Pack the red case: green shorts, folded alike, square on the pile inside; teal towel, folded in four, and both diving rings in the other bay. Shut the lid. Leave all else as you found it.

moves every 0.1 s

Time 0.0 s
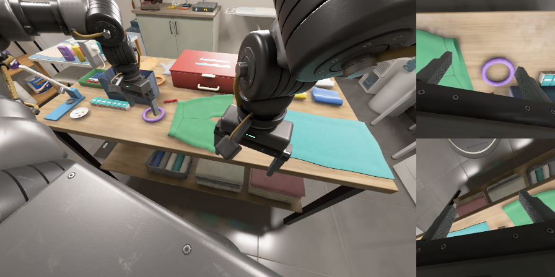C551 R519578292500600500411500545110e577493275 L436601366500600500411500545110e387519332

hold
R504500498
R509499495
R517498491
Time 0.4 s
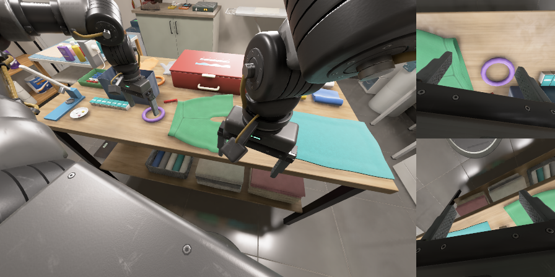C551 R521577291500600500411500545110e579493274 L436601366500600500411500545110e387519332

R524498486
R531497483
R536497480
R538496479
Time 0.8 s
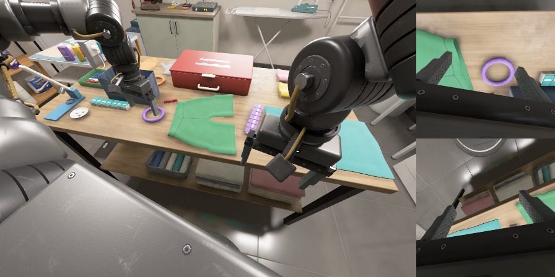C551 R535576283500600500411500545110e592493269 L436601366500600500411500545110e387519332

R538496479
R538496479
R538497479e536499470
R538497479
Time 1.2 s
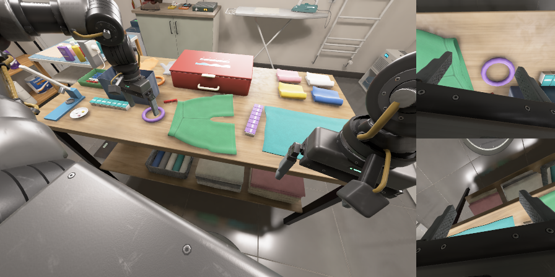C551 R551575274500600500411500545110e608493258 L436601366500600500411500545110e387519332

R539496478
R532497482
R521498489e516499477
R512499493499499499500e502485475
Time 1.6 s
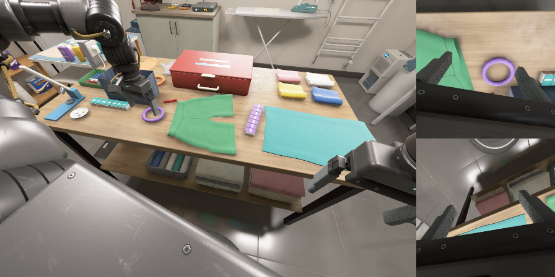C551 R562574268500600500411500545110e620494245 L436600366500600500411500545110e387519332

R509500494e485465462
R509499493e471450448
R510499492499500500500e454445445
R512498493e439448447
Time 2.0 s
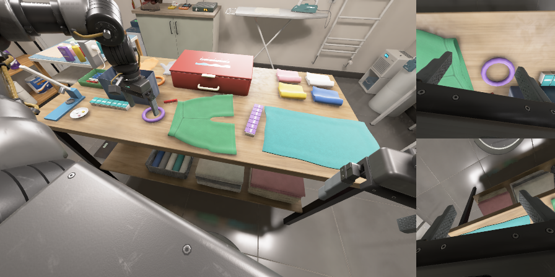C551 R566574265501600499410501544110e609475226 L436601366500600500411500545110e387519333

R518496493501501501500e435457451
R515495496e456475468
Re483491488
R503500499
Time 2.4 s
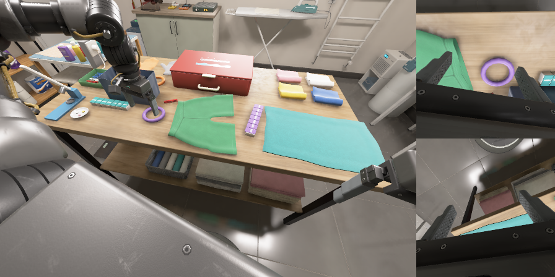C551 R571573263500600500411500545110e590464213 L436601366500600500411500545110e388519333

R502501500
hold
hold
hold
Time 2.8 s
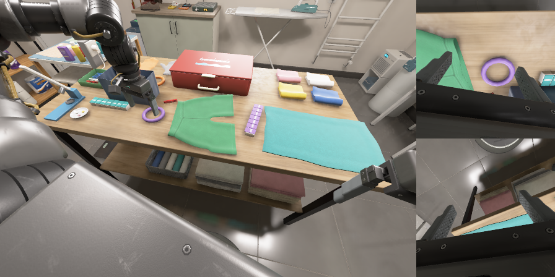C551 R571573263500600500411500545110e590464213 L436601366500600500411500545110e387519332

hold
R501498500 L501497500
R501493500e499493500 L501492500e500493500
R500486500e499485501 L500486500e500485500
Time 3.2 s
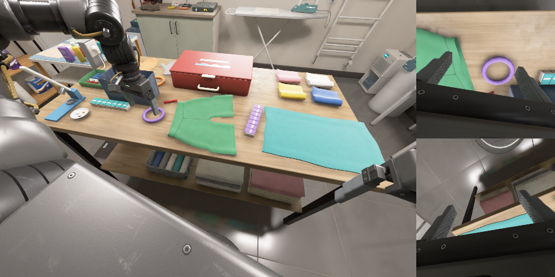C551 R571572263500600500411500545110e590465212 L437600366500600500411500545110e387520332

R499479500e500480501 L499480499e500480500
R500475499e500479497 L500475499e500478499
R500474500e500478495 L500474500e500477499
R500477500e500479498 L500476500e500478500
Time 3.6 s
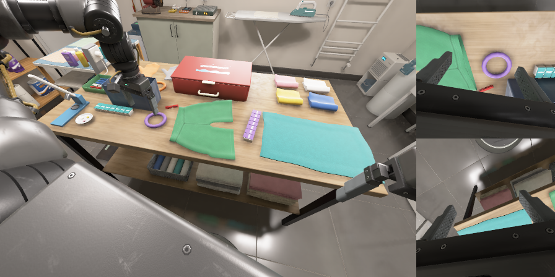C551 R571571263500600500411500545110e590465211 L436599366500600500411500545110e387520332

R500479500e500479500 L500478500e500479500
R500480500e500479500 L500480500e500479500
R500479500e500479500 L500480500e500479500
R500479500e500479500 L500479500e500479500
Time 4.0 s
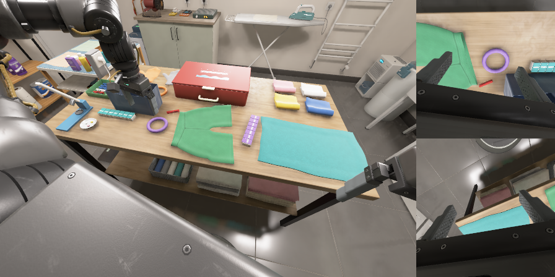C551 R571571263500600500411500545110e590465211 L436599366500600500411500545110e387519332

R500479499e500479500 L500479500e500480500
R501480499e500479501 L500480500e500480500
R500479500e500479501 L500479500e500478500
R500480500e500479502 L500480499e500479500
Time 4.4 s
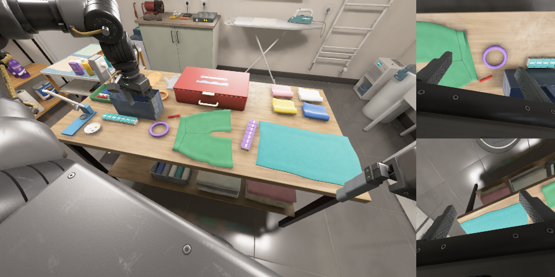C551 R571571263500600500411500545110e590465211 L436599366500600500411500545110e387519332

R500479500e500479501 L500479499e500479500
R500481500e500479503 L500481500e500480501
R500486500e500481506 L500486500e500482501
R500493500e500489505 L500493500
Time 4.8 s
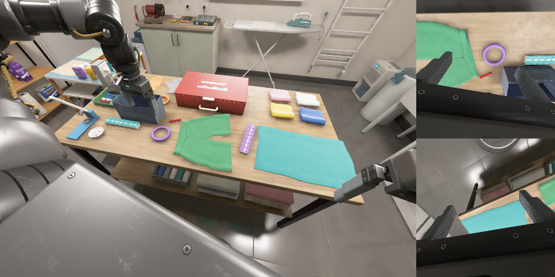C551 R571573263500600500411500545110e590464213 L436601366500600500411500545110e387520332

R500498500
hold
hold
hold
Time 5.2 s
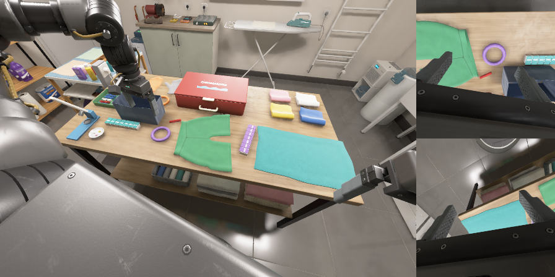C551 R571573263500600500411500545110e590464213 L436601366500600500411500545110e387519332

hold
B505500494
B516500481
L502501502 B529499464
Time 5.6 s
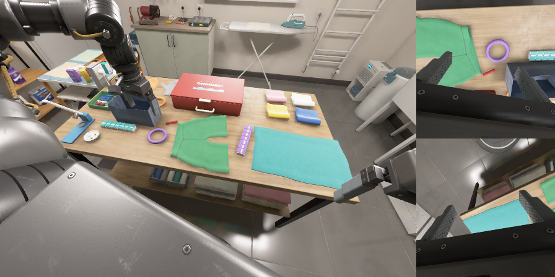C551 R571572264500600500411500545110e591464214 L437600366500600501411500545110e386519331

R505502505 L505502505 B541498448
L507502506 B548497440
R505501503 B553497435
R502500499500501500500 B552497436
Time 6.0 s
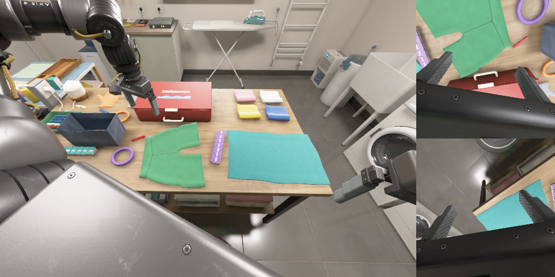C552 R571573263500600499411500545110e589464211 L437601365500600500411500545110e383519326

B547497442
B539498452
B528499467
B514499483
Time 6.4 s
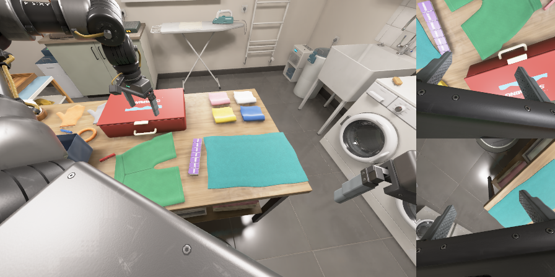C552 R571573263500600500411500546110e589464212 L436601365499600499411500545110e386519330

L496499497
L495498495
hold
R500500500500499500500
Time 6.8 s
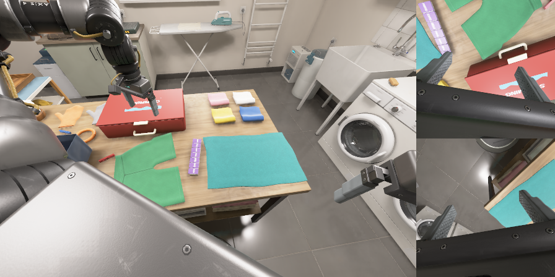C551 R571572263500600500411500546110e591464214 L437601366500600500411500545110e388519333

hold
hold
hold
hold
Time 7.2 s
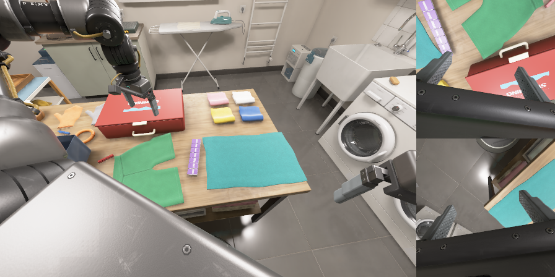C551 R571573263500600500411500545110e590464213 L436601366500600500411500545110e387519332

hold
hold
L499503502501502501460
L497506503503504502460
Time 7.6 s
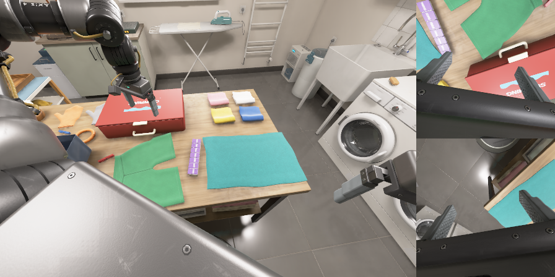C551 R571573263500600500411500545110e590464213 L436601366499600501412499547103e387519332

L494510503505506504460
L491512503507508505460
L489515505509510506466
L489516506510511507500
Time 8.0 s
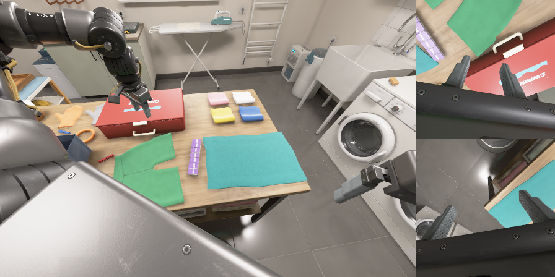C551 R571573263500600500411500545110e590464213 L432607368492599513419486557047e387521333

L489518506510512507500
L489518507510512507500
L488517507511511507500
L488517506511511508500
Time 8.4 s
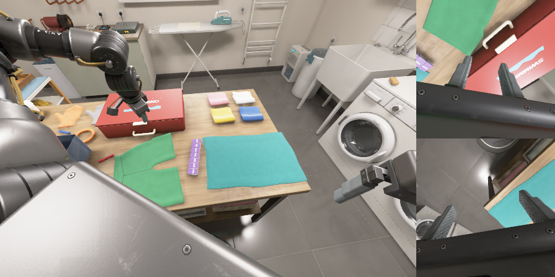C551 R571573263500600500411500545110e590464213 L427615371486594530432469566047e385526333

L489517506510512508500
L490517507510512507500e494519501
L489517506510512507500e491522499
L489517506510512507500e489523497
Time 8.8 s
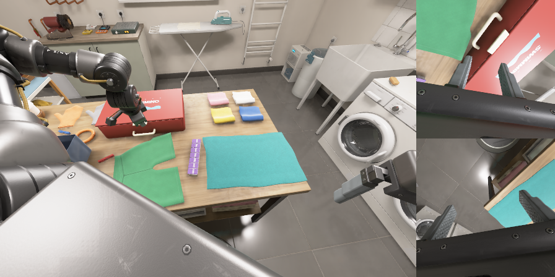C551 R571573263500600500411500545110e590464213 L423622374482587546449452571047e383533334

L490517506510512507500e487525495
L490517506511512507500e486528493
L490517507511512507500e483529489
L490517506511512507500e479529483
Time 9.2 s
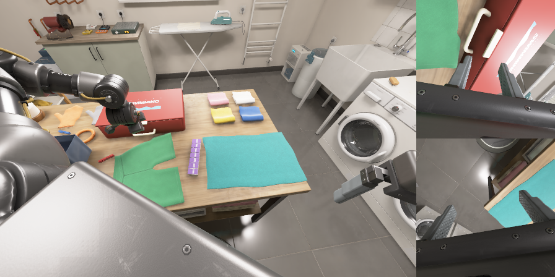C551 R571573263500600500411500545110e590464213 L419630377483577561467437570047e377544331

L491516506510512507500e475529475
Re500500500 L491516505510512506500e470528466
L491513504509510506500e471522463
L493510503508508505500
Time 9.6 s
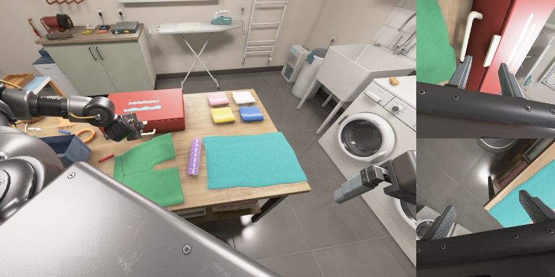C551 R571572263500600500411500545110e591464213 L415636379487567573484426565047e367555320

L495506503506507503500
L497504504505506502500
L498502504504504502500
hold
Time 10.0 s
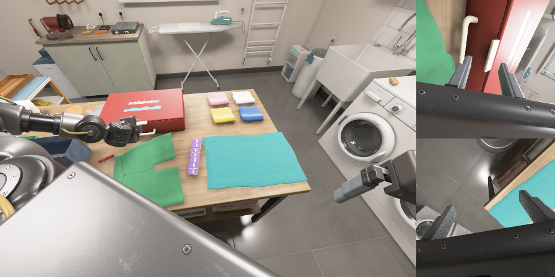C551 R571573263500600500411500545110e590464213 L413638380488562578492421561047e362558313

hold
hold
hold
hold
L499500504
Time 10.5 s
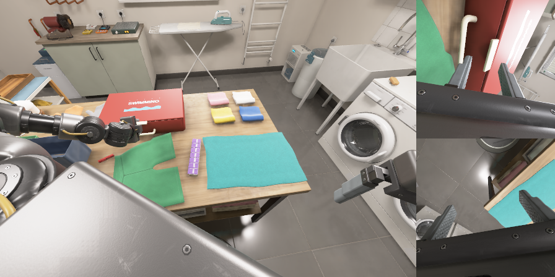C551 R571573263500600500411500545110e590464213 L413638380489562578492421561047e362558313

L498501509
L498502514
L498502516500501500500
L498502517
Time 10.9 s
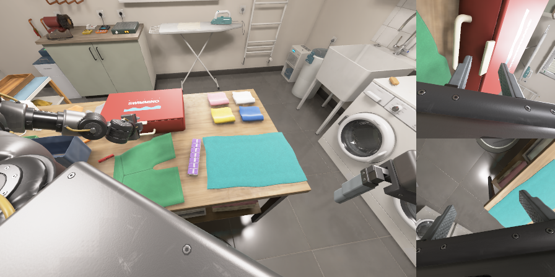C551 R571573263500600500411500545110e590464213 L412639385490562578492421561047e363558315

L497501517
L498501514
L499501511
L499501506
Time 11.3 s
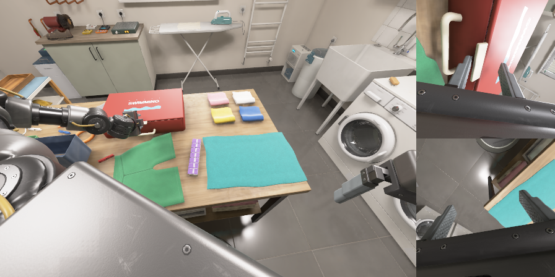C551 R571573263500600500411500545110e590464213 L411640391490562578492421561047e365557317

hold
hold
hold
L500498500
L500496501
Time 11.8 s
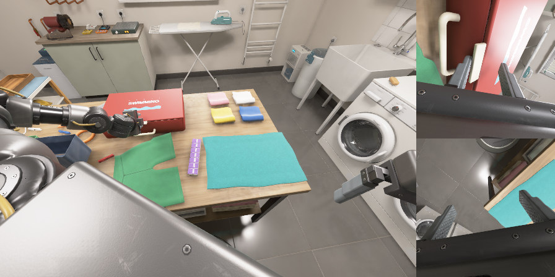C551 R571573263500600500411500545110e590464213 L411640392490562578492421561048e365557317

L500494501501500499500
L500493502
L500493502
L500494502
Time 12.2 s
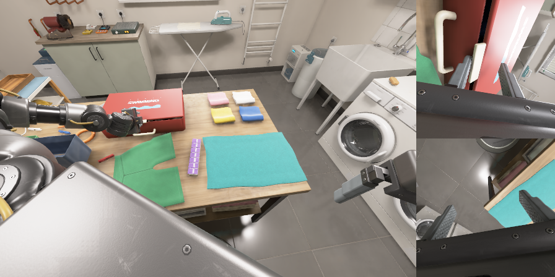C551 R571573263500600500411500545110e590464213 L411637392490561578492421561048e364557316

L501494502
L500493502
L500493502
L500493502
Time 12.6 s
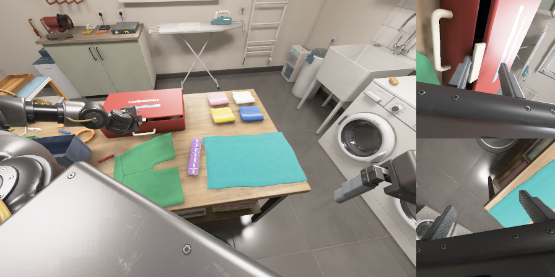C551 R571573263500600500411500545110e590464213 L411635393490561578492421561048e363557315

L500493502
L500494502
L500494502
L500493502
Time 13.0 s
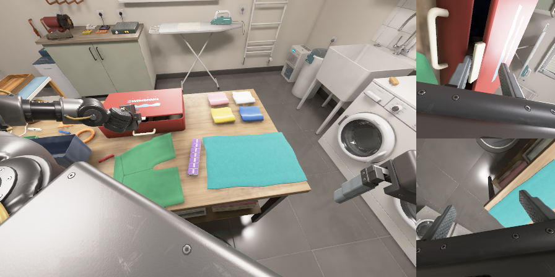C551 R571573263500600500411500545110e590464213 L411632393490561578492421561048e363556314

L500493502
L500495501
L500497501
hold
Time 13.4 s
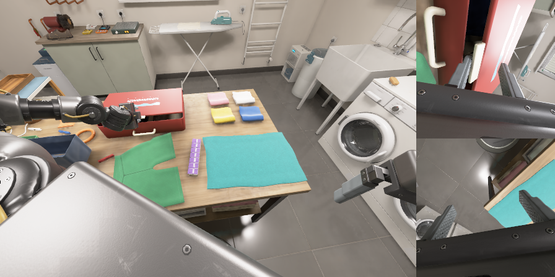C551 R571573263500600500411500545110e590464213 L411631393490561578492421561048e363556314

hold
L500495503
L500490505
L499485508500499501500
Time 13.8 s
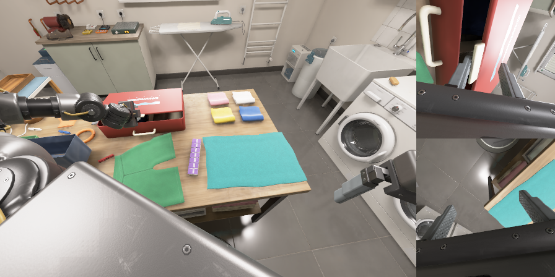C551 R571573263500600500411500545110e590464213 L411628394490561578492421561048e363556314

L498481512
L498477516
L498474519
L498473520
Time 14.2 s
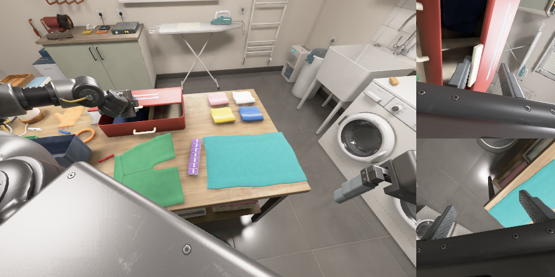C551 R571573263500600500411500545110e590464213 L410618401489561578492421561048e363554315

L497473520501500500500
L497473519502500500500
L497473519
L498473519502500501500
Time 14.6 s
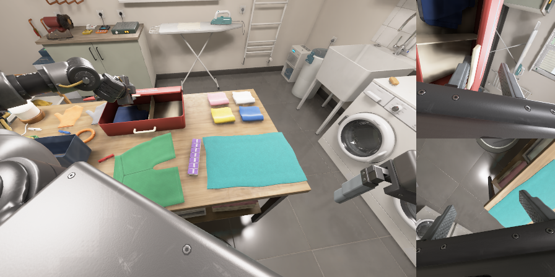C551 R571573263500600500411500545110e590464213 L409607409490560579492420559048e365552317

L497474520
L497474521
L497475522501499500500
L498475522502499500500
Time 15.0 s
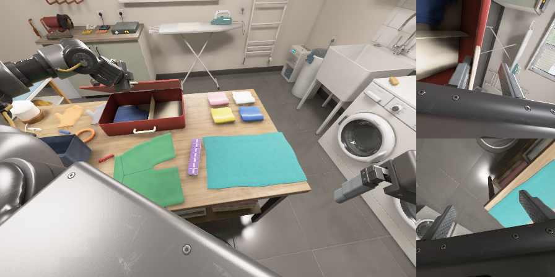C551 R571573263500600500411500545110e590464213 L408596418489559580492419558048e367549321

L497476523502500500500
L497478524
L496480525
L496481526
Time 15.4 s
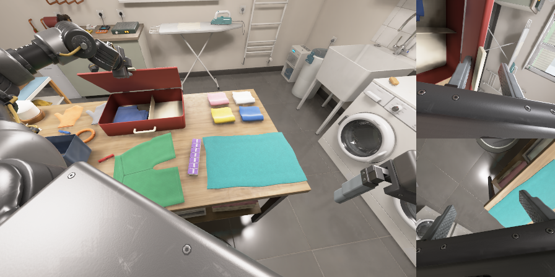C551 R571573263500600500411500545110e590464213 L406587428489558581492418557048e371546325

L496483527
L497484528
L496486528
L496488526
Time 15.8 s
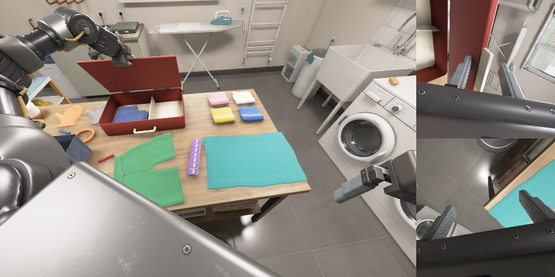C551 R571573263500600500411500545110e590464213 L405580440489558581492418557048e377543331

L497491523
L498494518e512493510
L498496513e508494505
L499497506
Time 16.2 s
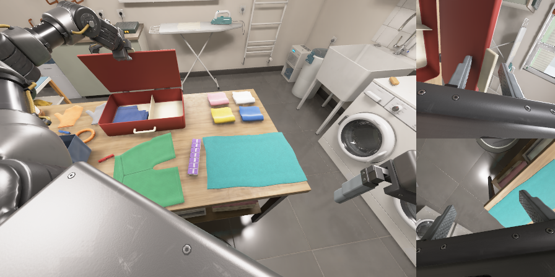C551 R571573263500600500411500545110e590464213 L404578447489558581492418557048e382541335

hold
L500499500
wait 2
L500500502
L499499505
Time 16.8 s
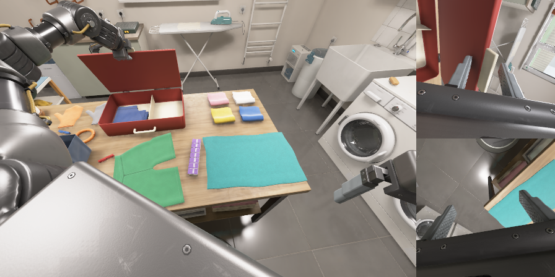C551 R571573263500600500411500545110e590464213 L404578447489557581492418557048e383540336

L499499506
L499500506
L499500506
L499499506
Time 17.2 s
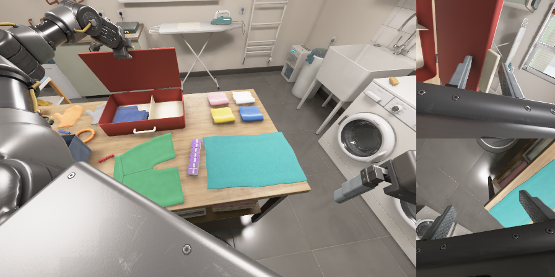C551 R571573263500600500411500545110e590464213 L404578449489558581492418557047e385540337

L499499506
L500499506
L500499506
L499499506
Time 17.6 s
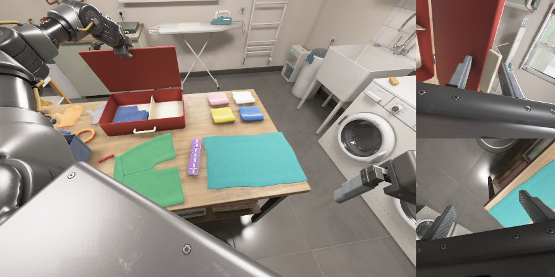C551 R571573263500600500411500545110e590464213 L403577452489558581492418557048e387540338

L499500506
L499500506
L499499505
L499499505
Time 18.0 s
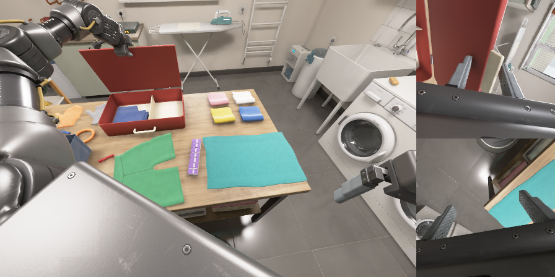C551 R571573263500600500411500545110e590464213 L403577454489558581492418557048e389539340

L499499506501500500500
L500499506
L500499506
L499499506
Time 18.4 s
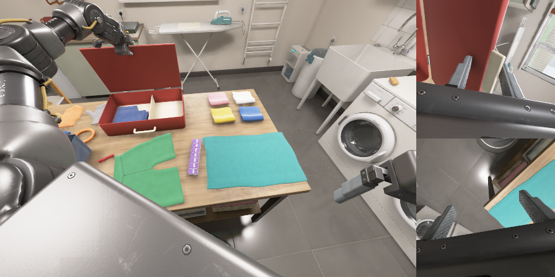C551 R571573263500600500411500545110e590464213 L403577457489557581492418556048e391539341

L499500506
L499500506
L500499506
L500499506
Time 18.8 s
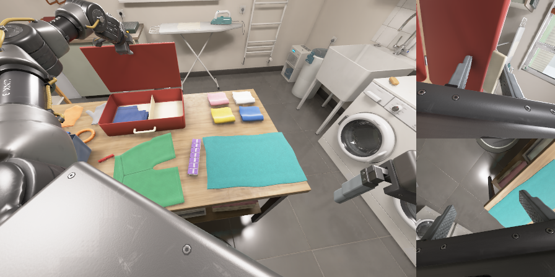C551 R571573263500600500411500545110e590464213 L402577459489557581492418557048e393539343

L499499506
L499499506
L499500505
L499500505499500500500
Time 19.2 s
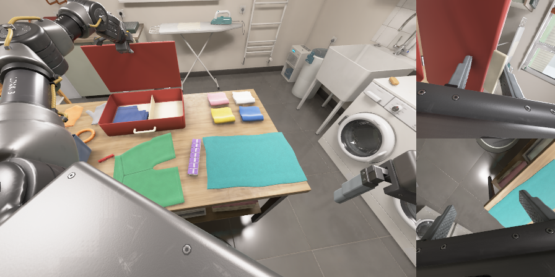C551 R571573263500600500411500545110e590464213 L402577462489557581492418557048e396539344

L499500506
L500500506
L499501506
L499500506
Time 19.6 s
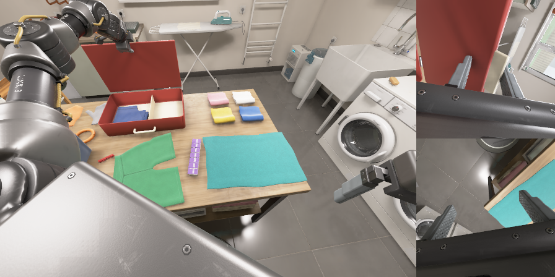C551 R571573263500600500411500545110e590464213 L402577464489558581492418557048e400539347

L499500506499500500500
L499501507
L499501507
L499501506
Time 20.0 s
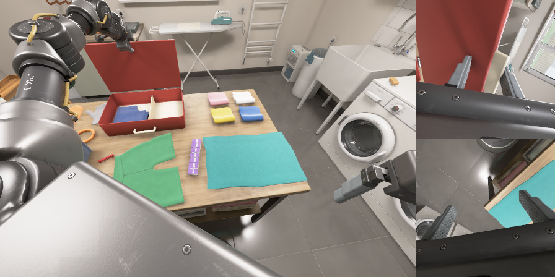C551 R571573263500600500411500545110e590464213 L401577467489559580492419559049e406539349

L499502507500500500500
L499502507499500500500
L499502507
hold
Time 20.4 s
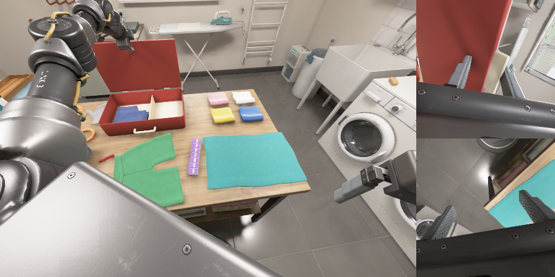C551 R571573263500600500411500545110e590464213 L401577469490561579492420560049e414539353

L500502504
hold
hold
L500501501500500500500 B500500500
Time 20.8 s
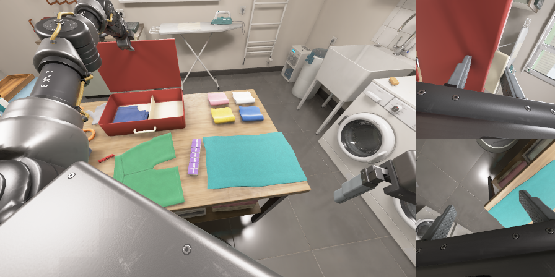C551 R571573263500600500411500545110e590464213 L401577469490561579492420560049e415539353

hold
hold
hold
L500501502501500500509
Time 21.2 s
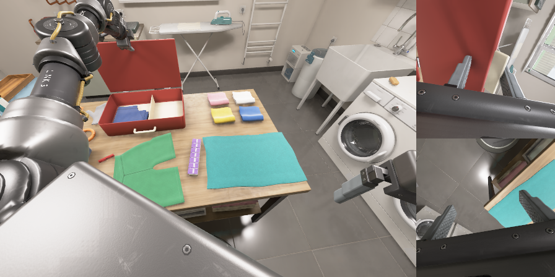C551 R571573263500600500411500545110e590464213 L401577469490561578492421560049e415538353

hold
hold
L500500500500500500500
L500499499500500500508
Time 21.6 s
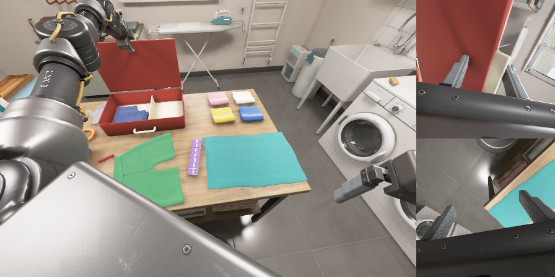C551 R571573263500600500411500545110e590464213 L401577469490561579492421560058e415539352

hold
hold
hold
L500496496501500500514
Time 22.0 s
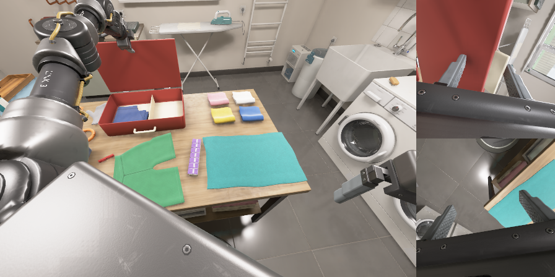C551 R571573263500600500411500545110e590464213 L401577469490561579492421560066e415539353

L502491490
L503483481
L503479474500500500500
L501484470498496498500
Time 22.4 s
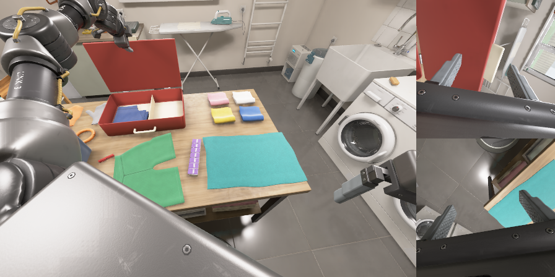C551 R571573263500600500411500545110e591464213 L402571462489560579492420559080e400535346

L499493469496491495500
L498500471494488493500
L497502472494487492500
L496503472494486492500
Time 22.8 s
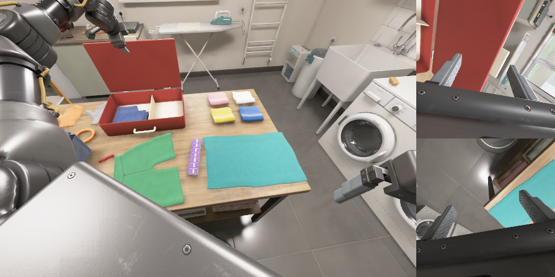C551 R571573263500600500411500545110e590464213 L401569449483566573475425562080e393534341

L495503472493485492500
L495504472493485492500
L497504473493486492500
L496505473493486492500e501491498
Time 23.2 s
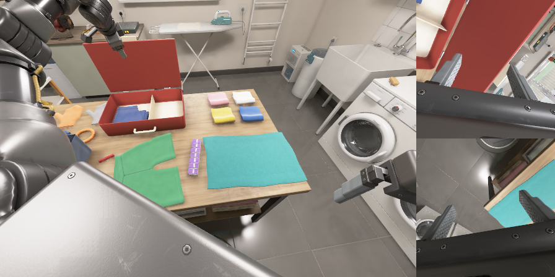C551 R571573263500600500411500545110e590464213 L399570438477574563454435560080e392532341

L496506474493486492500e502487498
L496507474493485492500e502484496
L497508475493486492500e502481495
L496509476493486492500e501480493
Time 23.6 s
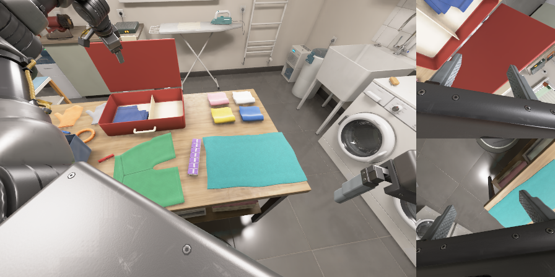C551 R571572263500600500411500545110e590464213 L397573427474582550435447554080e392526338

L495510477494486492500e501482494
L494511477494485492500e501485495
L494513478493485492500e502490497
L494514480493486492500e501494498
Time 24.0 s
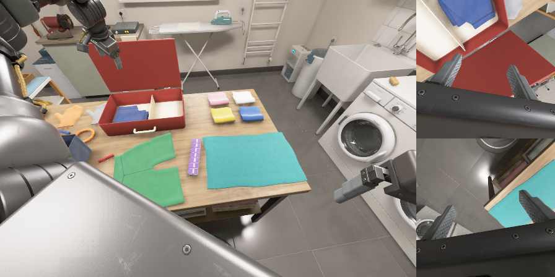C551 R571573263500600500411500545110e590464213 L395578417475589537419459543080e392520336

L494516481494486492500e499497498
L495518482494486492500e499500500
L494519484494487492500e499503501
L493522485494486492500e499506503
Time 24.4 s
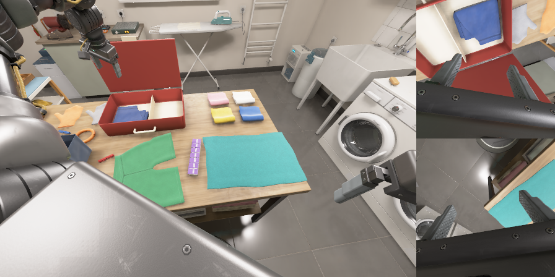C551 R571573263500600500411500545110e590464213 L392586410479595524408473528080e391520336

L493524486494486492500
L493526488494487492500
L492529490494486492500
L491532492494486492500
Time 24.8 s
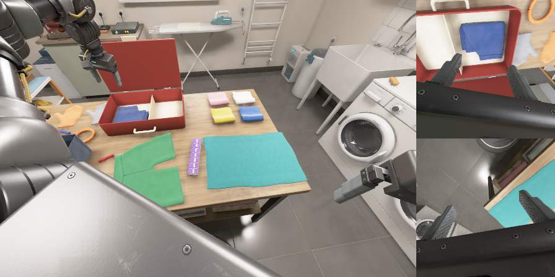C551 R571573263500600500411500545110e590464213 L389597405487598512402486510080e390525337

L491533493494486492500
L491532495494488493500
L492529497495490494500
L494523499497492496500
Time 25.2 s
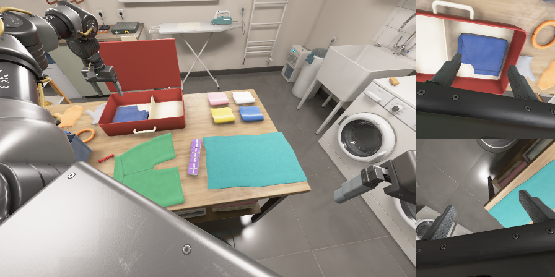C551 R571573263500600500411500545110e590464213 L385610403496600502400496493080e393533341

L496517499498494497500
L498508499499497498500
L499502499
hold
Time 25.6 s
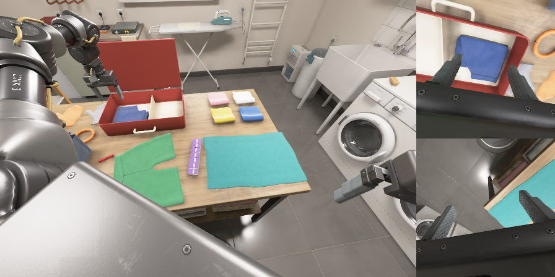C551 R571573263500600500411500545110e590464213 L384615402499600500401499487080e394537343

hold
L501500498501503500472
L502501496501506500500
L504501493502509499500
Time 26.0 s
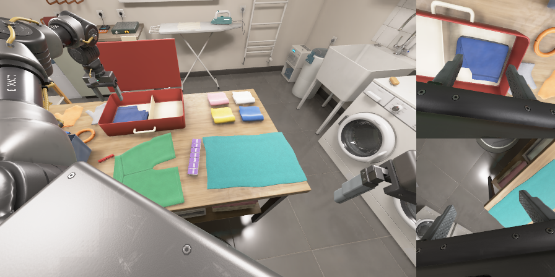C551 R571573263500600500411500545110e590464213 L384615401499600500400499491069e392536341

L505500491503513498500
L506501489503516498500e477498482
L507501488503518498500e478498481
L507502487503518499500
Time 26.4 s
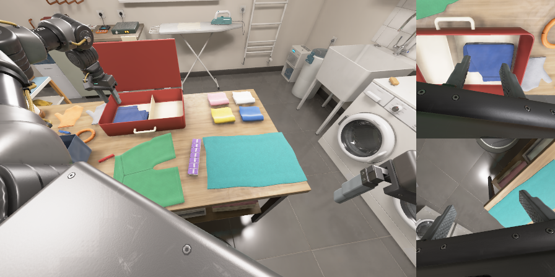C551 R571573263500600500411500545110e590464213 L387616398502600505401501514052e383536334

L507502486503518499500
L507502487504519498500
L506503487504519498500
L506503487503519498500
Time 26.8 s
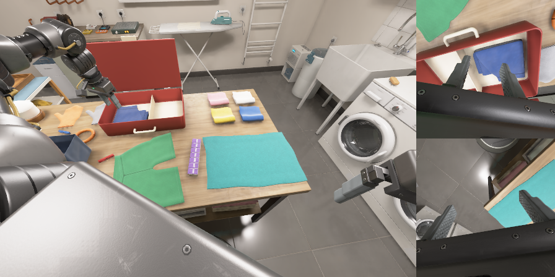C551 R571572263500600500411500545110e590464213 L389617392506599509409502541052e374539327

L507502487503518498500
L507503487503518498500
L507503487503518498500
L506503486503519498500
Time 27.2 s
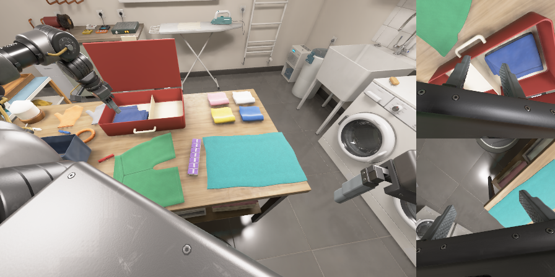C551 R571573263500600500411500545110e590464213 L392618386511599511423502564052e368544321

L506503486504519498500
L506503486504519498500
L506503487503518498500
L506503487503518498500
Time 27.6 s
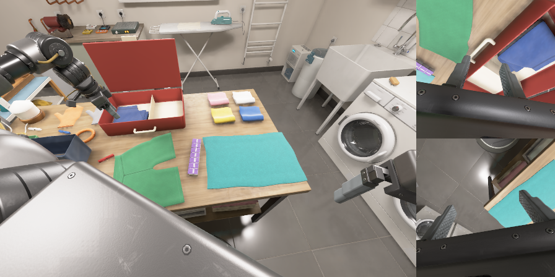C551 R571572263500600500411500545110e590464213 L395619380518598513444499583052e363549315

L506503486503519498500
L506503486503519499500
L506504486503518499500e493508490
Re500499502 L505504486504518499500e494506489
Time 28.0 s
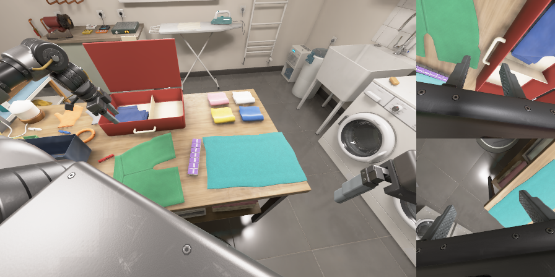C551 R571573263500600500411500545110e590464213 L397621375523597512468496595052e360554310

L505504486504519499500e493505490
L504504486503519501500e495503491
L504503487504518502500e495502492
L504504486504518503500e495501492
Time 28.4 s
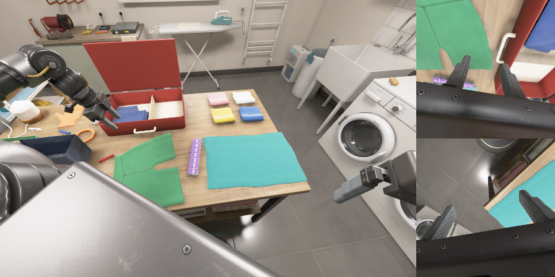C551 R571573263500600500411500545110e590464213 L399623369525596511495490599052e358556306

L504505486504519503500e496500492
L504505486503519502500e496498492
L504505487503518502500e497498492
L504505486504518502500e495498492
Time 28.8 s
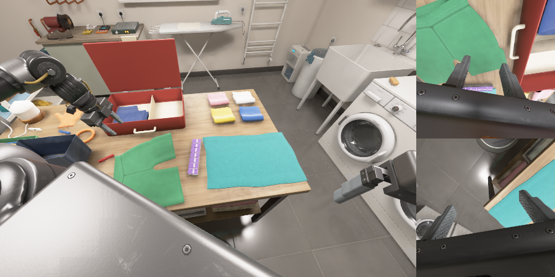C551 R571573263500600500411500545110e590464213 L400625363524597509523485596052e357555303

L504504486504518502500e495497492
L503505486504518503500e496497493
L503506486504519503500e496496493
L503506487504519502500e497496492
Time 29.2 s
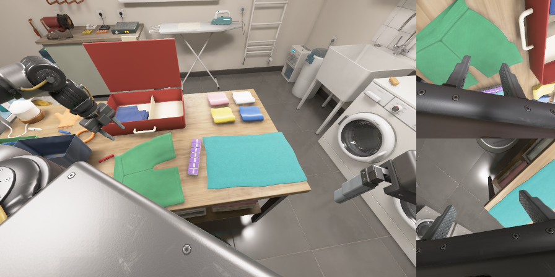C551 R571573263500600500411500545110e590464213 L402627357523597509549481585052e355554300

L503506487504518502500
L503506487504518503500
L503506486504518503500
L503506486503518502500
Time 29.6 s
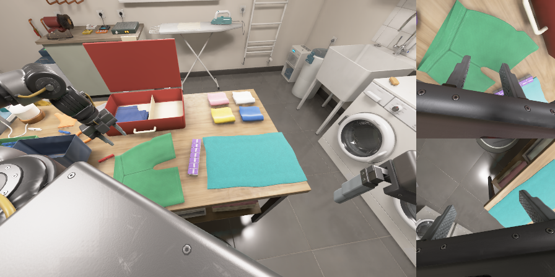C551 R571573263500600500411500545110e590464213 L403630351521597508571479567052e354553297

L502506486503518502500
L502506487504519502500
L502506487504518502500
L502506488503517502500
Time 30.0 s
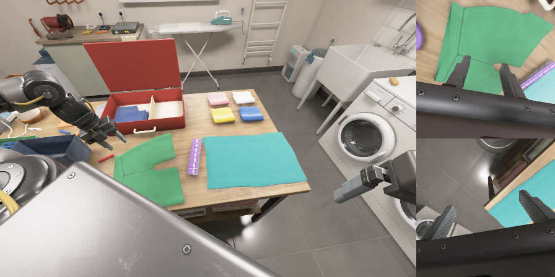C551 R571573263500600500411500545110e590464213 L404633346520598508587478544052e353553294

L502505489503514502500
L502504492503511502500
L501503494502507501500
L500501497500504500500
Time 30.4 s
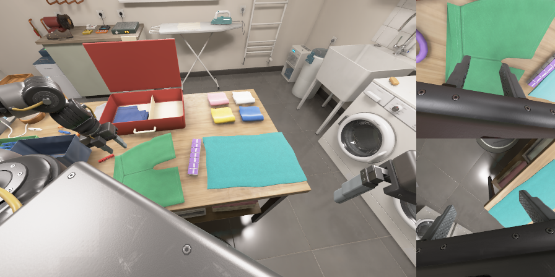C551 R571573263500600500411500545110e590464213 L404634342519598508594479528052e352553292

L500500499500501500500
hold
hold
hold
L501500501
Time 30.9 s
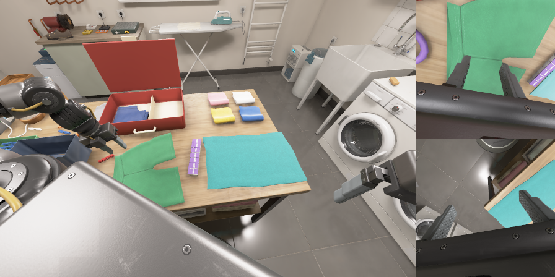C551 R571573263500600500411500545110e590464213 L404634342519598508594479527052e352553292

R500500500 B500500501
R500500501 L501500501 B500500503
R499500501 L501500501500501500500 B500500504
R499500501500499500500 L502500501 B500500505
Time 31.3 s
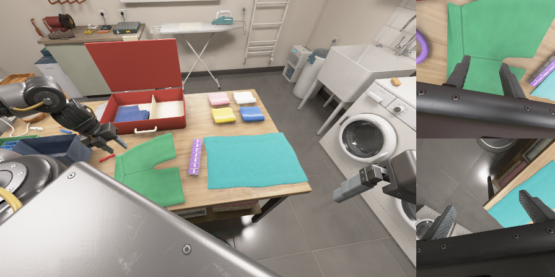C551 R571573264500600500411500545110e590464213 L405635342520598508594479527052e352553293

R499500501 L503499502 B500500506
R499500502 L504499502500501500500 B500500507
L505500503 B500500507
L506500504500501500500 B500500508
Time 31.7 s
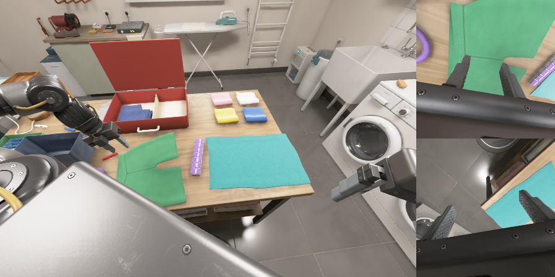C551 R570573264500600500410500544110e590464214 L407634343520598508594479526052e353553295

R500500501500499500500 L507500505500501500500 B500500510
R499500501 L507500505500502500500 B500500511
R499500501 L508500505500502500500 B500500511
L509500506500502500500 B500500512
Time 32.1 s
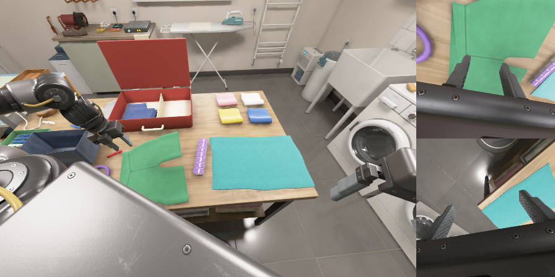C551 R570573265500600500410500544110e590464214 L410634346520598507595479523052e355553299

R500500501 L510500507500502500500 B500500513
R500500501 L511500507500502500500 B500500514
R499500501500499500500 L512500507500503500500 B500500514
R499500501 L512499507500503500500 B500500515
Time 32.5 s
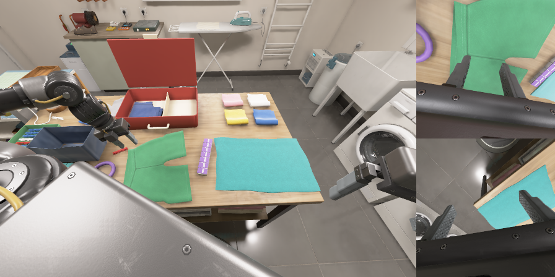C551 R570573265500600500410500543110e590464214 L415635349520598506596479519052e357553305

L513499508500503500500 B500500516
R499499501 L514500508500503500500 B500500518
L515500508500503500500 B500500518
R500500501 L516500508500503500500 B500500519
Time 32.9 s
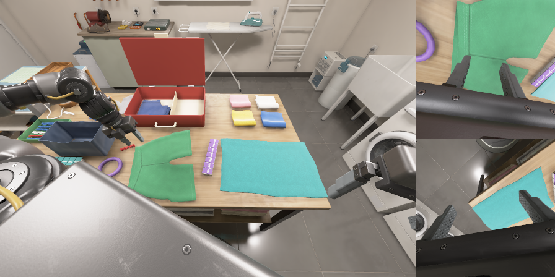C551 R570573266500600500410500543110e589464215 L421634352520598505597479515052e361554311

R500500501500499500500 L517500509500504500500 B500500519
L518500509500504500500 B500500519
L519500509500504500500 B500500520
R499500501 L519500509500504500500 B500500521
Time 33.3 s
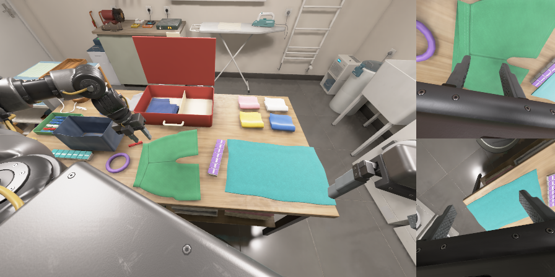C551 R569573266500600500409500542110e589464215 L429635356520598504597479510052e366554319

L519499509501504500500 B500500522
L520499509501504500500 B500500522
R500500500 L521500509500504500500 B500500523
L522500509500504500500e516499519 B500500523
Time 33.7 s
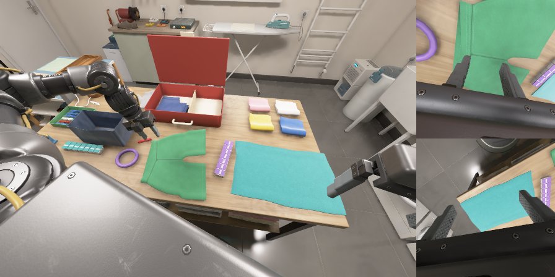C551 R569573266500600500409500542110e589464215 L437635360521598503598479504052e373555327

R500500501 L523500508500505500500e517497518 B500500523
L524499508500505500500 B500500523
R500500500500499500500 L524500508500505500500 B500500524
R500500500 L524500508500505500500 B500500525
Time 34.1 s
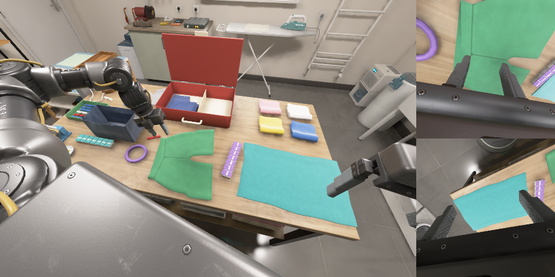C551 R569572266500600500409500541110e589464215 L447634363521598502598480497052e381554335

L524500507500505500500 B500500525
R499500501 L525499507500505499500 B500500524
L526499507500505499500 B500500525
R500500500 L526500507500505500500 B500500525
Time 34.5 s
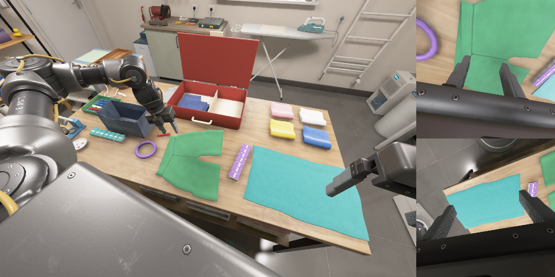C551 R569572267500600500409500541110e589464215 L458634366521598500597479489052e389554342

L526500506500505500500 B500500525
L526500505501505500500 B500500525
L526500504501505500500 B500500525
L526500504500505500500 B500500525
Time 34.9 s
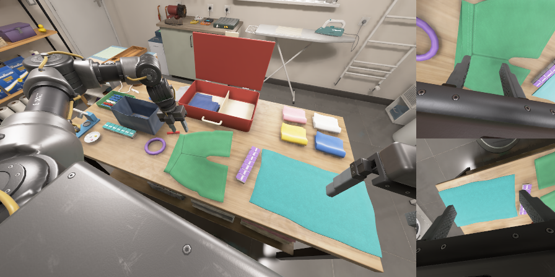C551 R569572267500600500409500541110e589464215 L469634368521598499596479482052e399555348

L527500504500505500500 B500500525
L527500504500505500500 B500500525
L527500503500505500500 B500500525
L526499502500505500500e525497510 B500500525
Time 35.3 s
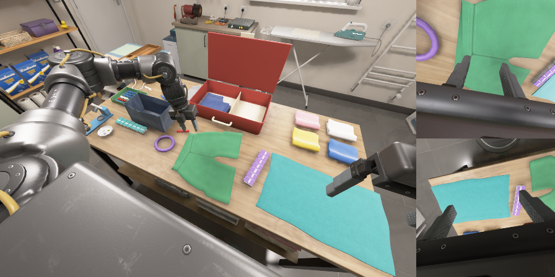C551 R569572267500600500409500541110e589464215 L481634369521598497595479475052e410555352

L526499502500505500500e526496510 B500500525
L526500502500504500500 B500500524
L527500501500504500500 B500500524
R501500499 L527499500501505500500 B500500523
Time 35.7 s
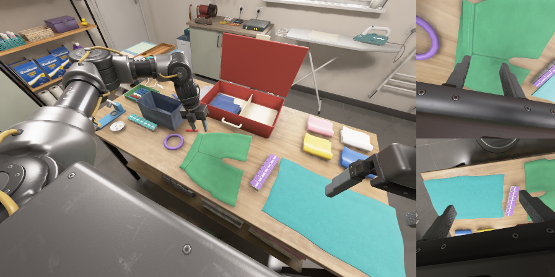C551 R569573267500600500409500541110e589464216 L492635370520598495593479469052e421555356

L526499500501505500500 B500500523
L525500499500505499500 B500500523
L524500499500505499500 B500500523
L524500499500505500500 B500500521
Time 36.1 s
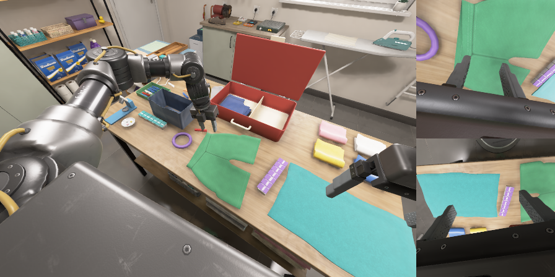C551 R569573266500600500409500541110e589464216 L502635370520598494590479461052e431555357

R500500499500501500500 L525500498500504500500 B500500521
L524500498500504500500 B500500520
R501500498 L523500497500504500500 B501500520
Re498500496 L522499497500504500500 B500500519
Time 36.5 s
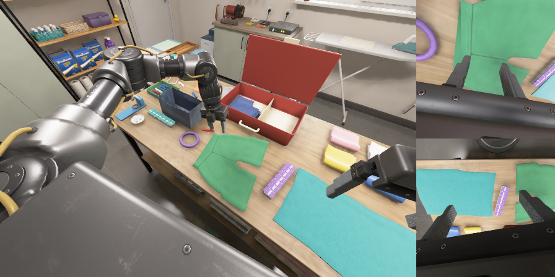C551 R569573266500600500409500542110e589464216 L512635369520598492587479456052e442555358

L521500497500504500500 B500500519
R500500499 L520500497500504500500 B500500518
L519499497501504500500 B500500517
R501500499 L519500497501504500500 B500500516
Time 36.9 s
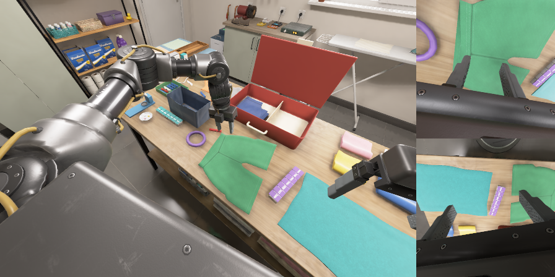C551 R570573266500600500409500542110e589464215 L521634367519598492585479451052e451555358

L518500496500503500500 B500500516
R501500499500501500500 L517500496500503500500 B500500515
R501500499 L516499496500503500500 B500500514
R501499498 L516499497500503499500 B500500513
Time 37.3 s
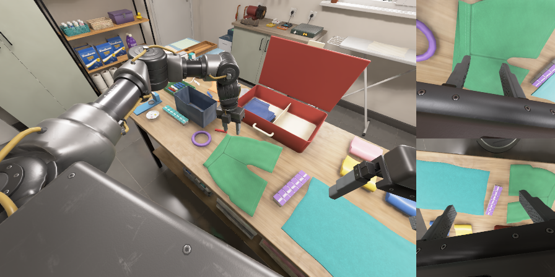C551 R570573265500600500410500543110e589464215 L528634366519598491582479447052e458554357

L515500496500503500500 B500500512
L514500496500503500500 B500500511
R501500499 L513500497500503500500 B500500511
R501500499500501500500 L512500497 B500500510
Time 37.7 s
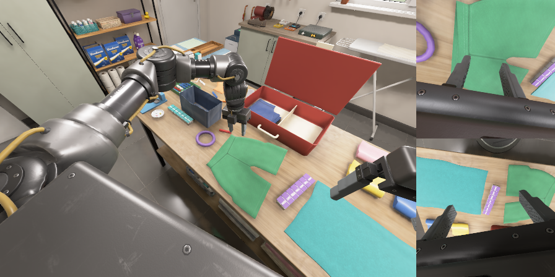C551 R570573265500600500410500543110e589464214 L534634364518598490580479444052e464554355

R500500499 L511500497500502500500 B500500509
R500500498 L510499497 B500500508
L509500497500502500500 B500500507
R501500498 L508500497 B500500505
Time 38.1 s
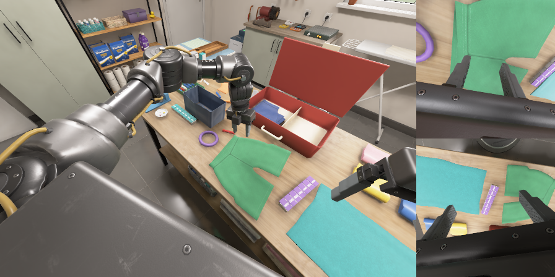C551 R570573264500600500410501544110e590464214 L538634363518598489578479442052e469554354

R501500498500501500500 L508500497500502500500 B500500504
L507500498 B500500504
R501500499 L505500499
L503500499 B500500502
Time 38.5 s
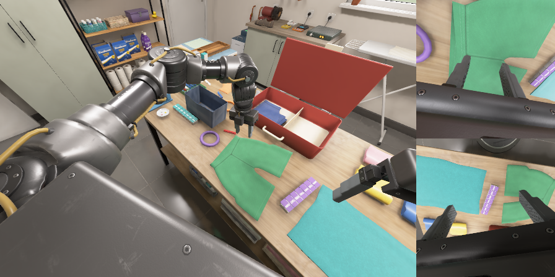C551 R571573264500600500410500544110e590464213 L541634362518598489578479441052e472554353

R501500499 L503499499501501500500
R501500499500501500500 L502499499
R500500498 L502500499
hold
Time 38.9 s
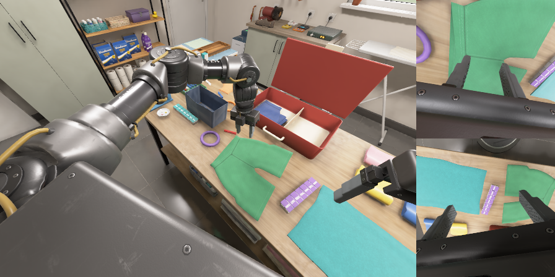C551 R571573263500600500411500545110e590464213 L542634362518598489577480440052e472554353

hold
hold
R500503502500503500460 L499501499500500500496
R501508505500506500460e508505513 L498501498e499496500
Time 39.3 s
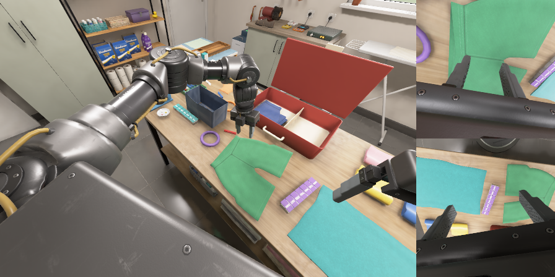C551 R571574264500600500412501548108e590464214 L542635361518598489577480440052e473554353

R502513509500509500460e515509521 L497502498e498494501
R502516512500513500460e517512527 L496503498501500501500e497495501
R502520513500516500462e517514531 L495504496
R502522514500517500500e517516533 L495504496500500501500
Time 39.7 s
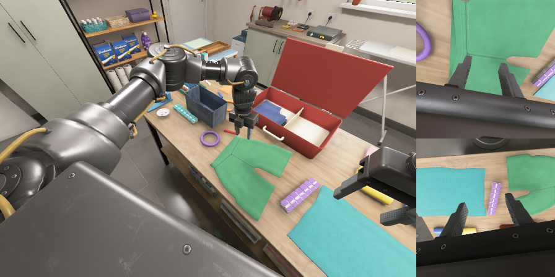C551 R572581269500600499423501564059e597469225 L540636360516598490577481439048e471552353

R501523514500518500500e516518534 L494504496500500501500
R500523514501519500500e515520533 L494504495
R500522513501519500500e514521531 L494504495501500501500
R500522513500518500500e514522529 L494504495
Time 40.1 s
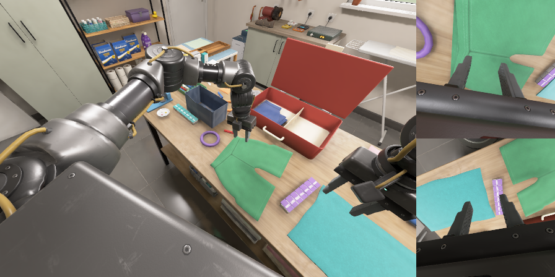C551 R572591275500600499444500583048e604477239 L537638358515598491578483439048e469553354

R500522512500518500500e513524529 L494504495501500501500
R500521512500518499500e512525527 L494504495500500501500
R499521512501519500500e511525525 L494504495500500501500
R498521511501519500500e511526523 L494505496500500501500
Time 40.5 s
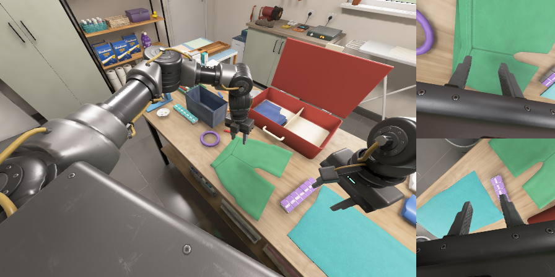C551 R572600280500600499469500595048e609488250 L535640356514599492578484439048e467554354

R498520510500518500500e510526522 L494504496501500501500
R498519510500518500500e505522520 L494504495
R498519509501518500500e500518518 L495504495501500501500
R497519509501519500500e502520517 L494504495
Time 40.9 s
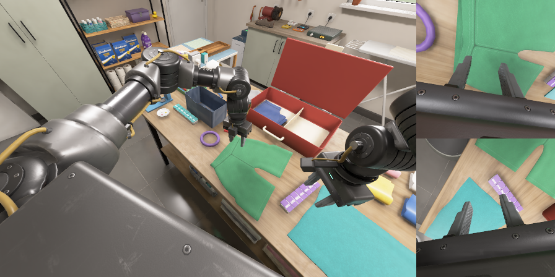C551 R571609284500600500495500600048e612497259 L532642354513599493578486439048e466555355

R497519508500519500500e505524517 L494504495500500501500
R497519508500518500500e503523516 L494504495500500502500
R498518508500518500500 L494504495
R498517507500518500500 L494504496501501501500
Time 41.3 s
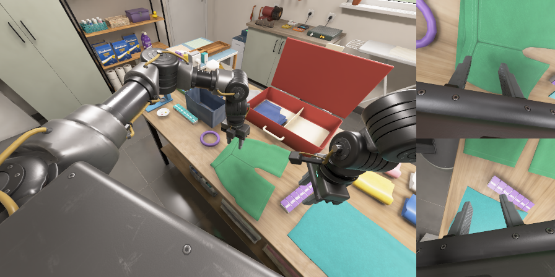C551 R570616288499600499523501597048e613506266 L530643352511599493578488439048e465556355

R497516506501519499500 L494504496
R496516506501519499500 L494505495500500501500
R497516506500519500500 L494505495500500501500
R498516505500518500500 L494504495501500501500
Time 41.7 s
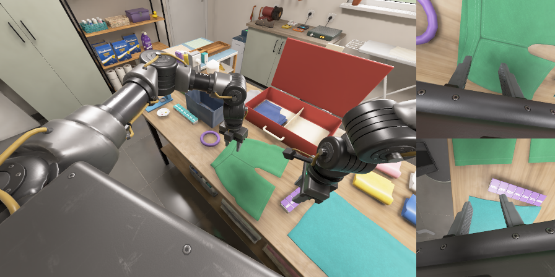C551 R569623290500600500549500587048e612512271 L528645351510599494578489438048e464557355

R498516504500518500500 L494504495501500501500
R496515504501518500500 L494504495
R495514504500518500500e494511510 L494504496500500501500
R495514503500519500500e495512509 L494504496501500502500
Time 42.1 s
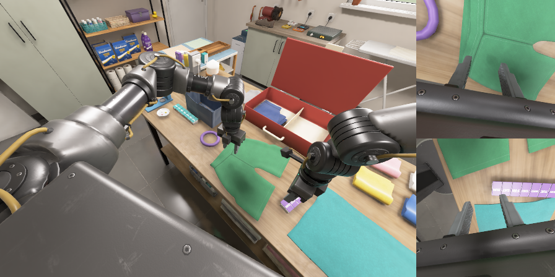C551 R567630292500600500571500571048e610519275 L525647349508600495578491438048e462559355

R494514503500519500500e500518508 L494504495
R494515502500518500500e503524508 L494504495
R493514502501518500500e501521508 L495504495500500501500
R492513501501518500500 L494504495
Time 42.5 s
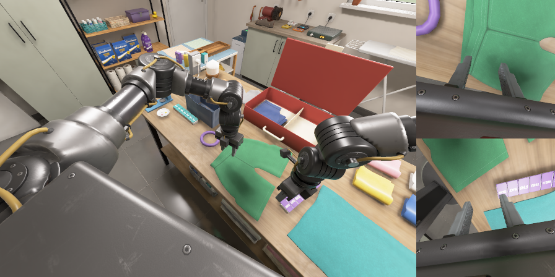C551 R565636293500600500587500549048e610527279 L522649347506600496578492438048e461560355

R491513501500519500500 L494504495501500501500
R491513500500519500500 L494504496501500501500
R491513500500518500500 L494504495
R491513500500518500500 L494504495500500501500
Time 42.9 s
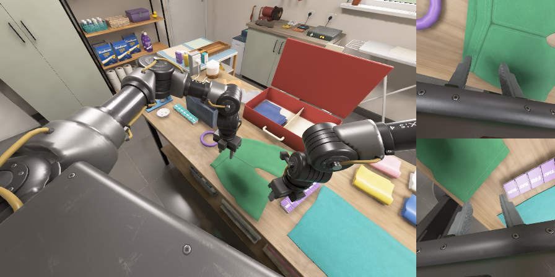C551 R561642293500600500597500523048e608533282 L520651345505600497578494438048e461561356

R490512499500518500500 L494504495501500501500
R489512498500519500500 L494504495501500501500
R488512497500519500500 L494504495501500501500
R488511497501518500500e488510508 L494504496e501496501
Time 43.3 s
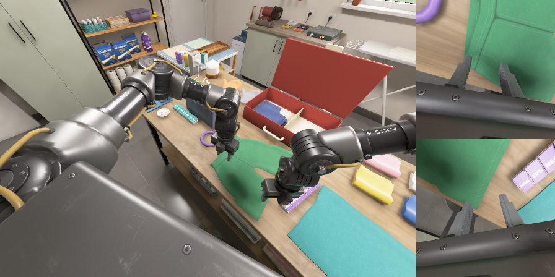C551 R556647292500600500600500495048e605539285 L517653343504600498578496438048e460562356

R488511497501518500500 L494505496500500501500e504494500
R488510497500518500500 L495504496500500501500e503495500
R487510496500518500500 L495504495500500501500
R487510495500519500500 L494504495501500501500
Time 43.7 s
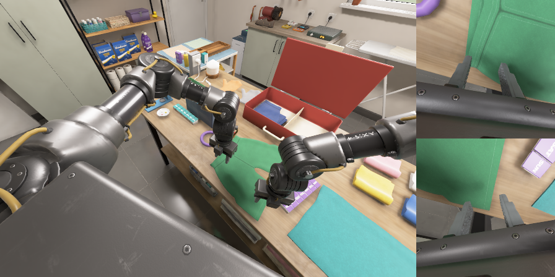C551 R551652291500600500595500469048e600544289 L515654341502600499578497438048e460560356

R486510495500519500500 L493504495501500501500
R487509495500518500500 L494504495
R487508494500516500500 L495504496500500501500
R489507495500514500500 L495503497
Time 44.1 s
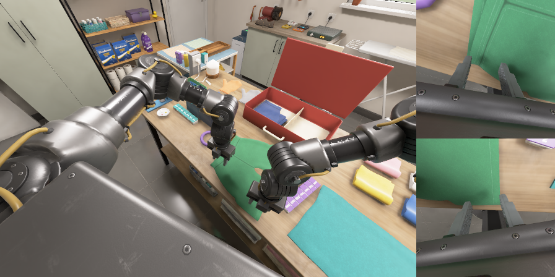C551 R545655289500600500584500446048e595549291 L513656339501600499578499438048e460561356

R492505496500511500500 L496502497501500501500
R494503497500508500500 L497502498
R497501498500504500500
L500500499
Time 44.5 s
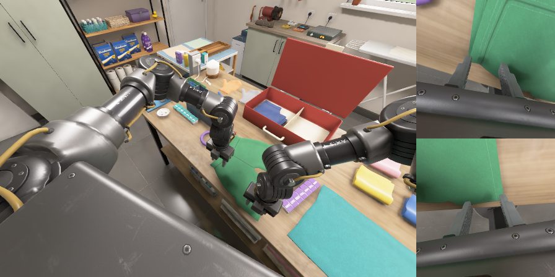C551 R543656288500600500578500438048e593552292 L512657339500600500578500438048e460562356

R500500500
hold
R500502500 L500501500
R500509500 L500508499
R499517499 L500516498
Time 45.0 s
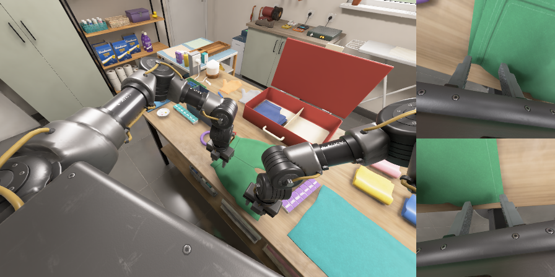C551 R543659288500600500578500438048e593553292 L512659338500600500578500438048e460563356

R499521499 L501521499500501501500
R499520499 L501520499
R500512500 L501512499
L500504499
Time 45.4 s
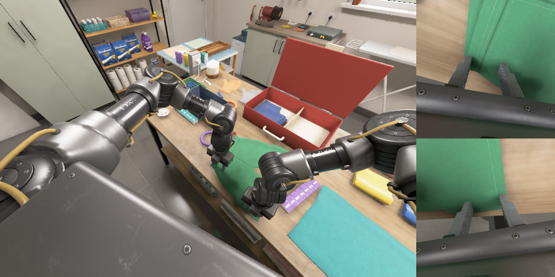C551 R543666288500600500578500438048e592560292 L512666338499600500578500437048e461568354

hold
R499500499
hold
hold
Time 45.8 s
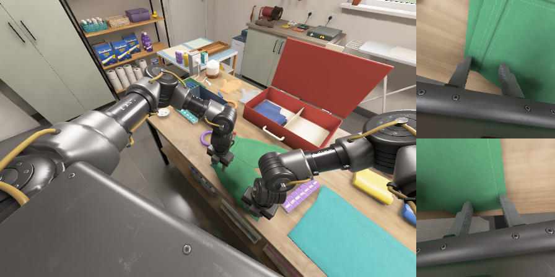C551 R543666288500600500578500438048e592560292 L512666338500600500578500437048e461568354

L500500500
R500501500 L500501500
R500502500 L500502500
R500503500 L500503499
R500503500 L500503499
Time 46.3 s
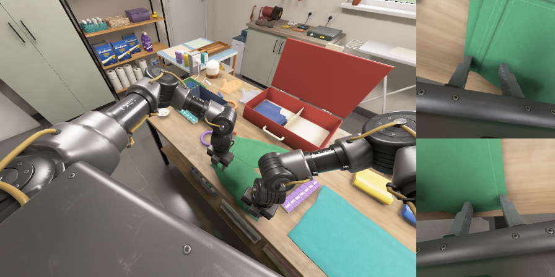C551 R543667288500600500578500438048e592561292 L512666338500600500578500437048e462569354

R500502500 L500503500
R500501500
R500501500
hold
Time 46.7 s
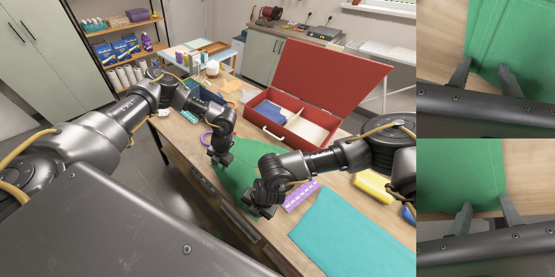C551 R543667288500600500578500438048e592562292 L512667338500600500578500437048e462569354

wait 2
L500501500
R500501500 L500502500
R500502500 L500503500
R500503500 L500503500
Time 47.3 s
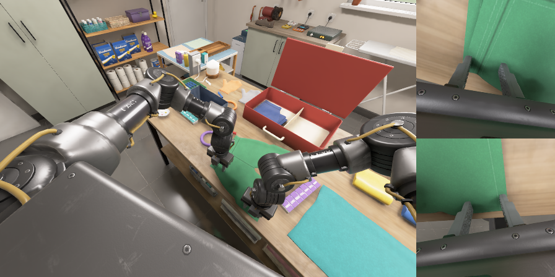C551 R543668288500600500578500438048e592562292 L512668338499600500578501437048e462569354

R500503500
hold
hold
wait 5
R500503500500500501490 L500503499499500500491
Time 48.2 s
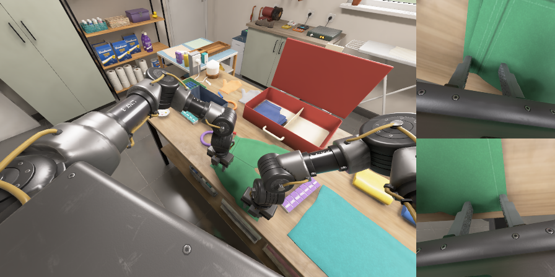C551 R543668288500600500578500438048e592562292 L512668338499600500578501437048e462569354

R498502501500500501490 L501503498
R497502502500500500490 L502503498499500500490
R497503503500500500495 L503502498500500499494
R497503503500500501490 L503503497500500499490
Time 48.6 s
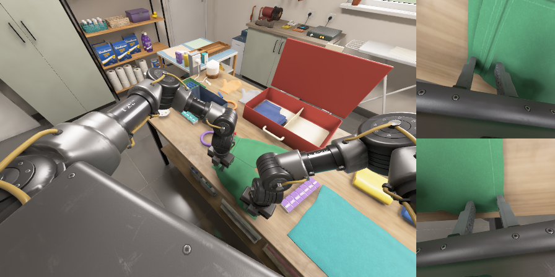C551 R542668289500600500578500438036e591562293 L513668337500600500578500437028e462570354

R497502503 L503503497
R497503502500500500490 L504502497499500500490
R497503502500500500490 L504503497499500500490
R497502502500500500493 L503503497499500500493
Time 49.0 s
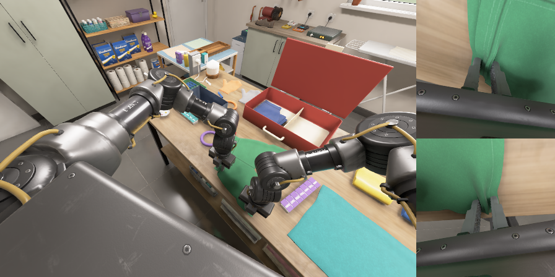C551 R541668290500600500578500438014e590562293 L514668337500600500578500438013e464570354

R496502503 L503502497
R496503503500500501495 L503503497500500500495
R497503502 L503503497
R497502502500500501495 L503502497500500500495
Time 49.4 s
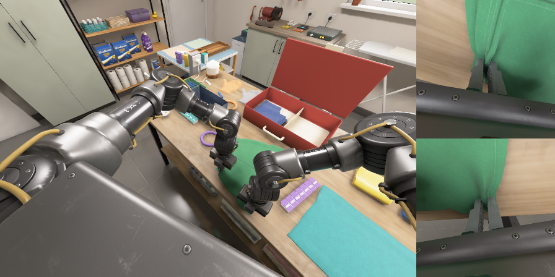C551 R540668291500600500578500438007e589562293 L515668335499600500578501438008e465570354

R496502503500500500495 L504503498499500500495
L503503498
hold
R499503501 L501502499
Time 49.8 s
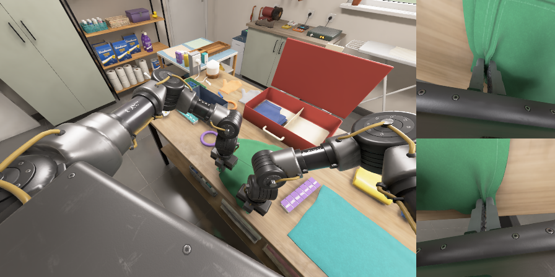C551 R539668291500600500578500438004e588562293 L516668335499600500578501438008e466570353

hold
hold
R500503500500500501490
hold
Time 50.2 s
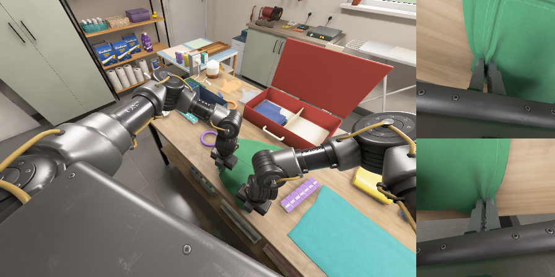C551 R539668291500600500578500438004e588562293 L516667335499600500578501438008e466570353

hold
R500503500500500500500
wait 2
R501499501 L501500500500500499500
R502494503 L502498501
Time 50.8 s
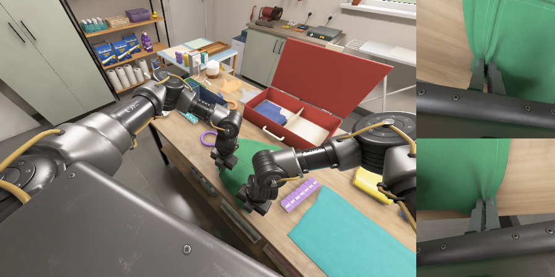C551 R539667291500600500578500438004e589562293 L516667335500600500578500438008e466570353

R503488505 L503494503
R505482507 L504490504500500499500
R507478509500500499500 L504487505
R508477511501500499500 L505486506
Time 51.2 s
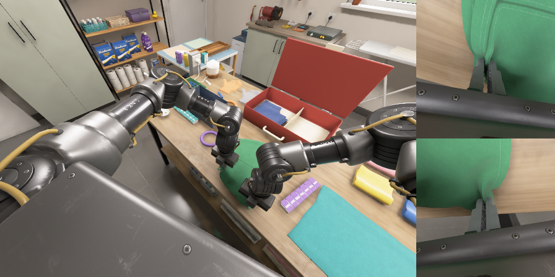C551 R541660294500600500578500438004e591556293 L517664336501600500578499438008e465568354

R510477513501500499500 L506486507501500499500
R511478514501500499500 L506487508
R512478515501500499500 L507488509
R512479515502500499500 L507488509501500499500
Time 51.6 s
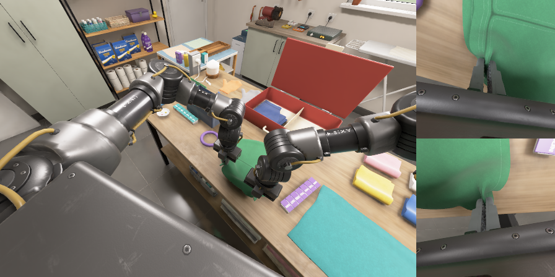C551 R546651300502600502578500438004e594547291 L520658340502600501578499438008e466563354

R513480516e507478495 L507488509
R513480517501500499500e506479495 L508489509501500499500
R513481517501500498500e506481495 L508489510502500499500
R514482517502500498500 L508490510
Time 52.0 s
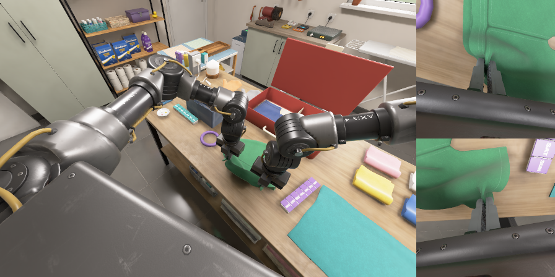C551 R551642307503600504578500438004e597538289 L523653344503600503578499438008e467560354

R514482518502500498500 L508490510501500499500
R515482519502500498500 L509490511502500499500
R515484519502500499500 L509490511502500499500
R515484519503500499500 L508490511502500499500
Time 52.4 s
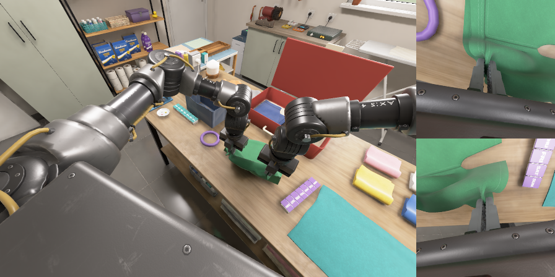C551 R557635315505600507578500438004e599532287 L527649348504600505578500438008e469557354

R515485519502500498500 L508491511502500498500
R515486520502500498500 L509492511
R514488518502500498500 L508493511501500499500
R513490515502500499500 L507494509502500499500
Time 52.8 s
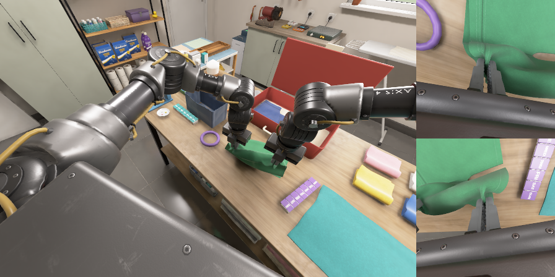C551 R564629323508599509578500438004e601528285 L531645353506600507578499438008e470555353

R510492512502500499500 L506495507
R507494509 L504497504
L502498502
hold
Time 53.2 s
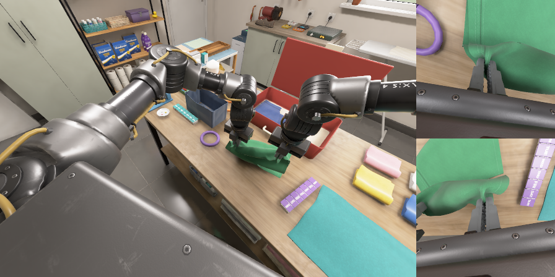C551 R567626327509599511578500438004e601527284 L532644355507599508578500437008e471554353

R500500500
R500500500
hold
hold
R502502502 L501501501
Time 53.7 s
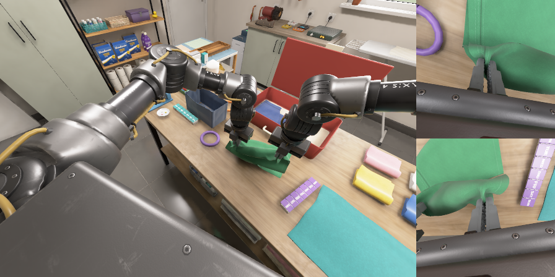C551 R567626327509599511578500438004e601527284 L532644355507599508578500437008e471554353

R504504505e498499501 L502502503
R507507509501500499500e497504503 L503504505
R510510513502500498500e499508503 L504505506
R512514515e500511503 L505507506
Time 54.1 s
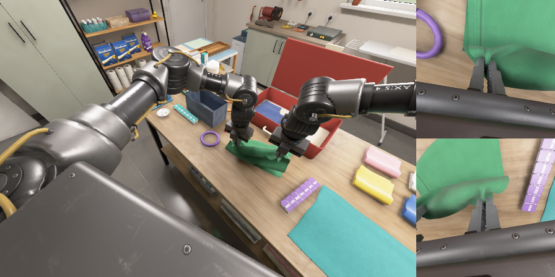C551 R570630330510599512578500438004e601529285 L534646357507599508578500438008e473555353

R514515516502500499500 L506507507
R514516516502500498500 L506507508
R513516516503500498500 L506507508
R512518516 L505508507
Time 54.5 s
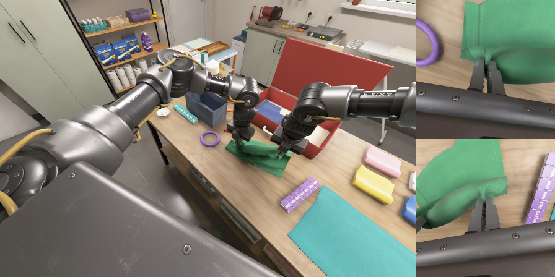C551 R575636337512598514578500438004e600535287 L536649360507599508578500438008e475557352

R512518516502501499500 L505509507
R512519515502501499500 L506509507
R511519514502500499500 L505509507
R511520513 L505509506
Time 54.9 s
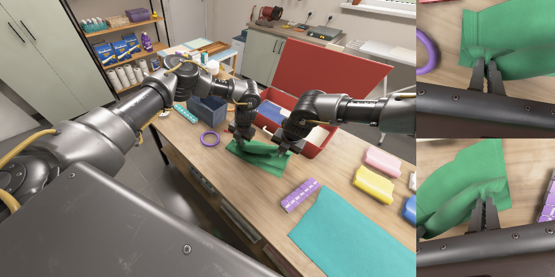C551 R581644343513598516578500437004e599542289 L538653363507599508578500438008e478559350

R510521513501500499500 L505510505
R510521513502500499500 L504510505
R509521512e498524502 L504510506
R509519510501500499500e498524501 L504509505
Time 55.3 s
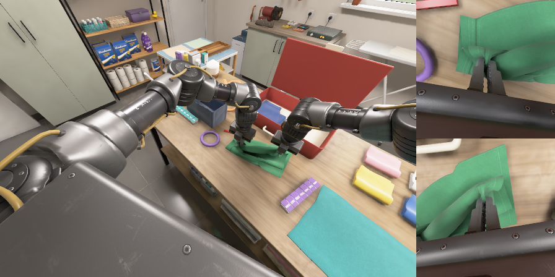C551 R585654349514597518578500438004e597551290 L540657365507599508578500438008e481563349

R508518508e495520502 L504508504
R505513506501500499500 L502506503
R503508504 L501504502
R501504502
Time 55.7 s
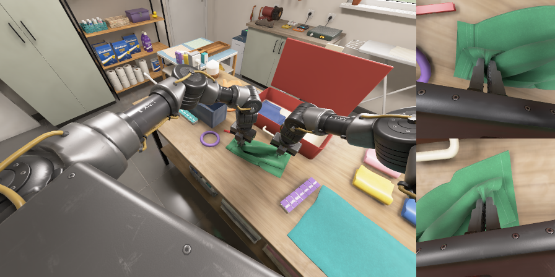C551 R587660352515597518578500438004e595558291 L542660367507599508578499438008e483565347

hold
hold
hold
R500495498 L499498499
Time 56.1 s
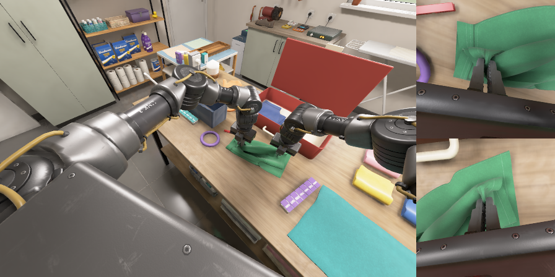C551 R587660352515597519578500438004e595558291 L542660367507599508578500438008e483565347

R498491496499500501500 L498496498499500501500
R495485493 L496492496
R493481491498500501500 L495490494499500502500
R491476489497500502500 L494488492498500502500
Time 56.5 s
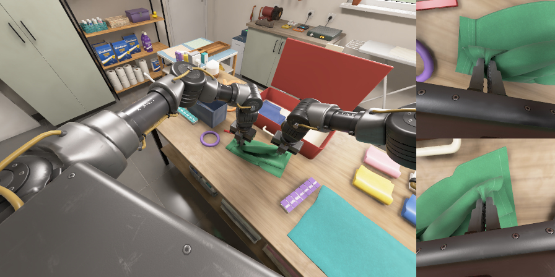C551 R585653349513598517578500438004e597553290 L540657365505600507578500438008e482563348

R490474486496500503500 L493488491497500502500
R489474485496500503500 L492488491497499502500
R487476483496500503500 L492489490497500503500
R485478481496501503500 L491491488497500503500
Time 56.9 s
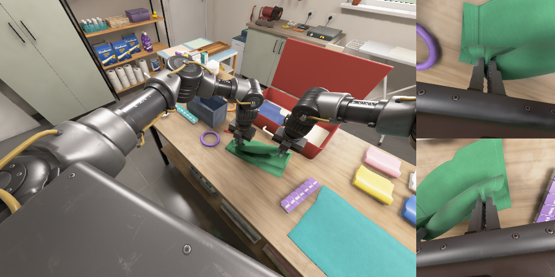C551 R580642342509599512578500438004e600545288 L537652361502600503578500438008e481559349

R484481479495500504500 L490493487497500503500
R482487476495500504500e504486496 L490496487497500502500
R481492475495500504500 L489499487497500502500e497492503
R479497474495500503500 L489501486497500502500e498488502
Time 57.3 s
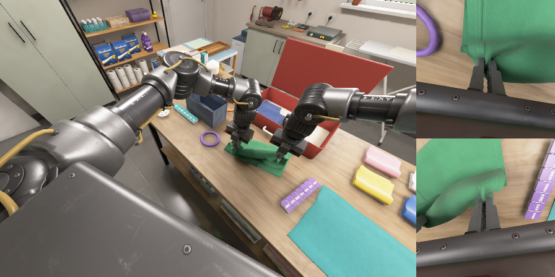C551 R572637332504600505578500437004e603539286 L532651355498600499578500438008e478557350

R479499474495500503500 L490500486497500502500e497493502
R479501473495500504500 L489501486497500502500
R480501474496500504500 L489502487498500502500
R482502476496500503500 L490504488498500502500
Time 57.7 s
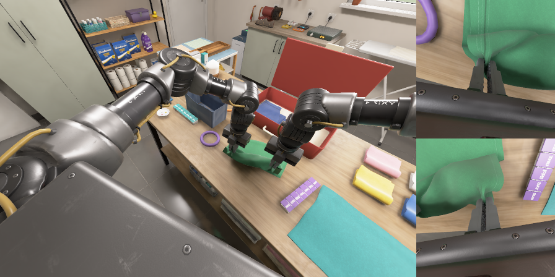C551 R563638321499600499578500438004e604539286 L528651350496600495578500438008e476555351

R484502480497500502500 L492503489
R488501485498500501500 L494503492498500501500
R492501490499500501500 L496502495
R496501495499500501500
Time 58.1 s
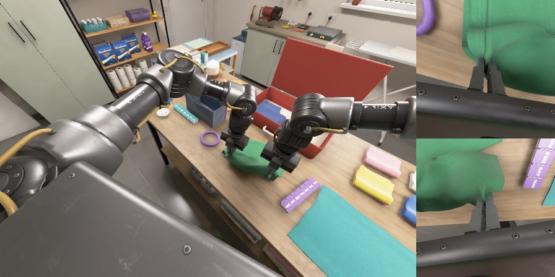C551 R559638316497600497578500438004e604540286 L526652347494600493578500438008e475557352

L500500499
hold
hold
hold
R501500502 L501500501
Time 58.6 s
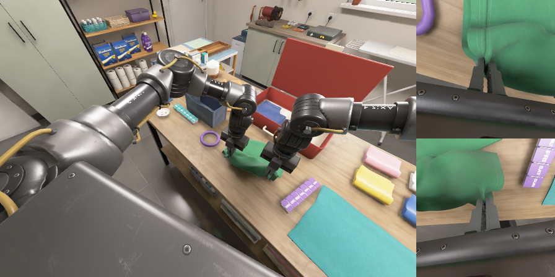C551 R559638316497600496578500438004e604541286 L526652347494600493578500438008e475557352

R504500506499500501500 L502500503
R507501510 L504500505499500501500
R510503513499500501500 L505500507
R512504515499500501500 L507500508499500501500
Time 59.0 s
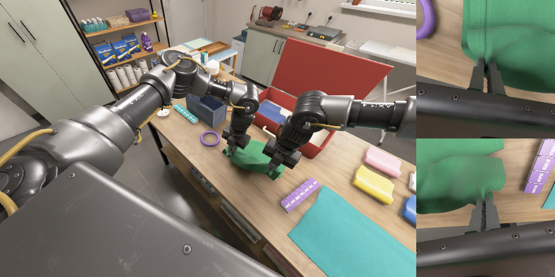C551 R562639320495600495578500438004e604541286 L527652349493599492578500438008e477557351

R514505517499500501500 L507501509498500501500
R514506518499500501500 L507501509498500502500
R514507518498500501500 L507502509498500502500
R513509517498500501500 L508502509498500502500
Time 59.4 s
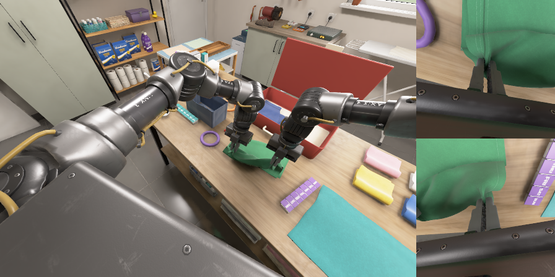C551 R568642328494599492578500438004e603544287 L530653353491599489578500438008e483557349

R513510517499500501500 L507503509
R513512516499500501500 L507503509498500502500
R512513516499500501500 L506504508497500502500
R510515515499500501500 L506506508498500502500
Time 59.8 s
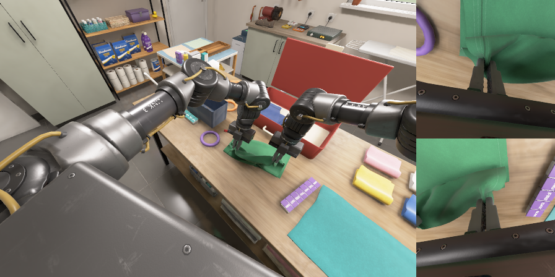C551 R573647335492599490578500438004e598549290 L533655357488598485578500438008e490559344

R511516514499500501500 L506507508498500502500
R510517513499500501500 L506508507498500502500
R510517512499500501500 L505508507498500502500
R509516510499500501500 L504508506498500502500
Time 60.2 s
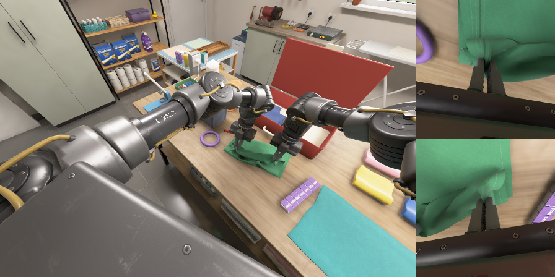C551 R578655340490599487578500438004e592556292 L536658360485597482579500438008e500565337

R507515509 L505506505
R505512506499500500500 L504504503499501501500
R503508504 L502502503e509506490
L501502501e504503496
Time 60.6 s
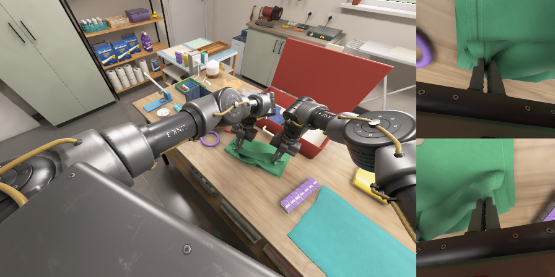C551 R580659342489598486578500438004e585562294 L537660361484597480578500437008e508570329

R500501501
hold
hold
R503500502501500500500 L502500502e500498500
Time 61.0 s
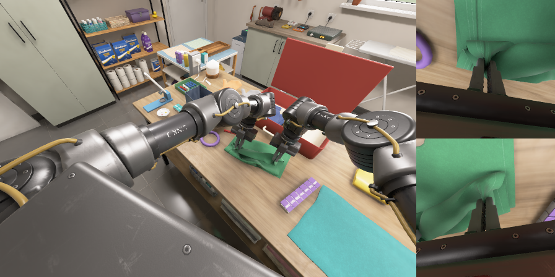C551 R580659343489599486578500438004e585563294 L537660361484597480578500438008e508570329

R505501504502500499516 L503500504500500499514
R505501504502500499500 L502500505501500498500
R505501503502500499528 L501500506502499498528
R508501503503500498500 L500500507503499498500
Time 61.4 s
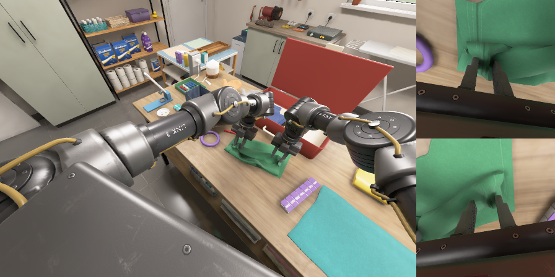C551 R582660344491599489578500438034e586563294 L538660363486597482578500438032e507569330

R511500503504500497515 L499500509504500497523
R514499505505500496500 L500500512505500496500
R516499509506500495500 L503500514505500496500
R516499513508500494500e510502496 L506499516506500495500
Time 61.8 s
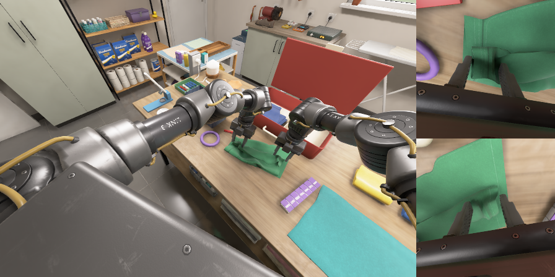C551 R588660347498600497578500438048e590561293 L539660369492599489578500438048e503568334

R516497516509500493500e509503495 L509497516507500495500
R515494516509500492500 L510493516508500494500
R513489516509500492500 L511490514508500494500
R510482513508500494500 L510484512507500495500
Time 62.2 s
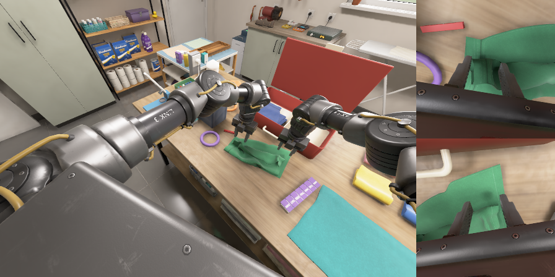C551 R594656354509599510578500438048e593561291 L543657375500600500578500438048e499564338

R509476510507500495500 L509478509506500495500
R507471505506500496500 L509472505505500495500
R504468501504500497500 L507469501505500495500
R502467498503500498500 L505470499505500496500
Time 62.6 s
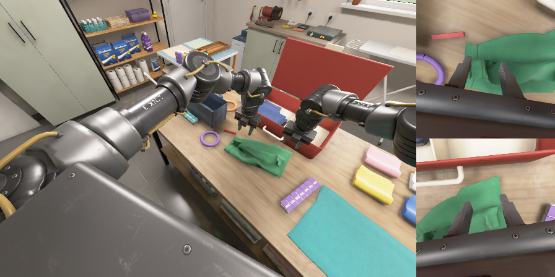C551 R597644356514597518578500438048e599552289 L546645377507599508578500438048e492555344

R500471497 L502473499504500497500
R499478498501500499500 L501480499
R500486498 L500488500
R500493499 L500495500
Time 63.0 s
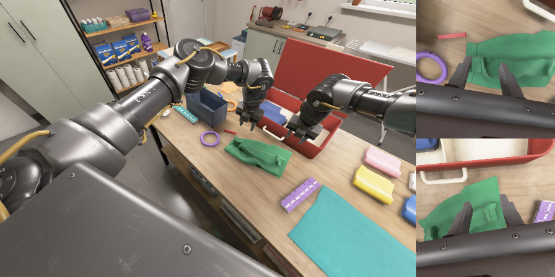C551 R597635355515597519578500438048e602544288 L547638377509599511578500438048e488549346

L500499500
hold
hold
R496501496500500500460 L499500495500500500518
R492502493500500500460 L498501490501500499500
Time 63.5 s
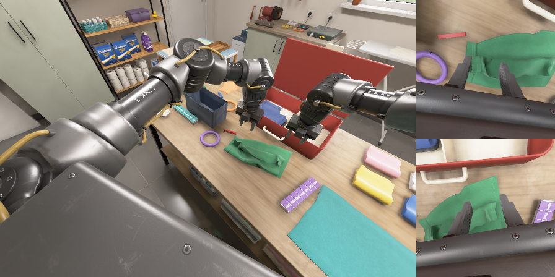C551 R596635354515597519578500438048e602544287 L547638376509599510578500438048e488549346

R488504488500500500460 L497502485
R484506485500500500460 L496503480502500499500
R481509481500500500469 L494506475502500499500
R479512479 L493509473502500498500
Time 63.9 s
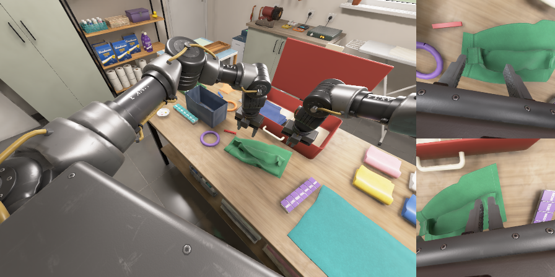C551 R590638348515597519578500438003e604544286 L545639368510599513578500438066e482548349

R479515479 L492512473502500498500
R480517480 L490515475502500498500
R482519480e498510502 L489518478502500498500
R483521481e497509502 L490521480502500498500
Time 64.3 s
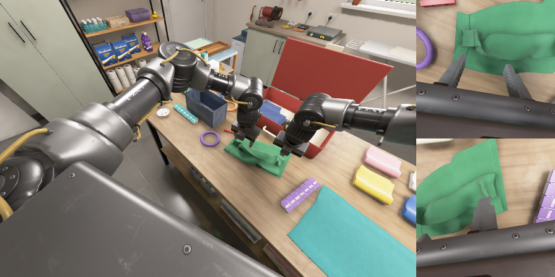C551 R581645340515597519578500438000e605548286 L541646357513598517578500438066e477552351

R486524484e497515503 L491525485502500498500
R490526488e496518502 L493526491502500499500
R495527493e497519501 L497526496e501515499
R500525498 L500525499
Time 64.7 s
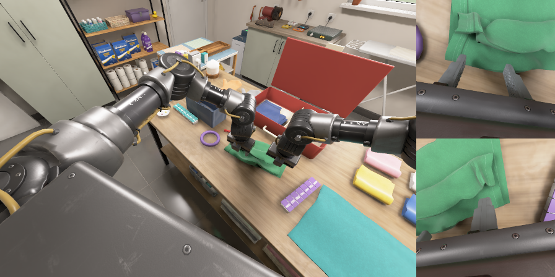C551 R577656334515597519578500438000e604555287 L538656353515597519578500438066e476559352

R502518503 L502518502
R502513502 L502513502
R501506502500500500500
R500502500 L500501500
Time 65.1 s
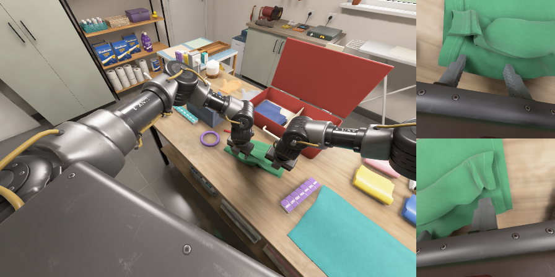C551 R578662335515597519578500438000e603560287 L539662354515597519578500438066e477563351

hold
hold
R503501503 L502501503
R506501506 L505502506500501499500
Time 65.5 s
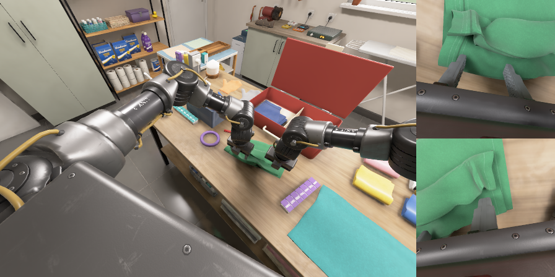C551 R578662336515597519578500438000e603560287 L539662354515597519578500438066e477564351

R508501508 L507502508
R508500509 L507501509500500500500
R508499510 L507499510
R508497511 L508497510
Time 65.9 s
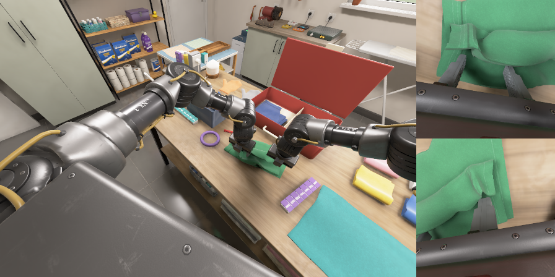C551 R581662339515597519578500438000e602560287 L542663358515597519578500438066e479564350

R509495511 L509496511
R508495511 L509495511
R509496512 L509495511
R509496512 L509496512
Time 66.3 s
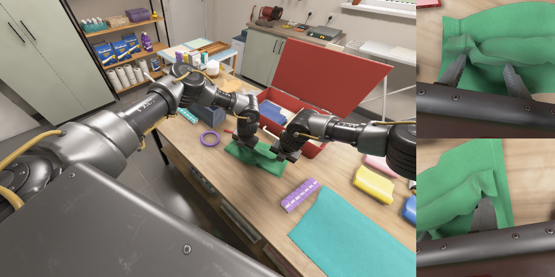C551 R585661344515597519578500438000e602560288 L546661363515597519578500438066e482563348

R510497511 L509498512
R509499511 L510499512
R509502512 L510501511
R509503512 L509503512
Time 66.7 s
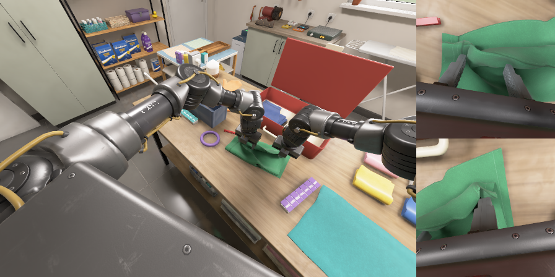C551 R589660349515597519578500438000e600560289 L550661368515597519578500438066e486564346

R510504512500500500500 L509504512
R510504512 L509504512
R509504512 L510504512
R509503512 L509503512
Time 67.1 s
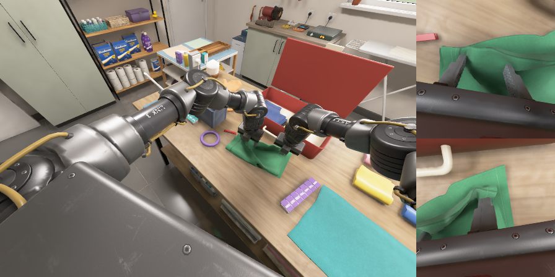C551 R593662354515597519578500438000e596563290 L554663373515597519578500438066e492567343

R508503511 L509502511
R508502510 L509501511
R507501509 L509501511
R506500507500500500500 L508500509
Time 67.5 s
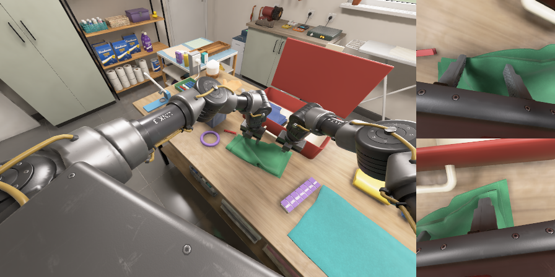C551 R597663359515597519578500438000e592566291 L558663378515597519578500438066e498569338

R503500504 L505500505
L501500502
hold
hold
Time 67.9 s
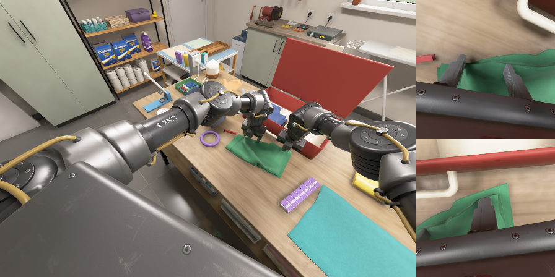C551 R598663360515597518578500438000e590567292 L559663379515597519578500438066e501571336

hold
R499493500500500500540 L500497500500500500506
R499486499500500500540 L499494499
R498477497500500500540 L498491499
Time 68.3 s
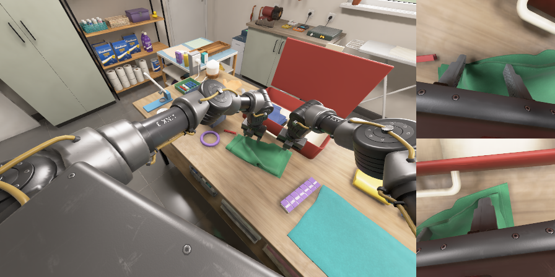C551 R597660360515597519578500438000e591565292 L559662379515597519578500438067e500569336

R496471495500500500540 L498489499
R495464493500501500540 L498486498
R494463490499503501531 L498484497
R494467487499508502500e512471495 L498484497
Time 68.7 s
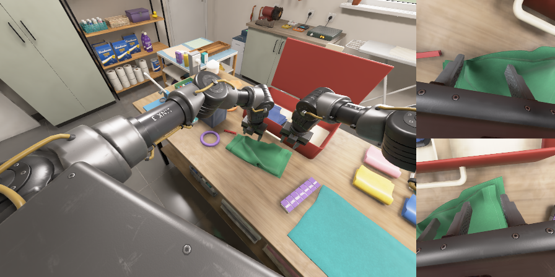C551 R595646357515597518577500436058e598553290 L558657378515597519578500438072e497565339

R495474484498512503500 L498484497
R496477481498514504500 L501487494499500501500
R497478478498515504500 L504490491498500502500
R499479474498515504500 L507493487497500502500
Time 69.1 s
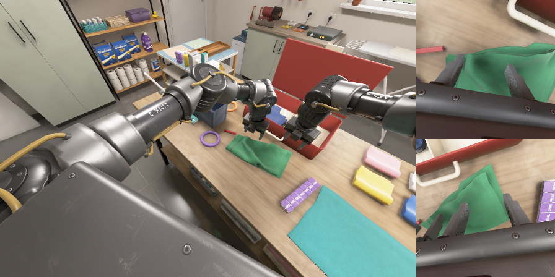C551 R594636349513598514563502423060e604545286 L559652376514597518578500438072e497561340

R500480470498515504500 L507495485
R501481467498515504500e521480484 L507496485498500501500
R501482465497514504500e519476483 L507497485
R501483462497514504500e521477480 L507498486499500501500
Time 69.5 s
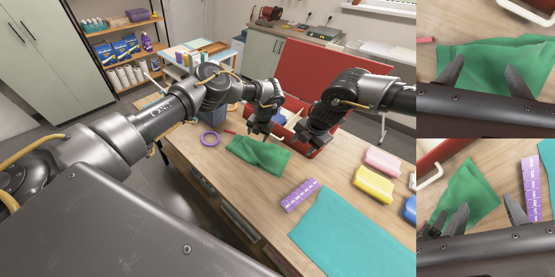C551 R593627336510599509545503411060e613536280 L561650370513598515578499438072e499559338

R503485459497515504500e523481478 L507499486499500502500
R504488456498514504500e525485475 L508499486
R505490456498513504500e524486474 L508499485499500501500
R505491456498513503500e521485474 L508499485498500501500
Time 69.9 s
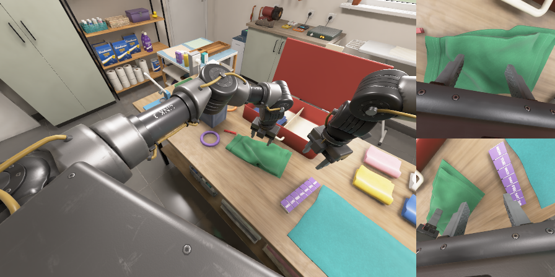C551 R595622318507600505526503403060e623529269 L564649364511598514578500438072e503559336

R504492456497512503500e521488473 L507499485
R504495456497512503500e524495471 L507499485
R505496457498511503500e523498471 L507499486499500501500
R505498460498510503500e521500472 L507500487
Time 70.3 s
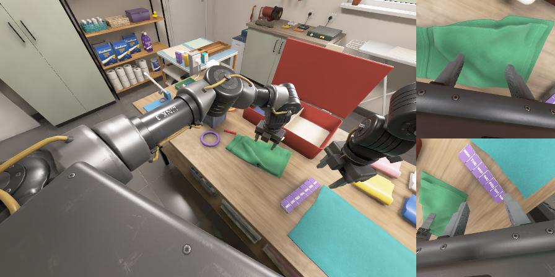C551 R597619300503600502509502400060e632526257 L568649357509599512578500438072e506559333

R505499465498508503500e517500475 L507500489
R503500474499506502500e512500481 L504500492
R501500483499504501500 L502500495499500500500
R500500491 L501500497
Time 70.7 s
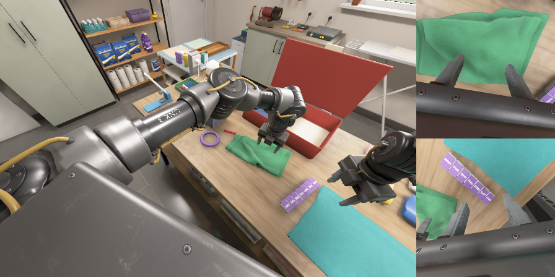C551 R598619288500600501499501400060e637526249 L570649354509599511578500438072e508559331

R500500497499501500500
L500500500
R500500500
hold
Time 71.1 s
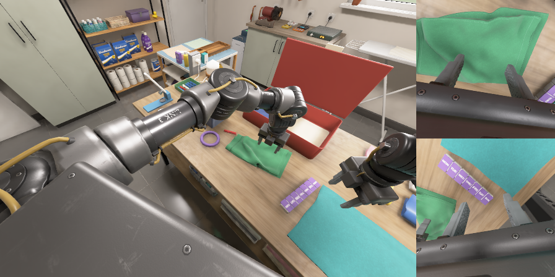C551 R598619287500600500498500400060e638526248 L570649353509599511578500438072e508559331

L498500500
L497500501 B500500499
R500500499 B500500497
R501500498 L499500501500499500500 B500500496
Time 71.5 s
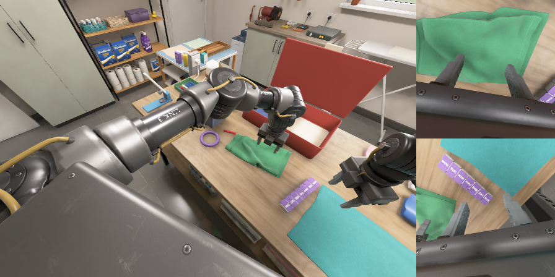C551 R598619287500600500498500400060e638526248 L569649354509599511578500438072e508559331

R502500497500501500500 L499500501 B500500494
R502500497 L497499501 B500500493
R502500497 L495499502500499500500 B500500492
L493500504 B500500492
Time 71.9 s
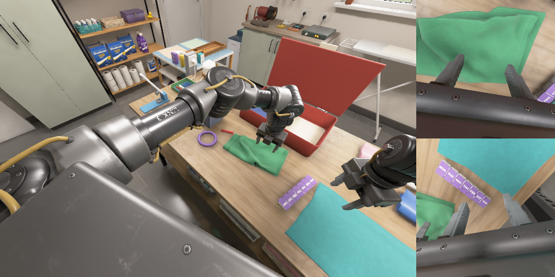C551 R599619286500600500497500400060e638527247 L568649355509599511579500439072e506559333

R500499499 L492500504500499500500 B500500491
R500499499500501500500 L492500504500498500500 B500500489
R501500498 L491500505500498500500 B500500488
R502500497 L490500505500498500500 B500500487
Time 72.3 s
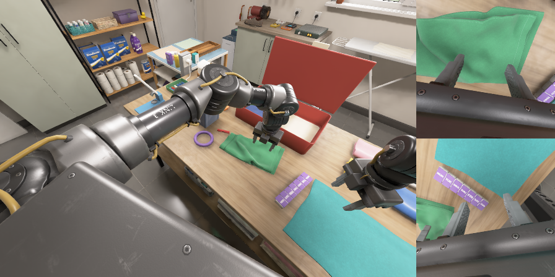C551 R599619285500600500496500400060e639526247 L564649357508599511581500441072e503559335

L489499505500498500500 B500500486
R501500498 L487500506500497500500 B500500485
R500500498500501500500 L486500506500497500500 B500500485
R501500498 L485500507500497500500 B500500484
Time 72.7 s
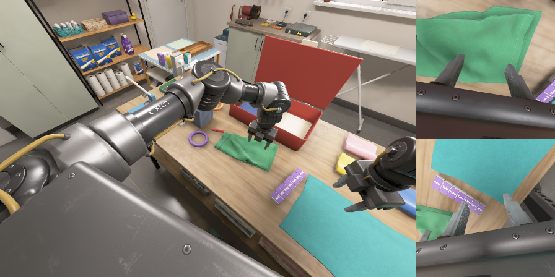C551 R600619285500600500495500400060e639527246 L559649359508599512583500444072e498558339

R501500498 L485500507500497500500 B500500482
R501500498 L484500507500497500500 B500500481
R501500498 L483500506500497500500 B500500481
L481499507500496500500 B500500481
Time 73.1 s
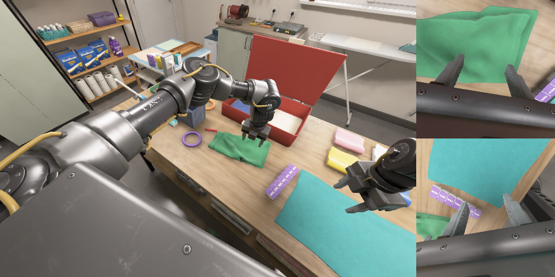C551 R600619284500600500495500400060e640527246 L552649362508599512586500448072e491558344

R500499499500501500500 L479500508500496500500 B500500480
R500499499 L479500508500496500500 B500500479
R501500499 L479500507500496500500e481495509 B500500478
R501500498 L478500507500496500500 B500500477
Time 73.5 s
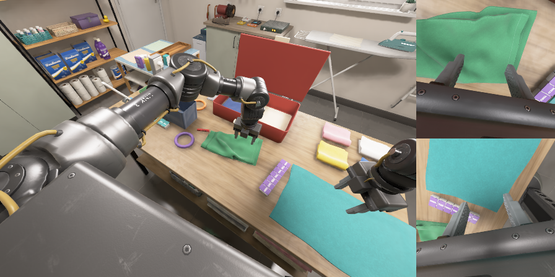C551 R601619283500600500494500400060e640527245 L543650366507599513589500454072e483558348

R501500498 L477500507499496501500 B500500477
L476500506499495501500 B500500477
L476500507500495500500 B500500477
L475500507500495500500 B500500477
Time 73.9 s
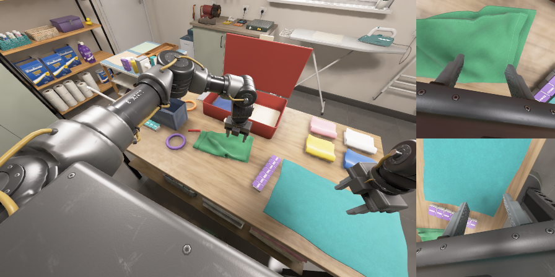C551 R601620283500600500494500400060e640527245 L533650369506599513592500460072e474557352

R500500499 L474500506500495500500 B500500476
R501500499500501500500 L474500505500496500500 B500500475
R501500498 L475500505500496500500 B500500475
L474500505500495500500 B500500475
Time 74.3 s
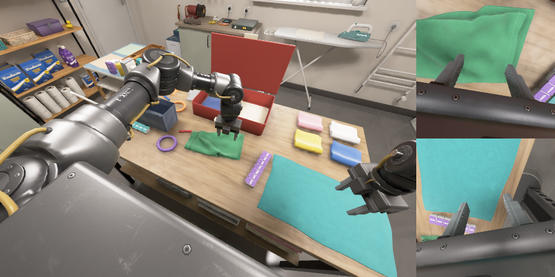C551 R601620283500600500494500400060e640527245 L522650371505599513594500466072e463557355

L473500504500495500500 B500500475
L472500504500495500500 B500500475
L472499504500495500500 B500500475
L473499503499495500500 B500500475
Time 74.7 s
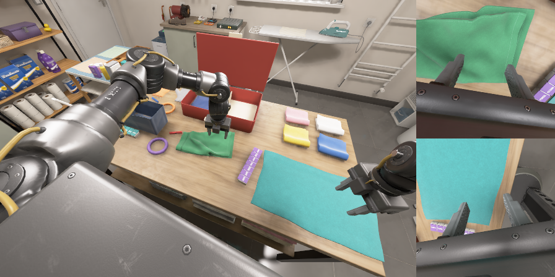C551 R601620283500600500494500400060e641527244 L510650373504599514596500473072e453557356

L473500502500495500500 B500500475
L473500502500495500500 B500500475
L472500501500495500500 B500500476
L472500501500495500500 B500500476
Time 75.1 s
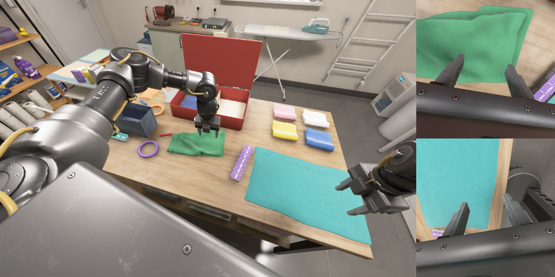C551 R601620283500600500494500400060e641527244 L499650374503599514598500481072e441557357

R499500501 L473500500500495501500 B500500477
L473500500500495501500 B500500477
L474500500499495500500e476497498 B500500477
L474500499499495500500e478495498 B500500477
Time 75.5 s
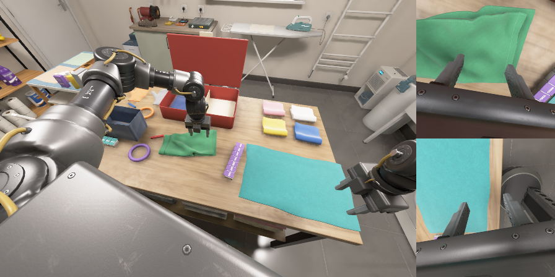C551 R601619283500600500494500400060e640527245 L487649374502599514599500488072e432556357

R500499500 L475500498500495500500e478496497 B500500478
R499499501500499500500 L476500498500496500500e477501496 B500500479
L476499498500496500500e479499496 B500500479
R499501501 L476501497500495500500e478501495 B500500480
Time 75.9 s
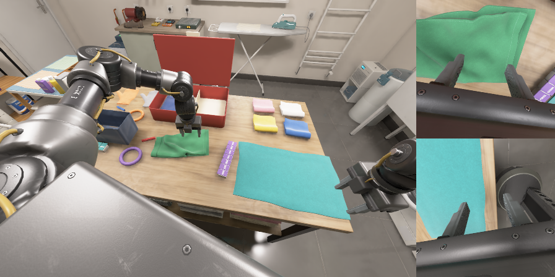C551 R601619283500600500495500400060e640527245 L477649373501599514600500494072e422555355

R499500501 L477500497500495500500e479499495 B500500481
R499500501 L478500497500496500500e481498495 B500500482
R499500501 L479500497500497500500e481501494 B500500482
L480499497500496500500e481501494 B500500483
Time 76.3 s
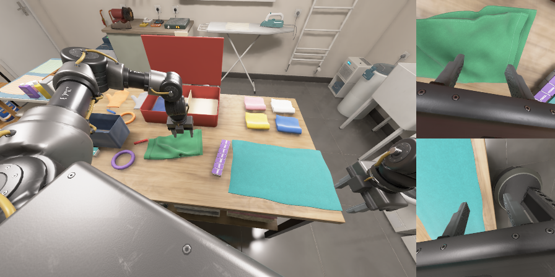C551 R600619284500600500494500400060e640527245 L468649372500599514600500500072e413555353

R499500501500499500500 L480500496500496500500 B500500484
R499501501 L481501496500497500500 B500500485
R499499502 L483499497500497500500 B500500486
R499500502 L484500496500497501500 B500500487
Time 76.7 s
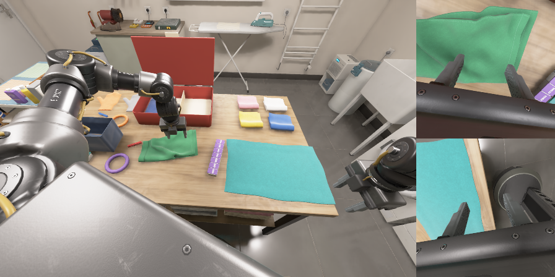C551 R600619285500600500495500400060e640527246 L460649371500599514600500506072e407555350

L484500496500497501500 B500500488
R499500501500499500500 L485500496499497500500 B500500489
R498500502 L487500497499497500500 B500500490
L488500497500498500500 B500500491
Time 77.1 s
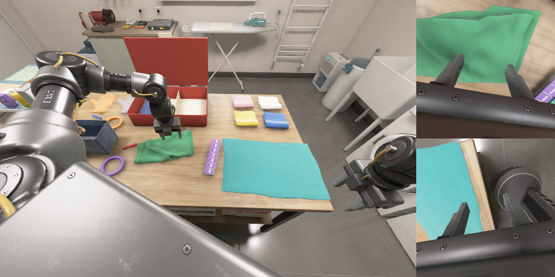C551 R599619285500600500496500400060e639527246 L454649369499599514600500510072e402555348

R499500502 L489500497500498500500 B500500492
R499500502 L490500497500498500500 B500500494
R498500502500499500500 L492500497 B500500495
R498499502 L493500498500499500500 B500500496
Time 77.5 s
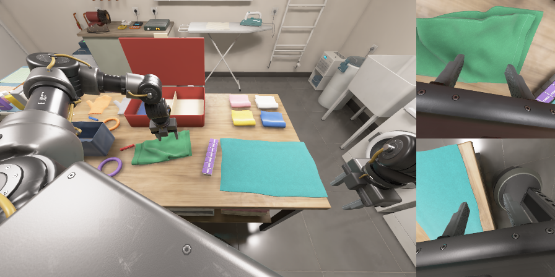C551 R599619286500600500497500400060e639527247 L450649368498599514599500512072e398555347

R499499502 L494500498500499500500 B500500497
R499500502 L495500499500499500500 B500500498
R499500501500499500500 L496500499
R499500501 L497500499500499500500
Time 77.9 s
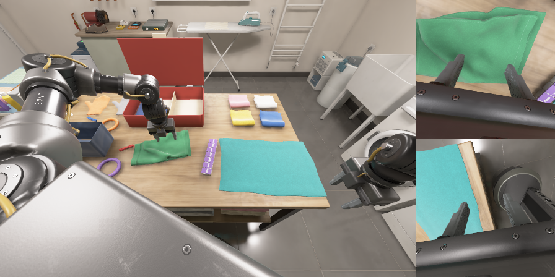C551 R598619287500600500498500400060e638527247 L448649368498599514599500513072e396555346

R499500502 L498500499
L498500499
hold
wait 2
L499501500
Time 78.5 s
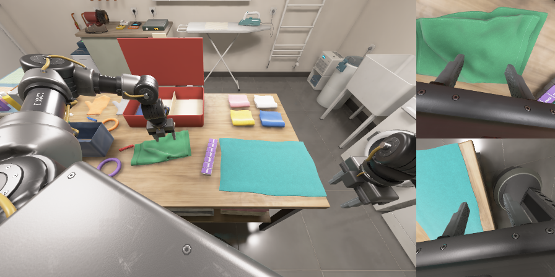C551 R598619287500600500498500400060e638527248 L447649367498599514599500514072e395555345

L497503500499500500500
L495505499498500500500
L494506499497500499500
L493508499497500499500
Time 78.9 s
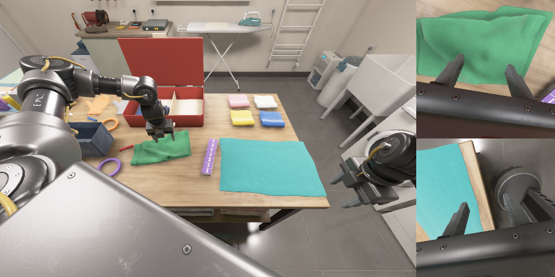C551 R598619287500600500498500400060e638527248 L446651367498599511599500514072e394556344

L493509499497500500500
L494510499497500500500
L495511499496499499500
L495511499496499499500
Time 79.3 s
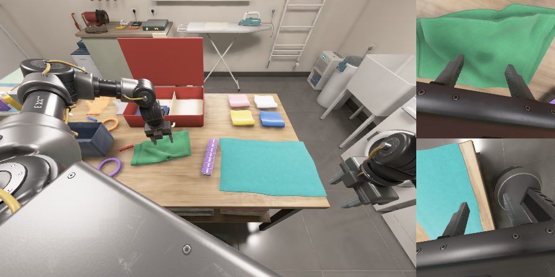C551 R598619287500600500498500400060e638527248 L443655367499600506599500514072e393558344

L496511499496500499500
L498512498496500500500
L499512499497500500500
L500512500
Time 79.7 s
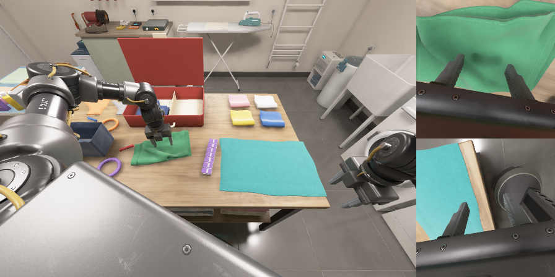C551 R598619287500600500498500400060e638527248 L442661366500600500599500514072e395560344

L501512500
L503511500
L505510500
L507506501
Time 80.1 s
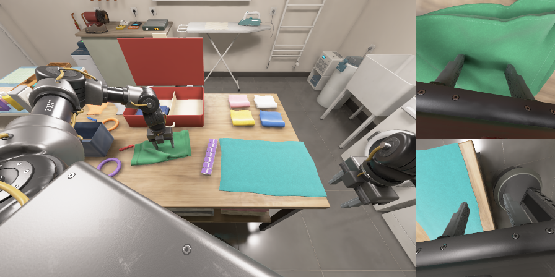C551 R598619287500600500498500400060e638527248 L443665367500600500599500514072e397563345

L508502501
L508500501
L505500501
hold
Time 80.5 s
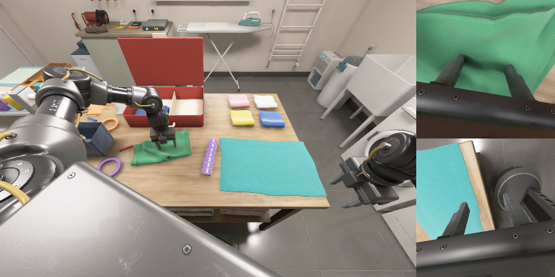C551 R598619287500600500498500400060e638527248 L446666367500600500599500514072e399564346

hold
hold
L500501499
L501502500
L501502500
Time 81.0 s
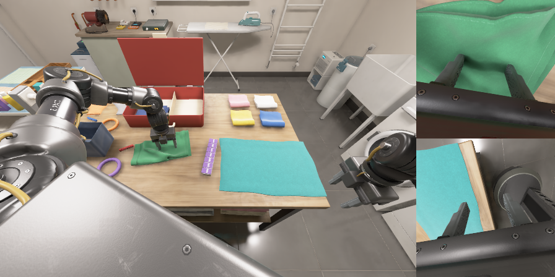C551 R598619287500600500498500400060e638527248 L446667367500600500599500514072e399564347

L500503500
L500503500
L500503500
hold
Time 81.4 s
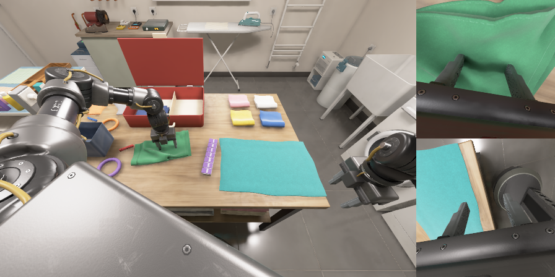C551 R598619287500600500498500400060e638527248 L446667367500600500599500514072e400565347

hold
L500503500
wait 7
L500503500499500500490
L500503500499500500490
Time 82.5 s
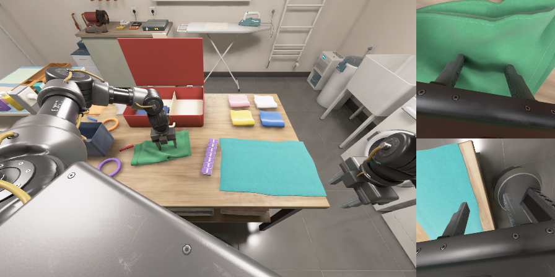C551 R598619287500600500498500400060e638527248 L446667367500600500599500514067e400565347

L500503500500500500490
hold
L499503500500500500492
hold
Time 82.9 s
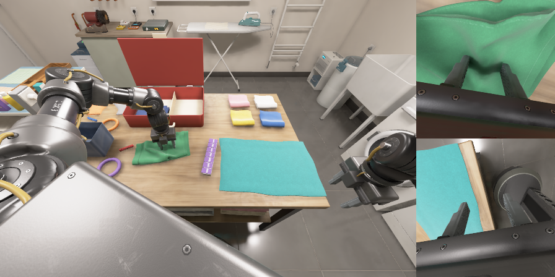C551 R598619287500600500498500400060e638527248 L446667367500600500599500514055e400565347

hold
hold
L500503500500500500490
L499503500500500500490
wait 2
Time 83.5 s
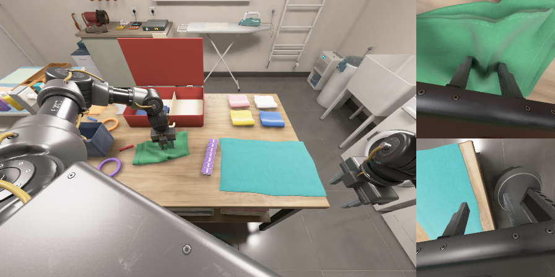C551 R598619287500600500498500400060e638527248 L446667367500600500599500514045e399565347

L500503500500500500493
hold
hold
hold
L499503500499500500490
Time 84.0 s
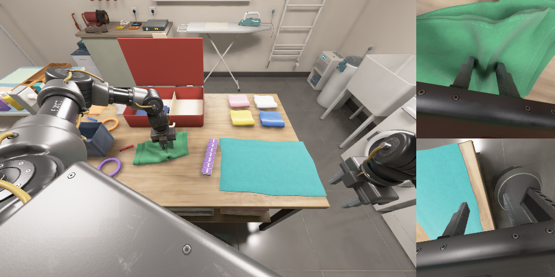C551 R598619287500600500498500400060e638527248 L446667367500600501599500514039e400565347

L499503500499500500490
L500503500500500500500
hold
L499503500500500500493
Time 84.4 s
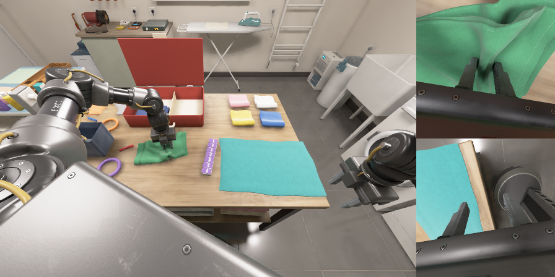C551 R598619287500600500498500400060e638527248 L446667367500600500599500514029e400565347

hold
hold
hold
L500504500500500500490
L500503500500500500490
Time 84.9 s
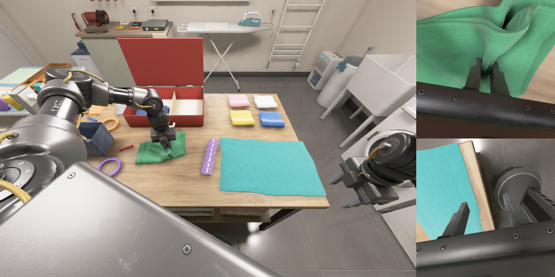C551 R598619287500600500498500400060e638527248 L446667367500600500599500514014e399565347

hold
hold
L499503500500500500495
hold
L499503500500500500495
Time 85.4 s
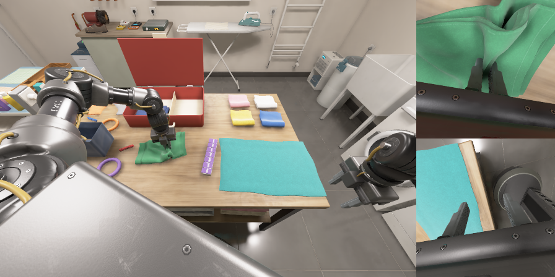C551 R598619287500600500498500400060e638527248 L446667367500600500599500514011e399565347

hold
L500503500499500500494
L500503500499500500494
L500503500500500500495
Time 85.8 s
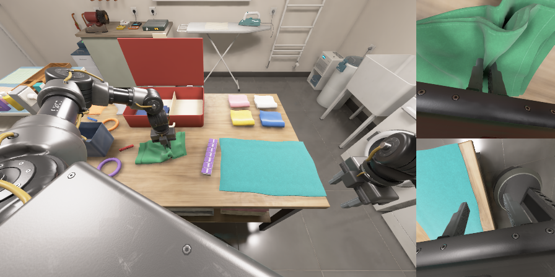C551 R598619287500600500498500400060e638527248 L446667367500600500599500514010e400565347

L500503500500500500495
L500503500500500500495
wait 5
L500499500
L500494500
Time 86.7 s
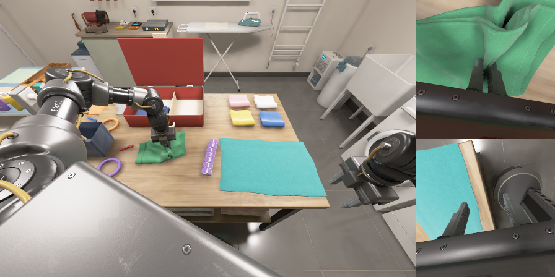C551 R598619287500600500498500400060e638527248 L446667367500600500599500514009e399564347

L500488501
L500482501
L500480500
L500480500
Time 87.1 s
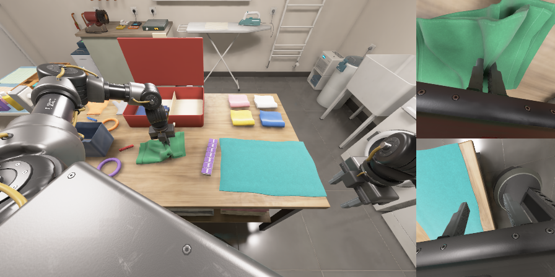C551 R598619287500600500498500400060e638527248 L446660367500600500599500515009e398561346

L500482500
L500482500
L500485500
L500487500
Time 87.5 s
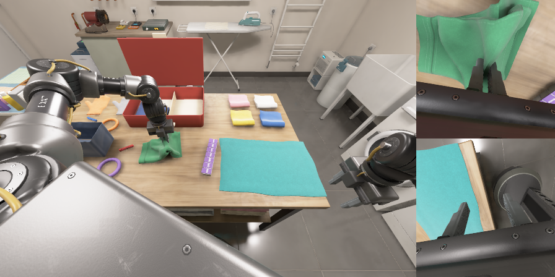C551 R598619287500600500498500400060e638527248 L446653367500600500599500514009e396558345

L500493500
hold
hold
hold
hold
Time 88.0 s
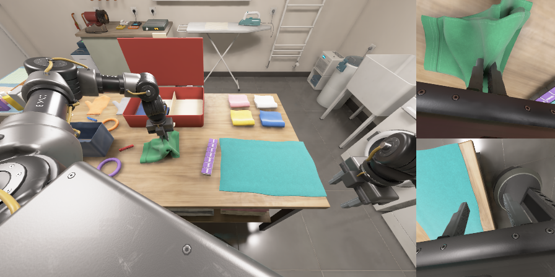C551 R598619287500600500498500400060e638527248 L446651367500600500599500514009e396557345

L500494499500501500500
L500488499
L500480499500502500500
Re500500500 L501475499500503499500e498482499
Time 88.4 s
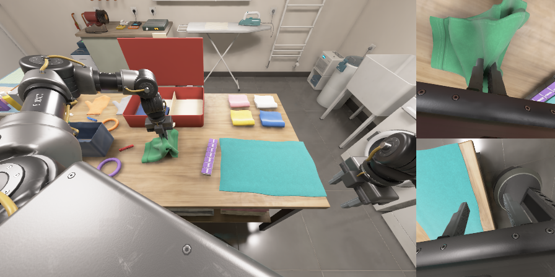C551 R598619287500600500498500400060e638527248 L446647367500600500599500513009e395555345

L501468500500504500500e498473499
L500465500500504500500e499468498
L500463500499505500500e500468497
L500464500500505500500e499473496
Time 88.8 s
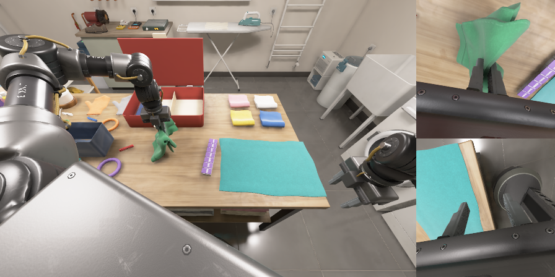C551 R598619287500600500498500400060e638527248 L446633367501600500600499506009e394543344

L500468501501508500500e497480495
L499471502502511499500e497482494
L498474505503512499500e495482493
L497475507504512499500e495485493
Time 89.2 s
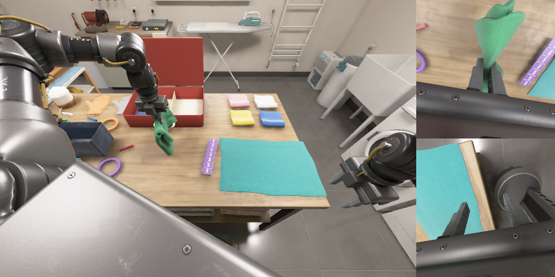C551 R598619287500600500498500400060e638527248 L446620368502600503600498492009e392534341

L496476509504512499500e492489492
L495477510503512499500e493492493
L495479512503511499500e494490493
L494480513504512499500e495487492
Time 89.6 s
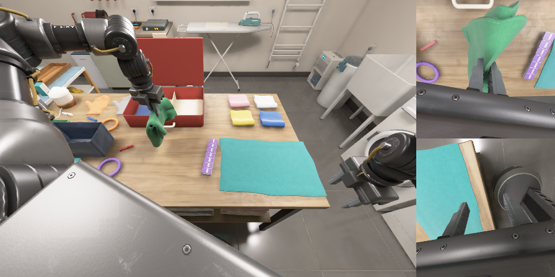C551 R598619287500600500498500400060e638527248 L444610373504600508597498475009e389530338

L494481514504512499500e494489492
L494482514504512499500
L493485513504512499500
L492488513504512499500
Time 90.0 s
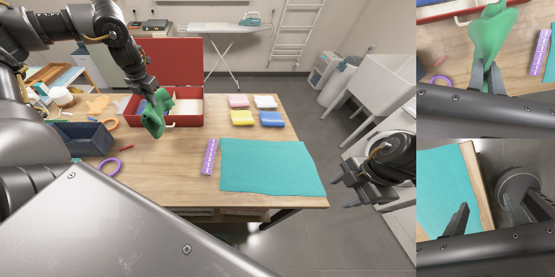C551 R598619287500600500498500400060e638527248 L441603379508599512591498458007e387527335

L492490513504511500500
L492492513504511501500
L492492512505511502500
L491492512506511503500
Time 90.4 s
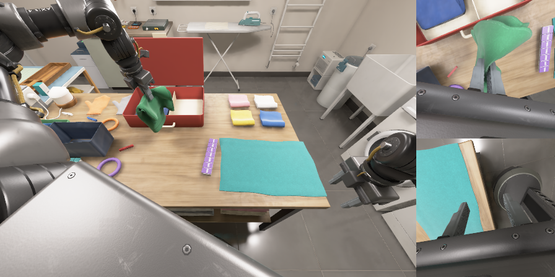C551 R598619287500600500498500400060e638527248 L438599384510598517582502443007e385527334

L490493513506511504500
L489494513505511504500
L488494514505512503500
L488494514505512503500
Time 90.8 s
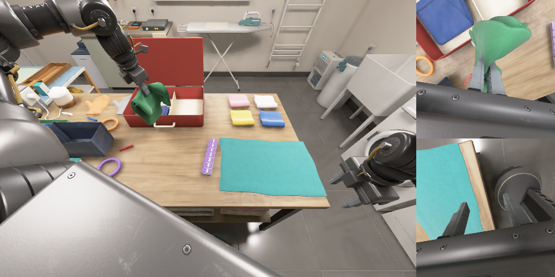C551 R598619287500600500498500400060e638527248 L433596390508597523571510431007e384526333

L488494514505511503500
L489494514506511503500
L489495515506511503500
L488496516506511503500
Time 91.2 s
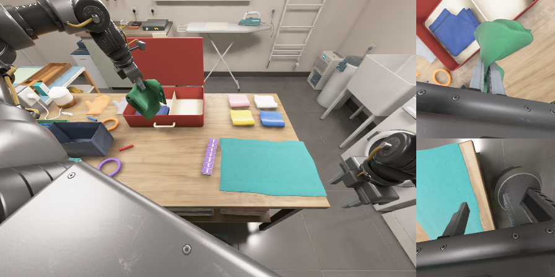C551 R598619287500600500498500400060e638527248 L428594396508595529558519421007e382527332

L488496517505511503500
L488497517505511503500
L488498518506511504500
L488499519506510505500
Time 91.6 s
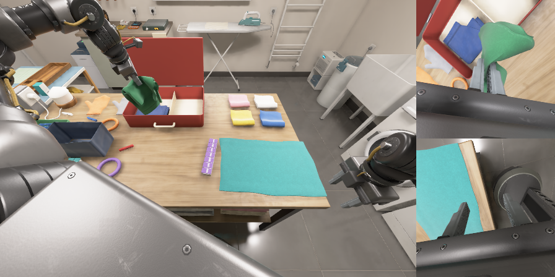C551 R598619287500600500498500400060e638527248 L423593404509593535544528414007e381528331

L488499520506509506500
L489500523506509507500
L488502526506509507500
L488503528506509507500e506506507
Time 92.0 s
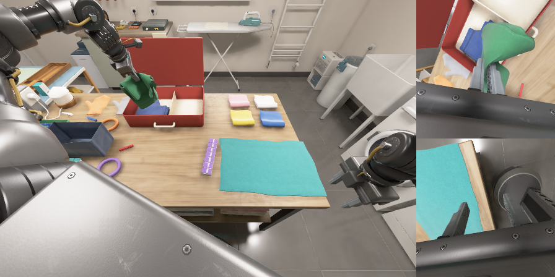C551 R598619287500600500498500400060e638527248 L418594414506591541529538412007e383529333

L488503529507509507500e506511509
L488504530507508507500
L489505530507508507500
L491505530507509508500
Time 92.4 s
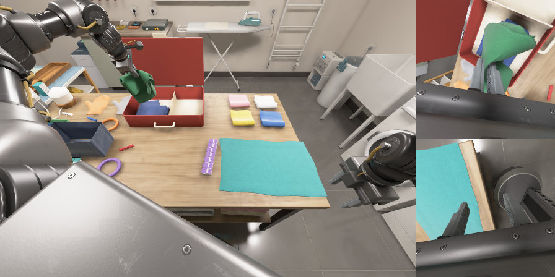C551 R598619287500600500498500400060e638527248 L413596426502587549514548413007e387532337

L493505531507509508500
L494506531506508507500
L495511532506505504500
L496515531506502501500
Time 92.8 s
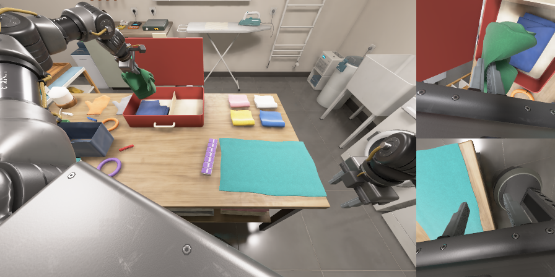C551 R598619287500600500498500400060e638527248 L411599440500583556499556417007e394534342

L498516528505500500500
L499515523504500500500
L500512517503500500500
L501508511503500500500
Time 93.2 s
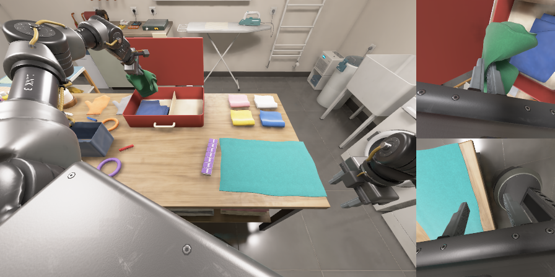C551 R598619287500600500498500400060e638527248 L410606450500580560499560420007e401540347

L501503505
L500501501
L500499500
hold
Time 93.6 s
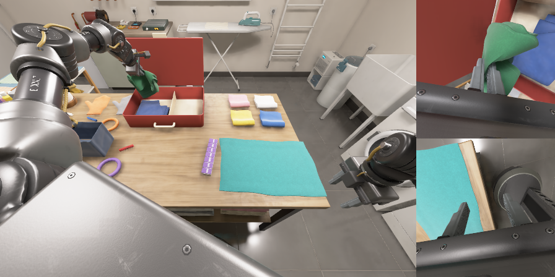C551 R598619287500600500498500400060e638527248 L410607451500579561499561421007e402541348

hold
hold
hold
L501499500
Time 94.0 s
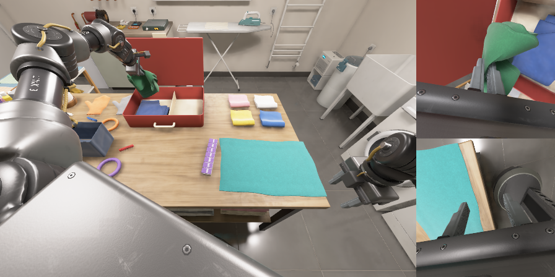C551 R598619287500600500498500400060e638527248 L410607451500579561499561421007e402541348

hold
hold
hold
hold
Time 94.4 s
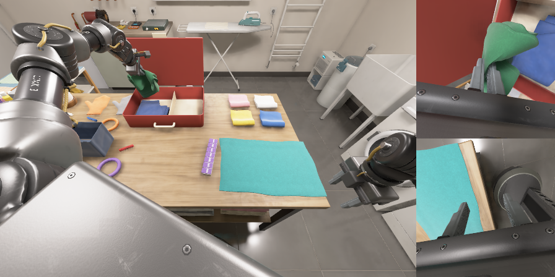C551 R598619287500600500498500400060e638527248 L410607452500579561499561421007e403541348

hold
hold
hold
hold
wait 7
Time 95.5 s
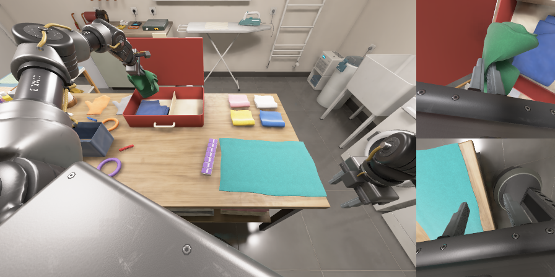C551 R598619287500600500498500400060e638527248 L410607452500579561499561421007e403541348

L499500502501500500500
L497502504
L495504507502500500500
L493506510503500500500
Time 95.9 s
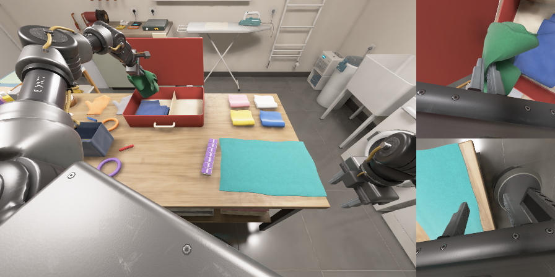C551 R598619287500600500498500400060e638527248 L409608454500578563500563422007e404542349

L493509511504500500500
L494512511504500500500
L495515509504500500500
L496516507504500500500
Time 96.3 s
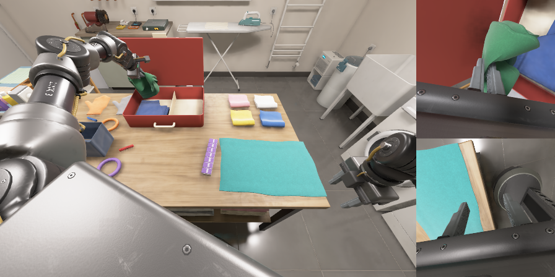C551 R598619287500600500498500400060e638527248 L406614458501575567500567425007e406548350

L496517504
L498518501
L499518496500500500500
L501517492498500501500
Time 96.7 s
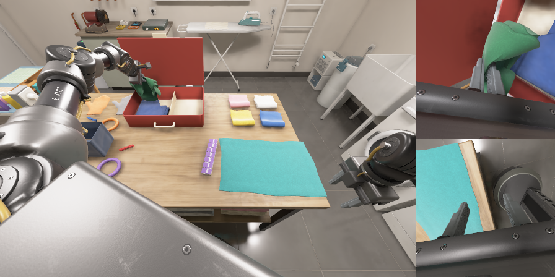C551 R598619287500600500498500400060e638527248 L406622458501574567500567426007e407553350

L500515488497500501500
L501513485497501500500
L501513484497501500500
L501513485497500500500
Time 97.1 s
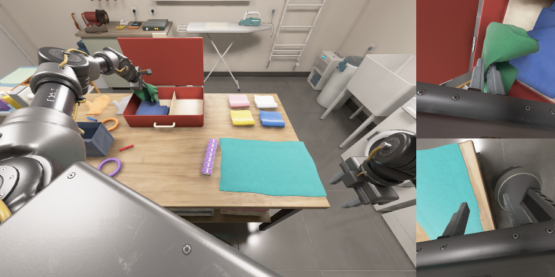C551 R598619287500600500498500400060e638527248 L406628452500577563499563423007e403553349

L501514486496500500500
L502515486496500500500
L502515486496500500500
L502514486496500500500
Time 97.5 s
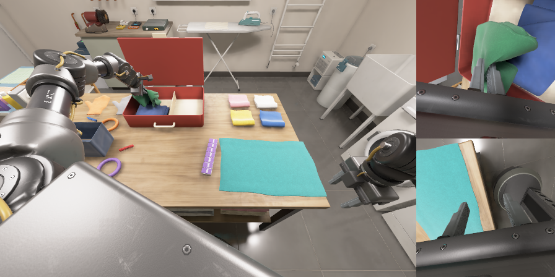C551 R598619287500600500498500400060e638527248 L406634446500581559499559419007e400554347

L502513487496500500500
L502511489496500500500
L502509491497500500500
L502506494498500500500
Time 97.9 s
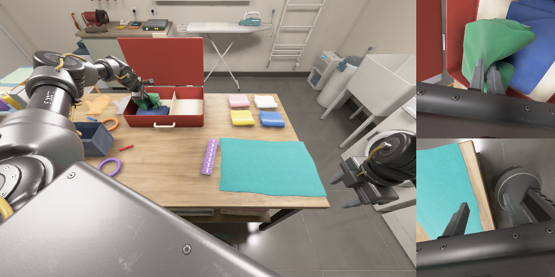C551 R598619287500600500498500400060e638527248 L407639442500584555500555416007e399555347

hold
L500500499
hold
hold
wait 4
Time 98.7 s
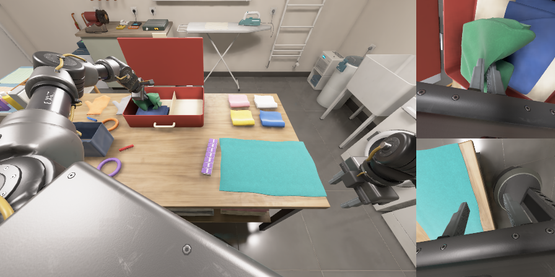C551 R598619287500600500498500400060e638527248 L407639442500584555500555416007e399555347

L501500497499501500500
L501501495
L500502492498500500500
L500502489496500500500
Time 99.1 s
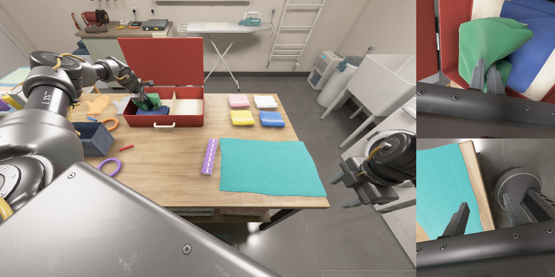C551 R598619287500600500498500400060e638527248 L408640439500585553499553415007e398555347

L501503486495500500500
L502505485495500500500
L502506485495500500500
L502506487495501500500
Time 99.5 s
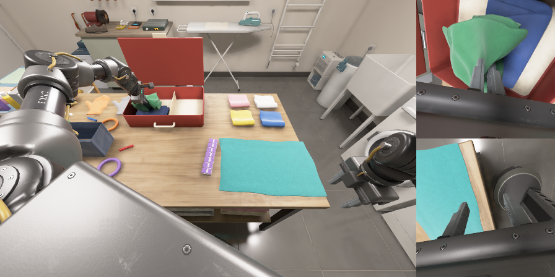C551 R598619287500600500498500400060e638527248 L408642433501589546499546411007e396554346

L501507487495501500500
L501507488495500500500
L501508488494500500500
L502509488494500500500
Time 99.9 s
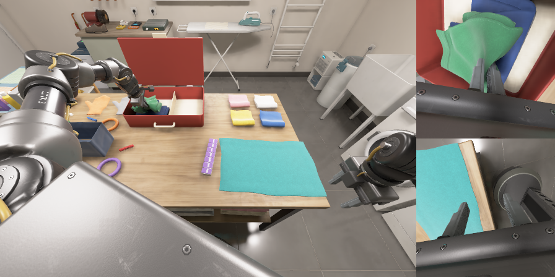C551 R598619287500600500498500400060e638527248 L409646428501592540499540408007e396554346

L502509490495500500500
L502509492496500500500
L501507494497500500500
L501504496498500500500
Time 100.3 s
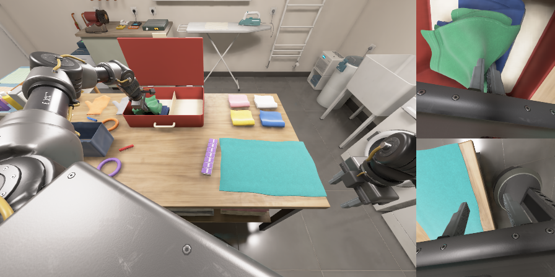C551 R598619287500600500498500400060e638527248 L409649425501594535499535406007e398555346

L500502498
L500500499499500500500
hold
hold
hold
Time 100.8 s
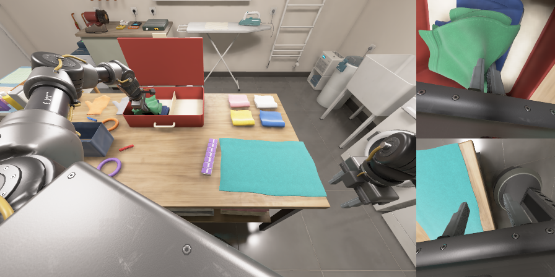C551 R598619287500600500498500400060e638527248 L409649425501594534499534406007e398555347

L500494503501500500500
L500487507502500500500
L500479510503500500500
L501472513503500500500
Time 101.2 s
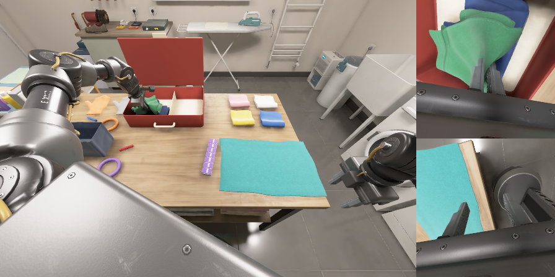C551 R598619287500600500498500400060e638527248 L409645427501593537499537407007e398553346

L501464513504500500500
L502458512503500501500
L502456509502500501500
L503456507
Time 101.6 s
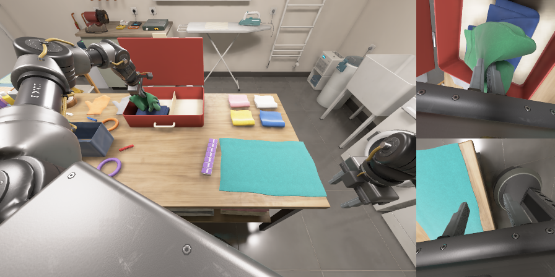C551 R598619287500600500498500400060e638527248 L410628433500591541499541409007e398546346

L502456504
L503455502
L504456497498500500500
L506458491497500500500
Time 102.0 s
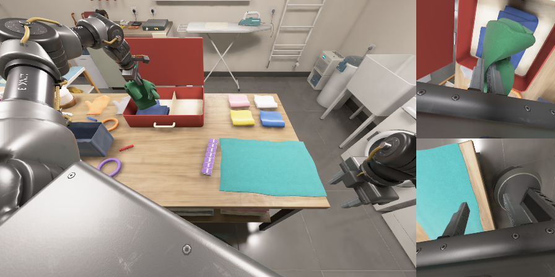C551 R598619287500600500498500400060e638527248 L411609433500592540499540408007e399537346

L510461483496500500500e499475493
L513467475496500500500e493477490
L516477467494500500500e490483489
L517488462493500500500e489489490
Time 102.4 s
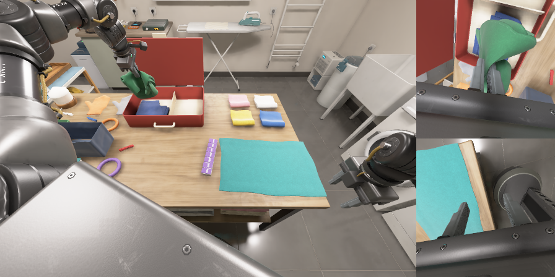C551 R598619287500600500498500400060e638527248 L416596423500594535499535406007e396528342

L518496459492500500500
L518500457492500500500
L518501457492500500500e491494492
L518501457492500500500e493492492
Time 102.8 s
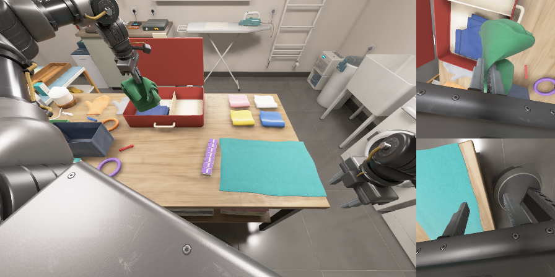C551 R598619287500600500498500400060e638527248 L423595406500597525499525403007e391525338

L517504456491500500500e494493493
L514511458491500500500e495495494
L511522464492500500500e495502497
L508532471493500499500e495510500
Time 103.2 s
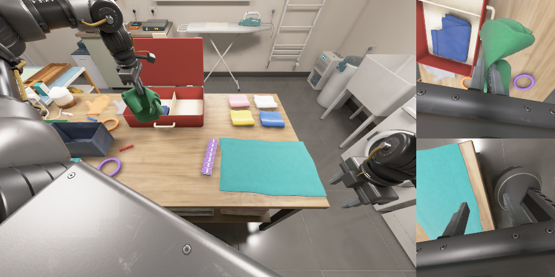C551 R598619287500600500498500400060e638527248 L429599389499599515499515401007e389524336

L506535478494500499500
L504532484495500500500
L503525489497500500500
L502517492498500500500
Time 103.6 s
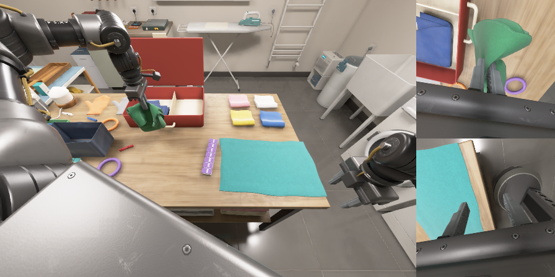C551 R598619287500600500498500400060e638527248 L431612382500600508499508400007e388529336

L501508496
hold
hold
hold
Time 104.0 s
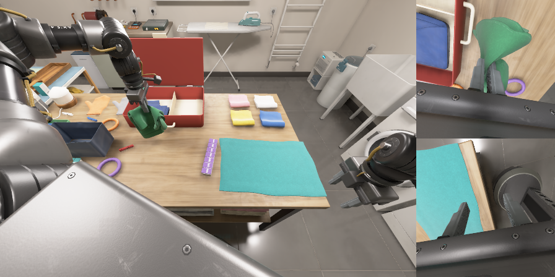C551 R598619287500600500498500400060e638527248 L431614381500600507499507400007e388530337

hold
hold
L500499499
hold
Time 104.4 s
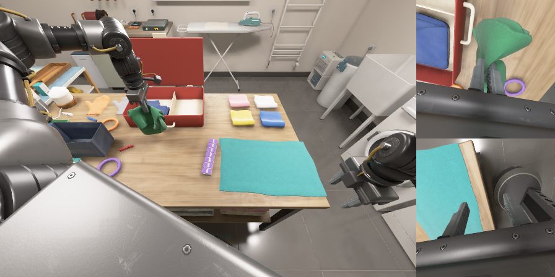C551 R598619287500600500498500400060e638527248 L431614381500600507499507400007e388530337

hold
hold
hold
hold
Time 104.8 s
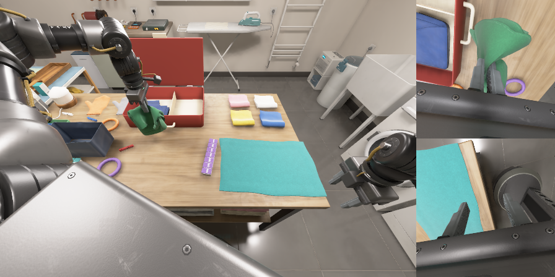C551 R598619287500600500498500400060e638527248 L431614381500600507499507400007e388530337

hold
hold
hold
hold
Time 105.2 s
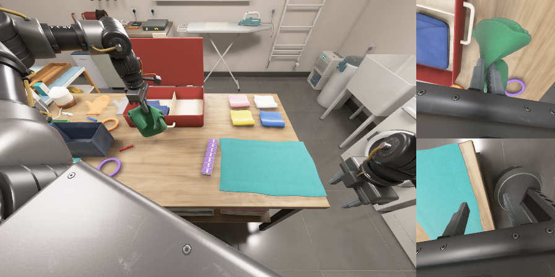C551 R598619287500600500498500400060e638527248 L431614381500600507499507400007e388530337

hold
hold
hold
hold
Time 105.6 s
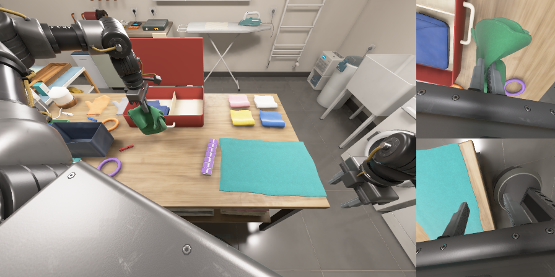C551 R598619287500600500498500400060e638527248 L431614381500600507499507400007e388530337

hold
hold
hold
hold
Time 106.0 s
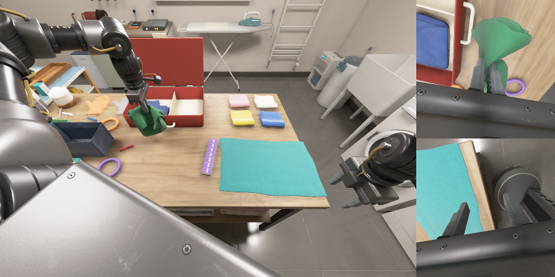C551 R598619287500600500498500400060e638527248 L431614381500600507499507400007e388530337

hold
hold
hold
hold
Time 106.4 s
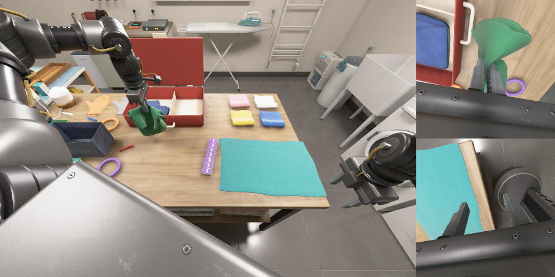C551 R598619287500600500498500400060e638527248 L431614381500600507499507400007e388530337

hold
hold
hold
hold
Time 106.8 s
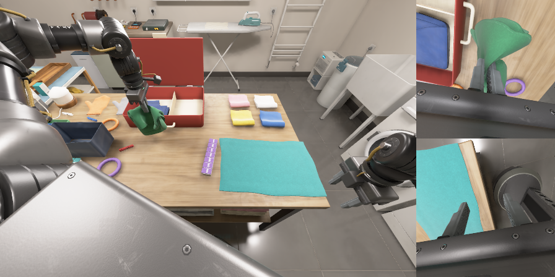C551 R598619287500600500498500400060e638527248 L431614381500600507499507400007e388530337

hold
hold
hold
hold
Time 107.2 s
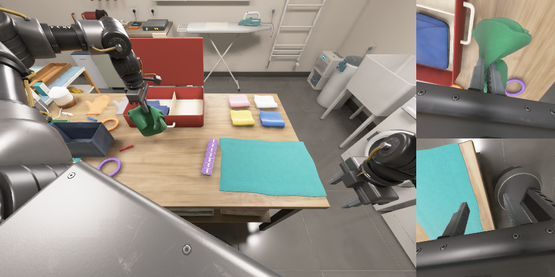C551 R598619287500600500498500400060e638527248 L431614381500600507499507400007e388530337

hold
hold
hold
hold
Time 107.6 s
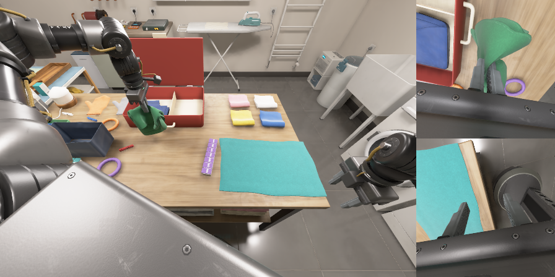C551 R598619287500600500498500400060e638527248 L431614381500600507499507400007e388530337

hold
hold
hold
hold
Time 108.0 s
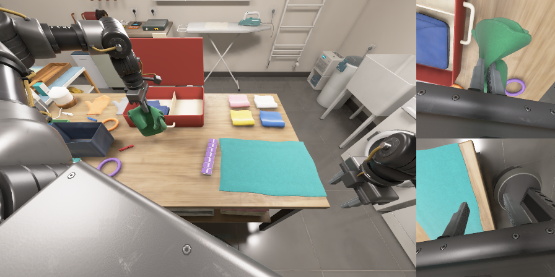C551 R598619287500600500498500400060e638527248 L431614381500600507499507400007e388530337

hold
hold
hold
hold
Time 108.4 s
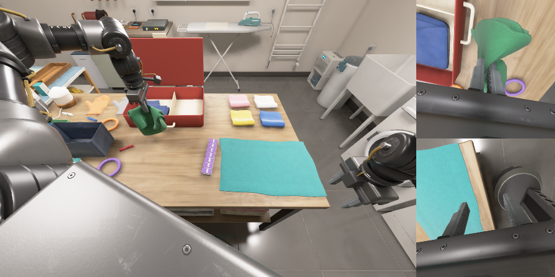C551 R598619287500600500498500400060e638527248 L431614381500600507499507400007e388530337

hold
hold
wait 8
L500504500499500499500
L500509499
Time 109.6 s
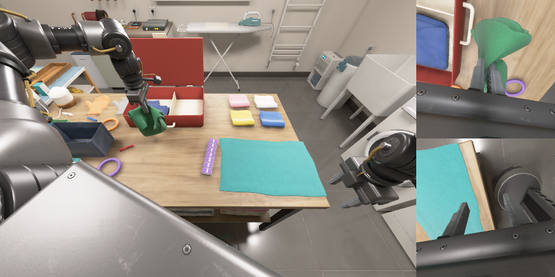C551 R598619287500600500498500400060e638527248 L431615381500600507499507400007e388530337

L499514498498500500500
L499518498498500500500
L500522497497500500500
L500523494495500499500
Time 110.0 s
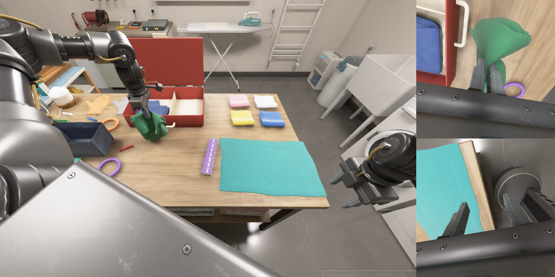C551 R598619287500600500498500400060e638527248 L431624380500600503499503400007e389534338

L500520491492500499500
L500516489491500500500
L500513486490500500500
L500511485490500500500
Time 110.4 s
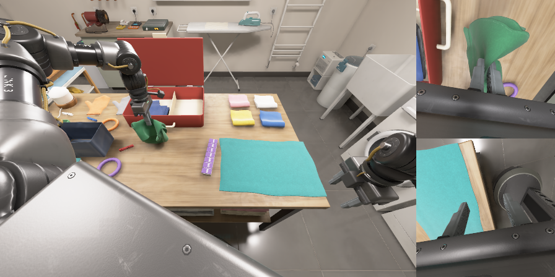C551 R598619287500600500498500400060e638527248 L431631375501599489499489401007e392537341

L500510484490500500500
L500510484490500500500
L500510484490500500500
L500510484490500500500
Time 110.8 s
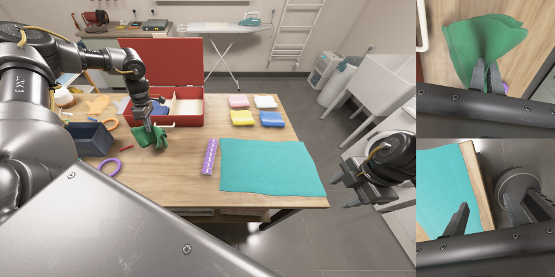C551 R598619287500600500498500400060e638527248 L431635368500597475499475403007e395539344

L501509484490500500500
L500508484490500500500
L500508484490500500500
L500508483490500500500
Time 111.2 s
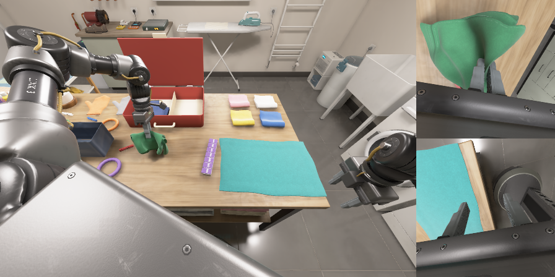C551 R598619287500600500498500400060e638527248 L431639362500592462500462408007e398542346

L500507482490500500500
L500506479490500500500
L500505476490500500500
L500504472490500499500
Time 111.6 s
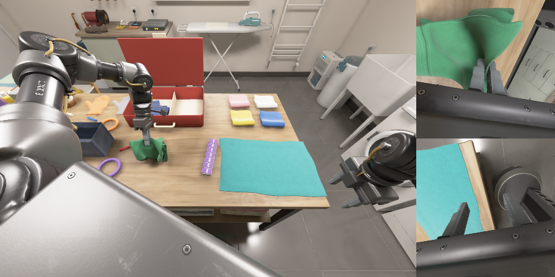C551 R598619287500600500498500400060e638527248 L431642352500586449499449414007e400545347

L500503473492500499500
L500503476493500500500
L500501482495500500500
L500500488497500500500
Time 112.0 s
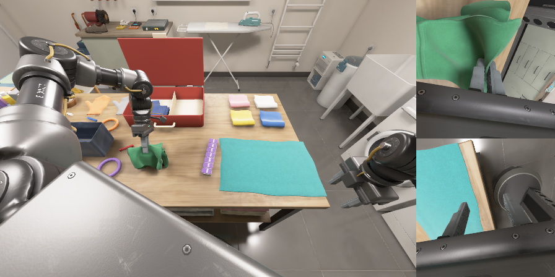C551 R598619287500600500498500400060e638527248 L430643343500581442499442419007e398547347

L500500494498500500500
hold
hold
hold
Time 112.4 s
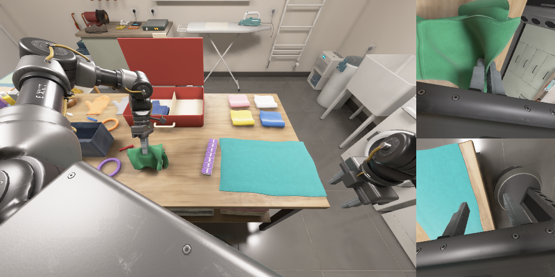C551 R598619287500600500498500400060e638527248 L430643342500581441499441419007e398548347

hold
hold
hold
hold
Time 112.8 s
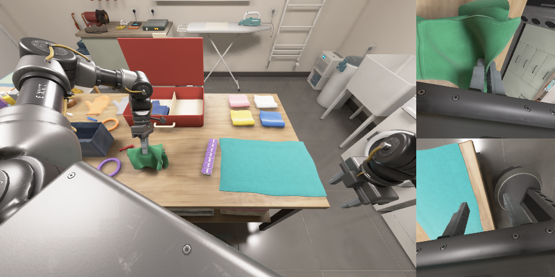C551 R598619287500600500498500400060e638527248 L430643342500581441499441419007e398548347

hold
hold
hold
L500500496
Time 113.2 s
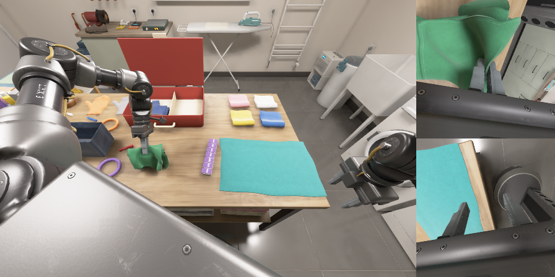C551 R598619287500600500498500400060e638527248 L430643342500581441499441419007e398548347

L500500492499500500500
L500499487498500500500
L501500484497500500500
L501501481496500501500
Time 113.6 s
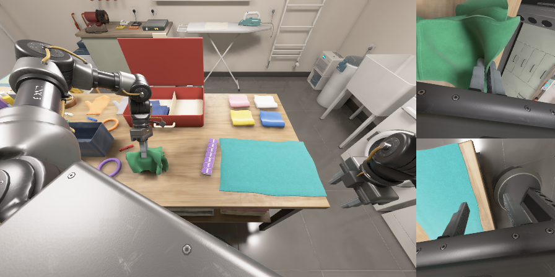C551 R598619287500600500498500400060e638527248 L431643337500579439499439421007e396548346

L500503480496500501500
L500509484497500500500e500503500
L500515492499500500500e502506503
L500516499503500500500e499508500
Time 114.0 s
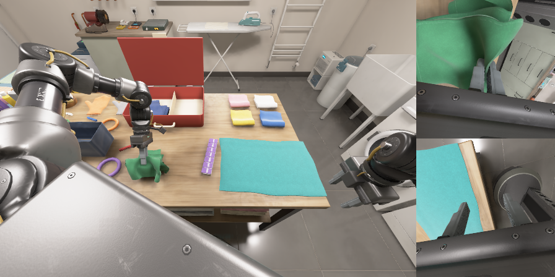C551 R598619287500600500498500400060e638527248 L430647331499577437500437423007e396550346

L500513503506500500500e495506497
L500510506507500500500e493506496
L500508508508500500500e492506495
L500507508508500500500
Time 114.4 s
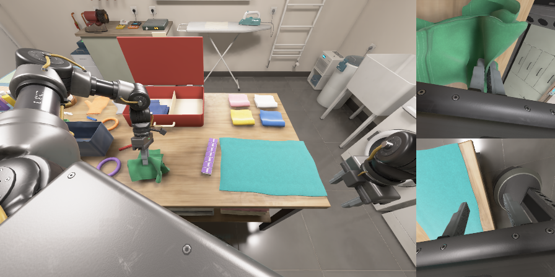C551 R598618287500600500498500400060e638526248 L431651334499584445500445416007e393553344

L500506508508500500500
L500507508508500500500
L500507507508500500500
L500507506508500500500e492506494
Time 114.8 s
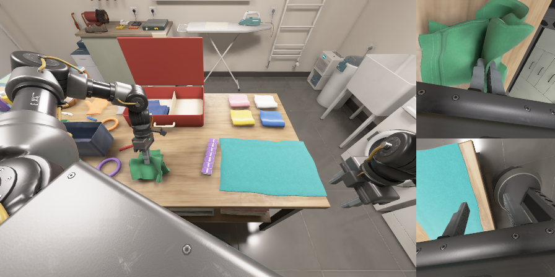C551 R598619287500600500498500400060e638527248 L431655337499589455500455411007e391553343

L500506506508500500500e491507493
L499506506508500500500
L500506506508500500500
L500506506508500500500
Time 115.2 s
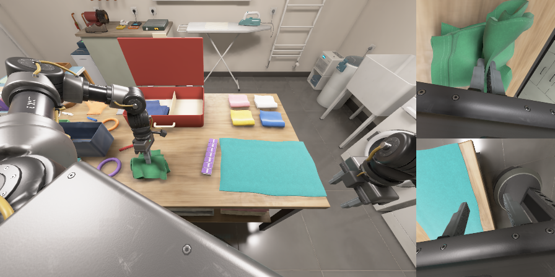C551 R598619287500600500498500400060e638527248 L431657340499594466500466406007e388556340

L500506505508500500500
L500505505508500500500
L500505505508500500500
L500505504508500500500
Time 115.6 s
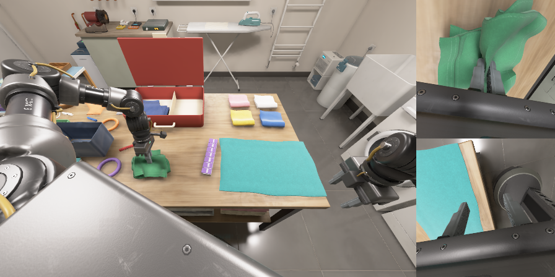C551 R598619287500600500498500400060e638527248 L431660342499597477499477403007e386556339

L500505504509500500500
L500505504509500500500
L500505504508500500500
L500505504507500500500
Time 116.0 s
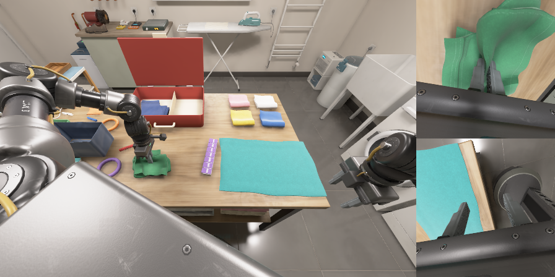C551 R598619287500600500498500400060e638527248 L431662344499599488499488401007e384557337

L500505504508500500500
L500505503507500500500
L500504502506500500500
L500503502505500500500
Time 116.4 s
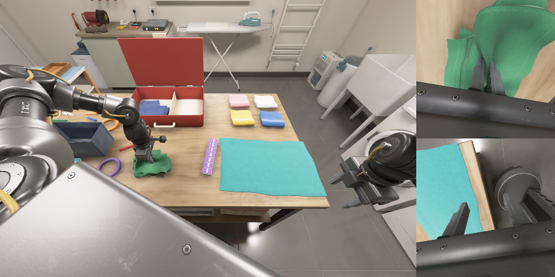C551 R598619287500600500498500400060e638527248 L431664345500600497499497400007e383558336

L500503502504500500500
hold
hold
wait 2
L500501501499500500500
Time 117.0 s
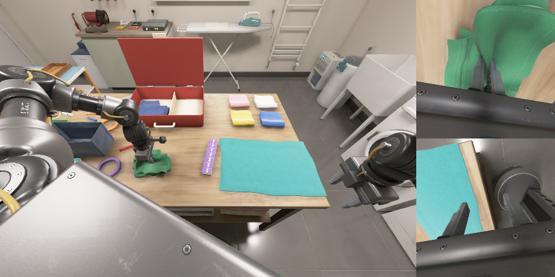C551 R598619287500600500498500400060e638527248 L431664345500600499499499400007e382558336

L500500501498500500500
L500500502496500500500
L500499502494500500500
L500498500492500500500
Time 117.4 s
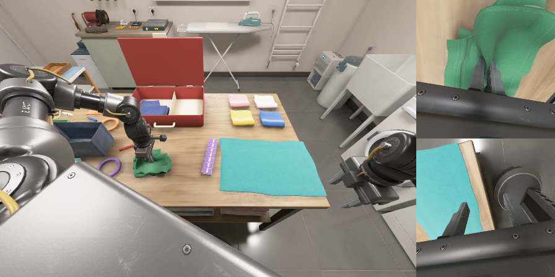C551 R598619287500600500498500400060e638527248 L431663345500600492499492400007e383558337

L500497500491500500500
L500496499490500500500
L500496498490500499500
L500496498491500500500
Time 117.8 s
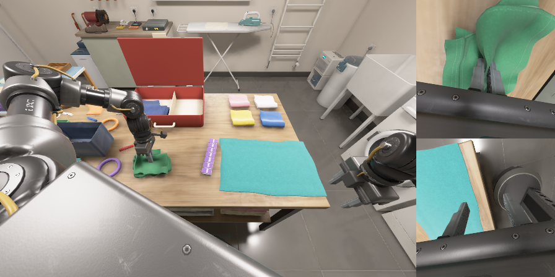C551 R598619287500600500498500400060e638527248 L430662344500597478499478403007e386557339

L500497498491500500500
L500497497490500500500
L500497497490500500500
L500496497490500500500
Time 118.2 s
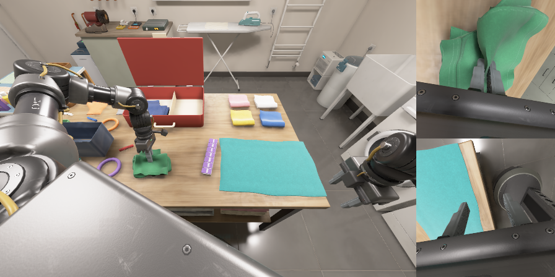C551 R598619287500600500498500400060e638527248 L431660343500593464499464407007e390558341

L500496496490500500500
L500496494491500500500
L500497493491500500500
L500497493490500500500
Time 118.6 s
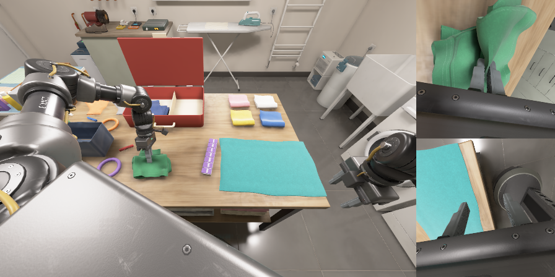C551 R598619287500600500498500400060e638527248 L431659341500588452500452412007e393558344

L499497493490500500500
L500497492490500500500
L500497491490500500500
L500498488490500500500
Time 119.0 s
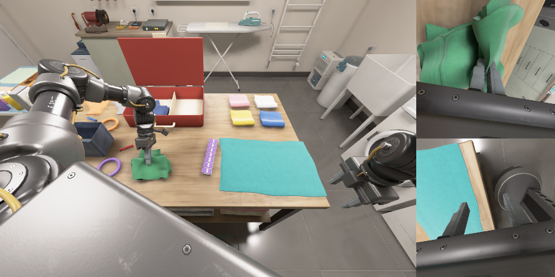C551 R598619287500600500498500400060e638527248 L431658338500580440499440420006e398560346

L500498485491500500500
L500499482492500500500
L500500480494500500500
L500500483496500500500
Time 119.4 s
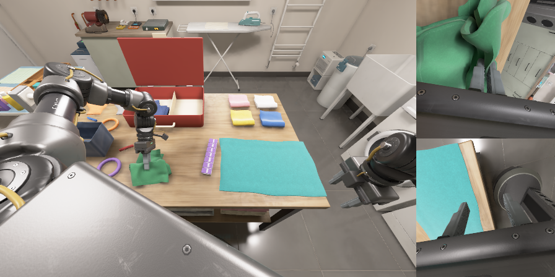C551 R598619287500600500498500400060e638527248 L430657330500573432500432427006e399562347

L500500487
L500500494499500500500
hold
L500499500
hold
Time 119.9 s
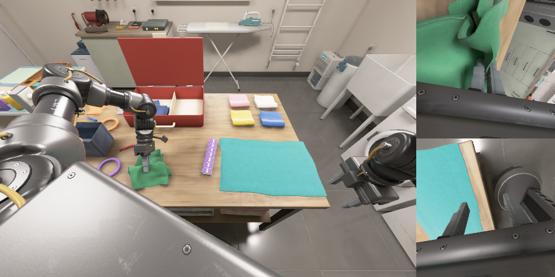C551 R598619287500600500498500400060e638527248 L430657328500572431500431428006e398563346

hold
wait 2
L500501497501500500500
L500501494502500500500
L500501490503500500500
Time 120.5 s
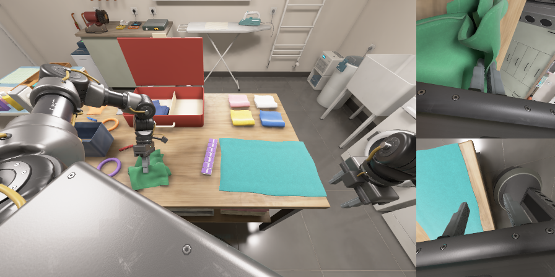C551 R598619287500600500498500400060e638527248 L430658326500574432500432426006e396562345

L501501487504500500500
L500501486506500501500
L500502488507500501500
L500502490506500500500
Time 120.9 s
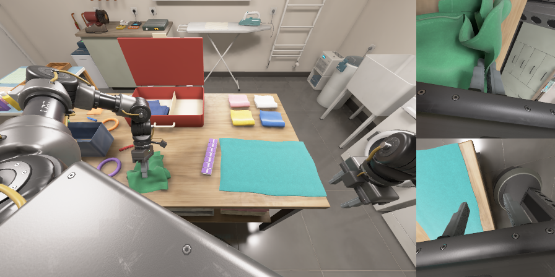C551 R598619287500600500498500400060e638527248 L430658321499579439500439421006e391562342

L500502492506500500500
L500502494507500500500
L500502495507500500500
L500502495507500500500
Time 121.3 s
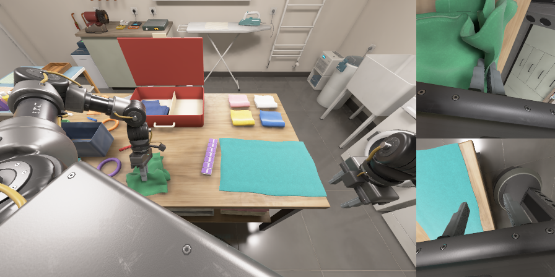C551 R598619287500600500498500400060e638527248 L430659319499585447500447415006e387561339

L500502496507500500500
L500503497507500500500
L500503498507500500500
L500502499506500500500
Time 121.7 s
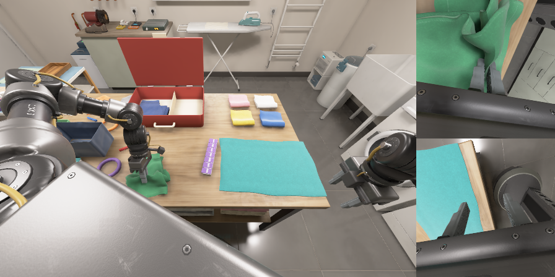C551 R598619287500600500498500400060e638527248 L430660317499590456500456410006e384561337

L500502499506500500500
L500502499505500500500
L500501500503500500500
hold
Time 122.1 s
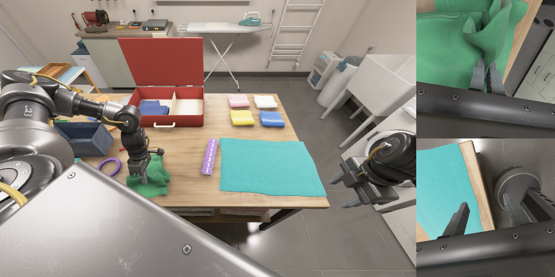C551 R598619287500600500498500400060e638527248 L430661317499593462500462407006e382561336

hold
L500500500500500500518
hold
hold
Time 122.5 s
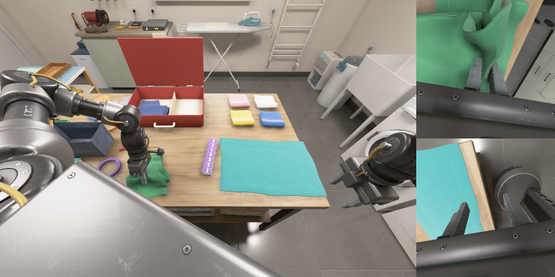C551 R598619287500600500498500400060e638527248 L430661317499593462500462407021e382561336

hold
L500500500500500500519
L500498500
L500497500
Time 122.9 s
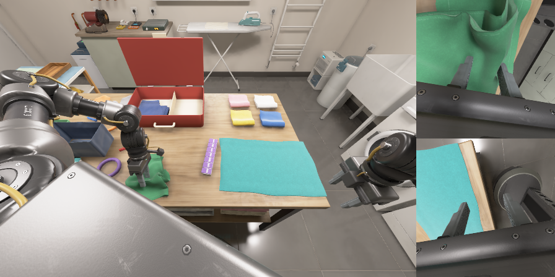C551 R598619287500600500498500400060e638527248 L430661317499593462500462407044e382561335

hold
hold
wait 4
L499500499
hold
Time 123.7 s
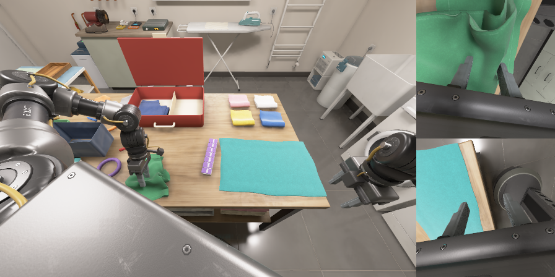C551 R598619287500600500498500400060e638527248 L430661317499593462500462407044e382561335

hold
hold
L500494502502500500500
L501487504504500500500
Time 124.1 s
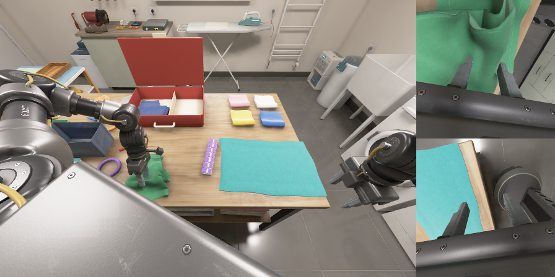C551 R598619287500600500498500400060e638527248 L430659318499593464500464407044e381561335

L501479506506500500500
L501474508507500500500
L500476510508497500500
L500481512507493501500e491489492
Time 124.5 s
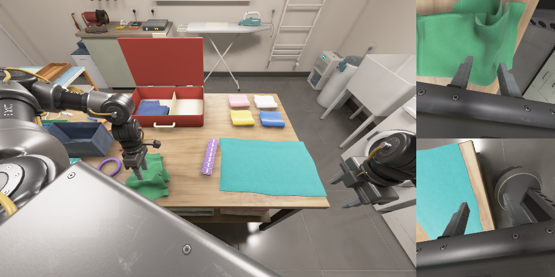C551 R598619287500600500498500400060e638527248 L430649322500597474503474403044e377556332

L500486512506489502500e494491494
L500490512505487502500e495494495
L499492512504486502500
L499492512504486502500
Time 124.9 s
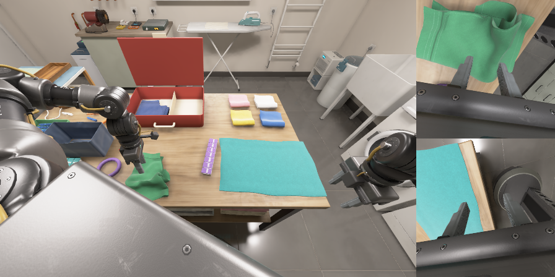C551 R598619287500600500498500400060e638527248 L430645327502598481522481404044e375554329

L498492512505487502500
L498494512505487502500
L498495512504486502500
L497495512504486502500
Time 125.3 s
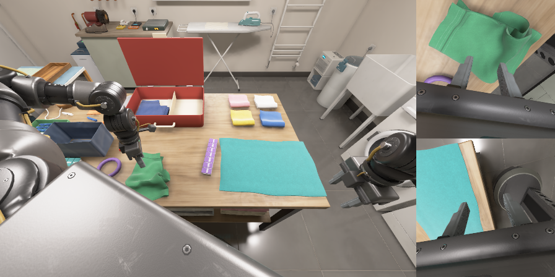C551 R598619287500600500498500400060e638527248 L429642332502599488541488410044e373553328

L496496512504486502500
L496497512504487501500
L495497512505487502500
L495497512505487502500
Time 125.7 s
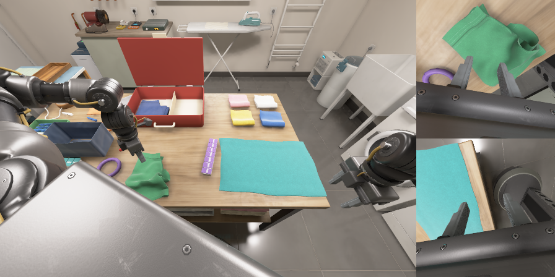C551 R598619287500600500498500400060e638527248 L427641337501600495559495419044e372552326

L495498511504488502500
L496499509503489501500
L497500507503492501500
L497500505502495501500
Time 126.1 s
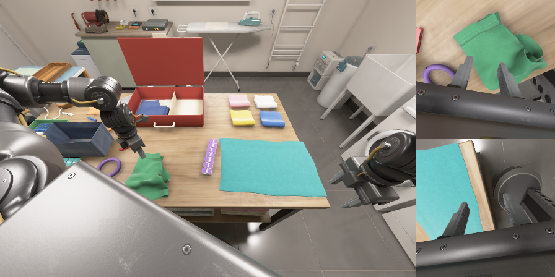C551 R598619287500600500498500400060e638527248 L426640341500600500569500428044e371552325

L498500502501497501500
hold
hold
hold
L501500500
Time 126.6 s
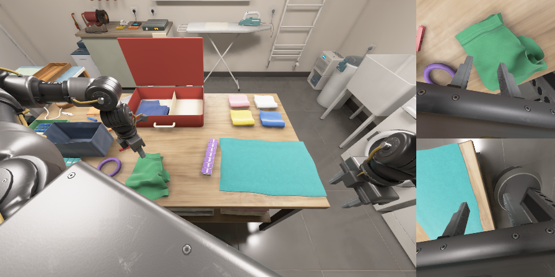C551 R598619287500600500498500400060e638527248 L425640341500600500571501429044e371552325

R499500501 L501500499 B502500502
R499500502 L501500498 B503500505
R498500504500499500500 L501500498500501500500 B504500507
R498500504 L501500497 B506500509
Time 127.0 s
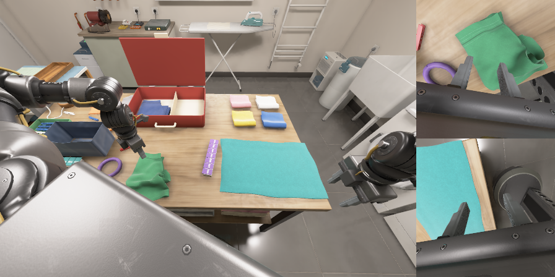C551 R597619288500600500499500400060e638527248 L426640340500600501570501429044e372552326

R497500503500499500500 L502500496500502500500 B507500510
R498500503500499500500 L503500496 B508500512
R498500503 L504500497500502500500 B509500513
R498500503500499500500 L505500497500502500500 B510500515
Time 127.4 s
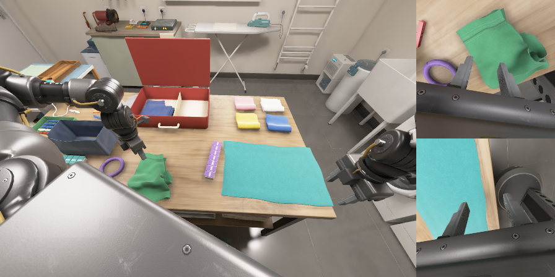C551 R597619290500600500500500400060e637527249 L427640339500600501568501427044e372552327

R498500503 L507500496500503500500 B511500517
R499500503 L508500495500503500500 B512500518
R499500503 L508500495500503500500 B513500519
R499500502500499500500 L509500496499504499500 B513500520
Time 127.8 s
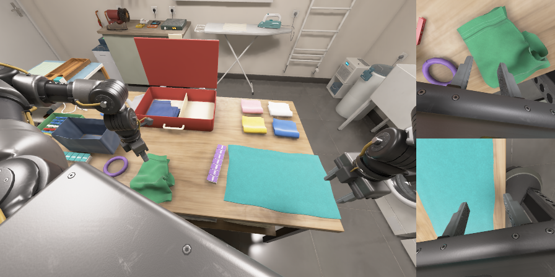C551 R596619291500600500501500400060e636527250 L431640337500600501565501424044e375552329

R498500501e499500502 L510500495499504499500e508496508 B514500521
R498500501e499499502 L510500495500504500500 B515500522
R499500502 L511499495500504500500 B515500523
R499500503500499500500 L511500494500504500500 B516500524
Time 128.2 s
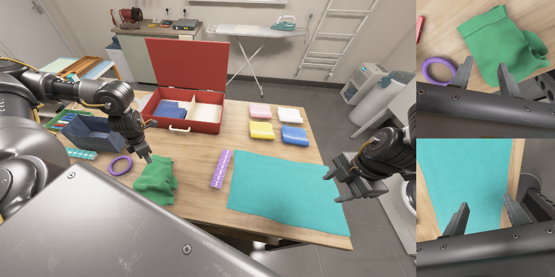C551 R595619291500600500502500400060e636527250 L435641335500600500560500420044e379551333

L511500494500504500500 B516500525
R499500501 L512500495500505500500 B516500525
L512500494500505500500 B516500524
L513500493500505500500 B516500524
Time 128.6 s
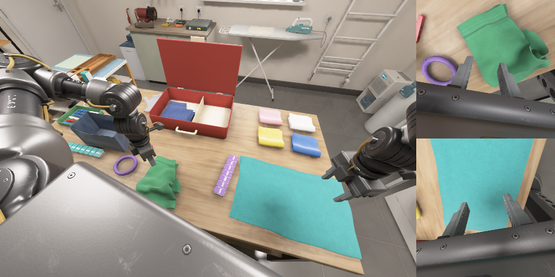C551 R595619292500600500502500400060e635527251 L440641332500600500555500416044e384551337

L513500494500505500500 B516501525
L513500494500505500500 B516501524
L512500494500505500500 B516500522
R501500499 L513500494500505500500 B516500521
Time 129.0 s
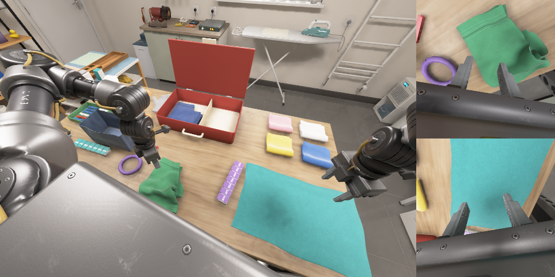C551 R595619292500600500502500400060e635527251 L446641329500600501548501412044e391551342

R501500498 L513499494500505500500 B515500523
L511499494500504500500e517489510 B514500522
R500499499 L510500494500504500500e530464514 B513500520
R501499498500501500500 L510499494500504500500e539450515 B513500519
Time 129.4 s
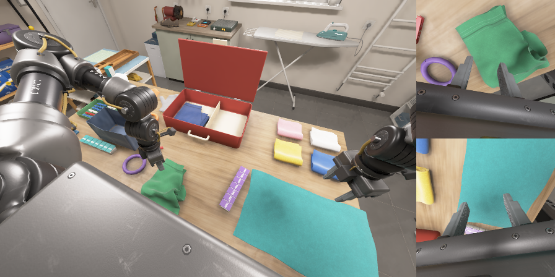C551 R596618291500600500502500400060e636527250 L451640327500600501542501409044e401544347

R502500498 L515497497500504499500e543452512 B512500518
R502501497 L529493501501506495500e538467507 B511500517
R502500498 L508501496499504500500e525484505 B510500515
R501499498500501500500 L496505492498502503500 B509500513
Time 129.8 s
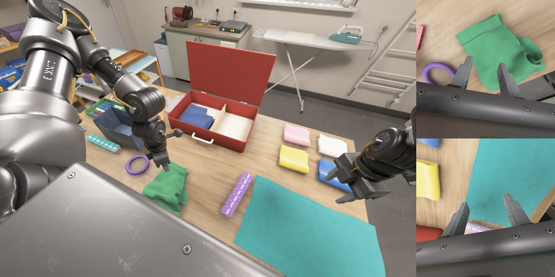C551 R596619290500600500501500400060e635527250 L455641325500600500537500407044e415530351

R500499497 L499504494499502501500 B508500512
R500500497500501500500 L507500498500503500500 B506500510
R502500496 L507499498500503500500e513496502 B505500508
R504500495500501500500 L507499498500502500500 B505500505
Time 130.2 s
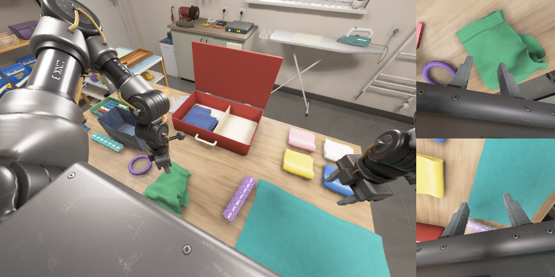C551 R597619289500600500500500400060e637527249 L458641324500600500533500406044e421530352

R504500496 L506499498500502500500 B504500504
R502500497500501500500 L504499500
R501499497 L502500500
R500499497 L502500500501501500500
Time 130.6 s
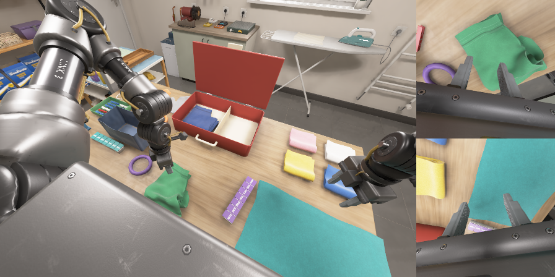C551 R598619288500600500499500400060e638527248 L460641324500600500532500405044e424529353

R501499497500501500500 Le492512502
R502500498 L502499500
hold
hold
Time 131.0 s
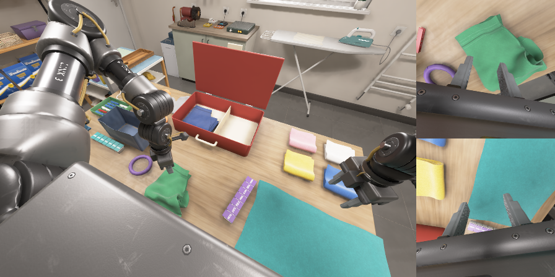C551 R598619287500600500498500400060e638527248 L460641324500600501531501405044e422532353

hold
L500500500500502500497
L500500500500504500500
L501500500500506500500e495506501
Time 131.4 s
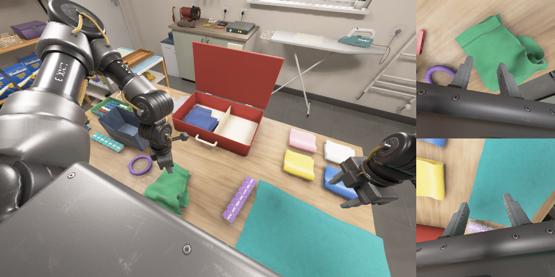C551 R598619287500600500498500400060e638527248 L460641324500600501527501404040e422532353

L501501500500508500500
L501502500500510500500e493512501
L501503500500511500500e492515501
L502504500500512500500e493518501
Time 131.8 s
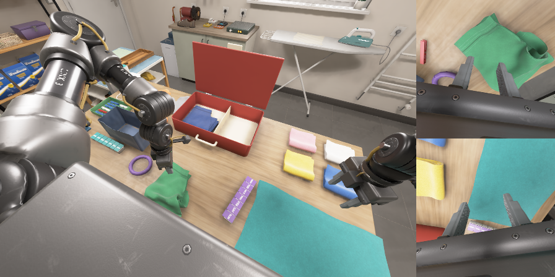C551 R598619287500600500498500400060e638527248 L461642324500600500513500401041e420538354

L502505501500512500500e493517501
L503506501500512500500e495519501
L503506501500512500500e497517501
L503508501500512500500e500514501
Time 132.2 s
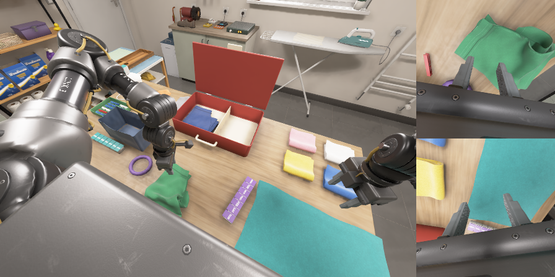C551 R598620287500600500498500400060e638528248 L462645325500600500494500400041e418546354

L503508502500512500500e502510501
L503509501500512500500
L503510501500512500500
L503511501500512500500
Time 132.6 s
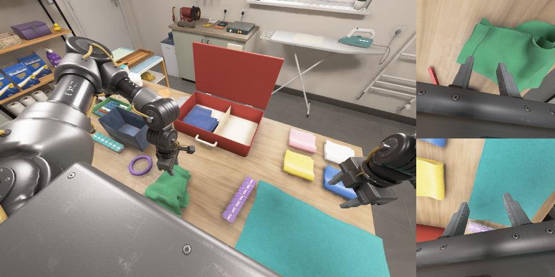C551 R598620287500600500498500400060e638527248 L463649326500600500477500403041e419550355

L503511501500512500500
L504512502500512499500
L504513502500512499500
L503514501500512500500
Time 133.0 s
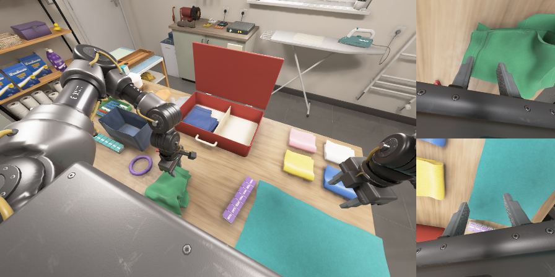C551 R598620287500600500498500400060e638527248 L465654326500600500460500408041e419554355

L504516501500512500500
L504520502500510500500
L503523502500507500500
L502519501500504500500
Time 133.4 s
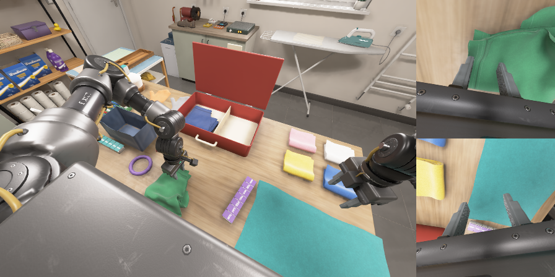C551 R598620287500600500498500400060e638527248 L466663327500600500448500415041e421561355

L501514501501503500500
L501507500
hold
hold
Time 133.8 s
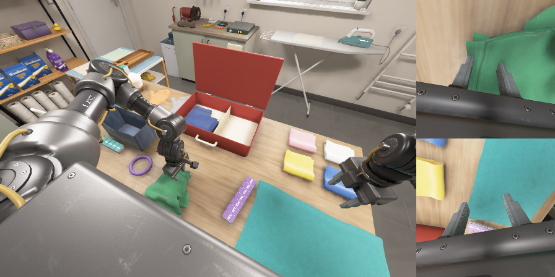C551 R598620287500600500498500400060e638527248 L466666327500600500446500416041e422564355

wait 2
L500501500
L500502500
L500503500
L500503500
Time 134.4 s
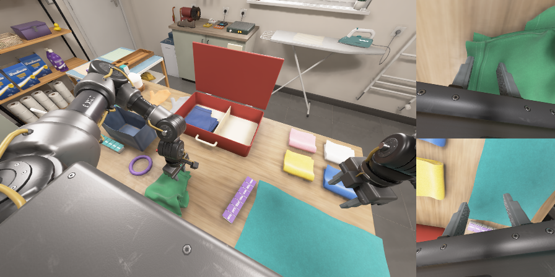C551 R598620287500600500498500400060e638527248 L466666327500600500446500416041e422565355

L500502500
L500502500
L500503500
L500503500
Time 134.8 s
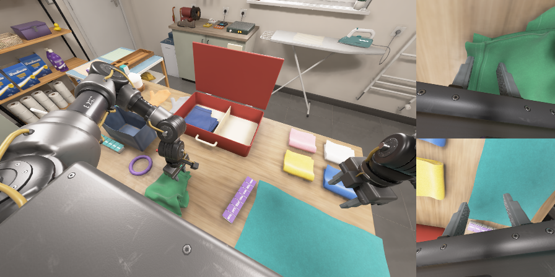C551 R598620287500600500498500400060e638527248 L467667327500600501446500416040e422566355

L499503500
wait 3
L500503500
hold
hold
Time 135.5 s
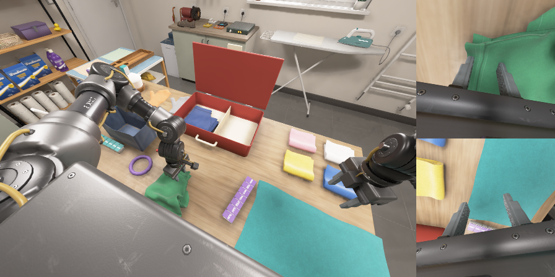C551 R598620287500600500498500400060e638527248 L466668327500600501446501416041e422566355

L499502500
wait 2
L499502500499500500492
L499503499
L498503498500500500490
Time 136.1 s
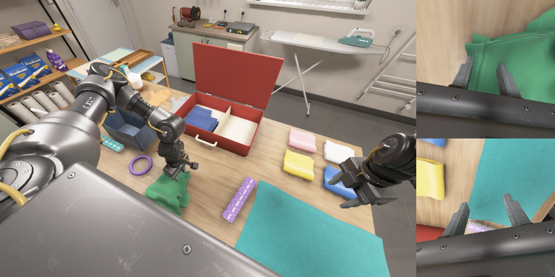C551 R598620287500600500498500400060e638527248 L466668327500600501447501415041e422566355

L498503497
L497503497
L497503496
L497503496
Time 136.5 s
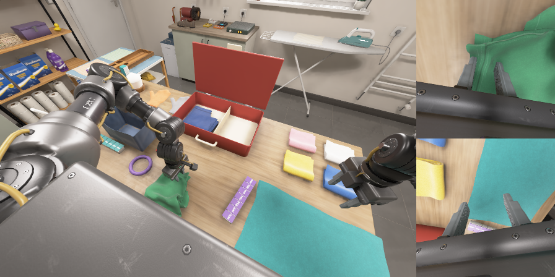C551 R598620287500600500498500400060e638527248 L466668326501600501447501416031e421566354

L497503496499500501490
L497503496499500501490
L497503497499500500490
L497503497499501500490
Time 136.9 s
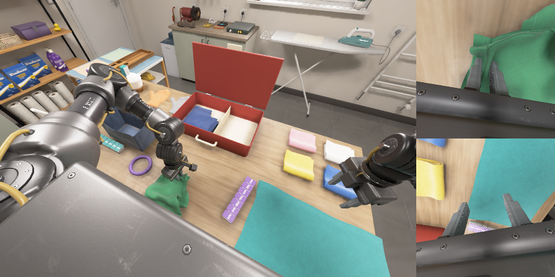C551 R598620287500600500498500400060e638527248 L465668325501600501447501416014e421567354

L497503496499501501493
L497503496499500501493
L497504497499500501495
L498504498499500500495
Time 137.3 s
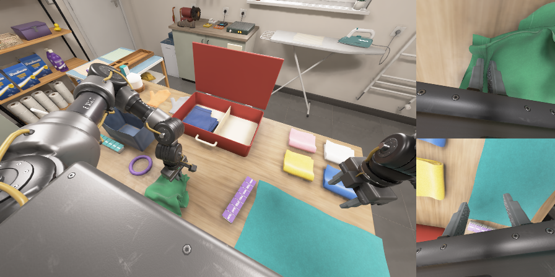C551 R598620287500600500498500400060e638527248 L465667325500600501446501416009e421567354

L498504498
hold
L498503499499500501500
hold
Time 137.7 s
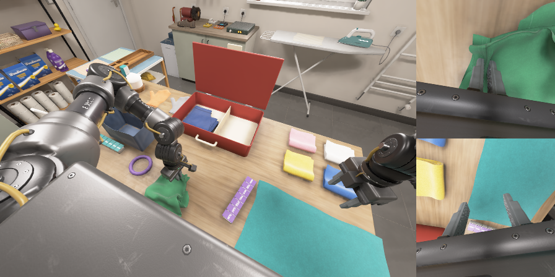C551 R598620287500600500498500400060e638527248 L465667325501600501446501416008e421566354

L498504498
hold
L498503499
L498500499
L498496500
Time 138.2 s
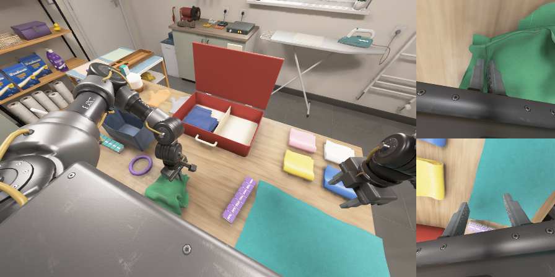C551 R598620287500600500498500400060e638527248 L465667325500600501446501416007e421566354

L499490501
L500485502
L501480504
L502476506499499501500
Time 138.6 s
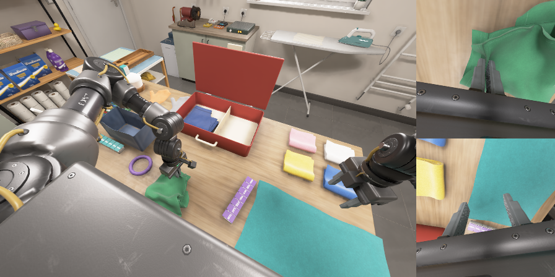C551 R598620287500600500498500400060e638527248 L465661325500600500446500416005e420561355

L503475507
L503475508500499500490
L503476509500499500500
L504477511500498500500
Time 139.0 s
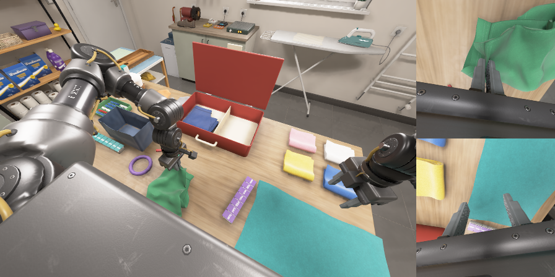C551 R598620287500600500498500400060e638527248 L466650329500600499448499415004e419553355

L505478512500498500500
L505478512e501479498
L505480511500499500500
L504483510500498500500
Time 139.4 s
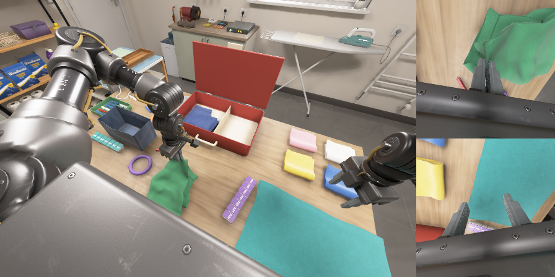C551 R598619287500600500498500400060e638527248 L468640334500600499449499414004e418543354

L504488508
L502492506
hold
hold
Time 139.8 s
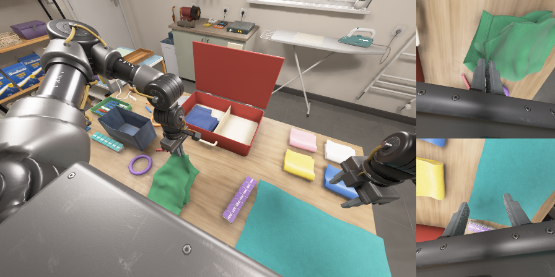C551 R598619287500600500498500400060e638527248 L469636336500600499451499413004e418540354

L500500500
hold
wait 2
L501503499
L502507498
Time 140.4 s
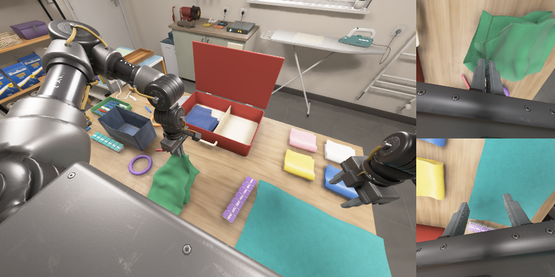C551 R598619287500600500498500400060e638527248 L470637336500600499451499413004e418541354

L503511496
L504514495500501500500
L505517494501502500500
L505519493
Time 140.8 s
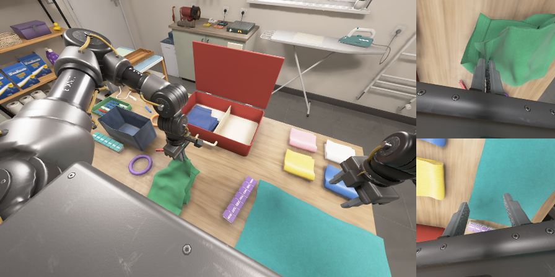C551 R598619287500600500498500400060e638527248 L471643334499600500449500414004e422545355

L505521493
L504522494500501500500
L503522494500502500500
L503521494500502499500e507515501
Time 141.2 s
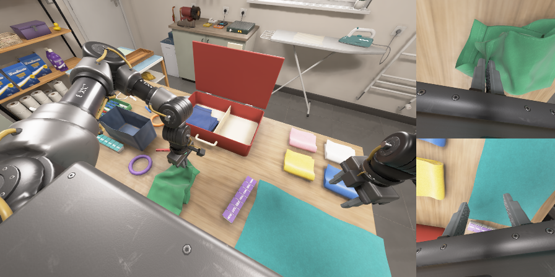C551 R598619287500600500498500400060e638527248 L473653331499600500447499415004e426553356

L503521494
L502521494501501500500
L502519495501502500500
L502516496
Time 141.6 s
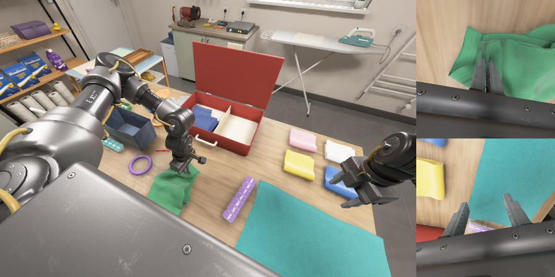C551 R598619287500600500498500400060e638527248 L474661329500600500445500416004e429560356

L501513497
L500509498
L500504499500501500500
hold
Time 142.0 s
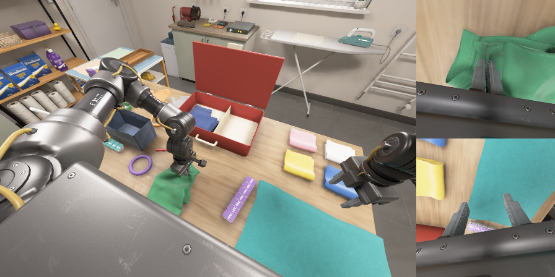C551 R598619287500600500498500400060e638527248 L474664328500600500445500417004e430564356

hold
L501503502500500500515
L503504505500500500530
L504503506
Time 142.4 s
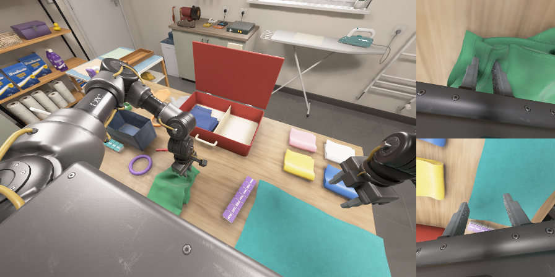C551 R598619287500600500498500400060e638527248 L475665330500600500445500417031e431564356

L504501506500500500523
L504501507
L503499506500500500516
L501491502
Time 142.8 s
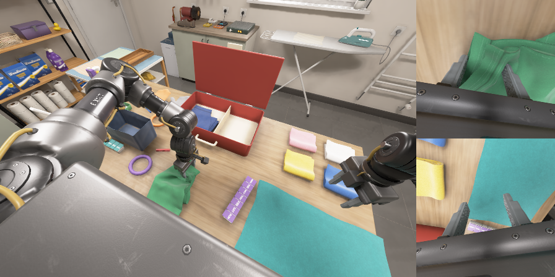C551 R598619287500600500498500400060e638527248 L476665332499600500445500417062e431564356

L498484497500500500517
L496480493
L495480491
L496485494
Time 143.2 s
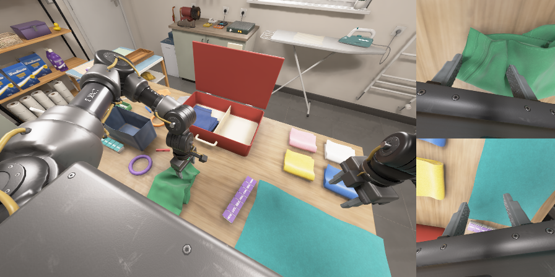C551 R598619287500600500498500400060e638527248 L475657329500600500445500417078e430559357

L498492498
L500497500
L500499500
hold
hold
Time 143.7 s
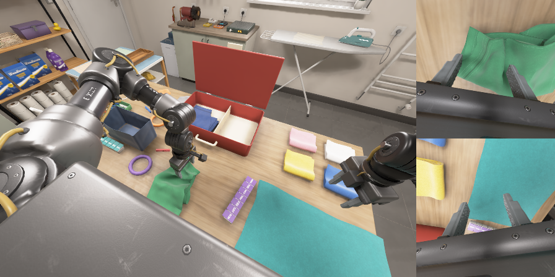C551 R598619287500600500498500400060e638527248 L475656329500600500445500417078e430557357

L500500501500500500460
L499500503500501500460
L499501505500503500460
L499501506500504500460e497497500
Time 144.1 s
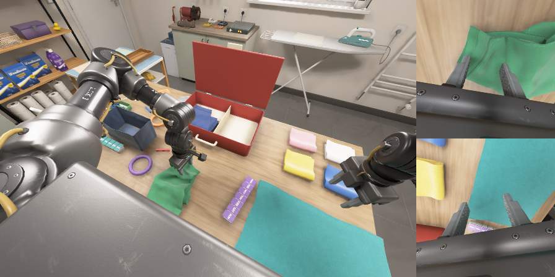C551 R598619287500600500498500400060e638527248 L474656330500600500443500418045e429557357

L499502507500504500469e497497500
L499503507500505499500
L500505506500505499500
L500505506500505500500
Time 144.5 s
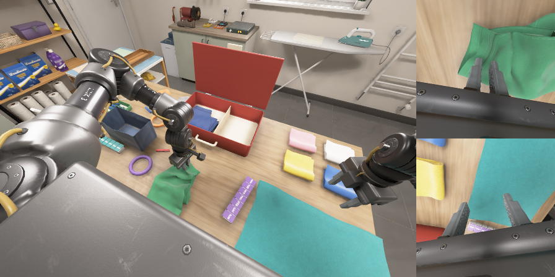C551 R598620287500600500498500400060e638527248 L474658333500600500438500422014e427558356

L500506505500505500500
L500506504500505500500
L500508504500505500500
L501510503500504500500
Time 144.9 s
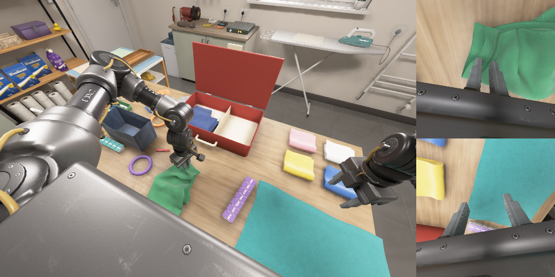C551 R598620287500600500498500400060e638527248 L474661335500600500432500427014e427559356

L501511502500503500500
L501510502500503500500
L501508501
L500506500
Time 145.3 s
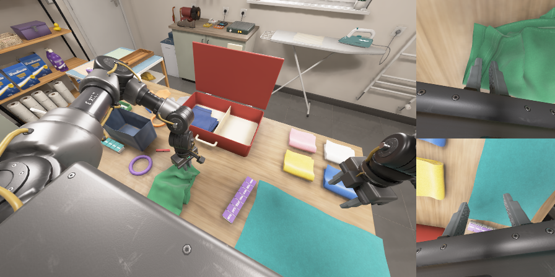C551 R598620287500600500498500400060e638527248 L475665336500600500429500430014e427562356

L500503500
hold
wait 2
L500501500
hold
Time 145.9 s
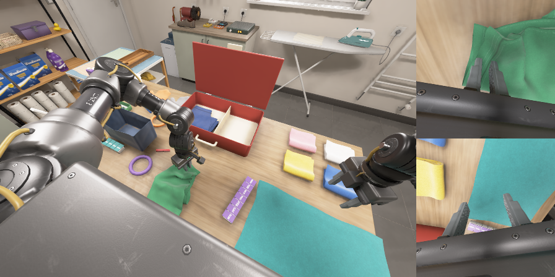C551 R598620287500600500498500400060e638527248 L475666336500600500429500430014e427563356

L500501500
L500501500
L500502500
hold
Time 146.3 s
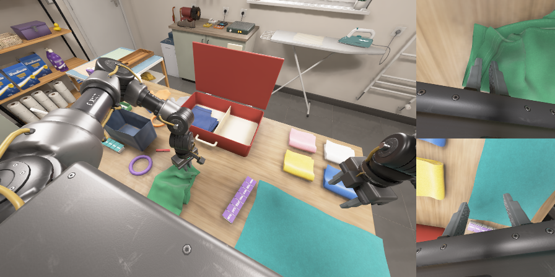C551 R598620287500600500498500400060e638527248 L475667336500600500429500430014e428563356

L500501499
L500501499
hold
L500501501
L501501503500499500500
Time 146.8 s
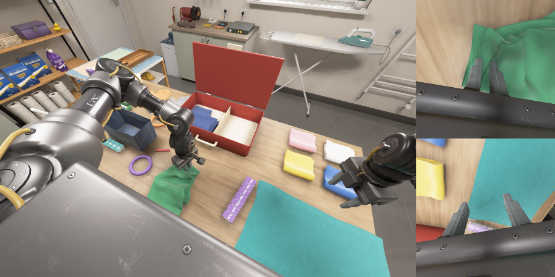C551 R598620287500600500498500400060e638527248 L475667336500600500429500430014e428564356

L502501506500498500500
L503501508500496500500
L504501511500495500500
L505501513500494500500
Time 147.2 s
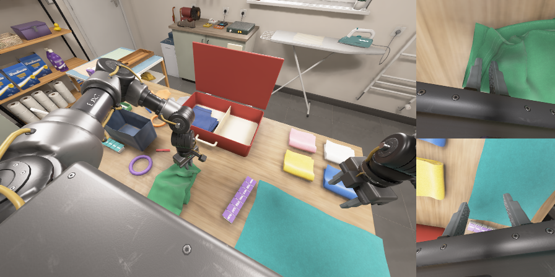C551 R598620287500600500498500400060e638527248 L476667339500600500433499426014e428564356

L505501514500494500500
L505501514500494499500
L505501514500493499500
L505501514501493500500
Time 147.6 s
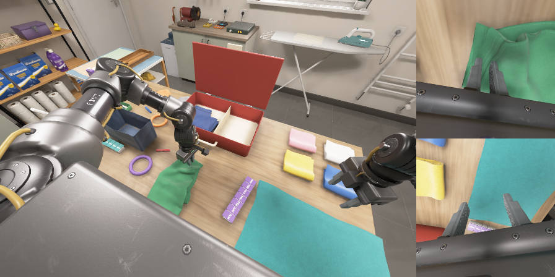C551 R598620287500600500498500400060e638527248 L478667345500600499440500420014e428563356

L506501514501493500500
L506501514500494500500
L505501514500494500500
L504501512500494500500
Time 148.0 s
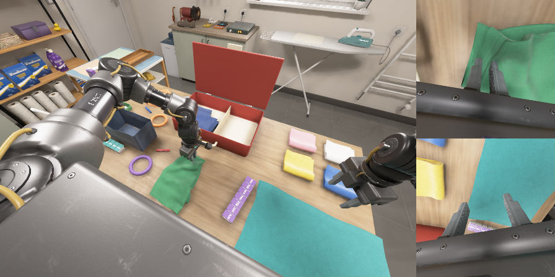C551 R598620287500600500498500400060e638527248 L480667351500600500448500415014e430563356

L503502510500495500500
L502501507
L501501504500498500500
hold
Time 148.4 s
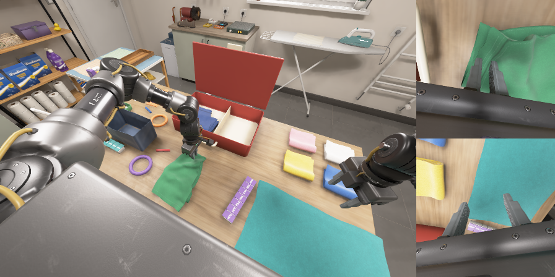C551 R598620287500600500498500400060e638527248 L482667354500600499452500412014e431563357

L500501501
hold
hold
L500496500
L500489500501500500526
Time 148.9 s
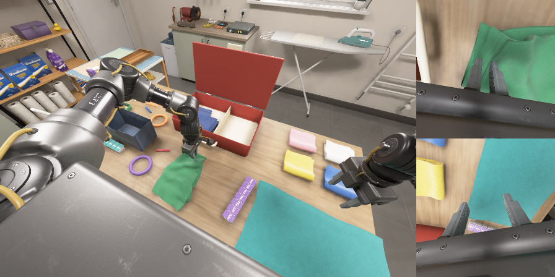C551 R598620287500600500498500400060e638527248 L482667354500600499453499412014e431563356

L499484498
L498483495500500500540
L498484491500500500540
L499487490500500500530
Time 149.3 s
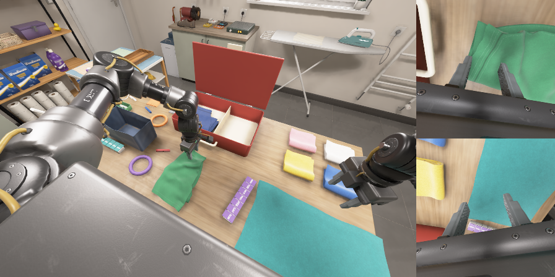C551 R598620287500600500498500400060e638527248 L481660352500600500453500412054e429559357

L501492491
L501496493
hold
hold
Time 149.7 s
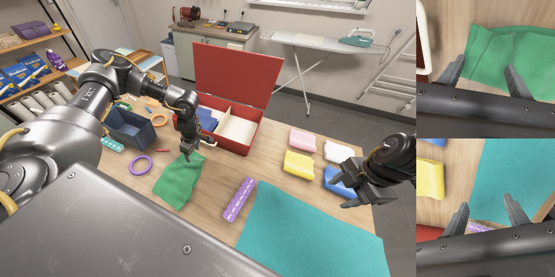C551 R598620287500600500498500400060e638527248 L481657349500600500453500412069e429558357

hold
L500503499500502500509
L500507498500503500500
L499510497500504500500
L498511497500505500500
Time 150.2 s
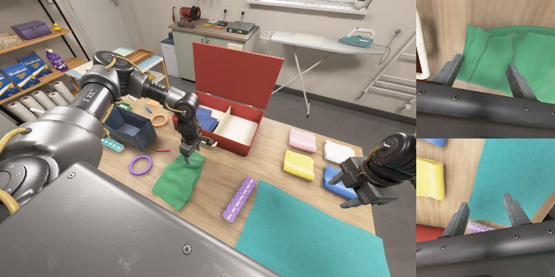C551 R598620287500600500498500400060e638527248 L481660348500600500449500414078e429559357

L498512498500505500500
L499512498500505500500
L499510497500504500500
L499507498500503500500
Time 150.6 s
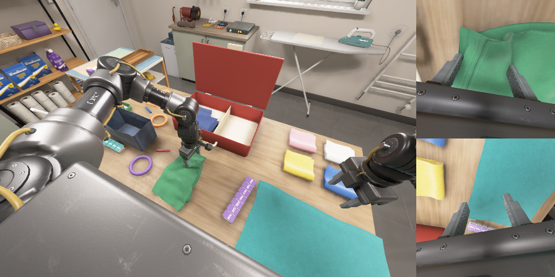C551 R598620287500600500498500400060e638527248 L481665347500600500443500418078e430563356

L500504499
hold
hold
hold
L500501500
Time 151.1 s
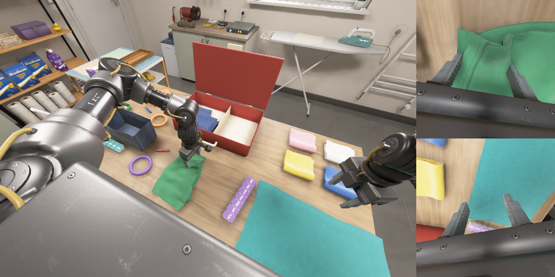C551 R598620287500600500498500400060e638527248 L481666347500600500442500418078e430563356

L500502500
L500503500
L499503500
L499503500
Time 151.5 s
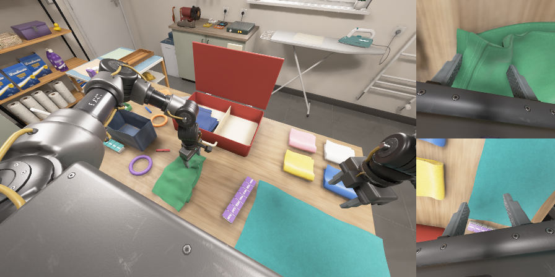C551 R598620287500600500498500400060e638527248 L480667347500600500442500418078e430564356

L500502500
L500502500
L500502500
L500502500
hold
L500503500
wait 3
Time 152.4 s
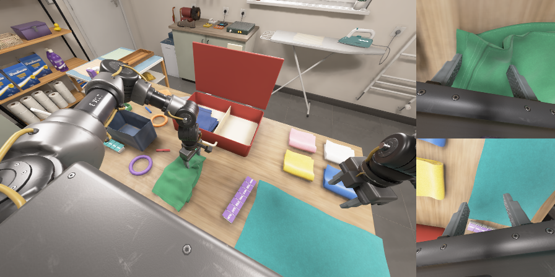C551 R598620287500600500498500400060e638527248 L481668347500600500442500418078e430565356

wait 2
L500502500500501500490
L500502500500501500490
L500503500500500500490
hold
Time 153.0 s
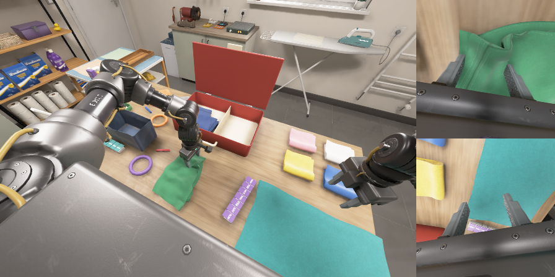C551 R598620287500600500498500400060e638527248 L481668347500600499442499418069e431565356

hold
hold
L500503500500500500492
hold
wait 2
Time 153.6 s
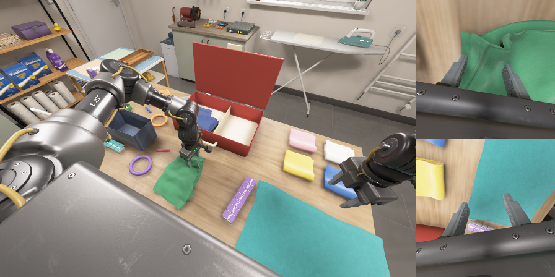C551 R598620287500600500498500400060e638527248 L481668347500600499442499418061e431565356

L500502500500500500492
hold
L500503500
hold
L500503500501500500490
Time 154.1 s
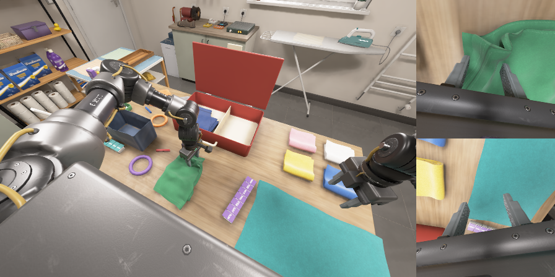C551 R598620287500600500498500400060e638527248 L480668347500600499442499418054e431565356

L500503500500500500490
hold
hold
L500503500501500500493
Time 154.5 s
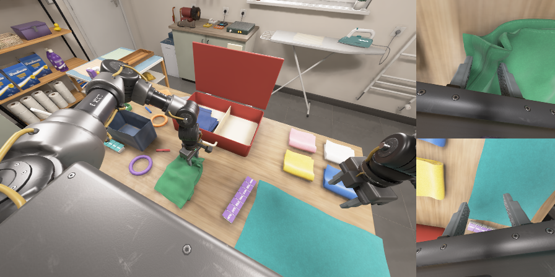C551 R598620287500600500498500400060e638527248 L481668347499600499442499418044e431565356

hold
hold
hold
L500503501500500499490
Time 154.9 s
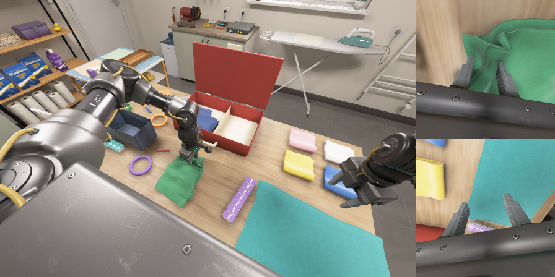C551 R598620287500600500498500400060e638527248 L481668347499600500442500418038e431565357

L500502501500500499490
L499503500500500500500
hold
L500503500500500500494
hold
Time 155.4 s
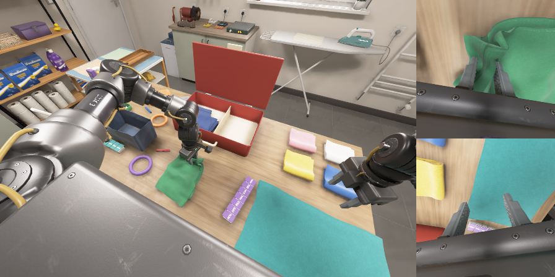C551 R598620287500600500498500400060e638527248 L480668347500600500442500418028e430565356

L499503500500500500493
hold
L500503501
hold
L500503501500500500490
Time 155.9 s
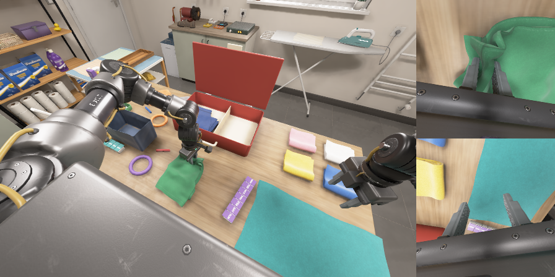C551 R598620287500600500498500400060e638527248 L480668347500600500442500418022e430565357

L500503501500500500490
hold
L500503500
L500503501500500500493
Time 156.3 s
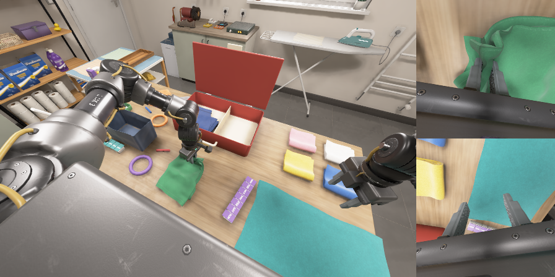C551 R598620287500600500498500400060e638527248 L481667347500600499442499419012e430564357

L500503501
hold
hold
L500503501500500500494
hold
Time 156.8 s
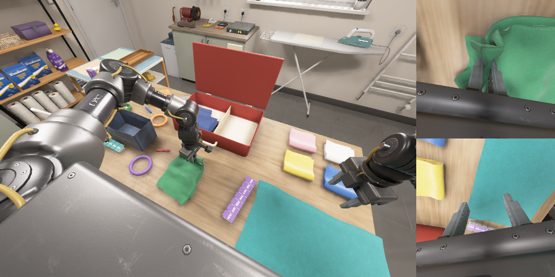C551 R598619287500600500498500400060e638527249 L481667347500600499442499418010e430564357

L500503500500500500495
L500503500500500500495
L500503500500500500495
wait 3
L500499500
L499495501
L499488501
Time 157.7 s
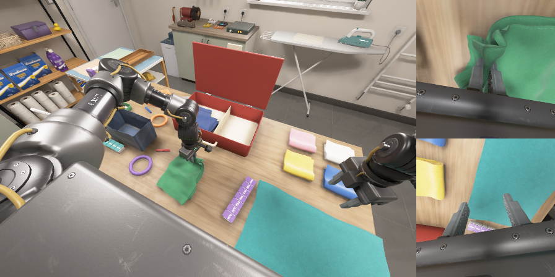C551 R598620287500600500498500400060e638527248 L480666347500600499442500418009e430563356

L500482500
L500477500
L500473501501499500500
L499472501501498500500
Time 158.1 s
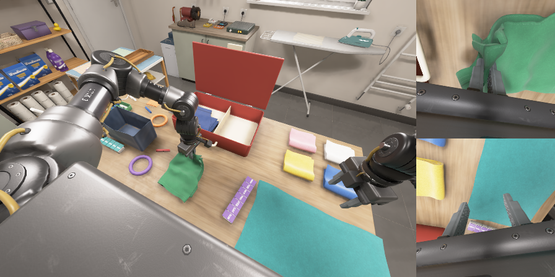C551 R598619287500600500498500400060e638527248 L480657347500600500443500418008e428557356

L500473501500498500500
L500473502499498500500
L500473503500497501500
L500472503500497501500
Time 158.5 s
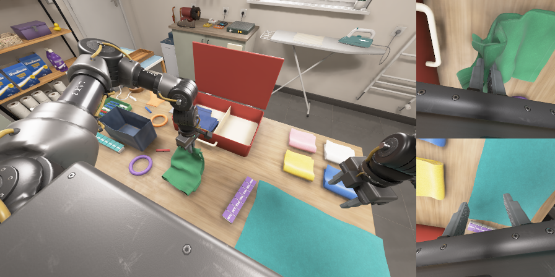C551 R598619287500600500498500400060e638527248 L480645348500600500446500416008e426550356

L500473502500498500500
L500476502500498500500e497481498
L501479503500498500500e500478498
L501484503e501481498
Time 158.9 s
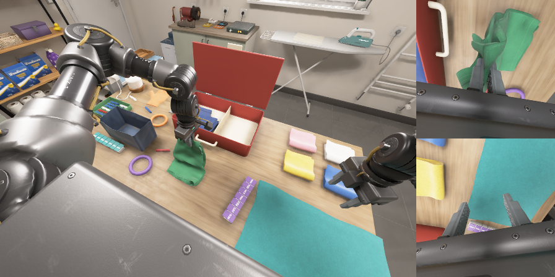C551 R598619287500600500498500400060e638527248 L480635349500600501448501414008e425541355

L501489501e502485498
L500494500e501492499
L500498500499499500500e502497499
hold
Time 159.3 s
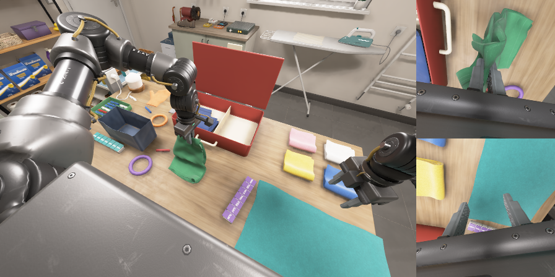C551 R598619287500600500498500400060e638527248 L480631350500600500449500414008e425537355

hold
hold
hold
L499495501501500500500
L499489502
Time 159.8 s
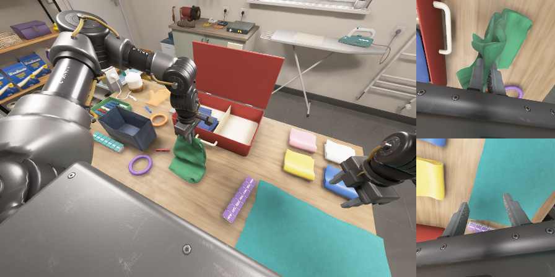C551 R598619287500600500498500400060e638527248 L480630350500600500449500414008e425536355

L500482503502499499500
L500476504502498499500
L500471506502498499500e494478494
L500468508503498499500e495471492
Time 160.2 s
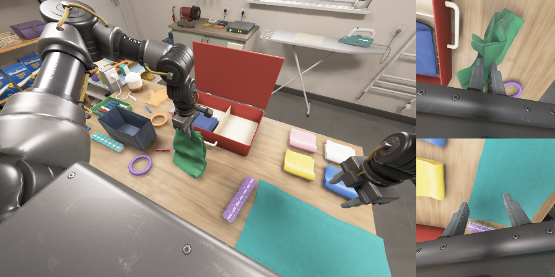C551 R598619287500600500498500400060e638527248 L480621352502600503451503413008e423530353

L500467510503497499500e494472491
L499467510503497499500e493475490
L499467511503498498500e492476489
L499467512504499498500e493473487
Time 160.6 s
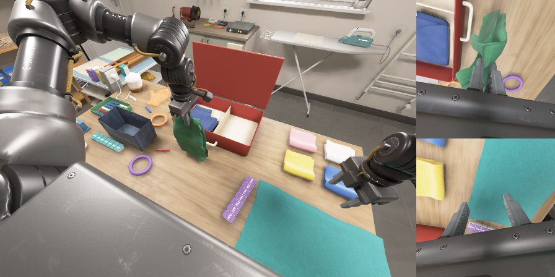C551 R598619287500600500498500400060e638527248 L480607356504600507454508412008e420519349

L499467513504499498500e494475487
L499467513504500498500
L499468514504500498500
L499469516504500498500
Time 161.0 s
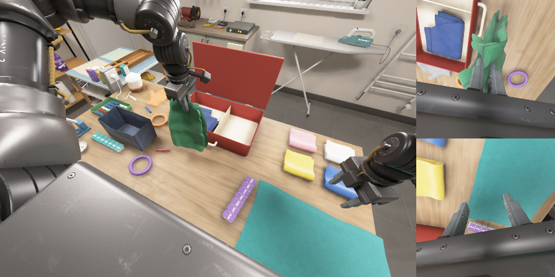C551 R598619287500600500498500400060e638527248 L480593362507599513455515412008e416510344

L498472515504500499500
L498476513504500499500e497484490
L499482510e499484490
L500487507502500499500e499488492
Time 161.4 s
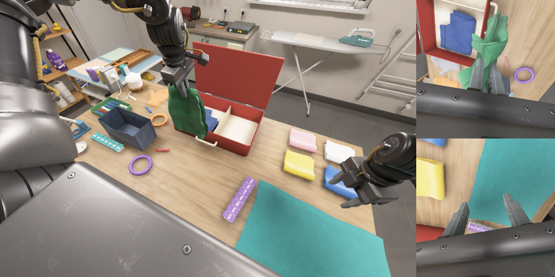C551 R598619287500600500498500400060e638527248 L479583368509598518455520413008e415504340

L500494503e499494496
L500498501
hold
hold
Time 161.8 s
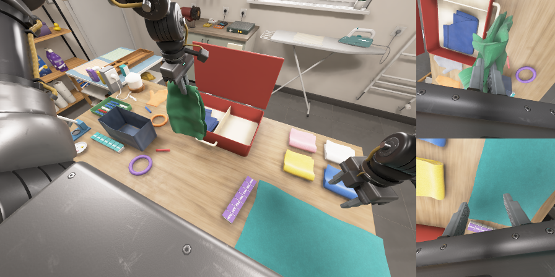C551 R598619287500600500498500400060e638527248 L479582369509598519455521413008e415503339

hold
hold
hold
hold
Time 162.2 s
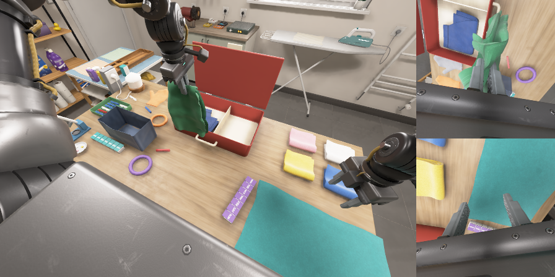C551 R598619287500600500498500400060e638527248 L479582369509598519455521413008e415503339

B505500500
B517500500
B531500500
B539500500
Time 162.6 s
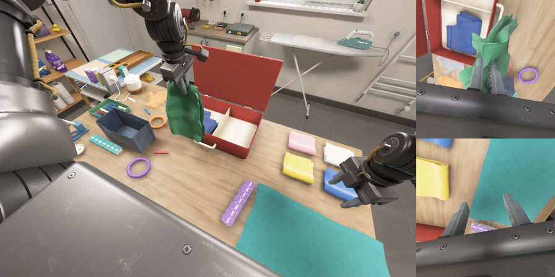C551 R598619288500600500498500400060e639527250 L480581369510598520455522413008e416503341

B537500501
B525500501
hold
hold
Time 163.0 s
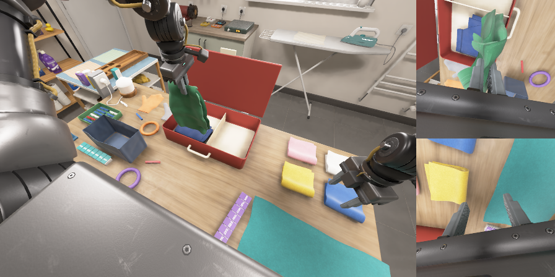C552 R597620285499600498498498400060e636527243 L478583367509598517455519413008e412503334

hold
hold
hold
hold
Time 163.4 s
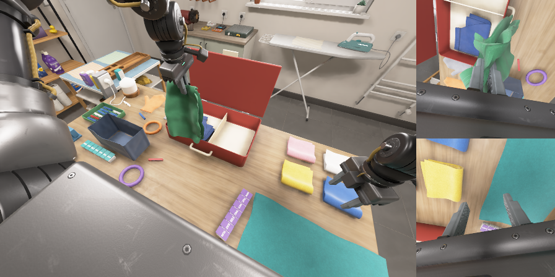C551 R599618288500600501498501400060e640527251 L480581369510598520455522413008e416503342

hold
hold
hold
hold
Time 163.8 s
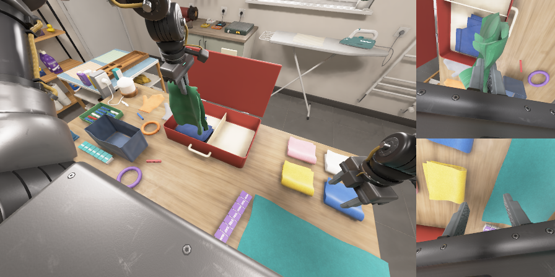C551 R598619287500600499498499400060e638527247 L479582368509598518455521413008e415503338

hold
hold
hold
hold
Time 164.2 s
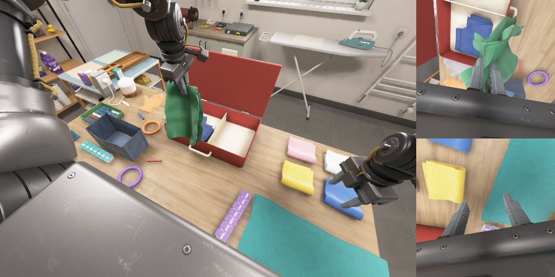C551 R598619287500600500498500400060e638527247 L479582368509598519455521413008e415503338

L499499498
hold
hold
hold
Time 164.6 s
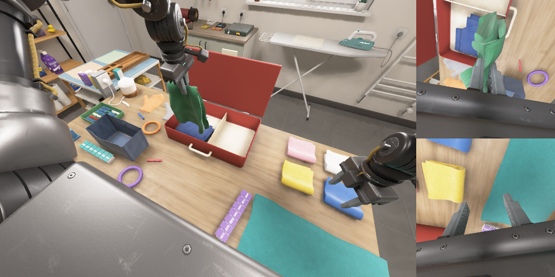C551 R598619287500600500498500400060e638527248 L479582369509598519455521413008e415503339

L501500502
L499500505
L498499509
L497499516501500499500
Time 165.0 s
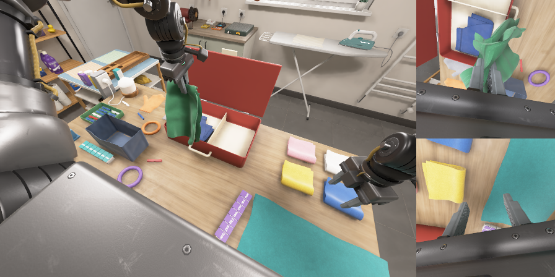C551 R598619287500600500498500400060e638527248 L479582371509598519455521413008e415504339

L497500523502500499500
L497501529503500499500
L497501533503500499500
L498501534503500499500
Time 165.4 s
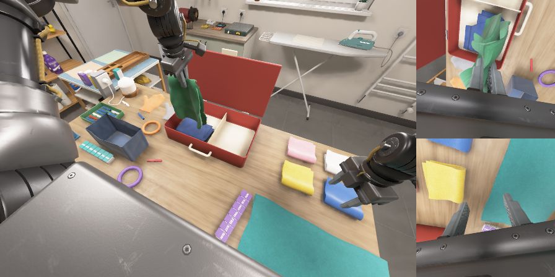C551 R598619287500600500498500400060e638527248 L478582382511597521455524414008e416506341

L500500533503500499500
L502501533503500498500
L504503533
L505508531
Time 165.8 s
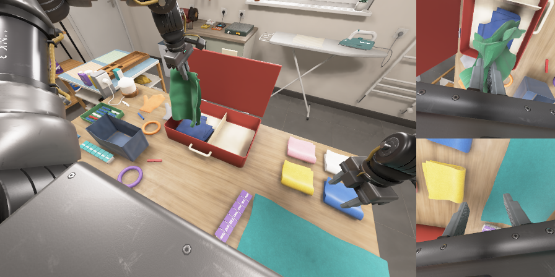C551 R598619287500600500498500400060e638527248 L479583396513596524456527414008e420509344

L507512530502500500500
L508517527e518517512
L507519524
L507519520
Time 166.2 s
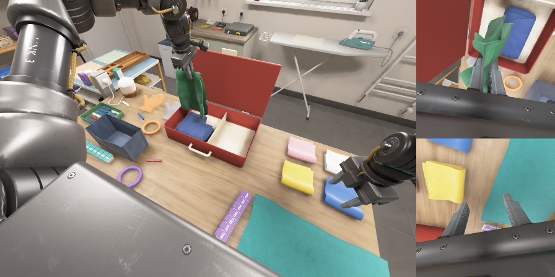C551 R598619287500600500498500400060e638527248 L481590408513596525456528415008e428514348

L506518517
L506514512
L504509508
L503504503
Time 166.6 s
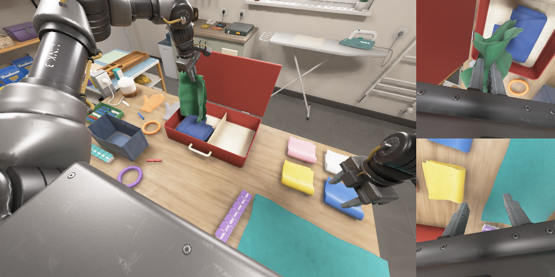C551 R598619287500600500498500400060e638527248 L484596414513596525456528415008e434519351

L501501500
hold
hold
hold
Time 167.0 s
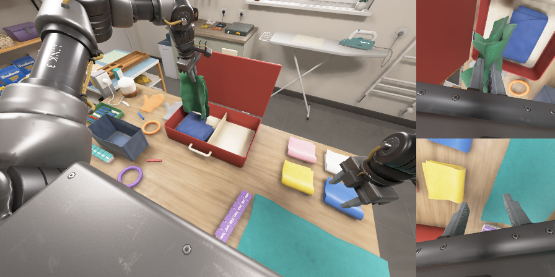C551 R598619287500600500498500400060e638527248 L484596414513596525456528415008e434519351

hold
hold
hold
hold
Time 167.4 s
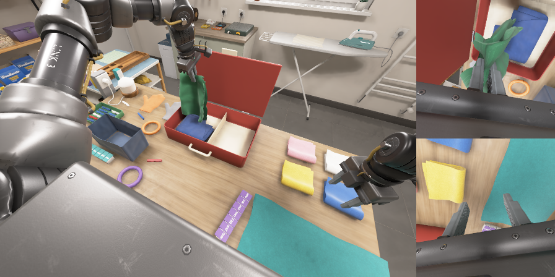C551 R598619287500600500498500400060e638527248 L484596414513596525456528415008e434519351

hold
hold
hold
hold
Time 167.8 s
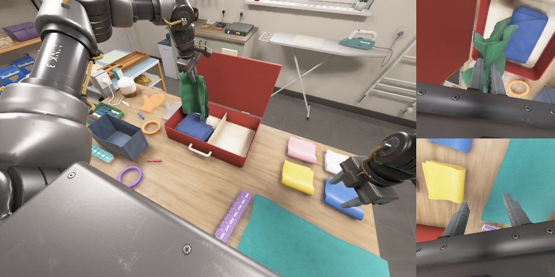C551 R598619287500600500498500400060e638527248 L484596414513596525456528415008e434519351

hold
hold
hold
hold
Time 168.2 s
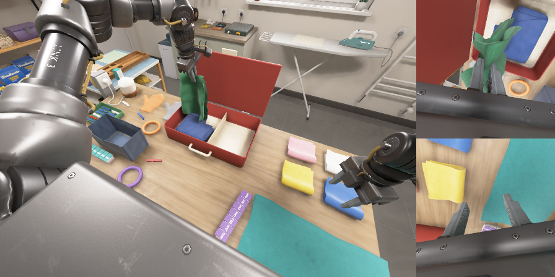C551 R598619287500600500498500400060e638527248 L484596414513596525456528415008e434519351

hold
hold
hold
hold
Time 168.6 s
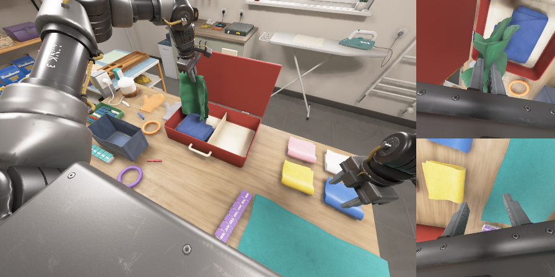C551 R598619287500600500498500400060e638527248 L484596414513596525456528415008e434519351

hold
hold
hold
hold
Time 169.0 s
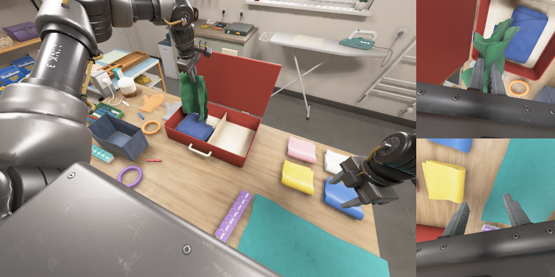C551 R598619287500600500498500400060e638527248 L484596414513596525456528415008e434519351

hold
hold
hold
hold
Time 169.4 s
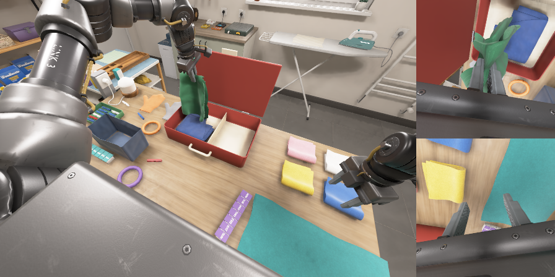C551 R598619287500600500498500400060e638527248 L484596414513596525456528415008e434519351

hold
hold
hold
hold
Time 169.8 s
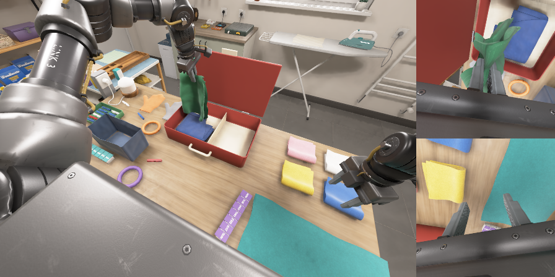C551 R598619287500600500498500400060e638527248 L484596414513596525456528415008e434519351

hold
hold
hold
hold
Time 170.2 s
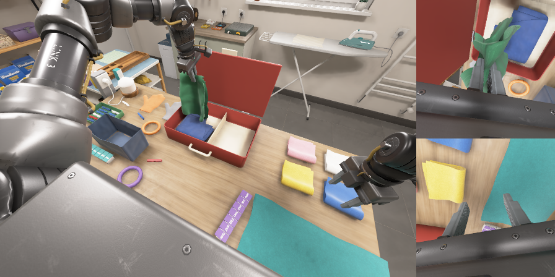C551 R598619287500600500498500400060e638527248 L484596414513596525456528415008e434519351

hold
hold
hold
hold
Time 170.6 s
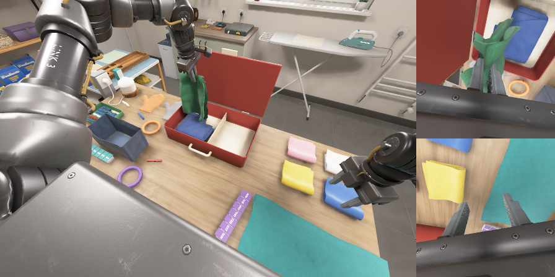C551 R598619287500600500498500400060e638527248 L484596414513596525456528415008e434519351

hold
hold
hold
hold
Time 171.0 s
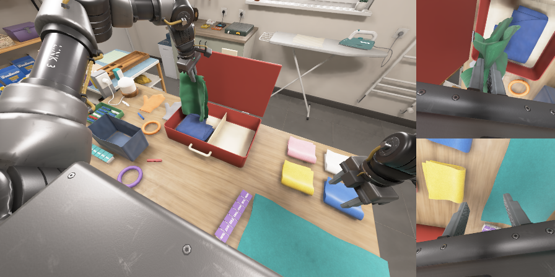C551 R598619287500600500498500400060e638527248 L484596414513596525456528415008e434519351

hold
hold
hold
hold
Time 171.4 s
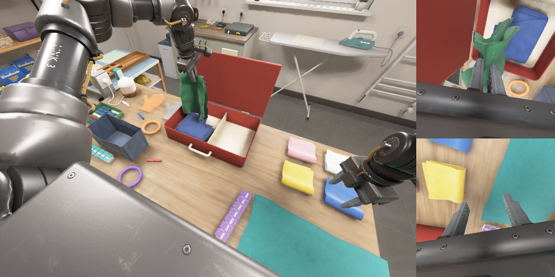C551 R598619287500600500498500400060e638527248 L484596414513596525456528415008e434519351

hold
L502500502499499500500
L505501504
L508502507498500501500
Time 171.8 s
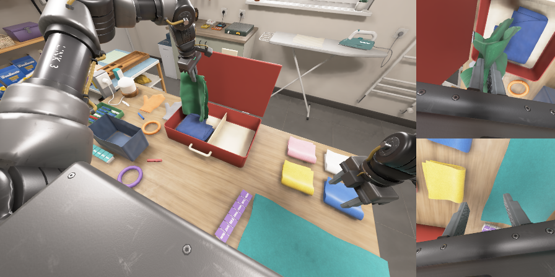C551 R598619287500600500498500400060e638527248 L485597415513596524456527414008e437520352

L511504510498500501500
L512507511497500502500
L512511511497500502500
L510514508496500502500
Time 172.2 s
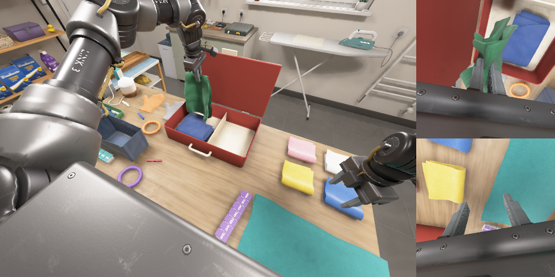C551 R598619287500600500498500400060e638527248 L490600419510598520456522413008e449524353

L506518503496499502500
L501521499496499502500
L497521496497500502500
L493517491497500502500
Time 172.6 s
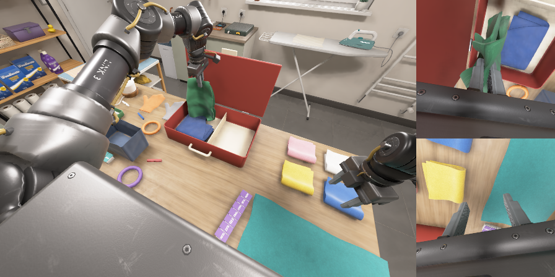C551 R598619287500600500498500400060e638527248 L491608419507599514455516412008e457530354

L491514486496500502500
L489511483496500501500
L488510482497500501500
L488509483497500502500
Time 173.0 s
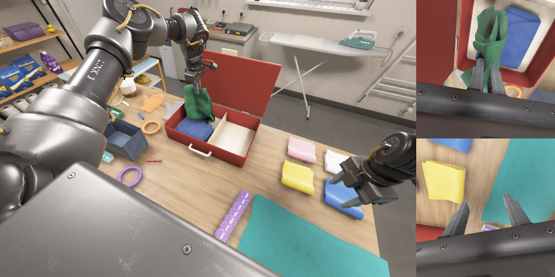C551 R598619287500600500498500400060e638527248 L487614413505599509455511411008e451530355

L488510483496500502500
L489511483496500502500
L489511483497500501500
L490511483497500501500
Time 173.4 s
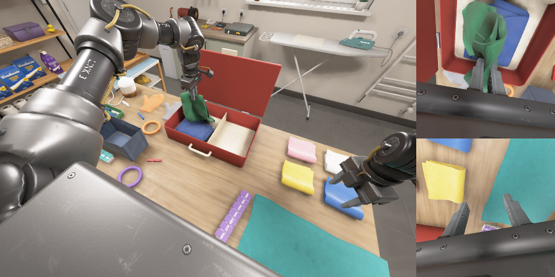C551 R598619287500600500498500400060e638527248 L482619406503600504455505411008e444531355

L489511483497500502500
L488512483497500502500
L489511483497500501500
L490511483
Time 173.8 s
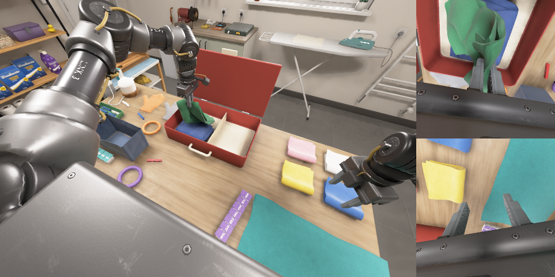C551 R598619287500600500498500400060e638527248 L477624399500600501455501411008e438532355

L490511484
L490511484
L491511483
L492510485499500500500
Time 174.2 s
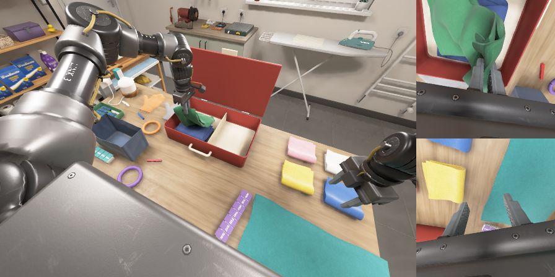C551 R598619287500600500498500400060e638527248 L473629392500600500455500411008e430534355

L493509487
L495506490
L496504493
L498502496
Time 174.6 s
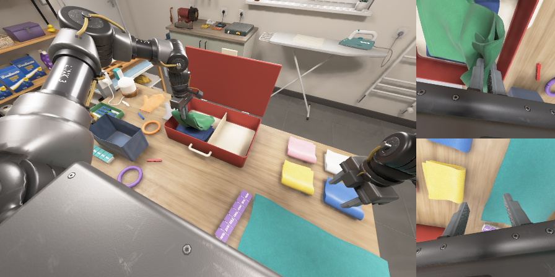C551 R598619287500600500498500400060e638527248 L471632388501600499455500411008e426535355

hold
hold
hold
hold
L499499497500500501500
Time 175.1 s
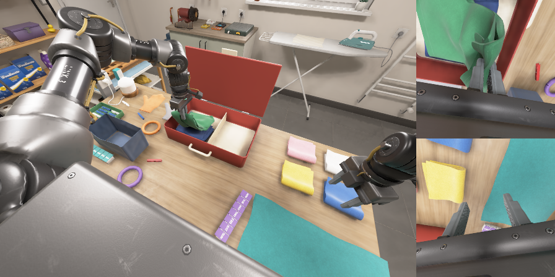C551 R598619287500600500498500400060e638527248 L470632388500600499455500411008e426536355

L498499493
L497499490
L496500489
L495500488
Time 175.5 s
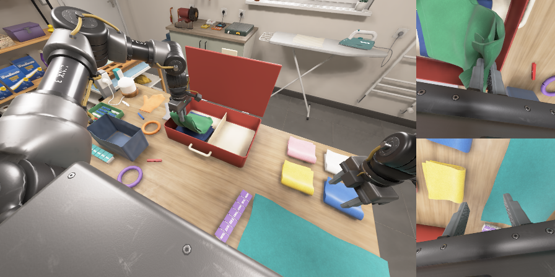C551 R598619287500600500498500400060e638527248 L469632383500600499455499411008e423535354

L495499487500500500500
L496499487
L496499487
L496499489
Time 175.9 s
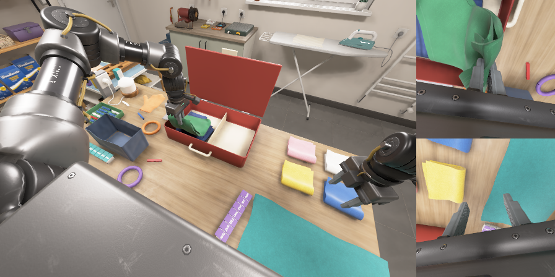C551 R598619287500600500498500400060e638527248 L467632378500600500455500411008e419535353

L497500492
hold
L500500498
hold
hold
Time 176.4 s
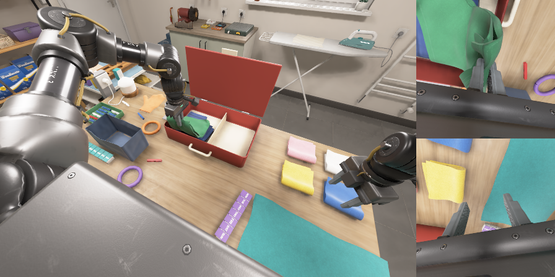C551 R598619287500600500498500400060e638527248 L467632377500600500455500411008e418535353

hold
hold
L501500503
L503501506
L505502511501501500500
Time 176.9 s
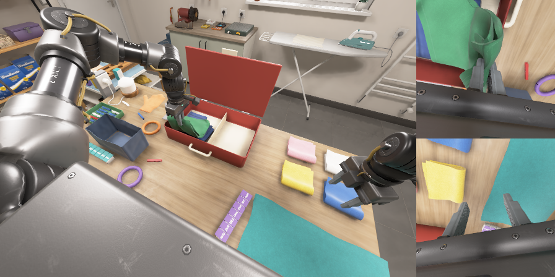C551 R598619287500600500498500400060e638527248 L468632378500600500455500411008e419535353

L507504514
L509506517
L510507519
L510508520
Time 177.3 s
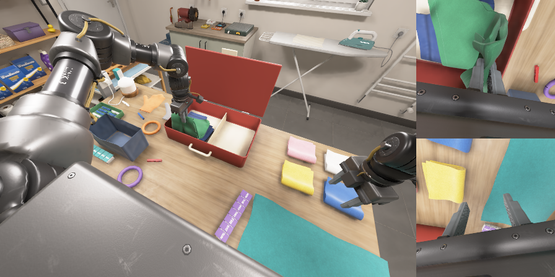C551 R598619287500600500498500400060e638527248 L472635386500600500454500411008e425537355

L510509520e517513505
L508512518
L508513518
L508514517
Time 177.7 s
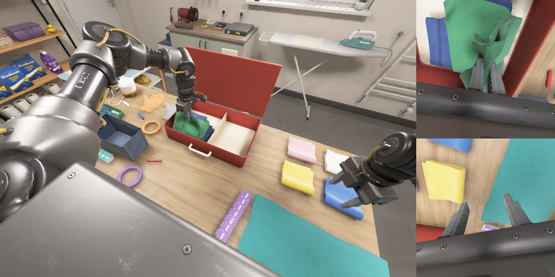C551 R598619287500600500498500400060e638527248 L475640394500600500454500411008e433543357

L508514516
L508515515
L508516515
L507517514
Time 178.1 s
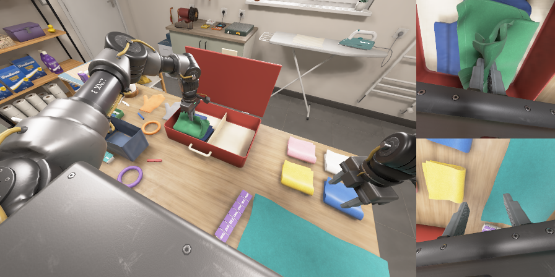C551 R598619287500600500498500400060e638527248 L479647400500600500454500411008e442548358

L506517514
L506516512
L505515509
L504511507
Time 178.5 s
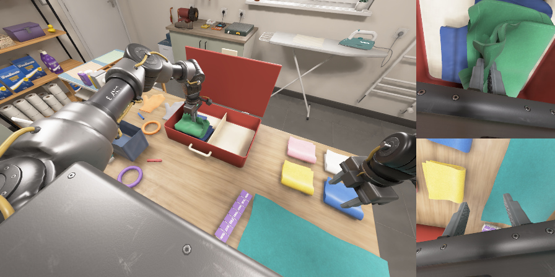C551 R598619287500600500498500400060e638527248 L481654405500600500454500411008e450555357

L502508505
L501504502
hold
L500501500
hold
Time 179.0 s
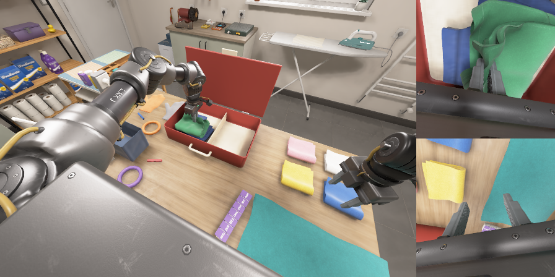C551 R598619287500600500498500400060e638527248 L482655406500600501454500411008e453557357

L500502501500500500510
L501504503
L502505505499499500517
L503505505
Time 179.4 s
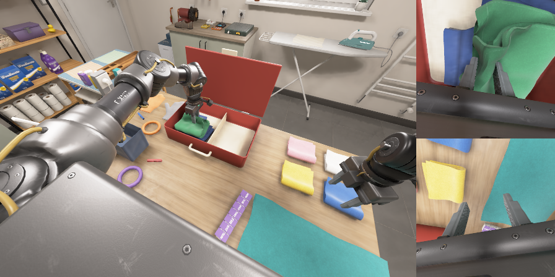C551 R598619287500600500498500400060e638527248 L482656407500600500454500411028e456559357

L503504505500500500510
L503502505
L502501505500500500510
L503501506
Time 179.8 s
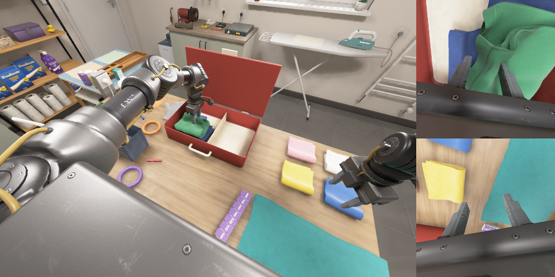C551 R598619287500600500498500400060e638527248 L483657409500600499454499411048e460562356

L503502506500500500510
L503501506
L503501505500500500510
L502501506
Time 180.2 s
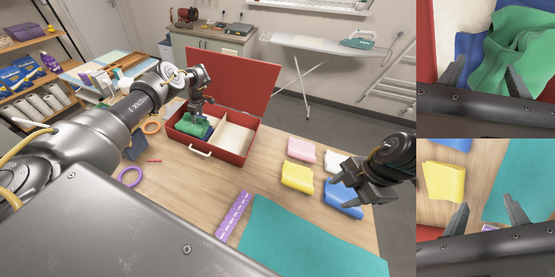C551 R598619287500600500498500400060e638527248 L484657412500600499454499411068e466565354

L502501506501500500510
L503501506
L503501505
L501501504
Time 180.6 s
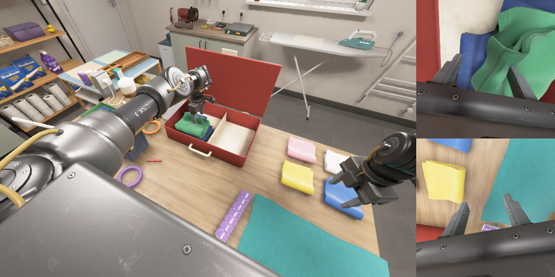C551 R598619287500600500498500400060e638527248 L485657414500600500454499411078e470568353

hold
hold
hold
hold
L500494501
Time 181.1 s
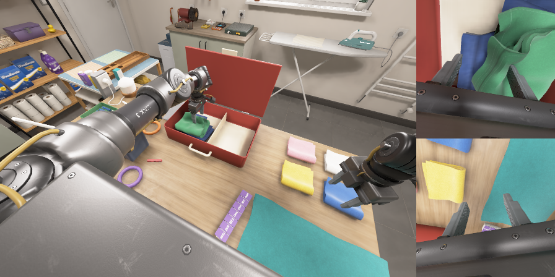C551 R598619287500600500498500400060e638527248 L485657414500600500454499411078e470569352

L499487500501500499492e493487505
L497482498e486481506
L495482495500500500472e481477507
L494482493
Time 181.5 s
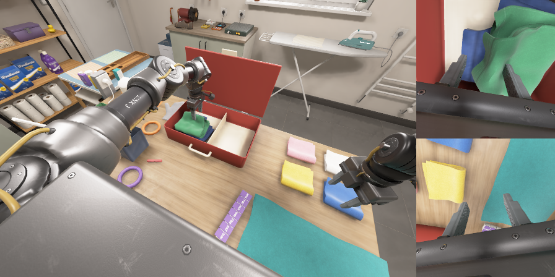C551 R598619287500600500498500400060e638527248 L484650412500600500454500411056e465562354

L494485490500500500468
L494489490
L494495491499500500485
L495499492
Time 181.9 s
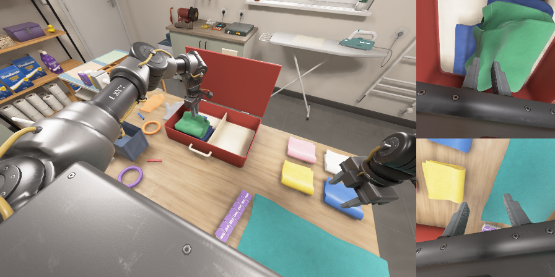C551 R598619287500600500498500400060e638527248 L482646409500600500454500411021e455554357

L497502494
L498505496
L498508499
L499510500
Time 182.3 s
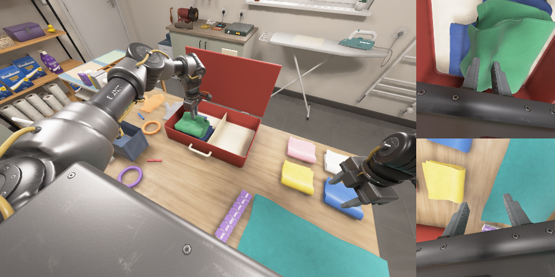C551 R598619287500600500498500400060e638527248 L481649408500600500454500411021e452555357

L501510501500500500506
L502509502
L501509503501500500511
L501509503
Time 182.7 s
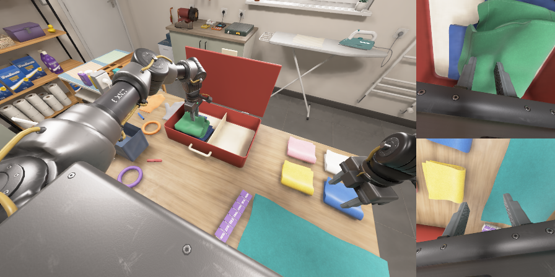C551 R598619287500600500498500400060e638527248 L481653408500600500454500411032e454558357

L502509503500500500506
L503509504
L502509504500500500507
L502508504
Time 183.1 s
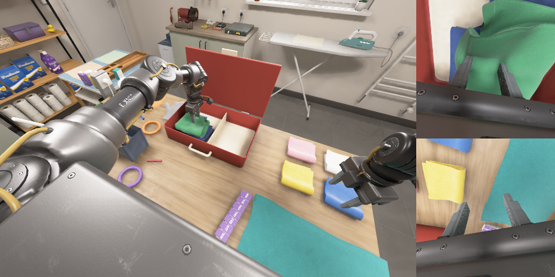C551 R598619287500600500498500400060e638527248 L482656410500600500454500411045e459562356

L501507503
L501505502
hold
hold
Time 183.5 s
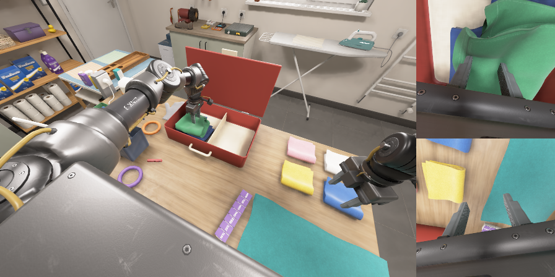C551 R598619287500600500498500400060e638527248 L482657411500600500454500411045e462565355

hold
L501497502
L501492502
L500484502
L499477501
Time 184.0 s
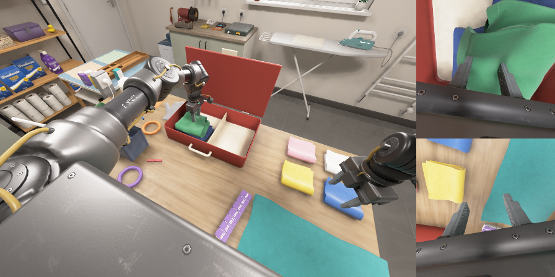C551 R598619287500600500498500400060e638527248 L483654411500600500454500411045e461562355

L499471499
L499468498
L497467496
L495468493
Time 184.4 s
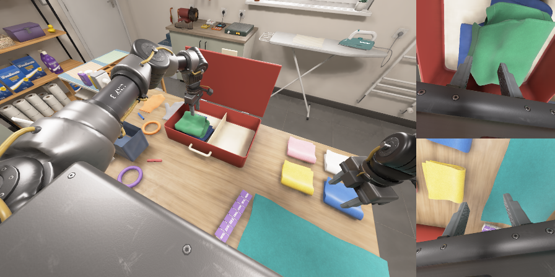C551 R598619287500600500498500400060e638527248 L482641410500600500454500411045e455551357

L492469490
L490471487
L490475486
L491478487
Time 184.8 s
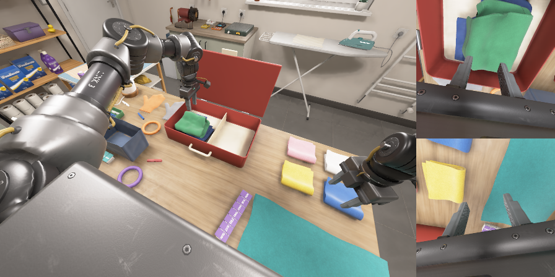C551 R598619287500600500498500400060e638527248 L478629405500600501454501411045e444540357

L493484490
L495490493
L497496496
hold
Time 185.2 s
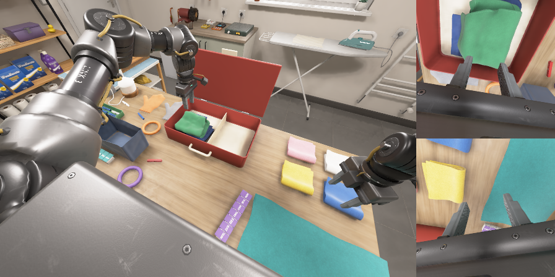C551 R598619287500600500498500400060e638527248 L476624402500600500454501411045e439537356

hold
L506500499500500500515
L513502497
L521503494
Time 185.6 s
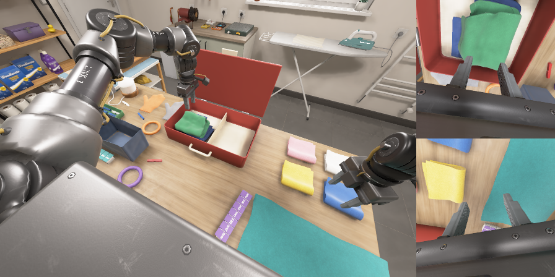C551 R598619287500600500498500400060e638527248 L479624402500600500454500411049e441537356

L527504492
L534506490
L538507489
L539507488
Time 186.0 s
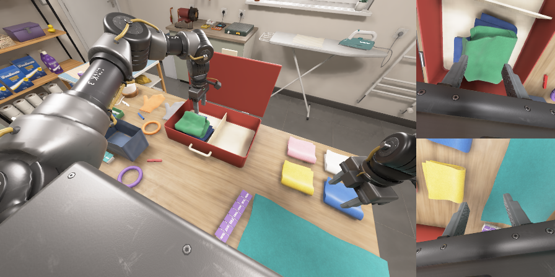C551 R598619287500600500498500400060e638527248 L492627398500600500454500411060e450539356

L539507486
L539508485
L538508484
L537508484
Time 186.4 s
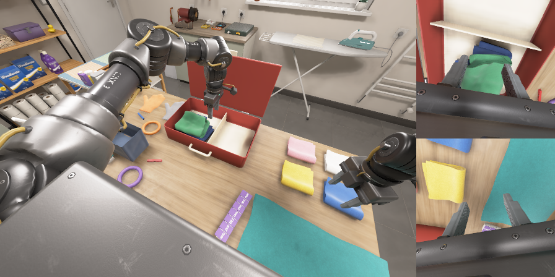C551 R598619287500600500498500400060e638527248 L508630391500600500454500411060e463542355

L536508484
L533508485500500500500
L529507486
L521506489
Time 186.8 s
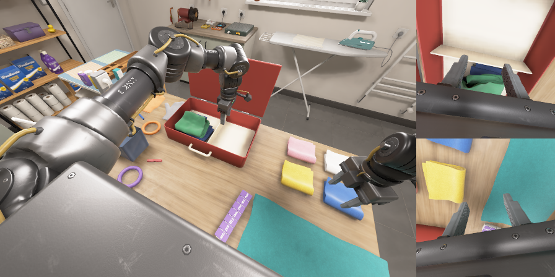C551 R598619287500600500498500400060e638527248 L522634385500600500454500411060e474545352

L514504492
L507502496
L502500499
hold
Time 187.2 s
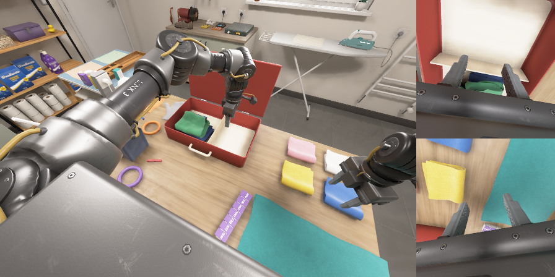C551 R598619287500600500498500400060e638527248 L526635383500600500454500411060e478546351

hold
L498499501500498500504
L496499502500496499500
L493498504501494499500
L489498505501491498500
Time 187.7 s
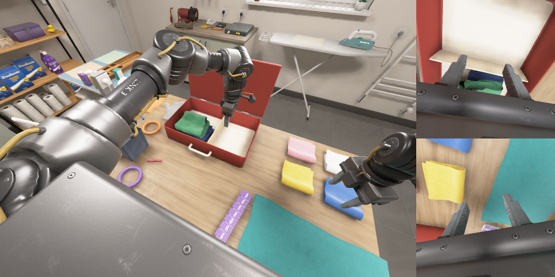C551 R598619287500600500498500400060e638527248 L525634384501600501459501409064e475546352

L488497505502489498500
L486498506502488498500
L487497507502487497500
L487498507502487497500
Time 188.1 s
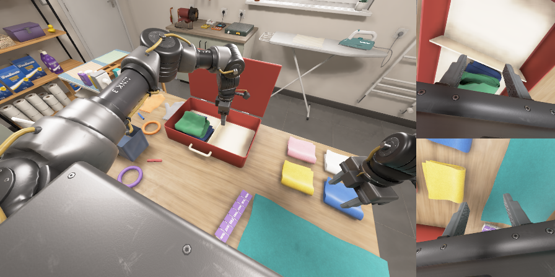C551 R598619287500600500498500400060e638527248 L520633386504600504476505403064e467545354

L486498507502487498500
L486499507502487498500
L487499508502487497500
L487499508502487497500
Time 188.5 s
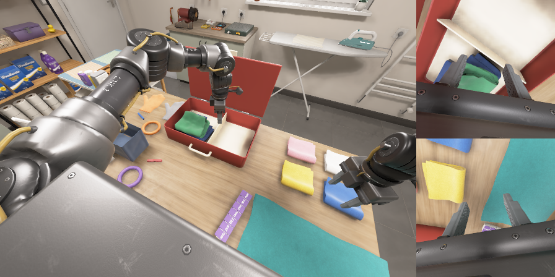C551 R598619287500600500498500400060e638527248 L514633390506599508495508400064e458546356

L487499508502487498500
L487499508502487498500
L488499508502487497500
L488499509502487497500
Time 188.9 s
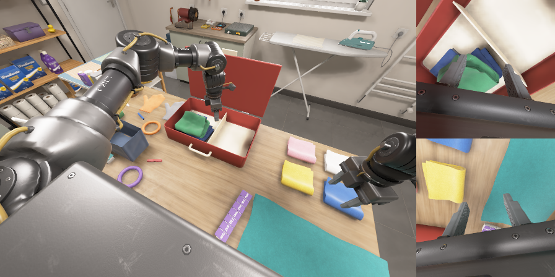C551 R598619287500600500498500400060e638527248 L508632393508599512515511402064e451547357

L489500510502487498500
L489500510502487498500
L489499509502488497500
L489499509502488496500
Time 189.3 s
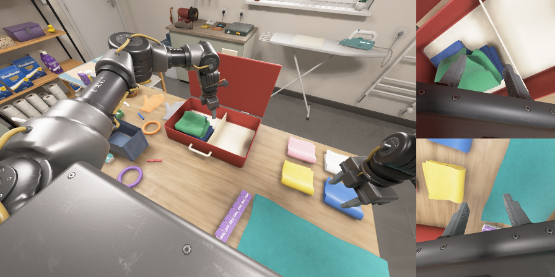C551 R598619287500600500498500400060e638527248 L504632397509598517534513407064e446548357

L490500510501488495500
L489501510501487495500
L490501510501487495500
L490501510501488495500
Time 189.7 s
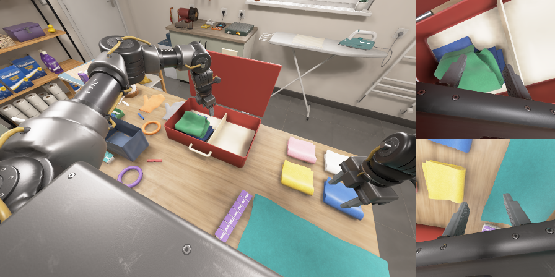C551 R598619287500600500498500400060e638527248 L499632402513597520551511415064e440550358

L490501510501488495500
L490501510501488496500
L490502510501488496500
L490502510502487495500
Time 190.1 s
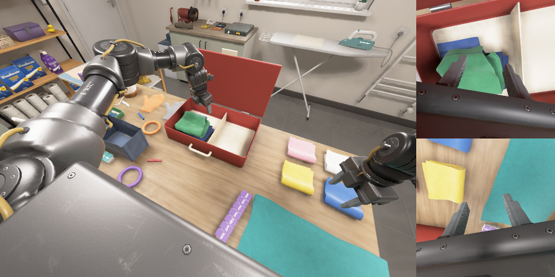C551 R598619287500600500498500400060e638527248 L495633406515596524566508425064e436552357

L489502510502487495500
L489502510501488495500
L489504510501488495500
L489505510501487496500
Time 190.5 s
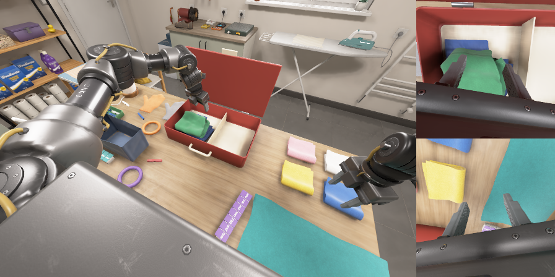C551 R598619287500600500498500400060e638527248 L491634410517594529579504439064e430554357

L489504510501487496500
L490505511501488495500
L489512509501492497500
L489518507
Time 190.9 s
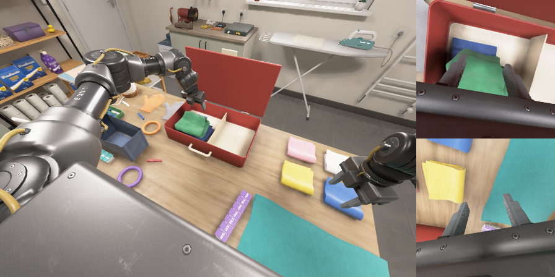C551 R598619287500600500498500400060e638527248 L486637415517593533588500453064e427558356

L492518506501499499500
L495514504
L498507502500500500500
hold
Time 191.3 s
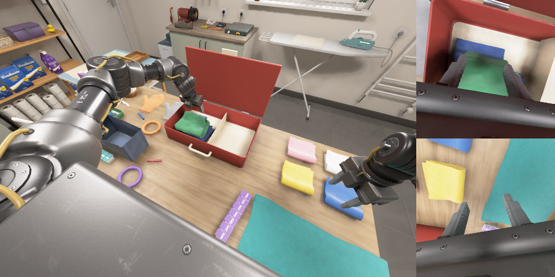C551 R598619287500600500498500400060e638527248 L484643417518593533589499454064e427561356

hold
hold
L500501499
L500503499
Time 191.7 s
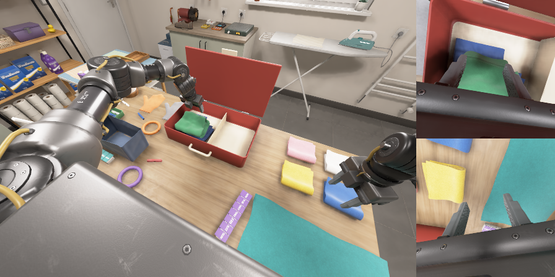C551 R598619287500600500498500400060e638527248 L484644417518593533589500454064e427561356

L500505500
L500506500
L499507499
L499509498
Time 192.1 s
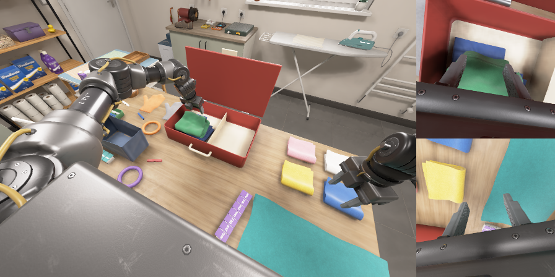C551 R598619287500600500498500400060e638527248 L484646416518593533589500454064e427563356

L499509497
L499509497
L498508496
L497507495
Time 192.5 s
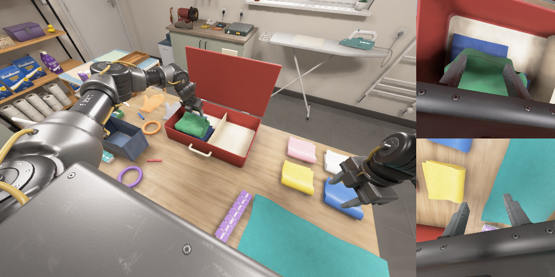C551 R598619287500600500498500400060e638527248 L483650415518593533589500454064e426565355

L497506494
L497506494
L497506493
L497507493
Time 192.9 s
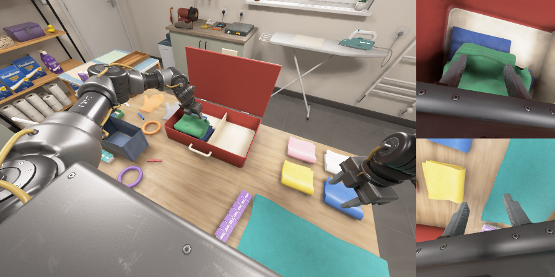C551 R598619287500600500498500400060e638527248 L482653413518593533589500454064e424566355

L497507494
L497506494
L496505494
L497505494
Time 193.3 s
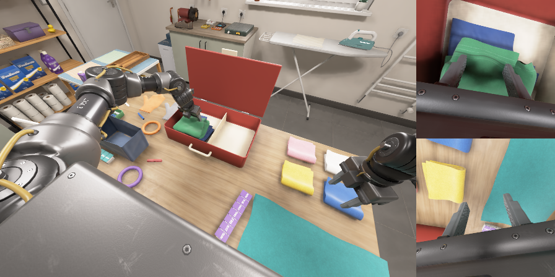C551 R598619287500600500498500400060e638527248 L481655410518593533589500454064e422567354

L498504495
L498503497
hold
L500501499500500501500
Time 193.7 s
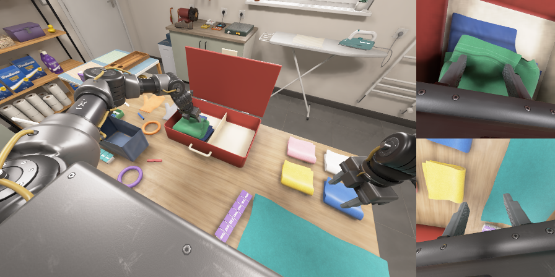C551 R598619287500600500498500400060e638527248 L480656409518593533589500454064e420568354

hold
hold
L500501500
L500501501
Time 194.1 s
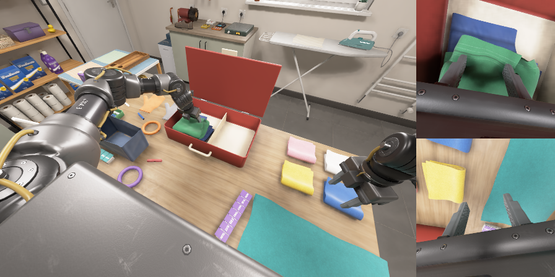C551 R598619287500600500498500400060e638527248 L480656409517593534589500454064e421568354

L501501503
L502501504
L503501505
L503501506
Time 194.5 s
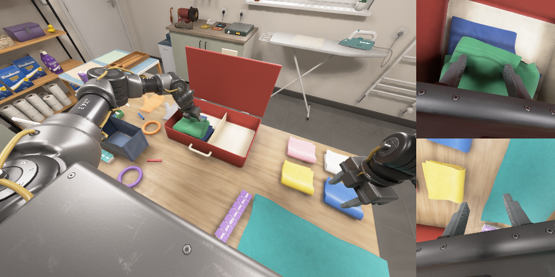C551 R598619287500600500498500400060e638527248 L481656411517593533589500454064e423568354

L503501507
L503500507
L503500506500500499500
L503501506
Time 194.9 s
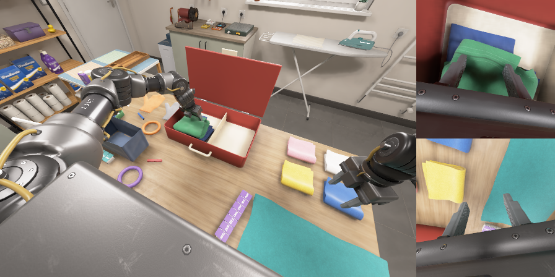C551 R598619287500600500498500400060e638527248 L482656413517593533589500454064e425568355

L503501506
L503501506
L503501506
L503502506
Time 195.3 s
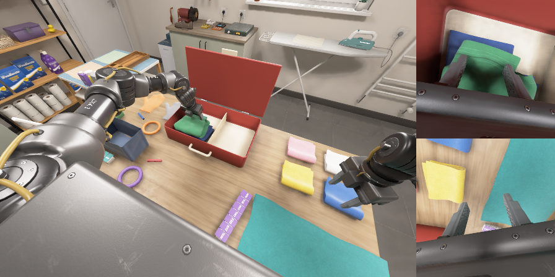C551 R598619287500600500498500400060e638527248 L483657416517593533589500454064e428569355

L503502506
L503502505
L503502505
L503502505
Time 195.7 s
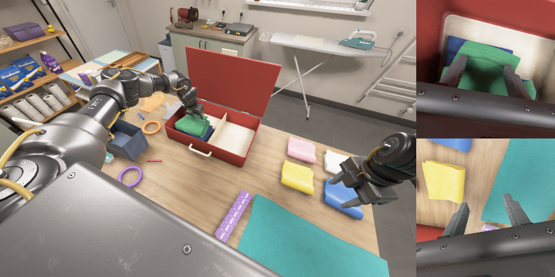C551 R598619287500600500498500400060e638527248 L485657418517593533589500454064e431569356

hold
L501501502
L501501502
hold
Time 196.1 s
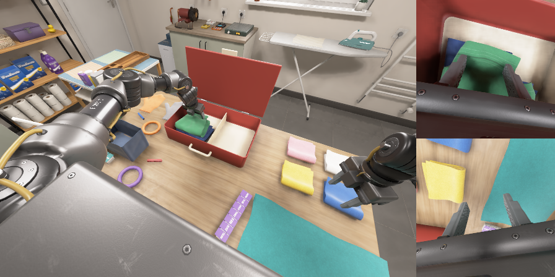C551 R598619287500600500498500400060e638527248 L485657419517593533589500454064e432570356

hold
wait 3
L500497501
L500492501
L500485501
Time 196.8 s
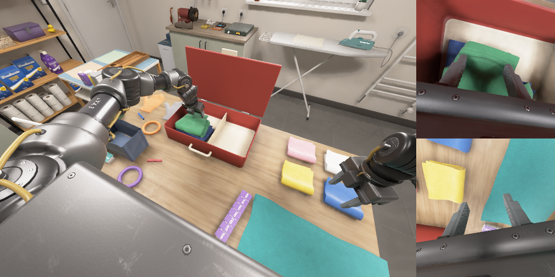C551 R598619287500600500498500400060e638527248 L485655419517593533589500454064e432569356

R500500500 L500479500
L500473498
L500470497
L501471494
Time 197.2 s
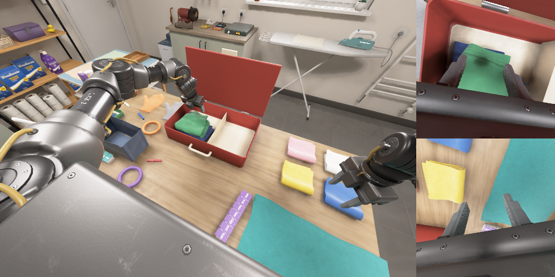C551 R598619287500600500498500400060e638527248 L485644418518593534589500454064e429563356

L502472490
L503473486
L502476484
L503479483
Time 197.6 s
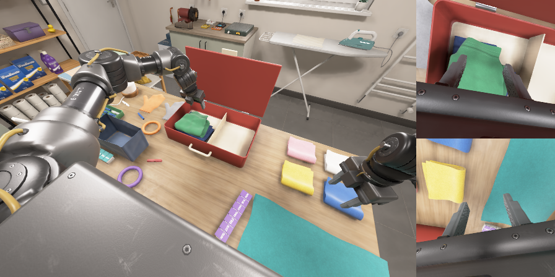C551 R598619287500600500498500400060e638527248 L486633412518593534589500454064e425557356

L502483485
L502487488
L502492491
L501495495
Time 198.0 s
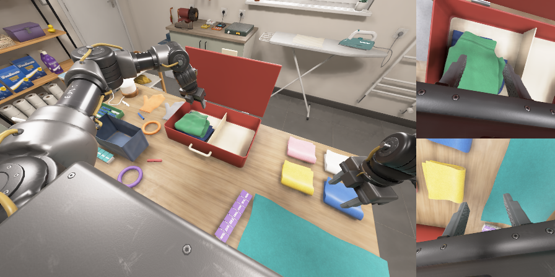C551 R598619287500600500498500400060e638527248 L487628407518593533589500454064e422554356

hold
L500500500
hold
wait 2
L500498492499502501492
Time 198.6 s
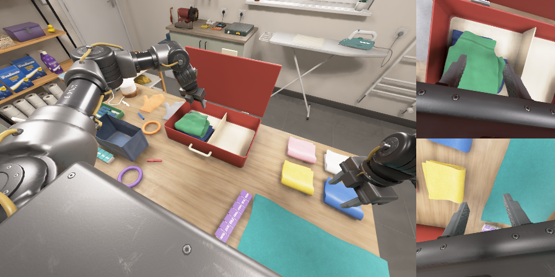C551 R598619287500600500498500400060e638527248 L487628407518593533589500454064e422554355

L500496484499504502500
Re500500500 L501494475498507503500e496491499
L501493466497510505500
L502491458497513506500e498485499
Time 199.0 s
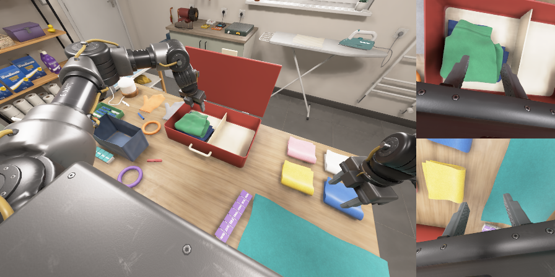C551 R598619287500600500498500400060e638527248 L487626397516594529584502445056e421551355

L503491453497514506500e501477499
L504491451496514507500e507468499
L505493449496515507500e511469499
L506495450496515507500e515473499
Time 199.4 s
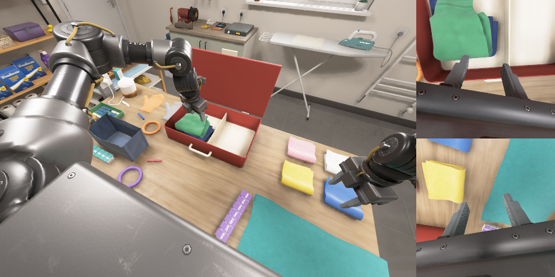C551 R598619287500600500498500400060e638527248 L488622377512597522570507429056e422539355

L508496450495515507500e518477500
L509497451495514506500e522482500
L511499451496513505500e526482500
L512500451497512504500e528483500
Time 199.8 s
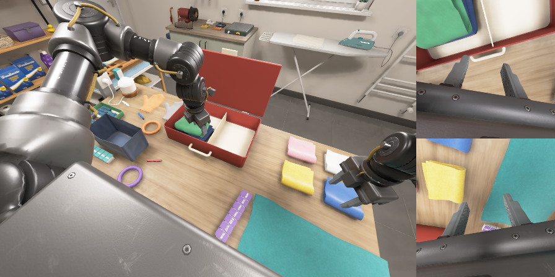C551 R598619287500600500498500400060e638527248 L492621356508599515553509416056e431531354

L513500451497511503500e530487500
L515501451497511502500e533492500
L516501452497511502500e537494499
L516501453497511502500
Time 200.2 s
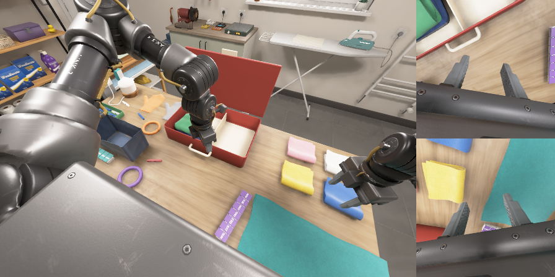C551 R598619287500600500498500400060e638527248 L498621336506599511539507408056e445527354

L516501453497510503500
L517502453497510503500
L518503454497510502500
L519503454497511502500
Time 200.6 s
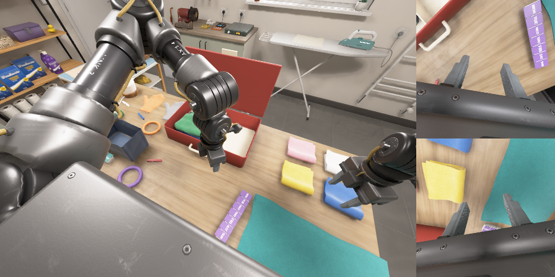C551 R598619287500600500498500400060e638527248 L505622316504600506524505403056e465526351

L519503455497511502500
L520504455498510502500e552501480
L520505456498510502500e551501476
L520505460498509502500e544503477
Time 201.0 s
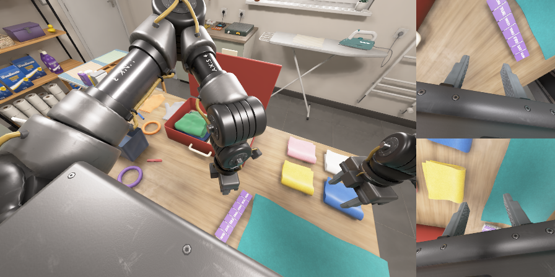C551 R598619287500600500498500400060e638527248 L513624297501600503509503400056e487526342

L518504466498507501500e535505480
L513504475498506501500e525505485
L509503483498504501500
L504502492499502500500
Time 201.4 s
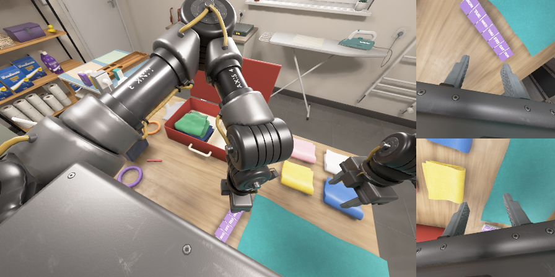C551 R598619287500600500498500400060e638527248 L519625285499600500500500400056e499528335

L501500497
hold
L500500500
hold
hold
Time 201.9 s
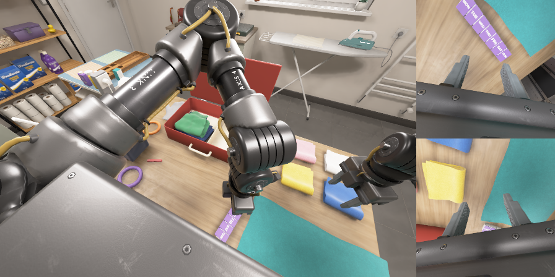C551 R598619287500600500498500400060e638527248 L519626284500600500499500400056e500528334

hold
L500500501
hold
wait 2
B501500497
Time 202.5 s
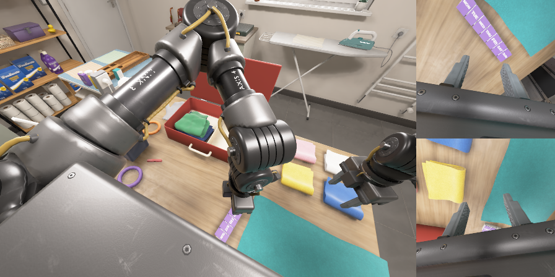C551 R598619287500600500498500400060e638527248 L519626285500600500499500400056e500528335

B501500487
B500500472
R501500499 B500500457
R502500497 B500500446
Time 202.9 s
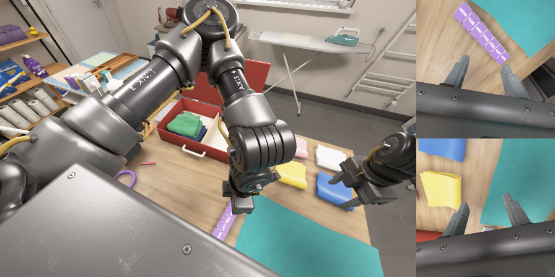C551 R598619287500600499498499400060e639527248 L520626285500600500499500400056e500528334

B500500437
L501500499 B500500431
B500500428
B500500428
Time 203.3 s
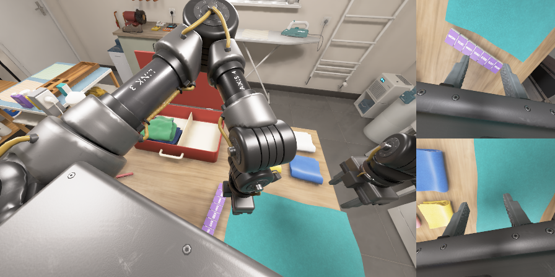C551 R598619287500600500498500400060e638527248 L520626285500600500499500400056e500528334

R500500499 B500500433
B500500437
B500500448
B500500459
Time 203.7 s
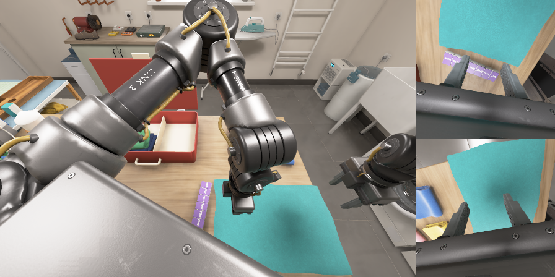C551 R598619287500600500498500400060e638527248 L519626285500600500499500400056e499528335

R498499501 B500500473
L498500501 B500500488
R498499502 L498500501
hold
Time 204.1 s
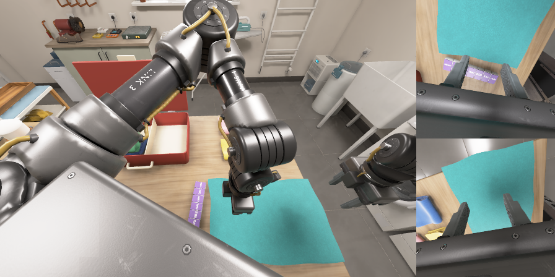C551 R598619287500600500498500400060e638527248 L519626285500600500499500400056e499528335

R499500501
hold
hold
hold
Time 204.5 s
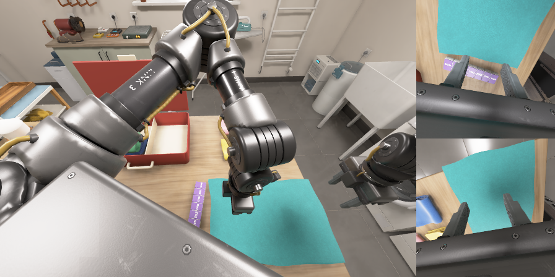C551 R598619287500600500498500400060e638527248 L519626285500600500499500400056e499528335

hold
R499505500500500500497 L499504500500500500503
R499511499 L499510500
R500518498 L500516500
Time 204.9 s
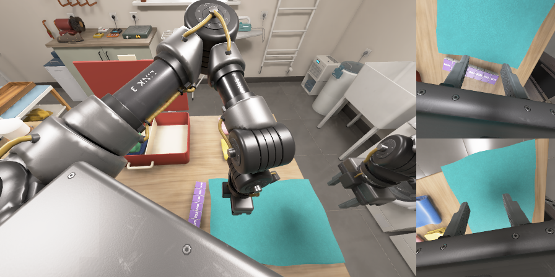C551 R598621287500600500498500400057e639529249 L519628285500600500499500400057e500530335

R500524498 L501520501
R499530497 L500526501
R498533497 L499529501500501500500
R498535497 L499530500
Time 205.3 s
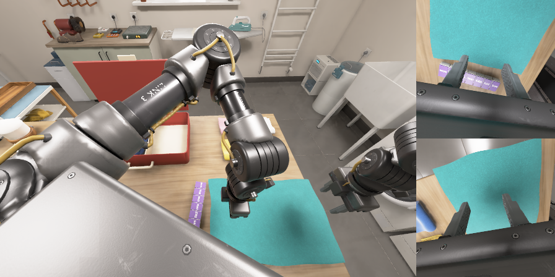C551 R597633286500600499498499400057e639538251 L519638285499600500499500400059e502541336

R498535497e500524506 L499530500
R499535496e499522506 L499530500
R499535496 L499530500
R499535496 L500530501
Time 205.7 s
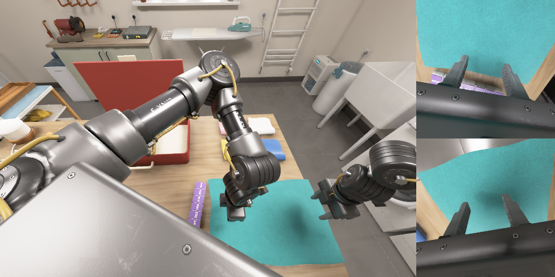C551 R597649285500600499498499400057e639549254 L519652285499600500498500400059e503554336

R499534497 L500529501500501499500
R499530497 L500526500
R499527497 L499523500
R499520498 L499518500
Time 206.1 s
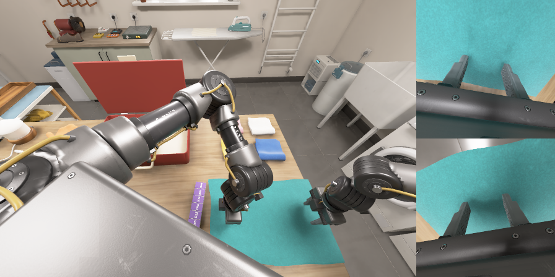C551 R597663283500600499498499400057e638559254 L519663285500600500497500400059e502565336

R499513499 L499512500
R499507499 L499506500
hold
hold
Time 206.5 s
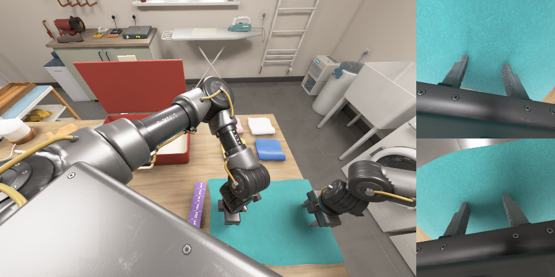C551 R596666283500600500498500400057e638562255 L519666285500600500497500400059e501568336

hold
hold
hold
L500499499
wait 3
L500501500
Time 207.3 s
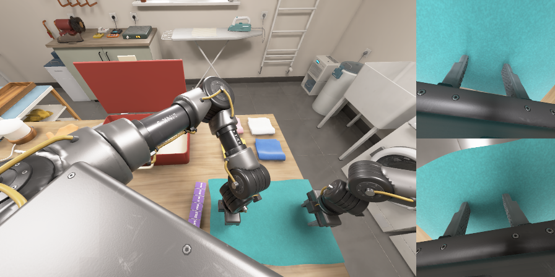C551 R596666283500600500498500400057e638562255 L519666285500600500497500400059e502567336

R500502500 L500502500
R500503500 L500502500
R500503500 L500502500
R500502500 L500502500
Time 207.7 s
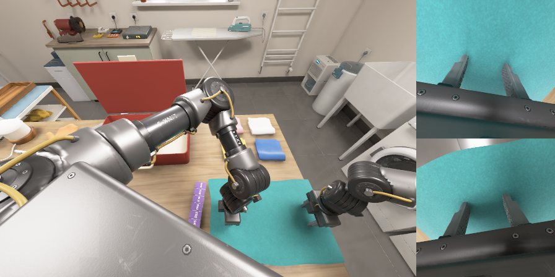C551 R596667283500600500498500400057e638563255 L519667285500600500497500400059e501568335

R500502500 L499502500
R500503500 L499502500
R500503500 L500502500
R500503500 L500503500500500500497
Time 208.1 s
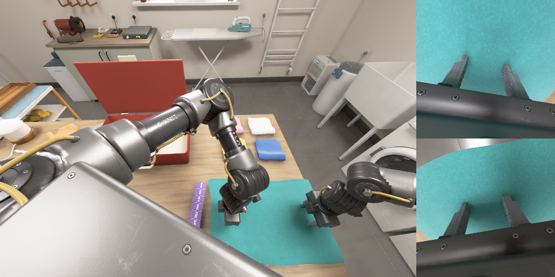C551 R597668283500600500498500400057e638564255 L519668285500600500497500400059e501569336

L500503500500500500509
hold
R500503500500500500500
hold
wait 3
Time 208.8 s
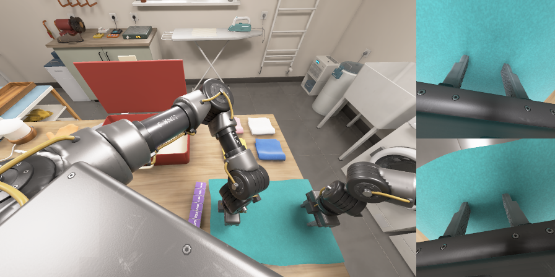C551 R597668283500600500498500400057e638564255 L519668285500600500497500400057e501569336

R500503500500500500490 L500502500500500500490
R500503500500500500490
R500503500500500500490
hold
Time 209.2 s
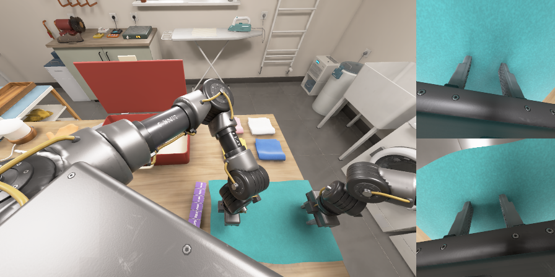C551 R597668283500600500498500400047e638564255 L519668285501600500497500400048e501569336

R500503499500500500492 L500502501500500501490
L500502501500500501490
hold
hold
R500503500499500500492 L500502501500500500493
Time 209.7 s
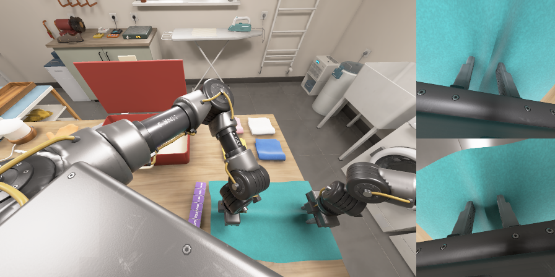C551 R597668283501600501498501400039e638564255 L519668285500600500497500400038e502569336

hold
hold
hold
R500503500500500501490 L500502500500500500490
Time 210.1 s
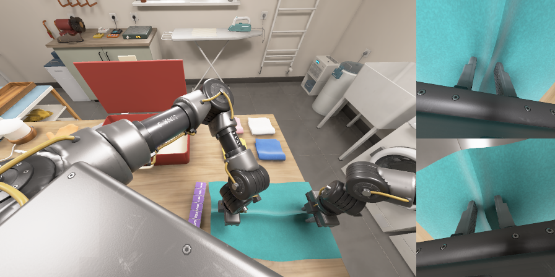C551 R597668283501600500498500400032e638564255 L519668285500600500497500400031e502569336

R500503500500500501490 L500502500500500500490
R500503499500500500503 L500502500500500500503
hold
R500503499500500500492 L500503501500500500490
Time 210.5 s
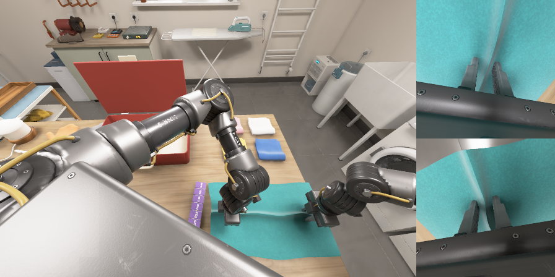C551 R596668283500600501498501400025e638564255 L519668285500600500497500400025e502569336

R500503499499500500490 L500502501500500500490
R500503499499500500490 L500502501500500500490
hold
hold
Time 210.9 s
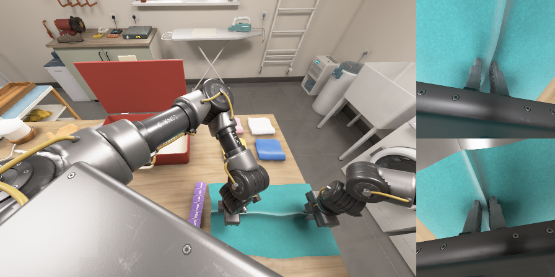C551 R596668283501600500498500400015e638564255 L519668285500600500497500400015e501569336

hold
R501503500500501501493 L500502500500500500493
hold
R500503500500500500500
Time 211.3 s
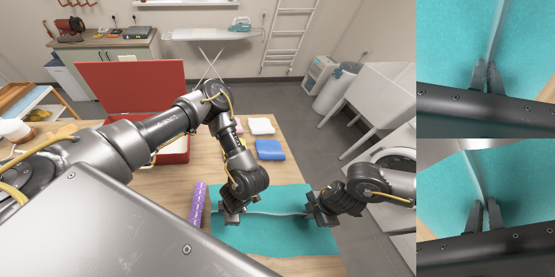C551 R597668284500600500497500400007e638564255 L519668285500600500497500400007e501569336

hold
R500503499
hold
hold
hold
hold
hold
hold
hold
hold
hold
hold
hold
hold
hold
hold
hold
hold
hold
hold
hold
hold
hold
hold
hold
hold
hold
R500504499
hold
R500503499
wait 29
R500499499 L501499500
R501495498 L501495500
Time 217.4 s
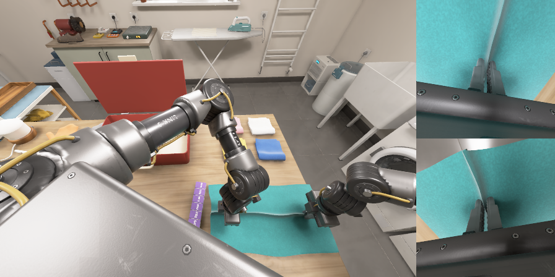C551 R596668283500600500497500400007e638563255 L519668285500600500497500400007e502569335

R501489497 L501488499499500501495
R500482497499500500495 L500482498
R500477496 L500478497
R501476495498500500500 L500476496499500500500
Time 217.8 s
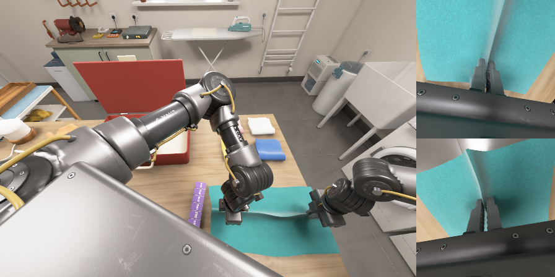C551 R596661282500600500497500400006e639559253 L519661284500600499497499400004e502563336

R501476494496500500500 L501475495497500500500
R500475494496500500500 L501475494495500500500
R500475494495500500500 L500475494495500500500
R500475493495500500500 L500475493495500501500
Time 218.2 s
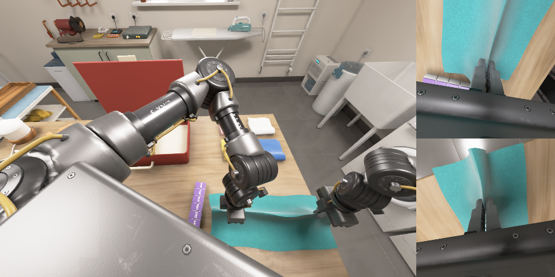C551 R597650279500600494497494400004e639551253 L519650282500600494498494400004e501555338

R500475493494500500500 L500475492495500501500
R500475492494500500500e498477501 L500475492494500500500
R500475492493500501500 L500475492493500500500
R500475492492500500500 L500476492492501500500
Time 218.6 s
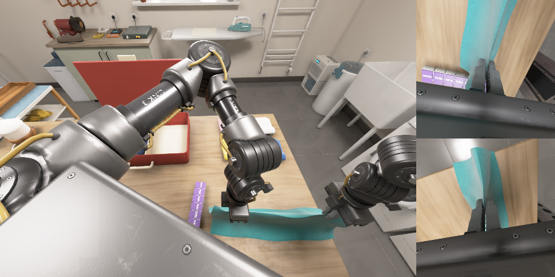C551 R597639276499599486497486401004e639542253 L519639279499599486498486401004e497547340

R500477493492500500500e495478503 L500478493492500500500
R500480493493500500500e493476504 L500480493493500500500
R500486495495500500500e494481503 L500485494495500501500
R500490496496500500500 L500490496496500501500
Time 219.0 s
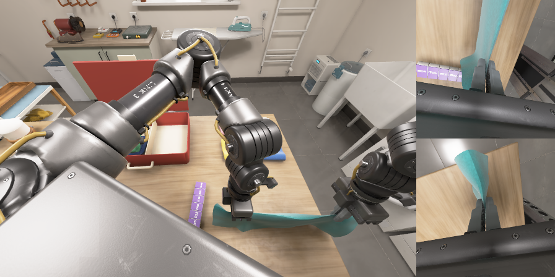C551 R597631273499597477497477403004e637533253 L519631276499597477497477403004e493542342

R501495497 L500495498498500500500
hold
hold
L500501499499500500500
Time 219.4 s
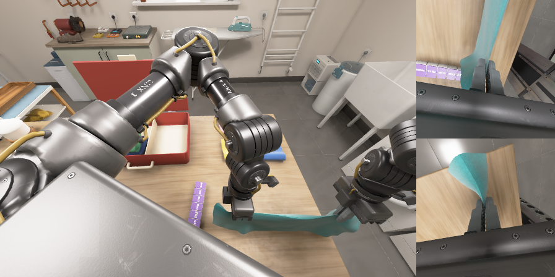C551 R597629273499597476497475403004e636532253 L519629276499597476497476403004e492542343

hold
L500500500
hold
hold
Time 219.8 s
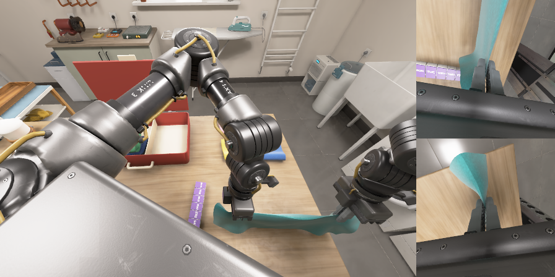C551 R597629273499597476497476403004e636532253 L519629275499597475497475403004e492542343

hold
hold
hold
hold
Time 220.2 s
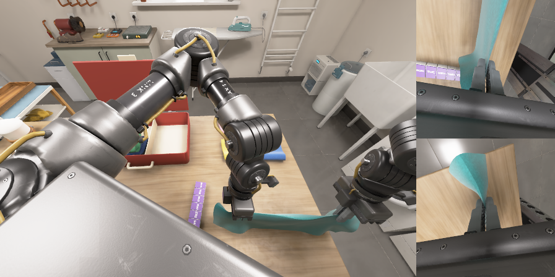C551 R597629273499597476497476403004e636532253 L519629275499597475497475403004e492542343

hold
hold
hold
hold
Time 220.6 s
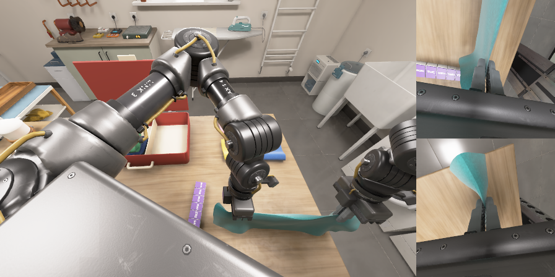C551 R597629273499597476497476403004e636532253 L519629275499597475497475403004e492542343

hold
hold
hold
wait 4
R500502502499500500500 L499502502499500500500
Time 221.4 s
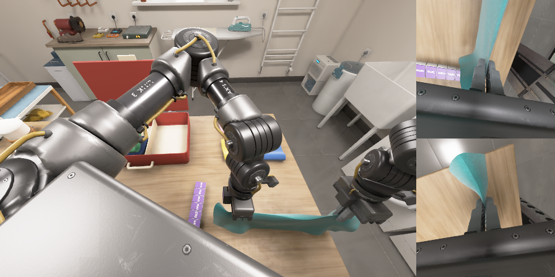C551 R597629273499597476497476403004e636532254 L519629276499597475497475403004e492542343

R499505505498499500500 L499505504498500500500
R499508508497499500500 L500509507497500500500e491508505
R499511510497500500500 L500512510497500500500
R499513513496500500500 L499514513496500500500
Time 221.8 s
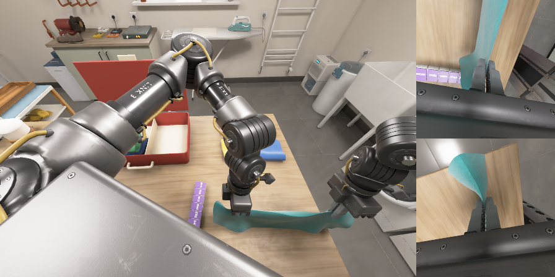C551 R597633276499596472498472404004e634534258 L519634279499596472497472404004e489545345

R499514515496500500500 L499514514495500500500
R499514517497500499500 L499514517496499500500
R500513518498500499500 L499514518497499500500
R500513518498500500500 L500512518498500500500
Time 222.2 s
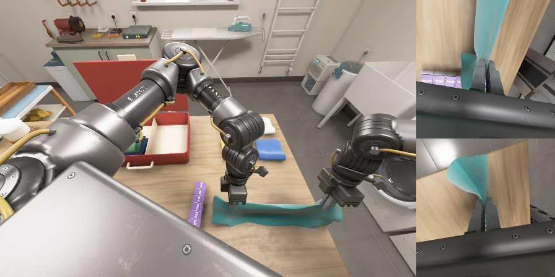C551 R597639284499595467497467405004e629539265 L519640286499594467498467406004e481552349

R500513518498500500500 L500512518
R500513518 L500512518499500500500
R500512518499499500500 L500512518
R499512518 L499512518
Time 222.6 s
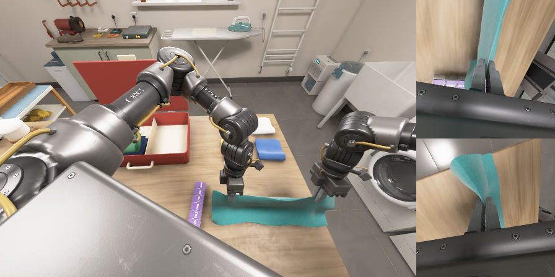C551 R597645292499594465498465406004e624544272 L519645294499594466498466406004e476555352

R499512519500500500500 L499513519499500500500
R500512519 L500513519
R500513518 L500513519
R500513518 L499512518
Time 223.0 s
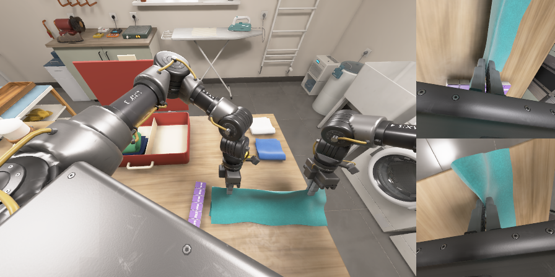C551 R597650300499594466498466406004e618548277 L519650302498594465498465406004e472558353

R499513518 L499513518
R499513519 L500513518
R500513518 L500513518
R500513518 L500513518
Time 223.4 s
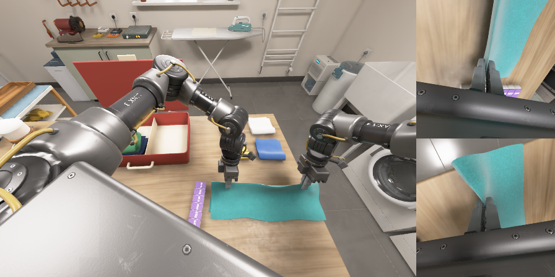C551 R597656308499594465498465406004e611554282 L519656310498594465498465406004e470561353

R500513518 L500513518
R500514518 L500513518
R500514518 L499514518
R499513516 L499513516
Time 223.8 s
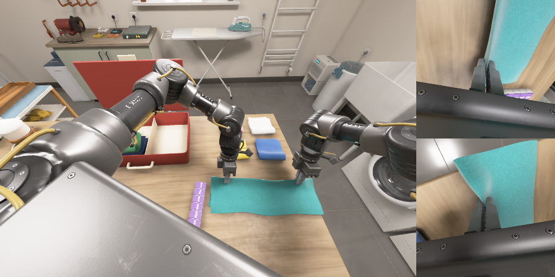C551 R597662315499594465498465406004e602560287 L519662317498594465498465406004e469564353

R499510514 L500511513
R500508510 L500508510
R500506507 L500505507
R500504504 L500503504501500499500
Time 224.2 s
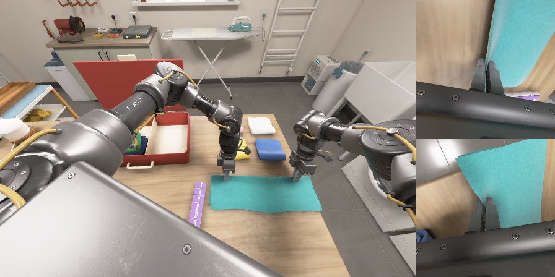C551 R597665319499594465498465406004e595565290 L519665321499594465498465406004e469566353

hold
hold
hold
R501500501501500500510 L500500501501500501510
R502501502501501500520 L500500503501500501520
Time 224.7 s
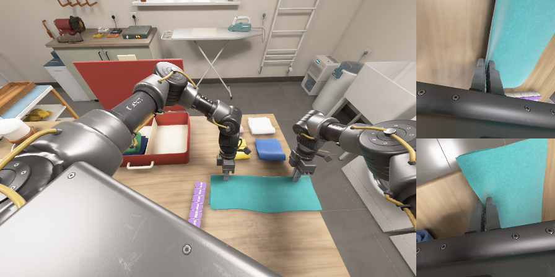C551 R597665320499594466498466406004e595565291 L519665322499594465498465406004e469566353

R501501504 L500501505
R500501506500500500514 L500501507500500500512
R499501508 L500501509e501496500
R499501509 L499500509
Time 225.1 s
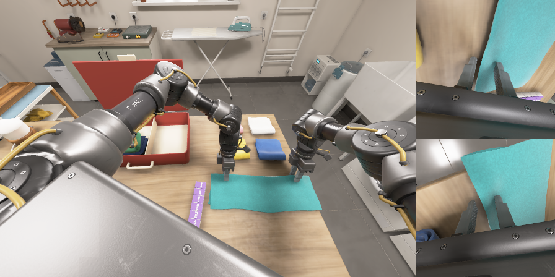C551 R597665322499594466498466406032e591567291 L519665324499594466498466406031e469565353

R499501507 L500500505
Re490511501 L500500502
Re491515500
Re490515500
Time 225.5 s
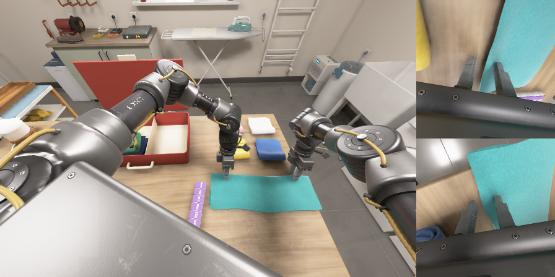C551 R597666324499594466498466406032e586572292 L519665326499594466498466406031e469564353

Re488514500
R500500499e483516501
R500500499500500499503e482514501 L500500499500500500503
R500500504e487506501 L500500502
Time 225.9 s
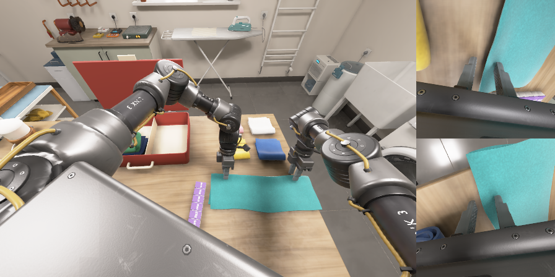C551 R597666324499594466497466406032e580578292 L519666326499594466498466406034e469564353

R499500508e495496502 L500500507
R500498507e501491502 L500499509
R499496505e503490502 L500497508
R499492505e505486502 L500492506
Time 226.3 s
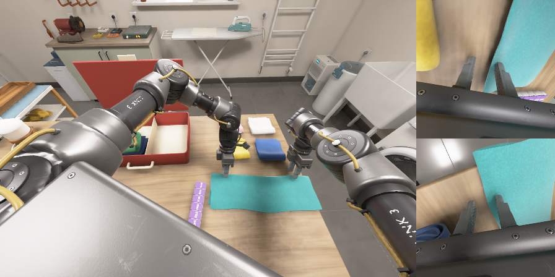C551 R597665326500594466497466406035e579575293 L519665329499594466498466406034e469564353

R499486504500500501500e509479503 L499485505
R500480504e511474502 L500480503
R501478502e511475502 L500478500
R501483501 L500483500
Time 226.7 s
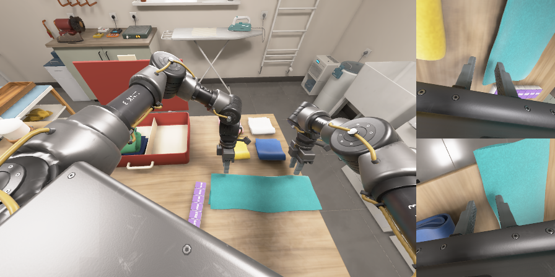C551 R597658328499594466498466406035e583566294 L519658330499594466498466406034e468558354

R500492500 L499492500
hold
L500500500
hold
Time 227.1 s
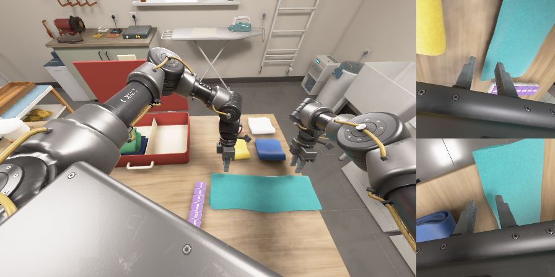C551 R597656328499594466498466406035e584564294 L519656330499594466498466406034e467557354

hold
R503497498 L502497498501498500540
R505494496501500499500 L504494497502495501540
R508490493502500499500 L506490496503491502540
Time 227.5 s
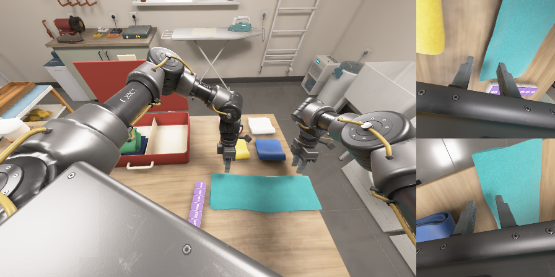C551 R598655327500594467497467406035e587562294 L520654330499594467501467406048e467556354

R510486491503500500500 L508487494503489503530
R512483489504500501500 L510484493504486503500
R513481488504500501500 L512483492505484503500
R513481487504500500500 L512484492505483504500
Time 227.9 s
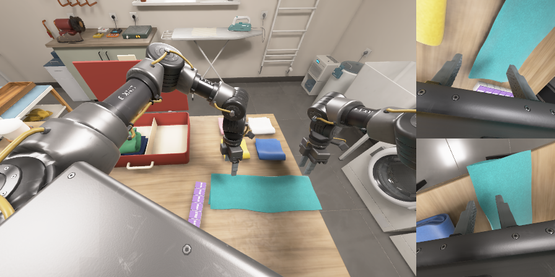C551 R602648323499596472497472404035e602552288 L524648327501596473521473406078e468553354

R513482486504500500500 L512485492505484504500
R513482485504500500500 L513486492505484504500
R513482484504500500500 L513488491505484504500
R513483483505500500500 L514491492505483503500
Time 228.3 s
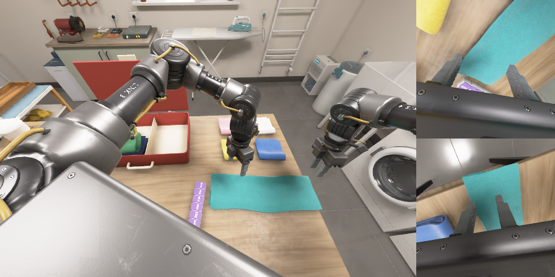C551 R608640317500598478497478402035e616544278 L529642324501598480545482413078e474550352

R512484483504500500500 L513494492505483503500
R512484482504501500500 L514496491504483503500
R512485482504500500500 L514498491503483503500
R512485481503500500500 L515500491503483502500
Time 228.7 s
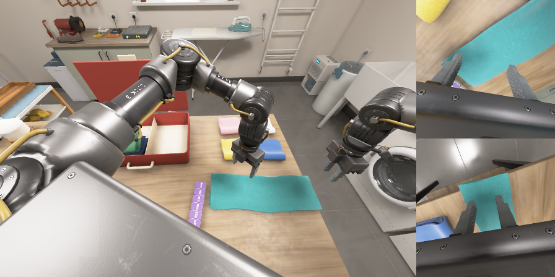C551 R613634309500599485497485401035e627538267 L535641320501599487566489426078e481550349

R511485480503500501500 L516500491503483502500
R511486479503500501500 L515500492503483502500
R510487479503500500500 L516500491503483501500e518499491
R510488479503500500500 L516500491503483501500e519493490
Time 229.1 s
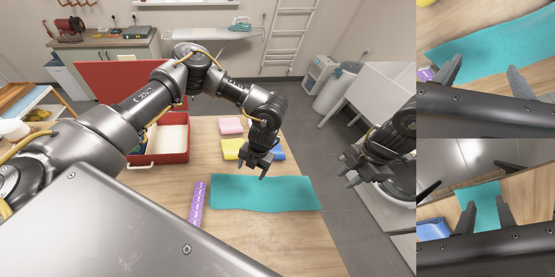C551 R618628301500599489497489401035e635534255 L542641316502600491583494445078e489550346

R509488479503500500500 L516500492502482501500e519491489
R509488478503500500500 L517500491502482501500e520494487
R509488478503500500500 L518500491503483501500e520499487
R509490477503500500500 L518500491503483501500
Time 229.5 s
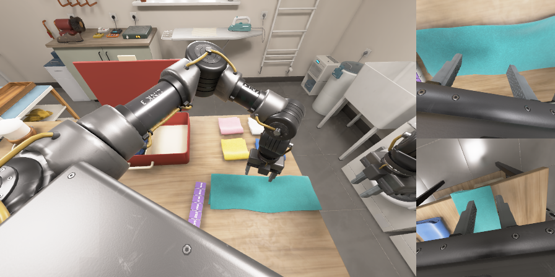C551 R622623291500600494497494400035e642531243 L549641313502600495595497468078e497548340

R509490477503500500500 L518499491503483501500e521497484
R507491479502500500500 L516500492502485501500e519493485
R505492481502500500500 L514500493502487501500e516495487
R504495486502500500500 L510500495502490501500
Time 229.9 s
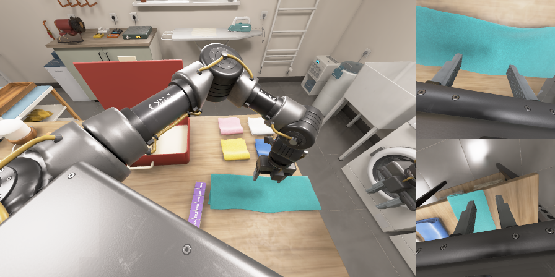C551 R625620283500600499497499400035e646530231 L556641309501600499600499490078e505547334

R503497491 L507500497501493501500
R501498495 L504499499500496500500
hold
hold
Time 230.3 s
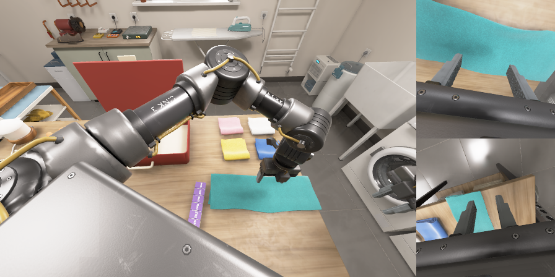C551 R625619280500600500497500400035e647530227 L558641308500600500600500497078e507548332

hold
L500507499500500500497
R500500500 L500514498
L500521497500501500500
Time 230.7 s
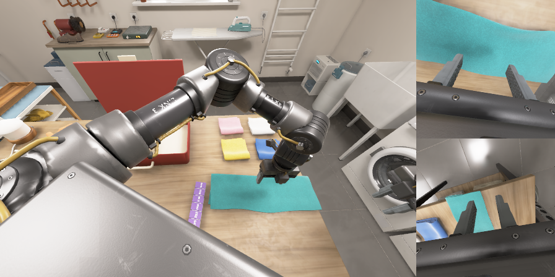C551 R626618280500600500497500400035e647530227 L558644308500600500600500497075e508550332

L500525497
L500527497
L500527497
L500526497
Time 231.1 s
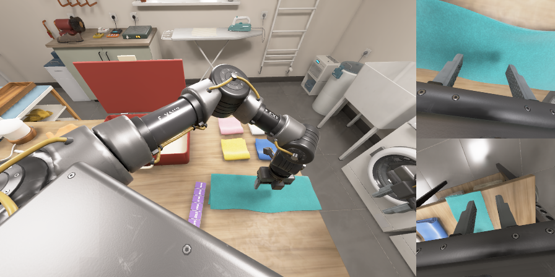C551 R626618280500600500497500400035e647530227 L558655307500600500600500496075e509558330

L500525497500501500500
L500522498
L500517498
L500510499
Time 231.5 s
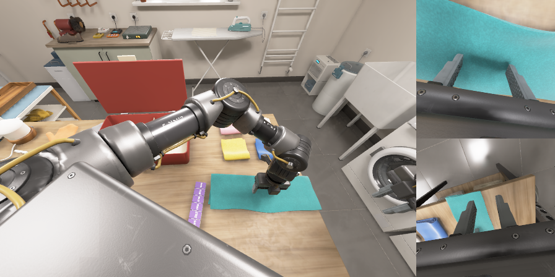C551 R625619280500600500497500400035e647530227 L558664306499600500600501495075e510565328

hold
hold
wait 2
L500501500
L500503500
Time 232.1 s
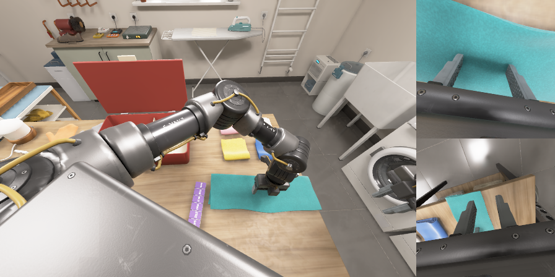C551 R625619280500600500497500400035e647530227 L558665306500600500600500496075e510566328

L500503500
L499503500
L499503500
L499503500
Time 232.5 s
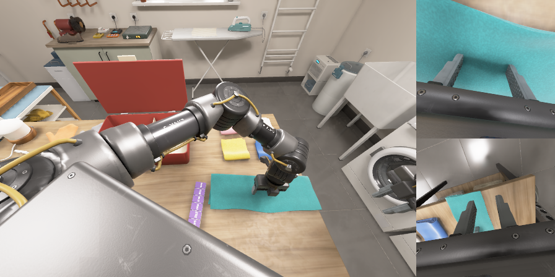C551 R625618280500600500497500400035e647530227 L558667306500600500600500495075e510567327

L499503500
L499503500
hold
hold
L499503500
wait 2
L499503500500500500490
hold
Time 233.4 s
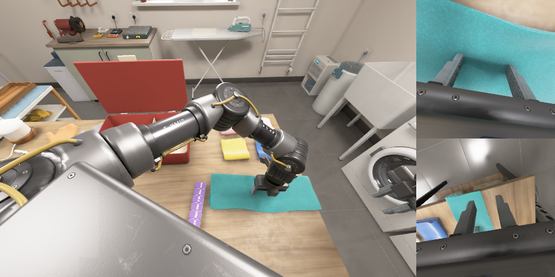C551 R626618280500600500497500400035e647530227 L558667306500600500600500495075e510567328

hold
hold
L500502500500500500497
L500503500
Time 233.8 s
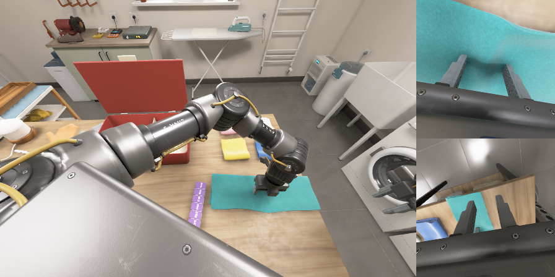C551 R626618280500600500497500400035e647530227 L558667306500600500600500495063e510567328

L499503500500500500490
hold
hold
hold
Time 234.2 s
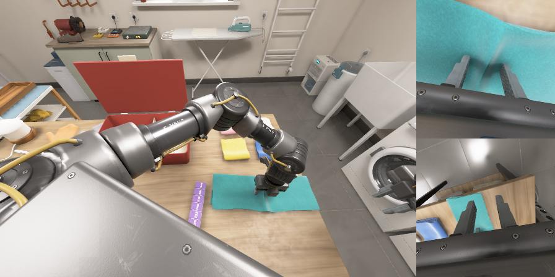C551 R626618280500600500497500400035e647530227 L558667306500600500600500495054e510567328

L499503500500500500490
hold
L499503500500500501497
hold
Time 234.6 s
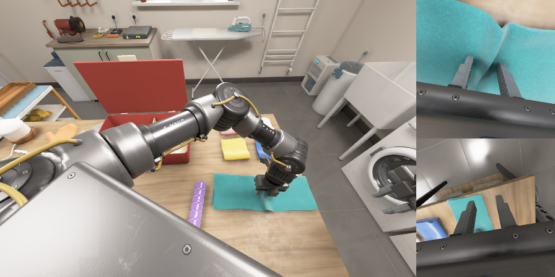C551 R626618280500600500497500400035e647530227 L558667306500600500600500495042e511567328

L500503500500500500490
hold
hold
hold
L499503500500500500490
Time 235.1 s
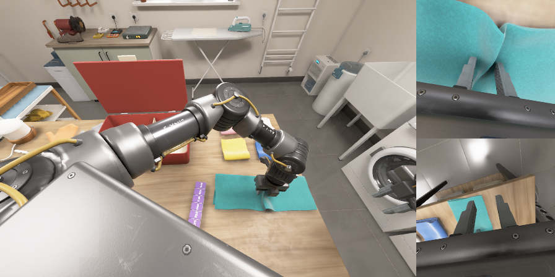C551 R626618280500600500497500400035e647530227 L559667306500600500600500495033e511567327

hold
L499503500500500501497
hold
L498503500500500500490
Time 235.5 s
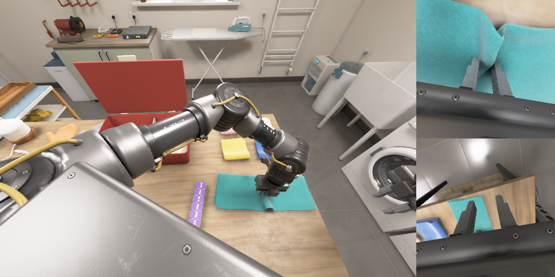C551 R626618280500600500497500400035e647530227 L559667306500600500600500495022e511567327

L498503500500500500490
L499503500500500500494
hold
L499503500500500501493
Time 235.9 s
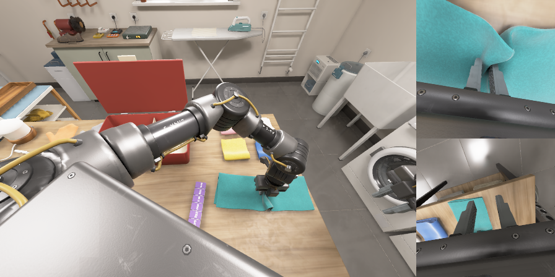C551 R626618280500600500497500400035e647530227 L559667306501600501600500496014e511567328

L499503500500500501493
L499503500500500500494
L499503500499501500494
L500503500499501500495
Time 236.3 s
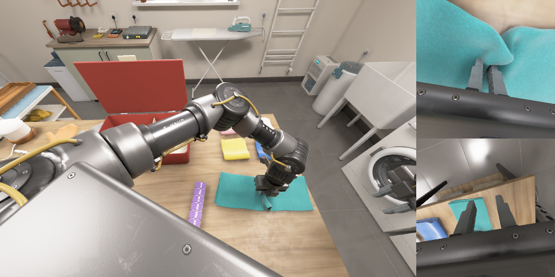C551 R626618280500600500497500400035e647530227 L558667306500600500600500495011e510567328

hold
hold
hold
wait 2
L499499500
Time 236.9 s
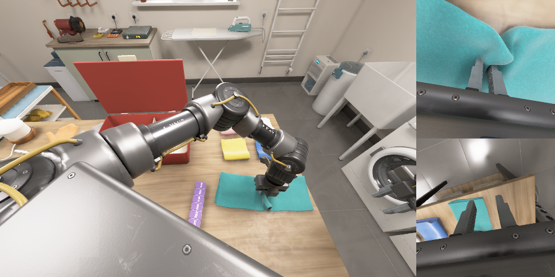C551 R626618280500600500497500400035e647530227 L558667306500600500600500495011e510567328

L499493500
L500484501
L500477500
L499471500
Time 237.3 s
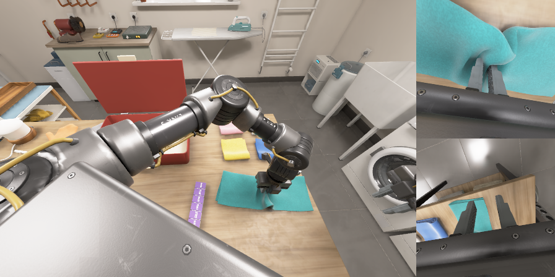C551 R625618280500600500497500400035e647530227 L558660306500600500600500495011e510563329

L498468501
L499466502500500501500
L499466502
L499466502
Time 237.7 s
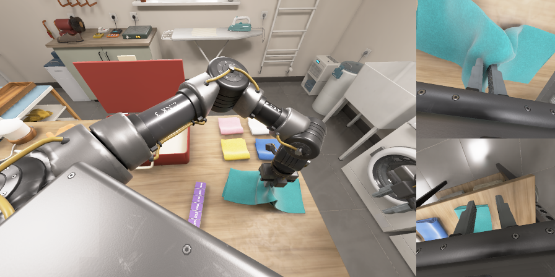C551 R625618280500600500497500400035e647530227 L558645306500600500600500495011e508553331

L499467502e498469500
L497467502501501500500e498462498
L495466504502503501500
L494466505502504501500
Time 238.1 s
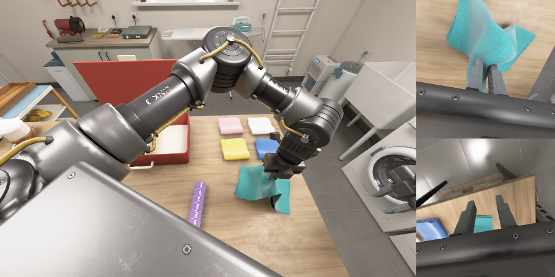C551 R625618280500600500497500400035e647530227 L557631308499600502600501493011e507539331

L493468506502503500500
L491469508502503500500e489465499
L490469508501503501500e489463497
L489469509501504501500e487469499
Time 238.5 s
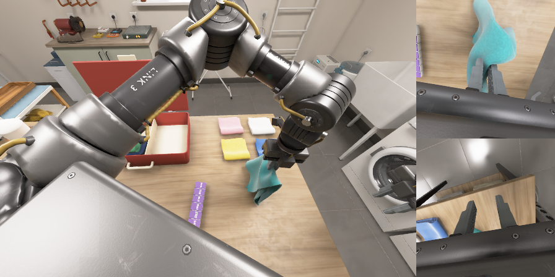C551 R625618280500600500497500400035e647530227 L553617311499600504599501488010e502525331

L488469509502504500500
L489473509502503500500
L490477508501502501500
L492483506501502501500
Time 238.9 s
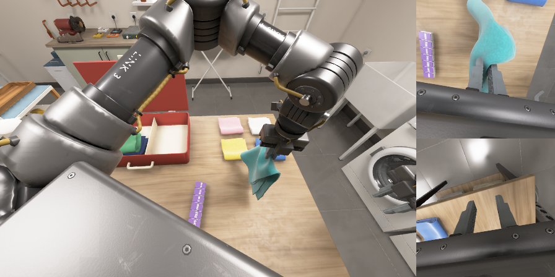C551 R626618280500600500497500400035e647530227 L549606315499600507599502484010e496516332

L494488504e493486497
L497494502e496489497
hold
hold
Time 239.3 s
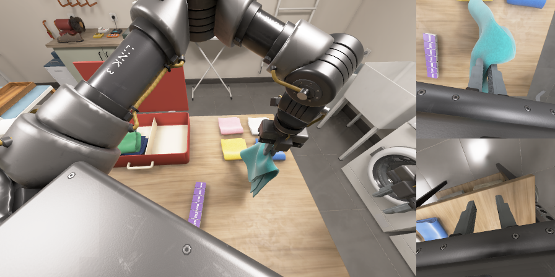C551 R626618280500600500497500400035e647530227 L547604316499600507599502483010e494512331

L500500500
hold
hold
hold
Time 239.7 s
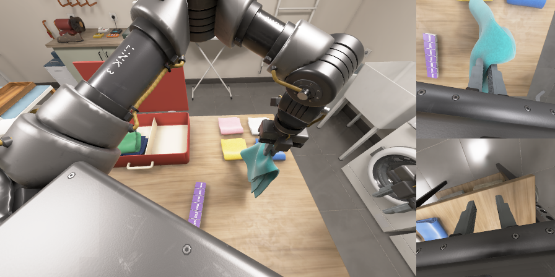C551 R625618280500600500497500400035e647530227 L547604315499600507599502483010e494512331

hold
hold
hold
hold
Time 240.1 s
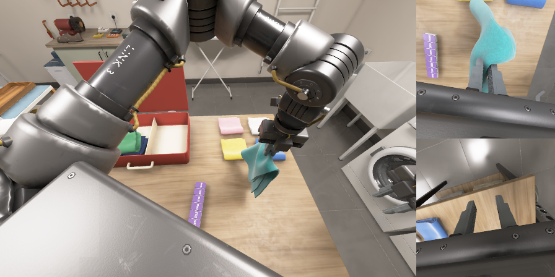C551 R625618280500600500497500400035e647530227 L547604315499600507599502483010e494512331

hold
hold
hold
hold
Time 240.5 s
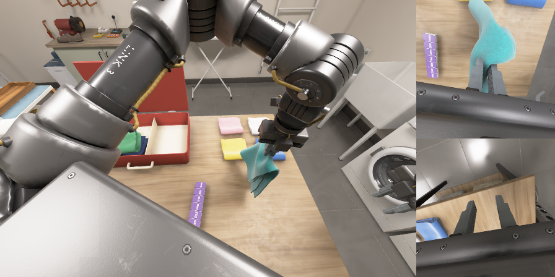C551 R625618280500600500497500400035e647530227 L547604315499600507599502483010e494512331

hold
hold
hold
hold
hold
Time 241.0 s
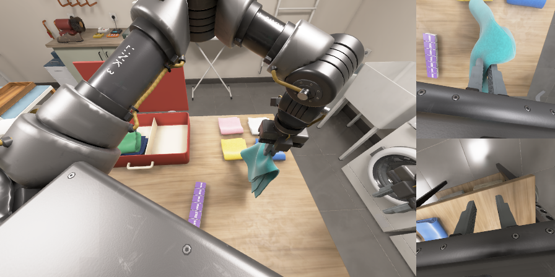C551 R625618280500600500497500400035e647530227 L547604315499600507599502483010e494512331

hold
hold
hold
L495497503500502500500
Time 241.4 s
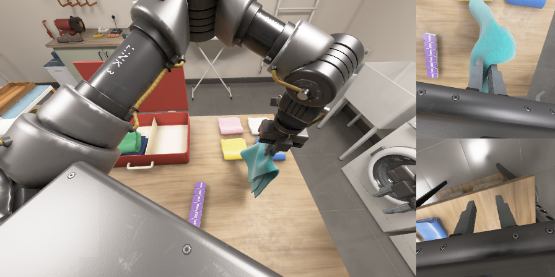C551 R625618280500600500497500400035e647530227 L547604316499600507599502483010e494512331

L490494506501505501500
L483491509502507501500
L478489512502509502500
L473486515502510502500
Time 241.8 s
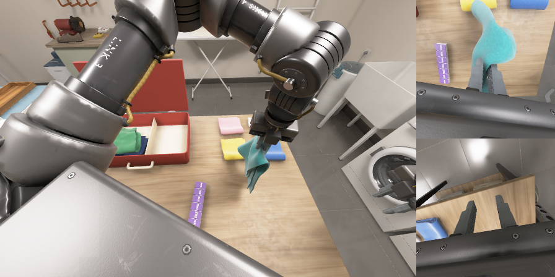C551 R625618280500600500497500400035e647530227 L540600320499599510596504472010e489509333

L470485518503512502500
L469484519503513502500
L469484519503513503500
L469486519503512503500e470481500
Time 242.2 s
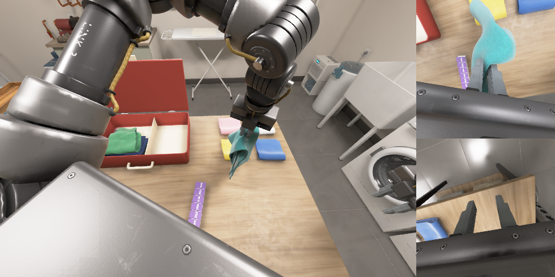C551 R626618280500600500497500400035e647530227 L527594328498599515589508456010e476503336

L469487520503512503500e469476494
L469488520504513502500e468480495
L469489520504513502500e468488500
L468491521503513503500e467493503
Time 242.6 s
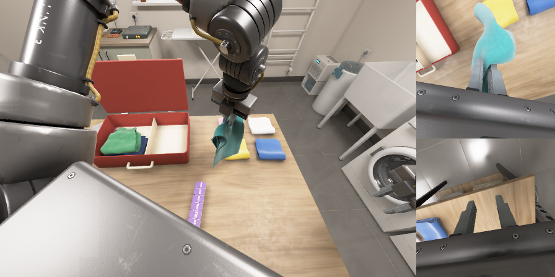C551 R625618280500600500497500400035e647529227 L514589337498598520579514440010e462495336

Re499496500 L468494522503513503500e467495503
L468496522503513502500
L469497521503512503500
L469498521503511503500
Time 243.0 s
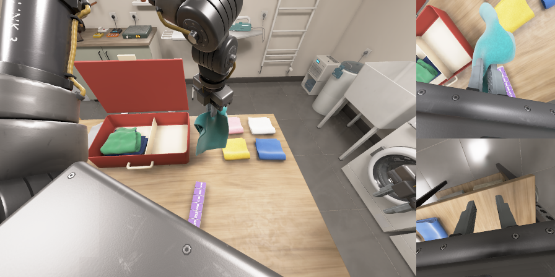C551 R626618280500600500497500400035e647528227 L500587346499597524566519427009e448494337

L468499522502511504500
L468500522502511504500
L468500523502511504500e468504501
L468500523501511503500e468504499
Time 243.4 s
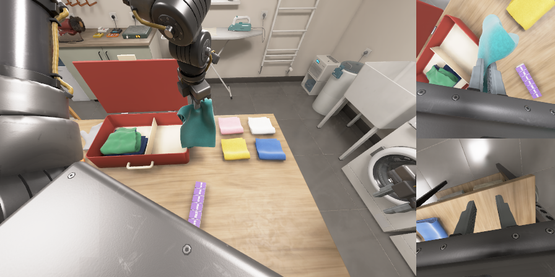C551 R625618280500600500497500400035e647528227 L487587356498596527552524418008e434496339

L469499523501511503500
L469499523502511504500
L469500523502511504500
L470500523502511504500
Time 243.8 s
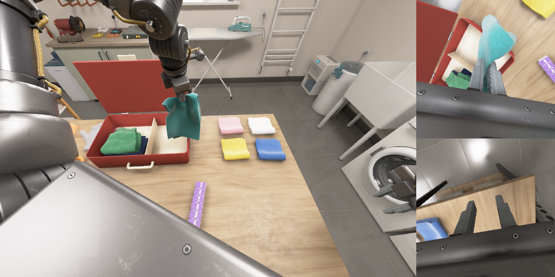C551 R626618280500600500497500400035e647528227 L474587366498596529537528411008e420500338

L469499524502511504500
L469499524502511503500
L469499524502511503500e473509494
L470500524502511504500e477508494
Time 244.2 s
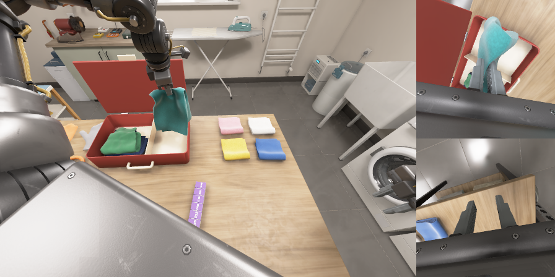C551 R626618280500600500497500400035e647528227 L461587377498595532521531407008e408504337

L471500524502511504500e477513496
L474500522501510503500
L477500519501509503500
L482499515501507503500
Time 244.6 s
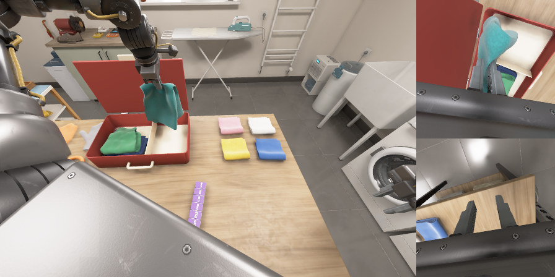C551 R626618280500600500497500400035e647528227 L450587386498594533507533406008e400509335

L487499510501504502500
L494499505501502501500
hold
hold
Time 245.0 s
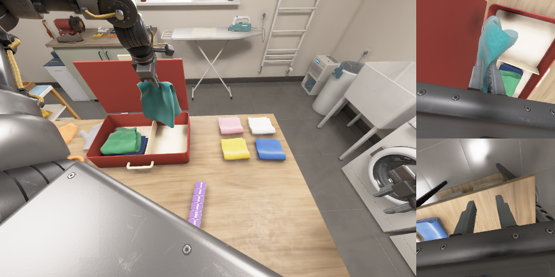C551 R626618280500600500497500400035e647528227 L448587388498594534504534406008e397511335

hold
hold
hold
hold
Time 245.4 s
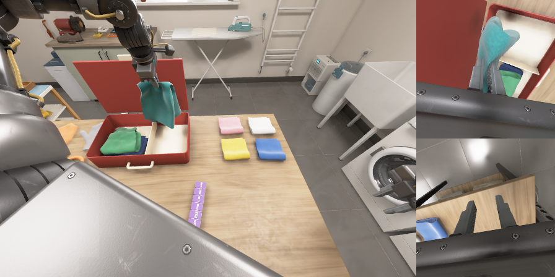C551 R626618280500600500497500400035e647528227 L448587388498594534504534406008e398511335

hold
hold
hold
hold
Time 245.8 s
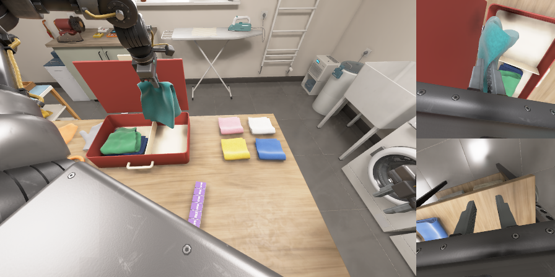C551 R626618280500600500497500400035e647528227 L448587388498594534504534406008e398511335

hold
hold
hold
hold
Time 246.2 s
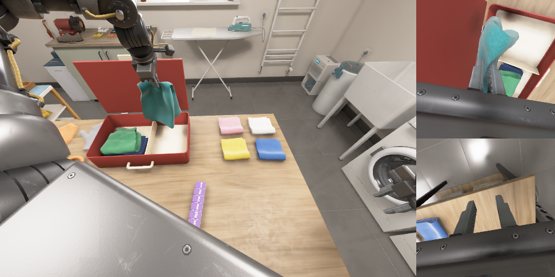C551 R626618280500600500497500400035e647528227 L448587388498594534504534406008e398511335

hold
hold
hold
hold
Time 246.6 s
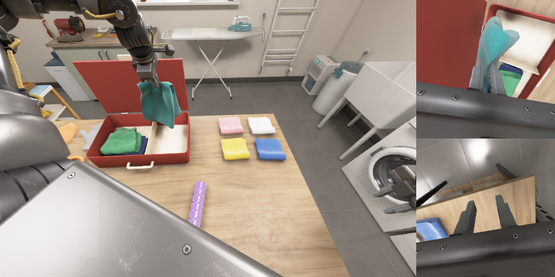C551 R626618280500600500497500400035e647528227 L448587388498594534504534406008e398511335

hold
hold
L501500500501501499500
L502501501502501498500
L503502502502500497500
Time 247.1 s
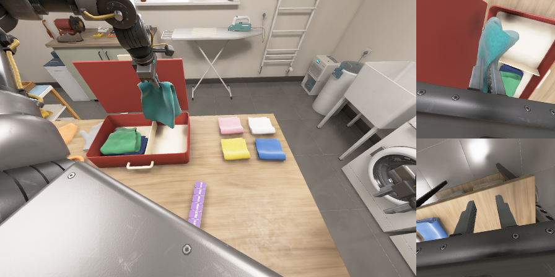C551 R625618280500600500497500400035e647528227 L448587388500594535504535407008e396511335

L504503503503500497500
L504505504504500496500
L504506505504500495500
L504508506504500494500
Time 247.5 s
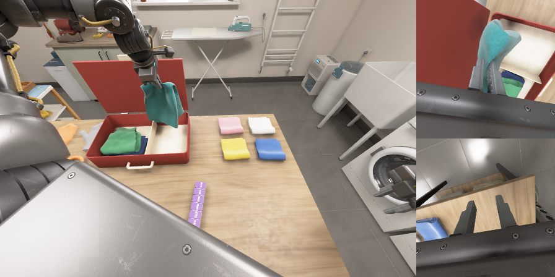C551 R625618280500600500497500400035e647528227 L450589390505592540507539408008e394514335

L503510506505500495500
L501512507506500496500e489521502
L500513507506500497500e490524504
L499516507505499499500e493523505
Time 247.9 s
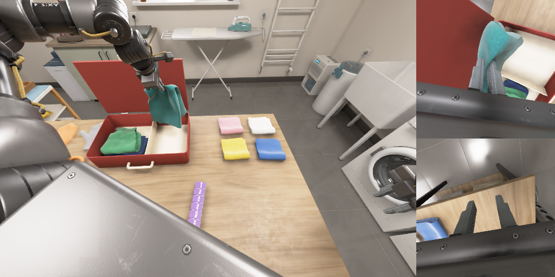C551 R626618280500600500497500400035e647528227 L451595393510588546510545411008e390522336

L498517507504499500500
L497516507504500500500
L497513506504500500500
L497510503e496512501
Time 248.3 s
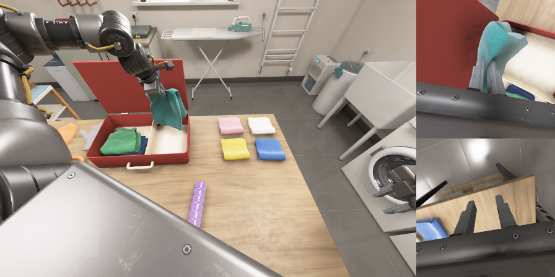C551 R625618280500600500497500400035e647528227 L449601396510586551510550414008e388528337

L498507502502500500500e496512501
hold
hold
hold
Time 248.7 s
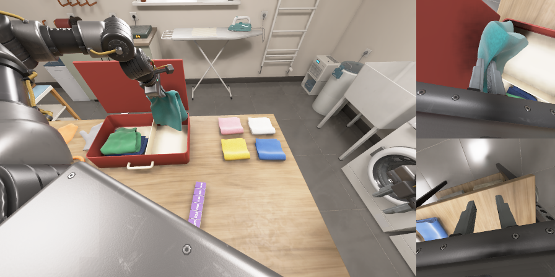C551 R626618280500600500497500400035e647529227 L449604396510585552510551415008e388531337

hold
hold
L500500500
hold
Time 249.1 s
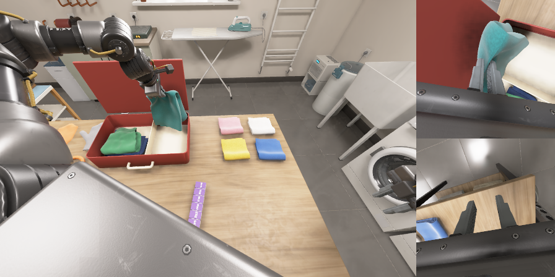C551 R626618280500600500497500400035e647529227 L449603396510585552510551415008e388531337

hold
hold
hold
hold
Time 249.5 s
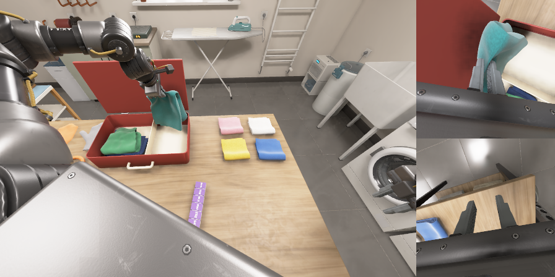C551 R626618280500600500497500400035e647529227 L449604396510585552510551415008e388531337

hold
hold
hold
hold
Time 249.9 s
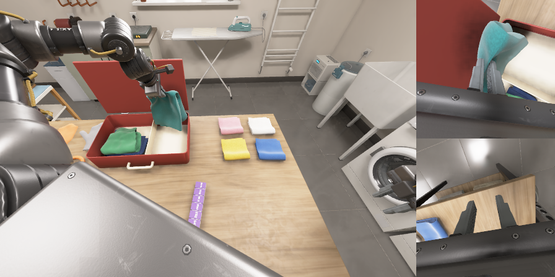C551 R626618280500600500497500400035e647529227 L449604396510585552510551415008e388531337

hold
hold
hold
hold
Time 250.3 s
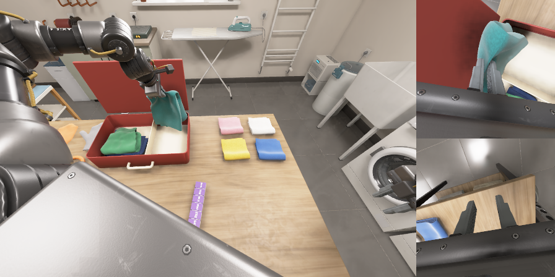C551 R626618280500600500497500400035e647529227 L449604396510585552510551415008e388531337

hold
hold
hold
hold
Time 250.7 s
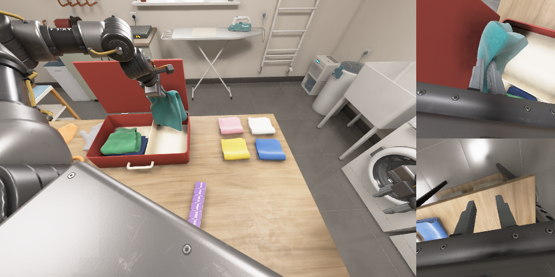C551 R626618280500600500497500400035e647529227 L449604396510585552510551415008e388531337

hold
L500500500501499499500
L498501501
L497502502501500499500
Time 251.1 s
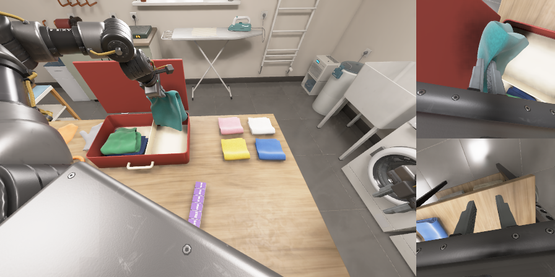C551 R626618280500600500497500400035e647529227 L449604397510585552511551415008e387532337

L495503504502500498500
L493505506502499497500
L491508507503499496500
L491510507504499496500
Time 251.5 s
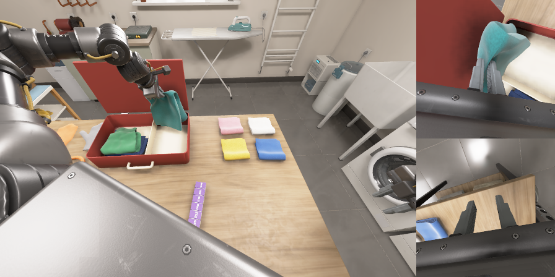C551 R626618280500600500497500400035e647529227 L446606399513583555514553416008e383535335

L492511506504499495500
L494511505503499495500
L495512504502499497500
L496513503502500498500
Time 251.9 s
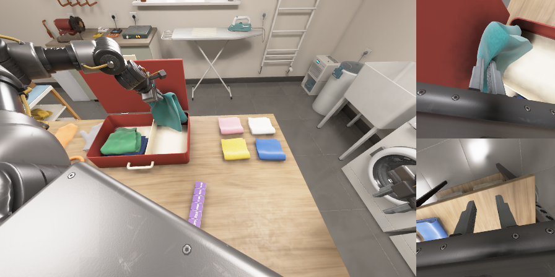C551 R626618280500600500497500400035e647529227 L444611401517580558518555419008e379541333

L497514502501500498500
L497514500
L499511495e496509497
L501506488e495508496
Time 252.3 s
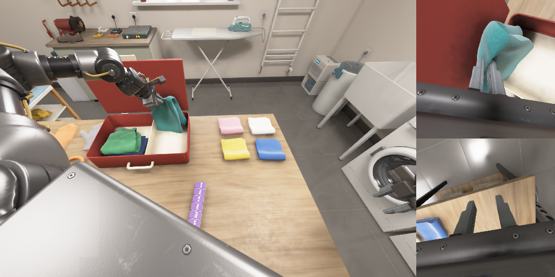C551 R626618280500600500497500400035e647528227 L443617401518579558519555419008e378544331

L501503484
L502501484500500501500
L502502484
L503503485500500501500
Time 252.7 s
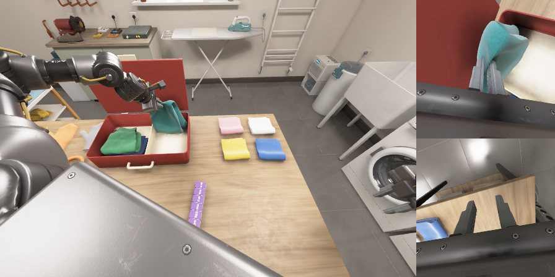C551 R626618280500600500497500400035e647528227 L443618395518579558518555419008e376545330

L502505485499500502500
L502506485
L503506485499500502500
L502507485499500502500
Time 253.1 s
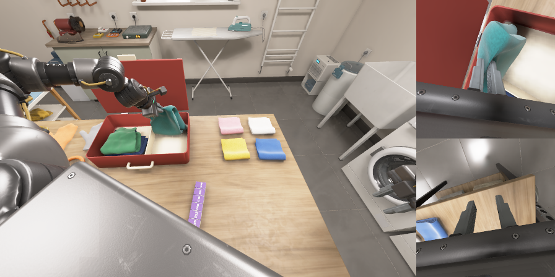C551 R626618280500600500497500400035e647528227 L444620388516581557517555418008e377545331

L502506487499500502500
L502506489499500501500
L502505491499500501500
L501503494499500501500
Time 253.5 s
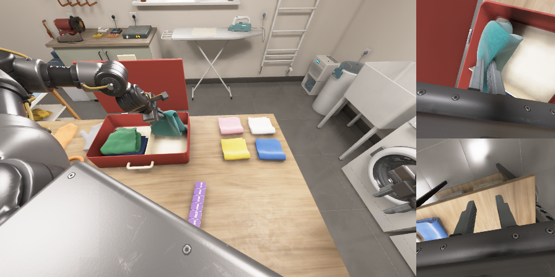C551 R626618280500600500497500400035e647528227 L445623383514582556515554417008e378546332

L501501497
hold
hold
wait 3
L500501497
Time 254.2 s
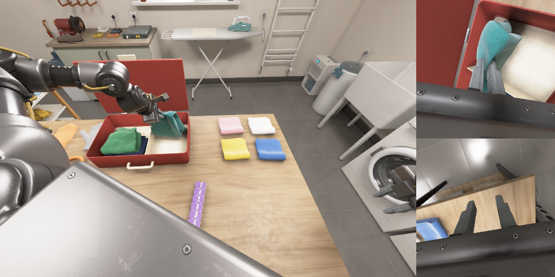C551 R626618280500600500497500400035e647528227 L445623383514582555515553417008e378545332

L501503494499501501500
L502506491497501502500
L502509489497501502500
L503511486496501502500
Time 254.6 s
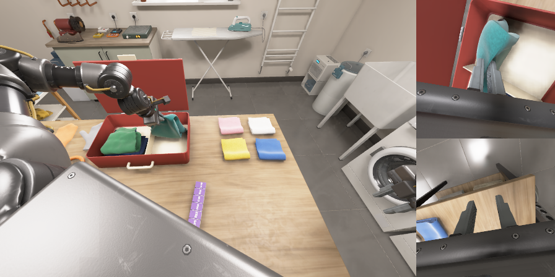C551 R626618280500600500497500400035e647528227 L446626379512584553513551415008e380545334

L503512483495501502500
L503513483495501503500
L502514483495501503500
L503514484494501502500
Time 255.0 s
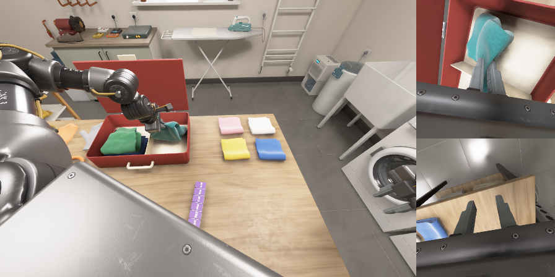C551 R626618280500600500497500400035e647528227 L447631372510588547510546412008e383546337

L502514485493501502500e507507507
L502514485493501502500e508507508
L502514485493501502500e509504508
L502513486493501502500e509501507
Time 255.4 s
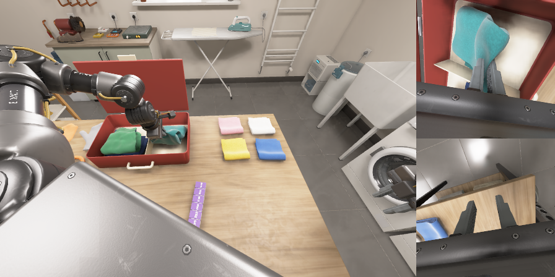C551 R626618280500600500497500400035e647528227 L448638366508592538508537408008e387548339

L502513487493501502500
L502514488493501502500
L501514488493501502500
L501513488493500502500
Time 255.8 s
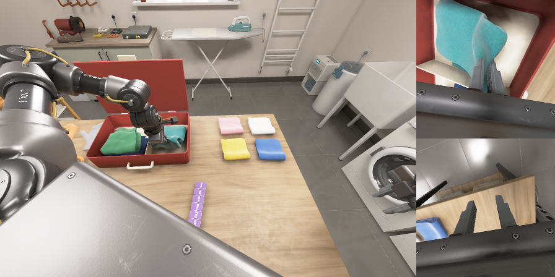C551 R626618280500600500497500400035e647529227 L448644361505596529506528404008e390549342

L501513488493500501500
L501513488492501501500
L501513488492501501500
L501512489493500501500
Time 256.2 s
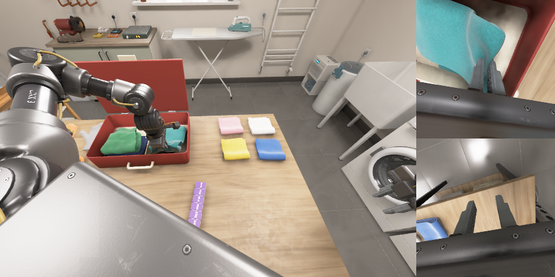C551 R626618280500600500497500400035e647529227 L449649356503598518505518402008e393551344

L501512490493500501500
L501512490493500501500
L501512490493500501500
L501511491493500501500
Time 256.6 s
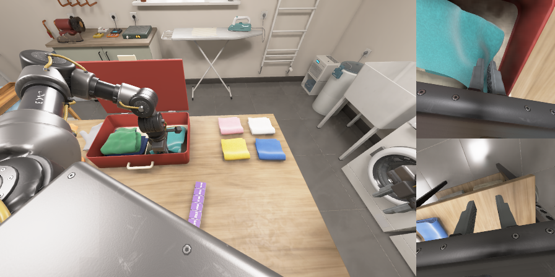C551 R626618280500600500497500400035e647529227 L449655352502600509505508400008e396554345

L500509493494500501500
L500506495496501501500
L500505496497501501500
hold
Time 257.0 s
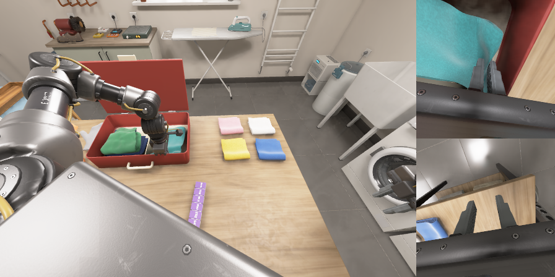C551 R626618280500600500497500400035e647529227 L449658349500600502504502400008e398555346

hold
hold
L500504497499499500500
L500508495498499500500
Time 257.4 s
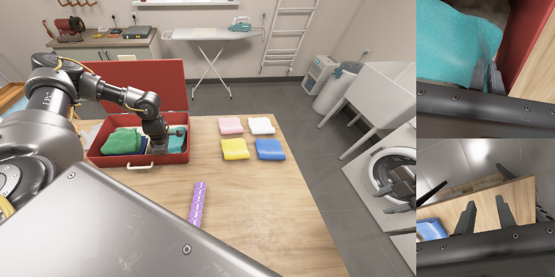C551 R626618280500600500497500400035e647529227 L449659349500600501505501400008e398556347

L500508496
L500507497499500500508e502500502
L500505498
L500502499500500500517
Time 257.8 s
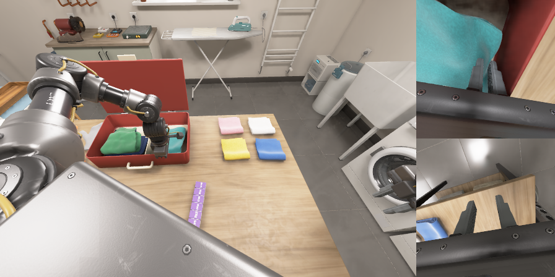C551 R626618280500600500497500400035e647528227 L449661348500600500505500400016e399556347

L500501500
hold
hold
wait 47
L500498500
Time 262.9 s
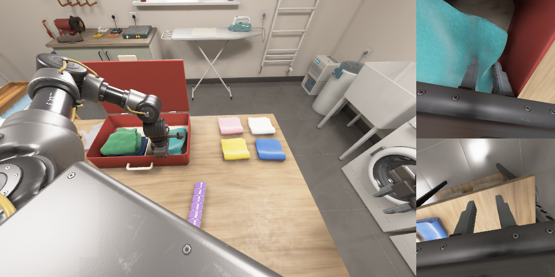C551 R626618280500600500497500400035e647528227 L449662348500600500505500400024e399557347

L500496500
L500491500
L500485500
L500478500
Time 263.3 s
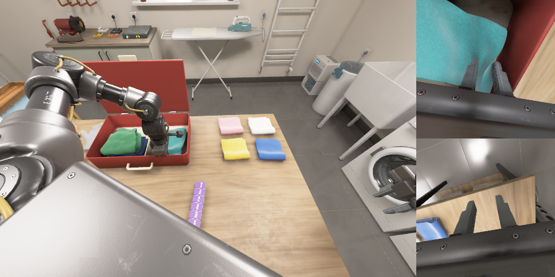C551 R626618280500600500497500400035e647528227 L449658348500600500505500400025e398555347

L500472499
L499468500
L499466502500500500506
L498466503
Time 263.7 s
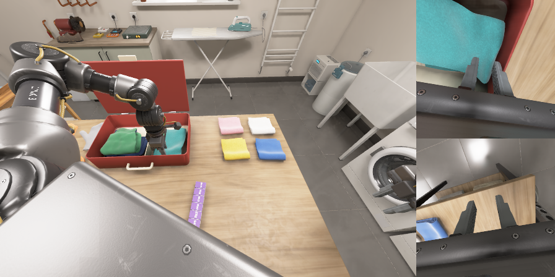C551 R626618280500600500497500400035e647528227 L449645348500600500505500400025e395548345

L497466504500500500516
L497470505e494482494
L497475505499500501503
L498482505
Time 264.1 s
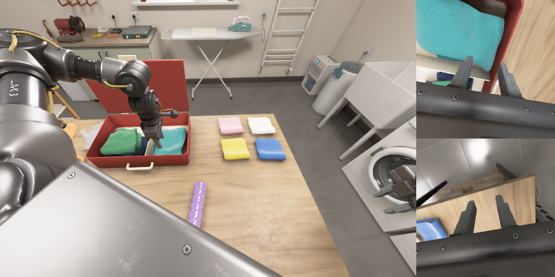C551 R626618280500600500497500400035e647528227 L448632350500600500505500400043e392541342

L499487504
L499493502
hold
hold
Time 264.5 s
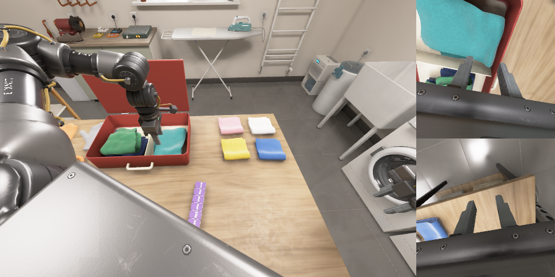C551 R626618280500600500497500400035e647528227 L447628351500600500505500400043e392539342

hold
L501500501501498499532
L501501502501496499500
L500501504501493499500
L500501505502491498500
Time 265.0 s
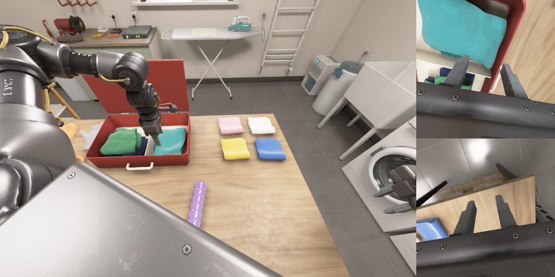C551 R626618280500600500497500400035e647528227 L448628352501600501511501401063e391539341

L501501505503489498500
L501502506503488498500
L501502506502487498500
L501502506502487497500
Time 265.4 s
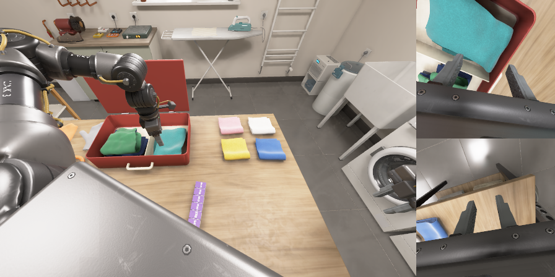C551 R626618280500600500497500400035e647528227 L448629354503600505528504404075e390541341

L501501507503488497500
L501501507503488498500
L501501507503487498500
L501502506503487498500
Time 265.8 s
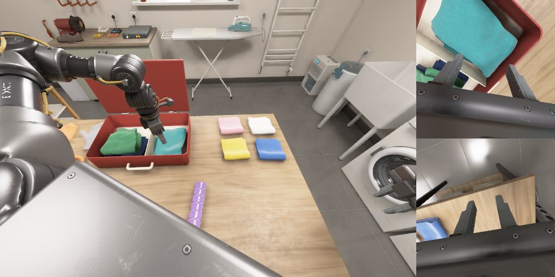C551 R626618280500600500497500400035e647528227 L449630357506599510545506411075e389542340

L500502506503487498500e498498499
L500501507503487497500
L501501507503487497500
L501501506503488498500
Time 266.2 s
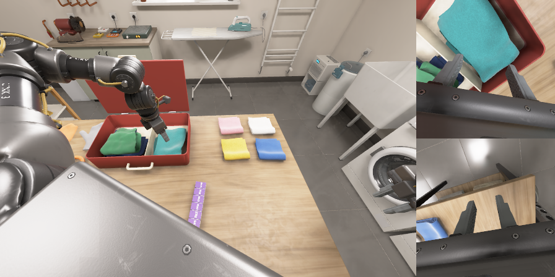C551 R626618280500600500497500400035e647528227 L449630360507599515562508422075e388542340

L501501506503488498500
L501502507502487498500
L500502507502487497500
L500501507503488497500
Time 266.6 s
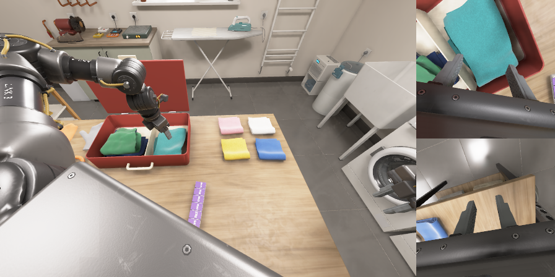C551 R625618280500600500497500400035e647528227 L449631363507598520576508435075e388543340

L500501506503487498500
L500501506503487498500
L501502507503487498500
L501502507503487498500
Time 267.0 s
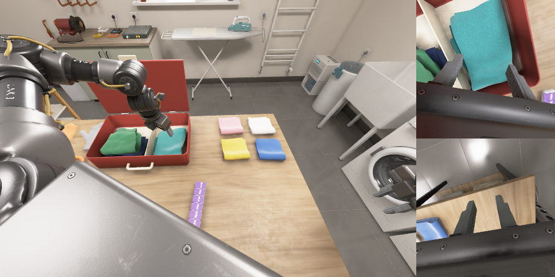C551 R626618280500600500497500400035e647528227 L449632366506597525587508451075e389544341

L500501507503487498500
L500501506503488497500
L500501506503488497500
L500501506502487498500
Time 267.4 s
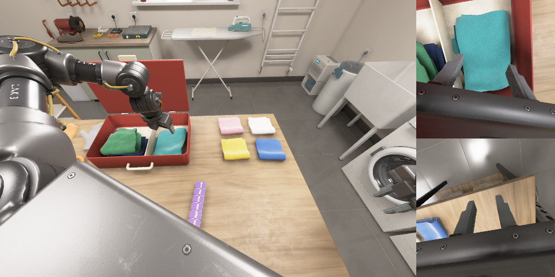C551 R626618280500600500497500400035e647528227 L449632369504595530595506468075e390544342

L500501507502487498500
L500502507503487498500e506498504
L500502506503487498500e506498504
L500501506503487498500e506499504
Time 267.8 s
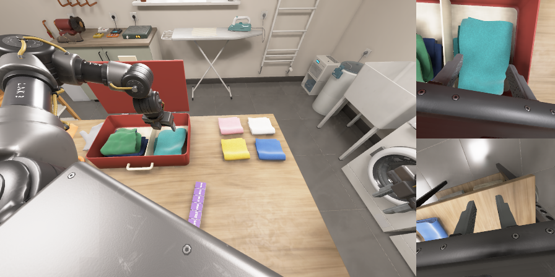C551 R626618280500600500497500400035e647529227 L449634372501594534599503488075e393544344

L500501506503489498500e507499504
L500501505502490498500
L500500504501493498500
L500500502501495499500
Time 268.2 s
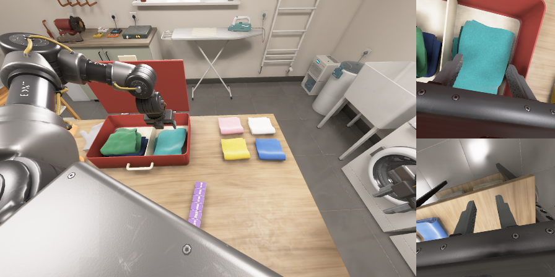C551 R625618280500600500497500400035e647528227 L449634374499593537600500502075e395544345

hold
L500500500
hold
hold
L500508499
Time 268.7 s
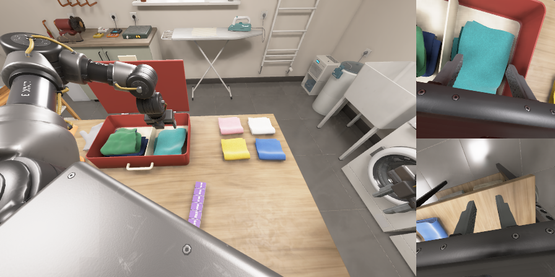C551 R626618280500600500497500400035e647529227 L449634374498593537600500504075e396544345

L500516498
L500524497
L500528496
L500531495
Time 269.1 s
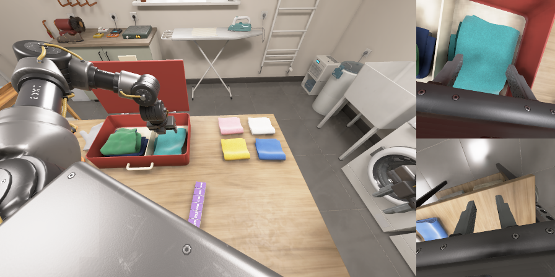C551 R626618280500600500497500400035e647528227 L450643373498593537600501504075e397549346

L500531495
L500531495
L500530496e505516502
L500525496e504514501
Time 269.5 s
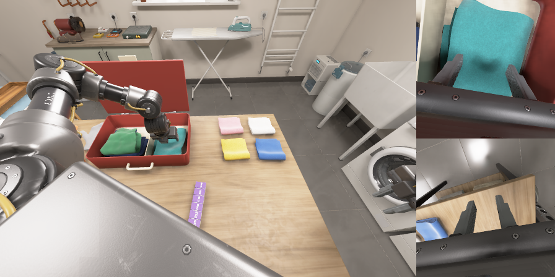C551 R626618280500600500497500400035e647528227 L450656371498593537600501504075e399557347

L500519497e503510501
L500510498
hold
L500500500
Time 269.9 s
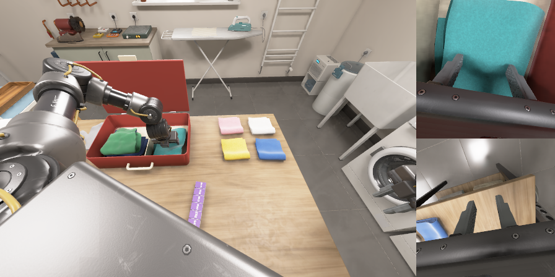C551 R626618280500600500497500400035e647528227 L449661370498593538600500504075e400560348

hold
hold
L500501500
hold
hold
L500501500
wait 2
L500501500
hold
L500501501
hold
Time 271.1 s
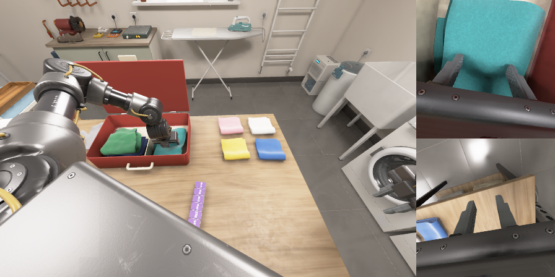C551 R626618280500600500497500400035e647528227 L449662371498593537600500504075e400560348

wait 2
L500501501
L500501504
L499501506
L499500507
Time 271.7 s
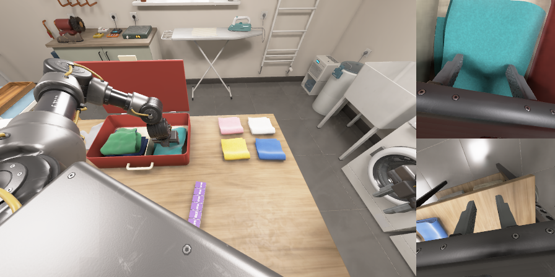C551 R626618280500600500497500400035e647528227 L449662372498593537600500504075e400560348

L499500506
L500500506
L500500506
L500500507
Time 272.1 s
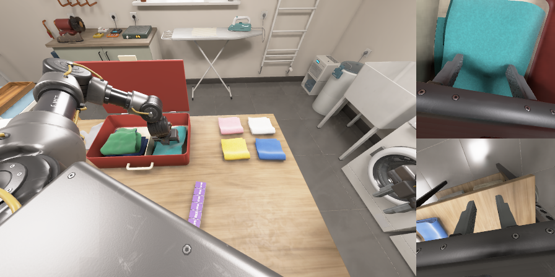C551 R626618280500600500497500400035e647528227 L449662374498593537600500504075e400560348

L500500507
L499499506
L499500504
L500500502
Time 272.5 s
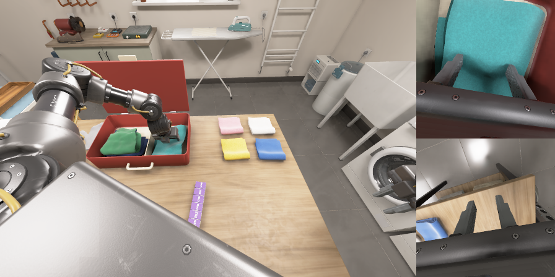C551 R626618280500600500497500400035e647528227 L449662377498593537600500504075e400559348

hold
hold
hold
L500498500
L500494499498500499500
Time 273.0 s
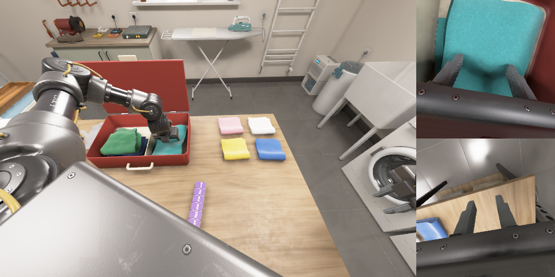C551 R626618280500600500497500400035e647528227 L449661377498593537600500504075e400559348

L500490498496499499500
L500487496495500500500
L501487494494500500500
L501488493493500499500
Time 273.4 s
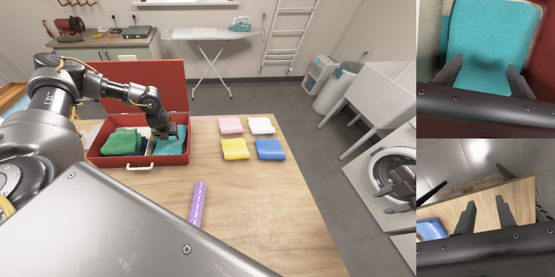C551 R626618280500600500497500400035e647528227 L449656375499595530600500505075e399556347

L500490492493500500500
L499491490493500500500
L500493489493500500500
L501495488492500500500
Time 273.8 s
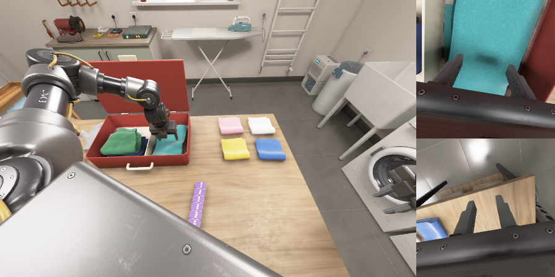C551 R626618280500600500497500400035e647528227 L449652370499598520600500505075e398553347

L501497488492500500500
L501499488493500499500
L501500488493500499500
L500500488493500500500
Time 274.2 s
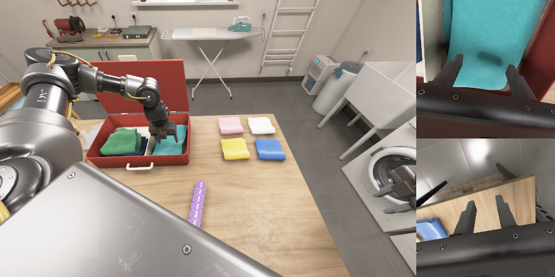C551 R626618280500600500497500400035e647528227 L450652365500600509600500505075e398553347

L500500489493500500500
L501501491494500500500
L501501493495500500500
L500501495
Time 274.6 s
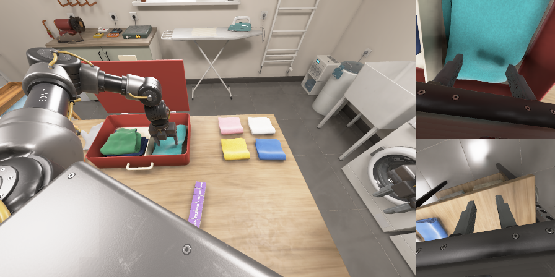C551 R625618280500600500497500400035e647528227 L450652362500600501600500505075e399553347

L500500497499500500500
hold
hold
hold
L500501500499500500500
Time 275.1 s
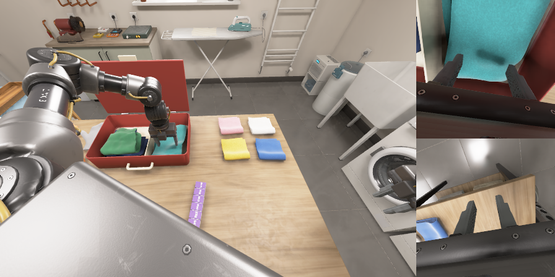C551 R626618280500600500497500400035e647528227 L450652361500600501600500505075e399553347

L500502500
L499504499499500499500
L499504499498500499500
L500505499498500500500
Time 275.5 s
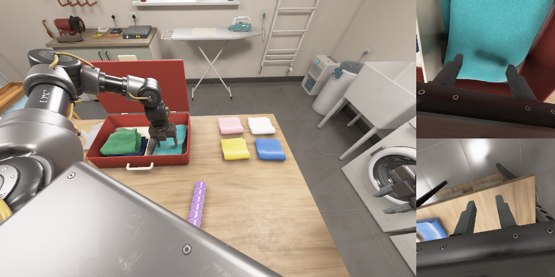C551 R626618280500600500497500400035e647528227 L450654361500600498600500505075e399554347

L500506499498500500500
L500506499497500500500e504500502
L500506499497500500500
L500505499498500500500
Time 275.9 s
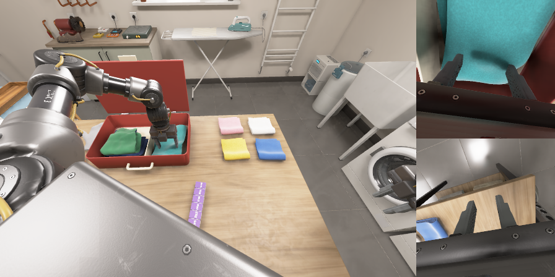C551 R626618280500600500497500400035e647528227 L450657361500600494600500505075e401554348

L500506498497500500500
L500505498497500500500
L500505499498500500500
L500506499498500499500
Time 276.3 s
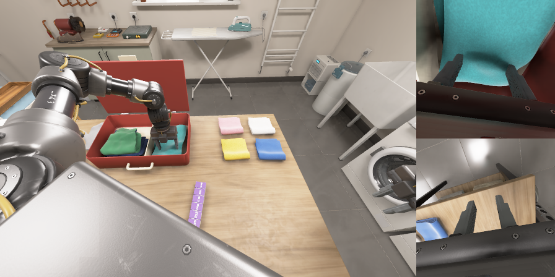C551 R626618280500600500497500400035e647528227 L450659360500600491600500505075e402556349

L500506498497500499500
L499505498497500500500
L500505498498500500500
L500503497498499500500
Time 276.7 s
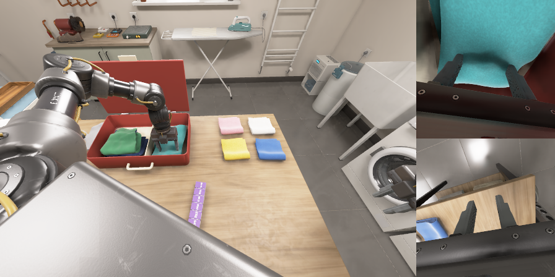C551 R626618280500600500497500400035e647528227 L450661359501599487600500505075e403557349

L500502496
L500501495499499500500
L500501493500498500500
L501500492500498500500
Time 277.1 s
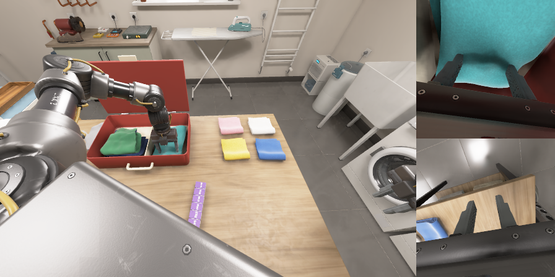C551 R626618280500600500497500400035e647528227 L450662357501599486600500507075e402558349

L501500491500498500500
L500500492500498500500
L500500492500498500500
L500500492500498500500
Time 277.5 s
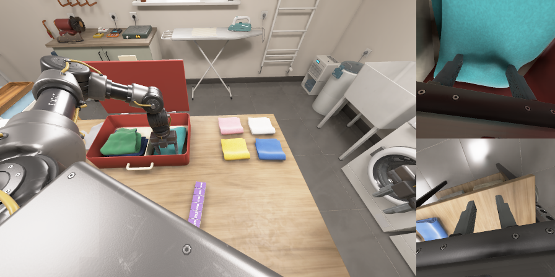C551 R626618280500600500497500400035e647528227 L450661354502599486599500510075e401558348

L500500492500498500500
L500500493500498500500
L501500494
L501500495499499500500
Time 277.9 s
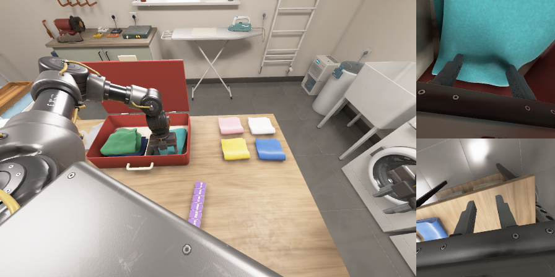C551 R626618280500600500497500400035e647528227 L450661351502599486599500512075e400558347

L500500497
L500501498500499500500
hold
hold
hold
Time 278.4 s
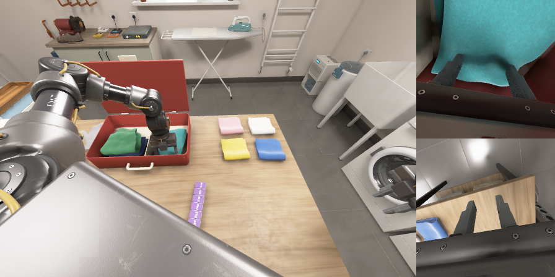C551 R626618280500600500497500400035e647528227 L450662350502599486599500514075e400559347

L500495500501501500500
L500490501502501500500
L500484501503501501500
L499480502505501501500
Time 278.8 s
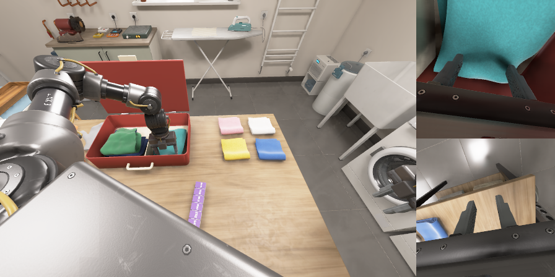C551 R626618280500600500497500400035e647528227 L450658350502599489599500512075e399557347

L500477504507502501500
Re500500500 L500476506509502501500e497484498
L500477508510502501500
L500478510510502501500
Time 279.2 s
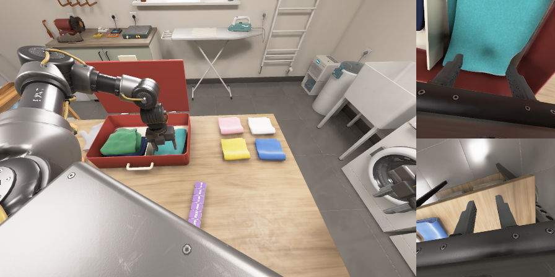C551 R626618280500600500497500400035e647528227 L450648353500600501600499510075e396551346

L499479512510501502500
L499480514510501501500
L499481516510502501500
L499482518510502501500
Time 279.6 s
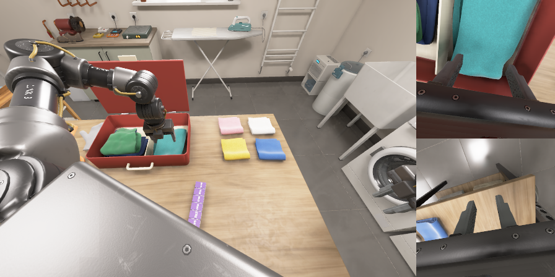C551 R626618280500600500497500400035e647528227 L450639359499599516600500507075e395547345

L500484521511501501500
L499486522511501501500
L499488521509501501500
L499491519508501501500
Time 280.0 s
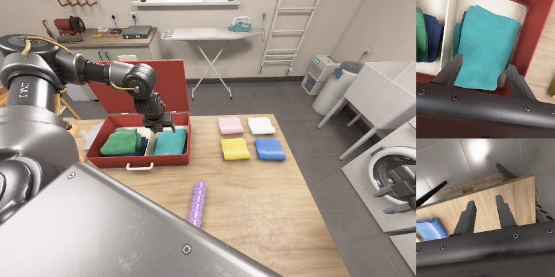C551 R625618280500600500497500400035e647528227 L449633368499595531600500505075e395544344

L499494515506501501500
L499496510505501501500
L500498506
hold
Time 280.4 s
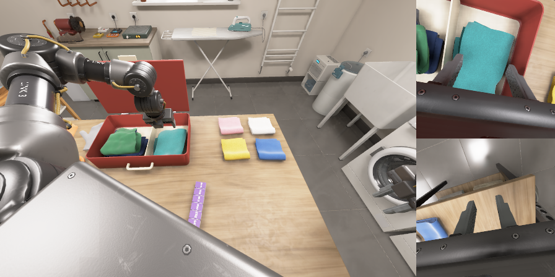C551 R626618280500600500497500400035e647528227 L449631373498593537600501504075e395544345

hold
hold
L500501499499501500484
L500502499499503500500
L500503500499505501500
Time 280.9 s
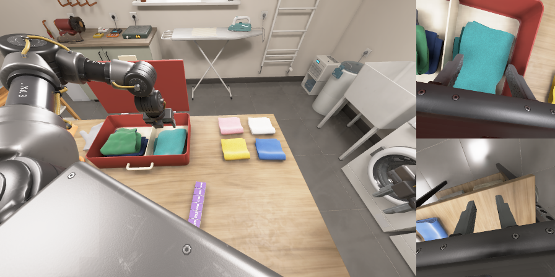C551 R626618280500600500497500400035e647528227 L449632373499593537600501502067e395544344

L500503500498506501500
L500504500497507502500e498499499
L499505500497508502500e499498499
L500506500497509502500
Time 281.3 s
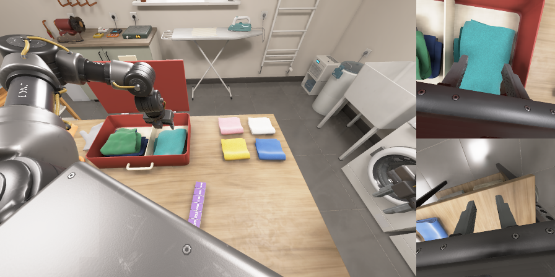C551 R626618280500600500497500400035e647528227 L449633373500594533600503492059e394544344

L500505500497509502500
L500505500497509502500
L500506500497509502500
L499507500497509502500
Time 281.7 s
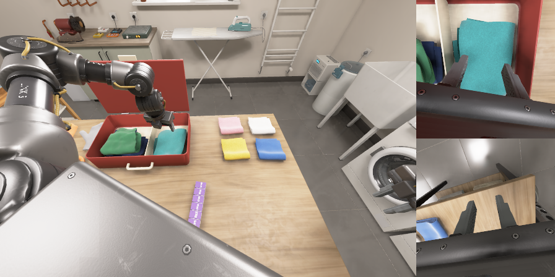C551 R626618280500600500497500400035e647528227 L449636373501596529597506478059e394545344

L499507500497509502500
L499506500497509502500
L500506500497509502500
L500506499497509502500
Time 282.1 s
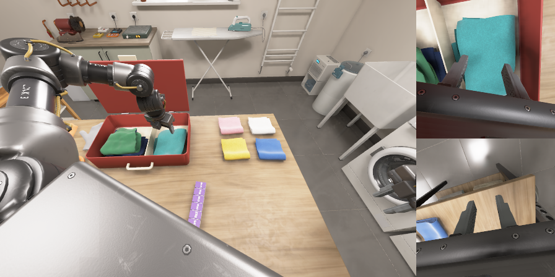C551 R626618280500600500497500400035e647528227 L449638373502597524593507465059e394546344

L499507500497508502500
L499507500497508502500
L500507500497509502500
L500507500497509502500
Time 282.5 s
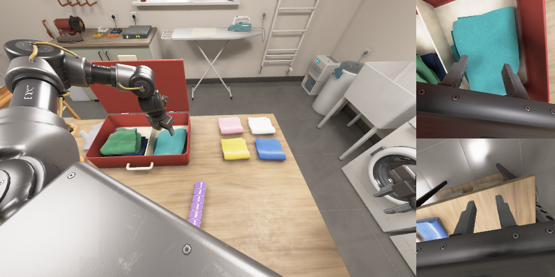C551 R626618280500600500497500400035e647528227 L449642373501598520588508453059e395547345

L499507499497509502500
L499507499497509502500
L499507500497509502500
L499507500497509502500
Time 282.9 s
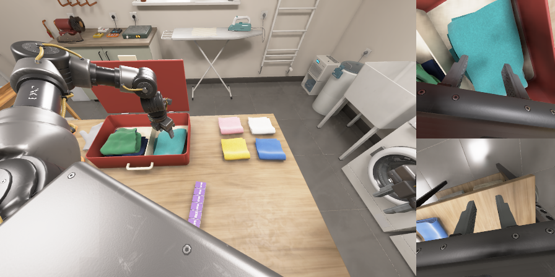C551 R626618280500600500497500400035e647528227 L449645373501599515581509441059e397549346

L499507500497508502500
L500507500497508502500
L500507500497509501500
L499507500497509500500
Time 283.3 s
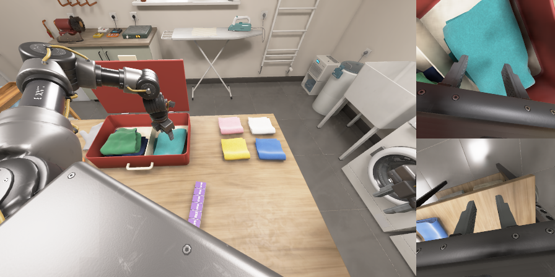C551 R626618280500600500497500400035e647528227 L448648373500599511572508431059e399550347

L499506500498509500500
L499506500498509501500
L499506500497509501500e506499503
L499507500497509500500
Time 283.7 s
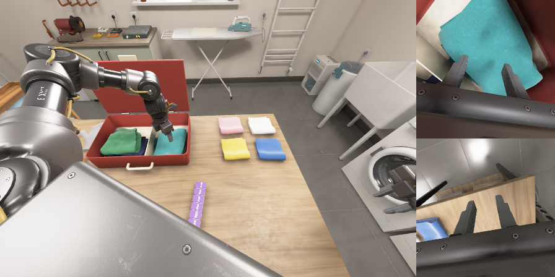C551 R626618280500600500497500400035e647528227 L448651373500600507562505422059e400551348

L500507500498509500500
L499509499497509500500
L499509500497510500500
L499510500498509501500
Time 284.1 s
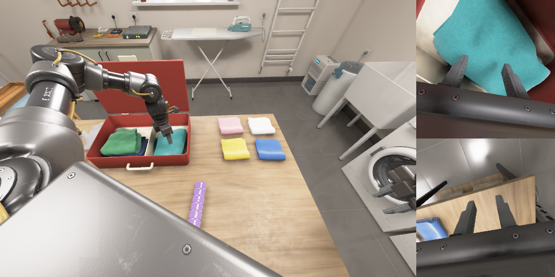C551 R626618280500600500497500400035e647529227 L448655373501600503551502414059e401552348

L500512499498509501500
L500514499498507500500
L500515500499504500500
L500513501
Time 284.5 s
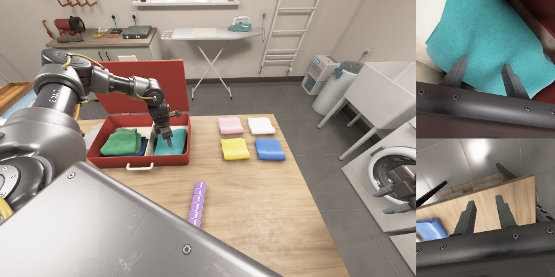C551 R625618280500600500497500400035e647529227 L448660373500600500542500409059e404555349

L500510500
L500505500
hold
hold
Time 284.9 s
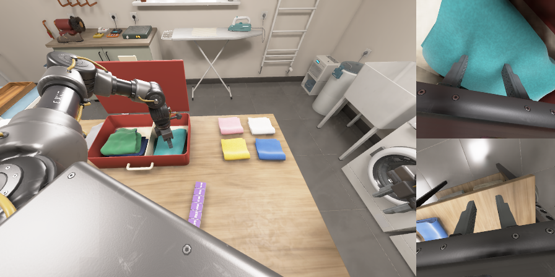C551 R626618280500600500497500400035e647529227 L448663373500600500542500409059e405557350

L500501501
L501501502
L502501503
L503501504
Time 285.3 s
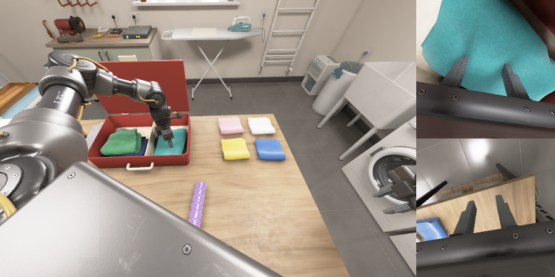C551 R626618280500600500497500400035e647529227 L448663374500600500542500409059e405557350

L504501505
L504501506
L504501506
L504501506
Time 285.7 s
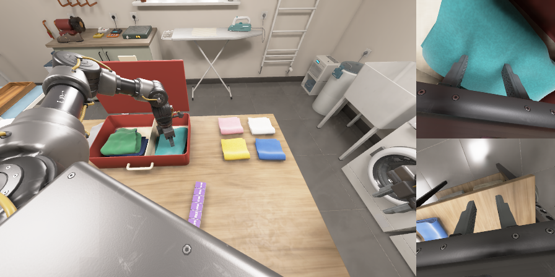C551 R626618280500600500497500400035e647529227 L450663376500600500542500409059e407557351

L504501506
L504501507
L504501506
L503501505
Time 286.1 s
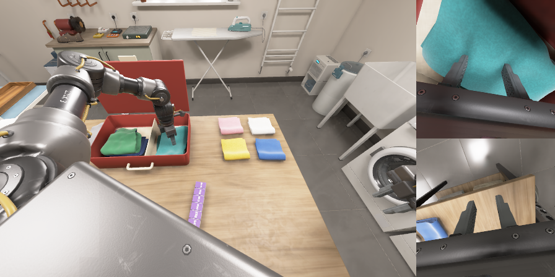C551 R626618280500600500497500400035e647529227 L451663378500600500542500409059e409557352

L502501504
L501501503
L501501502
hold
hold
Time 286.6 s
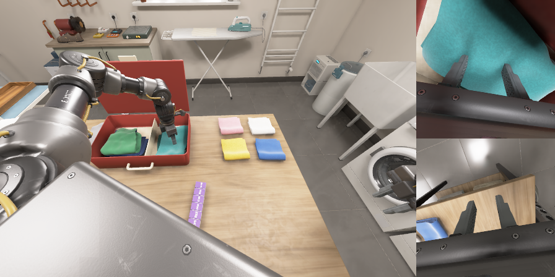C551 R626618280500600500497500400035e647529227 L452663379500600500542500409059e410557352

L500499501
L499495501500500499500
L498491501
L496488500499501500500
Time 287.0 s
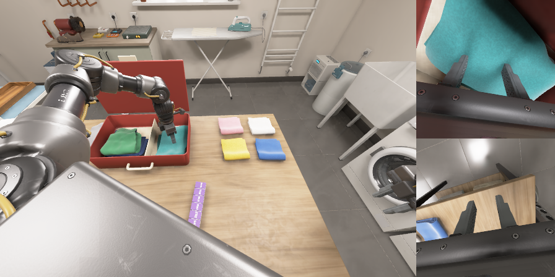C551 R626618280500600500497500400035e647529227 L451661379500600500541500409059e409556351

L490489499498501500500
L485492500496500499500
L481496499496499499500
L480498499496500500500
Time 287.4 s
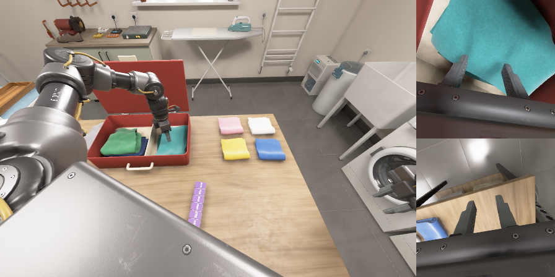C551 R626618280500600500497500400035e647529227 L444658379501600495541495409059e405554350

L480499498496500500500e492496497
L481499498497500500500
L482499498498500500500
L485499499498500500500
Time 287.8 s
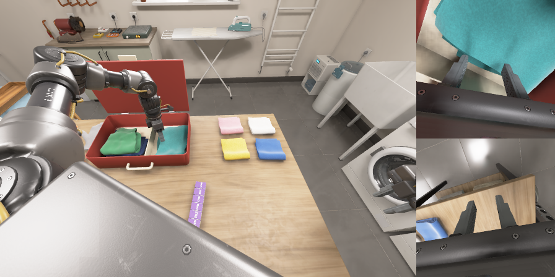C551 R625618280500600500497500400035e647528227 L437657378501600491541491409059e401553348

L488500499e493504495
L491500499499500500500e493505497
Le496505499
hold
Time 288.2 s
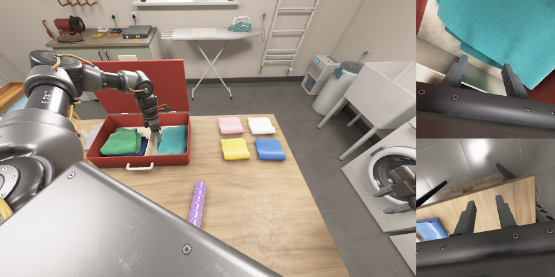C551 R626618280500600500497500400035e647529227 L434657378501599489541490409059e399554347

hold
L500500500
hold
L500502500499499499500
L500504501499498499500
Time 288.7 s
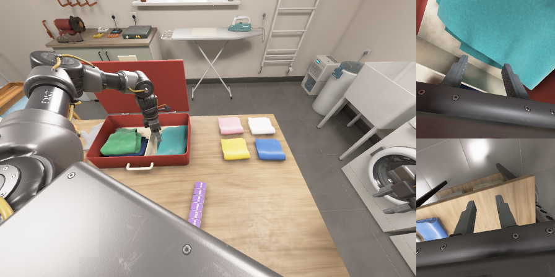C551 R626618280500600500497500400035e647529227 L434657378502599489542489410059e399555347

L500507501499497500500
L501508501499497500500
L501509500499497499500
L500510500
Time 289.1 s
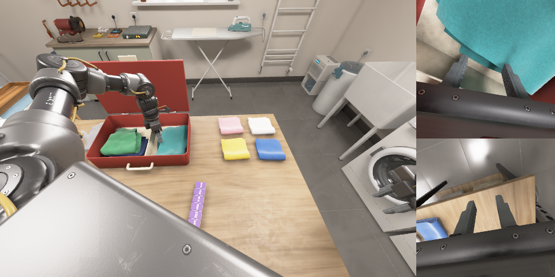C551 R625618280500600500497500400035e647529227 L434661378503599487545487412059e400557347

L500509500500499500500
L500507500
hold
hold
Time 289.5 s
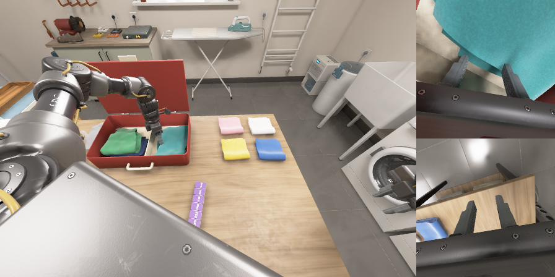C551 R626618280500600500497500400035e647529227 L434664378503599487546487412059e401559348

hold
L500501499
hold
L500502500
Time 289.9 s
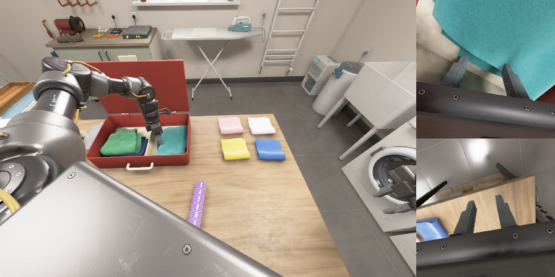C551 R626618280500600500497500400035e647529227 L434664378503599487546487412059e401559348

L500502500
hold
L500502500
hold
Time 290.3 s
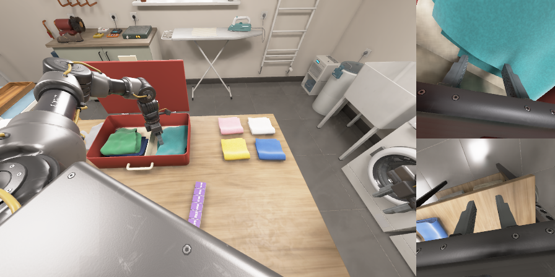C551 R626618280500600500497500400035e647529227 L434665378503599487546487412059e401559348

hold
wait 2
L500502500498500499500
L500503500497499498500
hold
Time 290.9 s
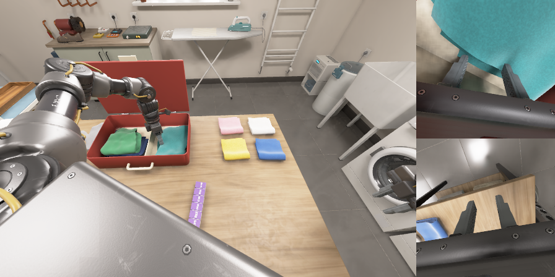C551 R626618280500600500497500400035e647529227 L434665378505599485546484413059e402560348

L500502500499500500500
hold
hold
hold
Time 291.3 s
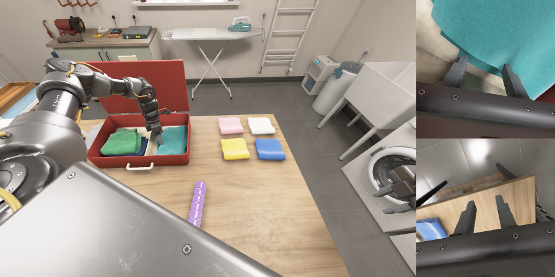C551 R626618280500600500497500400035e647529228 L434665378505599484546484413059e402560349

L500502498501501501505
L500503497501503501509
L500503497501504501500
L500502497501504501505
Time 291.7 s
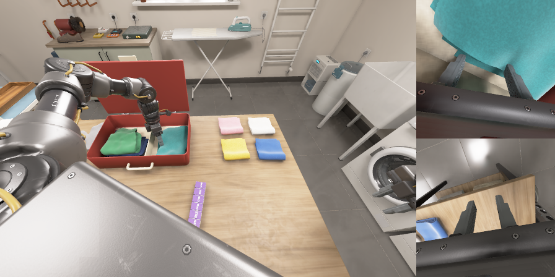C551 R626618280500600500497500400035e647529228 L434665378503599486543486411072e401560348

L500502496501503501500
L499503496501503501505
L499502496501504500500
L499502497500504500505
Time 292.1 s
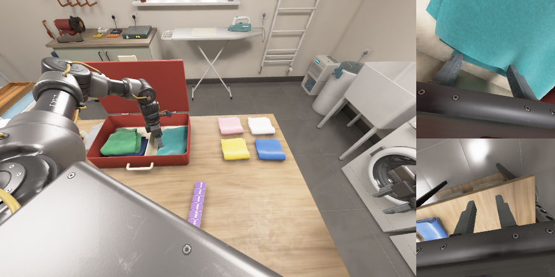C551 R625618280500600500497500400035e647529227 L434665376502599488538488408081e400559348

L499502497500503501500
L500502497500503501505
L499502496501504501500
L499502496501504500504
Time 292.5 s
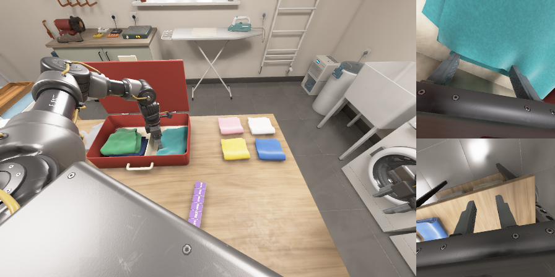C551 R625618280500600500497500400035e647529227 L434665375501599489534489407090e400559348

L499502496500503500500
L499502497500503501505
L499502497500504501500
L499502497500504500500
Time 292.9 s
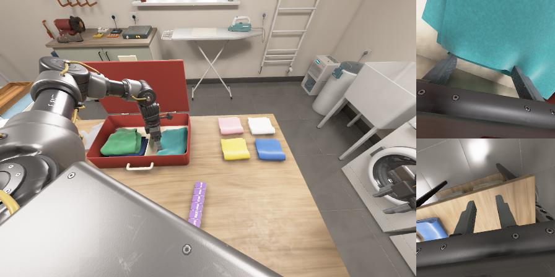C551 R625618280500600500497500400035e647529227 L434665374500599489530490405094e399559347

L499502497
hold
hold
L499502499500500501500
hold
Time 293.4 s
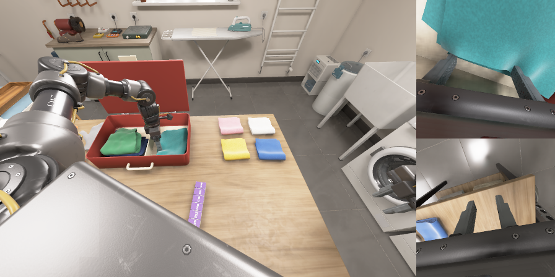C551 R626618280500600500497500400035e647529227 L434665374500599489529490405094e399558347

hold
L499498499
L499493499
L499487499
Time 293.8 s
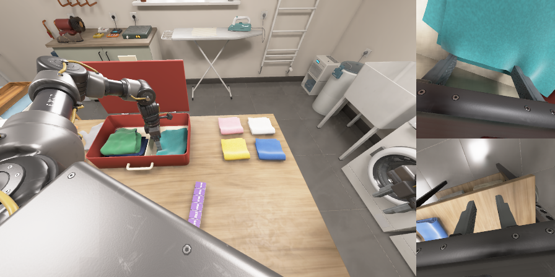C551 R626618280500600500497500400035e647529227 L434664373500599489529490405095e399558347

L500481499501500500500
L501475500502498500500
L501473500503496501500
L503473500505494500500
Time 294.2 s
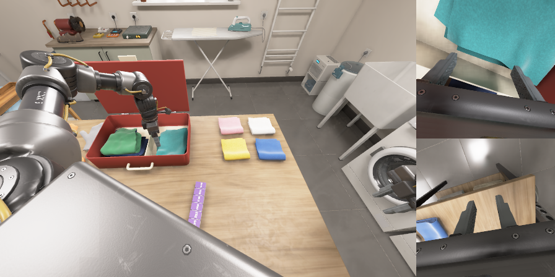C551 R626618280500600500497500400035e647529227 L434654373499600492531493405095e395553345

L505474500506492500500
L507474499506492500500
L509475498505492500500
L511476497505492500500
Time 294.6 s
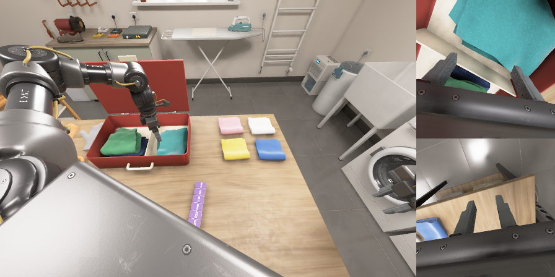C551 R626618280500600500497500400035e647529227 L437643373500600501542501409095e391549342

L512477498505492500500e500488499
L512480497505493500500
L512483497504494500500
L510487497503495500500
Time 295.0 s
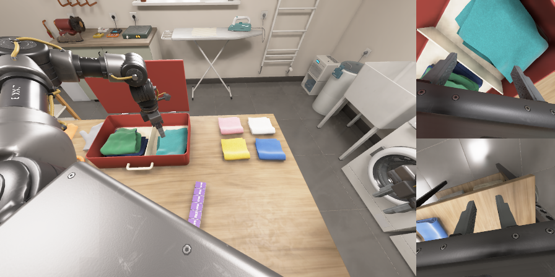C551 R626618280500600500497500400035e647528227 L442634372500600508552507415095e391544342

L506491498502496501500
L503496499
hold
L500500500
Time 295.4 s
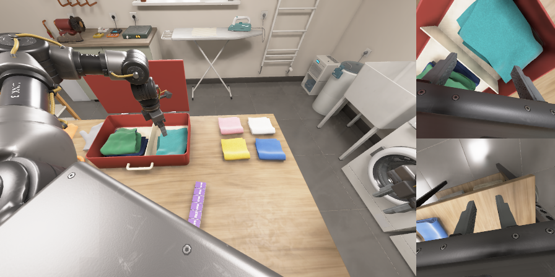C551 R626618280500600500497500400035e647528227 L444632371499599510555509417095e392543343

hold
L501500498500500500460
L503499490500497500460
L505499479499493500460
L508499469498490500461e506491502
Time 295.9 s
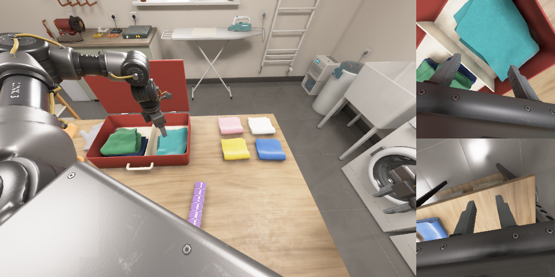C551 R626618280500600500497500400035e647528227 L445631367498600510559509419075e392543342

L510499461498487501500e511488505
L511498459497486501500e513491506
L511499460497487501500
L509499465497489501500
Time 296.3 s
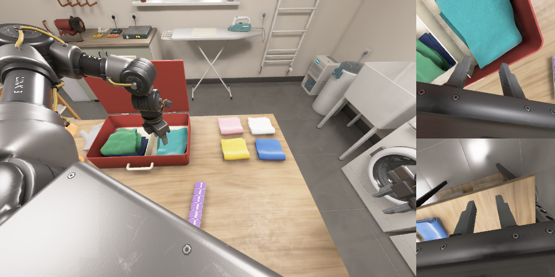C551 R625618280500600500497500400035e647529227 L449631350495600506573508432050e397540345

L506499472498491501500
L503500485
L501500495499498500500
hold
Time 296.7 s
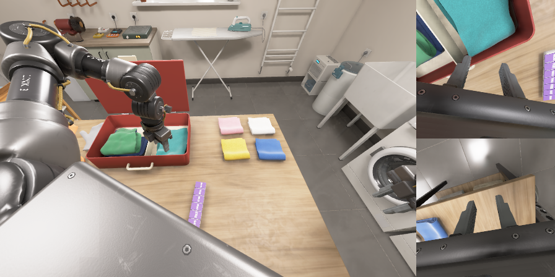C551 R626618280500600500497500400035e647529227 L451631343494600504578507438050e400539347

hold
hold
B500500507
B500500520
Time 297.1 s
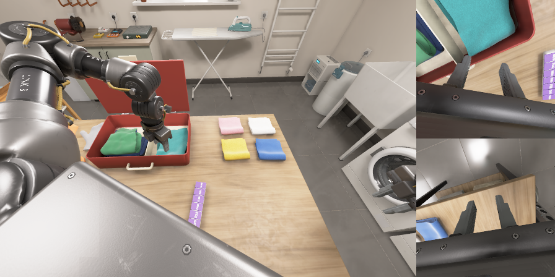C551 R625618280500600500497500400035e647529227 L451631343494600504578507438050e399539346

B500500535
R498499502 L498501500 B500500547
B500500558
L498500500 B500500565
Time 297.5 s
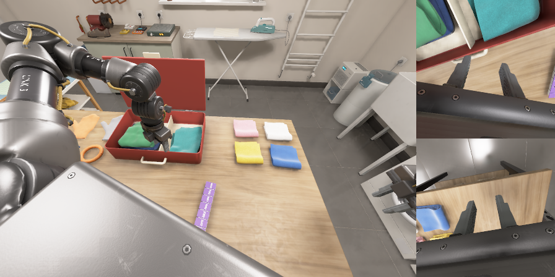C551 R625618280500600500497500400035e647529227 L451631343494600504578507438050e399539346

R499500500 B500500570
L499500499 B500500572
B500500573
B500500570
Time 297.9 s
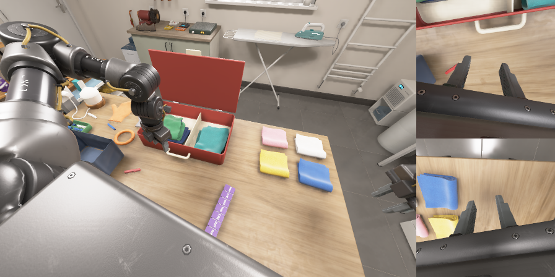C551 R625618280500600500497500400035e647529228 L450631343494600504578507438050e399539346

B500500564
B500500555
L501499500 B500500544
B500500531
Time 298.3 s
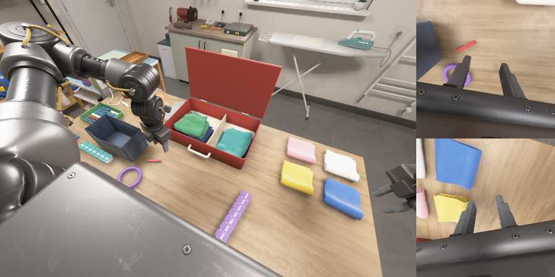C551 R625618280500600499497499400035e647529228 L450631343494600504578507438050e399539346

R502500498 L502499500 B500500517
hold
L502499500
hold
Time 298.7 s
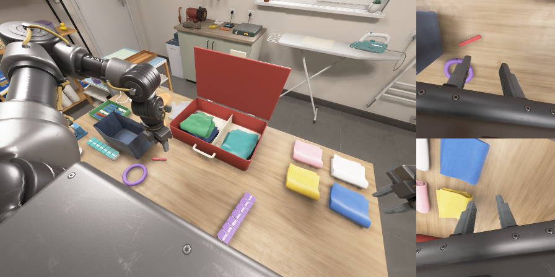C551 R626618280500600499497499400035e647529227 L451631343494600504578507438050e399539346

L500500500
hold
hold
hold
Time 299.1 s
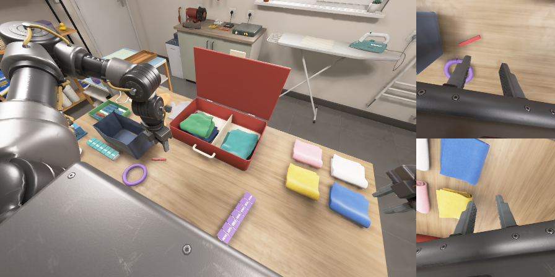C551 R626618280500600500497500400035e647529227 L451631343494600504578507438050e400539346

hold
L497503498500499500494
L493507496
L489512493499498499500
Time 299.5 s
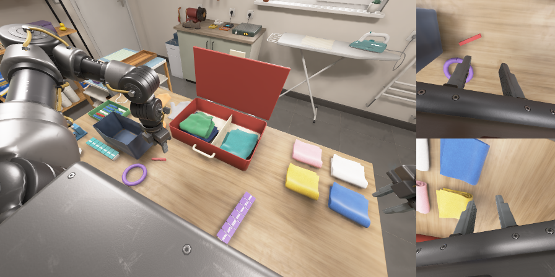C551 R625618280500600500497500400035e647529227 L449633342494600503579507439044e398540346

L485516491499497498500
L482520489499496498500
L481522487499495498500
L480523486499495498500
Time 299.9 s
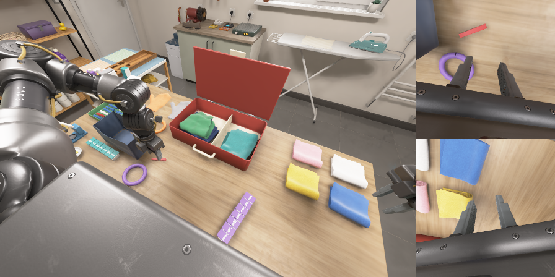C551 R626618280500600500497500400035e647529227 L441641337497600501583503444044e390547342

L480523485499495498500
L480523484500495498500
L480522484500496498500
L480521484499497499500
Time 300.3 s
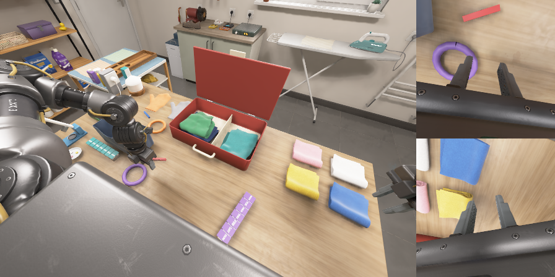C551 R626618280500600500497500400035e647529227 L433651331499600500586501450044e380554334

L480520483
L480520482500499499500
L482520483
L487522489e491512487
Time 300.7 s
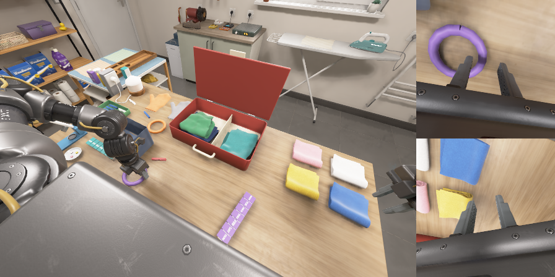C551 R626618280500600500497500400035e647529227 L425660324500600500587500451044e373558327

L494523495e499513496
L498519499e503510500
L500513500e504507501
L500507500
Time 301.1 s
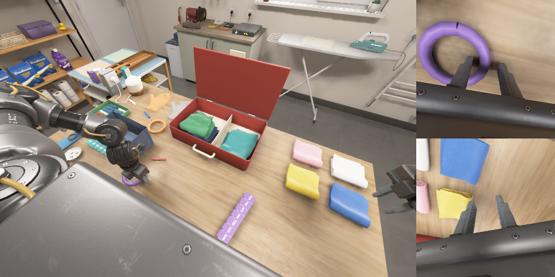C551 R625618280500600499497499400035e647528227 L424667323500600500587500451044e372562326

hold
hold
hold
L501500500500500500493
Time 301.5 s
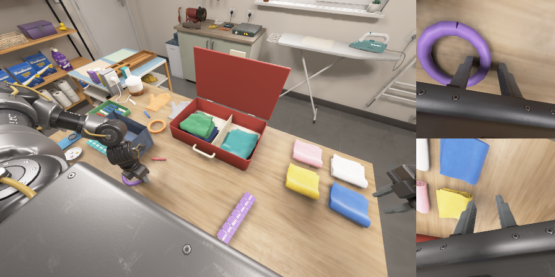C551 R626618280500600500497500400035e647528227 L424668323500600500587500451044e373563326

hold
hold
hold
L500499500500500500493
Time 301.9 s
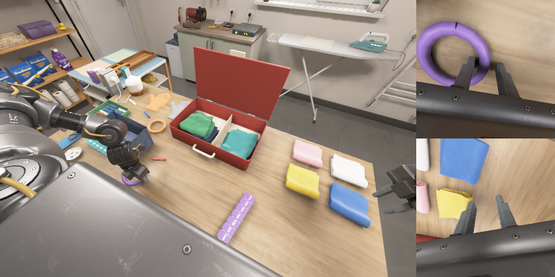C551 R626618280500600500497500400035e647529227 L424668323500600500587500451031e373563326

hold
L500500500500500500493
hold
L500500499500500500493
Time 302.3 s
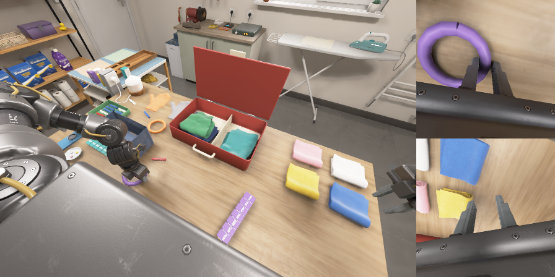C551 R626618280500600500497500400035e647529227 L424668323500600500587500451020e373563326

hold
L500500500500500500493
hold
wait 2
L502493500
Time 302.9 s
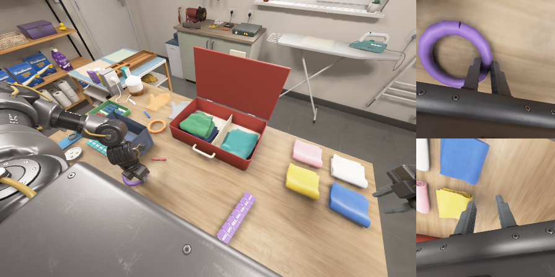C551 R626618280500600500497500400035e647529227 L424667323500600500587500451019e373563326

L505487500500501501500
L513481499500503501500
L521477499500505500500
L531478500500509500500
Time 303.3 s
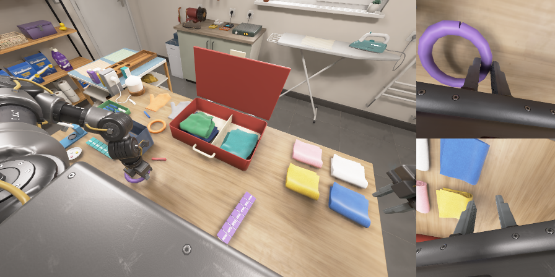C551 R626618280500600500497500400035e647529227 L431659323500600500584500446019e376561330

L538481501500512501500
L541483503500513501500
L541483504500514500500e549491534
L538482504500515500500
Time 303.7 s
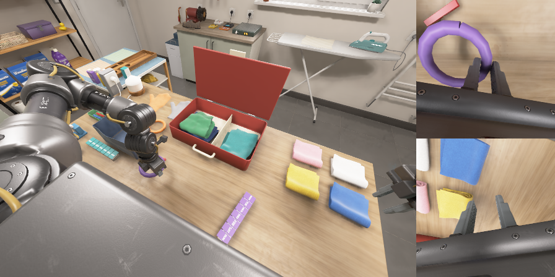C551 R625618280500600499497499400035e647528227 L448651324500600500572500430019e394559344

L535482504500516500500
L534482504500516500500e543480521
L534483505500516500500e544475517
L533483506500516500500
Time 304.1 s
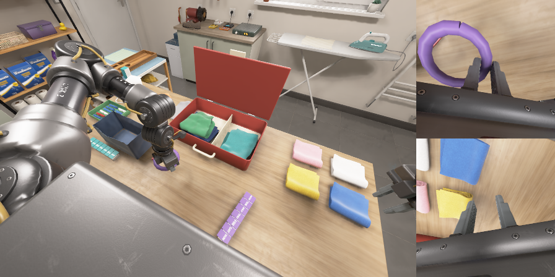C551 R626618280500600500497500400035e647528227 L462644326500600500553500415019e413551353

L533484507500516500500
L532485508500515500500
L533487509500515500500
L534489511500516500500
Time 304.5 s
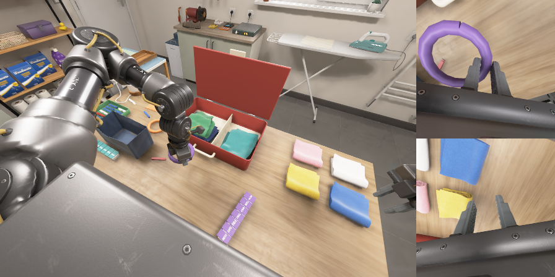C551 R626617280500600500497500400035e647528227 L477638329500600500532500405019e427545356

L535490512500516500500
L536490513500515499500
L537491514500515499500
L538492515501516500500e531490501
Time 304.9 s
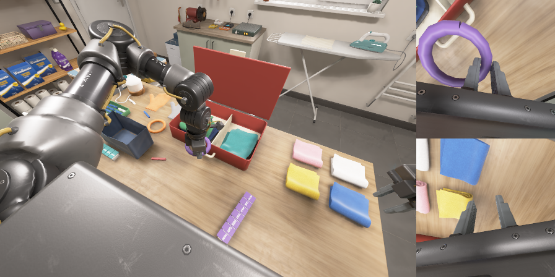C551 R626618280500600500497500400035e647528227 L492634335500600500510500400019e439542357

L539492517501516500500e534490499
L539493518501515500500e531491498
L538494520500515500500
L536495522500516500500
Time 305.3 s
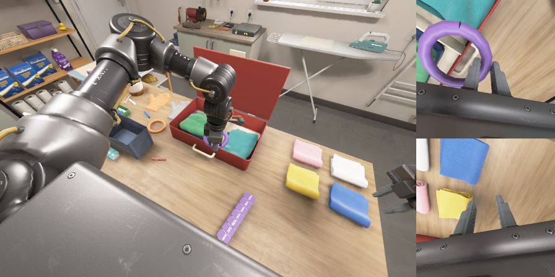C551 R625618280500600500497500400035e647528227 L509631343500600500486500401019e453538356

L535496524501515499500
L534499527501514499500
L533501528500511500500
L533503530500510500500
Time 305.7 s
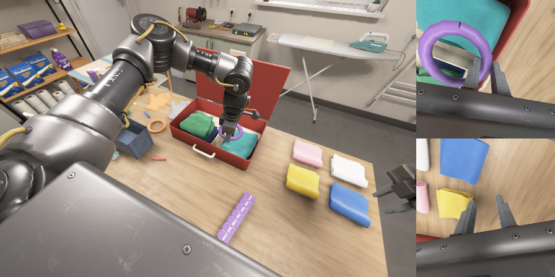C551 R626618280500600500497500400035e647528227 L523631354500600499468499405019e466538354

L534505531501509499500
L533507531501508499500
L531508531501508500500
L528508529501507500500
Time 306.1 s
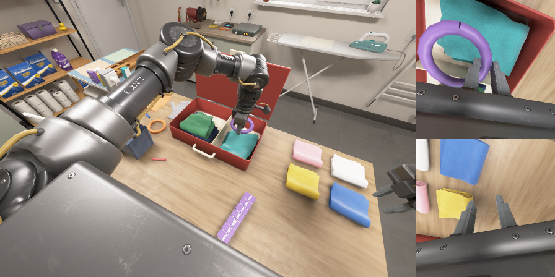C551 R626618280500600500497500400035e647528227 L537634367500600499456499410019e481542349

L524508525501506499500
L518507519501504499500
L511505513501503500500
L506502507
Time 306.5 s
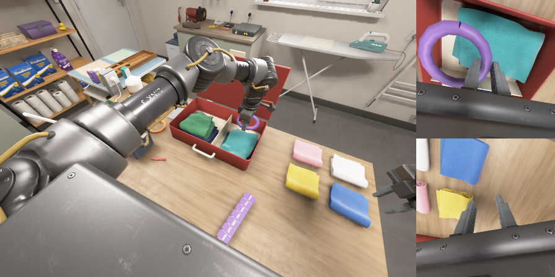C551 R625618280500600500497500400035e647528227 L544637374500600500451500413019e494547342

hold
hold
L499500500
L499501500
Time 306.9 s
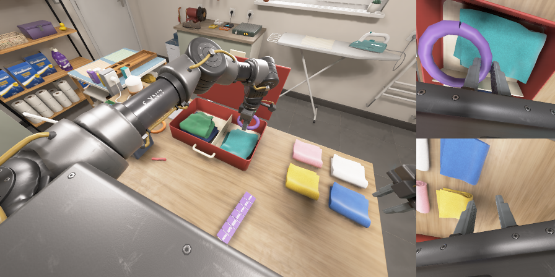C551 R626618280500600500497500400035e647528227 L544637374500600500451500413019e495547342

L499507500
L499514499
L498521499
L498524500
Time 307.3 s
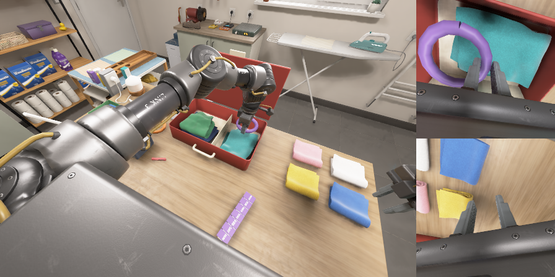C551 R625618280500600500497500400035e647528227 L544644374500600500451500413019e495551342

L498527500
L498527500
L498527499
L498526499
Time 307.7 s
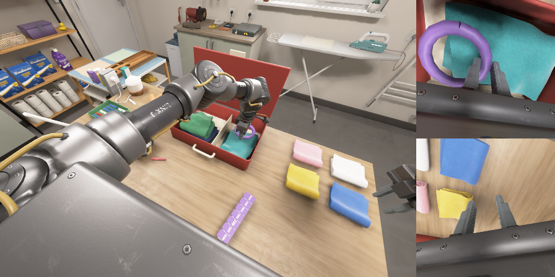C551 R626618280500600500497500400035e647528227 L543656374500600500451500413019e496559341

L499522500
L499518500
L500509500
hold
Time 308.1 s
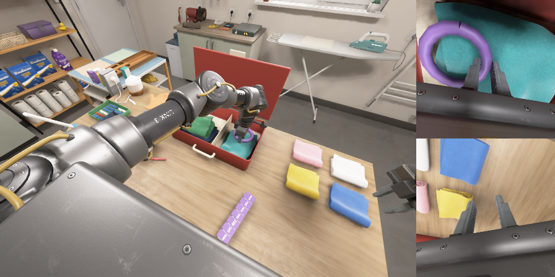C551 R626618280500600500497500400035e647528227 L543662374500600500451500413019e498565339

hold
L499501500
hold
L499501500500500500511
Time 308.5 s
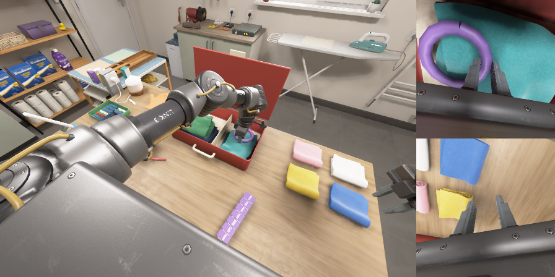C551 R626618280500600500497500400035e647528227 L543662374500600500451500413019e497565339

L500501500
L500501500500500500521
L500499500
L500497500500500500504
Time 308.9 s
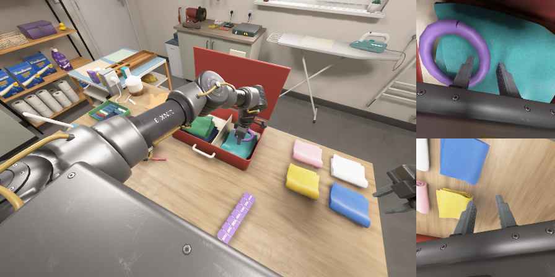C551 R626618280500600500497500400035e647528227 L543662374500600500451500413044e497565339

L500493500
L500488500
L500480500
L500474500
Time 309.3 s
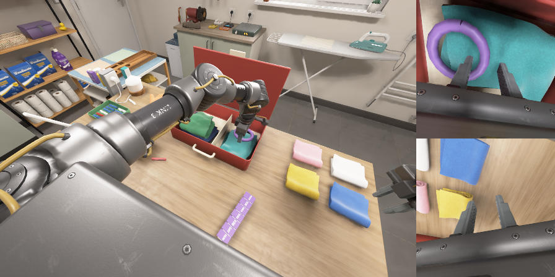C551 R626618280500600500497500400035e647528227 L543655374500600500451500413044e496561340

L498468500
L497466499
L494464500
L490465500
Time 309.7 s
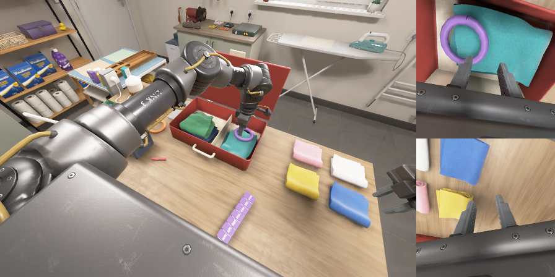C551 R625618280500600500497500400035e647528227 L541641374500600501451501413044e492550344

L486470501
L485476501
L489486501
hold
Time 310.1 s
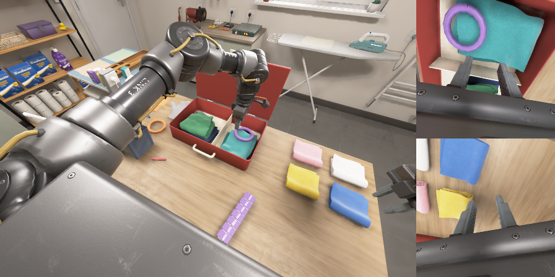C551 R626618280500600500497500400035e647528227 L536632375500600500451501413044e485541347

hold
hold
hold
L493499501500498500500
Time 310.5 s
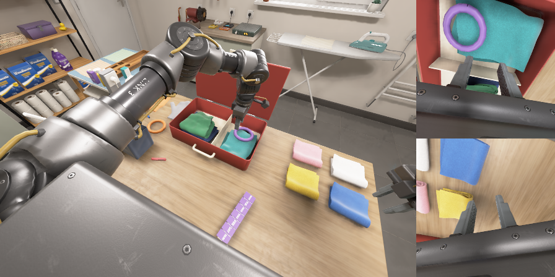C551 R625618280500600500497500400035e647528227 L536633375500600500451500413044e484541347

L484497503500495500500
L475495506500491500500
L467495507499489500500
L460494509500486500500
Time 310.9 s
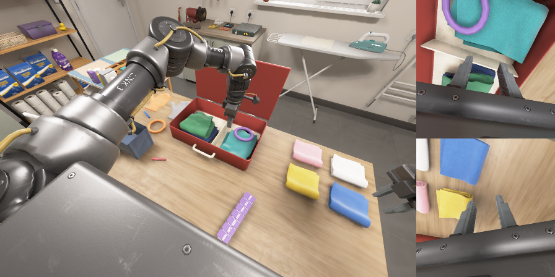C551 R625618280500600500497500400035e647528227 L524631377500600500463500407044e475539351

L455493510500484500500
L453494510500483500500
L453495510499483500500
L454496511499483500500
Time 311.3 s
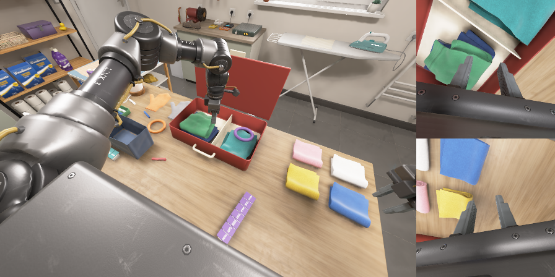C551 R626618280500600500497500400035e647528227 L505628382500600500488500401044e456538356

L455496511500483500500
L455497511500484501500
L455498511499484501500
L456499512500483500500e467496498
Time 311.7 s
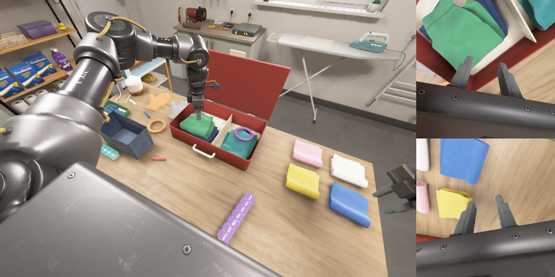C551 R626618280500600500497500400035e647529227 L486627387500600499512499401044e439538356

L456500512500483500500
L455500512500483500500
L455501512500483500500
L455501513500483500500
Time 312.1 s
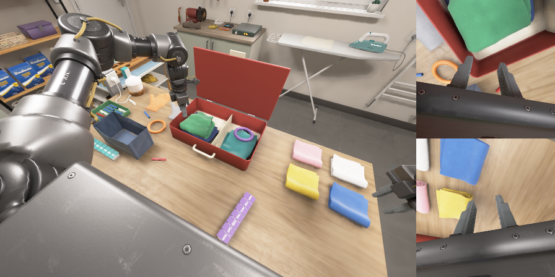C551 R626618280500600500497500400035e647529227 L467628392500600500537499407044e425538355

L455502513500484500500
L455503514500484501500
L457504513500483501500
L457504513500483500500
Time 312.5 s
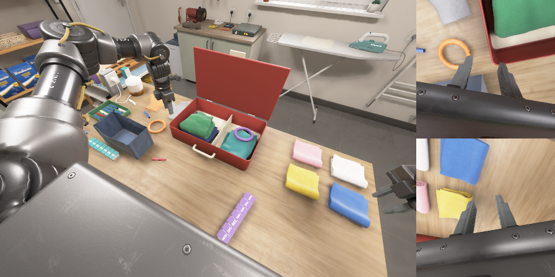C551 R626618280500600500497500400035e647529227 L448629398500600499559499419044e415540353

L459504513500483500500
L460505513500483500500
L462507513500484500500
L464510514500485501500
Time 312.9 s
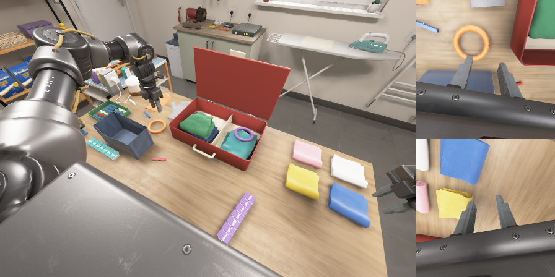C551 R626618280500600500497500400035e647529227 L432632404501600499576499435044e409543351

L465514514501487501500
L468523513501490500500
L470532512500492500500
L476535510500495501500
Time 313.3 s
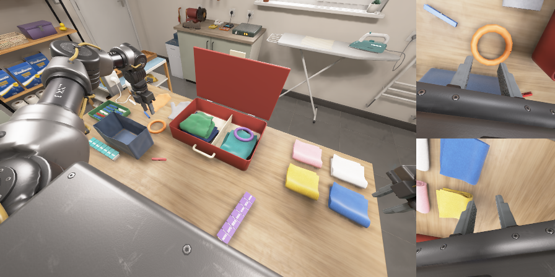C551 R626618280500600500497500400035e647529228 L418643410500600499585499447044e411551352

L482532509501496501500
L488525507501497500500
L492517504
L496508502
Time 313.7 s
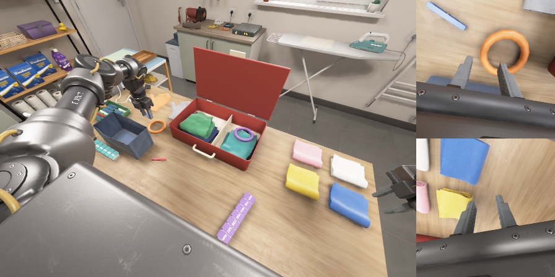C551 R626618280500600500497500400035e647529227 L413652412500600499587499450044e416560353

hold
L500500500
hold
L500501500
L500505500
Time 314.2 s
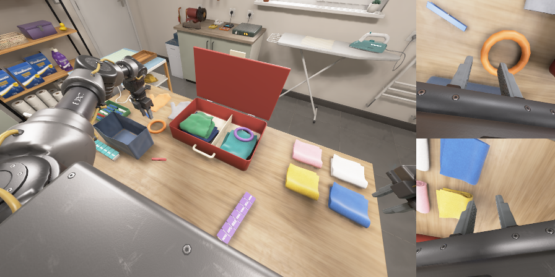C551 R626618280500600500497500400035e647529227 L413653412500600500587500450044e416561354

L500511500500499500500
L500517500
L500521500
L500522500
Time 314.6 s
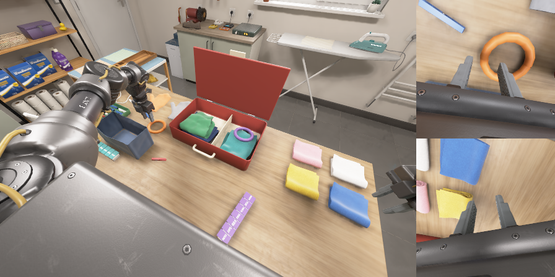C551 R626618280500600500497500400035e647529227 L413659412500600500587499451044e419566354

L500522500
L500518500
L500514500
L499507500
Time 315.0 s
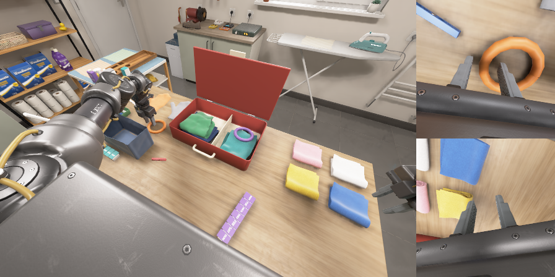C551 R626618280500600500497500400035e647529227 L413667412500600500587499451044e424573353

hold
hold
L500500500501500501493
hold
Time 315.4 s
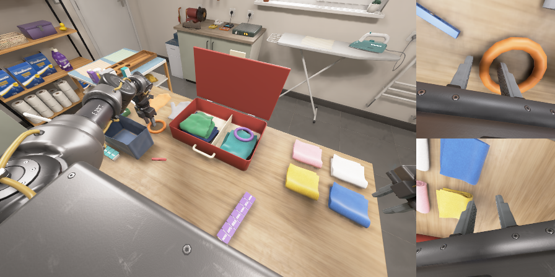C551 R626618280500600500497500400035e647529227 L413668412500600500587500451044e423574353

L501499500500500500500
L501499500500500500493
L500500500500500500500
L500500500500500500493
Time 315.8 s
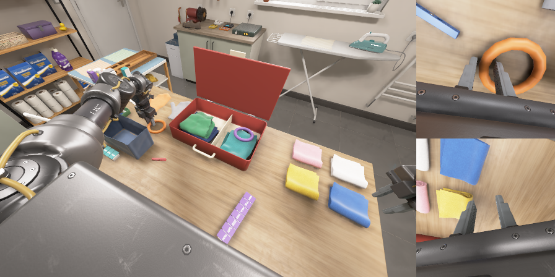C551 R626618280500600500497500400035e647529227 L413668412500600500587501451030e423573353

L500500500
L500500500500500500493
hold
L500500500500500500493
hold
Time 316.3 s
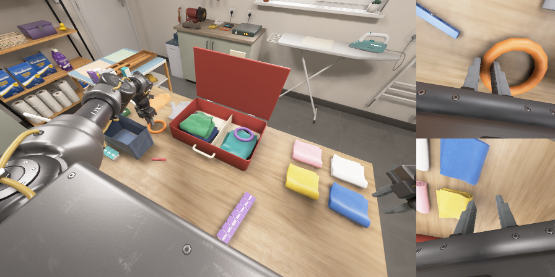C551 R626618280500600500497500400035e647529227 L413668412500600500587501451019e423574353

hold
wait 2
L500494500
L500486500
L500475499
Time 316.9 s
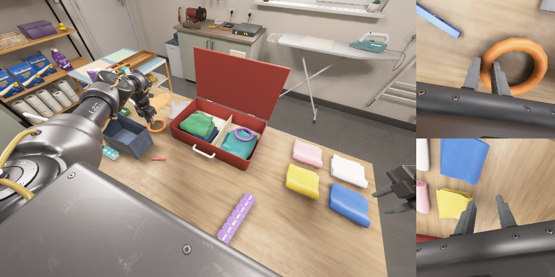C551 R626618280500600499497499400035e647529227 L413665412499600500587501451019e422571353

L500467499499500499500
L501460498
L503456498
L506454498
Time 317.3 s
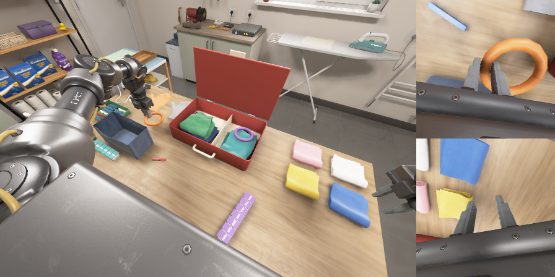C551 R626618280500600500497500400035e647529227 L414649412500600500587500451019e415558353

L510456496
L520463493
L529470490
L537480487
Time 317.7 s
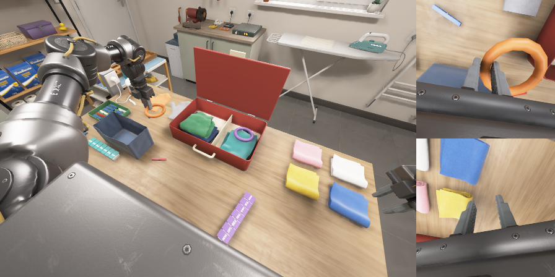C551 R626618280500600500497500400035e647529228 L422633409500600500587500451019e410547352

L540487485
L542491485e504487500
L543492485e507487501
L544493483e511492503
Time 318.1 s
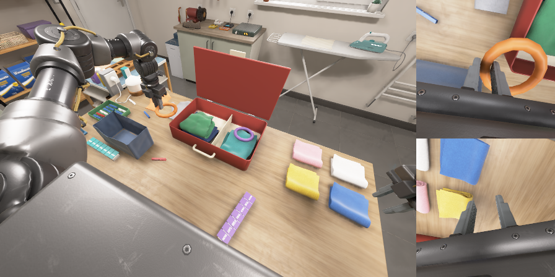C551 R626618280500600499497499400035e647529227 L439629403500600500587500451019e411542352

L543495483e513496504
L543497483e516492504
L543497484e519489504
L543497483e520491504
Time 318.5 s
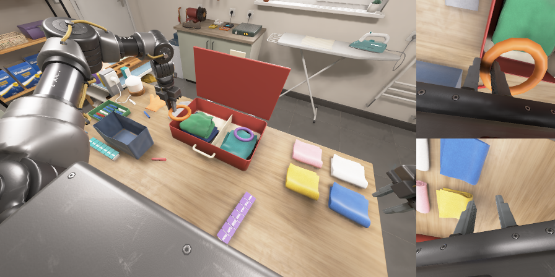C551 R626618280500600500497500400035e647529227 L457627396500600500587500451019e418539353

L542498482
L542499482
L542500482
L542500482
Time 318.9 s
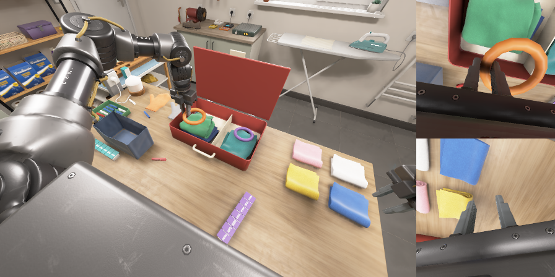C551 R626618280500600500497500400035e647529227 L475627388500600500587500451019e428538355

L542501481
L543501480e530495502
L542502480e534493501
L541502481e533496500
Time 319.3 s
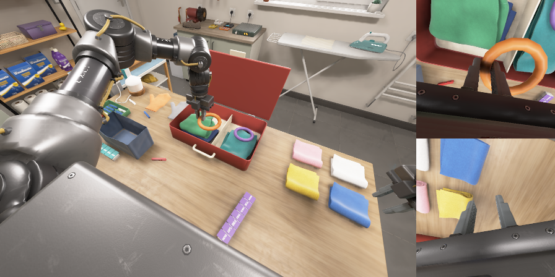C551 R626618280500600500497500400035e647529227 L493628380500600500587500451019e441537356

L541504481e534500499
L541504481e535503498
L541505481
L539510482
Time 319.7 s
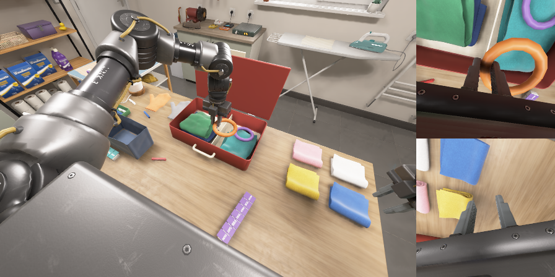C551 R626618280500600500497500400035e647528227 L511629372500600500587500451019e456537355

L535516484
L525524488
L515528493
L507524497
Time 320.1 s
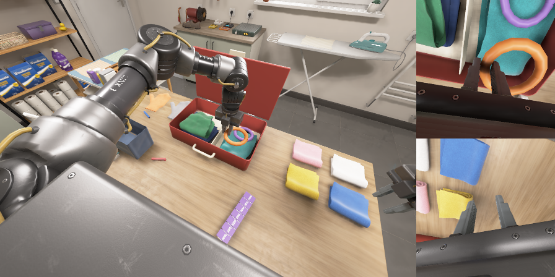C551 R625618280500600500497500400035e647528227 L522639366500600500587500451019e467545354

L504517498
L502509499
hold
hold
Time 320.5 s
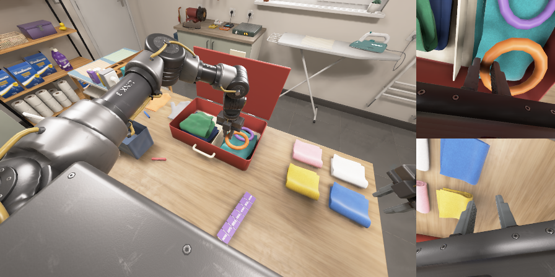C551 R626618280500600500497500400035e647528227 L523644366500600500587500451019e469548354

hold
L499504500
L499509500
L500514500
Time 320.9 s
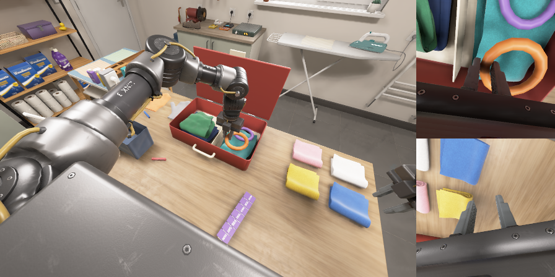C551 R626618280500600500497500400035e647528227 L523645366500600500587500451019e469549354

L500517500
L500519500
L499518501
L499518501
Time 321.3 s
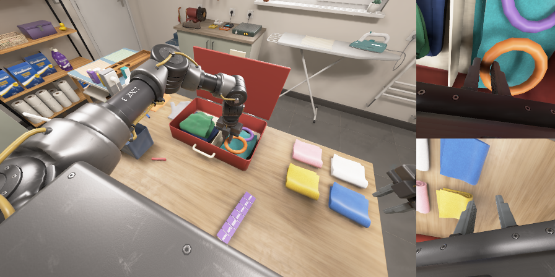C551 R625618280500600500497500400035e647528227 L523653366500600500587500451019e471555353

L499518500
L499516500501501500500
L500511500
L500506500
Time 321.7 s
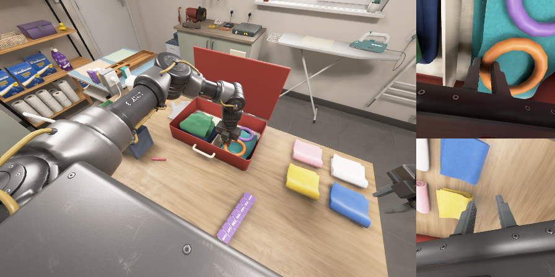C551 R626618280500600500497500400035e647528227 L523660366500600500587500450019e472559353

hold
hold
L500500499500499500510
L501501499499499500519
L501500499
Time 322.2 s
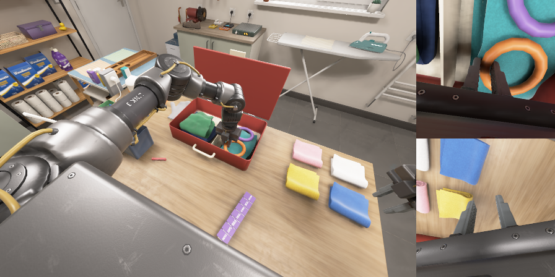C551 R626618280500600500497500400035e647528227 L523661366500600500587500451023e472560353

L500497500500500500517
L500493500
L499488500
L499480500
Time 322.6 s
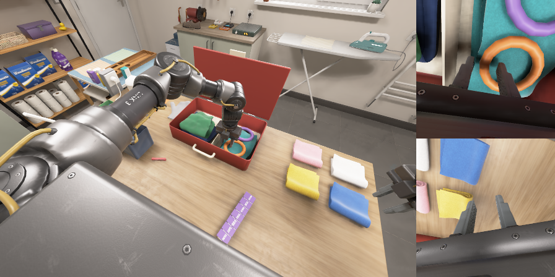C551 R626618280500600500497500400035e647528227 L523658366500600500587500451040e471558353

L500474500
L500469501
L500466501500500500506e496473501
L500464504
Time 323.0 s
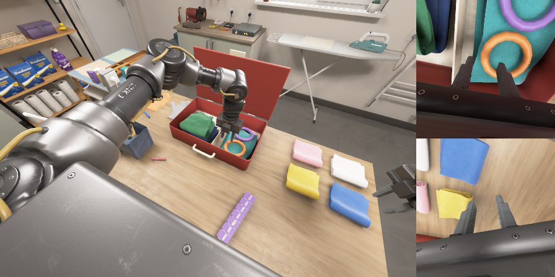C551 R626618280500600500497500400035e647529227 L523645366500600500587500451044e469549354

L500463507500500500512
L499464510
L498467511
L498480507
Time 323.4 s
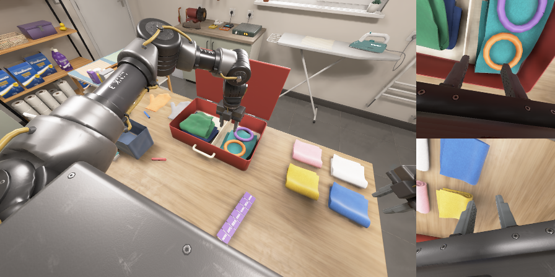C551 R626618280500600500497500400035e647529227 L523631370501600500587500451056e468540353

hold
L500499500
hold
L500500500500500501524
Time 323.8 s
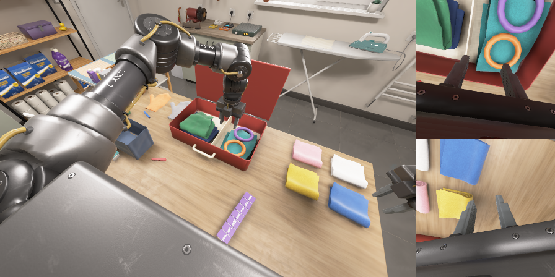C551 R626618280500600500497500400035e647529227 L523629371500600500587500451056e468538353

L500501501500502501500
L499502502500504501500
L499503505501506502500
L499503507501508503500
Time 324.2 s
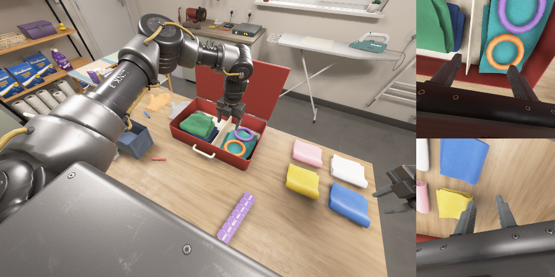C551 R626618280500600500497500400035e647529227 L523630372498600501584502445080e470538353

L499504507501511504500
L499504508502512505500
L499505508502512505500
L499505509502512505500
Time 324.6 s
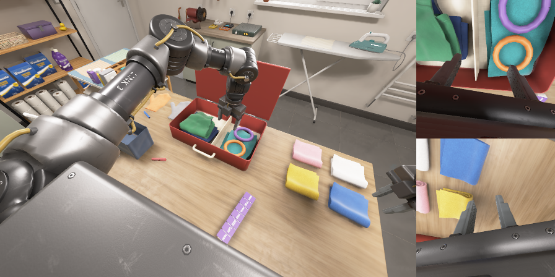C551 R625618280500600500497500400035e647529227 L522632376491600504572509432080e475539351

L499505509501513504500
L499505509501513504500
L498505510502512504500
L499505510502512505500
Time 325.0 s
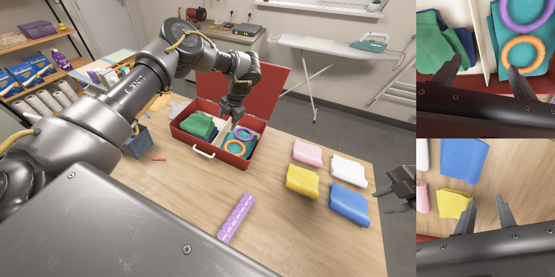C551 R626618280500600500497500400035e647529227 L522634380486599508558514420080e481540348

L499504509502513505500
L499504509502513505500
L499504509502512504500
L499504509502512504500
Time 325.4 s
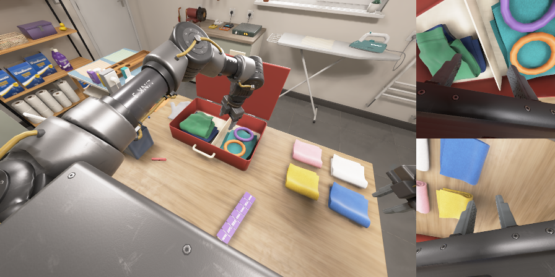C551 R625618280500600500497500400035e647529227 L521636384481597513541520411080e486541346

L499505509502512504500
L499505510502512505500e509508496
L500505509501513505500e507509497
L500505509501513505500
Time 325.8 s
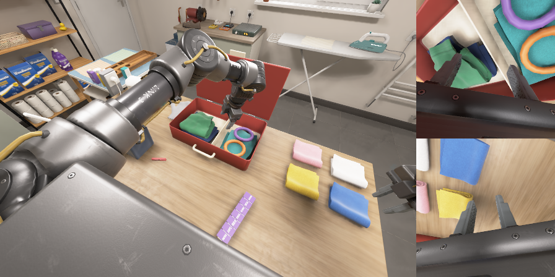C551 R625618280500600500497500400035e647529227 L521638388478596519522524405080e490544344

L499504510502512504500
L499504510502512504500e503508499
L499504510502512504500e503508499
L500505509502513505500e503510499
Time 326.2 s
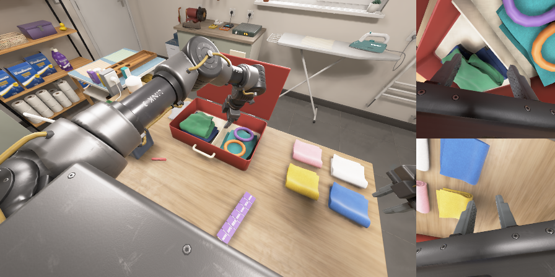C551 R626618280500600500497500400035e647529227 L521640392476594526503527404080e492547343

L500504510502513505500e503510499
L500505509502512505500
L500504509502512504500
L500505509501513504500e500508501
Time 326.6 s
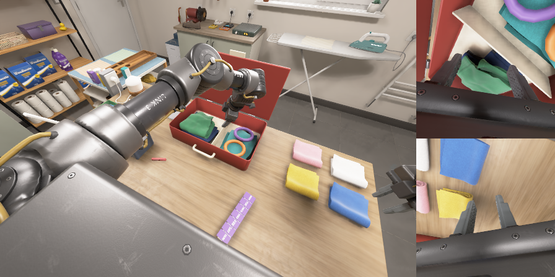C551 R625618280500600500497500400035e647529227 L521642396475591533483529406080e493550343

L499503509501511504500
L499504508501509504500
L500503505501508503500e500504500
L500502504501506502500e497505501
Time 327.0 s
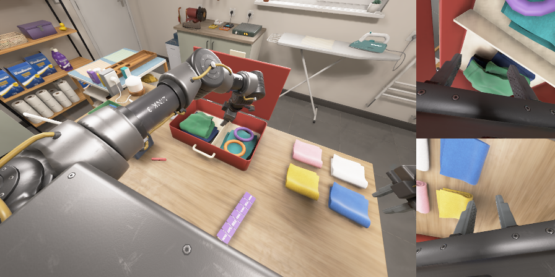C551 R625618280500600500497500400035e647528227 L521643399475589537469529409080e494553343

Le498504502
hold
hold
hold
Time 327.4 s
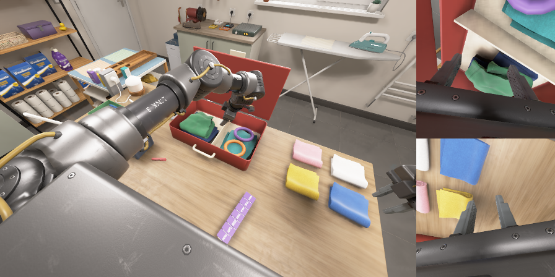C551 R626618280500600500497500400035e647529227 L521643399475589538468529410080e493554343

L501498499501500501500
L502496499501501502500
L503493498502502503500
L503492498503503505500
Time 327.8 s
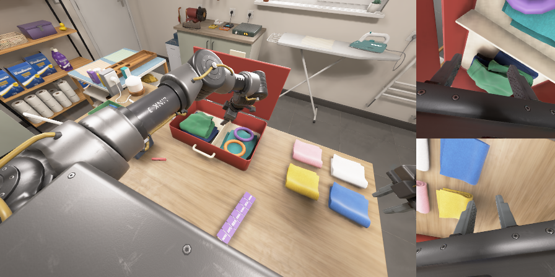C551 R626618280500600500497500400035e647529227 L522641399473587540465530411080e495553342

L504493497503503506500
L506495497503503507500
L507498496503503508500
L508499495503504508500
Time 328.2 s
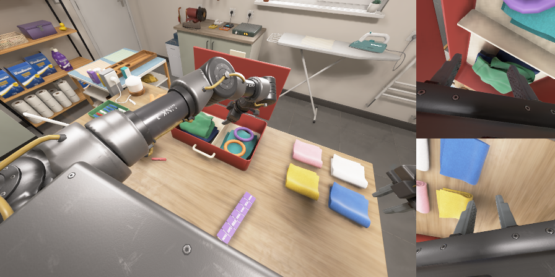C551 R626618280500600500497500400035e647529227 L524640397466582545458530414080e502555337

L508500495503504508500
L508500495503503507500
L508501495502502507500
L508501496502502506500
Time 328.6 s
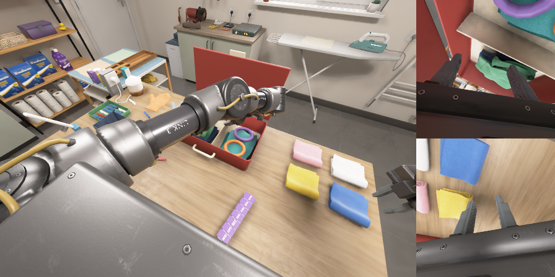C551 R626618280500600500497500400035e647529227 L528640395460577550451528417080e510562328

L508502496502502505500
L505501497502502503500e509523483
Le505513491
L499500500
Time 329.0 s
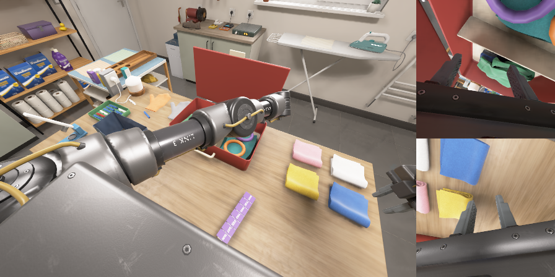C551 R625618280500600500497500400035e647529228 L530640394458574552448528419080e515571321

hold
hold
L497500500500499499493
L496499500500497497500
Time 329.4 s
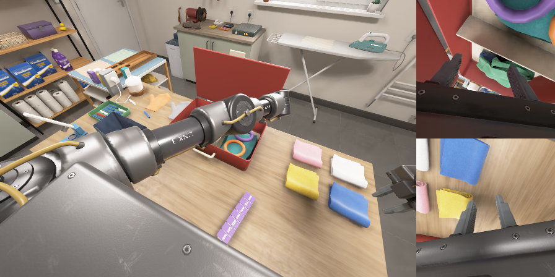C551 R625618280500600500497500400035e647529228 L529640394458575552450528418080e514570323

L493497502500495494500
L491497502500494492493
L490494503500493490493
L489494502500492489495
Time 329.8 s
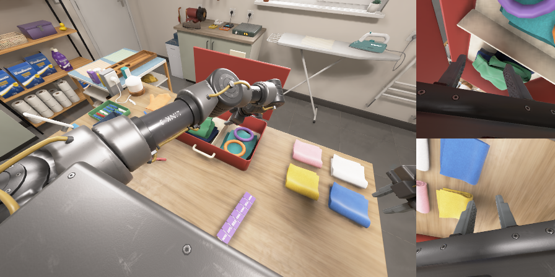C551 R626618280500600500497500400035e647529227 L526639395463579548461534414064e506561333

L489494502500491489500
L489495502499491489500
L489496502499491489500
L488496503500491489500
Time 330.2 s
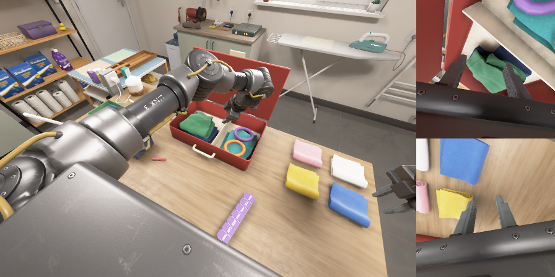C551 R626618280500600500497500400035e647529227 L521637396470585544479538410064e493554343

L488496503500491489500e471487516
L489497503500492489500e473488514
L490497504500492489500
L490498504499491489500
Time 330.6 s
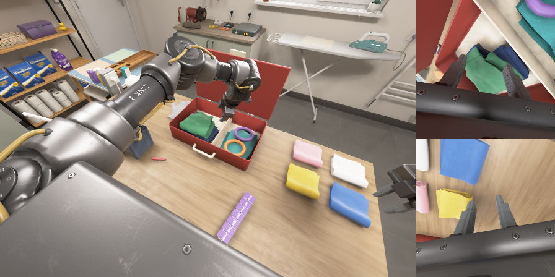C551 R626618280500600500497500400035e647528227 L516635398479589541497541409064e482549349

L490498505500491489500
L490500505500491489500
L490500505499491489500
L490500504499490490500
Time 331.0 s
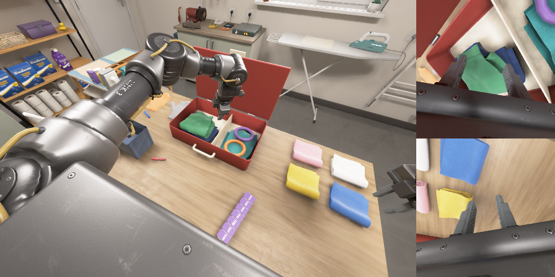C551 R626618280500600500497500400035e647528227 L512634400488592538516539409064e470548353

L491500505499489491500
L491501505499489492500
L491501505499489492500
L491501505499489491500
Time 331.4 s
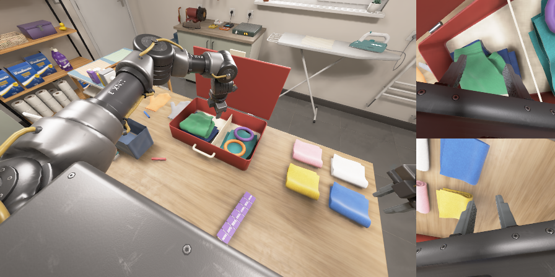C551 R625618280500600500497500400035e647528227 L509635402494594535535535413064e462549356

L491501506499489491500
L491501506499489491500
L491501505499489492500
L491501506499489491500
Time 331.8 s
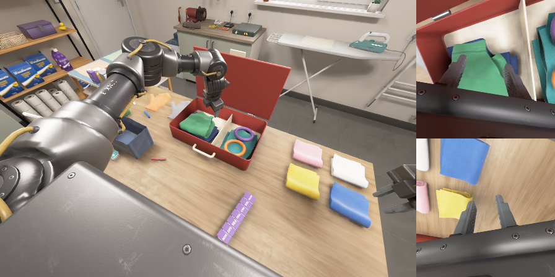C551 R626618280500600500497500400035e647528227 L505635404500594533553528420064e454550357

L492502506499489491500
L491502506498489491500
L491502506498489492500
L491502506499489492500
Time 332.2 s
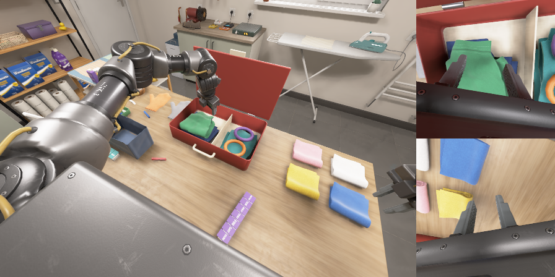C551 R626618280500600500497500400035e647528227 L501636407507595531568518429064e447553358

L492502506499489491500
L491503507499489491500
L491503507499489491500
L491504507499489492500
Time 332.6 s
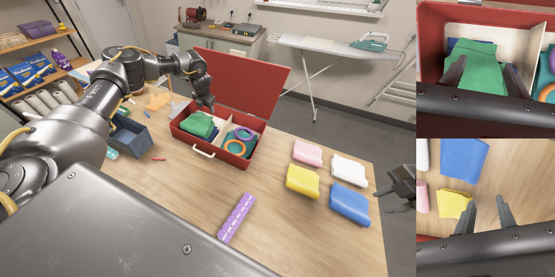C551 R626618280500600500497500400035e647528227 L498637410514594531581507441064e439556358

L490505508499490492500
L490508508499491493500
L491516507500494495500
L493524506
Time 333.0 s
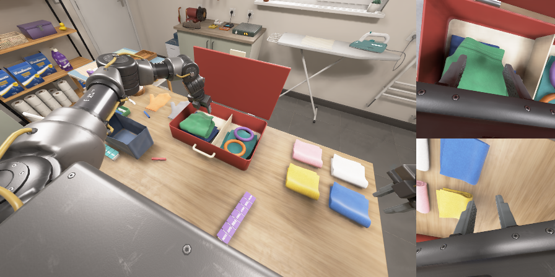C551 R626618280500600500497500400035e647528227 L494643413519593532587500451064e434560357

L494523504
L496516503
L498507501
L499502500
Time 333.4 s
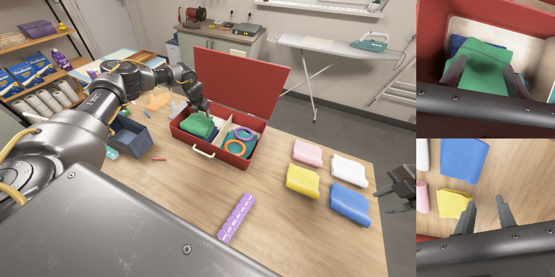C551 R626618280500600500497500400035e647528227 L492649414519593532587500450064e433564356

hold
hold
L500501500
L500503500
L500504500
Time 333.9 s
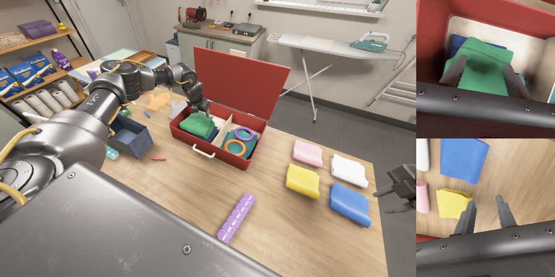C551 R626618280500600500497500400035e647528227 L492649414519593532587500451064e433564357

L500505500
L500506499
L500507499
L499508499
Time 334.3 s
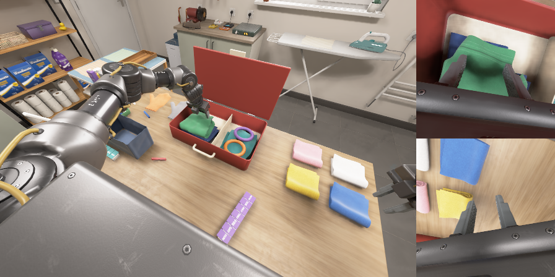C551 R626618280500600500497500400035e647528227 L492652414519593532587500451064e434566356

L499507498
L498506496
L497503495
L496502493
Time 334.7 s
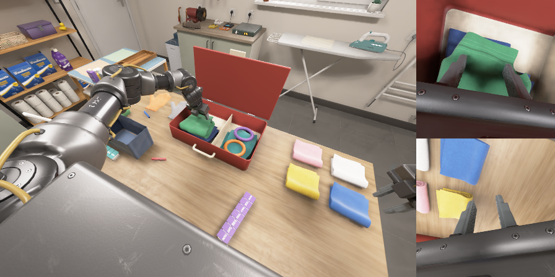C551 R626618280500600500497500400035e647528227 L491654413519593532587500451064e433567356

L496501493
L496500493
L496500493
L496500492
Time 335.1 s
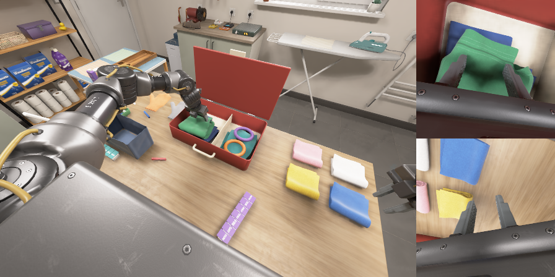C551 R626618280500600500497500400035e647528227 L490654410519593532587500451064e429567356

L496501492
L496501493
L495500493
L495500493
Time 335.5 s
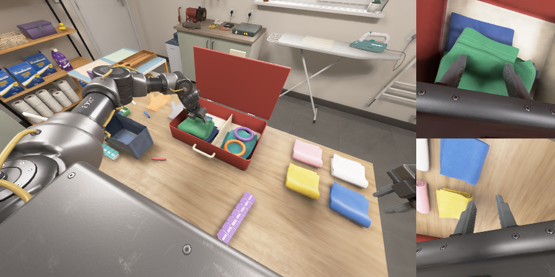C551 R626618280500600500497500400035e647528227 L488654407519593533587500451064e426567355

L496501492
L496501492
L496501493
L496501493
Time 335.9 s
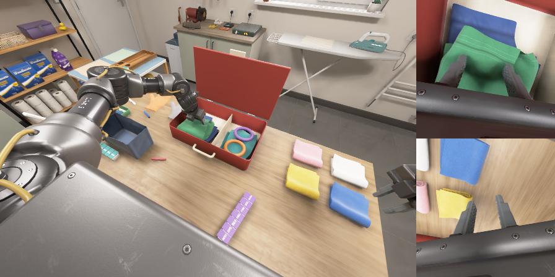C551 R626618280500600500497500400035e647528227 L486655404519593533587500451064e423567355

L496500493
L496500493
L496500493
L496501493
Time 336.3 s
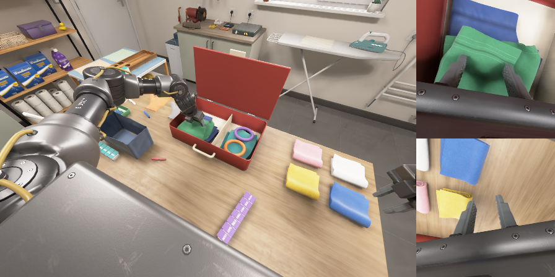C551 R626618280500600500497500400035e647528227 L485655401519593532587500451064e420567354

L497501494
L498500496
L498500497
hold
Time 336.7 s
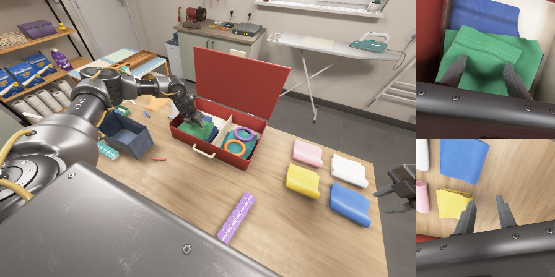C551 R626618280500600500497500400035e647528227 L484655399519593532587500450064e418567353

hold
hold
L500498500500500501500
L500496500
L500494500
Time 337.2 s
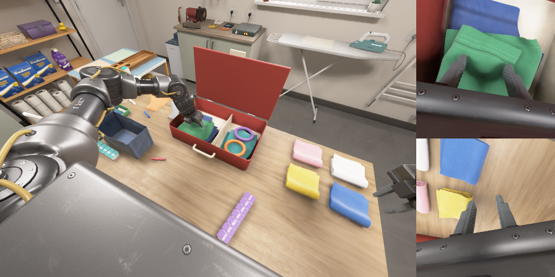C551 R626618280500600500497500400035e647528227 L484654399518593532587500450064e419567354

L500492501
L500490502500501500500
L501490503500502500500
L503492505500503500500
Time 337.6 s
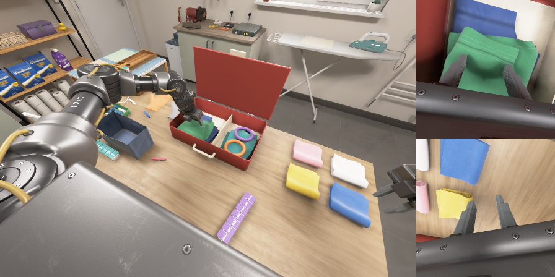C551 R626618280500600500497500400035e647528227 L484650400518593532586500449064e418565354

L504493507500504500500
L505495508500504500500
L505497508500504500500
L504499508500504500500
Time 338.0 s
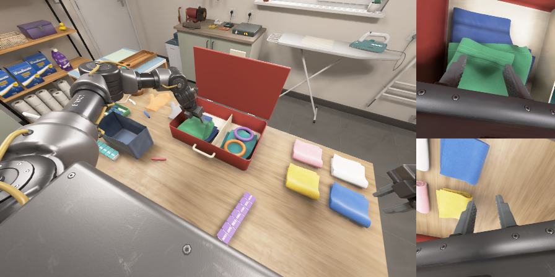C551 R626618280500600500497500400035e647528227 L486648403520593531583500444064e420564354

L504500508500504500500
L504501507501503500500
L503501506501503500500
L502502504500503500500
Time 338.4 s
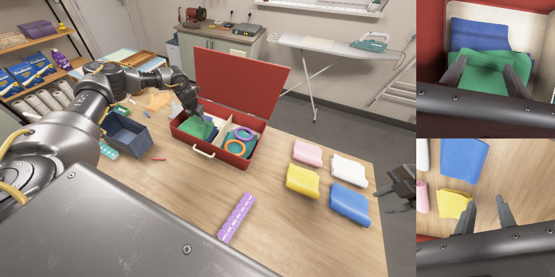C551 R626618280500600500497500400035e647528227 L487649406522593530580501440064e423564355

L501502503
L501501501
hold
hold
hold
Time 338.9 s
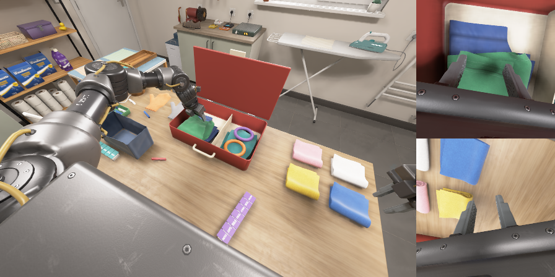C551 R626618280500600500497500400035e647528227 L488649407522593530579501439064e424564355

R495500505501500500540
R489500510501501501540
R482500517501502502540
R476500524502502503540
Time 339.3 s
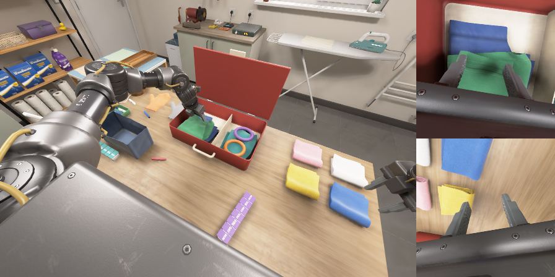C551 R621618284499600501496501400062e646528232 L488649407522593530579501439064e423564355

R471501529503503503540
R467501532504503503529e488500530
R466501533504503503500e486499531
R466501534504503504500e485501530
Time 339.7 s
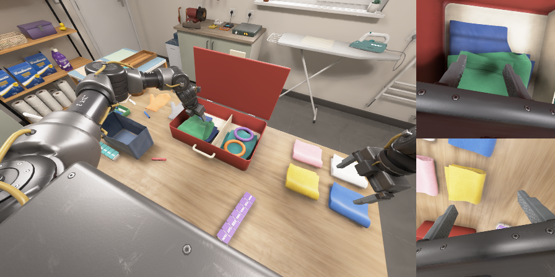C551 R608619297495600506492505400105e641529244 L488650407522593530579501439064e424564355

R466502535504504504500
R467502534504504503500
R467502534504503503500
R467503534504503504500
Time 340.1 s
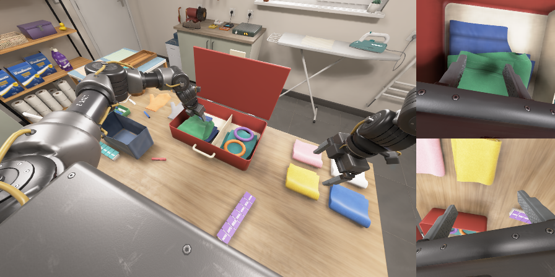C551 R594620312491599511486510401105e634531257 L488649407522593530579501439064e424564355

R467503534504503504500
R467503534504503504500e479504526 L500500500
R467503534504503503500e478506526
R468504534504503503500e477508525
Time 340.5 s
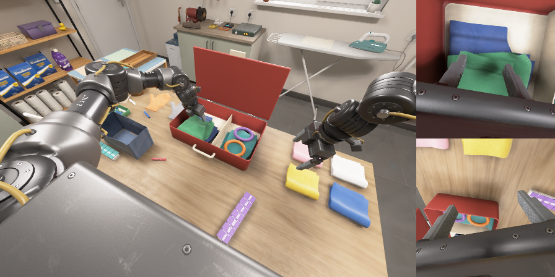C551 R580621327486598517481514403105e625534269 L488650407522593530579501439064e424564355

R468504534504504504500
R468504535504504504500
R467505535504504505500
R468506534504504505500
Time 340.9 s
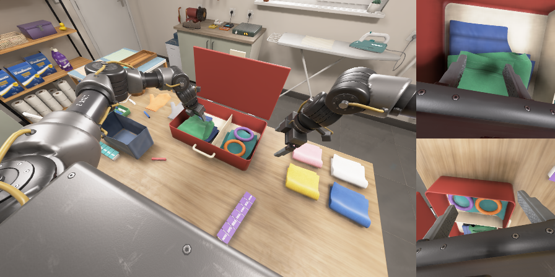C551 R566623342481596523474518405105e614539279 L488649407522593530579501439064e424564355

R468508534504504505500
R469509535503504505500
R470511535503504505500e471515518
R470512534504504506500e471515516
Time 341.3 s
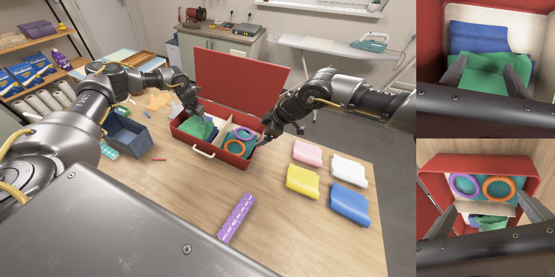C551 R553627357475593528467519407105e602545287 L488650407522593530579501439064e424564355

R470513534504504505500
R470514535504504505500
R471514535504504505500
R472515534503504505500
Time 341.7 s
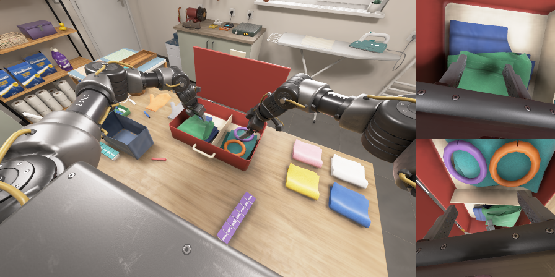C551 R541633372470589534461521410105e587554294 L488650407522593530579501439064e424564355

R475514531503504505500
R478513526503503504500
R484510520503502503500
R489506514502502502500
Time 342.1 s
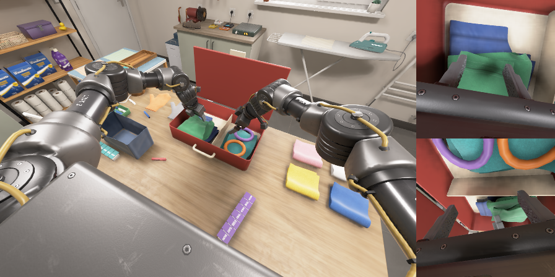C551 R531638383466586538456521413105e569562297 L488650407522593530579501439064e424564355

R496503508
hold
hold
hold
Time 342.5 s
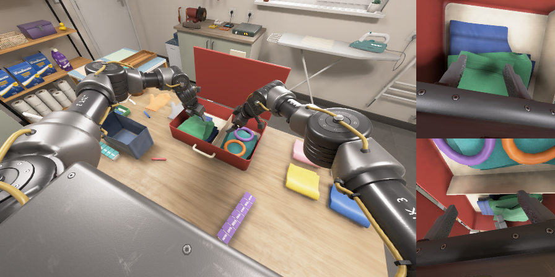C551 R530639386466585539454521414105e564564298 L488650407522593530579501439064e424564355

R505497495500499499500 L499498499499500501516
R509494490499498498500 L498496499498499502500
R516490483499498497500 L498494498497498504500
R522487477498497496500 L499493496496497506500
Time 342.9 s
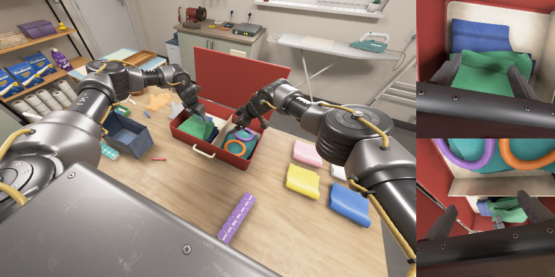C551 R533637381467587538457522413105e574560297 L487648406519594528580501440080e426563355

R527485472497496495500e541477492 L498492494494496508500
R529484469496495494500e538474492 L497491494494496508500
R531485467496495493500 L497490493494496508500
R530485466496495494500 L497492493493496509500
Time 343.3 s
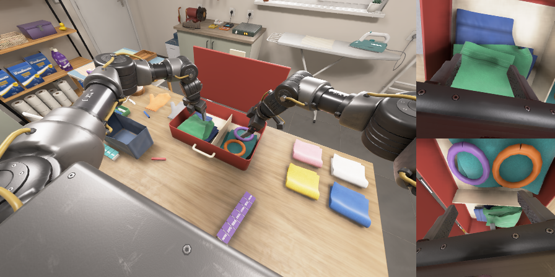C551 R545630369473591532464521409105e590550293 L485644404507598521583506444080e433559357

R531485465496495494500 L498492493493495509500
R533488465496495494500 L499493492493495509500e528490500
R533490465496495493500 L499493492494496509500e530485501
R532491464495495493500 L499494492494496509500e529486500
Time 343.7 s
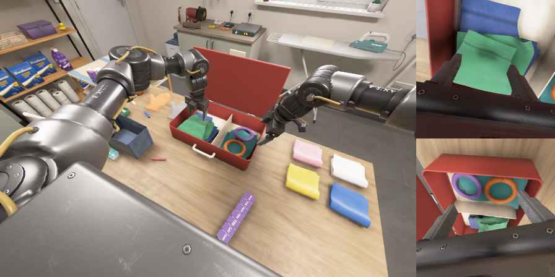C551 R558625354479594526472520406105e604542286 L485642401493599511585511449080e445555358

R531493464495495494500e524482483 L499494492498497509500e524488499
R531494464495496495500 L500494491503499510500e518488499
R532493464495496496500 L503494489505500510500e518487498
R532497462495497496500 L504497486505500510500e521488497
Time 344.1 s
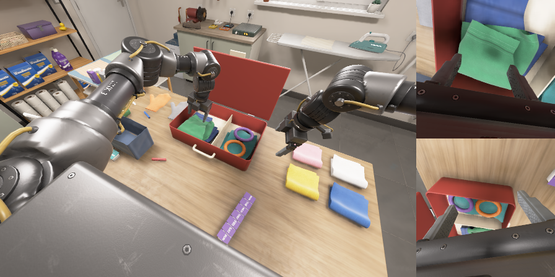C551 R571623339485597519480516403105e615536278 L485640397479597512584524452080e454550357

R532495464496497496500 L506495486505500510500e523488496
R531495463495497496500 L507496487506500510500e526490495
R531496463495497496500 L507498489506500510500e532492493
R530495463495497496500 L507498491505500510500e535492491
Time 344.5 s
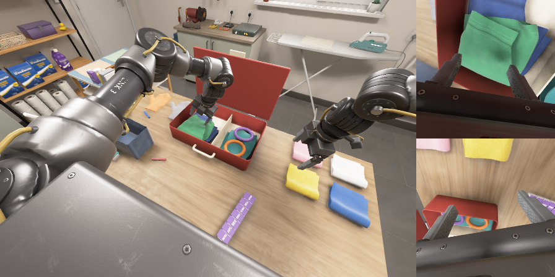C551 R584620324490599513485511402105e625531268 L488638392466592520580540455080e465545355

R530496463495497496500 L506501492505500510500e535498490
R531497463495497496500 L506503493506500510500e535503489
R530498464496497497500 L506505494506500510500e536505487
R530498464496497496500 L505507495505500510500
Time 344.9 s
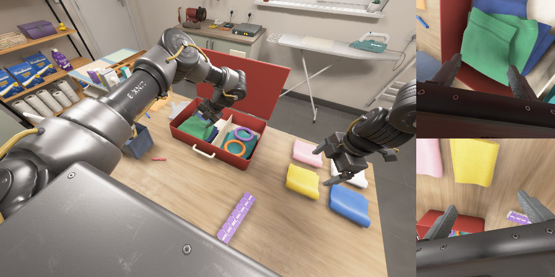C551 R597619308495600506489506401105e633528257 L490639389453584527573555459080e479545350

R527498466496497496500 L504508496505500509500
R523499471496498497500 L504508497504500508500
R517500479497498498500 L503506498503500506500
R512500485498499498500 L502504499502500504500
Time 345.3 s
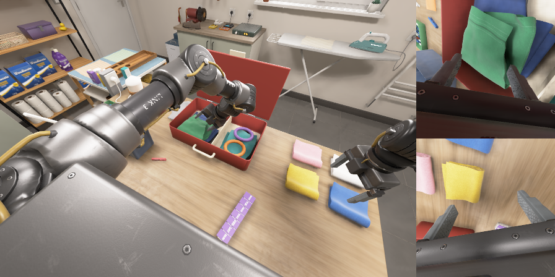C551 R607619296499600502493501400105e639528247 L492642388443576532566565462080e490552345

R506499492 L501502500
L500501500501500501500
hold
hold
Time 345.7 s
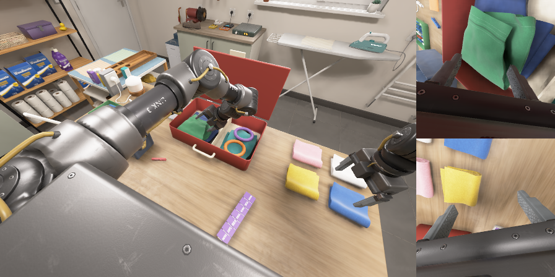C551 R608619293500600501493501400105e640527246 L492643388442574533565567464080e492554344

hold
hold
hold
L499501499
L498503498
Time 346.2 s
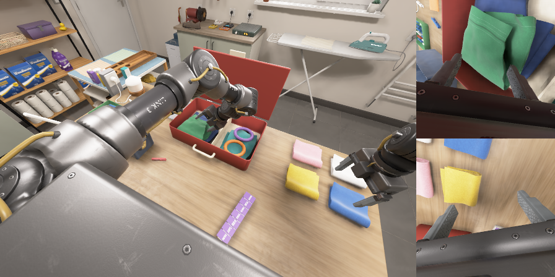C551 R608619293500600501493501400105e640527246 L492643387442574533565567464080e491554344

L498504497
L498504497
L498505497
L498505497
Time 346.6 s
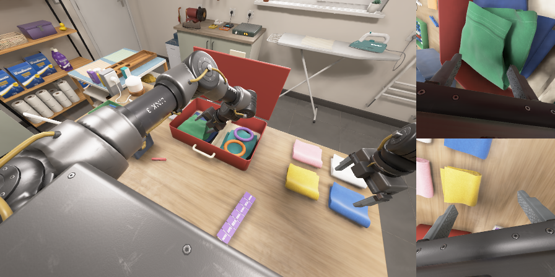C551 R608619293500600501493501400105e640527246 L491645386442574533565567464080e491555344

L498505498
L498506499
L499506499
L500505499
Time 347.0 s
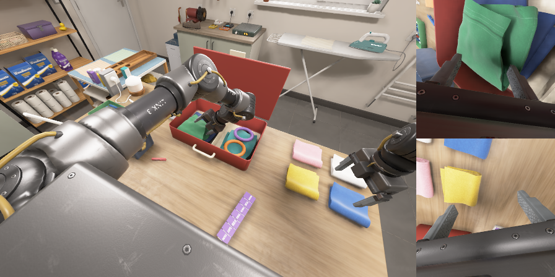C551 R608619293500600501493501400105e640527246 L491648386442574533565567464080e491556344

L500505500500501500500
L499506500
L497505501
L496503502
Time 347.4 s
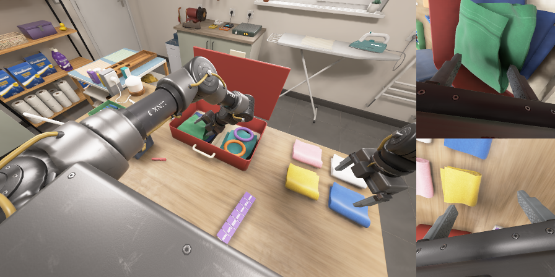C551 R608619293500600501493501400105e639527246 L490650386442574533564567463080e490558344

L495502503
L495501503
L495501503
L495500502
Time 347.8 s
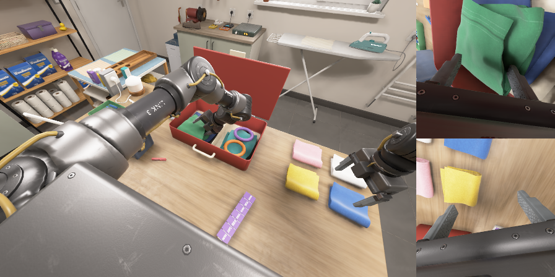C551 R608619293500600501493501400105e640527246 L488650387442574533564567463080e489558345

L496500502
hold
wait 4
L499501500
hold
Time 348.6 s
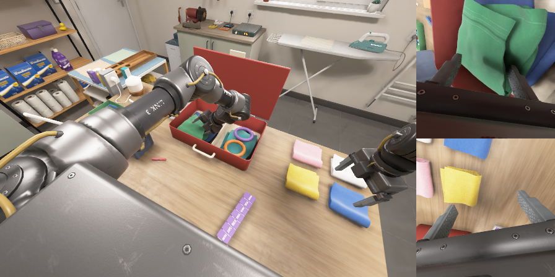C551 R608619293500600501493501400105e639527246 L487650388442574533565567463080e488558346

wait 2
L498500501
L497500501
L497500501
L496500502500499500500
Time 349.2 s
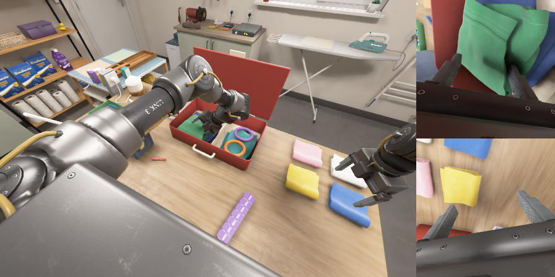C551 R608619293500600501493501400105e640527246 L487650388442574533565567463080e488558346

L495500503
L495500503
L495500503
L494499503
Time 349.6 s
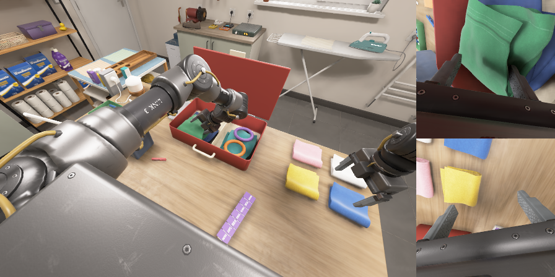C551 R608619293500600501493501400105e640527246 L485650389442575533565567463080e486558347

L494498502
L495497502
L497496502
L498496501
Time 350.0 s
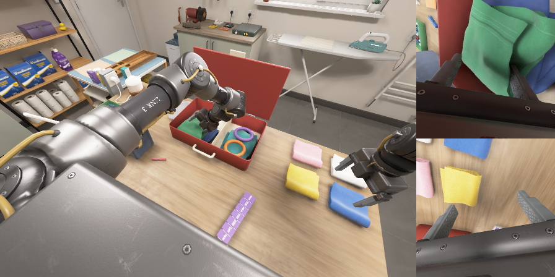C551 R608619293500600501493501400105e640527246 L483649390442575533565567463080e485556348

L499496500
hold
hold
L500500500
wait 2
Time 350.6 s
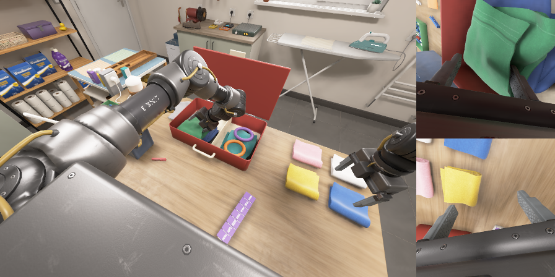C551 R608619293500600501493501400105e640527246 L483648390442574533565567463080e484555348

L500500500499500500493
L501500500
hold
L501501499
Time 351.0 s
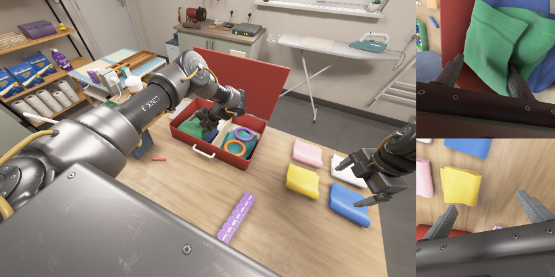C551 R608619293500600501493501400105e640527246 L483648390442575532565566463073e485556348

L501501499500500499493
L501502500
L500501500500500499493
L500501499
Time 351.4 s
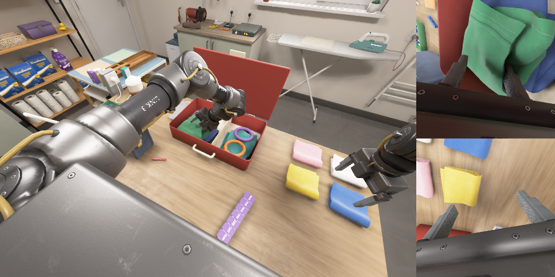C551 R608619293500600501493501400105e640527246 L484649390443575532566566463059e484556348

L500501500499500500493
L501501500499500499500
L501501499500500499493
hold
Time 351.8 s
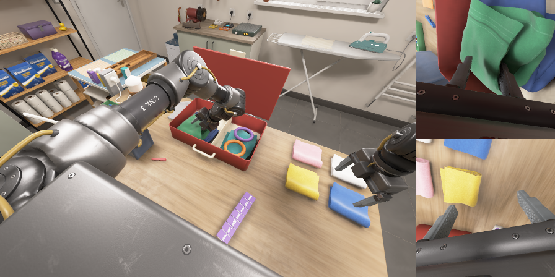C551 R608619293500600501493501400105e639527246 L484649390444576532566565462045e484556348

L500501499500500500495
hold
hold
hold
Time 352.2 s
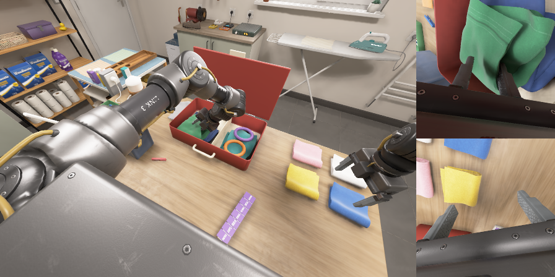C551 R608619293500600501493501400105e640527246 L484650389444576532566565462040e484556348

L500501500499500499494
L501502499
L502502499500500499494
L502502499500500499500
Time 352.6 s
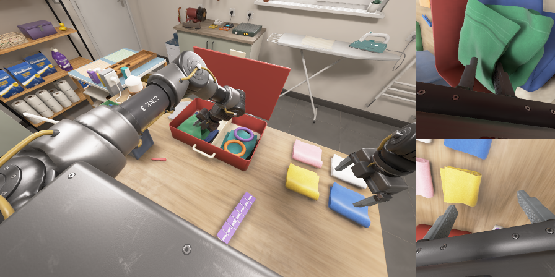C551 R608619293500600501493501400105e640527246 L485650389445577531567564462028e484556348

L502502499500500499494
L502502499
L502502498499501499493
L502502498
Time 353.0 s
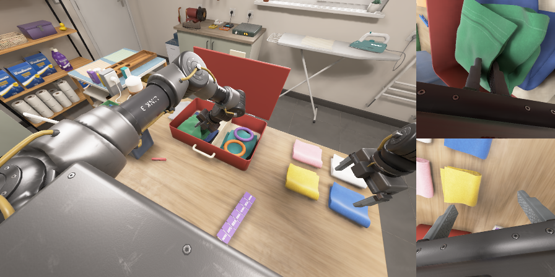C551 R608619293500600501493501400105e639527246 L485651388446578531568562461015e484556348

L502501499500500499494
L502501499
L502501499500500499496
L502502499
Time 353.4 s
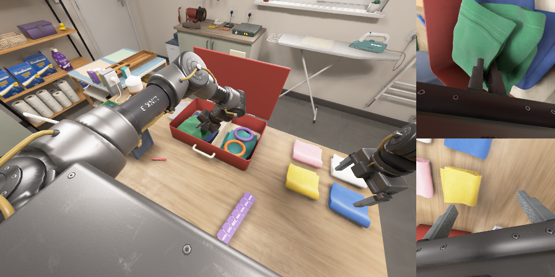C551 R608619293500600501493501400105e640527246 L486652388447579531568562461009e484556348

L501501499
hold
L500500500499500500497
hold
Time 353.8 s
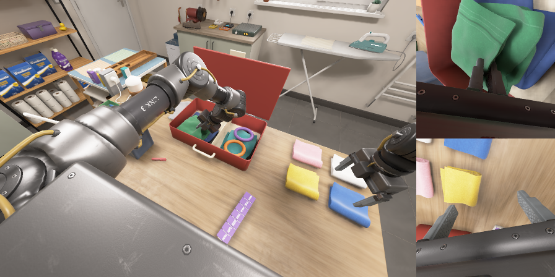C551 R608619293500600501493501400105e640527246 L487652388447579530568561460009e484557348

L500500500500500500500
hold
hold
L500499500
L501498500501500500500
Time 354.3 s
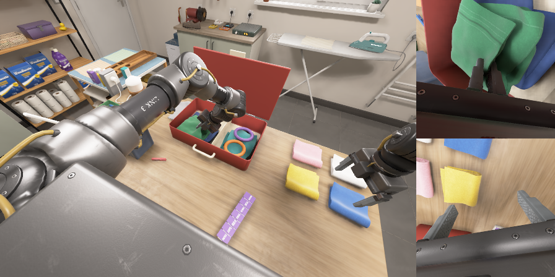C551 R608619293500600501493501400105e640527246 L487652388447579530568561461009e484557348

L502497500502500500500
L502497500503500499500
L502496501504500499500
L502495502504499500500
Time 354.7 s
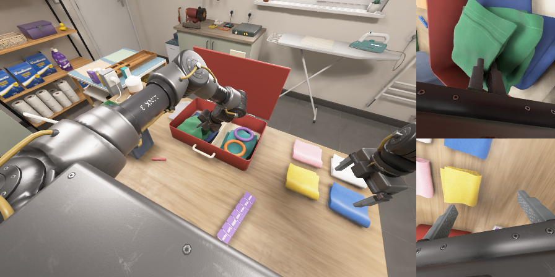C551 R608619293500600501493501400105e640527246 L488651388447578534569563464009e484556348

L503495501503499500500
L503495501504500499500
L503496502504500499500
L503496502504500500500
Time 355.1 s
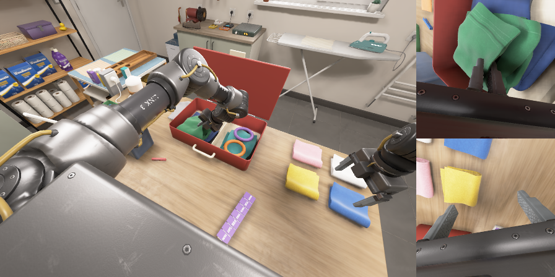C551 R608619293500600501493501400105e640527246 L489649389448576538570564468009e484554348

L503496502504500500500
L503495502504500499500
L503495502503500499500
L502496502503500500500
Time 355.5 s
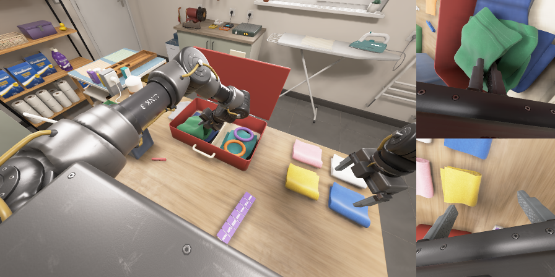C551 R608619293500600501493501400105e640527246 L490647390448575542570565471009e485554347

L503496502504500500500
L503496502504499499500
L503496502504499499500
L503496503504500499500
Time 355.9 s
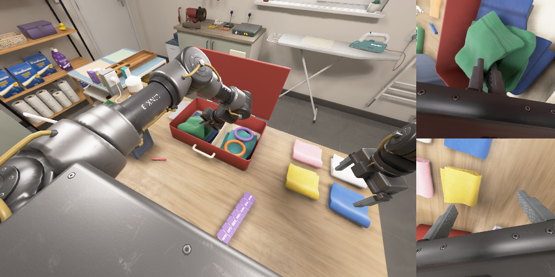C551 R608619293500600501493501400105e640527246 L491645391449573546571566475009e486553347

L503496503504500499500
L503496503504500499500
L503496502504500499497
L503496503504500500500
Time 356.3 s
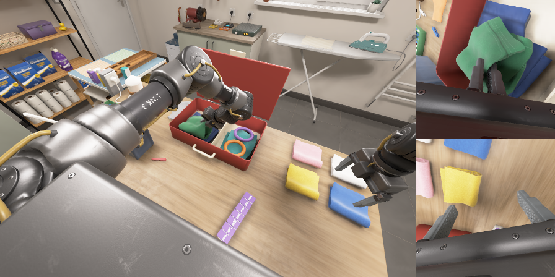C551 R608619293500600501493501400105e640527246 L493644392450571550572566479009e487553347

L503496503503500500500
L503497503503499499500
L503496503504499499500
L503497503504500499500
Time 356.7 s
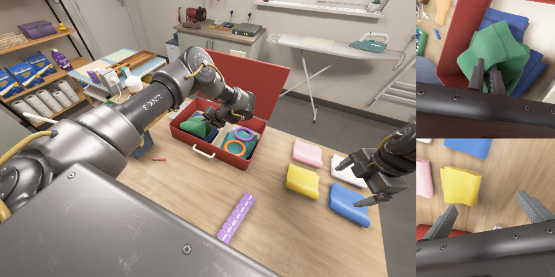C551 R608619293500600501493501400105e640527246 L494642394450568553573566483009e488553346

L503497503504500499500
L502497503503500500500
L502498502502500500500
L501499501
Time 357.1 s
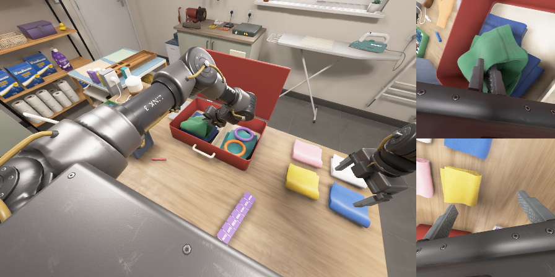C551 R608619293500600501493501400105e640527246 L495641395450567556573566486009e489553345

L501499501501500500500
hold
hold
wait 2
L500497499
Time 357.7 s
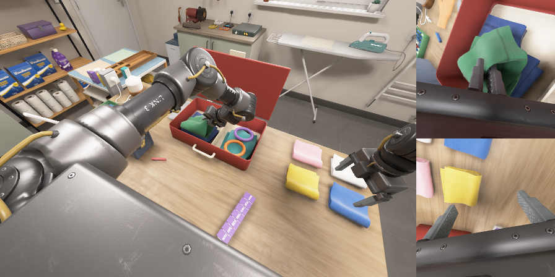C551 R608619293500600501493501400105e640527246 L495641395450566556573567486009e490553345

L500494498
L500491497
L501490497e501489499
L501489497
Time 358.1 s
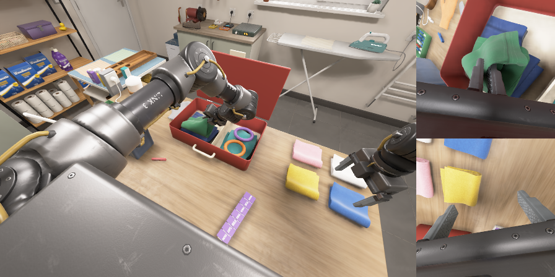C551 R608619293500600501493501400105e640527246 L496637394451566556573567486009e489550345

L501488497
L500491497
L500493498
L500496499
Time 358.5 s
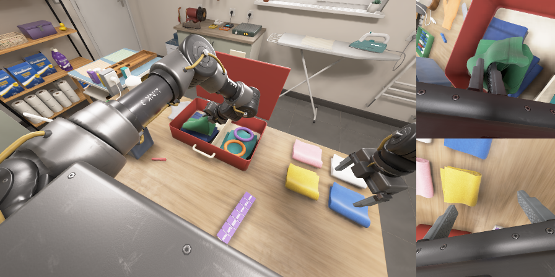C551 R608619293500600501493501400105e640527246 L496634393451566556573566486009e489546345

hold
hold
hold
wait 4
R497501506501501501500
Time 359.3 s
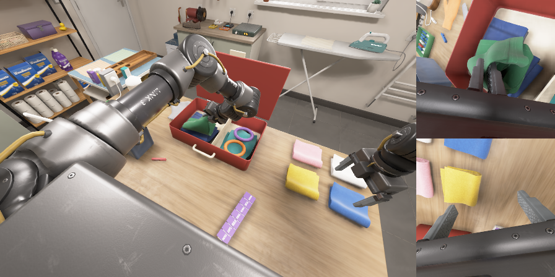C551 R608619293500600501493501400105e640527246 L496634393450566556573567486009e489546345

R493502513502502503500
R489504521503504504500
R485505528504505505500
R481506534505506507500
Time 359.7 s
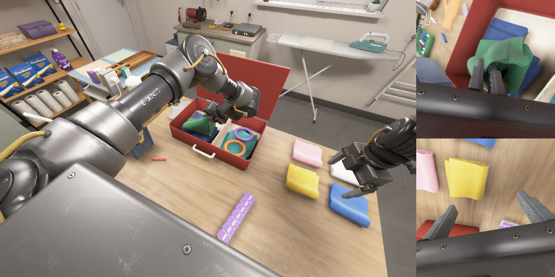C551 R604620302495600505488504401105e638530250 L496634393450566556573567486009e489546345

R479506539506507508500
R479507540507508508500
R479507540507508508500e491512517
R479507540507508508500
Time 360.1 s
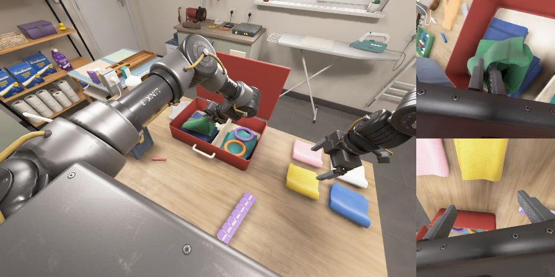C551 R595623318484598515476511403105e635536257 L496634393450566556573567486009e489546345

R478506540507508508500
R478506540507508508500
R479506540507508508500
R479506541507508508500
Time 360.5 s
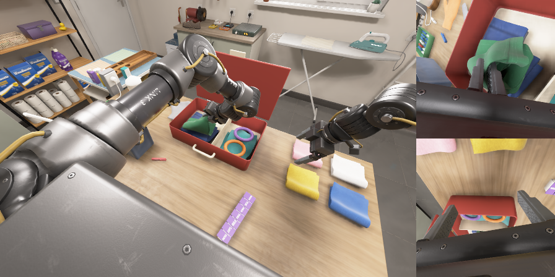C551 R586626336476593526464516408105e630543265 L496634393450566556573567486009e489546345

R480506541507508508500
R480506540507508507500
R479506540507508508500e485517516
R478506541507508508500
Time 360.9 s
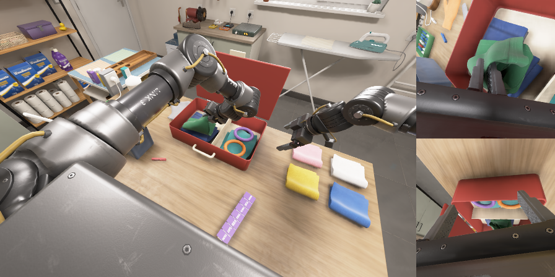C551 R578628353469587538451519415105e624550272 L496634393450566556573567486009e489546345

R480506540507508507500
R482505537506507507500
R485504531506506506500
R488503524505505505500
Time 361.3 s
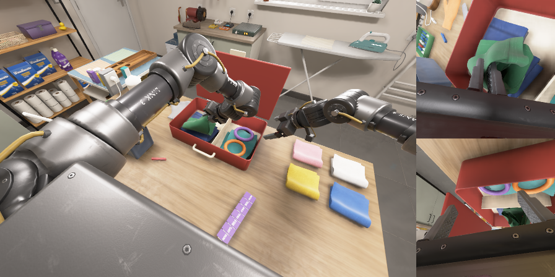C551 R570630369465580548441521422105e616558279 L496633393450566556573567486009e489546345

R492502516503504503500 L500499499
R496500509502502502500
hold
hold
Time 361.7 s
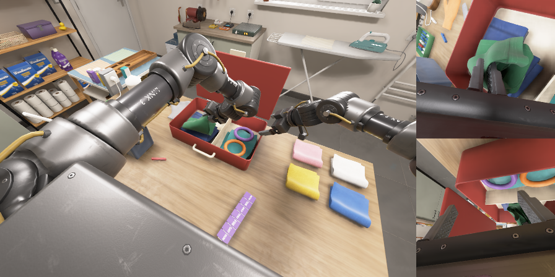C551 R568631373464578551438521425105e613561280 L496633393450566556573567486009e489546345

R500499499
hold
hold
R500500500500499500500 L500500500500499499500
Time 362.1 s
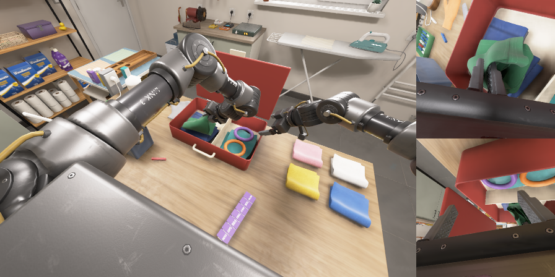C551 R568631373464578552438521425105e614560280 L496633393450566556573567486009e489546345

R500500499500498500500 L500500500501498499500
R500499499500497500500
R501499499500496500500 L500500499502498500500
R500499499500496500500 L500499500502497499500e506499497
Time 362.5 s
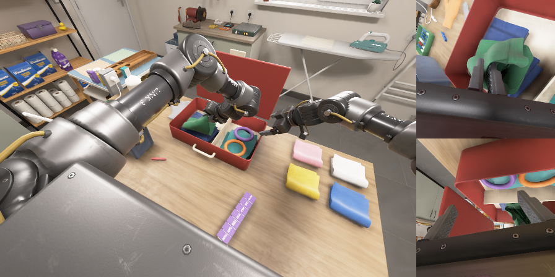C551 R568631373462578550441521422105e613560281 L496633393450566556574566489009e489546345

R499500499500496500500 L500500500502497499500
R499500499501496500500 L500499500502497499500
R500500499500497501500 L499501499501497499500
R501499499500497501500 L499500500501497499500
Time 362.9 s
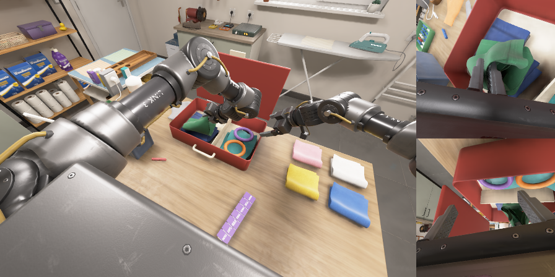C551 R568631373459577548445521419105e613561281 L496634393448565555576565494009e491547344

R500499499500496500500 L499500501502497500500
R500499499500496500500 L500500501502498500500
R500499499500496500500 L500500500502498499500e505499497
R500499499501496500500 L500500500502497499500
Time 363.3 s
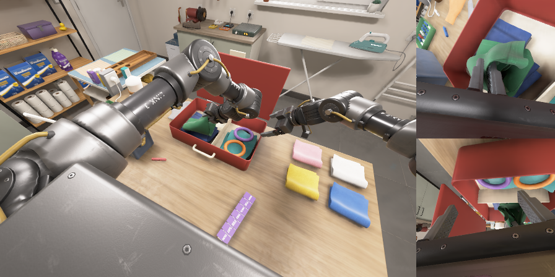C551 R568631372456577546450521416105e613560281 L495634393447564555576564499008e492548343

R499499499501496501500 L500500500501497499500
R500499499500496501500 L500501500501497499500
R500500499500496500500 L499501500502497500500
R500499499500496500500 L499501501502497500500
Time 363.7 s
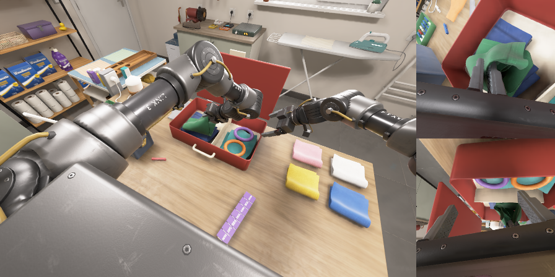C551 R568631372453577544455521413105e612560281 L495634393445564554577564504008e494549343

R500499499500496500500 L499501501502497499500
R500499499500497500500 L500502500501497499500
R500499499500497500500 L500502500501497500500
R500499498500496501500 L500503501501498500500
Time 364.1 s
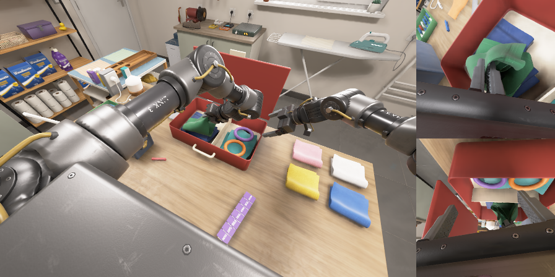C551 R568630372450577541459521411105e611559282 L495635394443563552577563508006e495551342

R501499499500496501500 L500504502501497500497
R501500499500496500500 L499506502501497500500
R500499499500497500500 L499507502501497499500
R499499499500497500500 L499506502501498499504
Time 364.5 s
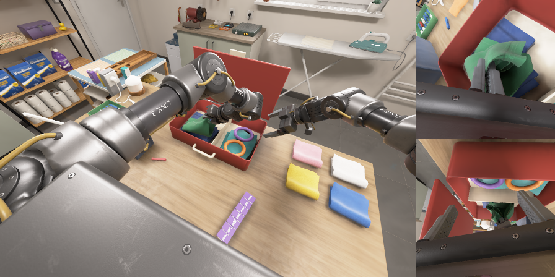C551 R568630371448576538464521409105e610559283 L495638395441563551577562512005e496554341

L500505501501498500500
R500500500500498500500 L500503501
L500502500
hold
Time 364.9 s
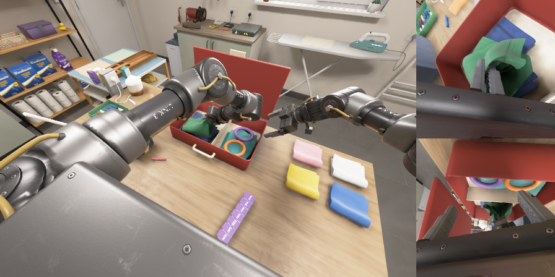C551 R568630371446576537467521408105e609559283 L495639395440562550577562514005e497557340

hold
hold
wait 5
L500500500499500500500
hold
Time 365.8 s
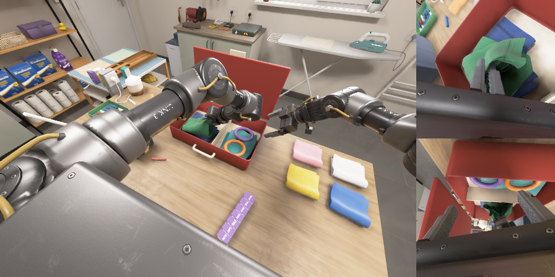C551 R568630371446576537467521408105e609559283 L495639395440563550577562514005e497557340

L499501500499500500500
L499502499498501500500
L499503499497501500500
L499503499497501500500
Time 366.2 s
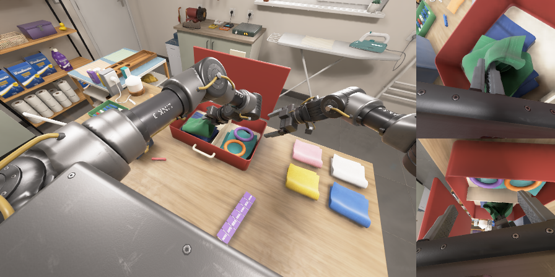C551 R568630371446576537467521408105e609559283 L495640395441564549577563511005e496556341

L499503499497501500500
L499502499497502500500
L499502500497501500500
L499503500497501500500
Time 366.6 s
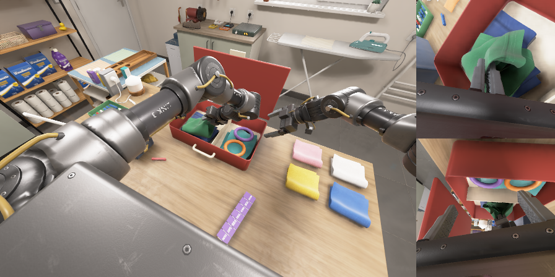C551 R568630371446576537467521408105e609559283 L494641395441566547577563507005e495556342

L499503499497501500500
L499503499498502500500
L499502499498502500500
L499502499497501500500
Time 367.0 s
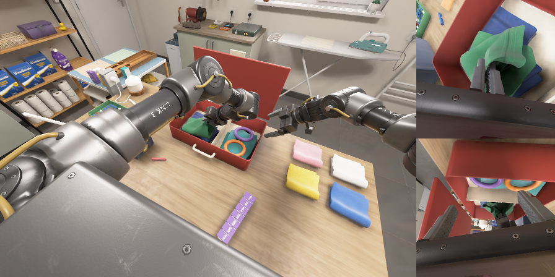C551 R568630371446576537467521408105e609559283 L494643394442568546577564503005e494556342

L499502499497501500500
L499503499497501500500
L499503499497501500500e501497499
L499503499497502500500e501498501
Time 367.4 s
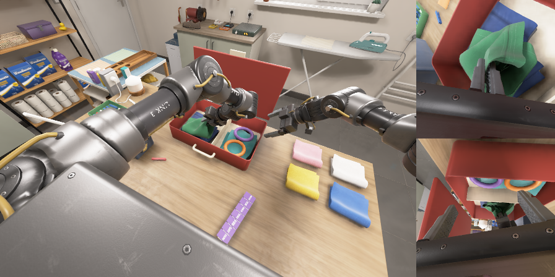C551 R569630371446576537467521408105e609559283 L493644394443570543577564499005e494556342

L499502500497502500500
L499503499497502500500
R500499500 L499502500497501500500
L499503499497501500500
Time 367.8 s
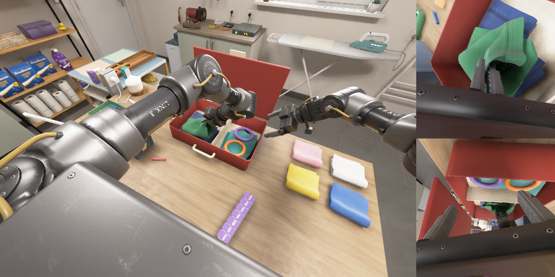C551 R568630371447576537467521408105e609559283 L493645394444571542577564495005e493556343

L499502499497502500500
L499502499498502500500
L498502499498501500500
L498503499497501500500
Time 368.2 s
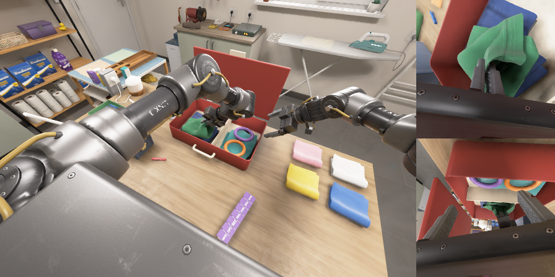C551 R569630371446576537467521408105e609559283 L493646394445573541577564491005e492556344

L499503499497502500500
L499502499497502500500
L499502499
L499502500498501500500
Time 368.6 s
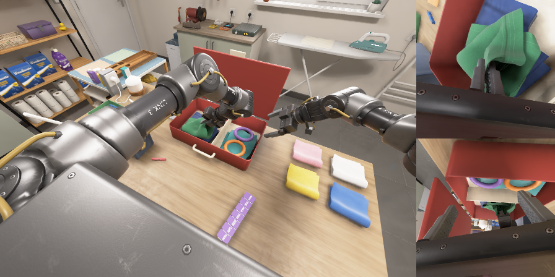C551 R569630371446576537467521408105e609559283 L492647393445574539576563487005e491555344

L499502500498501500500
hold
hold
hold
L500500499499501500500
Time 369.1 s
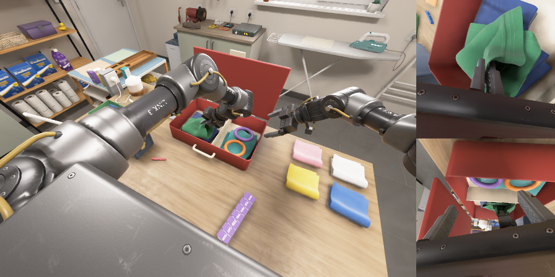C551 R569630371446576537467521408105e609559283 L492648393446575538576563485005e491556344

L499500500
L498500500499502500500
L498500500499502500500
L498500500499503500500
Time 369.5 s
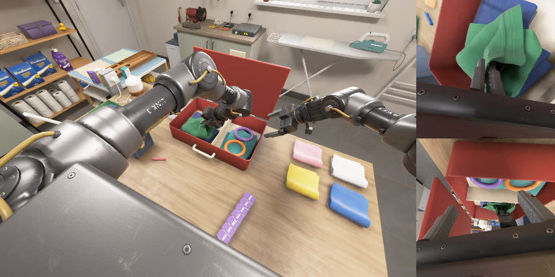C551 R568630371446576537467521408105e609559283 L492648393447575538576563482005e490555345

L498500501499503501500
L498500501499503501500
L498500500499503500500
L497500501499503500500
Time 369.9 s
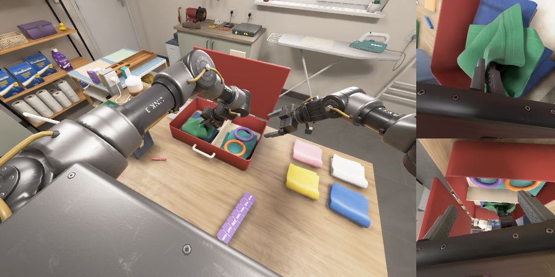C551 R568630371446576537467521408105e609559283 L491648393448575540574563478005e488554346

L497500501499503500500
L497500500499503501500
L498500500499503501500
L498500500499503500500
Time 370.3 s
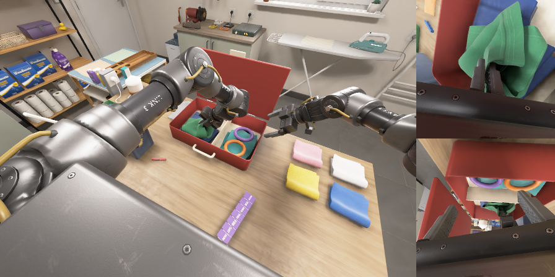C551 R569630371446576537467521408105e610559283 L490648394449576541573563474005e487553346

L498500501499503500500
L497500501499503501500e494502503
L497501500499503501500e492504504
L497501500499503500500
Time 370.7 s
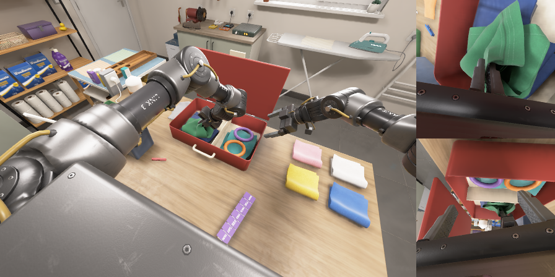C551 R568630371446576537467521408105e609559283 L489648394450576542571563470005e485553348

L498500501499503500500
L498499501499503500500
L497500500499503501500
L497500500499503501500
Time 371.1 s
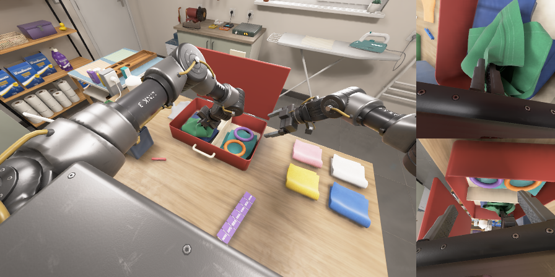C551 R568630371446576537467521408105e609559283 L488648394452576543569563466005e483552349

L498500500499503501500
L498500501499504500500
L498500501500504500500
L497500500500503500500
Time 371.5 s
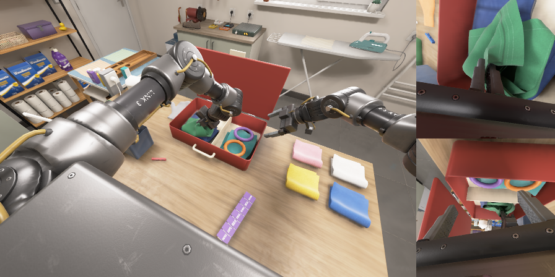C551 R568630371446576537467521408105e609559283 L487648394454576545567563462005e481551349

L497500500499503501500e493501503
L497500501499503501500e493502503
L498501501499503501500e492501503
L498500500499503500500e493501503
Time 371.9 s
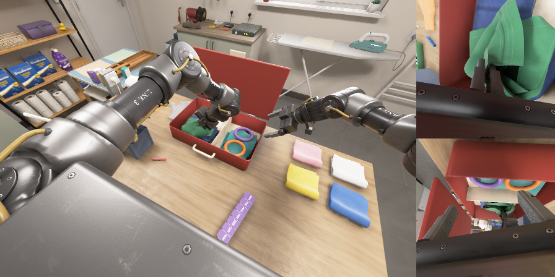C551 R569630371446576537467521408105e609559283 L486648395455576546565564458005e478551351

L498500500499503500500
L497500500500503501500
L497501500500503501500
L498500501499503501500
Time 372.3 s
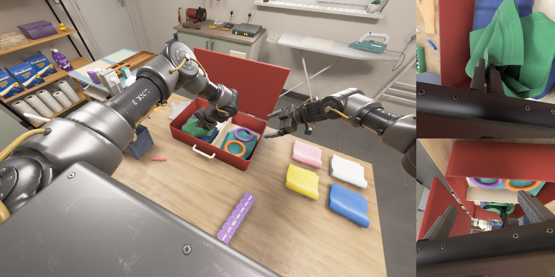C551 R568631371446576537467521408105e609559283 L485649395456576548563564455005e476552351

L498500501499504500500
L498500500499503500500
L497499500500502500500
L498499500500502501500
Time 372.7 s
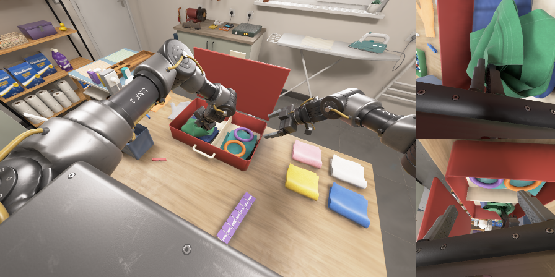C551 R569631371446576537467521408105e609559283 L484649395458577549560564452005e475551352

L499500500
hold
hold
hold
L500499500499500499500
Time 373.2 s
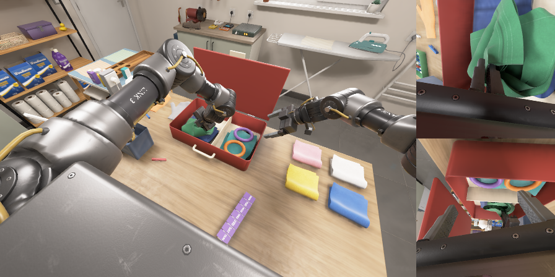C551 R568631371446576537467521408105e609559283 L484649395458576549559564451005e475551352

L501499500498500498500
L502498500497500496500
L503498500496500495500e487496504
L503497500495500495500
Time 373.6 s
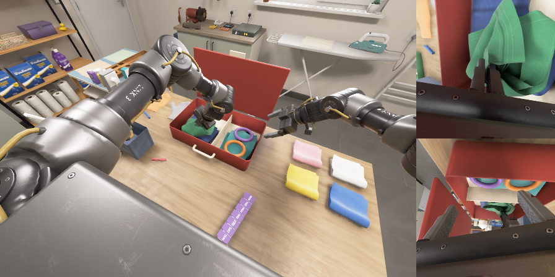C551 R568631371446576537467521408105e609559283 L485648395462580546562559449005e471549353

L502497499494500494500e481497505
L503497500494500493500
L503497500494500493500
L504497500494500493500
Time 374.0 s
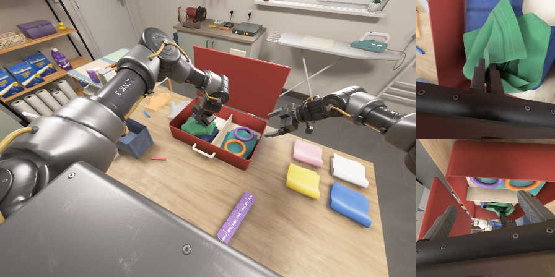C551 R569629371447576537467521408105e610558283 L486646395469587539567548444005e464545355

L503497499494500494500e481501504
L503497500494500494500
L503498500494500493500
L503498499494500493500
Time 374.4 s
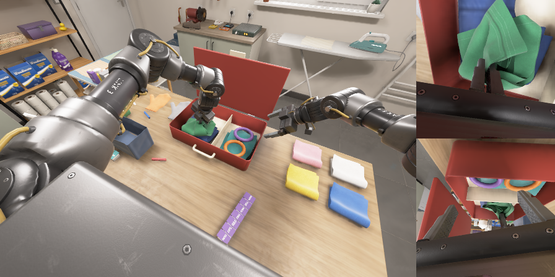C551 R568631371446576536467521408105e609559283 L487646395478593530571537440005e457547356

L504497499495500493500
L503497499495500493500
L504497499494500493500
L503498499494500493500
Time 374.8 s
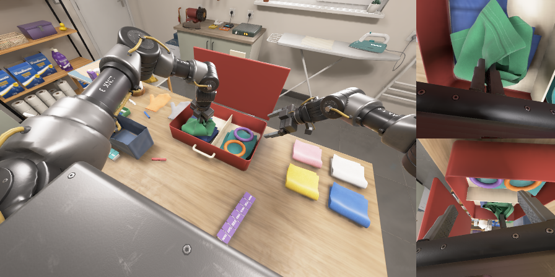C551 R568631371446576537467521408105e609559283 L489645395487596523575525438005e451546357

L503498500494500493500
L503498500494500493500
L503497499494500493500
L503497499495500493500
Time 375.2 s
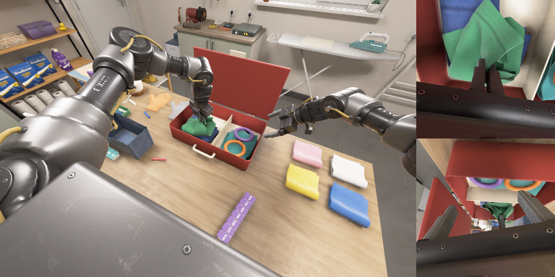C551 R569631371446576537467521408105e609559283 L490644394497599514576511437005e446546357

L503497499495500493500
L503498499494500494500
L503498499494501493500
L503498499494501493500
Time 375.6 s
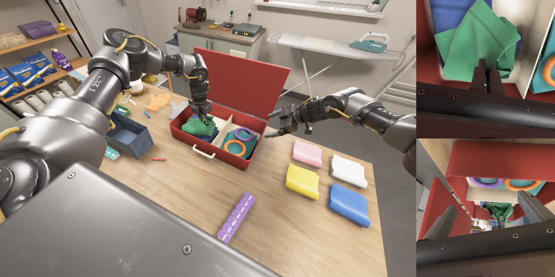C551 R569631371446576537467521408105e609559283 L492643394506600506577499436005e442547357

L502498500495501493500
L502498500495500493500
L502497500494500493500
L502497500494501493500
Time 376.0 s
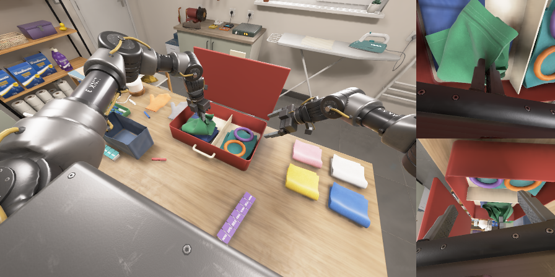C551 R569631371447576537467521408105e610559283 L493642394516599498576486436005e439548357

L502498500495501493500
L501498500495501493500
L501498500495501493500
L501498500495501494500
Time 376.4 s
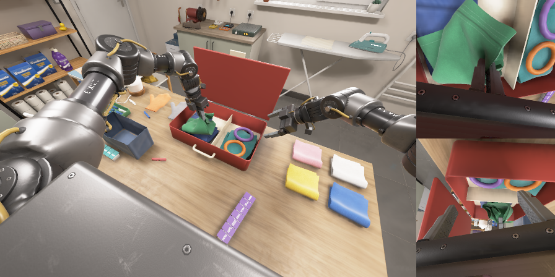C551 R569631371447576537467521408105e609559283 L493641394526596490572474436005e436550357

L501498501495500495500
L501498501497500496500
L501499500498501497500
hold
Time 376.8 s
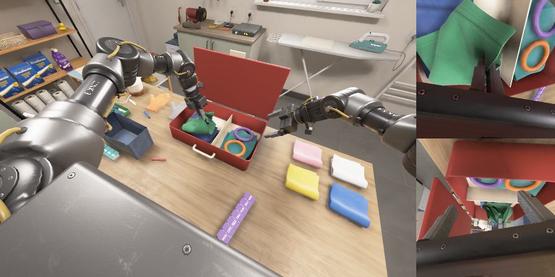C551 R568631371446576537467521408105e609559283 L493641395531594485570466437005e436551357

hold
hold
hold
hold
L500499499
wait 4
L500501500499500499500
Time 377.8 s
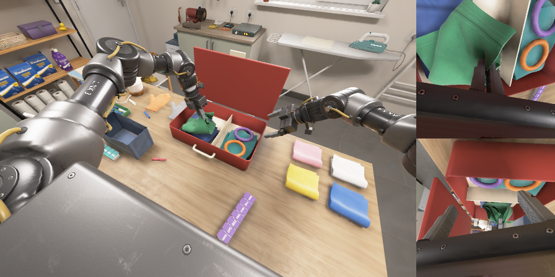C551 R569631371446576537467521408105e609559283 L493641394532594485570466437005e436551357

L500502500499500498500
L499503500500500497500
L498503500500500497500
L498503500500500497500
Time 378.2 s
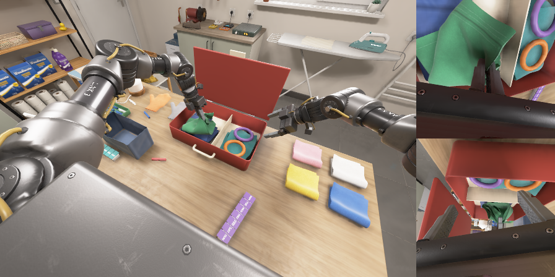C551 R568631371446576537467521408105e609559283 L493642395535592484569463438005e435553357

L499503500499500497500
L499504500499500497500
L498504500500500497500
L498503500500500497500
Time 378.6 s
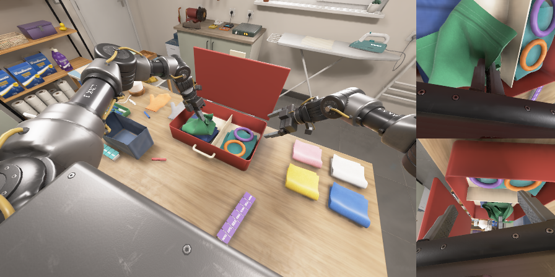C551 R568631371446576537467521408105e609559283 L492644395539591483567460438005e432555357

L498503500499500497500
L499504500499500497500
L499504501500500496500
L499503501500501496500
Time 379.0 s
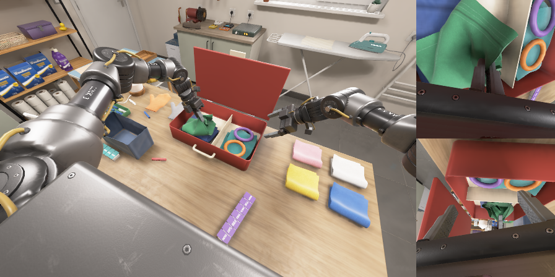C551 R569631371446576537467521408105e609559283 L492645395543589483565456438005e431557357

L498503500
L498503500500500498500
L499502500500500498500
L499502500
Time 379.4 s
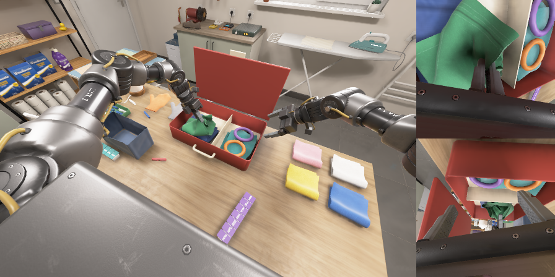C551 R569631371447576537467521408105e609559283 L491646395546587482563454438005e429558357

L500501500
hold
hold
hold
L499500499
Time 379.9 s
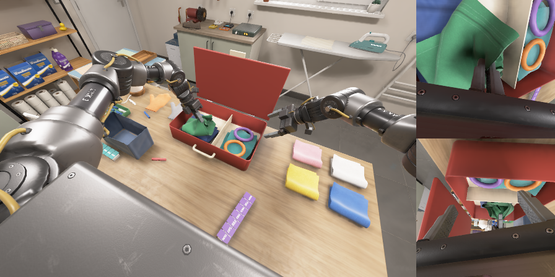C551 R569631371446576537467521408105e609559283 L491647395546587482563454438005e429559357

L499501499
L499503500499500501500
L499504500499501503500
L498505500500501503500
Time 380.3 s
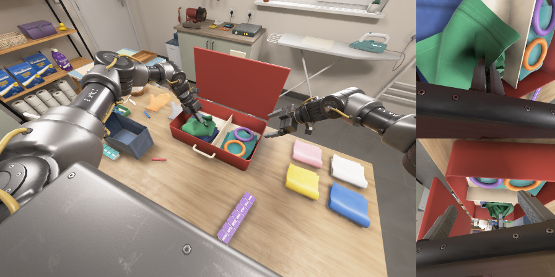C551 R569631371447576537467521408105e610559283 L491648395544588481564455438005e431559357

L498505500500501503500
L498505499500501504500
L498504499500501504500
L498504499500501504500
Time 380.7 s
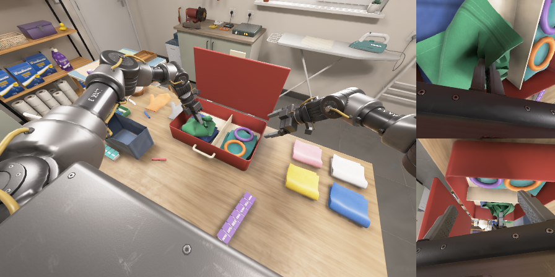C551 R569631371447576537467521408105e609559283 L490650395539590481565458437005e434559357

L499503499500501503500
L499502499500501503500
L498502500501501503500
L498502500501501503500
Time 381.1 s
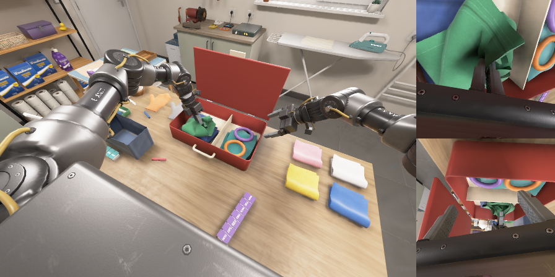C551 R568631371446576537467521408105e609559283 L489651395535592481566461436005e436558357

L499502499501500504500
L499502499502500504500
L499502499502501503500
L499501500501501503500
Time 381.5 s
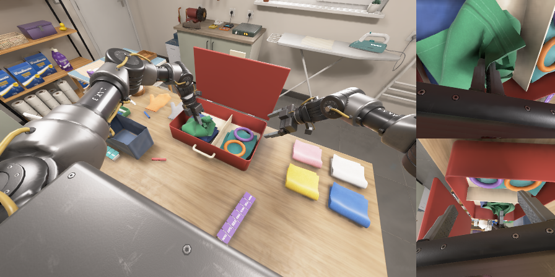C551 R568631371446576537467521408105e609559283 L489652395530594483567466434005e437558357

L499501500501501503500
L499501500502501503500
L499501499502501504500
L499501499501500504500
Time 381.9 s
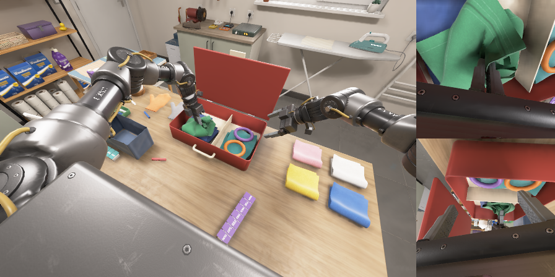C551 R569631371446576537467521408105e609559283 L488652395525595484568471433005e439557357

L499501499501500503500
L499501500501501503500
L499501500501501503500
L499501499502501504500
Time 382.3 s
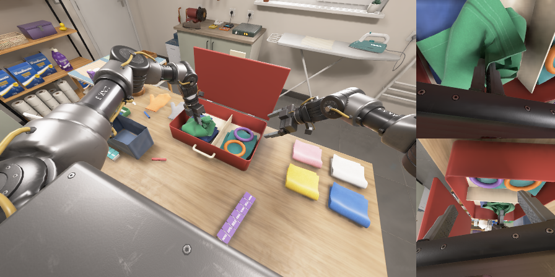C551 R569631371447576537467521408105e609559283 L488653395521597485569475432005e441556358

L499501499502501504500
L499501499501501503500
L499501500501500503500
L500501499501500504500
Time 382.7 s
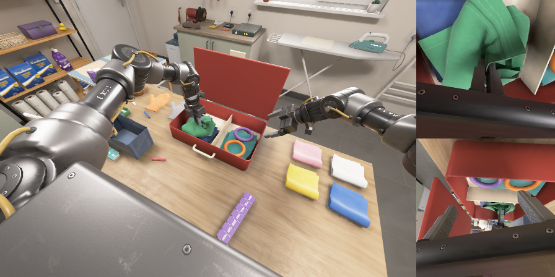C551 R568631371446576537467521408105e609559283 L487653394516598488569480431005e443556358

L501500499501501504500
L500500499502501503500
L499500500502501502500
L499500500501500502500
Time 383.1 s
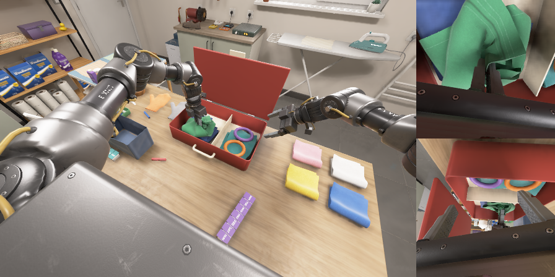C551 R568631371446576537467521408105e609559283 L487653394512599490569484430005e444555358

hold
L500501499500500501500
hold
hold
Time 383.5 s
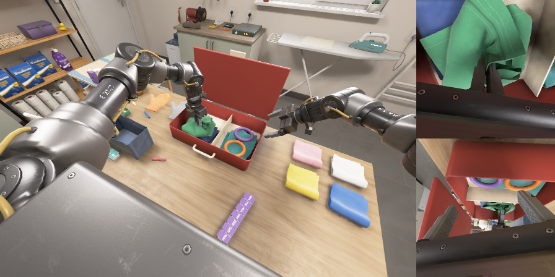C551 R568631371446576537467521408105e609559283 L488653394510599490570486430005e445555358

L500500500
L500500500501501501500
L500500501506501506500
L500500501511501511500
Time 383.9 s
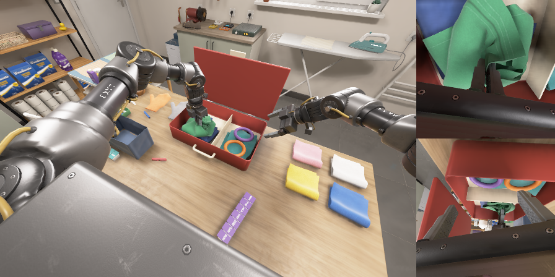C551 R569631371447576537467521408105e610559283 L488653394505600495570493429005e446554357

L500500500513500513500
L500501500513500514500
L500500500514500514500
L500500500514500514500
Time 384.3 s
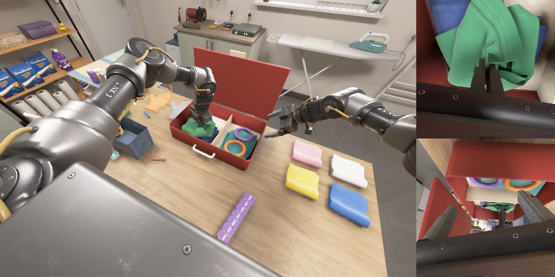C551 R568631371446576537467521408105e609559283 L487653394485598515568521430005e453552357

L500500500512500512500e520507498
L500499500510500510510
L500499500507500508509
L500500500505500505514
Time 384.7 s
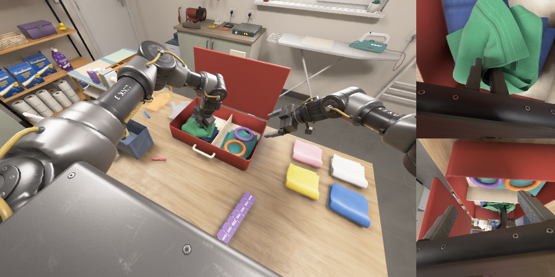C551 R569630371447576537467521408105e609559283 L488653394473592528564539434015e461553356

hold
L499500500501500501500
L500498500
L501497499
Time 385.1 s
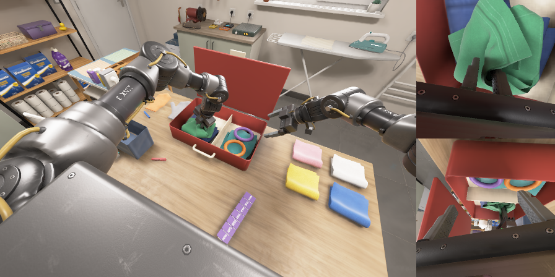C551 R569630371447576537467521408105e610559283 L488652394471591529564541435022e463553356

L502495498
L502493497
L503489497500500499500
L504486497501500498500
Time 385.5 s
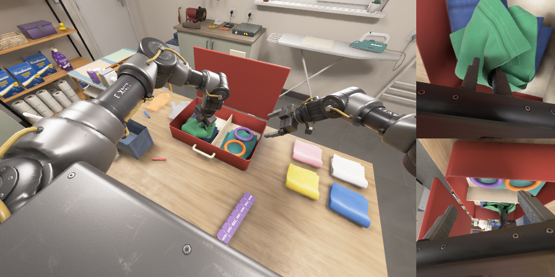C551 R568630371446576537467521408105e609559283 L489649393472591530564540435022e462551356

L504484497502499497500
L505484496502498496500
L506482499502497494500
L505482502502496492500
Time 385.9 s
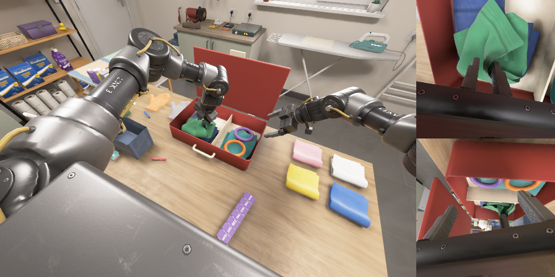C551 R568630371446576537467521408105e609559283 L491641392478592532569538438022e458546356

L505484507502495491500
L505488511503494491500
L506492516504494490500
L507495520504494489500
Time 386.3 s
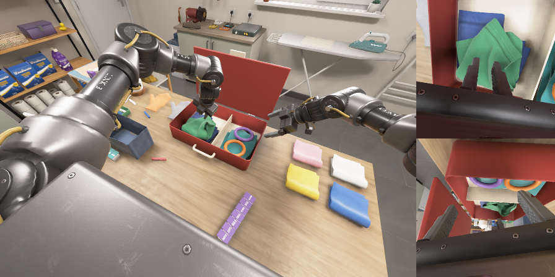C551 R568630371446576537467521408105e609559283 L494637398489593535579530446022e452544357

L506500522503494490500
L505504522503494492500
L505507520503494493500
L504508516503495495500
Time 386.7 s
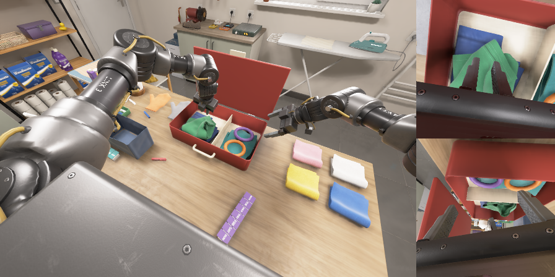C551 R569630371447576537467521408105e610559283 L496639407496593537586522454022e449547357

L503507511503496496500
L502506506502498497500
L501503503501499498500
hold
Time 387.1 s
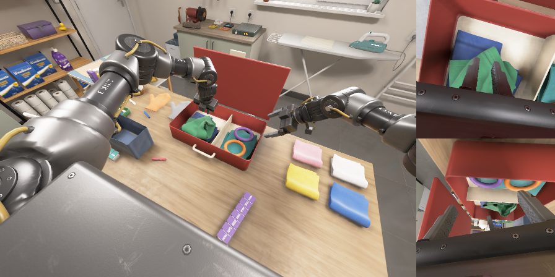C551 R569630371447576537467521408105e610559283 L497641409498592539588520458022e449549357

hold
hold
L500505502500500500493
L501511503
L502515504500500499493
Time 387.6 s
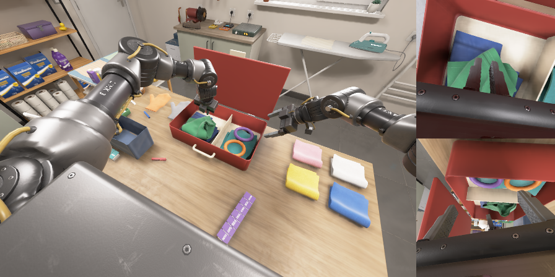C551 R569630371447576537467521408105e610559283 L497644410498592539588520458011e450551357

L502516505500500499494
L502515505500500500496
L502514504
L502511503
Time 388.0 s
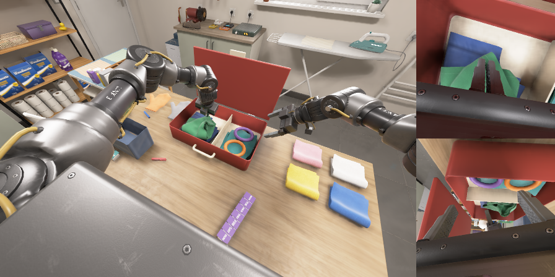C551 R568630371447576537467521408105e609559283 L498650412499592539588519458005e453556357

L501509501
hold
hold
hold
L500501501
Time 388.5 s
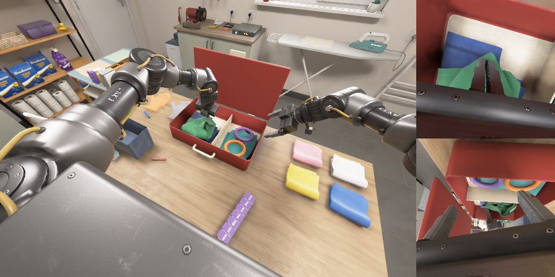C551 R569630371447576537467521408105e610559283 L498652412499592539588519458005e454558357

L501503501500499500500
L501505500
L500506500
L500506500
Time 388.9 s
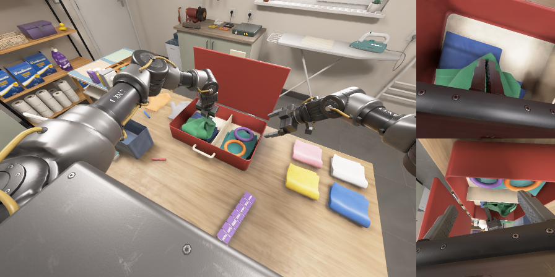C551 R568630371446576537467521408105e609559283 L498654413498592539589519458005e455559357

L500505500
L500504500
L500504500501500500497
L500504499
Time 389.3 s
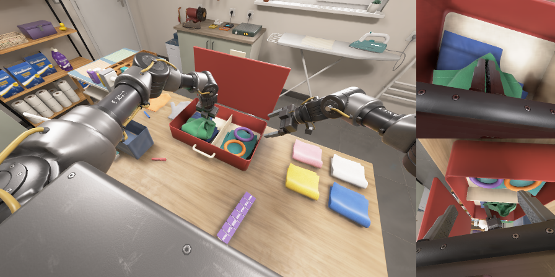C551 R569630371447576537467521408105e609559283 L498656413498592540589520458002e455561356

L500505499500500500505
L500505500500500500506
L500504500
L500500500
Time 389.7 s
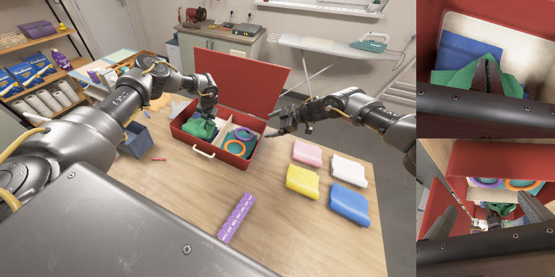C551 R569630371447576537467521408105e610559284 L498657413498592540589520459002e456562356

hold
L499500500
hold
hold
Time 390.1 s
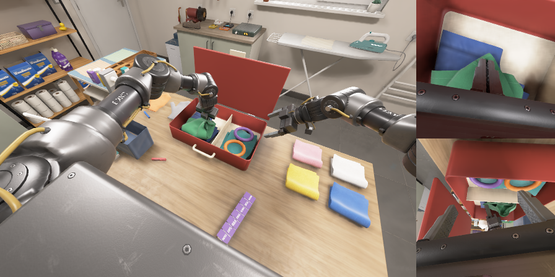C551 R568630371446576537467521408105e609559283 L498657413498592540589520458002e455561356

hold
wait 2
L499501501499500500500
L497502503
L496502504
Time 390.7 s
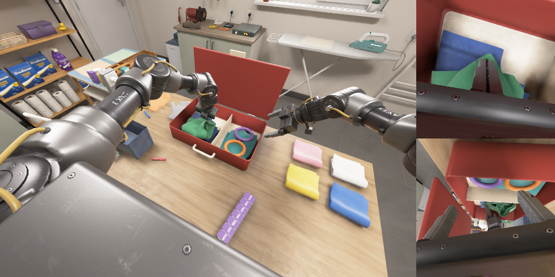C551 R568630371446576537467521408105e609559283 L498657413498592539589519458002e455562356

L495502505
L495502505
L495502505
L494502506
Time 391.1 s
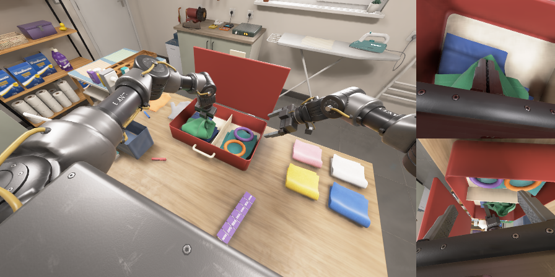C551 R568630371446576537467521408105e609559284 L496657415499592539589519458002e455562357

L494502506
L494502506
L493502506
L493502506
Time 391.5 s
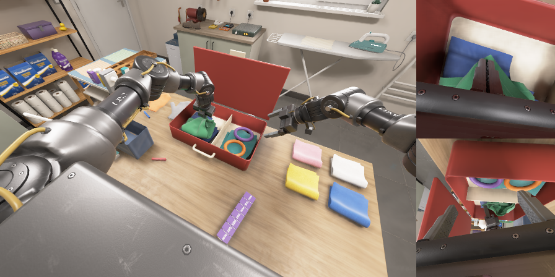C551 R568630371446576537467521408105e609559284 L494657418499592539589519458002e454563357

L493502506
L493502506
L493502506
L494502505
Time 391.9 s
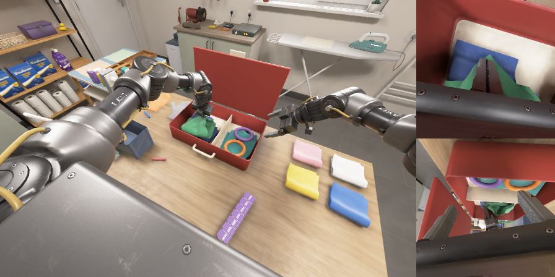C551 R568630371446576537467521408105e609559284 L492657420499592539589519458002e453563357

L495502504
L495502503
hold
hold
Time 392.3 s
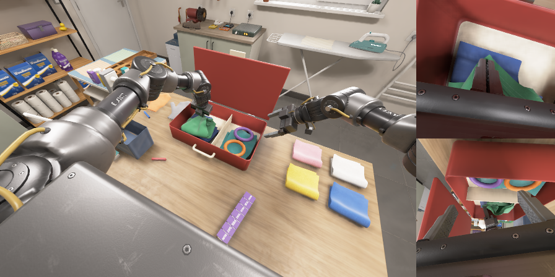C551 R568630371446576537467521408105e609559284 L491657420499592539589519458002e453563357

hold
L497499502500500501500
L496495503501500502500
L497492502501500502500
L500489500501500502505
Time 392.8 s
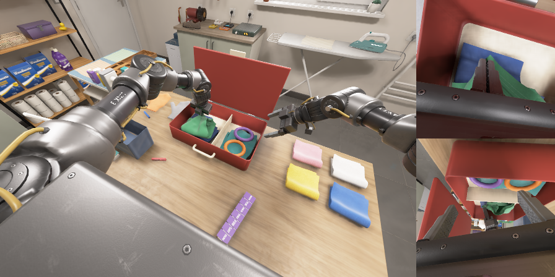C551 R569630371446576537467521408105e610559283 L490656421497592540588521458002e453561357

L502487498501499502500
L504485496501499503507
L504485495501499504500
L504485494501498505506
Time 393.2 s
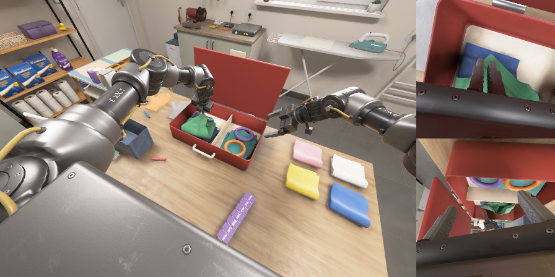C551 R569630371446576537467521408105e609559283 L491650420493591541588525460008e454558357

L504485493501498506500
L505484492500498507508
L505485491500498507500
L507485489500498507509
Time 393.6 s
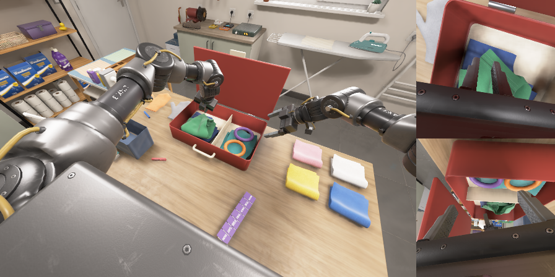C551 R569630371446576537467521408105e609559283 L493644416484589541586533462022e461554356

L507486488500498508500
L507487487500498508510
L508488486500498509500
L509489486500498509509
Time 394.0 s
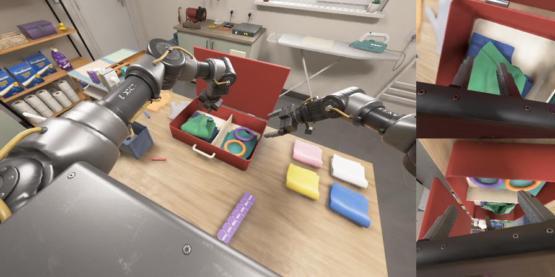C551 R569630371447576537467521408105e610559283 L496638411472587541583543465041e470551354

L510491485499498510500
L510493484499498510510
L509496483500498511500
L507499484500498511513e536507483
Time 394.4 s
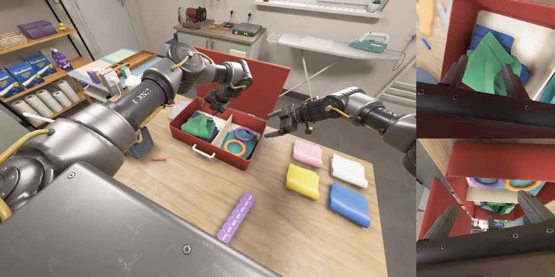C551 R568630371446576537467521408105e609559283 L500635404459582540577555467060e483553348

L504504485500498511500e536508482
Re500500500 L501506487500499510506e529509484
L497509492500499508500e520513486
L493510497500499505500
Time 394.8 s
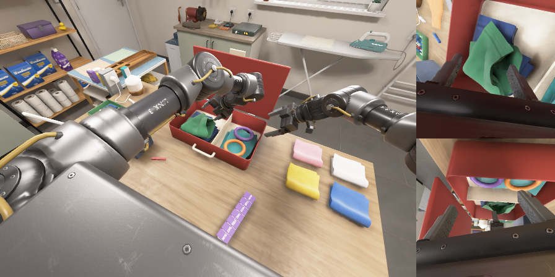C551 R568630371446576537467521408105e609558283 L501637399447575539569565468079e495556342

L490515500499500503500
L489512504
L488510506500500501500
L489509505
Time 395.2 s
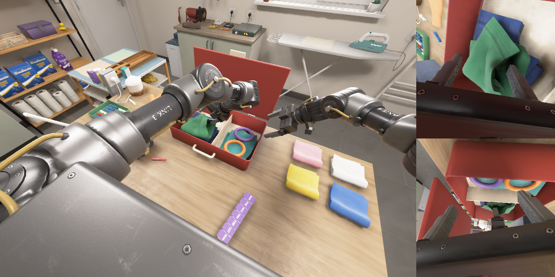C551 R568630371446576537467521408105e609559283 L496643400445574538567567468079e495561341

L490508504
L491506504
L492505504
L493503504
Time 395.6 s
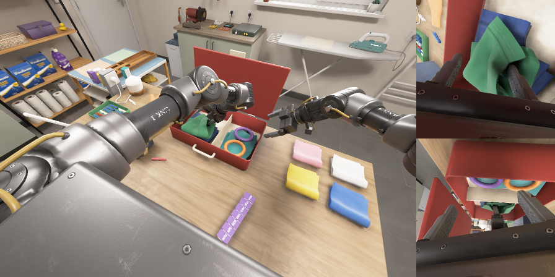C551 R569630371447576537467521408105e609559283 L493645402444574538567567468079e492563343

L496502503
hold
hold
hold
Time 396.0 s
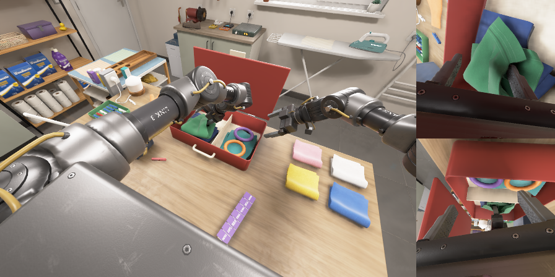C551 R568630371446576537467521408105e609559283 L491646403444574538567567468079e492563343

L499499499500500499500
L498498498500500498500
L496497499500500497500
L495499500
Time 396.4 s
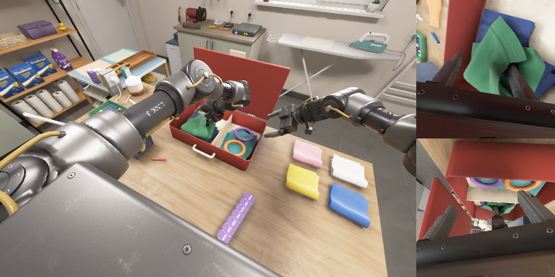C551 R568630371446576537467521408105e609559283 L490645403447575539569565468079e489560345

L496502501499500498500
L498504501
L499504501
L499505500
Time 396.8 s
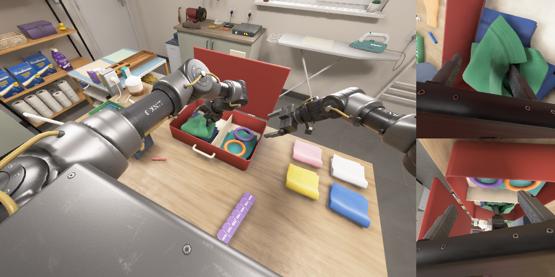C551 R568630371446576537467521408105e609559283 L490647403448576538570564467079e487560346

L499504500
L500504500
L500504500
L500504499
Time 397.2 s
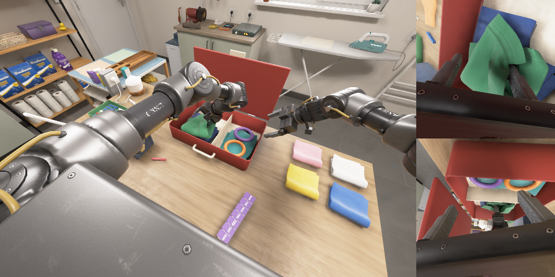C551 R569630371447576537467521408105e609559283 L489649403448576538570564467079e487562346

L500503500
L500503500
L500503500
L500504500
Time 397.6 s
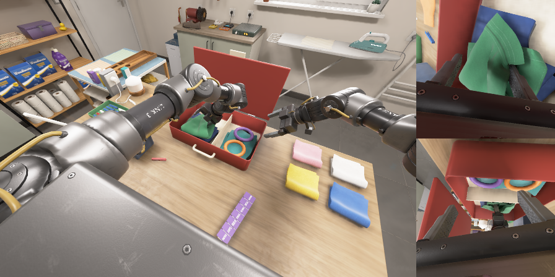C551 R569630371446576537467521408105e609559283 L490650403448576538570564467079e487563346

L500504500
L500500500
hold
hold
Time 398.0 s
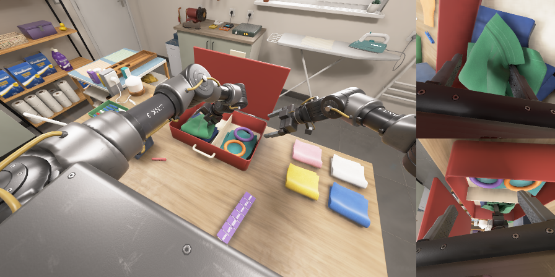C551 R569630371447576537467521408105e609559283 L490650403448576538570564467079e487563346

hold
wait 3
L500501502
L502501503501500500500
L503501504502500499500
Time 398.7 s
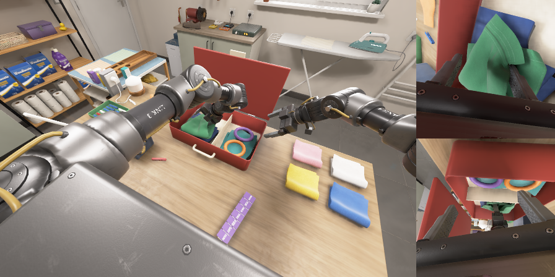C551 R569630371447576537467521408105e609559284 L490650404448576538570564467079e488564345

L504501505502500499500
L504501506502500499500
L504502506502500498500
L504501506502500498500
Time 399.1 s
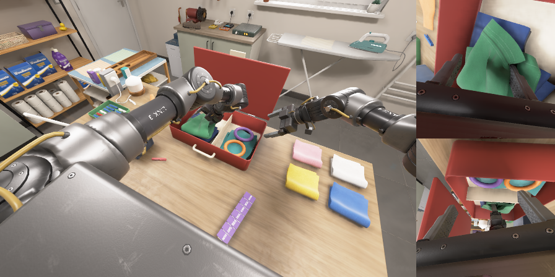C551 R569630371447576537467521408105e609559284 L492650406449576540571563469078e489565345

L504501507502500498500
L504502507502500498500e499505499
L504502506502500498500e498506500
L503502505502500498500
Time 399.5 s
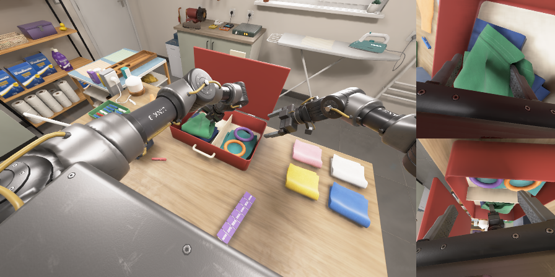C551 R568630371447576537467521408105e609559284 L493650408451577542573562470079e489566345

L503502505501500498500
L502502505501500498500
L502502504
L501501502501500499500
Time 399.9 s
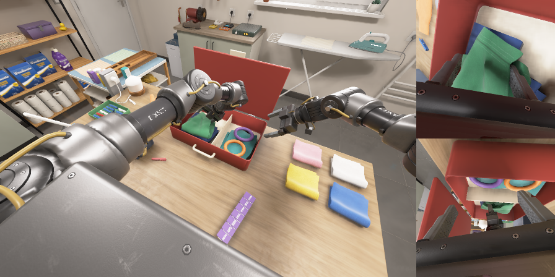C551 R569630371447576537467521408105e609559284 L494650409453577543574561471079e489567345

L501501501e496503501
hold
hold
hold
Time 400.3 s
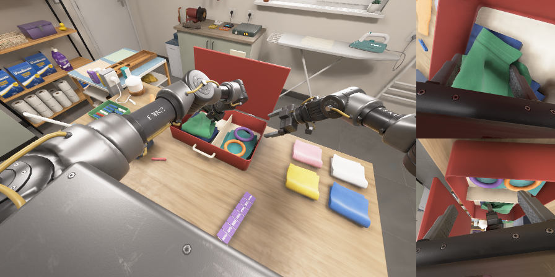C551 R569630371447576537467521408105e610559283 L494650410454577543574560471079e488567345

L500501501
L500501503501500500500
L500501504501501499500
L500501505501501498500
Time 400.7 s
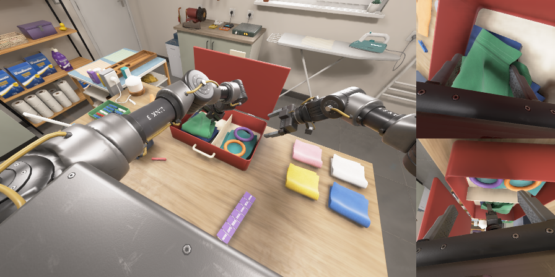C551 R568630371446576537467521408105e609559284 L494650411455578544575560471079e487567345

L499500506502500498500
L499501506502500498500
L499501506
L499501507501500498500
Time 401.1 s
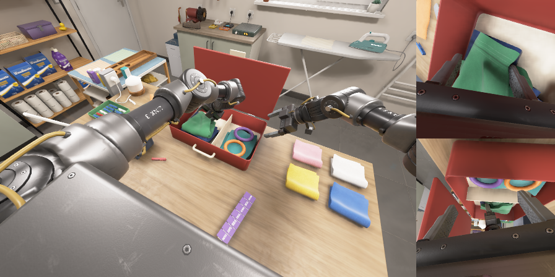C551 R569630371446576537467521408105e609559283 L494651413457578545576559472079e486567346

L499501506502500498500
L498501506502500498500
L498502506502501498500
L499502507
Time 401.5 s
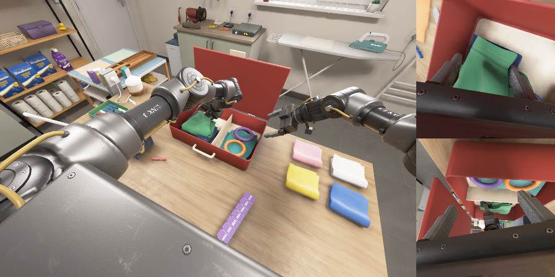C551 R569630371446576537467521408105e610559283 L494651415459578548578557473079e484567347

L500502507501500499500
L501502505
L501502504501500500500
L501502503
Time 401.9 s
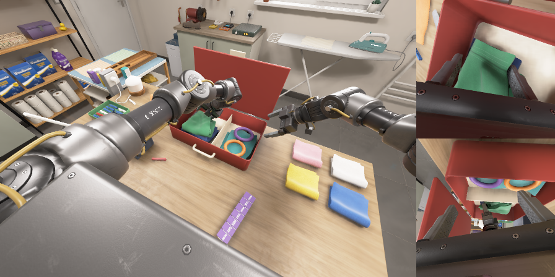C551 R568630371446576537467521408105e609559284 L494651417460578548578557474079e485568347

L500502502501500500500
hold
hold
hold
L500500501
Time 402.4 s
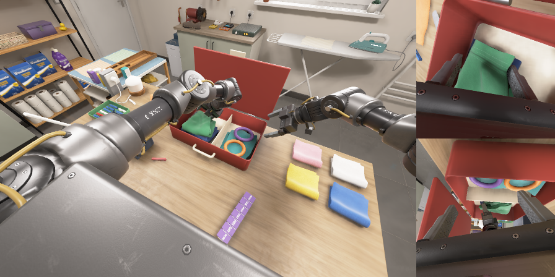C551 R569630371447576537467521408105e609559284 L494651418460578548578556474079e485568347

L501498501
L502495500
L504492498
L505490497500500499500
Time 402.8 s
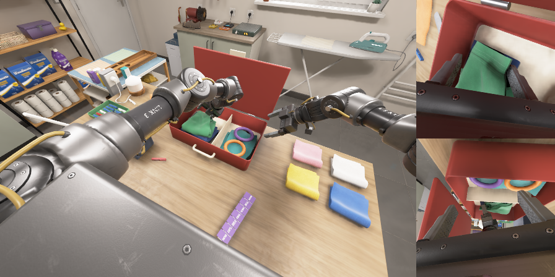C551 R568630371446576537467521408105e609559283 L495649417460578549578557474079e485567346

L506490495
L505489495499500498500e493492505
L505489495499501497503e487488507
L504489496499501496500
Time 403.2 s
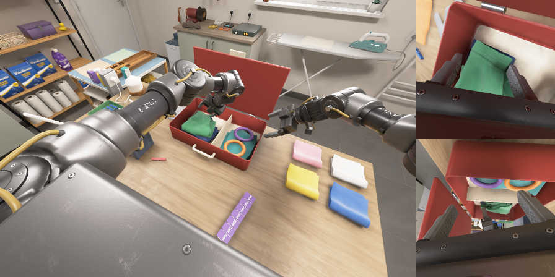C551 R569630371446576537467521408105e609559283 L498645415463580548580553472079e482562349

L504488494499501495504
L502487493500501493500
L500487493500502492500
L498488492500503492500
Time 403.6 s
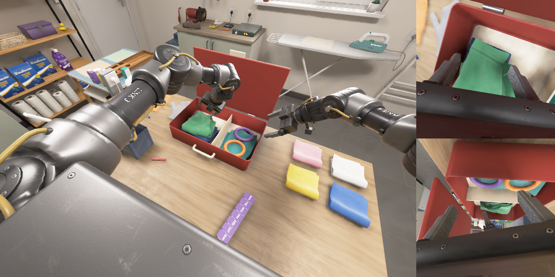C551 R568630371446576537467521408105e609559283 L498639412473583549584545470083e472555353

L497488491500503491505
L495488490500503490500
L494489489499503490504
L493490489499503490500
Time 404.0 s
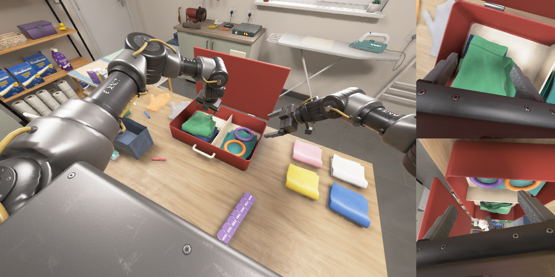C551 R569630371446576537467521408105e609559283 L496635408487586550588533466092e456548357

L492491489500504490503
L491492489500504491500
L490493488500504491503
L491493488500504491500
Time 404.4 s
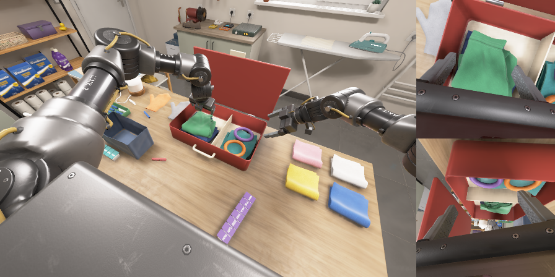C551 R569630371446576537467521408105e609559283 L492631403502586550590521461098e439546357

L491493488500504492503
L491495489500503493500
L492497489500503493500
L493498489500503493500
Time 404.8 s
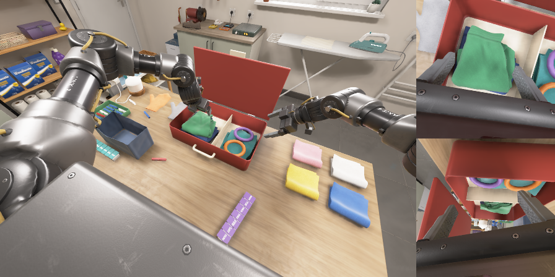C551 R569630371446576537467521408105e609559283 L489629398513585550590511457101e425546356

L492498490500503494503
L492499490500503495500
L494499490501502496500
L495499491501502496500
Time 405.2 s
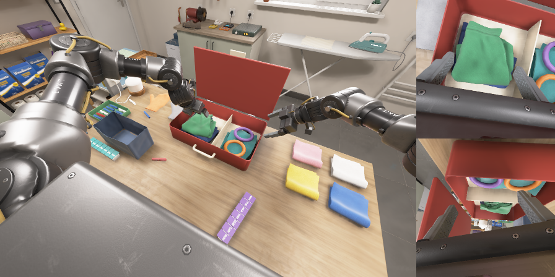C551 R569630371446576537467521408105e610559283 L486628394521584550589505454104e415547353

L495499492500502496500
L496500493500502497500
L497500494500501498500
L498500497
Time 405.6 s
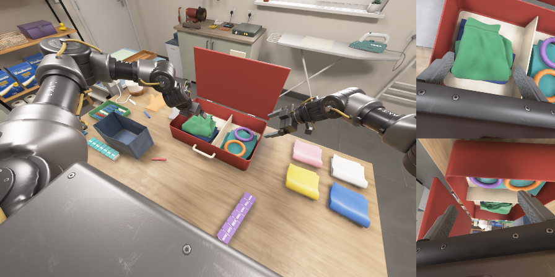C551 R569630371447576537467521408105e610559283 L484628392525583550588502452104e409548351

hold
hold
R501500499 L501497500500499498493
R502499497 L502493500499497497500
R503499495 L503488499498494495500e501491500
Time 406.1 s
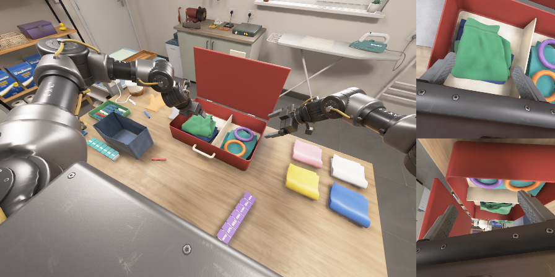C551 R569630371447576537467521408105e610559283 L484627391526583550589499454097e408548351

R505499494 L505484499498492494493
R507499492 L506480500497490493500
R507498491 L508478501497489492493
R506499491 L509477502497489491500
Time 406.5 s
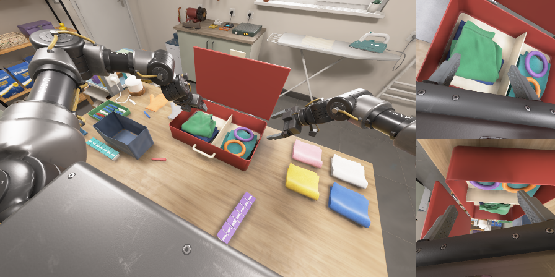C551 R571630368447576537467521408105e614558280 L487619392528582550594488467083e409543351

R506499492 L509478502497489491493
R507498492 L509478503496489491500
R507498491 L510478503496489491493
R507499491 L511478504497488491500
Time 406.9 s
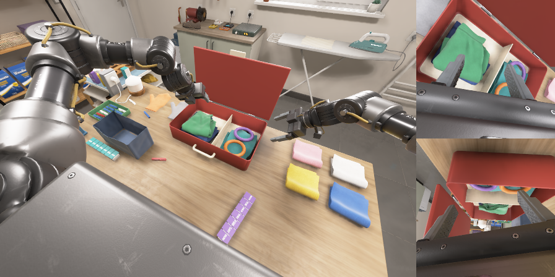C551 R574629364447576537467521408105e618557277 L491610393531580551595474483069e410540351

R507499491 L511478504497488491495
R507499491 L512478505497489491500
R507499491 L512478505497489491500
R507499491 L513478505497489491500
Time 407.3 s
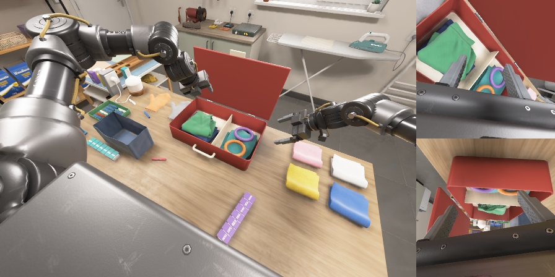C551 R577629360447576537467521408105e622557274 L496600395533579553592461501064e413536352

R507499491 L513478505496488491500e512486501
R507499491 L514477506496488491500
R507499492 L514477506497489491500
R507499492 L514478506497489492500
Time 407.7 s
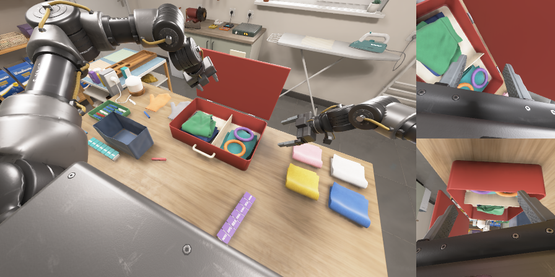C551 R580628357447576537467521408105e626557270 L502591397534577554584450519064e418531352

R507498491 L513479506497489492500
R506498491 L515479507497488491500
R507499491 L516478508497488491500
R507499492500500501500 L517478509497489491500
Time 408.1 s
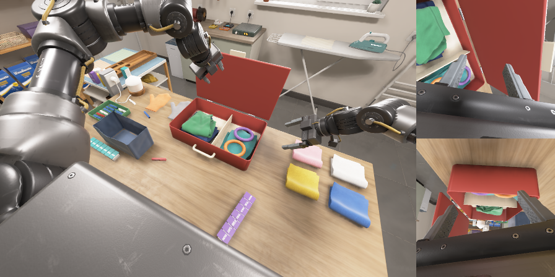C551 R583628353447576537467521408105e629556267 L508582400534576556573441535064e425528353

R507499492 L518478510497489491500
R506499491 L518479511497489491500
R506498491 L520479511497488491500
R507498491 L521479511497488491500
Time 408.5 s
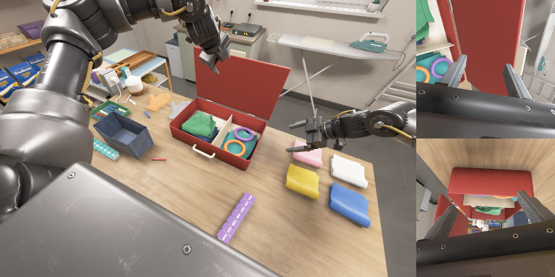C551 R586627349446576537466521408105e632556263 L516573405534574558557434549064e433524353

R507498492 L521479512497489491500
R506499492 L520481512497490492500
R505499494 L517484510498491493500
R503499495 L512488508499493494500
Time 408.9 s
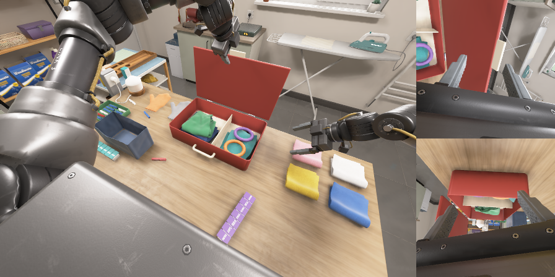C551 R588627346446576537466521408105e635556260 L524565410534573560541431560064e443521352

R503499496 L508491506499495496500
L504495503
hold
hold
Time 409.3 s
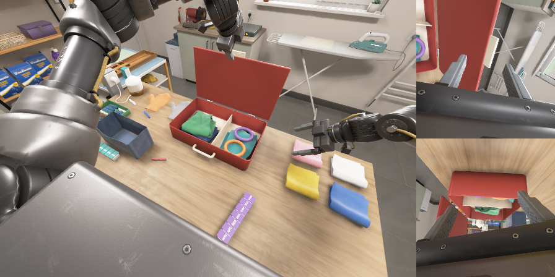C551 R589627345446576537466521408105e635556259 L527563411534572560536431563064e446520352

L501502503
L502505507
L503509508
L504511509
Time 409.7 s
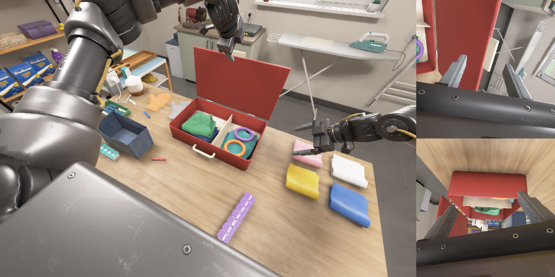C551 R589627345446576537466521408105e635556259 L528565414534572560536431563064e447522352

L506512509e505505501
L506513510500500500497e506505501
L506513510
L505514510
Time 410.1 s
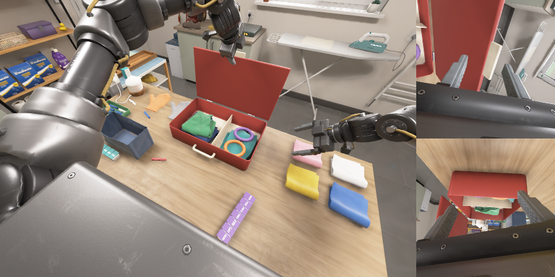C551 R589627345446576537466521408105e635556259 L530571418534572560536431563061e450524353

L504513508
L504511507
L503509506
L503508504
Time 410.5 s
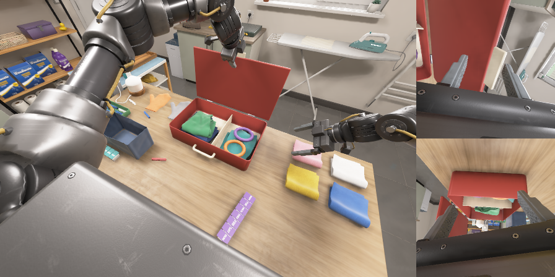C551 R589627345446576537466521408105e635556259 L532576421534572560536431563061e453528354

L501507503
L500506501
L499505500
L499503498501500500497
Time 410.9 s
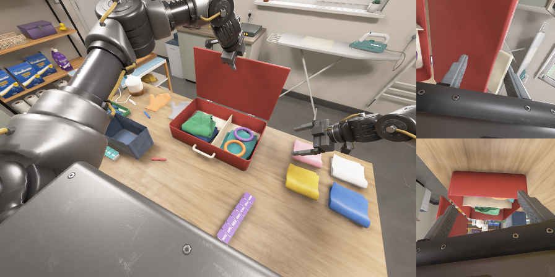C551 R589627345446576537466521408105e635556259 L532578421534572560536431563061e453529354

L498501497
L497499495
L496499492
L495499490
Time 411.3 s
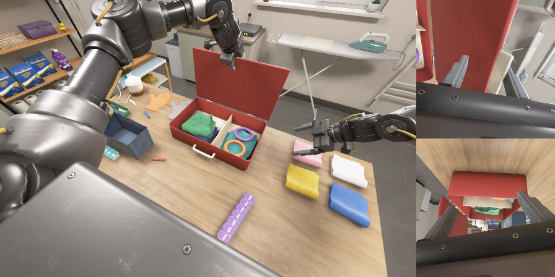C551 R589627345446576537466521408105e635556259 L531578419534572561536430562058e451530354

L494499489
L493499488500500499495
L492500486
L491501484499500500497
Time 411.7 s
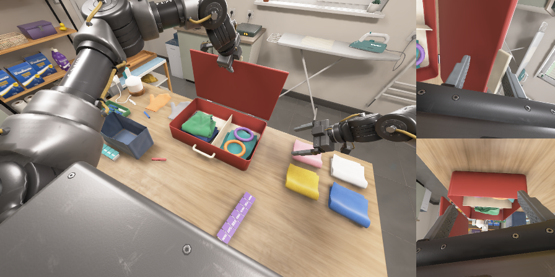C551 R589627345446576537466521408105e635556259 L528578414535571561535430562050e446529355

L491501484
L491502483
L490503481
L489504480500500500495e487498499
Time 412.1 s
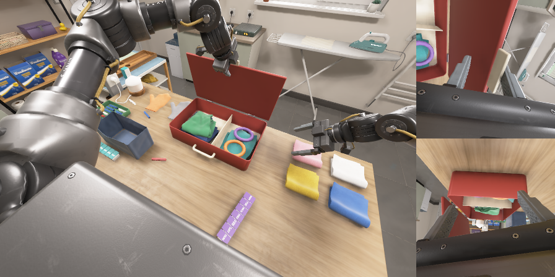C551 R589627345446576537466521408105e635556259 L523579406535572561535430562045e440529355

L488505479e485496498
L488506479e487499499
L488507479
L488509478500500500495
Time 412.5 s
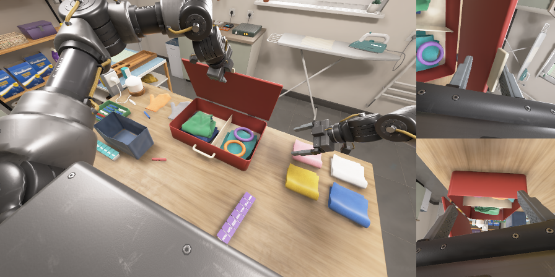C551 R589627345446576537466521408105e635556259 L518582397535571561535430562040e435529354

L488510478e489497498
L489510479e491491496
Re500497500 L489510480e493493497
L490511481499500501500e494499499
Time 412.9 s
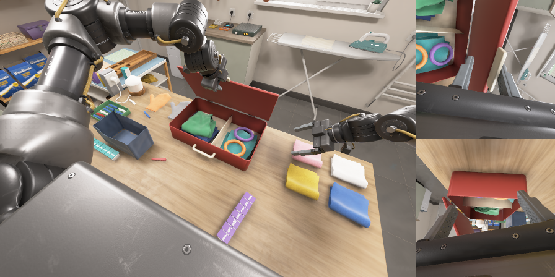C551 R589627345446576537466521408105e635555259 L513586388535571561535430562040e430527353

L491512483e495497499
L492512485499500500497e496492497
L493510487500500500500
L494509489
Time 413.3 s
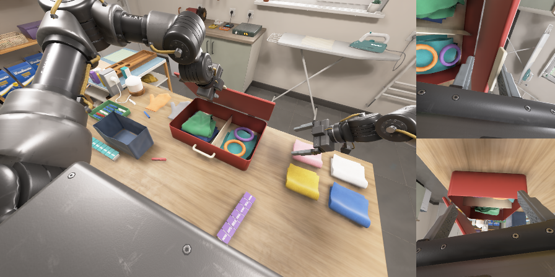C551 R589627345446576537467521408105e635555259 L510591382534571561535430562037e429525353

L495507492
L497505495
L498502497
hold
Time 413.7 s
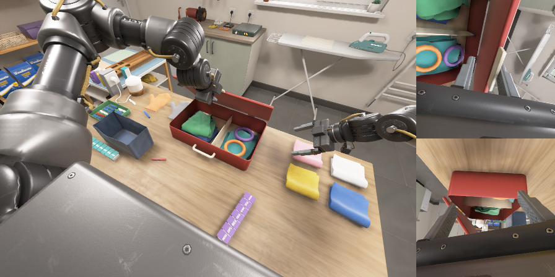C551 R589627345446576537466521408105e635555259 L509593380534572561535430562037e429526353

hold
hold
L500501499
L499503497499500500500
L497506494
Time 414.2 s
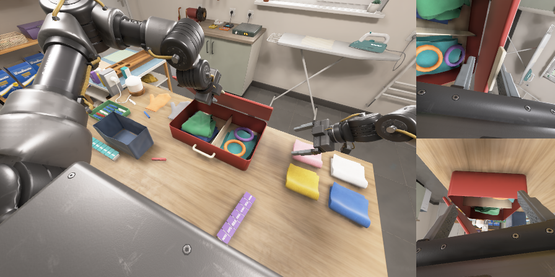C551 R589627345446576537466521408105e635555259 L508593379534572560535431563037e429526353

L495508491
L494511489
L493513488e501498500
L493515487e503494499
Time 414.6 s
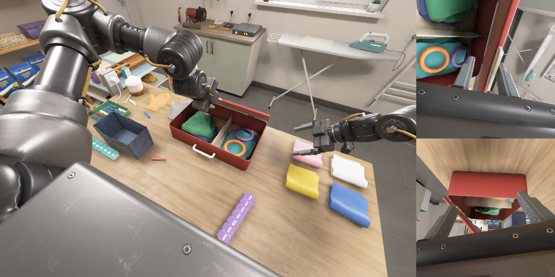C551 R589627345446576537466521408105e635555259 L506599375534572560535431563037e428527353

L493515486e504497500
L493517486e504505502
L492519486e504509503
L493520487e505511504
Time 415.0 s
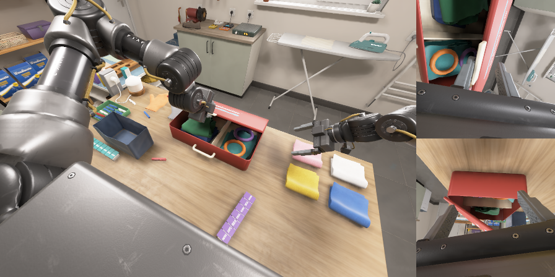C551 R589627345446576537466521408105e635555259 L503606369535572560535431563037e430528354

L493521488e506511504
L493521488
L494522488
L495521490
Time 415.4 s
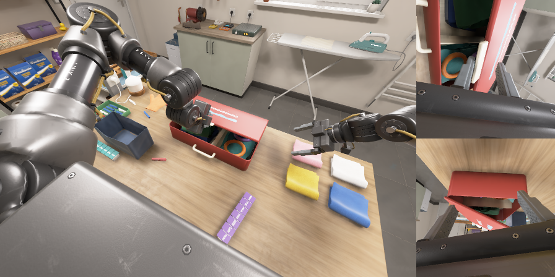C551 R589627345446576537466521408105e635555259 L500615364534572560535431563037e433534355

L495522491
L495522492
L496521493
L496521493
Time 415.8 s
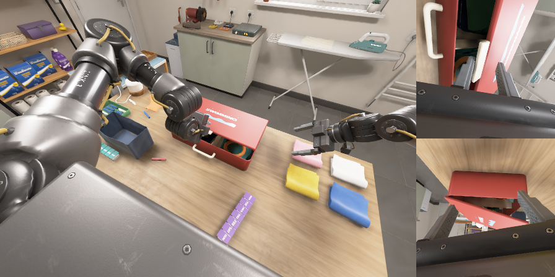C551 R589627345446576537466521408105e635555259 L498624361534572560535431563037e436541357

L497521494
L497520495
L497519496
L498517496
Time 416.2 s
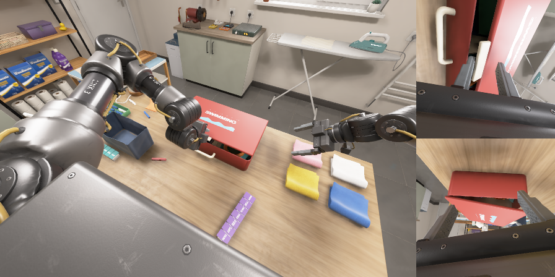C551 R589627345446576537466521408105e635555259 L497633359534572560536431563037e436550357

L498516497
L499514498
L499511498
L500508499
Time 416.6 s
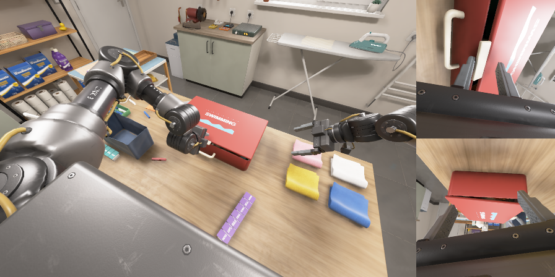C551 R589627345446576537466521408105e635555259 L496639358534572560536431563037e434556357

L500507499
L500504500500500500497
L500501500500500500497
hold
L500499500
hold
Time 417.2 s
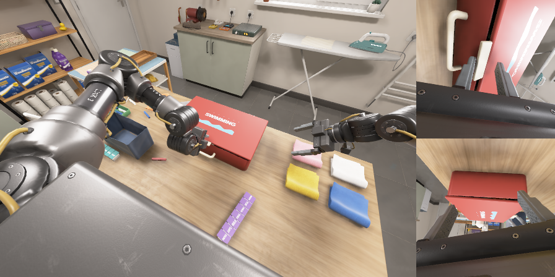C551 R589627345446576537466521408105e635555259 L496640358534572560536431563035e433559357

hold
L500501500
L500503499501501500500
L500504499
L500504500
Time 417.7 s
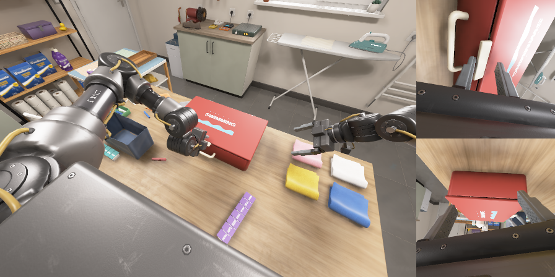C551 R589627345446576537466521408105e635555259 L496641358535572560536430562035e432560357

L500504500
L500504500
L500504500
L500503499
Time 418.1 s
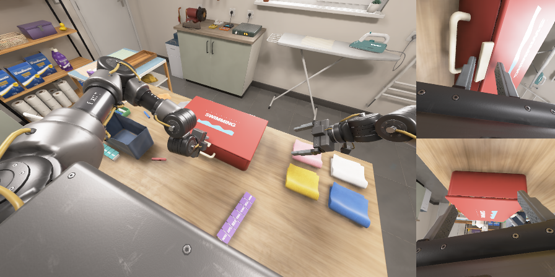C551 R589627345446576537466521408105e635555259 L496643358535572560536430562035e430563356

L499503499
L499503499
L500504500
L500503499
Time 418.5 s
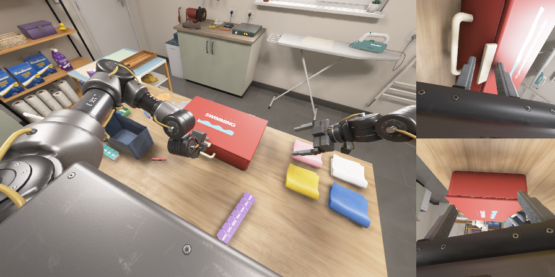C551 R589627345446576537466521408105e635555259 L496644358535572561536430562035e428565356

L500500500
hold
hold
L500500499
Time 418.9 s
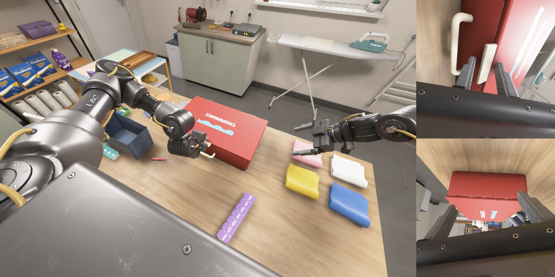C551 R589627345446576537466521408105e635555259 L496644358535572561536430562035e428565356

hold
hold
L499497497
L498494495
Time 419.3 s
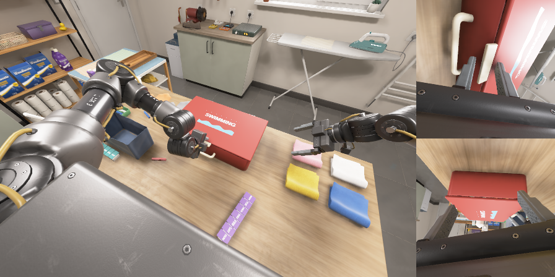C551 R589627345446576537466521408105e635555259 L496644357535572560536430562035e429564356

L496490492
L495487490499500501510
L494484488497500501500e542463504
L492482488496499502520e542455502
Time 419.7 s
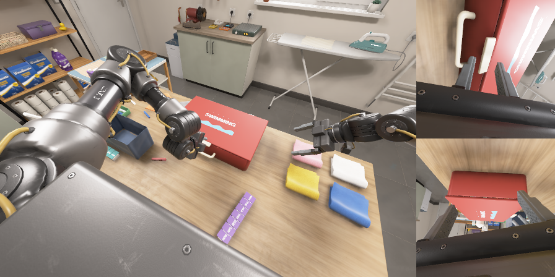C551 R589626345446576537467521408105e636554259 L494637353535573559537432563041e442553358

L489479491496499503500e527455499
L488477494496499503509e507459497
L486481498496500503500e486466496
L486481502496500503509e484448490
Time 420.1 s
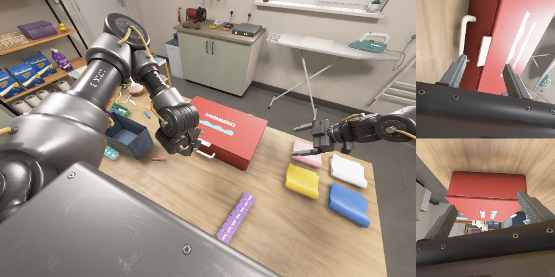C551 R589627345446576537466521408105e635555259 L489630350532577555539437567064e445537357

L485482505496500502500e484439484
L486480507497500502509e473451484
L486480508497500502500e459470487
L485481507496500502509e454481488
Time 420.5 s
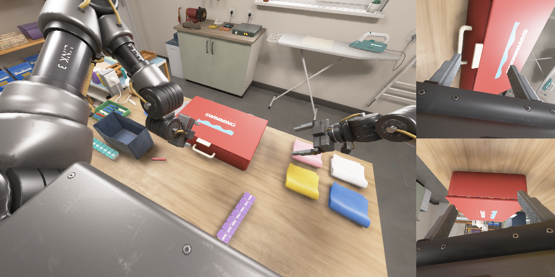C551 R589627345446576537466521408105e635555259 L483622353529581551540441570082e434518351

L484481508496500501500e456485486
L483482507497500501509e458490486
L484482508497500502500e457497486
L485483509497500502500e457504487
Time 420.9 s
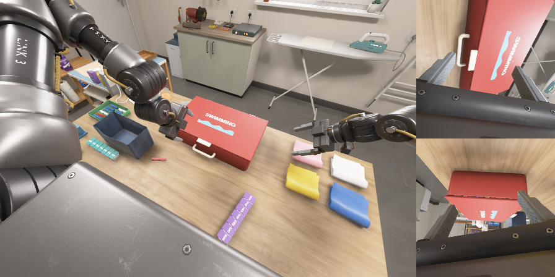C551 R589627345446576537467521408105e636555259 L476614356527584547542446573100e416513345

L486485509497500501500e462507487
L487487509498500501500e468510490
L489491508498500501500e477509492
L492494506e484507494
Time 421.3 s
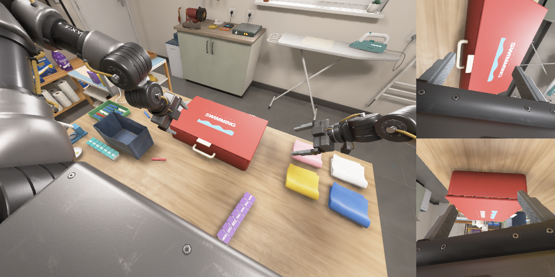C551 R589627345446576537466521408105e636555259 L471609360526586544543449575100e401517340

L497496503e493504497
Le498501499
hold
hold
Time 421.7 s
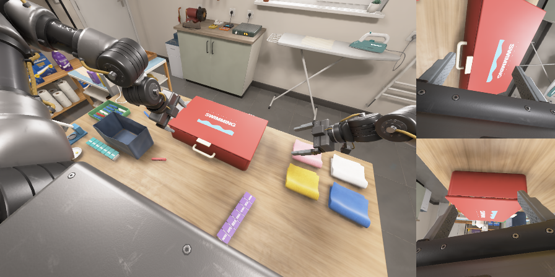C551 R589627345446576537466521408105e635555259 L470608361526586544543449575100e399518340

hold
hold
hold
hold
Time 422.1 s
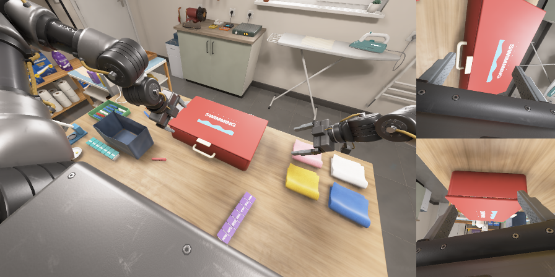C551 R589627345446576537466521408105e635555259 L470608361526586544543449575100e399518340

hold
hold
hold
hold
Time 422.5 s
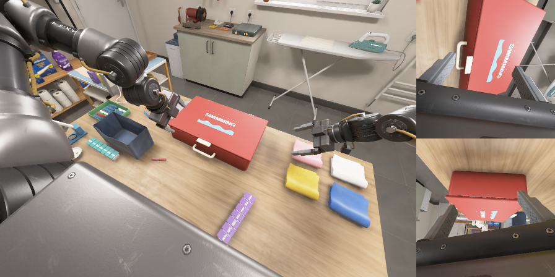C551 R589627345446576537466521408105e635555259 L470608361526586544543449575100e399518340

done
